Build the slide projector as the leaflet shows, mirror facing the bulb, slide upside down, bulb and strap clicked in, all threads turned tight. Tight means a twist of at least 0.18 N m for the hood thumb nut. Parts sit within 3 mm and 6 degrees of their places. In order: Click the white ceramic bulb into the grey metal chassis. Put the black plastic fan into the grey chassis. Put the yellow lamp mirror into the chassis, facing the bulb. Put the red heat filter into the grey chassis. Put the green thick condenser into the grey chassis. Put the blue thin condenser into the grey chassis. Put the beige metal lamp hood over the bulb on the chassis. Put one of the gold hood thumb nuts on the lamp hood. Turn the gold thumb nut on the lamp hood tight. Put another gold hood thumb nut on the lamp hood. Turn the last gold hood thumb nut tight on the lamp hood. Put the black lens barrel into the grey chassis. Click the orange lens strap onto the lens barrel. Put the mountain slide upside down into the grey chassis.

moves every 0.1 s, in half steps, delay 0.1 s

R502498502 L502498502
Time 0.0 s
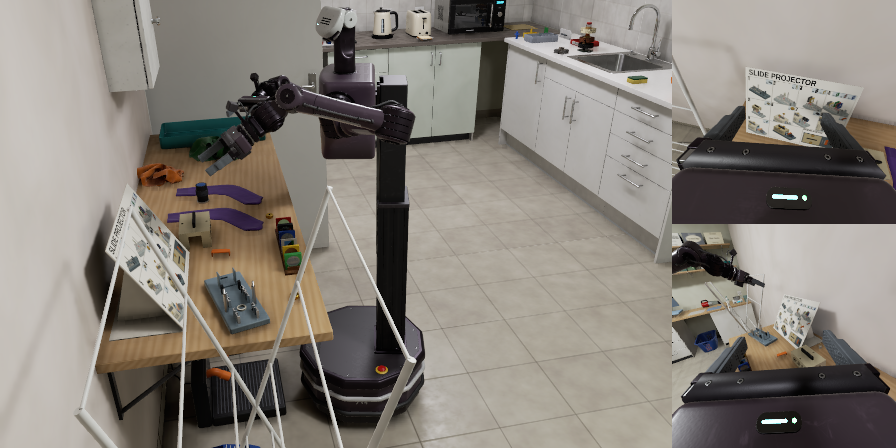C527 R414659765473507404404504527110e492685868 L409650623420550467464504593110e537628633

B500500503
B500501509
R504500501 L504498501 B500503519
B500505529
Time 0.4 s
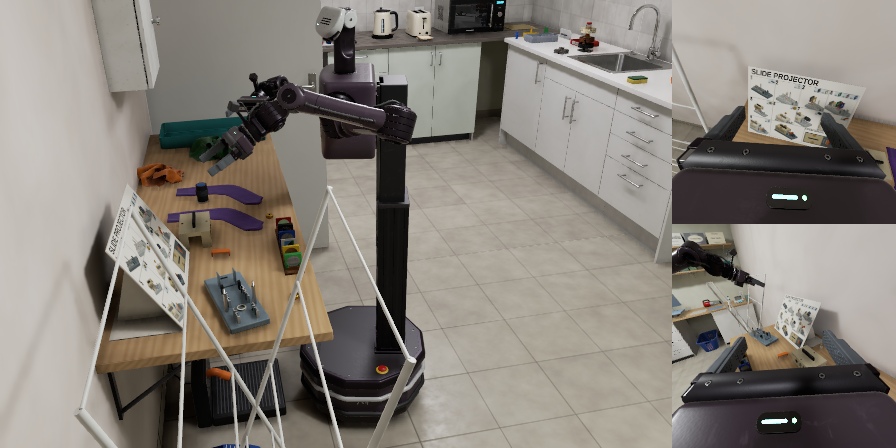C527 R414658763475507403403505525110e490685868 L411650621421550465462504592110e538628633

B499506538
B499507545
B499508553
B499509560
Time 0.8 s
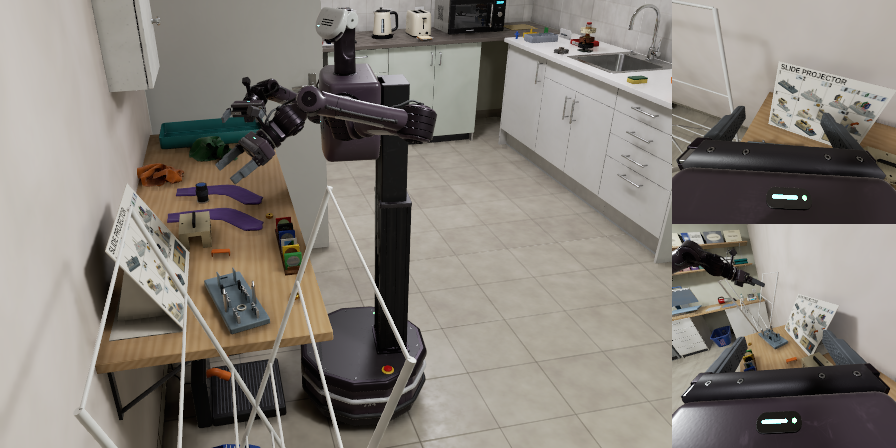C527 R413659747487507401401505513110e478685862 L429650606426550455451504587110e551628633

B499509565
B499510570
B499511574
B499511577
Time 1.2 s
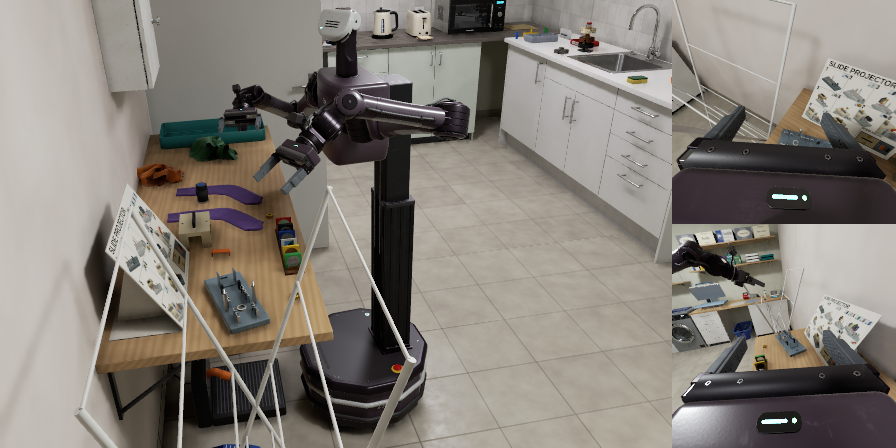C527 R417659721508507401400505492110e457685847 L461650586437550441434504575110e575628638

B498511578
B498512579
B498512579
B499511577
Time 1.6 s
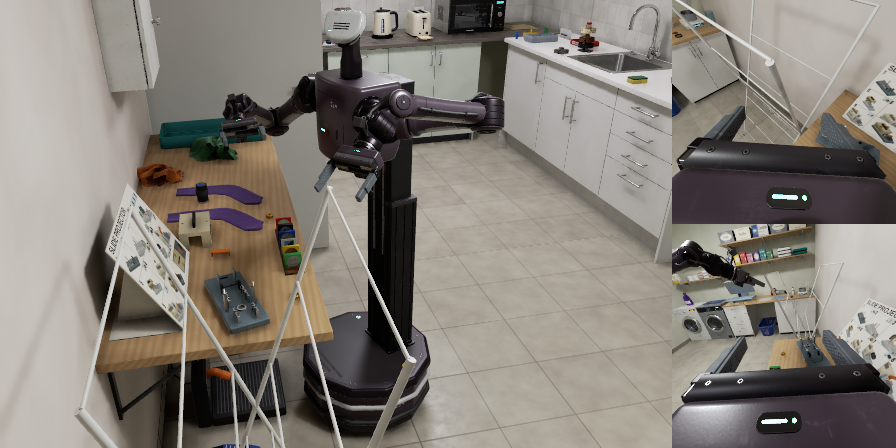C527 R428659692532507406405505468110e436685825 L503650572453550427418504557110e601628650

B499511573
B499510569
B499509564
B499508558
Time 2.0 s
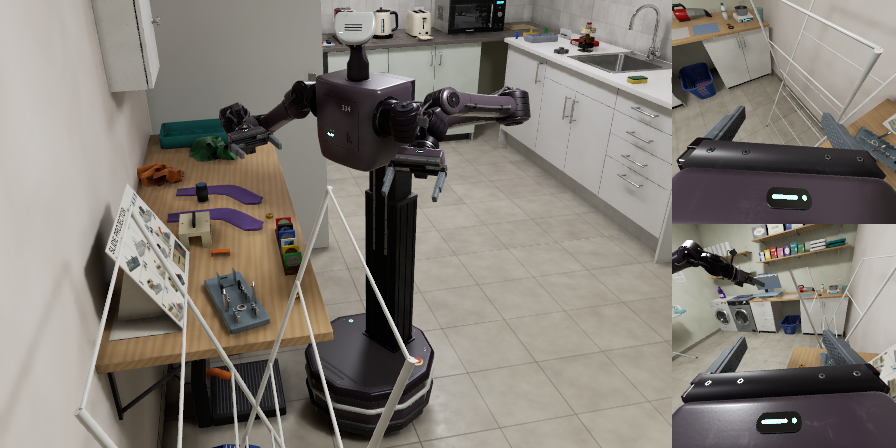C527 R445659667554507416416505446110e419685793 L548651569472550418406504535110e626628671

B499508551
B499507543
B500505534
B500504526
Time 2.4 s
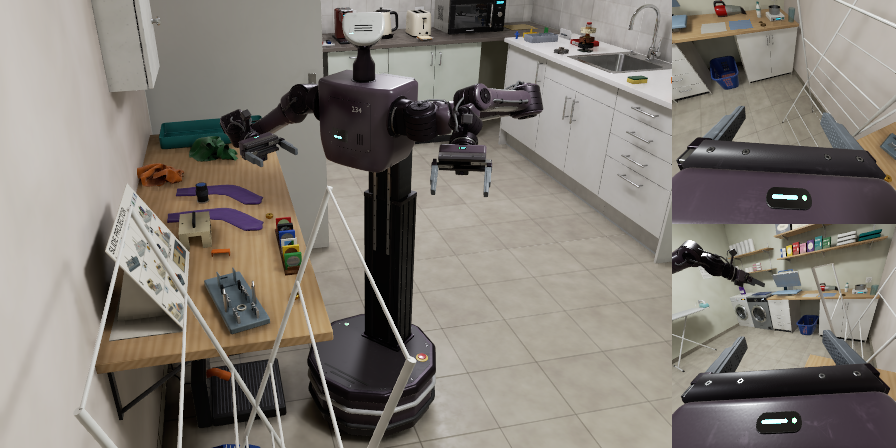C527 R458658655565507425424504435110e415685776 L574651572483550415402504521110e636628684

B500502517
B500501508
hold
hold
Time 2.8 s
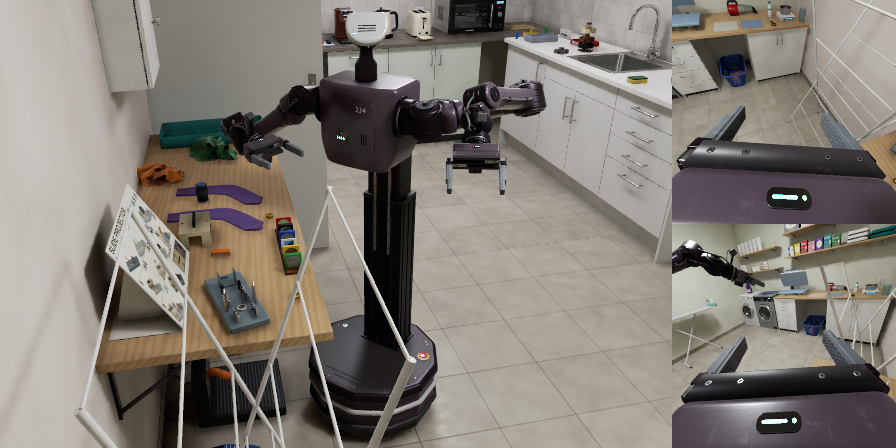C527 R461659652568507427426505432110e414685772 L579650573486550414402504518110e638628687

hold
hold
R477512519504504503460
R450528537505510505460
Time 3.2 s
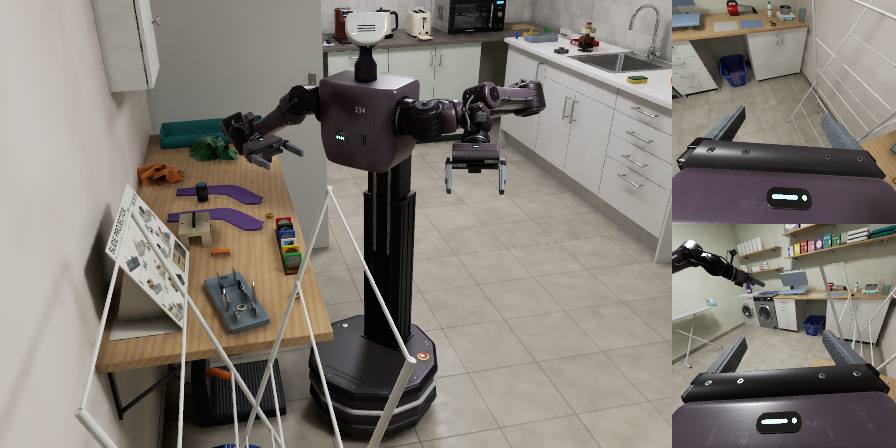C527 R460659652567508426426505433110e414685772 L579651573486550414402504518110e638628687

R434538551507514507460e527482577
R425542558509516509460e538492570
R421546555511516510460
R418548551511516508465
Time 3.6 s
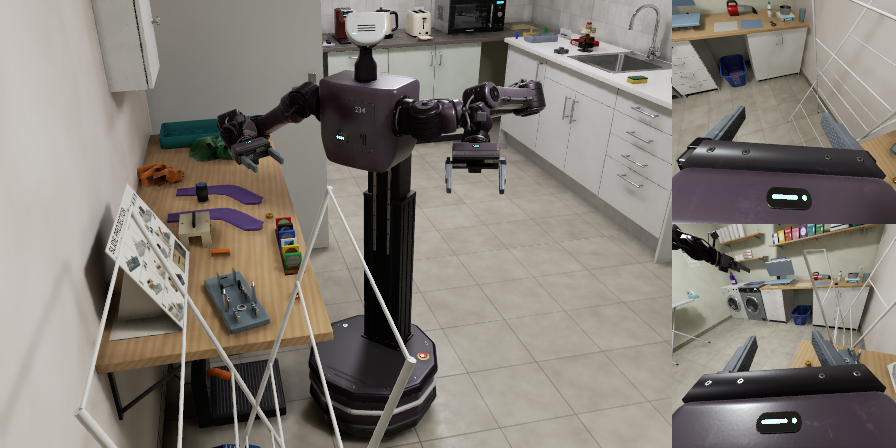C527 R445668664558516420419504442072e420682788 L579650573486550414402504518110e638628687

R416548546511516508500
R415550542511518508500
R414552538511518508500
R410554535511518508500
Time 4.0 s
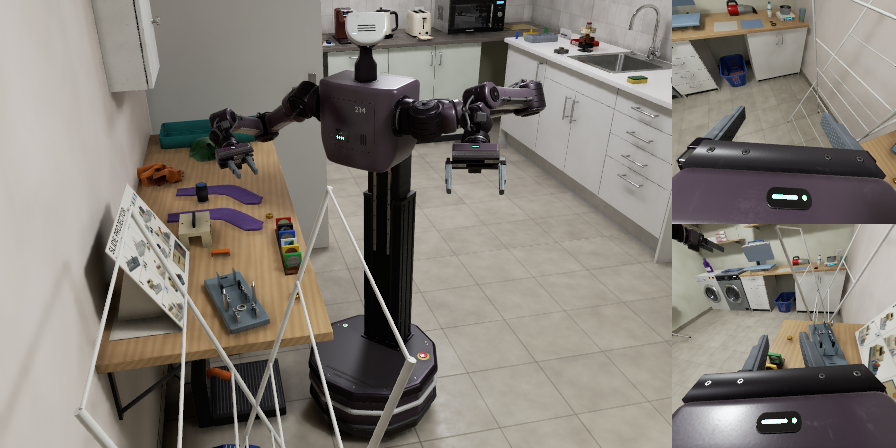C527 R427679674546526415412504453044e428681797 L579650573486550414402504518110e638628687

R409552531513516508500
R409552525513516508500
R410554521513518506500
R408554519513518506500
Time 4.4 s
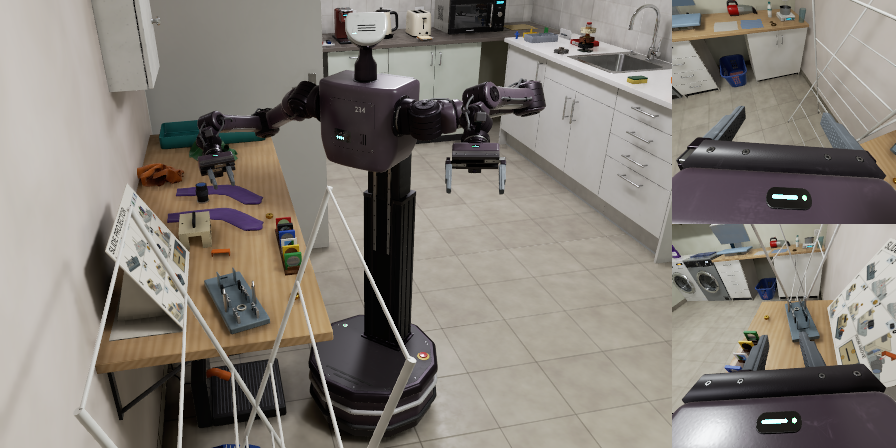C527 R406691680534536413406503465044e429678800 L579650573486550414402504518110e638628687

R409552515513518506500
R407552511513518506500
R406552506513518506500
R407552500512516504500
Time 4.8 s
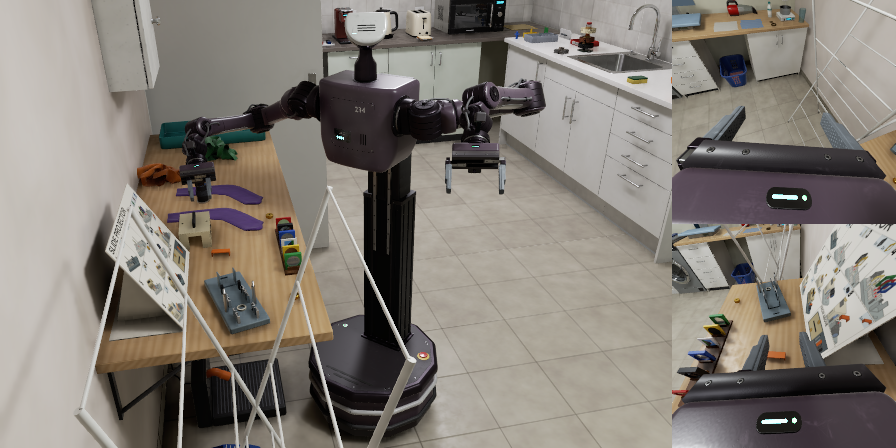C527 R383704683519547414402502480044e422672798 L579650573486550414402504518110e638628687

R410554495512516504500
R412552493512518504500
R421544490512516504500
R431538488510514503500
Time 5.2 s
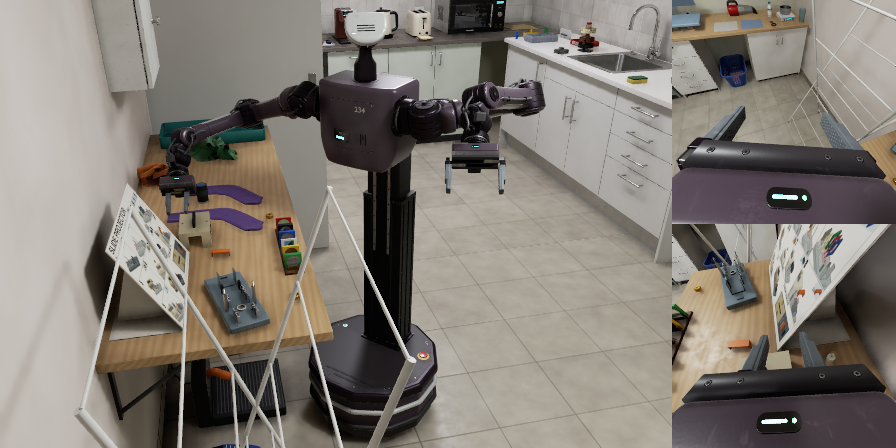C527 R363716682508555417400501492044e413664791 L579650573486550414402504518110e638628687

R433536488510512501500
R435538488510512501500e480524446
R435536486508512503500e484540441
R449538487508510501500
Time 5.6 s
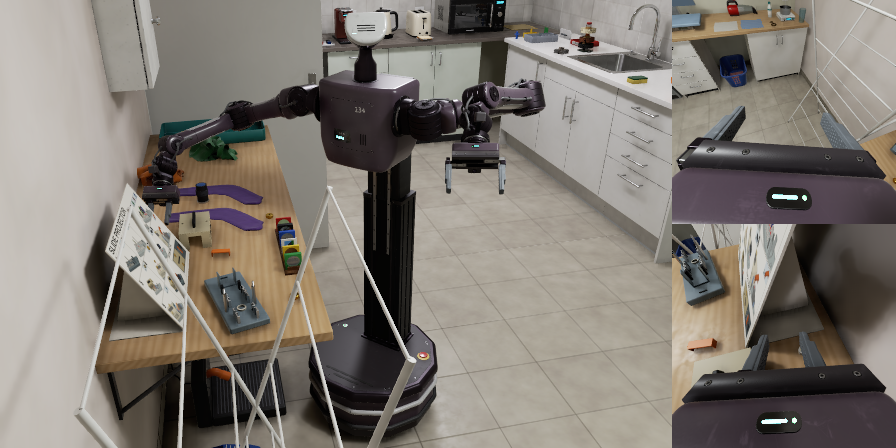C527 R350724680501560420400501500044e408665783 L579650573486550414402504518110e638628687

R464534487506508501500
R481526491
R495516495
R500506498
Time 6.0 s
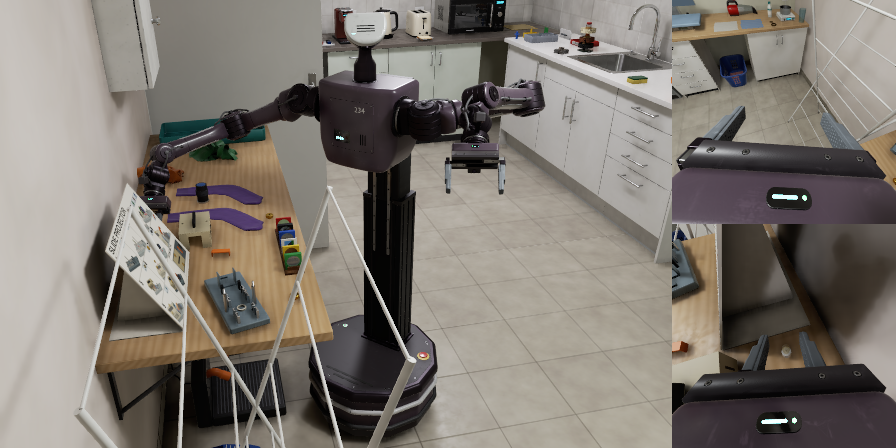C527 R342731678497563422400500504044e406671773 L579650573486550414402504518110e638628687

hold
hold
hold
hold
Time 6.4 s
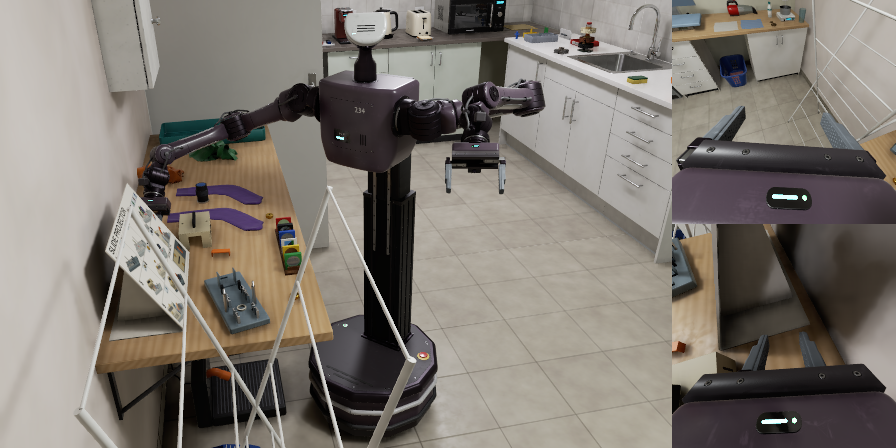C527 R342732677497563422400500504044e406671772 L579650573486550414402504518110e638628687

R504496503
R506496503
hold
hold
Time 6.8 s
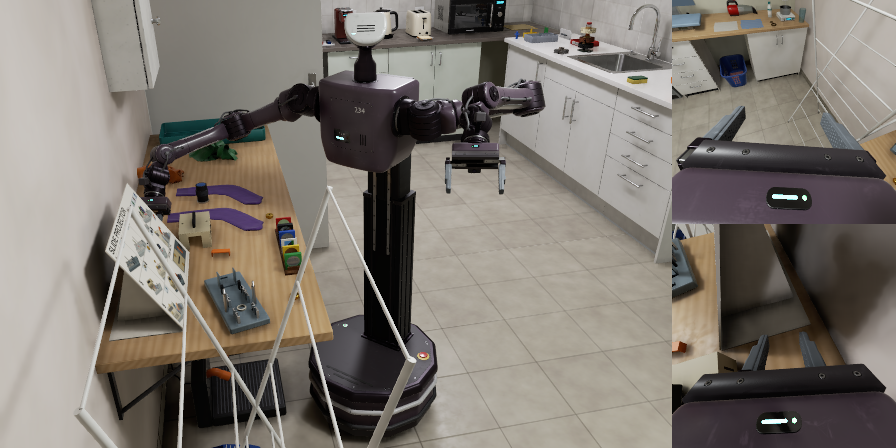C527 R343732678497563422400500504044e406671773 L579650573486550414402504518110e638628687

hold
hold
R504488525
R507478550
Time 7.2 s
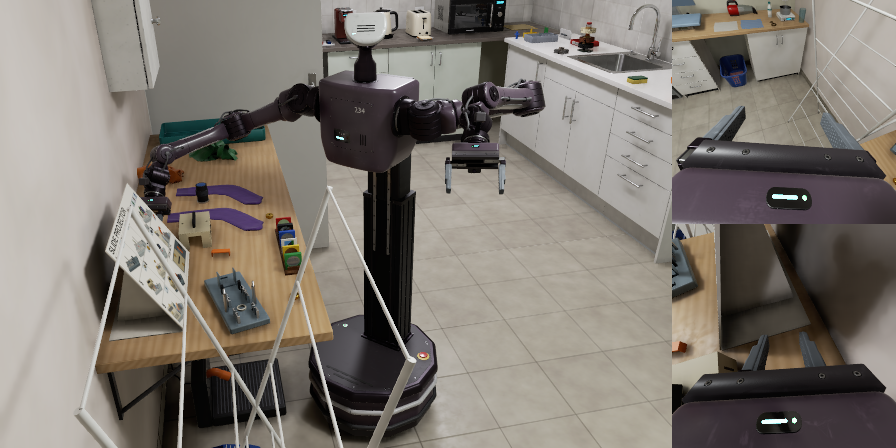C527 R343731679497563422400500504044e406670775 L579650573486550414402504518110e638628687

R507470566
R510468570500500500500e516458559
R510470566e519470551
R511472562e518488541
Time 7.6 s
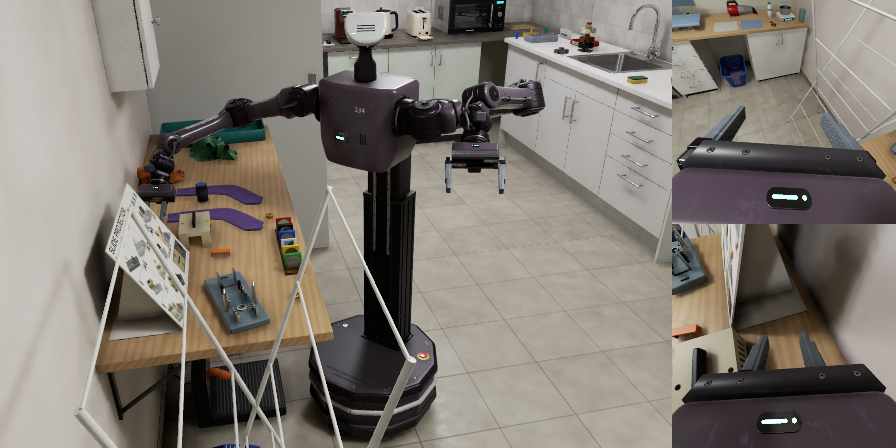C527 R344724694496563422400500505044e410662788 L579650574486550414402504518110e638628687

R509472564
R508470570
R509470566
R506476553
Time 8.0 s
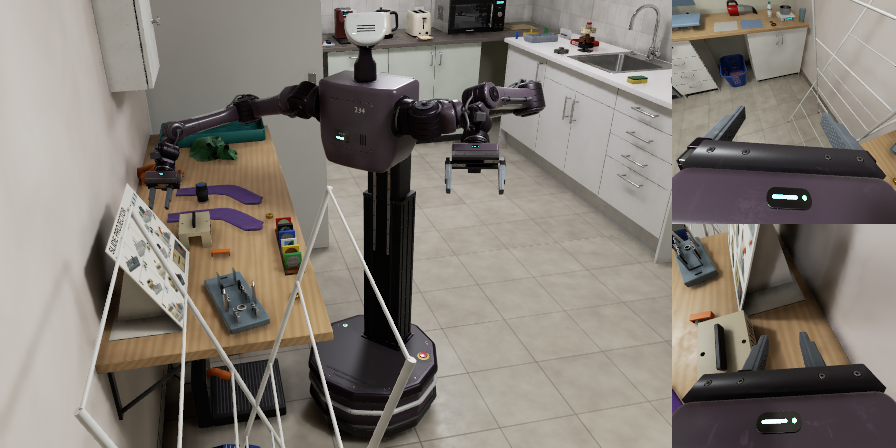C527 R346719706496563423400500505044e414662794 L579650573486550414402504518110e638628687

R505484533
hold
R502498502
L502500500
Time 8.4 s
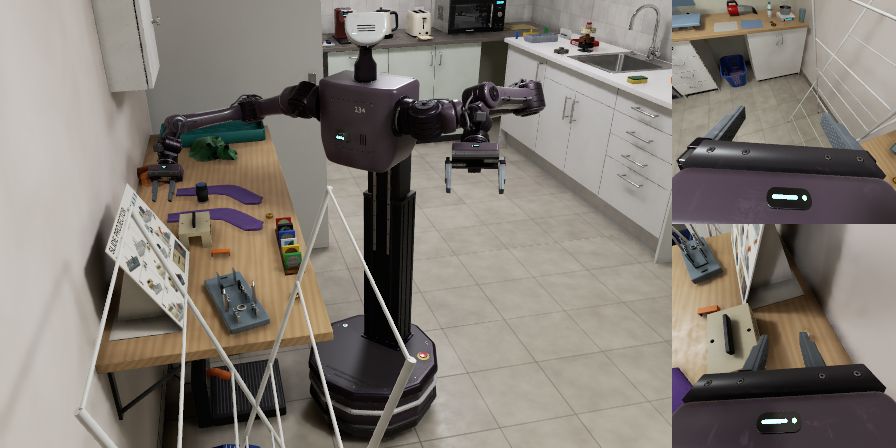C527 R347716712497563423400500504044e417663797 L579650573486550414402504518110e638628687

hold
hold
hold
hold
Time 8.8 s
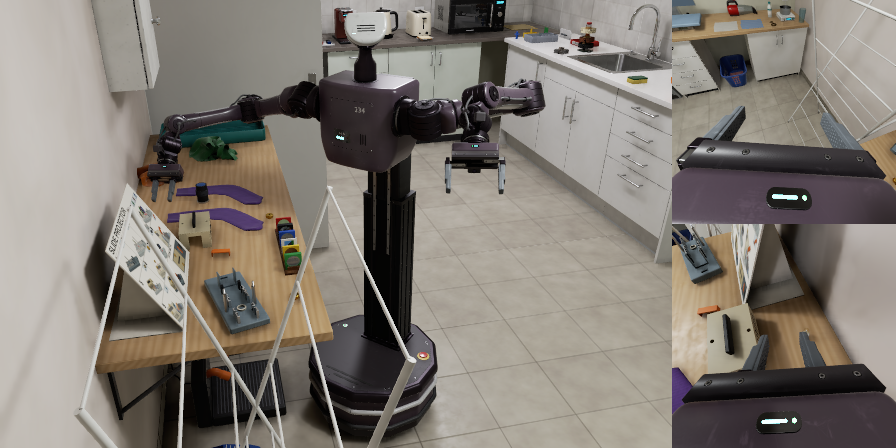C527 R347716712497563422400500504044e417663797 L579650573486550414402504518110e638628687

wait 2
R493506491502510500500
R485514482504522499500
R479520477506528499500
R474524472506532499500
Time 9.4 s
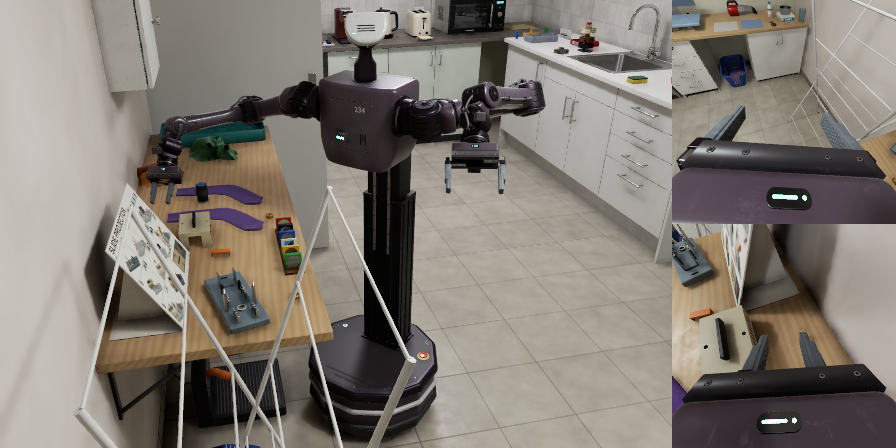C527 R344719710489565425401501515044e418666797 L579650573486550414402504518110e638628687

R472526472506534499500
R474524474506534499500
R474524474506534499500
R475524474506532501500
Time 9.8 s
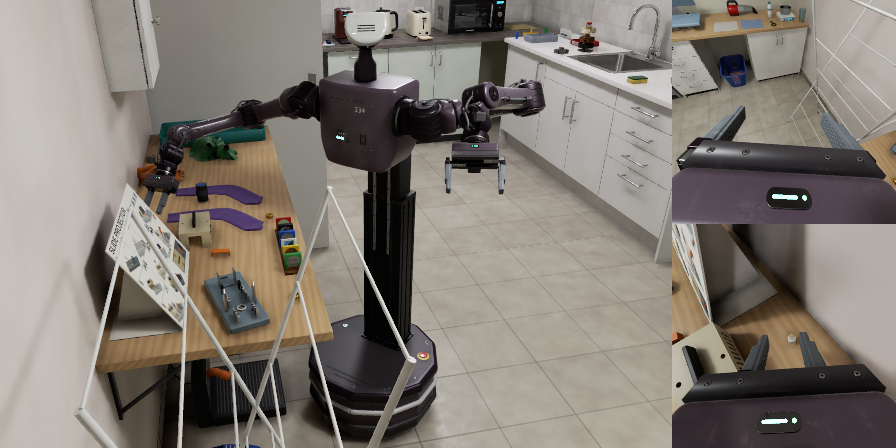C527 R337725703472569433408501540044e417669794 L579650573486550414402504518110e638628687

R483522481504524501500
R490522488502514500500
R495518493
R500512498
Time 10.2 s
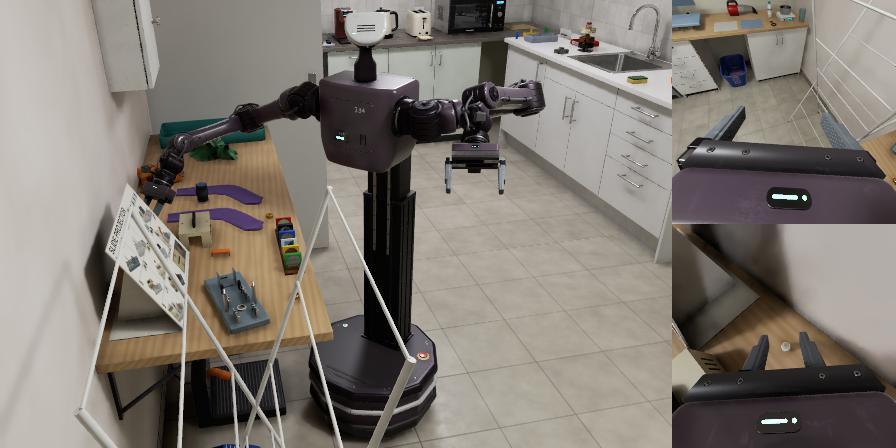C527 R334730699462571440415500553044e415670791 L579650573486550414402504518110e638628687

R502504502500500500500
hold
hold
R500510498
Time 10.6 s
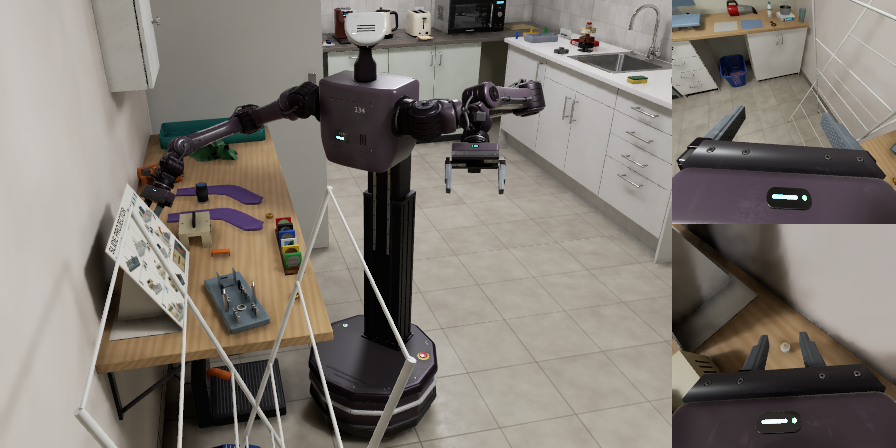C527 R333732699462571441416500554044e415671790 L579650573486550414402504518110e638628687

R499520496
R498524498
R500522500
R502522500
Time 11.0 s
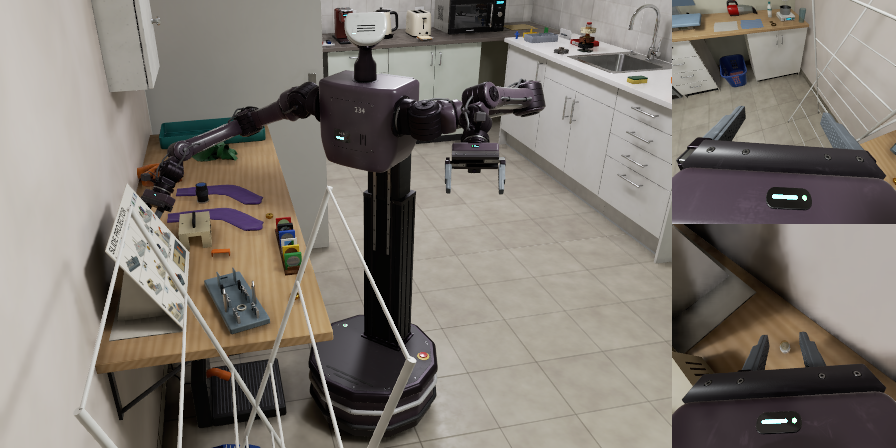C527 R333737698462571441416500554044e415673788 L579650573486550414402504518110e638628687

R502522500
R502522500
R502520500
R500510500
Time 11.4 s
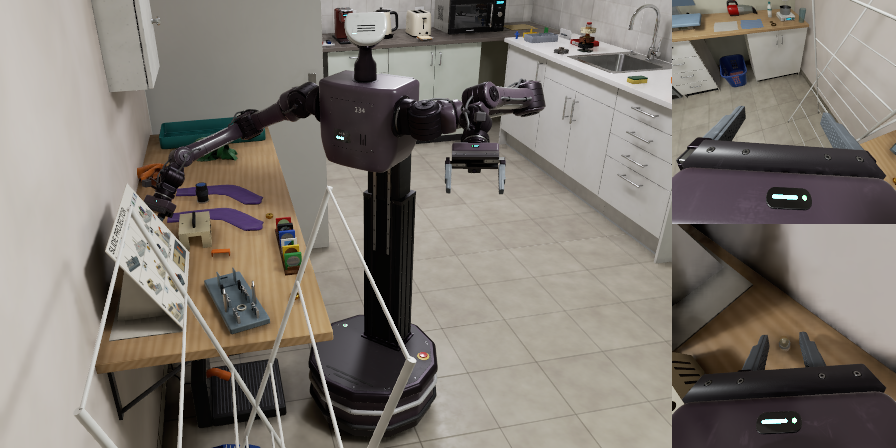C527 R333742698462571441416500554044e415676787 L579650573486550414402504518110e638628687

hold
hold
R504498501498502500460
R502498500498502500460
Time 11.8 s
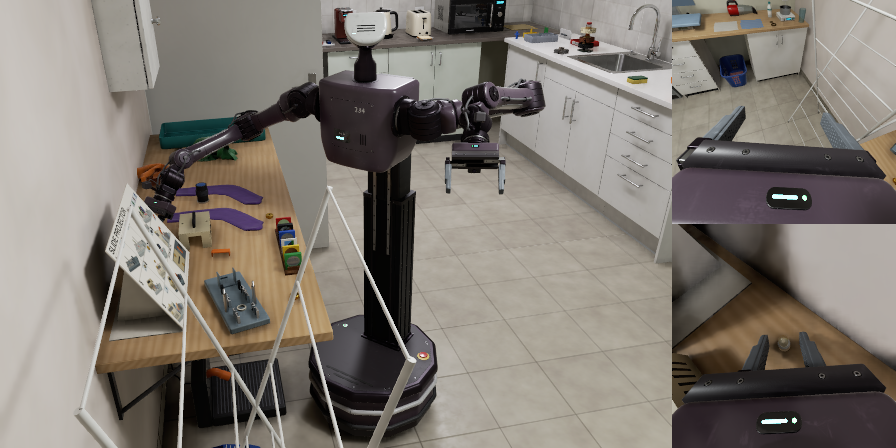C527 R333743698462571440416500554044e415676786 L579650573486550414402504518110e638628687

R502498502500500500460
hold
hold
R502498500500500500466
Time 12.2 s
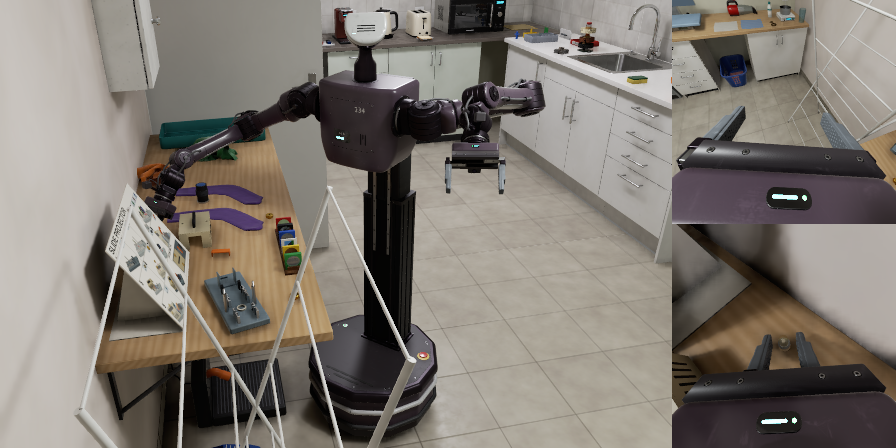C527 R333743698462571440416500554027e415676787 L579650573486550414402504518110e638628687

hold
hold
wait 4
R513480496500498500500
R526462490500496500500
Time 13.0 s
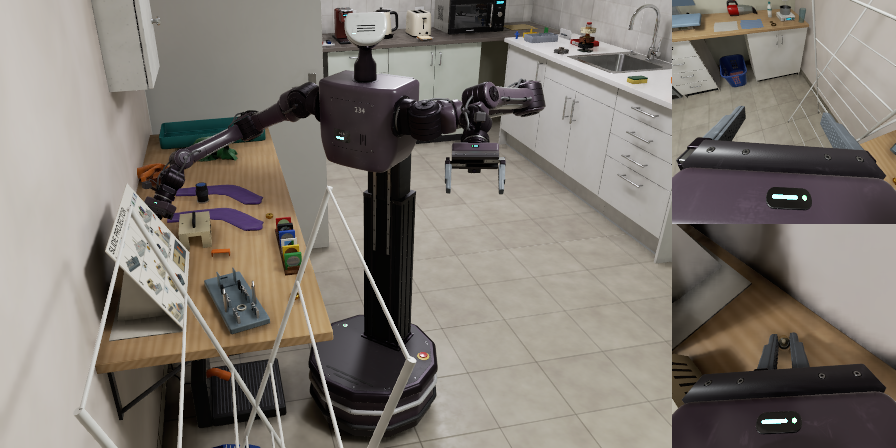C527 R333741697462571440416500554016e415675787 L579650573486550414402504518110e638628687

R548450477500492500500
R570446466500490500500
R578442461500488500500
R579442459500486500500e504490513
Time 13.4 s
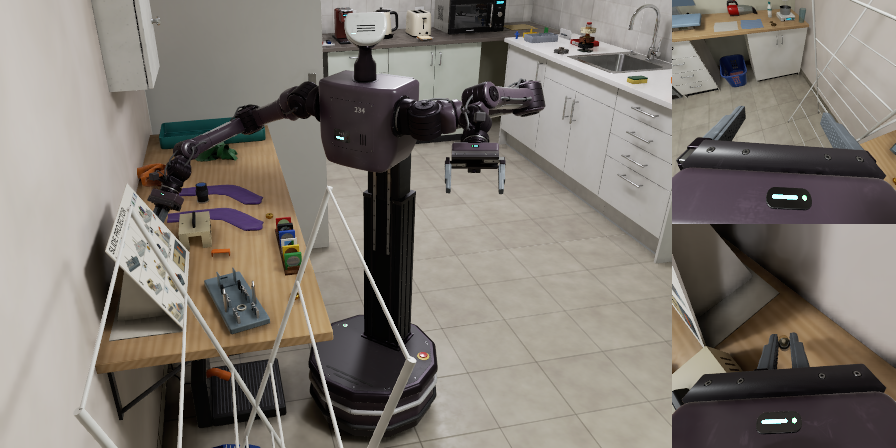C527 R344731692466571438413500549016e416671791 L579650573486550414402504518110e638628687

R579442457500486500500e501496504
R579446457500486500500
R580454453500486500500
R583462447500486500500
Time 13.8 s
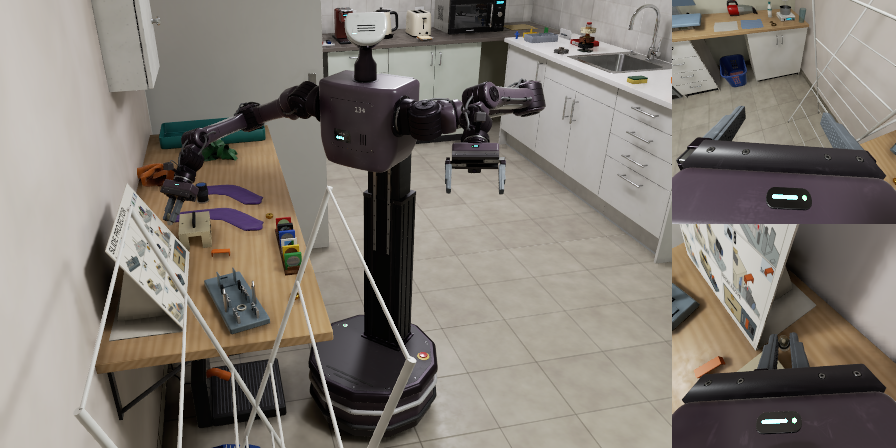C527 R362719681472571435408500539016e416669793 L579650573486550414402504518110e638628687

R583470441498486500500
R582480437498486500500
R579488433500486498500e480520455
R577494430500486498500e488546442
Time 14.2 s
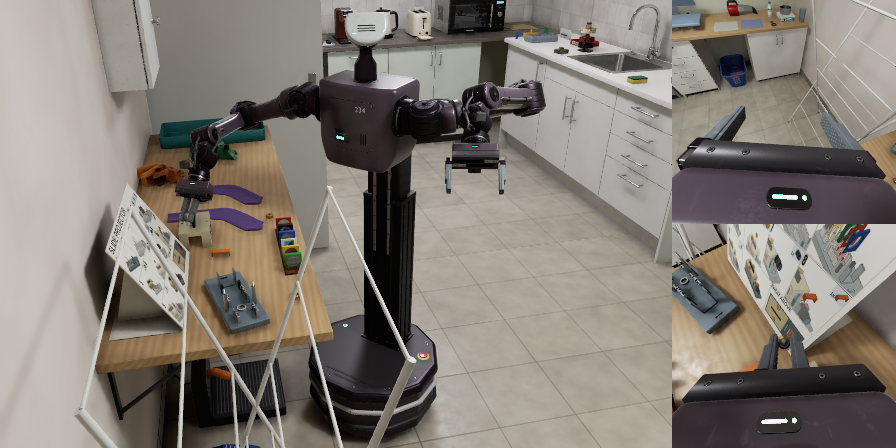C527 R380714667479571433404500529016e412667788 L579650573486550414402504518110e638628687

R575498428500484500500e493556434
R574496426500484500500e497556427
R570496423498486500500e502552419
R568496421498486500500e505546414
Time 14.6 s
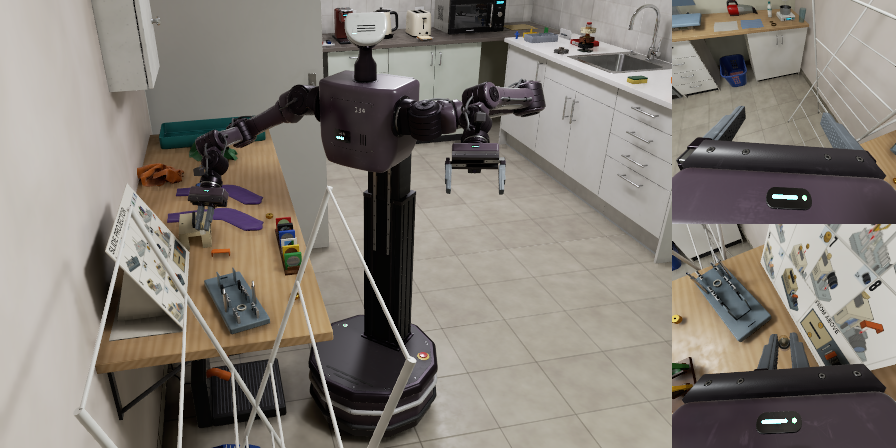C527 R396714650487571431402500518016e410678774 L579650573486550414402504518110e638628687

R565498419500486500500
R561498418500486500500
R561498418500486500500
R560498420500486500500
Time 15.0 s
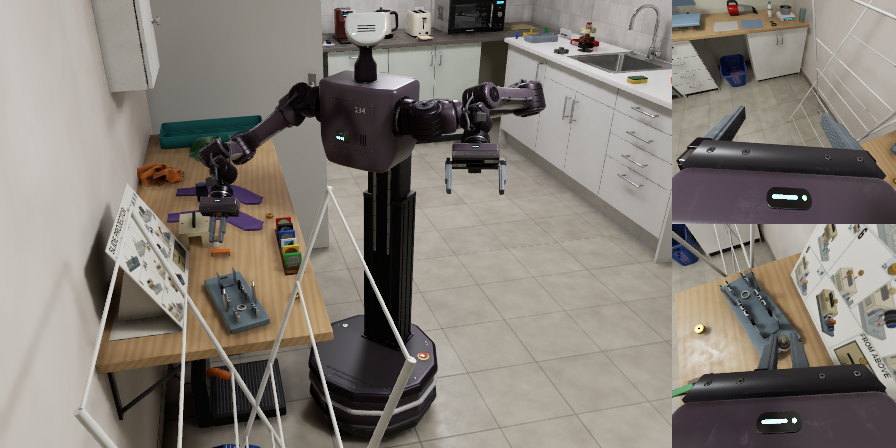C527 R411714628496571430400500506016e411687749 L579650573486550414402504518110e638628687

R559500418498486500500
R553506415498486500500
R549514414500486500500e529504415
R543520415500486500500e532500418
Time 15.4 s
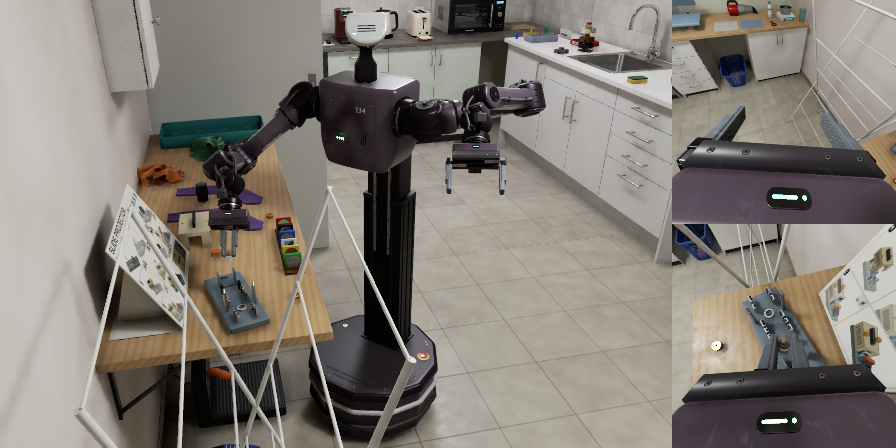C527 R423716608504571430400500495016e416689729 L579650573486550414402504518110e638628687

R538530419498486500500
R531538424498488500500
R519550436498490500500
R510558449498492500500
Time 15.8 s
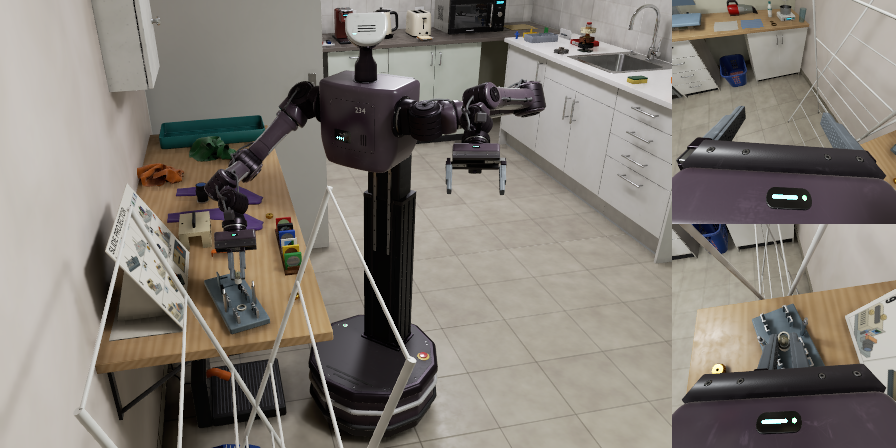C527 R430723592510571430401500486016e421687717 L579651573486550414402504518110e638628687

R505556468
R500544484498498500500
R499526496
R498506502500500500500
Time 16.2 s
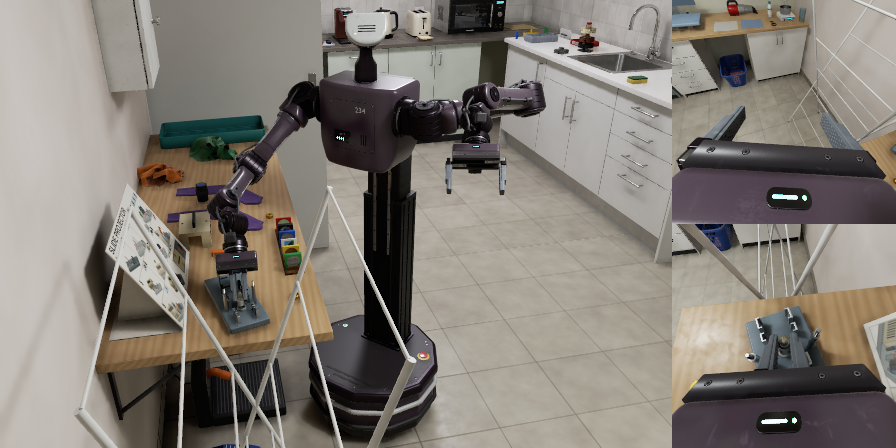C527 R431734585513571430402500482016e425686710 L579651573486550414402504518110e638628687

hold
hold
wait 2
R497498504
hold
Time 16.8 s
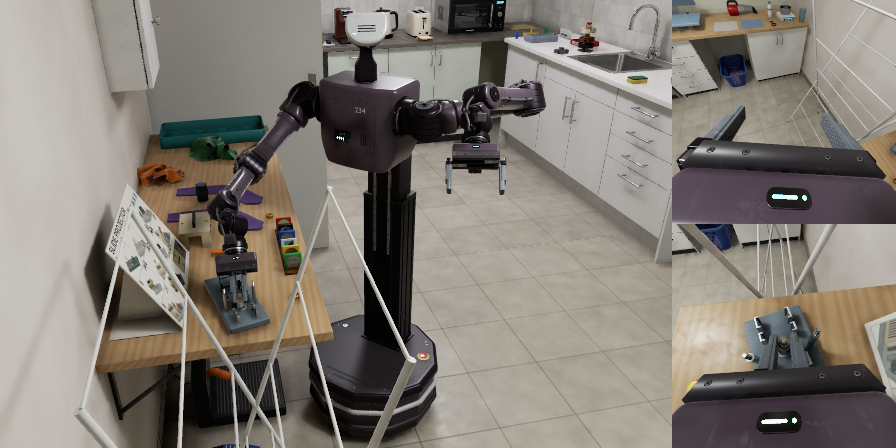C527 R431734585512571431402500482016e425686709 L579651573486550414402504518110e638628687

R497498504
hold
hold
hold
R499498504
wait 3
R501502506
R503504508
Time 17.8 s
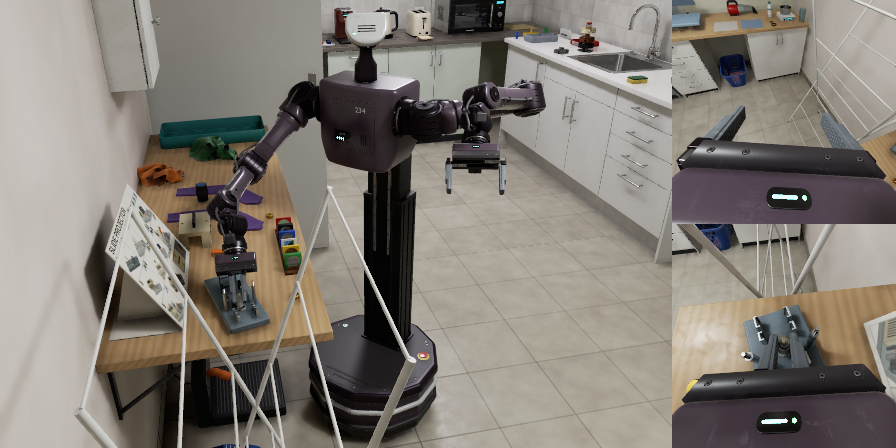C527 R430734585512571431402500482016e425686710 L579651573486550414402504518110e638628687

R503506507498498500500
R501506506
R499508506
R499510504
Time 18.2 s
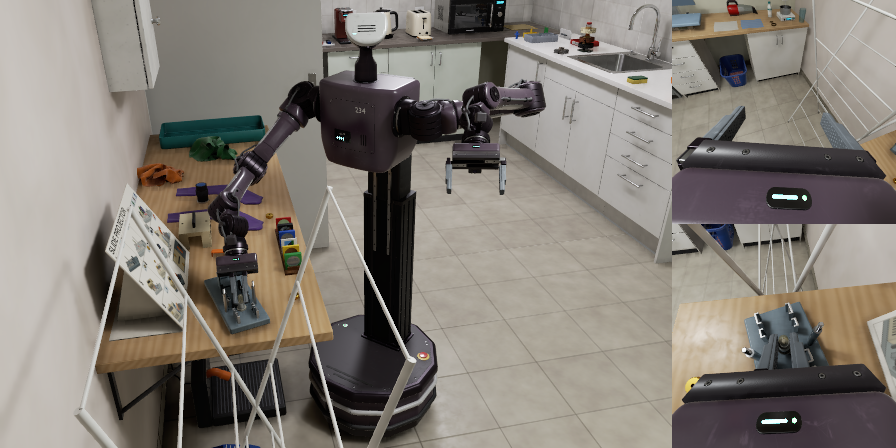C527 R431736586513570430402500481016e425687711 L579651573486550414402504518110e638628687

R500512502
R499514504
R499520504502500500500
R499528504
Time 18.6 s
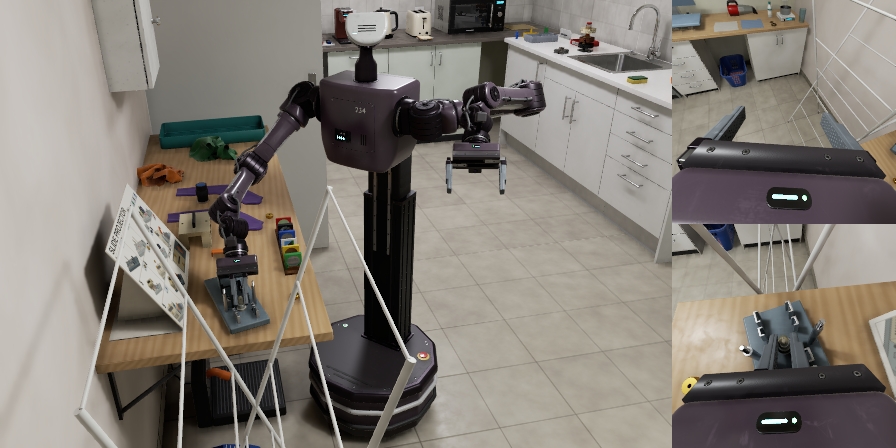C527 R431737586513570429402500481016e426688711 L579650573486550414402504518110e638628687

R499534504
R499538504
R499540504
hold
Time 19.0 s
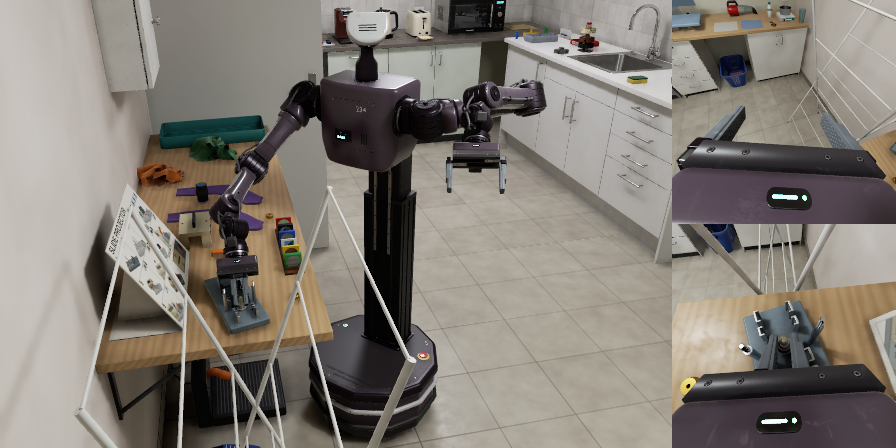C527 R431737586513568428402500481016e426688711 L579650574486550414402504518110e638628687

hold
R499528504
R499516504
R499504504
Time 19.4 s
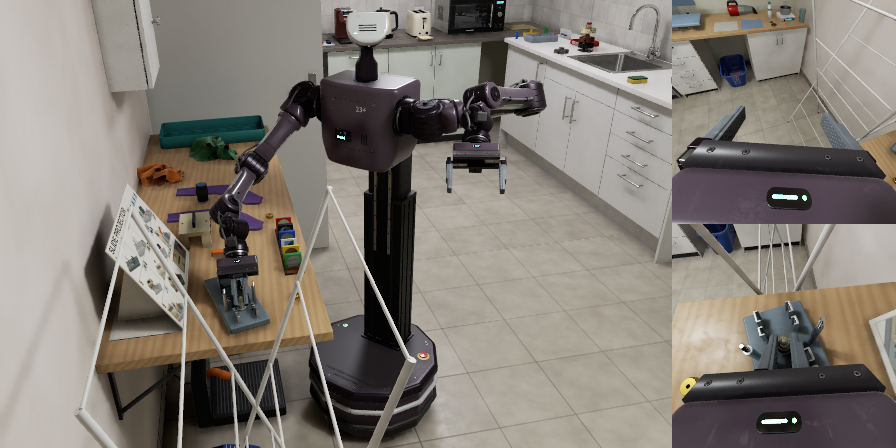C527 R431737586513569429402500481016e426688711 L579651573486550414402504518110e638628687

R499494504
R499492504e505500497
hold
hold
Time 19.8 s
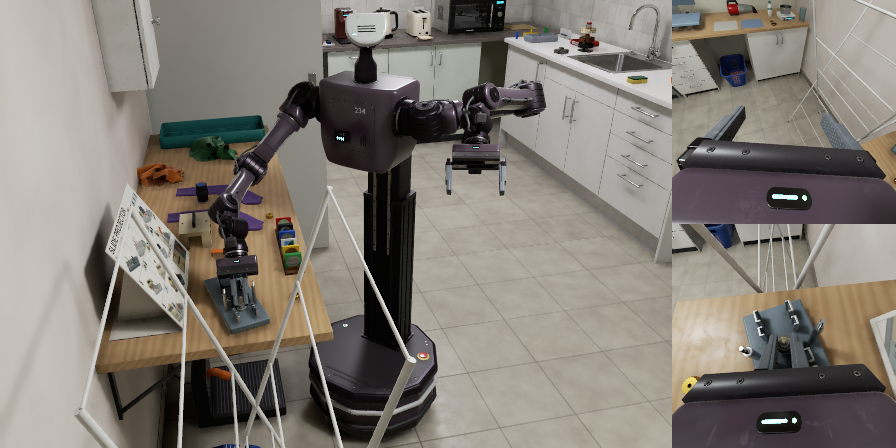C527 R431737586513571431402500481016e426688711 L579651573486550414402504518110e638628687

hold
R499496504
R499498504
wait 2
R499498504500500500510
R499498504500500500506
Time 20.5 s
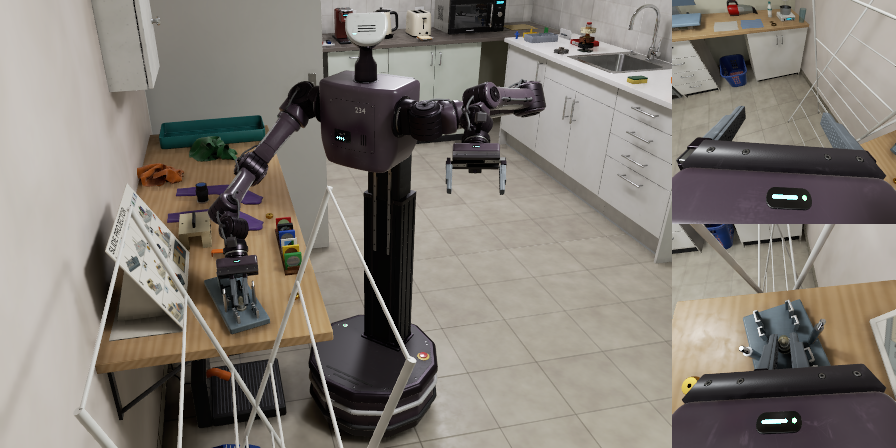C527 R431737586513571431402500481016e426688711 L579650573486550414402504518110e638628687

hold
hold
hold
hold
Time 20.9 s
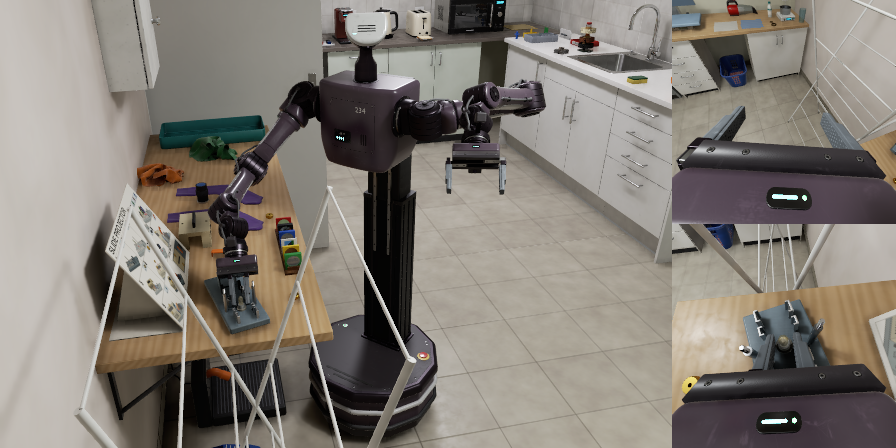C527 R431737586513571431402500481022e426688711 L579650573486550414402504518110e638628687

R500496502
R500474502
R499446504
R499430504
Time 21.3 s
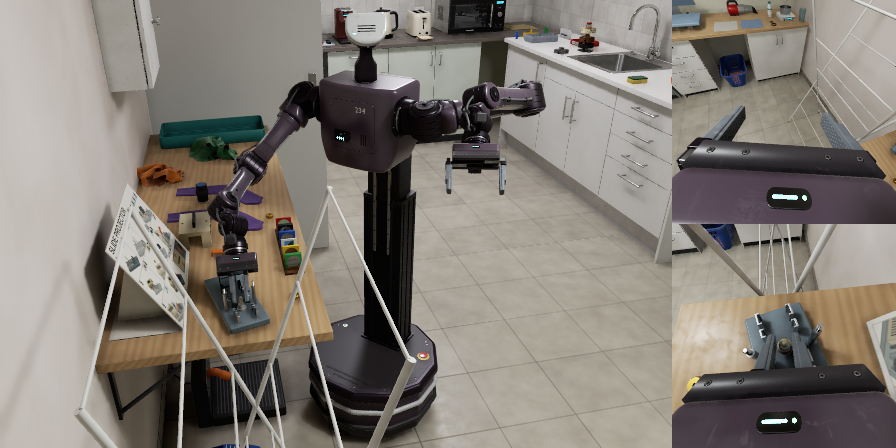C527 R431734586513571431402500481022e425687711 L579651573486550414402504518110e638628687

R499422504
R501412504
R500400502e493470479
R500398502e496466475
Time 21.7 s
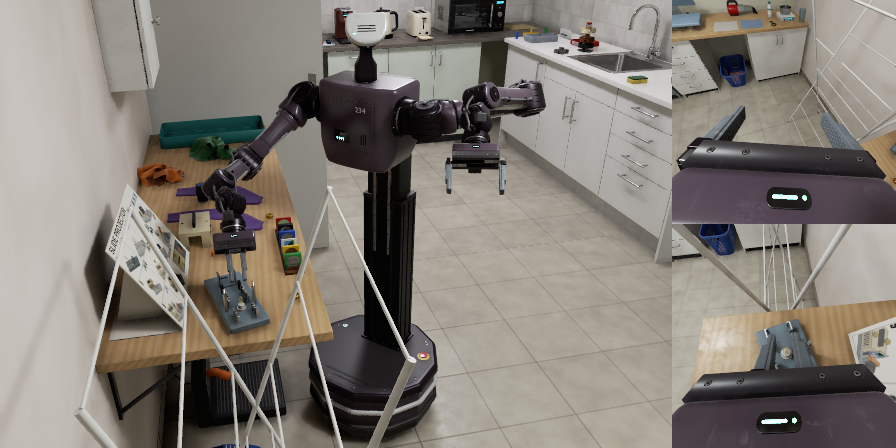C527 R431715586513571430402500481022e422682709 L579650573486550414402504518110e638628687

R502398502e496460473
R501396504
R499398504
R499398504
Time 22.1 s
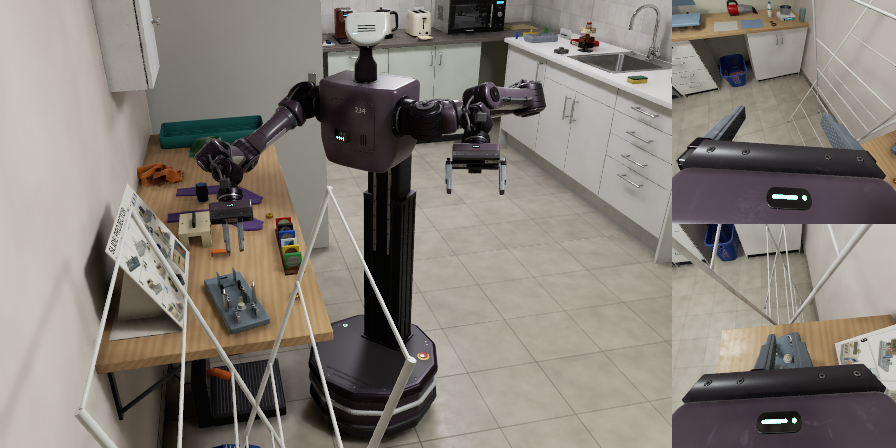C527 R431690586513571430402500481022e420671703 L579651573486550414402504518110e638628687

R499398504
R500398502
R500402502e493420481
R501420504e487422492
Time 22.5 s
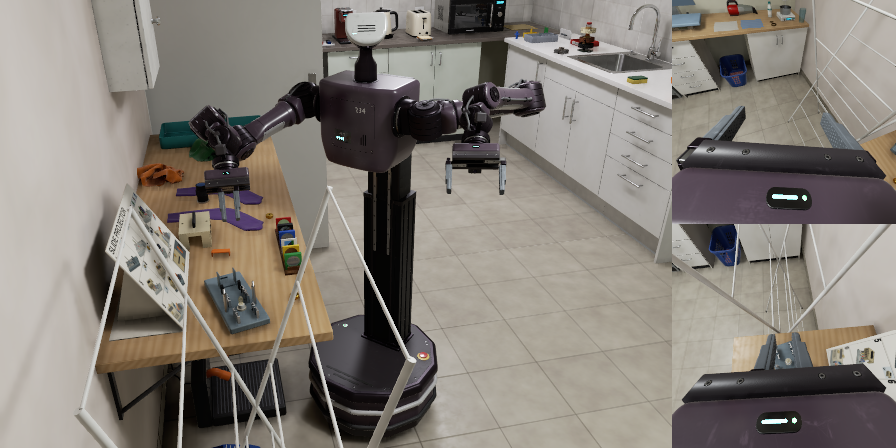C527 R431670586513571430402500481022e420661698 L579651573486550414402504518110e638628687

R499442506e493438495
R497468506
hold
hold
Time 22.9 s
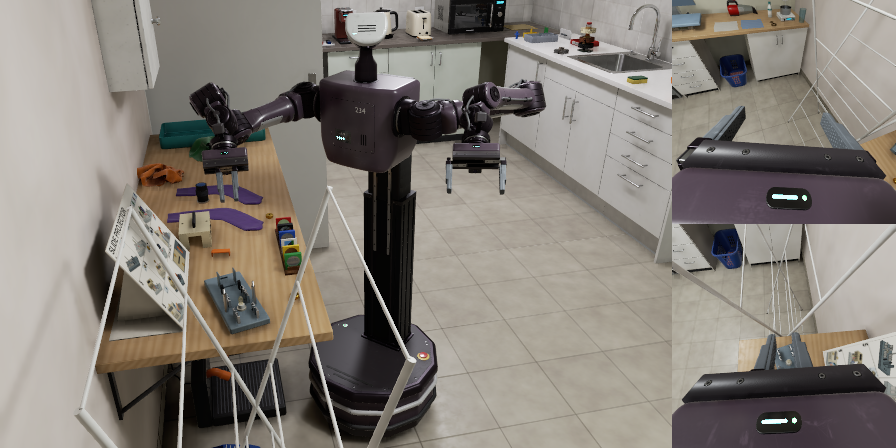C527 R431660587513571431402500481022e418648697 L579650573486550414402504518110e638628687

hold
hold
R501494504 L499494504
R499484504e502486498 L499484504e501486494
R499472504e502470498 L499472504e501470494
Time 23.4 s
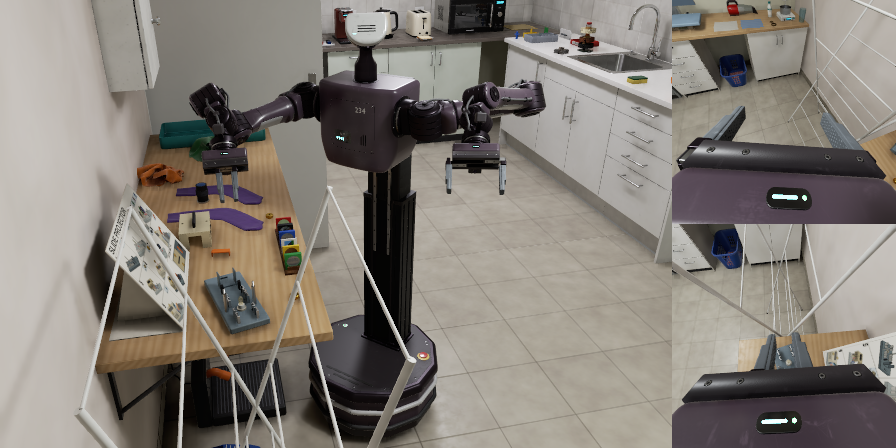C527 R431659586513571431402500481022e418648697 L579650573486550414402504518110e638628687

R499460504e502458498 L499458504e501458494
R499452504e502452498 L499450504e499452494
R499444504e503448494 L499444504e499456490
R499454504e503456496 L499452504e499462490
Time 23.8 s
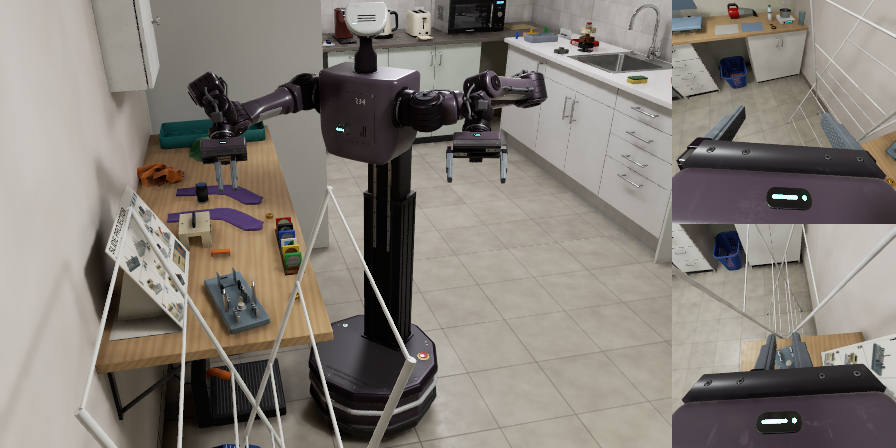C527 R431651586513571431402500481022e418640697 L579642573486550414402504518110e638620687

R499464504e502464498 L499464504e501464494
R499462504e502462498 L499462504e501460494
R499454504e502456498 L499454504e499456494
R499460504e502460498 L499458504e499460494
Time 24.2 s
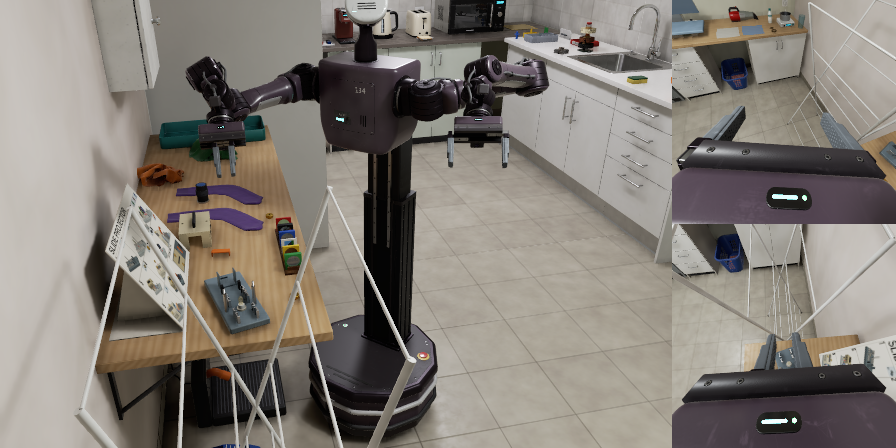C527 R431641586513571431402500481022e418630697 L579632573486550414402504518110e638611687

R499468506e502466498 L501466504e501466494
R499460504e502462498 L499460504e501462492
R499456504e502456498 L499456504e499456492
R499460504e502460498 L499460504e499456494
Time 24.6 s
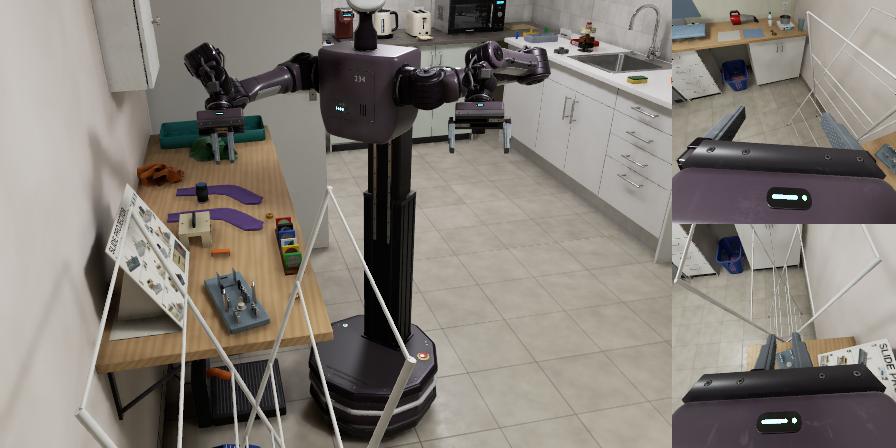C527 R431633586513571431402500481022e418622697 L579624573486550414402504518110e638603687

R499470504e500468500 L499470504e501460496
R499484504 L499482504e501476496
hold
hold
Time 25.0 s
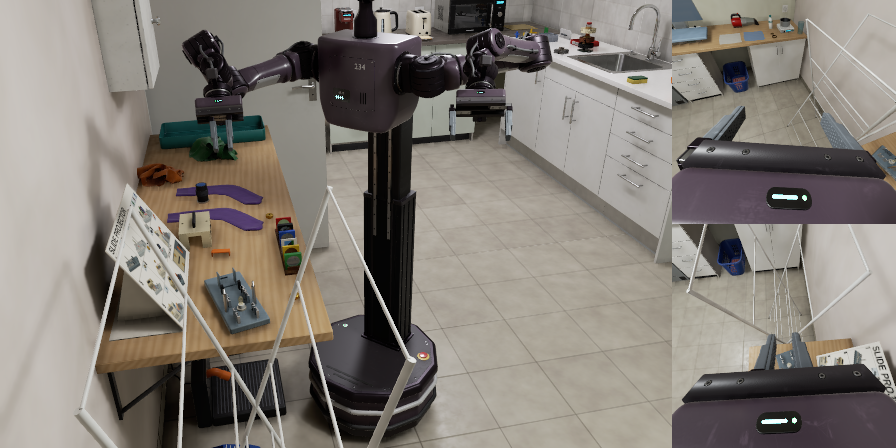C527 R431626586513571431402500481022e418615697 L579617573486550414402504518110e638595688

hold
hold
hold
B501502500
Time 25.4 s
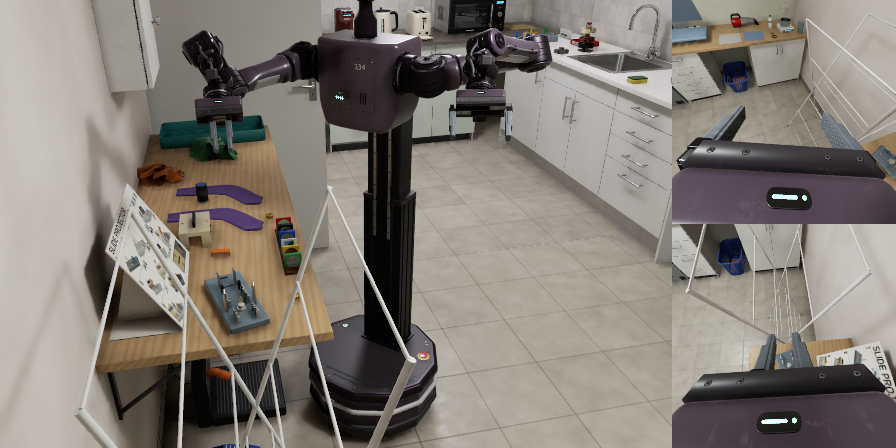C527 R431627586513571431402500481022e418615697 L579617573486550414402504518110e638595688

B502506498
B505512496
B507518494
B510524493
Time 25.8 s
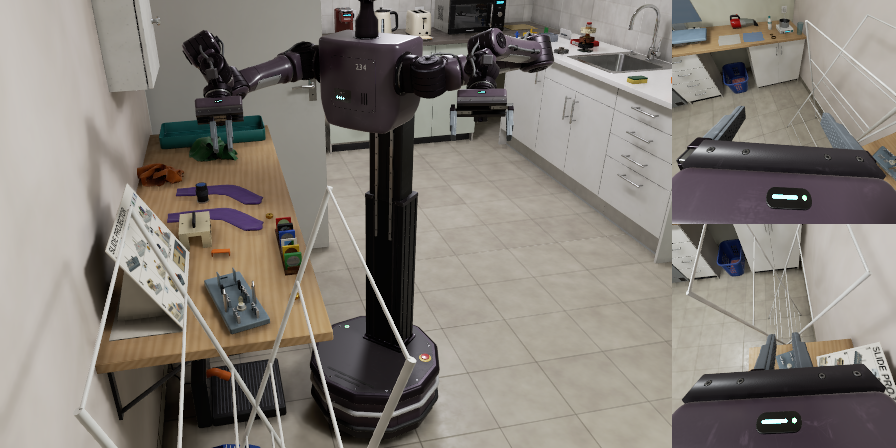C527 R431626585513570430402500482022e419615695 L579617570486550414402504519110e639595685

B512529491
B514534490
L502500502 B515539488
B517543487
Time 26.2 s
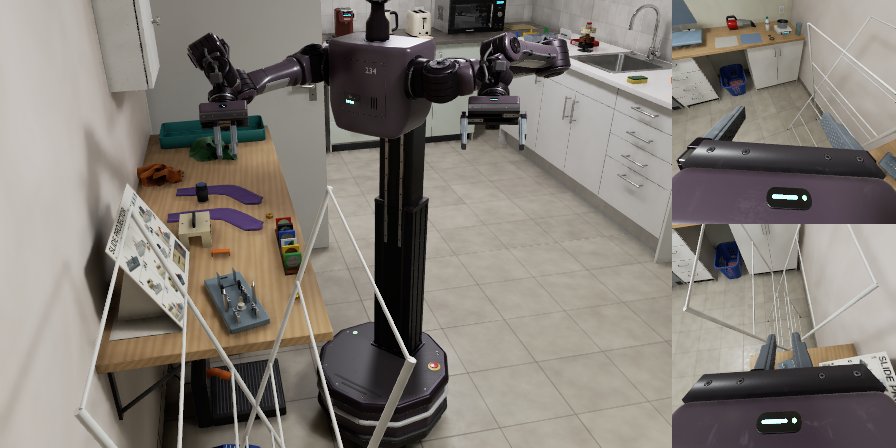C527 R436627573510571430401500485022e428615684 L584617553483550415403504522110e648595665

B519546485
B521549484
B522552484
B522554484
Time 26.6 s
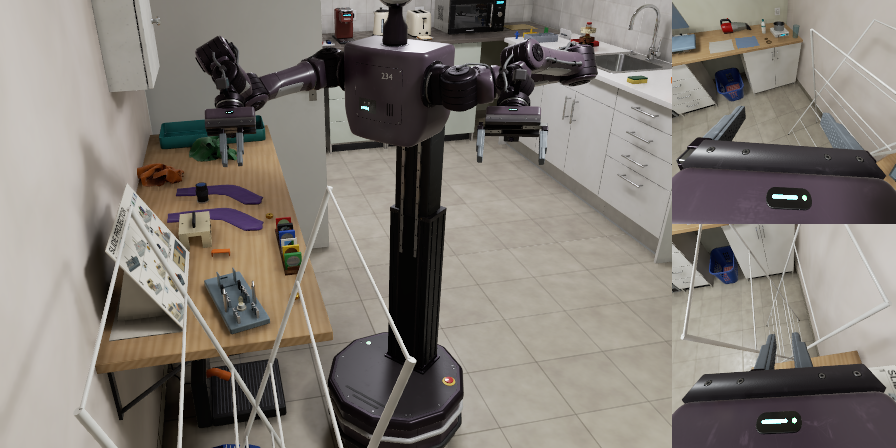C527 R441626560507571430401500490022e436615673 L587617534479550416404504526110e655595646

B523555483
B524556482
B524557482
B523556482
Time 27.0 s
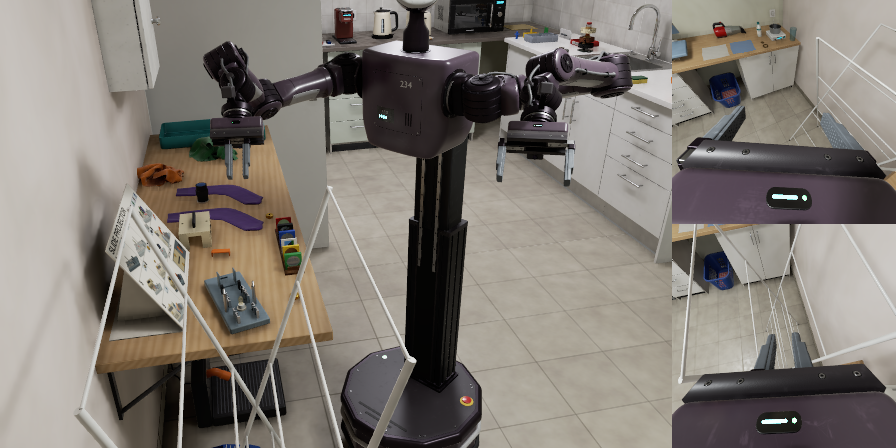C527 R446626542504571429400500495022e447615656 L591617508475550417405504531110e664595617

B522555483
B522553484
L499496506 B521551484
B520548485
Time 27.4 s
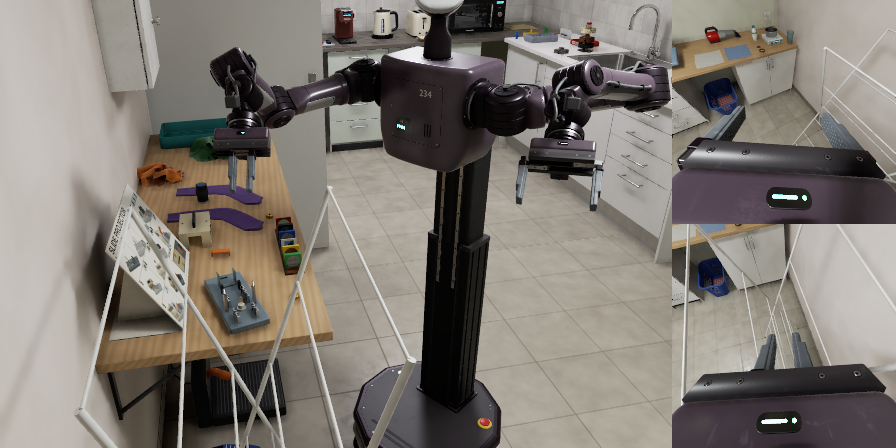C527 R451626524500571429400500500022e457615638 L594618483470550419407504536110e672595588

B518545486
B517541487
B515537488
B513532490
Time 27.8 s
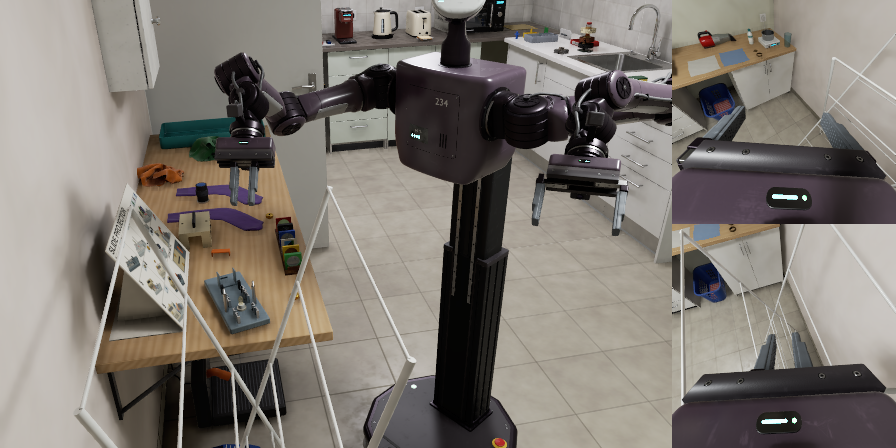C527 R453627510497571429400500505022e465615623 L594618462467550420409504540110e678595563

B511527492
B509521494
B506515495
B504510497
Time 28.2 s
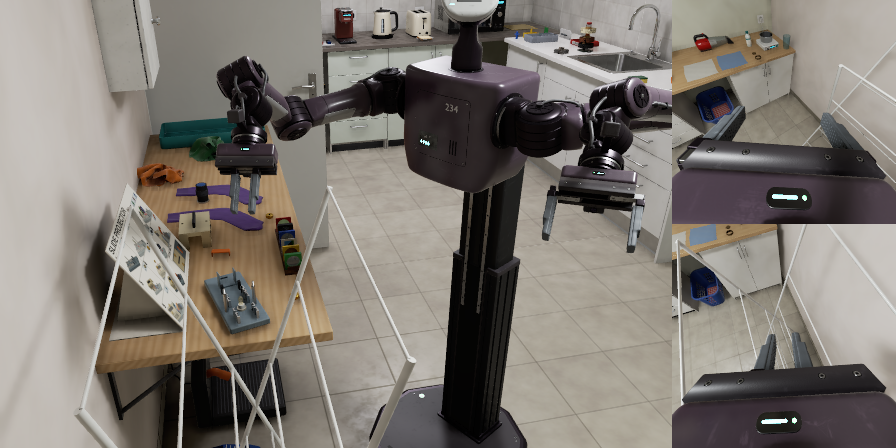C527 R455627501495571430400500507022e470615612 L594618450465550421410504543110e681595546

hold
hold
hold
hold
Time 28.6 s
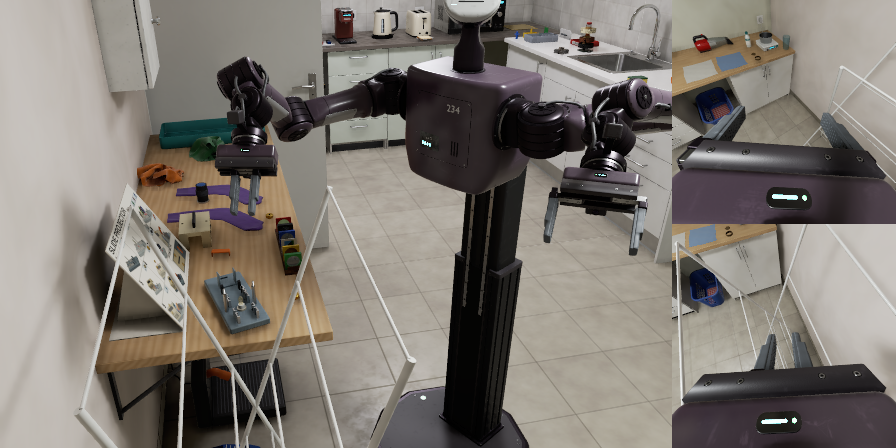C527 R455626501495571429400500507022e470615611 L594617450465550421410504543110e681595545

hold
hold
R487494532500506500518e484494528
R472488567500514500500e469492558
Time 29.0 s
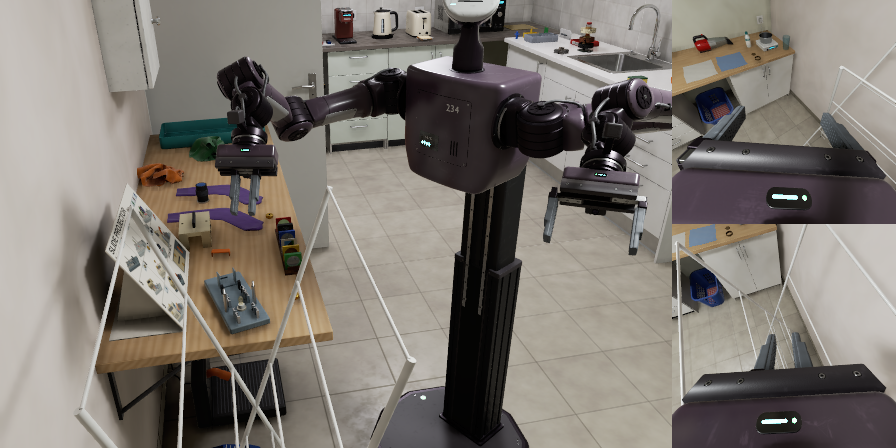C527 R455627501495571430400500508022e471615611 L594618449465550421410504543110e681595545

R464484594498518500500e464490580
R462486606498520500500e466482592
R466494608500520500500e471474603 Le497500492
R471498603500520500500e479472602
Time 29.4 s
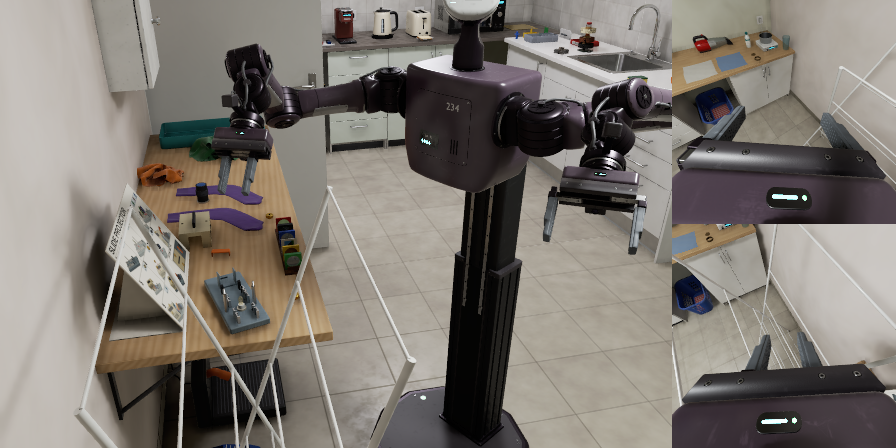C527 R447624521484570430402500522040e463613629 L594617450465550421410504543110e681594545

R473502601500520500500e490490596
R477506604500520500500
R478518606500520498500
R478524606500520498500
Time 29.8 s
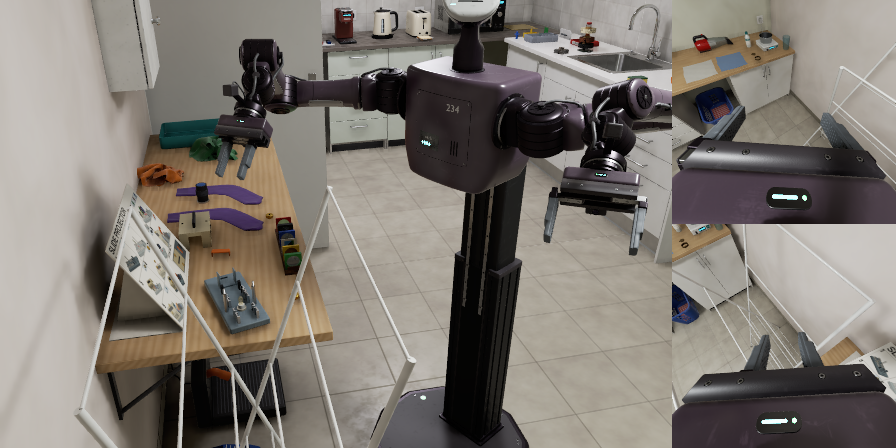C527 R441626547472570434408500539040e461612657 L594617449465550421410504543110e681595545

R483534603500520500500
R485544599500518500500
R488552593500516500500
R491556590500516500500
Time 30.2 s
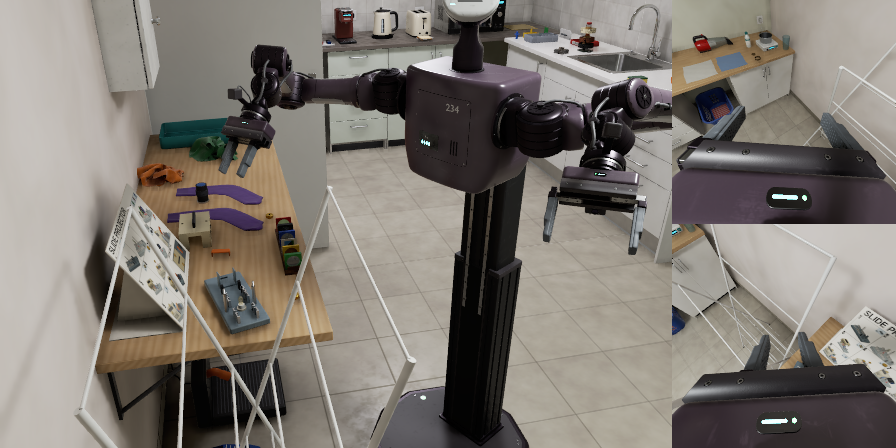C527 R438634566464570438414500551040e465614673 L594617450465550421410504543110e681595544

R493558588500516500500
R495560588500516500500
R495560588500516500500
R495558588500516500500
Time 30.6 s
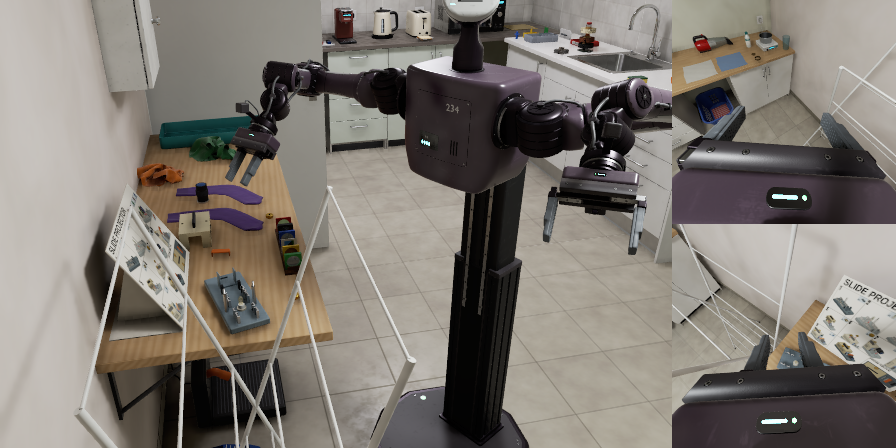C527 R437647586456570443421500561040e477612695 L594617449465550421410504543110e681595544

R497558590500516500500
R501560589500516500500
R503560589500516500500e571456543
R503558589500516500500
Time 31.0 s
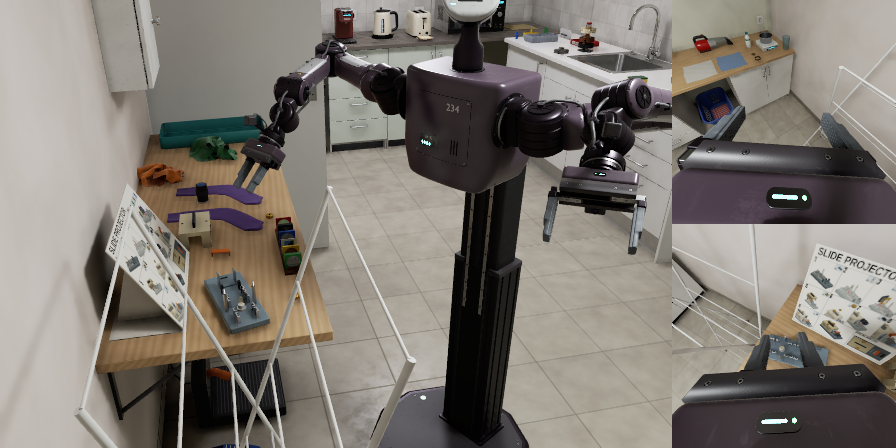C527 R437663608449570450430500572040e498598712 L594617450465550421410504543110e681595544

R503558589500516500500
R505560590500516500500 L502498502
R505560588500516500500
R507560588500516502500
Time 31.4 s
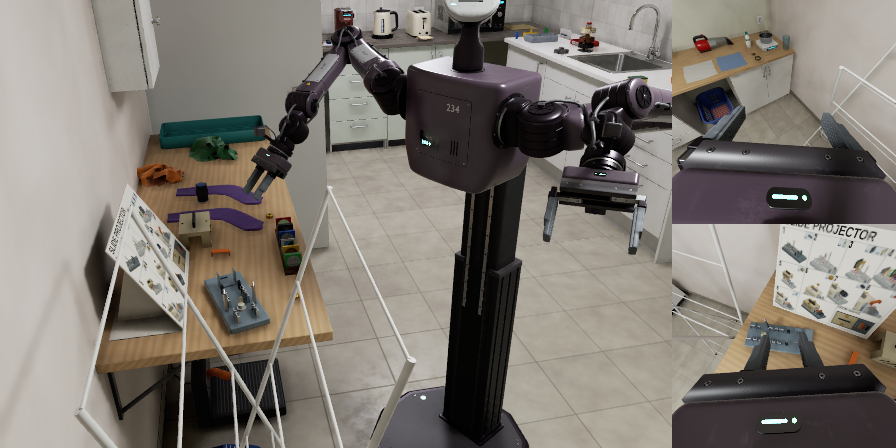C527 R438674625444570456439500579040e508591715 L594617450465550421410504543110e681595544

R507558588500516502500
R509558588500516500500
R513560589498516500500e512496504
R515560589498516500500
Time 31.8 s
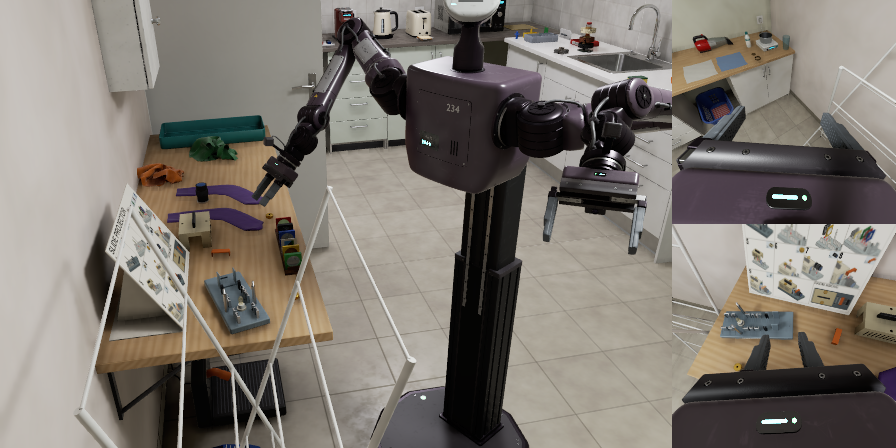C527 R440688644438570463449500586040e513586715 L594617450465550421410504543110e681595544

R520560586500516500500
R522562586500516500500
R522560586500516502500
R522560584500516502500e484524502
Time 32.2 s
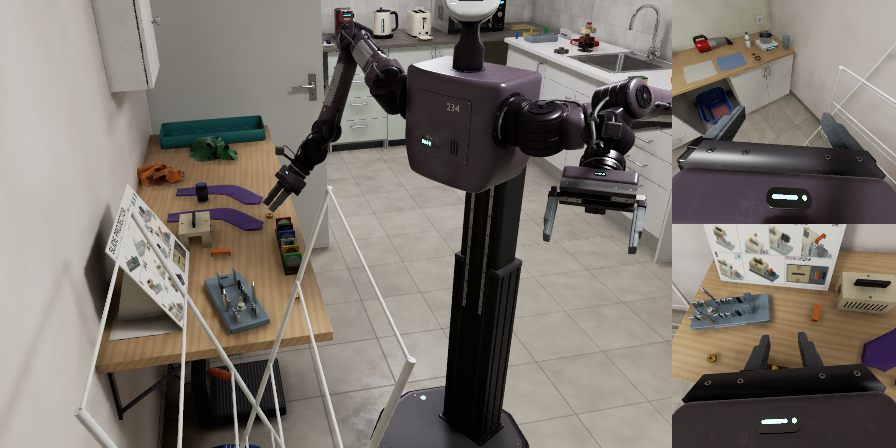C527 R444702664434569471460500592040e512587715 L594617450465550421410504543110e681594544

R524560584500516500500
R524560584500516500500e459530490
R522560584500516500500e438536479
R521558580500514500500e431544472
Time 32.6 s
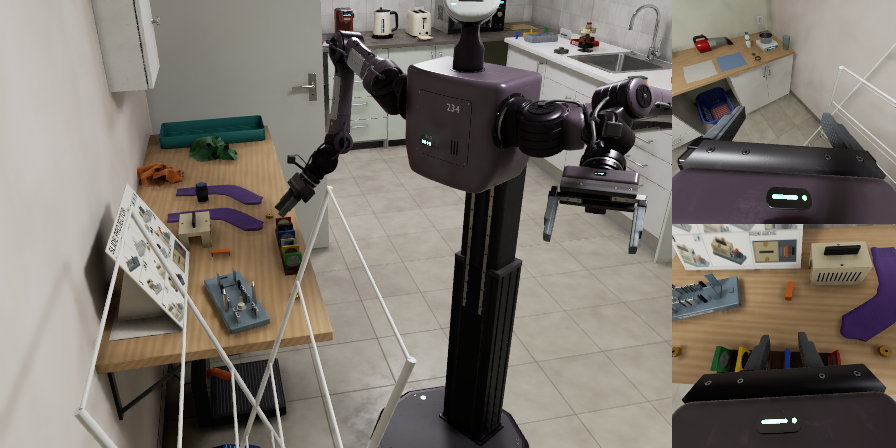C527 R450715683431569479471500596040e506593715 L594617450465550421410504543110e681595544

R515552561502510500500e443550473
R507542535502508500500e455544475
R502526514e472530484
R501514504
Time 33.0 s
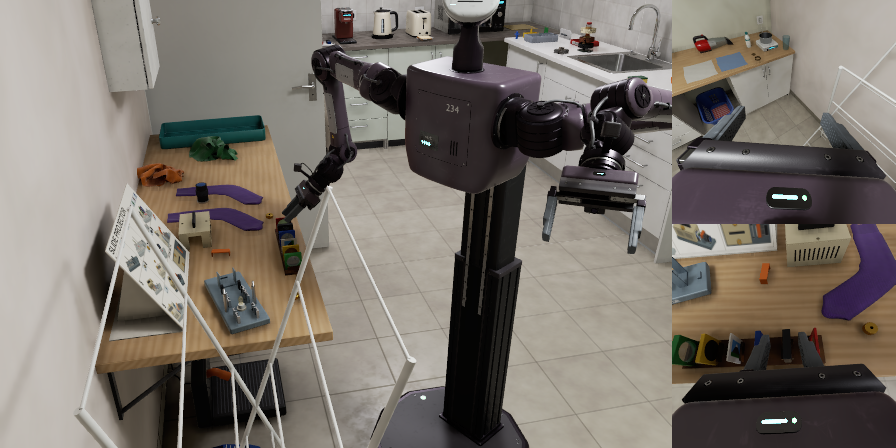C527 R453726694430569484478500597040e493603709 L594617450465550421410504543110e681595544

hold
R502502500
hold
hold
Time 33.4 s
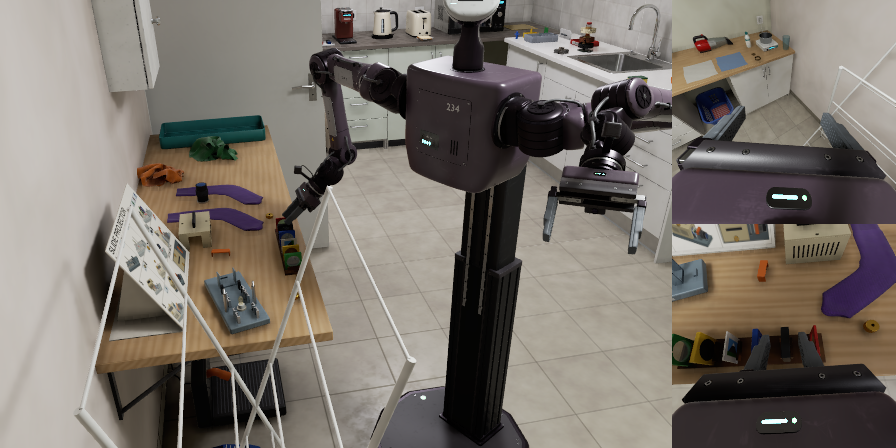C527 R453727694430569484478500598040e492605708 L594617450465550421410504543110e681594544

hold
hold
R502498498
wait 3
R494508499498502500500
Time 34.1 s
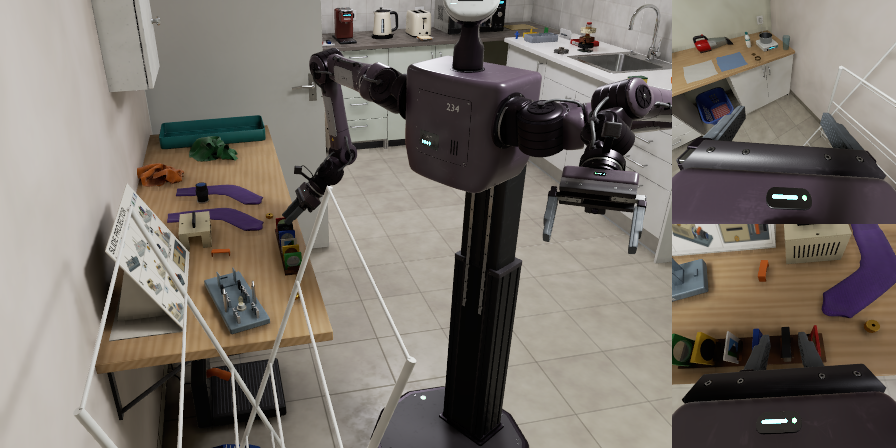C527 R453727694430569485478500598040e492605708 L594617450465550421410504543110e681594544

R488518498
R492524499500502502500
R498524502
R500524500500500500500
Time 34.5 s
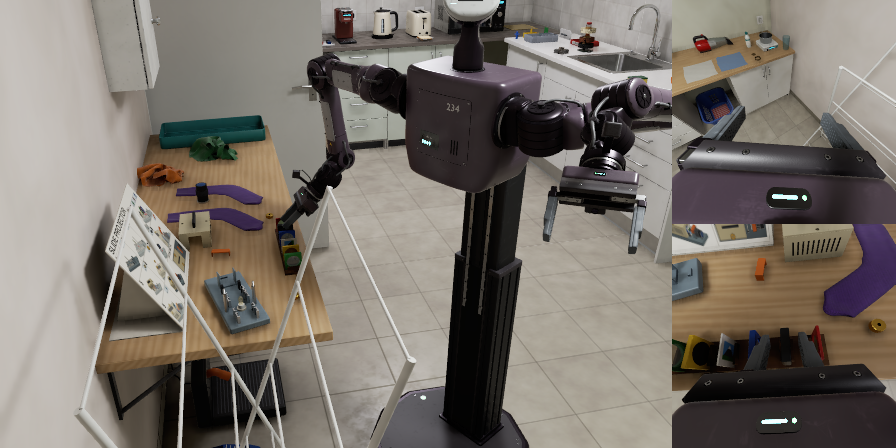C527 R451732694429569485479500598040e490609707 L594617450465550421410504543110e681594544

R500520500
R502512500
hold
hold
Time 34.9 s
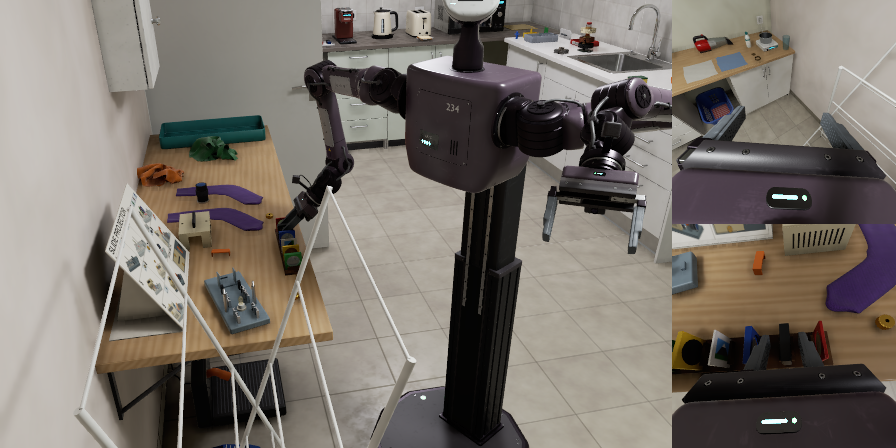C527 R450735694429569485479500598040e488614705 L594617450465550421410504543110e681594544

R502498500500500500460
hold
hold
hold
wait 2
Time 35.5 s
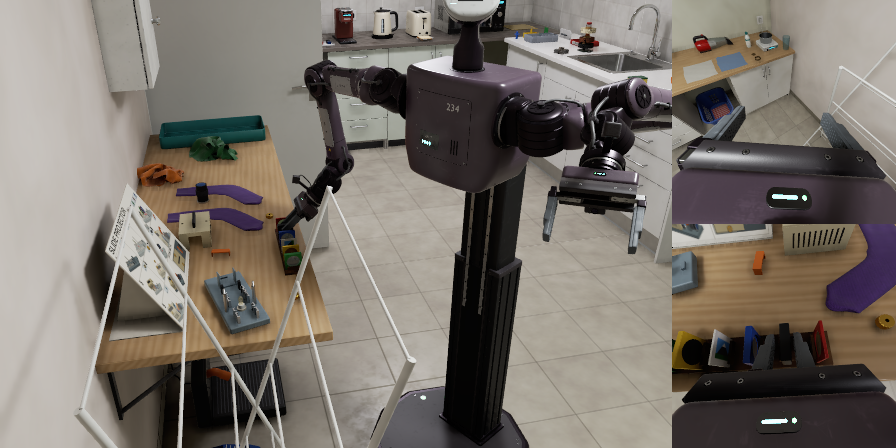C527 R450735694429569485479500598019e488614705 L594617450465550421410504543110e681594544

hold
hold
hold
hold
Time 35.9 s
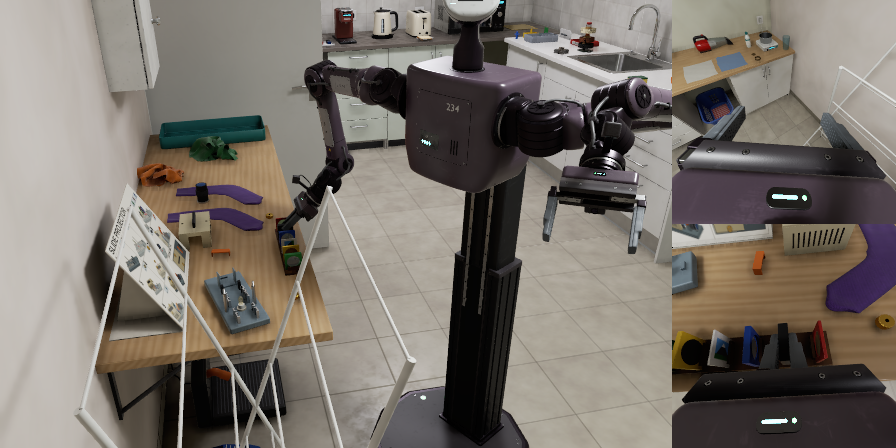C527 R450735694429569485479500598013e488614705 L594617450465550421410504543110e681594544

R502476500
R500452500
R501432492e524430516
R501420480e530420515
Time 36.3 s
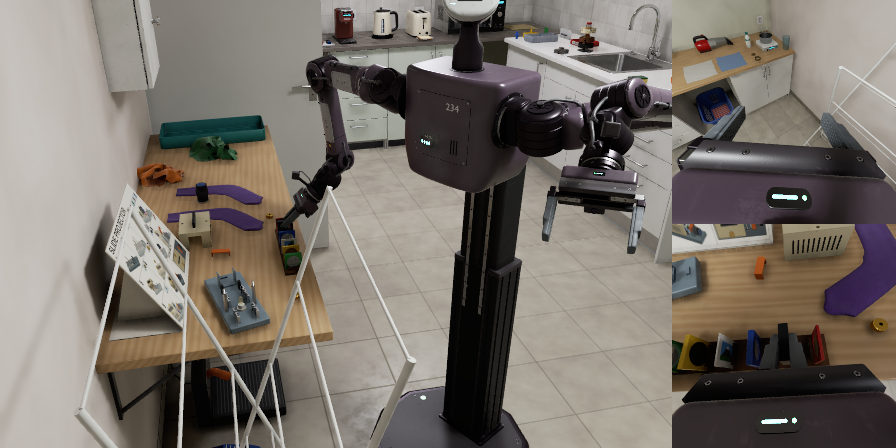C527 R450730694429569485480500598013e490608707 L594617450465550421410504543110e681594544

R497414463500498500500e540416514
R494418447498496500500e543422510
R493444426498494500500
R491470408500494500500
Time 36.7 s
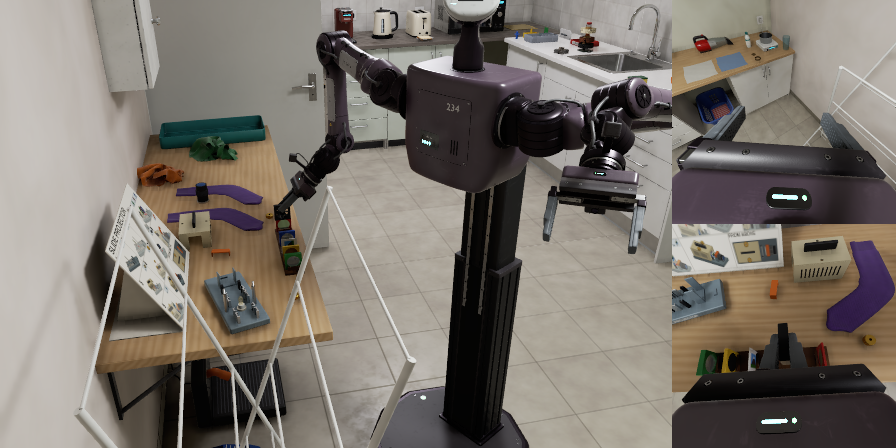C527 R449712686430569484478500598013e498590710 L594617450465550421410504543110e681594544

R489488397500494500500
R487496395500494500500
R489500395500494500500
R489500397500494500500
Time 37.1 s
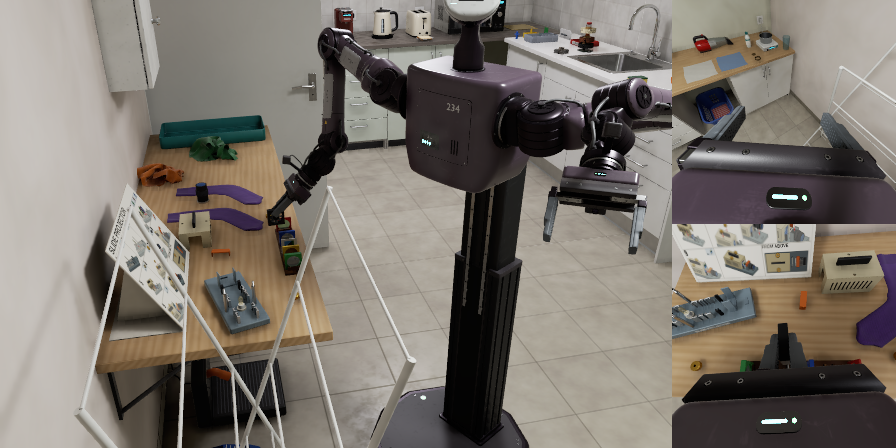C527 R446708664430569481474500597013e498591710 L594617450465550421410504543110e681594544

R489498395498492500500
R491498396500492500500
R491498398500494502500
R491498398500494502500
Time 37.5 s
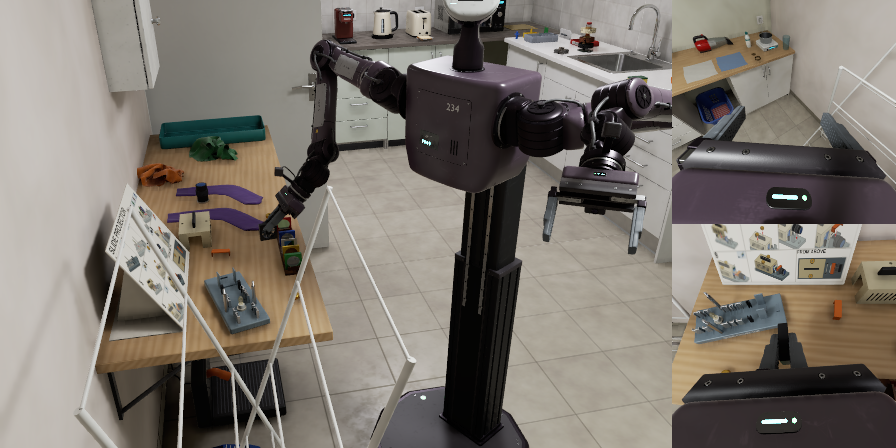C527 R443708640432569477469500595013e492601708 L594617450465550421410504543110e681594544

R491498398500494500500
R489498397500494500500
R491498398498494500500
R491498398500494500500
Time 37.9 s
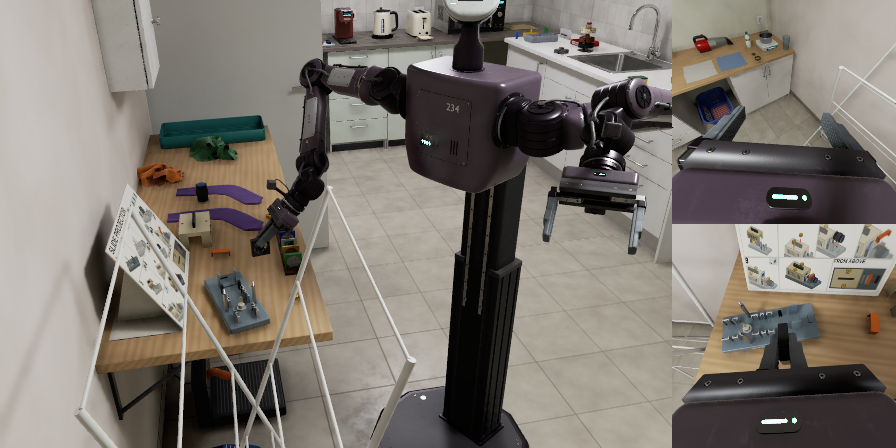C527 R440708617432569474464500593013e484614701 L594617450465550421410504543110e681594544

R491498398500494500500
R491500398500494500500e462550430
R490506402500494500500
R489516407500494500500
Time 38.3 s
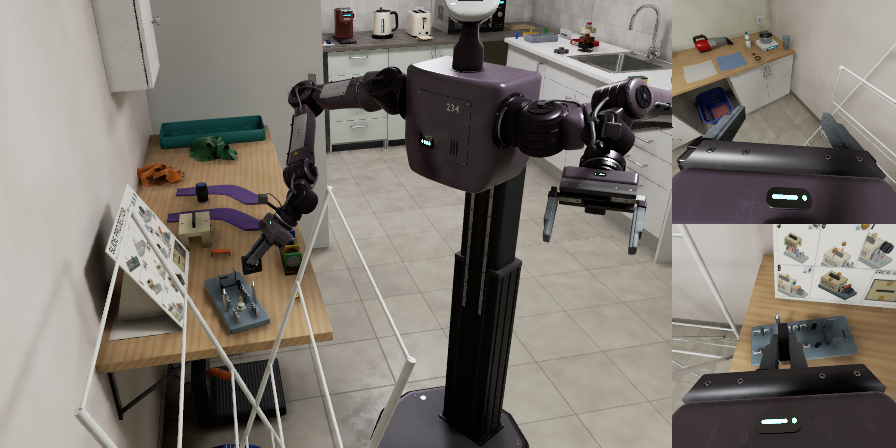C527 R436709590433569471460500591013e473629684 L594617450465550421410504543110e681595544

R494542430
R498562455498496500500
R501562478
R501548492
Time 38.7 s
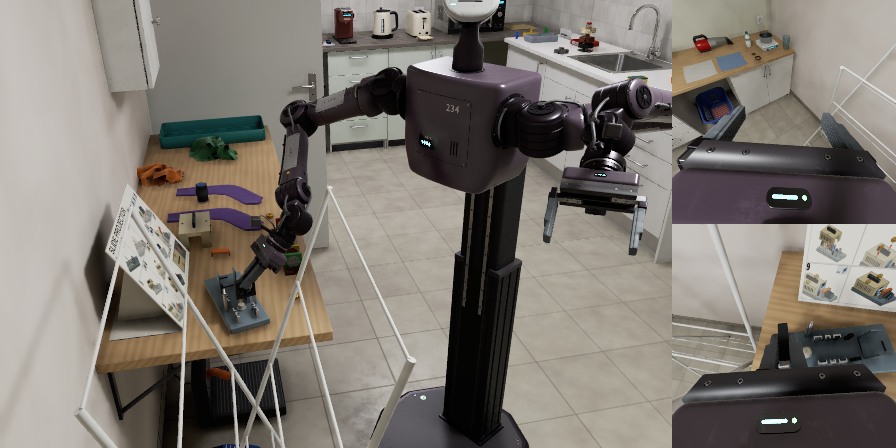C527 R435717577435569469457500590013e471637674 L594617449465550421410504543110e681595544

R500526500
R502508502
hold
hold
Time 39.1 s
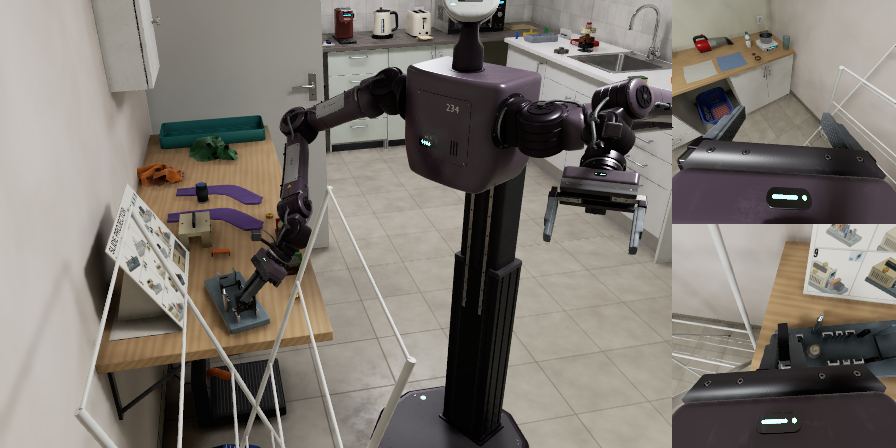C527 R435724575435569468457500590013e471640670 L594617449465550421410504543110e681595544

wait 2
R499500504
hold
R499498504
hold
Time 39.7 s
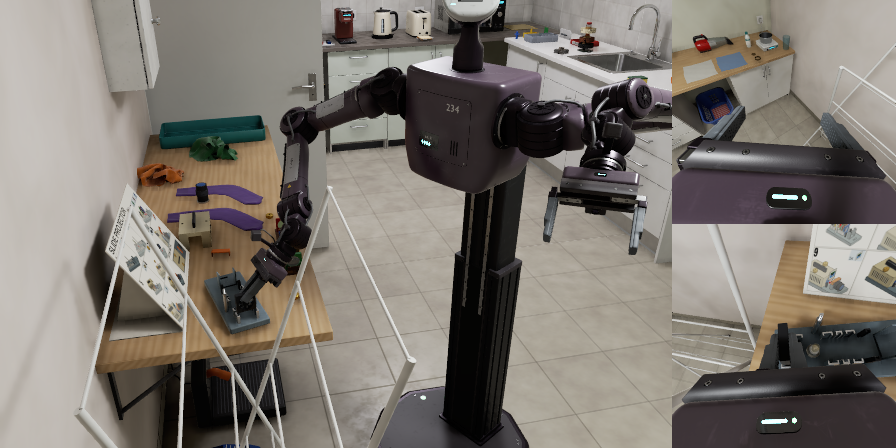C527 R435724575435569468457500590013e471640670 L594617449465550421410504543110e681595544

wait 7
R502504502502500500500
R502508502
R502510502
R502508500
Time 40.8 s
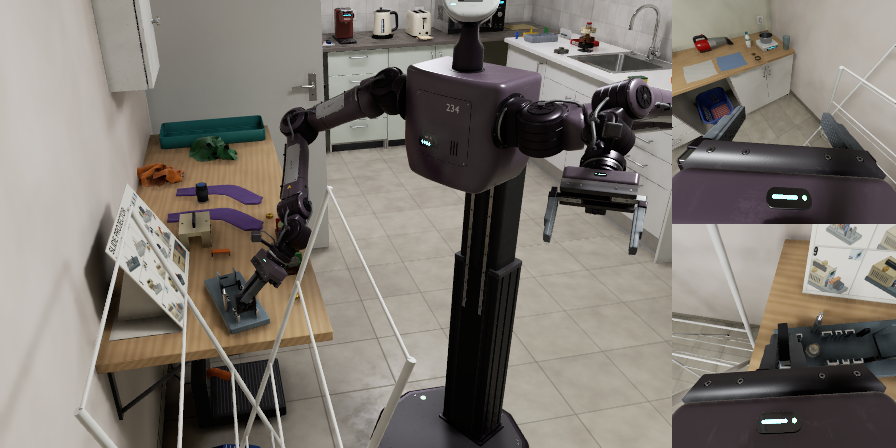C527 R434725575435569469457499590013e471640670 L594617449465550421410504543110e681595544

R502508502
R502508502
R502508502
R500502502
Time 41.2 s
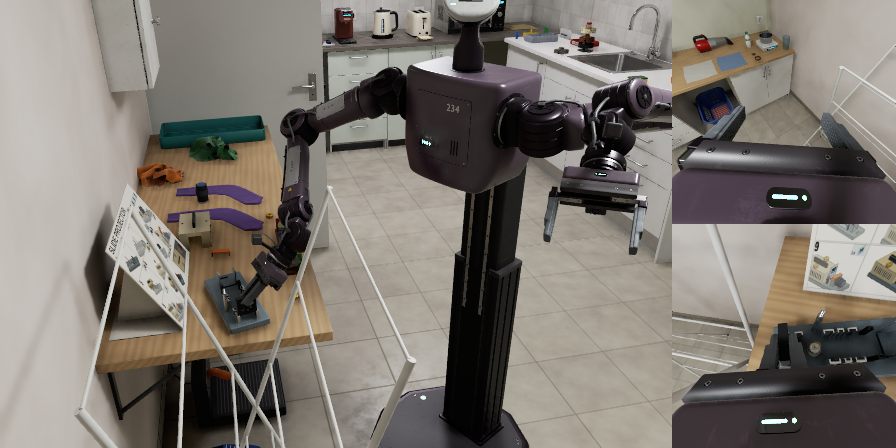C527 R435727575435569469457500590013e471641669 L594617449465550421410504543110e681595544

hold
hold
R502508502
R502518502
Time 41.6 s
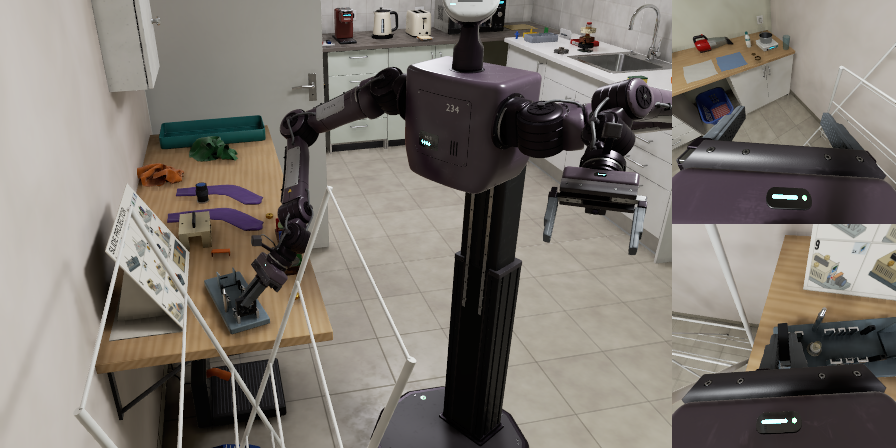C527 R435728575435569469457500590013e471641669 L594617449465550421410504543110e681595544

R502522502
R500520502
R502512502
R501506504
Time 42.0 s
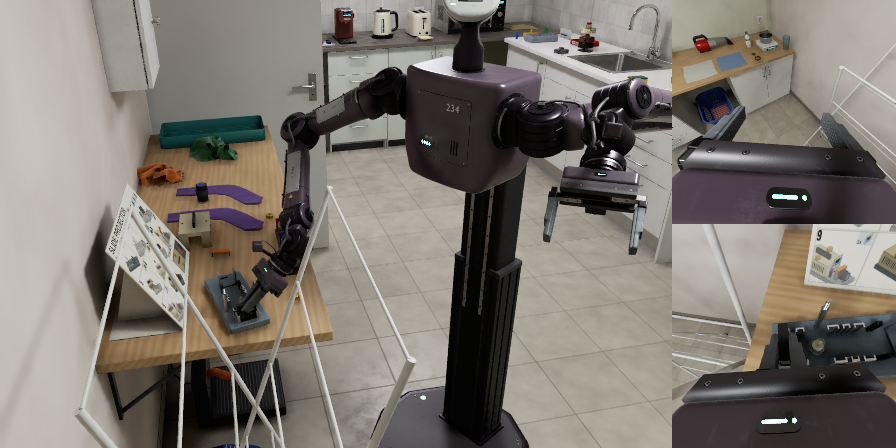C527 R435732575434569469457500590013e472643667 L594617449465550421410504543110e681595544

hold
hold
R501502504
R501500504500500500510
R501500504500500500504
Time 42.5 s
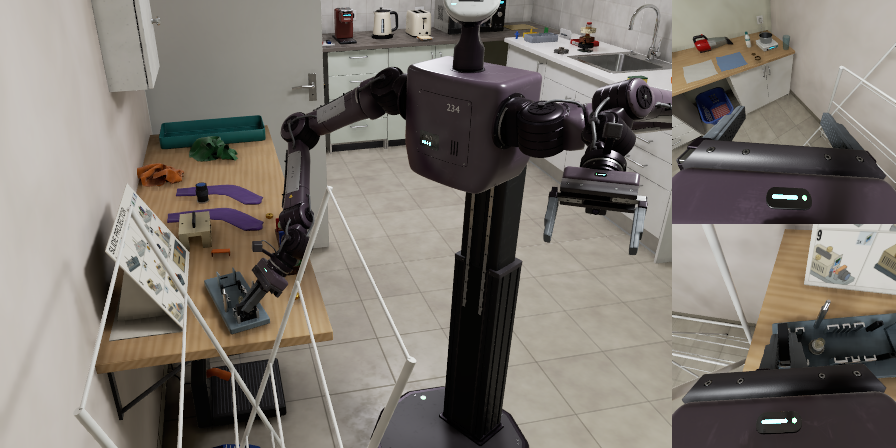C527 R435732575435569469457500590013e472643667 L594617449465550421410504543110e681595544

hold
hold
hold
R500498502
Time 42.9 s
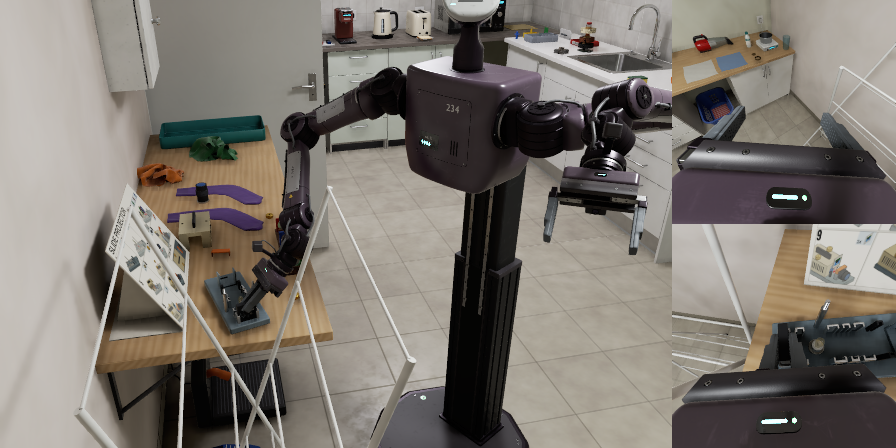C527 R435732575435569469457500590020e472643667 L594617449465550421410504543110e681595544

hold
hold
hold
hold
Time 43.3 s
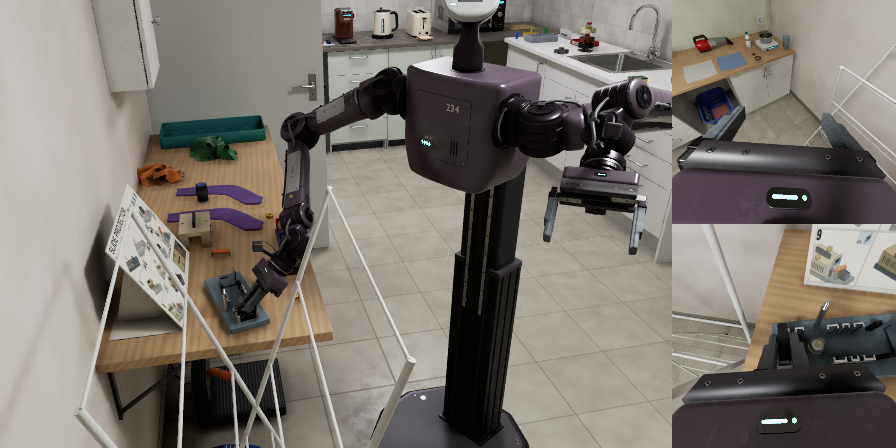C527 R435732575435569469457500590017e472643667 L594617449465550421410504543110e681595544

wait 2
R500476502
R501450504500500500540
R506432515503494496540
R510428528505486493540
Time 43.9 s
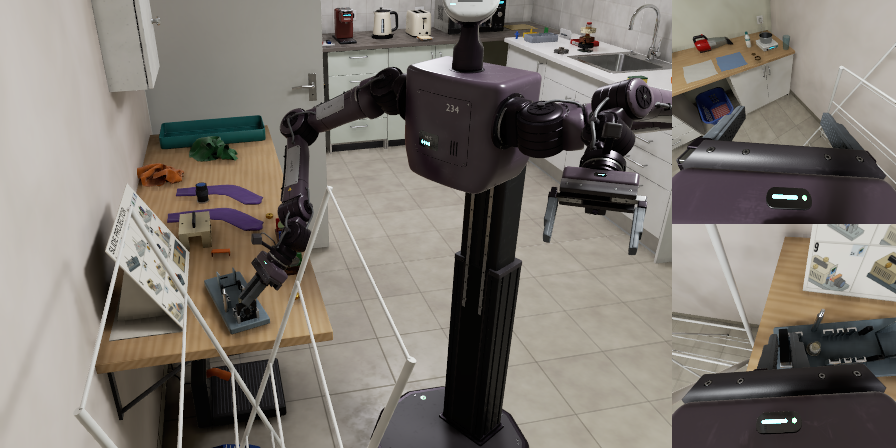C527 R435723576436570468455499589021e471639672 L594617449465550421410504543110e681595544

R517452547507476491540
R521482562512470490540
R522498568514468490526
R524500568515466492500
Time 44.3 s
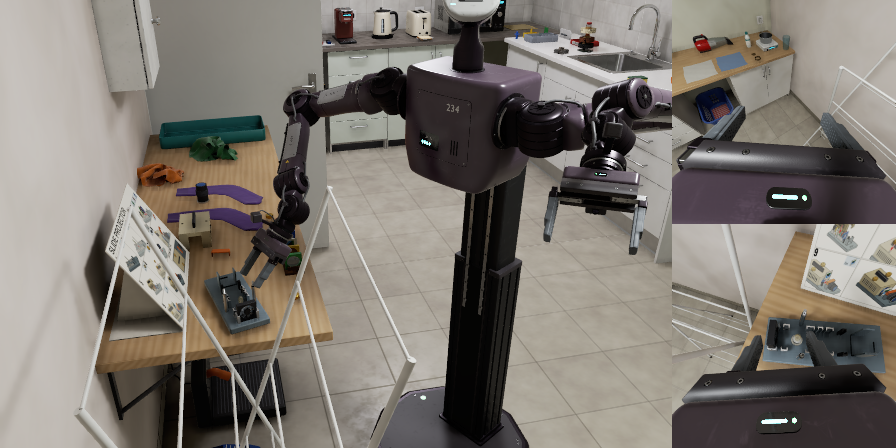C527 R439716586447576463440497580070e473630683 L594617450465550421410504543110e681595544

R524502570517466494500
R522502570518468499500
R520502570520470501500
R520500570522470503500
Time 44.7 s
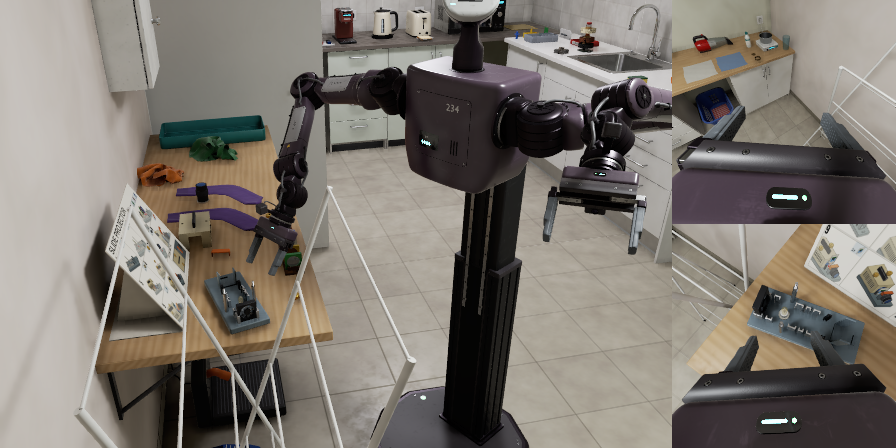C527 R444717602459583461422490561076e478621694 L594617450465550421410504543110e681595544

R520500570524472503500
R520502568526474502500
R519502563528476500500
R517500563531476498500
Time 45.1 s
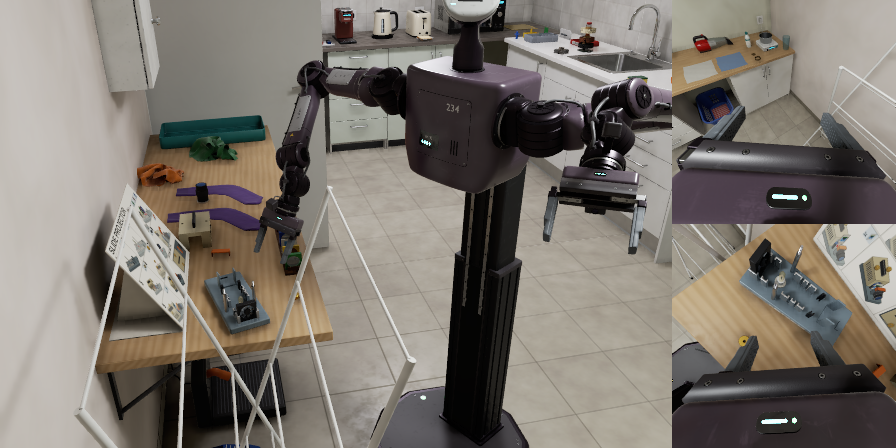C527 R449717617465589470411479540076e483614701 L594617450465550421410504543110e681595544

R515500563531478498500
R515500561529480496500
R517500561529480494500
R520502559529478492500
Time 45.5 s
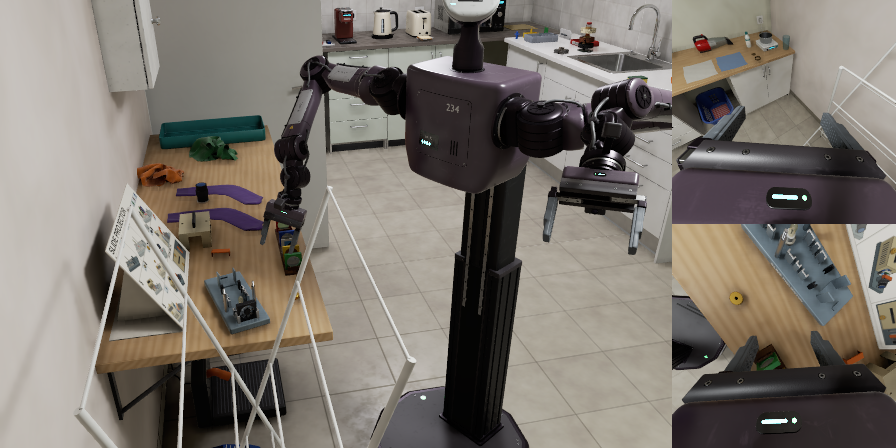C527 R453717632473595488405475516076e485610703 L594617450465550421410504543110e681595544

R518500559530478490500
R516500557528480486500
R516500557529480484500
R518502555527480484500
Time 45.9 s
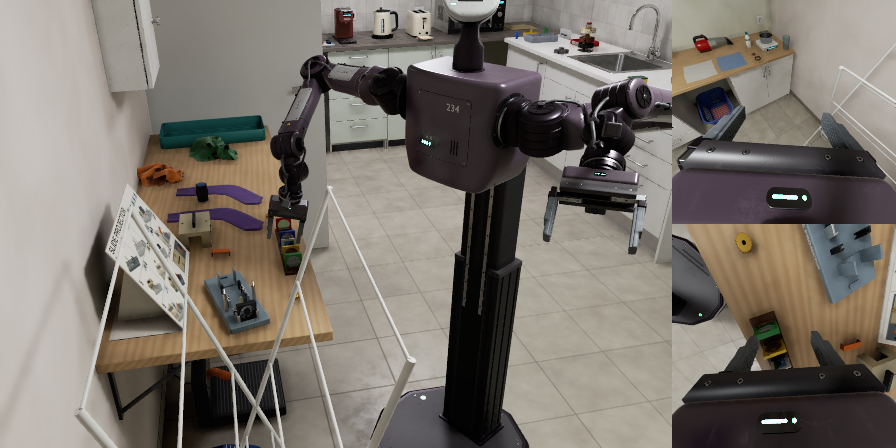C527 R457718643482598503402482498076e485610703 L594617450465550421410504543110e681595544

R518514553525480483500
R517528551523480483500
R512542540516486486500
R506548529507492491500
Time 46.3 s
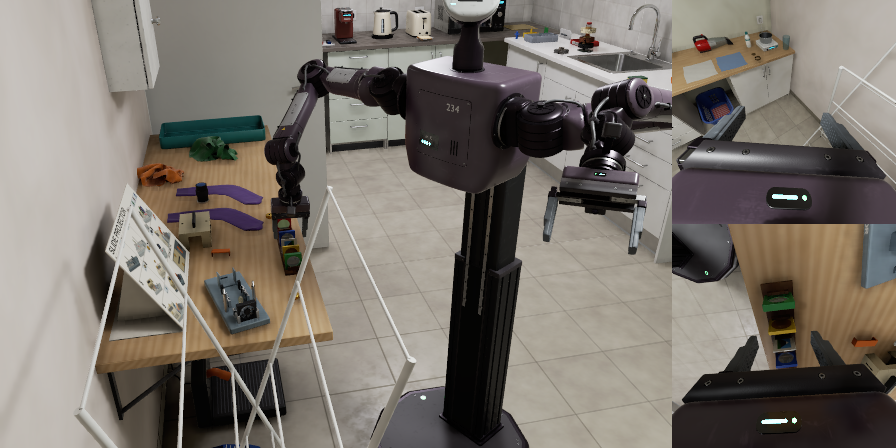C527 R460722654493598518402497480076e483613701 L594617450465550421410504543110e681595544

R501534518
R501516510
R501504504
hold
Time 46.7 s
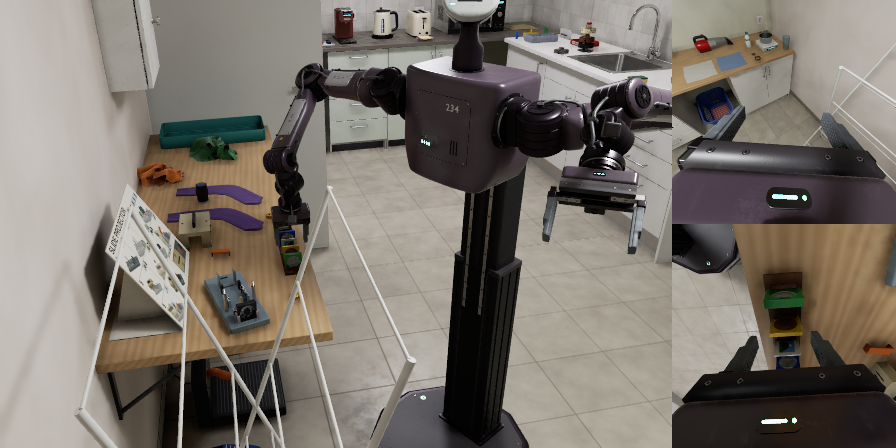C527 R460729657496598520402500478076e482615699 L594617450465550421410504543110e681595544

hold
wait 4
R502500500
hold
hold
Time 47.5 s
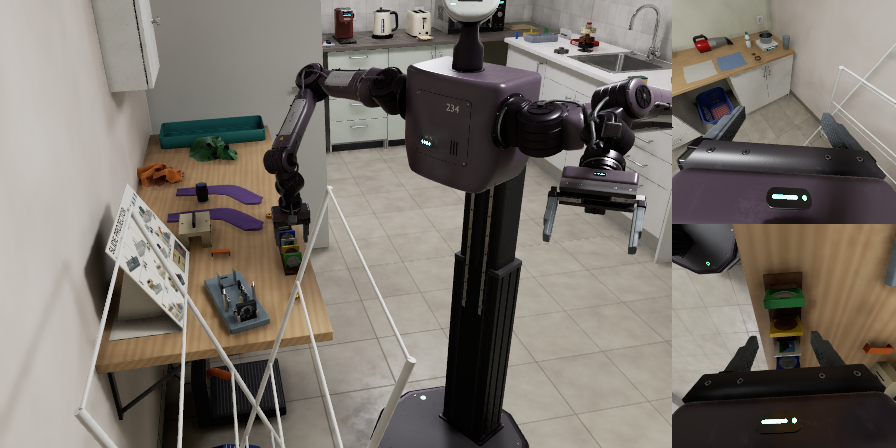C527 R461728657495598520402500478076e482615699 L594617450465550421410504543110e681595544

R502498500
hold
R500504502500502500500
R495512505502504500500
R495518505
R498522502500502500500
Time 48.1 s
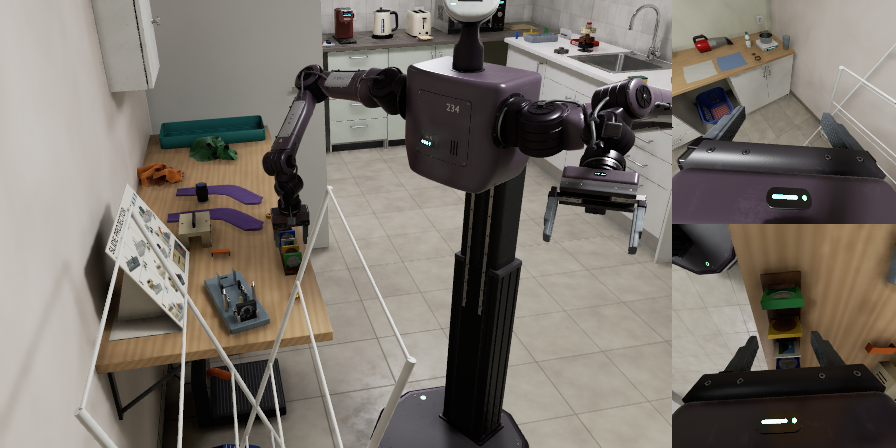C527 R460730658496598521402500480076e481616699 L594617450465550421410504543110e681595544

R500522502
R502520502
R502514502
hold
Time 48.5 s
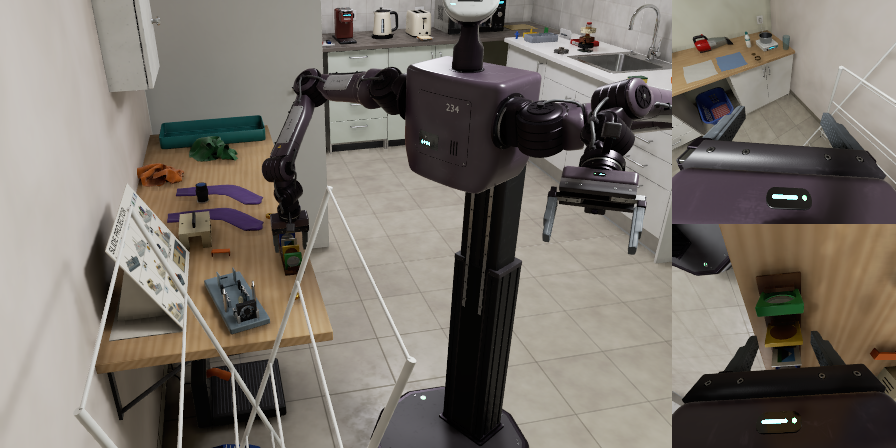C527 R459735658496598521402500481076e480619697 L594617450465550421410504543110e681595544

hold
R502498502500500500460
R502498502500500500460
R502500500500500500460
hold
R502500502500500500460
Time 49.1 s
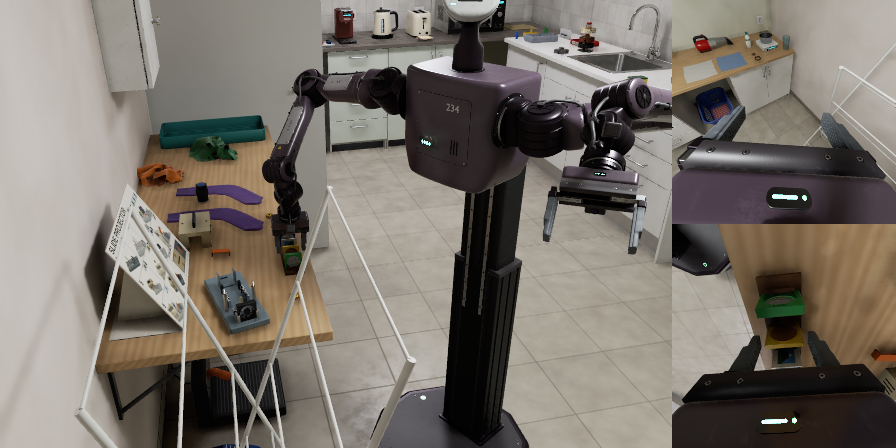C527 R460736658496598521402500481060e480619697 L594617450465550421410504543110e681595544

R502498502500500500460
R502498502500500500490
R500498500500500500490
R500500500500500500490
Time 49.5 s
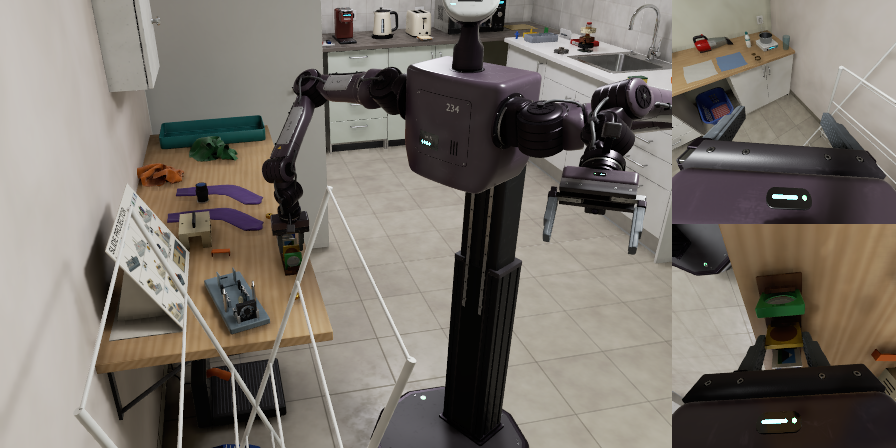C527 R459735658496598521402500481051e480619697 L594617450465550421410504543110e681595544

hold
hold
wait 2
R502476502
R502450500500502502500
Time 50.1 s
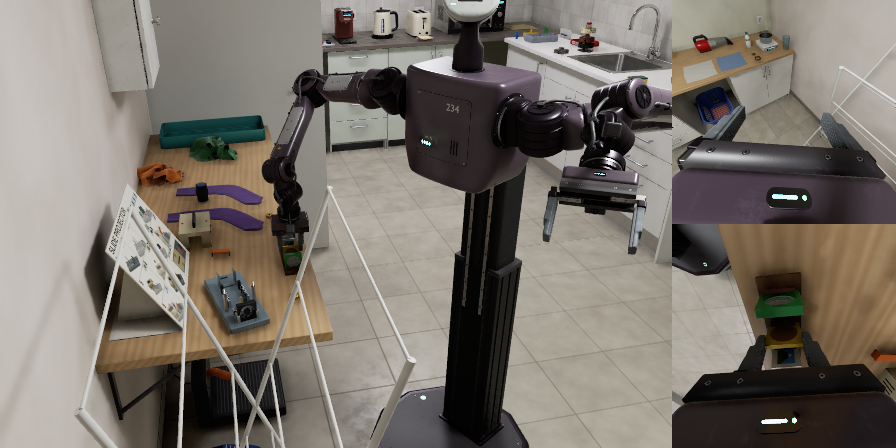C527 R460735658496598521402501481051e480619697 L594617450465550421410504543110e681595544

R497428492499510506500
R494416483499520510500
R491416476498528514500
R490424472496532516500
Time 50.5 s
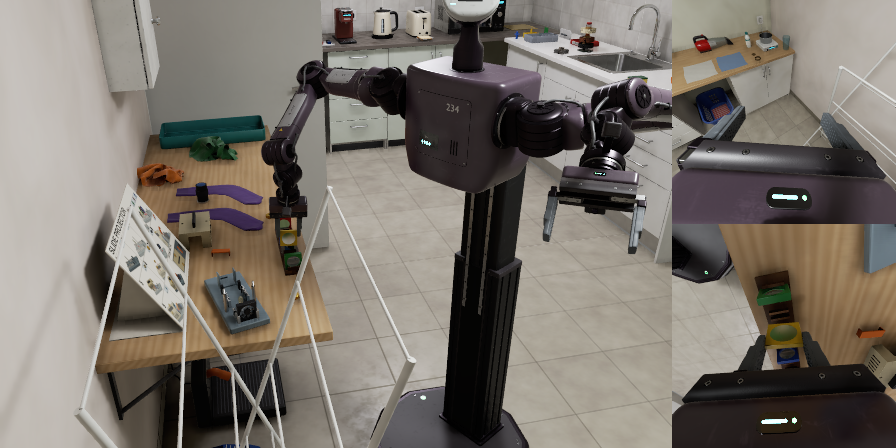C527 R458719655493598521401494491051e483613700 L594617450465550421410504543110e681595544

R488448470494534513500
R489472468494534513500
R489488468492534511500
R488496470490534511500
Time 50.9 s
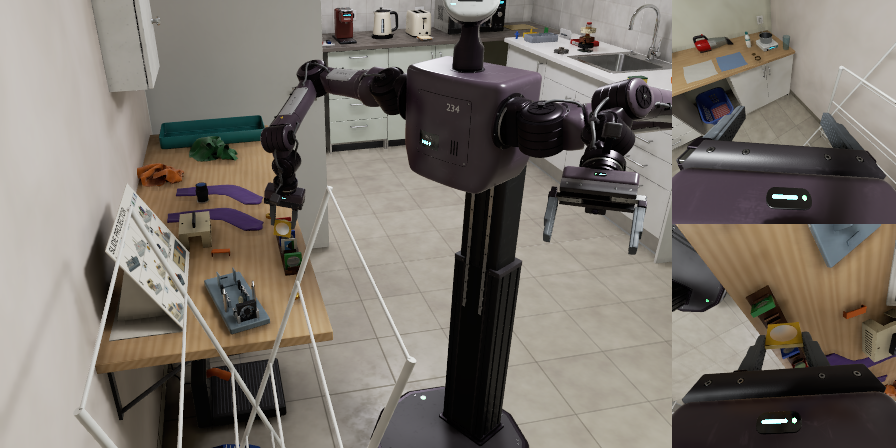C527 R455709647487597519404483521051e482613699 L594617449465550421410504543110e681595544

R490500470488534510500
R491500468488534510500
R491498468489534508500
R491498468489534506500e486506486
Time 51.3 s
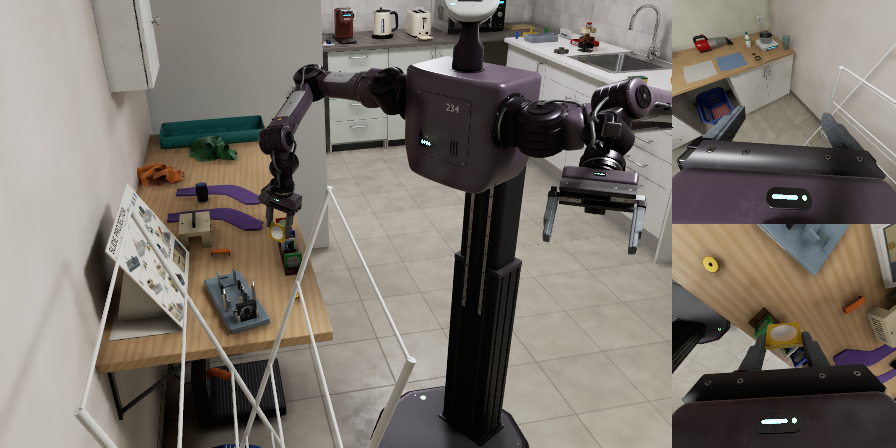C527 R452709640484598514414479547051e479616697 L594617450465550421410504543110e681595544

R491500466487534504500e486502484
R489500466485534504500
R491500466484534502500
R493498467484534502500
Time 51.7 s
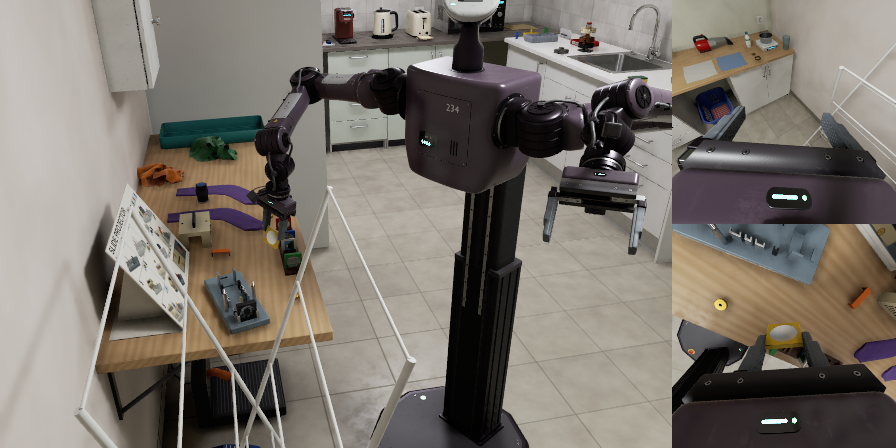C527 R450709633484598509428482567051e477616694 L594617449465550421410504543110e681595544

R492498469484534502500
R491498466484534502500
R491498466484534500500
R491500466486534500500
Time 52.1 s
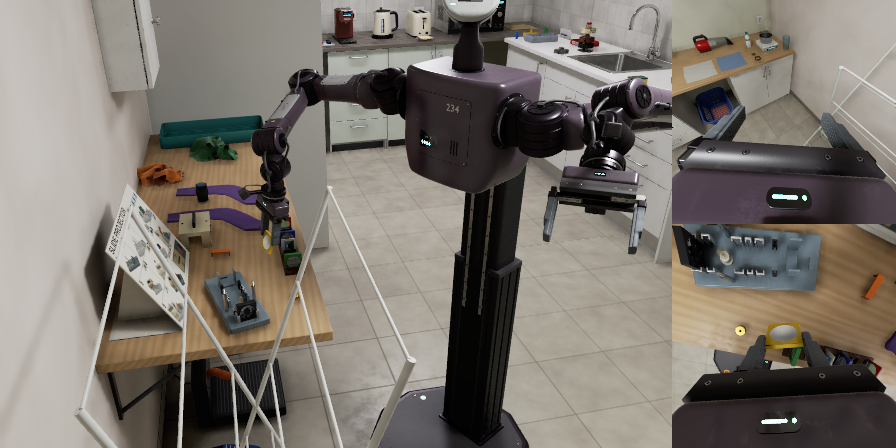C527 R447709625485599500452493587051e476618692 L594617450465550421410504543110e681595544

R491500466486534498500
R491498466486534498500
R491498468486534496500
R493498467487534492500
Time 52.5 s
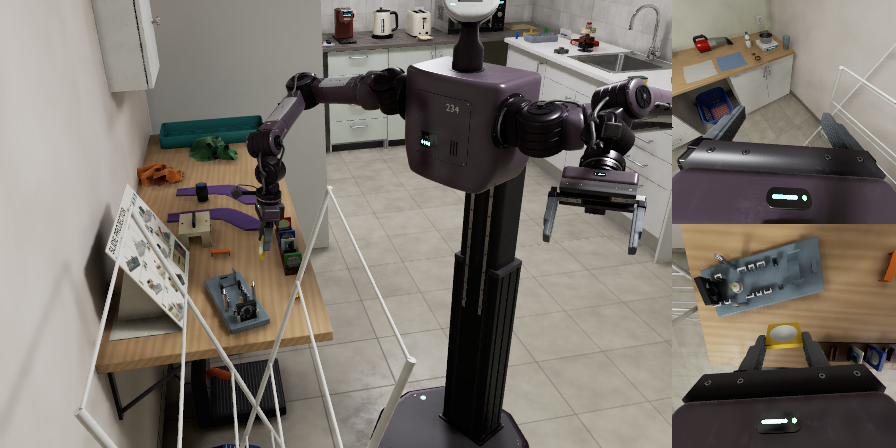C527 R445709618485599494474502597051e475619690 L594617449465550421410504543110e681595544

R493498467487534492500
R491498466487532492500
R491498468487532490500
R492498469489534490500
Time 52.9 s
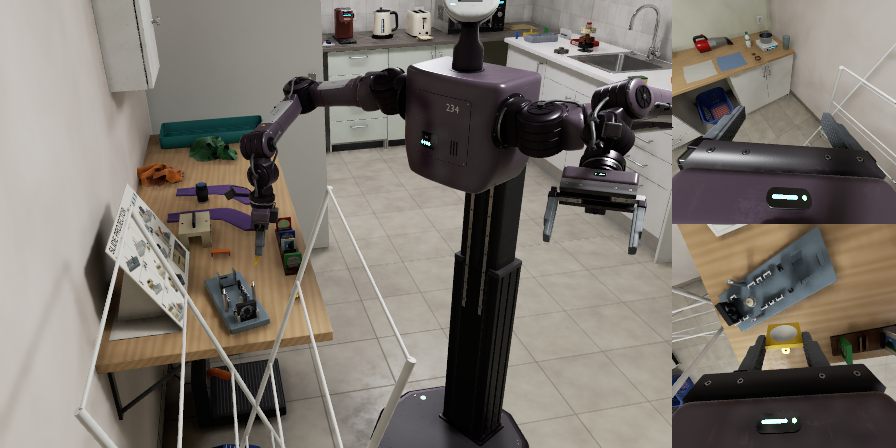C527 R442709609490599487503513599051e472622686 L594617449465550421410504543110e681595544

R493498467489534490500
R491498466489534490500
R492498469489534490500
R492498469492534489500
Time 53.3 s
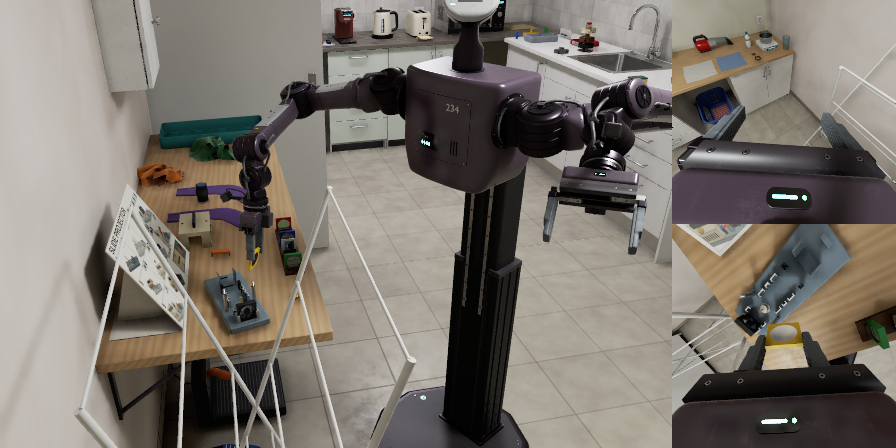C527 R440709602493598482527519594051e471624682 L594617449465550421410504543110e681595544

R492498469494534489500
R492498469496534487500
R492498471498534486500
R490498470500534486500
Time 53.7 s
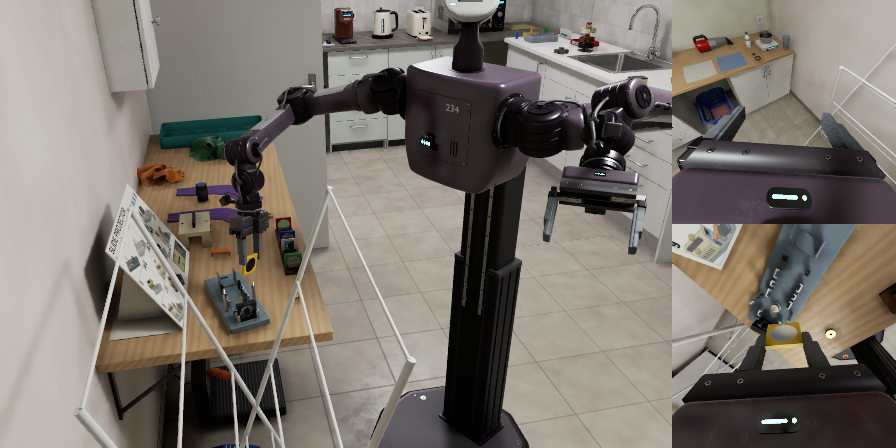C527 R438709595498598479553519582051e469626677 L594617450465550421410504543110e681595544

R492498471500534488500
R494500471500534488500
R494506473500534486500
R492518473500532486500
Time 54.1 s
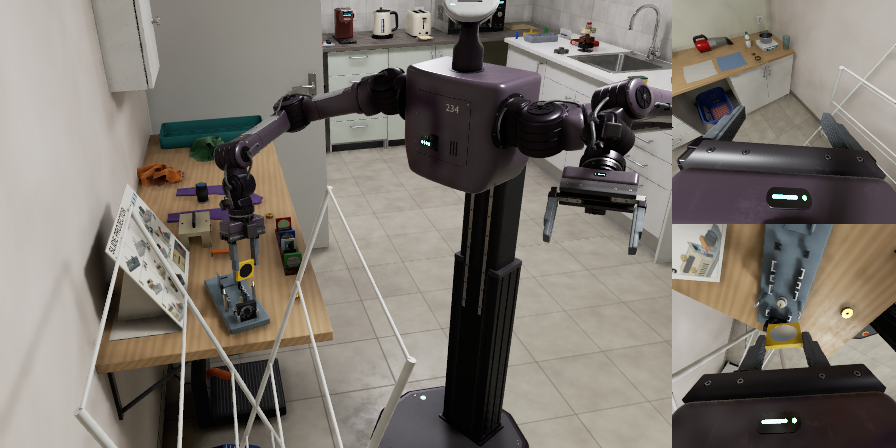C527 R436709587503598478577511563051e466630667 L594617449465550421410504543110e681595544

R494540475502530486500
R495560477506528487500
R496562483505520491500
R499550490503512494500
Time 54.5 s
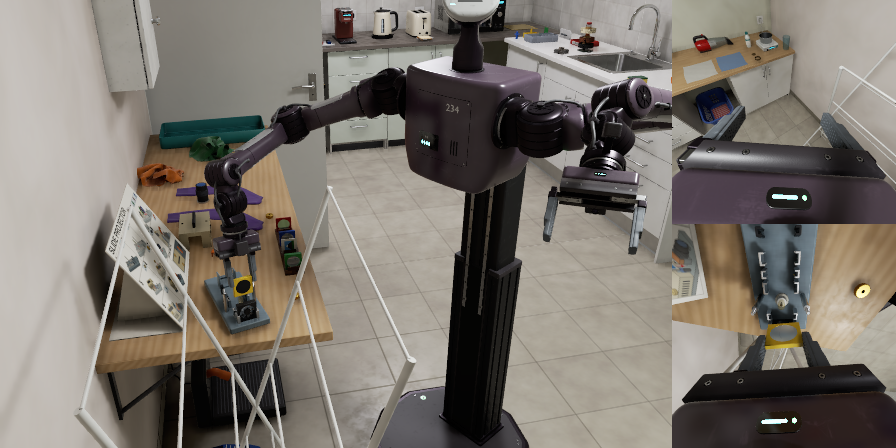C527 R434719582508598480588502547051e466634659 L594617449465550421410504543110e681595544

R500526498500506498500
R502506502
hold
hold
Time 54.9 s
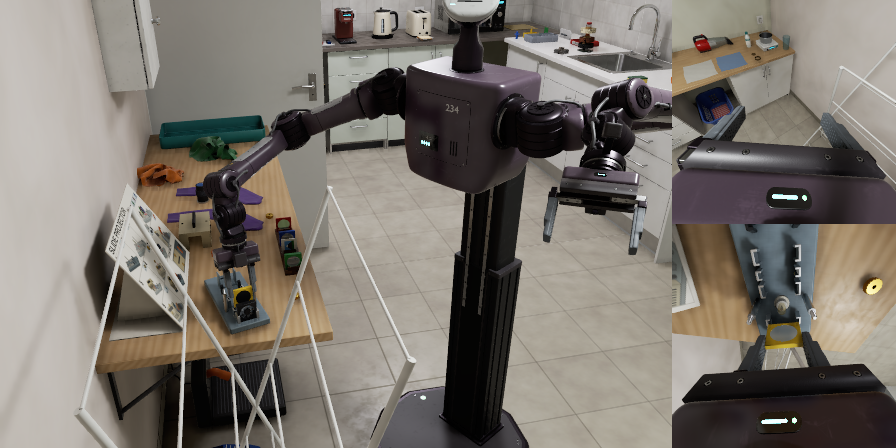C527 R434724581509598480590500543051e466637655 L594617449465550421410504543110e681595545

hold
hold
hold
hold
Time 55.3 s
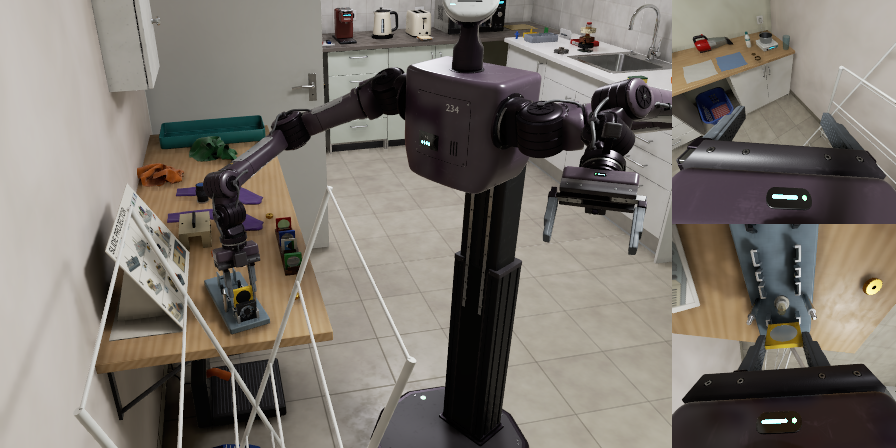C527 R434725581509598480590500543051e466637655 L594617449465550421410504543110e681595544

hold
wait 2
R499504504
R499508504
R499508504
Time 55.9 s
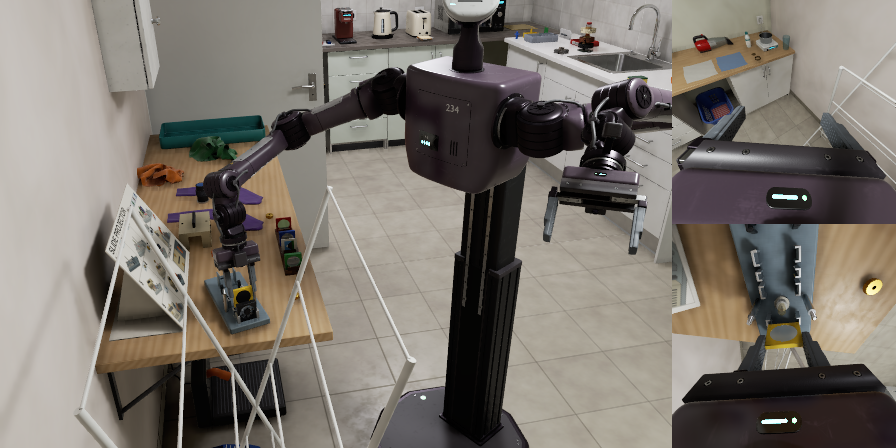C527 R434725581509598480590500543051e466637655 L594617449465550421410504543110e681595545

R502508502
R502510502
R502508502
R502504502
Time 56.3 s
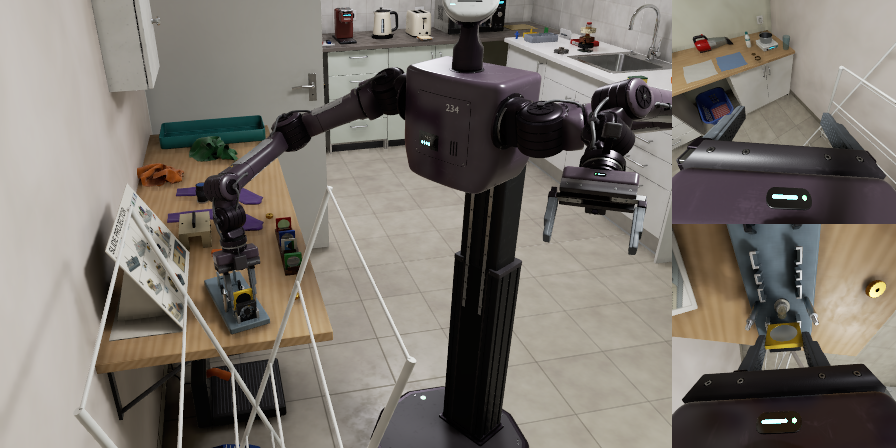C527 R434727582509598480590500544051e467638654 L594617449465550421410504543110e681595545

hold
hold
hold
R500508502
R500518502
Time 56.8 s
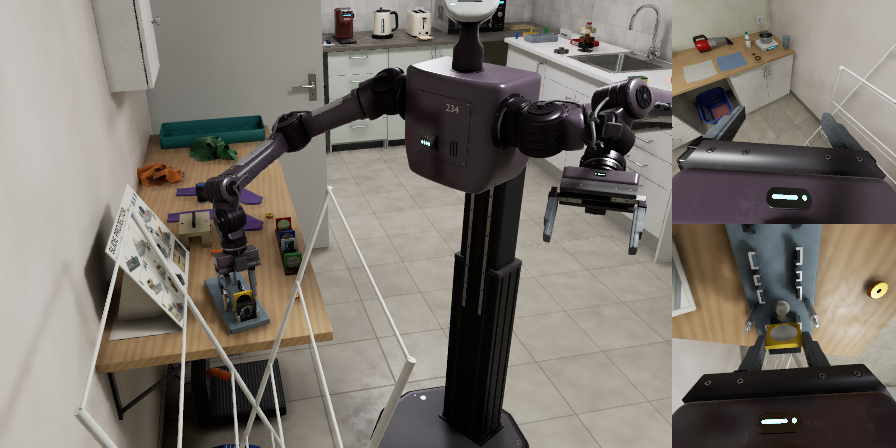C527 R434728582509598480590500543051e467638654 L594617449465550421410504543110e681595545

R502522502502500500500
R502520502
R501512504
hold
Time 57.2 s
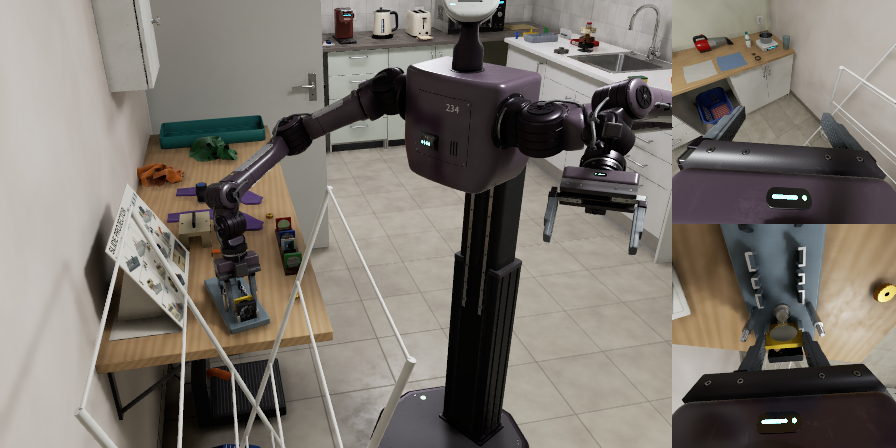C527 R434732581509598481590500543051e467640652 L594617449465550421410504543110e681595545

hold
R501506504500500500500
hold
R501502504e496494497
R502500502500500500510
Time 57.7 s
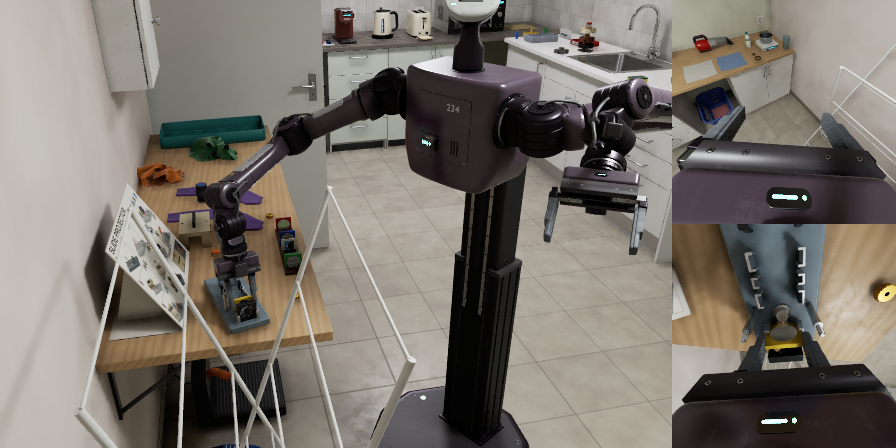C527 R434732581509598481590500543051e467640652 L594617449465550421410504543110e681595544

R502500502500500500507
hold
hold
hold
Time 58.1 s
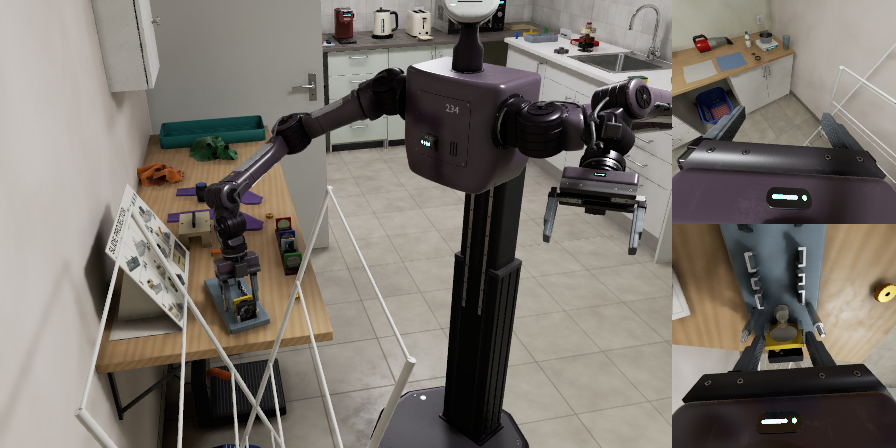C527 R434732581509598481590500543058e467639652 L594617449465550421410504543110e681595544

hold
hold
R500498502
hold
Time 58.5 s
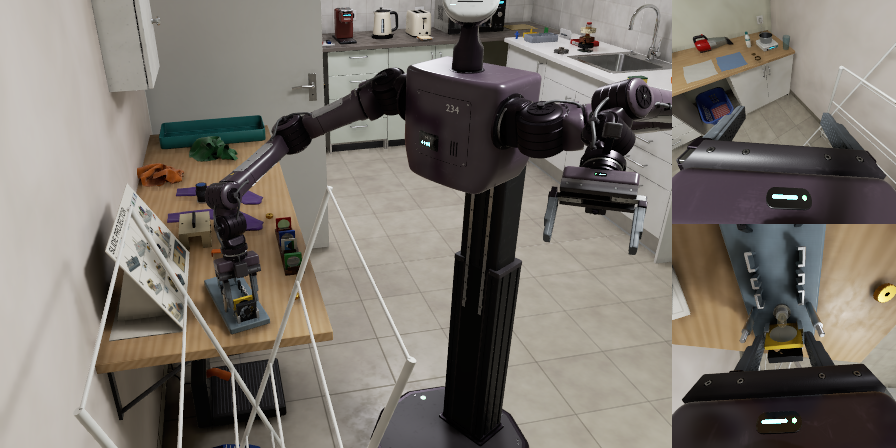C527 R434732582509598481590500543058e467639652 L594617449465550421410504543110e681595545

hold
R502498502
hold
hold
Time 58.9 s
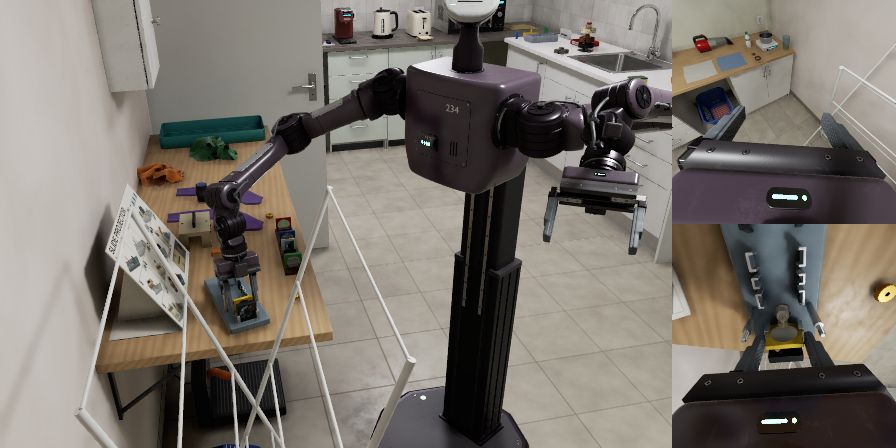C527 R434732581509598481590500543058e467639652 L594617449465550421410504543110e681595544

R501498504
hold
hold
hold
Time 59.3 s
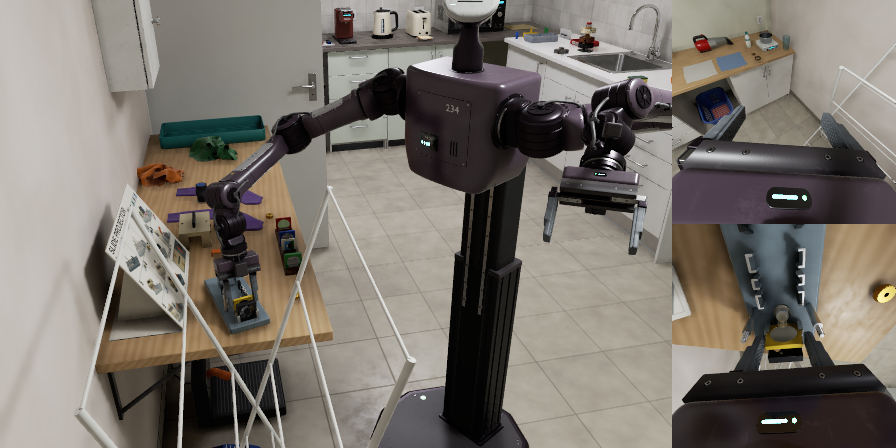C527 R434732582509598481590500543058e467639652 L594617449465550421410504543110e681595544

hold
R502476502
R501452504500500502473
R500432512497498510500
R501426522496494516500
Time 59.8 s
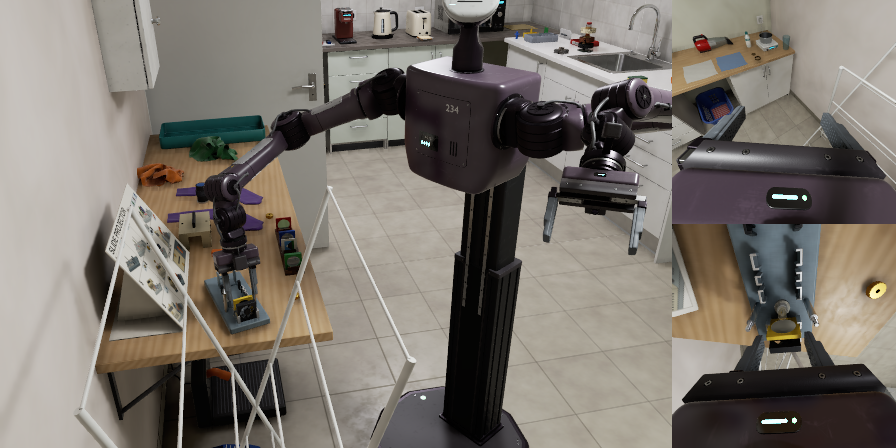C527 R434723583506598480590503544058e466636658 L594617449465550421410504543110e681595545

R501440536498492524500
R501460547502490531500
R502480553505488533500
R502494555507488533500
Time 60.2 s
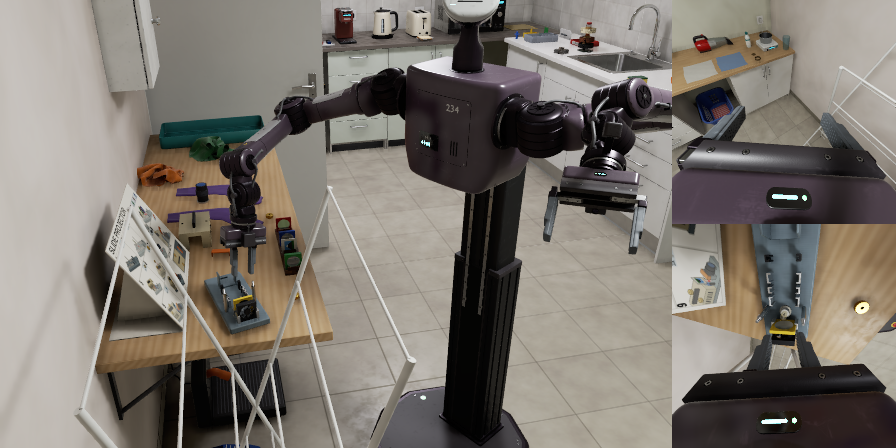C527 R434713592486597481583522551031e468630673 L594617450465550421410504543110e681595544

R502500555507488533500
R504500557507490533500
R504498557508490531500
R503496559508488531500
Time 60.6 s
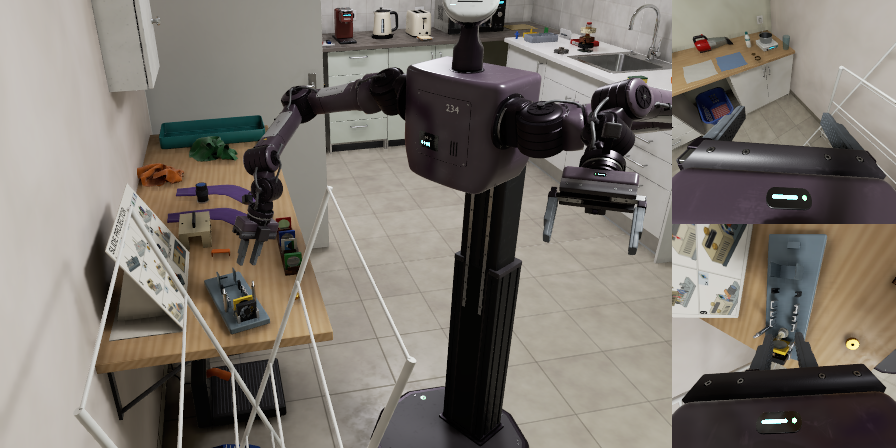C527 R434713603466593485573536558031e472627682 L594617449465550421410504543110e681595544

R505496565512488530500
R506498570516488529500
R507498574521486525500
R509498578527488522500
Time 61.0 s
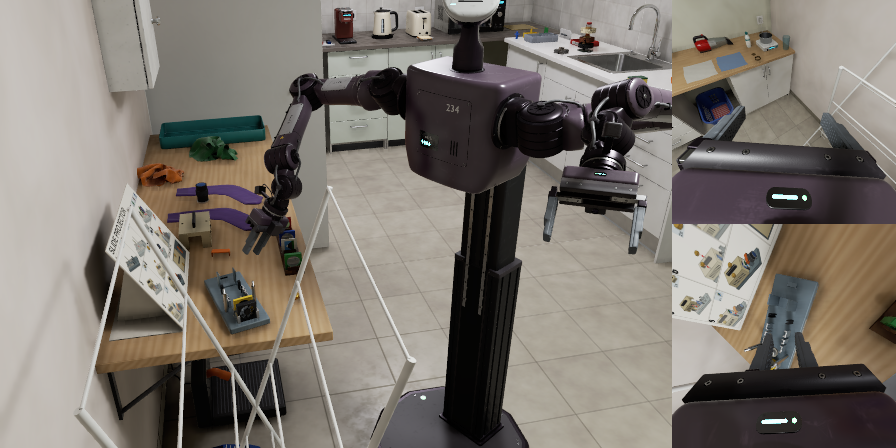C527 R436713619446583492555543571031e479619695 L594617450465550421410504543110e681595544

R510498580530488518500
R510498580530488515500
R512498585530488513500
R513498589529486512500
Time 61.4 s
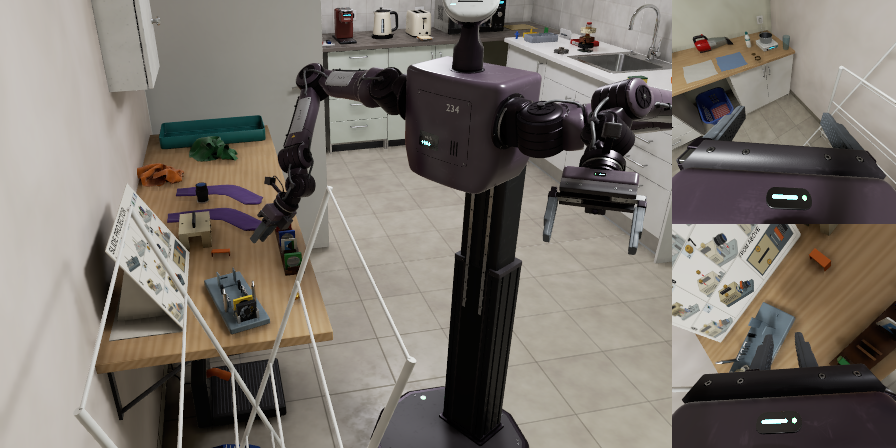C527 R438712635437578504545533583031e482615700 L594617449465550421410504543110e681595544

R514500595529484508500
R516500599528480504500
R517500602527476498500
R517500604525474496500
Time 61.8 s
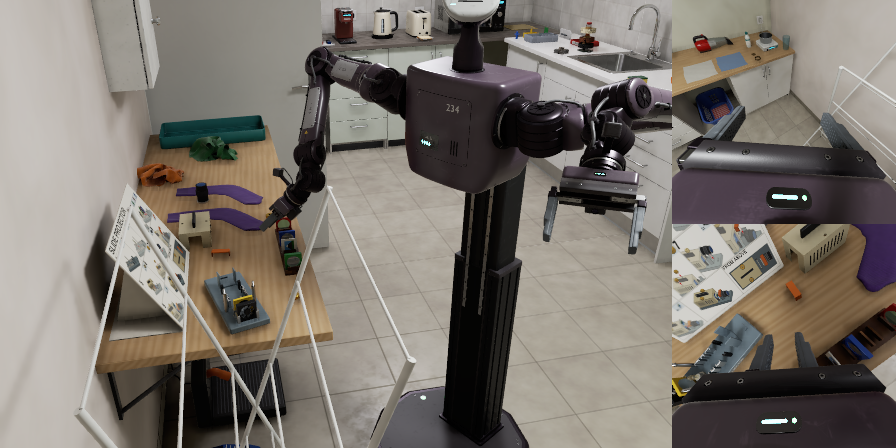C527 R442713659433573512529512595031e491601707 L594617450465550421410504543110e681595544

R518500600519472497500e527442508
R518500600514472498500
R516500599512472502500
R516500599507470505500
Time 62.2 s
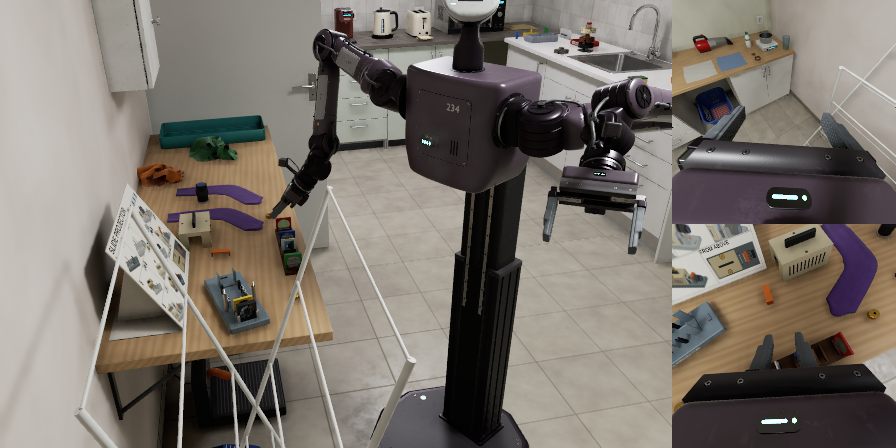C527 R447713681433574507509499600031e495589708 L594617450465550421410504543110e681595544

R516498597503468508500
R514502595499470510500
R515528579497474508500
R511554560495480505500
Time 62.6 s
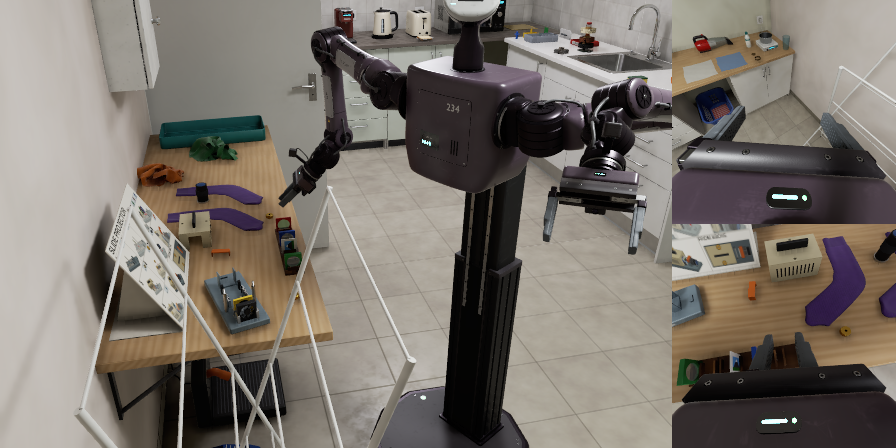C527 R450714700429570493488498599031e493589706 L594617450465550421410504543110e681595544

R505560535495488503500
R498550514498494502500
R498532502
R500516498
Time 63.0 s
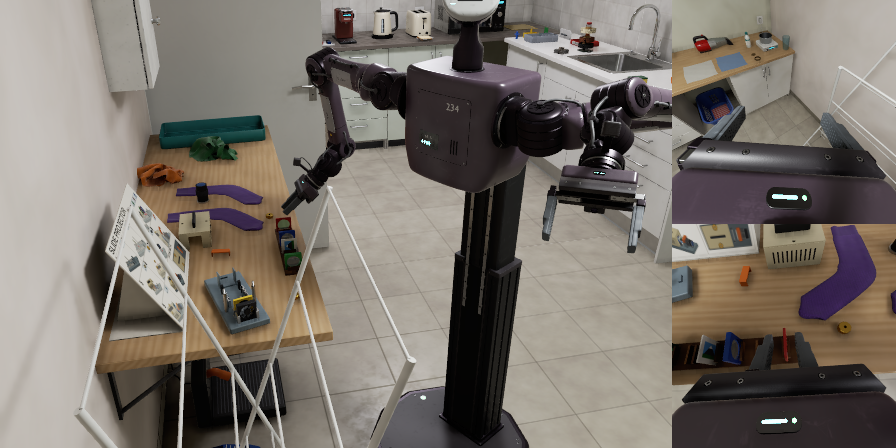C527 R450727707429568485479500598031e489606706 L594617450465550421410504543110e681595544

hold
R502500500
hold
hold
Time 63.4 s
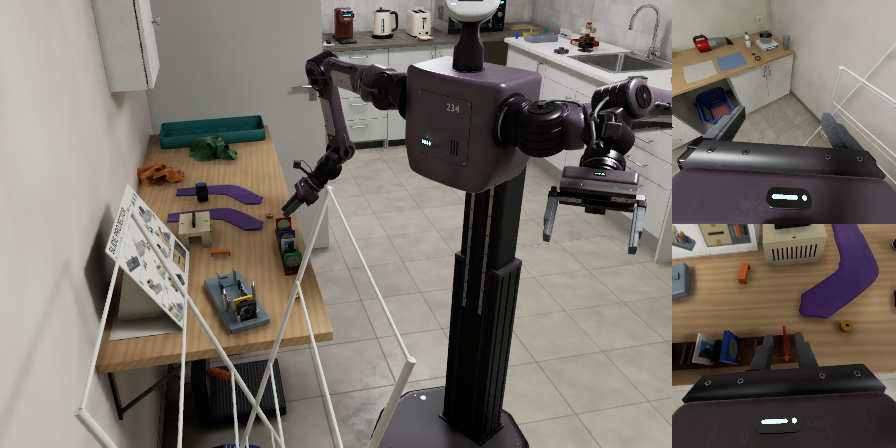C527 R451727706429568485480500598031e489607706 L594617450465550421410504543110e681595544

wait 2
R500498498
hold
R502500498
hold
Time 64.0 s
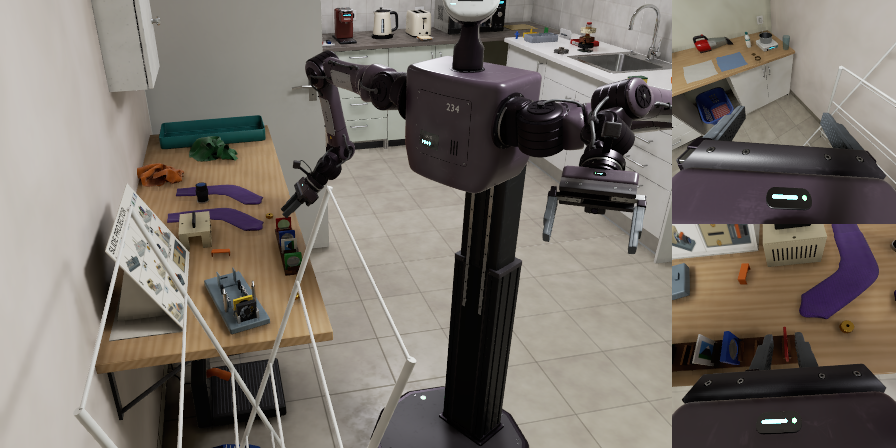C527 R450727706429568485480500598031e489607706 L594617450465550421410504543110e681595544

hold
hold
R494508501
R488516500
R490522499
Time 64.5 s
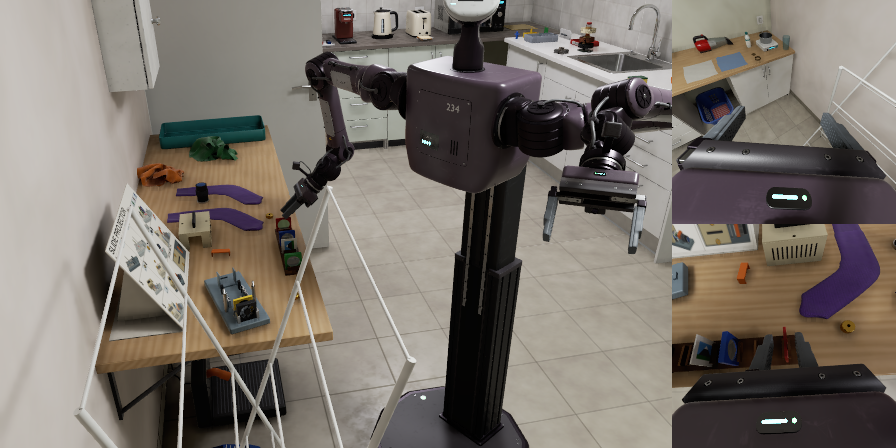C527 R449729706429568485480500598031e489608706 L594617450465550421410504543110e681595544

R496524499500502500500
R500522500
R500520500
hold
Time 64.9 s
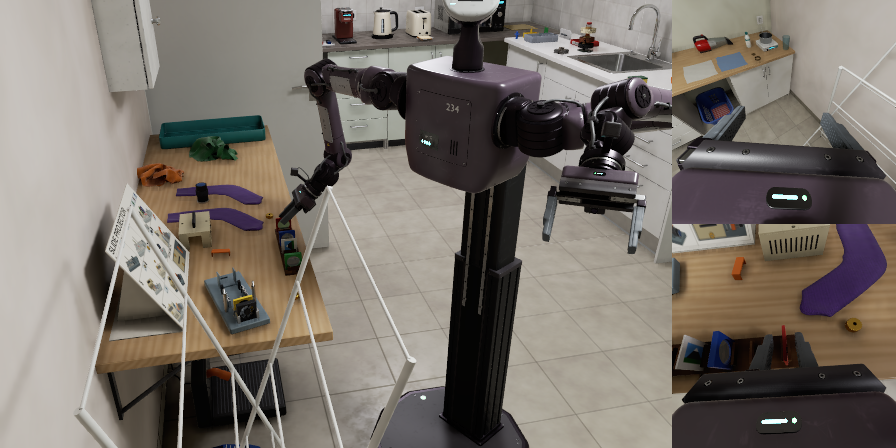C527 R448734706429568486481500598031e488613705 L594617450465550421410504543110e681595544

R502502500
hold
R502500500500500500469
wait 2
R502498500
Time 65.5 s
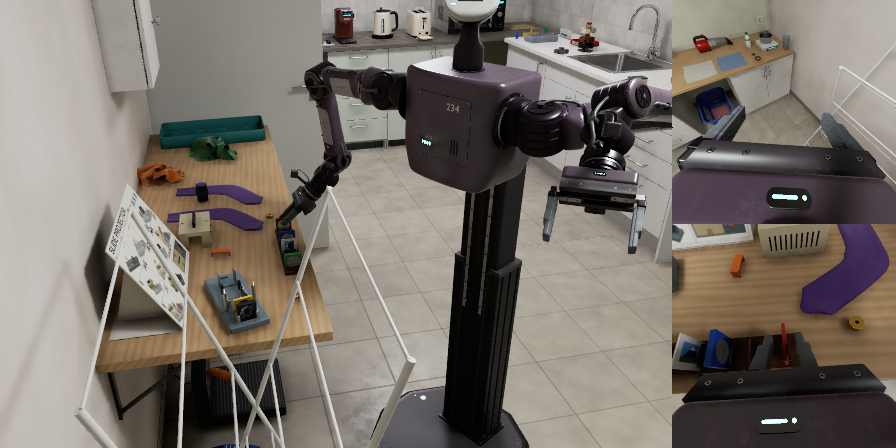C527 R448735706429569486481500598028e488615705 L594617450465550421410504543110e681595544

hold
hold
hold
hold
R502476500
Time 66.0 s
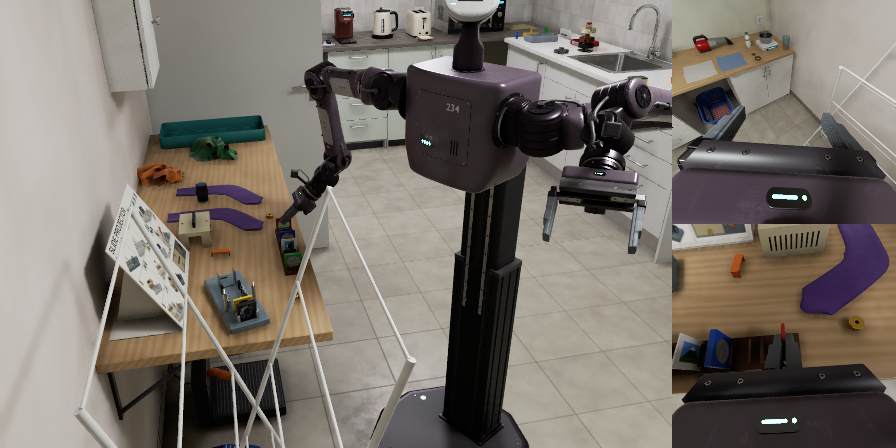C527 R448735706429569486481500598004e488615705 L594617450465550421410504543110e681595544

R500452498
R499434492500498500500
R499424480
R494422461498496500500e523416505
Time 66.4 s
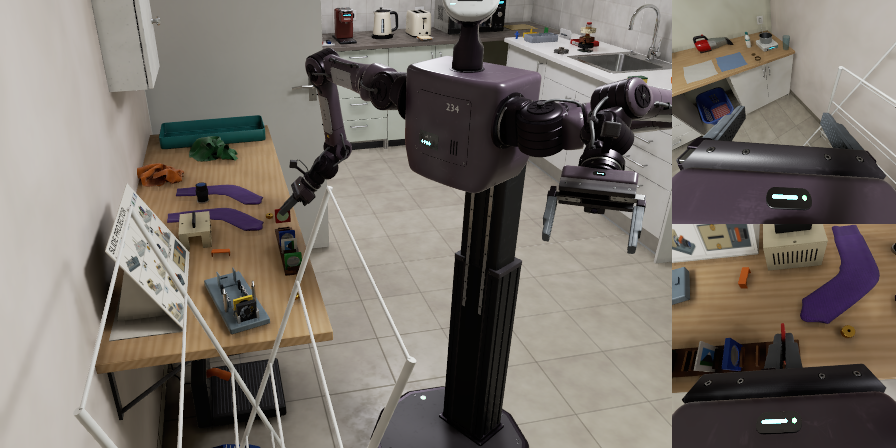C527 R448724705429569486480500598004e489605706 L594617450465550421410504543110e681595544

R489432438e528424504
R484458417500494500500e518454501
R482484404500492500500e508486501
R480496400500492500500
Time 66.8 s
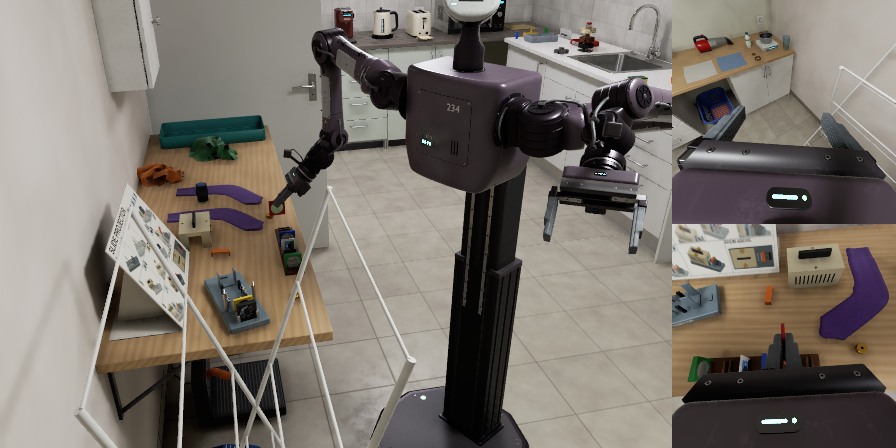C527 R444712687430569482476500597004e494590707 L594617450465550421410504543110e681595544

R481498398500494500500
R481500398500494500500
R480498400500492500500
R482498400498492500500
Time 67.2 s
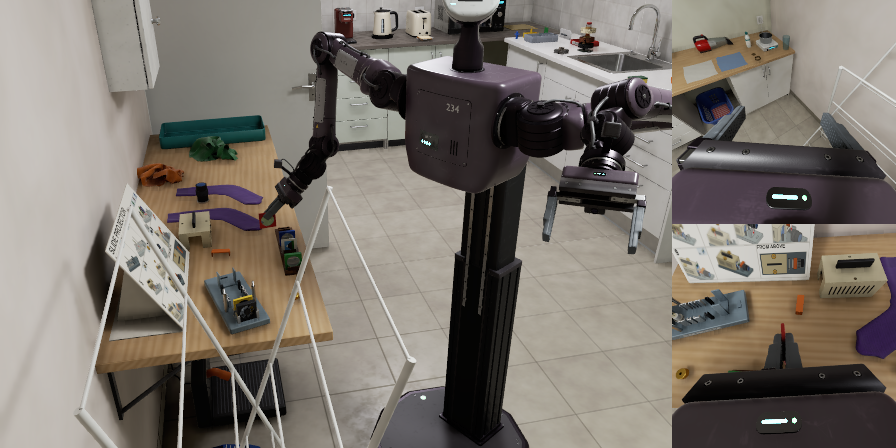C527 R438712664431569479471500596004e493594707 L594617450465550421410504543110e681595544

R482498400498494500500
R483498398500494500500
R482498400500492500500
R482498400500492500500
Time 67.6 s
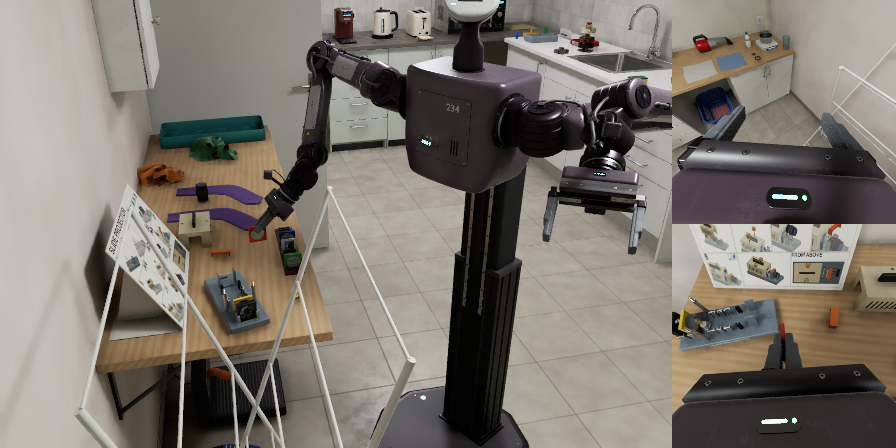C527 R434712644432569475466500594004e490600706 L594617450465550421410504543110e681595544

R482498400500494500500
R483498398500494500500
R483498398500492500500
R482498400498492500500
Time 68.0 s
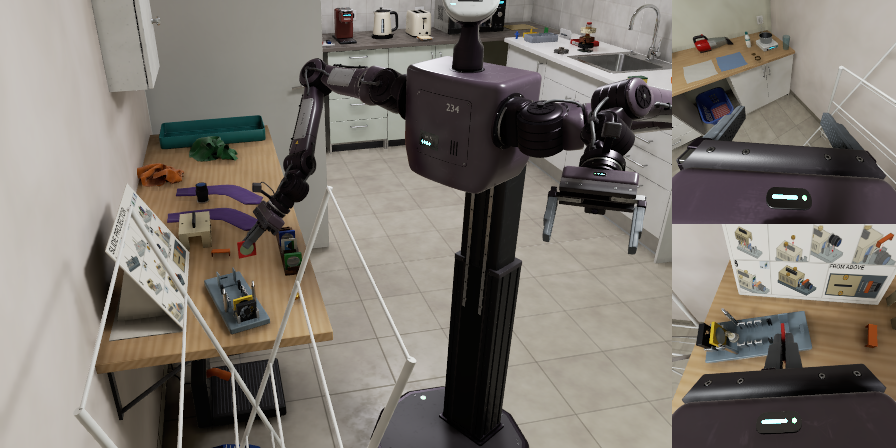C527 R429712621433569472461500592004e485613702 L594617450465550421410504543110e681595544

R482502404498494500500
R486522419500496500500
R491544438500496502500e479560448
R495552465e486544459
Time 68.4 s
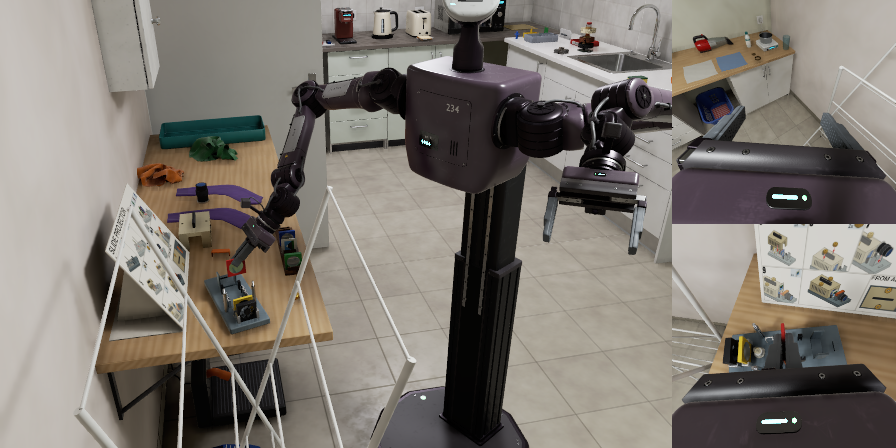C527 R425718600434569469457500590004e478630690 L594617449465550421410504543110e681595544

R498544488500498500500
R502526498
hold
hold
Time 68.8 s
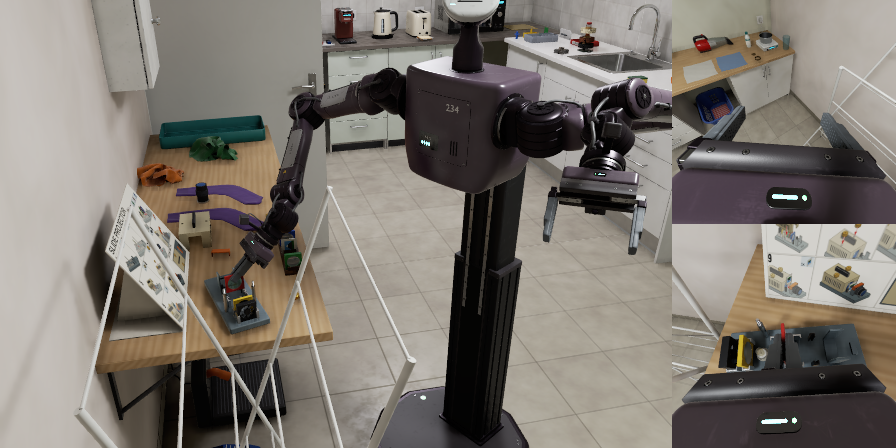C527 R424724597435569468456500590004e477634687 L594617450465550421410504543110e681595544

hold
hold
hold
R499498504
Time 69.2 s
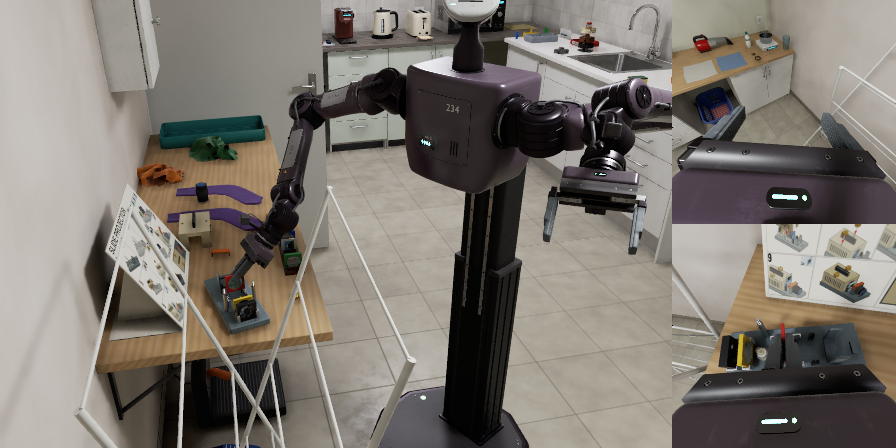C527 R424724597435569468456500590004e477634687 L594617449465550421410504543110e681595544

hold
hold
R502500502
hold
hold
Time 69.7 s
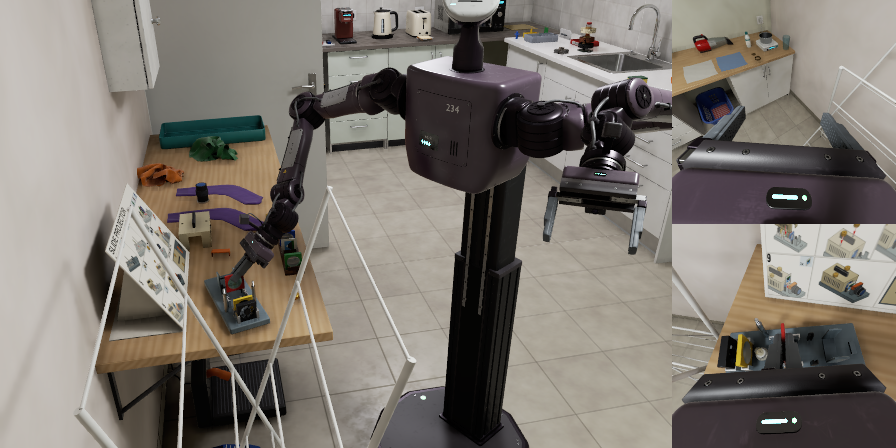C527 R424724598435569468456500590004e477633687 L594617450465550421410504543110e681595544

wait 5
R500502502
R500508502
R500510502
R500508502
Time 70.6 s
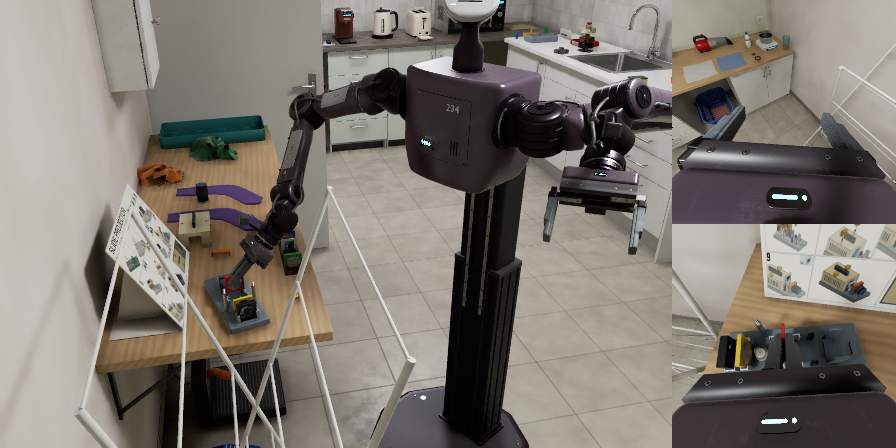C527 R424725598435569468456500590004e477634687 L594617449465550421410504543110e681595544

R502508500
R502508500
R502506502
hold
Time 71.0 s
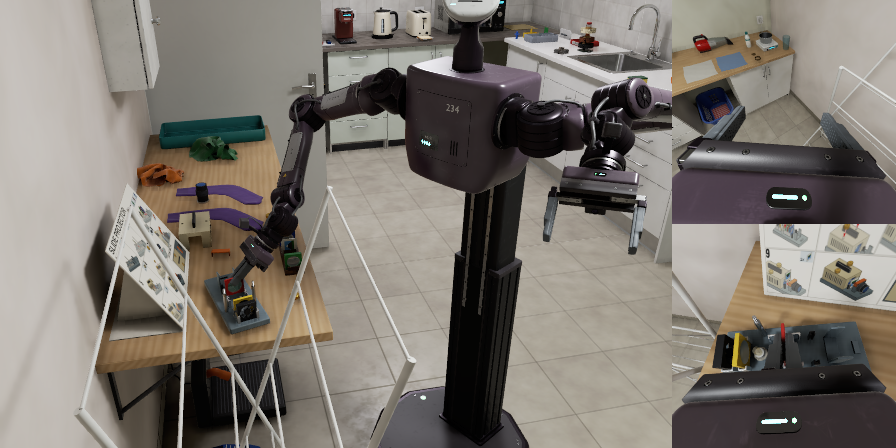C527 R424727598435569468456500590004e477635686 L594617450465550421410504543110e681595544

R502504502500500500500
hold
hold
R502514502
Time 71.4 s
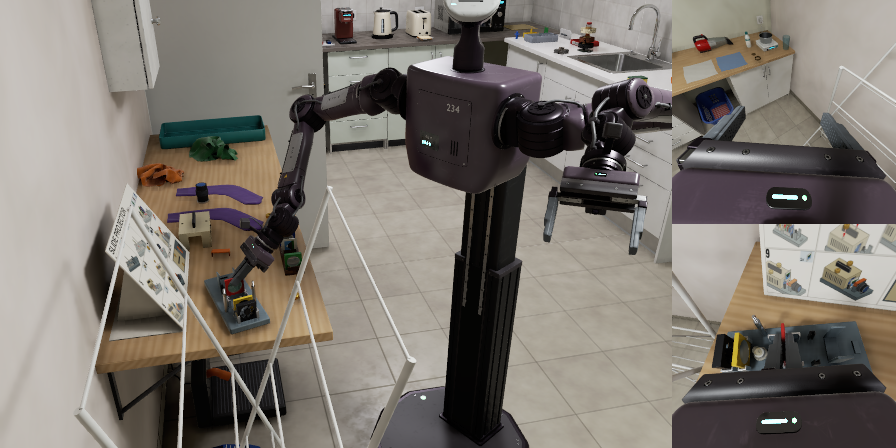C527 R424727598434568468457500590004e477635686 L594617449465550421410504543110e681595544

R502526502
R502530502
R502532502
R502526502
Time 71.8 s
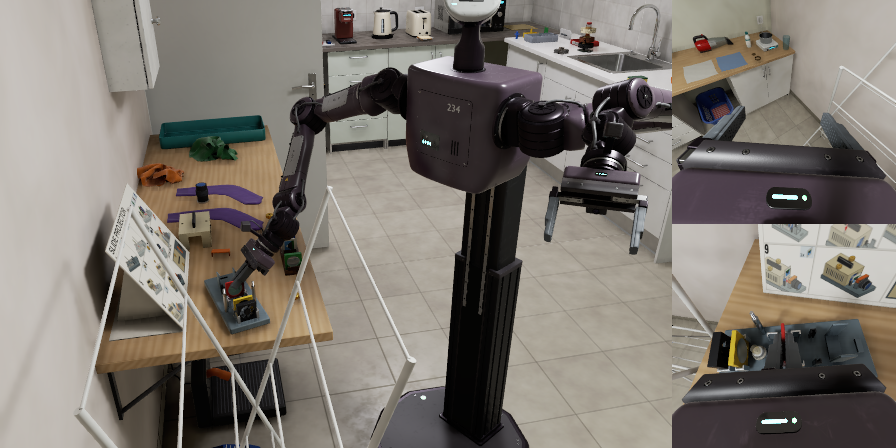C527 R424730598434568468457500590004e477637685 L595617450465550421410504543110e681595544

hold
hold
hold
R502504502500500500500
R502500502500500500510
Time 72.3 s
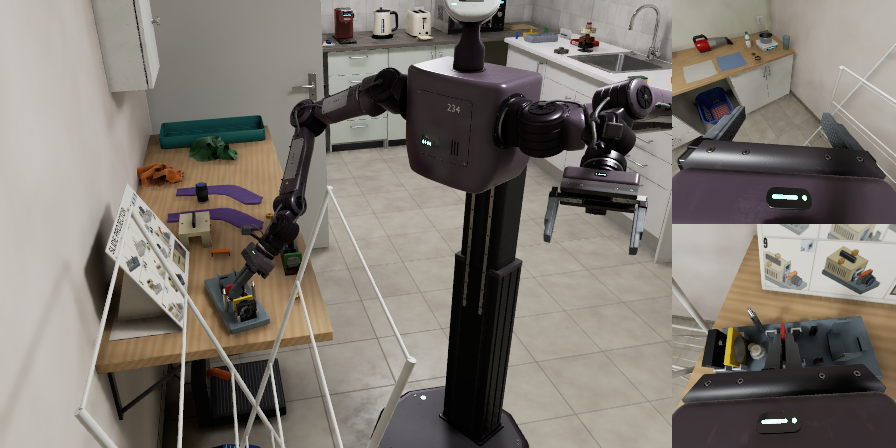C527 R424732598434568468457500590004e477638684 L594617449465550421410504543110e681595544

R500498502500500500508
hold
hold
hold
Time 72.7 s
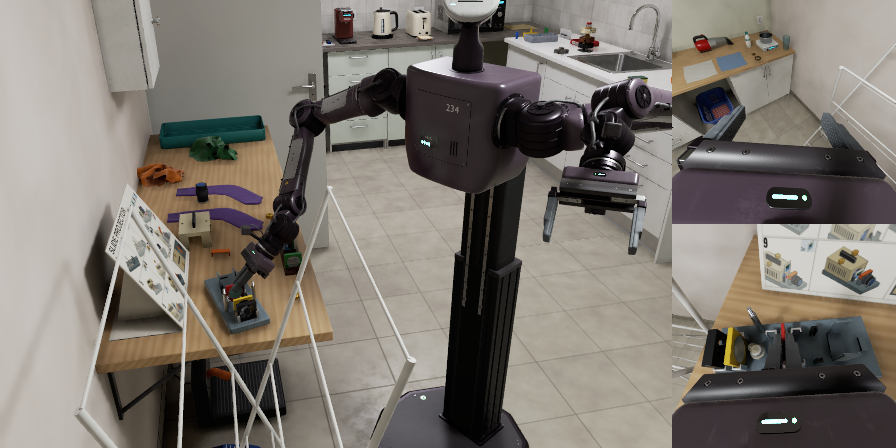C527 R424732598434568468457500590011e477638684 L594617449465550421410504543110e681595544

hold
hold
hold
R502476502
R505452505500500502526
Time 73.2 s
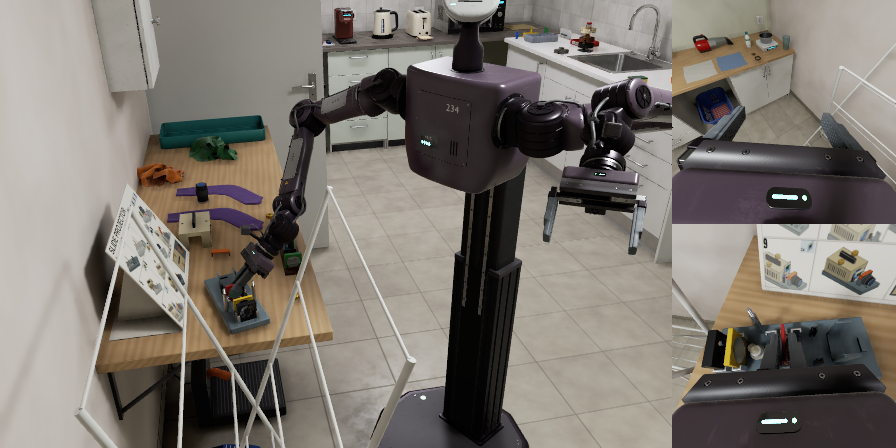C527 R424731598434568468457500590012e477638684 L594617449465550421410504543110e681595544

R517446521500502502500
R532452541500506500500
R549474564498510498500
R561498580500512498500
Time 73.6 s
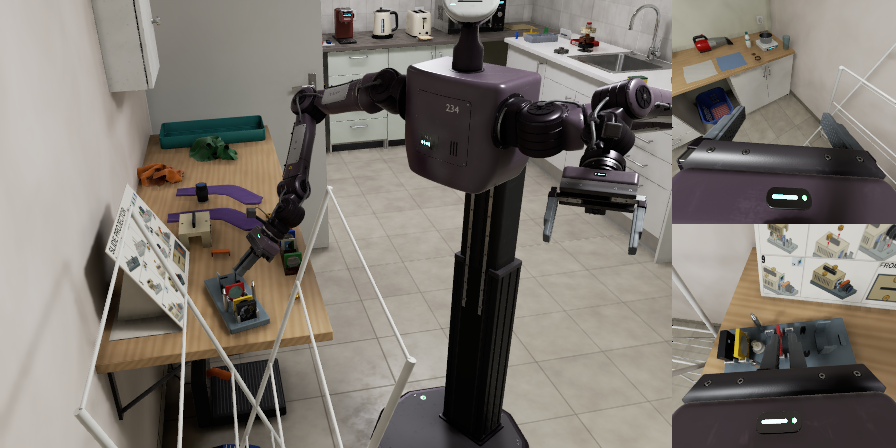C527 R431720606433568471461500592012e479628693 L594617449465550421410504543110e681595544

R566508589500514500500
R566510589500514500500
R566510589500512500500
R568508589500512500500
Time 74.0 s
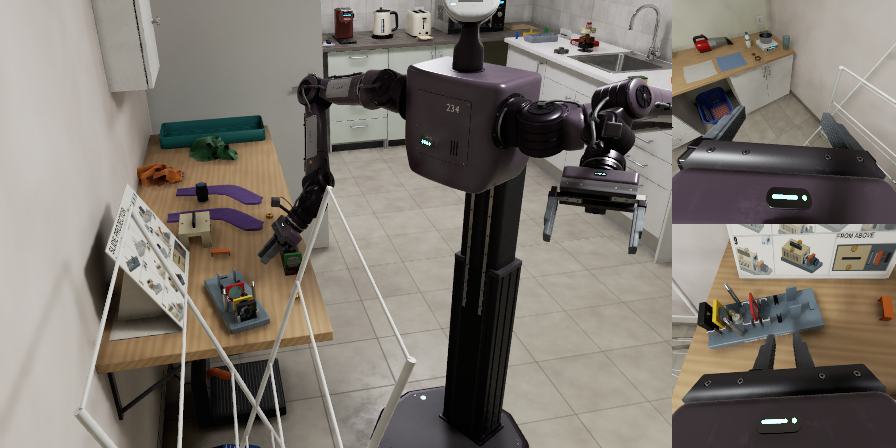C527 R444722623431568477469501595032e482623699 L594617450465550421410504543110e681595544

R568508587500514500500
R562510584500514500500
R547514566500510500500
R530518543500506500500
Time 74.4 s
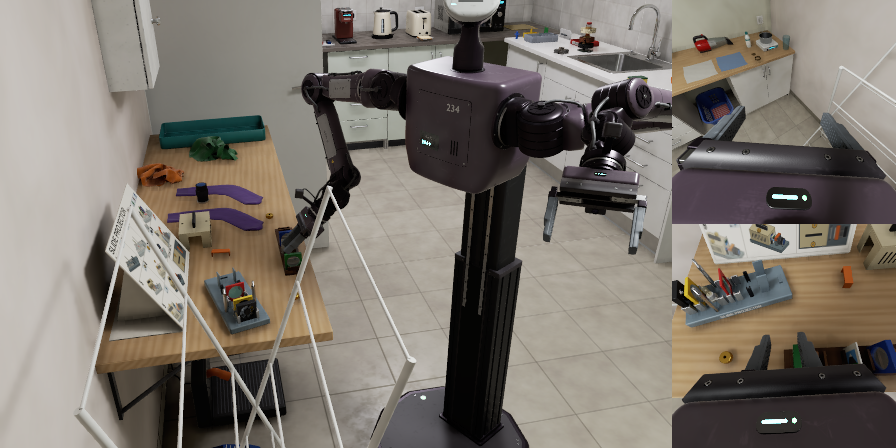C527 R459724642429569484479501598038e486621702 L594617450465550421410504543110e681595544

R513518520
R503514507
R498508500
hold
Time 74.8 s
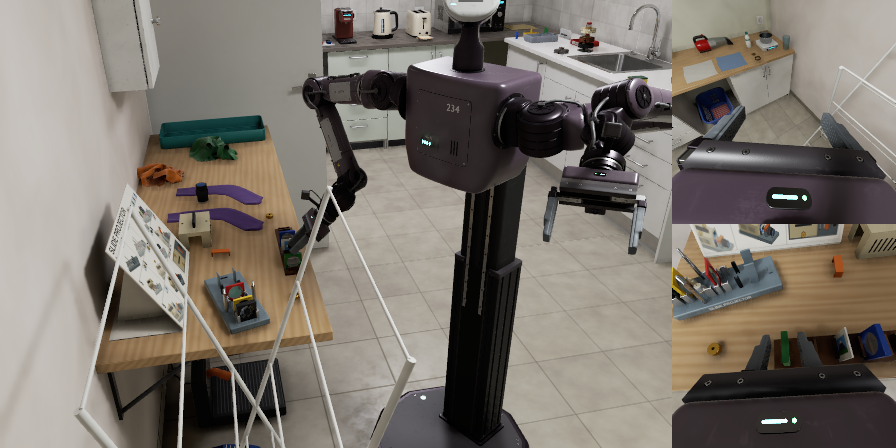C527 R461727645429569485480501598038e486623702 L594617449465550421410504543110e681595544

hold
hold
R496510499502500500500
R492524499
R492528501
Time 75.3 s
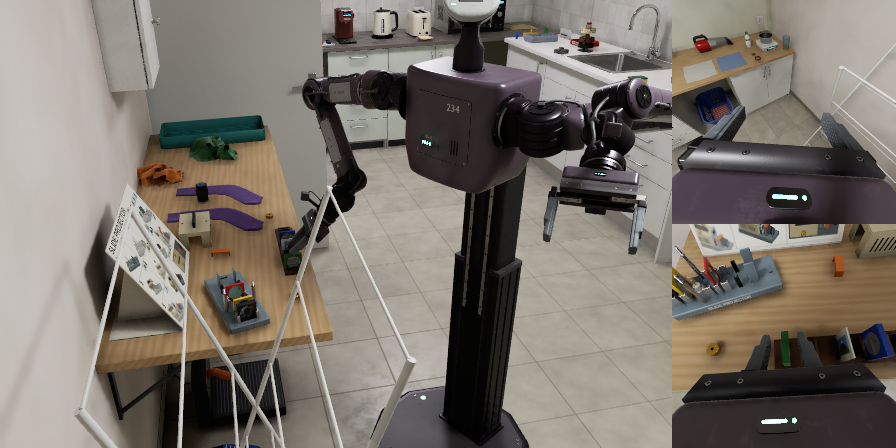C527 R460729644429569486480500598038e486625701 L594617450465550421410504543110e681595544

R496526501
R500516502
hold
hold
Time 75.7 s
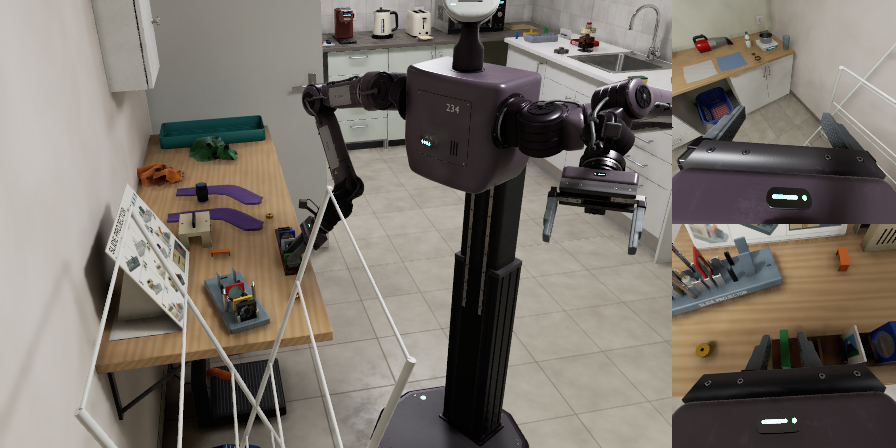C527 R459734644429569486480500598038e486628700 L594617450465550421410504543110e681595544

R502498500500500500462
hold
hold
R502500502
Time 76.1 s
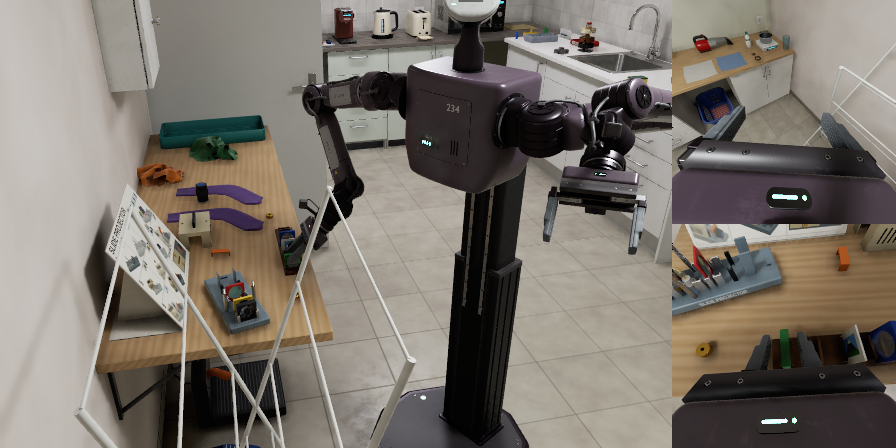C527 R459734644429569486480500598037e486628700 L594617450465550421410504543110e681595544

hold
hold
hold
hold
hold
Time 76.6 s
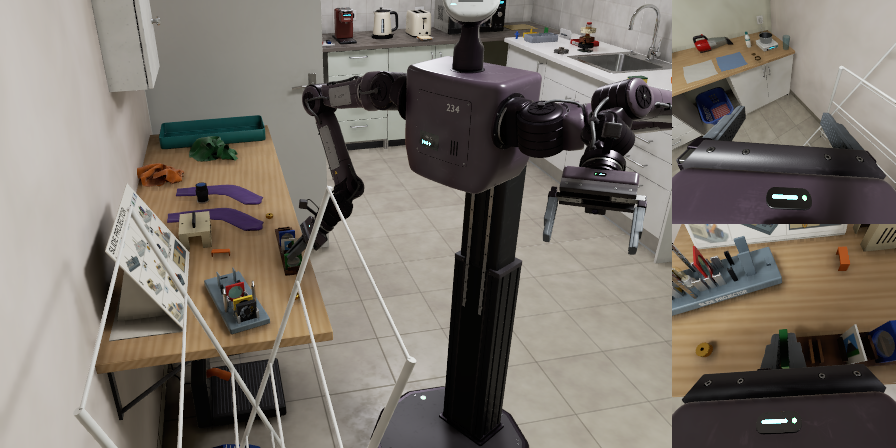C527 R459734644429569486480500598011e486628700 L594617450465550421410504543110e681595544

hold
R502478502
R500454500
R497436493
R490426484500498500500
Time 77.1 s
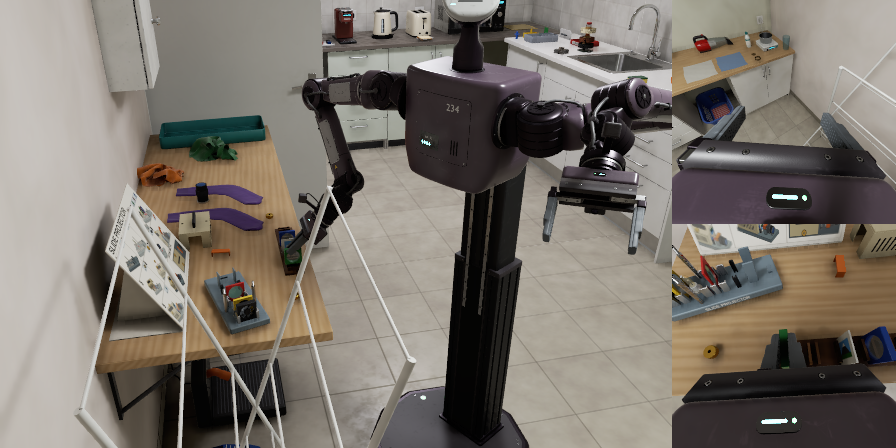C527 R458725644429569486480500598011e486621702 L594617450465550421410504543110e681595544

R480424469500494500500
R471432451500492500500
R459456433500492500500
R449482422498490500500
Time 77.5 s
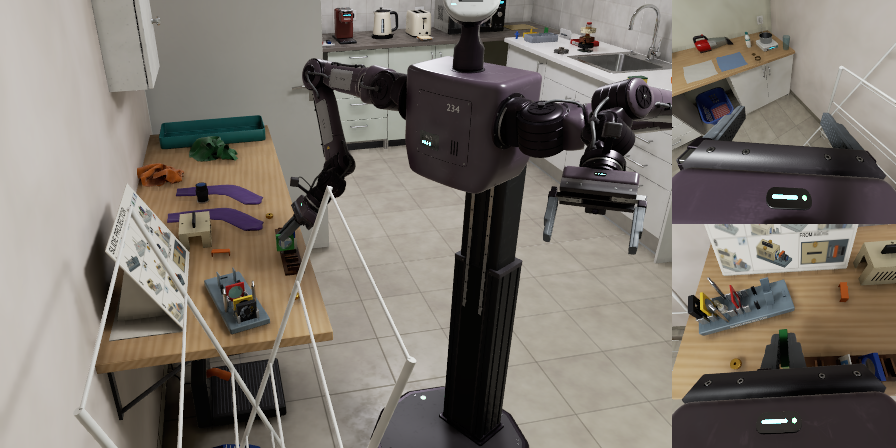C527 R453712635430569483476499597011e486611704 L594617450465550421410504543110e681595544

R446496415498488500500
R448500416500488500500
R449498418500488500500
R449498418500486498500
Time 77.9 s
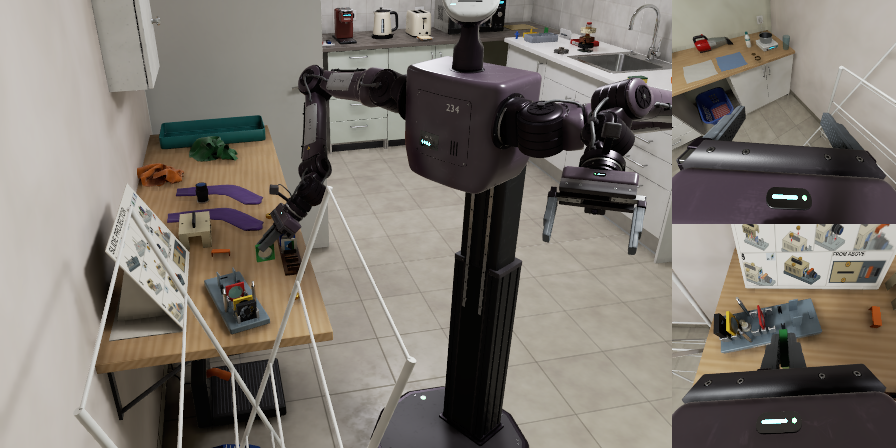C527 R440711616431569477468500595011e483617701 L594617449465550421410504543110e681595544

R450500416500486498500e472542455
R451504418500488500500
R460524431500490500500
R473548452500494500500
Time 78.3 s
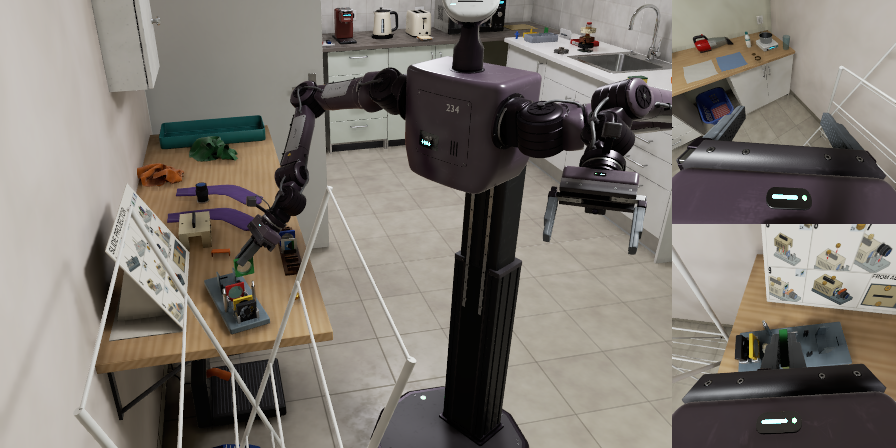C527 R428712598434569471459500591011e478627692 L594617449465550421410504543110e681595544

R484552473
R495544491500498500500
R502524500
R503508505
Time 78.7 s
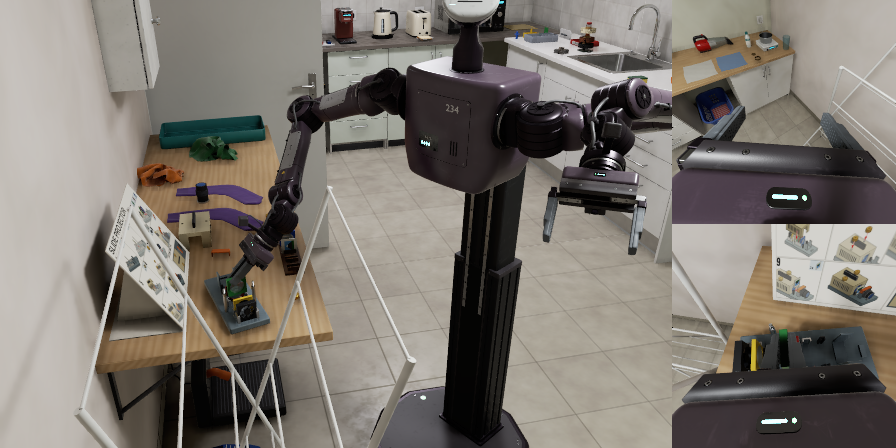C527 R425723592435569469457500590011e476635684 L594617449465550421410504543110e681595544

hold
hold
hold
hold
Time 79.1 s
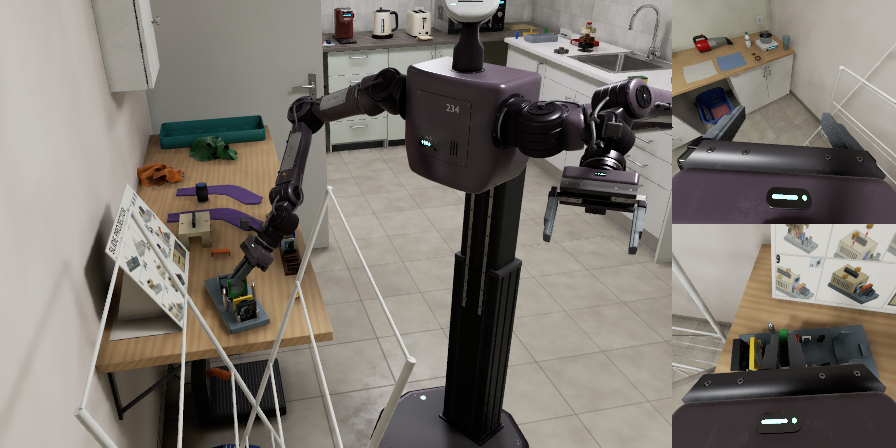C527 R425723593435569469457500590011e476636684 L594617450465550421410504543110e681595544

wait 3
R500500502498498502500
R498504500
R500506502
R502508502
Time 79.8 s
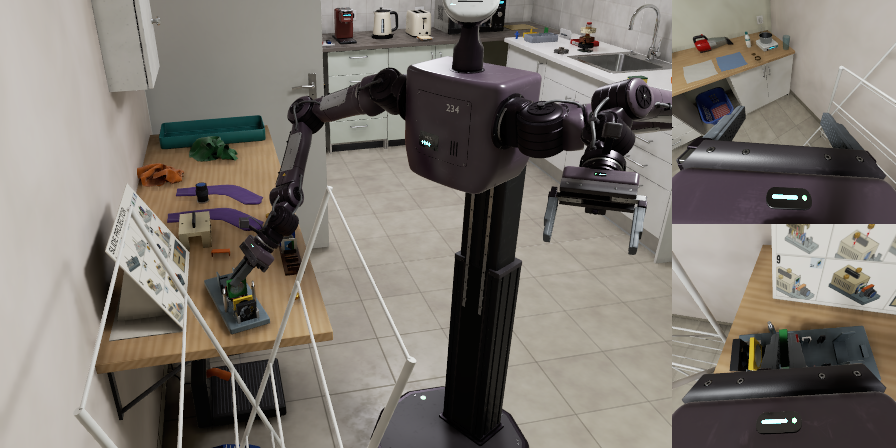C527 R424724592435569468456500590011e476636684 L594617450465550421410504543110e681595544

R502508502
R500508500
R500504502500500502500
hold
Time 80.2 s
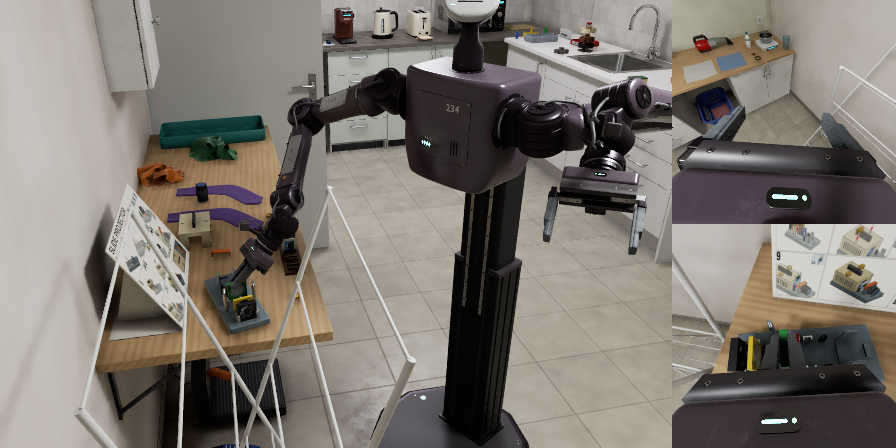C527 R424726592435569468456500590011e476637683 L594617449465550421410504543110e681595544

hold
R502508502
R502518502
R500522502
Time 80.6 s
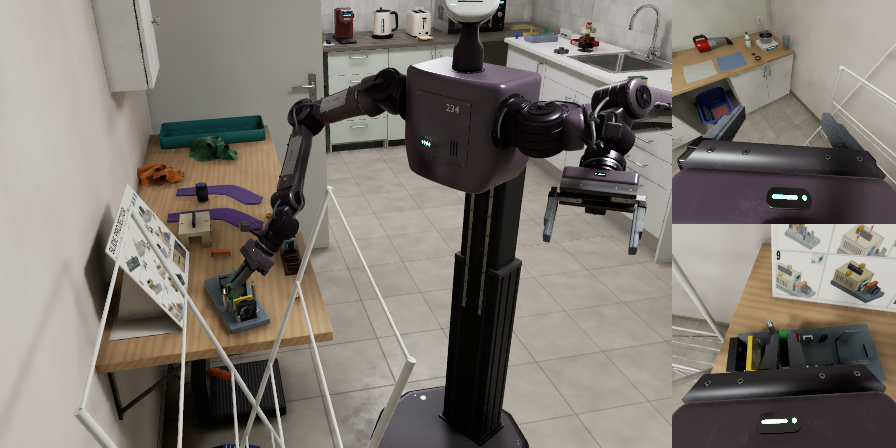C527 R425728592434568468456500590011e476638682 L594617449465550421410504543110e681595544

R500520502
R502512502
hold
hold
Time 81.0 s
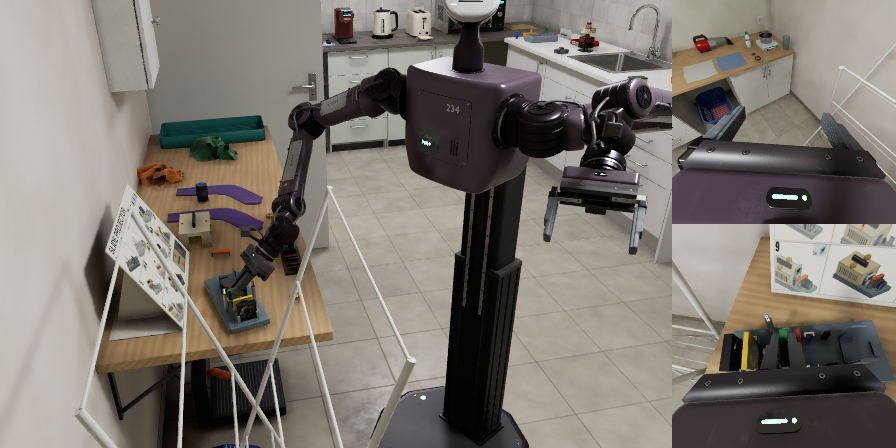C527 R424730592434568468456500590011e476640681 L594617450465550421410504543110e681595544

hold
R500502502
R500498502498500502510
R500498502498500502505
hold
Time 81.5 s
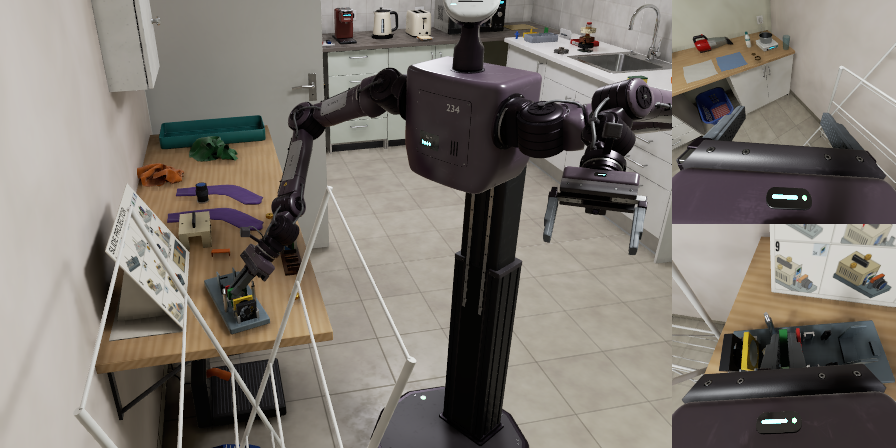C527 R425730592434568467456501590011e476640682 L594617449465550421410504543110e681595544

hold
hold
hold
hold
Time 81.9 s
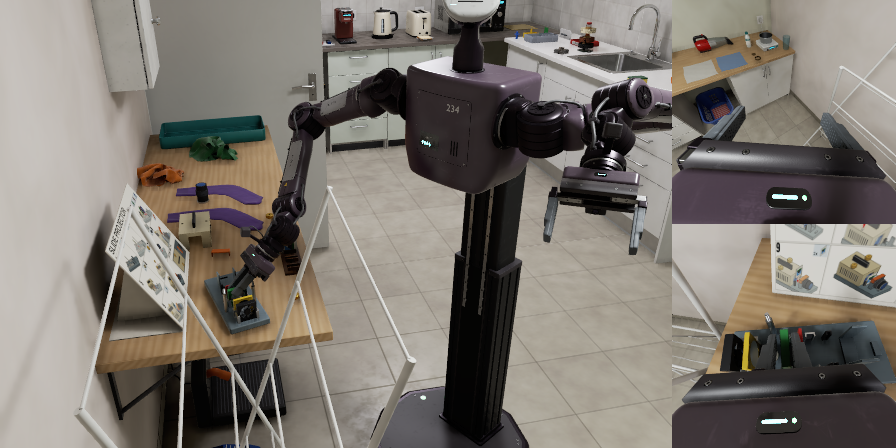C527 R424730592434568467456501590016e476640682 L594617449465550421410504543110e681595544

hold
hold
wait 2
R502476502
R503452505500500500520
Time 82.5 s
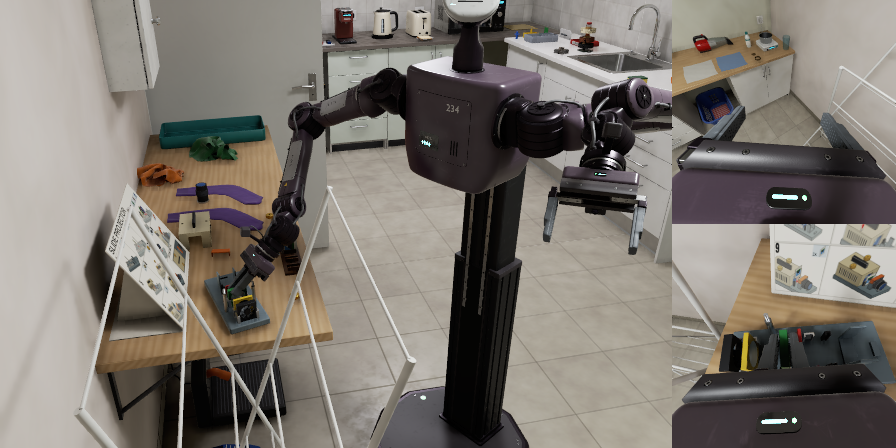C527 R424729592434568467456500590016e476639682 L594617449465550421410504543110e681595544

R509444524500502500500
R515450547500504500500
R523472574500506500500
R531496593500508500500
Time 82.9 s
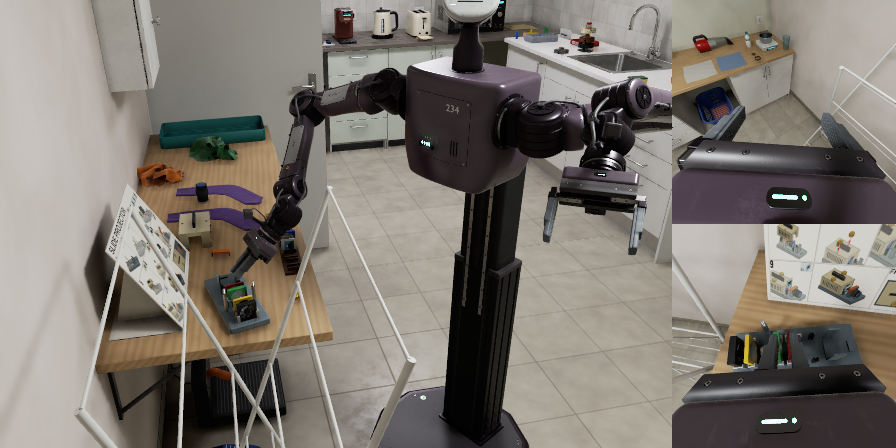C527 R427719599433568469458500591020e477632689 L594617449465550421410504543110e681595544

R534506602500508498500
R533506604500508498500
R533506604500508500500
R534506602500508500500
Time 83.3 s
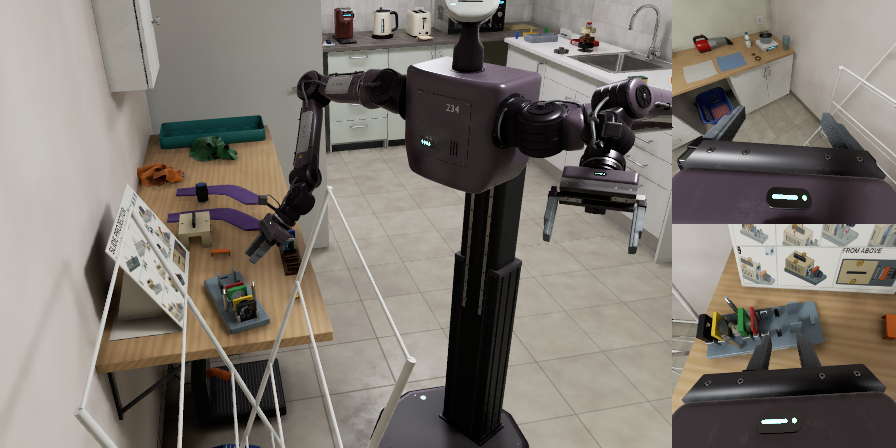C527 R435720622432568473464501593036e482621699 L594617450465550421410504543110e681595544

R536506602500508500500
R536506602500508500500
R533506604502508500500
R533506604502508500500
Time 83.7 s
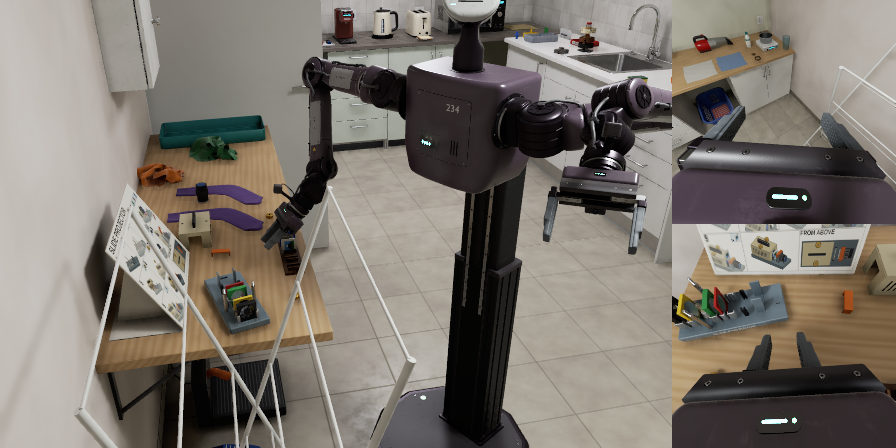C527 R443721644431569478469500595036e486611704 L594617450465550421410504543110e681595544

R534506602500508500500
R534506602500508500500
R534506602500508500500
R534506598500508500500
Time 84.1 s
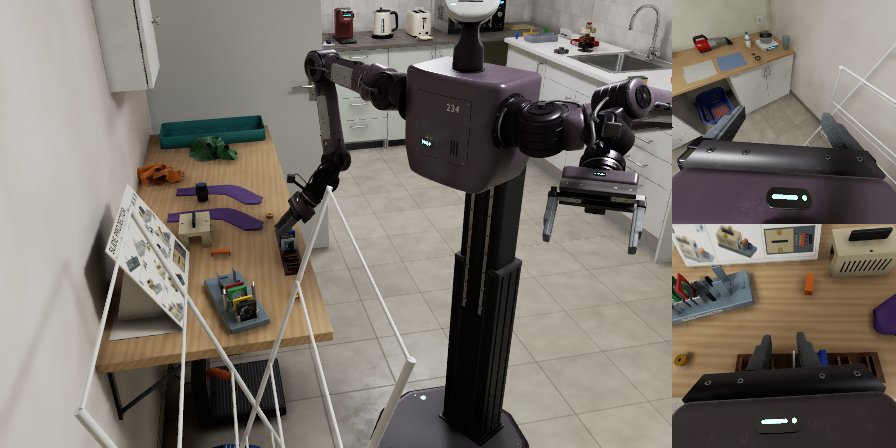C527 R450723667430569482475500597036e488604705 L594617450465550421410504543110e681595544

R525512576500506500500
R515518549500504500500
R505516521
R499512504
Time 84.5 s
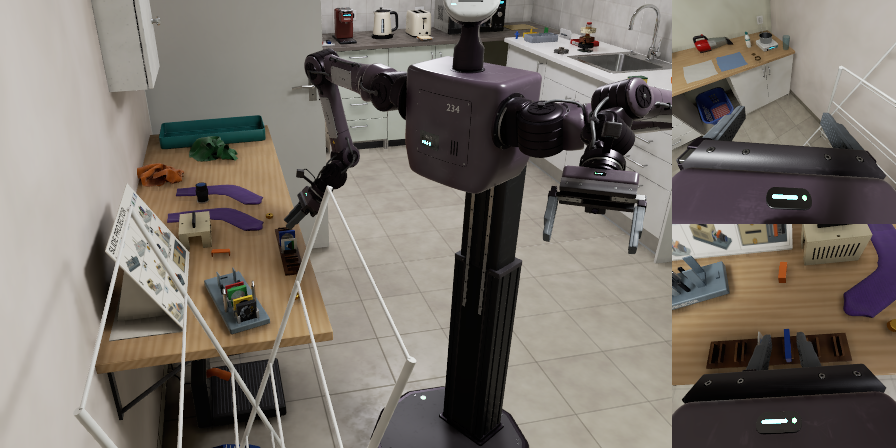C527 R455726682430569485479500598036e488606705 L594617450465550421410504543110e681595544

R498506500
hold
hold
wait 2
R502500500
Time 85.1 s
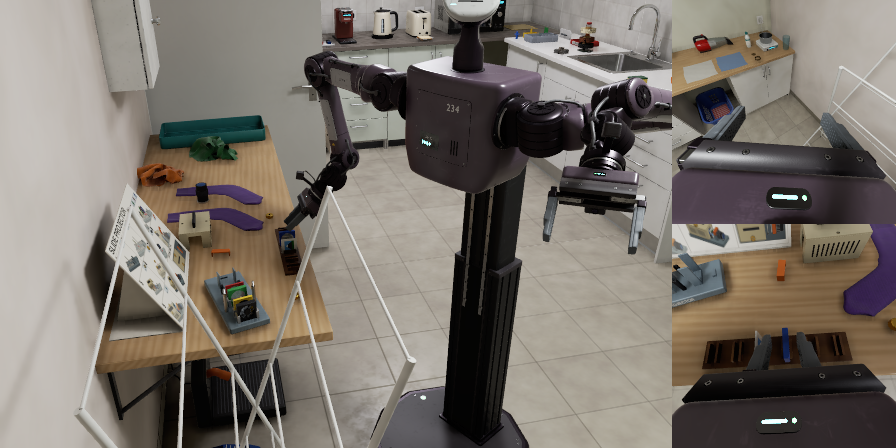C527 R455727682429569485479500598036e488607705 L594617450465550421410504543110e681595544

R502500498
hold
R502498500
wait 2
R496508501500502500500
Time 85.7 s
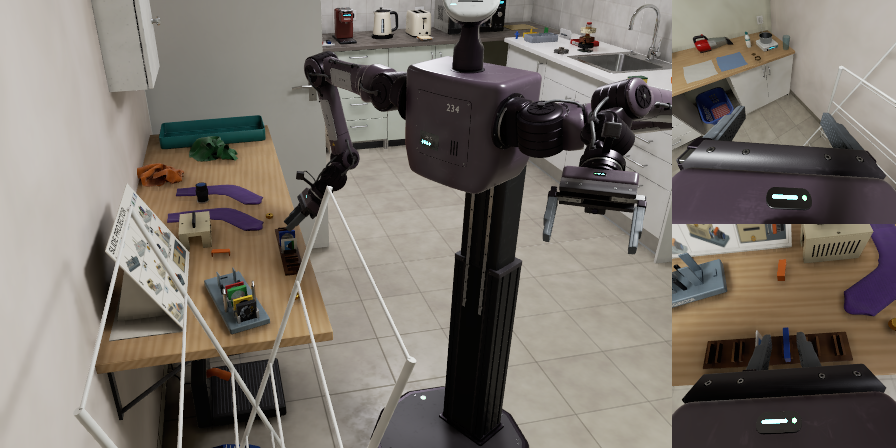C527 R455727681429569485479500598036e488607705 L594617450465550421410504543110e681595544

R488516502
R490520501500502500500
R496522499
R500522500
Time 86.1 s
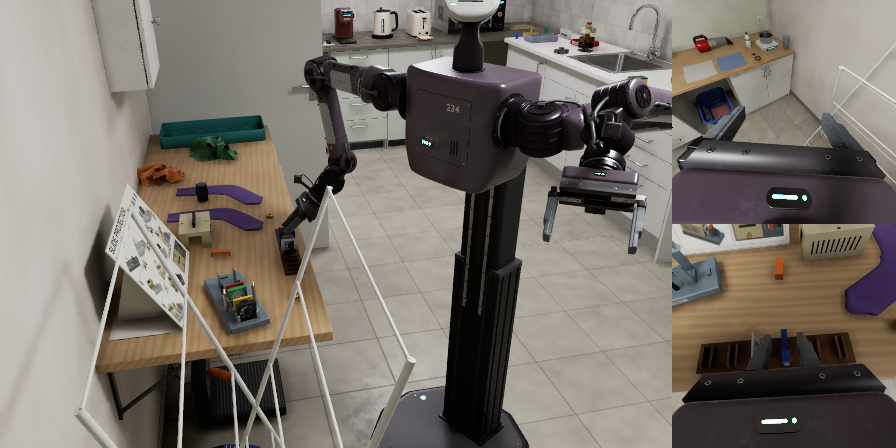C527 R453730681429569486481500598036e488609705 L594617450465550421410504543110e681595544

R500520500
R502512500
hold
R502498502
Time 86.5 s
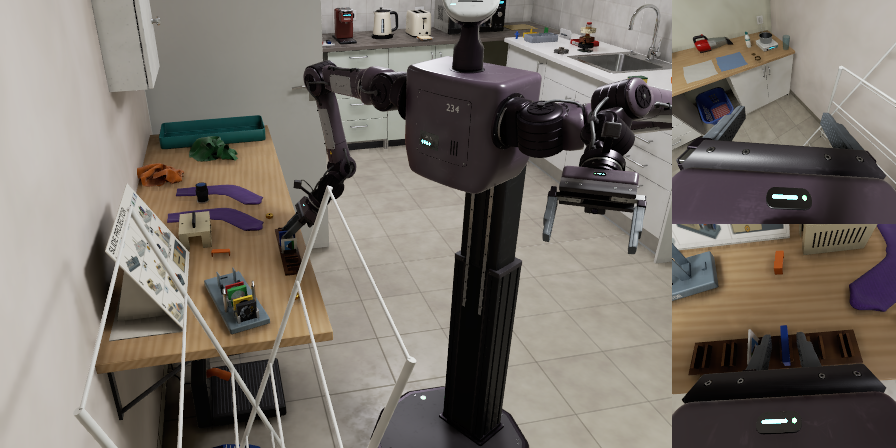C527 R453734681429569486481500598036e487614705 L594617450465550421410504543110e681595544

R502498502500500500464
hold
hold
hold
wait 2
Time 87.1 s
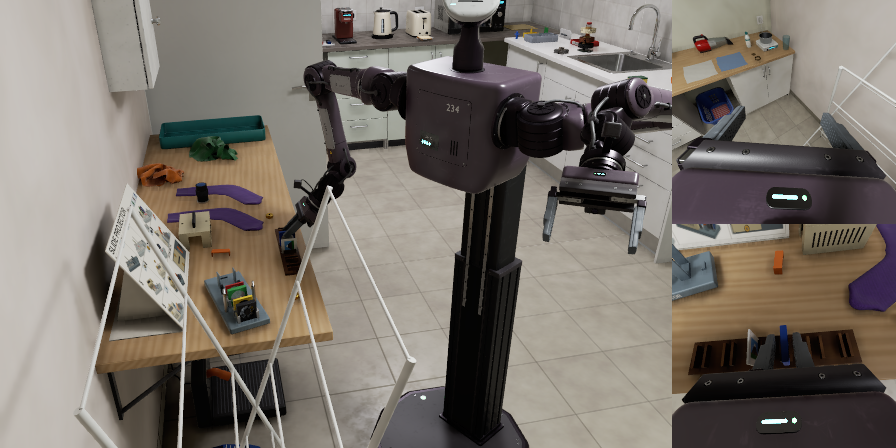C527 R453734681429569486481500598018e487613705 L594617450465550421410504543110e681595544

hold
hold
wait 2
R502478500
R500454498
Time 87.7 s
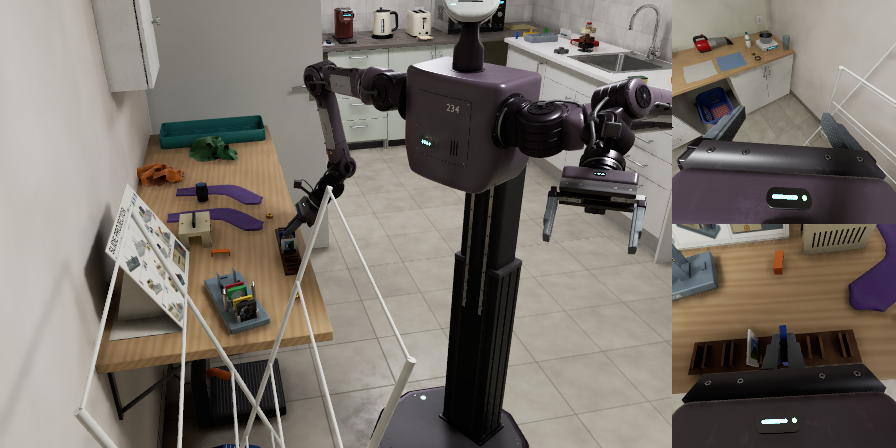C527 R453734681429569486481500598009e487613705 L594617450465550421410504543110e681595544

R499436492
R495426481500498502500e517428509
R487422464500496502500
R482430445500494500500
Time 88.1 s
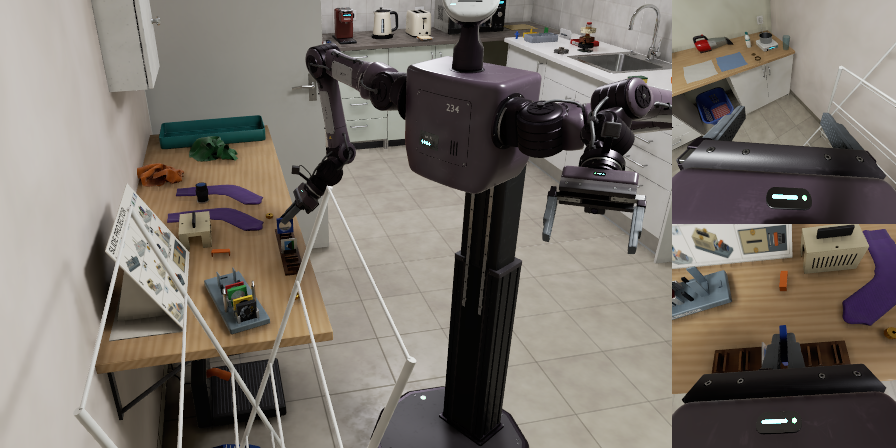C527 R451717677429569485479500598009e491597706 L594617450465550421410504543110e681595544

R475458426500492500500
R467484410500492500500
R465496406500492500500
R465498406500490500500
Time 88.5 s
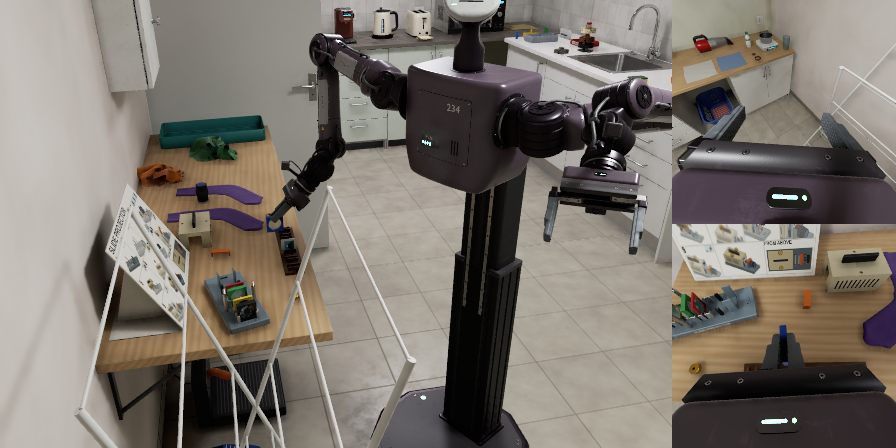C527 R445711661430569482474499597009e492593706 L594617450465550421410504543110e681595544

R465500406498490500500
R465498406498492500500
R467498406500492500500
R467498406500490500500
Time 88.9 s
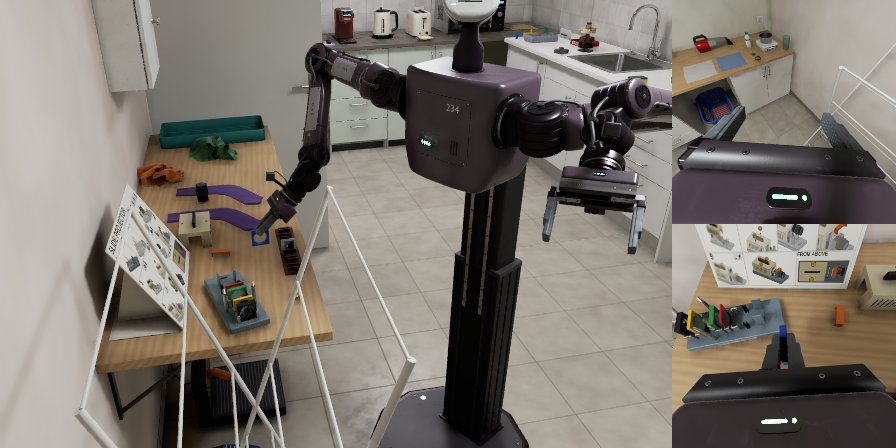C527 R435711637432569476467500594009e488604705 L594617450465550421410504543110e681595544

R467498406500490500500
R468498404500492500500
R467498406500492500500
R469502411500490500500
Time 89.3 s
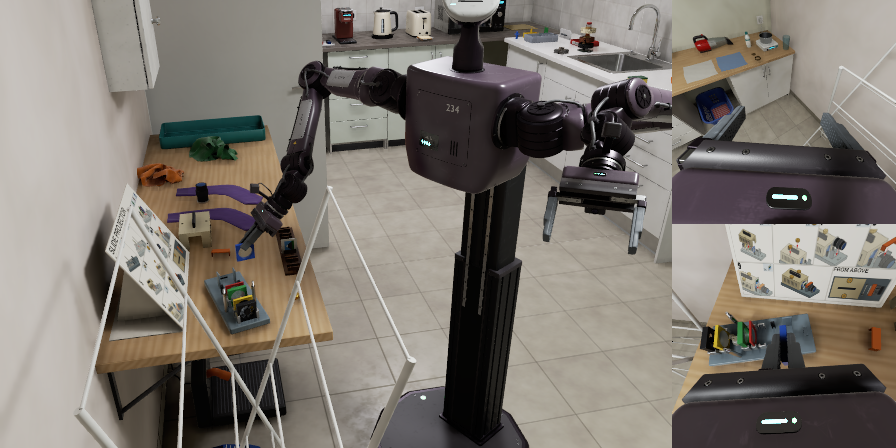C527 R428712618433569472461499592009e484614702 L594617450465550421410504543110e681595544

R475524426500492500500
R482548445500494500500
R489552468
R496544489e492528475
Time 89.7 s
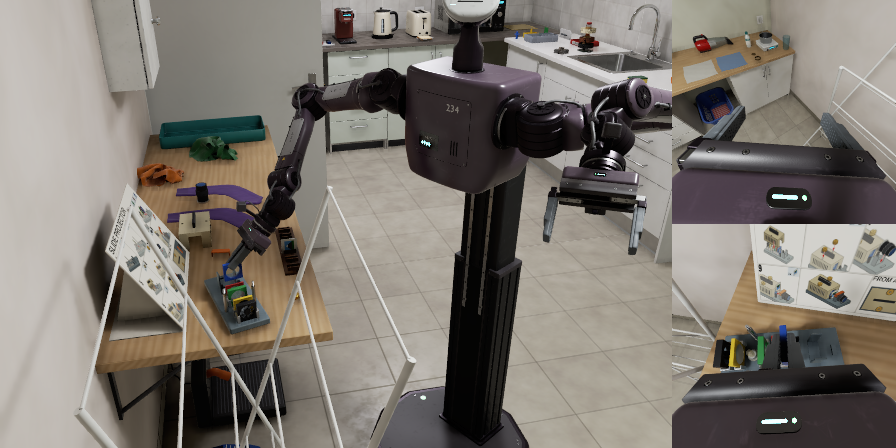C527 R421720602435569469456499590009e478631691 L594617449465550421410504543110e681595544

R502524500
hold
R504500503
hold
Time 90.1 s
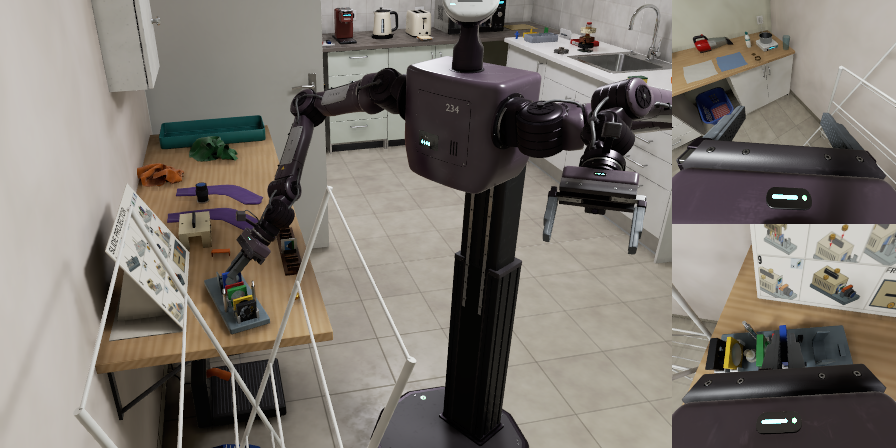C527 R422723602435569469456499590009e478632690 L594617450465550421410504543110e681595544

hold
hold
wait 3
R500502502498500500500
R499506504
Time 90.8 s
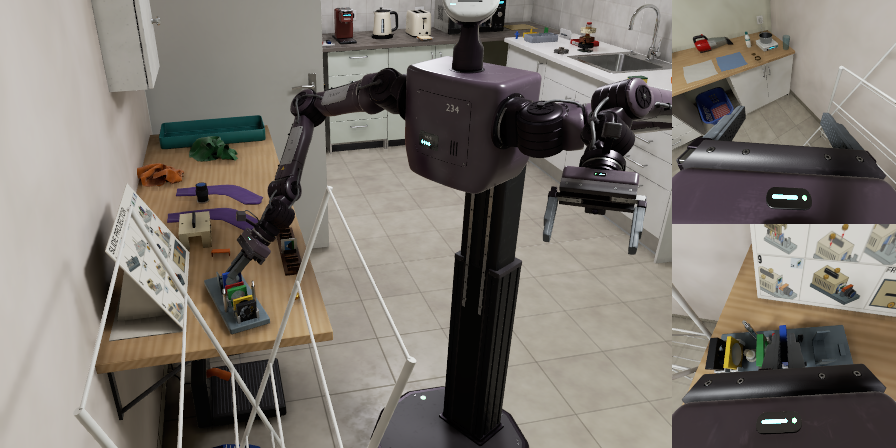C527 R421723602435569469456500590009e478632690 L594617450465550421410504543110e681595544

R502508502498500500500
R502506500
R502506502
R502508502
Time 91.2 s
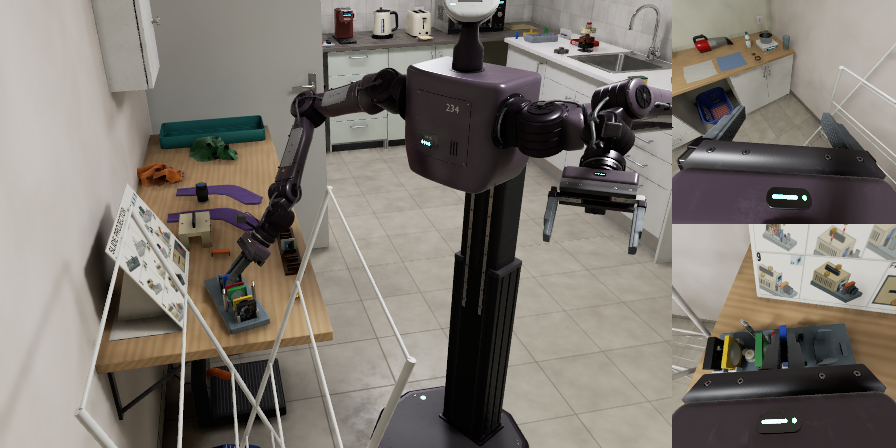C527 R421725602435569468456501590009e478633689 L594617450465550421410504543110e681595544

hold
hold
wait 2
R500508502
R500520502
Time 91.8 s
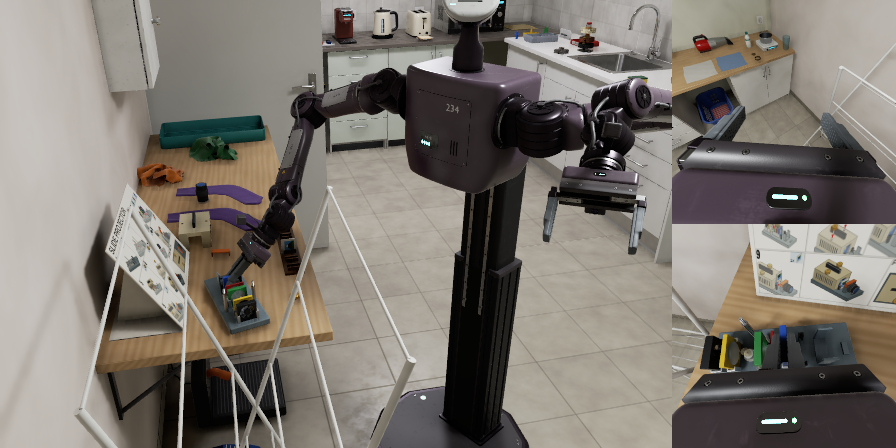C527 R421727602435569468456501590009e478634689 L594617450465550421410504543110e681595544

R502524502
R502520502
R502510502
R502506502
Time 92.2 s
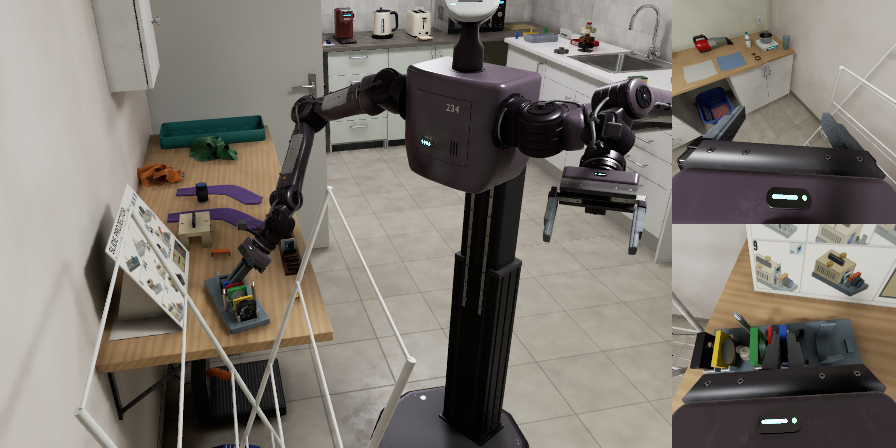C527 R421731602435569468456501590009e478636687 L594617449465550421410504543110e681595544

hold
hold
R502502502
R502498502498500500510
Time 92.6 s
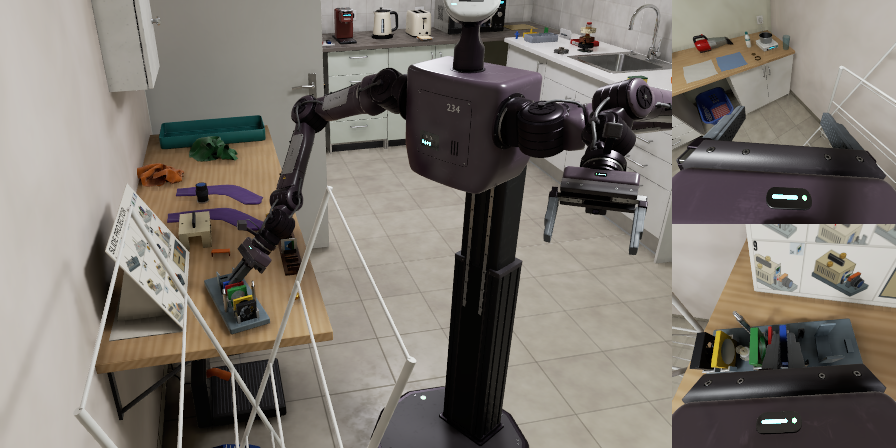C527 R421731602435569468457501590009e478636687 L594617449465550421410504543110e681595544

R502498502498500500505
hold
R502498500500500502500
R502494500
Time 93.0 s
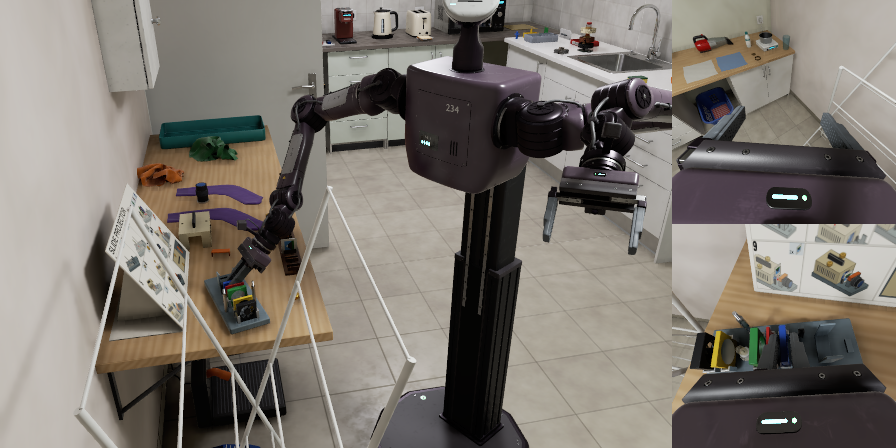C527 R421731603435569468457501590019e478636688 L594617450465550421410504543110e681595544

R502478500
R500458502
R500442502
R502436502
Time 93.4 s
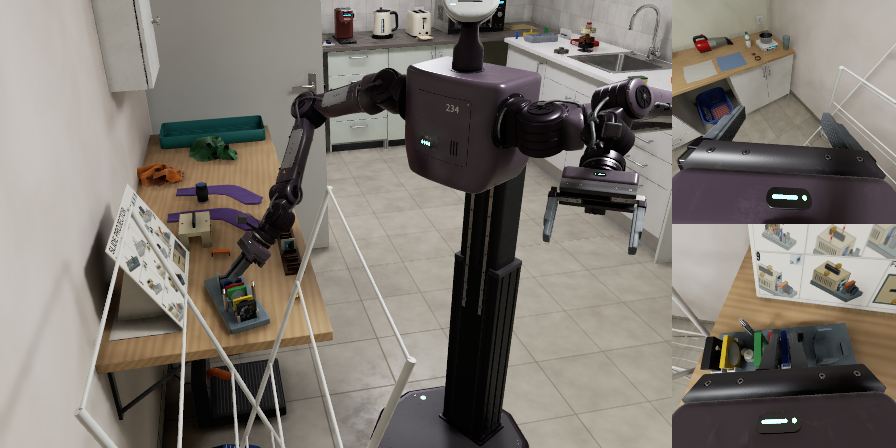C527 R421724602435568468456501590014e478633689 L594617449465550421410504543110e681595544

R502442502
R500452500
R500472500
hold
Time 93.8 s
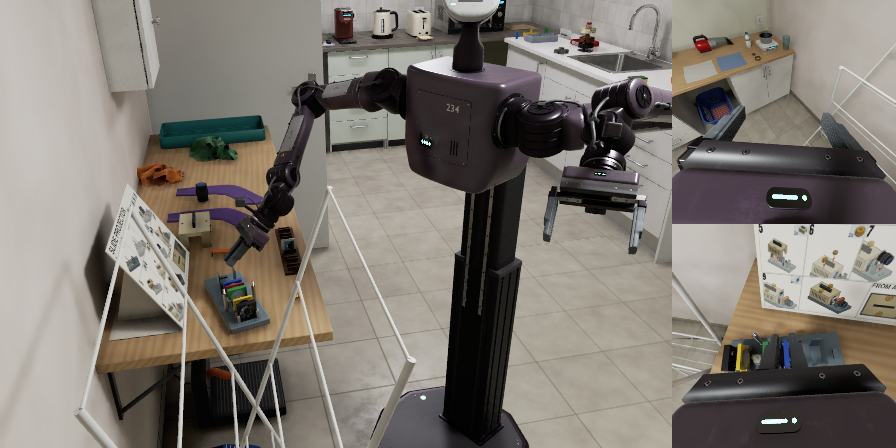C527 R421713602434568468457501590014e479627693 L594617450465550421410504543110e681595544

hold
hold
R502498502 B500499500
B498494503
B495485508
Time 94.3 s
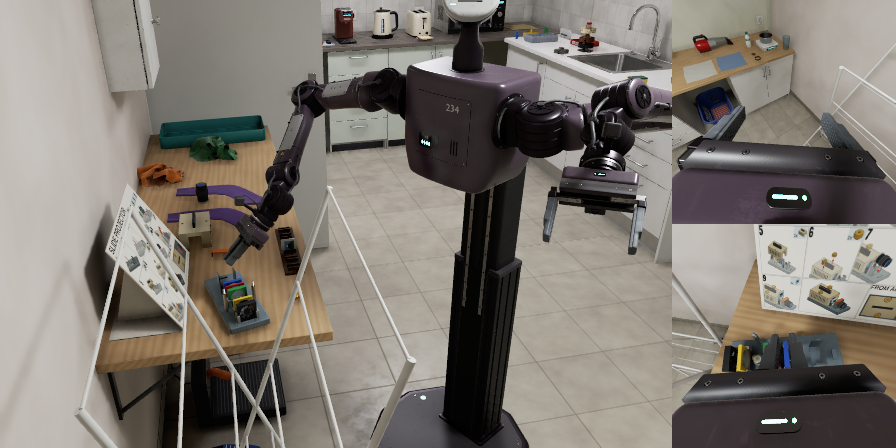C527 R421712602435568468457501590014e479626693 L594617449465550421410504543110e681595544

B493474515
B490464520
B488456524
B486449527
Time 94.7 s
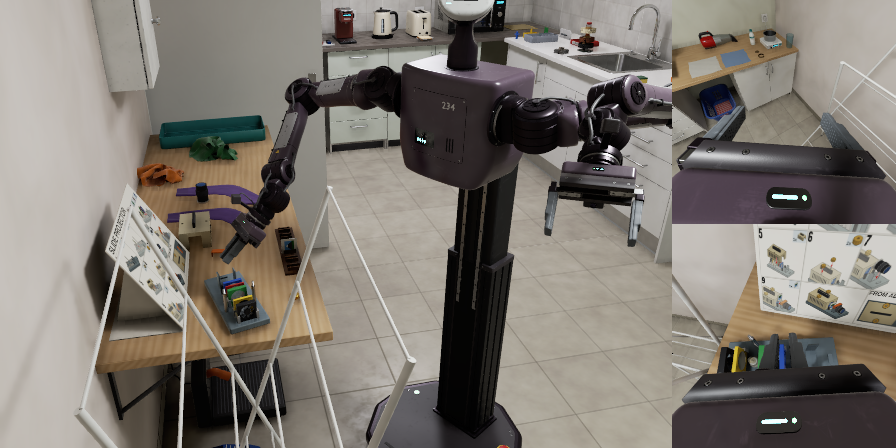C527 R418712605436568465453501588014e471626699 L597618459468550420408504539110e679595558

B485444530
B485442531
B485443532
B485445531
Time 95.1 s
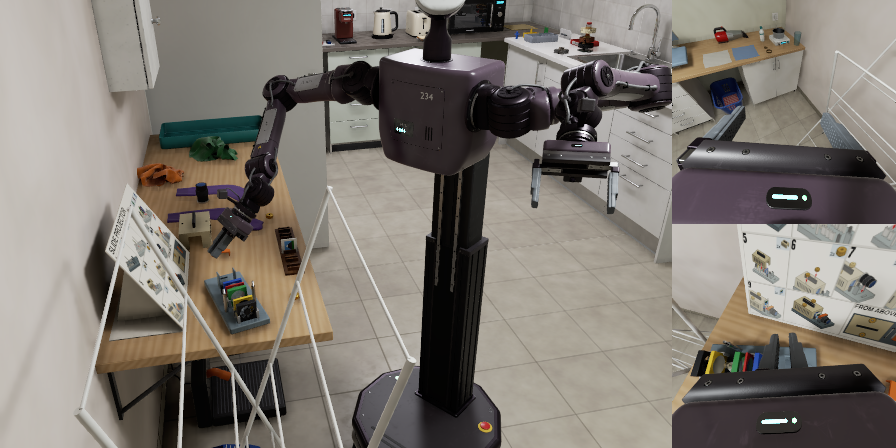C527 R408712613439568459445501584014e452626710 L599617484475550417405504531110e673595589

B486448529
B488453526
B489460522
B491469517
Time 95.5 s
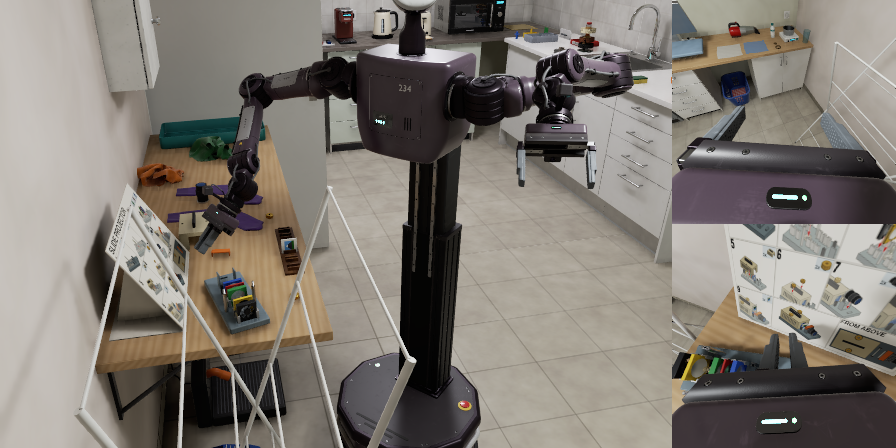C527 R396712619444568453437501578014e430626721 L600617510484550415402504521110e662595624

B494479511
B497490506
hold
hold
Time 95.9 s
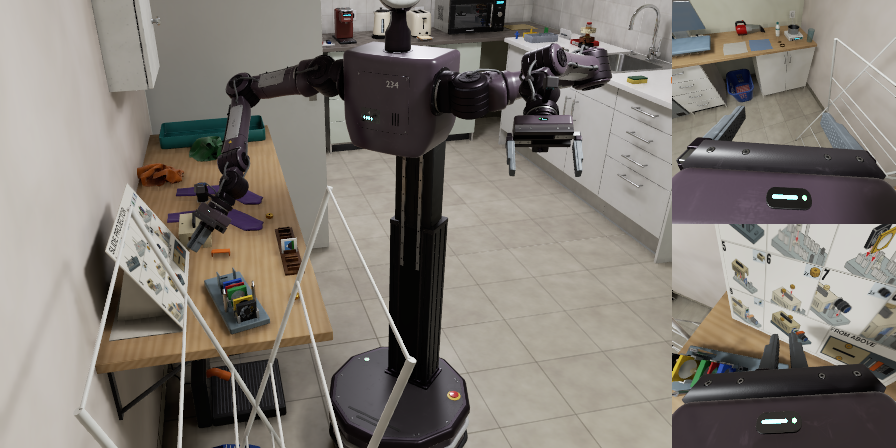C527 R393713621445568452435501576014e425626723 L599617518487550414402504518110e659595631

hold
hold
hold
hold
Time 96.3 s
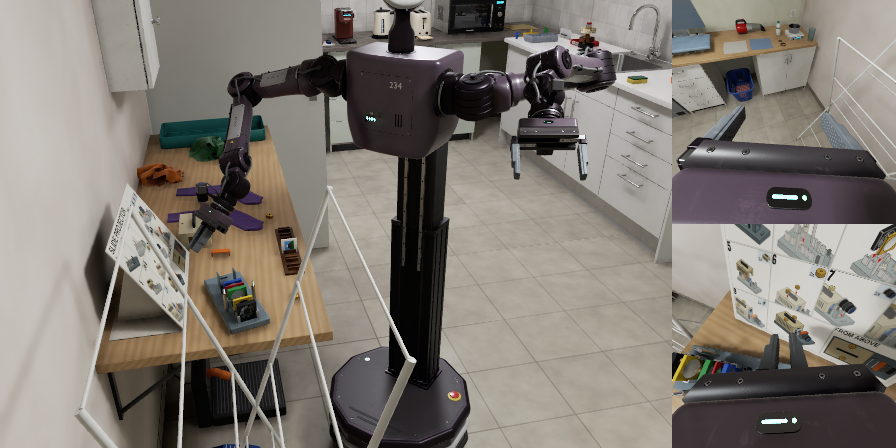C527 R394712620445568452435501576014e425626723 L601618517486550414402504518110e659595631

hold
hold
hold
R501498504500498500526
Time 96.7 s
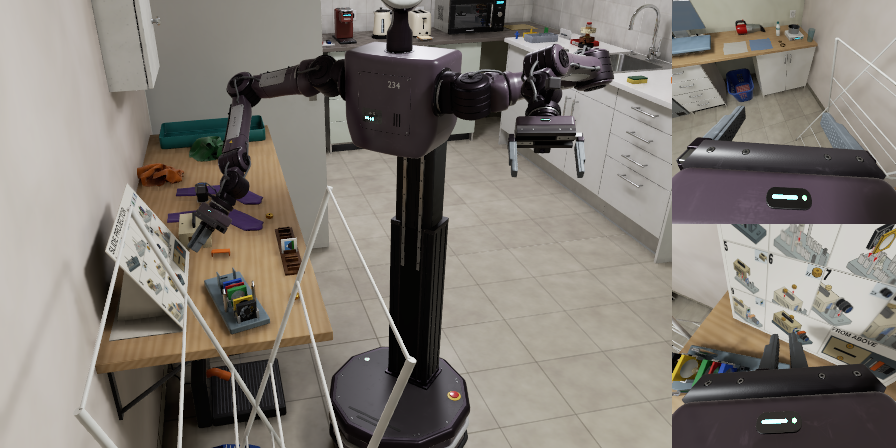C527 R393712621445568452435501576014e425626723 L600617518486550414402504518110e659595631

R494500529500490500500
R488504557502480498500
R482506578502472498500
R479504586502468498500
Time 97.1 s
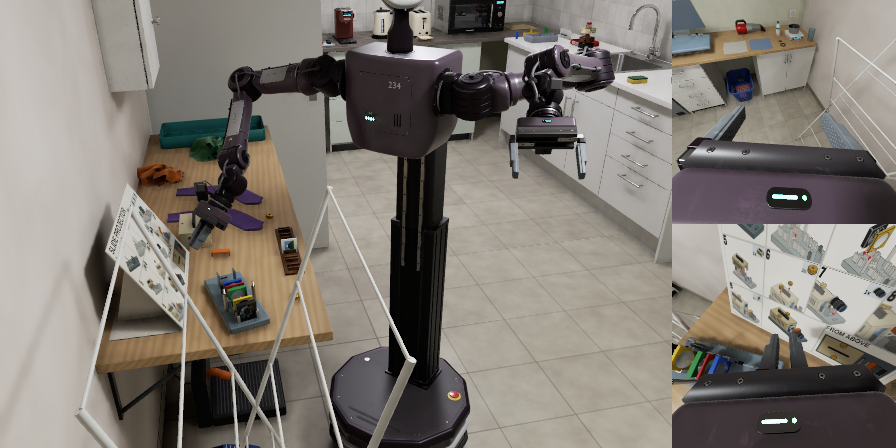C527 R392713628451569447427501568019e427617730 L600617517486550414402504518110e659595631

R479506590504466499500
R479506590504464499500
R481506590502466498500
R481506588502466498500
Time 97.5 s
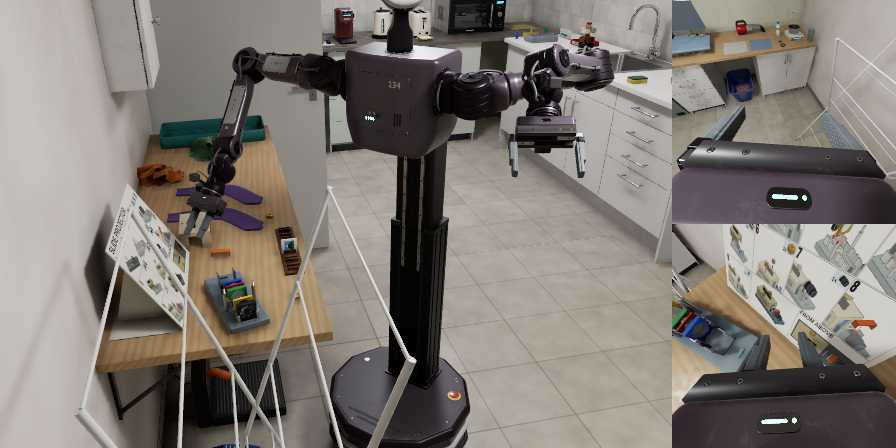C527 R388714646465571439413500550040e430608735 L600617518486550414402504518110e659595631

R481508590504466499500
R480506592504466499500
R482506592502466498500
R480506592502466500500
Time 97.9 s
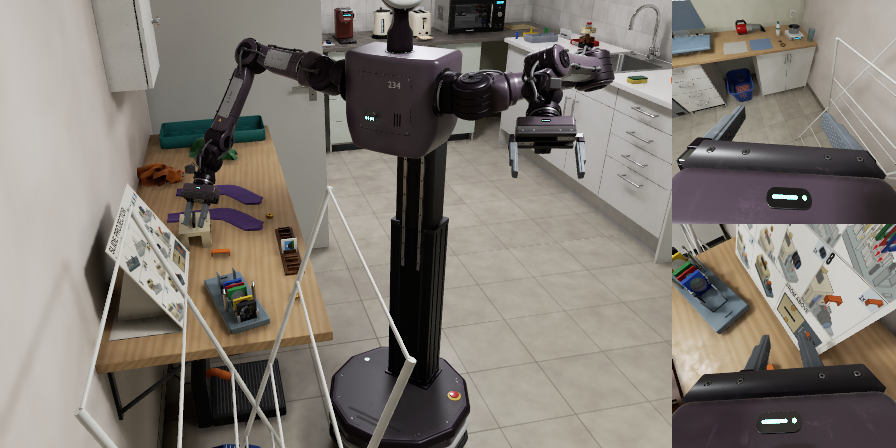C527 R383716669485574434403500522040e432602738 L600617518486550414402504518110e659595631

R480506592504464501500
R483506590504464499500
R483506590504466501500
R483508586504470501500
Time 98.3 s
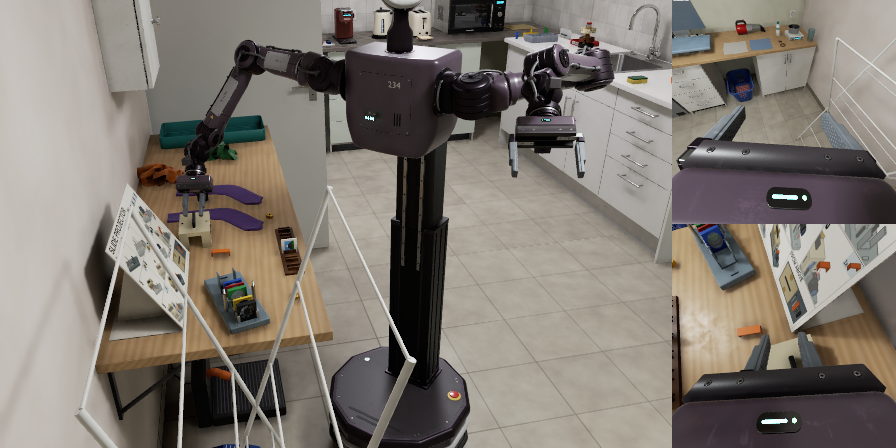C527 R379718687501575434400500499040e431604737 L600617518486550414402504518110e659595631

R491514563502478500500
R495518536502486500500
R500514514
R502508502500498500500
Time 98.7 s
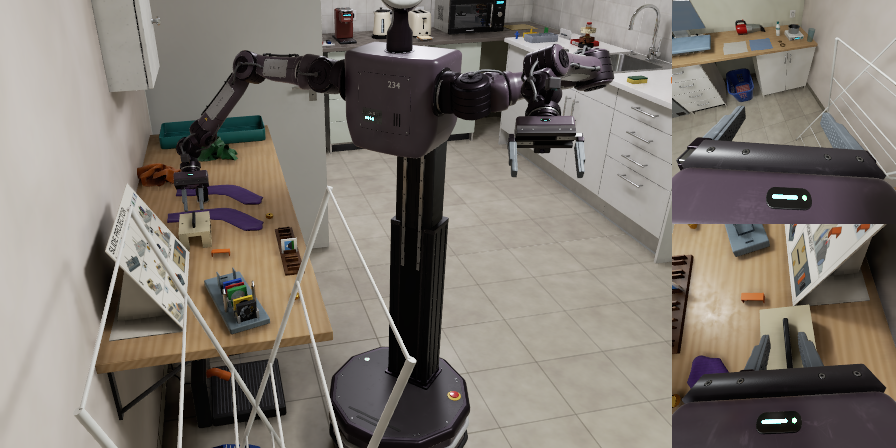C527 R376721701512576437402500481040e430611735 L600617518486550414402504518110e659595631

R504504501
hold
hold
R502498500
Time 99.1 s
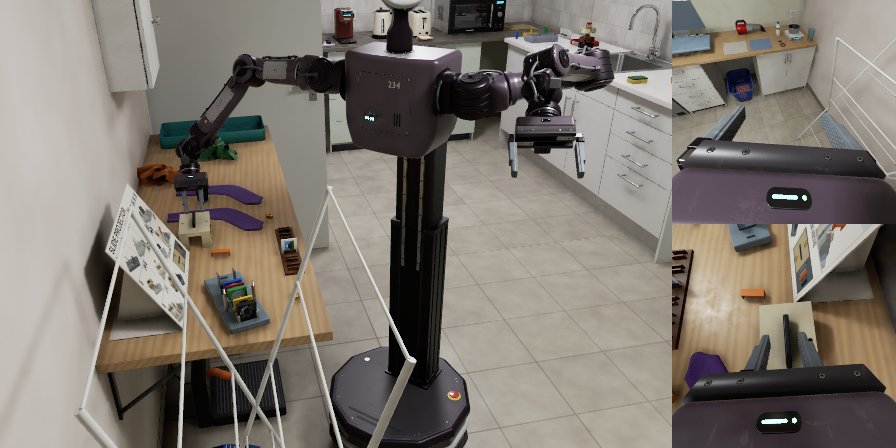C527 R376722701513576437402500480040e429613734 L600617518486550414402504518110e659595631

R502500498
R499506494
R497514490500502500500
R499518492
R503520496
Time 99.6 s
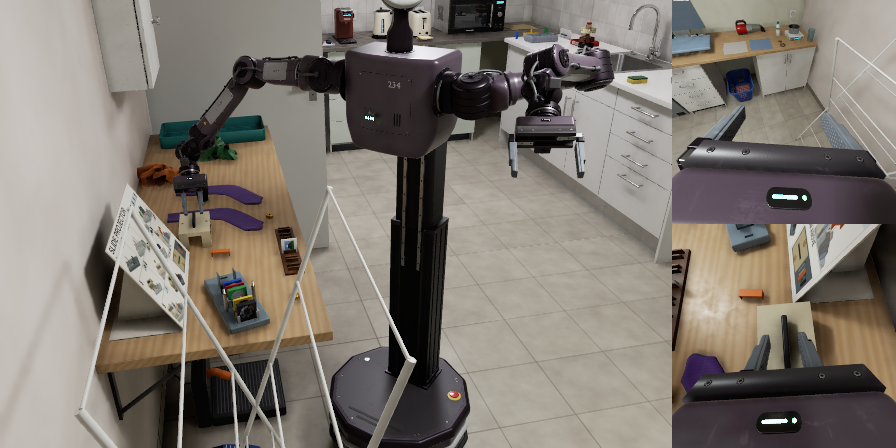C527 R376724700513576437402500480040e429615734 L600617518486550414402504518110e659595631

R504520499
R504518501
R502510500
hold
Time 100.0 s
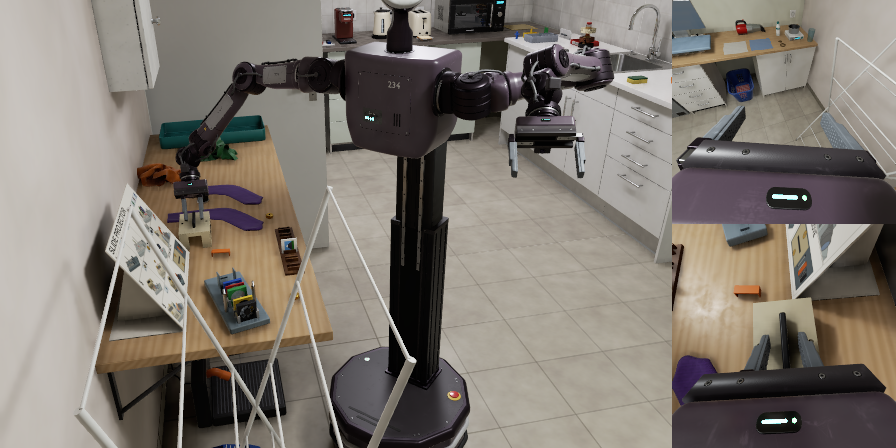C527 R376729699513576437402500481040e429620732 L600617518486550414402504518110e659595631

hold
R504498501500500500460
hold
hold
hold
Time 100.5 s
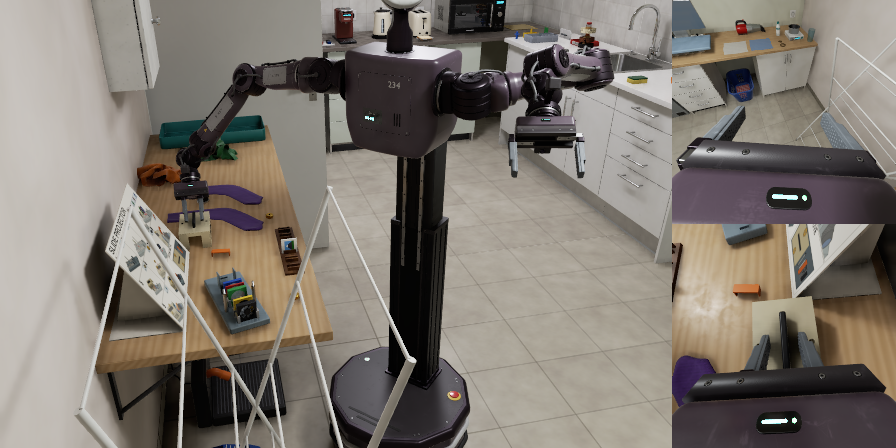C527 R376729699513576437402500481032e429620732 L600617518486550414402504518110e659595631

hold
hold
hold
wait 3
R503474496
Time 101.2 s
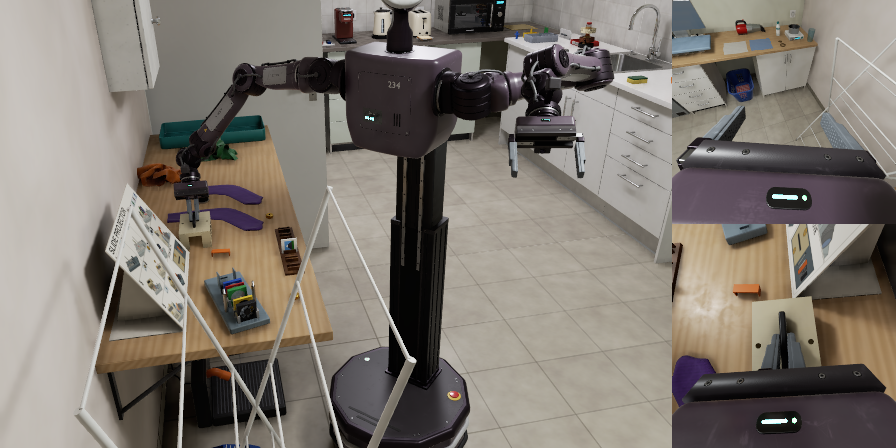C527 R376729699513576437402500481010e429620732 L600617518486550414402504518110e659595631

R505448491
R513420484500498502500
R521408469
R532418448500496500500
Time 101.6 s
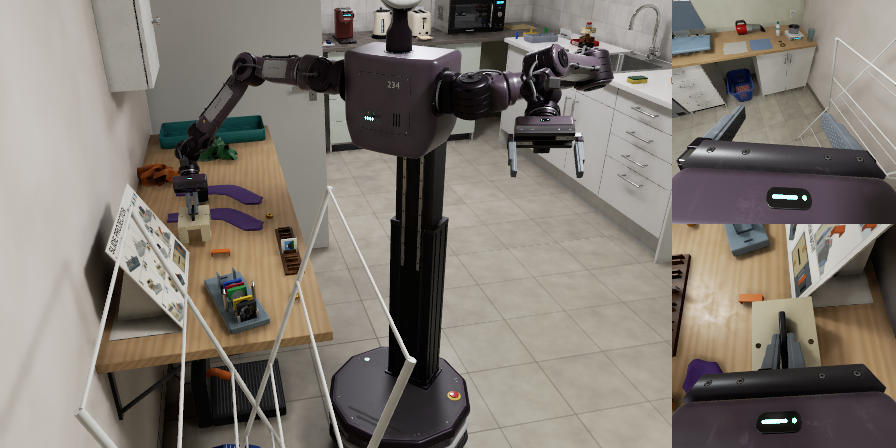C527 R377717696512577437402500480010e431604736 L599617518487550414402504518110e659595631

R541440427500494498500
R547466414500494500500e509476507
R550484408500494500500e504492503
R550488406498492500500e498502498
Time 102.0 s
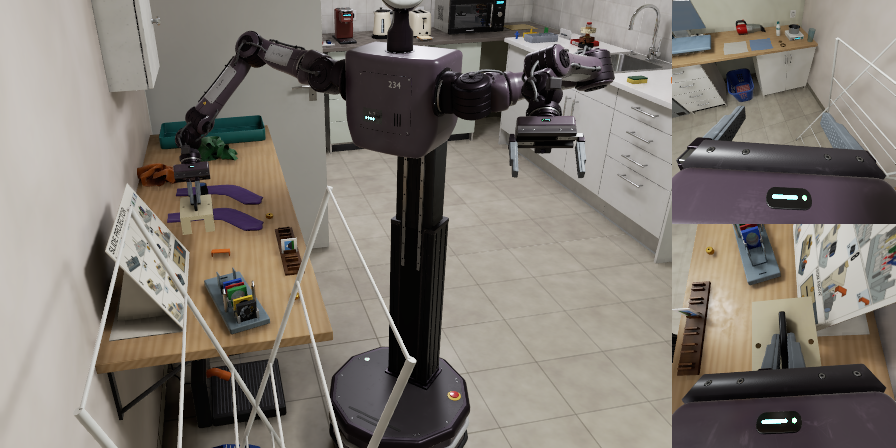C527 R384707682514577438403500477010e433597738 L600617518486550414402504518110e659595631

R550488408498492500500
R552488407498494500500
R552490407500494500500
R552488407500494500500
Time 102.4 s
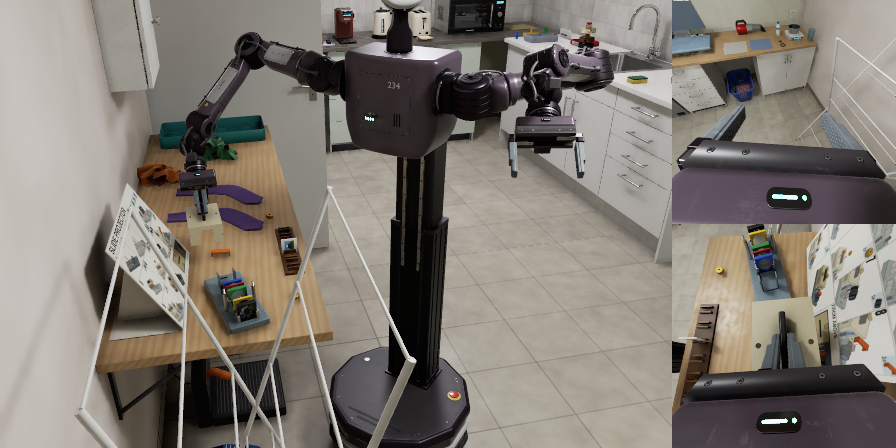C527 R396705658518577439404500471010e431600736 L600617518487550414402504518110e659595631

R550488406498494500500
R550490406498494500500
R552490409500494500500
R552488409500494500500
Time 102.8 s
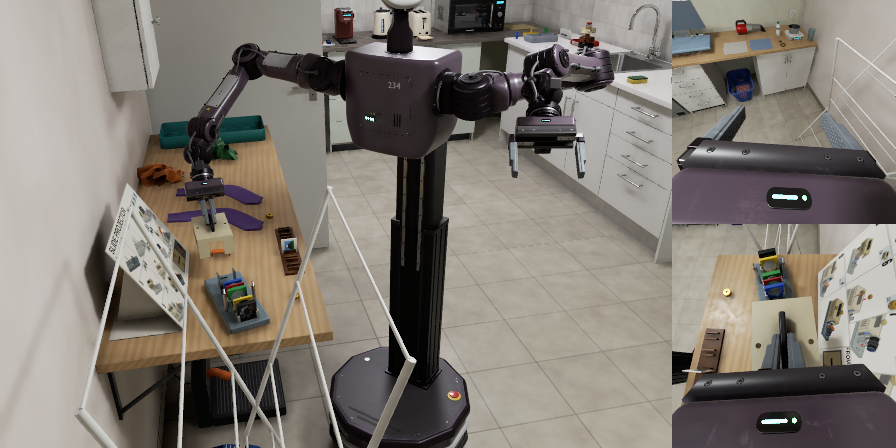C527 R405703639521577439405500467010e429608734 L600617517487550414402504518110e659595631

R550488408498492500500
R550488406498492500500
R550490406500494500500
R550490408500494502500e488558430
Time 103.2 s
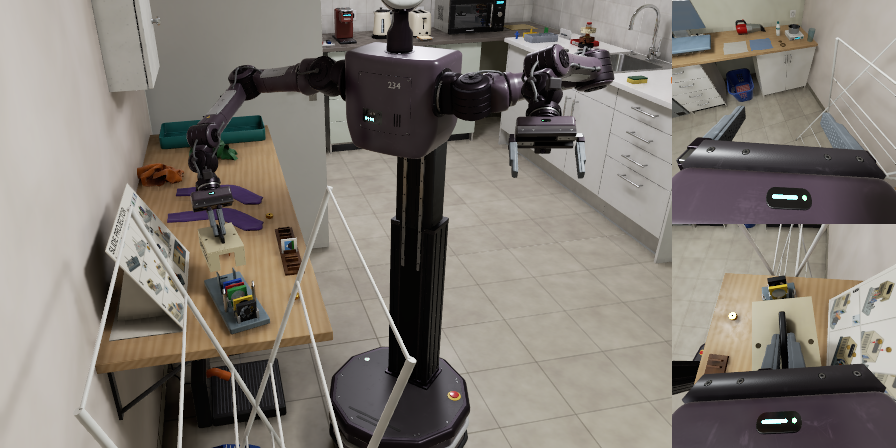C527 R416701618524577440407500462010e426623725 L600617518486550414402504518110e659595631

R550490408498494500500
R550488408498494500500
R547494416500496500500
R532514446500498500500
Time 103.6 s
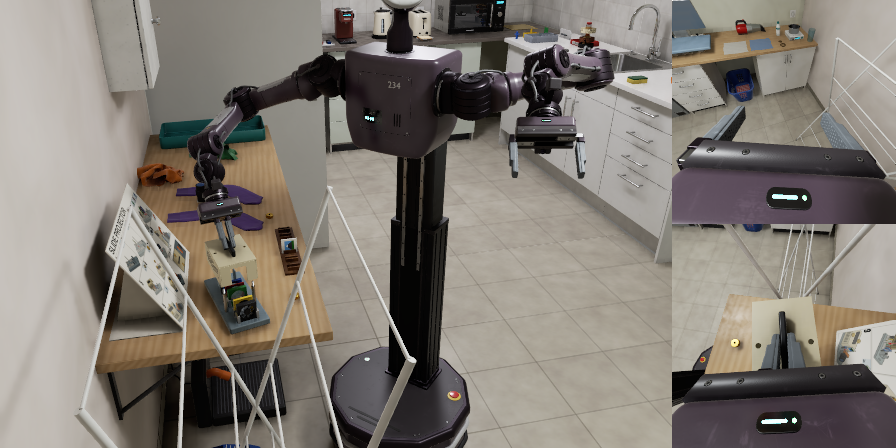C527 R426700596527577442409500458010e424635709 L600617517486550414402504518110e659595631

R515532478
R505522497
hold
R499498506
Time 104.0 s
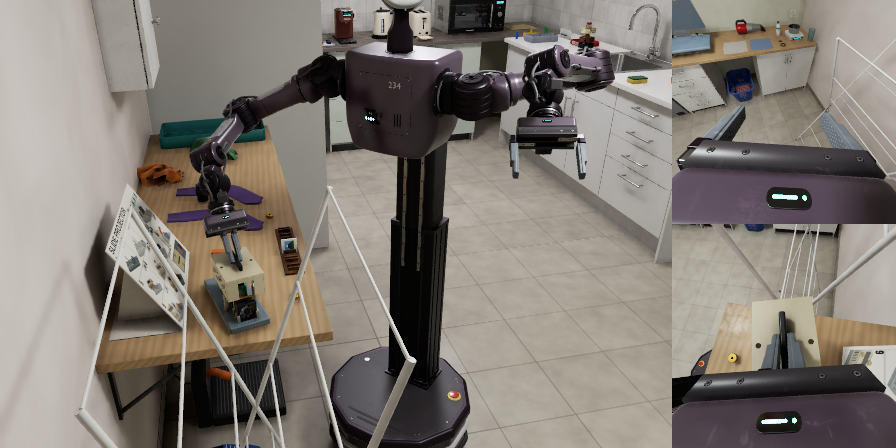C527 R431704588528577442410500457010e424640701 L600617517486550414402504518110e659595632

hold
hold
hold
hold
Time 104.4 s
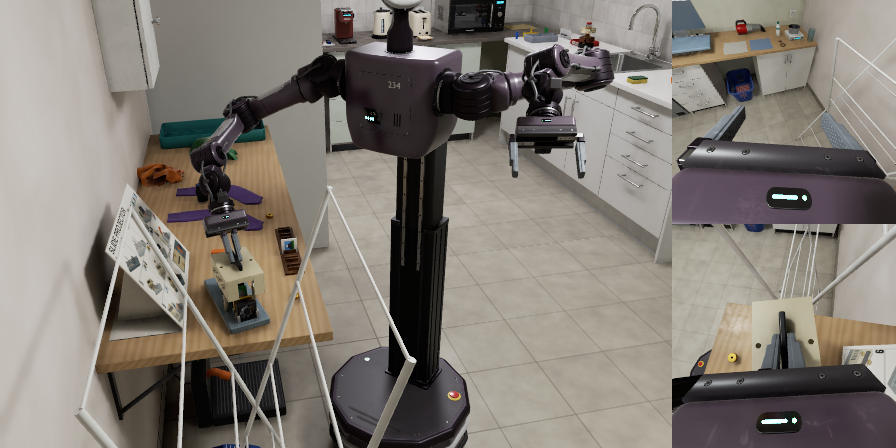C527 R431704588528577442410500457010e424640701 L600617517486550414402504518110e659595632

hold
hold
hold
hold
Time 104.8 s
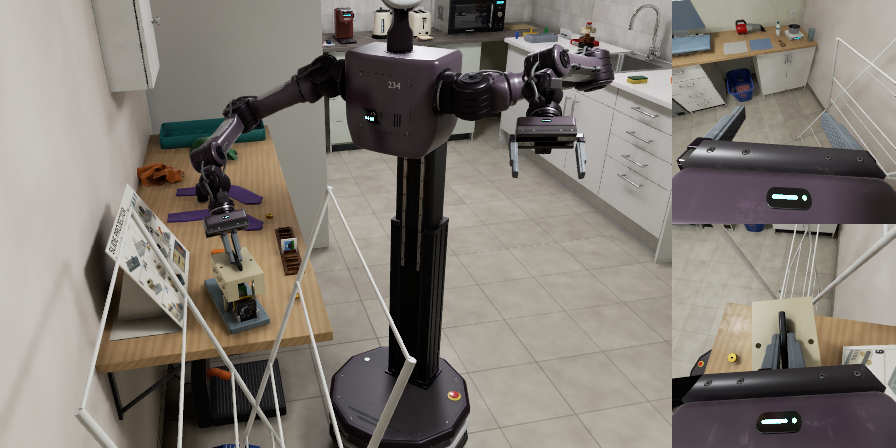C527 R431704588528577442410500457010e424640701 L600617517486550414402504518110e659595632

R500504502
R498508502498498500500
R499512504
R499514504
R500522502
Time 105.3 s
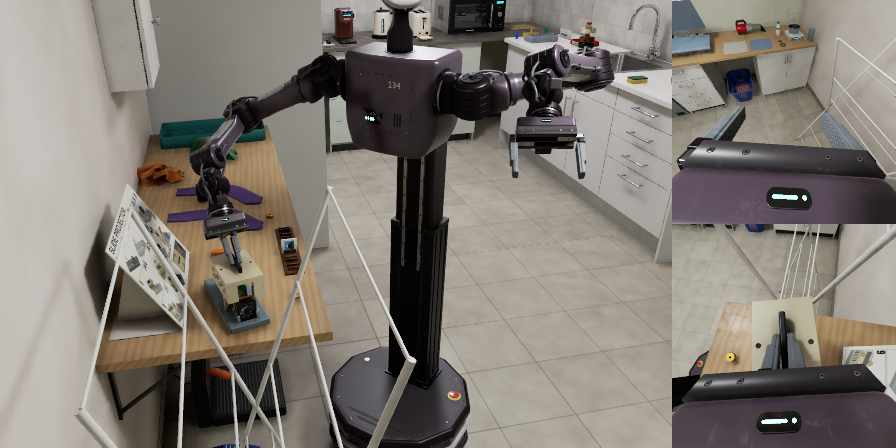C527 R430707588528576442410500456010e425641701 L600617517486550414402504518110e659595632

R500528502
R502530502
R502530502
R500530502
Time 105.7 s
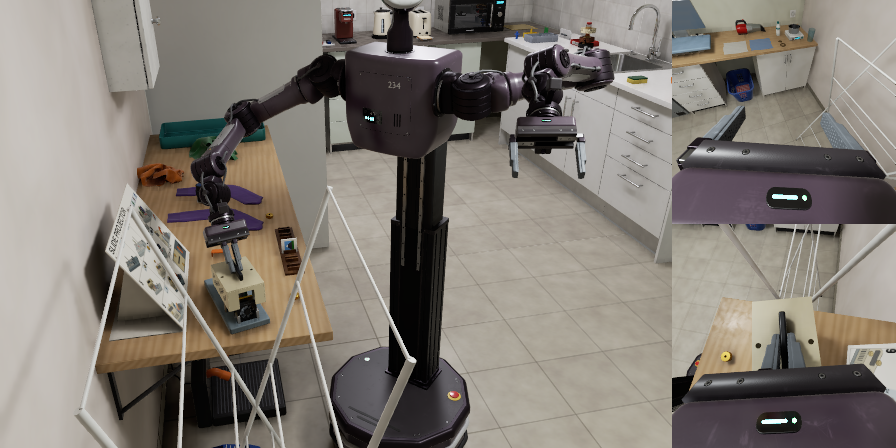C527 R430713588528576442410500456010e426643700 L600617517486550414402504518110e659595632

R502530502
R500524502
R499516504
R499512504
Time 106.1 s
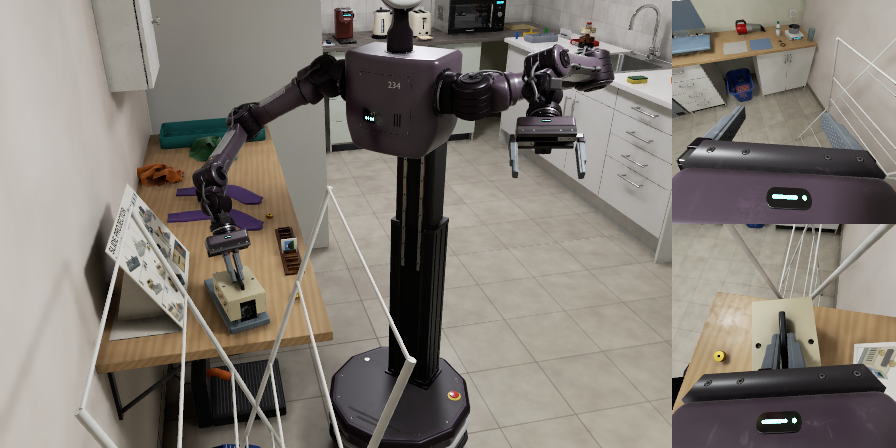C527 R430719588528576442410500456010e427645699 L600617517486550414402504518110e659595632

R502514502
R502516502
R502518502
R500510502
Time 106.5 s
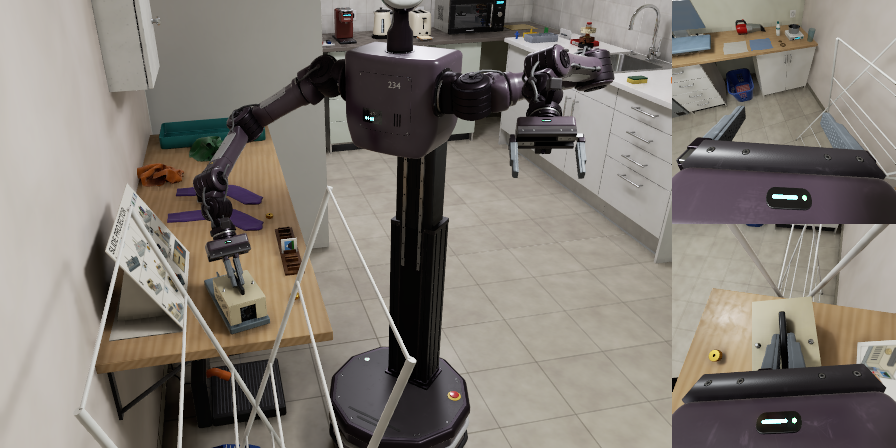C527 R430723588528576442410500456010e427647698 L600617517486550414402504518110e659595632

R499506504
hold
hold
R499502504
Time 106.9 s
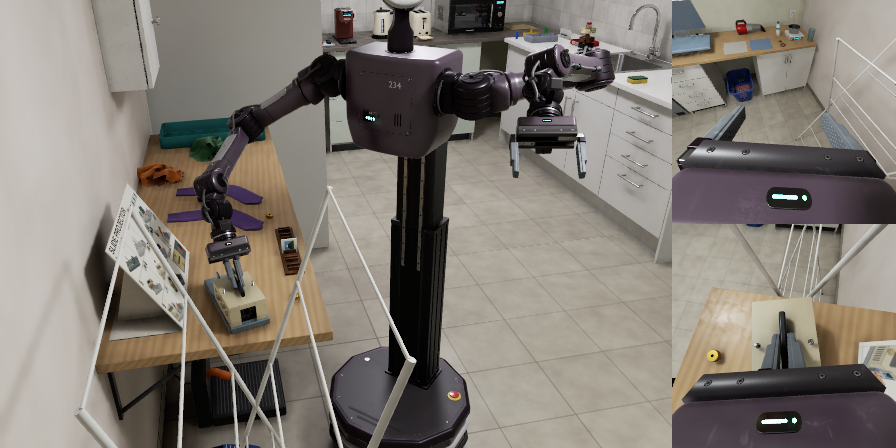C527 R430724588528576442410500456010e427647697 L600617517486550414402504518110e659595631

R500500502500500500514
hold
hold
hold
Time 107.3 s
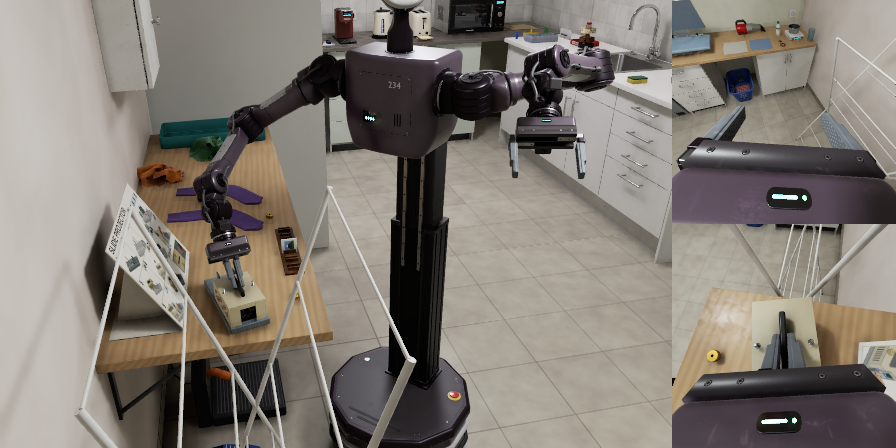C527 R430724588528576442410500456010e427647697 L600617517486550414402504518110e659595631

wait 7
R499500504
hold
hold
R499476504
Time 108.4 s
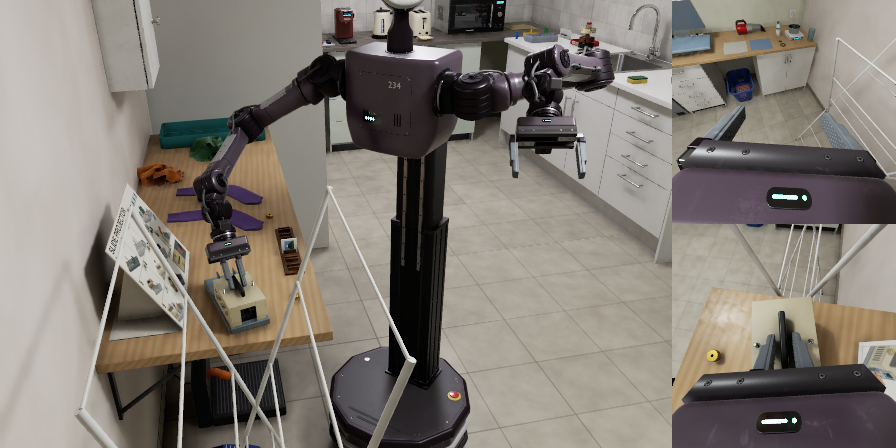C527 R430724588528576442410500456024e427647698 L600617517486550414402504518110e659595632

R501454504500498502524
R513446506503490505500
R526454514511480508500
R536476519514474512500
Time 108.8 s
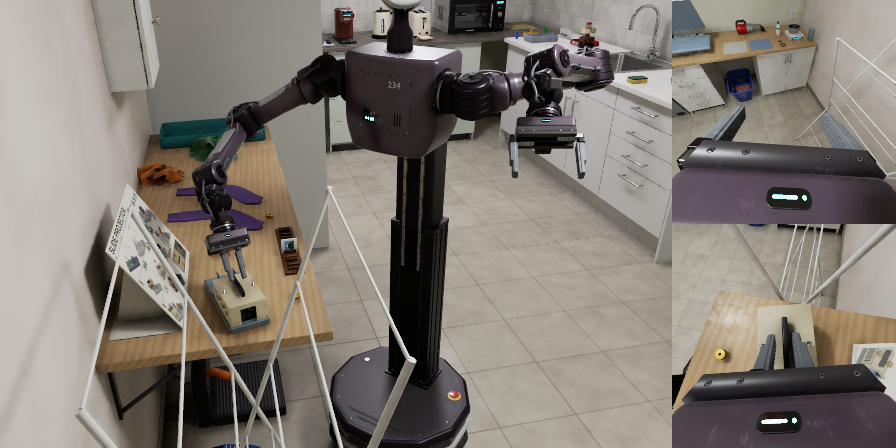C527 R432715589530578445413499451031e425642698 L600617518486550414402504518110e659595632

R540500520514470514500
R539510522514470514500
R539510524516470514500
R541510524516468514500
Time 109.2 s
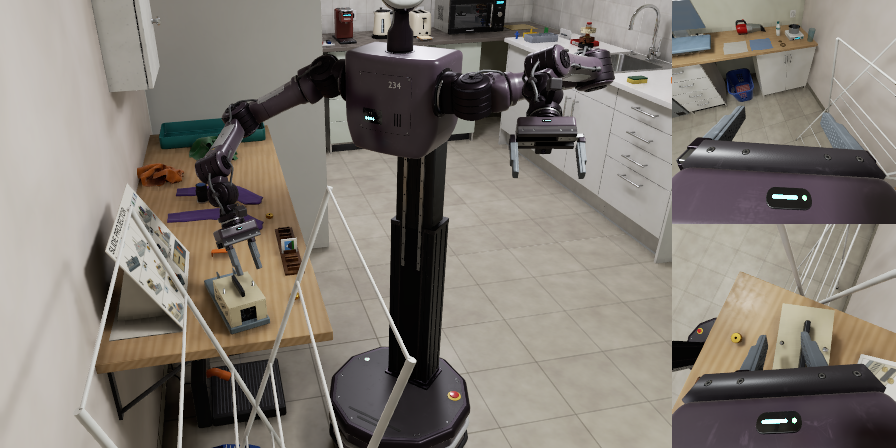C527 R439715592531586459424497435048e424641694 L600617517486550414402504518110e659595631

R539508524514468514500
R537508524514470514500
R537508522512470516500
R537510522512468518500e498480459
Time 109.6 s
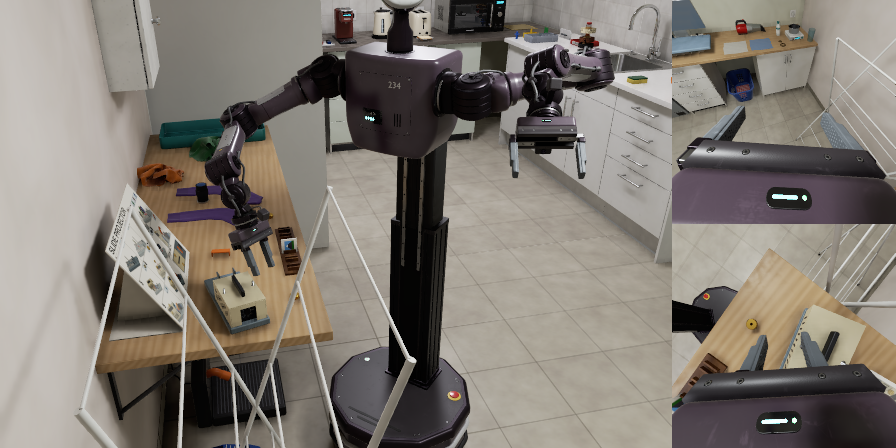C527 R448717597529593477442498419048e425641686 L600617517486550414402504518110e659595632

R535510521509468520500e495466455
R533508521507470519500e499468453
R535508521507470519500e500468456
R535514521507470519500e506470448
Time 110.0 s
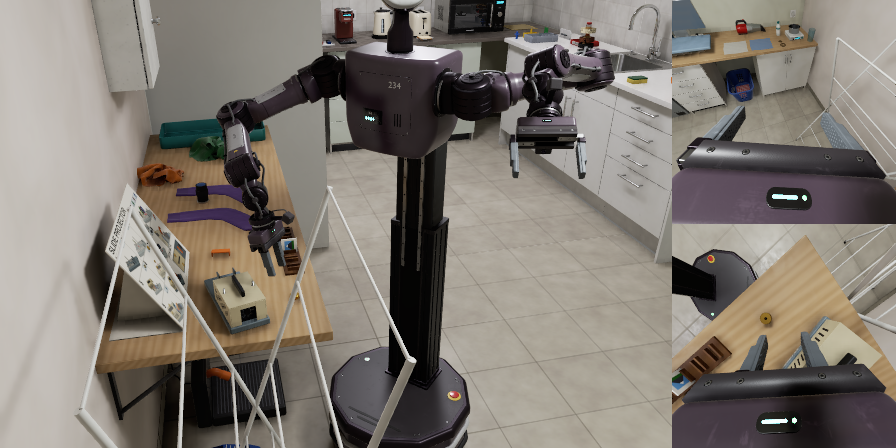C527 R457720602518598492466498406048e424633674 L600617517486550414402504518110e659595632

R533524521507470519500e512476445
R530552518505472519500e519500450
R526578516504474517500
R516576514503482510500
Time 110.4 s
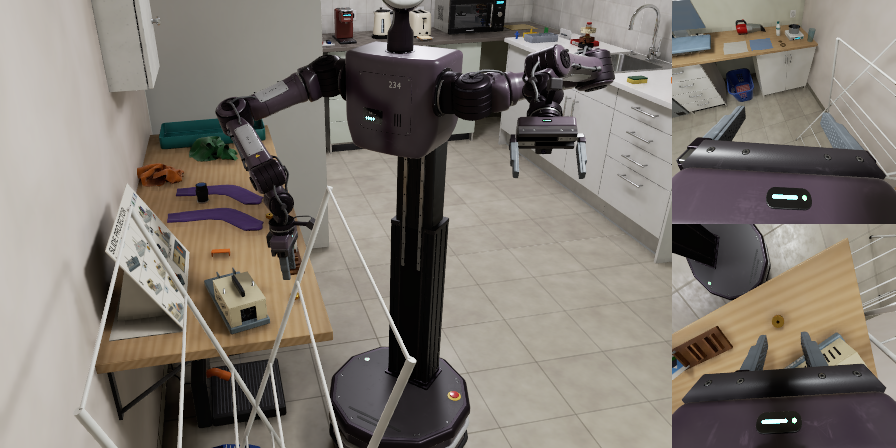C527 R465729605504600499488500401048e428633664 L600617517486550414402504518110e659595632

R504558511501490506500
R497536508
R493516503498498502500
hold
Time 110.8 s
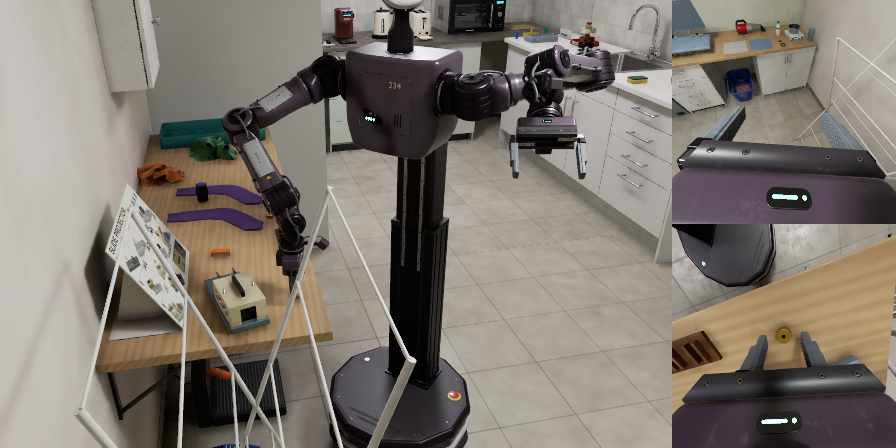C527 R465740607499600500496500400048e430637662 L600617517486550414402504518110e659595632

hold
hold
R499510504500502498500
R497520504
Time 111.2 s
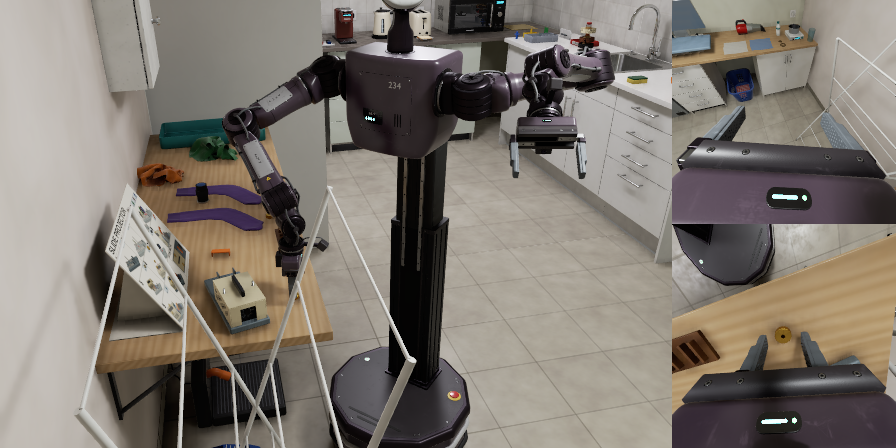C527 R465741607499600500496500400048e430637662 L600617517486550414402504518110e659595632

R497524504
R499520504498500498500
R499510504
R499502504500500500500
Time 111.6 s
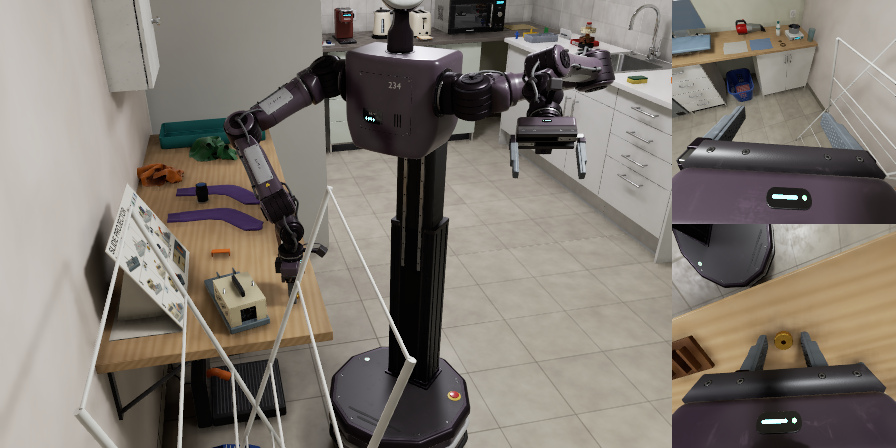C527 R465746607501600500495500400048e431639662 L600617517486550414402504518110e659595632

hold
R500498502500500500460
R498498502500500500460
R498498502500500500460
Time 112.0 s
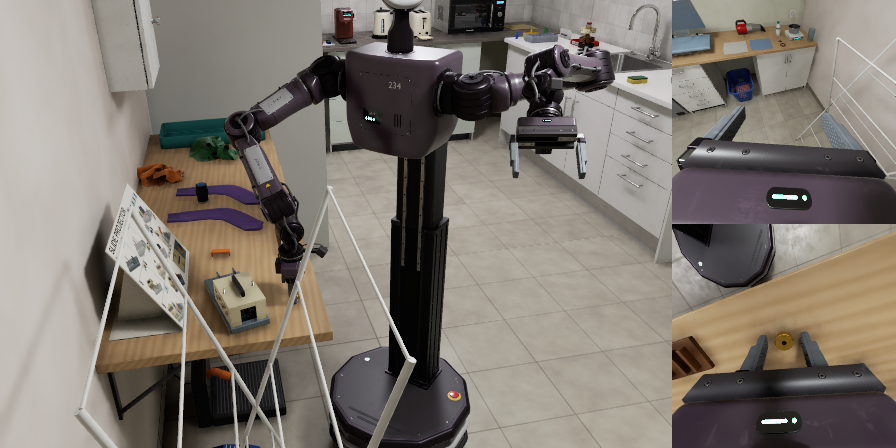C527 R465746607501600500495500400041e431639662 L600617517486550414402504518110e659595632

R500500502500500500460
hold
hold
hold
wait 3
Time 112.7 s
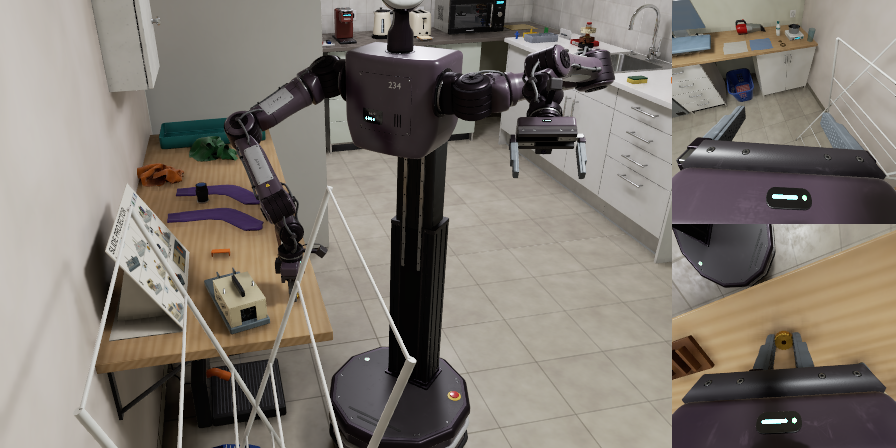C527 R465746607500600500495500400024e431639662 L600617517486550414402504518110e659595631

R498478502498500500500
R494454499498502500500
R488430496496504501500
R483412493494504501500
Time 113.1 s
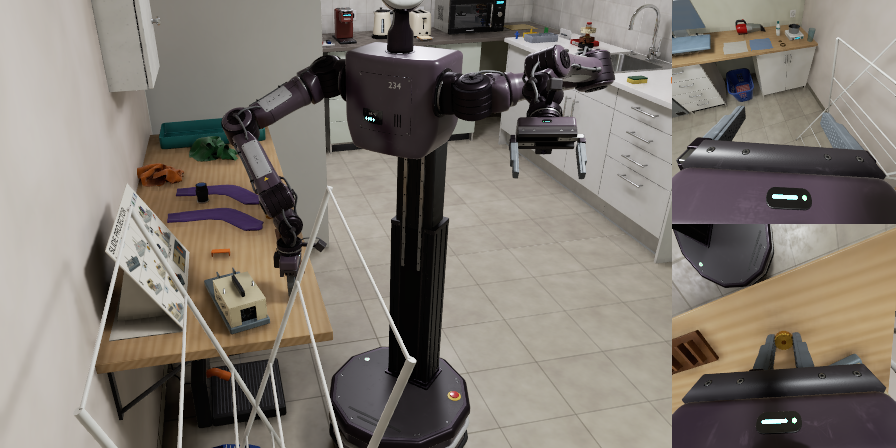C527 R464739606500600499494499400024e429637663 L600617517486550414402504518110e659595631

R479404491494504501500
R475408490495506503500e481446507
R453434477491510505500e485450506
R431462464489516504500e488466510
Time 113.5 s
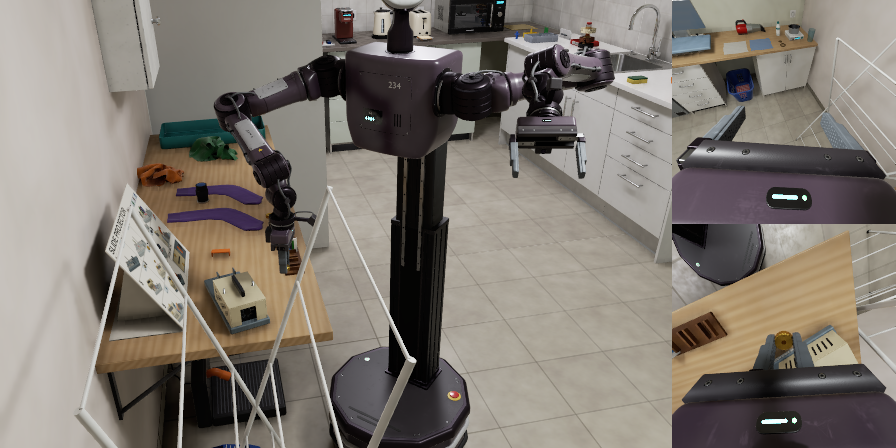C527 R457718602497600493489492401024e423624668 L600617517486550414402504518110e659595632

R417482458492520503500
R412490455494522501500
R410494454500522498500
R413494457505522497500
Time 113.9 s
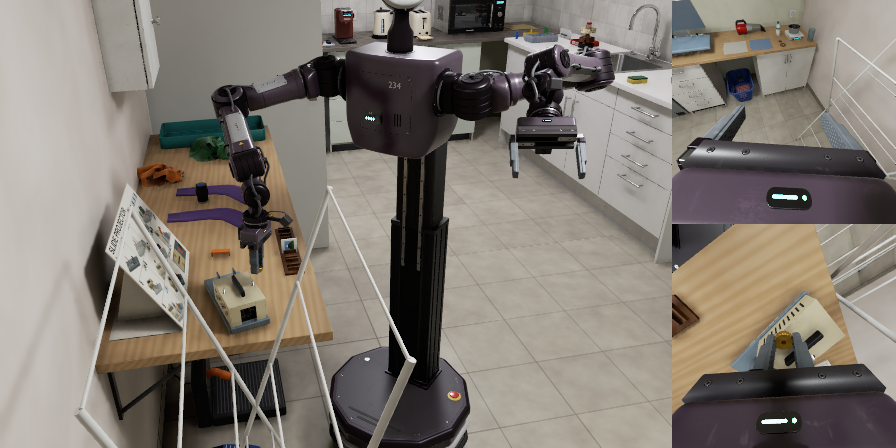C527 R440715594495599489475489404024e423622668 L600617517486550414402504518110e659595631

R417496461509520495500
R424502467513518492500e534492430
R451516479511512494500e536494436
R479528491504506499500e526502461
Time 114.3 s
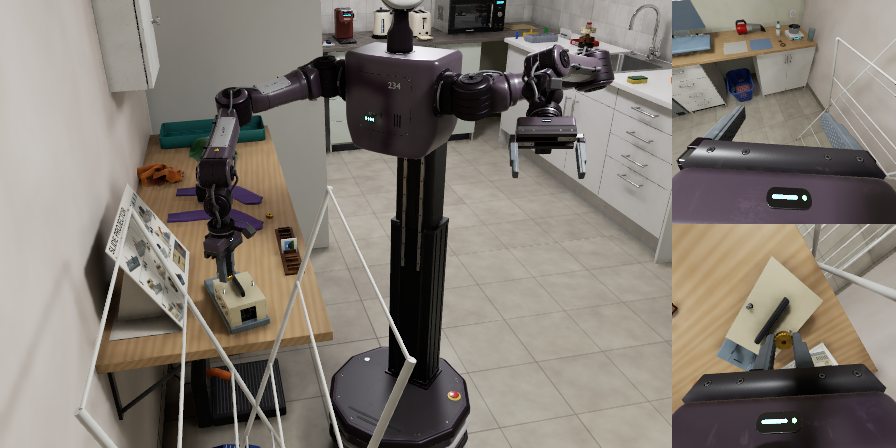C527 R422716585500600498461498408024e427620657 L600617517487550414402504518110e659595632

R494522501e513504482
hold
hold
hold
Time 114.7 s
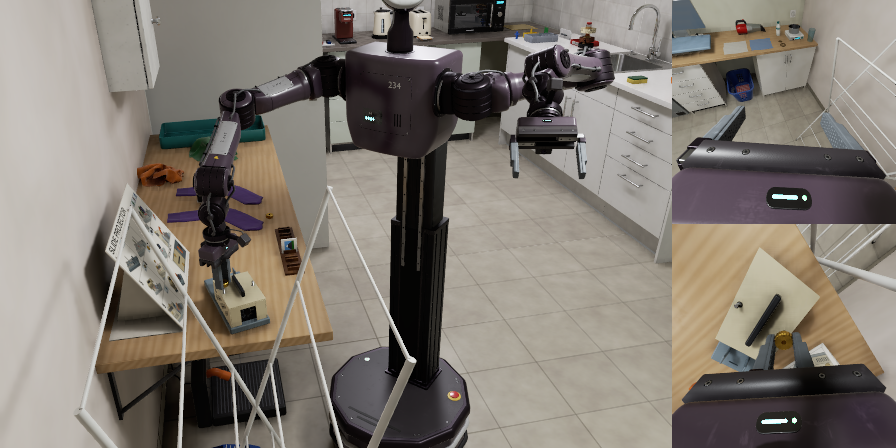C527 R421720585500600499459499409024e430620653 L600617517486550414402504518110e659595632

hold
hold
hold
hold
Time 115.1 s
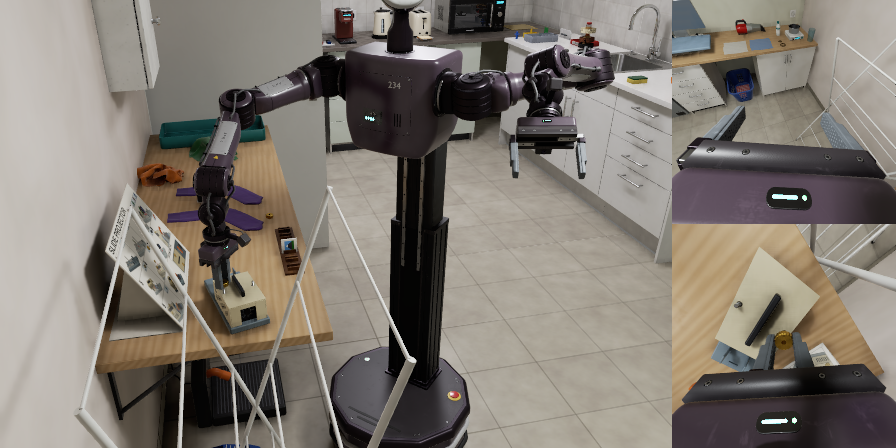C527 R421720585500600499459499409024e430621653 L600617517486550414402504518110e659595632

hold
R499504506500500498500
R497510506
R497510504e508498487
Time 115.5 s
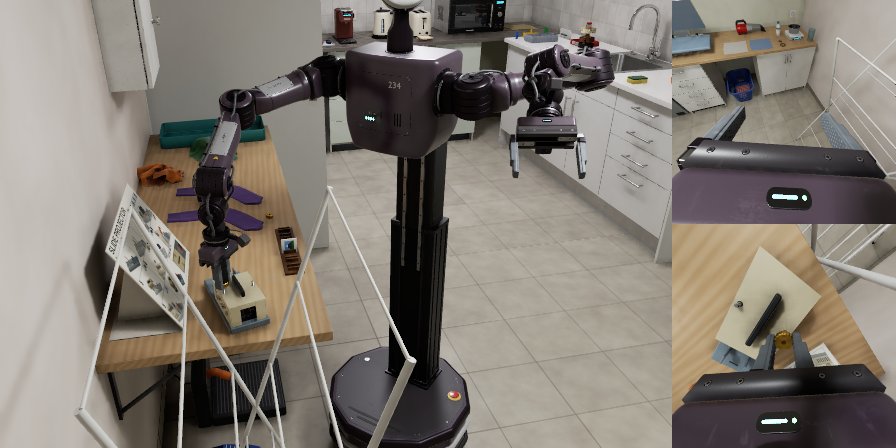C527 R421720585501600499459500409024e430621653 L600617517486550414402504518110e659595632

R500508502e507494483
R502506502
R501508504500500500500
R499508504
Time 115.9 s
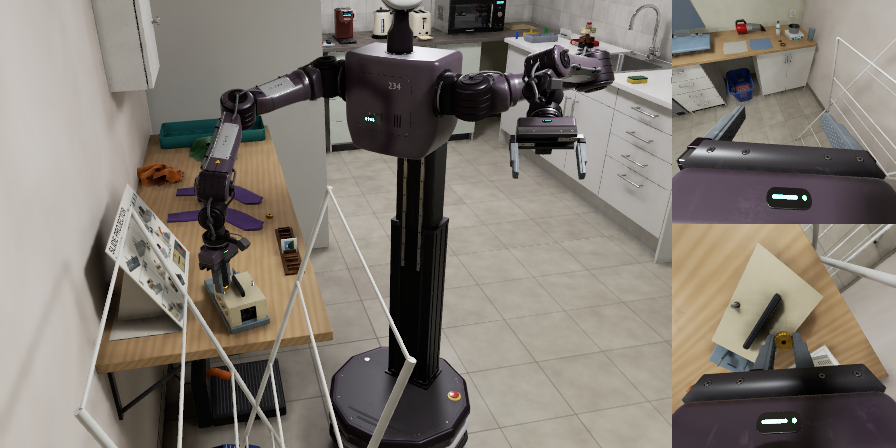C527 R421723585501600500459500409024e431620651 L600617517486550414402504518110e659595632

R499510504
hold
hold
hold
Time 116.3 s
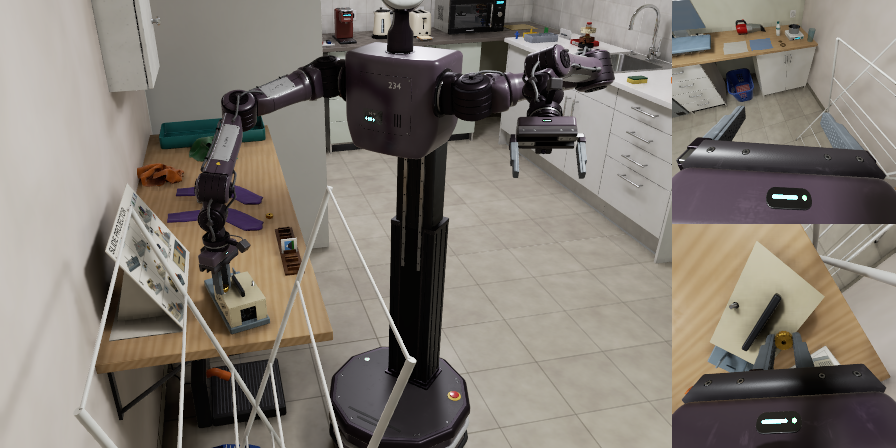C527 R421724585501600500459500409024e432621651 L600617517486550414402504518110e659595632

R499504504500544500500
R499504504500590500500
R499504504500606500500
R499504504500608500500
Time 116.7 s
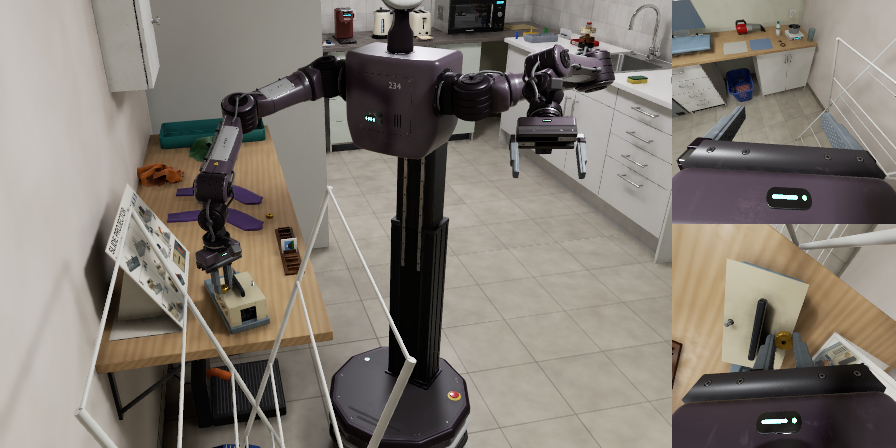C527 R421724585501600499418500442024e432624652 L600617517486550414402504518110e659595632

R500504502502606500500
R500504502502606498500
R500504502500608498500
R500504502500608500500
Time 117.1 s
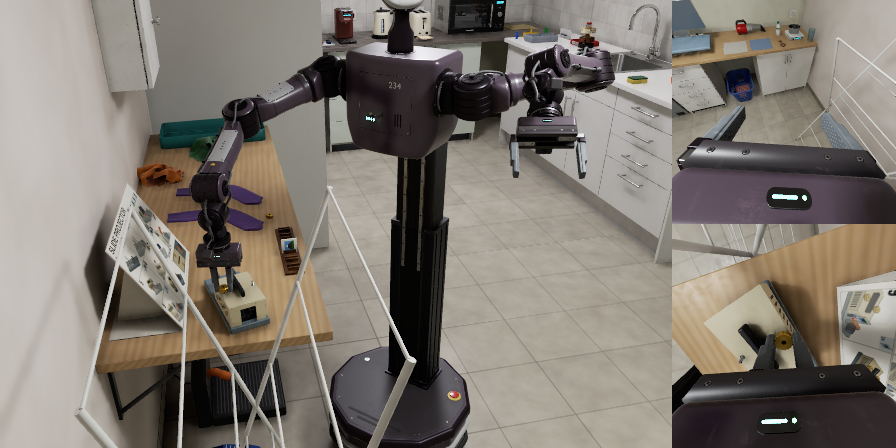C527 R421724585500600500400500509024e432628653 L600617517486550414402504518110e659595631

R500504502500606500500
R500504502500606498500
R500504502500608498500
R498504502500608500500
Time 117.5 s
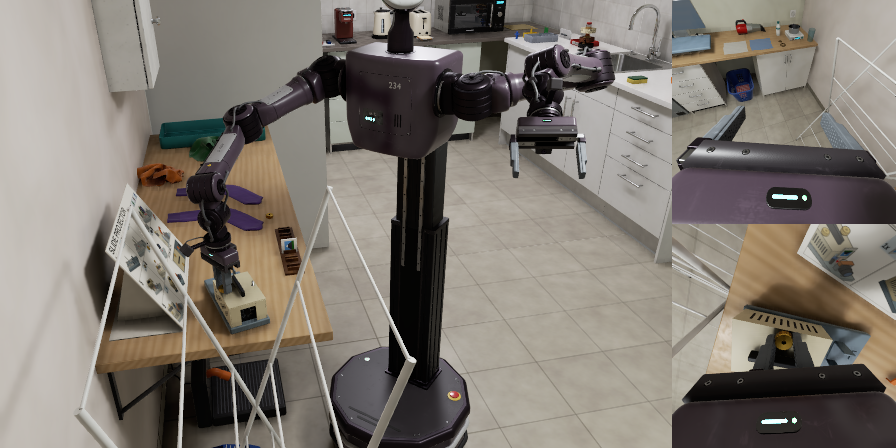C527 R421724585501600500446500584024e433633654 L600617517486550414402504518110e659595631

R498504502500606500500
R498504502500606500500
R498504502500608500500
R498504502500608500500
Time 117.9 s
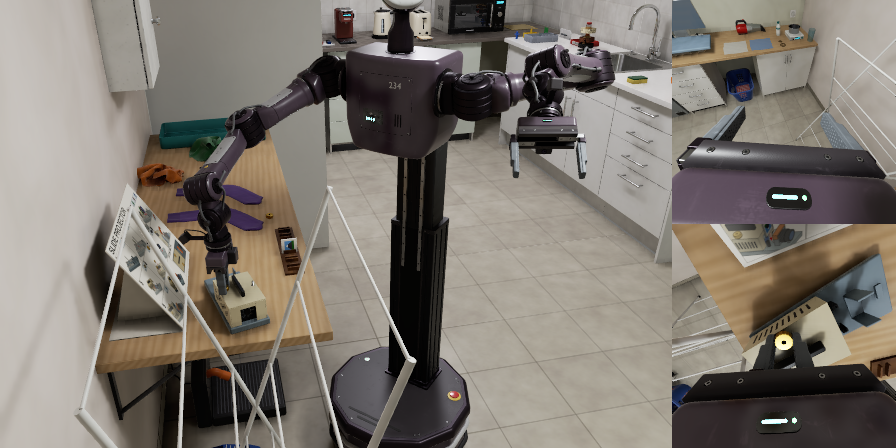C527 R421724585500600500514500599024e434635654 L600617517486550414402504518110e659595631

R497504504500608498500
R497504504500606498500
R497504504500606500500
R497504504500608498500
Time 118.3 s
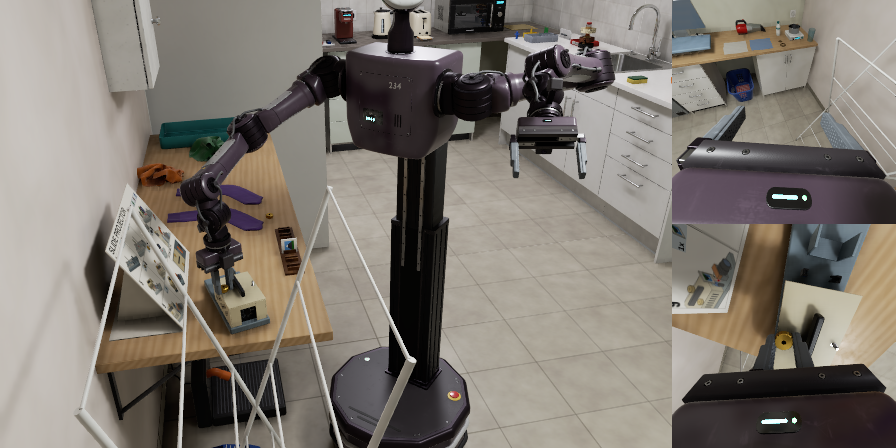C527 R421724585500600499581500558024e435639655 L600617517486550414402504518110e659595631

R497504504502608498500
R497504504502608498500
R497504504500608498500
R497504504500606500500
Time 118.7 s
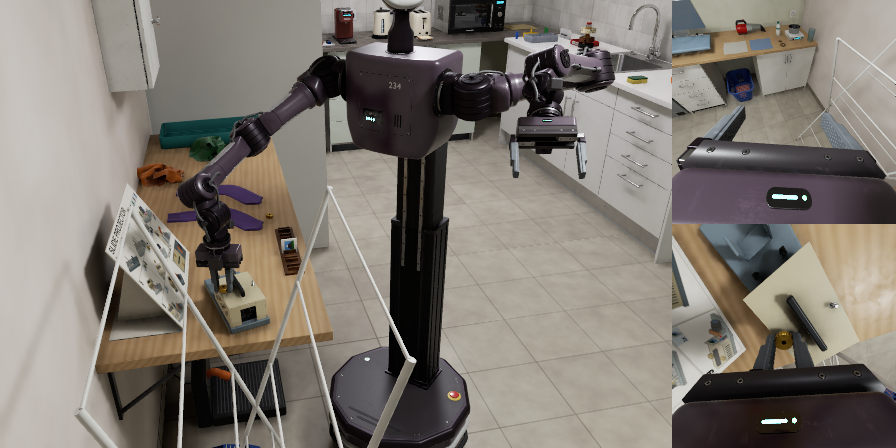C527 R421724585500600500598500480024e437642655 L600617517486550414402504518110e659595631

R499504504500606498500
R499504504500608498500
R499504504500608498500
R499504504500600498500
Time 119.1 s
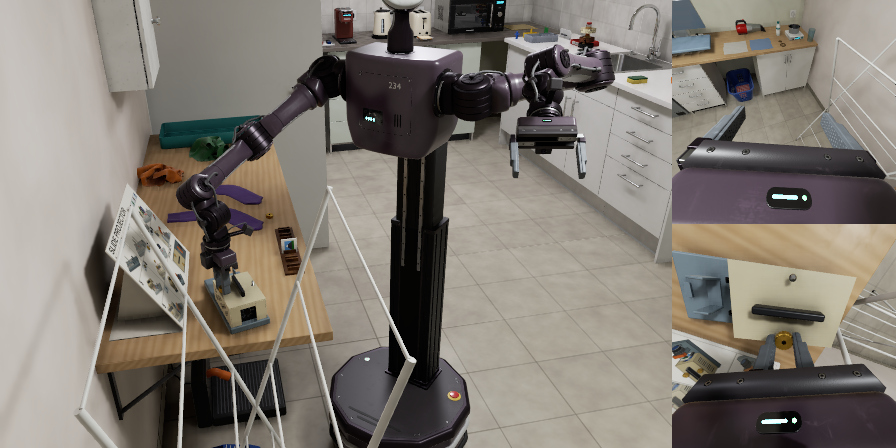C527 R421724585500600500545500410024e438645655 L600617517486550414402504518110e659595631

R499504504500562500500
R499504504500522500500
hold
hold
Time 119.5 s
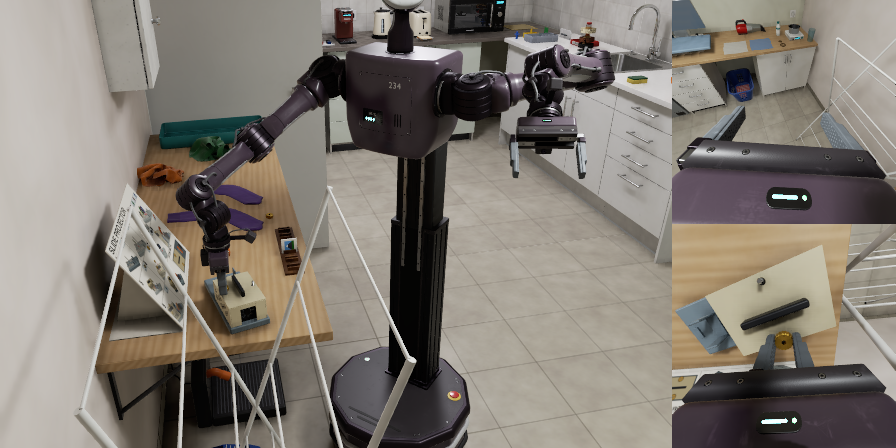C527 R421724585500600500518500402024e439646655 L600617517486550414402504518110e659595631

R499500504
R499500504500500500510
R499498506500500500507
hold
hold
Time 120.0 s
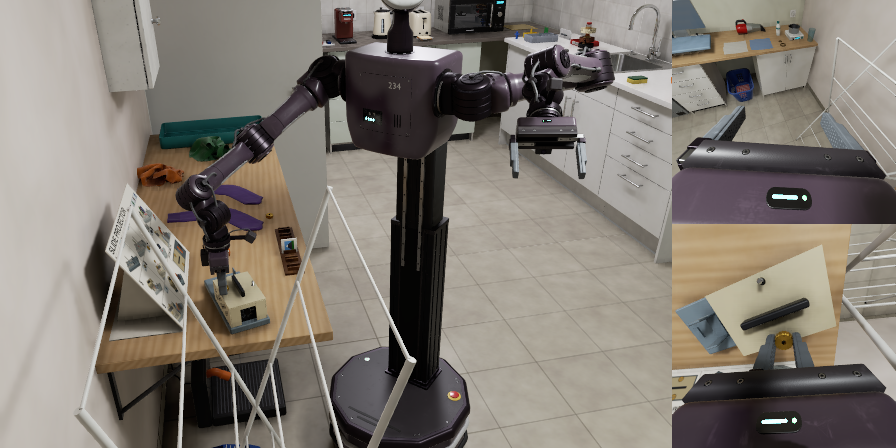C527 R421724585500600500518500402024e439647656 L600617517486550414402504518110e659595632

hold
hold
R500500502500492500500
R500500502500458500500
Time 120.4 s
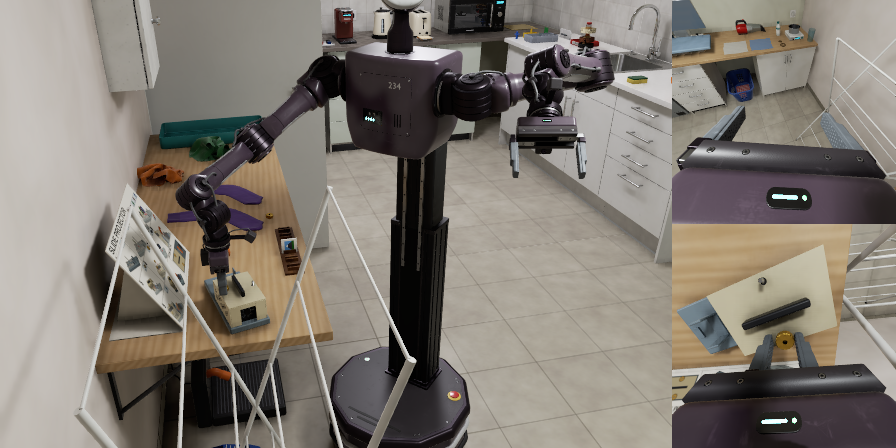C527 R421724585500600500519500402031e439647656 L600617517486550414402504518110e659595632

R500498502500420500500
R499498504498402500500
R501498504498400500500
R501498504500400500500
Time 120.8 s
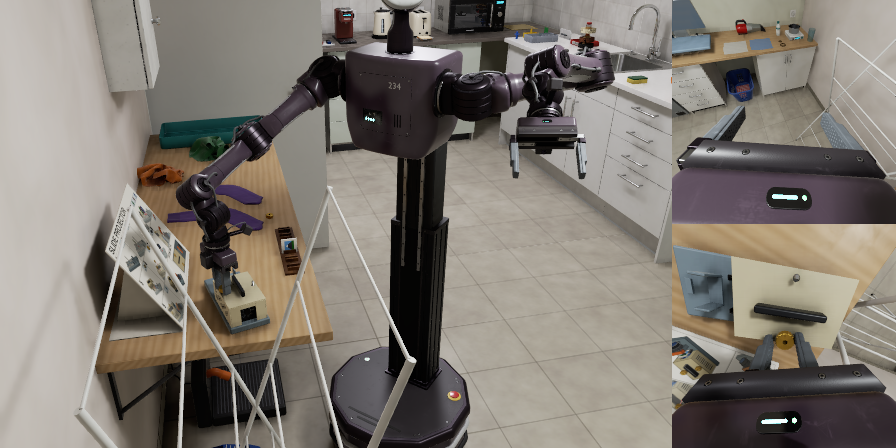C527 R421724585501600500578499437031e437645656 L600617517486550414402504518110e659595632

R500498502500400500500
R500498502500400500500
R499498504500400500500e495480493
R499498504498400500500
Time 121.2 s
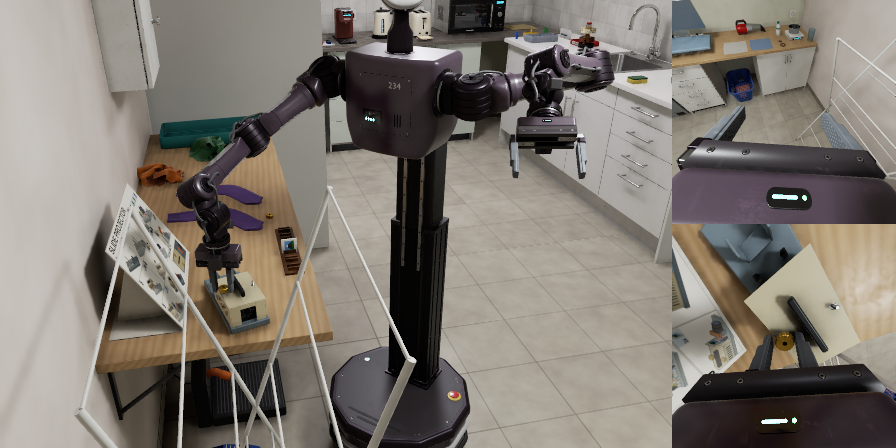C527 R421724585501600500600499500031e437642655 L600617517486550414402504518110e659595632

R499498504498398500500
R501500504500400500500
R500498502500400500500
R502500502498400500500
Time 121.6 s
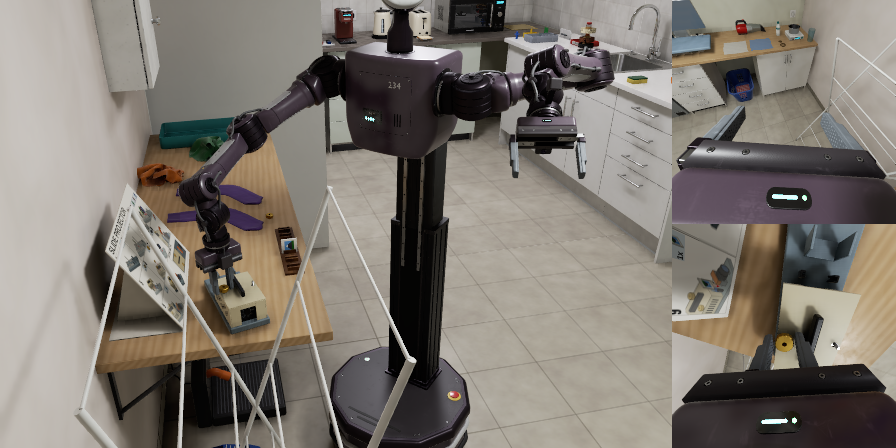C527 R421724585501600500565499576031e435638655 L600617517486550414402504518110e659595632

R502498502498400500500
R499498506500400500500
R499498504498400500500
R499500504498400500500
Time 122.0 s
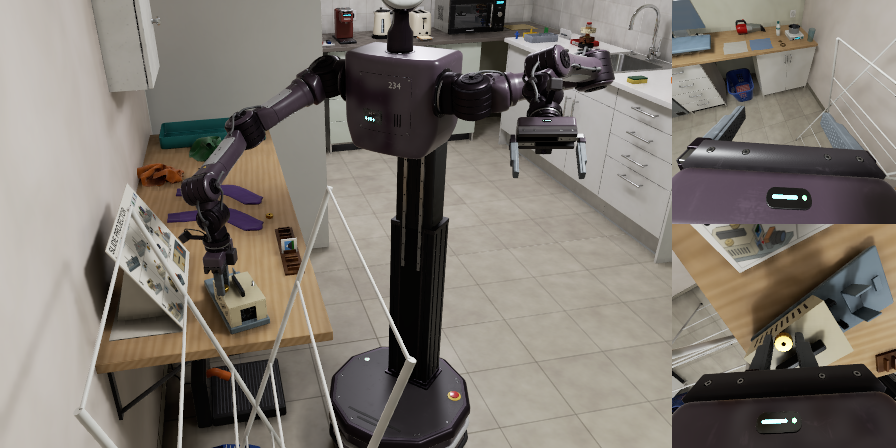C527 R421724585501600500503500600031e434636654 L600617517486550414402504518110e659595632

R499500504498400502500
R500498502498400502500
R501498504500400500500
R502498502500400500500
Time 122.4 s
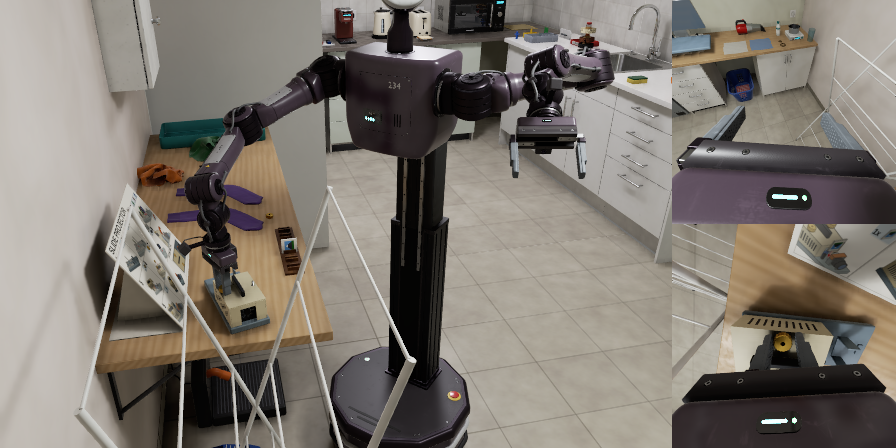C527 R421724585500600500432500574031e433633655 L600617517486550414402504518110e659595632

R502498502500400500500
R499498504498400500500
R499500504498400500500
R499498504500400500500
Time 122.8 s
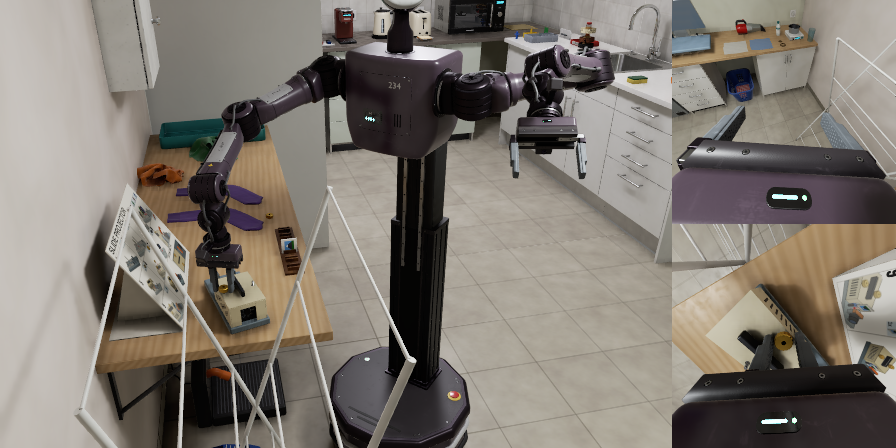C527 R421724585500600500400500496031e432629653 L600617517486550414402504518110e659595632

R499498504500400500500
R500498502498400500500
R501500504500406500500
R499498504500442500500
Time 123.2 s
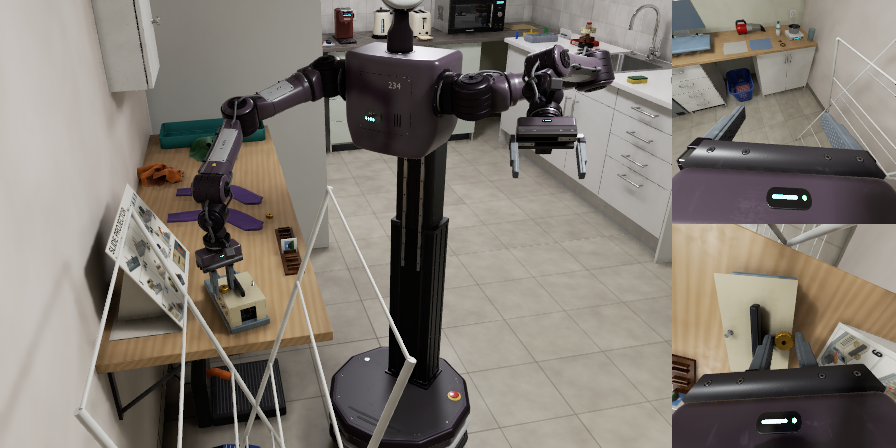C527 R421724585500600500424500435031e432626652 L600617517486550414402504518110e659595632

hold
hold
R499500504500500500469
hold
hold
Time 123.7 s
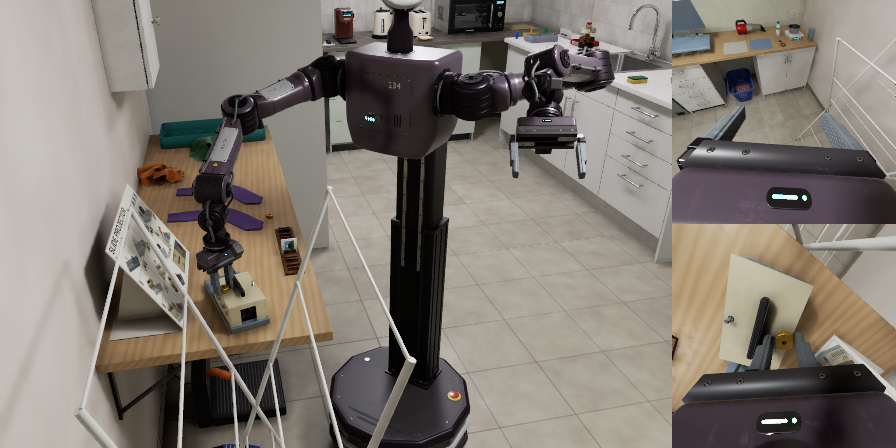C527 R421724585500600500436501423031e432624652 L600617517486550414402504518110e659595632

R500498502
hold
hold
R501498504500508500500
R501498504500544500500
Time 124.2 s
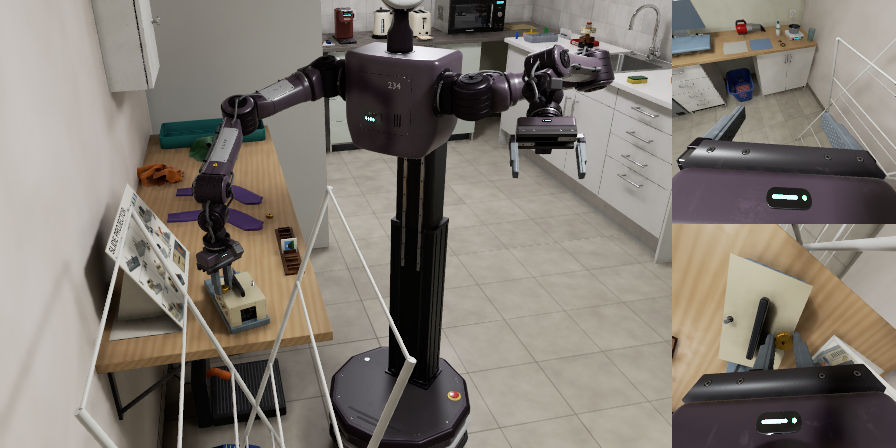C527 R421724585500600500436500423025e432624652 L600617517486550414402504518110e659595632

R501498504500580500500
R502498502500596500500
R500498502500600500500
R500498502500602500500
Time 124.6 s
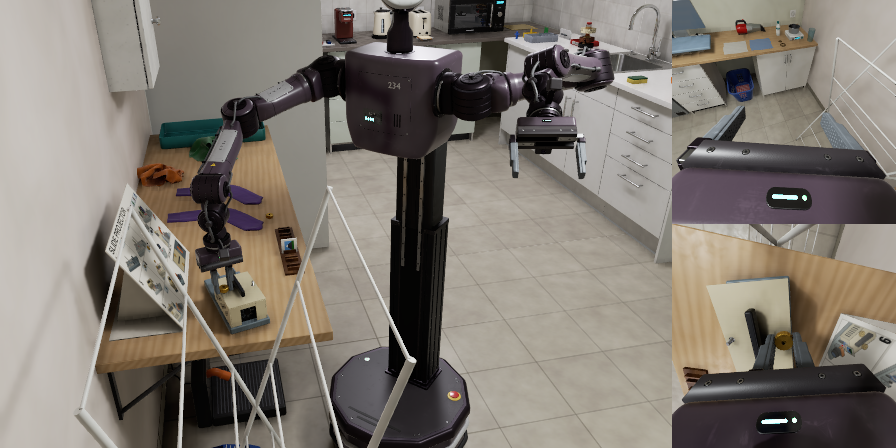C527 R421724585500600500407500464025e432627653 L600617517486550414402504518110e659595632

R500498502500600500500
R500498502500600500500
R498498502500600500500
R498498502500600500500
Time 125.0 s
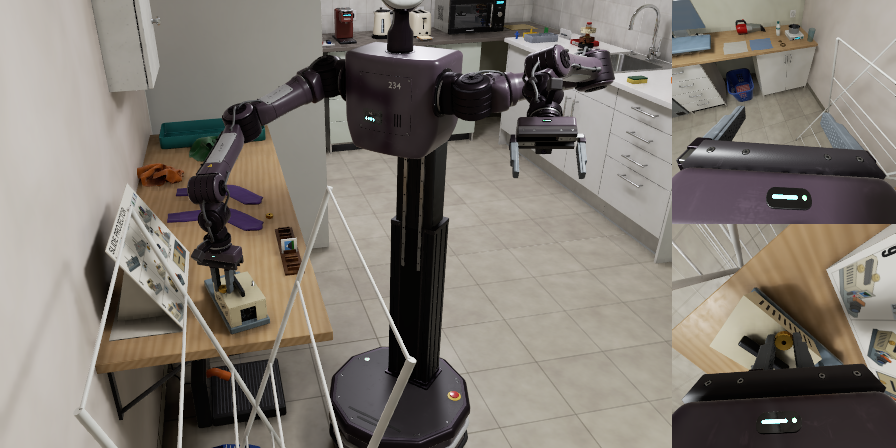C527 R421724585500600500412500548025e433632654 L600617517486550414402504518110e659595632

R498498502500600500500
R497498504500602500500
R495498503500602500500
R495498503500600500500
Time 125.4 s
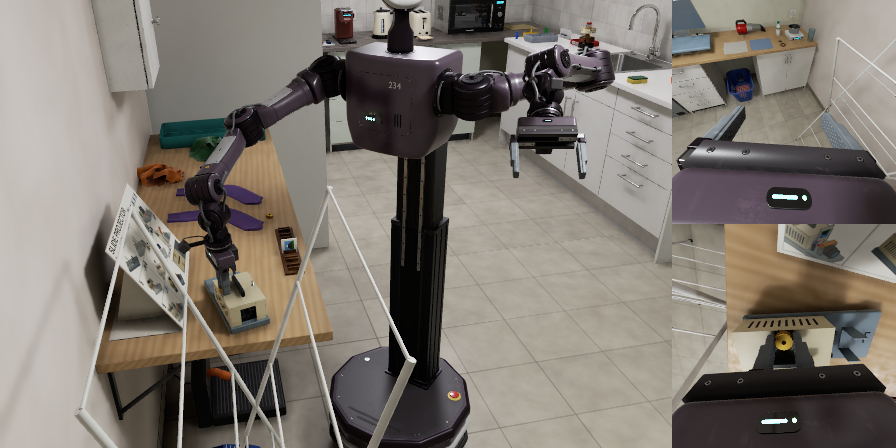C527 R421725585501600500462500592025e433635655 L600617517486550414402504518110e659595632

R495498503500600500500
R495498505500602500500
R495498505500600500500
R495498505502600500500
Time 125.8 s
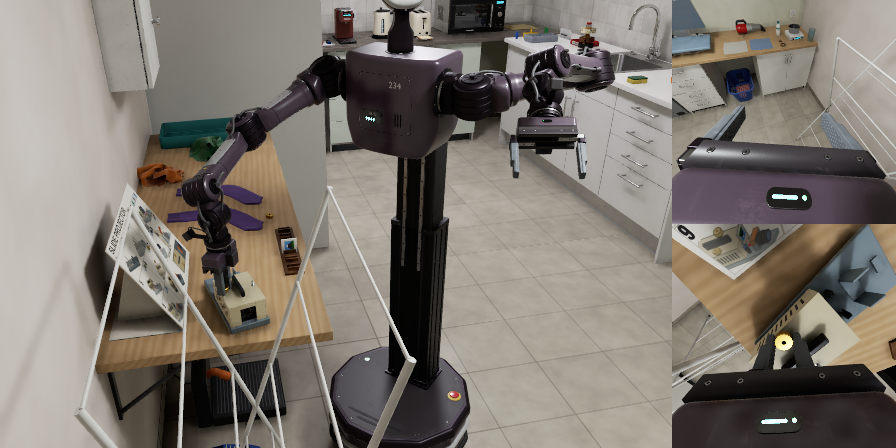C527 R421725585501600500546500589025e435639655 L600617517486550414402504518110e659595632

R495498505502602500500
R497498508500600500500
R497498508500600500500e503502494
R497498508502600498500e507502493
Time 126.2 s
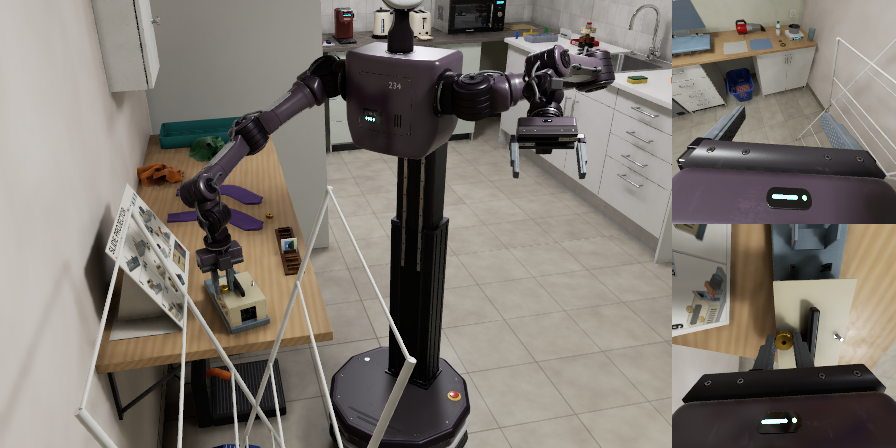C527 R421725585500600499595500532025e436641656 L600617517486550414402504518110e659595632

R497498508502600498500
R499498508502600498500
R499498508502600498500
R499498508500600498500
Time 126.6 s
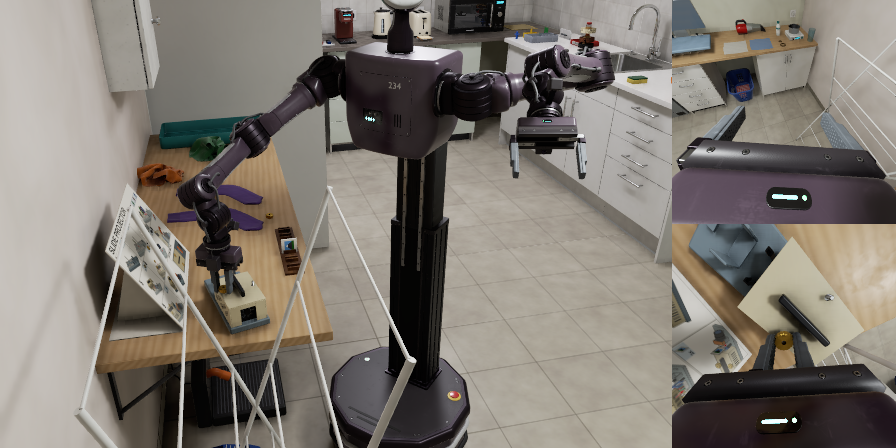C527 R421725585500600500590499456025e437644656 L600617517486550414402504518110e659595632

R499498508500600500500
R501498508500600500500
R501498506500594498500
R501498506500558498500
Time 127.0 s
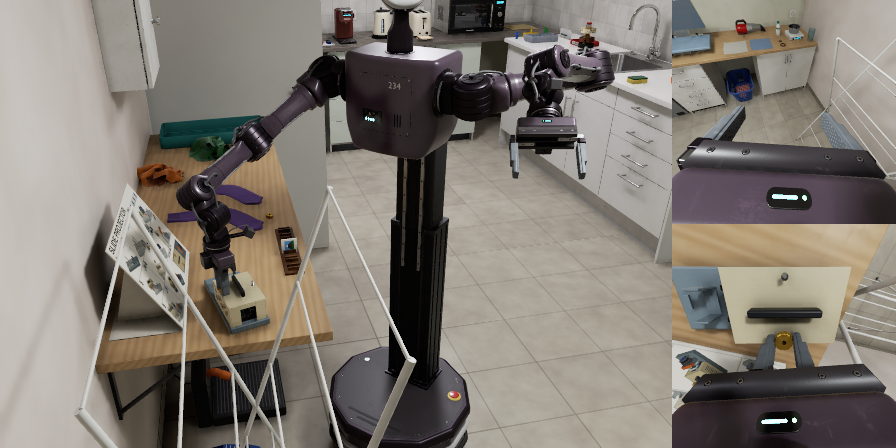C527 R421725585500600500543499410025e438646656 L600617517486550414402504518110e659595632

hold
R501496506500502500500
hold
hold
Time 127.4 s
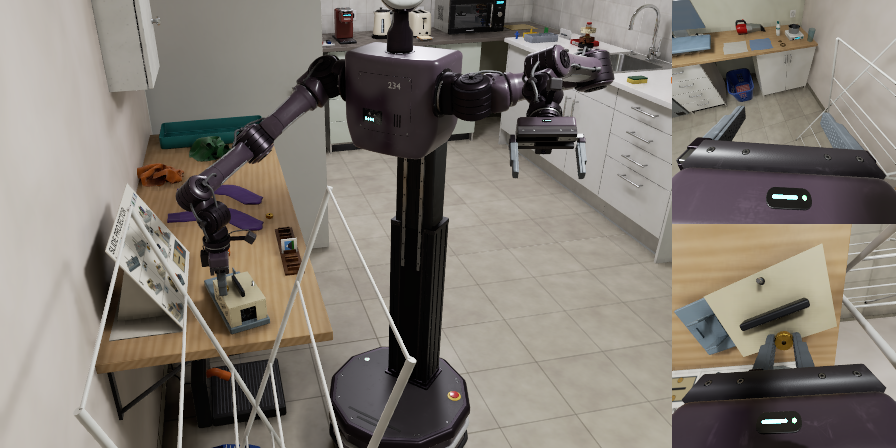C527 R421725585500600500518500402025e439647656 L600617517486550414402504518110e659595632

R499498506500500500510
R499498506500492500506
R499498506500456500500
R499498506500418500500
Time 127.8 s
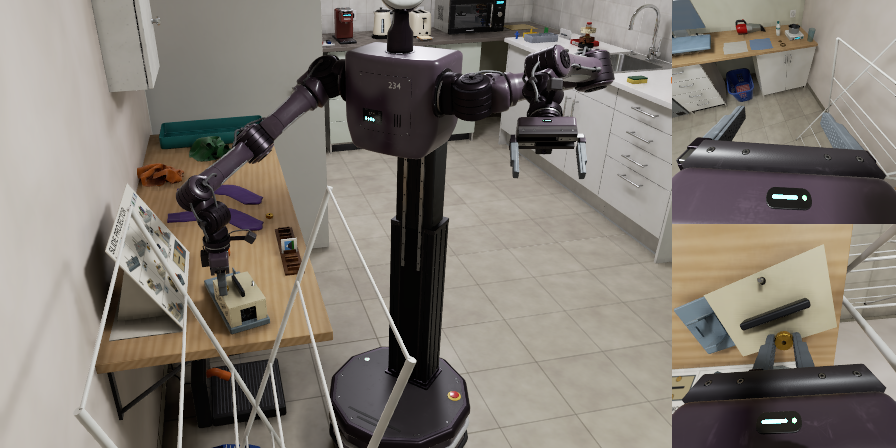C527 R421725585500600500524500403025e439647656 L600617517486550414402504518110e659595632

R499498506500402500500
R500498502500398500500
R500500502500398500500
R500500502498400500500
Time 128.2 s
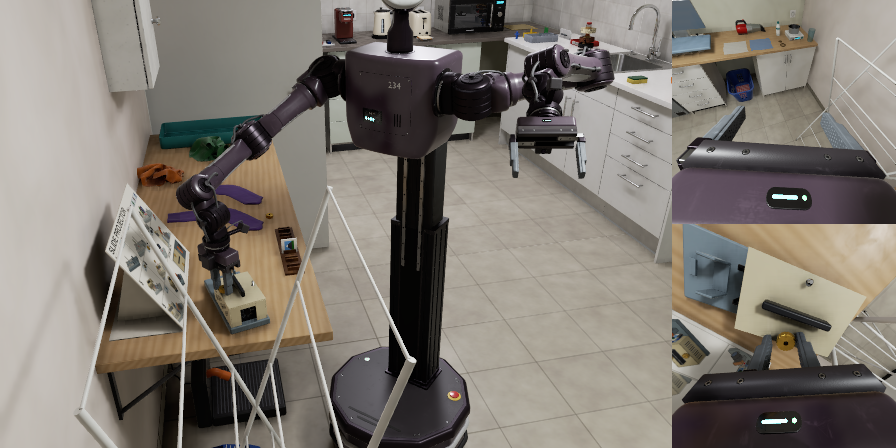C527 R420725585500600500583500445035e438644656 L600617517486550414402504518110e659595632

R500498502498400500500
R501498504500400500500
R499498504500400500500
R499498504498400500500
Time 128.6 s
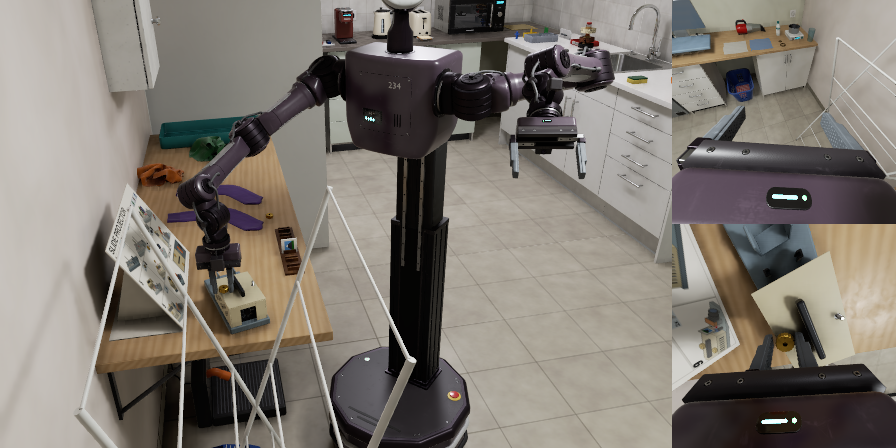C527 R421725585501600500598499518031e436642655 L600617517486550414402504518110e659595632

R499498504498400500500
R502498502498400502500
R502498502500400502500
R499500504500400500500
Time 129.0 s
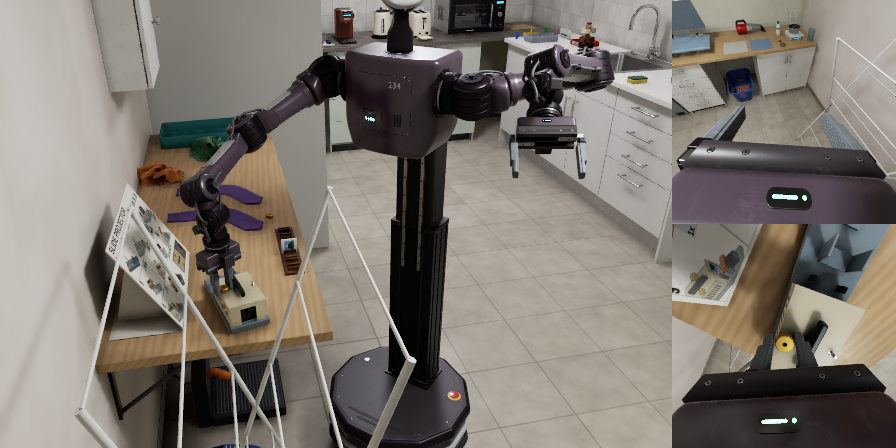C527 R421725585500600500549500587031e435638655 L600617517486550414402504518110e659595632

R500498502498400500500
R499498504498400500500e495480493
R499498504500400500500
R499498504500400500500
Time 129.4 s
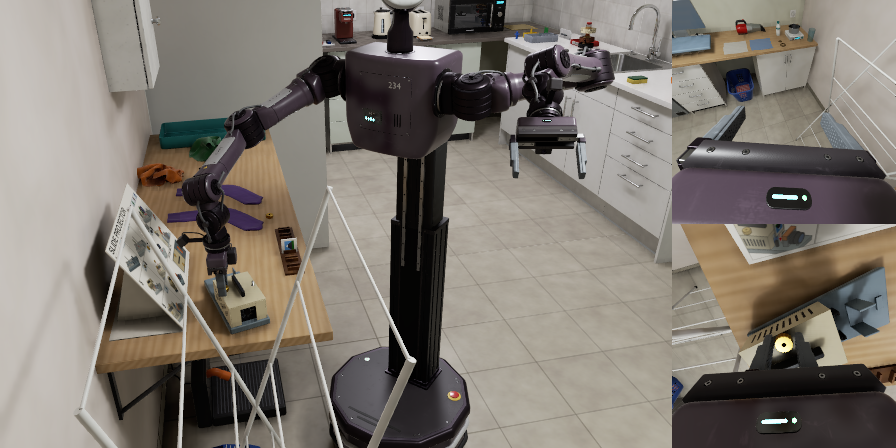C527 R420725585501600500475500597031e434634654 L600617517486550414402504518110e659595632

R501500504498400500500
R499498504498400500500
R499498504498400500500
R502498502498400500500
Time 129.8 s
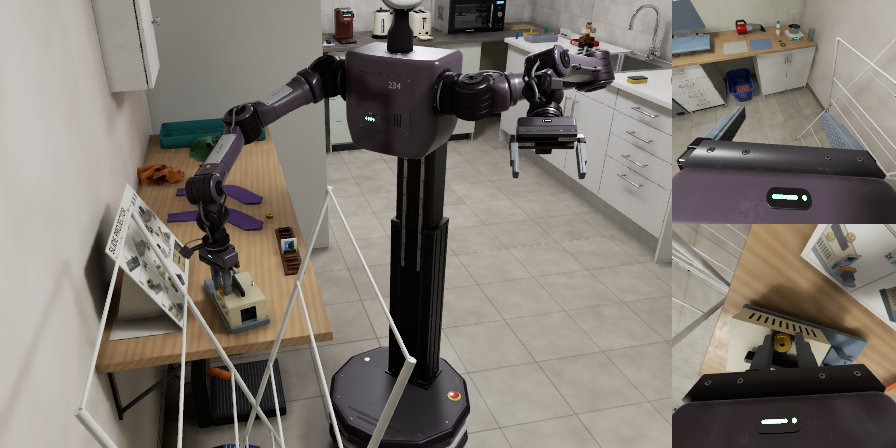C527 R421725585501600500414501552031e433631654 L600617517486550414402504518110e659595632

R499498504500400502500
R499500504500400502500
R502500502498400500500
R502498502498400500500
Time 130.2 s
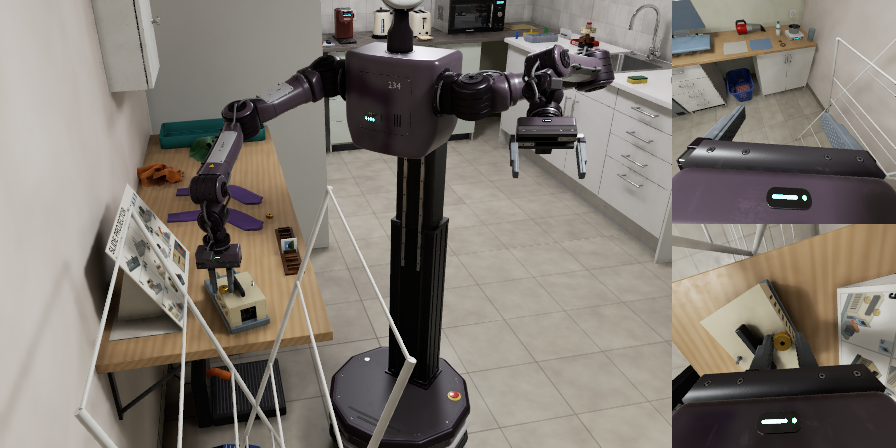C527 R421725585500600500401500487031e432628653 L600617517486550414402504518110e659595632

R499498504500400500500
R499498504500408500500
R499498504500444500500
R499498504500480500500
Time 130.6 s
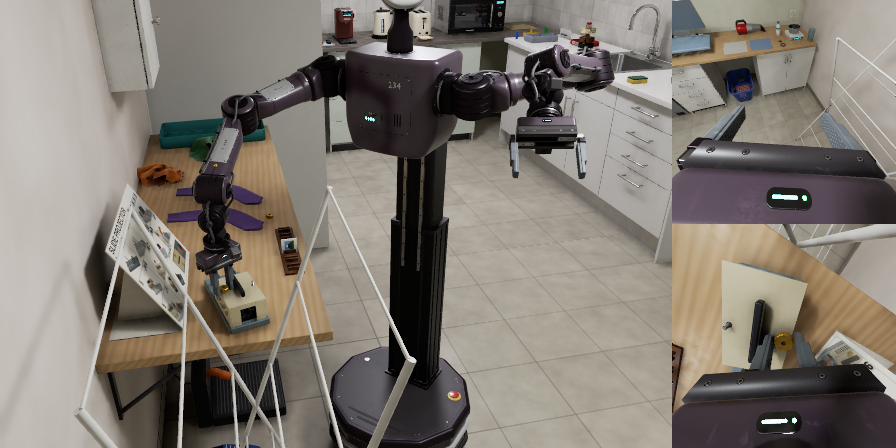C527 R421725585500600500433500426031e432624652 L600617517486550414402504518110e659595632

hold
R499498504500500500469
hold
hold
hold
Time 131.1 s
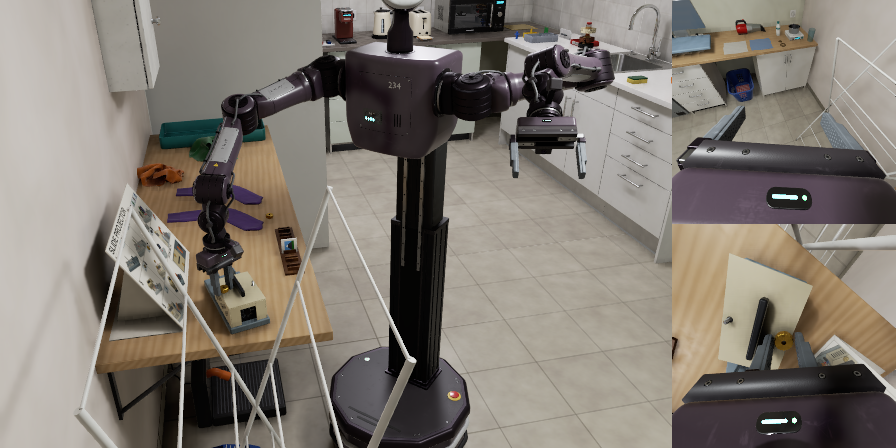C527 R421725585500600500436500423031e432624651 L600617517486550414402504518110e659595632

hold
hold
R500500502500508500500
R500500502500544500500
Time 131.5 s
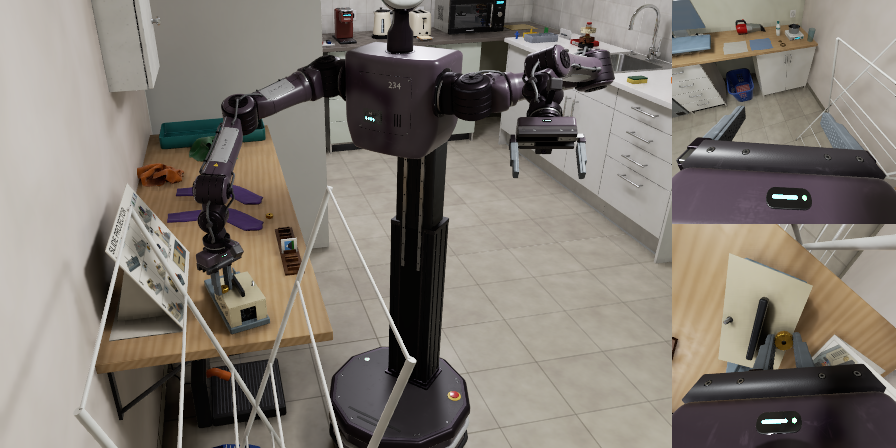C527 R421725585500600500434501425025e432624651 L600617517486550414402504518110e659595632

R500500502500582500500
R500500502500598500500
R498500502500600500500
R498500502500600500500
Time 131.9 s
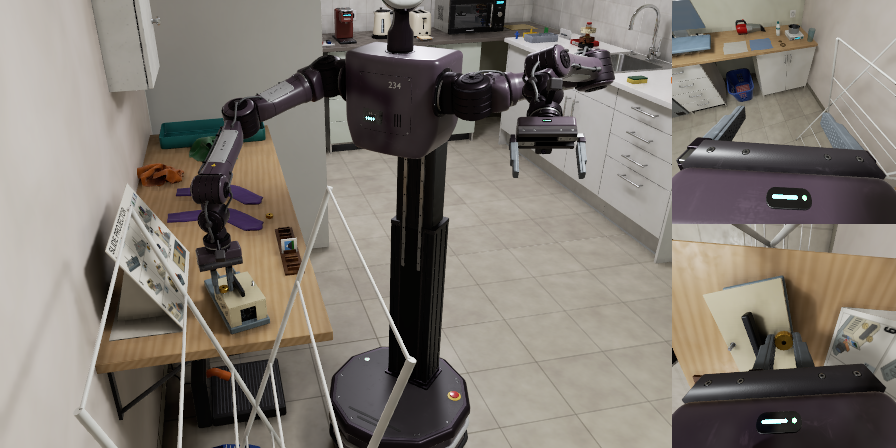C527 R421725585500600500403501474025e432627652 L600617517486550414402504518110e659595632

R498500502500600500500
R496500501500602500500
R496500501500602500500
R496500501500602500500
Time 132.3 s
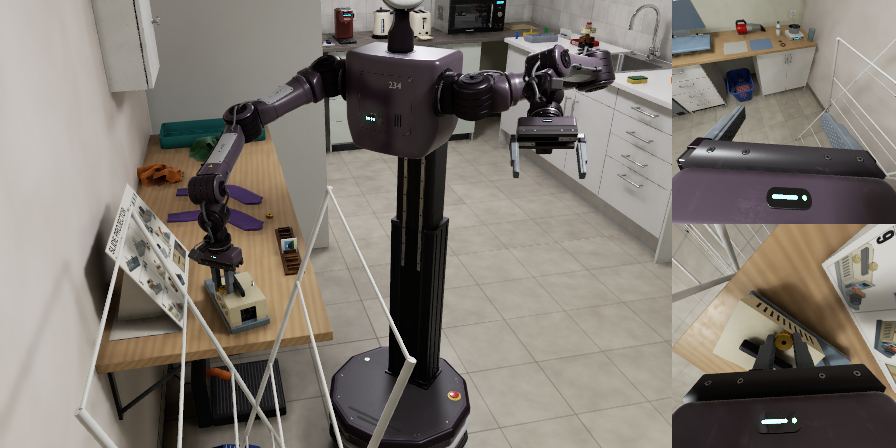C527 R421725585501600500418500557025e433632654 L601617517486550414402504518110e659595632

R494500501500600500500
R494500501500600500500
R493500503500602500500
R493500503500602500500
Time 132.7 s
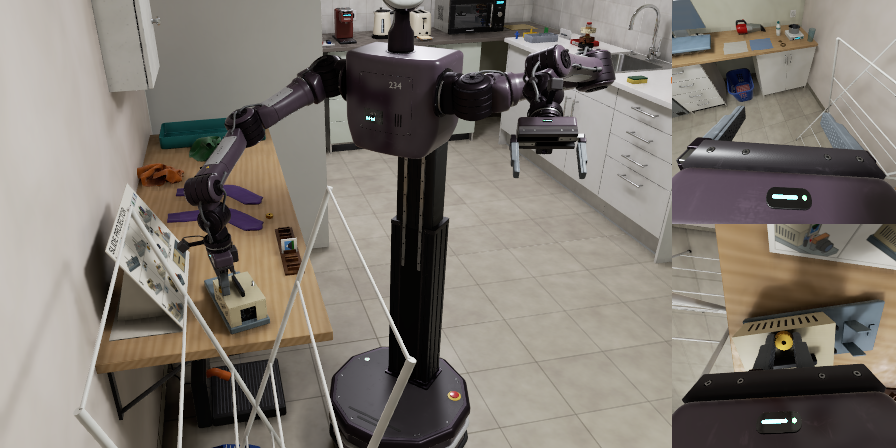C527 R421725585501600500481500598025e434635654 L601617517486550414402504518110e659595631

R493500503500602502500
R493500505500602502500
R493500505502600500500
R493500505502600500500
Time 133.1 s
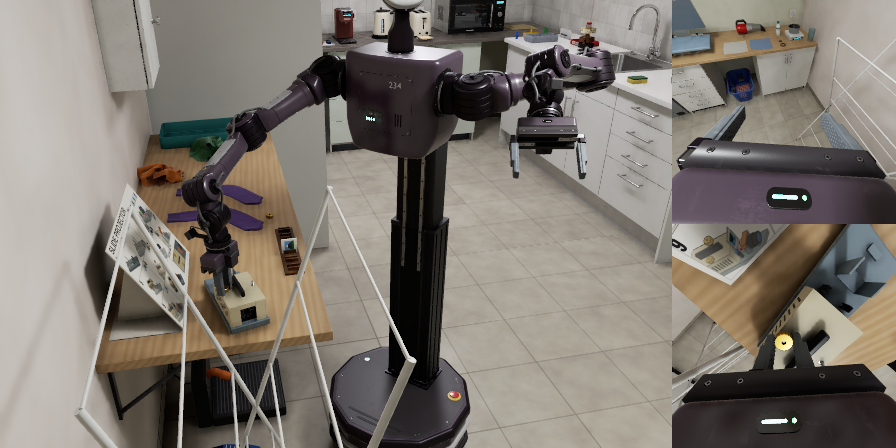C527 R421725585501600500546500589025e434638655 L600617517486550414402504518110e659595632

R493500505502602500500
R493500507502602500500
R495500507502602500500
R495500507502602500500
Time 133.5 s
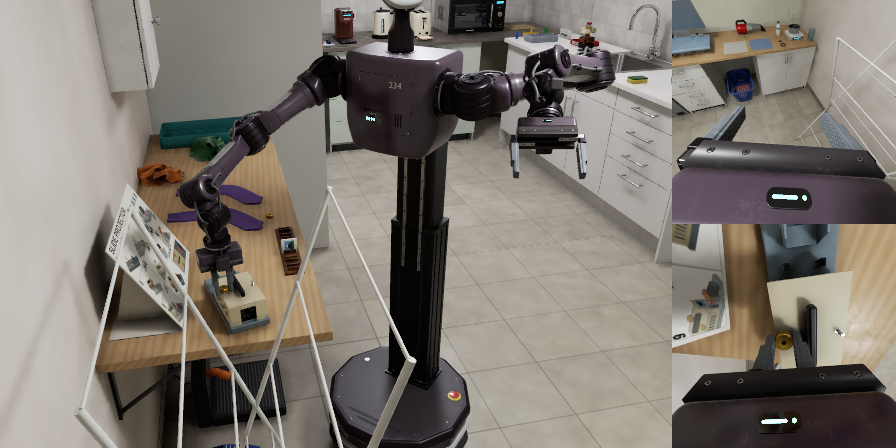C527 R421725584501600499598499522025e436642656 L600617517486550414402504518110e659595632

R495500507502600500500
R497500508502600500500
R497500508500602498500
R497498508500602498500
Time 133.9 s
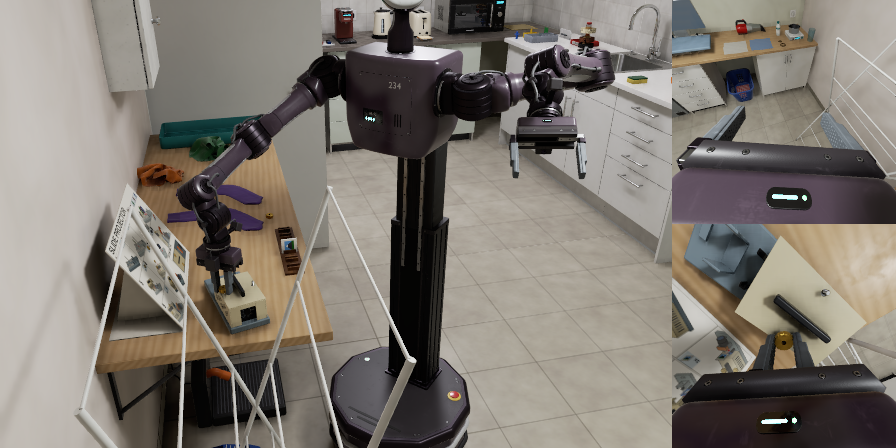C527 R421725585500600499590499456025e437644656 L600617517486550414402504518110e659595632

R497498508502600498500
R499498508500600498500
R499498506500594500500
R499498506500558500500
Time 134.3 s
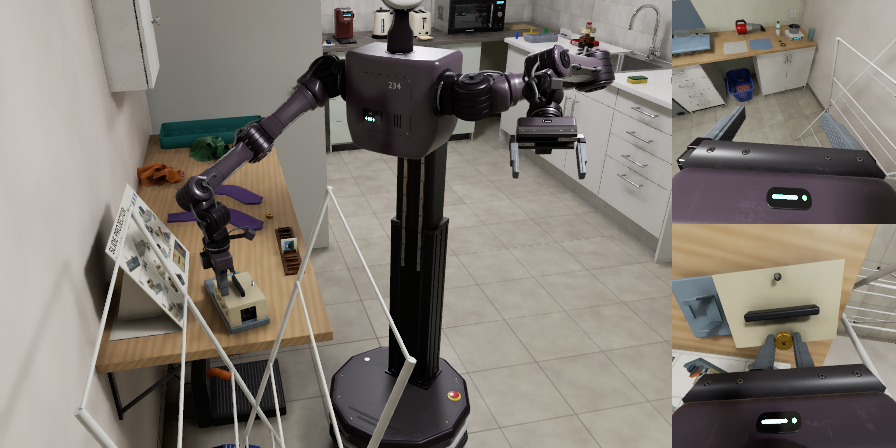C527 R421725585501600500526500404025e439647656 L600617517486550414402504518110e659595632

R499498506500520500500
hold
hold
R499498506500500500510
R499498504500494500506
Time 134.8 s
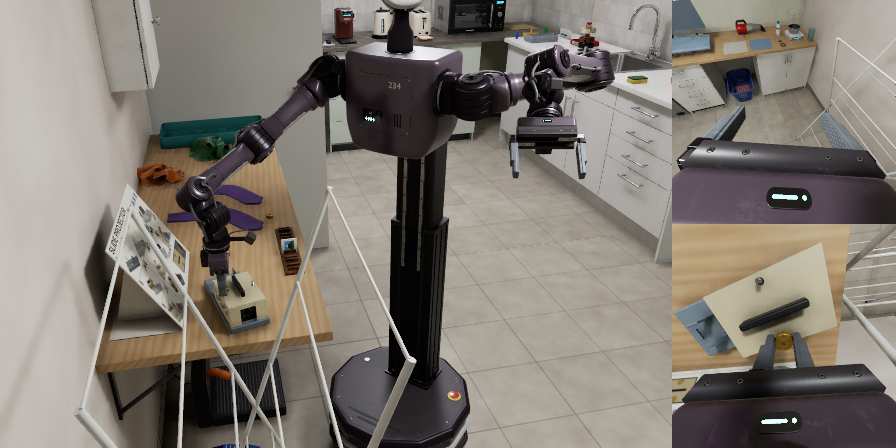C527 R421725585501600500517500401025e439647656 L600617517486550414402504518110e659595632

R499498504500456500500
R499498504498418500500
R499498504498402500500e491480495
R500498502500400500500
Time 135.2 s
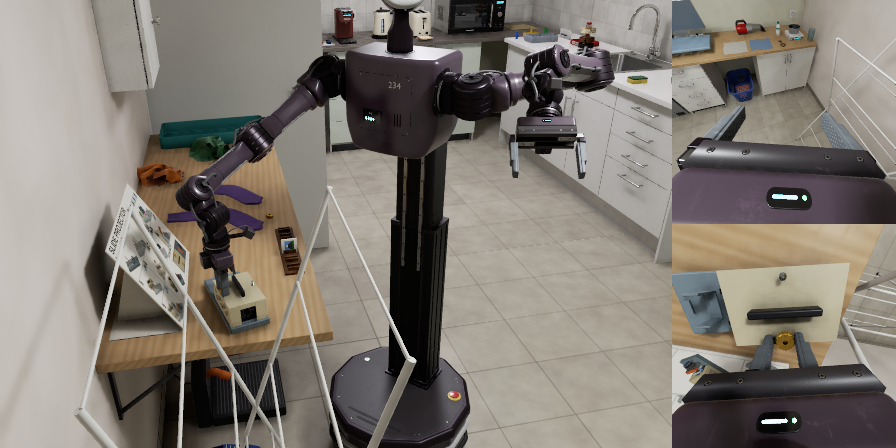C527 R420725585501600499555499417031e439646656 L600617517486550414402504518110e659595632

R500498502500400500500
R501500504500400500500
R501498504498400502500
R501498504498400500500
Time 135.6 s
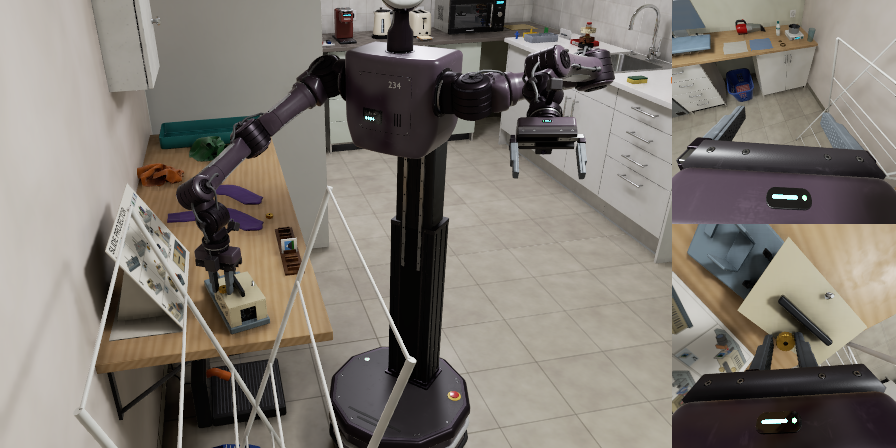C527 R420725585501600500598499479031e437642655 L600617517486550414402504518110e659595632

R499498504498400500500
R500498502498400500500
R499500504500400502500
R500498502500400502500
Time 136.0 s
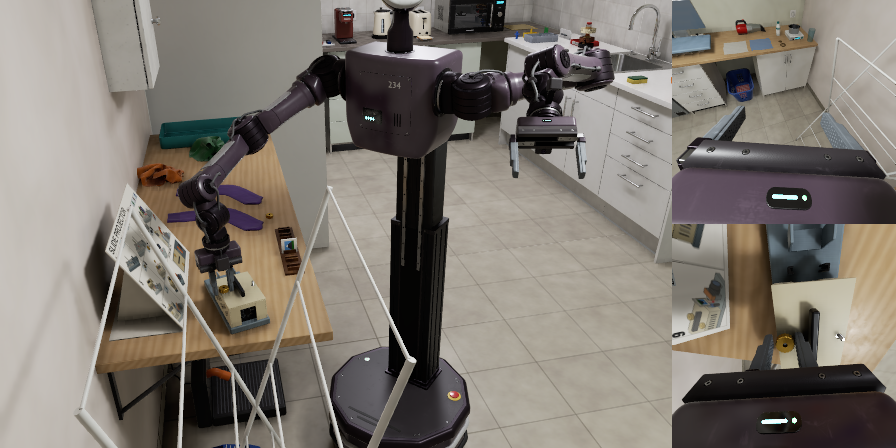C527 R420725585501600500579500561031e435639655 L600617517486550414402504518110e659595632

R502498502498400500500
R501498504498400500500
R499498504498400500500
R499498504500400500500
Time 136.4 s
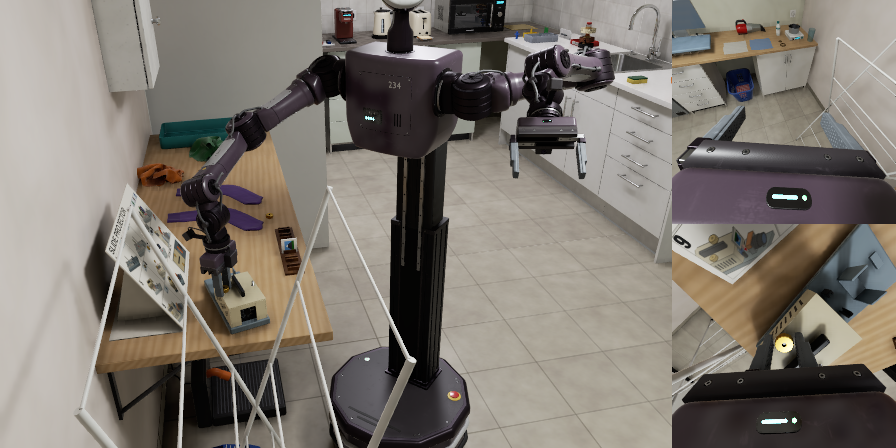C527 R421725585501600500514500599031e434637655 L600617517486550414402504518110e659595632

R499498504500400502500
R500498502498400502500
R499498504498400500500
R499500504500400500500
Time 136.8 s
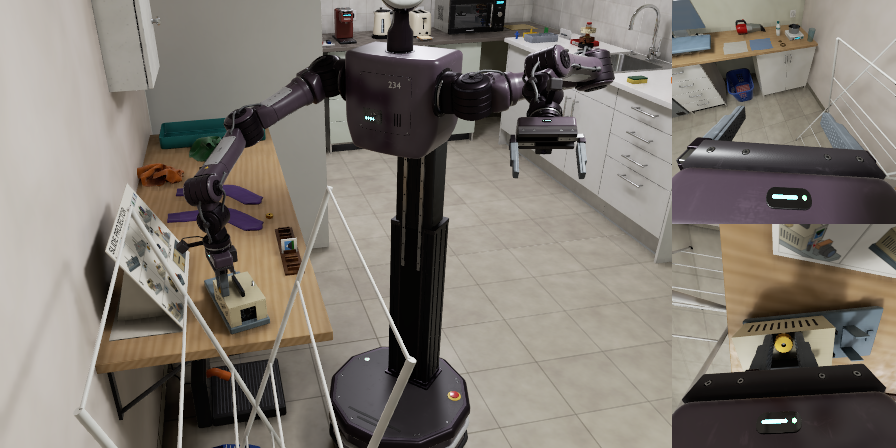C527 R421725585501600500441501581031e433633654 L600617517486550414402504518110e659595632

R499500504498400500500
R500498502498400500500
R499498504500400500500
R502498502498400500500
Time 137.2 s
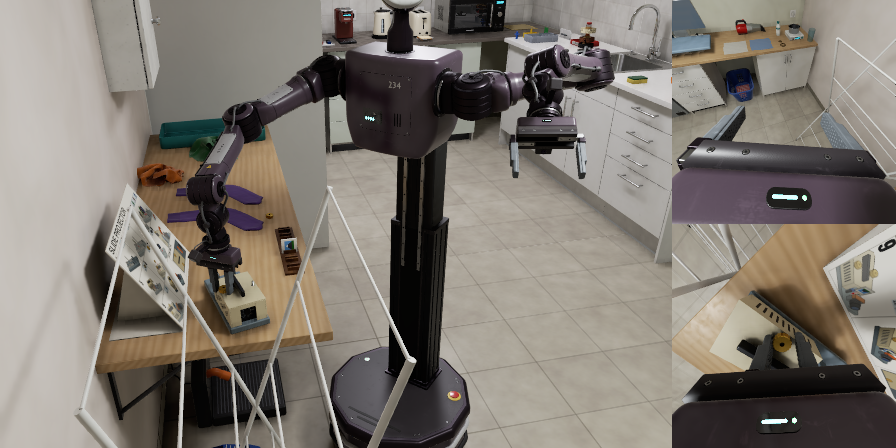C527 R420725585501600500401501517031e433630653 L600617517486550414402504518110e659595632

R501498504498400500500
R499498504498400500500
R499498504500400500500
R499500504500408502500
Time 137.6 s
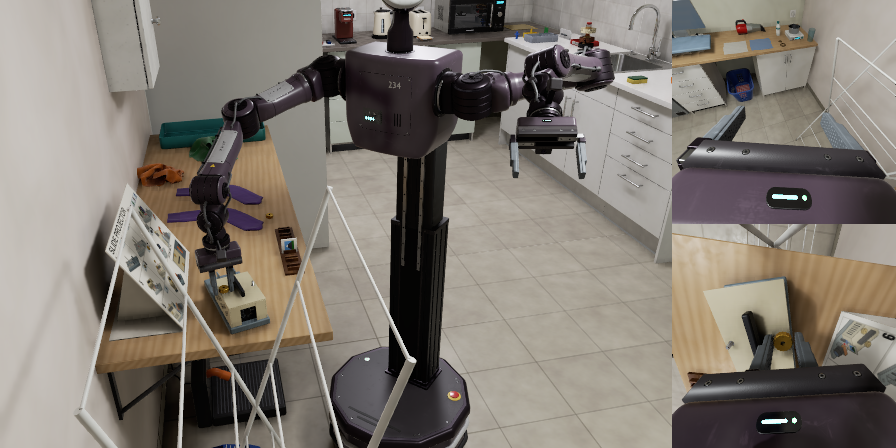C527 R420725585501600500418501443031e432626652 L600617517486550414402504518110e659595632

R499498504498444500500
R499498504498480500500
hold
R499500504500502500469
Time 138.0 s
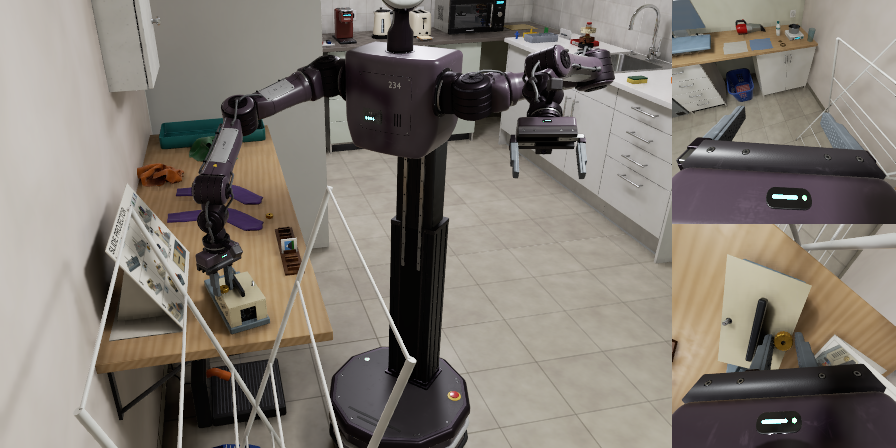C527 R421725585501600499435500424031e432625652 L600617517486550414402504518110e659595632

hold
hold
R502498502500500500500
R500498502
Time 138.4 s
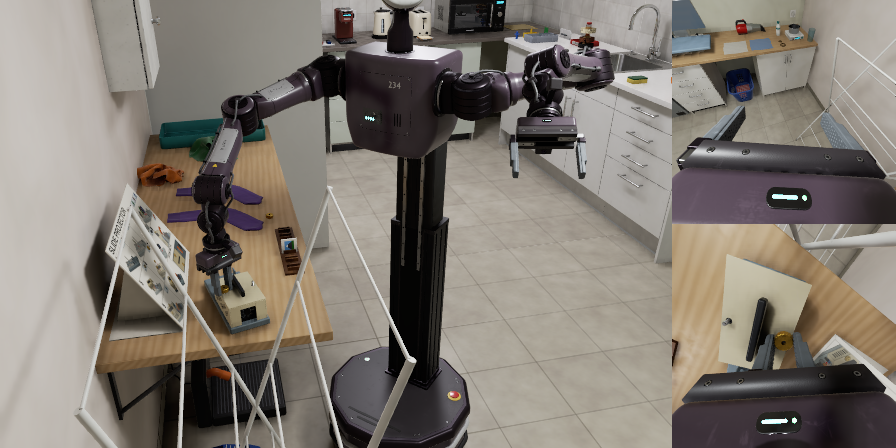C527 R421725585501600500434500425025e432625652 L600617517486550414402504518110e659595632

hold
R500498502500506500500
R500498502500542500500
R500498502500582500500
R500498502500598500500
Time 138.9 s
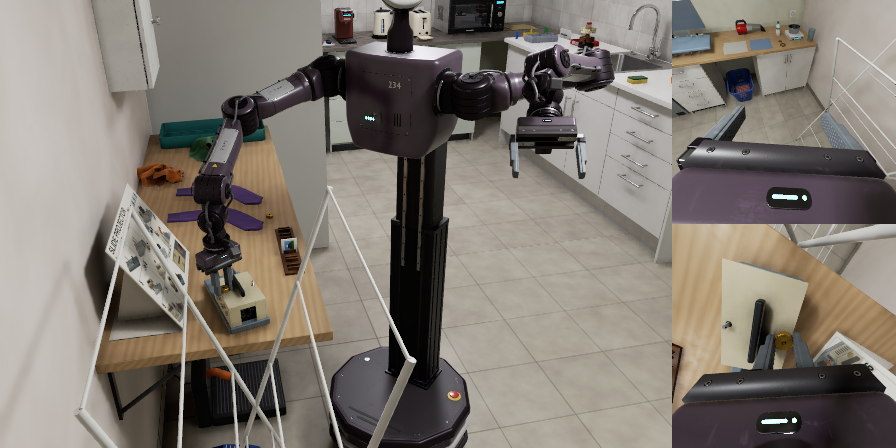C527 R421725585501600500425500434025e432626652 L600617517486550414402504518110e659595632

R498498502500600500500
R498498500500602498500
R498498500500602498500
R496498499500602500500
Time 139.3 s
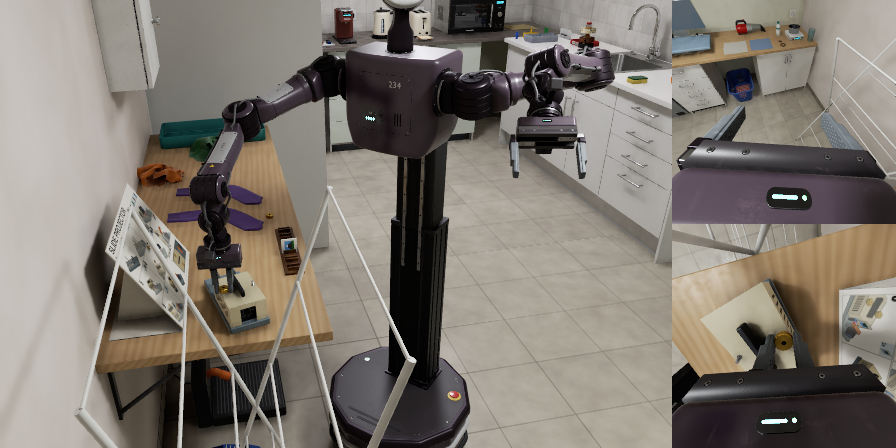C527 R421725585501600500400501504025e432630653 L600617517486550414402504518110e659595632

R496498499500602498500
R494498499500602498500
R494498501500602500500
R494498501500604500500
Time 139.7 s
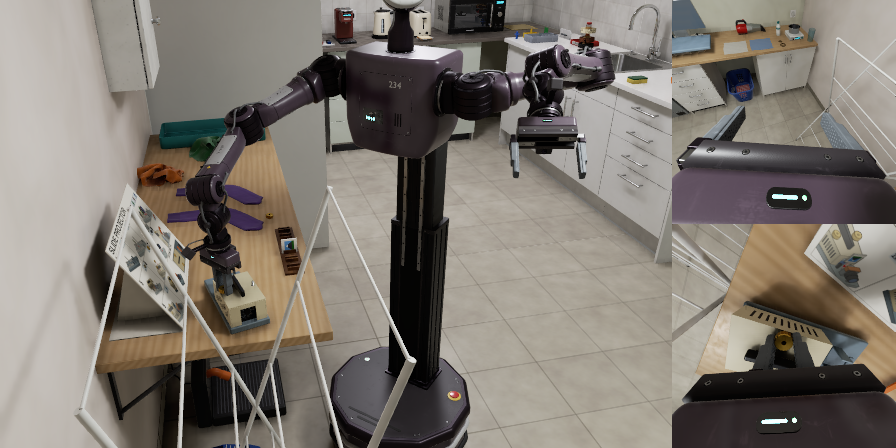C527 R421725585501600500438501578025e434634654 L600617517486550414402504518110e659595632

R494498501500604500500
R493498503500602502500
R492498503500602502500
R492498503502602500500
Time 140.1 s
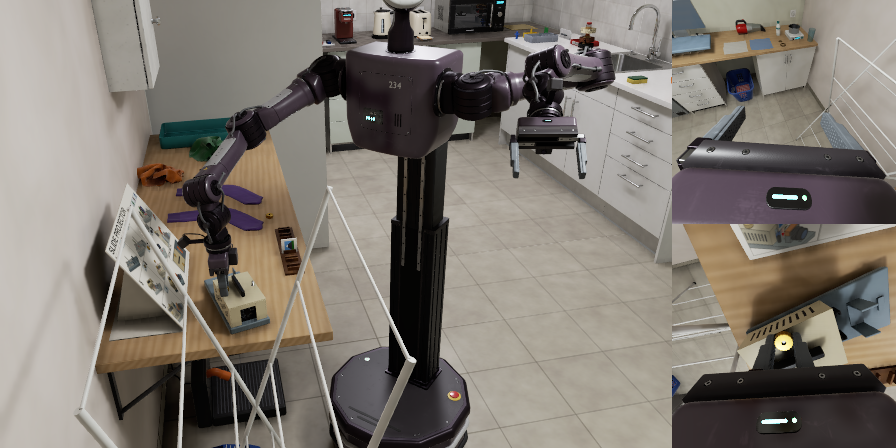C527 R422725585501600500501500600025e434637655 L600617517486550414402504518110e659595632

R493498505502602500500
R493498505502602500500
R493498507502602500500
R493498507502602500500
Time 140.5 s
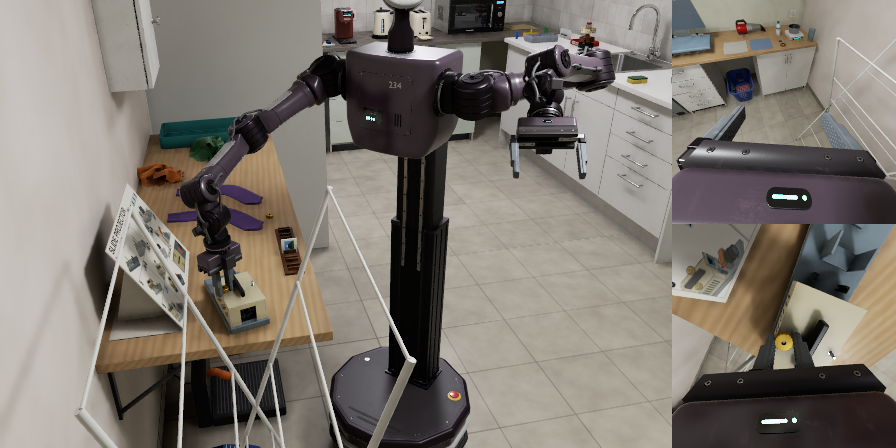C527 R421725584501600499570500571025e435640655 L600617517486550414402504518110e659595632

R495498507502602500500
R495498507502602498500
R495498507502602498500e505502493
R497498508502602498500
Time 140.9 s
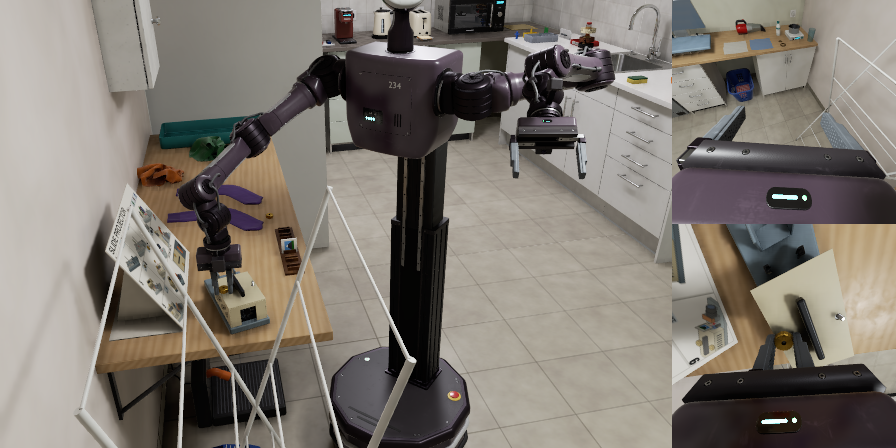C527 R421725584501600499600499502025e437643656 L600617517486550414402504518110e659595632

R497498508502602498500
R499498508502602498500
R499498508502602498500
R499498508500602498500
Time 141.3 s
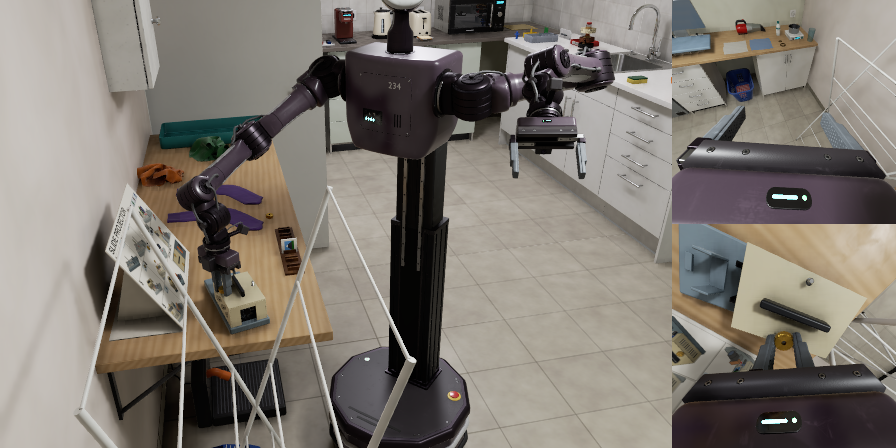C527 R421725585500600499573499432025e438645656 L600617517486550414402504518110e659595632

R499498508500594498500
R499498506500556498500
R499498506500520500500
hold
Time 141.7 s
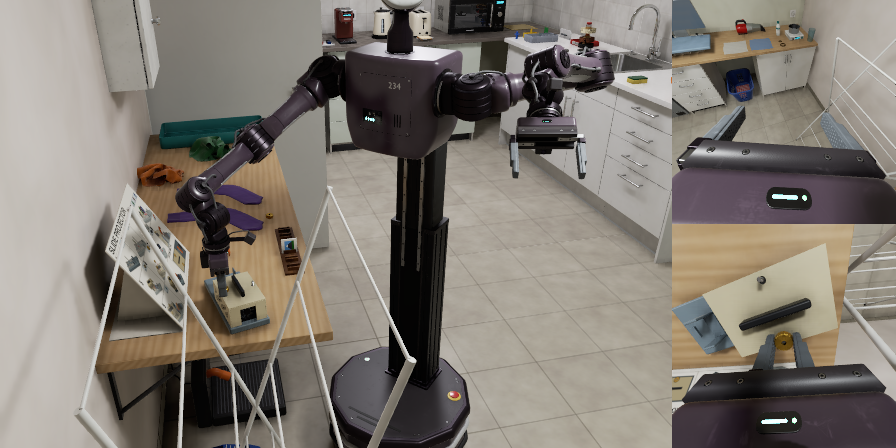C527 R420726585501600500518499402025e439647656 L600617517486550414402504518110e659595632

hold
R499498506500500500510
R499498506500492500506
R499498506500456500500
R499498506500420500500
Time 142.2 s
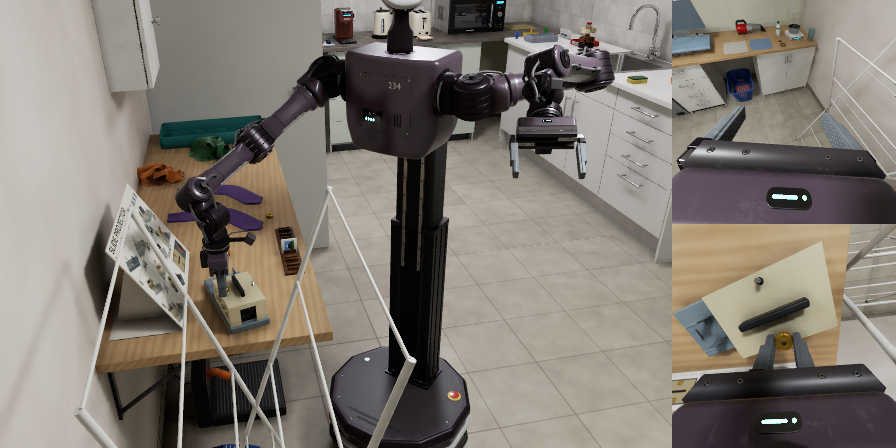C527 R420726585501600500518499402025e439647656 L600617517486550414402504518110e659595632

R499498504498402500500
R500498502498398500500
R500498502498400500500
R501498504500400500500
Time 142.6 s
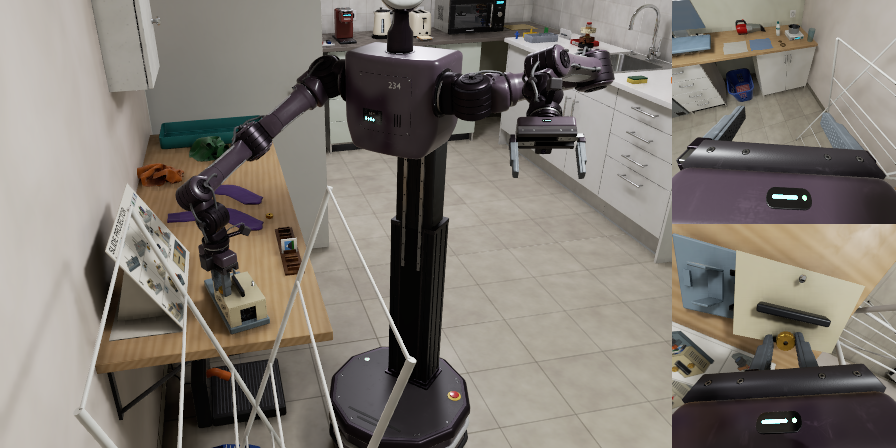C527 R420725585501600499576499436031e438644656 L600617517486550414402504518110e659595632

R501498504500400502500
R499498504498400502500
R499500504498400500500
R499498504500400500500
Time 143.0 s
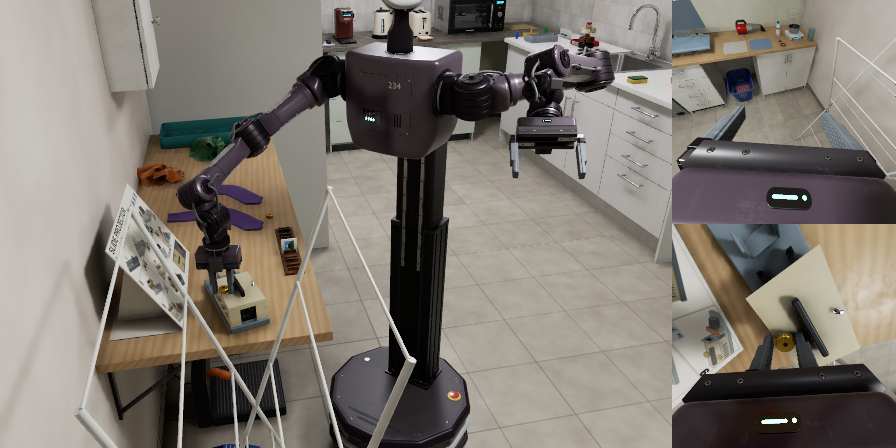C527 R420726585501600500600499507031e436642656 L600617517486550414402504518110e659595632

R500498502500400500500
R502498502498400500500
R501498504498400500500
R499500504498400502500
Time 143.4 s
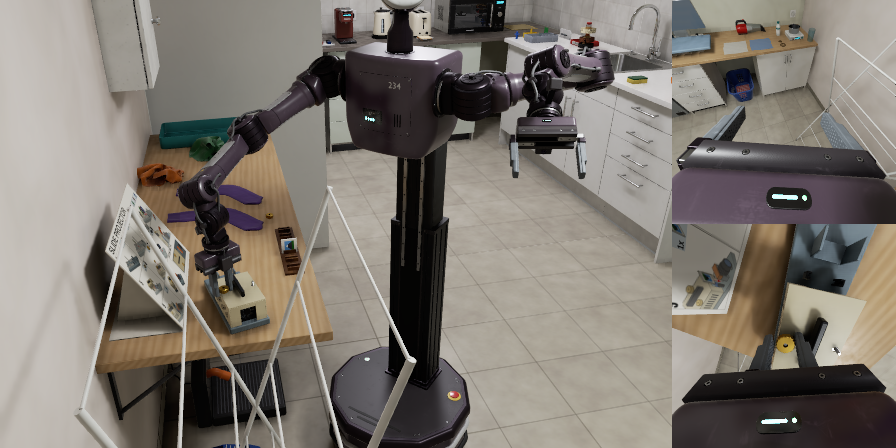C527 R420725585501600500567499574031e435639655 L600617517486550414402504518110e659595632

R500498502498400502500
R499498504500400500500
R499500504500400500500
R500498502498402500500
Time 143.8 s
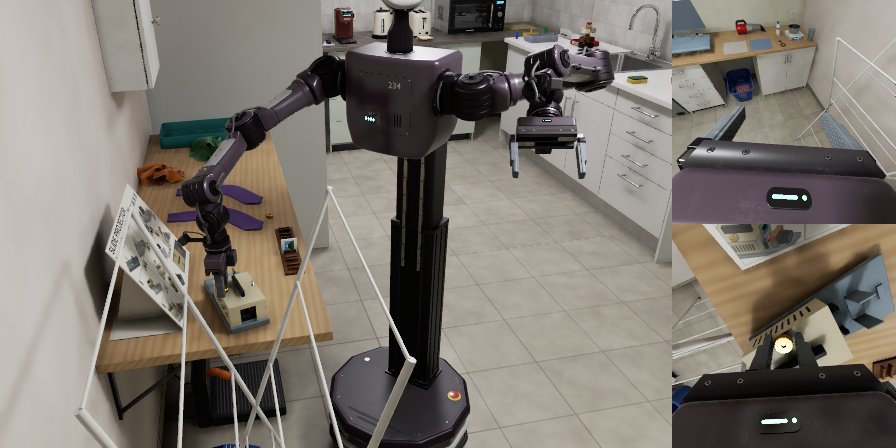C527 R420726585501600500496500600031e434636654 L600617517486550414402504518110e659595632

R499498504498402500500e497478493
R499500504498400500500
R499500504498400500500
R499500504498400500500
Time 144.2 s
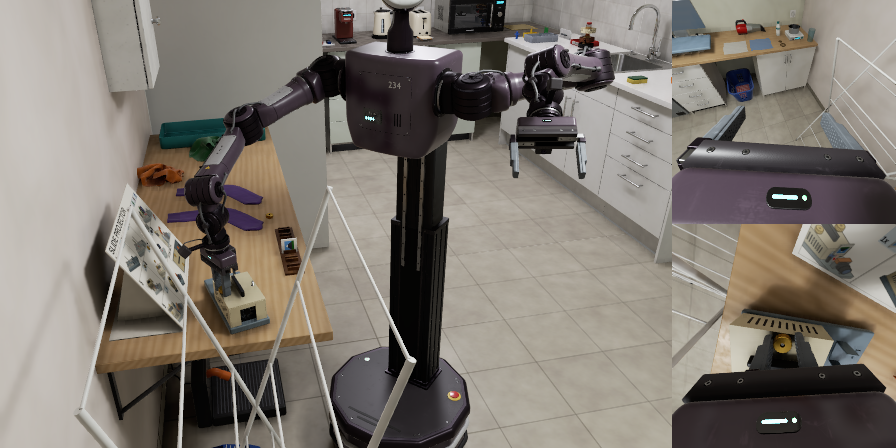C527 R420726585501600500422501562031e433631653 L600617517486550414402504518110e659595632

R500500502498400500500
R500500502500400500500
R500500502498400500500
R500500502498400500500
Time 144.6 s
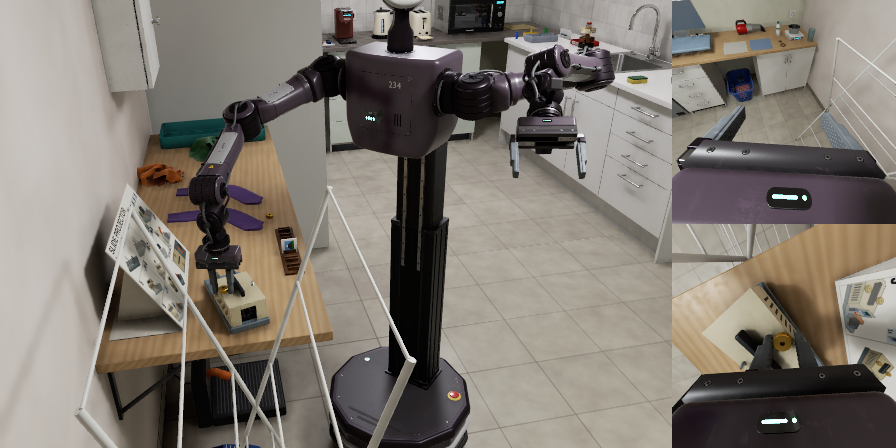C527 R420726585501600500400501499031e433629652 L600617517486550414402504518110e659595632

R499498504498400502500
R499498506498406502500
R499500506500442500500
hold
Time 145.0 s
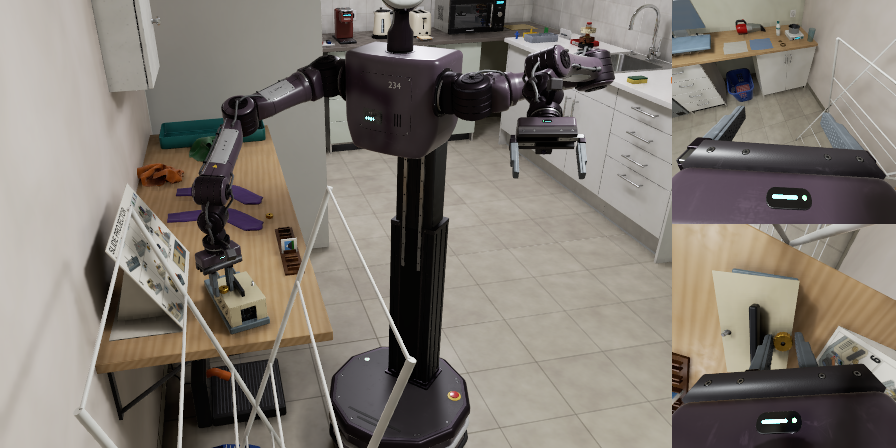C527 R420726585501600499427500431031e432625652 L600617517486550414402504518110e659595632

hold
R500500502500500500469
hold
hold
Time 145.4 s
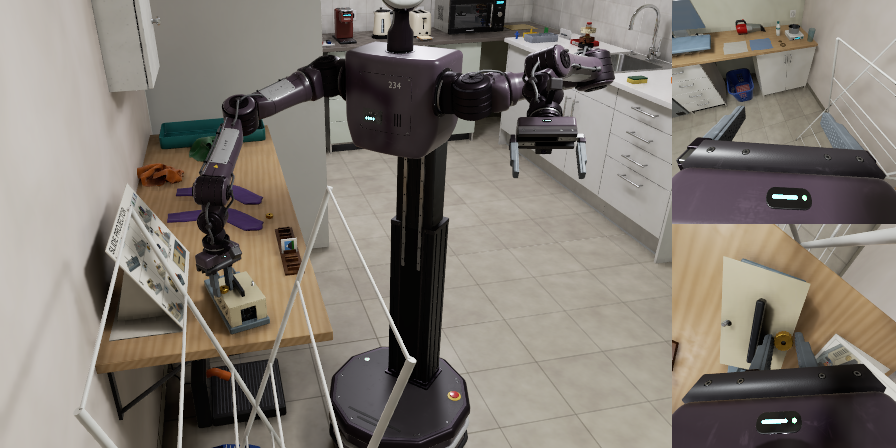C527 R420726585501600500433501425031e432624651 L600617517486550414402504518110e659595632

hold
hold
hold
R500500502498508500500
R500500502498544500500
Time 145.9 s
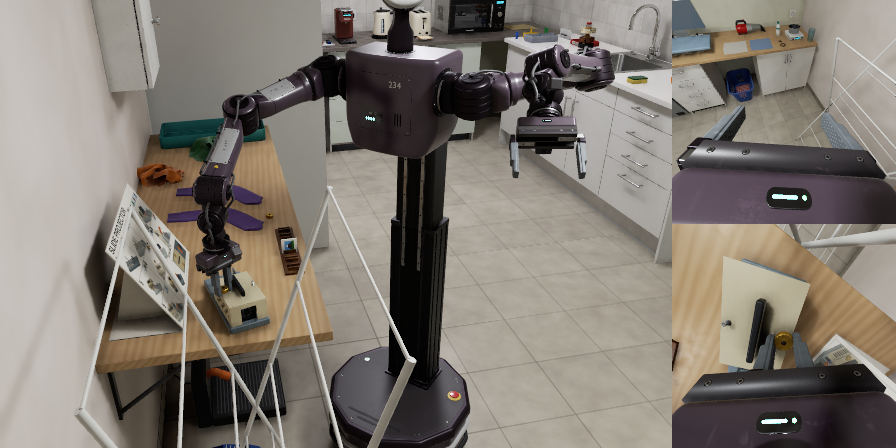C527 R420726585501600500433501426024e432624651 L600617517486550414402504518110e659595632

R500500502500582500500
R498500502500598500500
R498500502500602500500
R498500500500602500500
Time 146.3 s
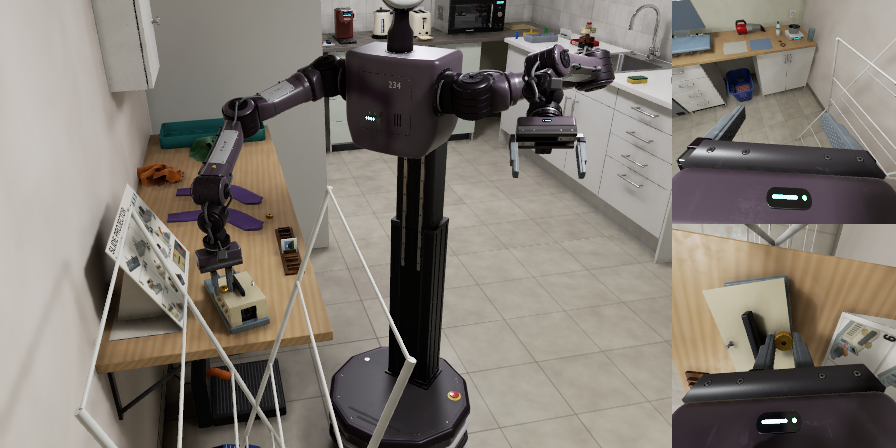C527 R421726585501600500405501468024e432627652 L600617517486550414402504518110e659595632

R498500500500604498500
R496500499500604498500
R496500501500602498500
R494500501500602500500
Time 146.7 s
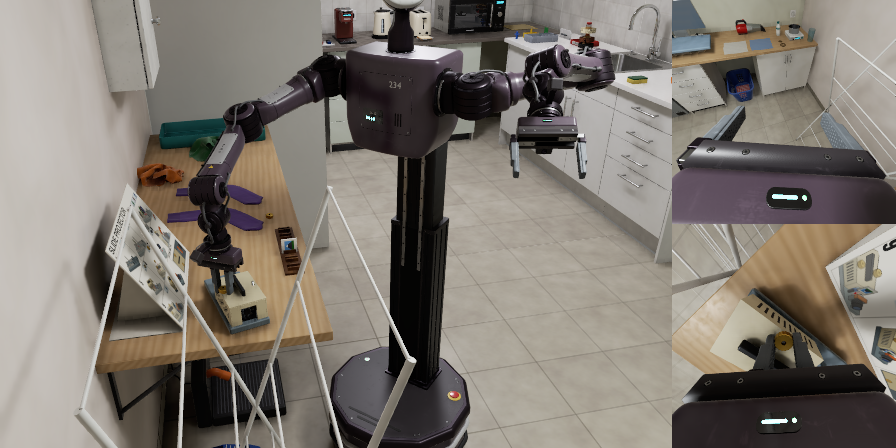C527 R421726585501600500414501551024e433632653 L601617517486550414402504518110e659595631

R494500501500604500500
R494500501500604500500
R492500503500602500500
R492500503500604500500
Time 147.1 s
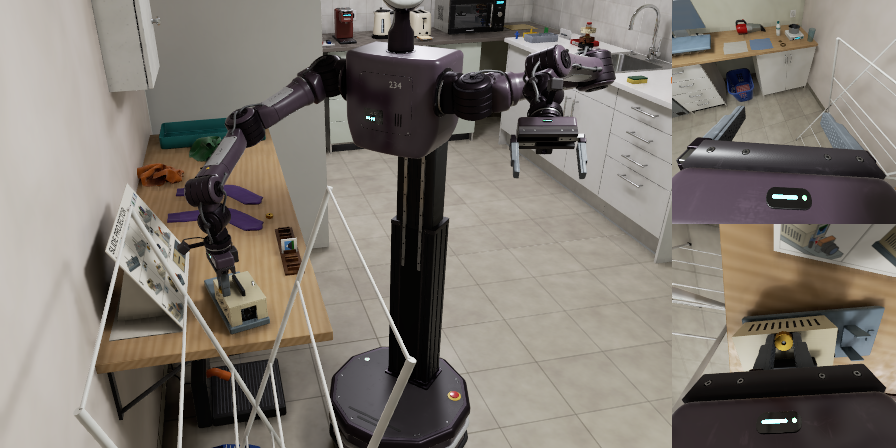C527 R421726585501600500465500594024e434635654 L601617517486550414402504518110e659595631

R492500503500604500500
R491500505500604500500
R491500505502604500500
R493500505502602500500
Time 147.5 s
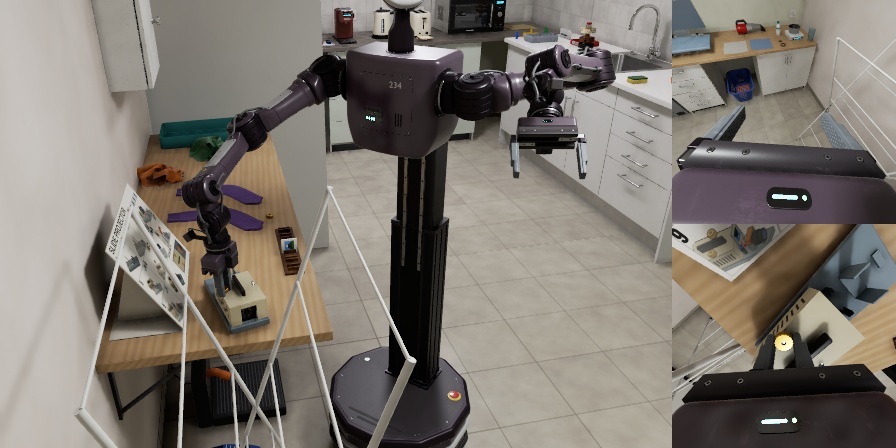C527 R421726585501600499541500591024e435638655 L601617517486550414402504518110e659595632

R493500507502600500500
R493500507502590500500
R493500507502578500500
R495500507502572500500
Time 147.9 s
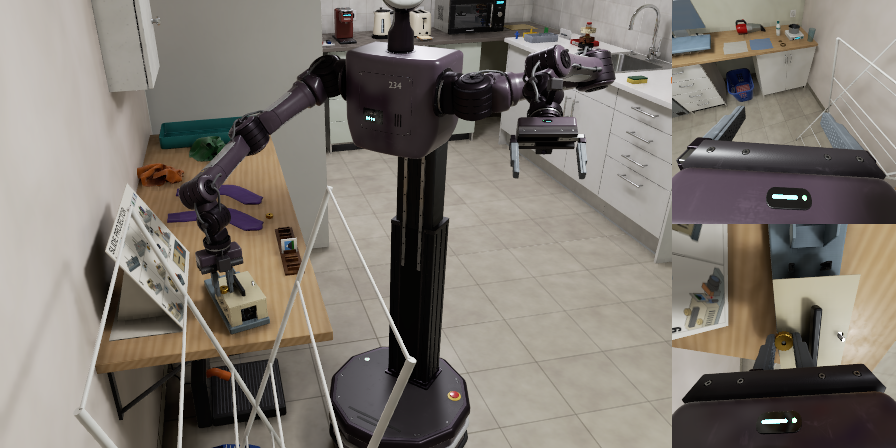C527 R421726584501600499592499540024e436641655 L600617517486550414402504518110e659595632

R495500507502572498500
R495500507502572498500
R495500509502568498500
R497500510500542500500
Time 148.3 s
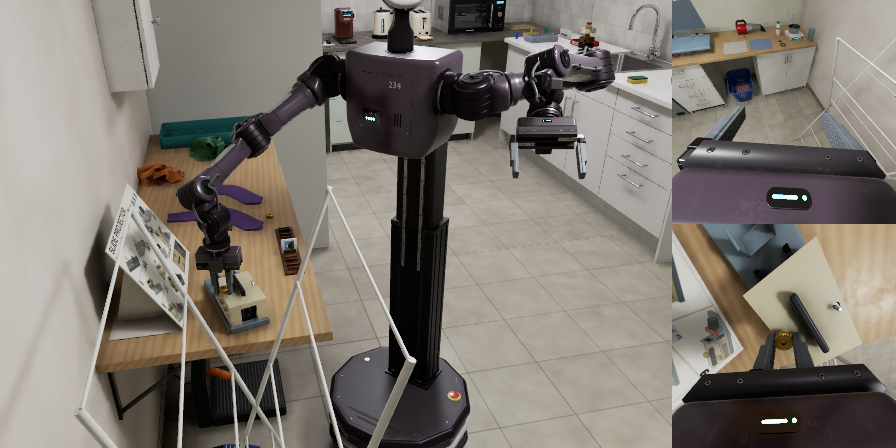C527 R421726584501600499599499488024e437643655 L600617517486550414402504518110e659595632

R497500508500516500500
hold
hold
R497500508500532500500
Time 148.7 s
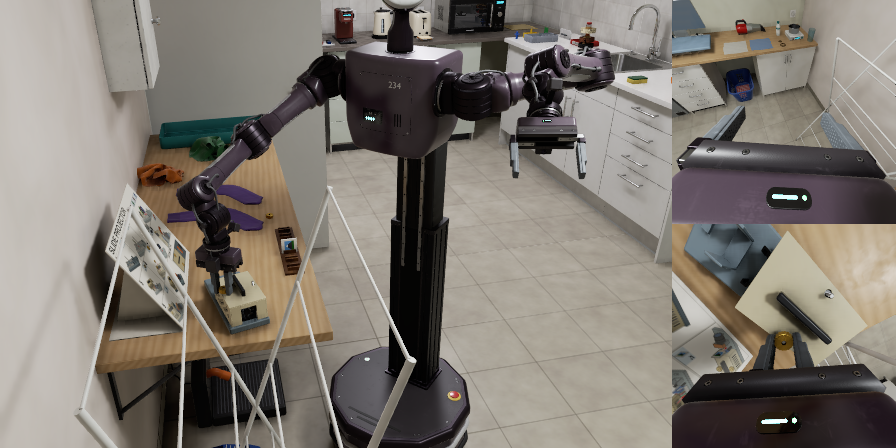C527 R421726584501600499596499471024e437643655 L600617517486550414402504518110e659595632

R497500508502560498500
R497500508502568498500
R497500508500566500500
R497500508500542500500
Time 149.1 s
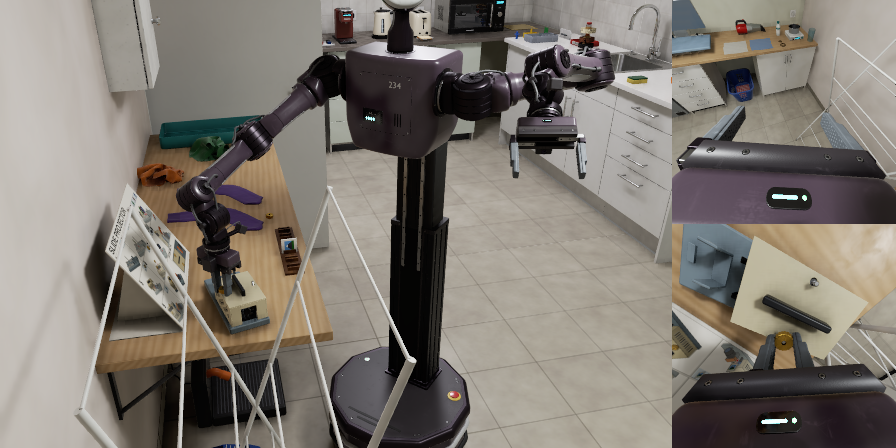C527 R421726584501600500580499440024e438644655 L600617517486550414402504518110e659595632

hold
hold
R499500506
R499498506500500500510
R499498506500500500507
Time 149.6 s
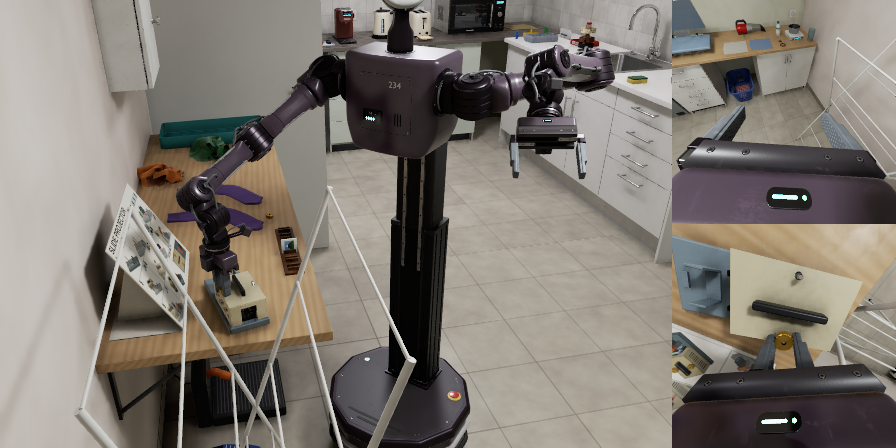C527 R421726585501600500569499427024e439645656 L600617517486550414402504518110e659595632

hold
hold
hold
hold
hold
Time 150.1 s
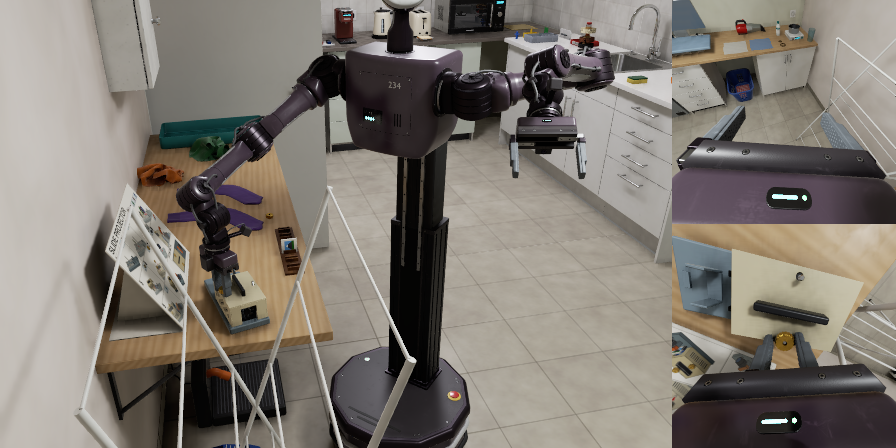C527 R420726585501600500569499427031e438645656 L600617517486550414402504518110e659595632

hold
hold
hold
R500478502500500500517e492484497
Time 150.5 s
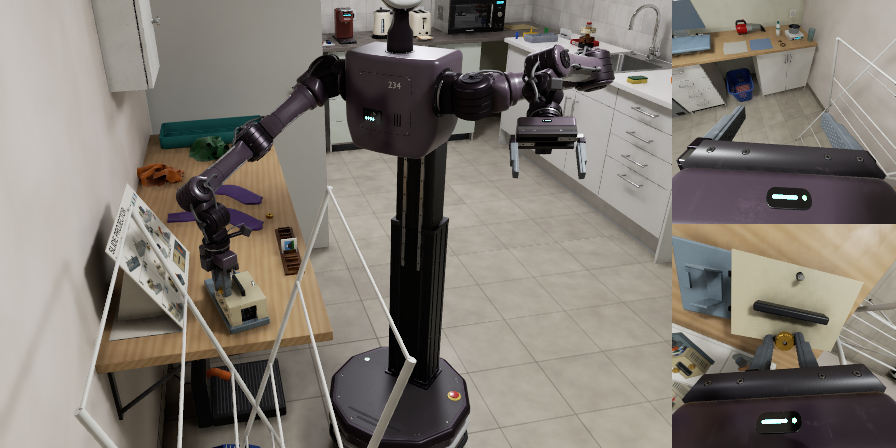C527 R420726585501600500569499427031e439645656 L600617517486550414402504518110e659595632

R500458502498498500500e476460500
R497454518493494505500e459466532
R498458538488490512500e453490570
R500474555485484518500
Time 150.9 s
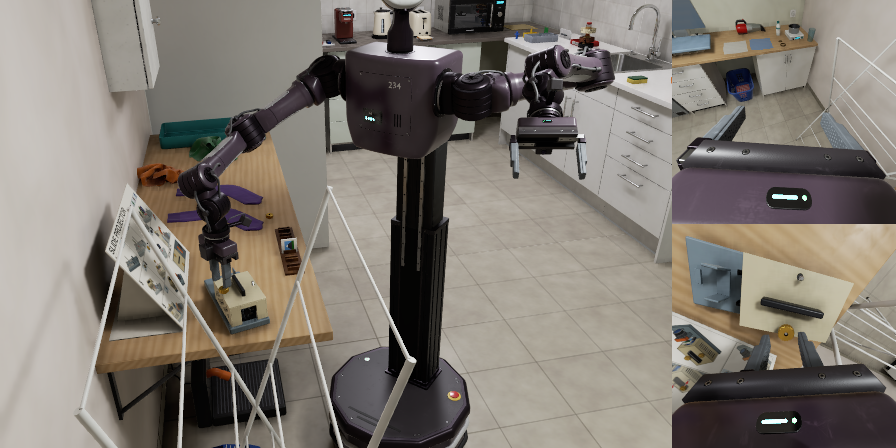C527 R420717588496600495572499430048e430640664 L600618517486550414402504518110e659595632

R499488563485480522500
R499498564484478524500
R499498563484476526500
R501498563484478526500
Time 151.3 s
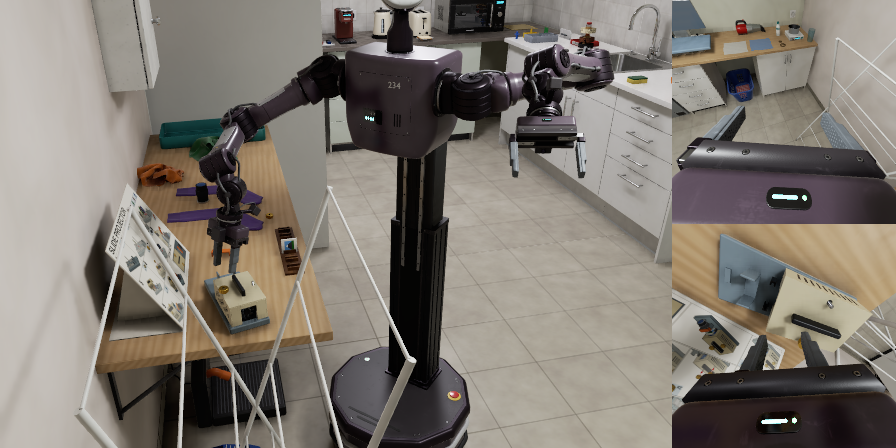C527 R420715600481597483581505441048e425641682 L600617518486550414402504518110e659595632

R501498563484478524500
R502498567486476524500
R502498571488476527500
R503498577494478527500
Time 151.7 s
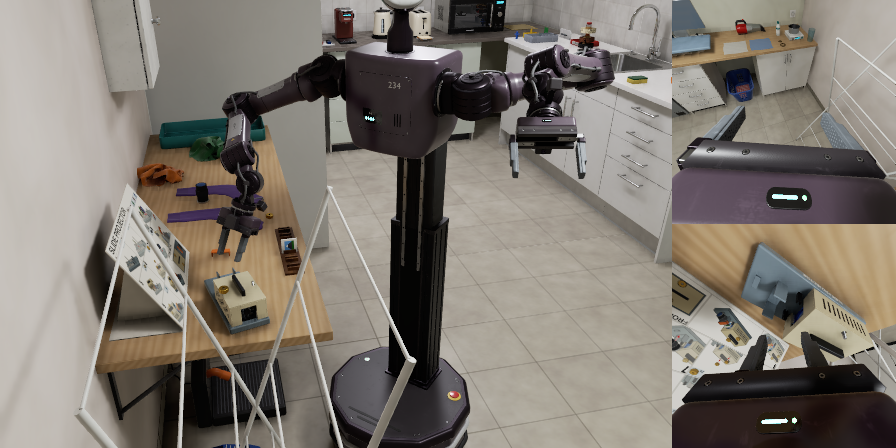C527 R420715614467589469588517455048e423637706 L600617517486550414402504518110e659595632

R502498581502478527500
R502498583508478527500
R500500583512480528500
R500500583514482526500
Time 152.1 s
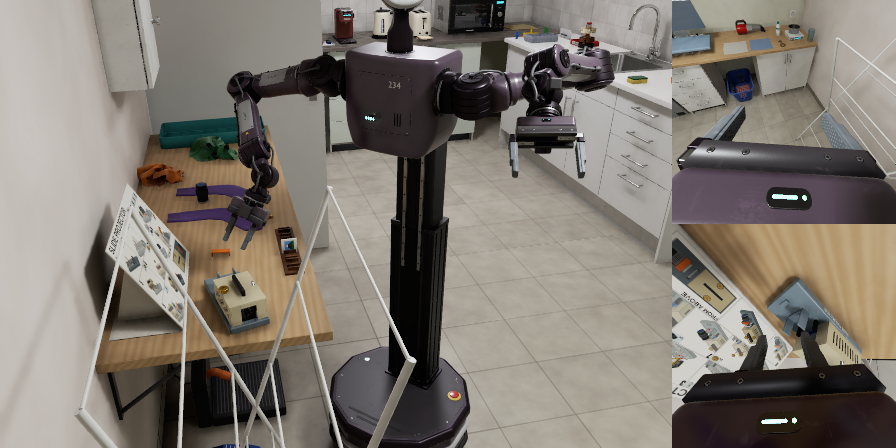C527 R421715633454582465588537471048e425625723 L600617518486550414402504518110e659595631

R502498581516482527500
R502498583519482525500
R501500587521480523500
R501500589523480520500
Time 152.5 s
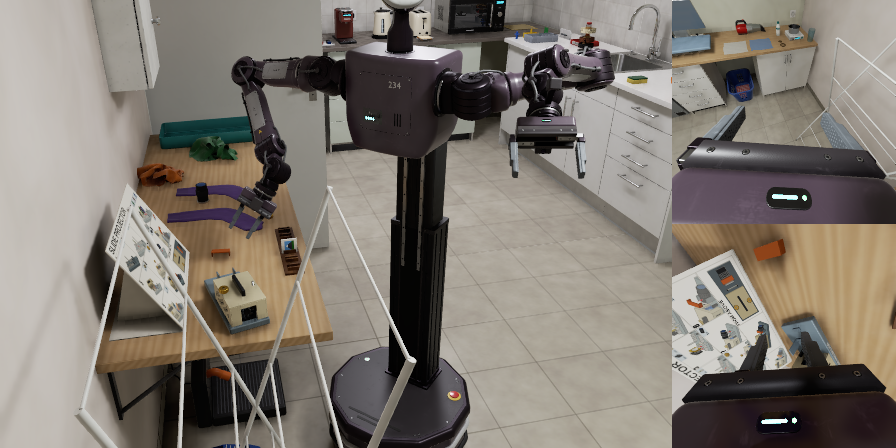C527 R422715654443577470581558493048e429614734 L600617517486550414402504518110e659595631

R503500587526482514500
R504500583531484509500
R505502579532484503500
R505502578532486501500
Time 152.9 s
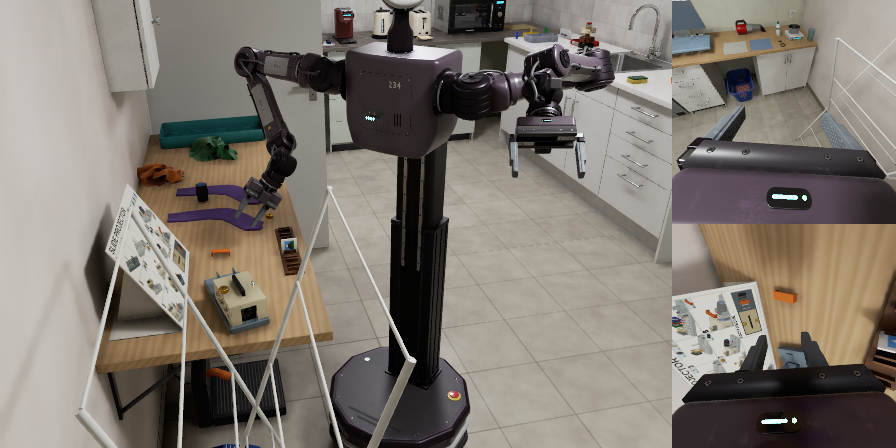C527 R423715672442579480577561518048e431605737 L600617517486550414402504518110e659595631

R507502576535486499500
R507502578535486497500
R505502579533486497500e518468513
R508504580531484492500e518464513
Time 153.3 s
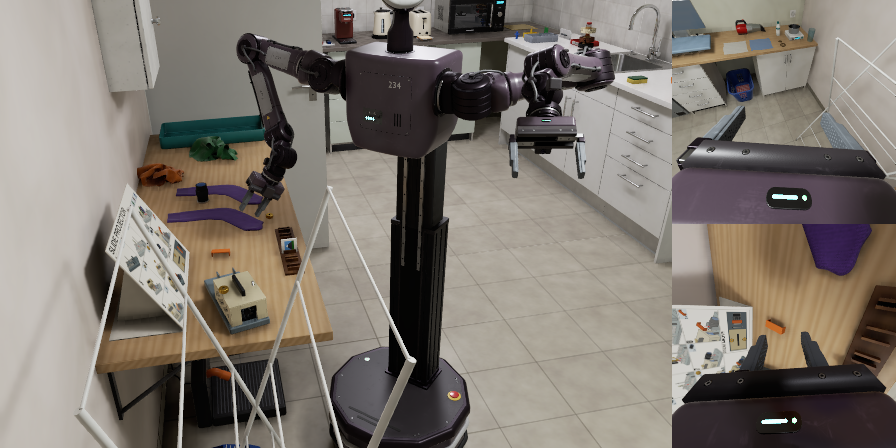C527 R425716689445583495575552541048e434596739 L600617517486550414402504518110e659595631

R510504582528482488500
R510504584525480483500
R510504580519478479500
R513504575514478474500
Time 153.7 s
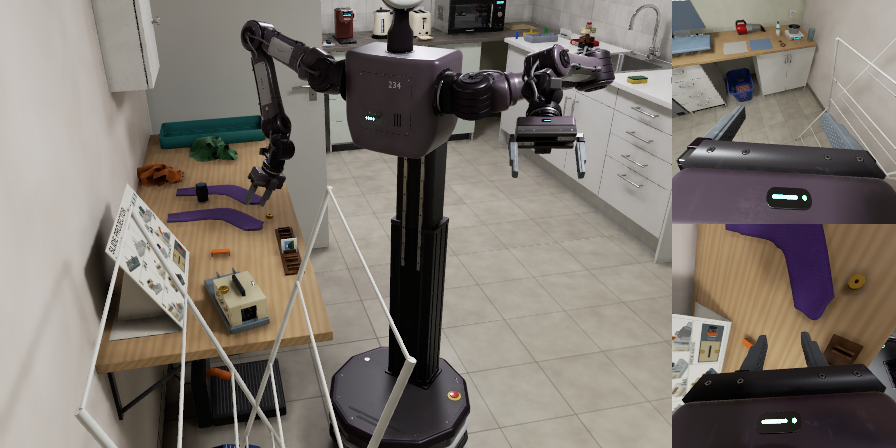C527 R427717707456590503572533561048e438585740 L600617518486550414402504518110e659595631

R512504570510480473500
R512502570510480471500
R512502570510480471500
R512514568508480471500
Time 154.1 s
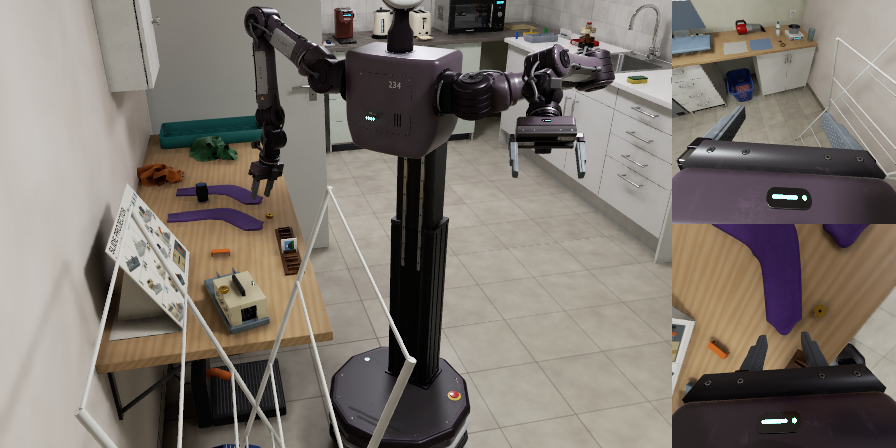C527 R430717721473596505567515573048e441577738 L600617518486550414402504518110e659595631

R512532567504480470500
R510558554498482473500
R510582542493484477500
R510582528494490483500
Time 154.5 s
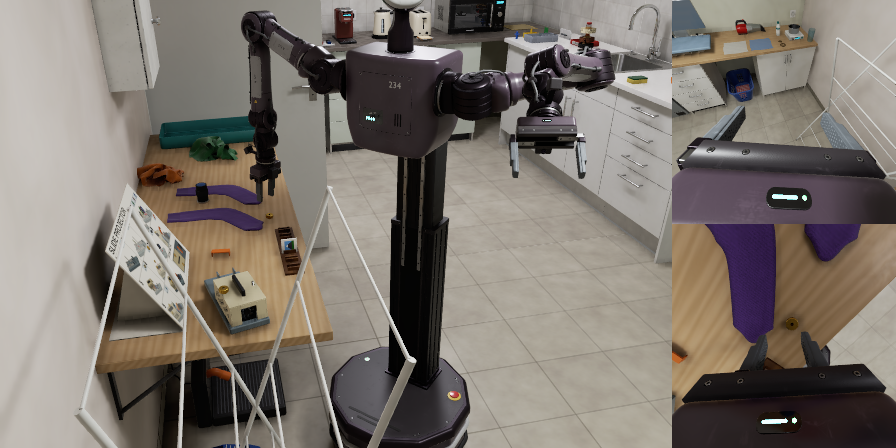C527 R433730735496600502556501583048e436585737 L600617518486550414402504518110e659595631

R510564514496494489500
R510540503
R508520497
R505508497
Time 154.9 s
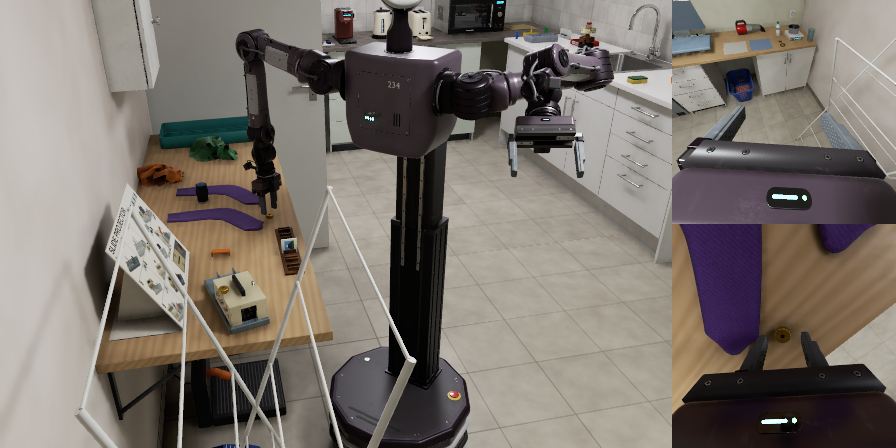C527 R434740736501600500554500584048e433594737 L600617518486550414402504518110e659595631

hold
hold
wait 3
R502498498
hold
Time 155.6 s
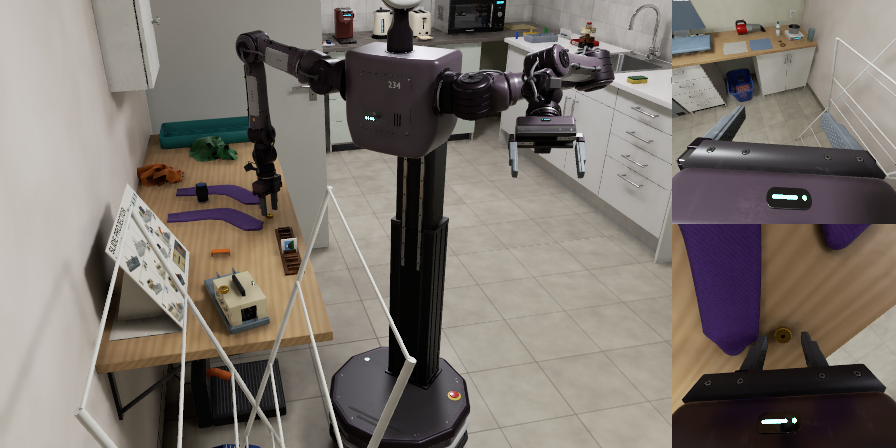C527 R434741736500600500554500584048e433595737 L600617518486550414402504518110e659595631

hold
R500510500
R500520498
R500522498
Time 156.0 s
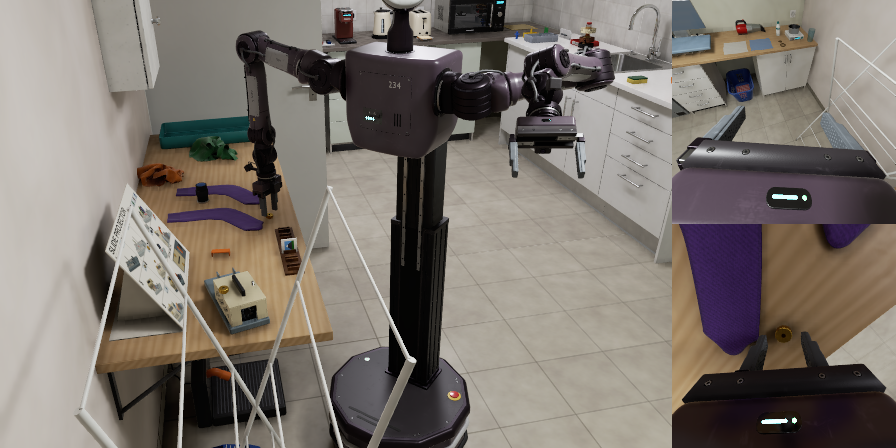C527 R434741736500600500554500584048e433596737 L600617518486550414402504518110e659595631

R500520500
R502512500
hold
hold
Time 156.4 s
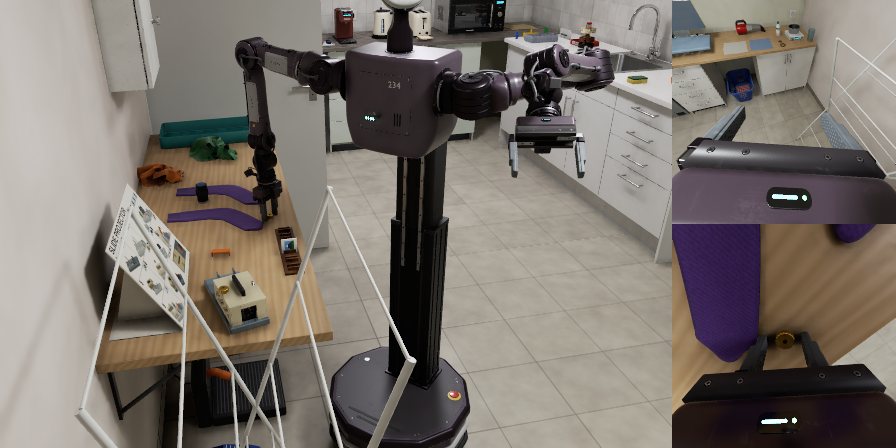C527 R434746735500600500554500584048e432600737 L600617518486550414402504518110e659595631

R502498502500500500460
R502500502500500500460
R500500500500500500460
hold
R500498500500500502460
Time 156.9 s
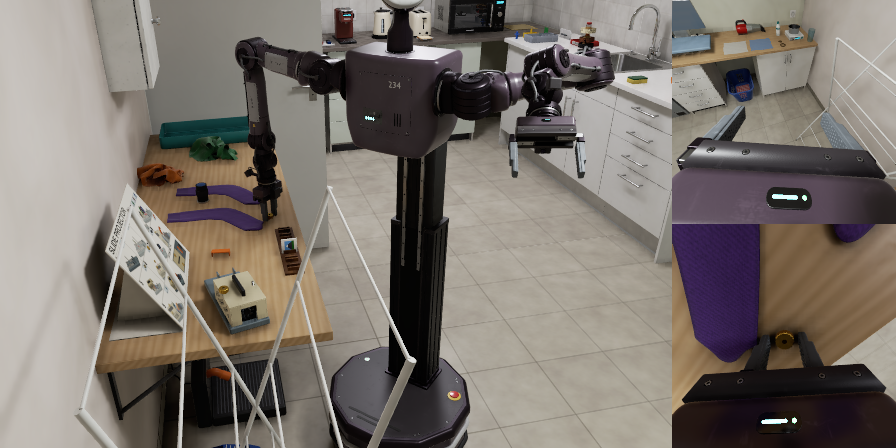C527 R434746735500600500554500584026e432600737 L600617518486550414402504518110e659595631

hold
hold
hold
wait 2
R502476498502498502500
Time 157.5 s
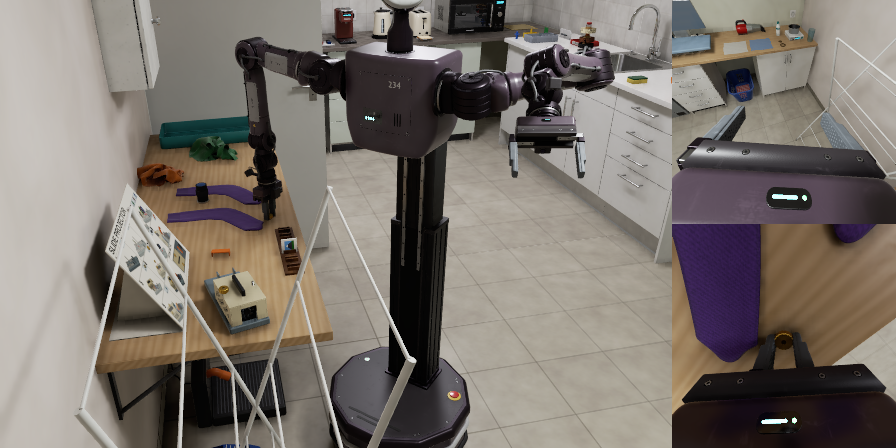C527 R434746735500600500554500584024e432600737 L600617518486550414402504518110e659595631

R501448492503496505500
R499422482506494513500
R498410471509490520500e530418504
R498424455511484524500
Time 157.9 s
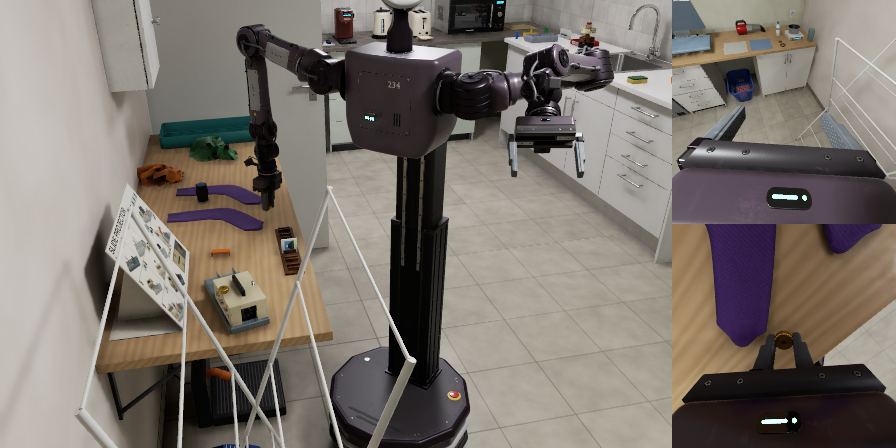C527 R434733732493600504550500586024e434590737 L600617518487550414402504518110e659595631

R498448443510480526500
R497470437510476528500
R495488435508476529500
R494494432506476529500
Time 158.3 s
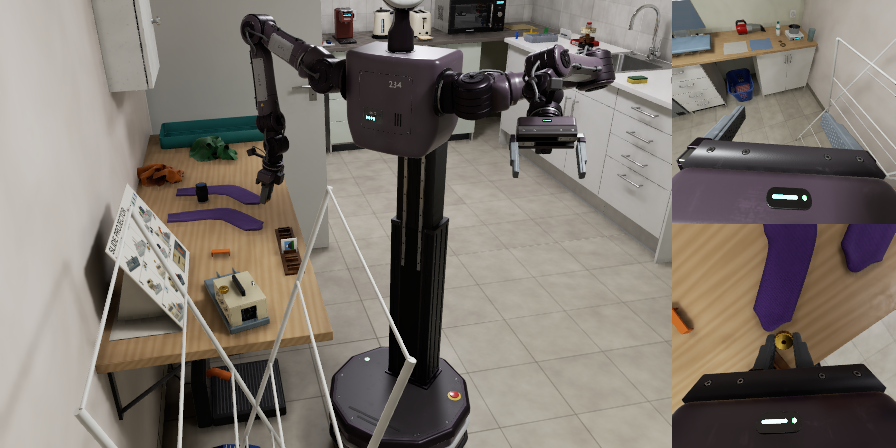C527 R433722717469595509533502594024e437585738 L600617517486550414402504518110e659595631

R496494431504476529500
R499492425502474527500
R500490419500472524500
R500490415497470522500
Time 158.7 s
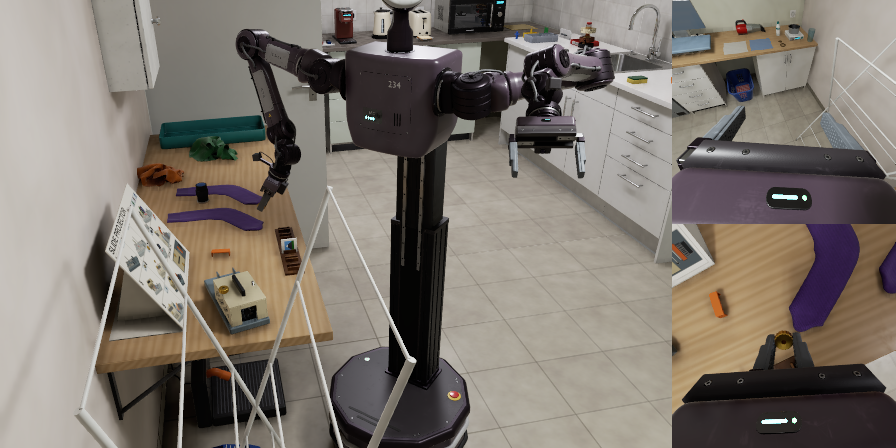C527 R432721703451587504516504599024e433593737 L600617518486550414402504518110e659595631

R501490413495470519500
R499490411493468517500
R499490409492466515500
R500488403490466513500
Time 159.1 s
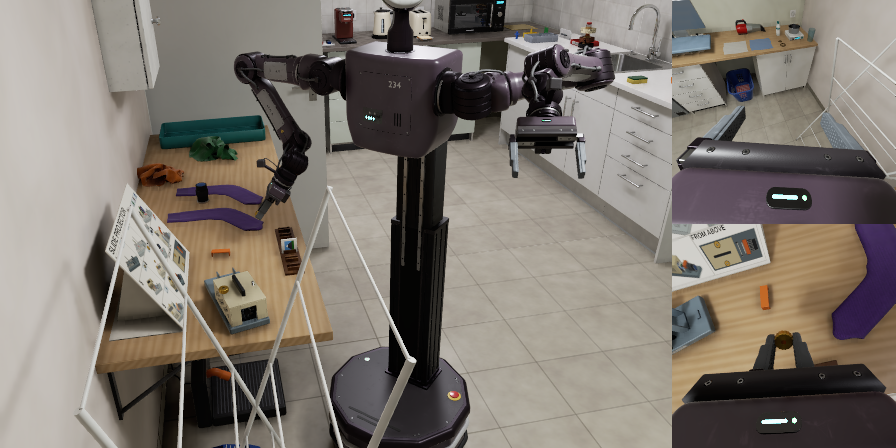C527 R432719683441580489492508599024e430611736 L600617517486550414402504518110e659595631

R503488397490464511500
R506490394495462505500
R510492392498462502500
R512494403503466496500
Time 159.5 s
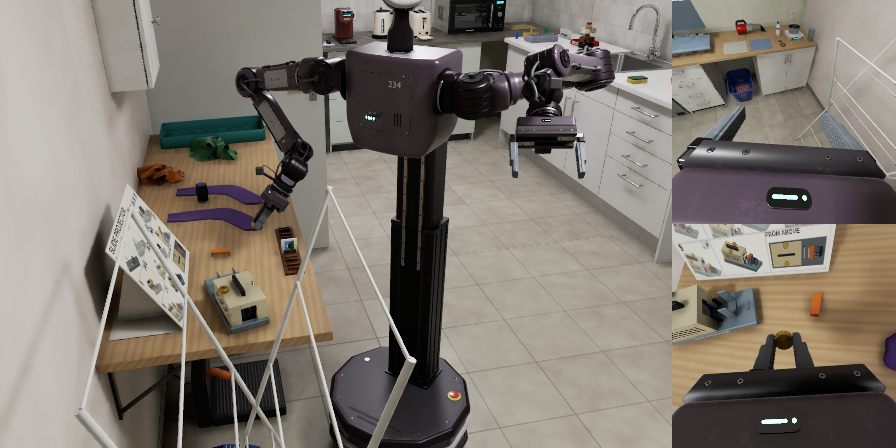C527 R432717656443575467461511592024e430623733 L600617517486550414402504518110e659595631

R511494415505470493500
R509494426507472493500
R510496433509474491500
R509496437511476492500
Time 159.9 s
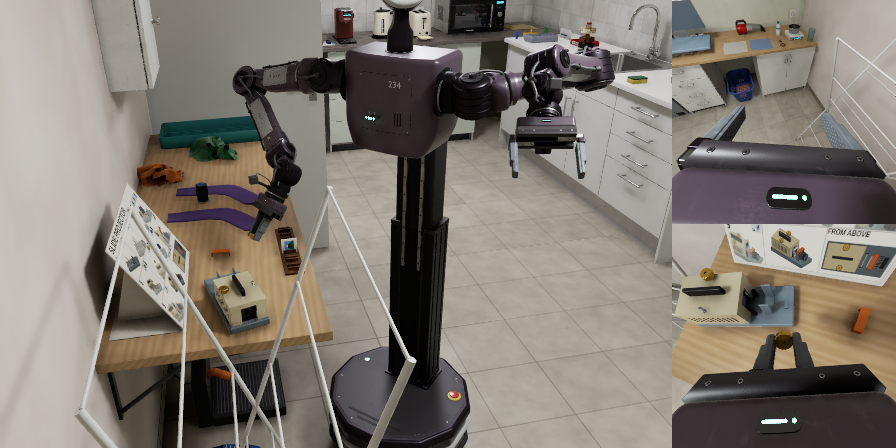C527 R434716640453579460445509583024e429623731 L600617517486550414402504518110e659595631

R507496436514476490500
R508496434516476488500
R510498435520476489500e488558428
R509498437522474489500e495558412
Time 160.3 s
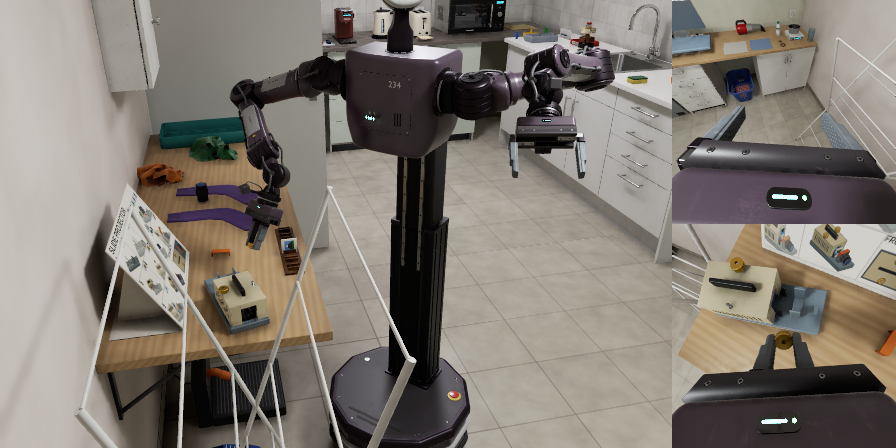C527 R435715624468586461431507572024e427632723 L600617517486550414402504518110e659595631

R509496439526474488500e498554403
R510498445528476486500e502544393
R510496445528478488500e498520387
R510496447528478488500e499496383
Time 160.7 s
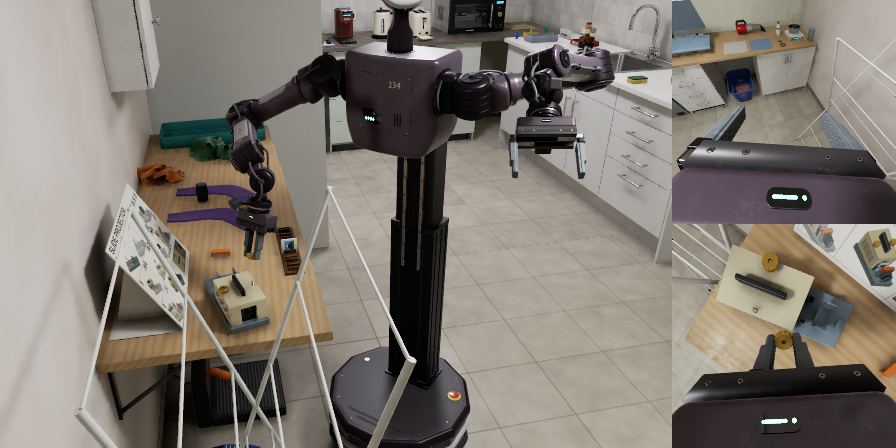C527 R437715608485596476418502557024e425643695 L600617517486550414402504518110e659595631

R508496447528478488500e501478381
R508498447526478486500e507464382
R507502453524480487500e512454393
R504518470517486492500e513466423
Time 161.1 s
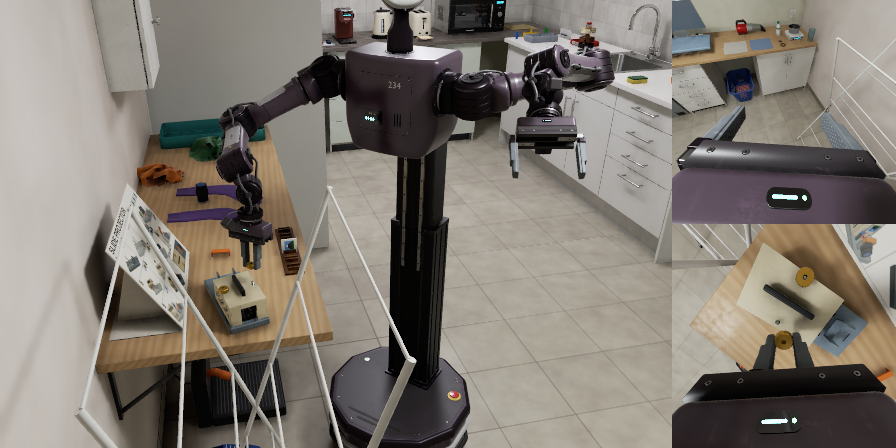C527 R439715596498600495410501543024e426636670 L600617517486550414402504518110e659595632

R502530488509494495500e512486457
R500520500502498498500e507496483
hold
hold
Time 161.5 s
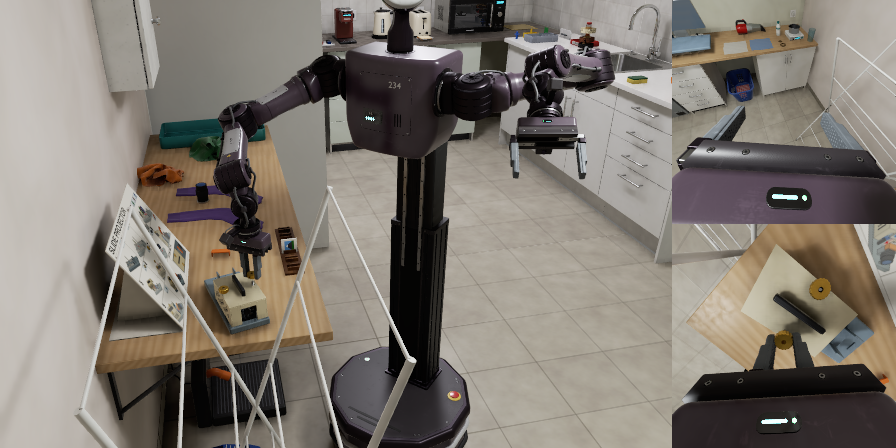C527 R439719594500600500408500540024e428634665 L600617517486550414402504518110e659595632

hold
hold
hold
hold
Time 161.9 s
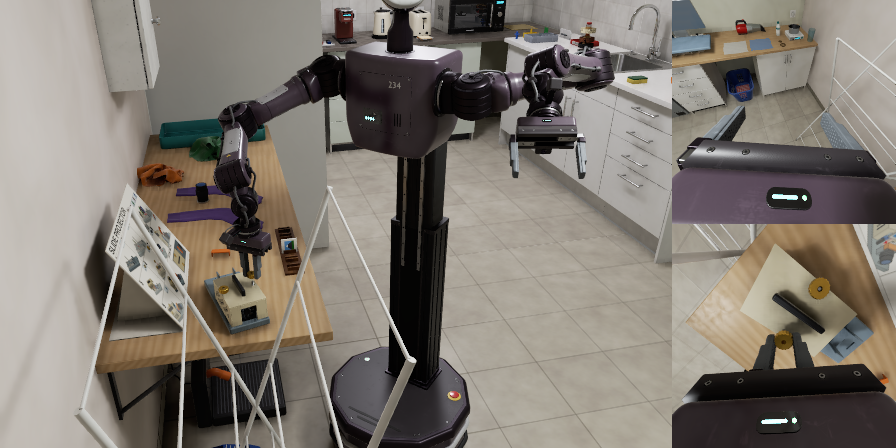C527 R439719594500600499408500540024e428634665 L600617517486550414402504518110e659595632

hold
hold
R500506502
R500512502e504498486
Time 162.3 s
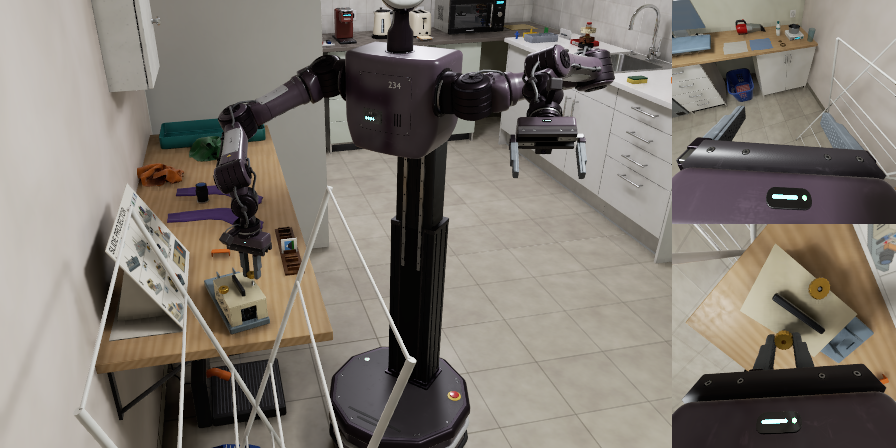C527 R439719594500600499408500540024e428634665 L600617517486550414402504518110e659595632

R500512502e502492488
R498506502500500500500e501492490
R500506502e501494492
R499508504e501494492
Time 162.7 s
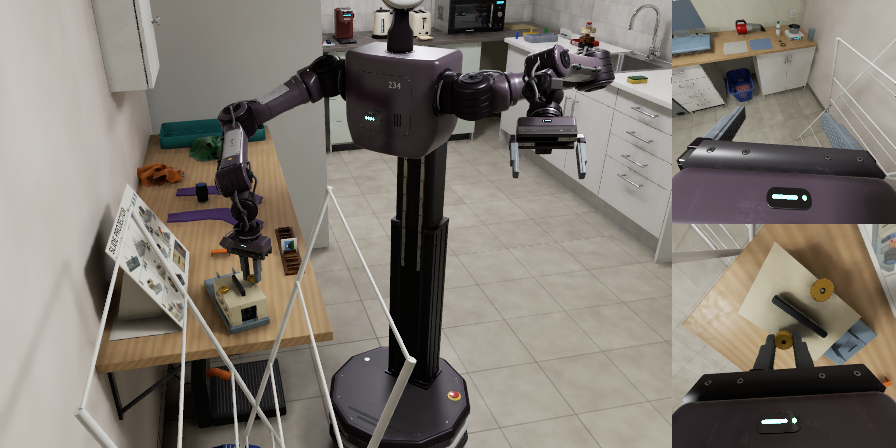C527 R439722594500600500408500540024e428633664 L600617517486550414402504518110e659595632

R499514504e501494492
R498512502e503498490
Re503500494
hold
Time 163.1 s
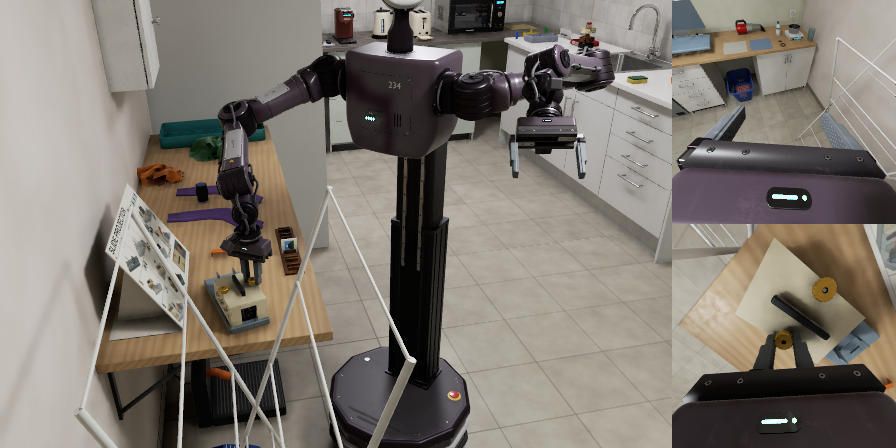C527 R439724594500600500408500540024e428632663 L600617517486550414402504518110e659595632

hold
hold
R500502502500544500500e501494496
R500502502500588500500
R500502502500604500500e500498498
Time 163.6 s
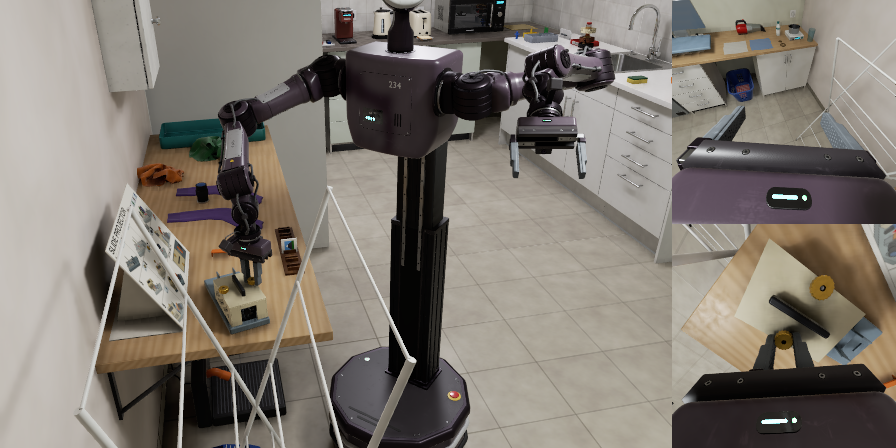C527 R439724594500600500420500560024e428632663 L600617517486550414402504518110e659595631

R498502502500606500500
R498502502500606500500e503502496
R498502502500606500500e502500498
R497502504500606500500e500498498
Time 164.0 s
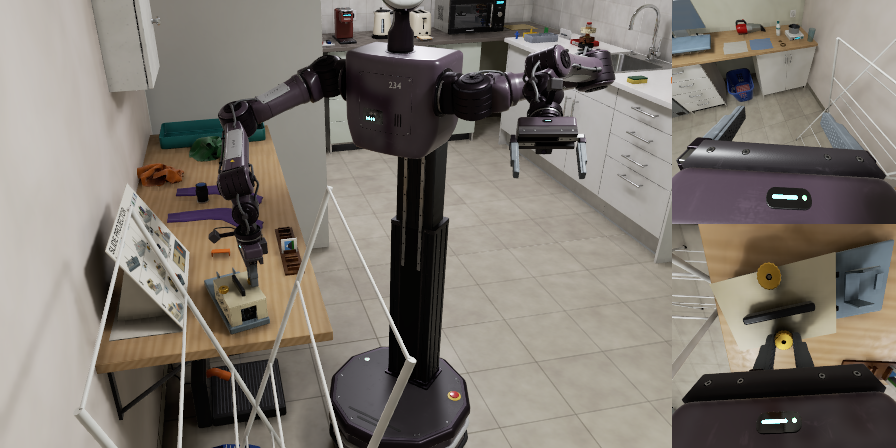C527 R439724594500600500477500597024e428631662 L600617517486550414402504518110e659595631

R497502504500606500500e500500500
R497502504500606500500
R497502504500606500500e502504498
R497502506500606498500e501496496
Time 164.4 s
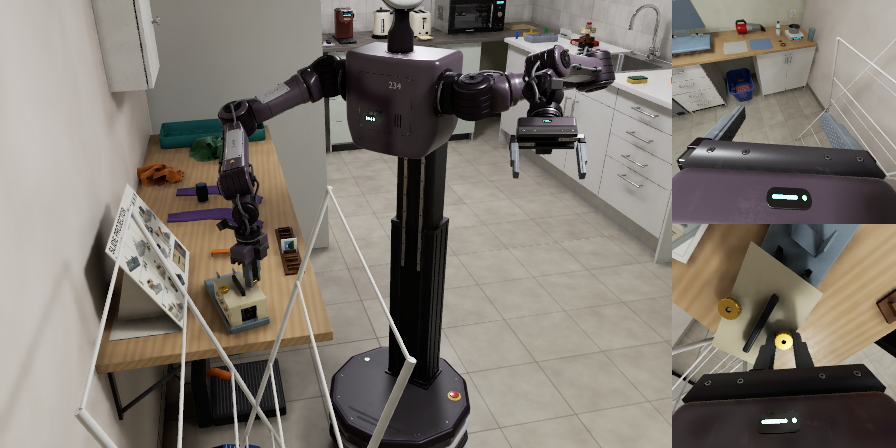C527 R439724593500600500562500578024e428632662 L600617517486550414402504518110e659595631

R497502506500606498500e501498496
R499502506500606500500
R499502506500606500500e503502496
R499502506500604498500
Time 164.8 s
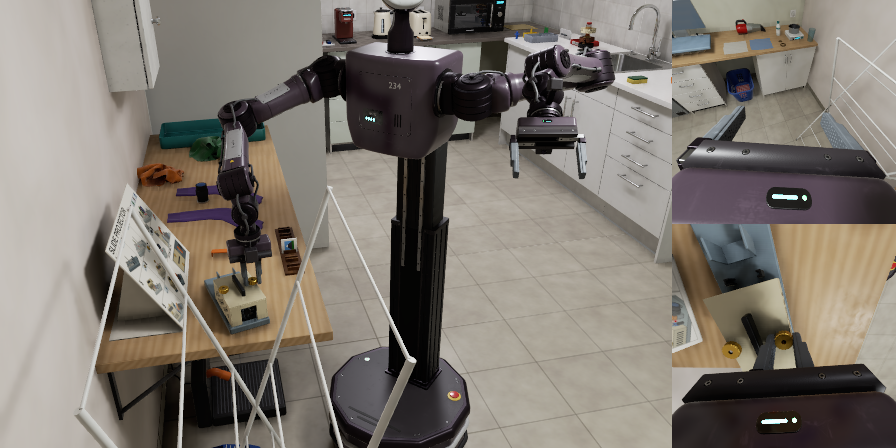C527 R439724593500600499598500519024e428632663 L600617517486550414402504518110e659595632

R499502506500604498500e503500494
R501502506500606498500
R501502506500604498500e504512499
R501502506500604498500
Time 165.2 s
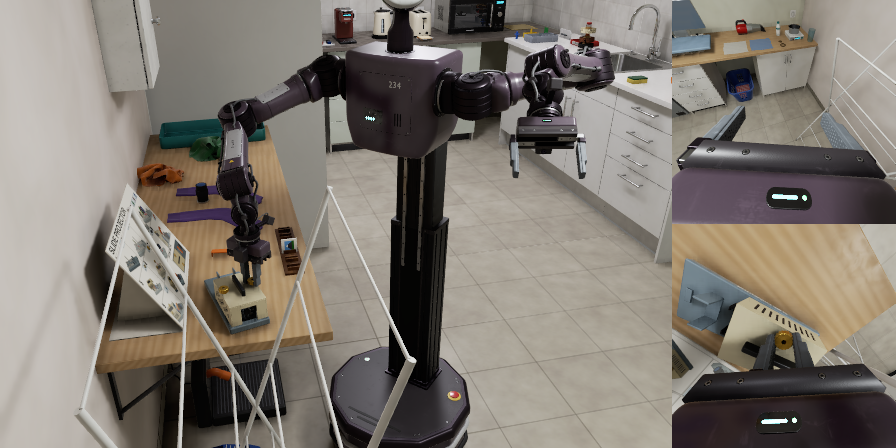C527 R439724593500600499582500442024e428632663 L600617517486550414402504518110e659595632

R501502506500598498500
R503502507500560498500
R503502505500520498500
hold
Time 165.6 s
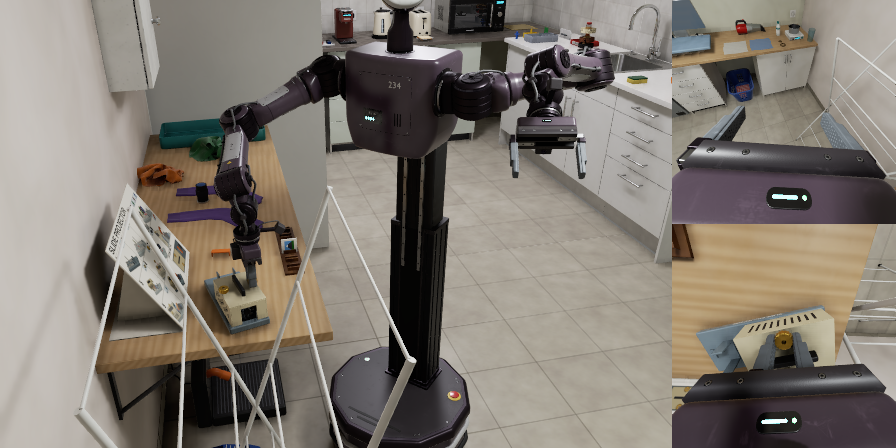C527 R438724593500600500530500404024e429635664 L600617517486550414402504518110e659595632

hold
R501500504
R499500504500500500510
R497500504500500500507
hold
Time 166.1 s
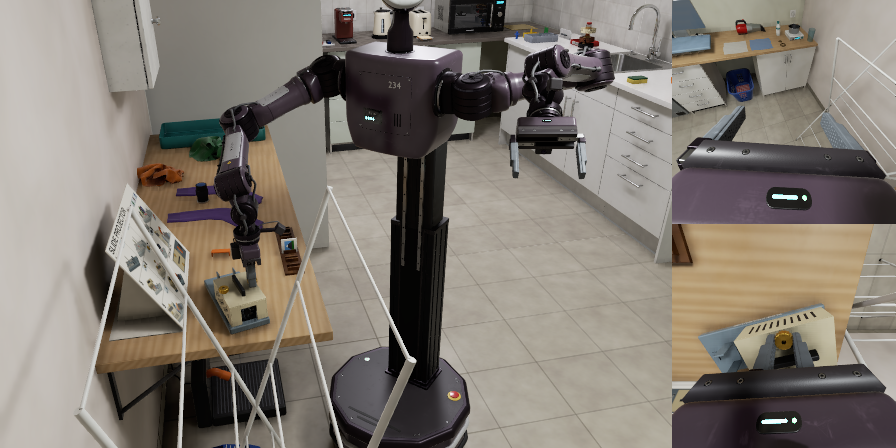C527 R438724593499600500528500404024e429635663 L600617517486550414402504518110e659595632

hold
R500498502500492500500
R500498502500456500500
R500498502500420500500
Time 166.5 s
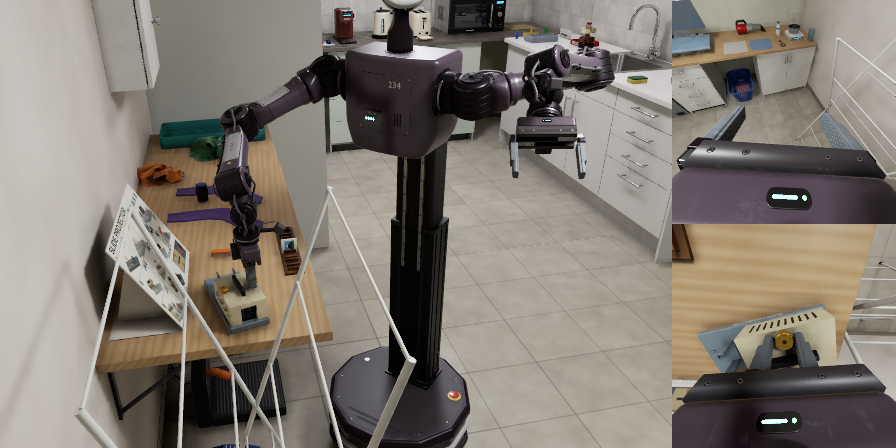C527 R438724593500600500534500406031e429635663 L600617517486550414402504518110e659595632

R501498504500404500500e495478491
R501498504500400500500
R500498502500398500500
R499500504500398500500
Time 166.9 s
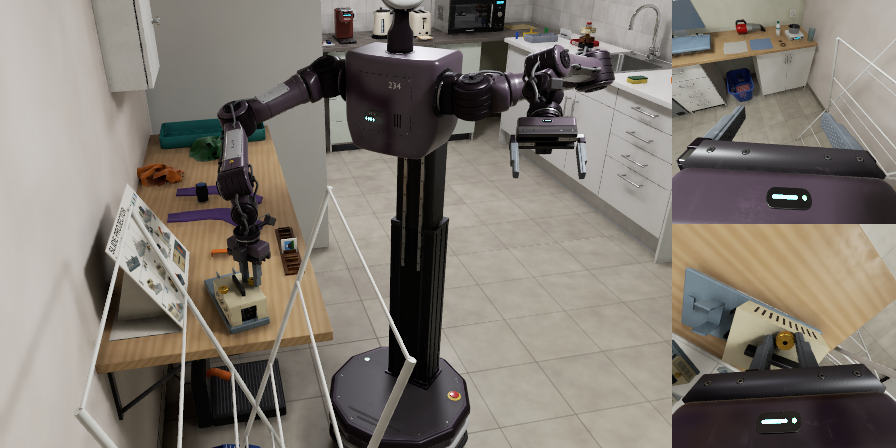C527 R438724594500600500593500462031e428631662 L600617517486550414402504518110e659595632

R500498502500398500500
R500498502500400500500e500476488
R500498502500400500500
R499500504500400500500
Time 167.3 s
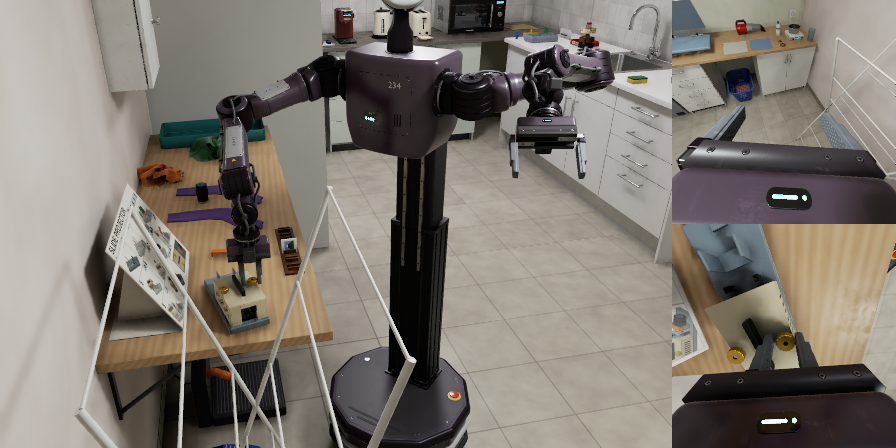C527 R438724593500600500596500529031e427627661 L600617517486550414402504518110e659595632

R501500504500400500500
R499498504500400500500
R499498504500400500500e502474486
R498498502500400500500
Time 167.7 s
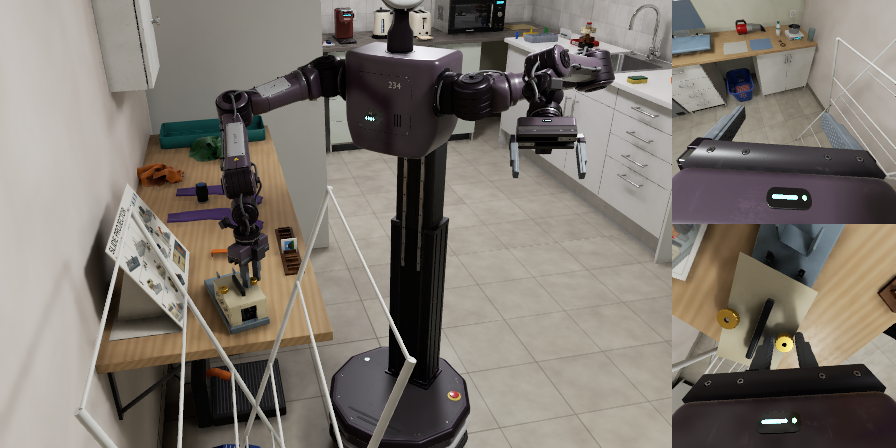C527 R438724594500600500539500592031e427621659 L600617517486550414402504518110e659595632

R500498502500398500500
R500500502500398500500
R499500504500400500500
R499498504500400500500e506474485
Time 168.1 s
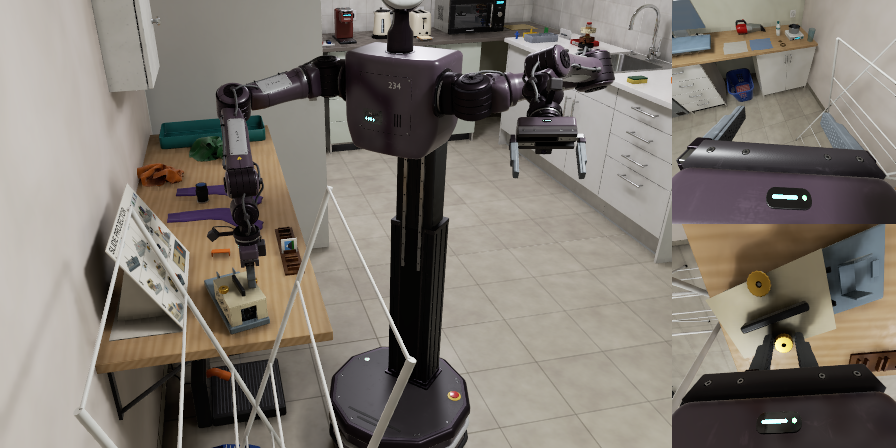C527 R438724593500600500463500593031e428617656 L600617517486550414402504518110e659595632

R499498504500400500500
R500498502500400500500
R499500504500400500500
R499500504500400500500
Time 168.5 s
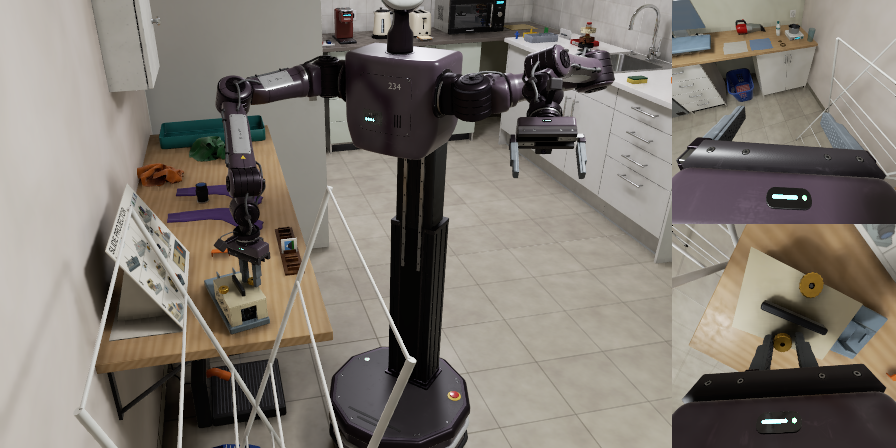C527 R438724594500600500409499541031e429611654 L600617517486550414402504518110e659595632

R500498502500398500500e505492491
R500498502500398498500e502502498 Le501500492
R499500504500400498500e502504498
R499500504500400500500e502502498 Le499494494
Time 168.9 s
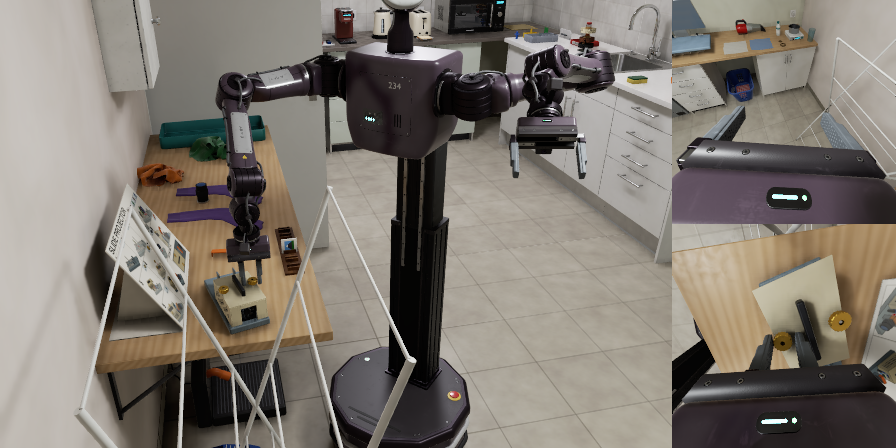C527 R438724593500600500403500474031e429610653 L600617517486550414402504518110e659596631

R499500504500400500500e500502498 Le499492496
R500498502500400500500e500502498 Le499496494
R499498504500400500500
R499498504500406500500
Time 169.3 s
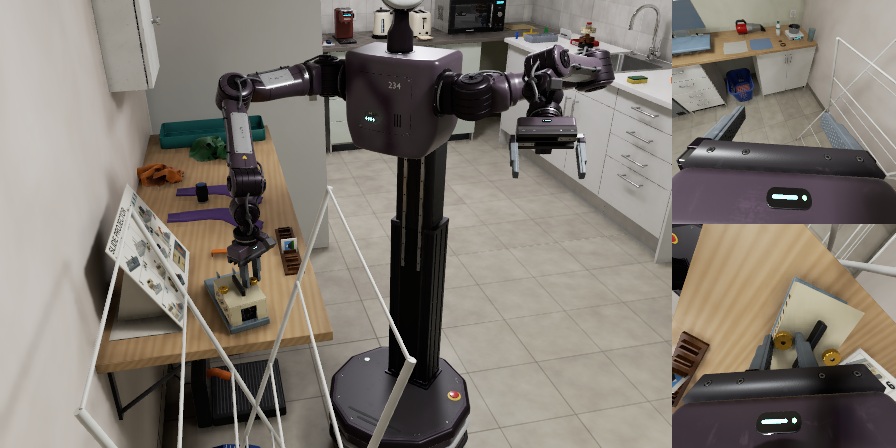C527 R438724594500600500449500414031e429610653 L600617517486550414402504518110e659595632

R500498502500442500500
R502500502500480498500
hold
R497498504500500500469
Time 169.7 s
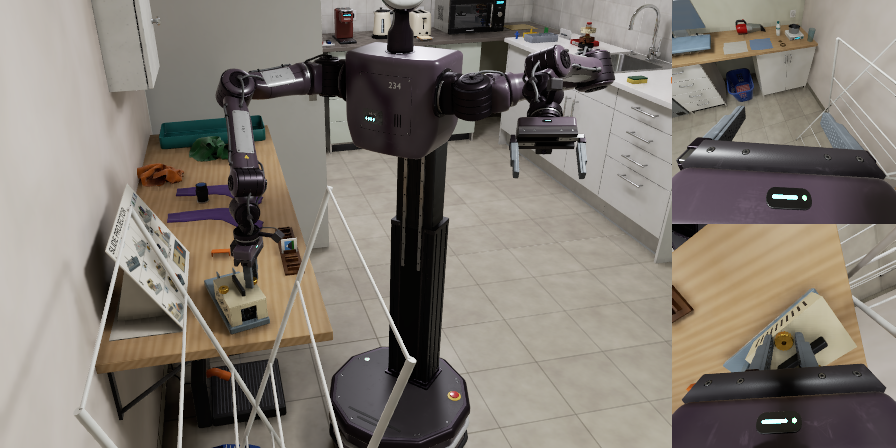C527 R438724593500600500482500402031e430607651 L600617517486550414402504518110e659595632

hold
hold
hold
hold
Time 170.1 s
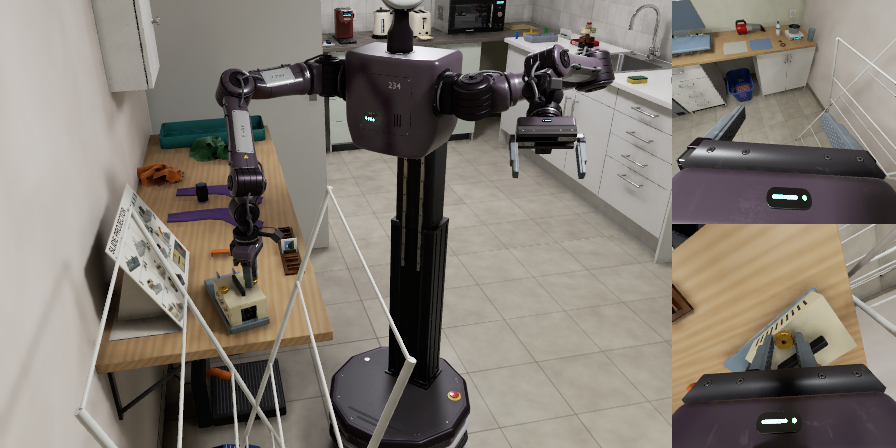C527 R438724594500600500482500402025e430607651 L600617517486550414402504518110e659595632

hold
R501500504498508500500
R501500504498544500500
R501500504500582500500
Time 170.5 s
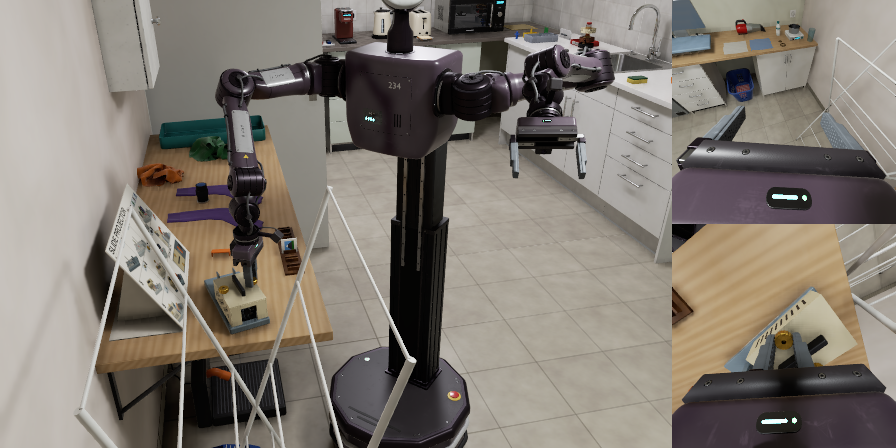C527 R438724594500600500475500403025e430607652 L600617517486550414402504518110e659595632

R500500502500598500500
R500500502500600500500
R500500500500600500500
R500500500498600500500
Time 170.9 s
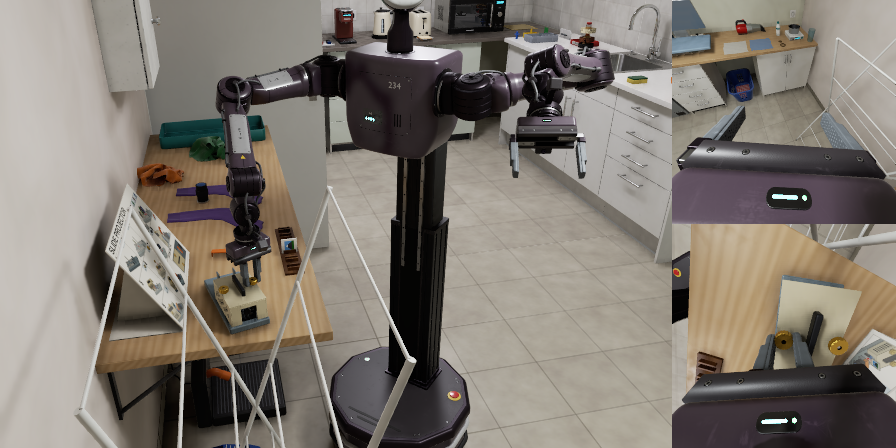C527 R438724594500600501417500445024e428613654 L600617517486550414402504518110e659595632

R498500500498602500500
R498500500500602500500
R496500499498602500500
R496500499498602502500
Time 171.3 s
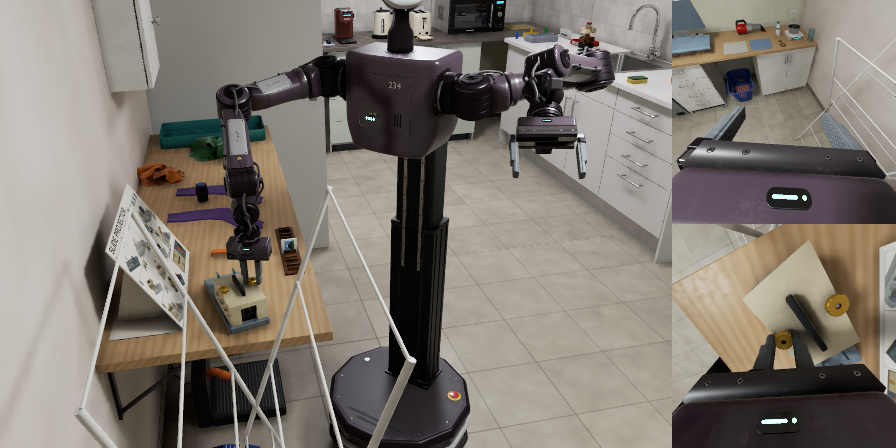C527 R439724594500600501402500519024e427619657 L600617517486550414402504518110e659595631

R494500499500600502500
R494500499500600500500
R494500499500602502500
R492500501500602502500
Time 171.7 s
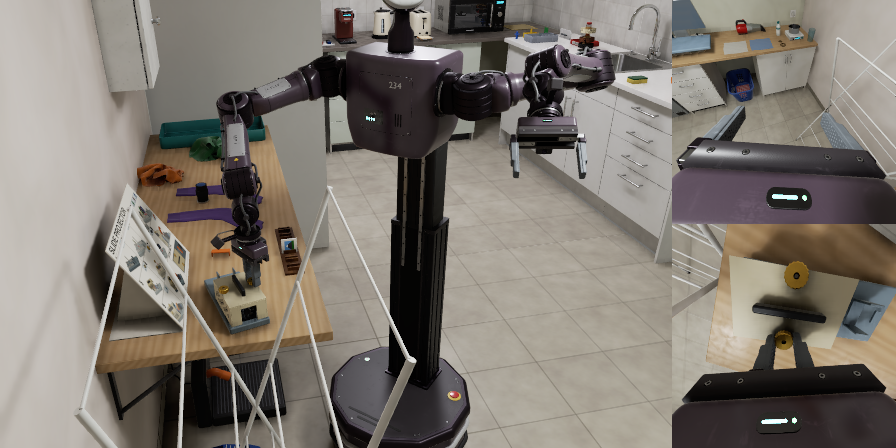C527 R439724594501600501443500582024e427624660 L600617517486550414402504518110e659595631

R492500501498602502500e501514504
R492500501500602502500
R492500503500602502500
R492500503500602502500
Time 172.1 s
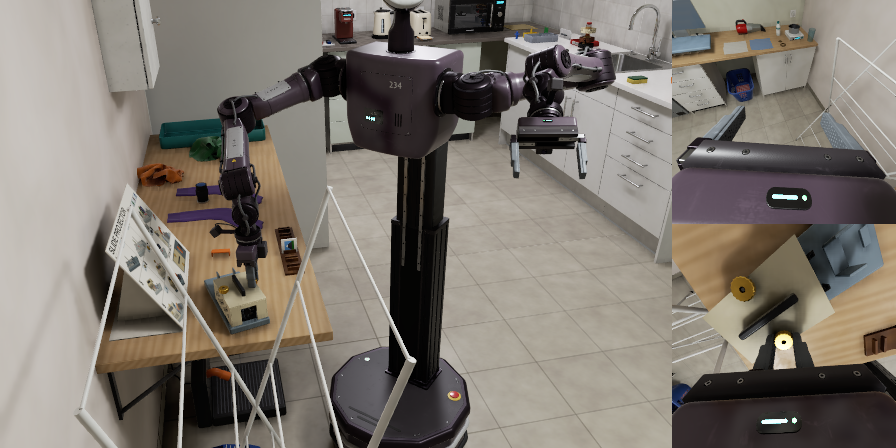C527 R439724593501600500527500596024e428629662 L600617517486550414402504518110e659595631

R491500505500600502500
R491500505500600502500e500500498
R491500507502602502500e503500494
R493500507502602502500e503502496
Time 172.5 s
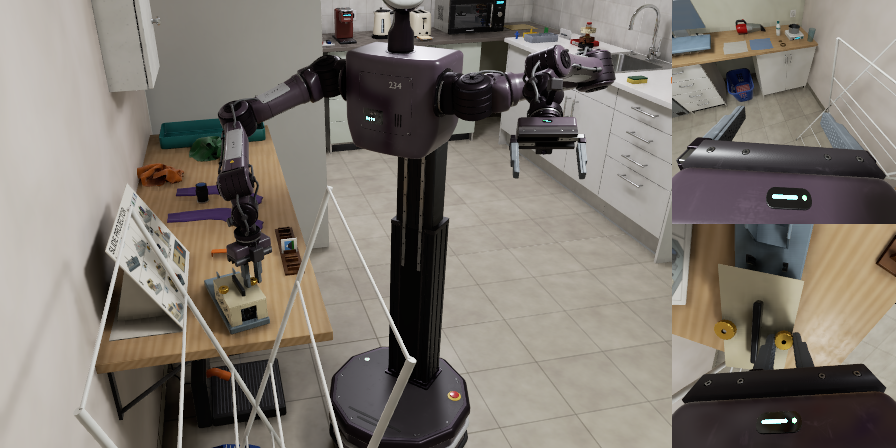C527 R439724593501600500581500558024e428631662 L600617517486550414402504518110e659595632

R493500507502602500500e503500496
R495500507502600500500e503498494
R495500507502600500500e503498492
R497500508502600500500e503502496
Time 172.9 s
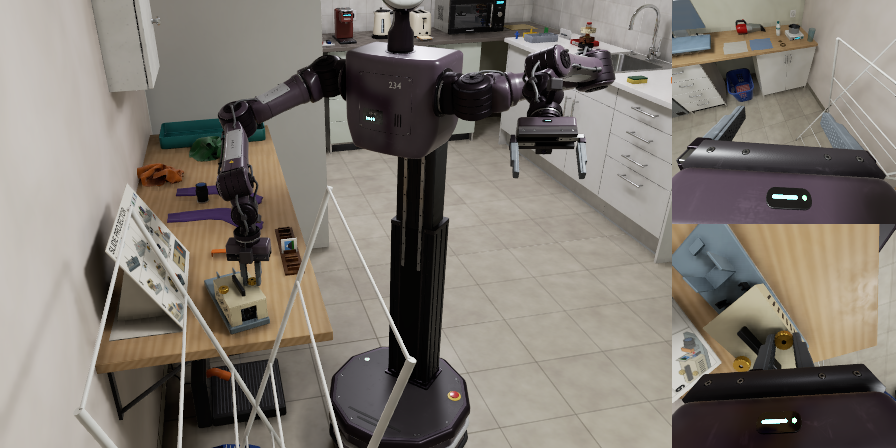C527 R439724593500600500599500484024e428632662 L600617517486550414402504518110e659595632

R497500508502602500500e503500496
R497500508500602500500e502502498
R499500508500600500500
R499500508502592500500
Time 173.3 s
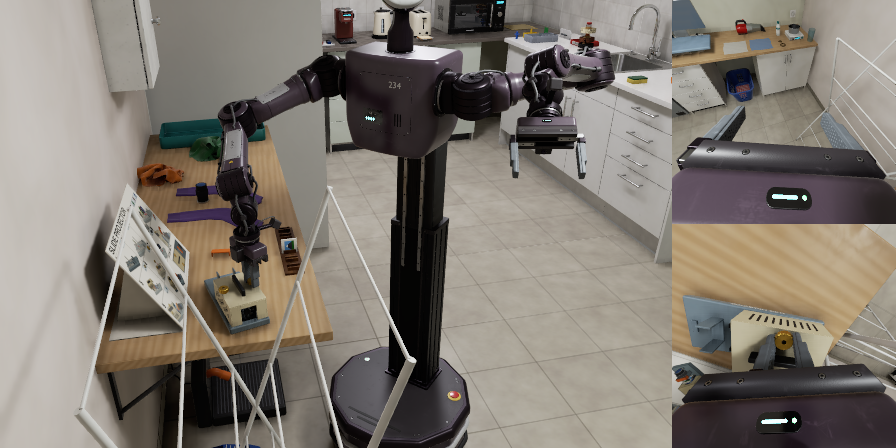C527 R438725593500600500559500419024e428632663 L600617517486550414402504518110e659595632

R499500506500558500500
R499500506500520500500
hold
hold
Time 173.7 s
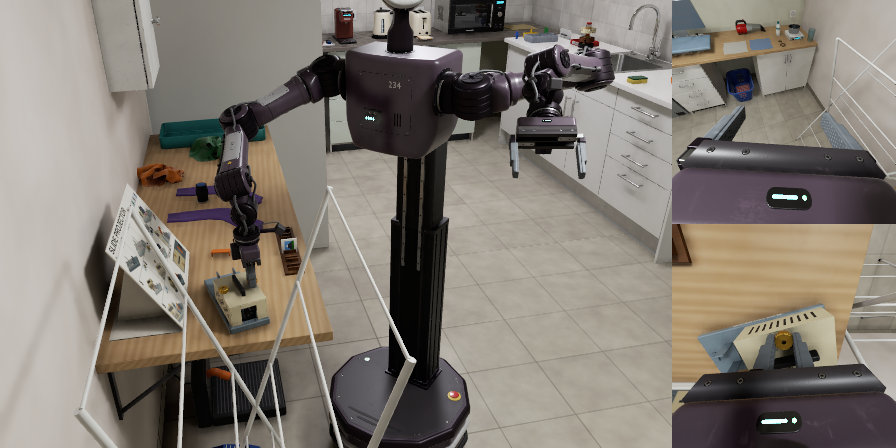C527 R438725593500600500527500404024e428634663 L600617517486550414402504518110e659595632

R499500504500500500510
R499500504500494500507
R497500504500458500500
R497500504500418500500
R499500504500400500500e498480488
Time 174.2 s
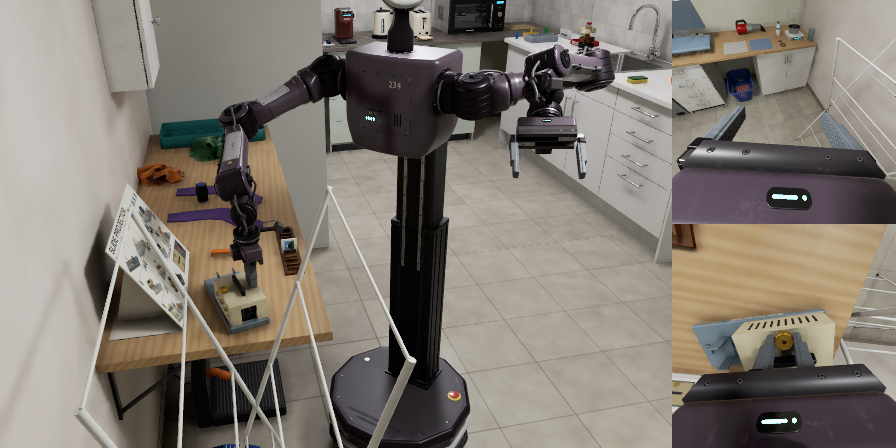C527 R438725594500600500548500412033e428634663 L600617517486550414402504518110e659595632

R500498502500398500500
R500498502500400500500
R502498502500400500500
R499498504500398500500e500478486
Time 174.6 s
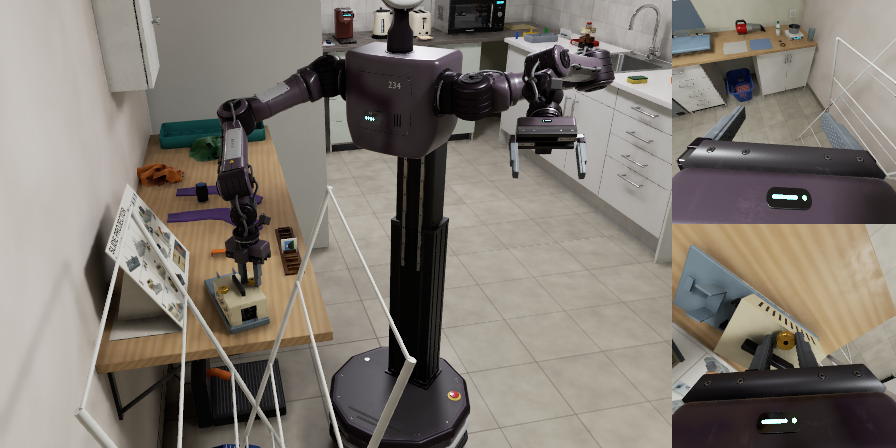C527 R438725593500600500596500471031e428630662 L600617517486550414402504518110e659595632

R499498504500398500500
R499498504500400500500
R499500504500400500500
R500498502498400500500e499476490
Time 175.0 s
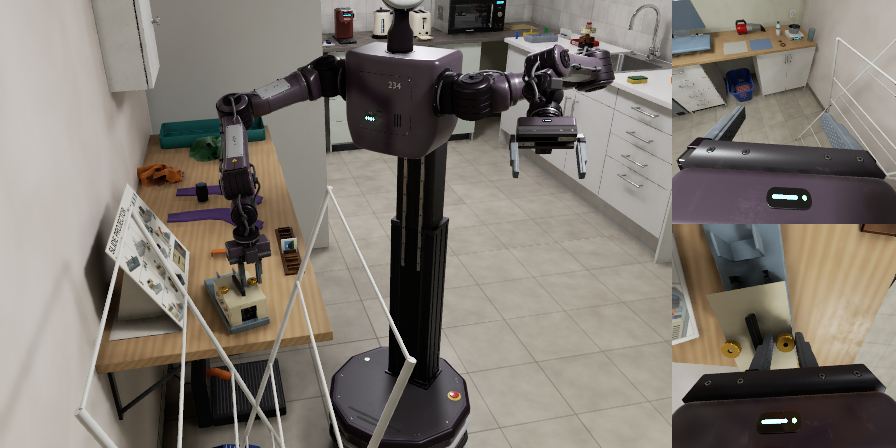C527 R438725594500600500589500546031e427625660 L600617517486550414402504518110e659595632

R500498502498400500500
R500498502500400500500
R500498502500398500500
R500498502500398500500e506474485
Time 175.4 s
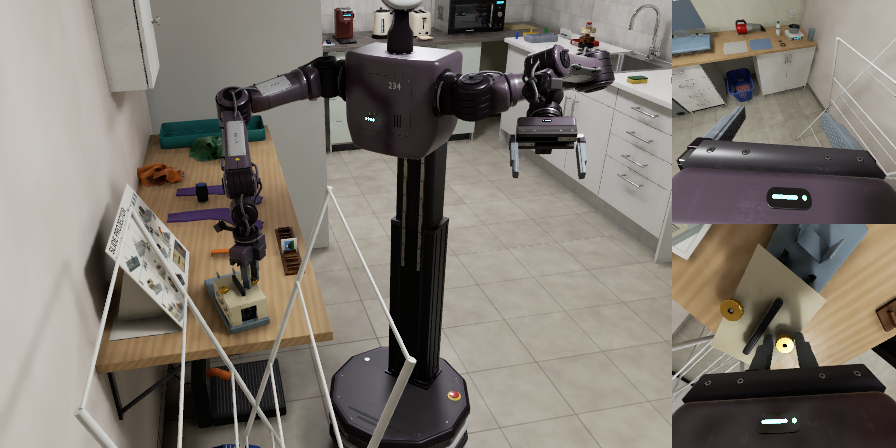C527 R438725593500600500521500598031e427619658 L600617517486550414402504518110e659595632

R499500504500400500500
R499500504498400500500
R499498504498400500500
R500498502500400502500e511472479
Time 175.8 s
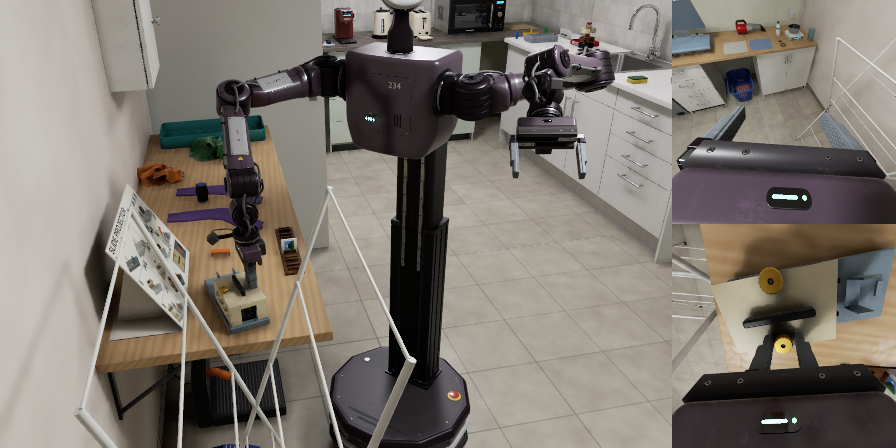C527 R438725594500600500455500589031e428615656 L600617517486550414402504518110e659595632

R500498502500400502500
R500498502500400500500e506488489
R499498504500400500500
R499500504500400500500e503500494
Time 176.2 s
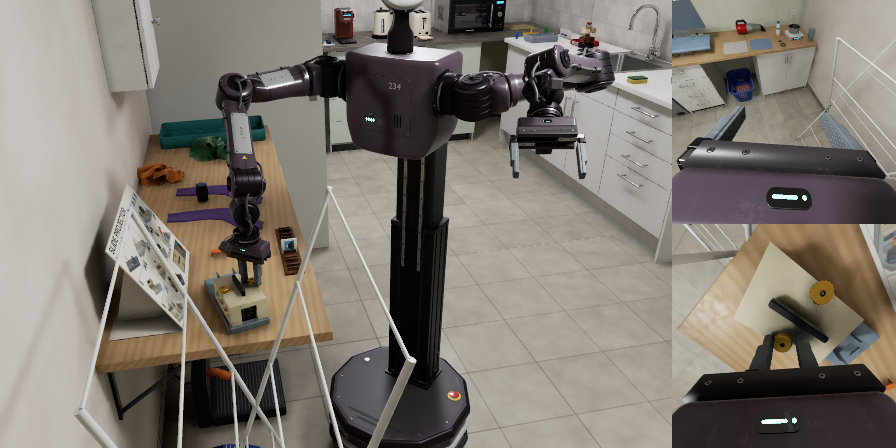C527 R438725593500600500403500523031e429609653 L600617517486550414402504518110e659596631

R498498502500400500500e500510500
R499500504500400500500
R499500504500398500500e503502496
R500498502500398500500e500508500
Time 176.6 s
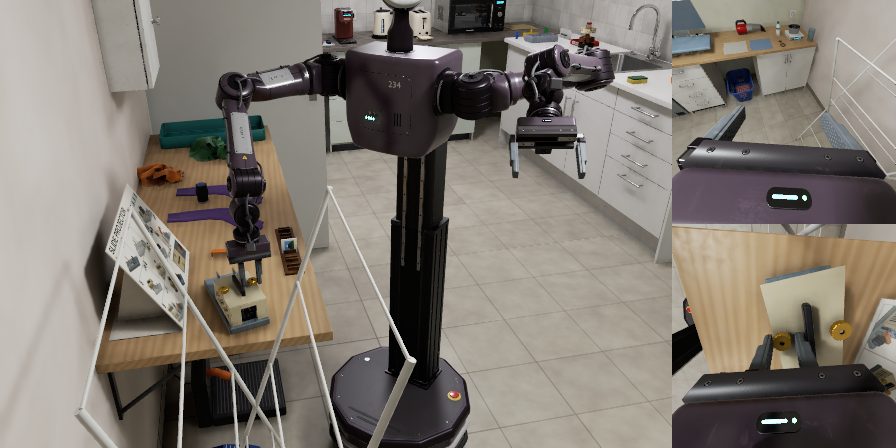C527 R438725593500600500414500448031e429610653 L600617517486550414402504518110e659594632

R499500504500400500500e500504498
R500500502500400500500e503500496 Le499502492
R500498502500406500500
R499498504500442500500
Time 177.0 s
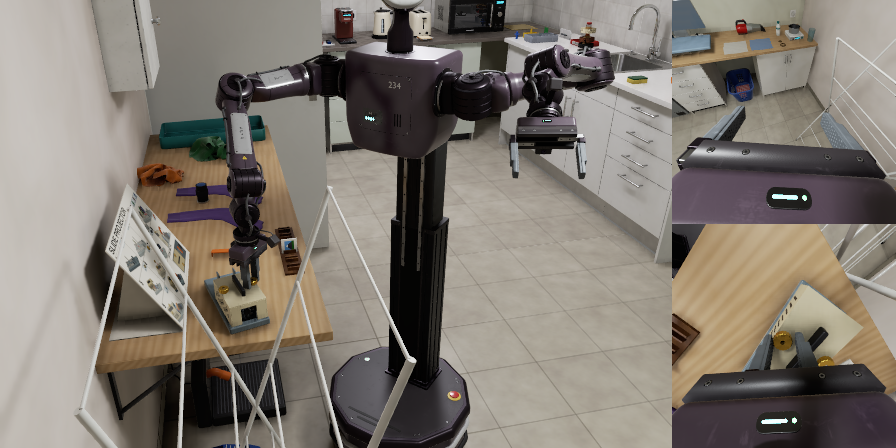C527 R438725593500600500472500404031e430609652 L600617517486550414402504518110e659595632

R499498504500480500500
hold
R500500502500500500469
hold
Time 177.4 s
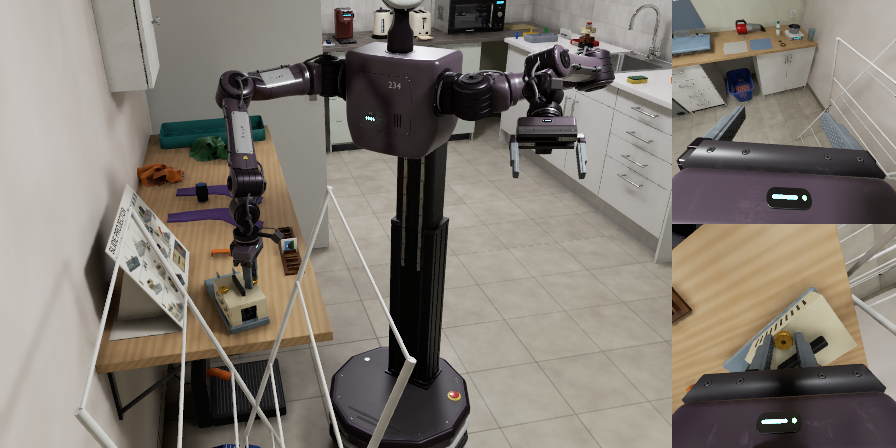C527 R438725593500600500481500402031e430608652 L600617517486550414402504518110e659595632

hold
R499498504
hold
hold
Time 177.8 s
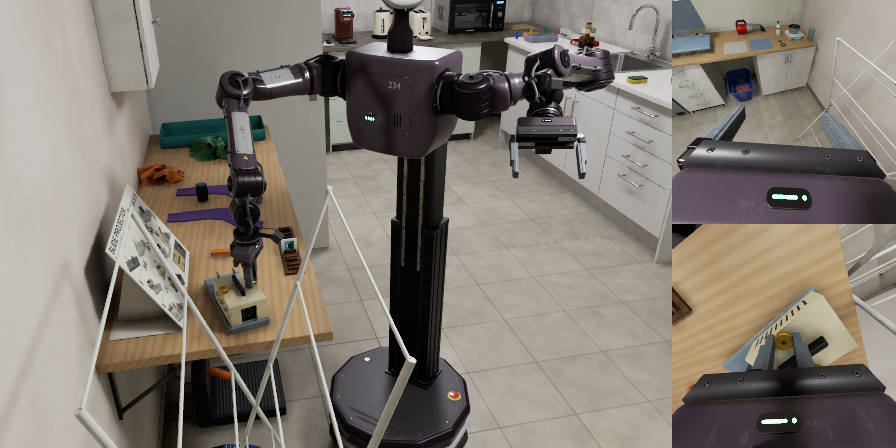C527 R438725594500600500481500402025e430608652 L600617517486550414402504518110e659595632

R500498502500508500500
R500498502498544500500
R500498502498582500500
R500498502500598500500
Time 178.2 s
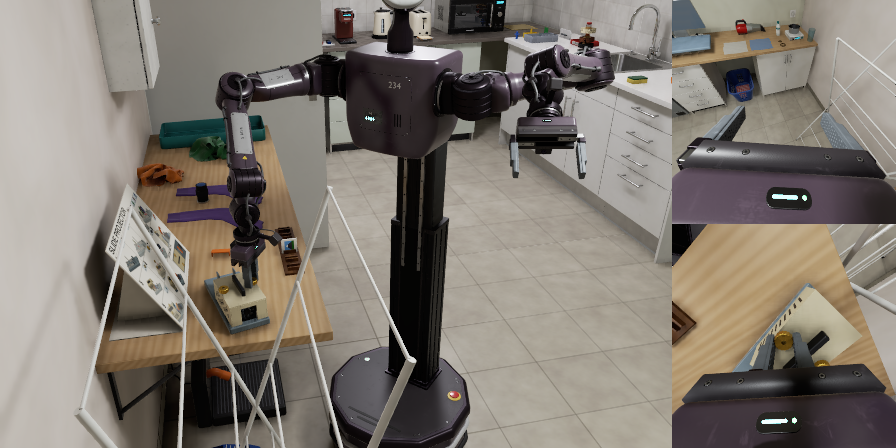C527 R438725594500600500459500409025e429610653 L600617517486550414402504518110e659595632

R498498500498600500500
R498498500498600500500
R498498500498600500500
R496498497498602500500
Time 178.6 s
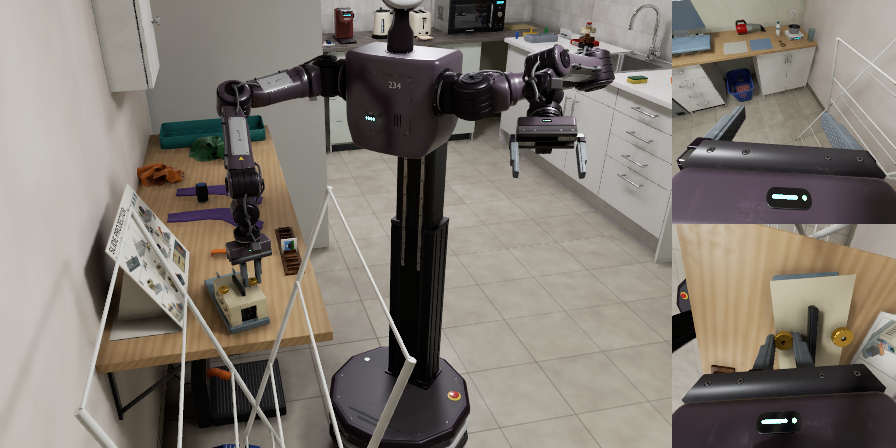C527 R439725594500600500404500472025e428617656 L600617517486550414402504518110e659595632

R496498497498602500500
R494498497498602500500
R494498497498600502500
R492498497498600502500
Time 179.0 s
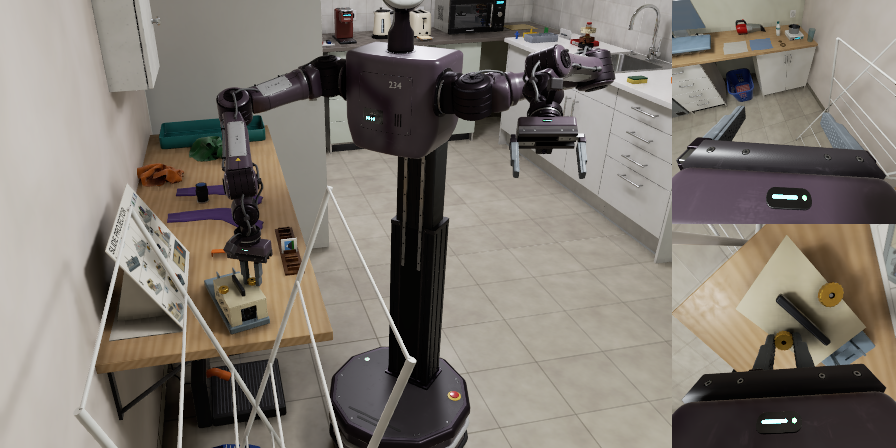C527 R439725594500600501408500538025e427621658 L600617517486550414402504518110e659595632

R492498497498602500500e502518502
R492498499500602502500e501512506
R490498499500602502500
R490498501500602502500
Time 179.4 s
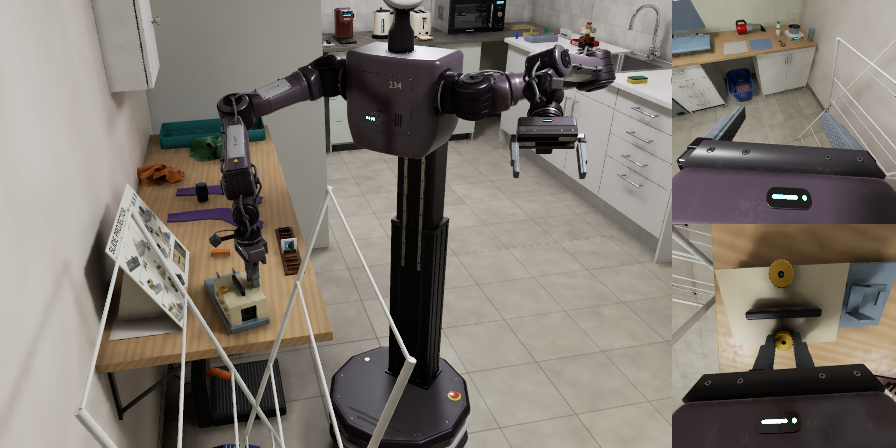C527 R439725594501600500470500595025e427627660 L601617517486550414402504518110e659595631

R490498501500602502500
R490498503500602502500
R490498503500602502500
R489498504500602502500
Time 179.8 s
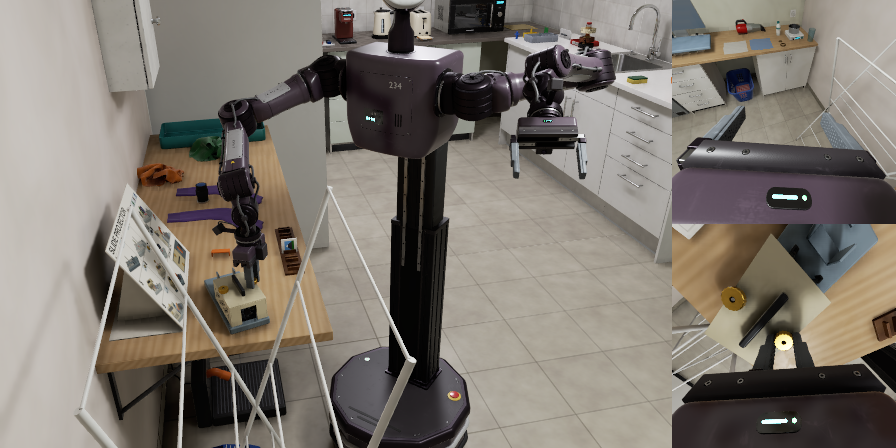C527 R439725593501600500537500593025e428631662 L600617517486550414402504518110e659595631

R489498504500602502500e500498500
R491498505500600502500e501494496
R491498507500600500500e501498496
R491498507500602500500e501500496
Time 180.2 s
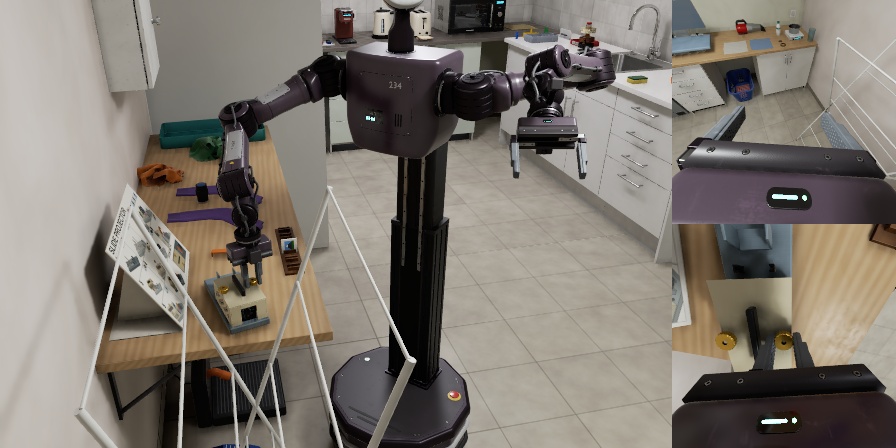C527 R439725593500600499591500541025e428632662 L600617517486550414402504518110e659594632

R493498507502602500500e501496496
R493498507502600500500e503498494
R495498507502600500500e502500498
R495498507502602500500e503500496
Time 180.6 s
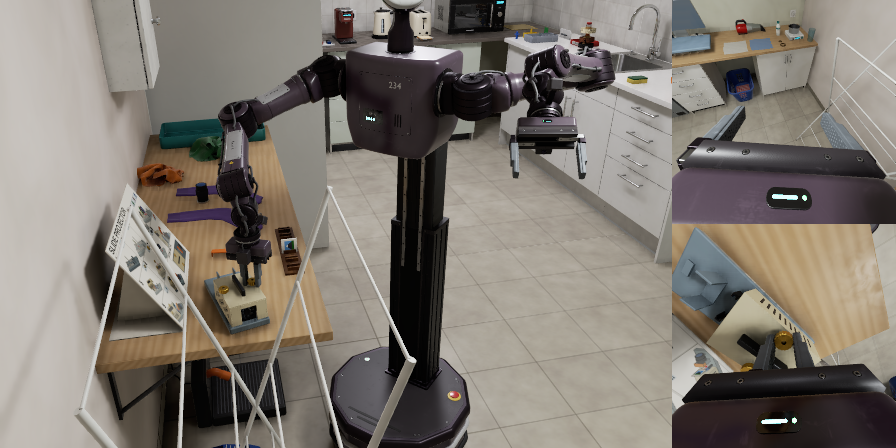C527 R439725593500600499594500465025e428632663 L600617517486550414402504518110e659595632

R497498508500602500500e502504498
R497498508500600500500
R497498506500594500500
R497498506500558500500
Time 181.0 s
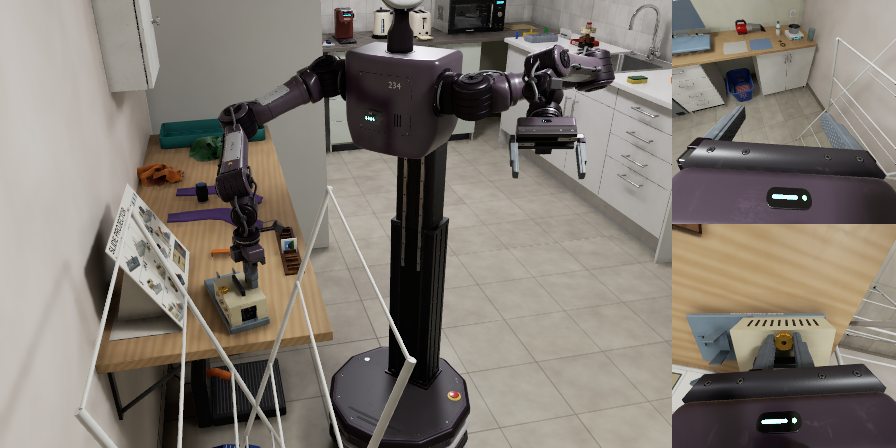C527 R438725593500600500535500406025e428635663 L600617517486550414402504518110e659595632

R499498504500520500500
hold
hold
R497498504500500500510
R497500504500494500506
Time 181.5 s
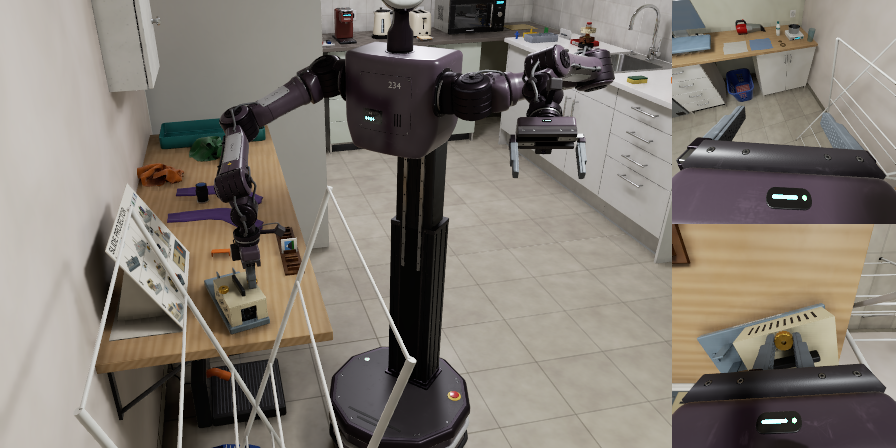C527 R438725593500600500527500404025e429635663 L600617517486550414402504518110e659595632

R497500504500458500500
R499500504500418500500
R501498504500402500500e496476489
R500498502500400500500
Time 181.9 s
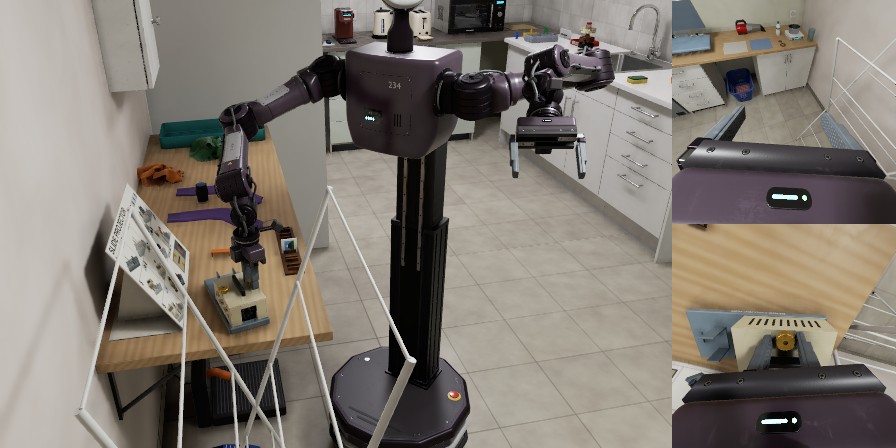C527 R438725594500600500571500429031e428632663 L600617517486550414402504518110e659595632

R500498502500400500500
R501498504500400500500
R499498504500400500500
R499500504500398500500
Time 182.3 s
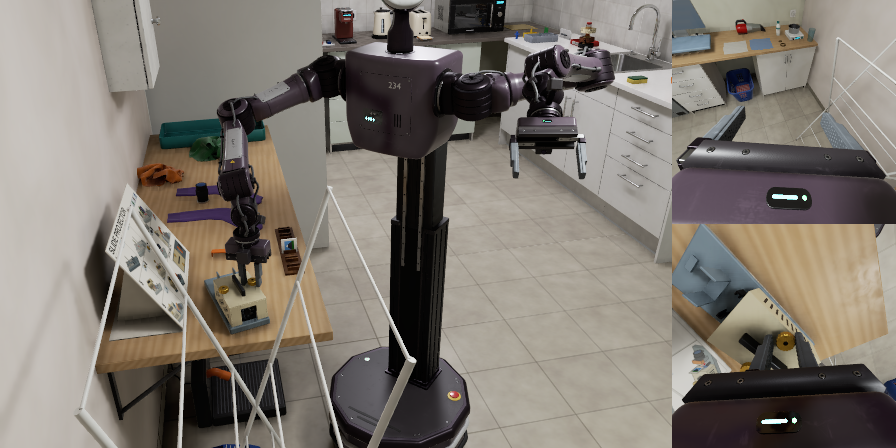C527 R438725593500600500599500489031e427629662 L600617517486550414402504518110e659595632

R497500504500398502500e500474486
R499500504500400502500
R499498504500400500500
R499498504502400500500
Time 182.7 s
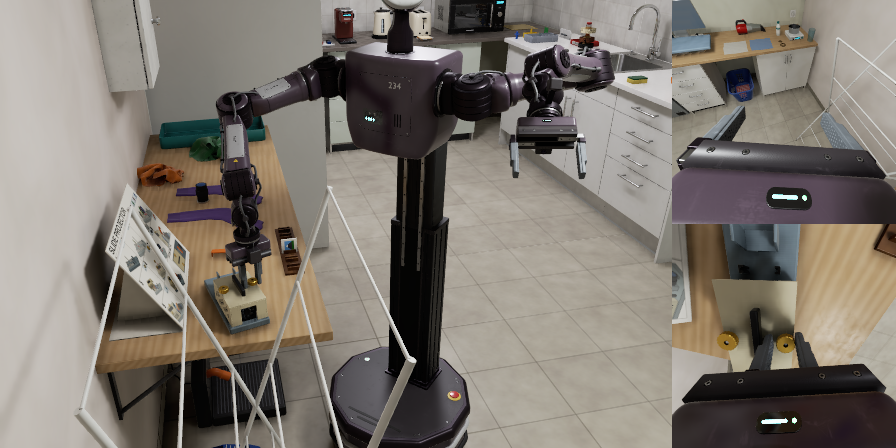C527 R438725593500600500579501562031e427624660 L600617517486550414402504518110e659595632

R498498502500400500500
R500498502500400500500
R499498504500400500500e504476486
R500498502500398500500
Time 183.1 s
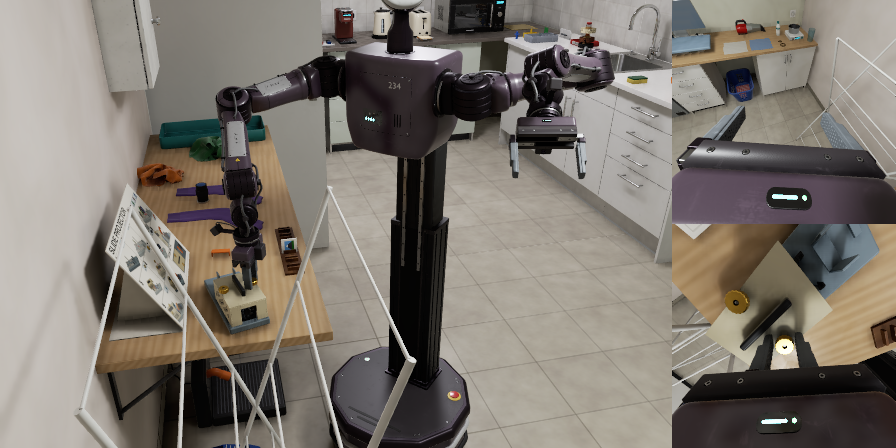C527 R438725594500600500504500600031e427619657 L600617517486550414402504518110e659595632

R500498502500398500500
R501500504500400500500e509474483
R499500504500400500500
R500498502498400500500
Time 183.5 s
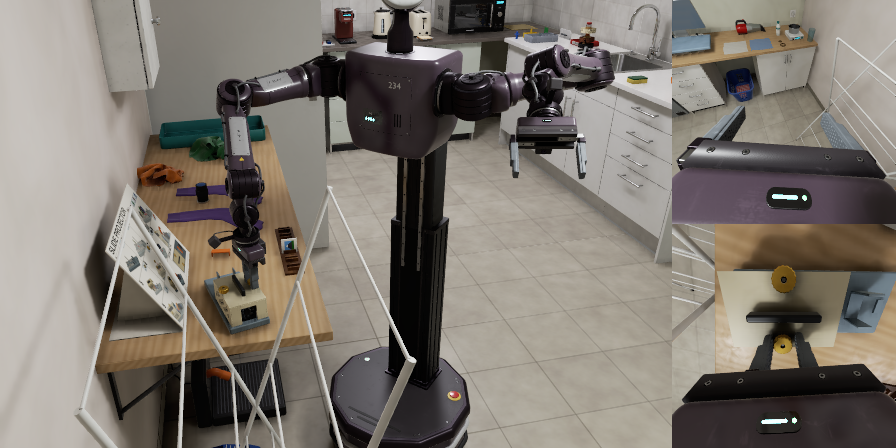C527 R438725593500600500432499574031e429613654 L600617517486550414402504518110e659595632

R499500504498400500500
R499498504500400500500e506490489
R499498504502400500500e505502495
R499500504500400500500e500508498
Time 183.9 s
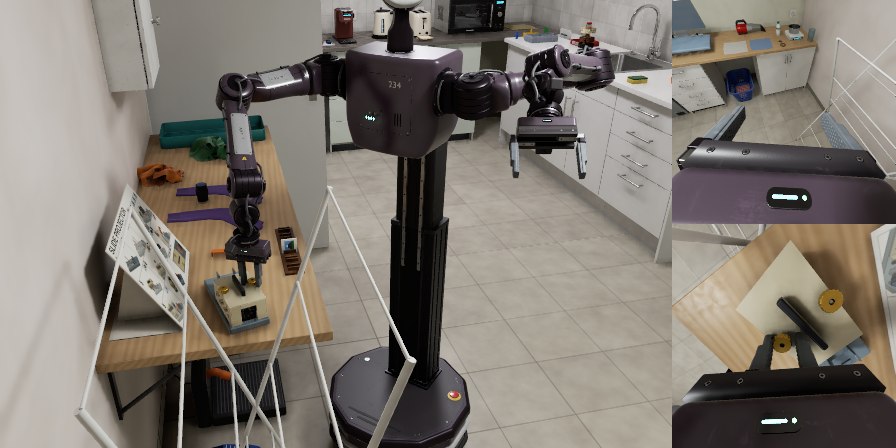C527 R438725593500600500401500515031e429610653 L600617517486550414402504518110e659594632

R499500504500400500500
R497498504500400500500e503500496
R497500504500400500500e498510502 Le501506492
R499500504500398500500e500504498
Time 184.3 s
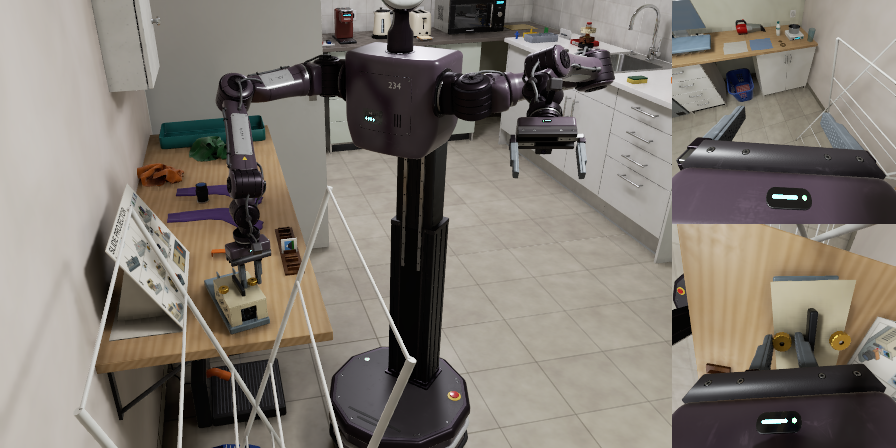C527 R438725594500600500419500442031e430610652 L600618517486550414402504518110e659595632

R500498500498398500500e503500496 Le499494494
R502498502500406500500
R499498504500444500500
R499500504500480500500
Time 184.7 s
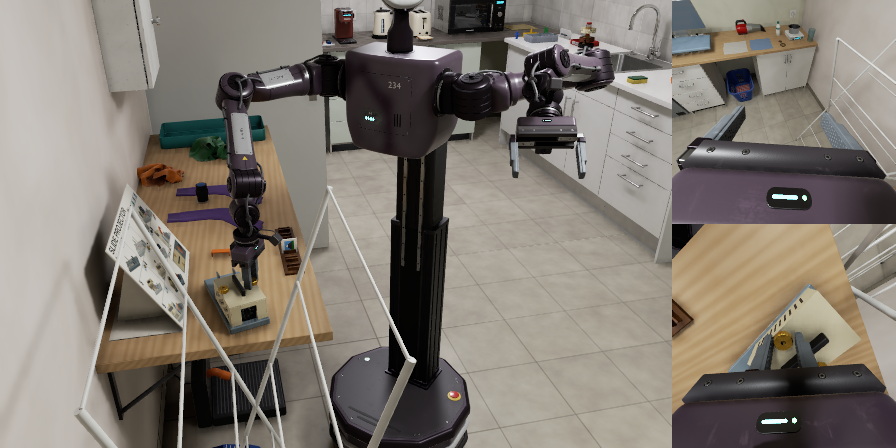C527 R438725594500600500476500403031e430610652 L600617517486550414402504518110e659595632

R500498502
R500498502500500500469
hold
hold
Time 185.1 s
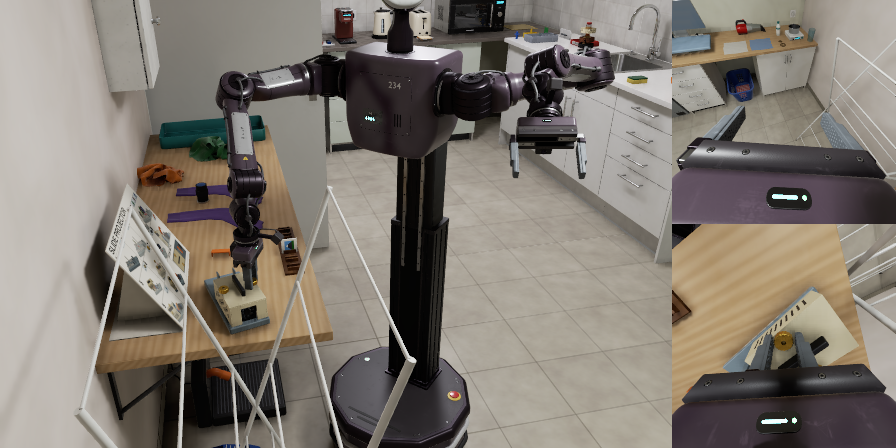C527 R438725593500600500480500402031e430609652 L600617517486550414402504518110e659595632

hold
hold
hold
R500498502500508500500
R500498502500544500500
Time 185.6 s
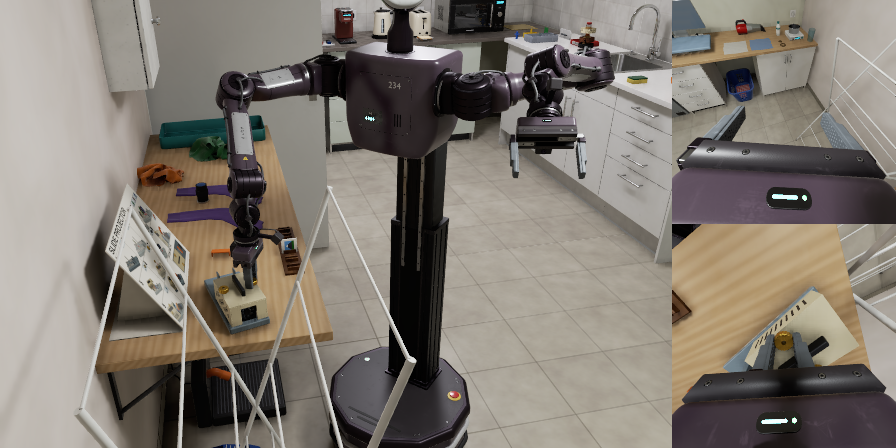C527 R438725594500600500480500402025e430609652 L600617517486550414402504518110e659595632

R500498502498582500500
R500498502498598500500
R498498500498600500500
R498498500498602500500
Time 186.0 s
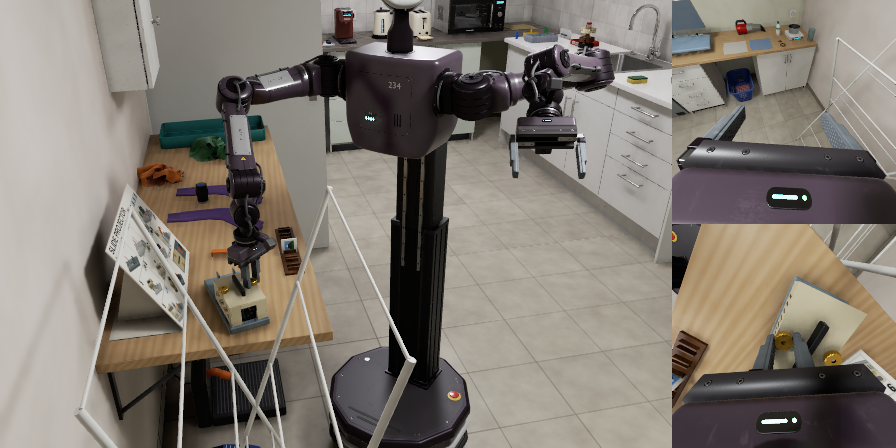C527 R438725594500600500427500431025e428615655 L600617517486550414402504518110e659595632

R496498497498602500500
R496498497498600500500
R494498497498602500500
R494498497498602500500
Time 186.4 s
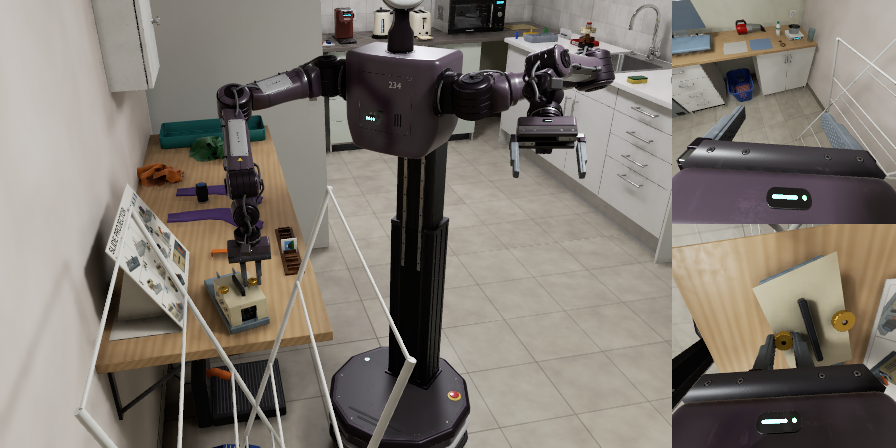C527 R439725594500600501400500502025e427620658 L600617517486550414402504518110e659595631

R492498497498602502500
R492498497498602502500
R490498497498602502500
R490498499498602502500
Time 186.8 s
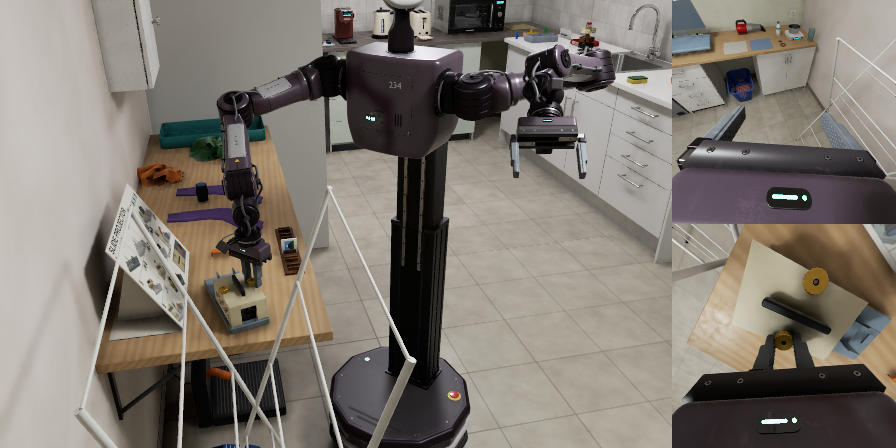C527 R439725594500600500430500571025e427626660 L601617517486550414402504518110e659595631

R490498499500602502500
R490500501500602502500e504516503
R490500501500602502500e503514505
R490500503500602502500e503516505
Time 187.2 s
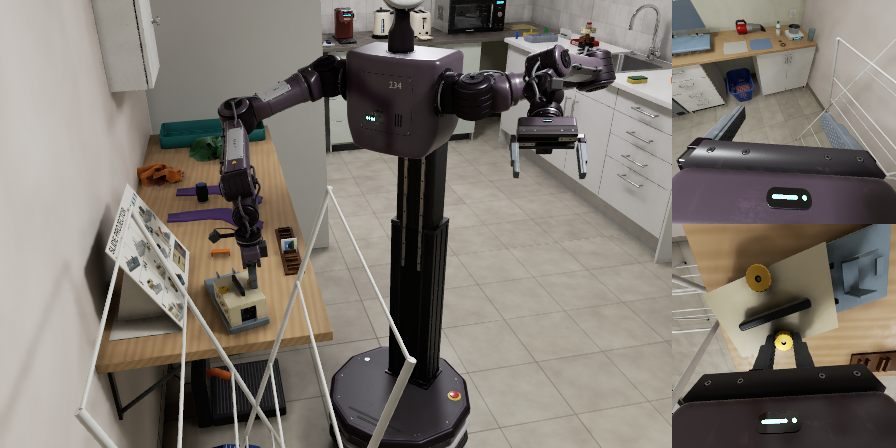C527 R439725593500600500490500600025e428629661 L600617517486550414402504518110e659595631

R490498503500602502500e503516505
R489498504500602502500e503516505
R489498504500602502500e502504500
R489498506500600500500
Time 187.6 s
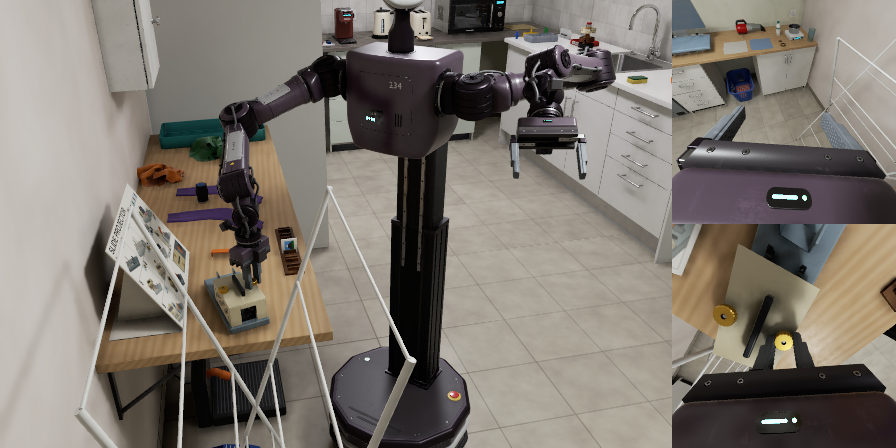C527 R439726593500600500563500578025e428633662 L600617517486550414402504518110e659595631

R491498507500600500500e500500500
R491498509500602502500e498494498
R493498509500602500500e501498494
R493498509500602500500e501498496
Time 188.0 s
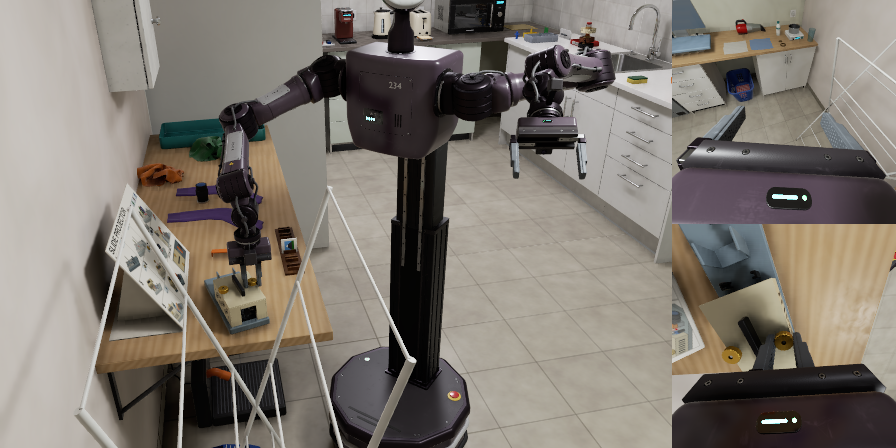C527 R439726593500600499600500502025e428633663 L600617517486550414402504518110e659595632

R495498509500602500500e503504496
R495498509500602500500e501498496
R497498508500602500500e502502498
R497500508500600500500e506516499
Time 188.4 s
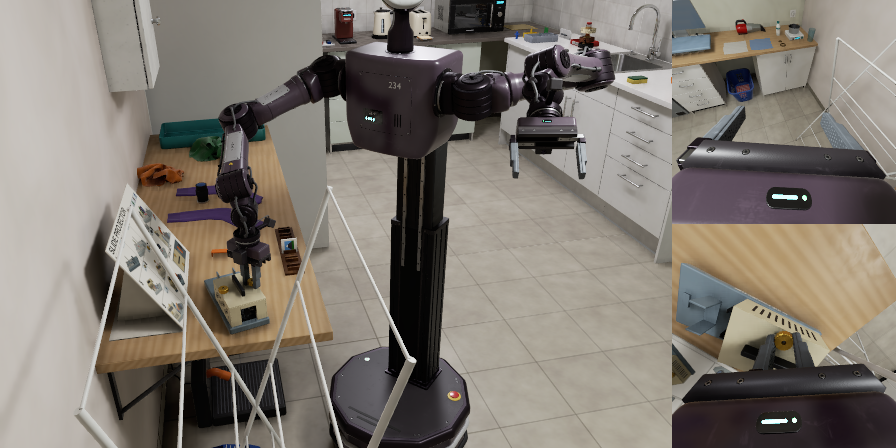C527 R438726593500600499579500439025e428633663 L600617517486550414402504518110e659595632

R499500508500594500500e506518503
R499500506500558500500
R499500506500520500500
hold
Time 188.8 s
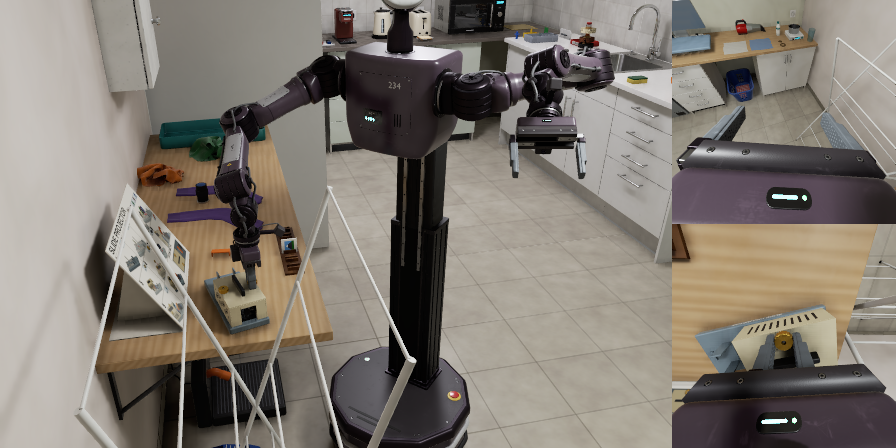C527 R438726593499600500528500404025e429636663 L600617517486550414402504518110e659595632

hold
R499500504500500500510
R497500504500494500506
R497500504500458500500
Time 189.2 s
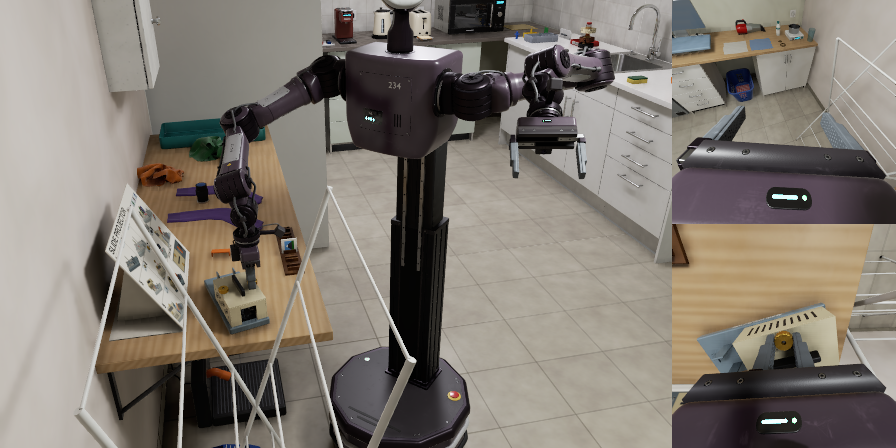C527 R438726593499600500526500403025e429636663 L600617517486550414402504518110e659595632

R497500504500418500500
R500500502500400500500
R501500504502398500500e497476490
R501500504502400500500
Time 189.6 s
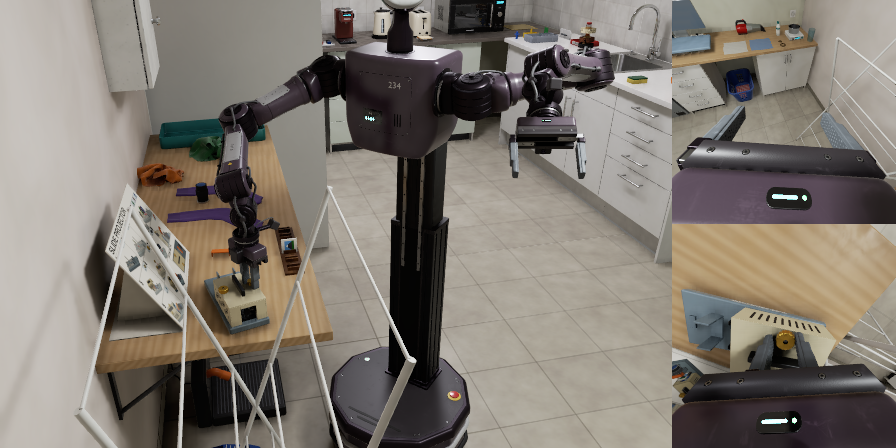C527 R438726593499600500582500443031e428632662 L600617517486550414402504518110e659595632

R501500506500400500500
R499500506500398500500
R499500506502398500500
R497500504502400500500
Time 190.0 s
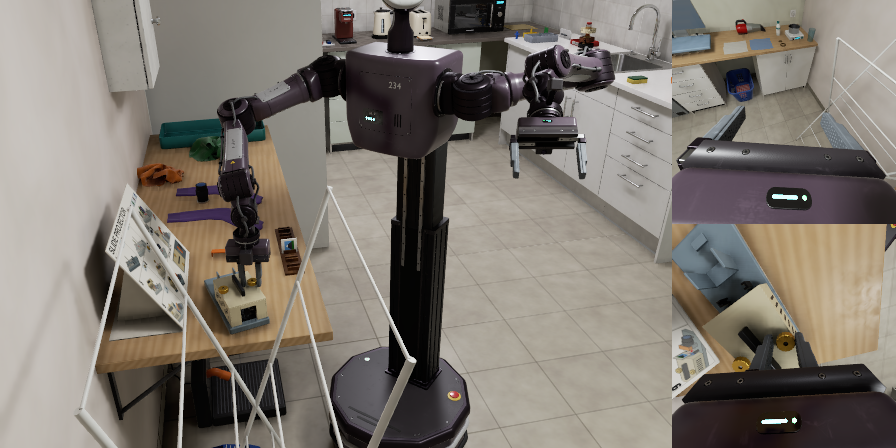C527 R438726593500600500600500508031e427629661 L600617517486550414402504518110e659595632

R497500504500400500500e499474490
R497500504500400500500
R500500502500400500500
R500500502500400500500
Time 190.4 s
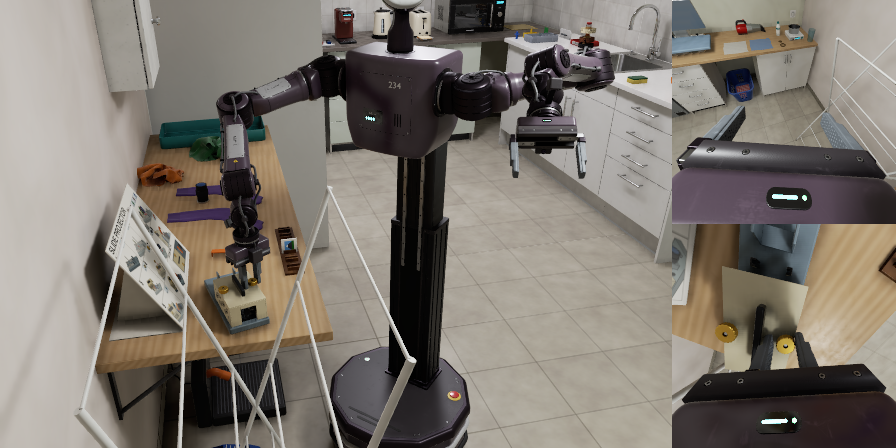C527 R438726593500600500559500581031e427623659 L600617517486550414402504518110e659595632

R502500502500400500500
R502500502500398500500e504476486
R504500503500398500500
R501500504500400500500
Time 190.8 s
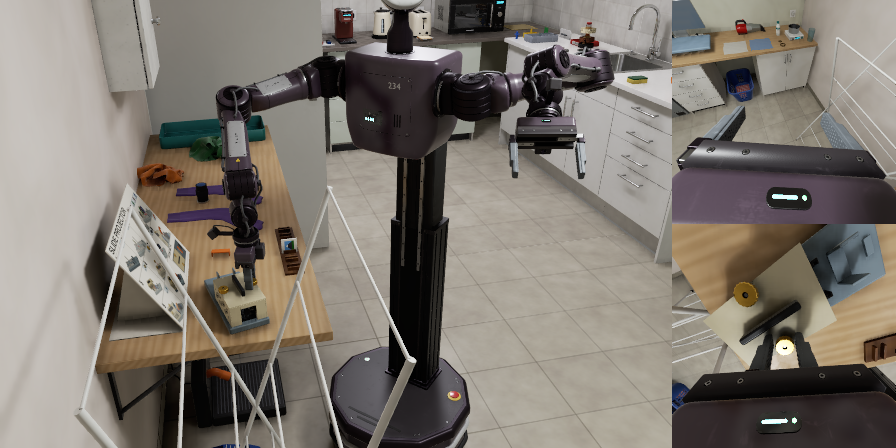C527 R438726593499600500485500599031e428618656 L600617517486550414402504518110e659595632

R501500504500400500500e509472483
R501500504500398500500
R501500504500398500500
R501500504500400500500
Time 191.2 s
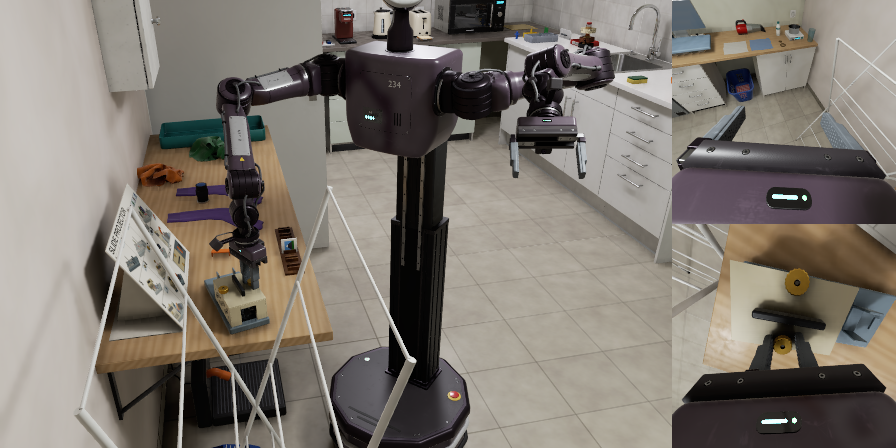C527 R438726593500600500420500560031e429612653 L600617517486550414402504518110e659594632

R499500504500400500500e506490489
R499500504500400500500e501502492
R499500506502400500500e503504494
R497500506500400500500e501502496
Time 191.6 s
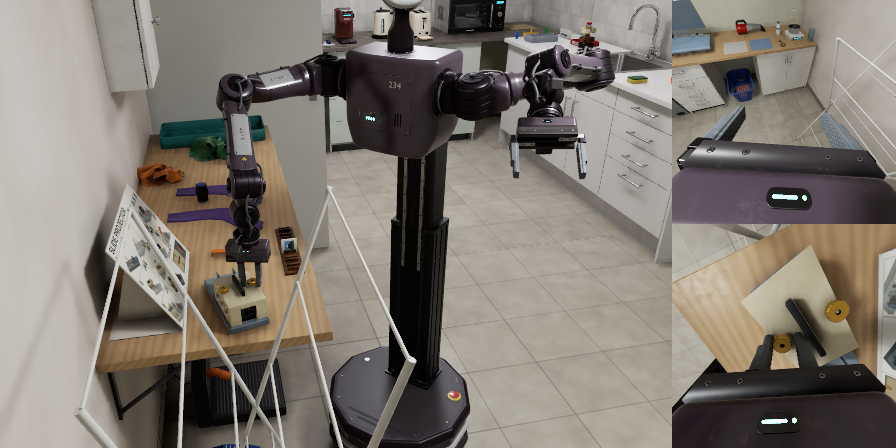C527 R438726593500600500400500497031e429611653 L600617517486550414402504518110e659595632

R497500504500398500500e503502496
R497500504500400500500e501504494
R500500502500400500500e501508496
R498500502500400502500
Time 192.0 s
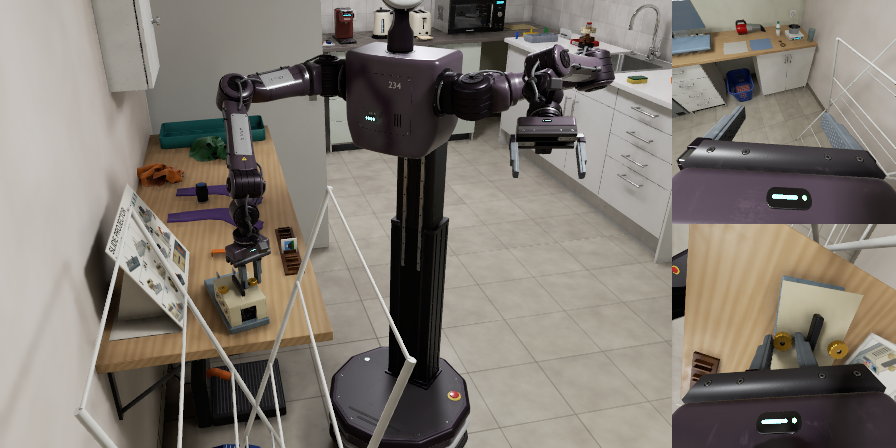C527 R438726594500600500438500422031e429611653 L600617517486550414402504518110e659595632

R498500502500406500500
R497502504500442500500
R497500504500480500500
hold
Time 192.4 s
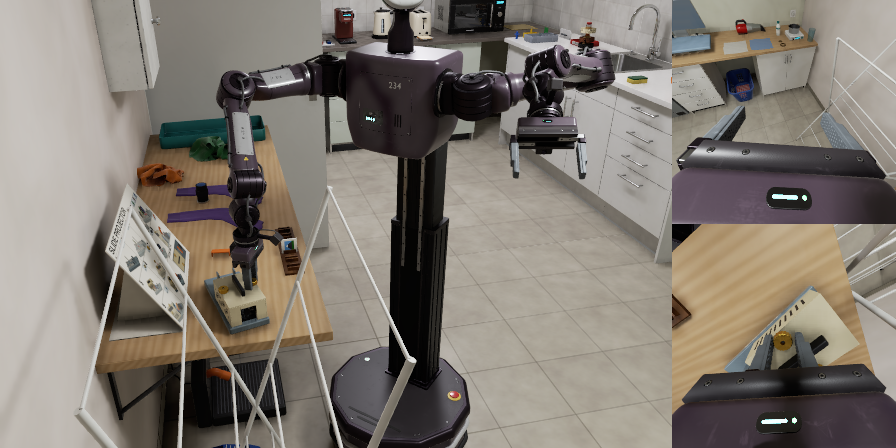C527 R438726593500600500479500402031e431608651 L600617517486550414402504518110e659595632

R499500504500500500469
hold
hold
hold
hold
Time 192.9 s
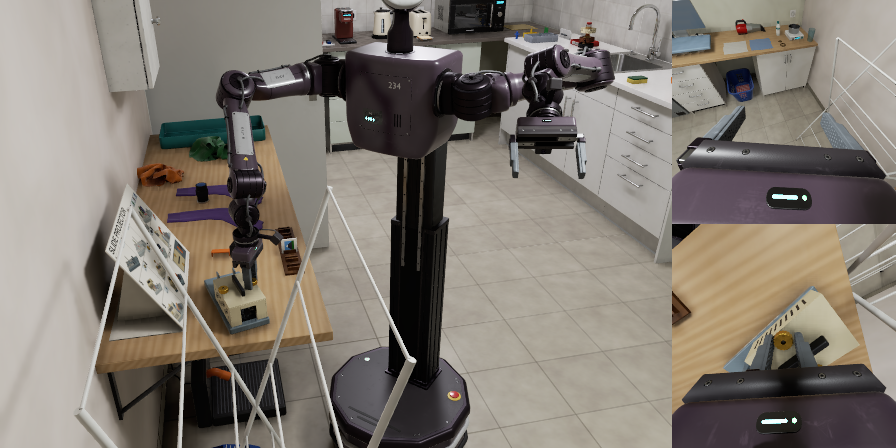C527 R438726593500600500479500402025e430608651 L600617517486550414402504518110e659595632

hold
R500502502500508500500
R500502502500544500500
R500502502498582500500
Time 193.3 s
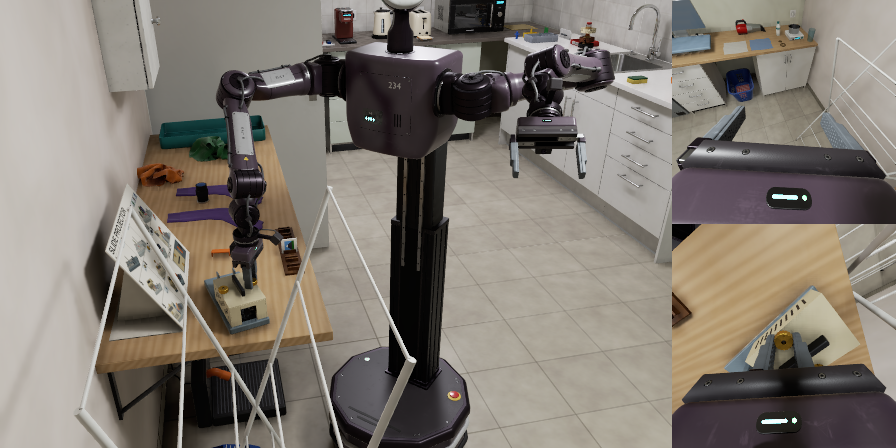C527 R438726594500600500477500403024e430608651 L600617517486550414402504518110e659595632

R500502500498600500500
R498502500498602500500
R498502498498604500500
R496502497500604500500
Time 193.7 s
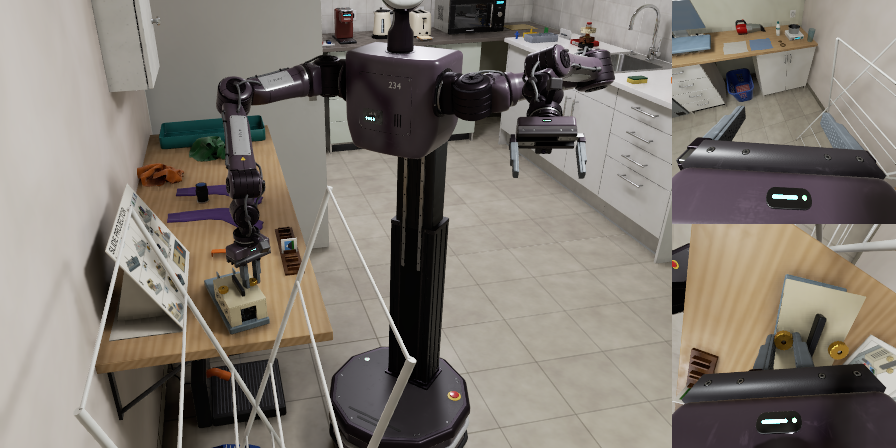C527 R438726594500600500415500447024e428615655 L600617518486550414402504518110e659595631

R496502497500604502500
R495502495498604502500
R493502495498604502500
R493502495498606502500e501522504
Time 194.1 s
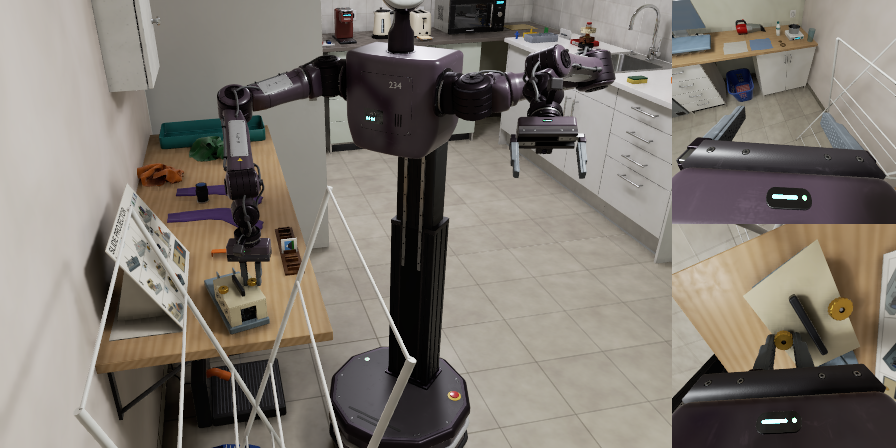C527 R439726594500600501401500513024e428620657 L600617517486550414402504518110e659595631

R490502497498606502500e502520502
R490502497498604502500e501522504
R488502496498604502500e501522506
R488502498500606502500
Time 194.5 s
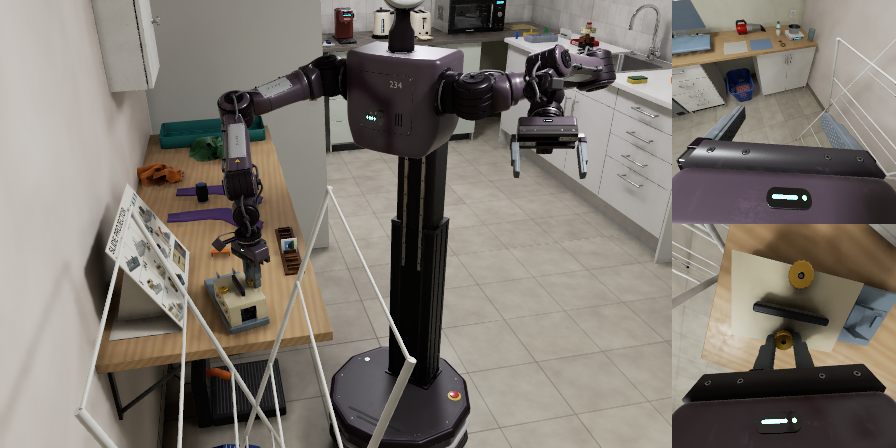C527 R439726594501600500446500584024e428625659 L601617517486550414402504518110e659595631

R488502498500606502500
R486502500500604502500
R486502502500604502500
R486502502500606502500
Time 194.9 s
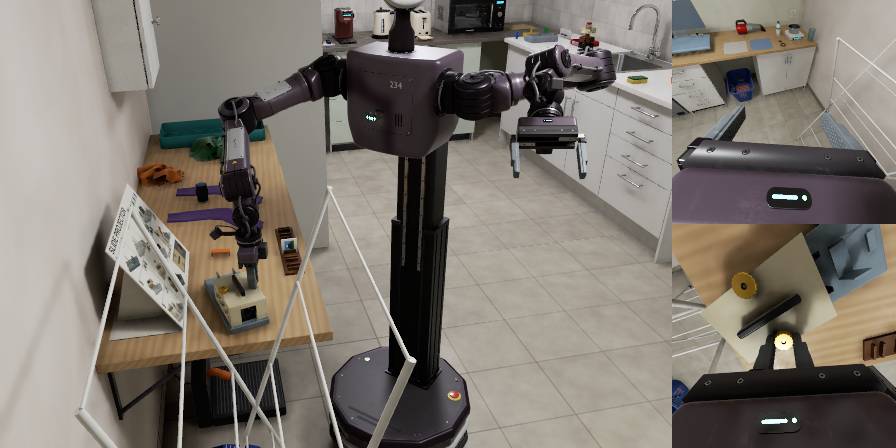C527 R440726593501600500512500599024e428629661 L601617517486550414402504518110e659595631

R487502504500606502500
R487502504500602502500
R487502506500590502500e500500498
R489502506500578502500e499492496
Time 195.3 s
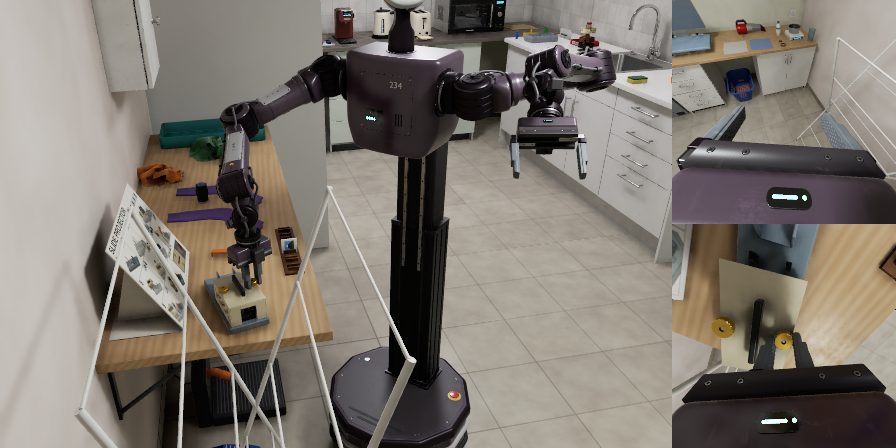C527 R439726593500600500583500556024e429633662 L600617517486550414402504518110e659595631

R489502506500574502500e503504496
R491502509500572502500e502508500
R491502509500572502500e501498496
R493502509500568500500e501496496
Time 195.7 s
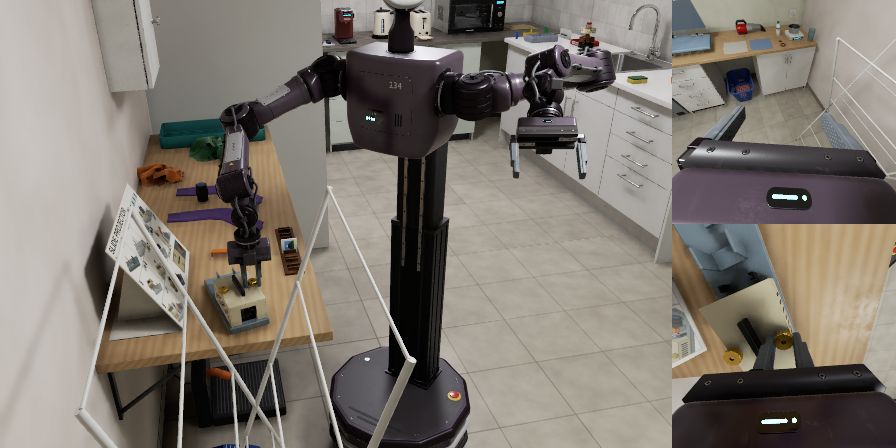C527 R439726593500600500600500504024e428633662 L600617517486550414402504518110e659595631

R493502509500542500500e503504496
Re502506498
R493502509502504500500
hold
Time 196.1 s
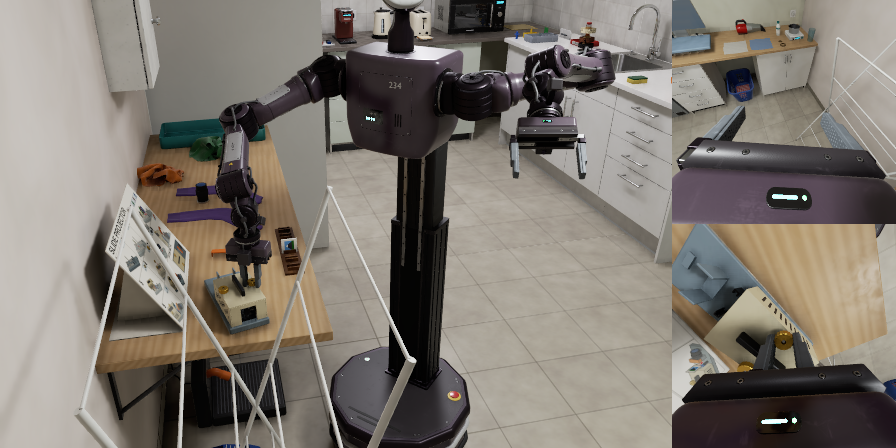C527 R439726593500600499598500480024e429634662 L600617517486550414402504518110e659595632

hold
R495502509502530500500
R495502509500560500500e501498494
R495502509500568500500e499494496
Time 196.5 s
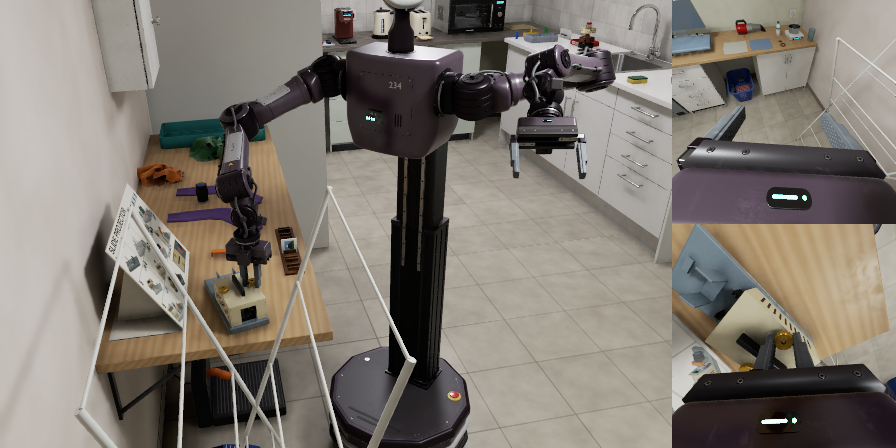C527 R438726593500600500596500471024e429634663 L600617517486550414402504518110e659595632

R495502509500564500500e502504498
R497502508500542500500
R497502508
hold
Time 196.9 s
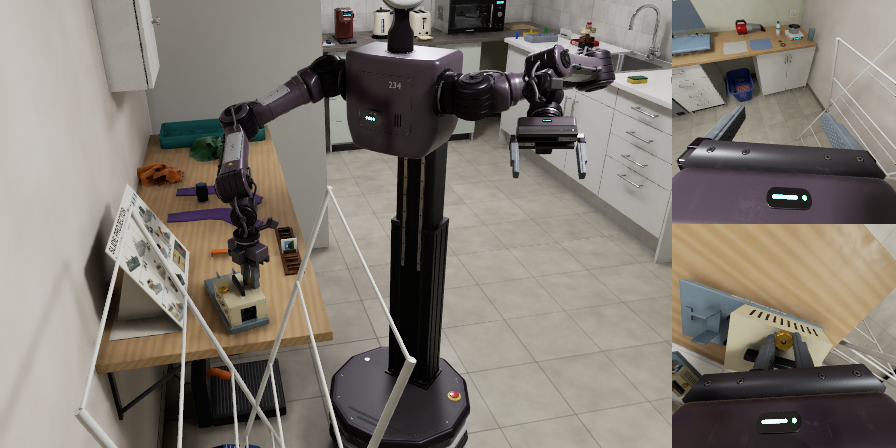C527 R438726593500600500575500434024e429634663 L600617517486550414402504518110e659595632

hold
R497502508500530500500
R497502508500558500500
R497502508500568500500
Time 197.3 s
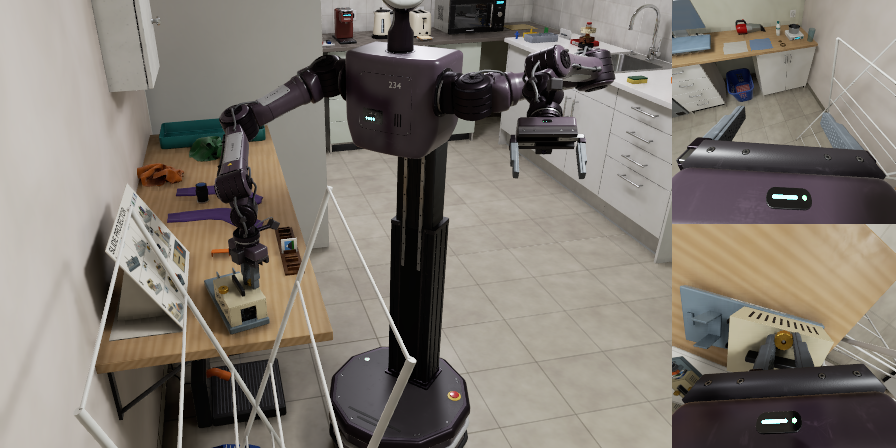C527 R438726593500600500568500427024e429635663 L600617517486550414402504518110e659595632

R497502506500564500500
R499502506500542500500
hold
hold
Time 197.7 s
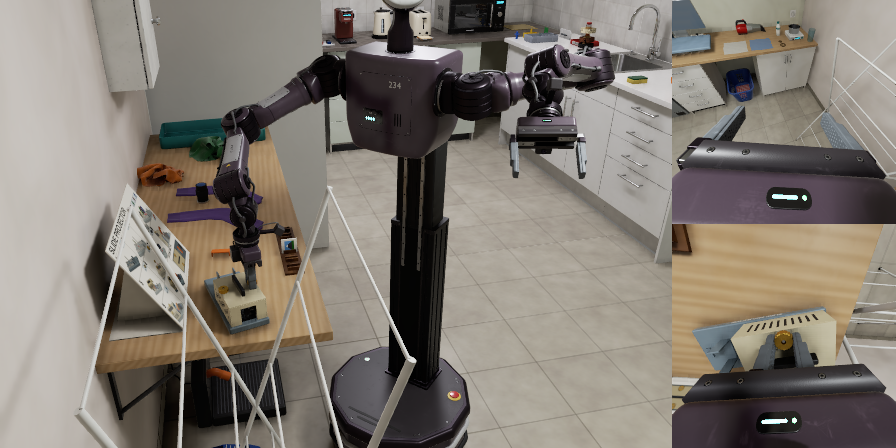C527 R438726593500600500533500406024e429637664 L600617517486550414402504518110e659595632

hold
R499500504500500500510
R499500504500494500507
R497500504500460500500
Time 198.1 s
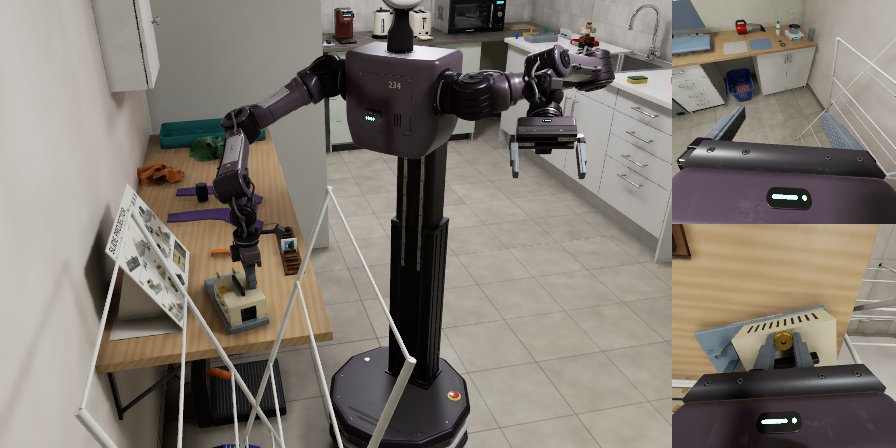C527 R438726593500600500532500405024e430637664 L600617517486550414402504518110e659595632

R499500504500422500500e498484488
R499500504500406500500
R501500504500404500500
R501500504502404500500
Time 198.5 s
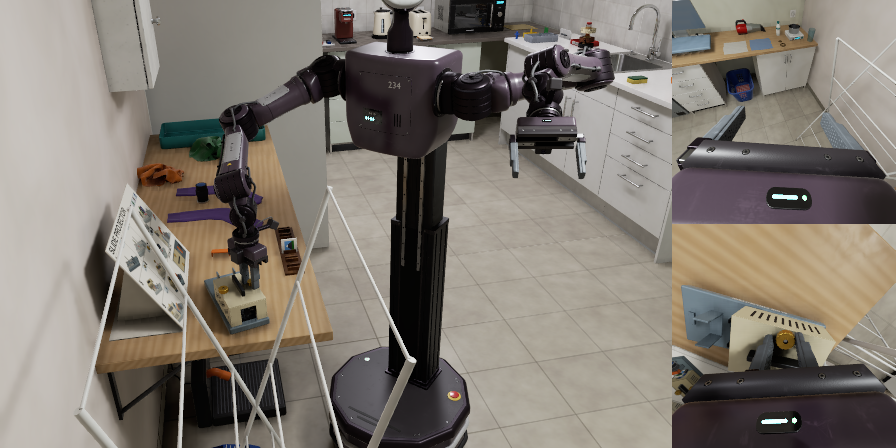C527 R438726593500600500579500438031e429634663 L600617517486550414402504518110e659595632

R501500504502404500500e500480486
R499500506500404500500
R499500506500406500500
R497500506502406500500
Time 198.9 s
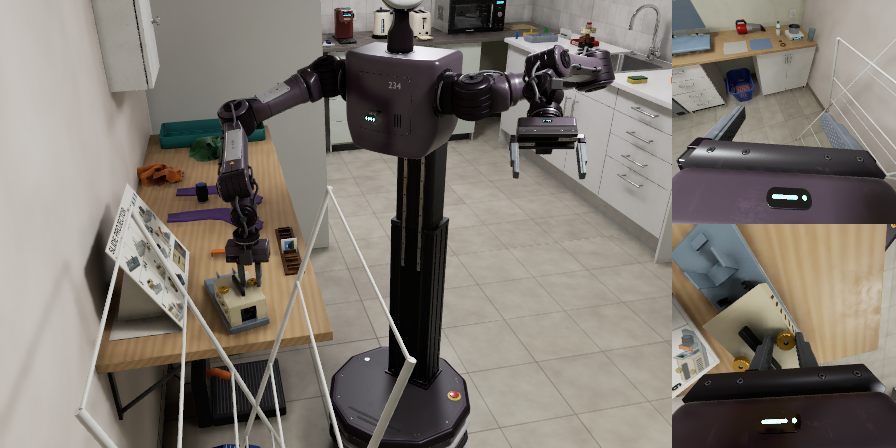C527 R438726593500600500599500516032e428630661 L600617517486550414402504518110e659595632

R497500506502404500500
R497500504500404500500e499474490
R500500502500412500500
R500500500500446500500
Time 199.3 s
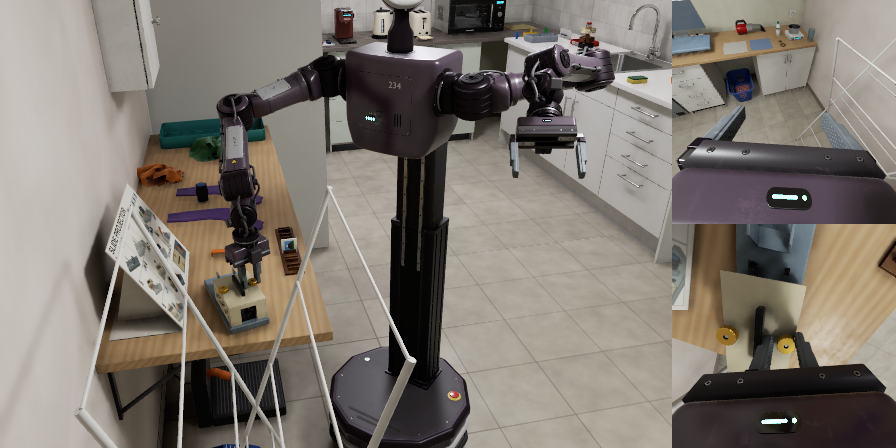C527 R438726593500600500570500571031e427626660 L600617517486550414402504518110e659595632

R500500502500480500500
hold
R502500502500500500469
hold
hold
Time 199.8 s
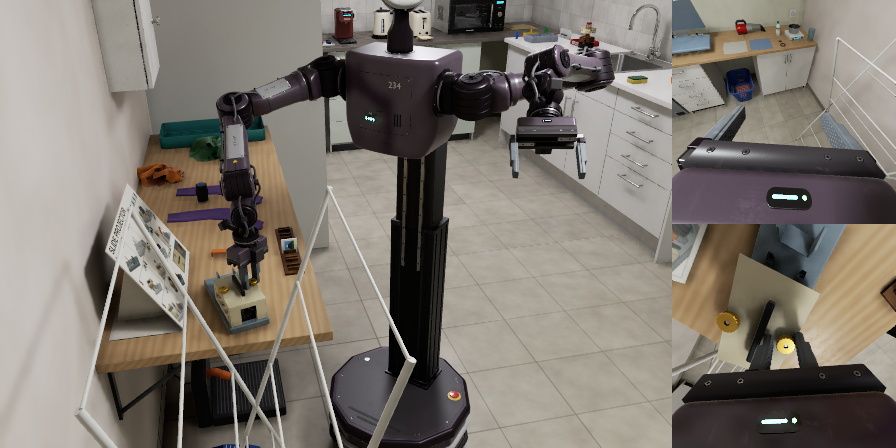C527 R438726593500600500557500582031e427624659 L600617517486550414402504518110e659595632

hold
hold
hold
R498500500500506500500
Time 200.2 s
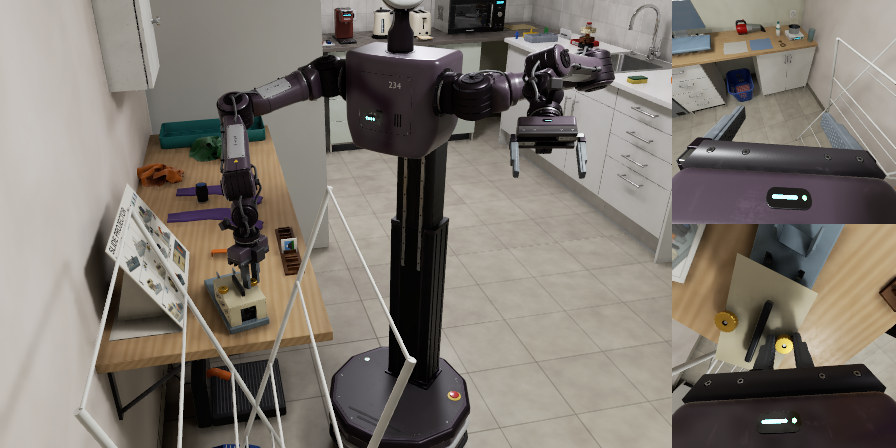C527 R438726594500600501557500582024e427624659 L600617518486550414402504518110e659595632

R498500500500530500500
R498500500498556500500
R496500497498570500500
R496500497498568500500
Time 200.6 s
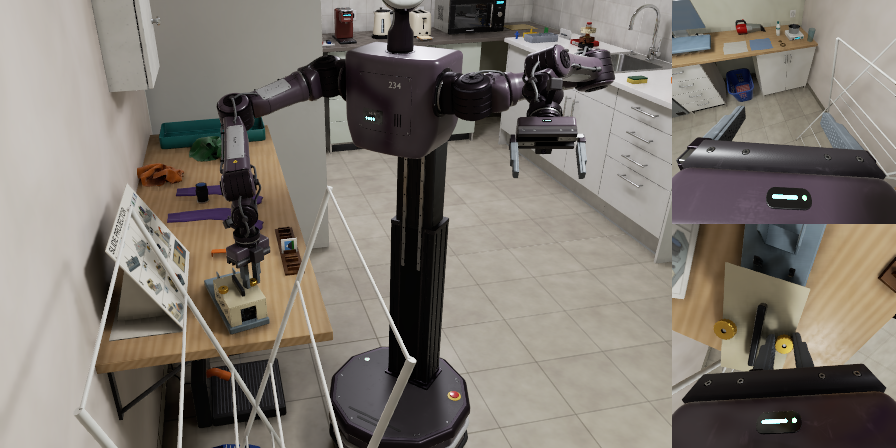C527 R438726594500600501577500564025e428627660 L600617517486550414402504518110e659595631

R496500497498544500500
hold
R494500497
hold
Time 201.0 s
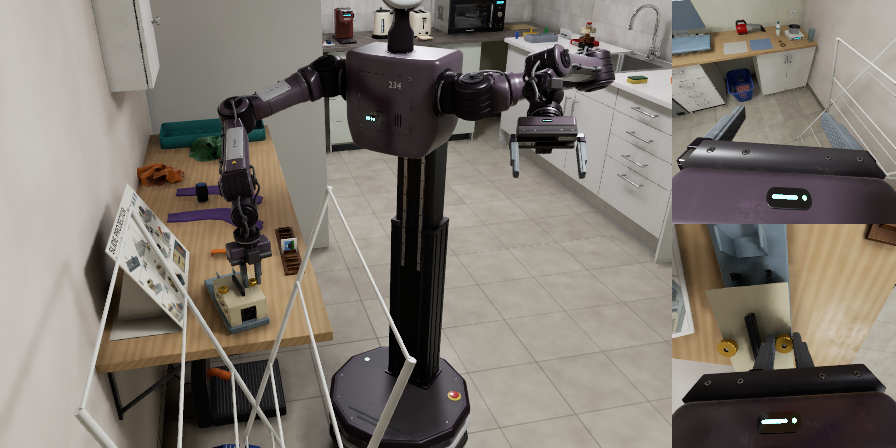C527 R438726594500600501590500544025e428628660 L600617518486550414402504518110e659595631

R494500497498508500500
R494500497498532500500
R494500497498558500500
R494500497498570502500e502508500
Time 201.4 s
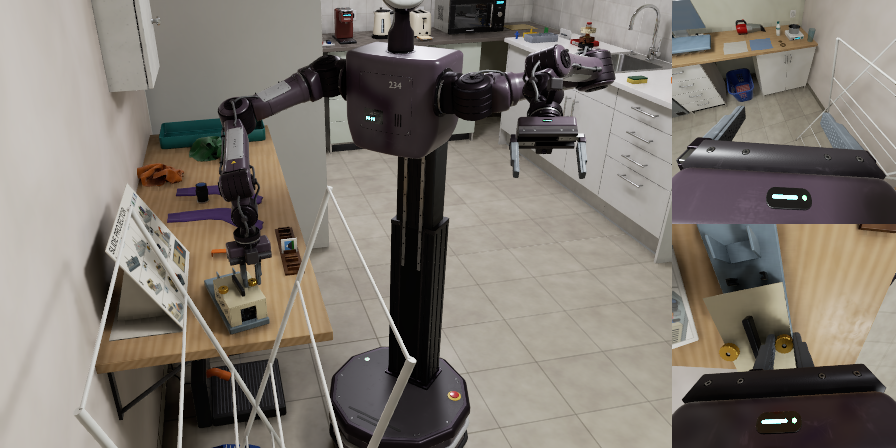C527 R439726594500600501595500530025e428629661 L600617517486550414402504518110e659595631

R494500497498568502500
R492500497500544502500
R492500497500520500500
hold
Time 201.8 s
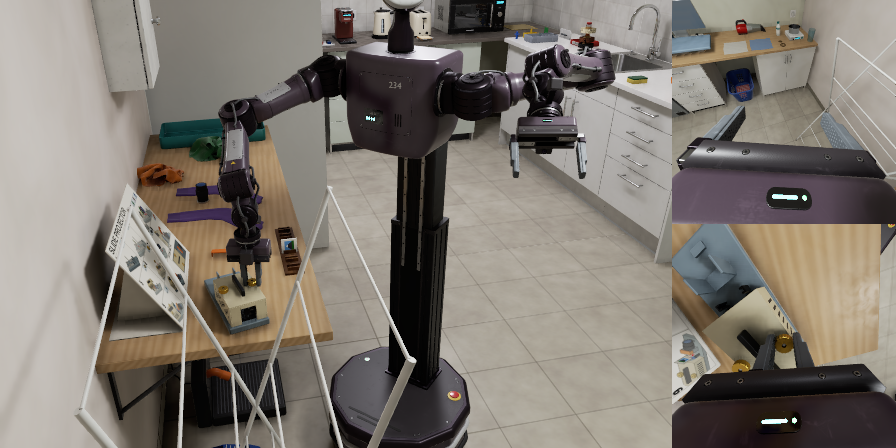C527 R439726594500600501600500494025e428630661 L600617517486550414402504518110e659595631

hold
R492500499498534502500
R492500499498562502500
R492500501498572502500
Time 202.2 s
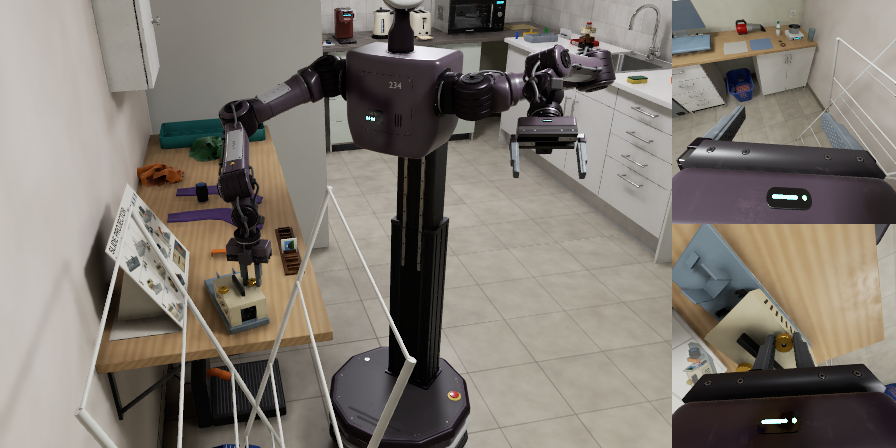C527 R439726593500600501598500478025e428631661 L600617517486550414402504518110e659595631

R492500503500568502500
R493500505500542500500
hold
hold
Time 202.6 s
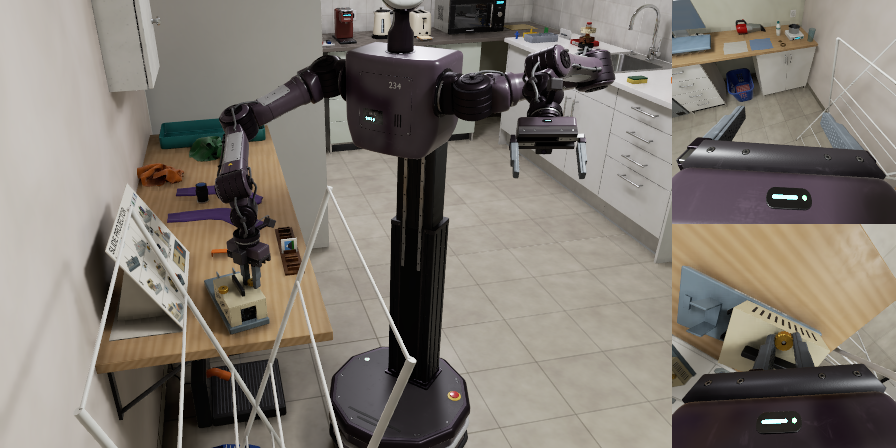C527 R438726593500600500584500445025e429634662 L600617517486550414402504518110e659595632

R497500504500504500500
R497500504500500500510
R497500504500500500507
hold
hold
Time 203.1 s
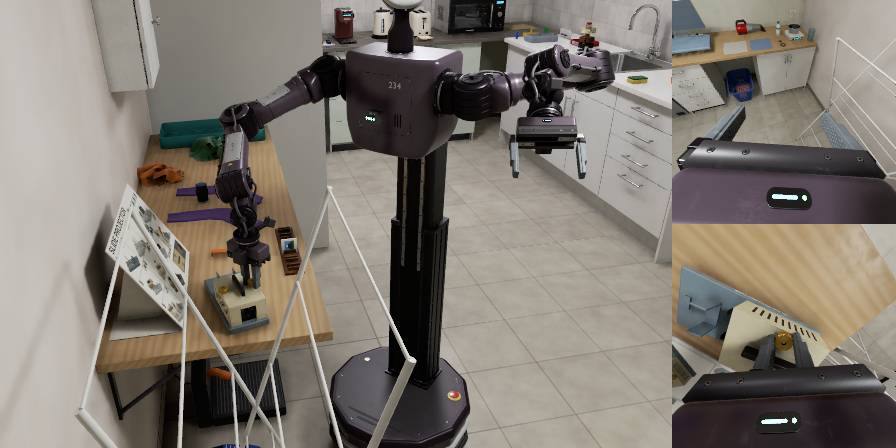C527 R438726593500600500584500446025e429634662 L600617517486550414402504518110e659595632

hold
R499500504
hold
hold
R500478502e494476497
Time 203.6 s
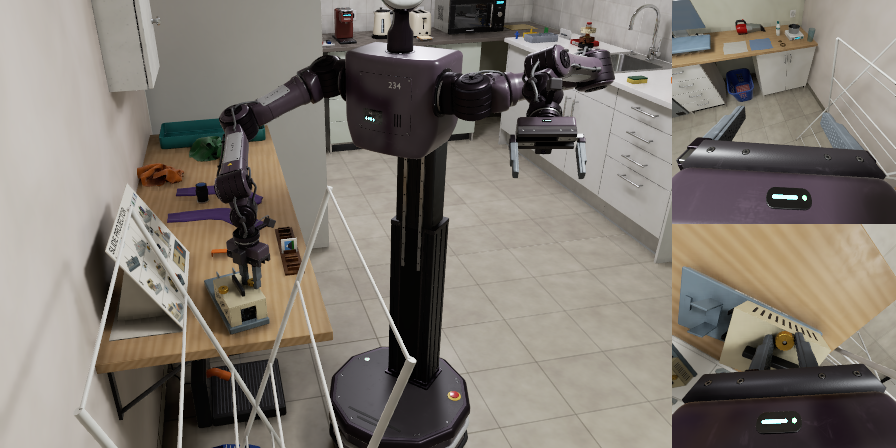C527 R438726593500600500583500445032e429634662 L600617517486550414402504518110e659595632

R500458502e491462493
R500448502e491460493
R501452504e490460499
R499470504
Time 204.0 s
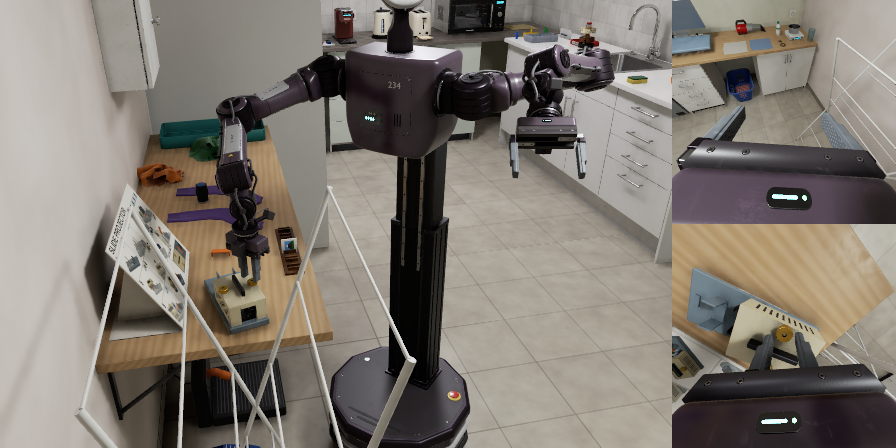C527 R438717593500600500583500445032e426625662 L600617517486550414402504518110e659595632

hold
hold
hold
R500498502
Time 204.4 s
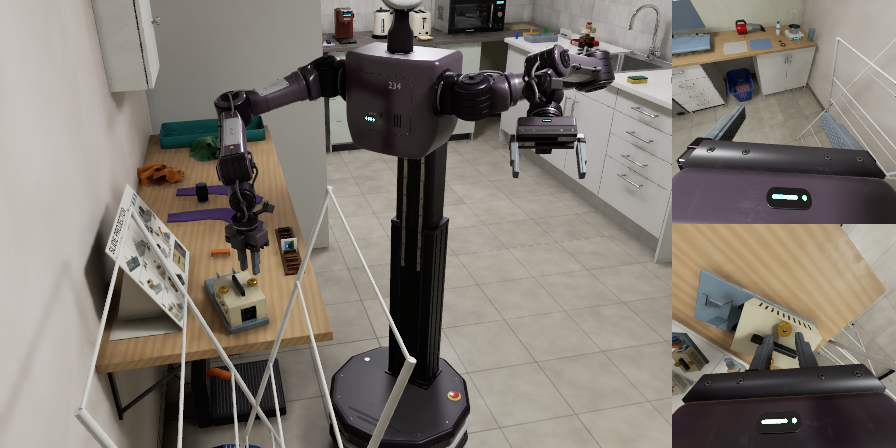C527 R438715593500600500583500445032e426624662 L600617517486550414402504518110e659595632

hold
R499498504
hold
R499498504
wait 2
B500500499
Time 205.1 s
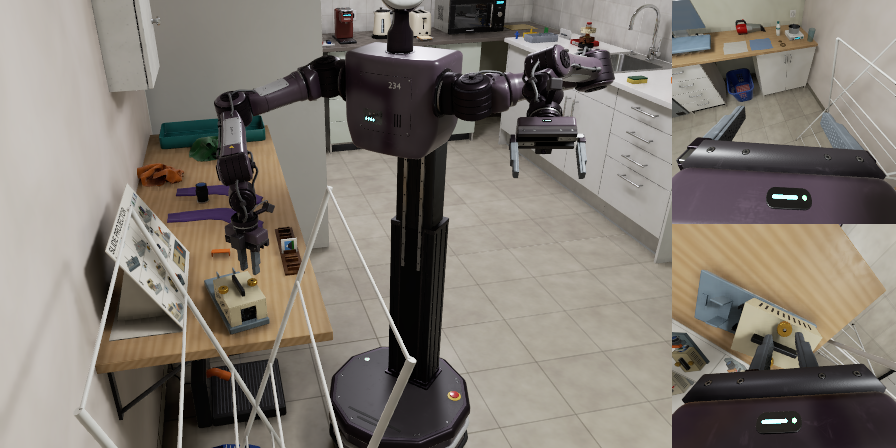C527 R438715593500600500583500445032e426624662 L600617517486550414402504518110e659595632

B499500491
B497501475
B495502458
B493502446
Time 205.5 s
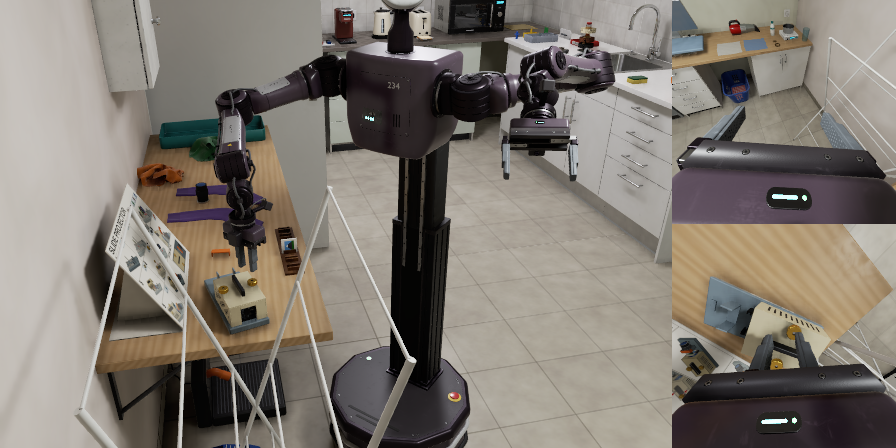C527 R434714602500600501579500439032e426624672 L590618514480550416403504525110e657595625

B492502438
B492502435
B492503438
B493502445
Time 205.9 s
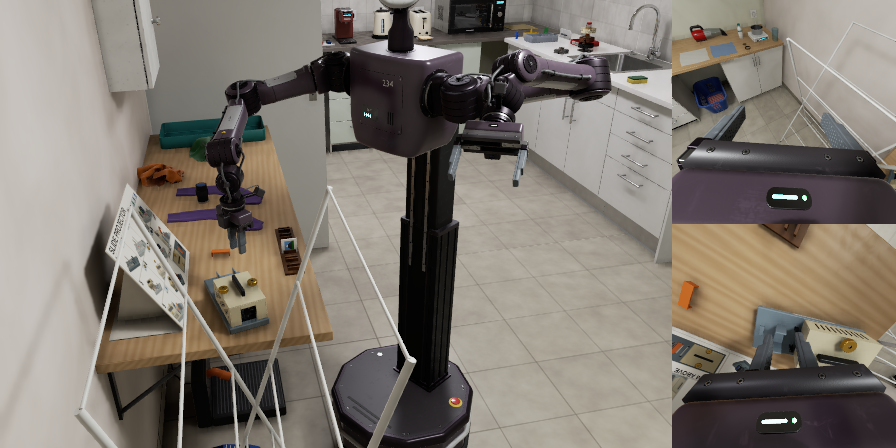C527 R424715628500600500566500425032e430624698 L560617513464550421410504543110e648595607

B495502457
B497501472
hold
hold
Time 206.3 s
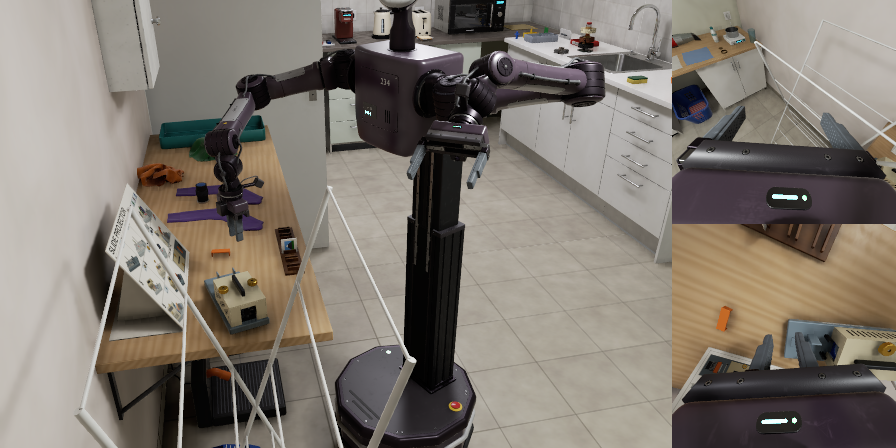C527 R422714641500600500559500419032e434624710 L546617513457550425414504551110e642595599

hold
hold
hold
hold
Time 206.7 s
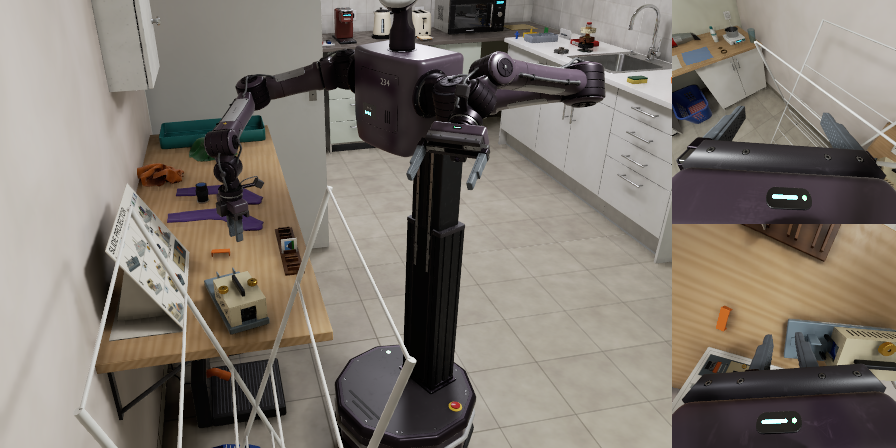C527 R422715640500600500559500419032e434624709 L547617513457550425414504551110e642595599

R488500527501492508540e496484516
R477502549501484518540e493472537
R470502564500480524540
R465504572502478527540
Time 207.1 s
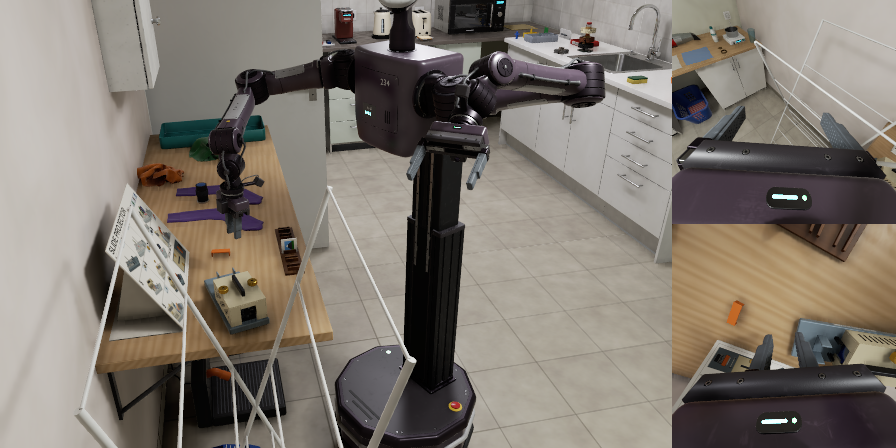C527 R418715647491600501565506424032e433621714 L547617513457550425414504551110e642595599

R463504575502476529540
R463502575502476529534
R462502577506478529500
R462502579510478528500
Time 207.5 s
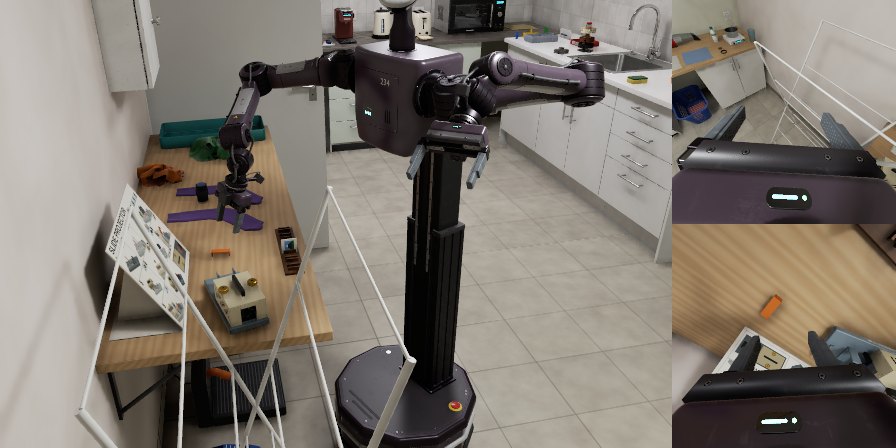C527 R410716664470595500574523437074e434619730 L547617513457550425414504551110e642595599

R463504584517480525500
R463502584523482522500
R466502580528486518500
R468502578532490515500
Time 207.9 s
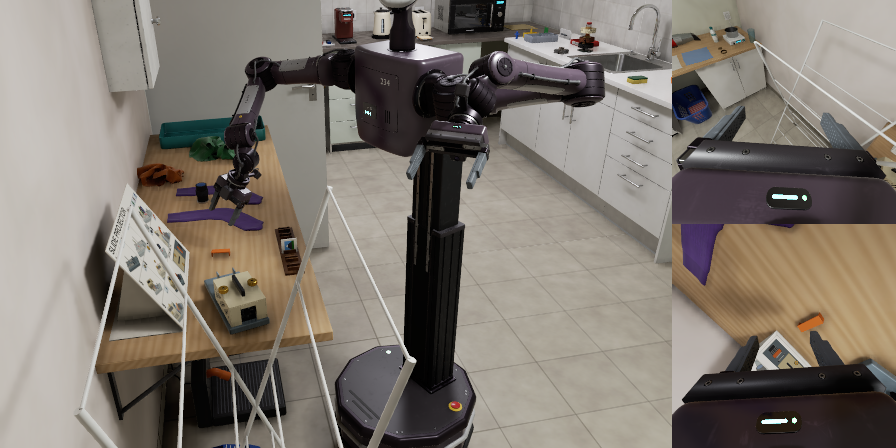C527 R401717684451587510576548456074e438618743 L547617513457550425414504551110e642595599

R469502576534492513500
R469500572534494513500e494500489
R471500575535492511500e496498487
R471498577535490509500
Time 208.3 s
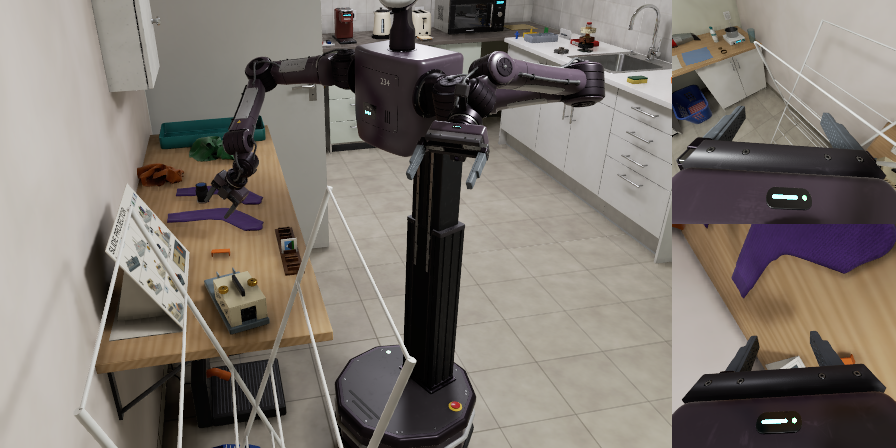C527 R395717698444578526574562473074e438618742 L547617513457550425414504551110e642595599

R470500579534490503500
R473502577533490495500
R475504573532490487500
R478504568531490482500
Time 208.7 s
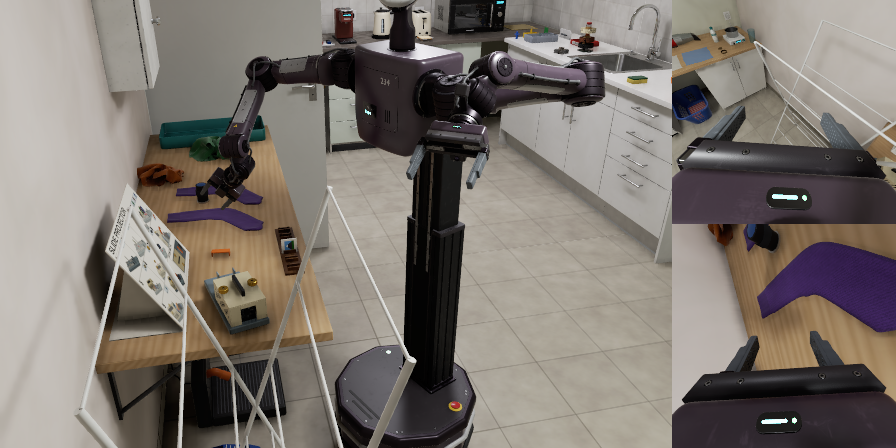C527 R389717715442570541576565497074e438618743 L547617513457550424414504551110e642595599

R478502566529490480500e496490497
R479502564527490480500
R479502564527488480500
R480502566529488480500
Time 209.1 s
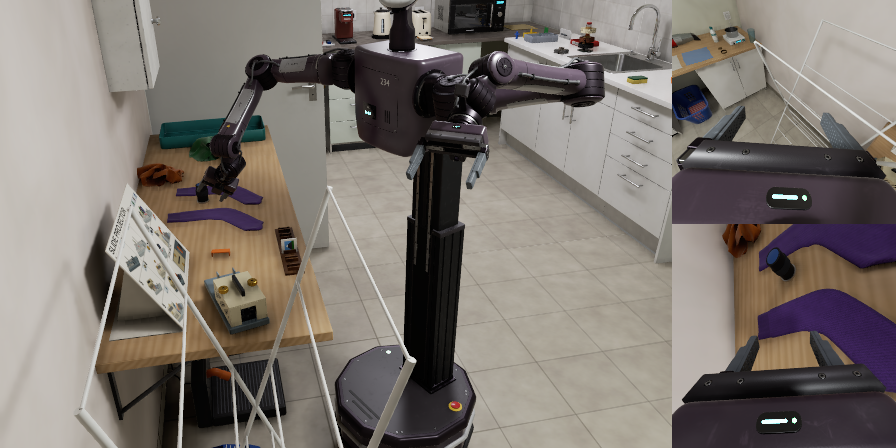C527 R384718730449569552585550516074e438617743 L547617513457550425414504551110e642595599

R478502569527486480500e505510507
R473502573525484479500e509510522
R470504579523480481500e514508530
R468504580521476481500e517504537
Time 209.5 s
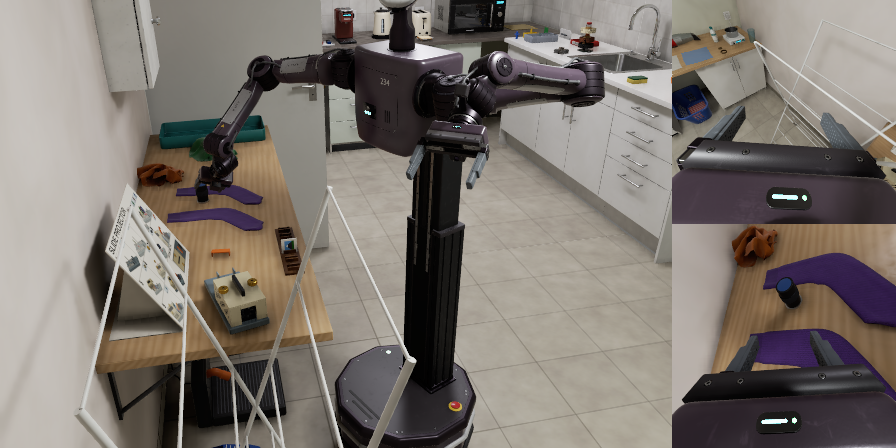C527 R378719748454565561588528537074e440618748 L547617513457550425414504551110e642595599

R467504584519474481500e522502544
R465504584517472482500e524498546
R465504584514470484500e524498540
R468506580514472484500e521498535
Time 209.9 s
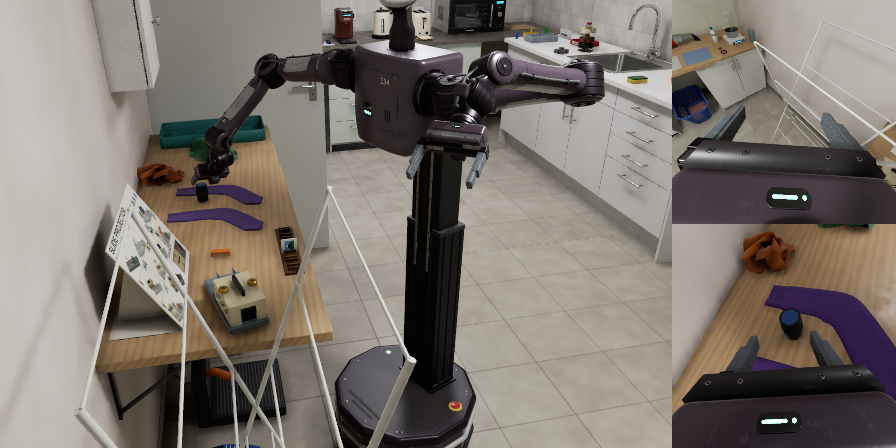C527 R371721765451564560583512555074e444619755 L547617513457550424414504551110e642595599

R474510565512478488500
R480514542507484491500
R489514521
R497512506
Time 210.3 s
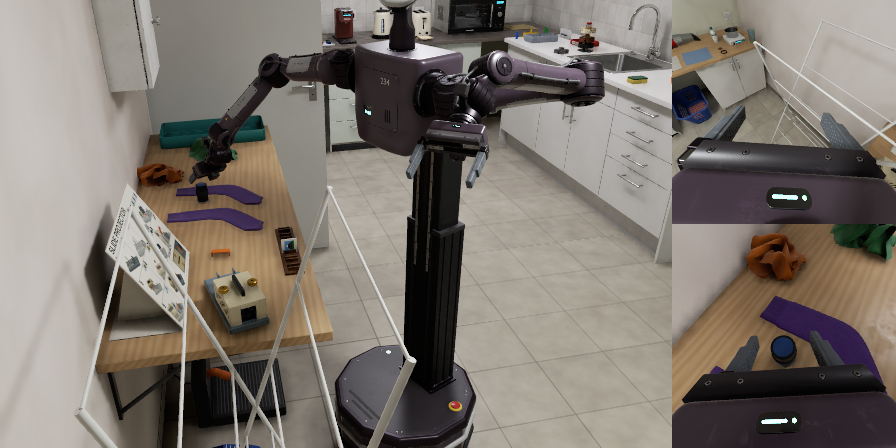C527 R365724778448564557574500567074e446620758 L547617513457550424414504551110e642595599

Re502510500
hold
hold
hold
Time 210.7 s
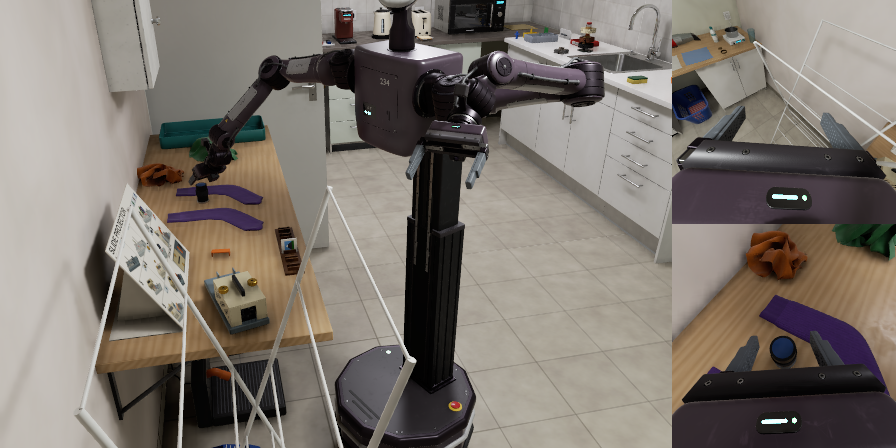C527 R365725778448564557574500567074e447621759 L547617513457550424414504551110e642595599

hold
R502498498500498500500
R500504500
R496514501
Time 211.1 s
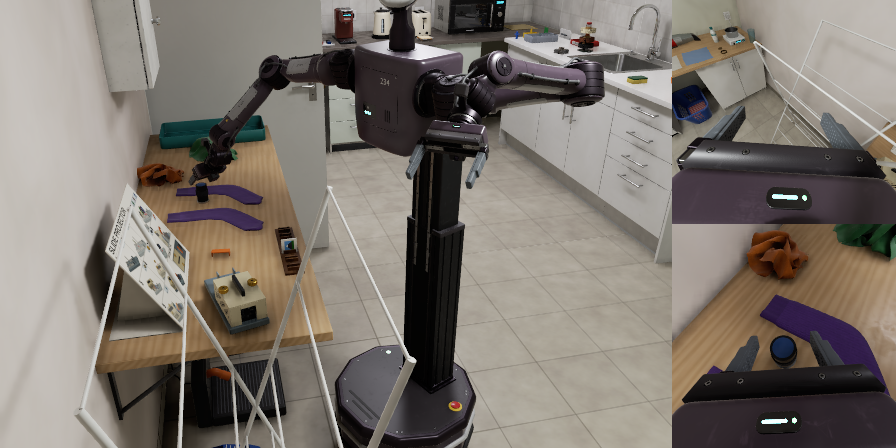C527 R365725777448564556574500568074e447621759 L547617513457550424414504551110e642595599

R494522501
R496526501
R500526500
R502524500
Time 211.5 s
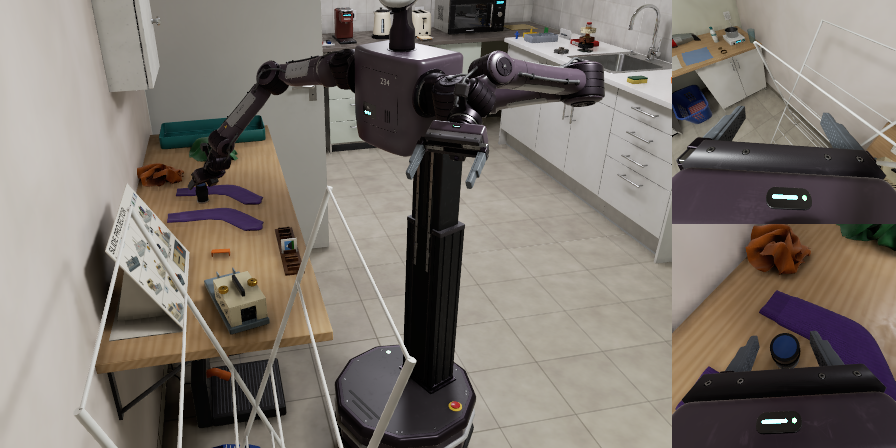C527 R364730778448564557574500568074e445624755 L547617513457550424414504551110e642595599

R502522502
R502522500
R502516500
hold
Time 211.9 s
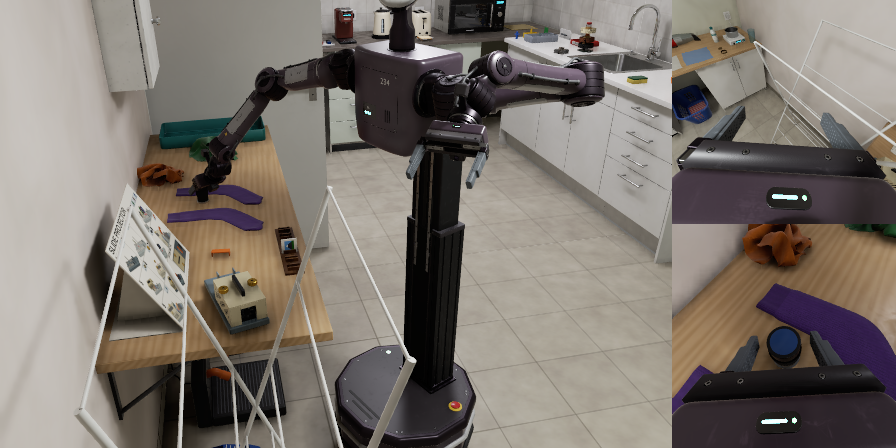C527 R364736778448564556573500568074e444629751 L547617513457550424414504551110e642595599

hold
R504498501500500500460
R504498501500500500460
R502498502500500500460
hold
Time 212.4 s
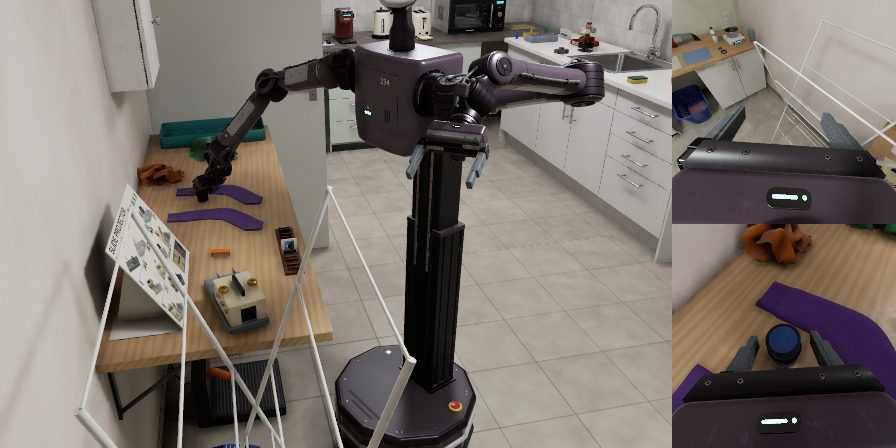C527 R364736778448564556574500568070e444629750 L547617513457550424414504551110e642595599

R502498500500500500460
R502498498500500500460
R502498500500500500490
R502498500500500500490
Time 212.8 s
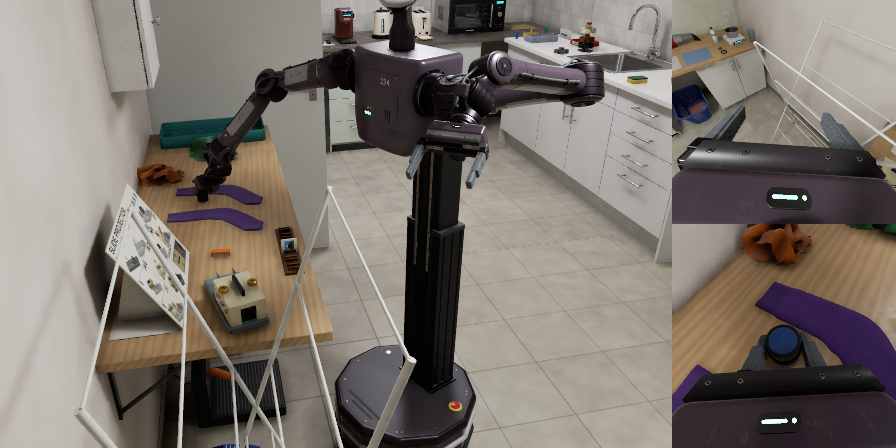C527 R364736778448564557574500568045e444629750 L547617513457550424414504551110e642595599

R502498500500500500490
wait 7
R502498498
hold
hold
hold
R505476497
R507450491498500500500
R509424483494502497500
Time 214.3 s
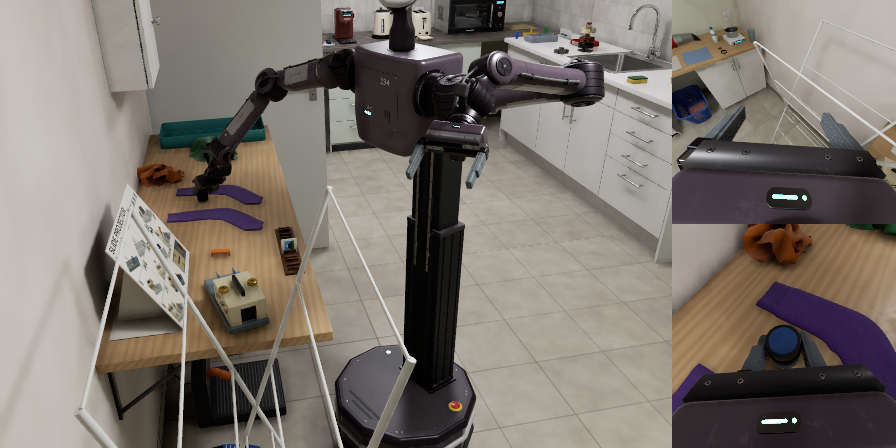C527 R364733777448564556573500568045e445625754 L546617513457550424414504551110e642595599

R515412470493502493500
R521418451489502490500
R527434429484504487500
R531464412480506483500
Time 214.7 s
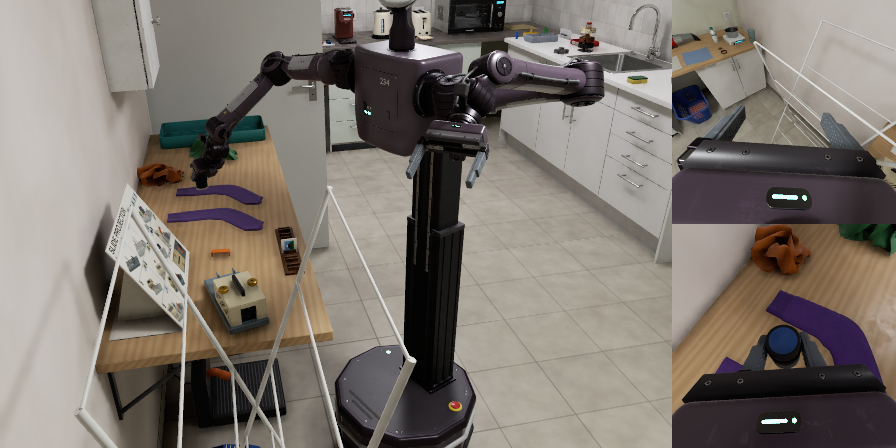C527 R366718770452570553574500567045e449617762 L547617513457550424414504551110e642595599

R535490400479506481500e481492477
R538504394477504480500e477494466
R540508395477506480500
R541508397477506478500
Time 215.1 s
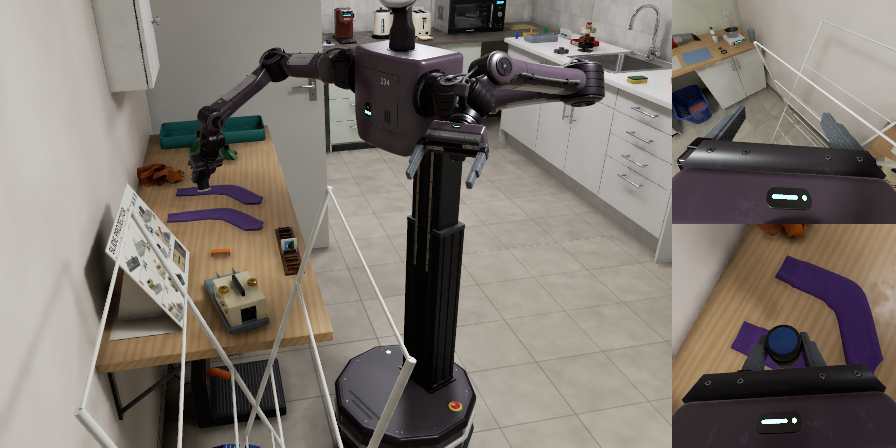C527 R373714749464583541577501564045e447615760 L546617513457550424414504551110e642595599

R541506397475506478500
R542504395475506480500
R540504395477506480500
R537506396477504480500
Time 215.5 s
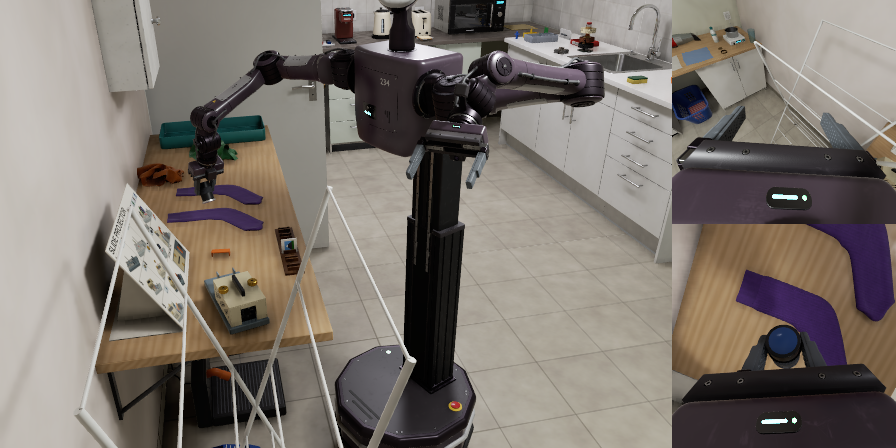C527 R382716722481595524580501560045e441616751 L547617513457550424414504551110e642595599

R538506394475504480500
R539504397474506482500
R539502397474506482500e487506464
R539502397474504482500e489506464
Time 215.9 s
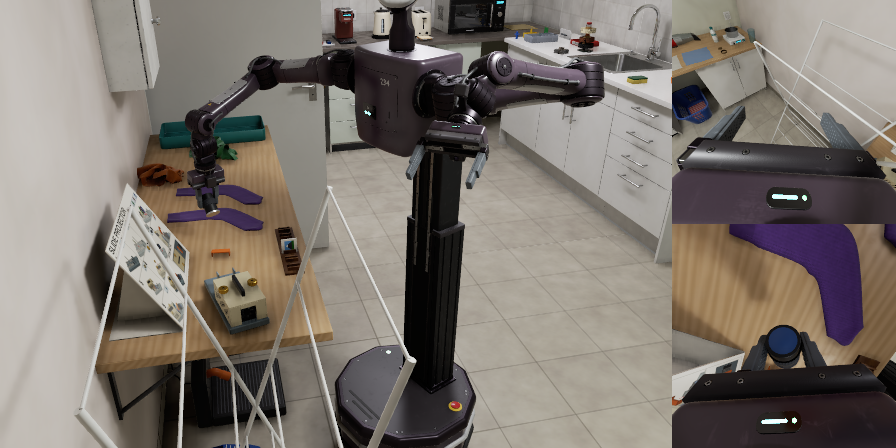C527 R389717702494599508582501557045e439618745 L547617513457550425414504551110e642595599

R539502397474504484500e487512464
R537502396474506484500
R536498394472506484500
R537500396472504484500
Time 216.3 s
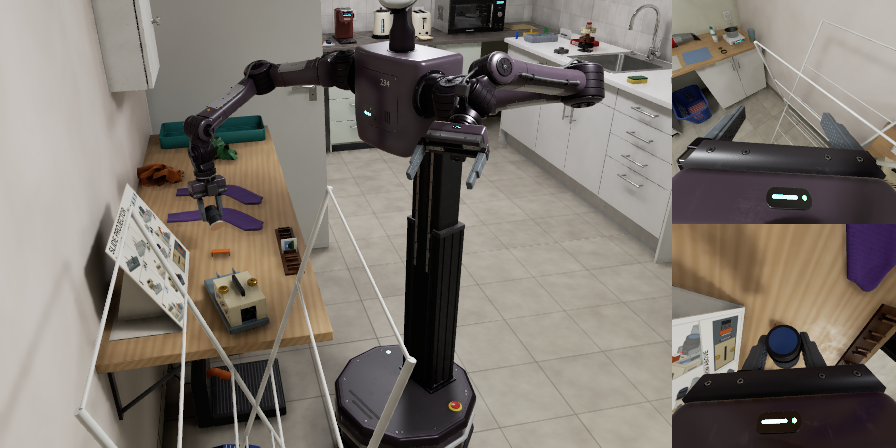C527 R397718678506599488585501553045e436620738 L547617513457550425414504551110e642596599

R539500399474504484500
R537498396474506484500
R535498396472506484500
R537500396472506484500
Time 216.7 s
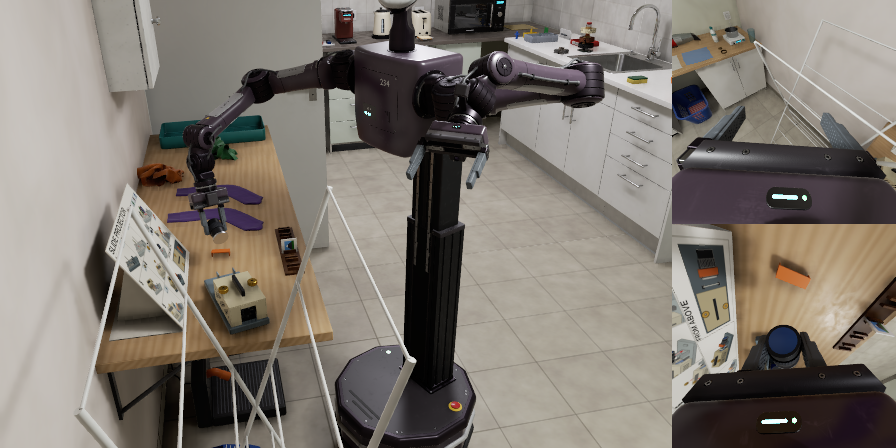C527 R405719651519592465587501549045e435627729 L547617513457550425414504551110e642595599

R537500398474506484500
R535504402474504486500e505528452
R531510412476504486500
R520526444485504492500
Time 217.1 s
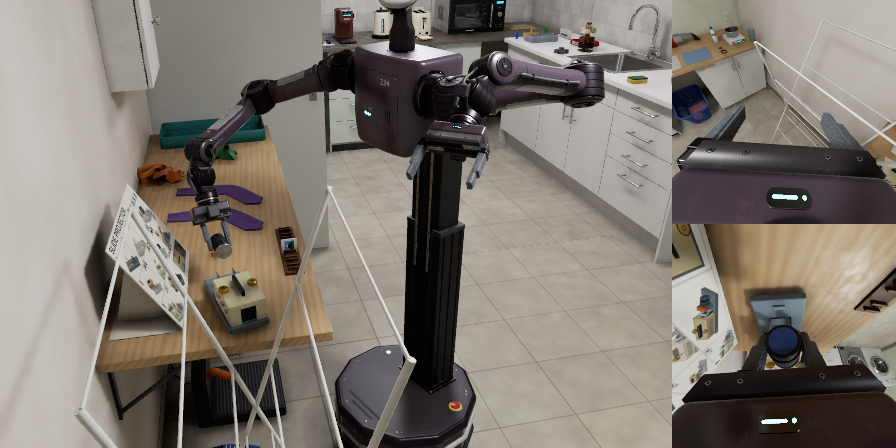C527 R412719630526582449589500546045e436632721 L547617513457550425414504551110e642595599

R509536479492502497500
R502524498
hold
hold
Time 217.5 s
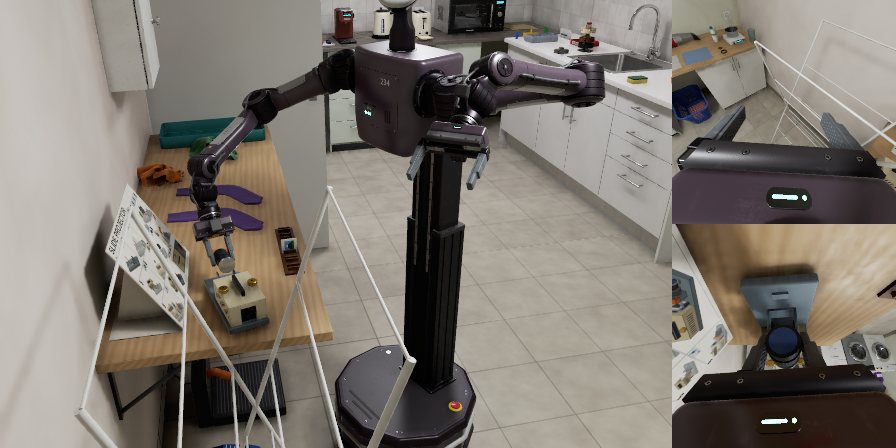C527 R414726622529577442589500545045e438638715 L547617513457550425414504551110e642595599

hold
hold
hold
hold
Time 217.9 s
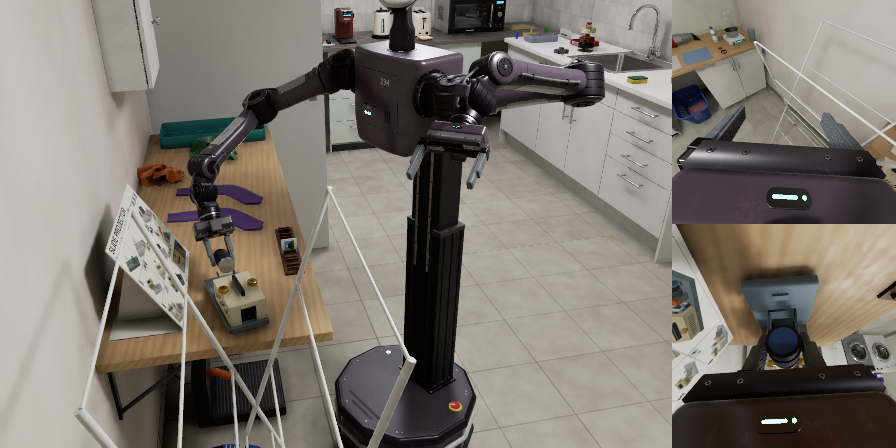C527 R414726622529577443589500545045e438638715 L547617513457550425414504551110e642595599

hold
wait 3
R499506504
R497514506
R499516506
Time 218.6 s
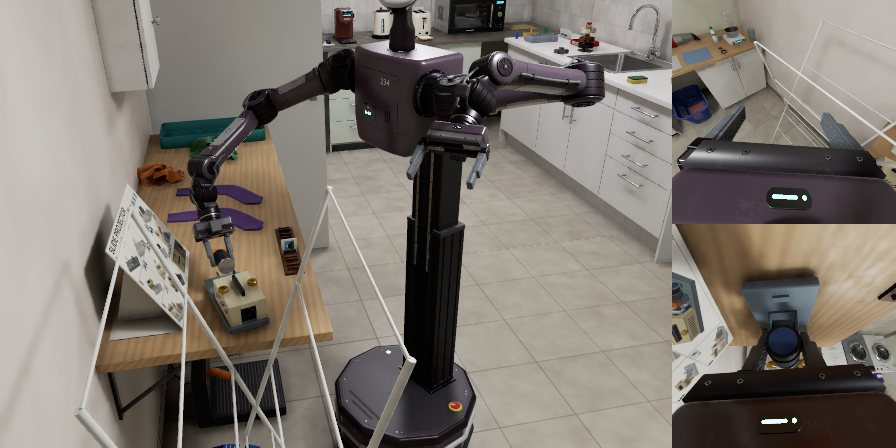C527 R414727623529577443589500545045e438638715 L547617513457550425414504551110e642595599

R499514506
R499512506
R499510504
R502508502
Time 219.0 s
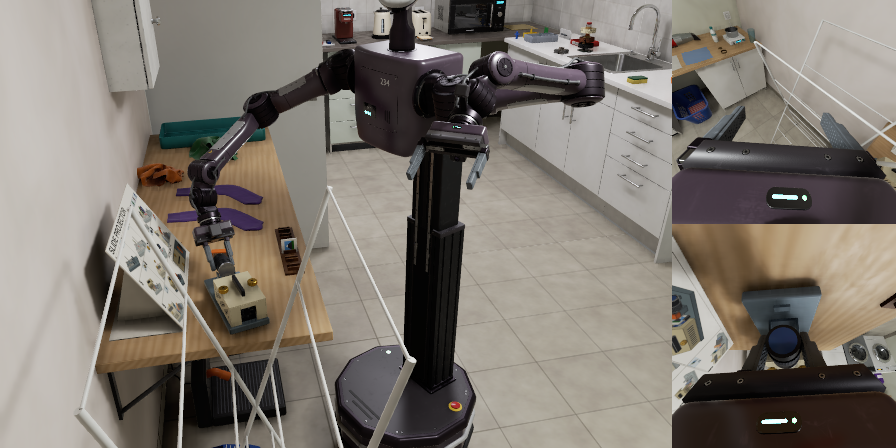C527 R413730623529577442589500545045e439639713 L547617513457550425414504551110e642595599

R502510502
hold
hold
hold
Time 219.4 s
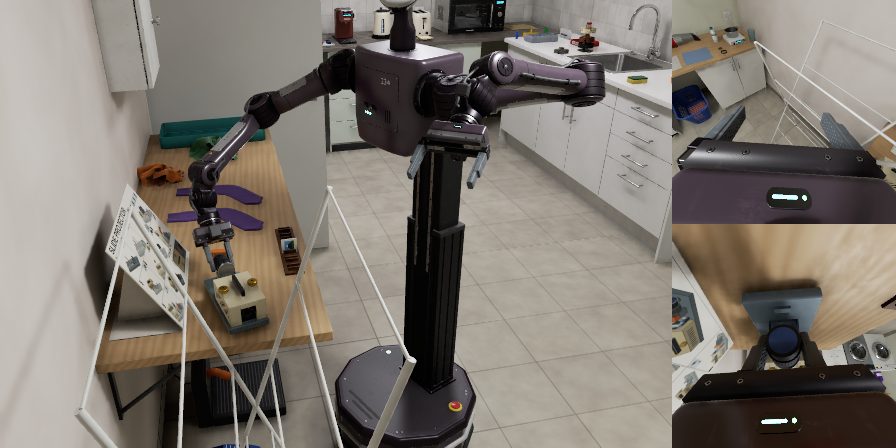C527 R413731623529576441589500545045e439640712 L547617513457550425414504551110e642595599

R504502503
R504494503
R504490503
R502486502
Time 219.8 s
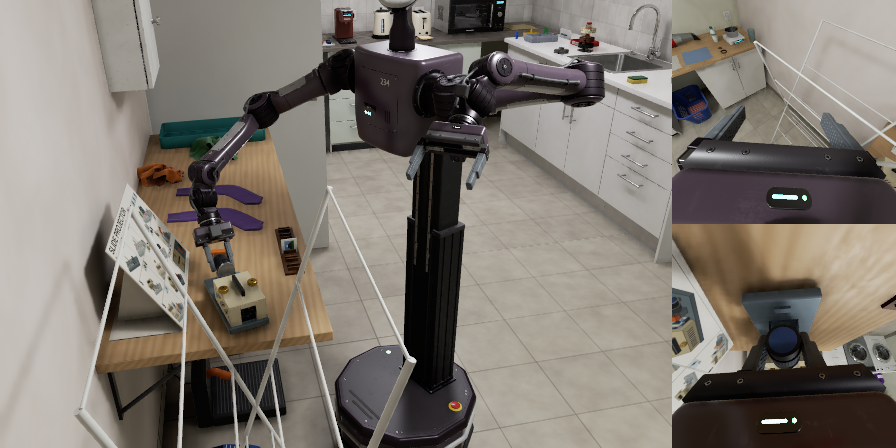C527 R413730623529577443589500545045e439639713 L547617513457550425414504551110e642595599

R499488504
R501492504
hold
hold
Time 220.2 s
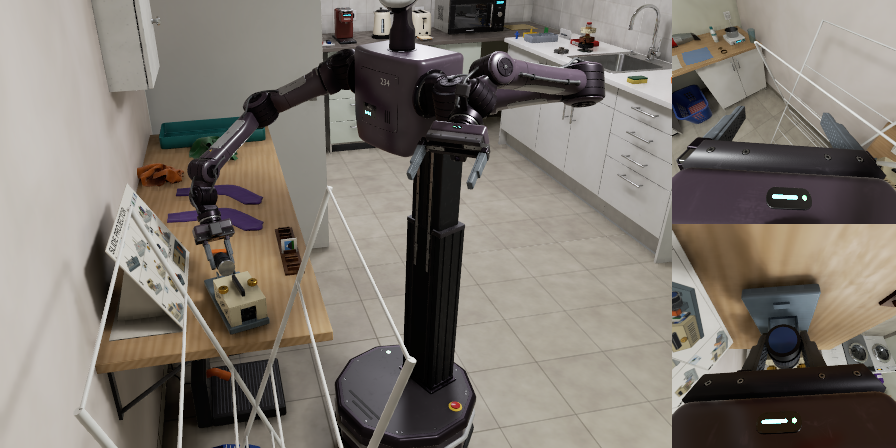C527 R413729623529577443589500545045e438639714 L547617513457550424414504551110e642595599

hold
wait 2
R501498504
hold
hold
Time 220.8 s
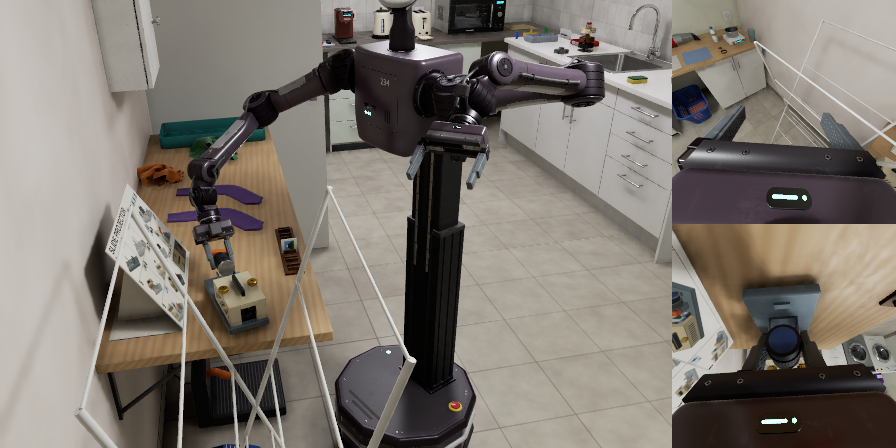C527 R413729623529577443589500545045e438639714 L547617513457550425414504551110e642595599

hold
R501502504
R501506504500498500500
R501508504
R502506502
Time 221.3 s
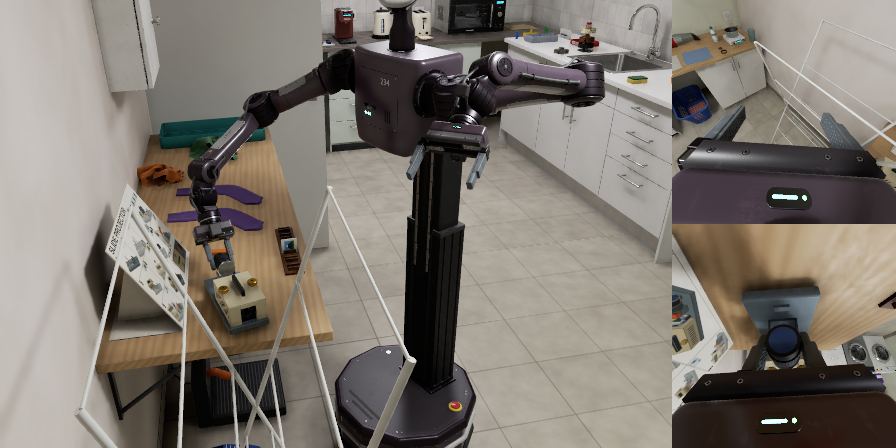C527 R413730624529577443589500545045e438639713 L547617513457550425414504551110e642595599

R502508502
R504508503
R503508505
R503508505504500501500
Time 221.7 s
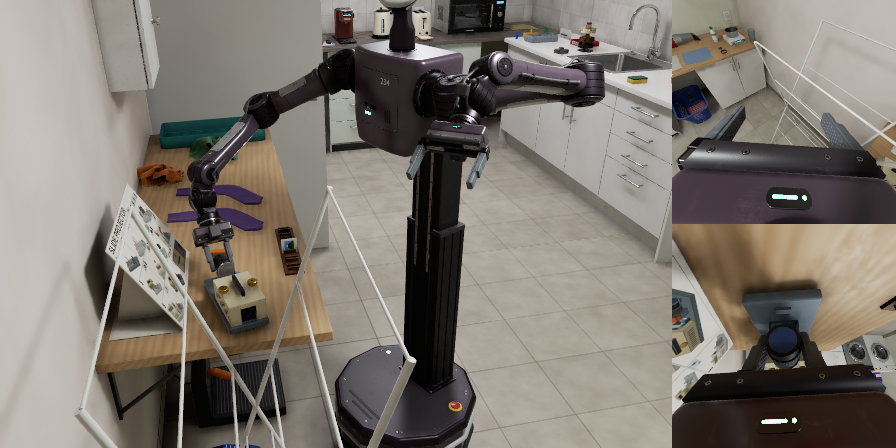C527 R413731623529576442589500545045e439640712 L547617513457550425414504551110e642595599

hold
hold
R504500503
R504494503
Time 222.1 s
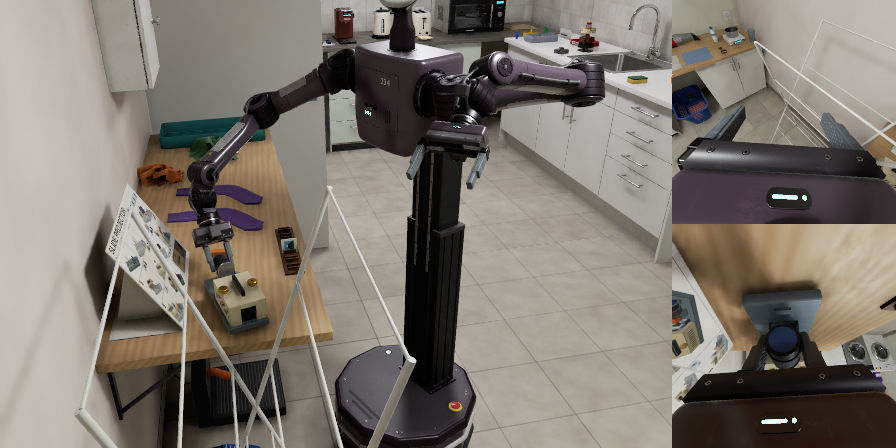C527 R413731624530576442589500545045e439640712 L547617513457550425414504551110e642595599

R504488503
R504484503
R501488504
hold
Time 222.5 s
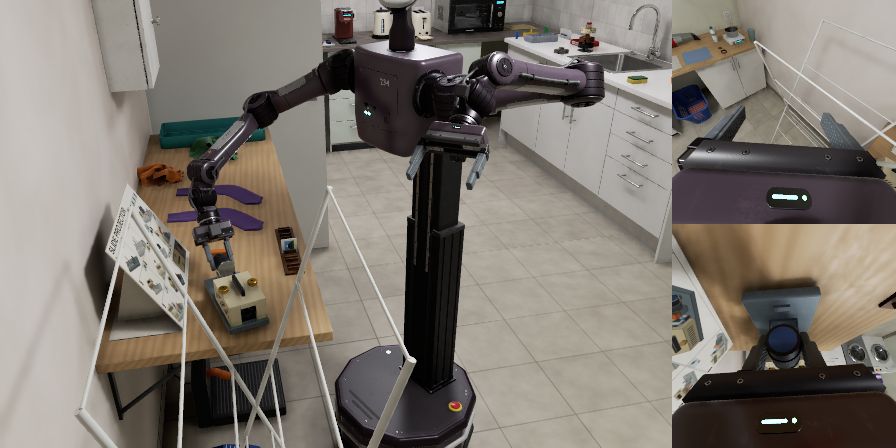C527 R413729623529577443589500545045e438639713 L547617513457550425414504551110e642595599

hold
hold
R502502498
R505504497
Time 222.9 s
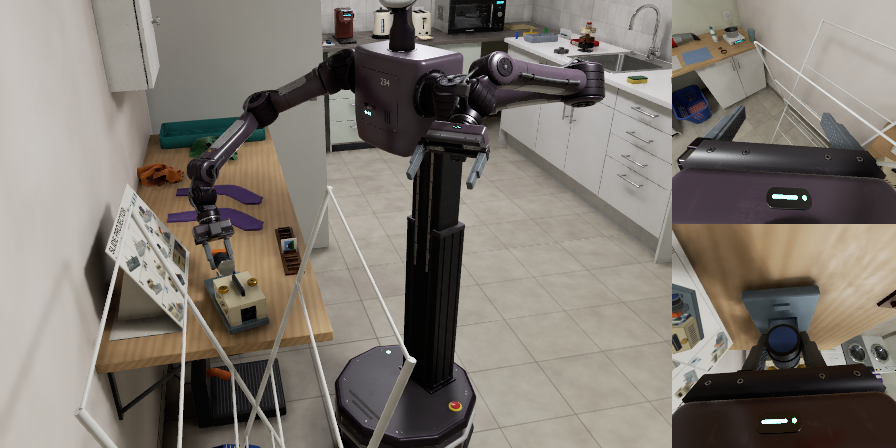C527 R413729624529577443589500545045e438639713 L547617513457550425414504551110e642595599

R504506499
R502508502
R501508504
R502506502498500502500
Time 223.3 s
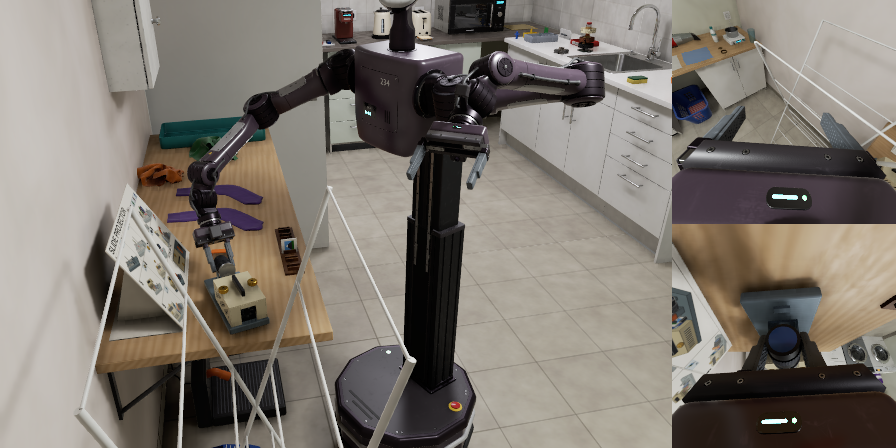C527 R414731623529577443589500545045e439640712 L547617513457550425414504551110e642595599

hold
R499498504
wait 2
R499504504
R499510504
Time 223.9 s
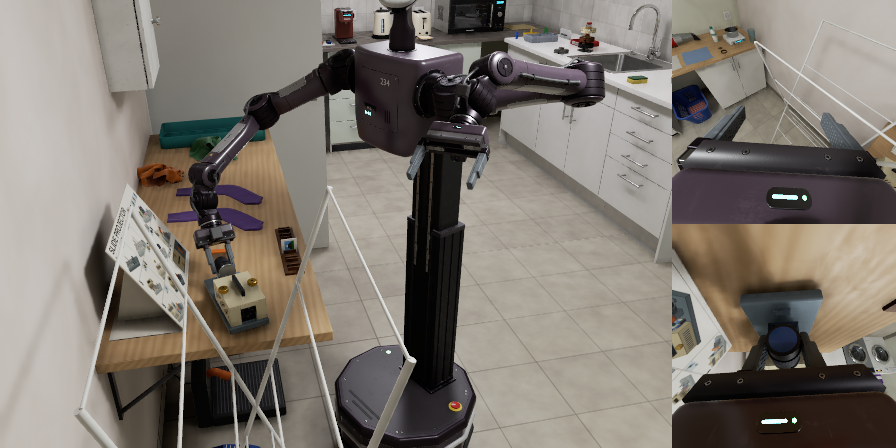C527 R414732623529577443589500545045e439640712 L547617513457550425414504551110e642595599

R501514506
R501514506
R501512506
R499512506
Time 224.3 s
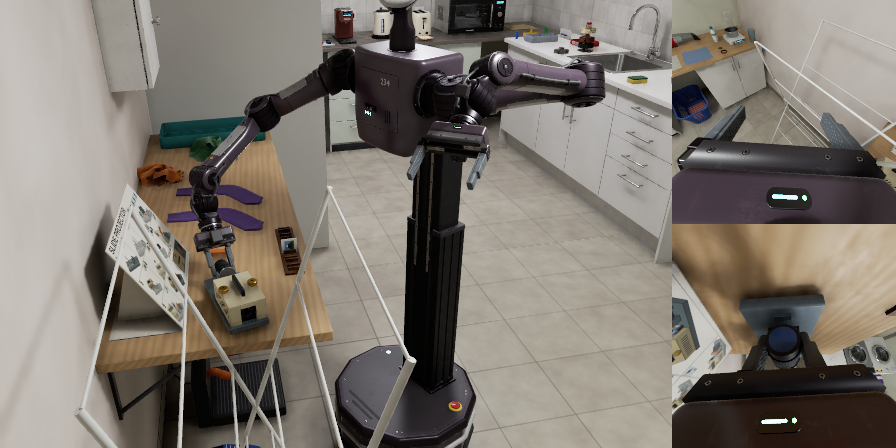C527 R414735622529577442589500545045e440642710 L547617513457550425414504551110e642595599

R499510506
R499510506500500500511
hold
hold
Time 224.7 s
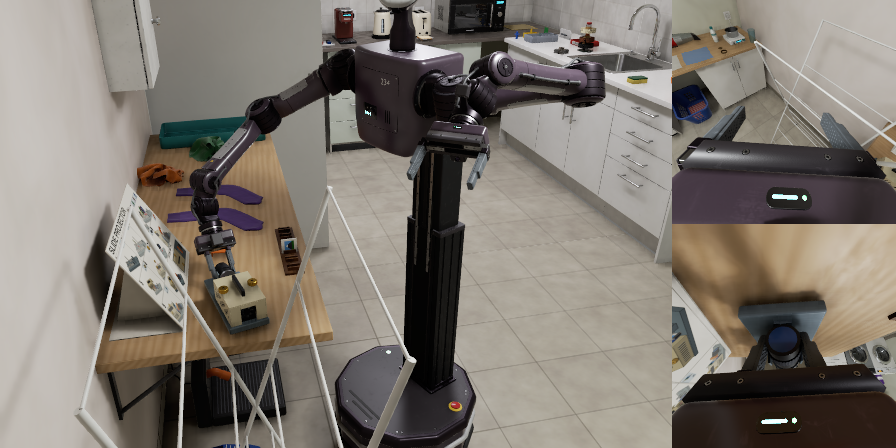C527 R414737622529577442589500545045e441643708 L547617513457550425414504551110e642595599

hold
hold
R501498504
hold
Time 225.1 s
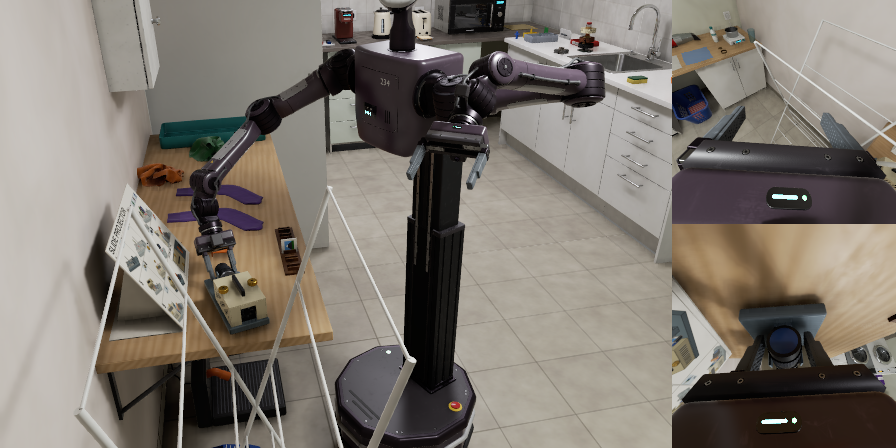C527 R413738623528577443589500545056e441643708 L547617513457550425414504551110e642595599

hold
hold
hold
R502472502
R501446504500498500526
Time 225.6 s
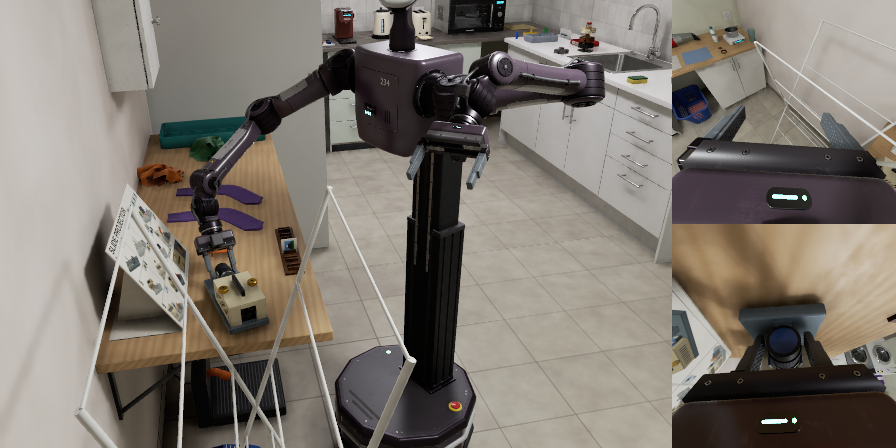C527 R414738623529577443589500545056e440643709 L547617513457550425414504551110e642595599

R499436510504492503500
R502442516508484503500
R499460520511476508500
R498484524512472512500
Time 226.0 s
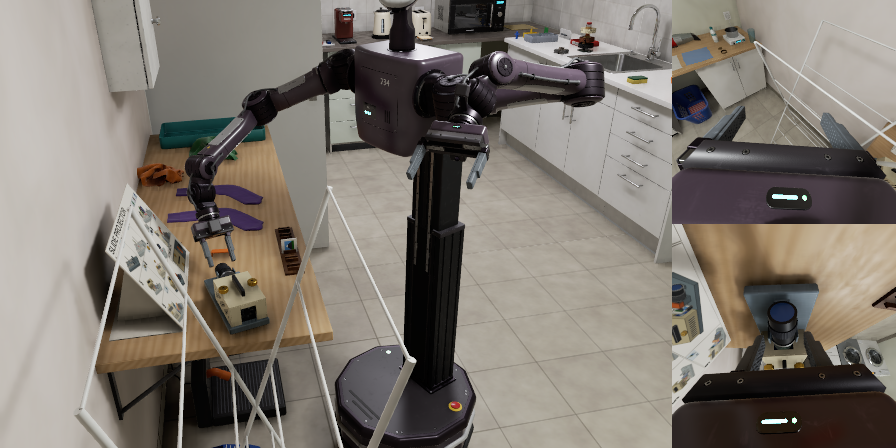C527 R413724625531580448585500552061e437634712 L547617513457550424414504551110e642595599

R498496526512468514500
R498500528512468514500
R496500530512468514500
R498502530512468514500
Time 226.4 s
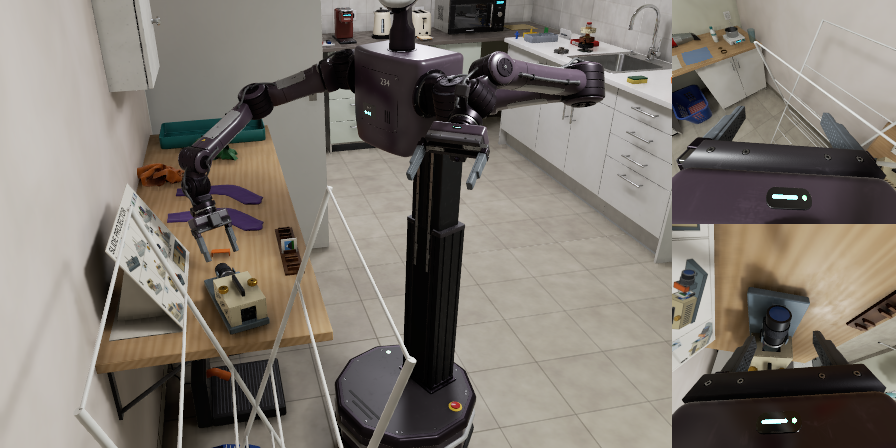C527 R413723629533586462572503569082e436630707 L547617513457550425414504551110e642595599

R498502528510468514500e499474465
R496502528510468514500
R494500527510468516500
R494500527510468516500
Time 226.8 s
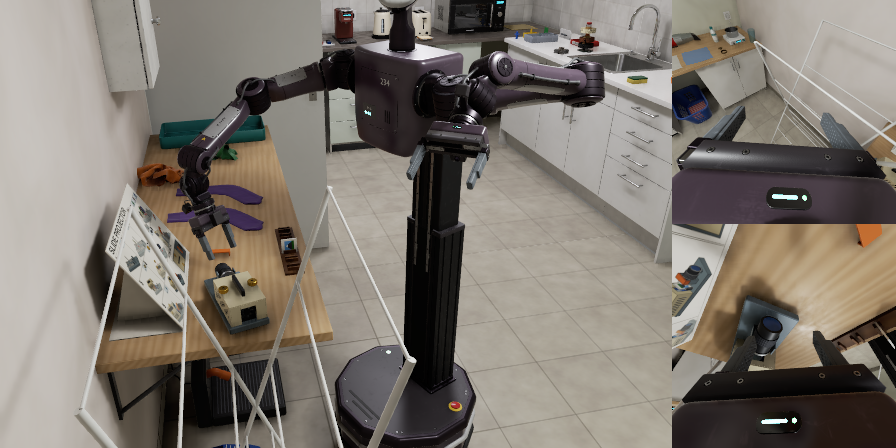C527 R412724635531592478553502585082e435624701 L547617513457550425414504551110e642595599

R494502529508468517500
R494502527506468517500
R492500527504468517500
R492500525501468518500
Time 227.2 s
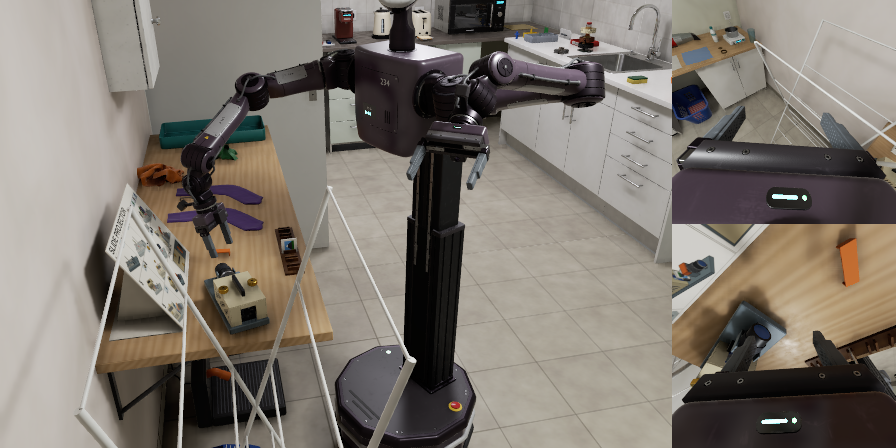C527 R410725641523597491529502596082e435620700 L547617513457550425414504551110e642595599

R492500525499470518500
R492500525499470518500
R492500525501468518500
R493500523501468518500
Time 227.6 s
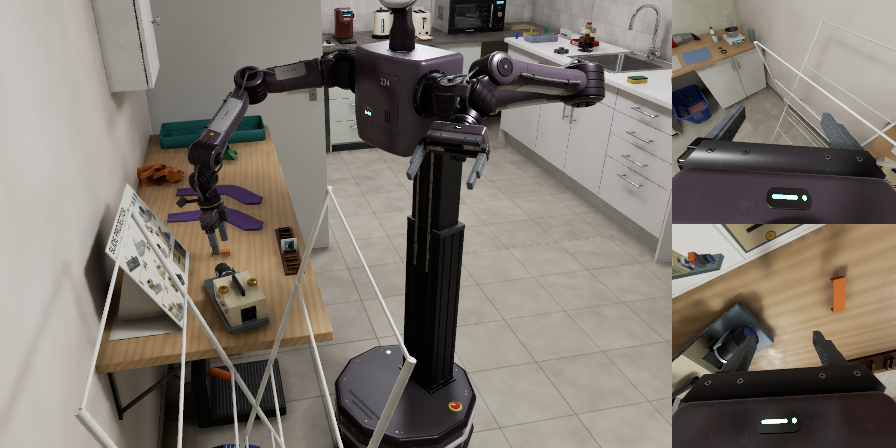C527 R408725646511599496505504600082e434616704 L547617513457550425414504551110e642595599

R493500523499468518500
R491498521497468518500
R491500523497468518500
R493500521495470518500
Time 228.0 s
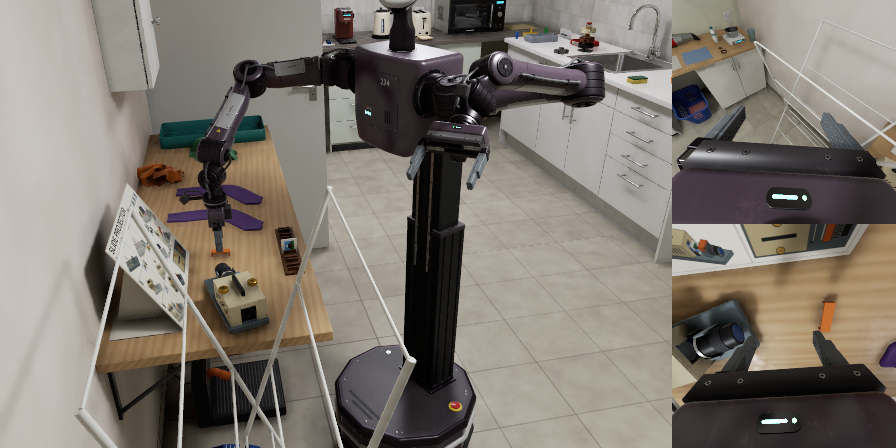C527 R406725651496600497476502597082e433612711 L547617513457550425414504551110e642595599

R495500521491470517500e498498544
R493498519490468515500e500508555
R493498519490468515500e503518561
R491500519488468514500e504508555
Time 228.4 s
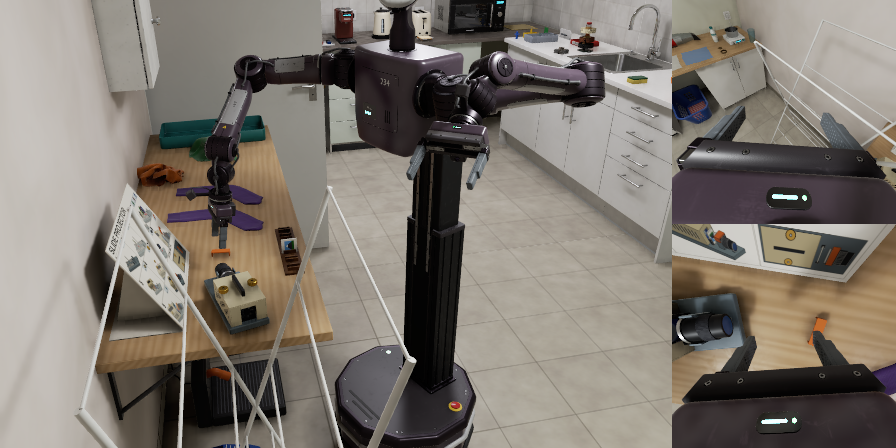C527 R404725655485598489453503588082e433613723 L547617513457550425414504551110e642594599

R493500519488468514500e506502553
R495498518488468514500e510510556
R495496518488470514500e512510554
R495498518488470514500e513504550
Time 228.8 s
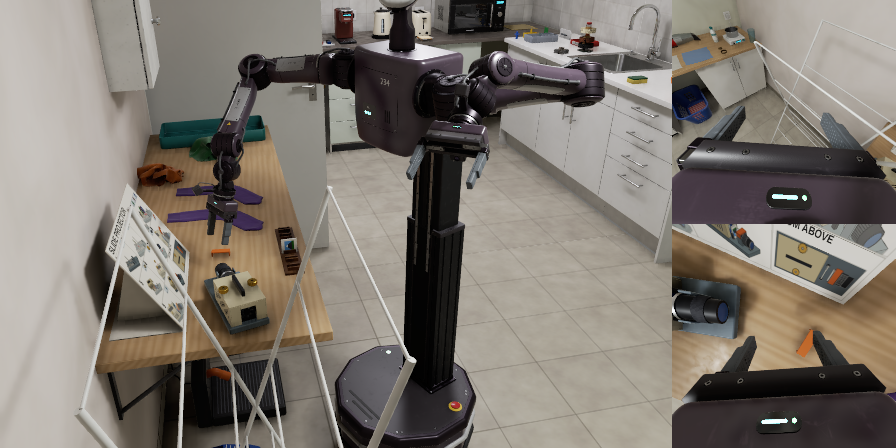C527 R403725658479595478435503576082e434614732 L547617513457550425414504551110e642595599

R495498518488468514500e515508549
R495498518486468512500e519514551
R495498518484468510500
R498498516484468510500
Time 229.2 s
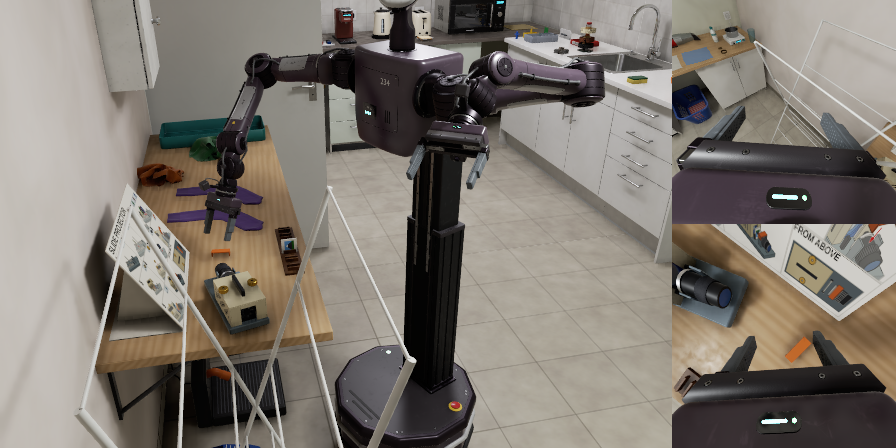C527 R402725662476589461417502555082e439616747 L547617513457550425414504551110e642595599

R500498516483468508500
R500496516483468506500
R500496516483468506500
R500498516481468505500e513512520
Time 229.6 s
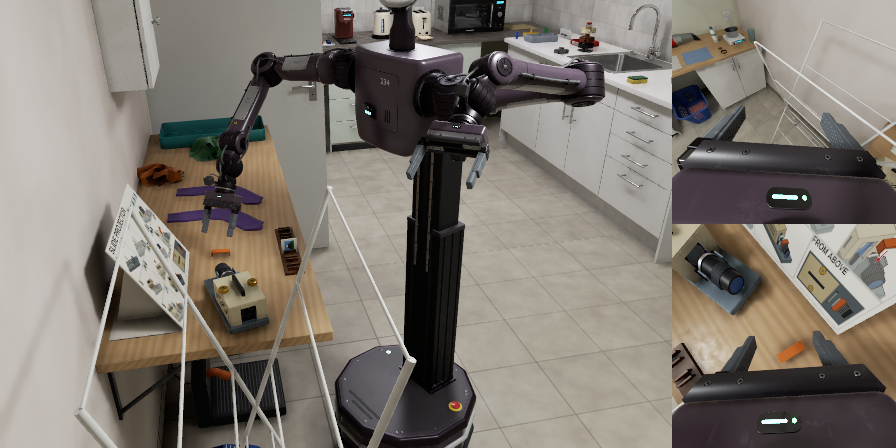C527 R401724665482583447407502536082e442616752 L547617513457550425414504551110e642595599

R499502518481468505500
R501510518483468506500
R502528516481468503500
R502544514482470501500
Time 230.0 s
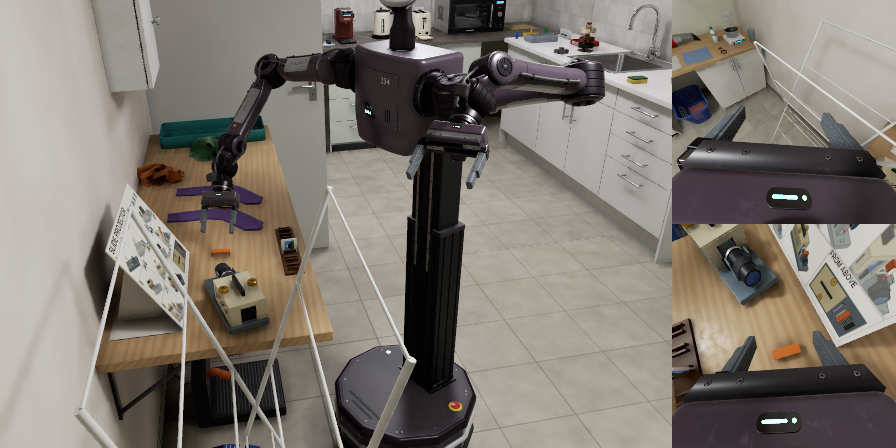C527 R401725669493574434401501511082e444619754 L547617513457550424414504551110e642595599

R503548510488478500500
R503542505492486501500
R504528501496492501500
R506514501498498500500
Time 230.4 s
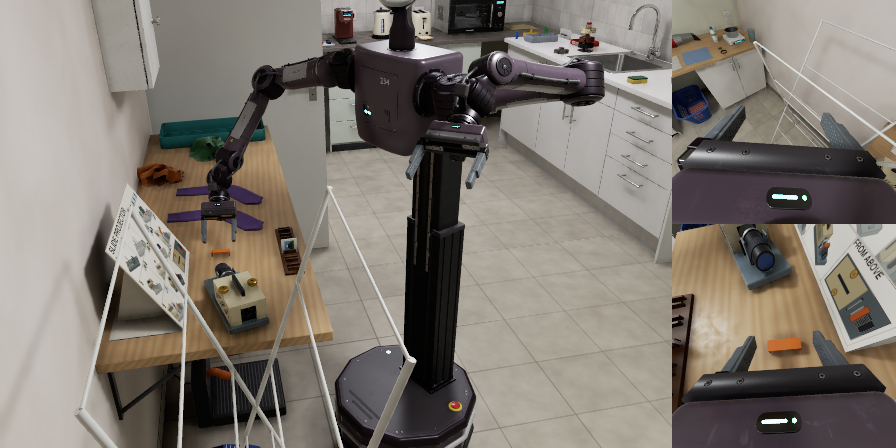C527 R401735671505567426400500493082e442627747 L546617513457550425414504551110e642595599

R504504501
hold
R500498500
hold
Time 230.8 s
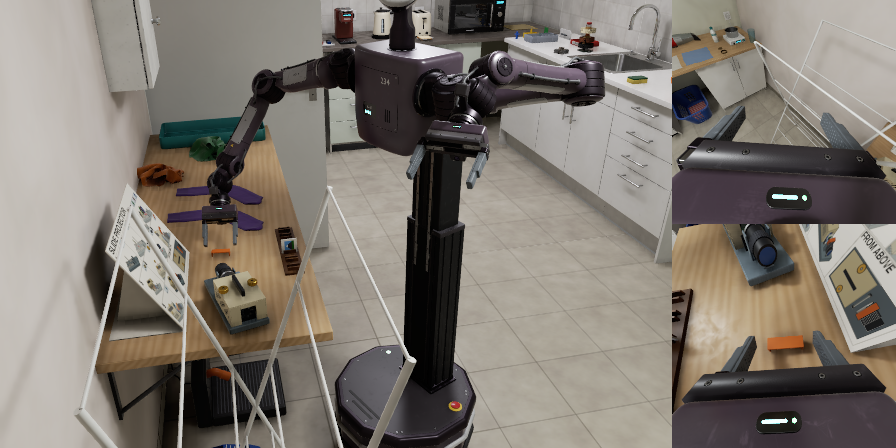C527 R402737671506566426400500492082e442629746 L547617513457550424414504551110e642595599

hold
hold
R503506494
R501514490500500502500
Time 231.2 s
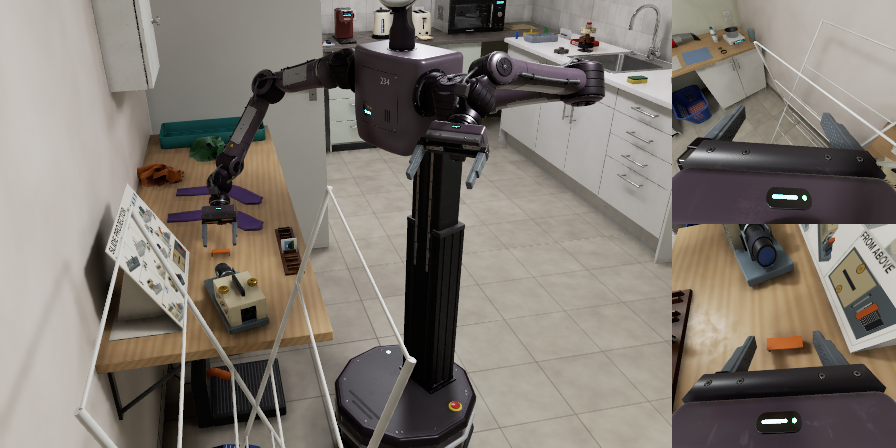C527 R401738671506567426400500492082e442630746 L547617513457550425414504551110e642595599

R501518492
R503520496
R502520498
R502516498
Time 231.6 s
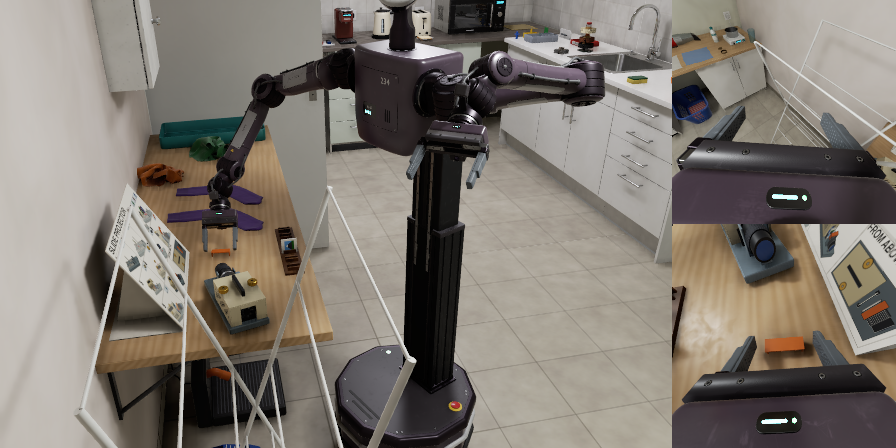C527 R402742669506567426400500492082e442634743 L547617513457550424414504551110e642595599

R500508500
hold
R502500502
R502500502500500500460
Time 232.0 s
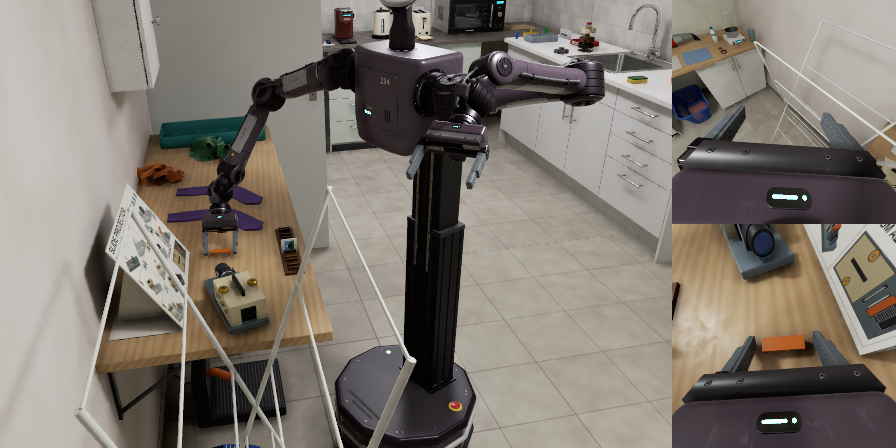C527 R401744669506567426400500492082e442635742 L547617513457550424414504551110e642595599

R502498502500500500460
R502498502500500500460
hold
hold
R502498500500500500460
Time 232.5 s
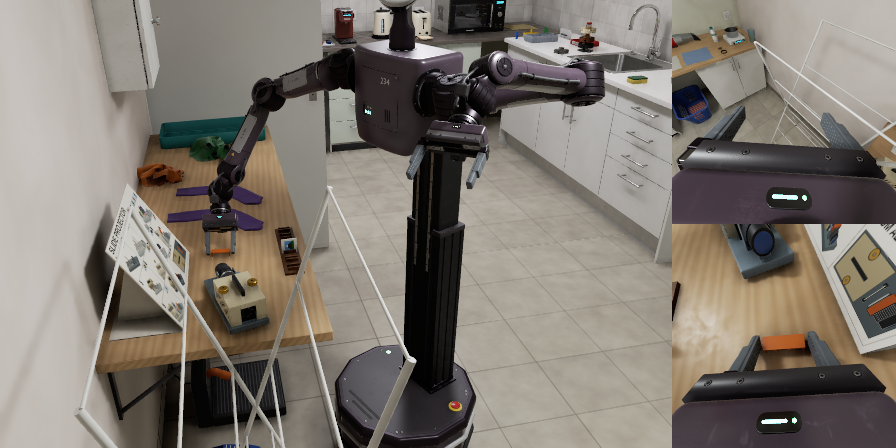C527 R401744669506567426400500492061e442635742 L547617513457550424414504551110e642595599

R502498500500500500490
R502498500500500500490
R502498500500500500490
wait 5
R502474498
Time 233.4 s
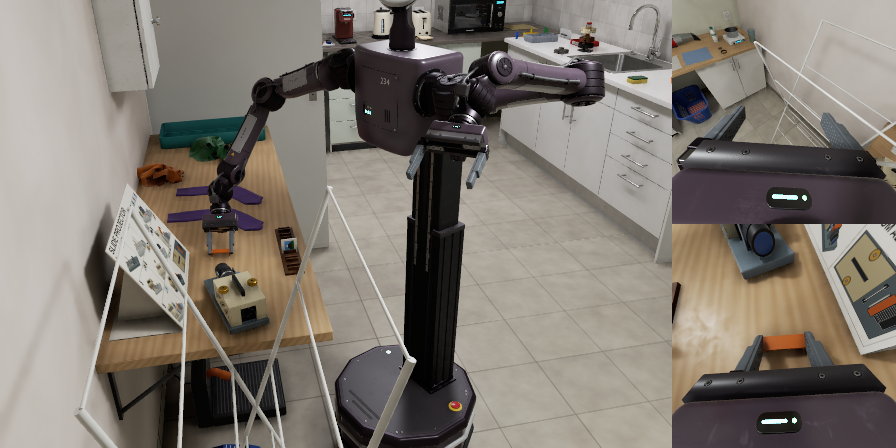C527 R402744669506567426400500492057e442635742 L547617513457550425414504551110e642595599

R503446492
R507422479500496500500
R513410464500492500500
R521424440500486500500
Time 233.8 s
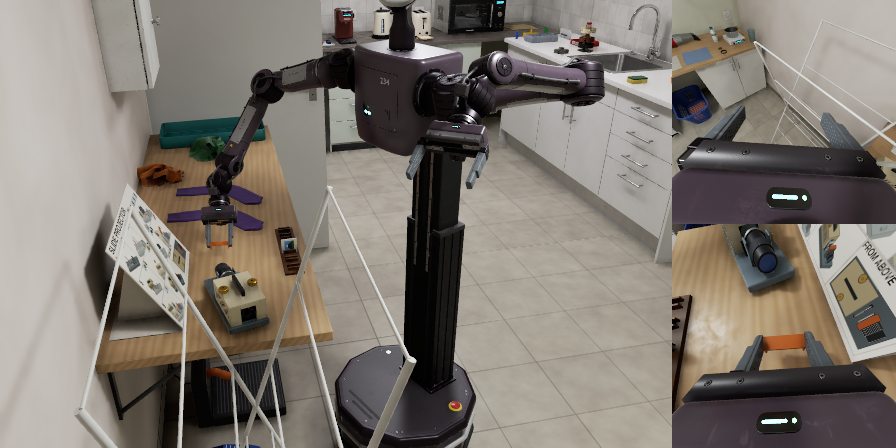C527 R402734666506567426400500491057e441627746 L547617513457550424414504551110e642595599

R528448417500482500500
R533472402500480500500
R533488396500480500500
R533492396500480500500e478504414
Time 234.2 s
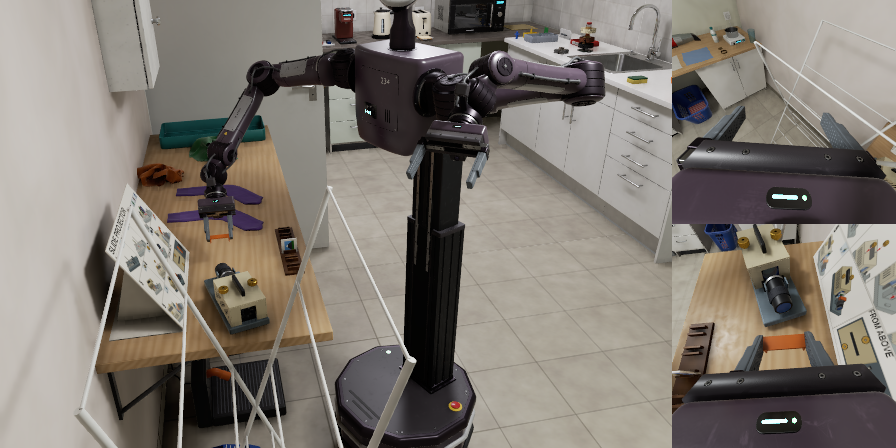C527 R408722646517567428403500477057e437622736 L547617513457550424414504551110e642595599

R533492398500478500500
R533490400500478500500
R532496408500482500500
R523516439500488502500
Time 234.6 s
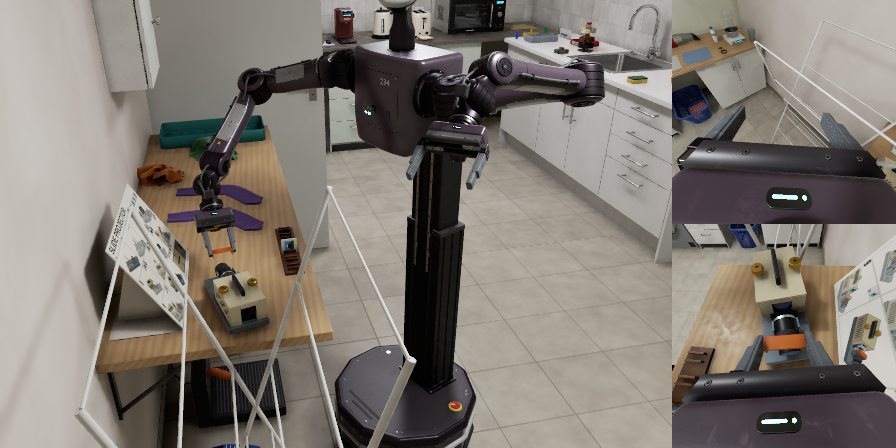C527 R414720625528567431407500463057e434623721 L547617513457550424414504551110e642595599

R512532471
R503524494498498500500
hold
hold
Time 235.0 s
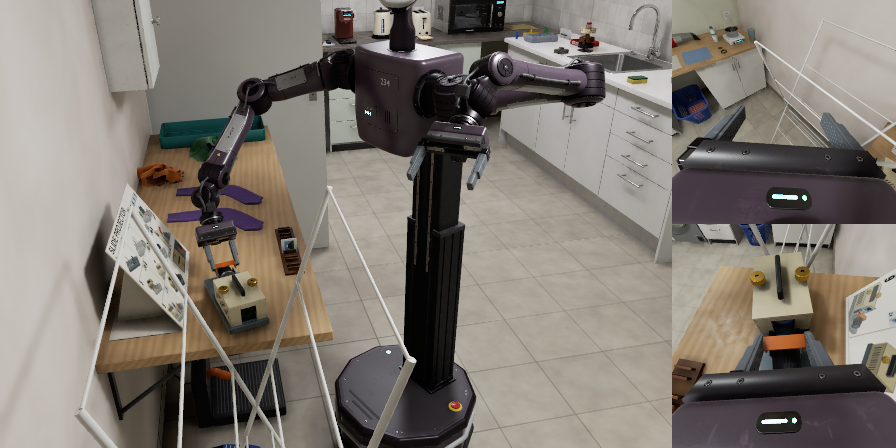C527 R417725616532567433410500457057e435628711 L547617513457550425414504551110e642595599

hold
hold
hold
hold
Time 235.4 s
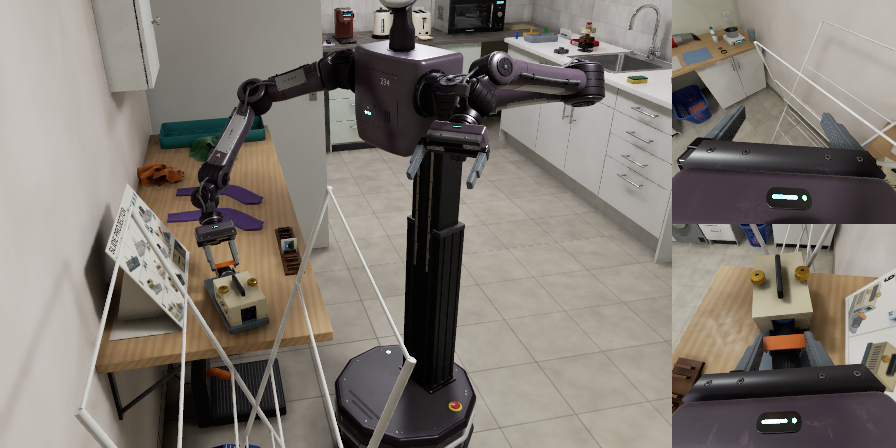C527 R417725616532567433410500457057e435628711 L547617513457550424414504551110e642595599

hold
hold
R500502502
R500506502502500500500
R502508502
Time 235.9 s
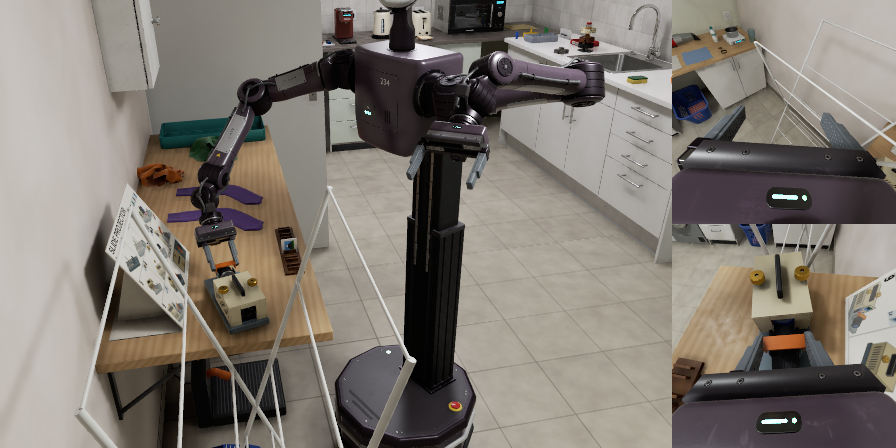C527 R417726616532567433410500457057e435629710 L547617513457550425414504551110e642595599

R500508502
R500510502
R502512502
R501516504
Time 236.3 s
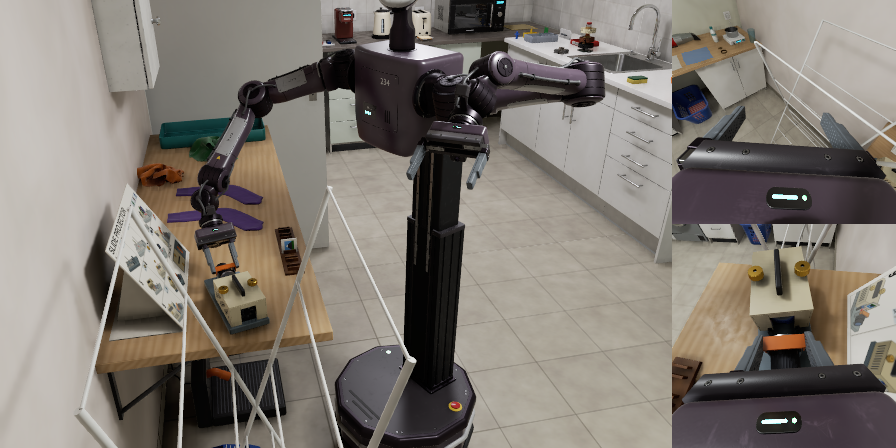C527 R417727616532567433410501457057e435630709 L547617513457550425414504551110e642595599

R499522504
R500516500
R499514504
R499520504
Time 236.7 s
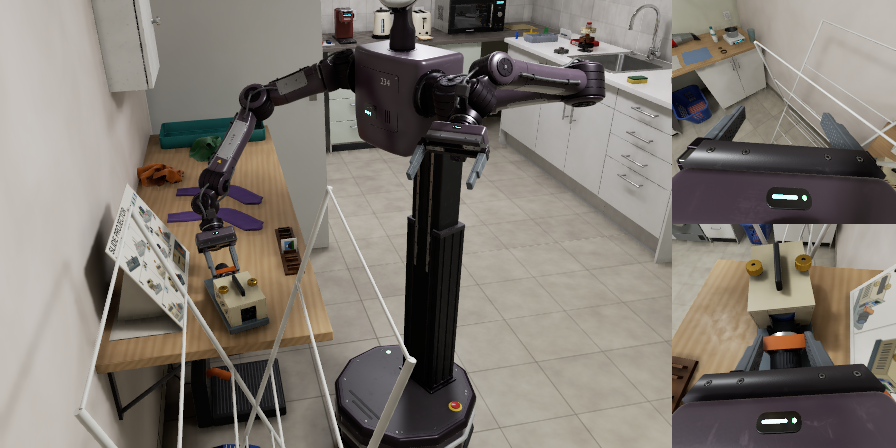C527 R417730616532567433410500457057e436632708 L547617513457550425414504551110e642595599

R499526504
R499532504
R500536502
R500538502
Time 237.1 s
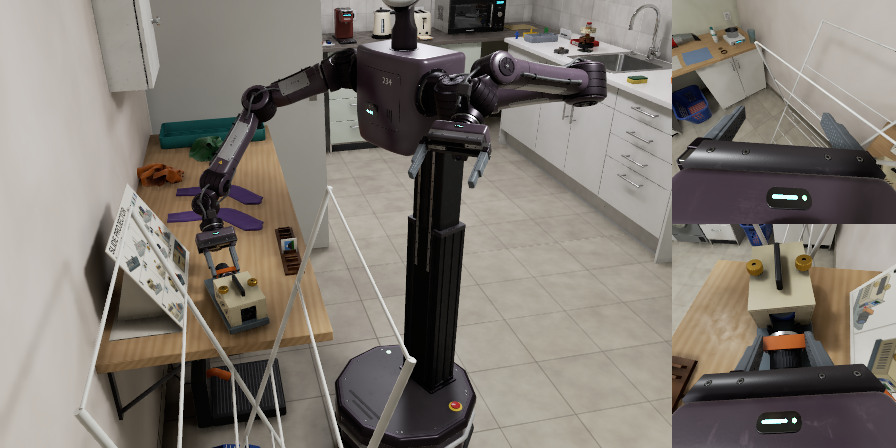C527 R417730616532566432410500457057e437634707 L548617514457550424414504551110e642595599

hold
R494504499500500500500 L490502497
hold
R494504497
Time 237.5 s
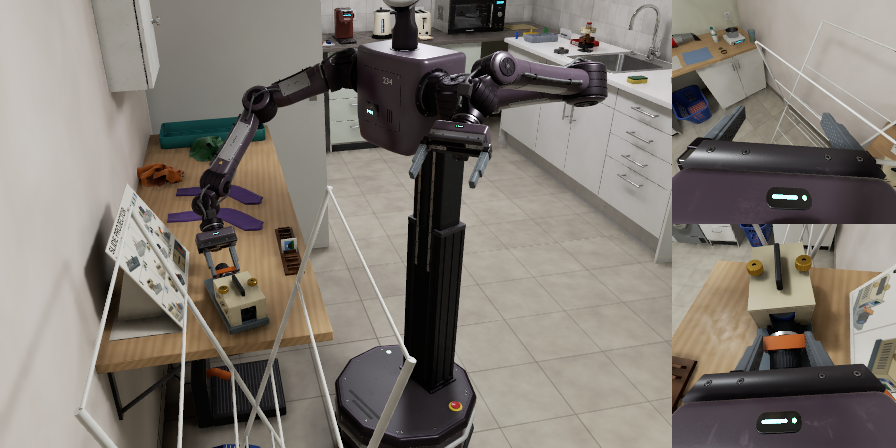C527 R417730616533566432410500457057e437633707 L548617513457550424414504551110e642595599

hold
hold
R496502499500500500500
hold
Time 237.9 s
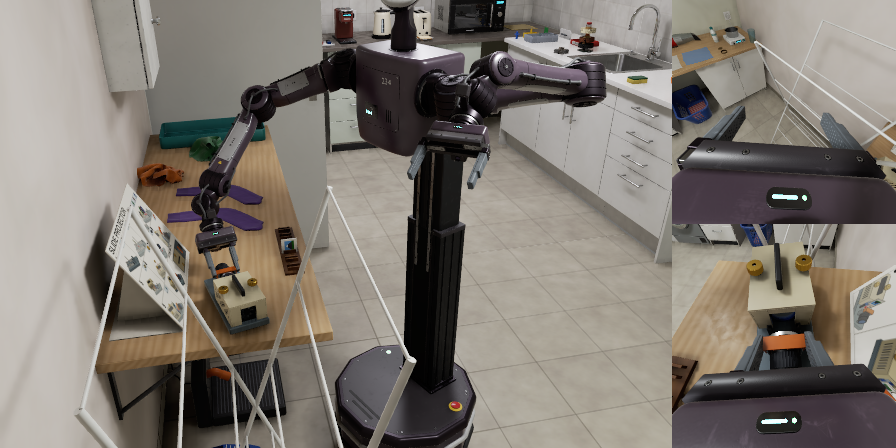C527 R417730616533566432410500457057e437633708 L547617513457550424414504551110e642595599

R498500500
R498498502
R500498502
hold
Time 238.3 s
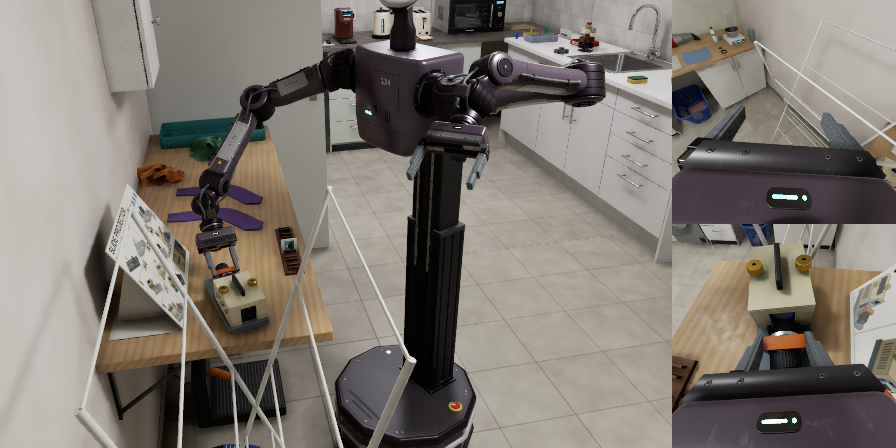C527 R417730616533566432410500457057e436633708 L547617513457550425414504551110e642595599

R500494502
R500492502502500500500
hold
R500492502502500500500
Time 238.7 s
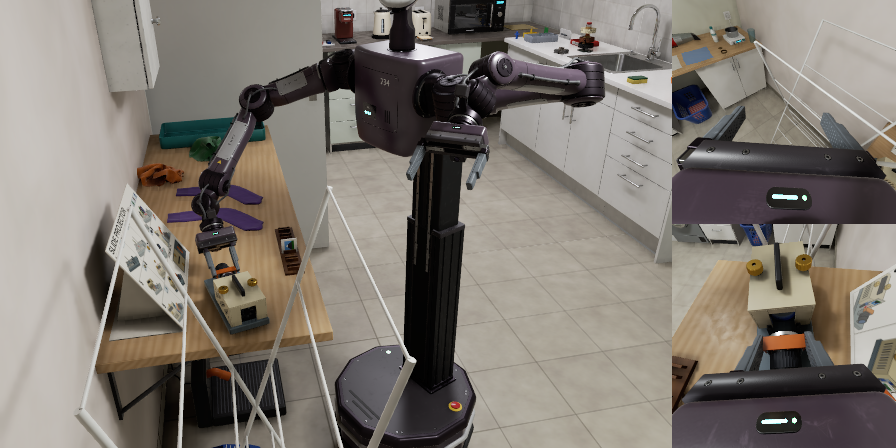C527 R417730616533566433410500457057e436632709 L547618513457550425414504551110e642595599

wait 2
R499494504
R499496504
R499498504
hold
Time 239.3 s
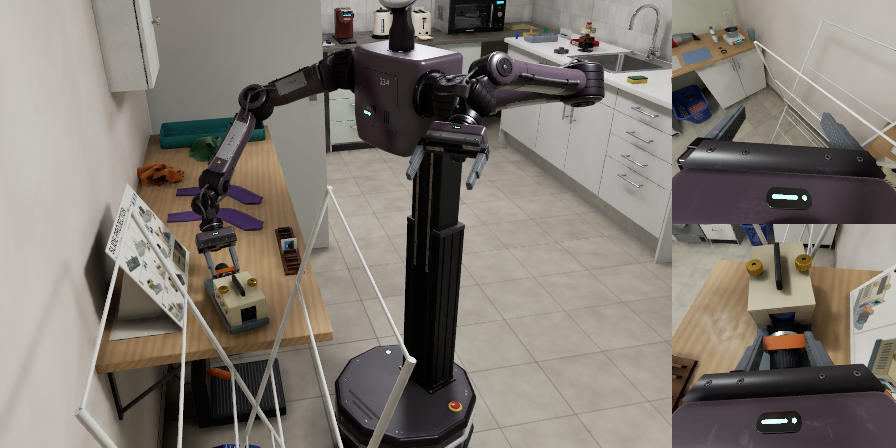C527 R417730616533566433410500457057e436632709 L547617513457550425414504551110e642595600

hold
hold
R499498504502500500510
R499498504502500500509
hold
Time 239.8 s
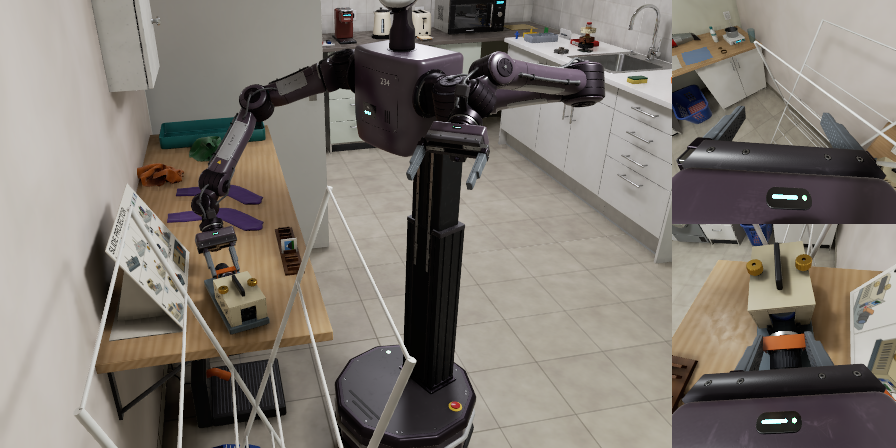C527 R417730616533566432410500457057e436632708 L547617513457550425414504551110e642595599

hold
hold
R503500505502500500500
hold
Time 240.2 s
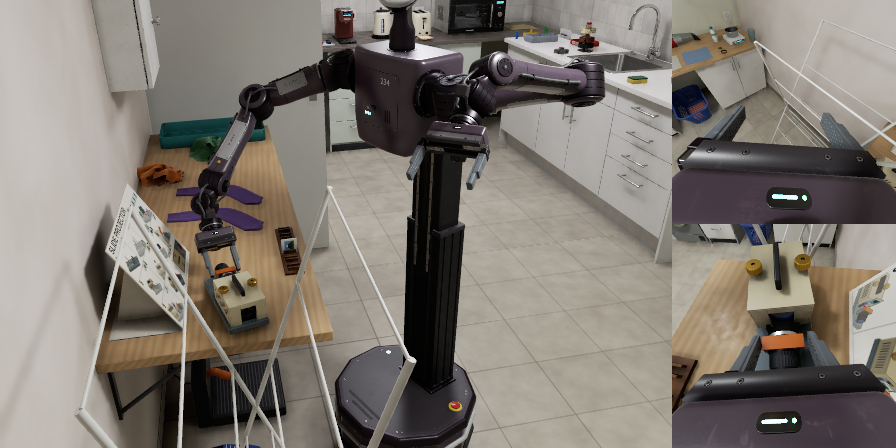C527 R416730616532567433410500457066e436632708 L547617513457550425414504551110e642595599

hold
R502500502
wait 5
R501498504
hold
hold
hold
R501476504
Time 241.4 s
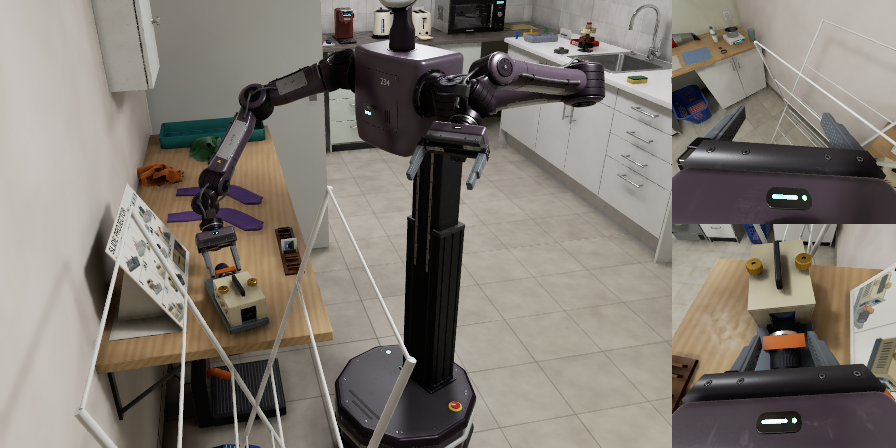C527 R417730616532567433410500457066e436632708 L547617513457550425414504551110e642595599

R501452504500502500464
R504444511501510504500
R511452522503520507500
R516470529505528505500
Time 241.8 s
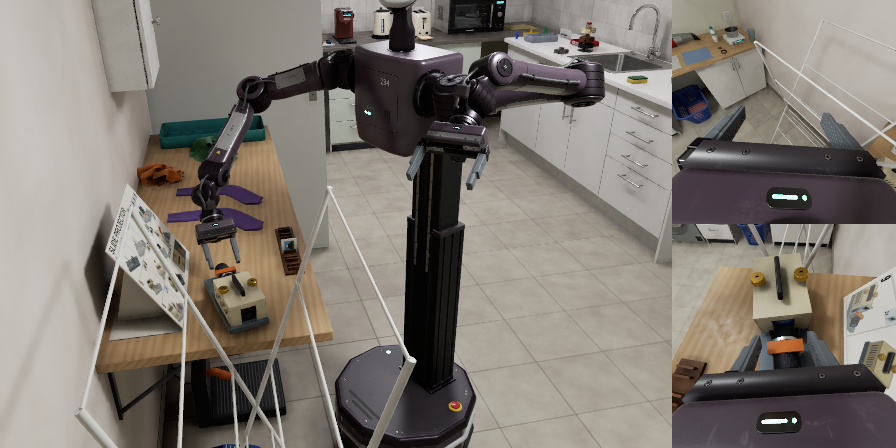C527 R417722617529568433408499460066e434625714 L547618513457550425414504551110e642595599

R519492533507532505500
R519502535507534505500
R519506535508536503500
R519506535510536501500
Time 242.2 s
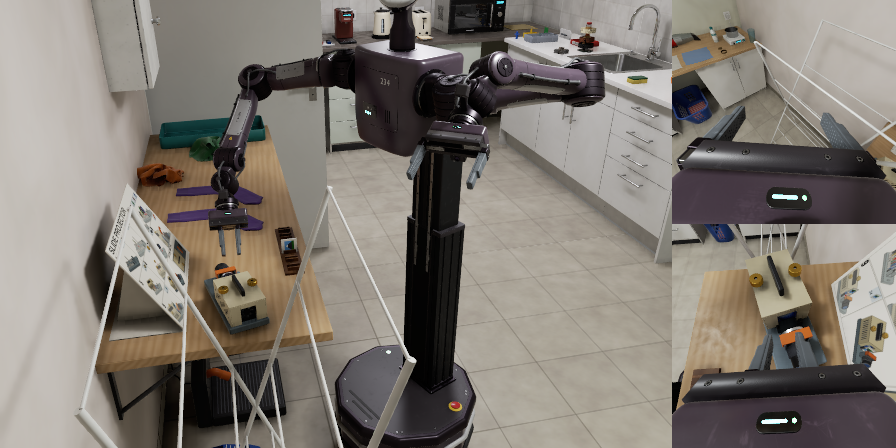C527 R421719624507573432401497486030e435621730 L547617513457550425414504551110e642595599

R519504535510536501500
R519502535510534501500
R521504537510534499500
R521504537508536497500
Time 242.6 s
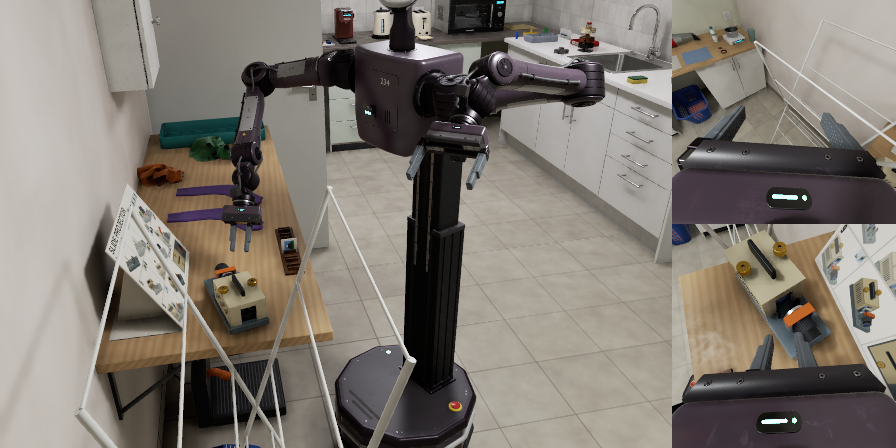C527 R426720632489578438401496513030e436621737 L547617513457550425414504551110e642595599

R523506538509536495500
R521504537511534496500e500496502
R521504537511534496500
R523504536509534493500
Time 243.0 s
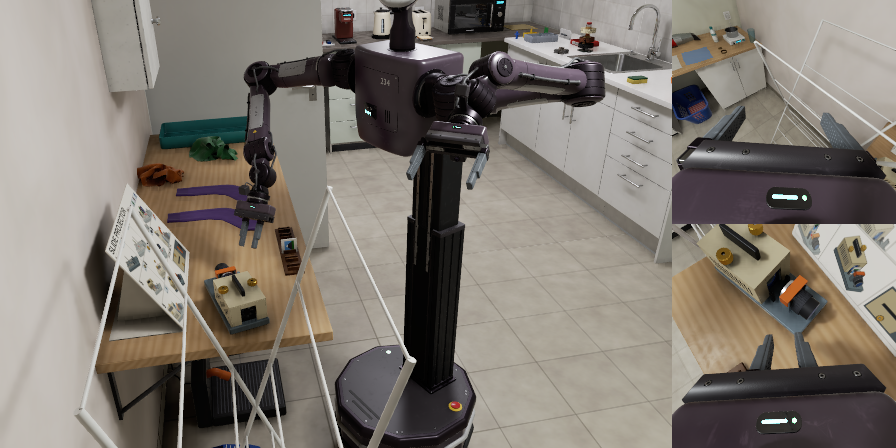C527 R430721640476583449408497540030e437621738 L547617513457550424414504551110e642595599

R525504538507534491500
R525504538507534491500
R524504540509534491500
R525504538510534489500
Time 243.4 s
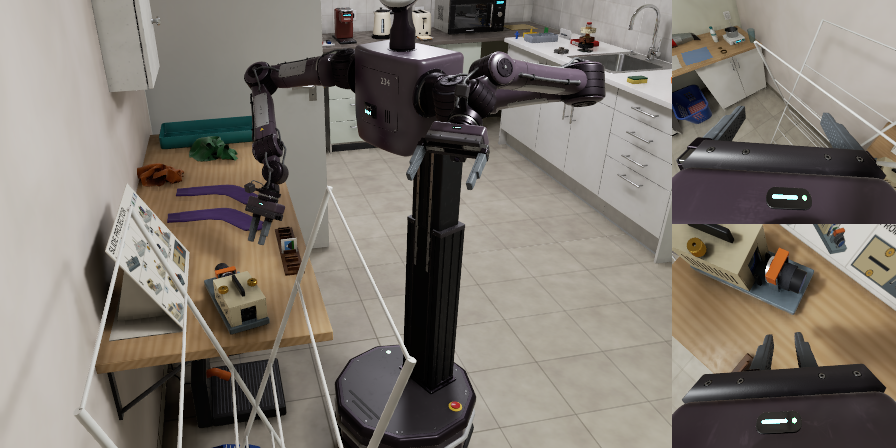C527 R436722648470587462422500562030e437622739 L547617513457550425414504551110e642595599

R525504536508534489500
R525504536508534487500
R525504538508534485500
R527506538510532485500
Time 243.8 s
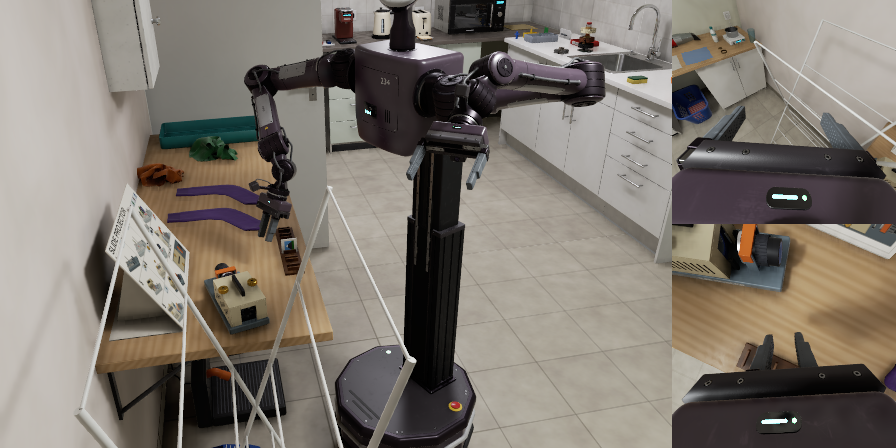C527 R441723655469591474438502578030e437624737 L547617513457550425414504551110e642595599

R527504536510532485500
R525504536509532483500
R525504536509532483500e497500490
R525504534509530483500
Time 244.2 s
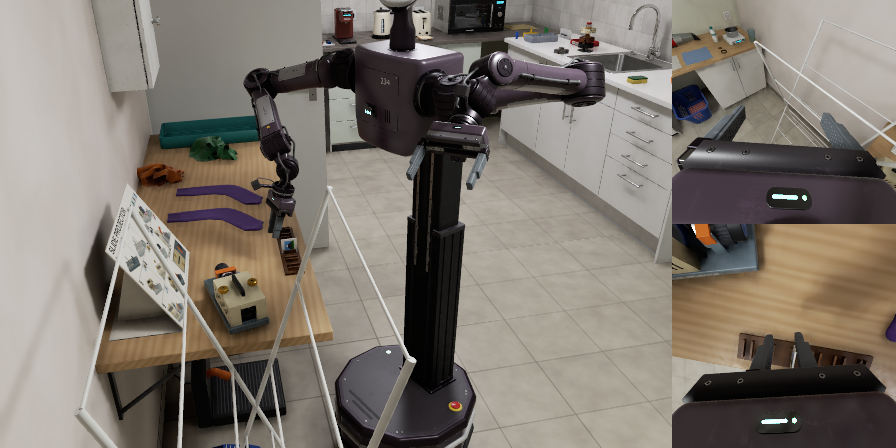C527 R447724662476596487459502591030e437626735 L547618513457550425414504551110e642595599

R524504530508526485500
R521512523506518489500
R516520513503510494500
R509520505
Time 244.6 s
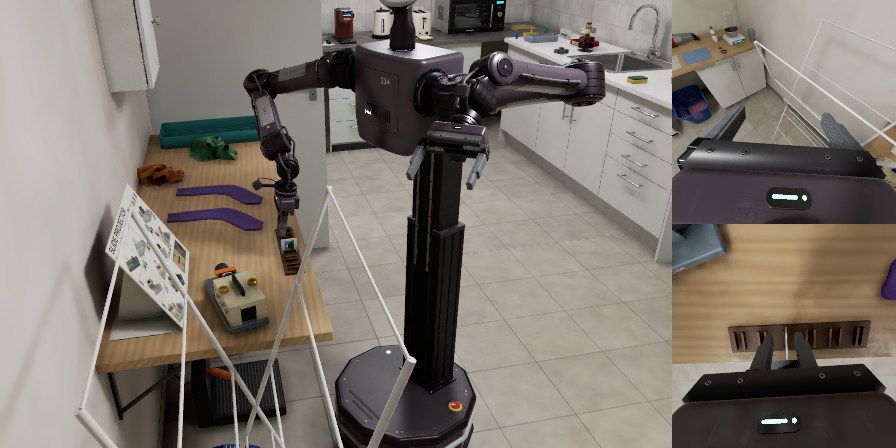C527 R452726668485599496478501598030e437627734 L547617513457550425414504551110e642595599

R506512503
R504506503500500500500
hold
hold
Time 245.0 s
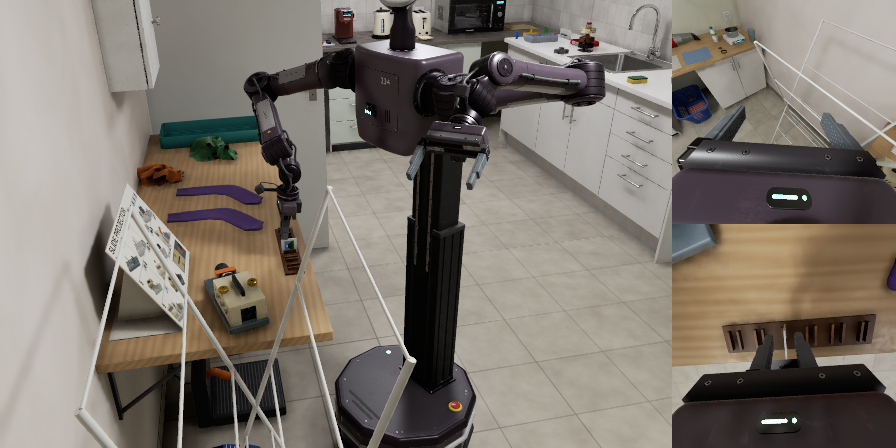C527 R453729669486599497480500598030e437628733 L547617513457550425414504551110e642595599

hold
hold
hold
R498498502
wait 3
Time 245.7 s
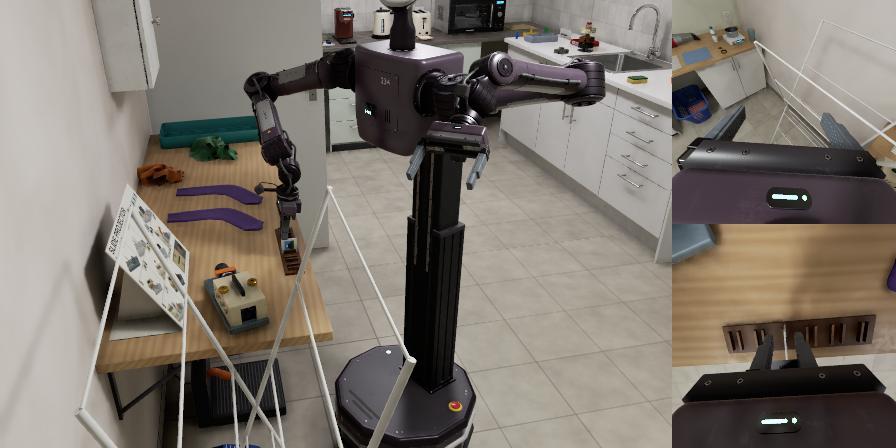C527 R453729668486599497480500598030e437628733 L547617513457550425414504551110e642595599

R499514504500500498500
R499526504
R500530502
R500528502
R502516502
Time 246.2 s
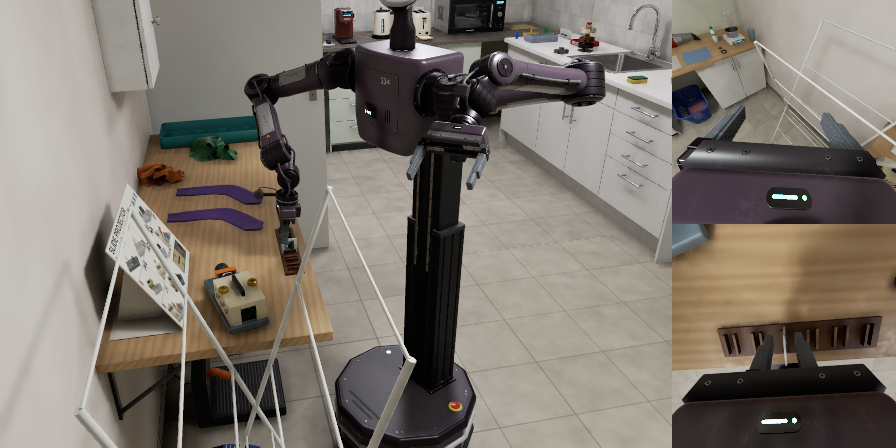C527 R453734669487599497480500598030e437630733 L547617513457550425414504551110e642595599

hold
hold
R500498502500502500470
hold
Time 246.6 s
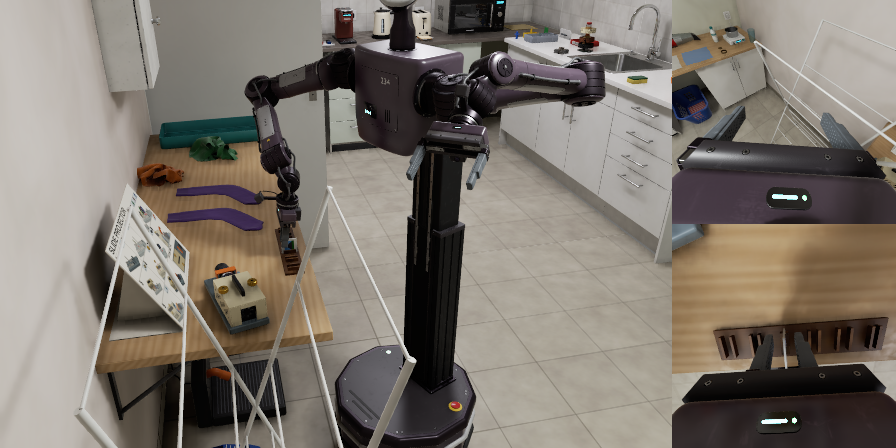C527 R453736669487599497480500598030e438631732 L547617513457550425414504551110e642595599

R500500502
hold
hold
hold
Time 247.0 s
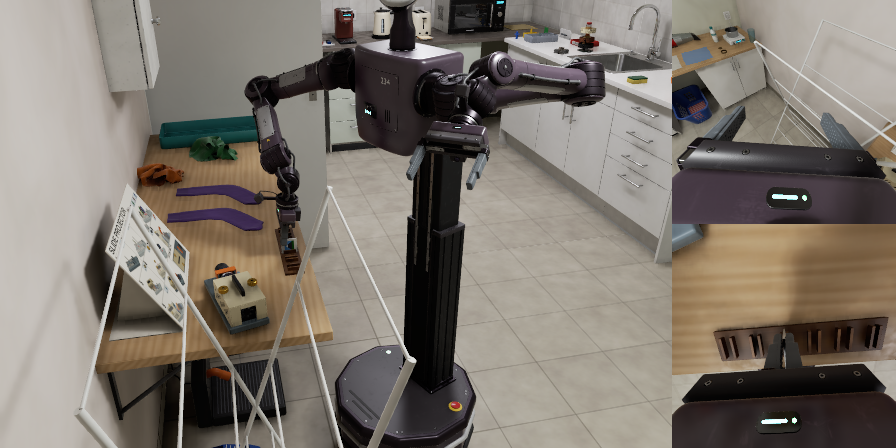C527 R453736669487599498481500598003e438631732 L547617513457550425414504551110e642595599

hold
hold
R502476502 L476498527506506503466
R502450502 L450496551513512506500
R499430496496502499500 L434496567517516509500
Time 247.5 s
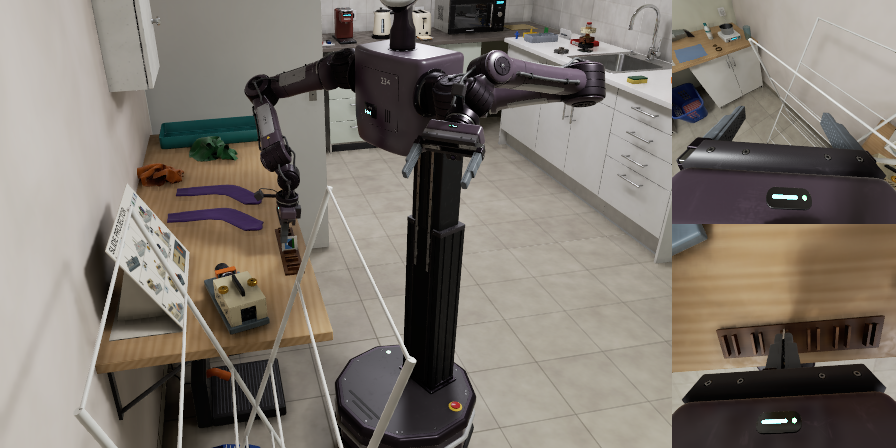C527 R453731668487599497481500598002e437629733 L542617518453553429417500555110e641595597

R496418483492504499500e493462509 L424496576521518511500
R496408469488510496500 L420496579523520511500
R496406457483514493500 L420496577523520509500
R494414443479516489500 L422496577521520509500e463514432
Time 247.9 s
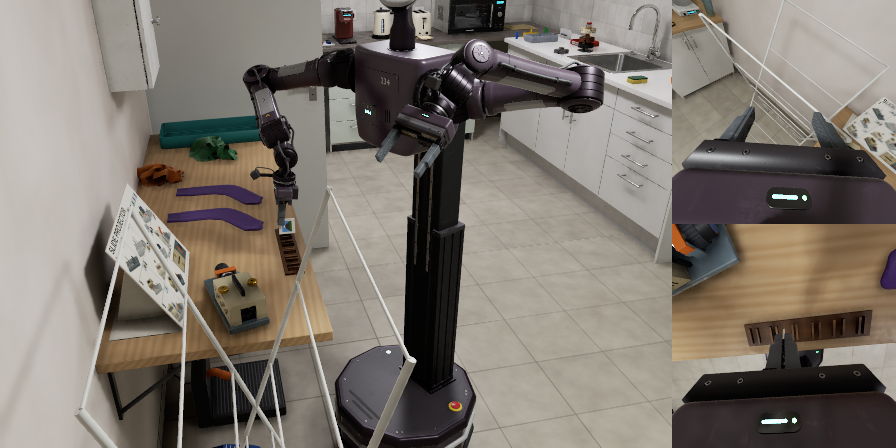C527 R452711662489599488488510599002e436621736 L524617535440559446426483565076e636596586

R494422432476520486500 L422496579521520511500
R494426428474520482500 L422494579521520511500
R494426428475520480500 L422494579521520509500
R492426428477520478500 L424496580521520509500
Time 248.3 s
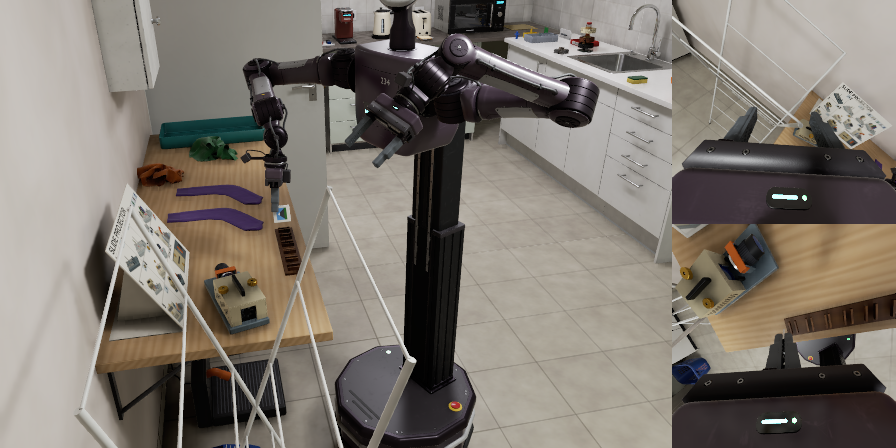C527 R450696648497596473503527596002e436618737 L509616550430561463436469571076e629599575

R492424428477518476500 L424498580523520509500
R494424428479518475500e494484483 L424504580523518509500
R494424428482520473500 L426512578521518507500
R495420426484522473500 L430524577521520505500
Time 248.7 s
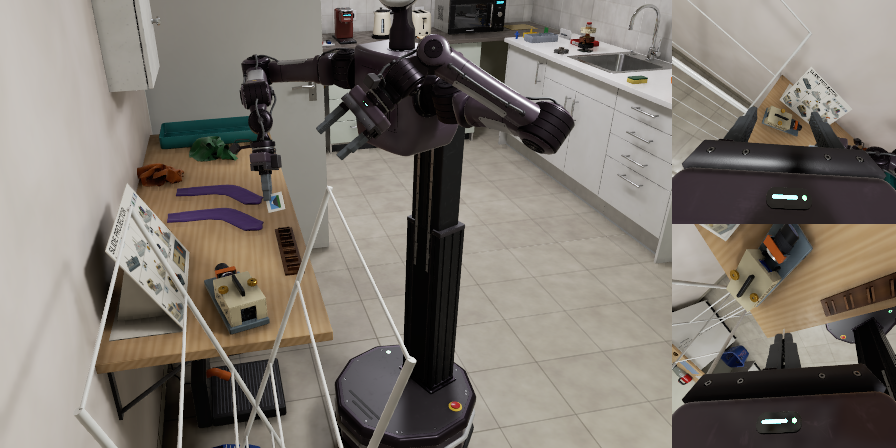C527 R448677629510589456526540588002e435614733 L490617570421561488451451572076e605610556

R494420428486522474500 L432534575522520503500
R494420428487522476500 L437546572520518501500
R494422430487522476500 L442556566520518501500
R494436443489518480500 L444562563520516501500
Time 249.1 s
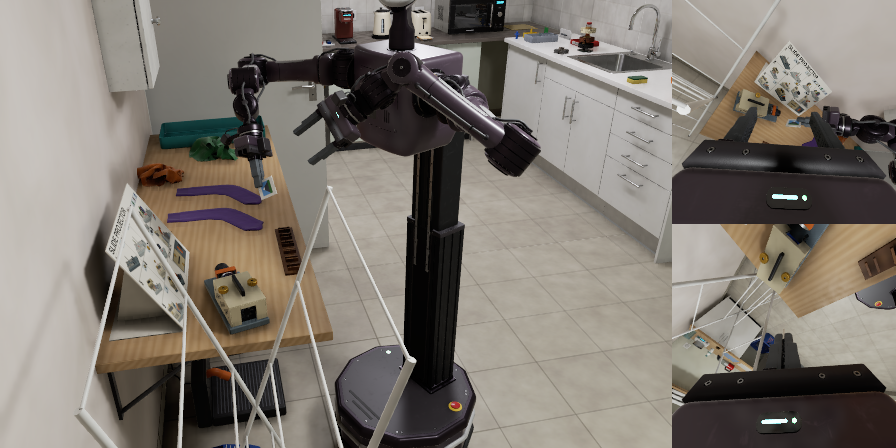C527 R446662614517582446546542579002e433612727 L477626584421561506460441570076e592616552

R498452457492514487500 L446562563520516501500
R499474480497508493500 L447558557518514501500
R500492498498502498500 L450552549514512502500
L458540536508508501500
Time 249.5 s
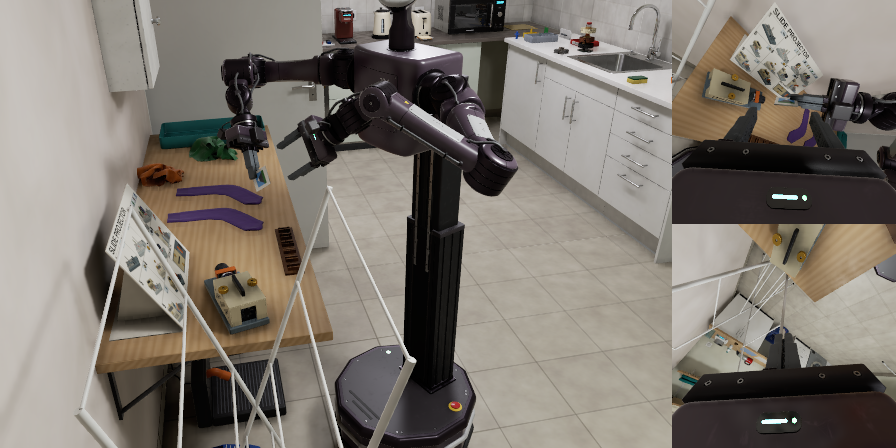C527 R445653606519578441556541572002e433611721 L465640596423558524468431565076e581627551

L469528522
L484512512
L497504504
hold
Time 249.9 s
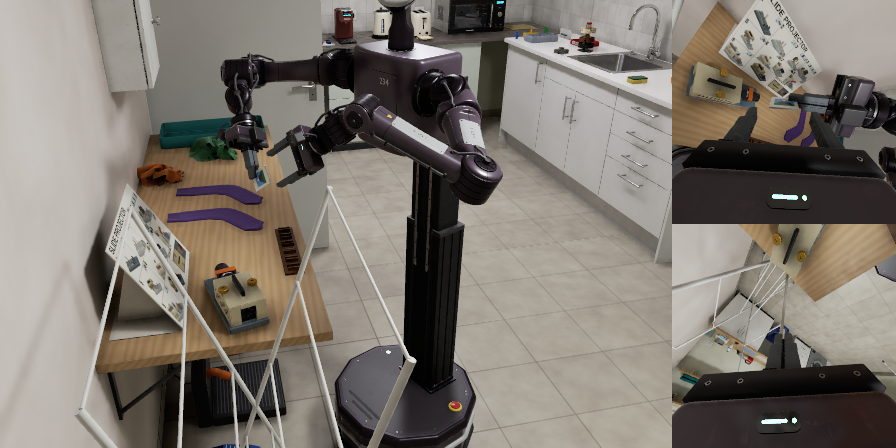C527 R445653607520578440556541572002e433611721 L458645601423558528470429564076e575633553

hold
hold
hold
L502496502
L503496505
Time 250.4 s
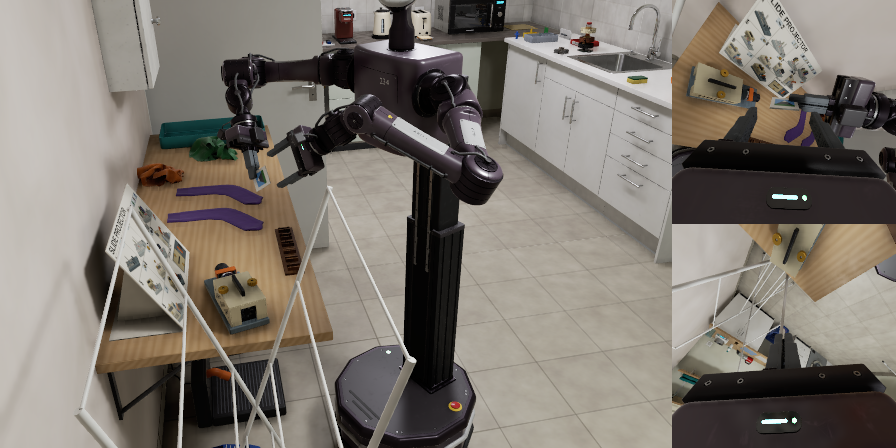C527 R445653607520578441556541572002e433611721 L459645600423558527470429564076e575633553

hold
hold
hold
L489508506
L474518512
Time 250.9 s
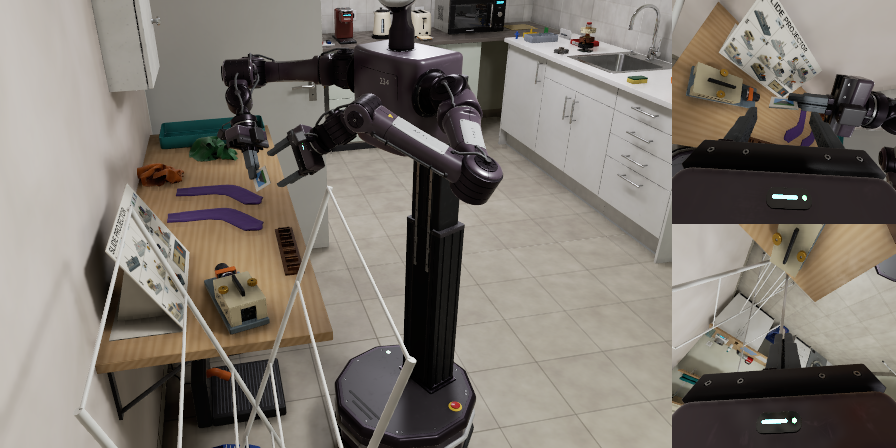C527 R445653607520578441556541572002e433611721 L459645601423558527470429564076e575633553

L472520514
L476518511
L480514509
L484512510
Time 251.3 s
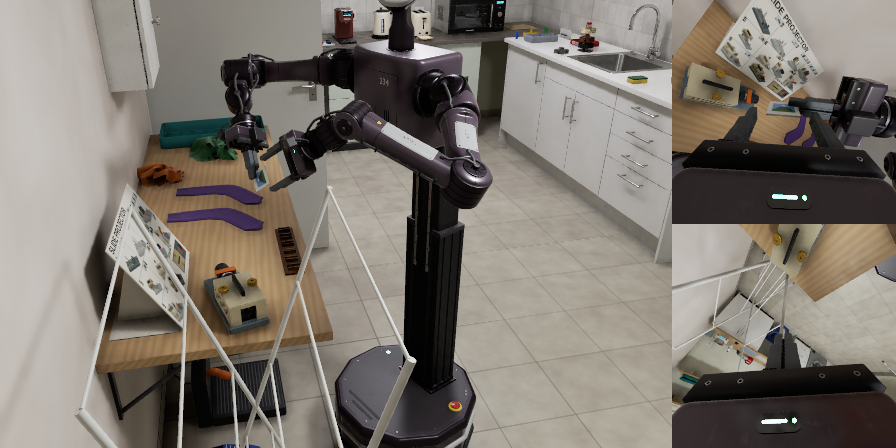C527 R445654607520578441556541572002e433611721 L453649603423558528470429564076e569636554

L493506507
hold
hold
L502498500500500500496
hold
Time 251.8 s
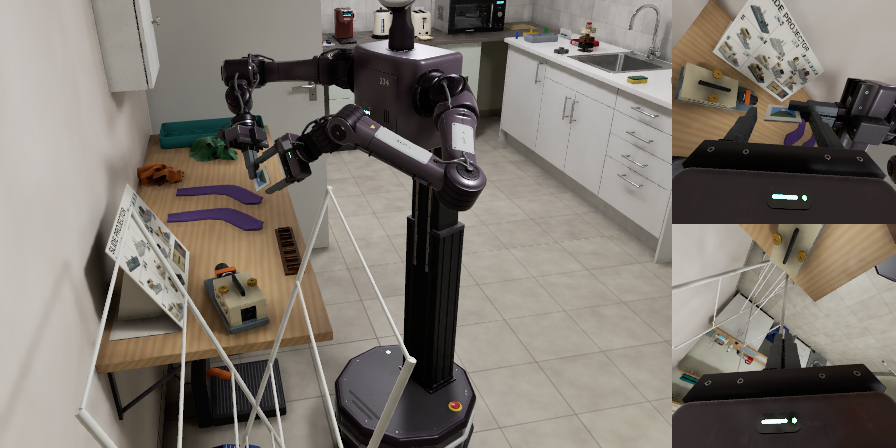C527 R445653607520578440556541572002e433611721 L450651604423558528470429564076e567637554

hold
L504500503500500502496
L504500503500500502496
L502498502500498500496
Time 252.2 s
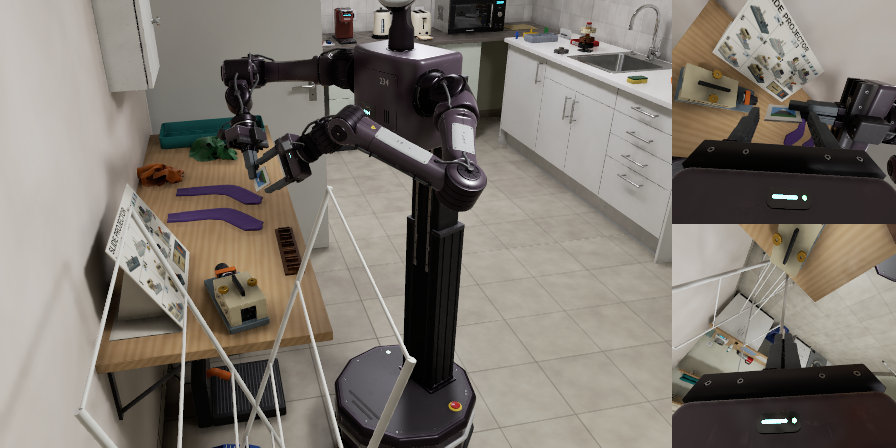C527 R445653607520578441556541572002e433611721 L451651604423557528470429564068e567637554

L502496502500500500496
L502498502500500500496
L502500500500500500496
L502500502500500500496
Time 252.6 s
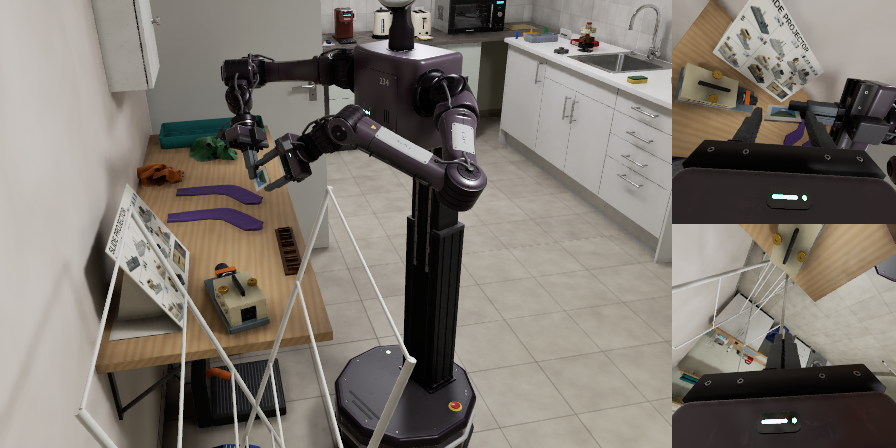C527 R445653607520578440556541572002e433611721 L450651604423557527470429564060e567637554

L502498500500500500496
L502498502500500500496
L502498502500500500496
L502498502500500500496
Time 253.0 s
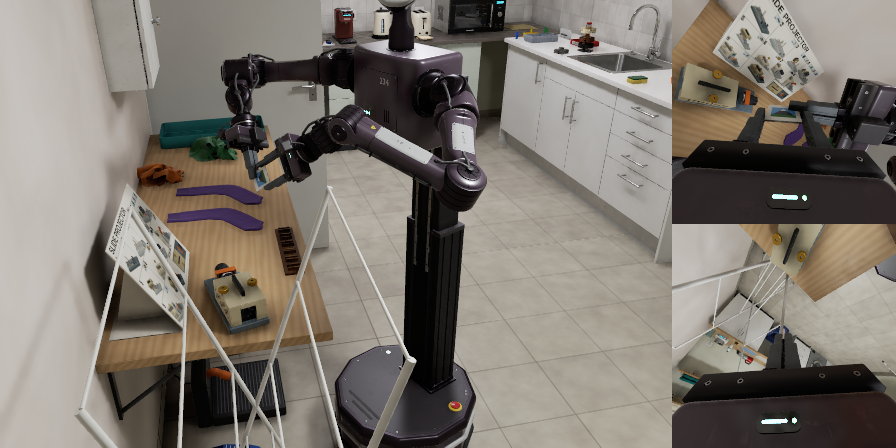C527 R445653607520578441556541572002e433611721 L450651604423557527470429564052e567637554

L502498502500500500496
L502498502500500500496
hold
L502498502500500500496
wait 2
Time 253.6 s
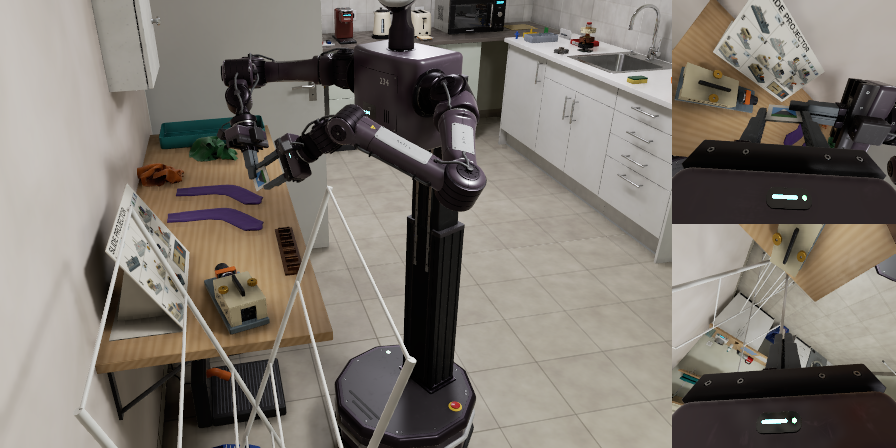C527 R445653607520578440556541572002e433611722 L450651604423558527469429564049e567637554

R502500500500500500520
hold
hold
hold
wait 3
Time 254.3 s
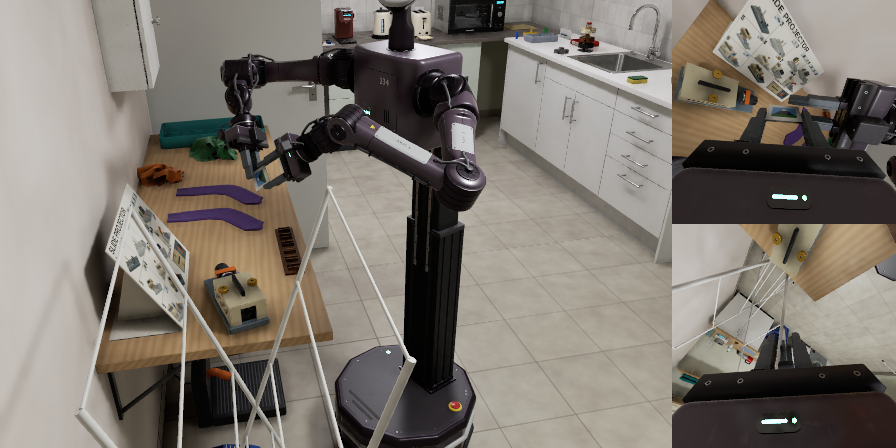C527 R445654607520578440556541572022e433611721 L450651604423557527470429564049e567637554

hold
R501488508
R497472522
R491454533e498476524
R488440541 L504498503
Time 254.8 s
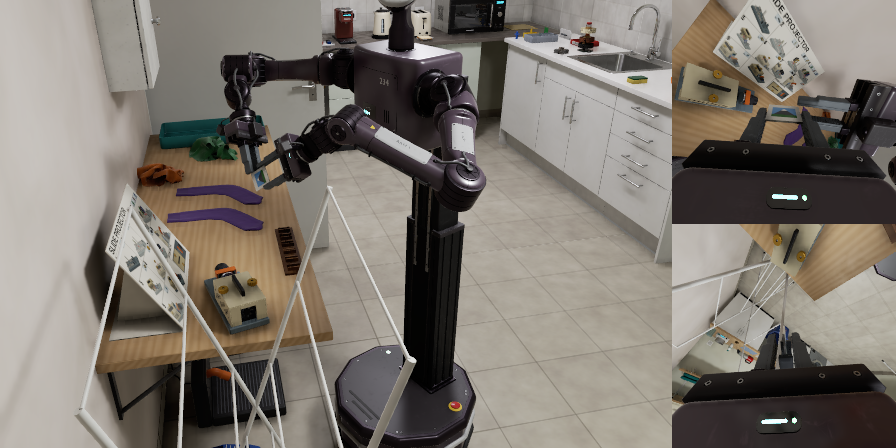C527 R444650609520578440556541572022e433610723 L450651604423558527470429563049e567637554

R488428543
R488422543
R490428539e507460521
R492446529e507462519
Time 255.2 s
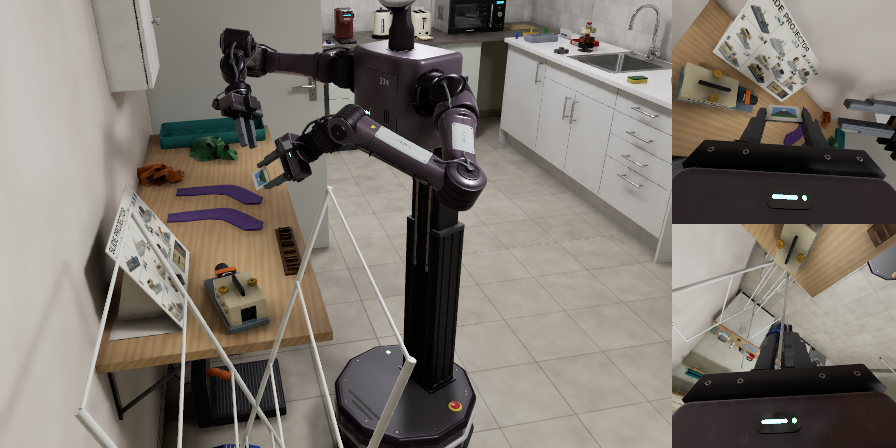C527 R441634618520578440556541572022e434604729 L451651604423558527470429564049e567637554

R497466518e505476507
R501486508
hold
R502500500
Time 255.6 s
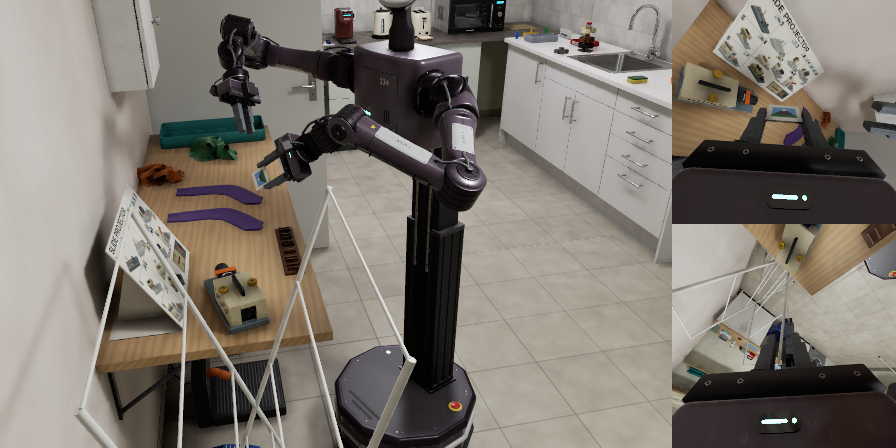C527 R440628622520578440556541572022e435598733 L450651604423558527470429564049e567637554

hold
hold
hold
R506498501
hold
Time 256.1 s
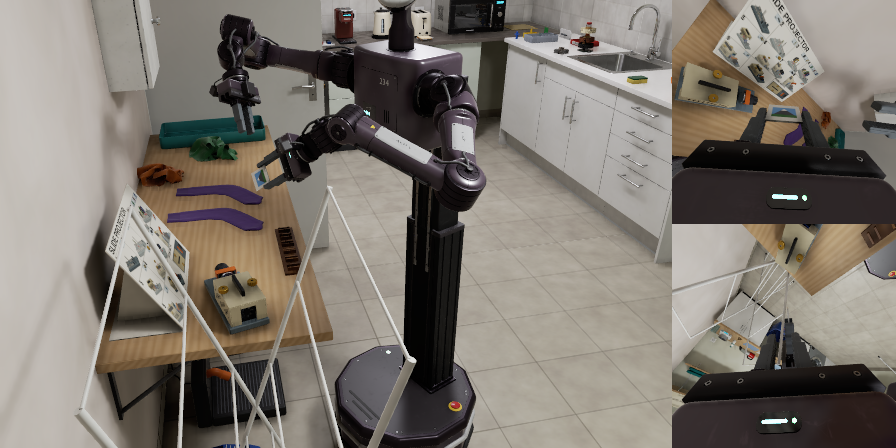C527 R440628622520578440556541572022e435598733 L450651604423558527470429564049e567637554

hold
hold
L508498485503490496500
L517498470505482491500
L522498459508476487500e505478493
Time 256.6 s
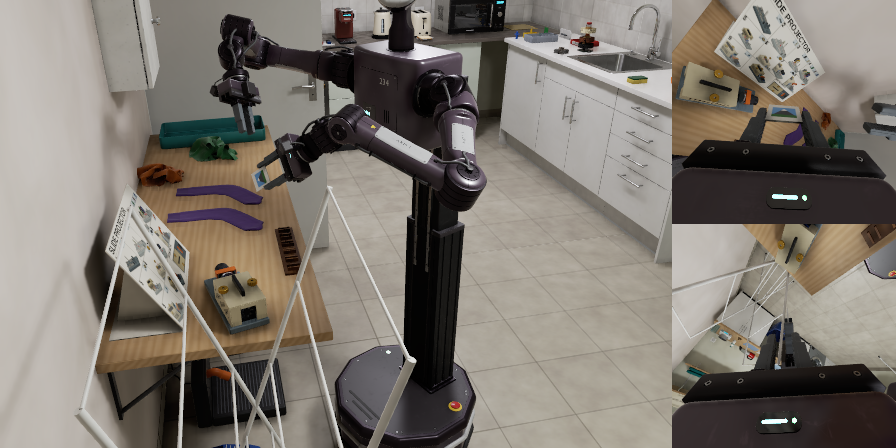C527 R440628621520578440556541572022e435598733 L451651602423558526467429562049e567637554

L525498453511472483500
L525498451511472483500
L523498453511472483500
L523498453511470481500
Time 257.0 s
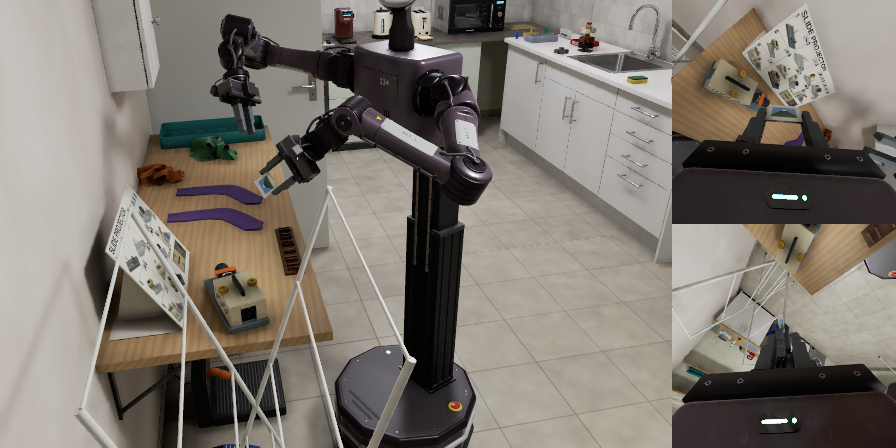C527 R440628621520578440556541572022e435598733 L456651592426566515448430548049e569632552

L525498455509472483500e493470493
L521498465508478487500e501470492
L516498474505484491500e497478495
L510498487503492494500
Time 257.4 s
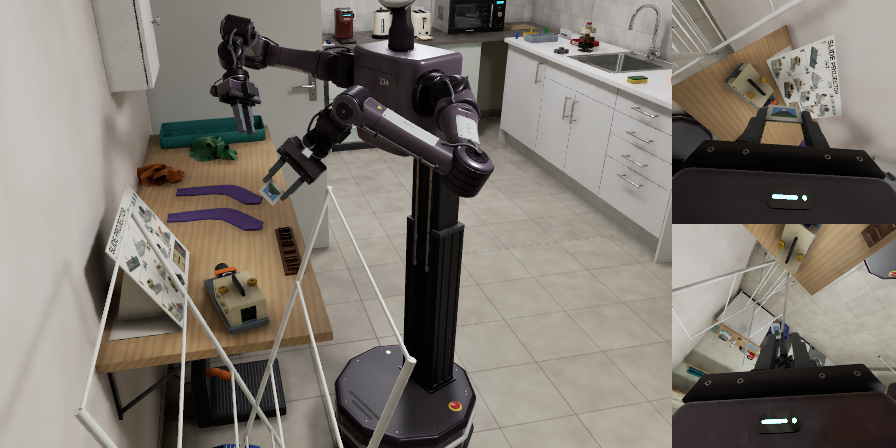C527 R440628621520578440556541572022e435598733 L460651582433574506431434531049e569627551

hold
hold
hold
hold
B500499499
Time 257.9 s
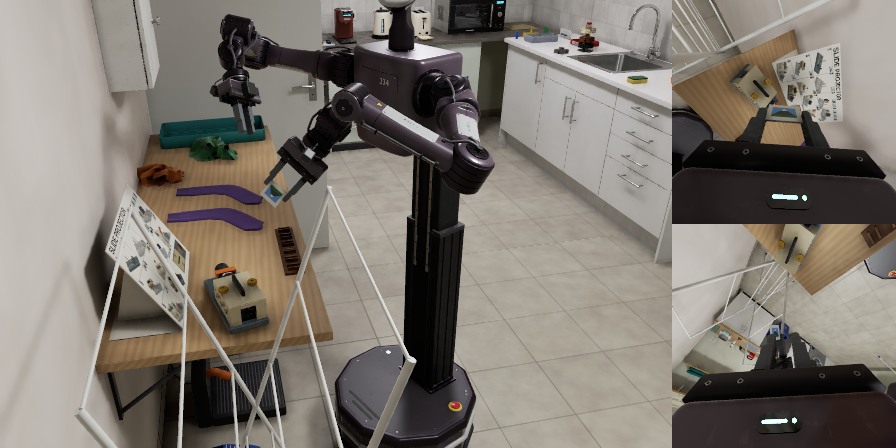C527 R440628621520578440556541572022e435598733 L461651580434575504428436527049e569625551

B499494491
B498484477
B496473462
B494464449
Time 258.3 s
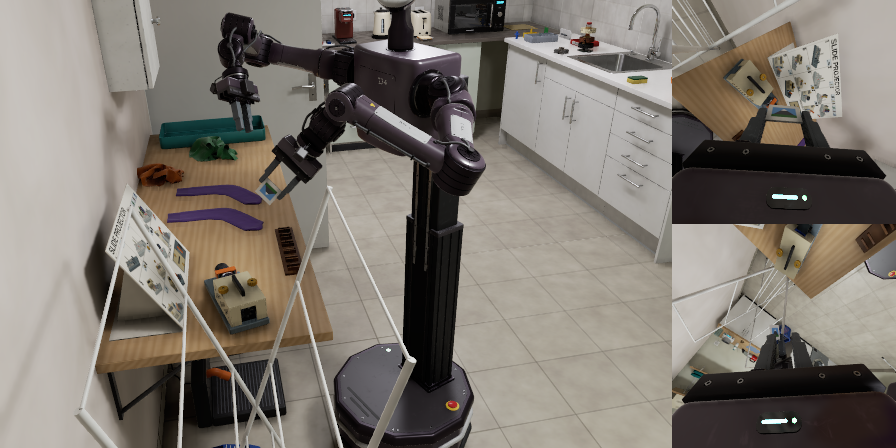C527 R437628629517578440559541570022e435598739 L455651587434575508430435530049e563625553

B493457439
B492454433
B492454433
B492456436
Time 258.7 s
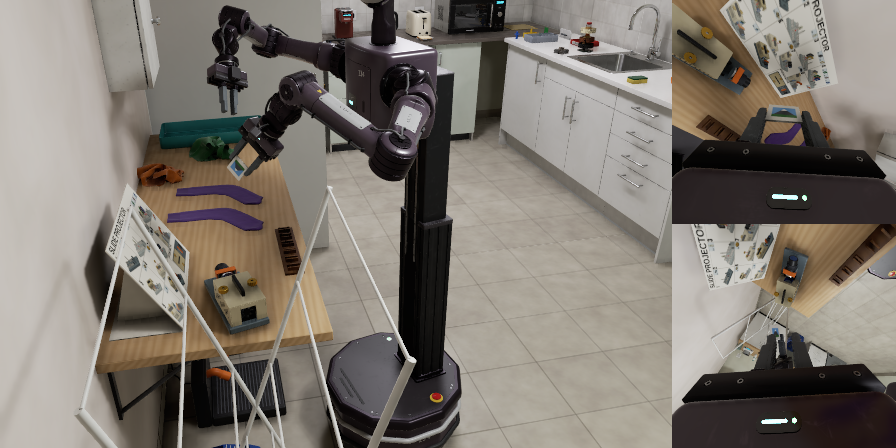C527 R419628674505578437572541556022e441598777 L430651629437576519437436544049e532625570

B493461444
B494469455
B497479468
B499490484
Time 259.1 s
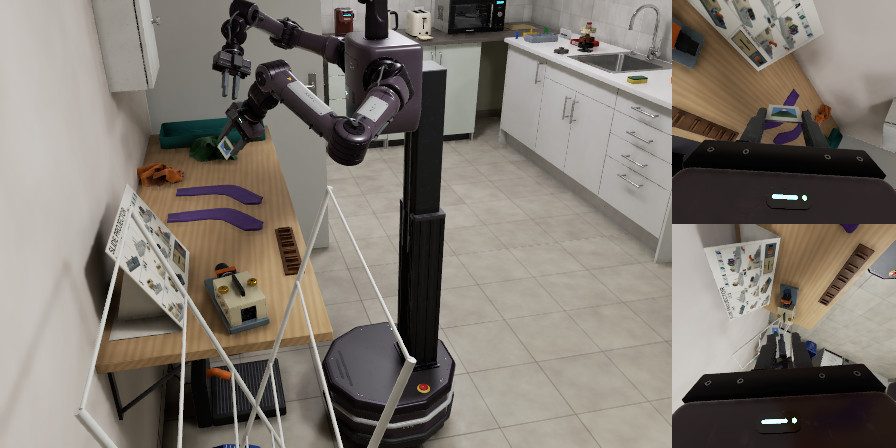C527 R415627710495577437580541544022e452598811 L417651665441575529445436553049e507625592

hold
hold
hold
hold
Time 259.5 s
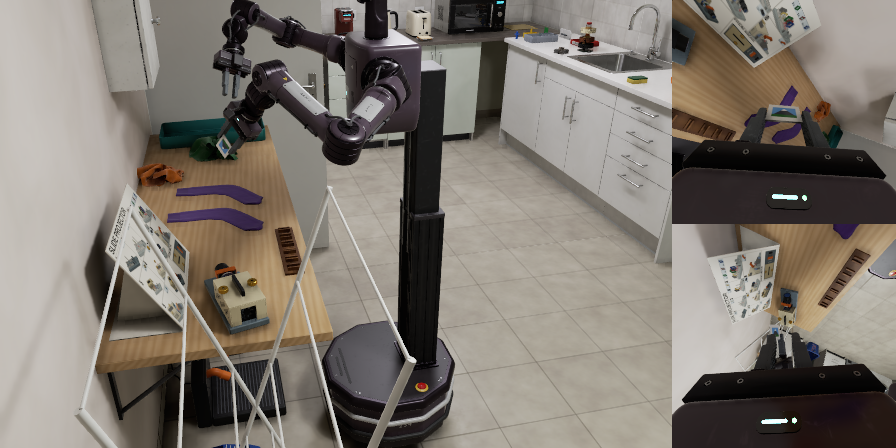C527 R414628711494578438580541544022e454598815 L416651665442575531445436554049e504625595

hold
hold
hold
hold
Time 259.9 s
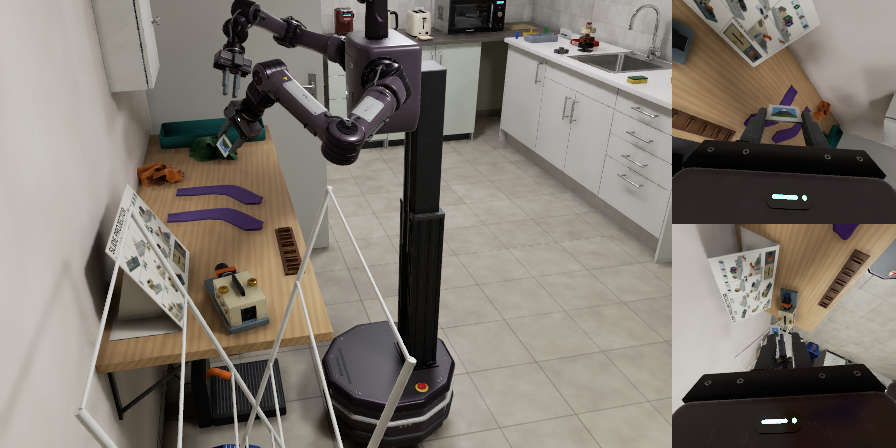C527 R414628713494578437580541543022e455598816 L416651667442575530446436554049e503625595

hold
L503520478499490496500e505488495
L504540462495480491500e512476488
L503552450496472489500e511480492
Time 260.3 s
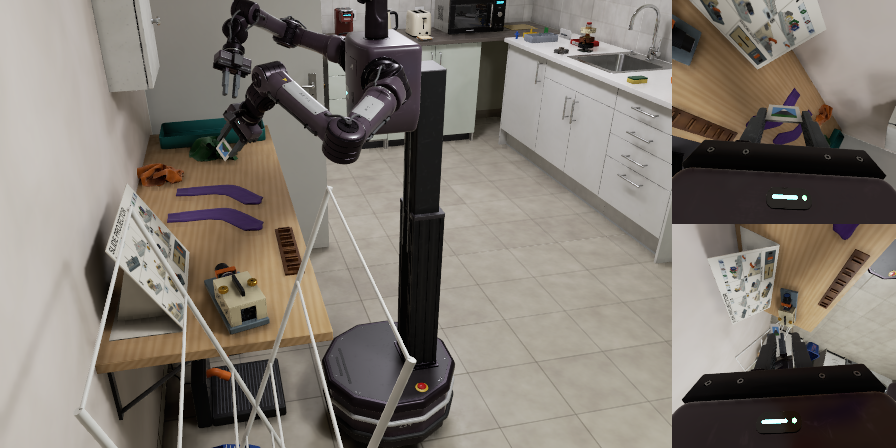C527 R414628712494578438580541543022e455598816 L416654663442577526441438552049e504624595

L504560442496468487500
L507564440496468485500e502496498
L507566440496468485500e498492500
L505562440496466485500
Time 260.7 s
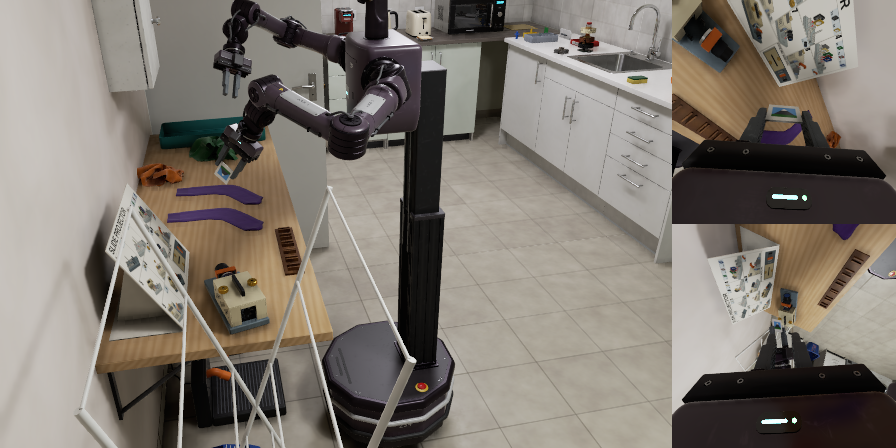C527 R414628712494578437580541543022e455598816 L417668651446583510424446538049e506621593

L504562442498466486500
L506564442500468486500
L508562443502468484500
L508562445503468482500
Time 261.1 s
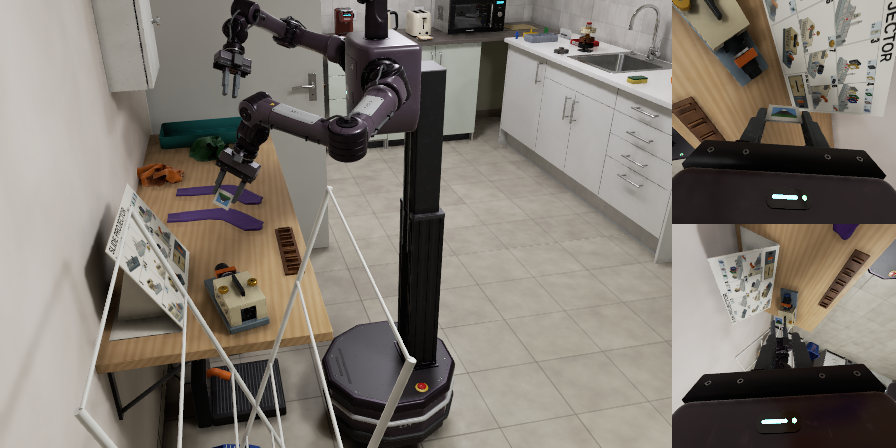C527 R414628712494578437580541543022e455598816 L417683637455589497412456517049e506623594

L508560447504468484500
L508560449507470483500
L507558451507470481500
L509556453509472481500e476508515
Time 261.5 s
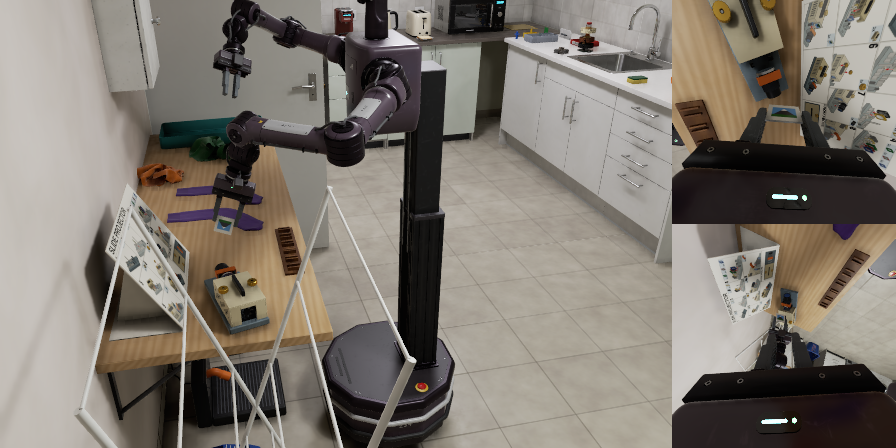C527 R414628712494578438580541543022e455598816 L418698624472596491405471490049e503627596

L511554455511472481500e472496514
L508550457511472481500e467498517
L508548459511474479500e462502523
L509554463511476479500e453506530
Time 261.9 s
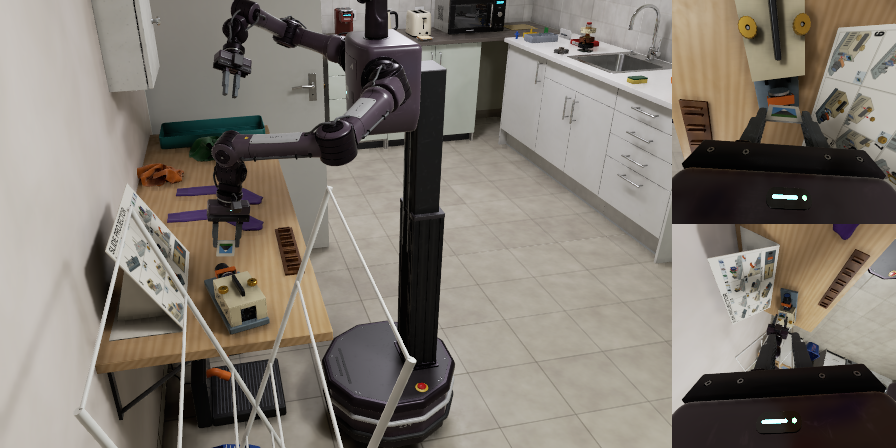C527 R414628712494578438580541543022e455598816 L419709615486599495406485470049e499627598

L507560469511480481500e452512535
L505556481508486487500
L505546491503494492500
L505524497500498498500
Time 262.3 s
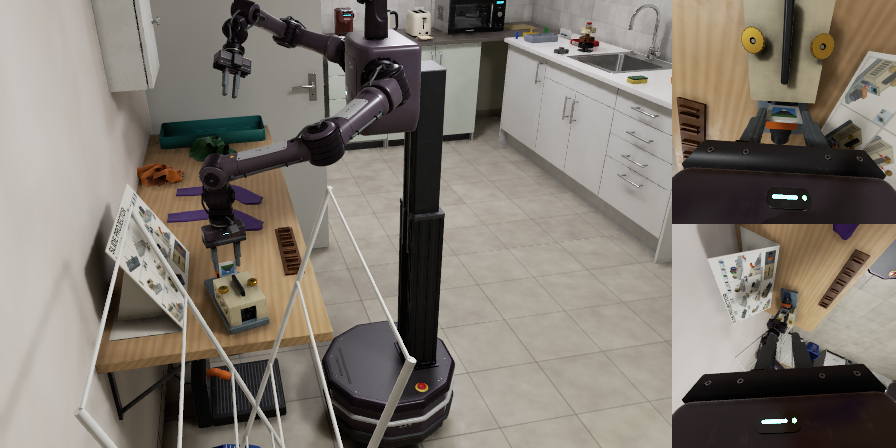C527 R414628712494578438580541543022e455598816 L420722609500600501410500457049e491629604

L504506501
hold
hold
hold
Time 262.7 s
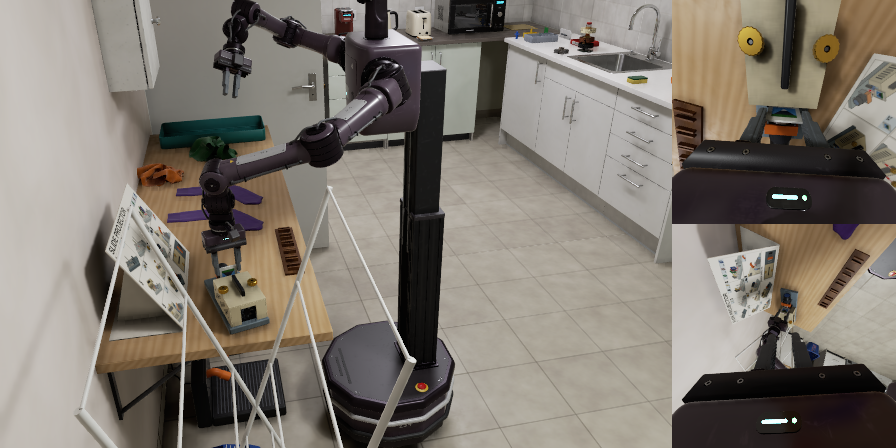C527 R414627712494578437580541543022e455598816 L420724608500600501410500457049e490631606

hold
hold
hold
R504498503
hold
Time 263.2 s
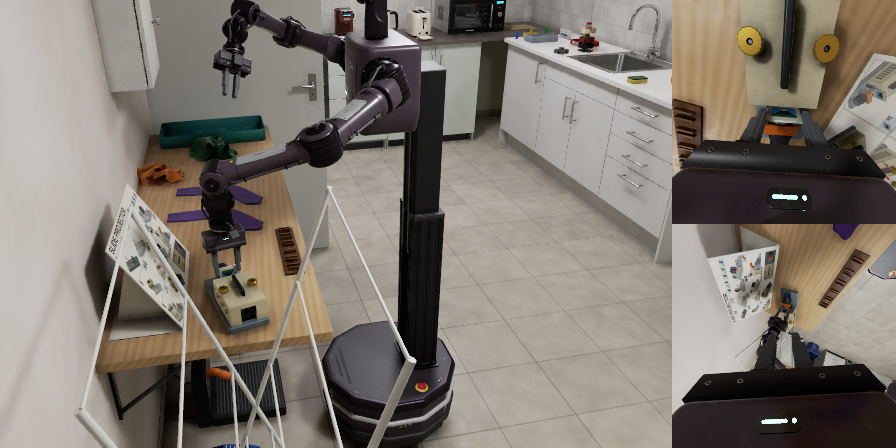C527 R414628712494578438580541543022e455598816 L420724608500600501410500457049e490631606

L504500503
L503504505
L503506507500498500500
L503506507
L503506505
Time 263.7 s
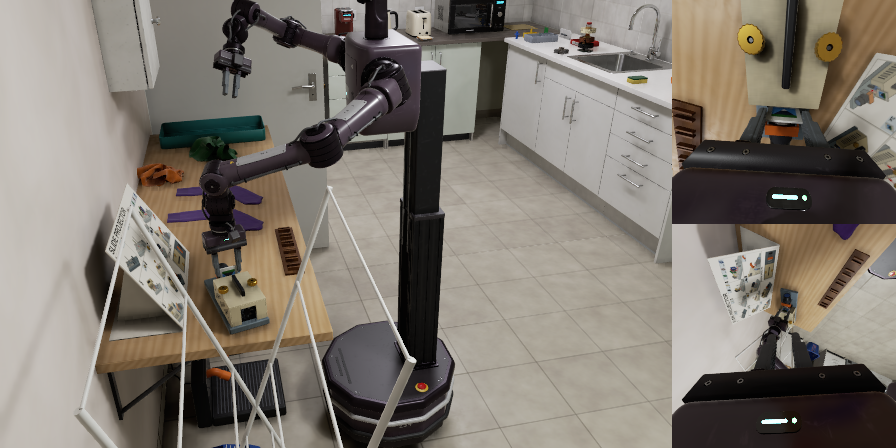C527 R414628712494578438580541543022e455598816 L420725609500600501410500457049e490631606

L504506503
L502506502
L502508502
hold
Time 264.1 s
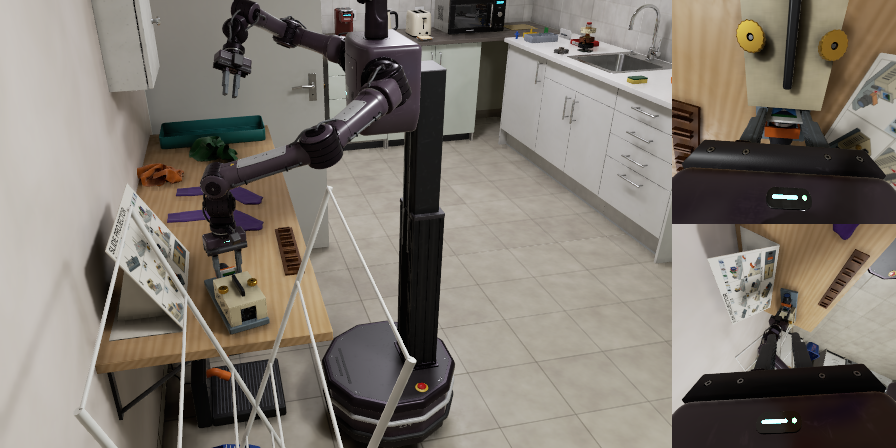C527 R414628712494578437580541543022e455598816 L420727609500600501410500456049e490632607

hold
hold
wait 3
L506498503
hold
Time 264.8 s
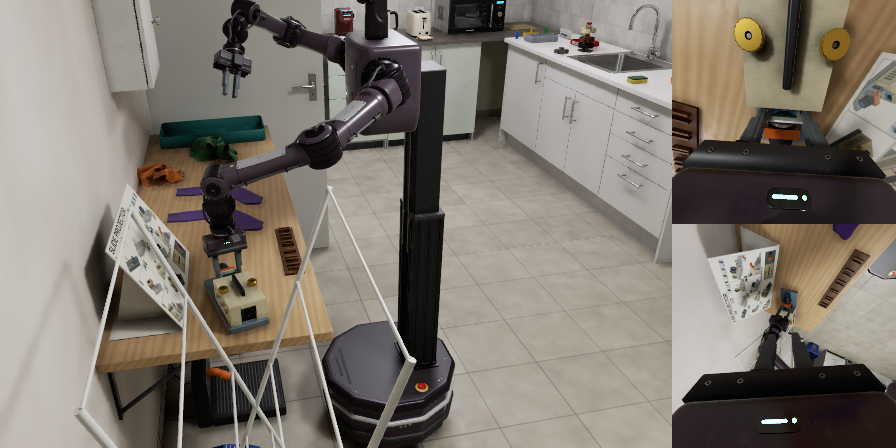C527 R414628712494578438580541543022e455598816 L420728609500600501410500456049e490632607

hold
L504506503
L504514503
L504518503
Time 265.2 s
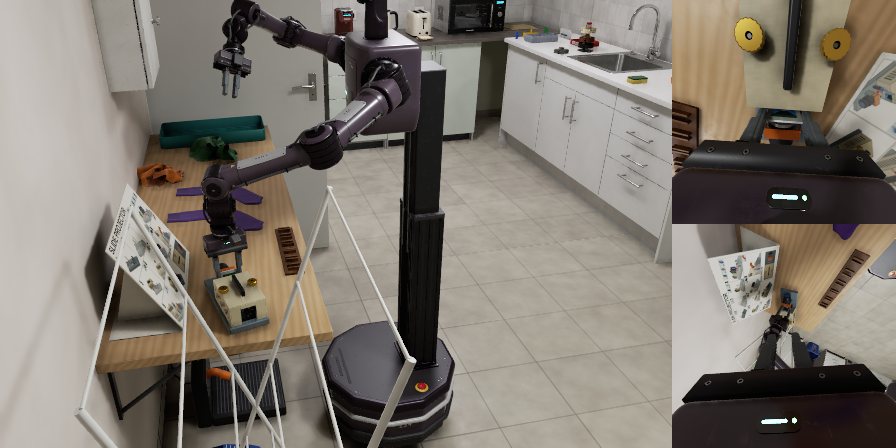C527 R414628712494578438580541543022e455598816 L420728609500600501410500456049e490633607

L504518503
L504516503
L504514503
L504508503
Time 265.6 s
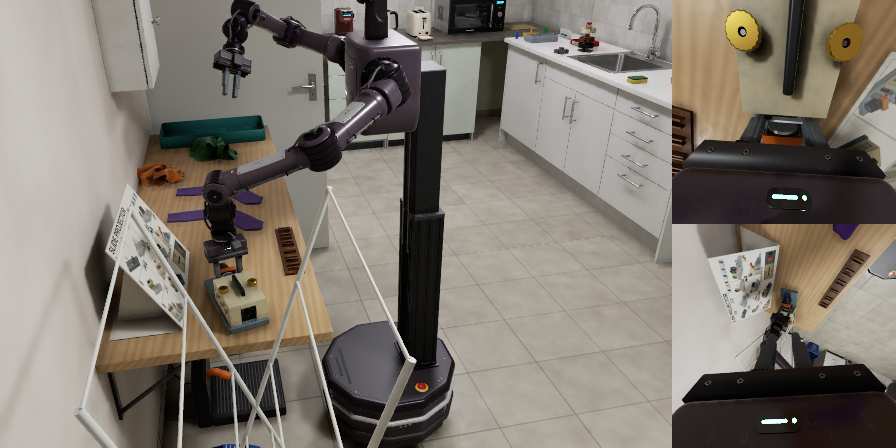C527 R414628712494578438580541543022e455598816 L420733609500600501410500456049e489635608

hold
hold
hold
L504502503
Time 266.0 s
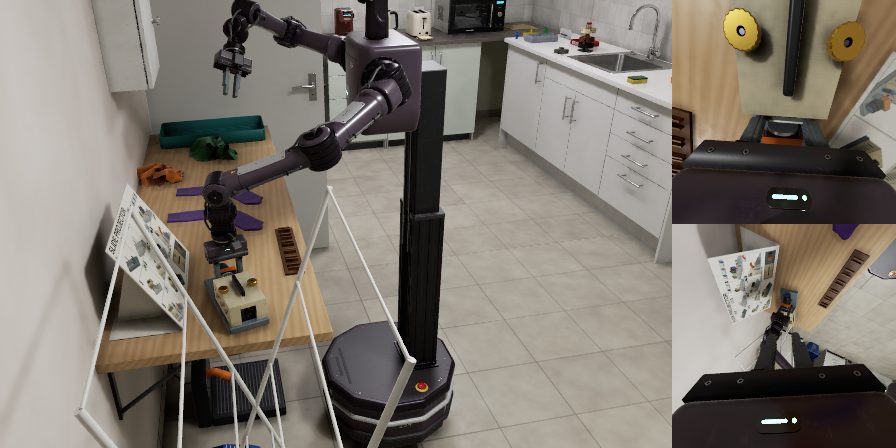C527 R414628712494578437580541543022e455598816 L420733609500600501410500456049e489635609

L504498503500500500510
L504496503500500500507
hold
hold
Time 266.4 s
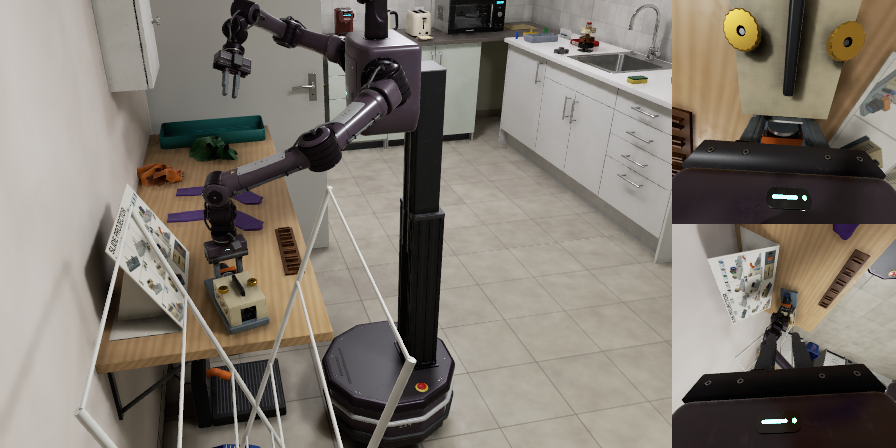C527 R414628712494578438580541543022e455598816 L420733609500600501410500457050e489635608

hold
hold
L504494501
L502476500
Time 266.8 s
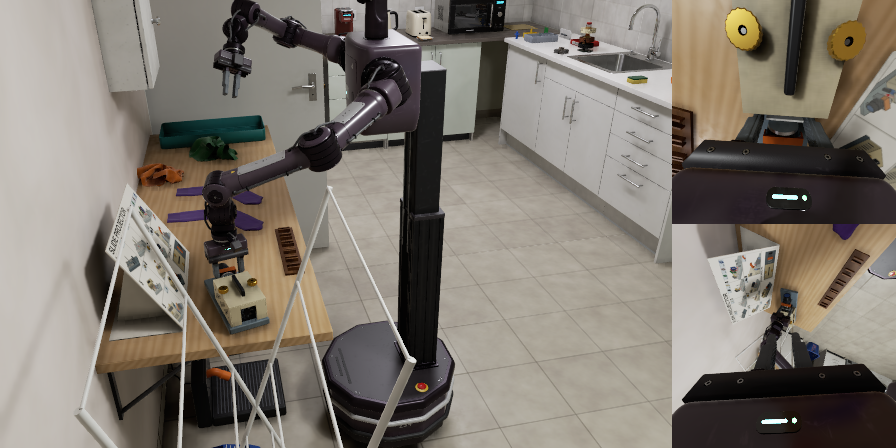C527 R414627712494578437580541543022e455598816 L420733610500600501410500457056e489635608

L502454500
L504436503
L506426501
L504430501
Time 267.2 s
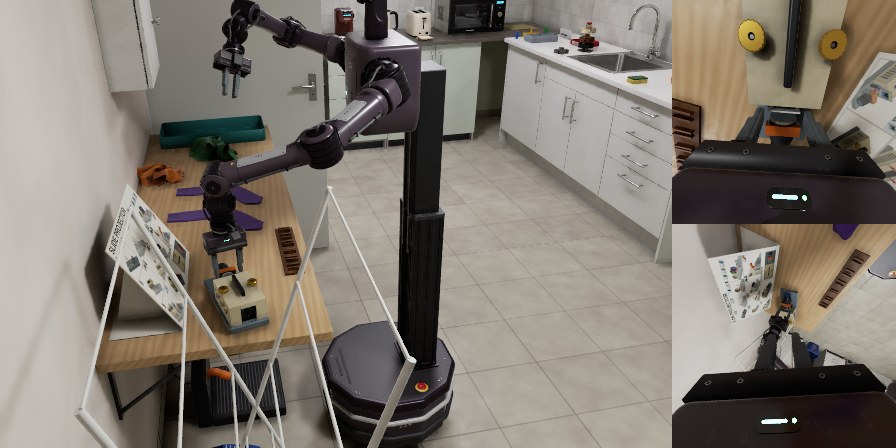C527 R414628712494578438580541543022e455598816 L420724610500600501410500457056e491631605

L502446502e492472497
L502470502e492480501
hold
hold
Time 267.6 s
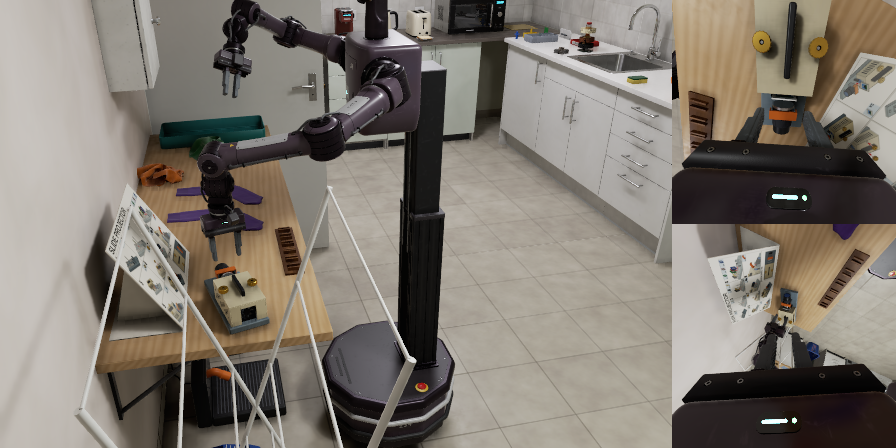C527 R414627712494578437580541543022e455598816 L420712610499600501410500457056e492625603

hold
R504498501500500500540 L519470505500500500540e510480489
R504498503500500500540 L537442507500500502540e526456472
R506498503500500500540 L549426509500500502540e537444467
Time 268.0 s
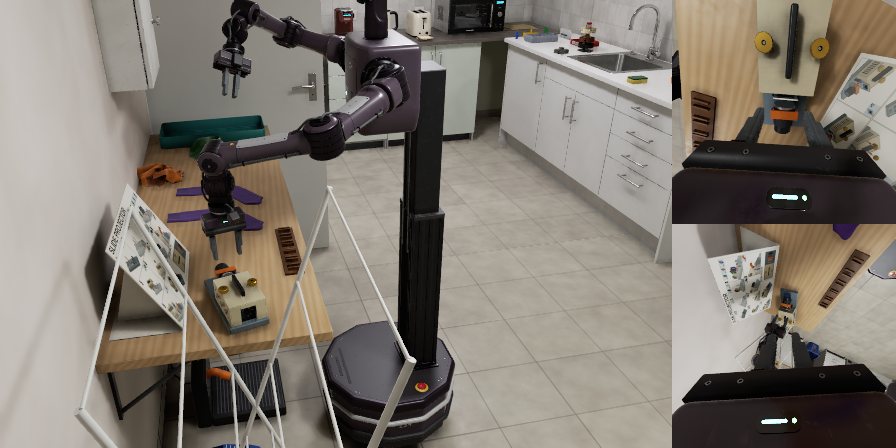C527 R414628712494578438580541543022e455598816 L422708610499600501410500457056e496620599

R506498503500500500540 L555424512500500500540e534442473
R504498503500500502540 L545432513500500498540e525450483
R500500502500500500540 L533450509500500498534e518466490
R498500502500500500540 L518474505e505482495
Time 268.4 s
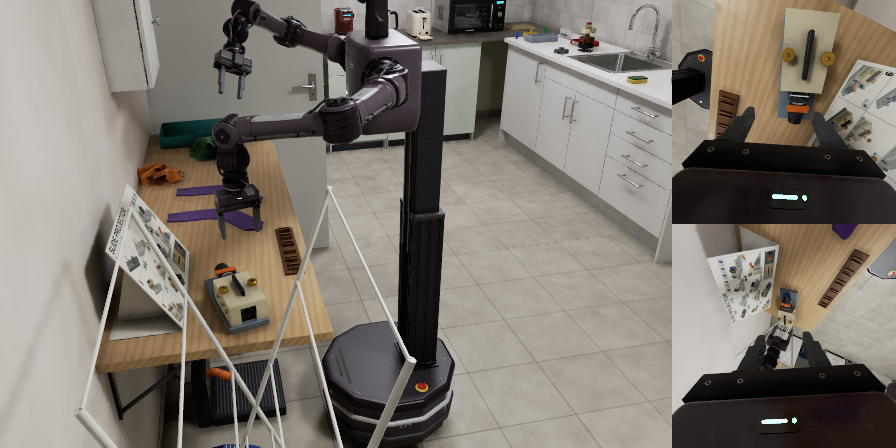C527 R415627712494578438580541543062e455598816 L433693612499600500410499457098e504610593

R500500500500500500540 L506492503
R502500500500500500534
hold
hold
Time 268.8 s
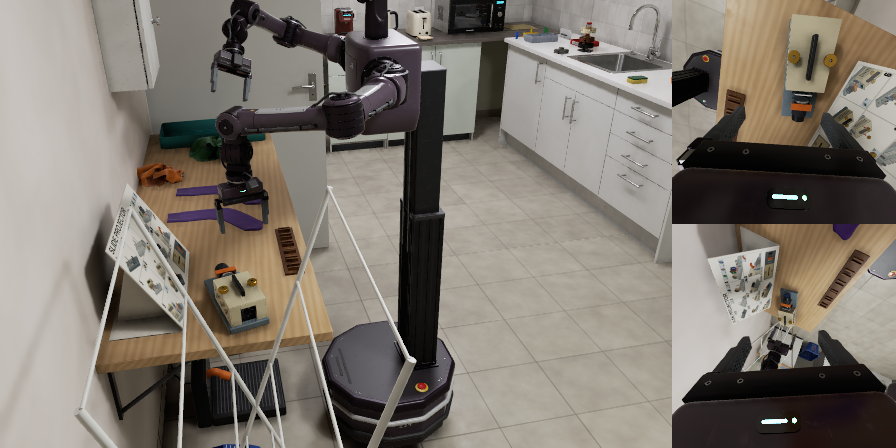C527 R414628712494578438580541543105e455598816 L434691612499600500410500456110e504609593

hold
hold
hold
hold
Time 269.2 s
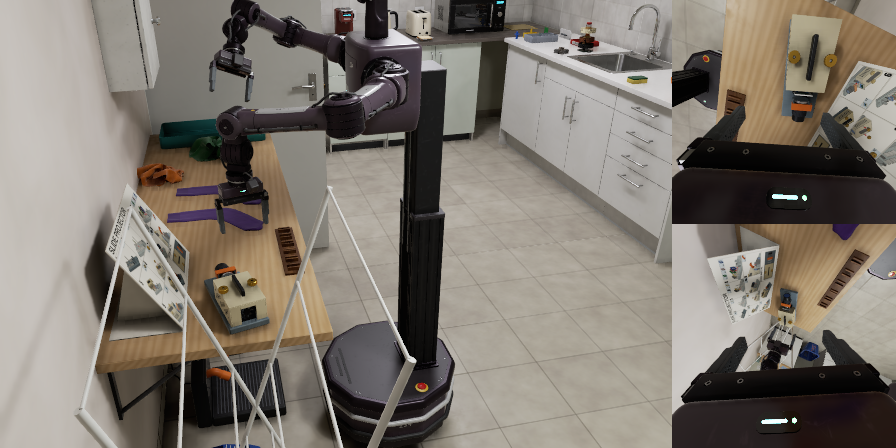C527 R414628712494578438580541543110e455598816 L434691612499600500410500456110e504609593

hold
hold
L502498502
R503498505
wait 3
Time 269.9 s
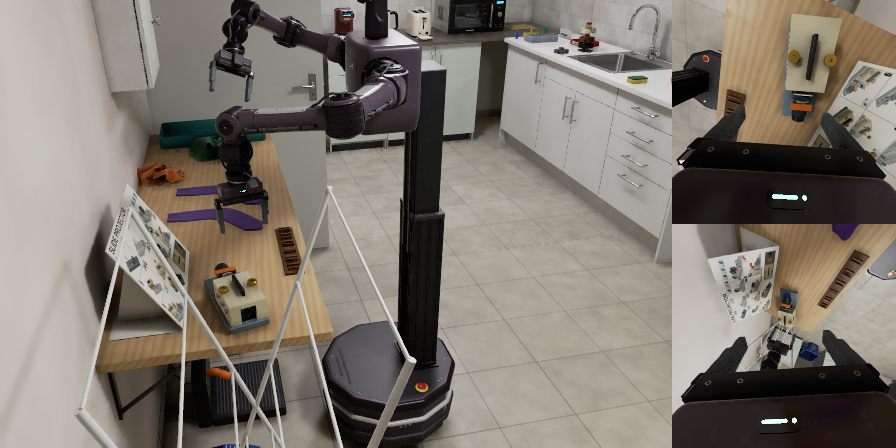C527 R414628713494578438580541543110e455598816 L434691612500600500410500456110e504609593

hold
hold
hold
hold
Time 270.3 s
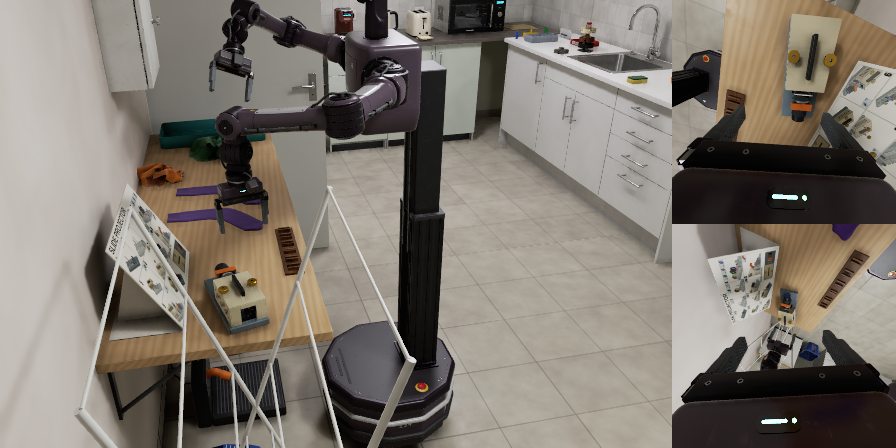C527 R414628713494578438580541543110e455598816 L434691612500600500410500456110e504609593

hold
hold
hold
hold
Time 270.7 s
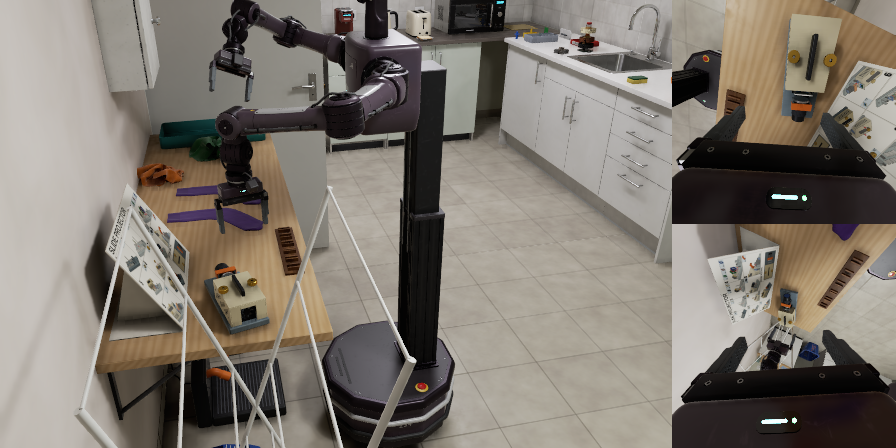C527 R414628713494578438580541543110e455598816 L434691612500600500410500457110e504609593

done
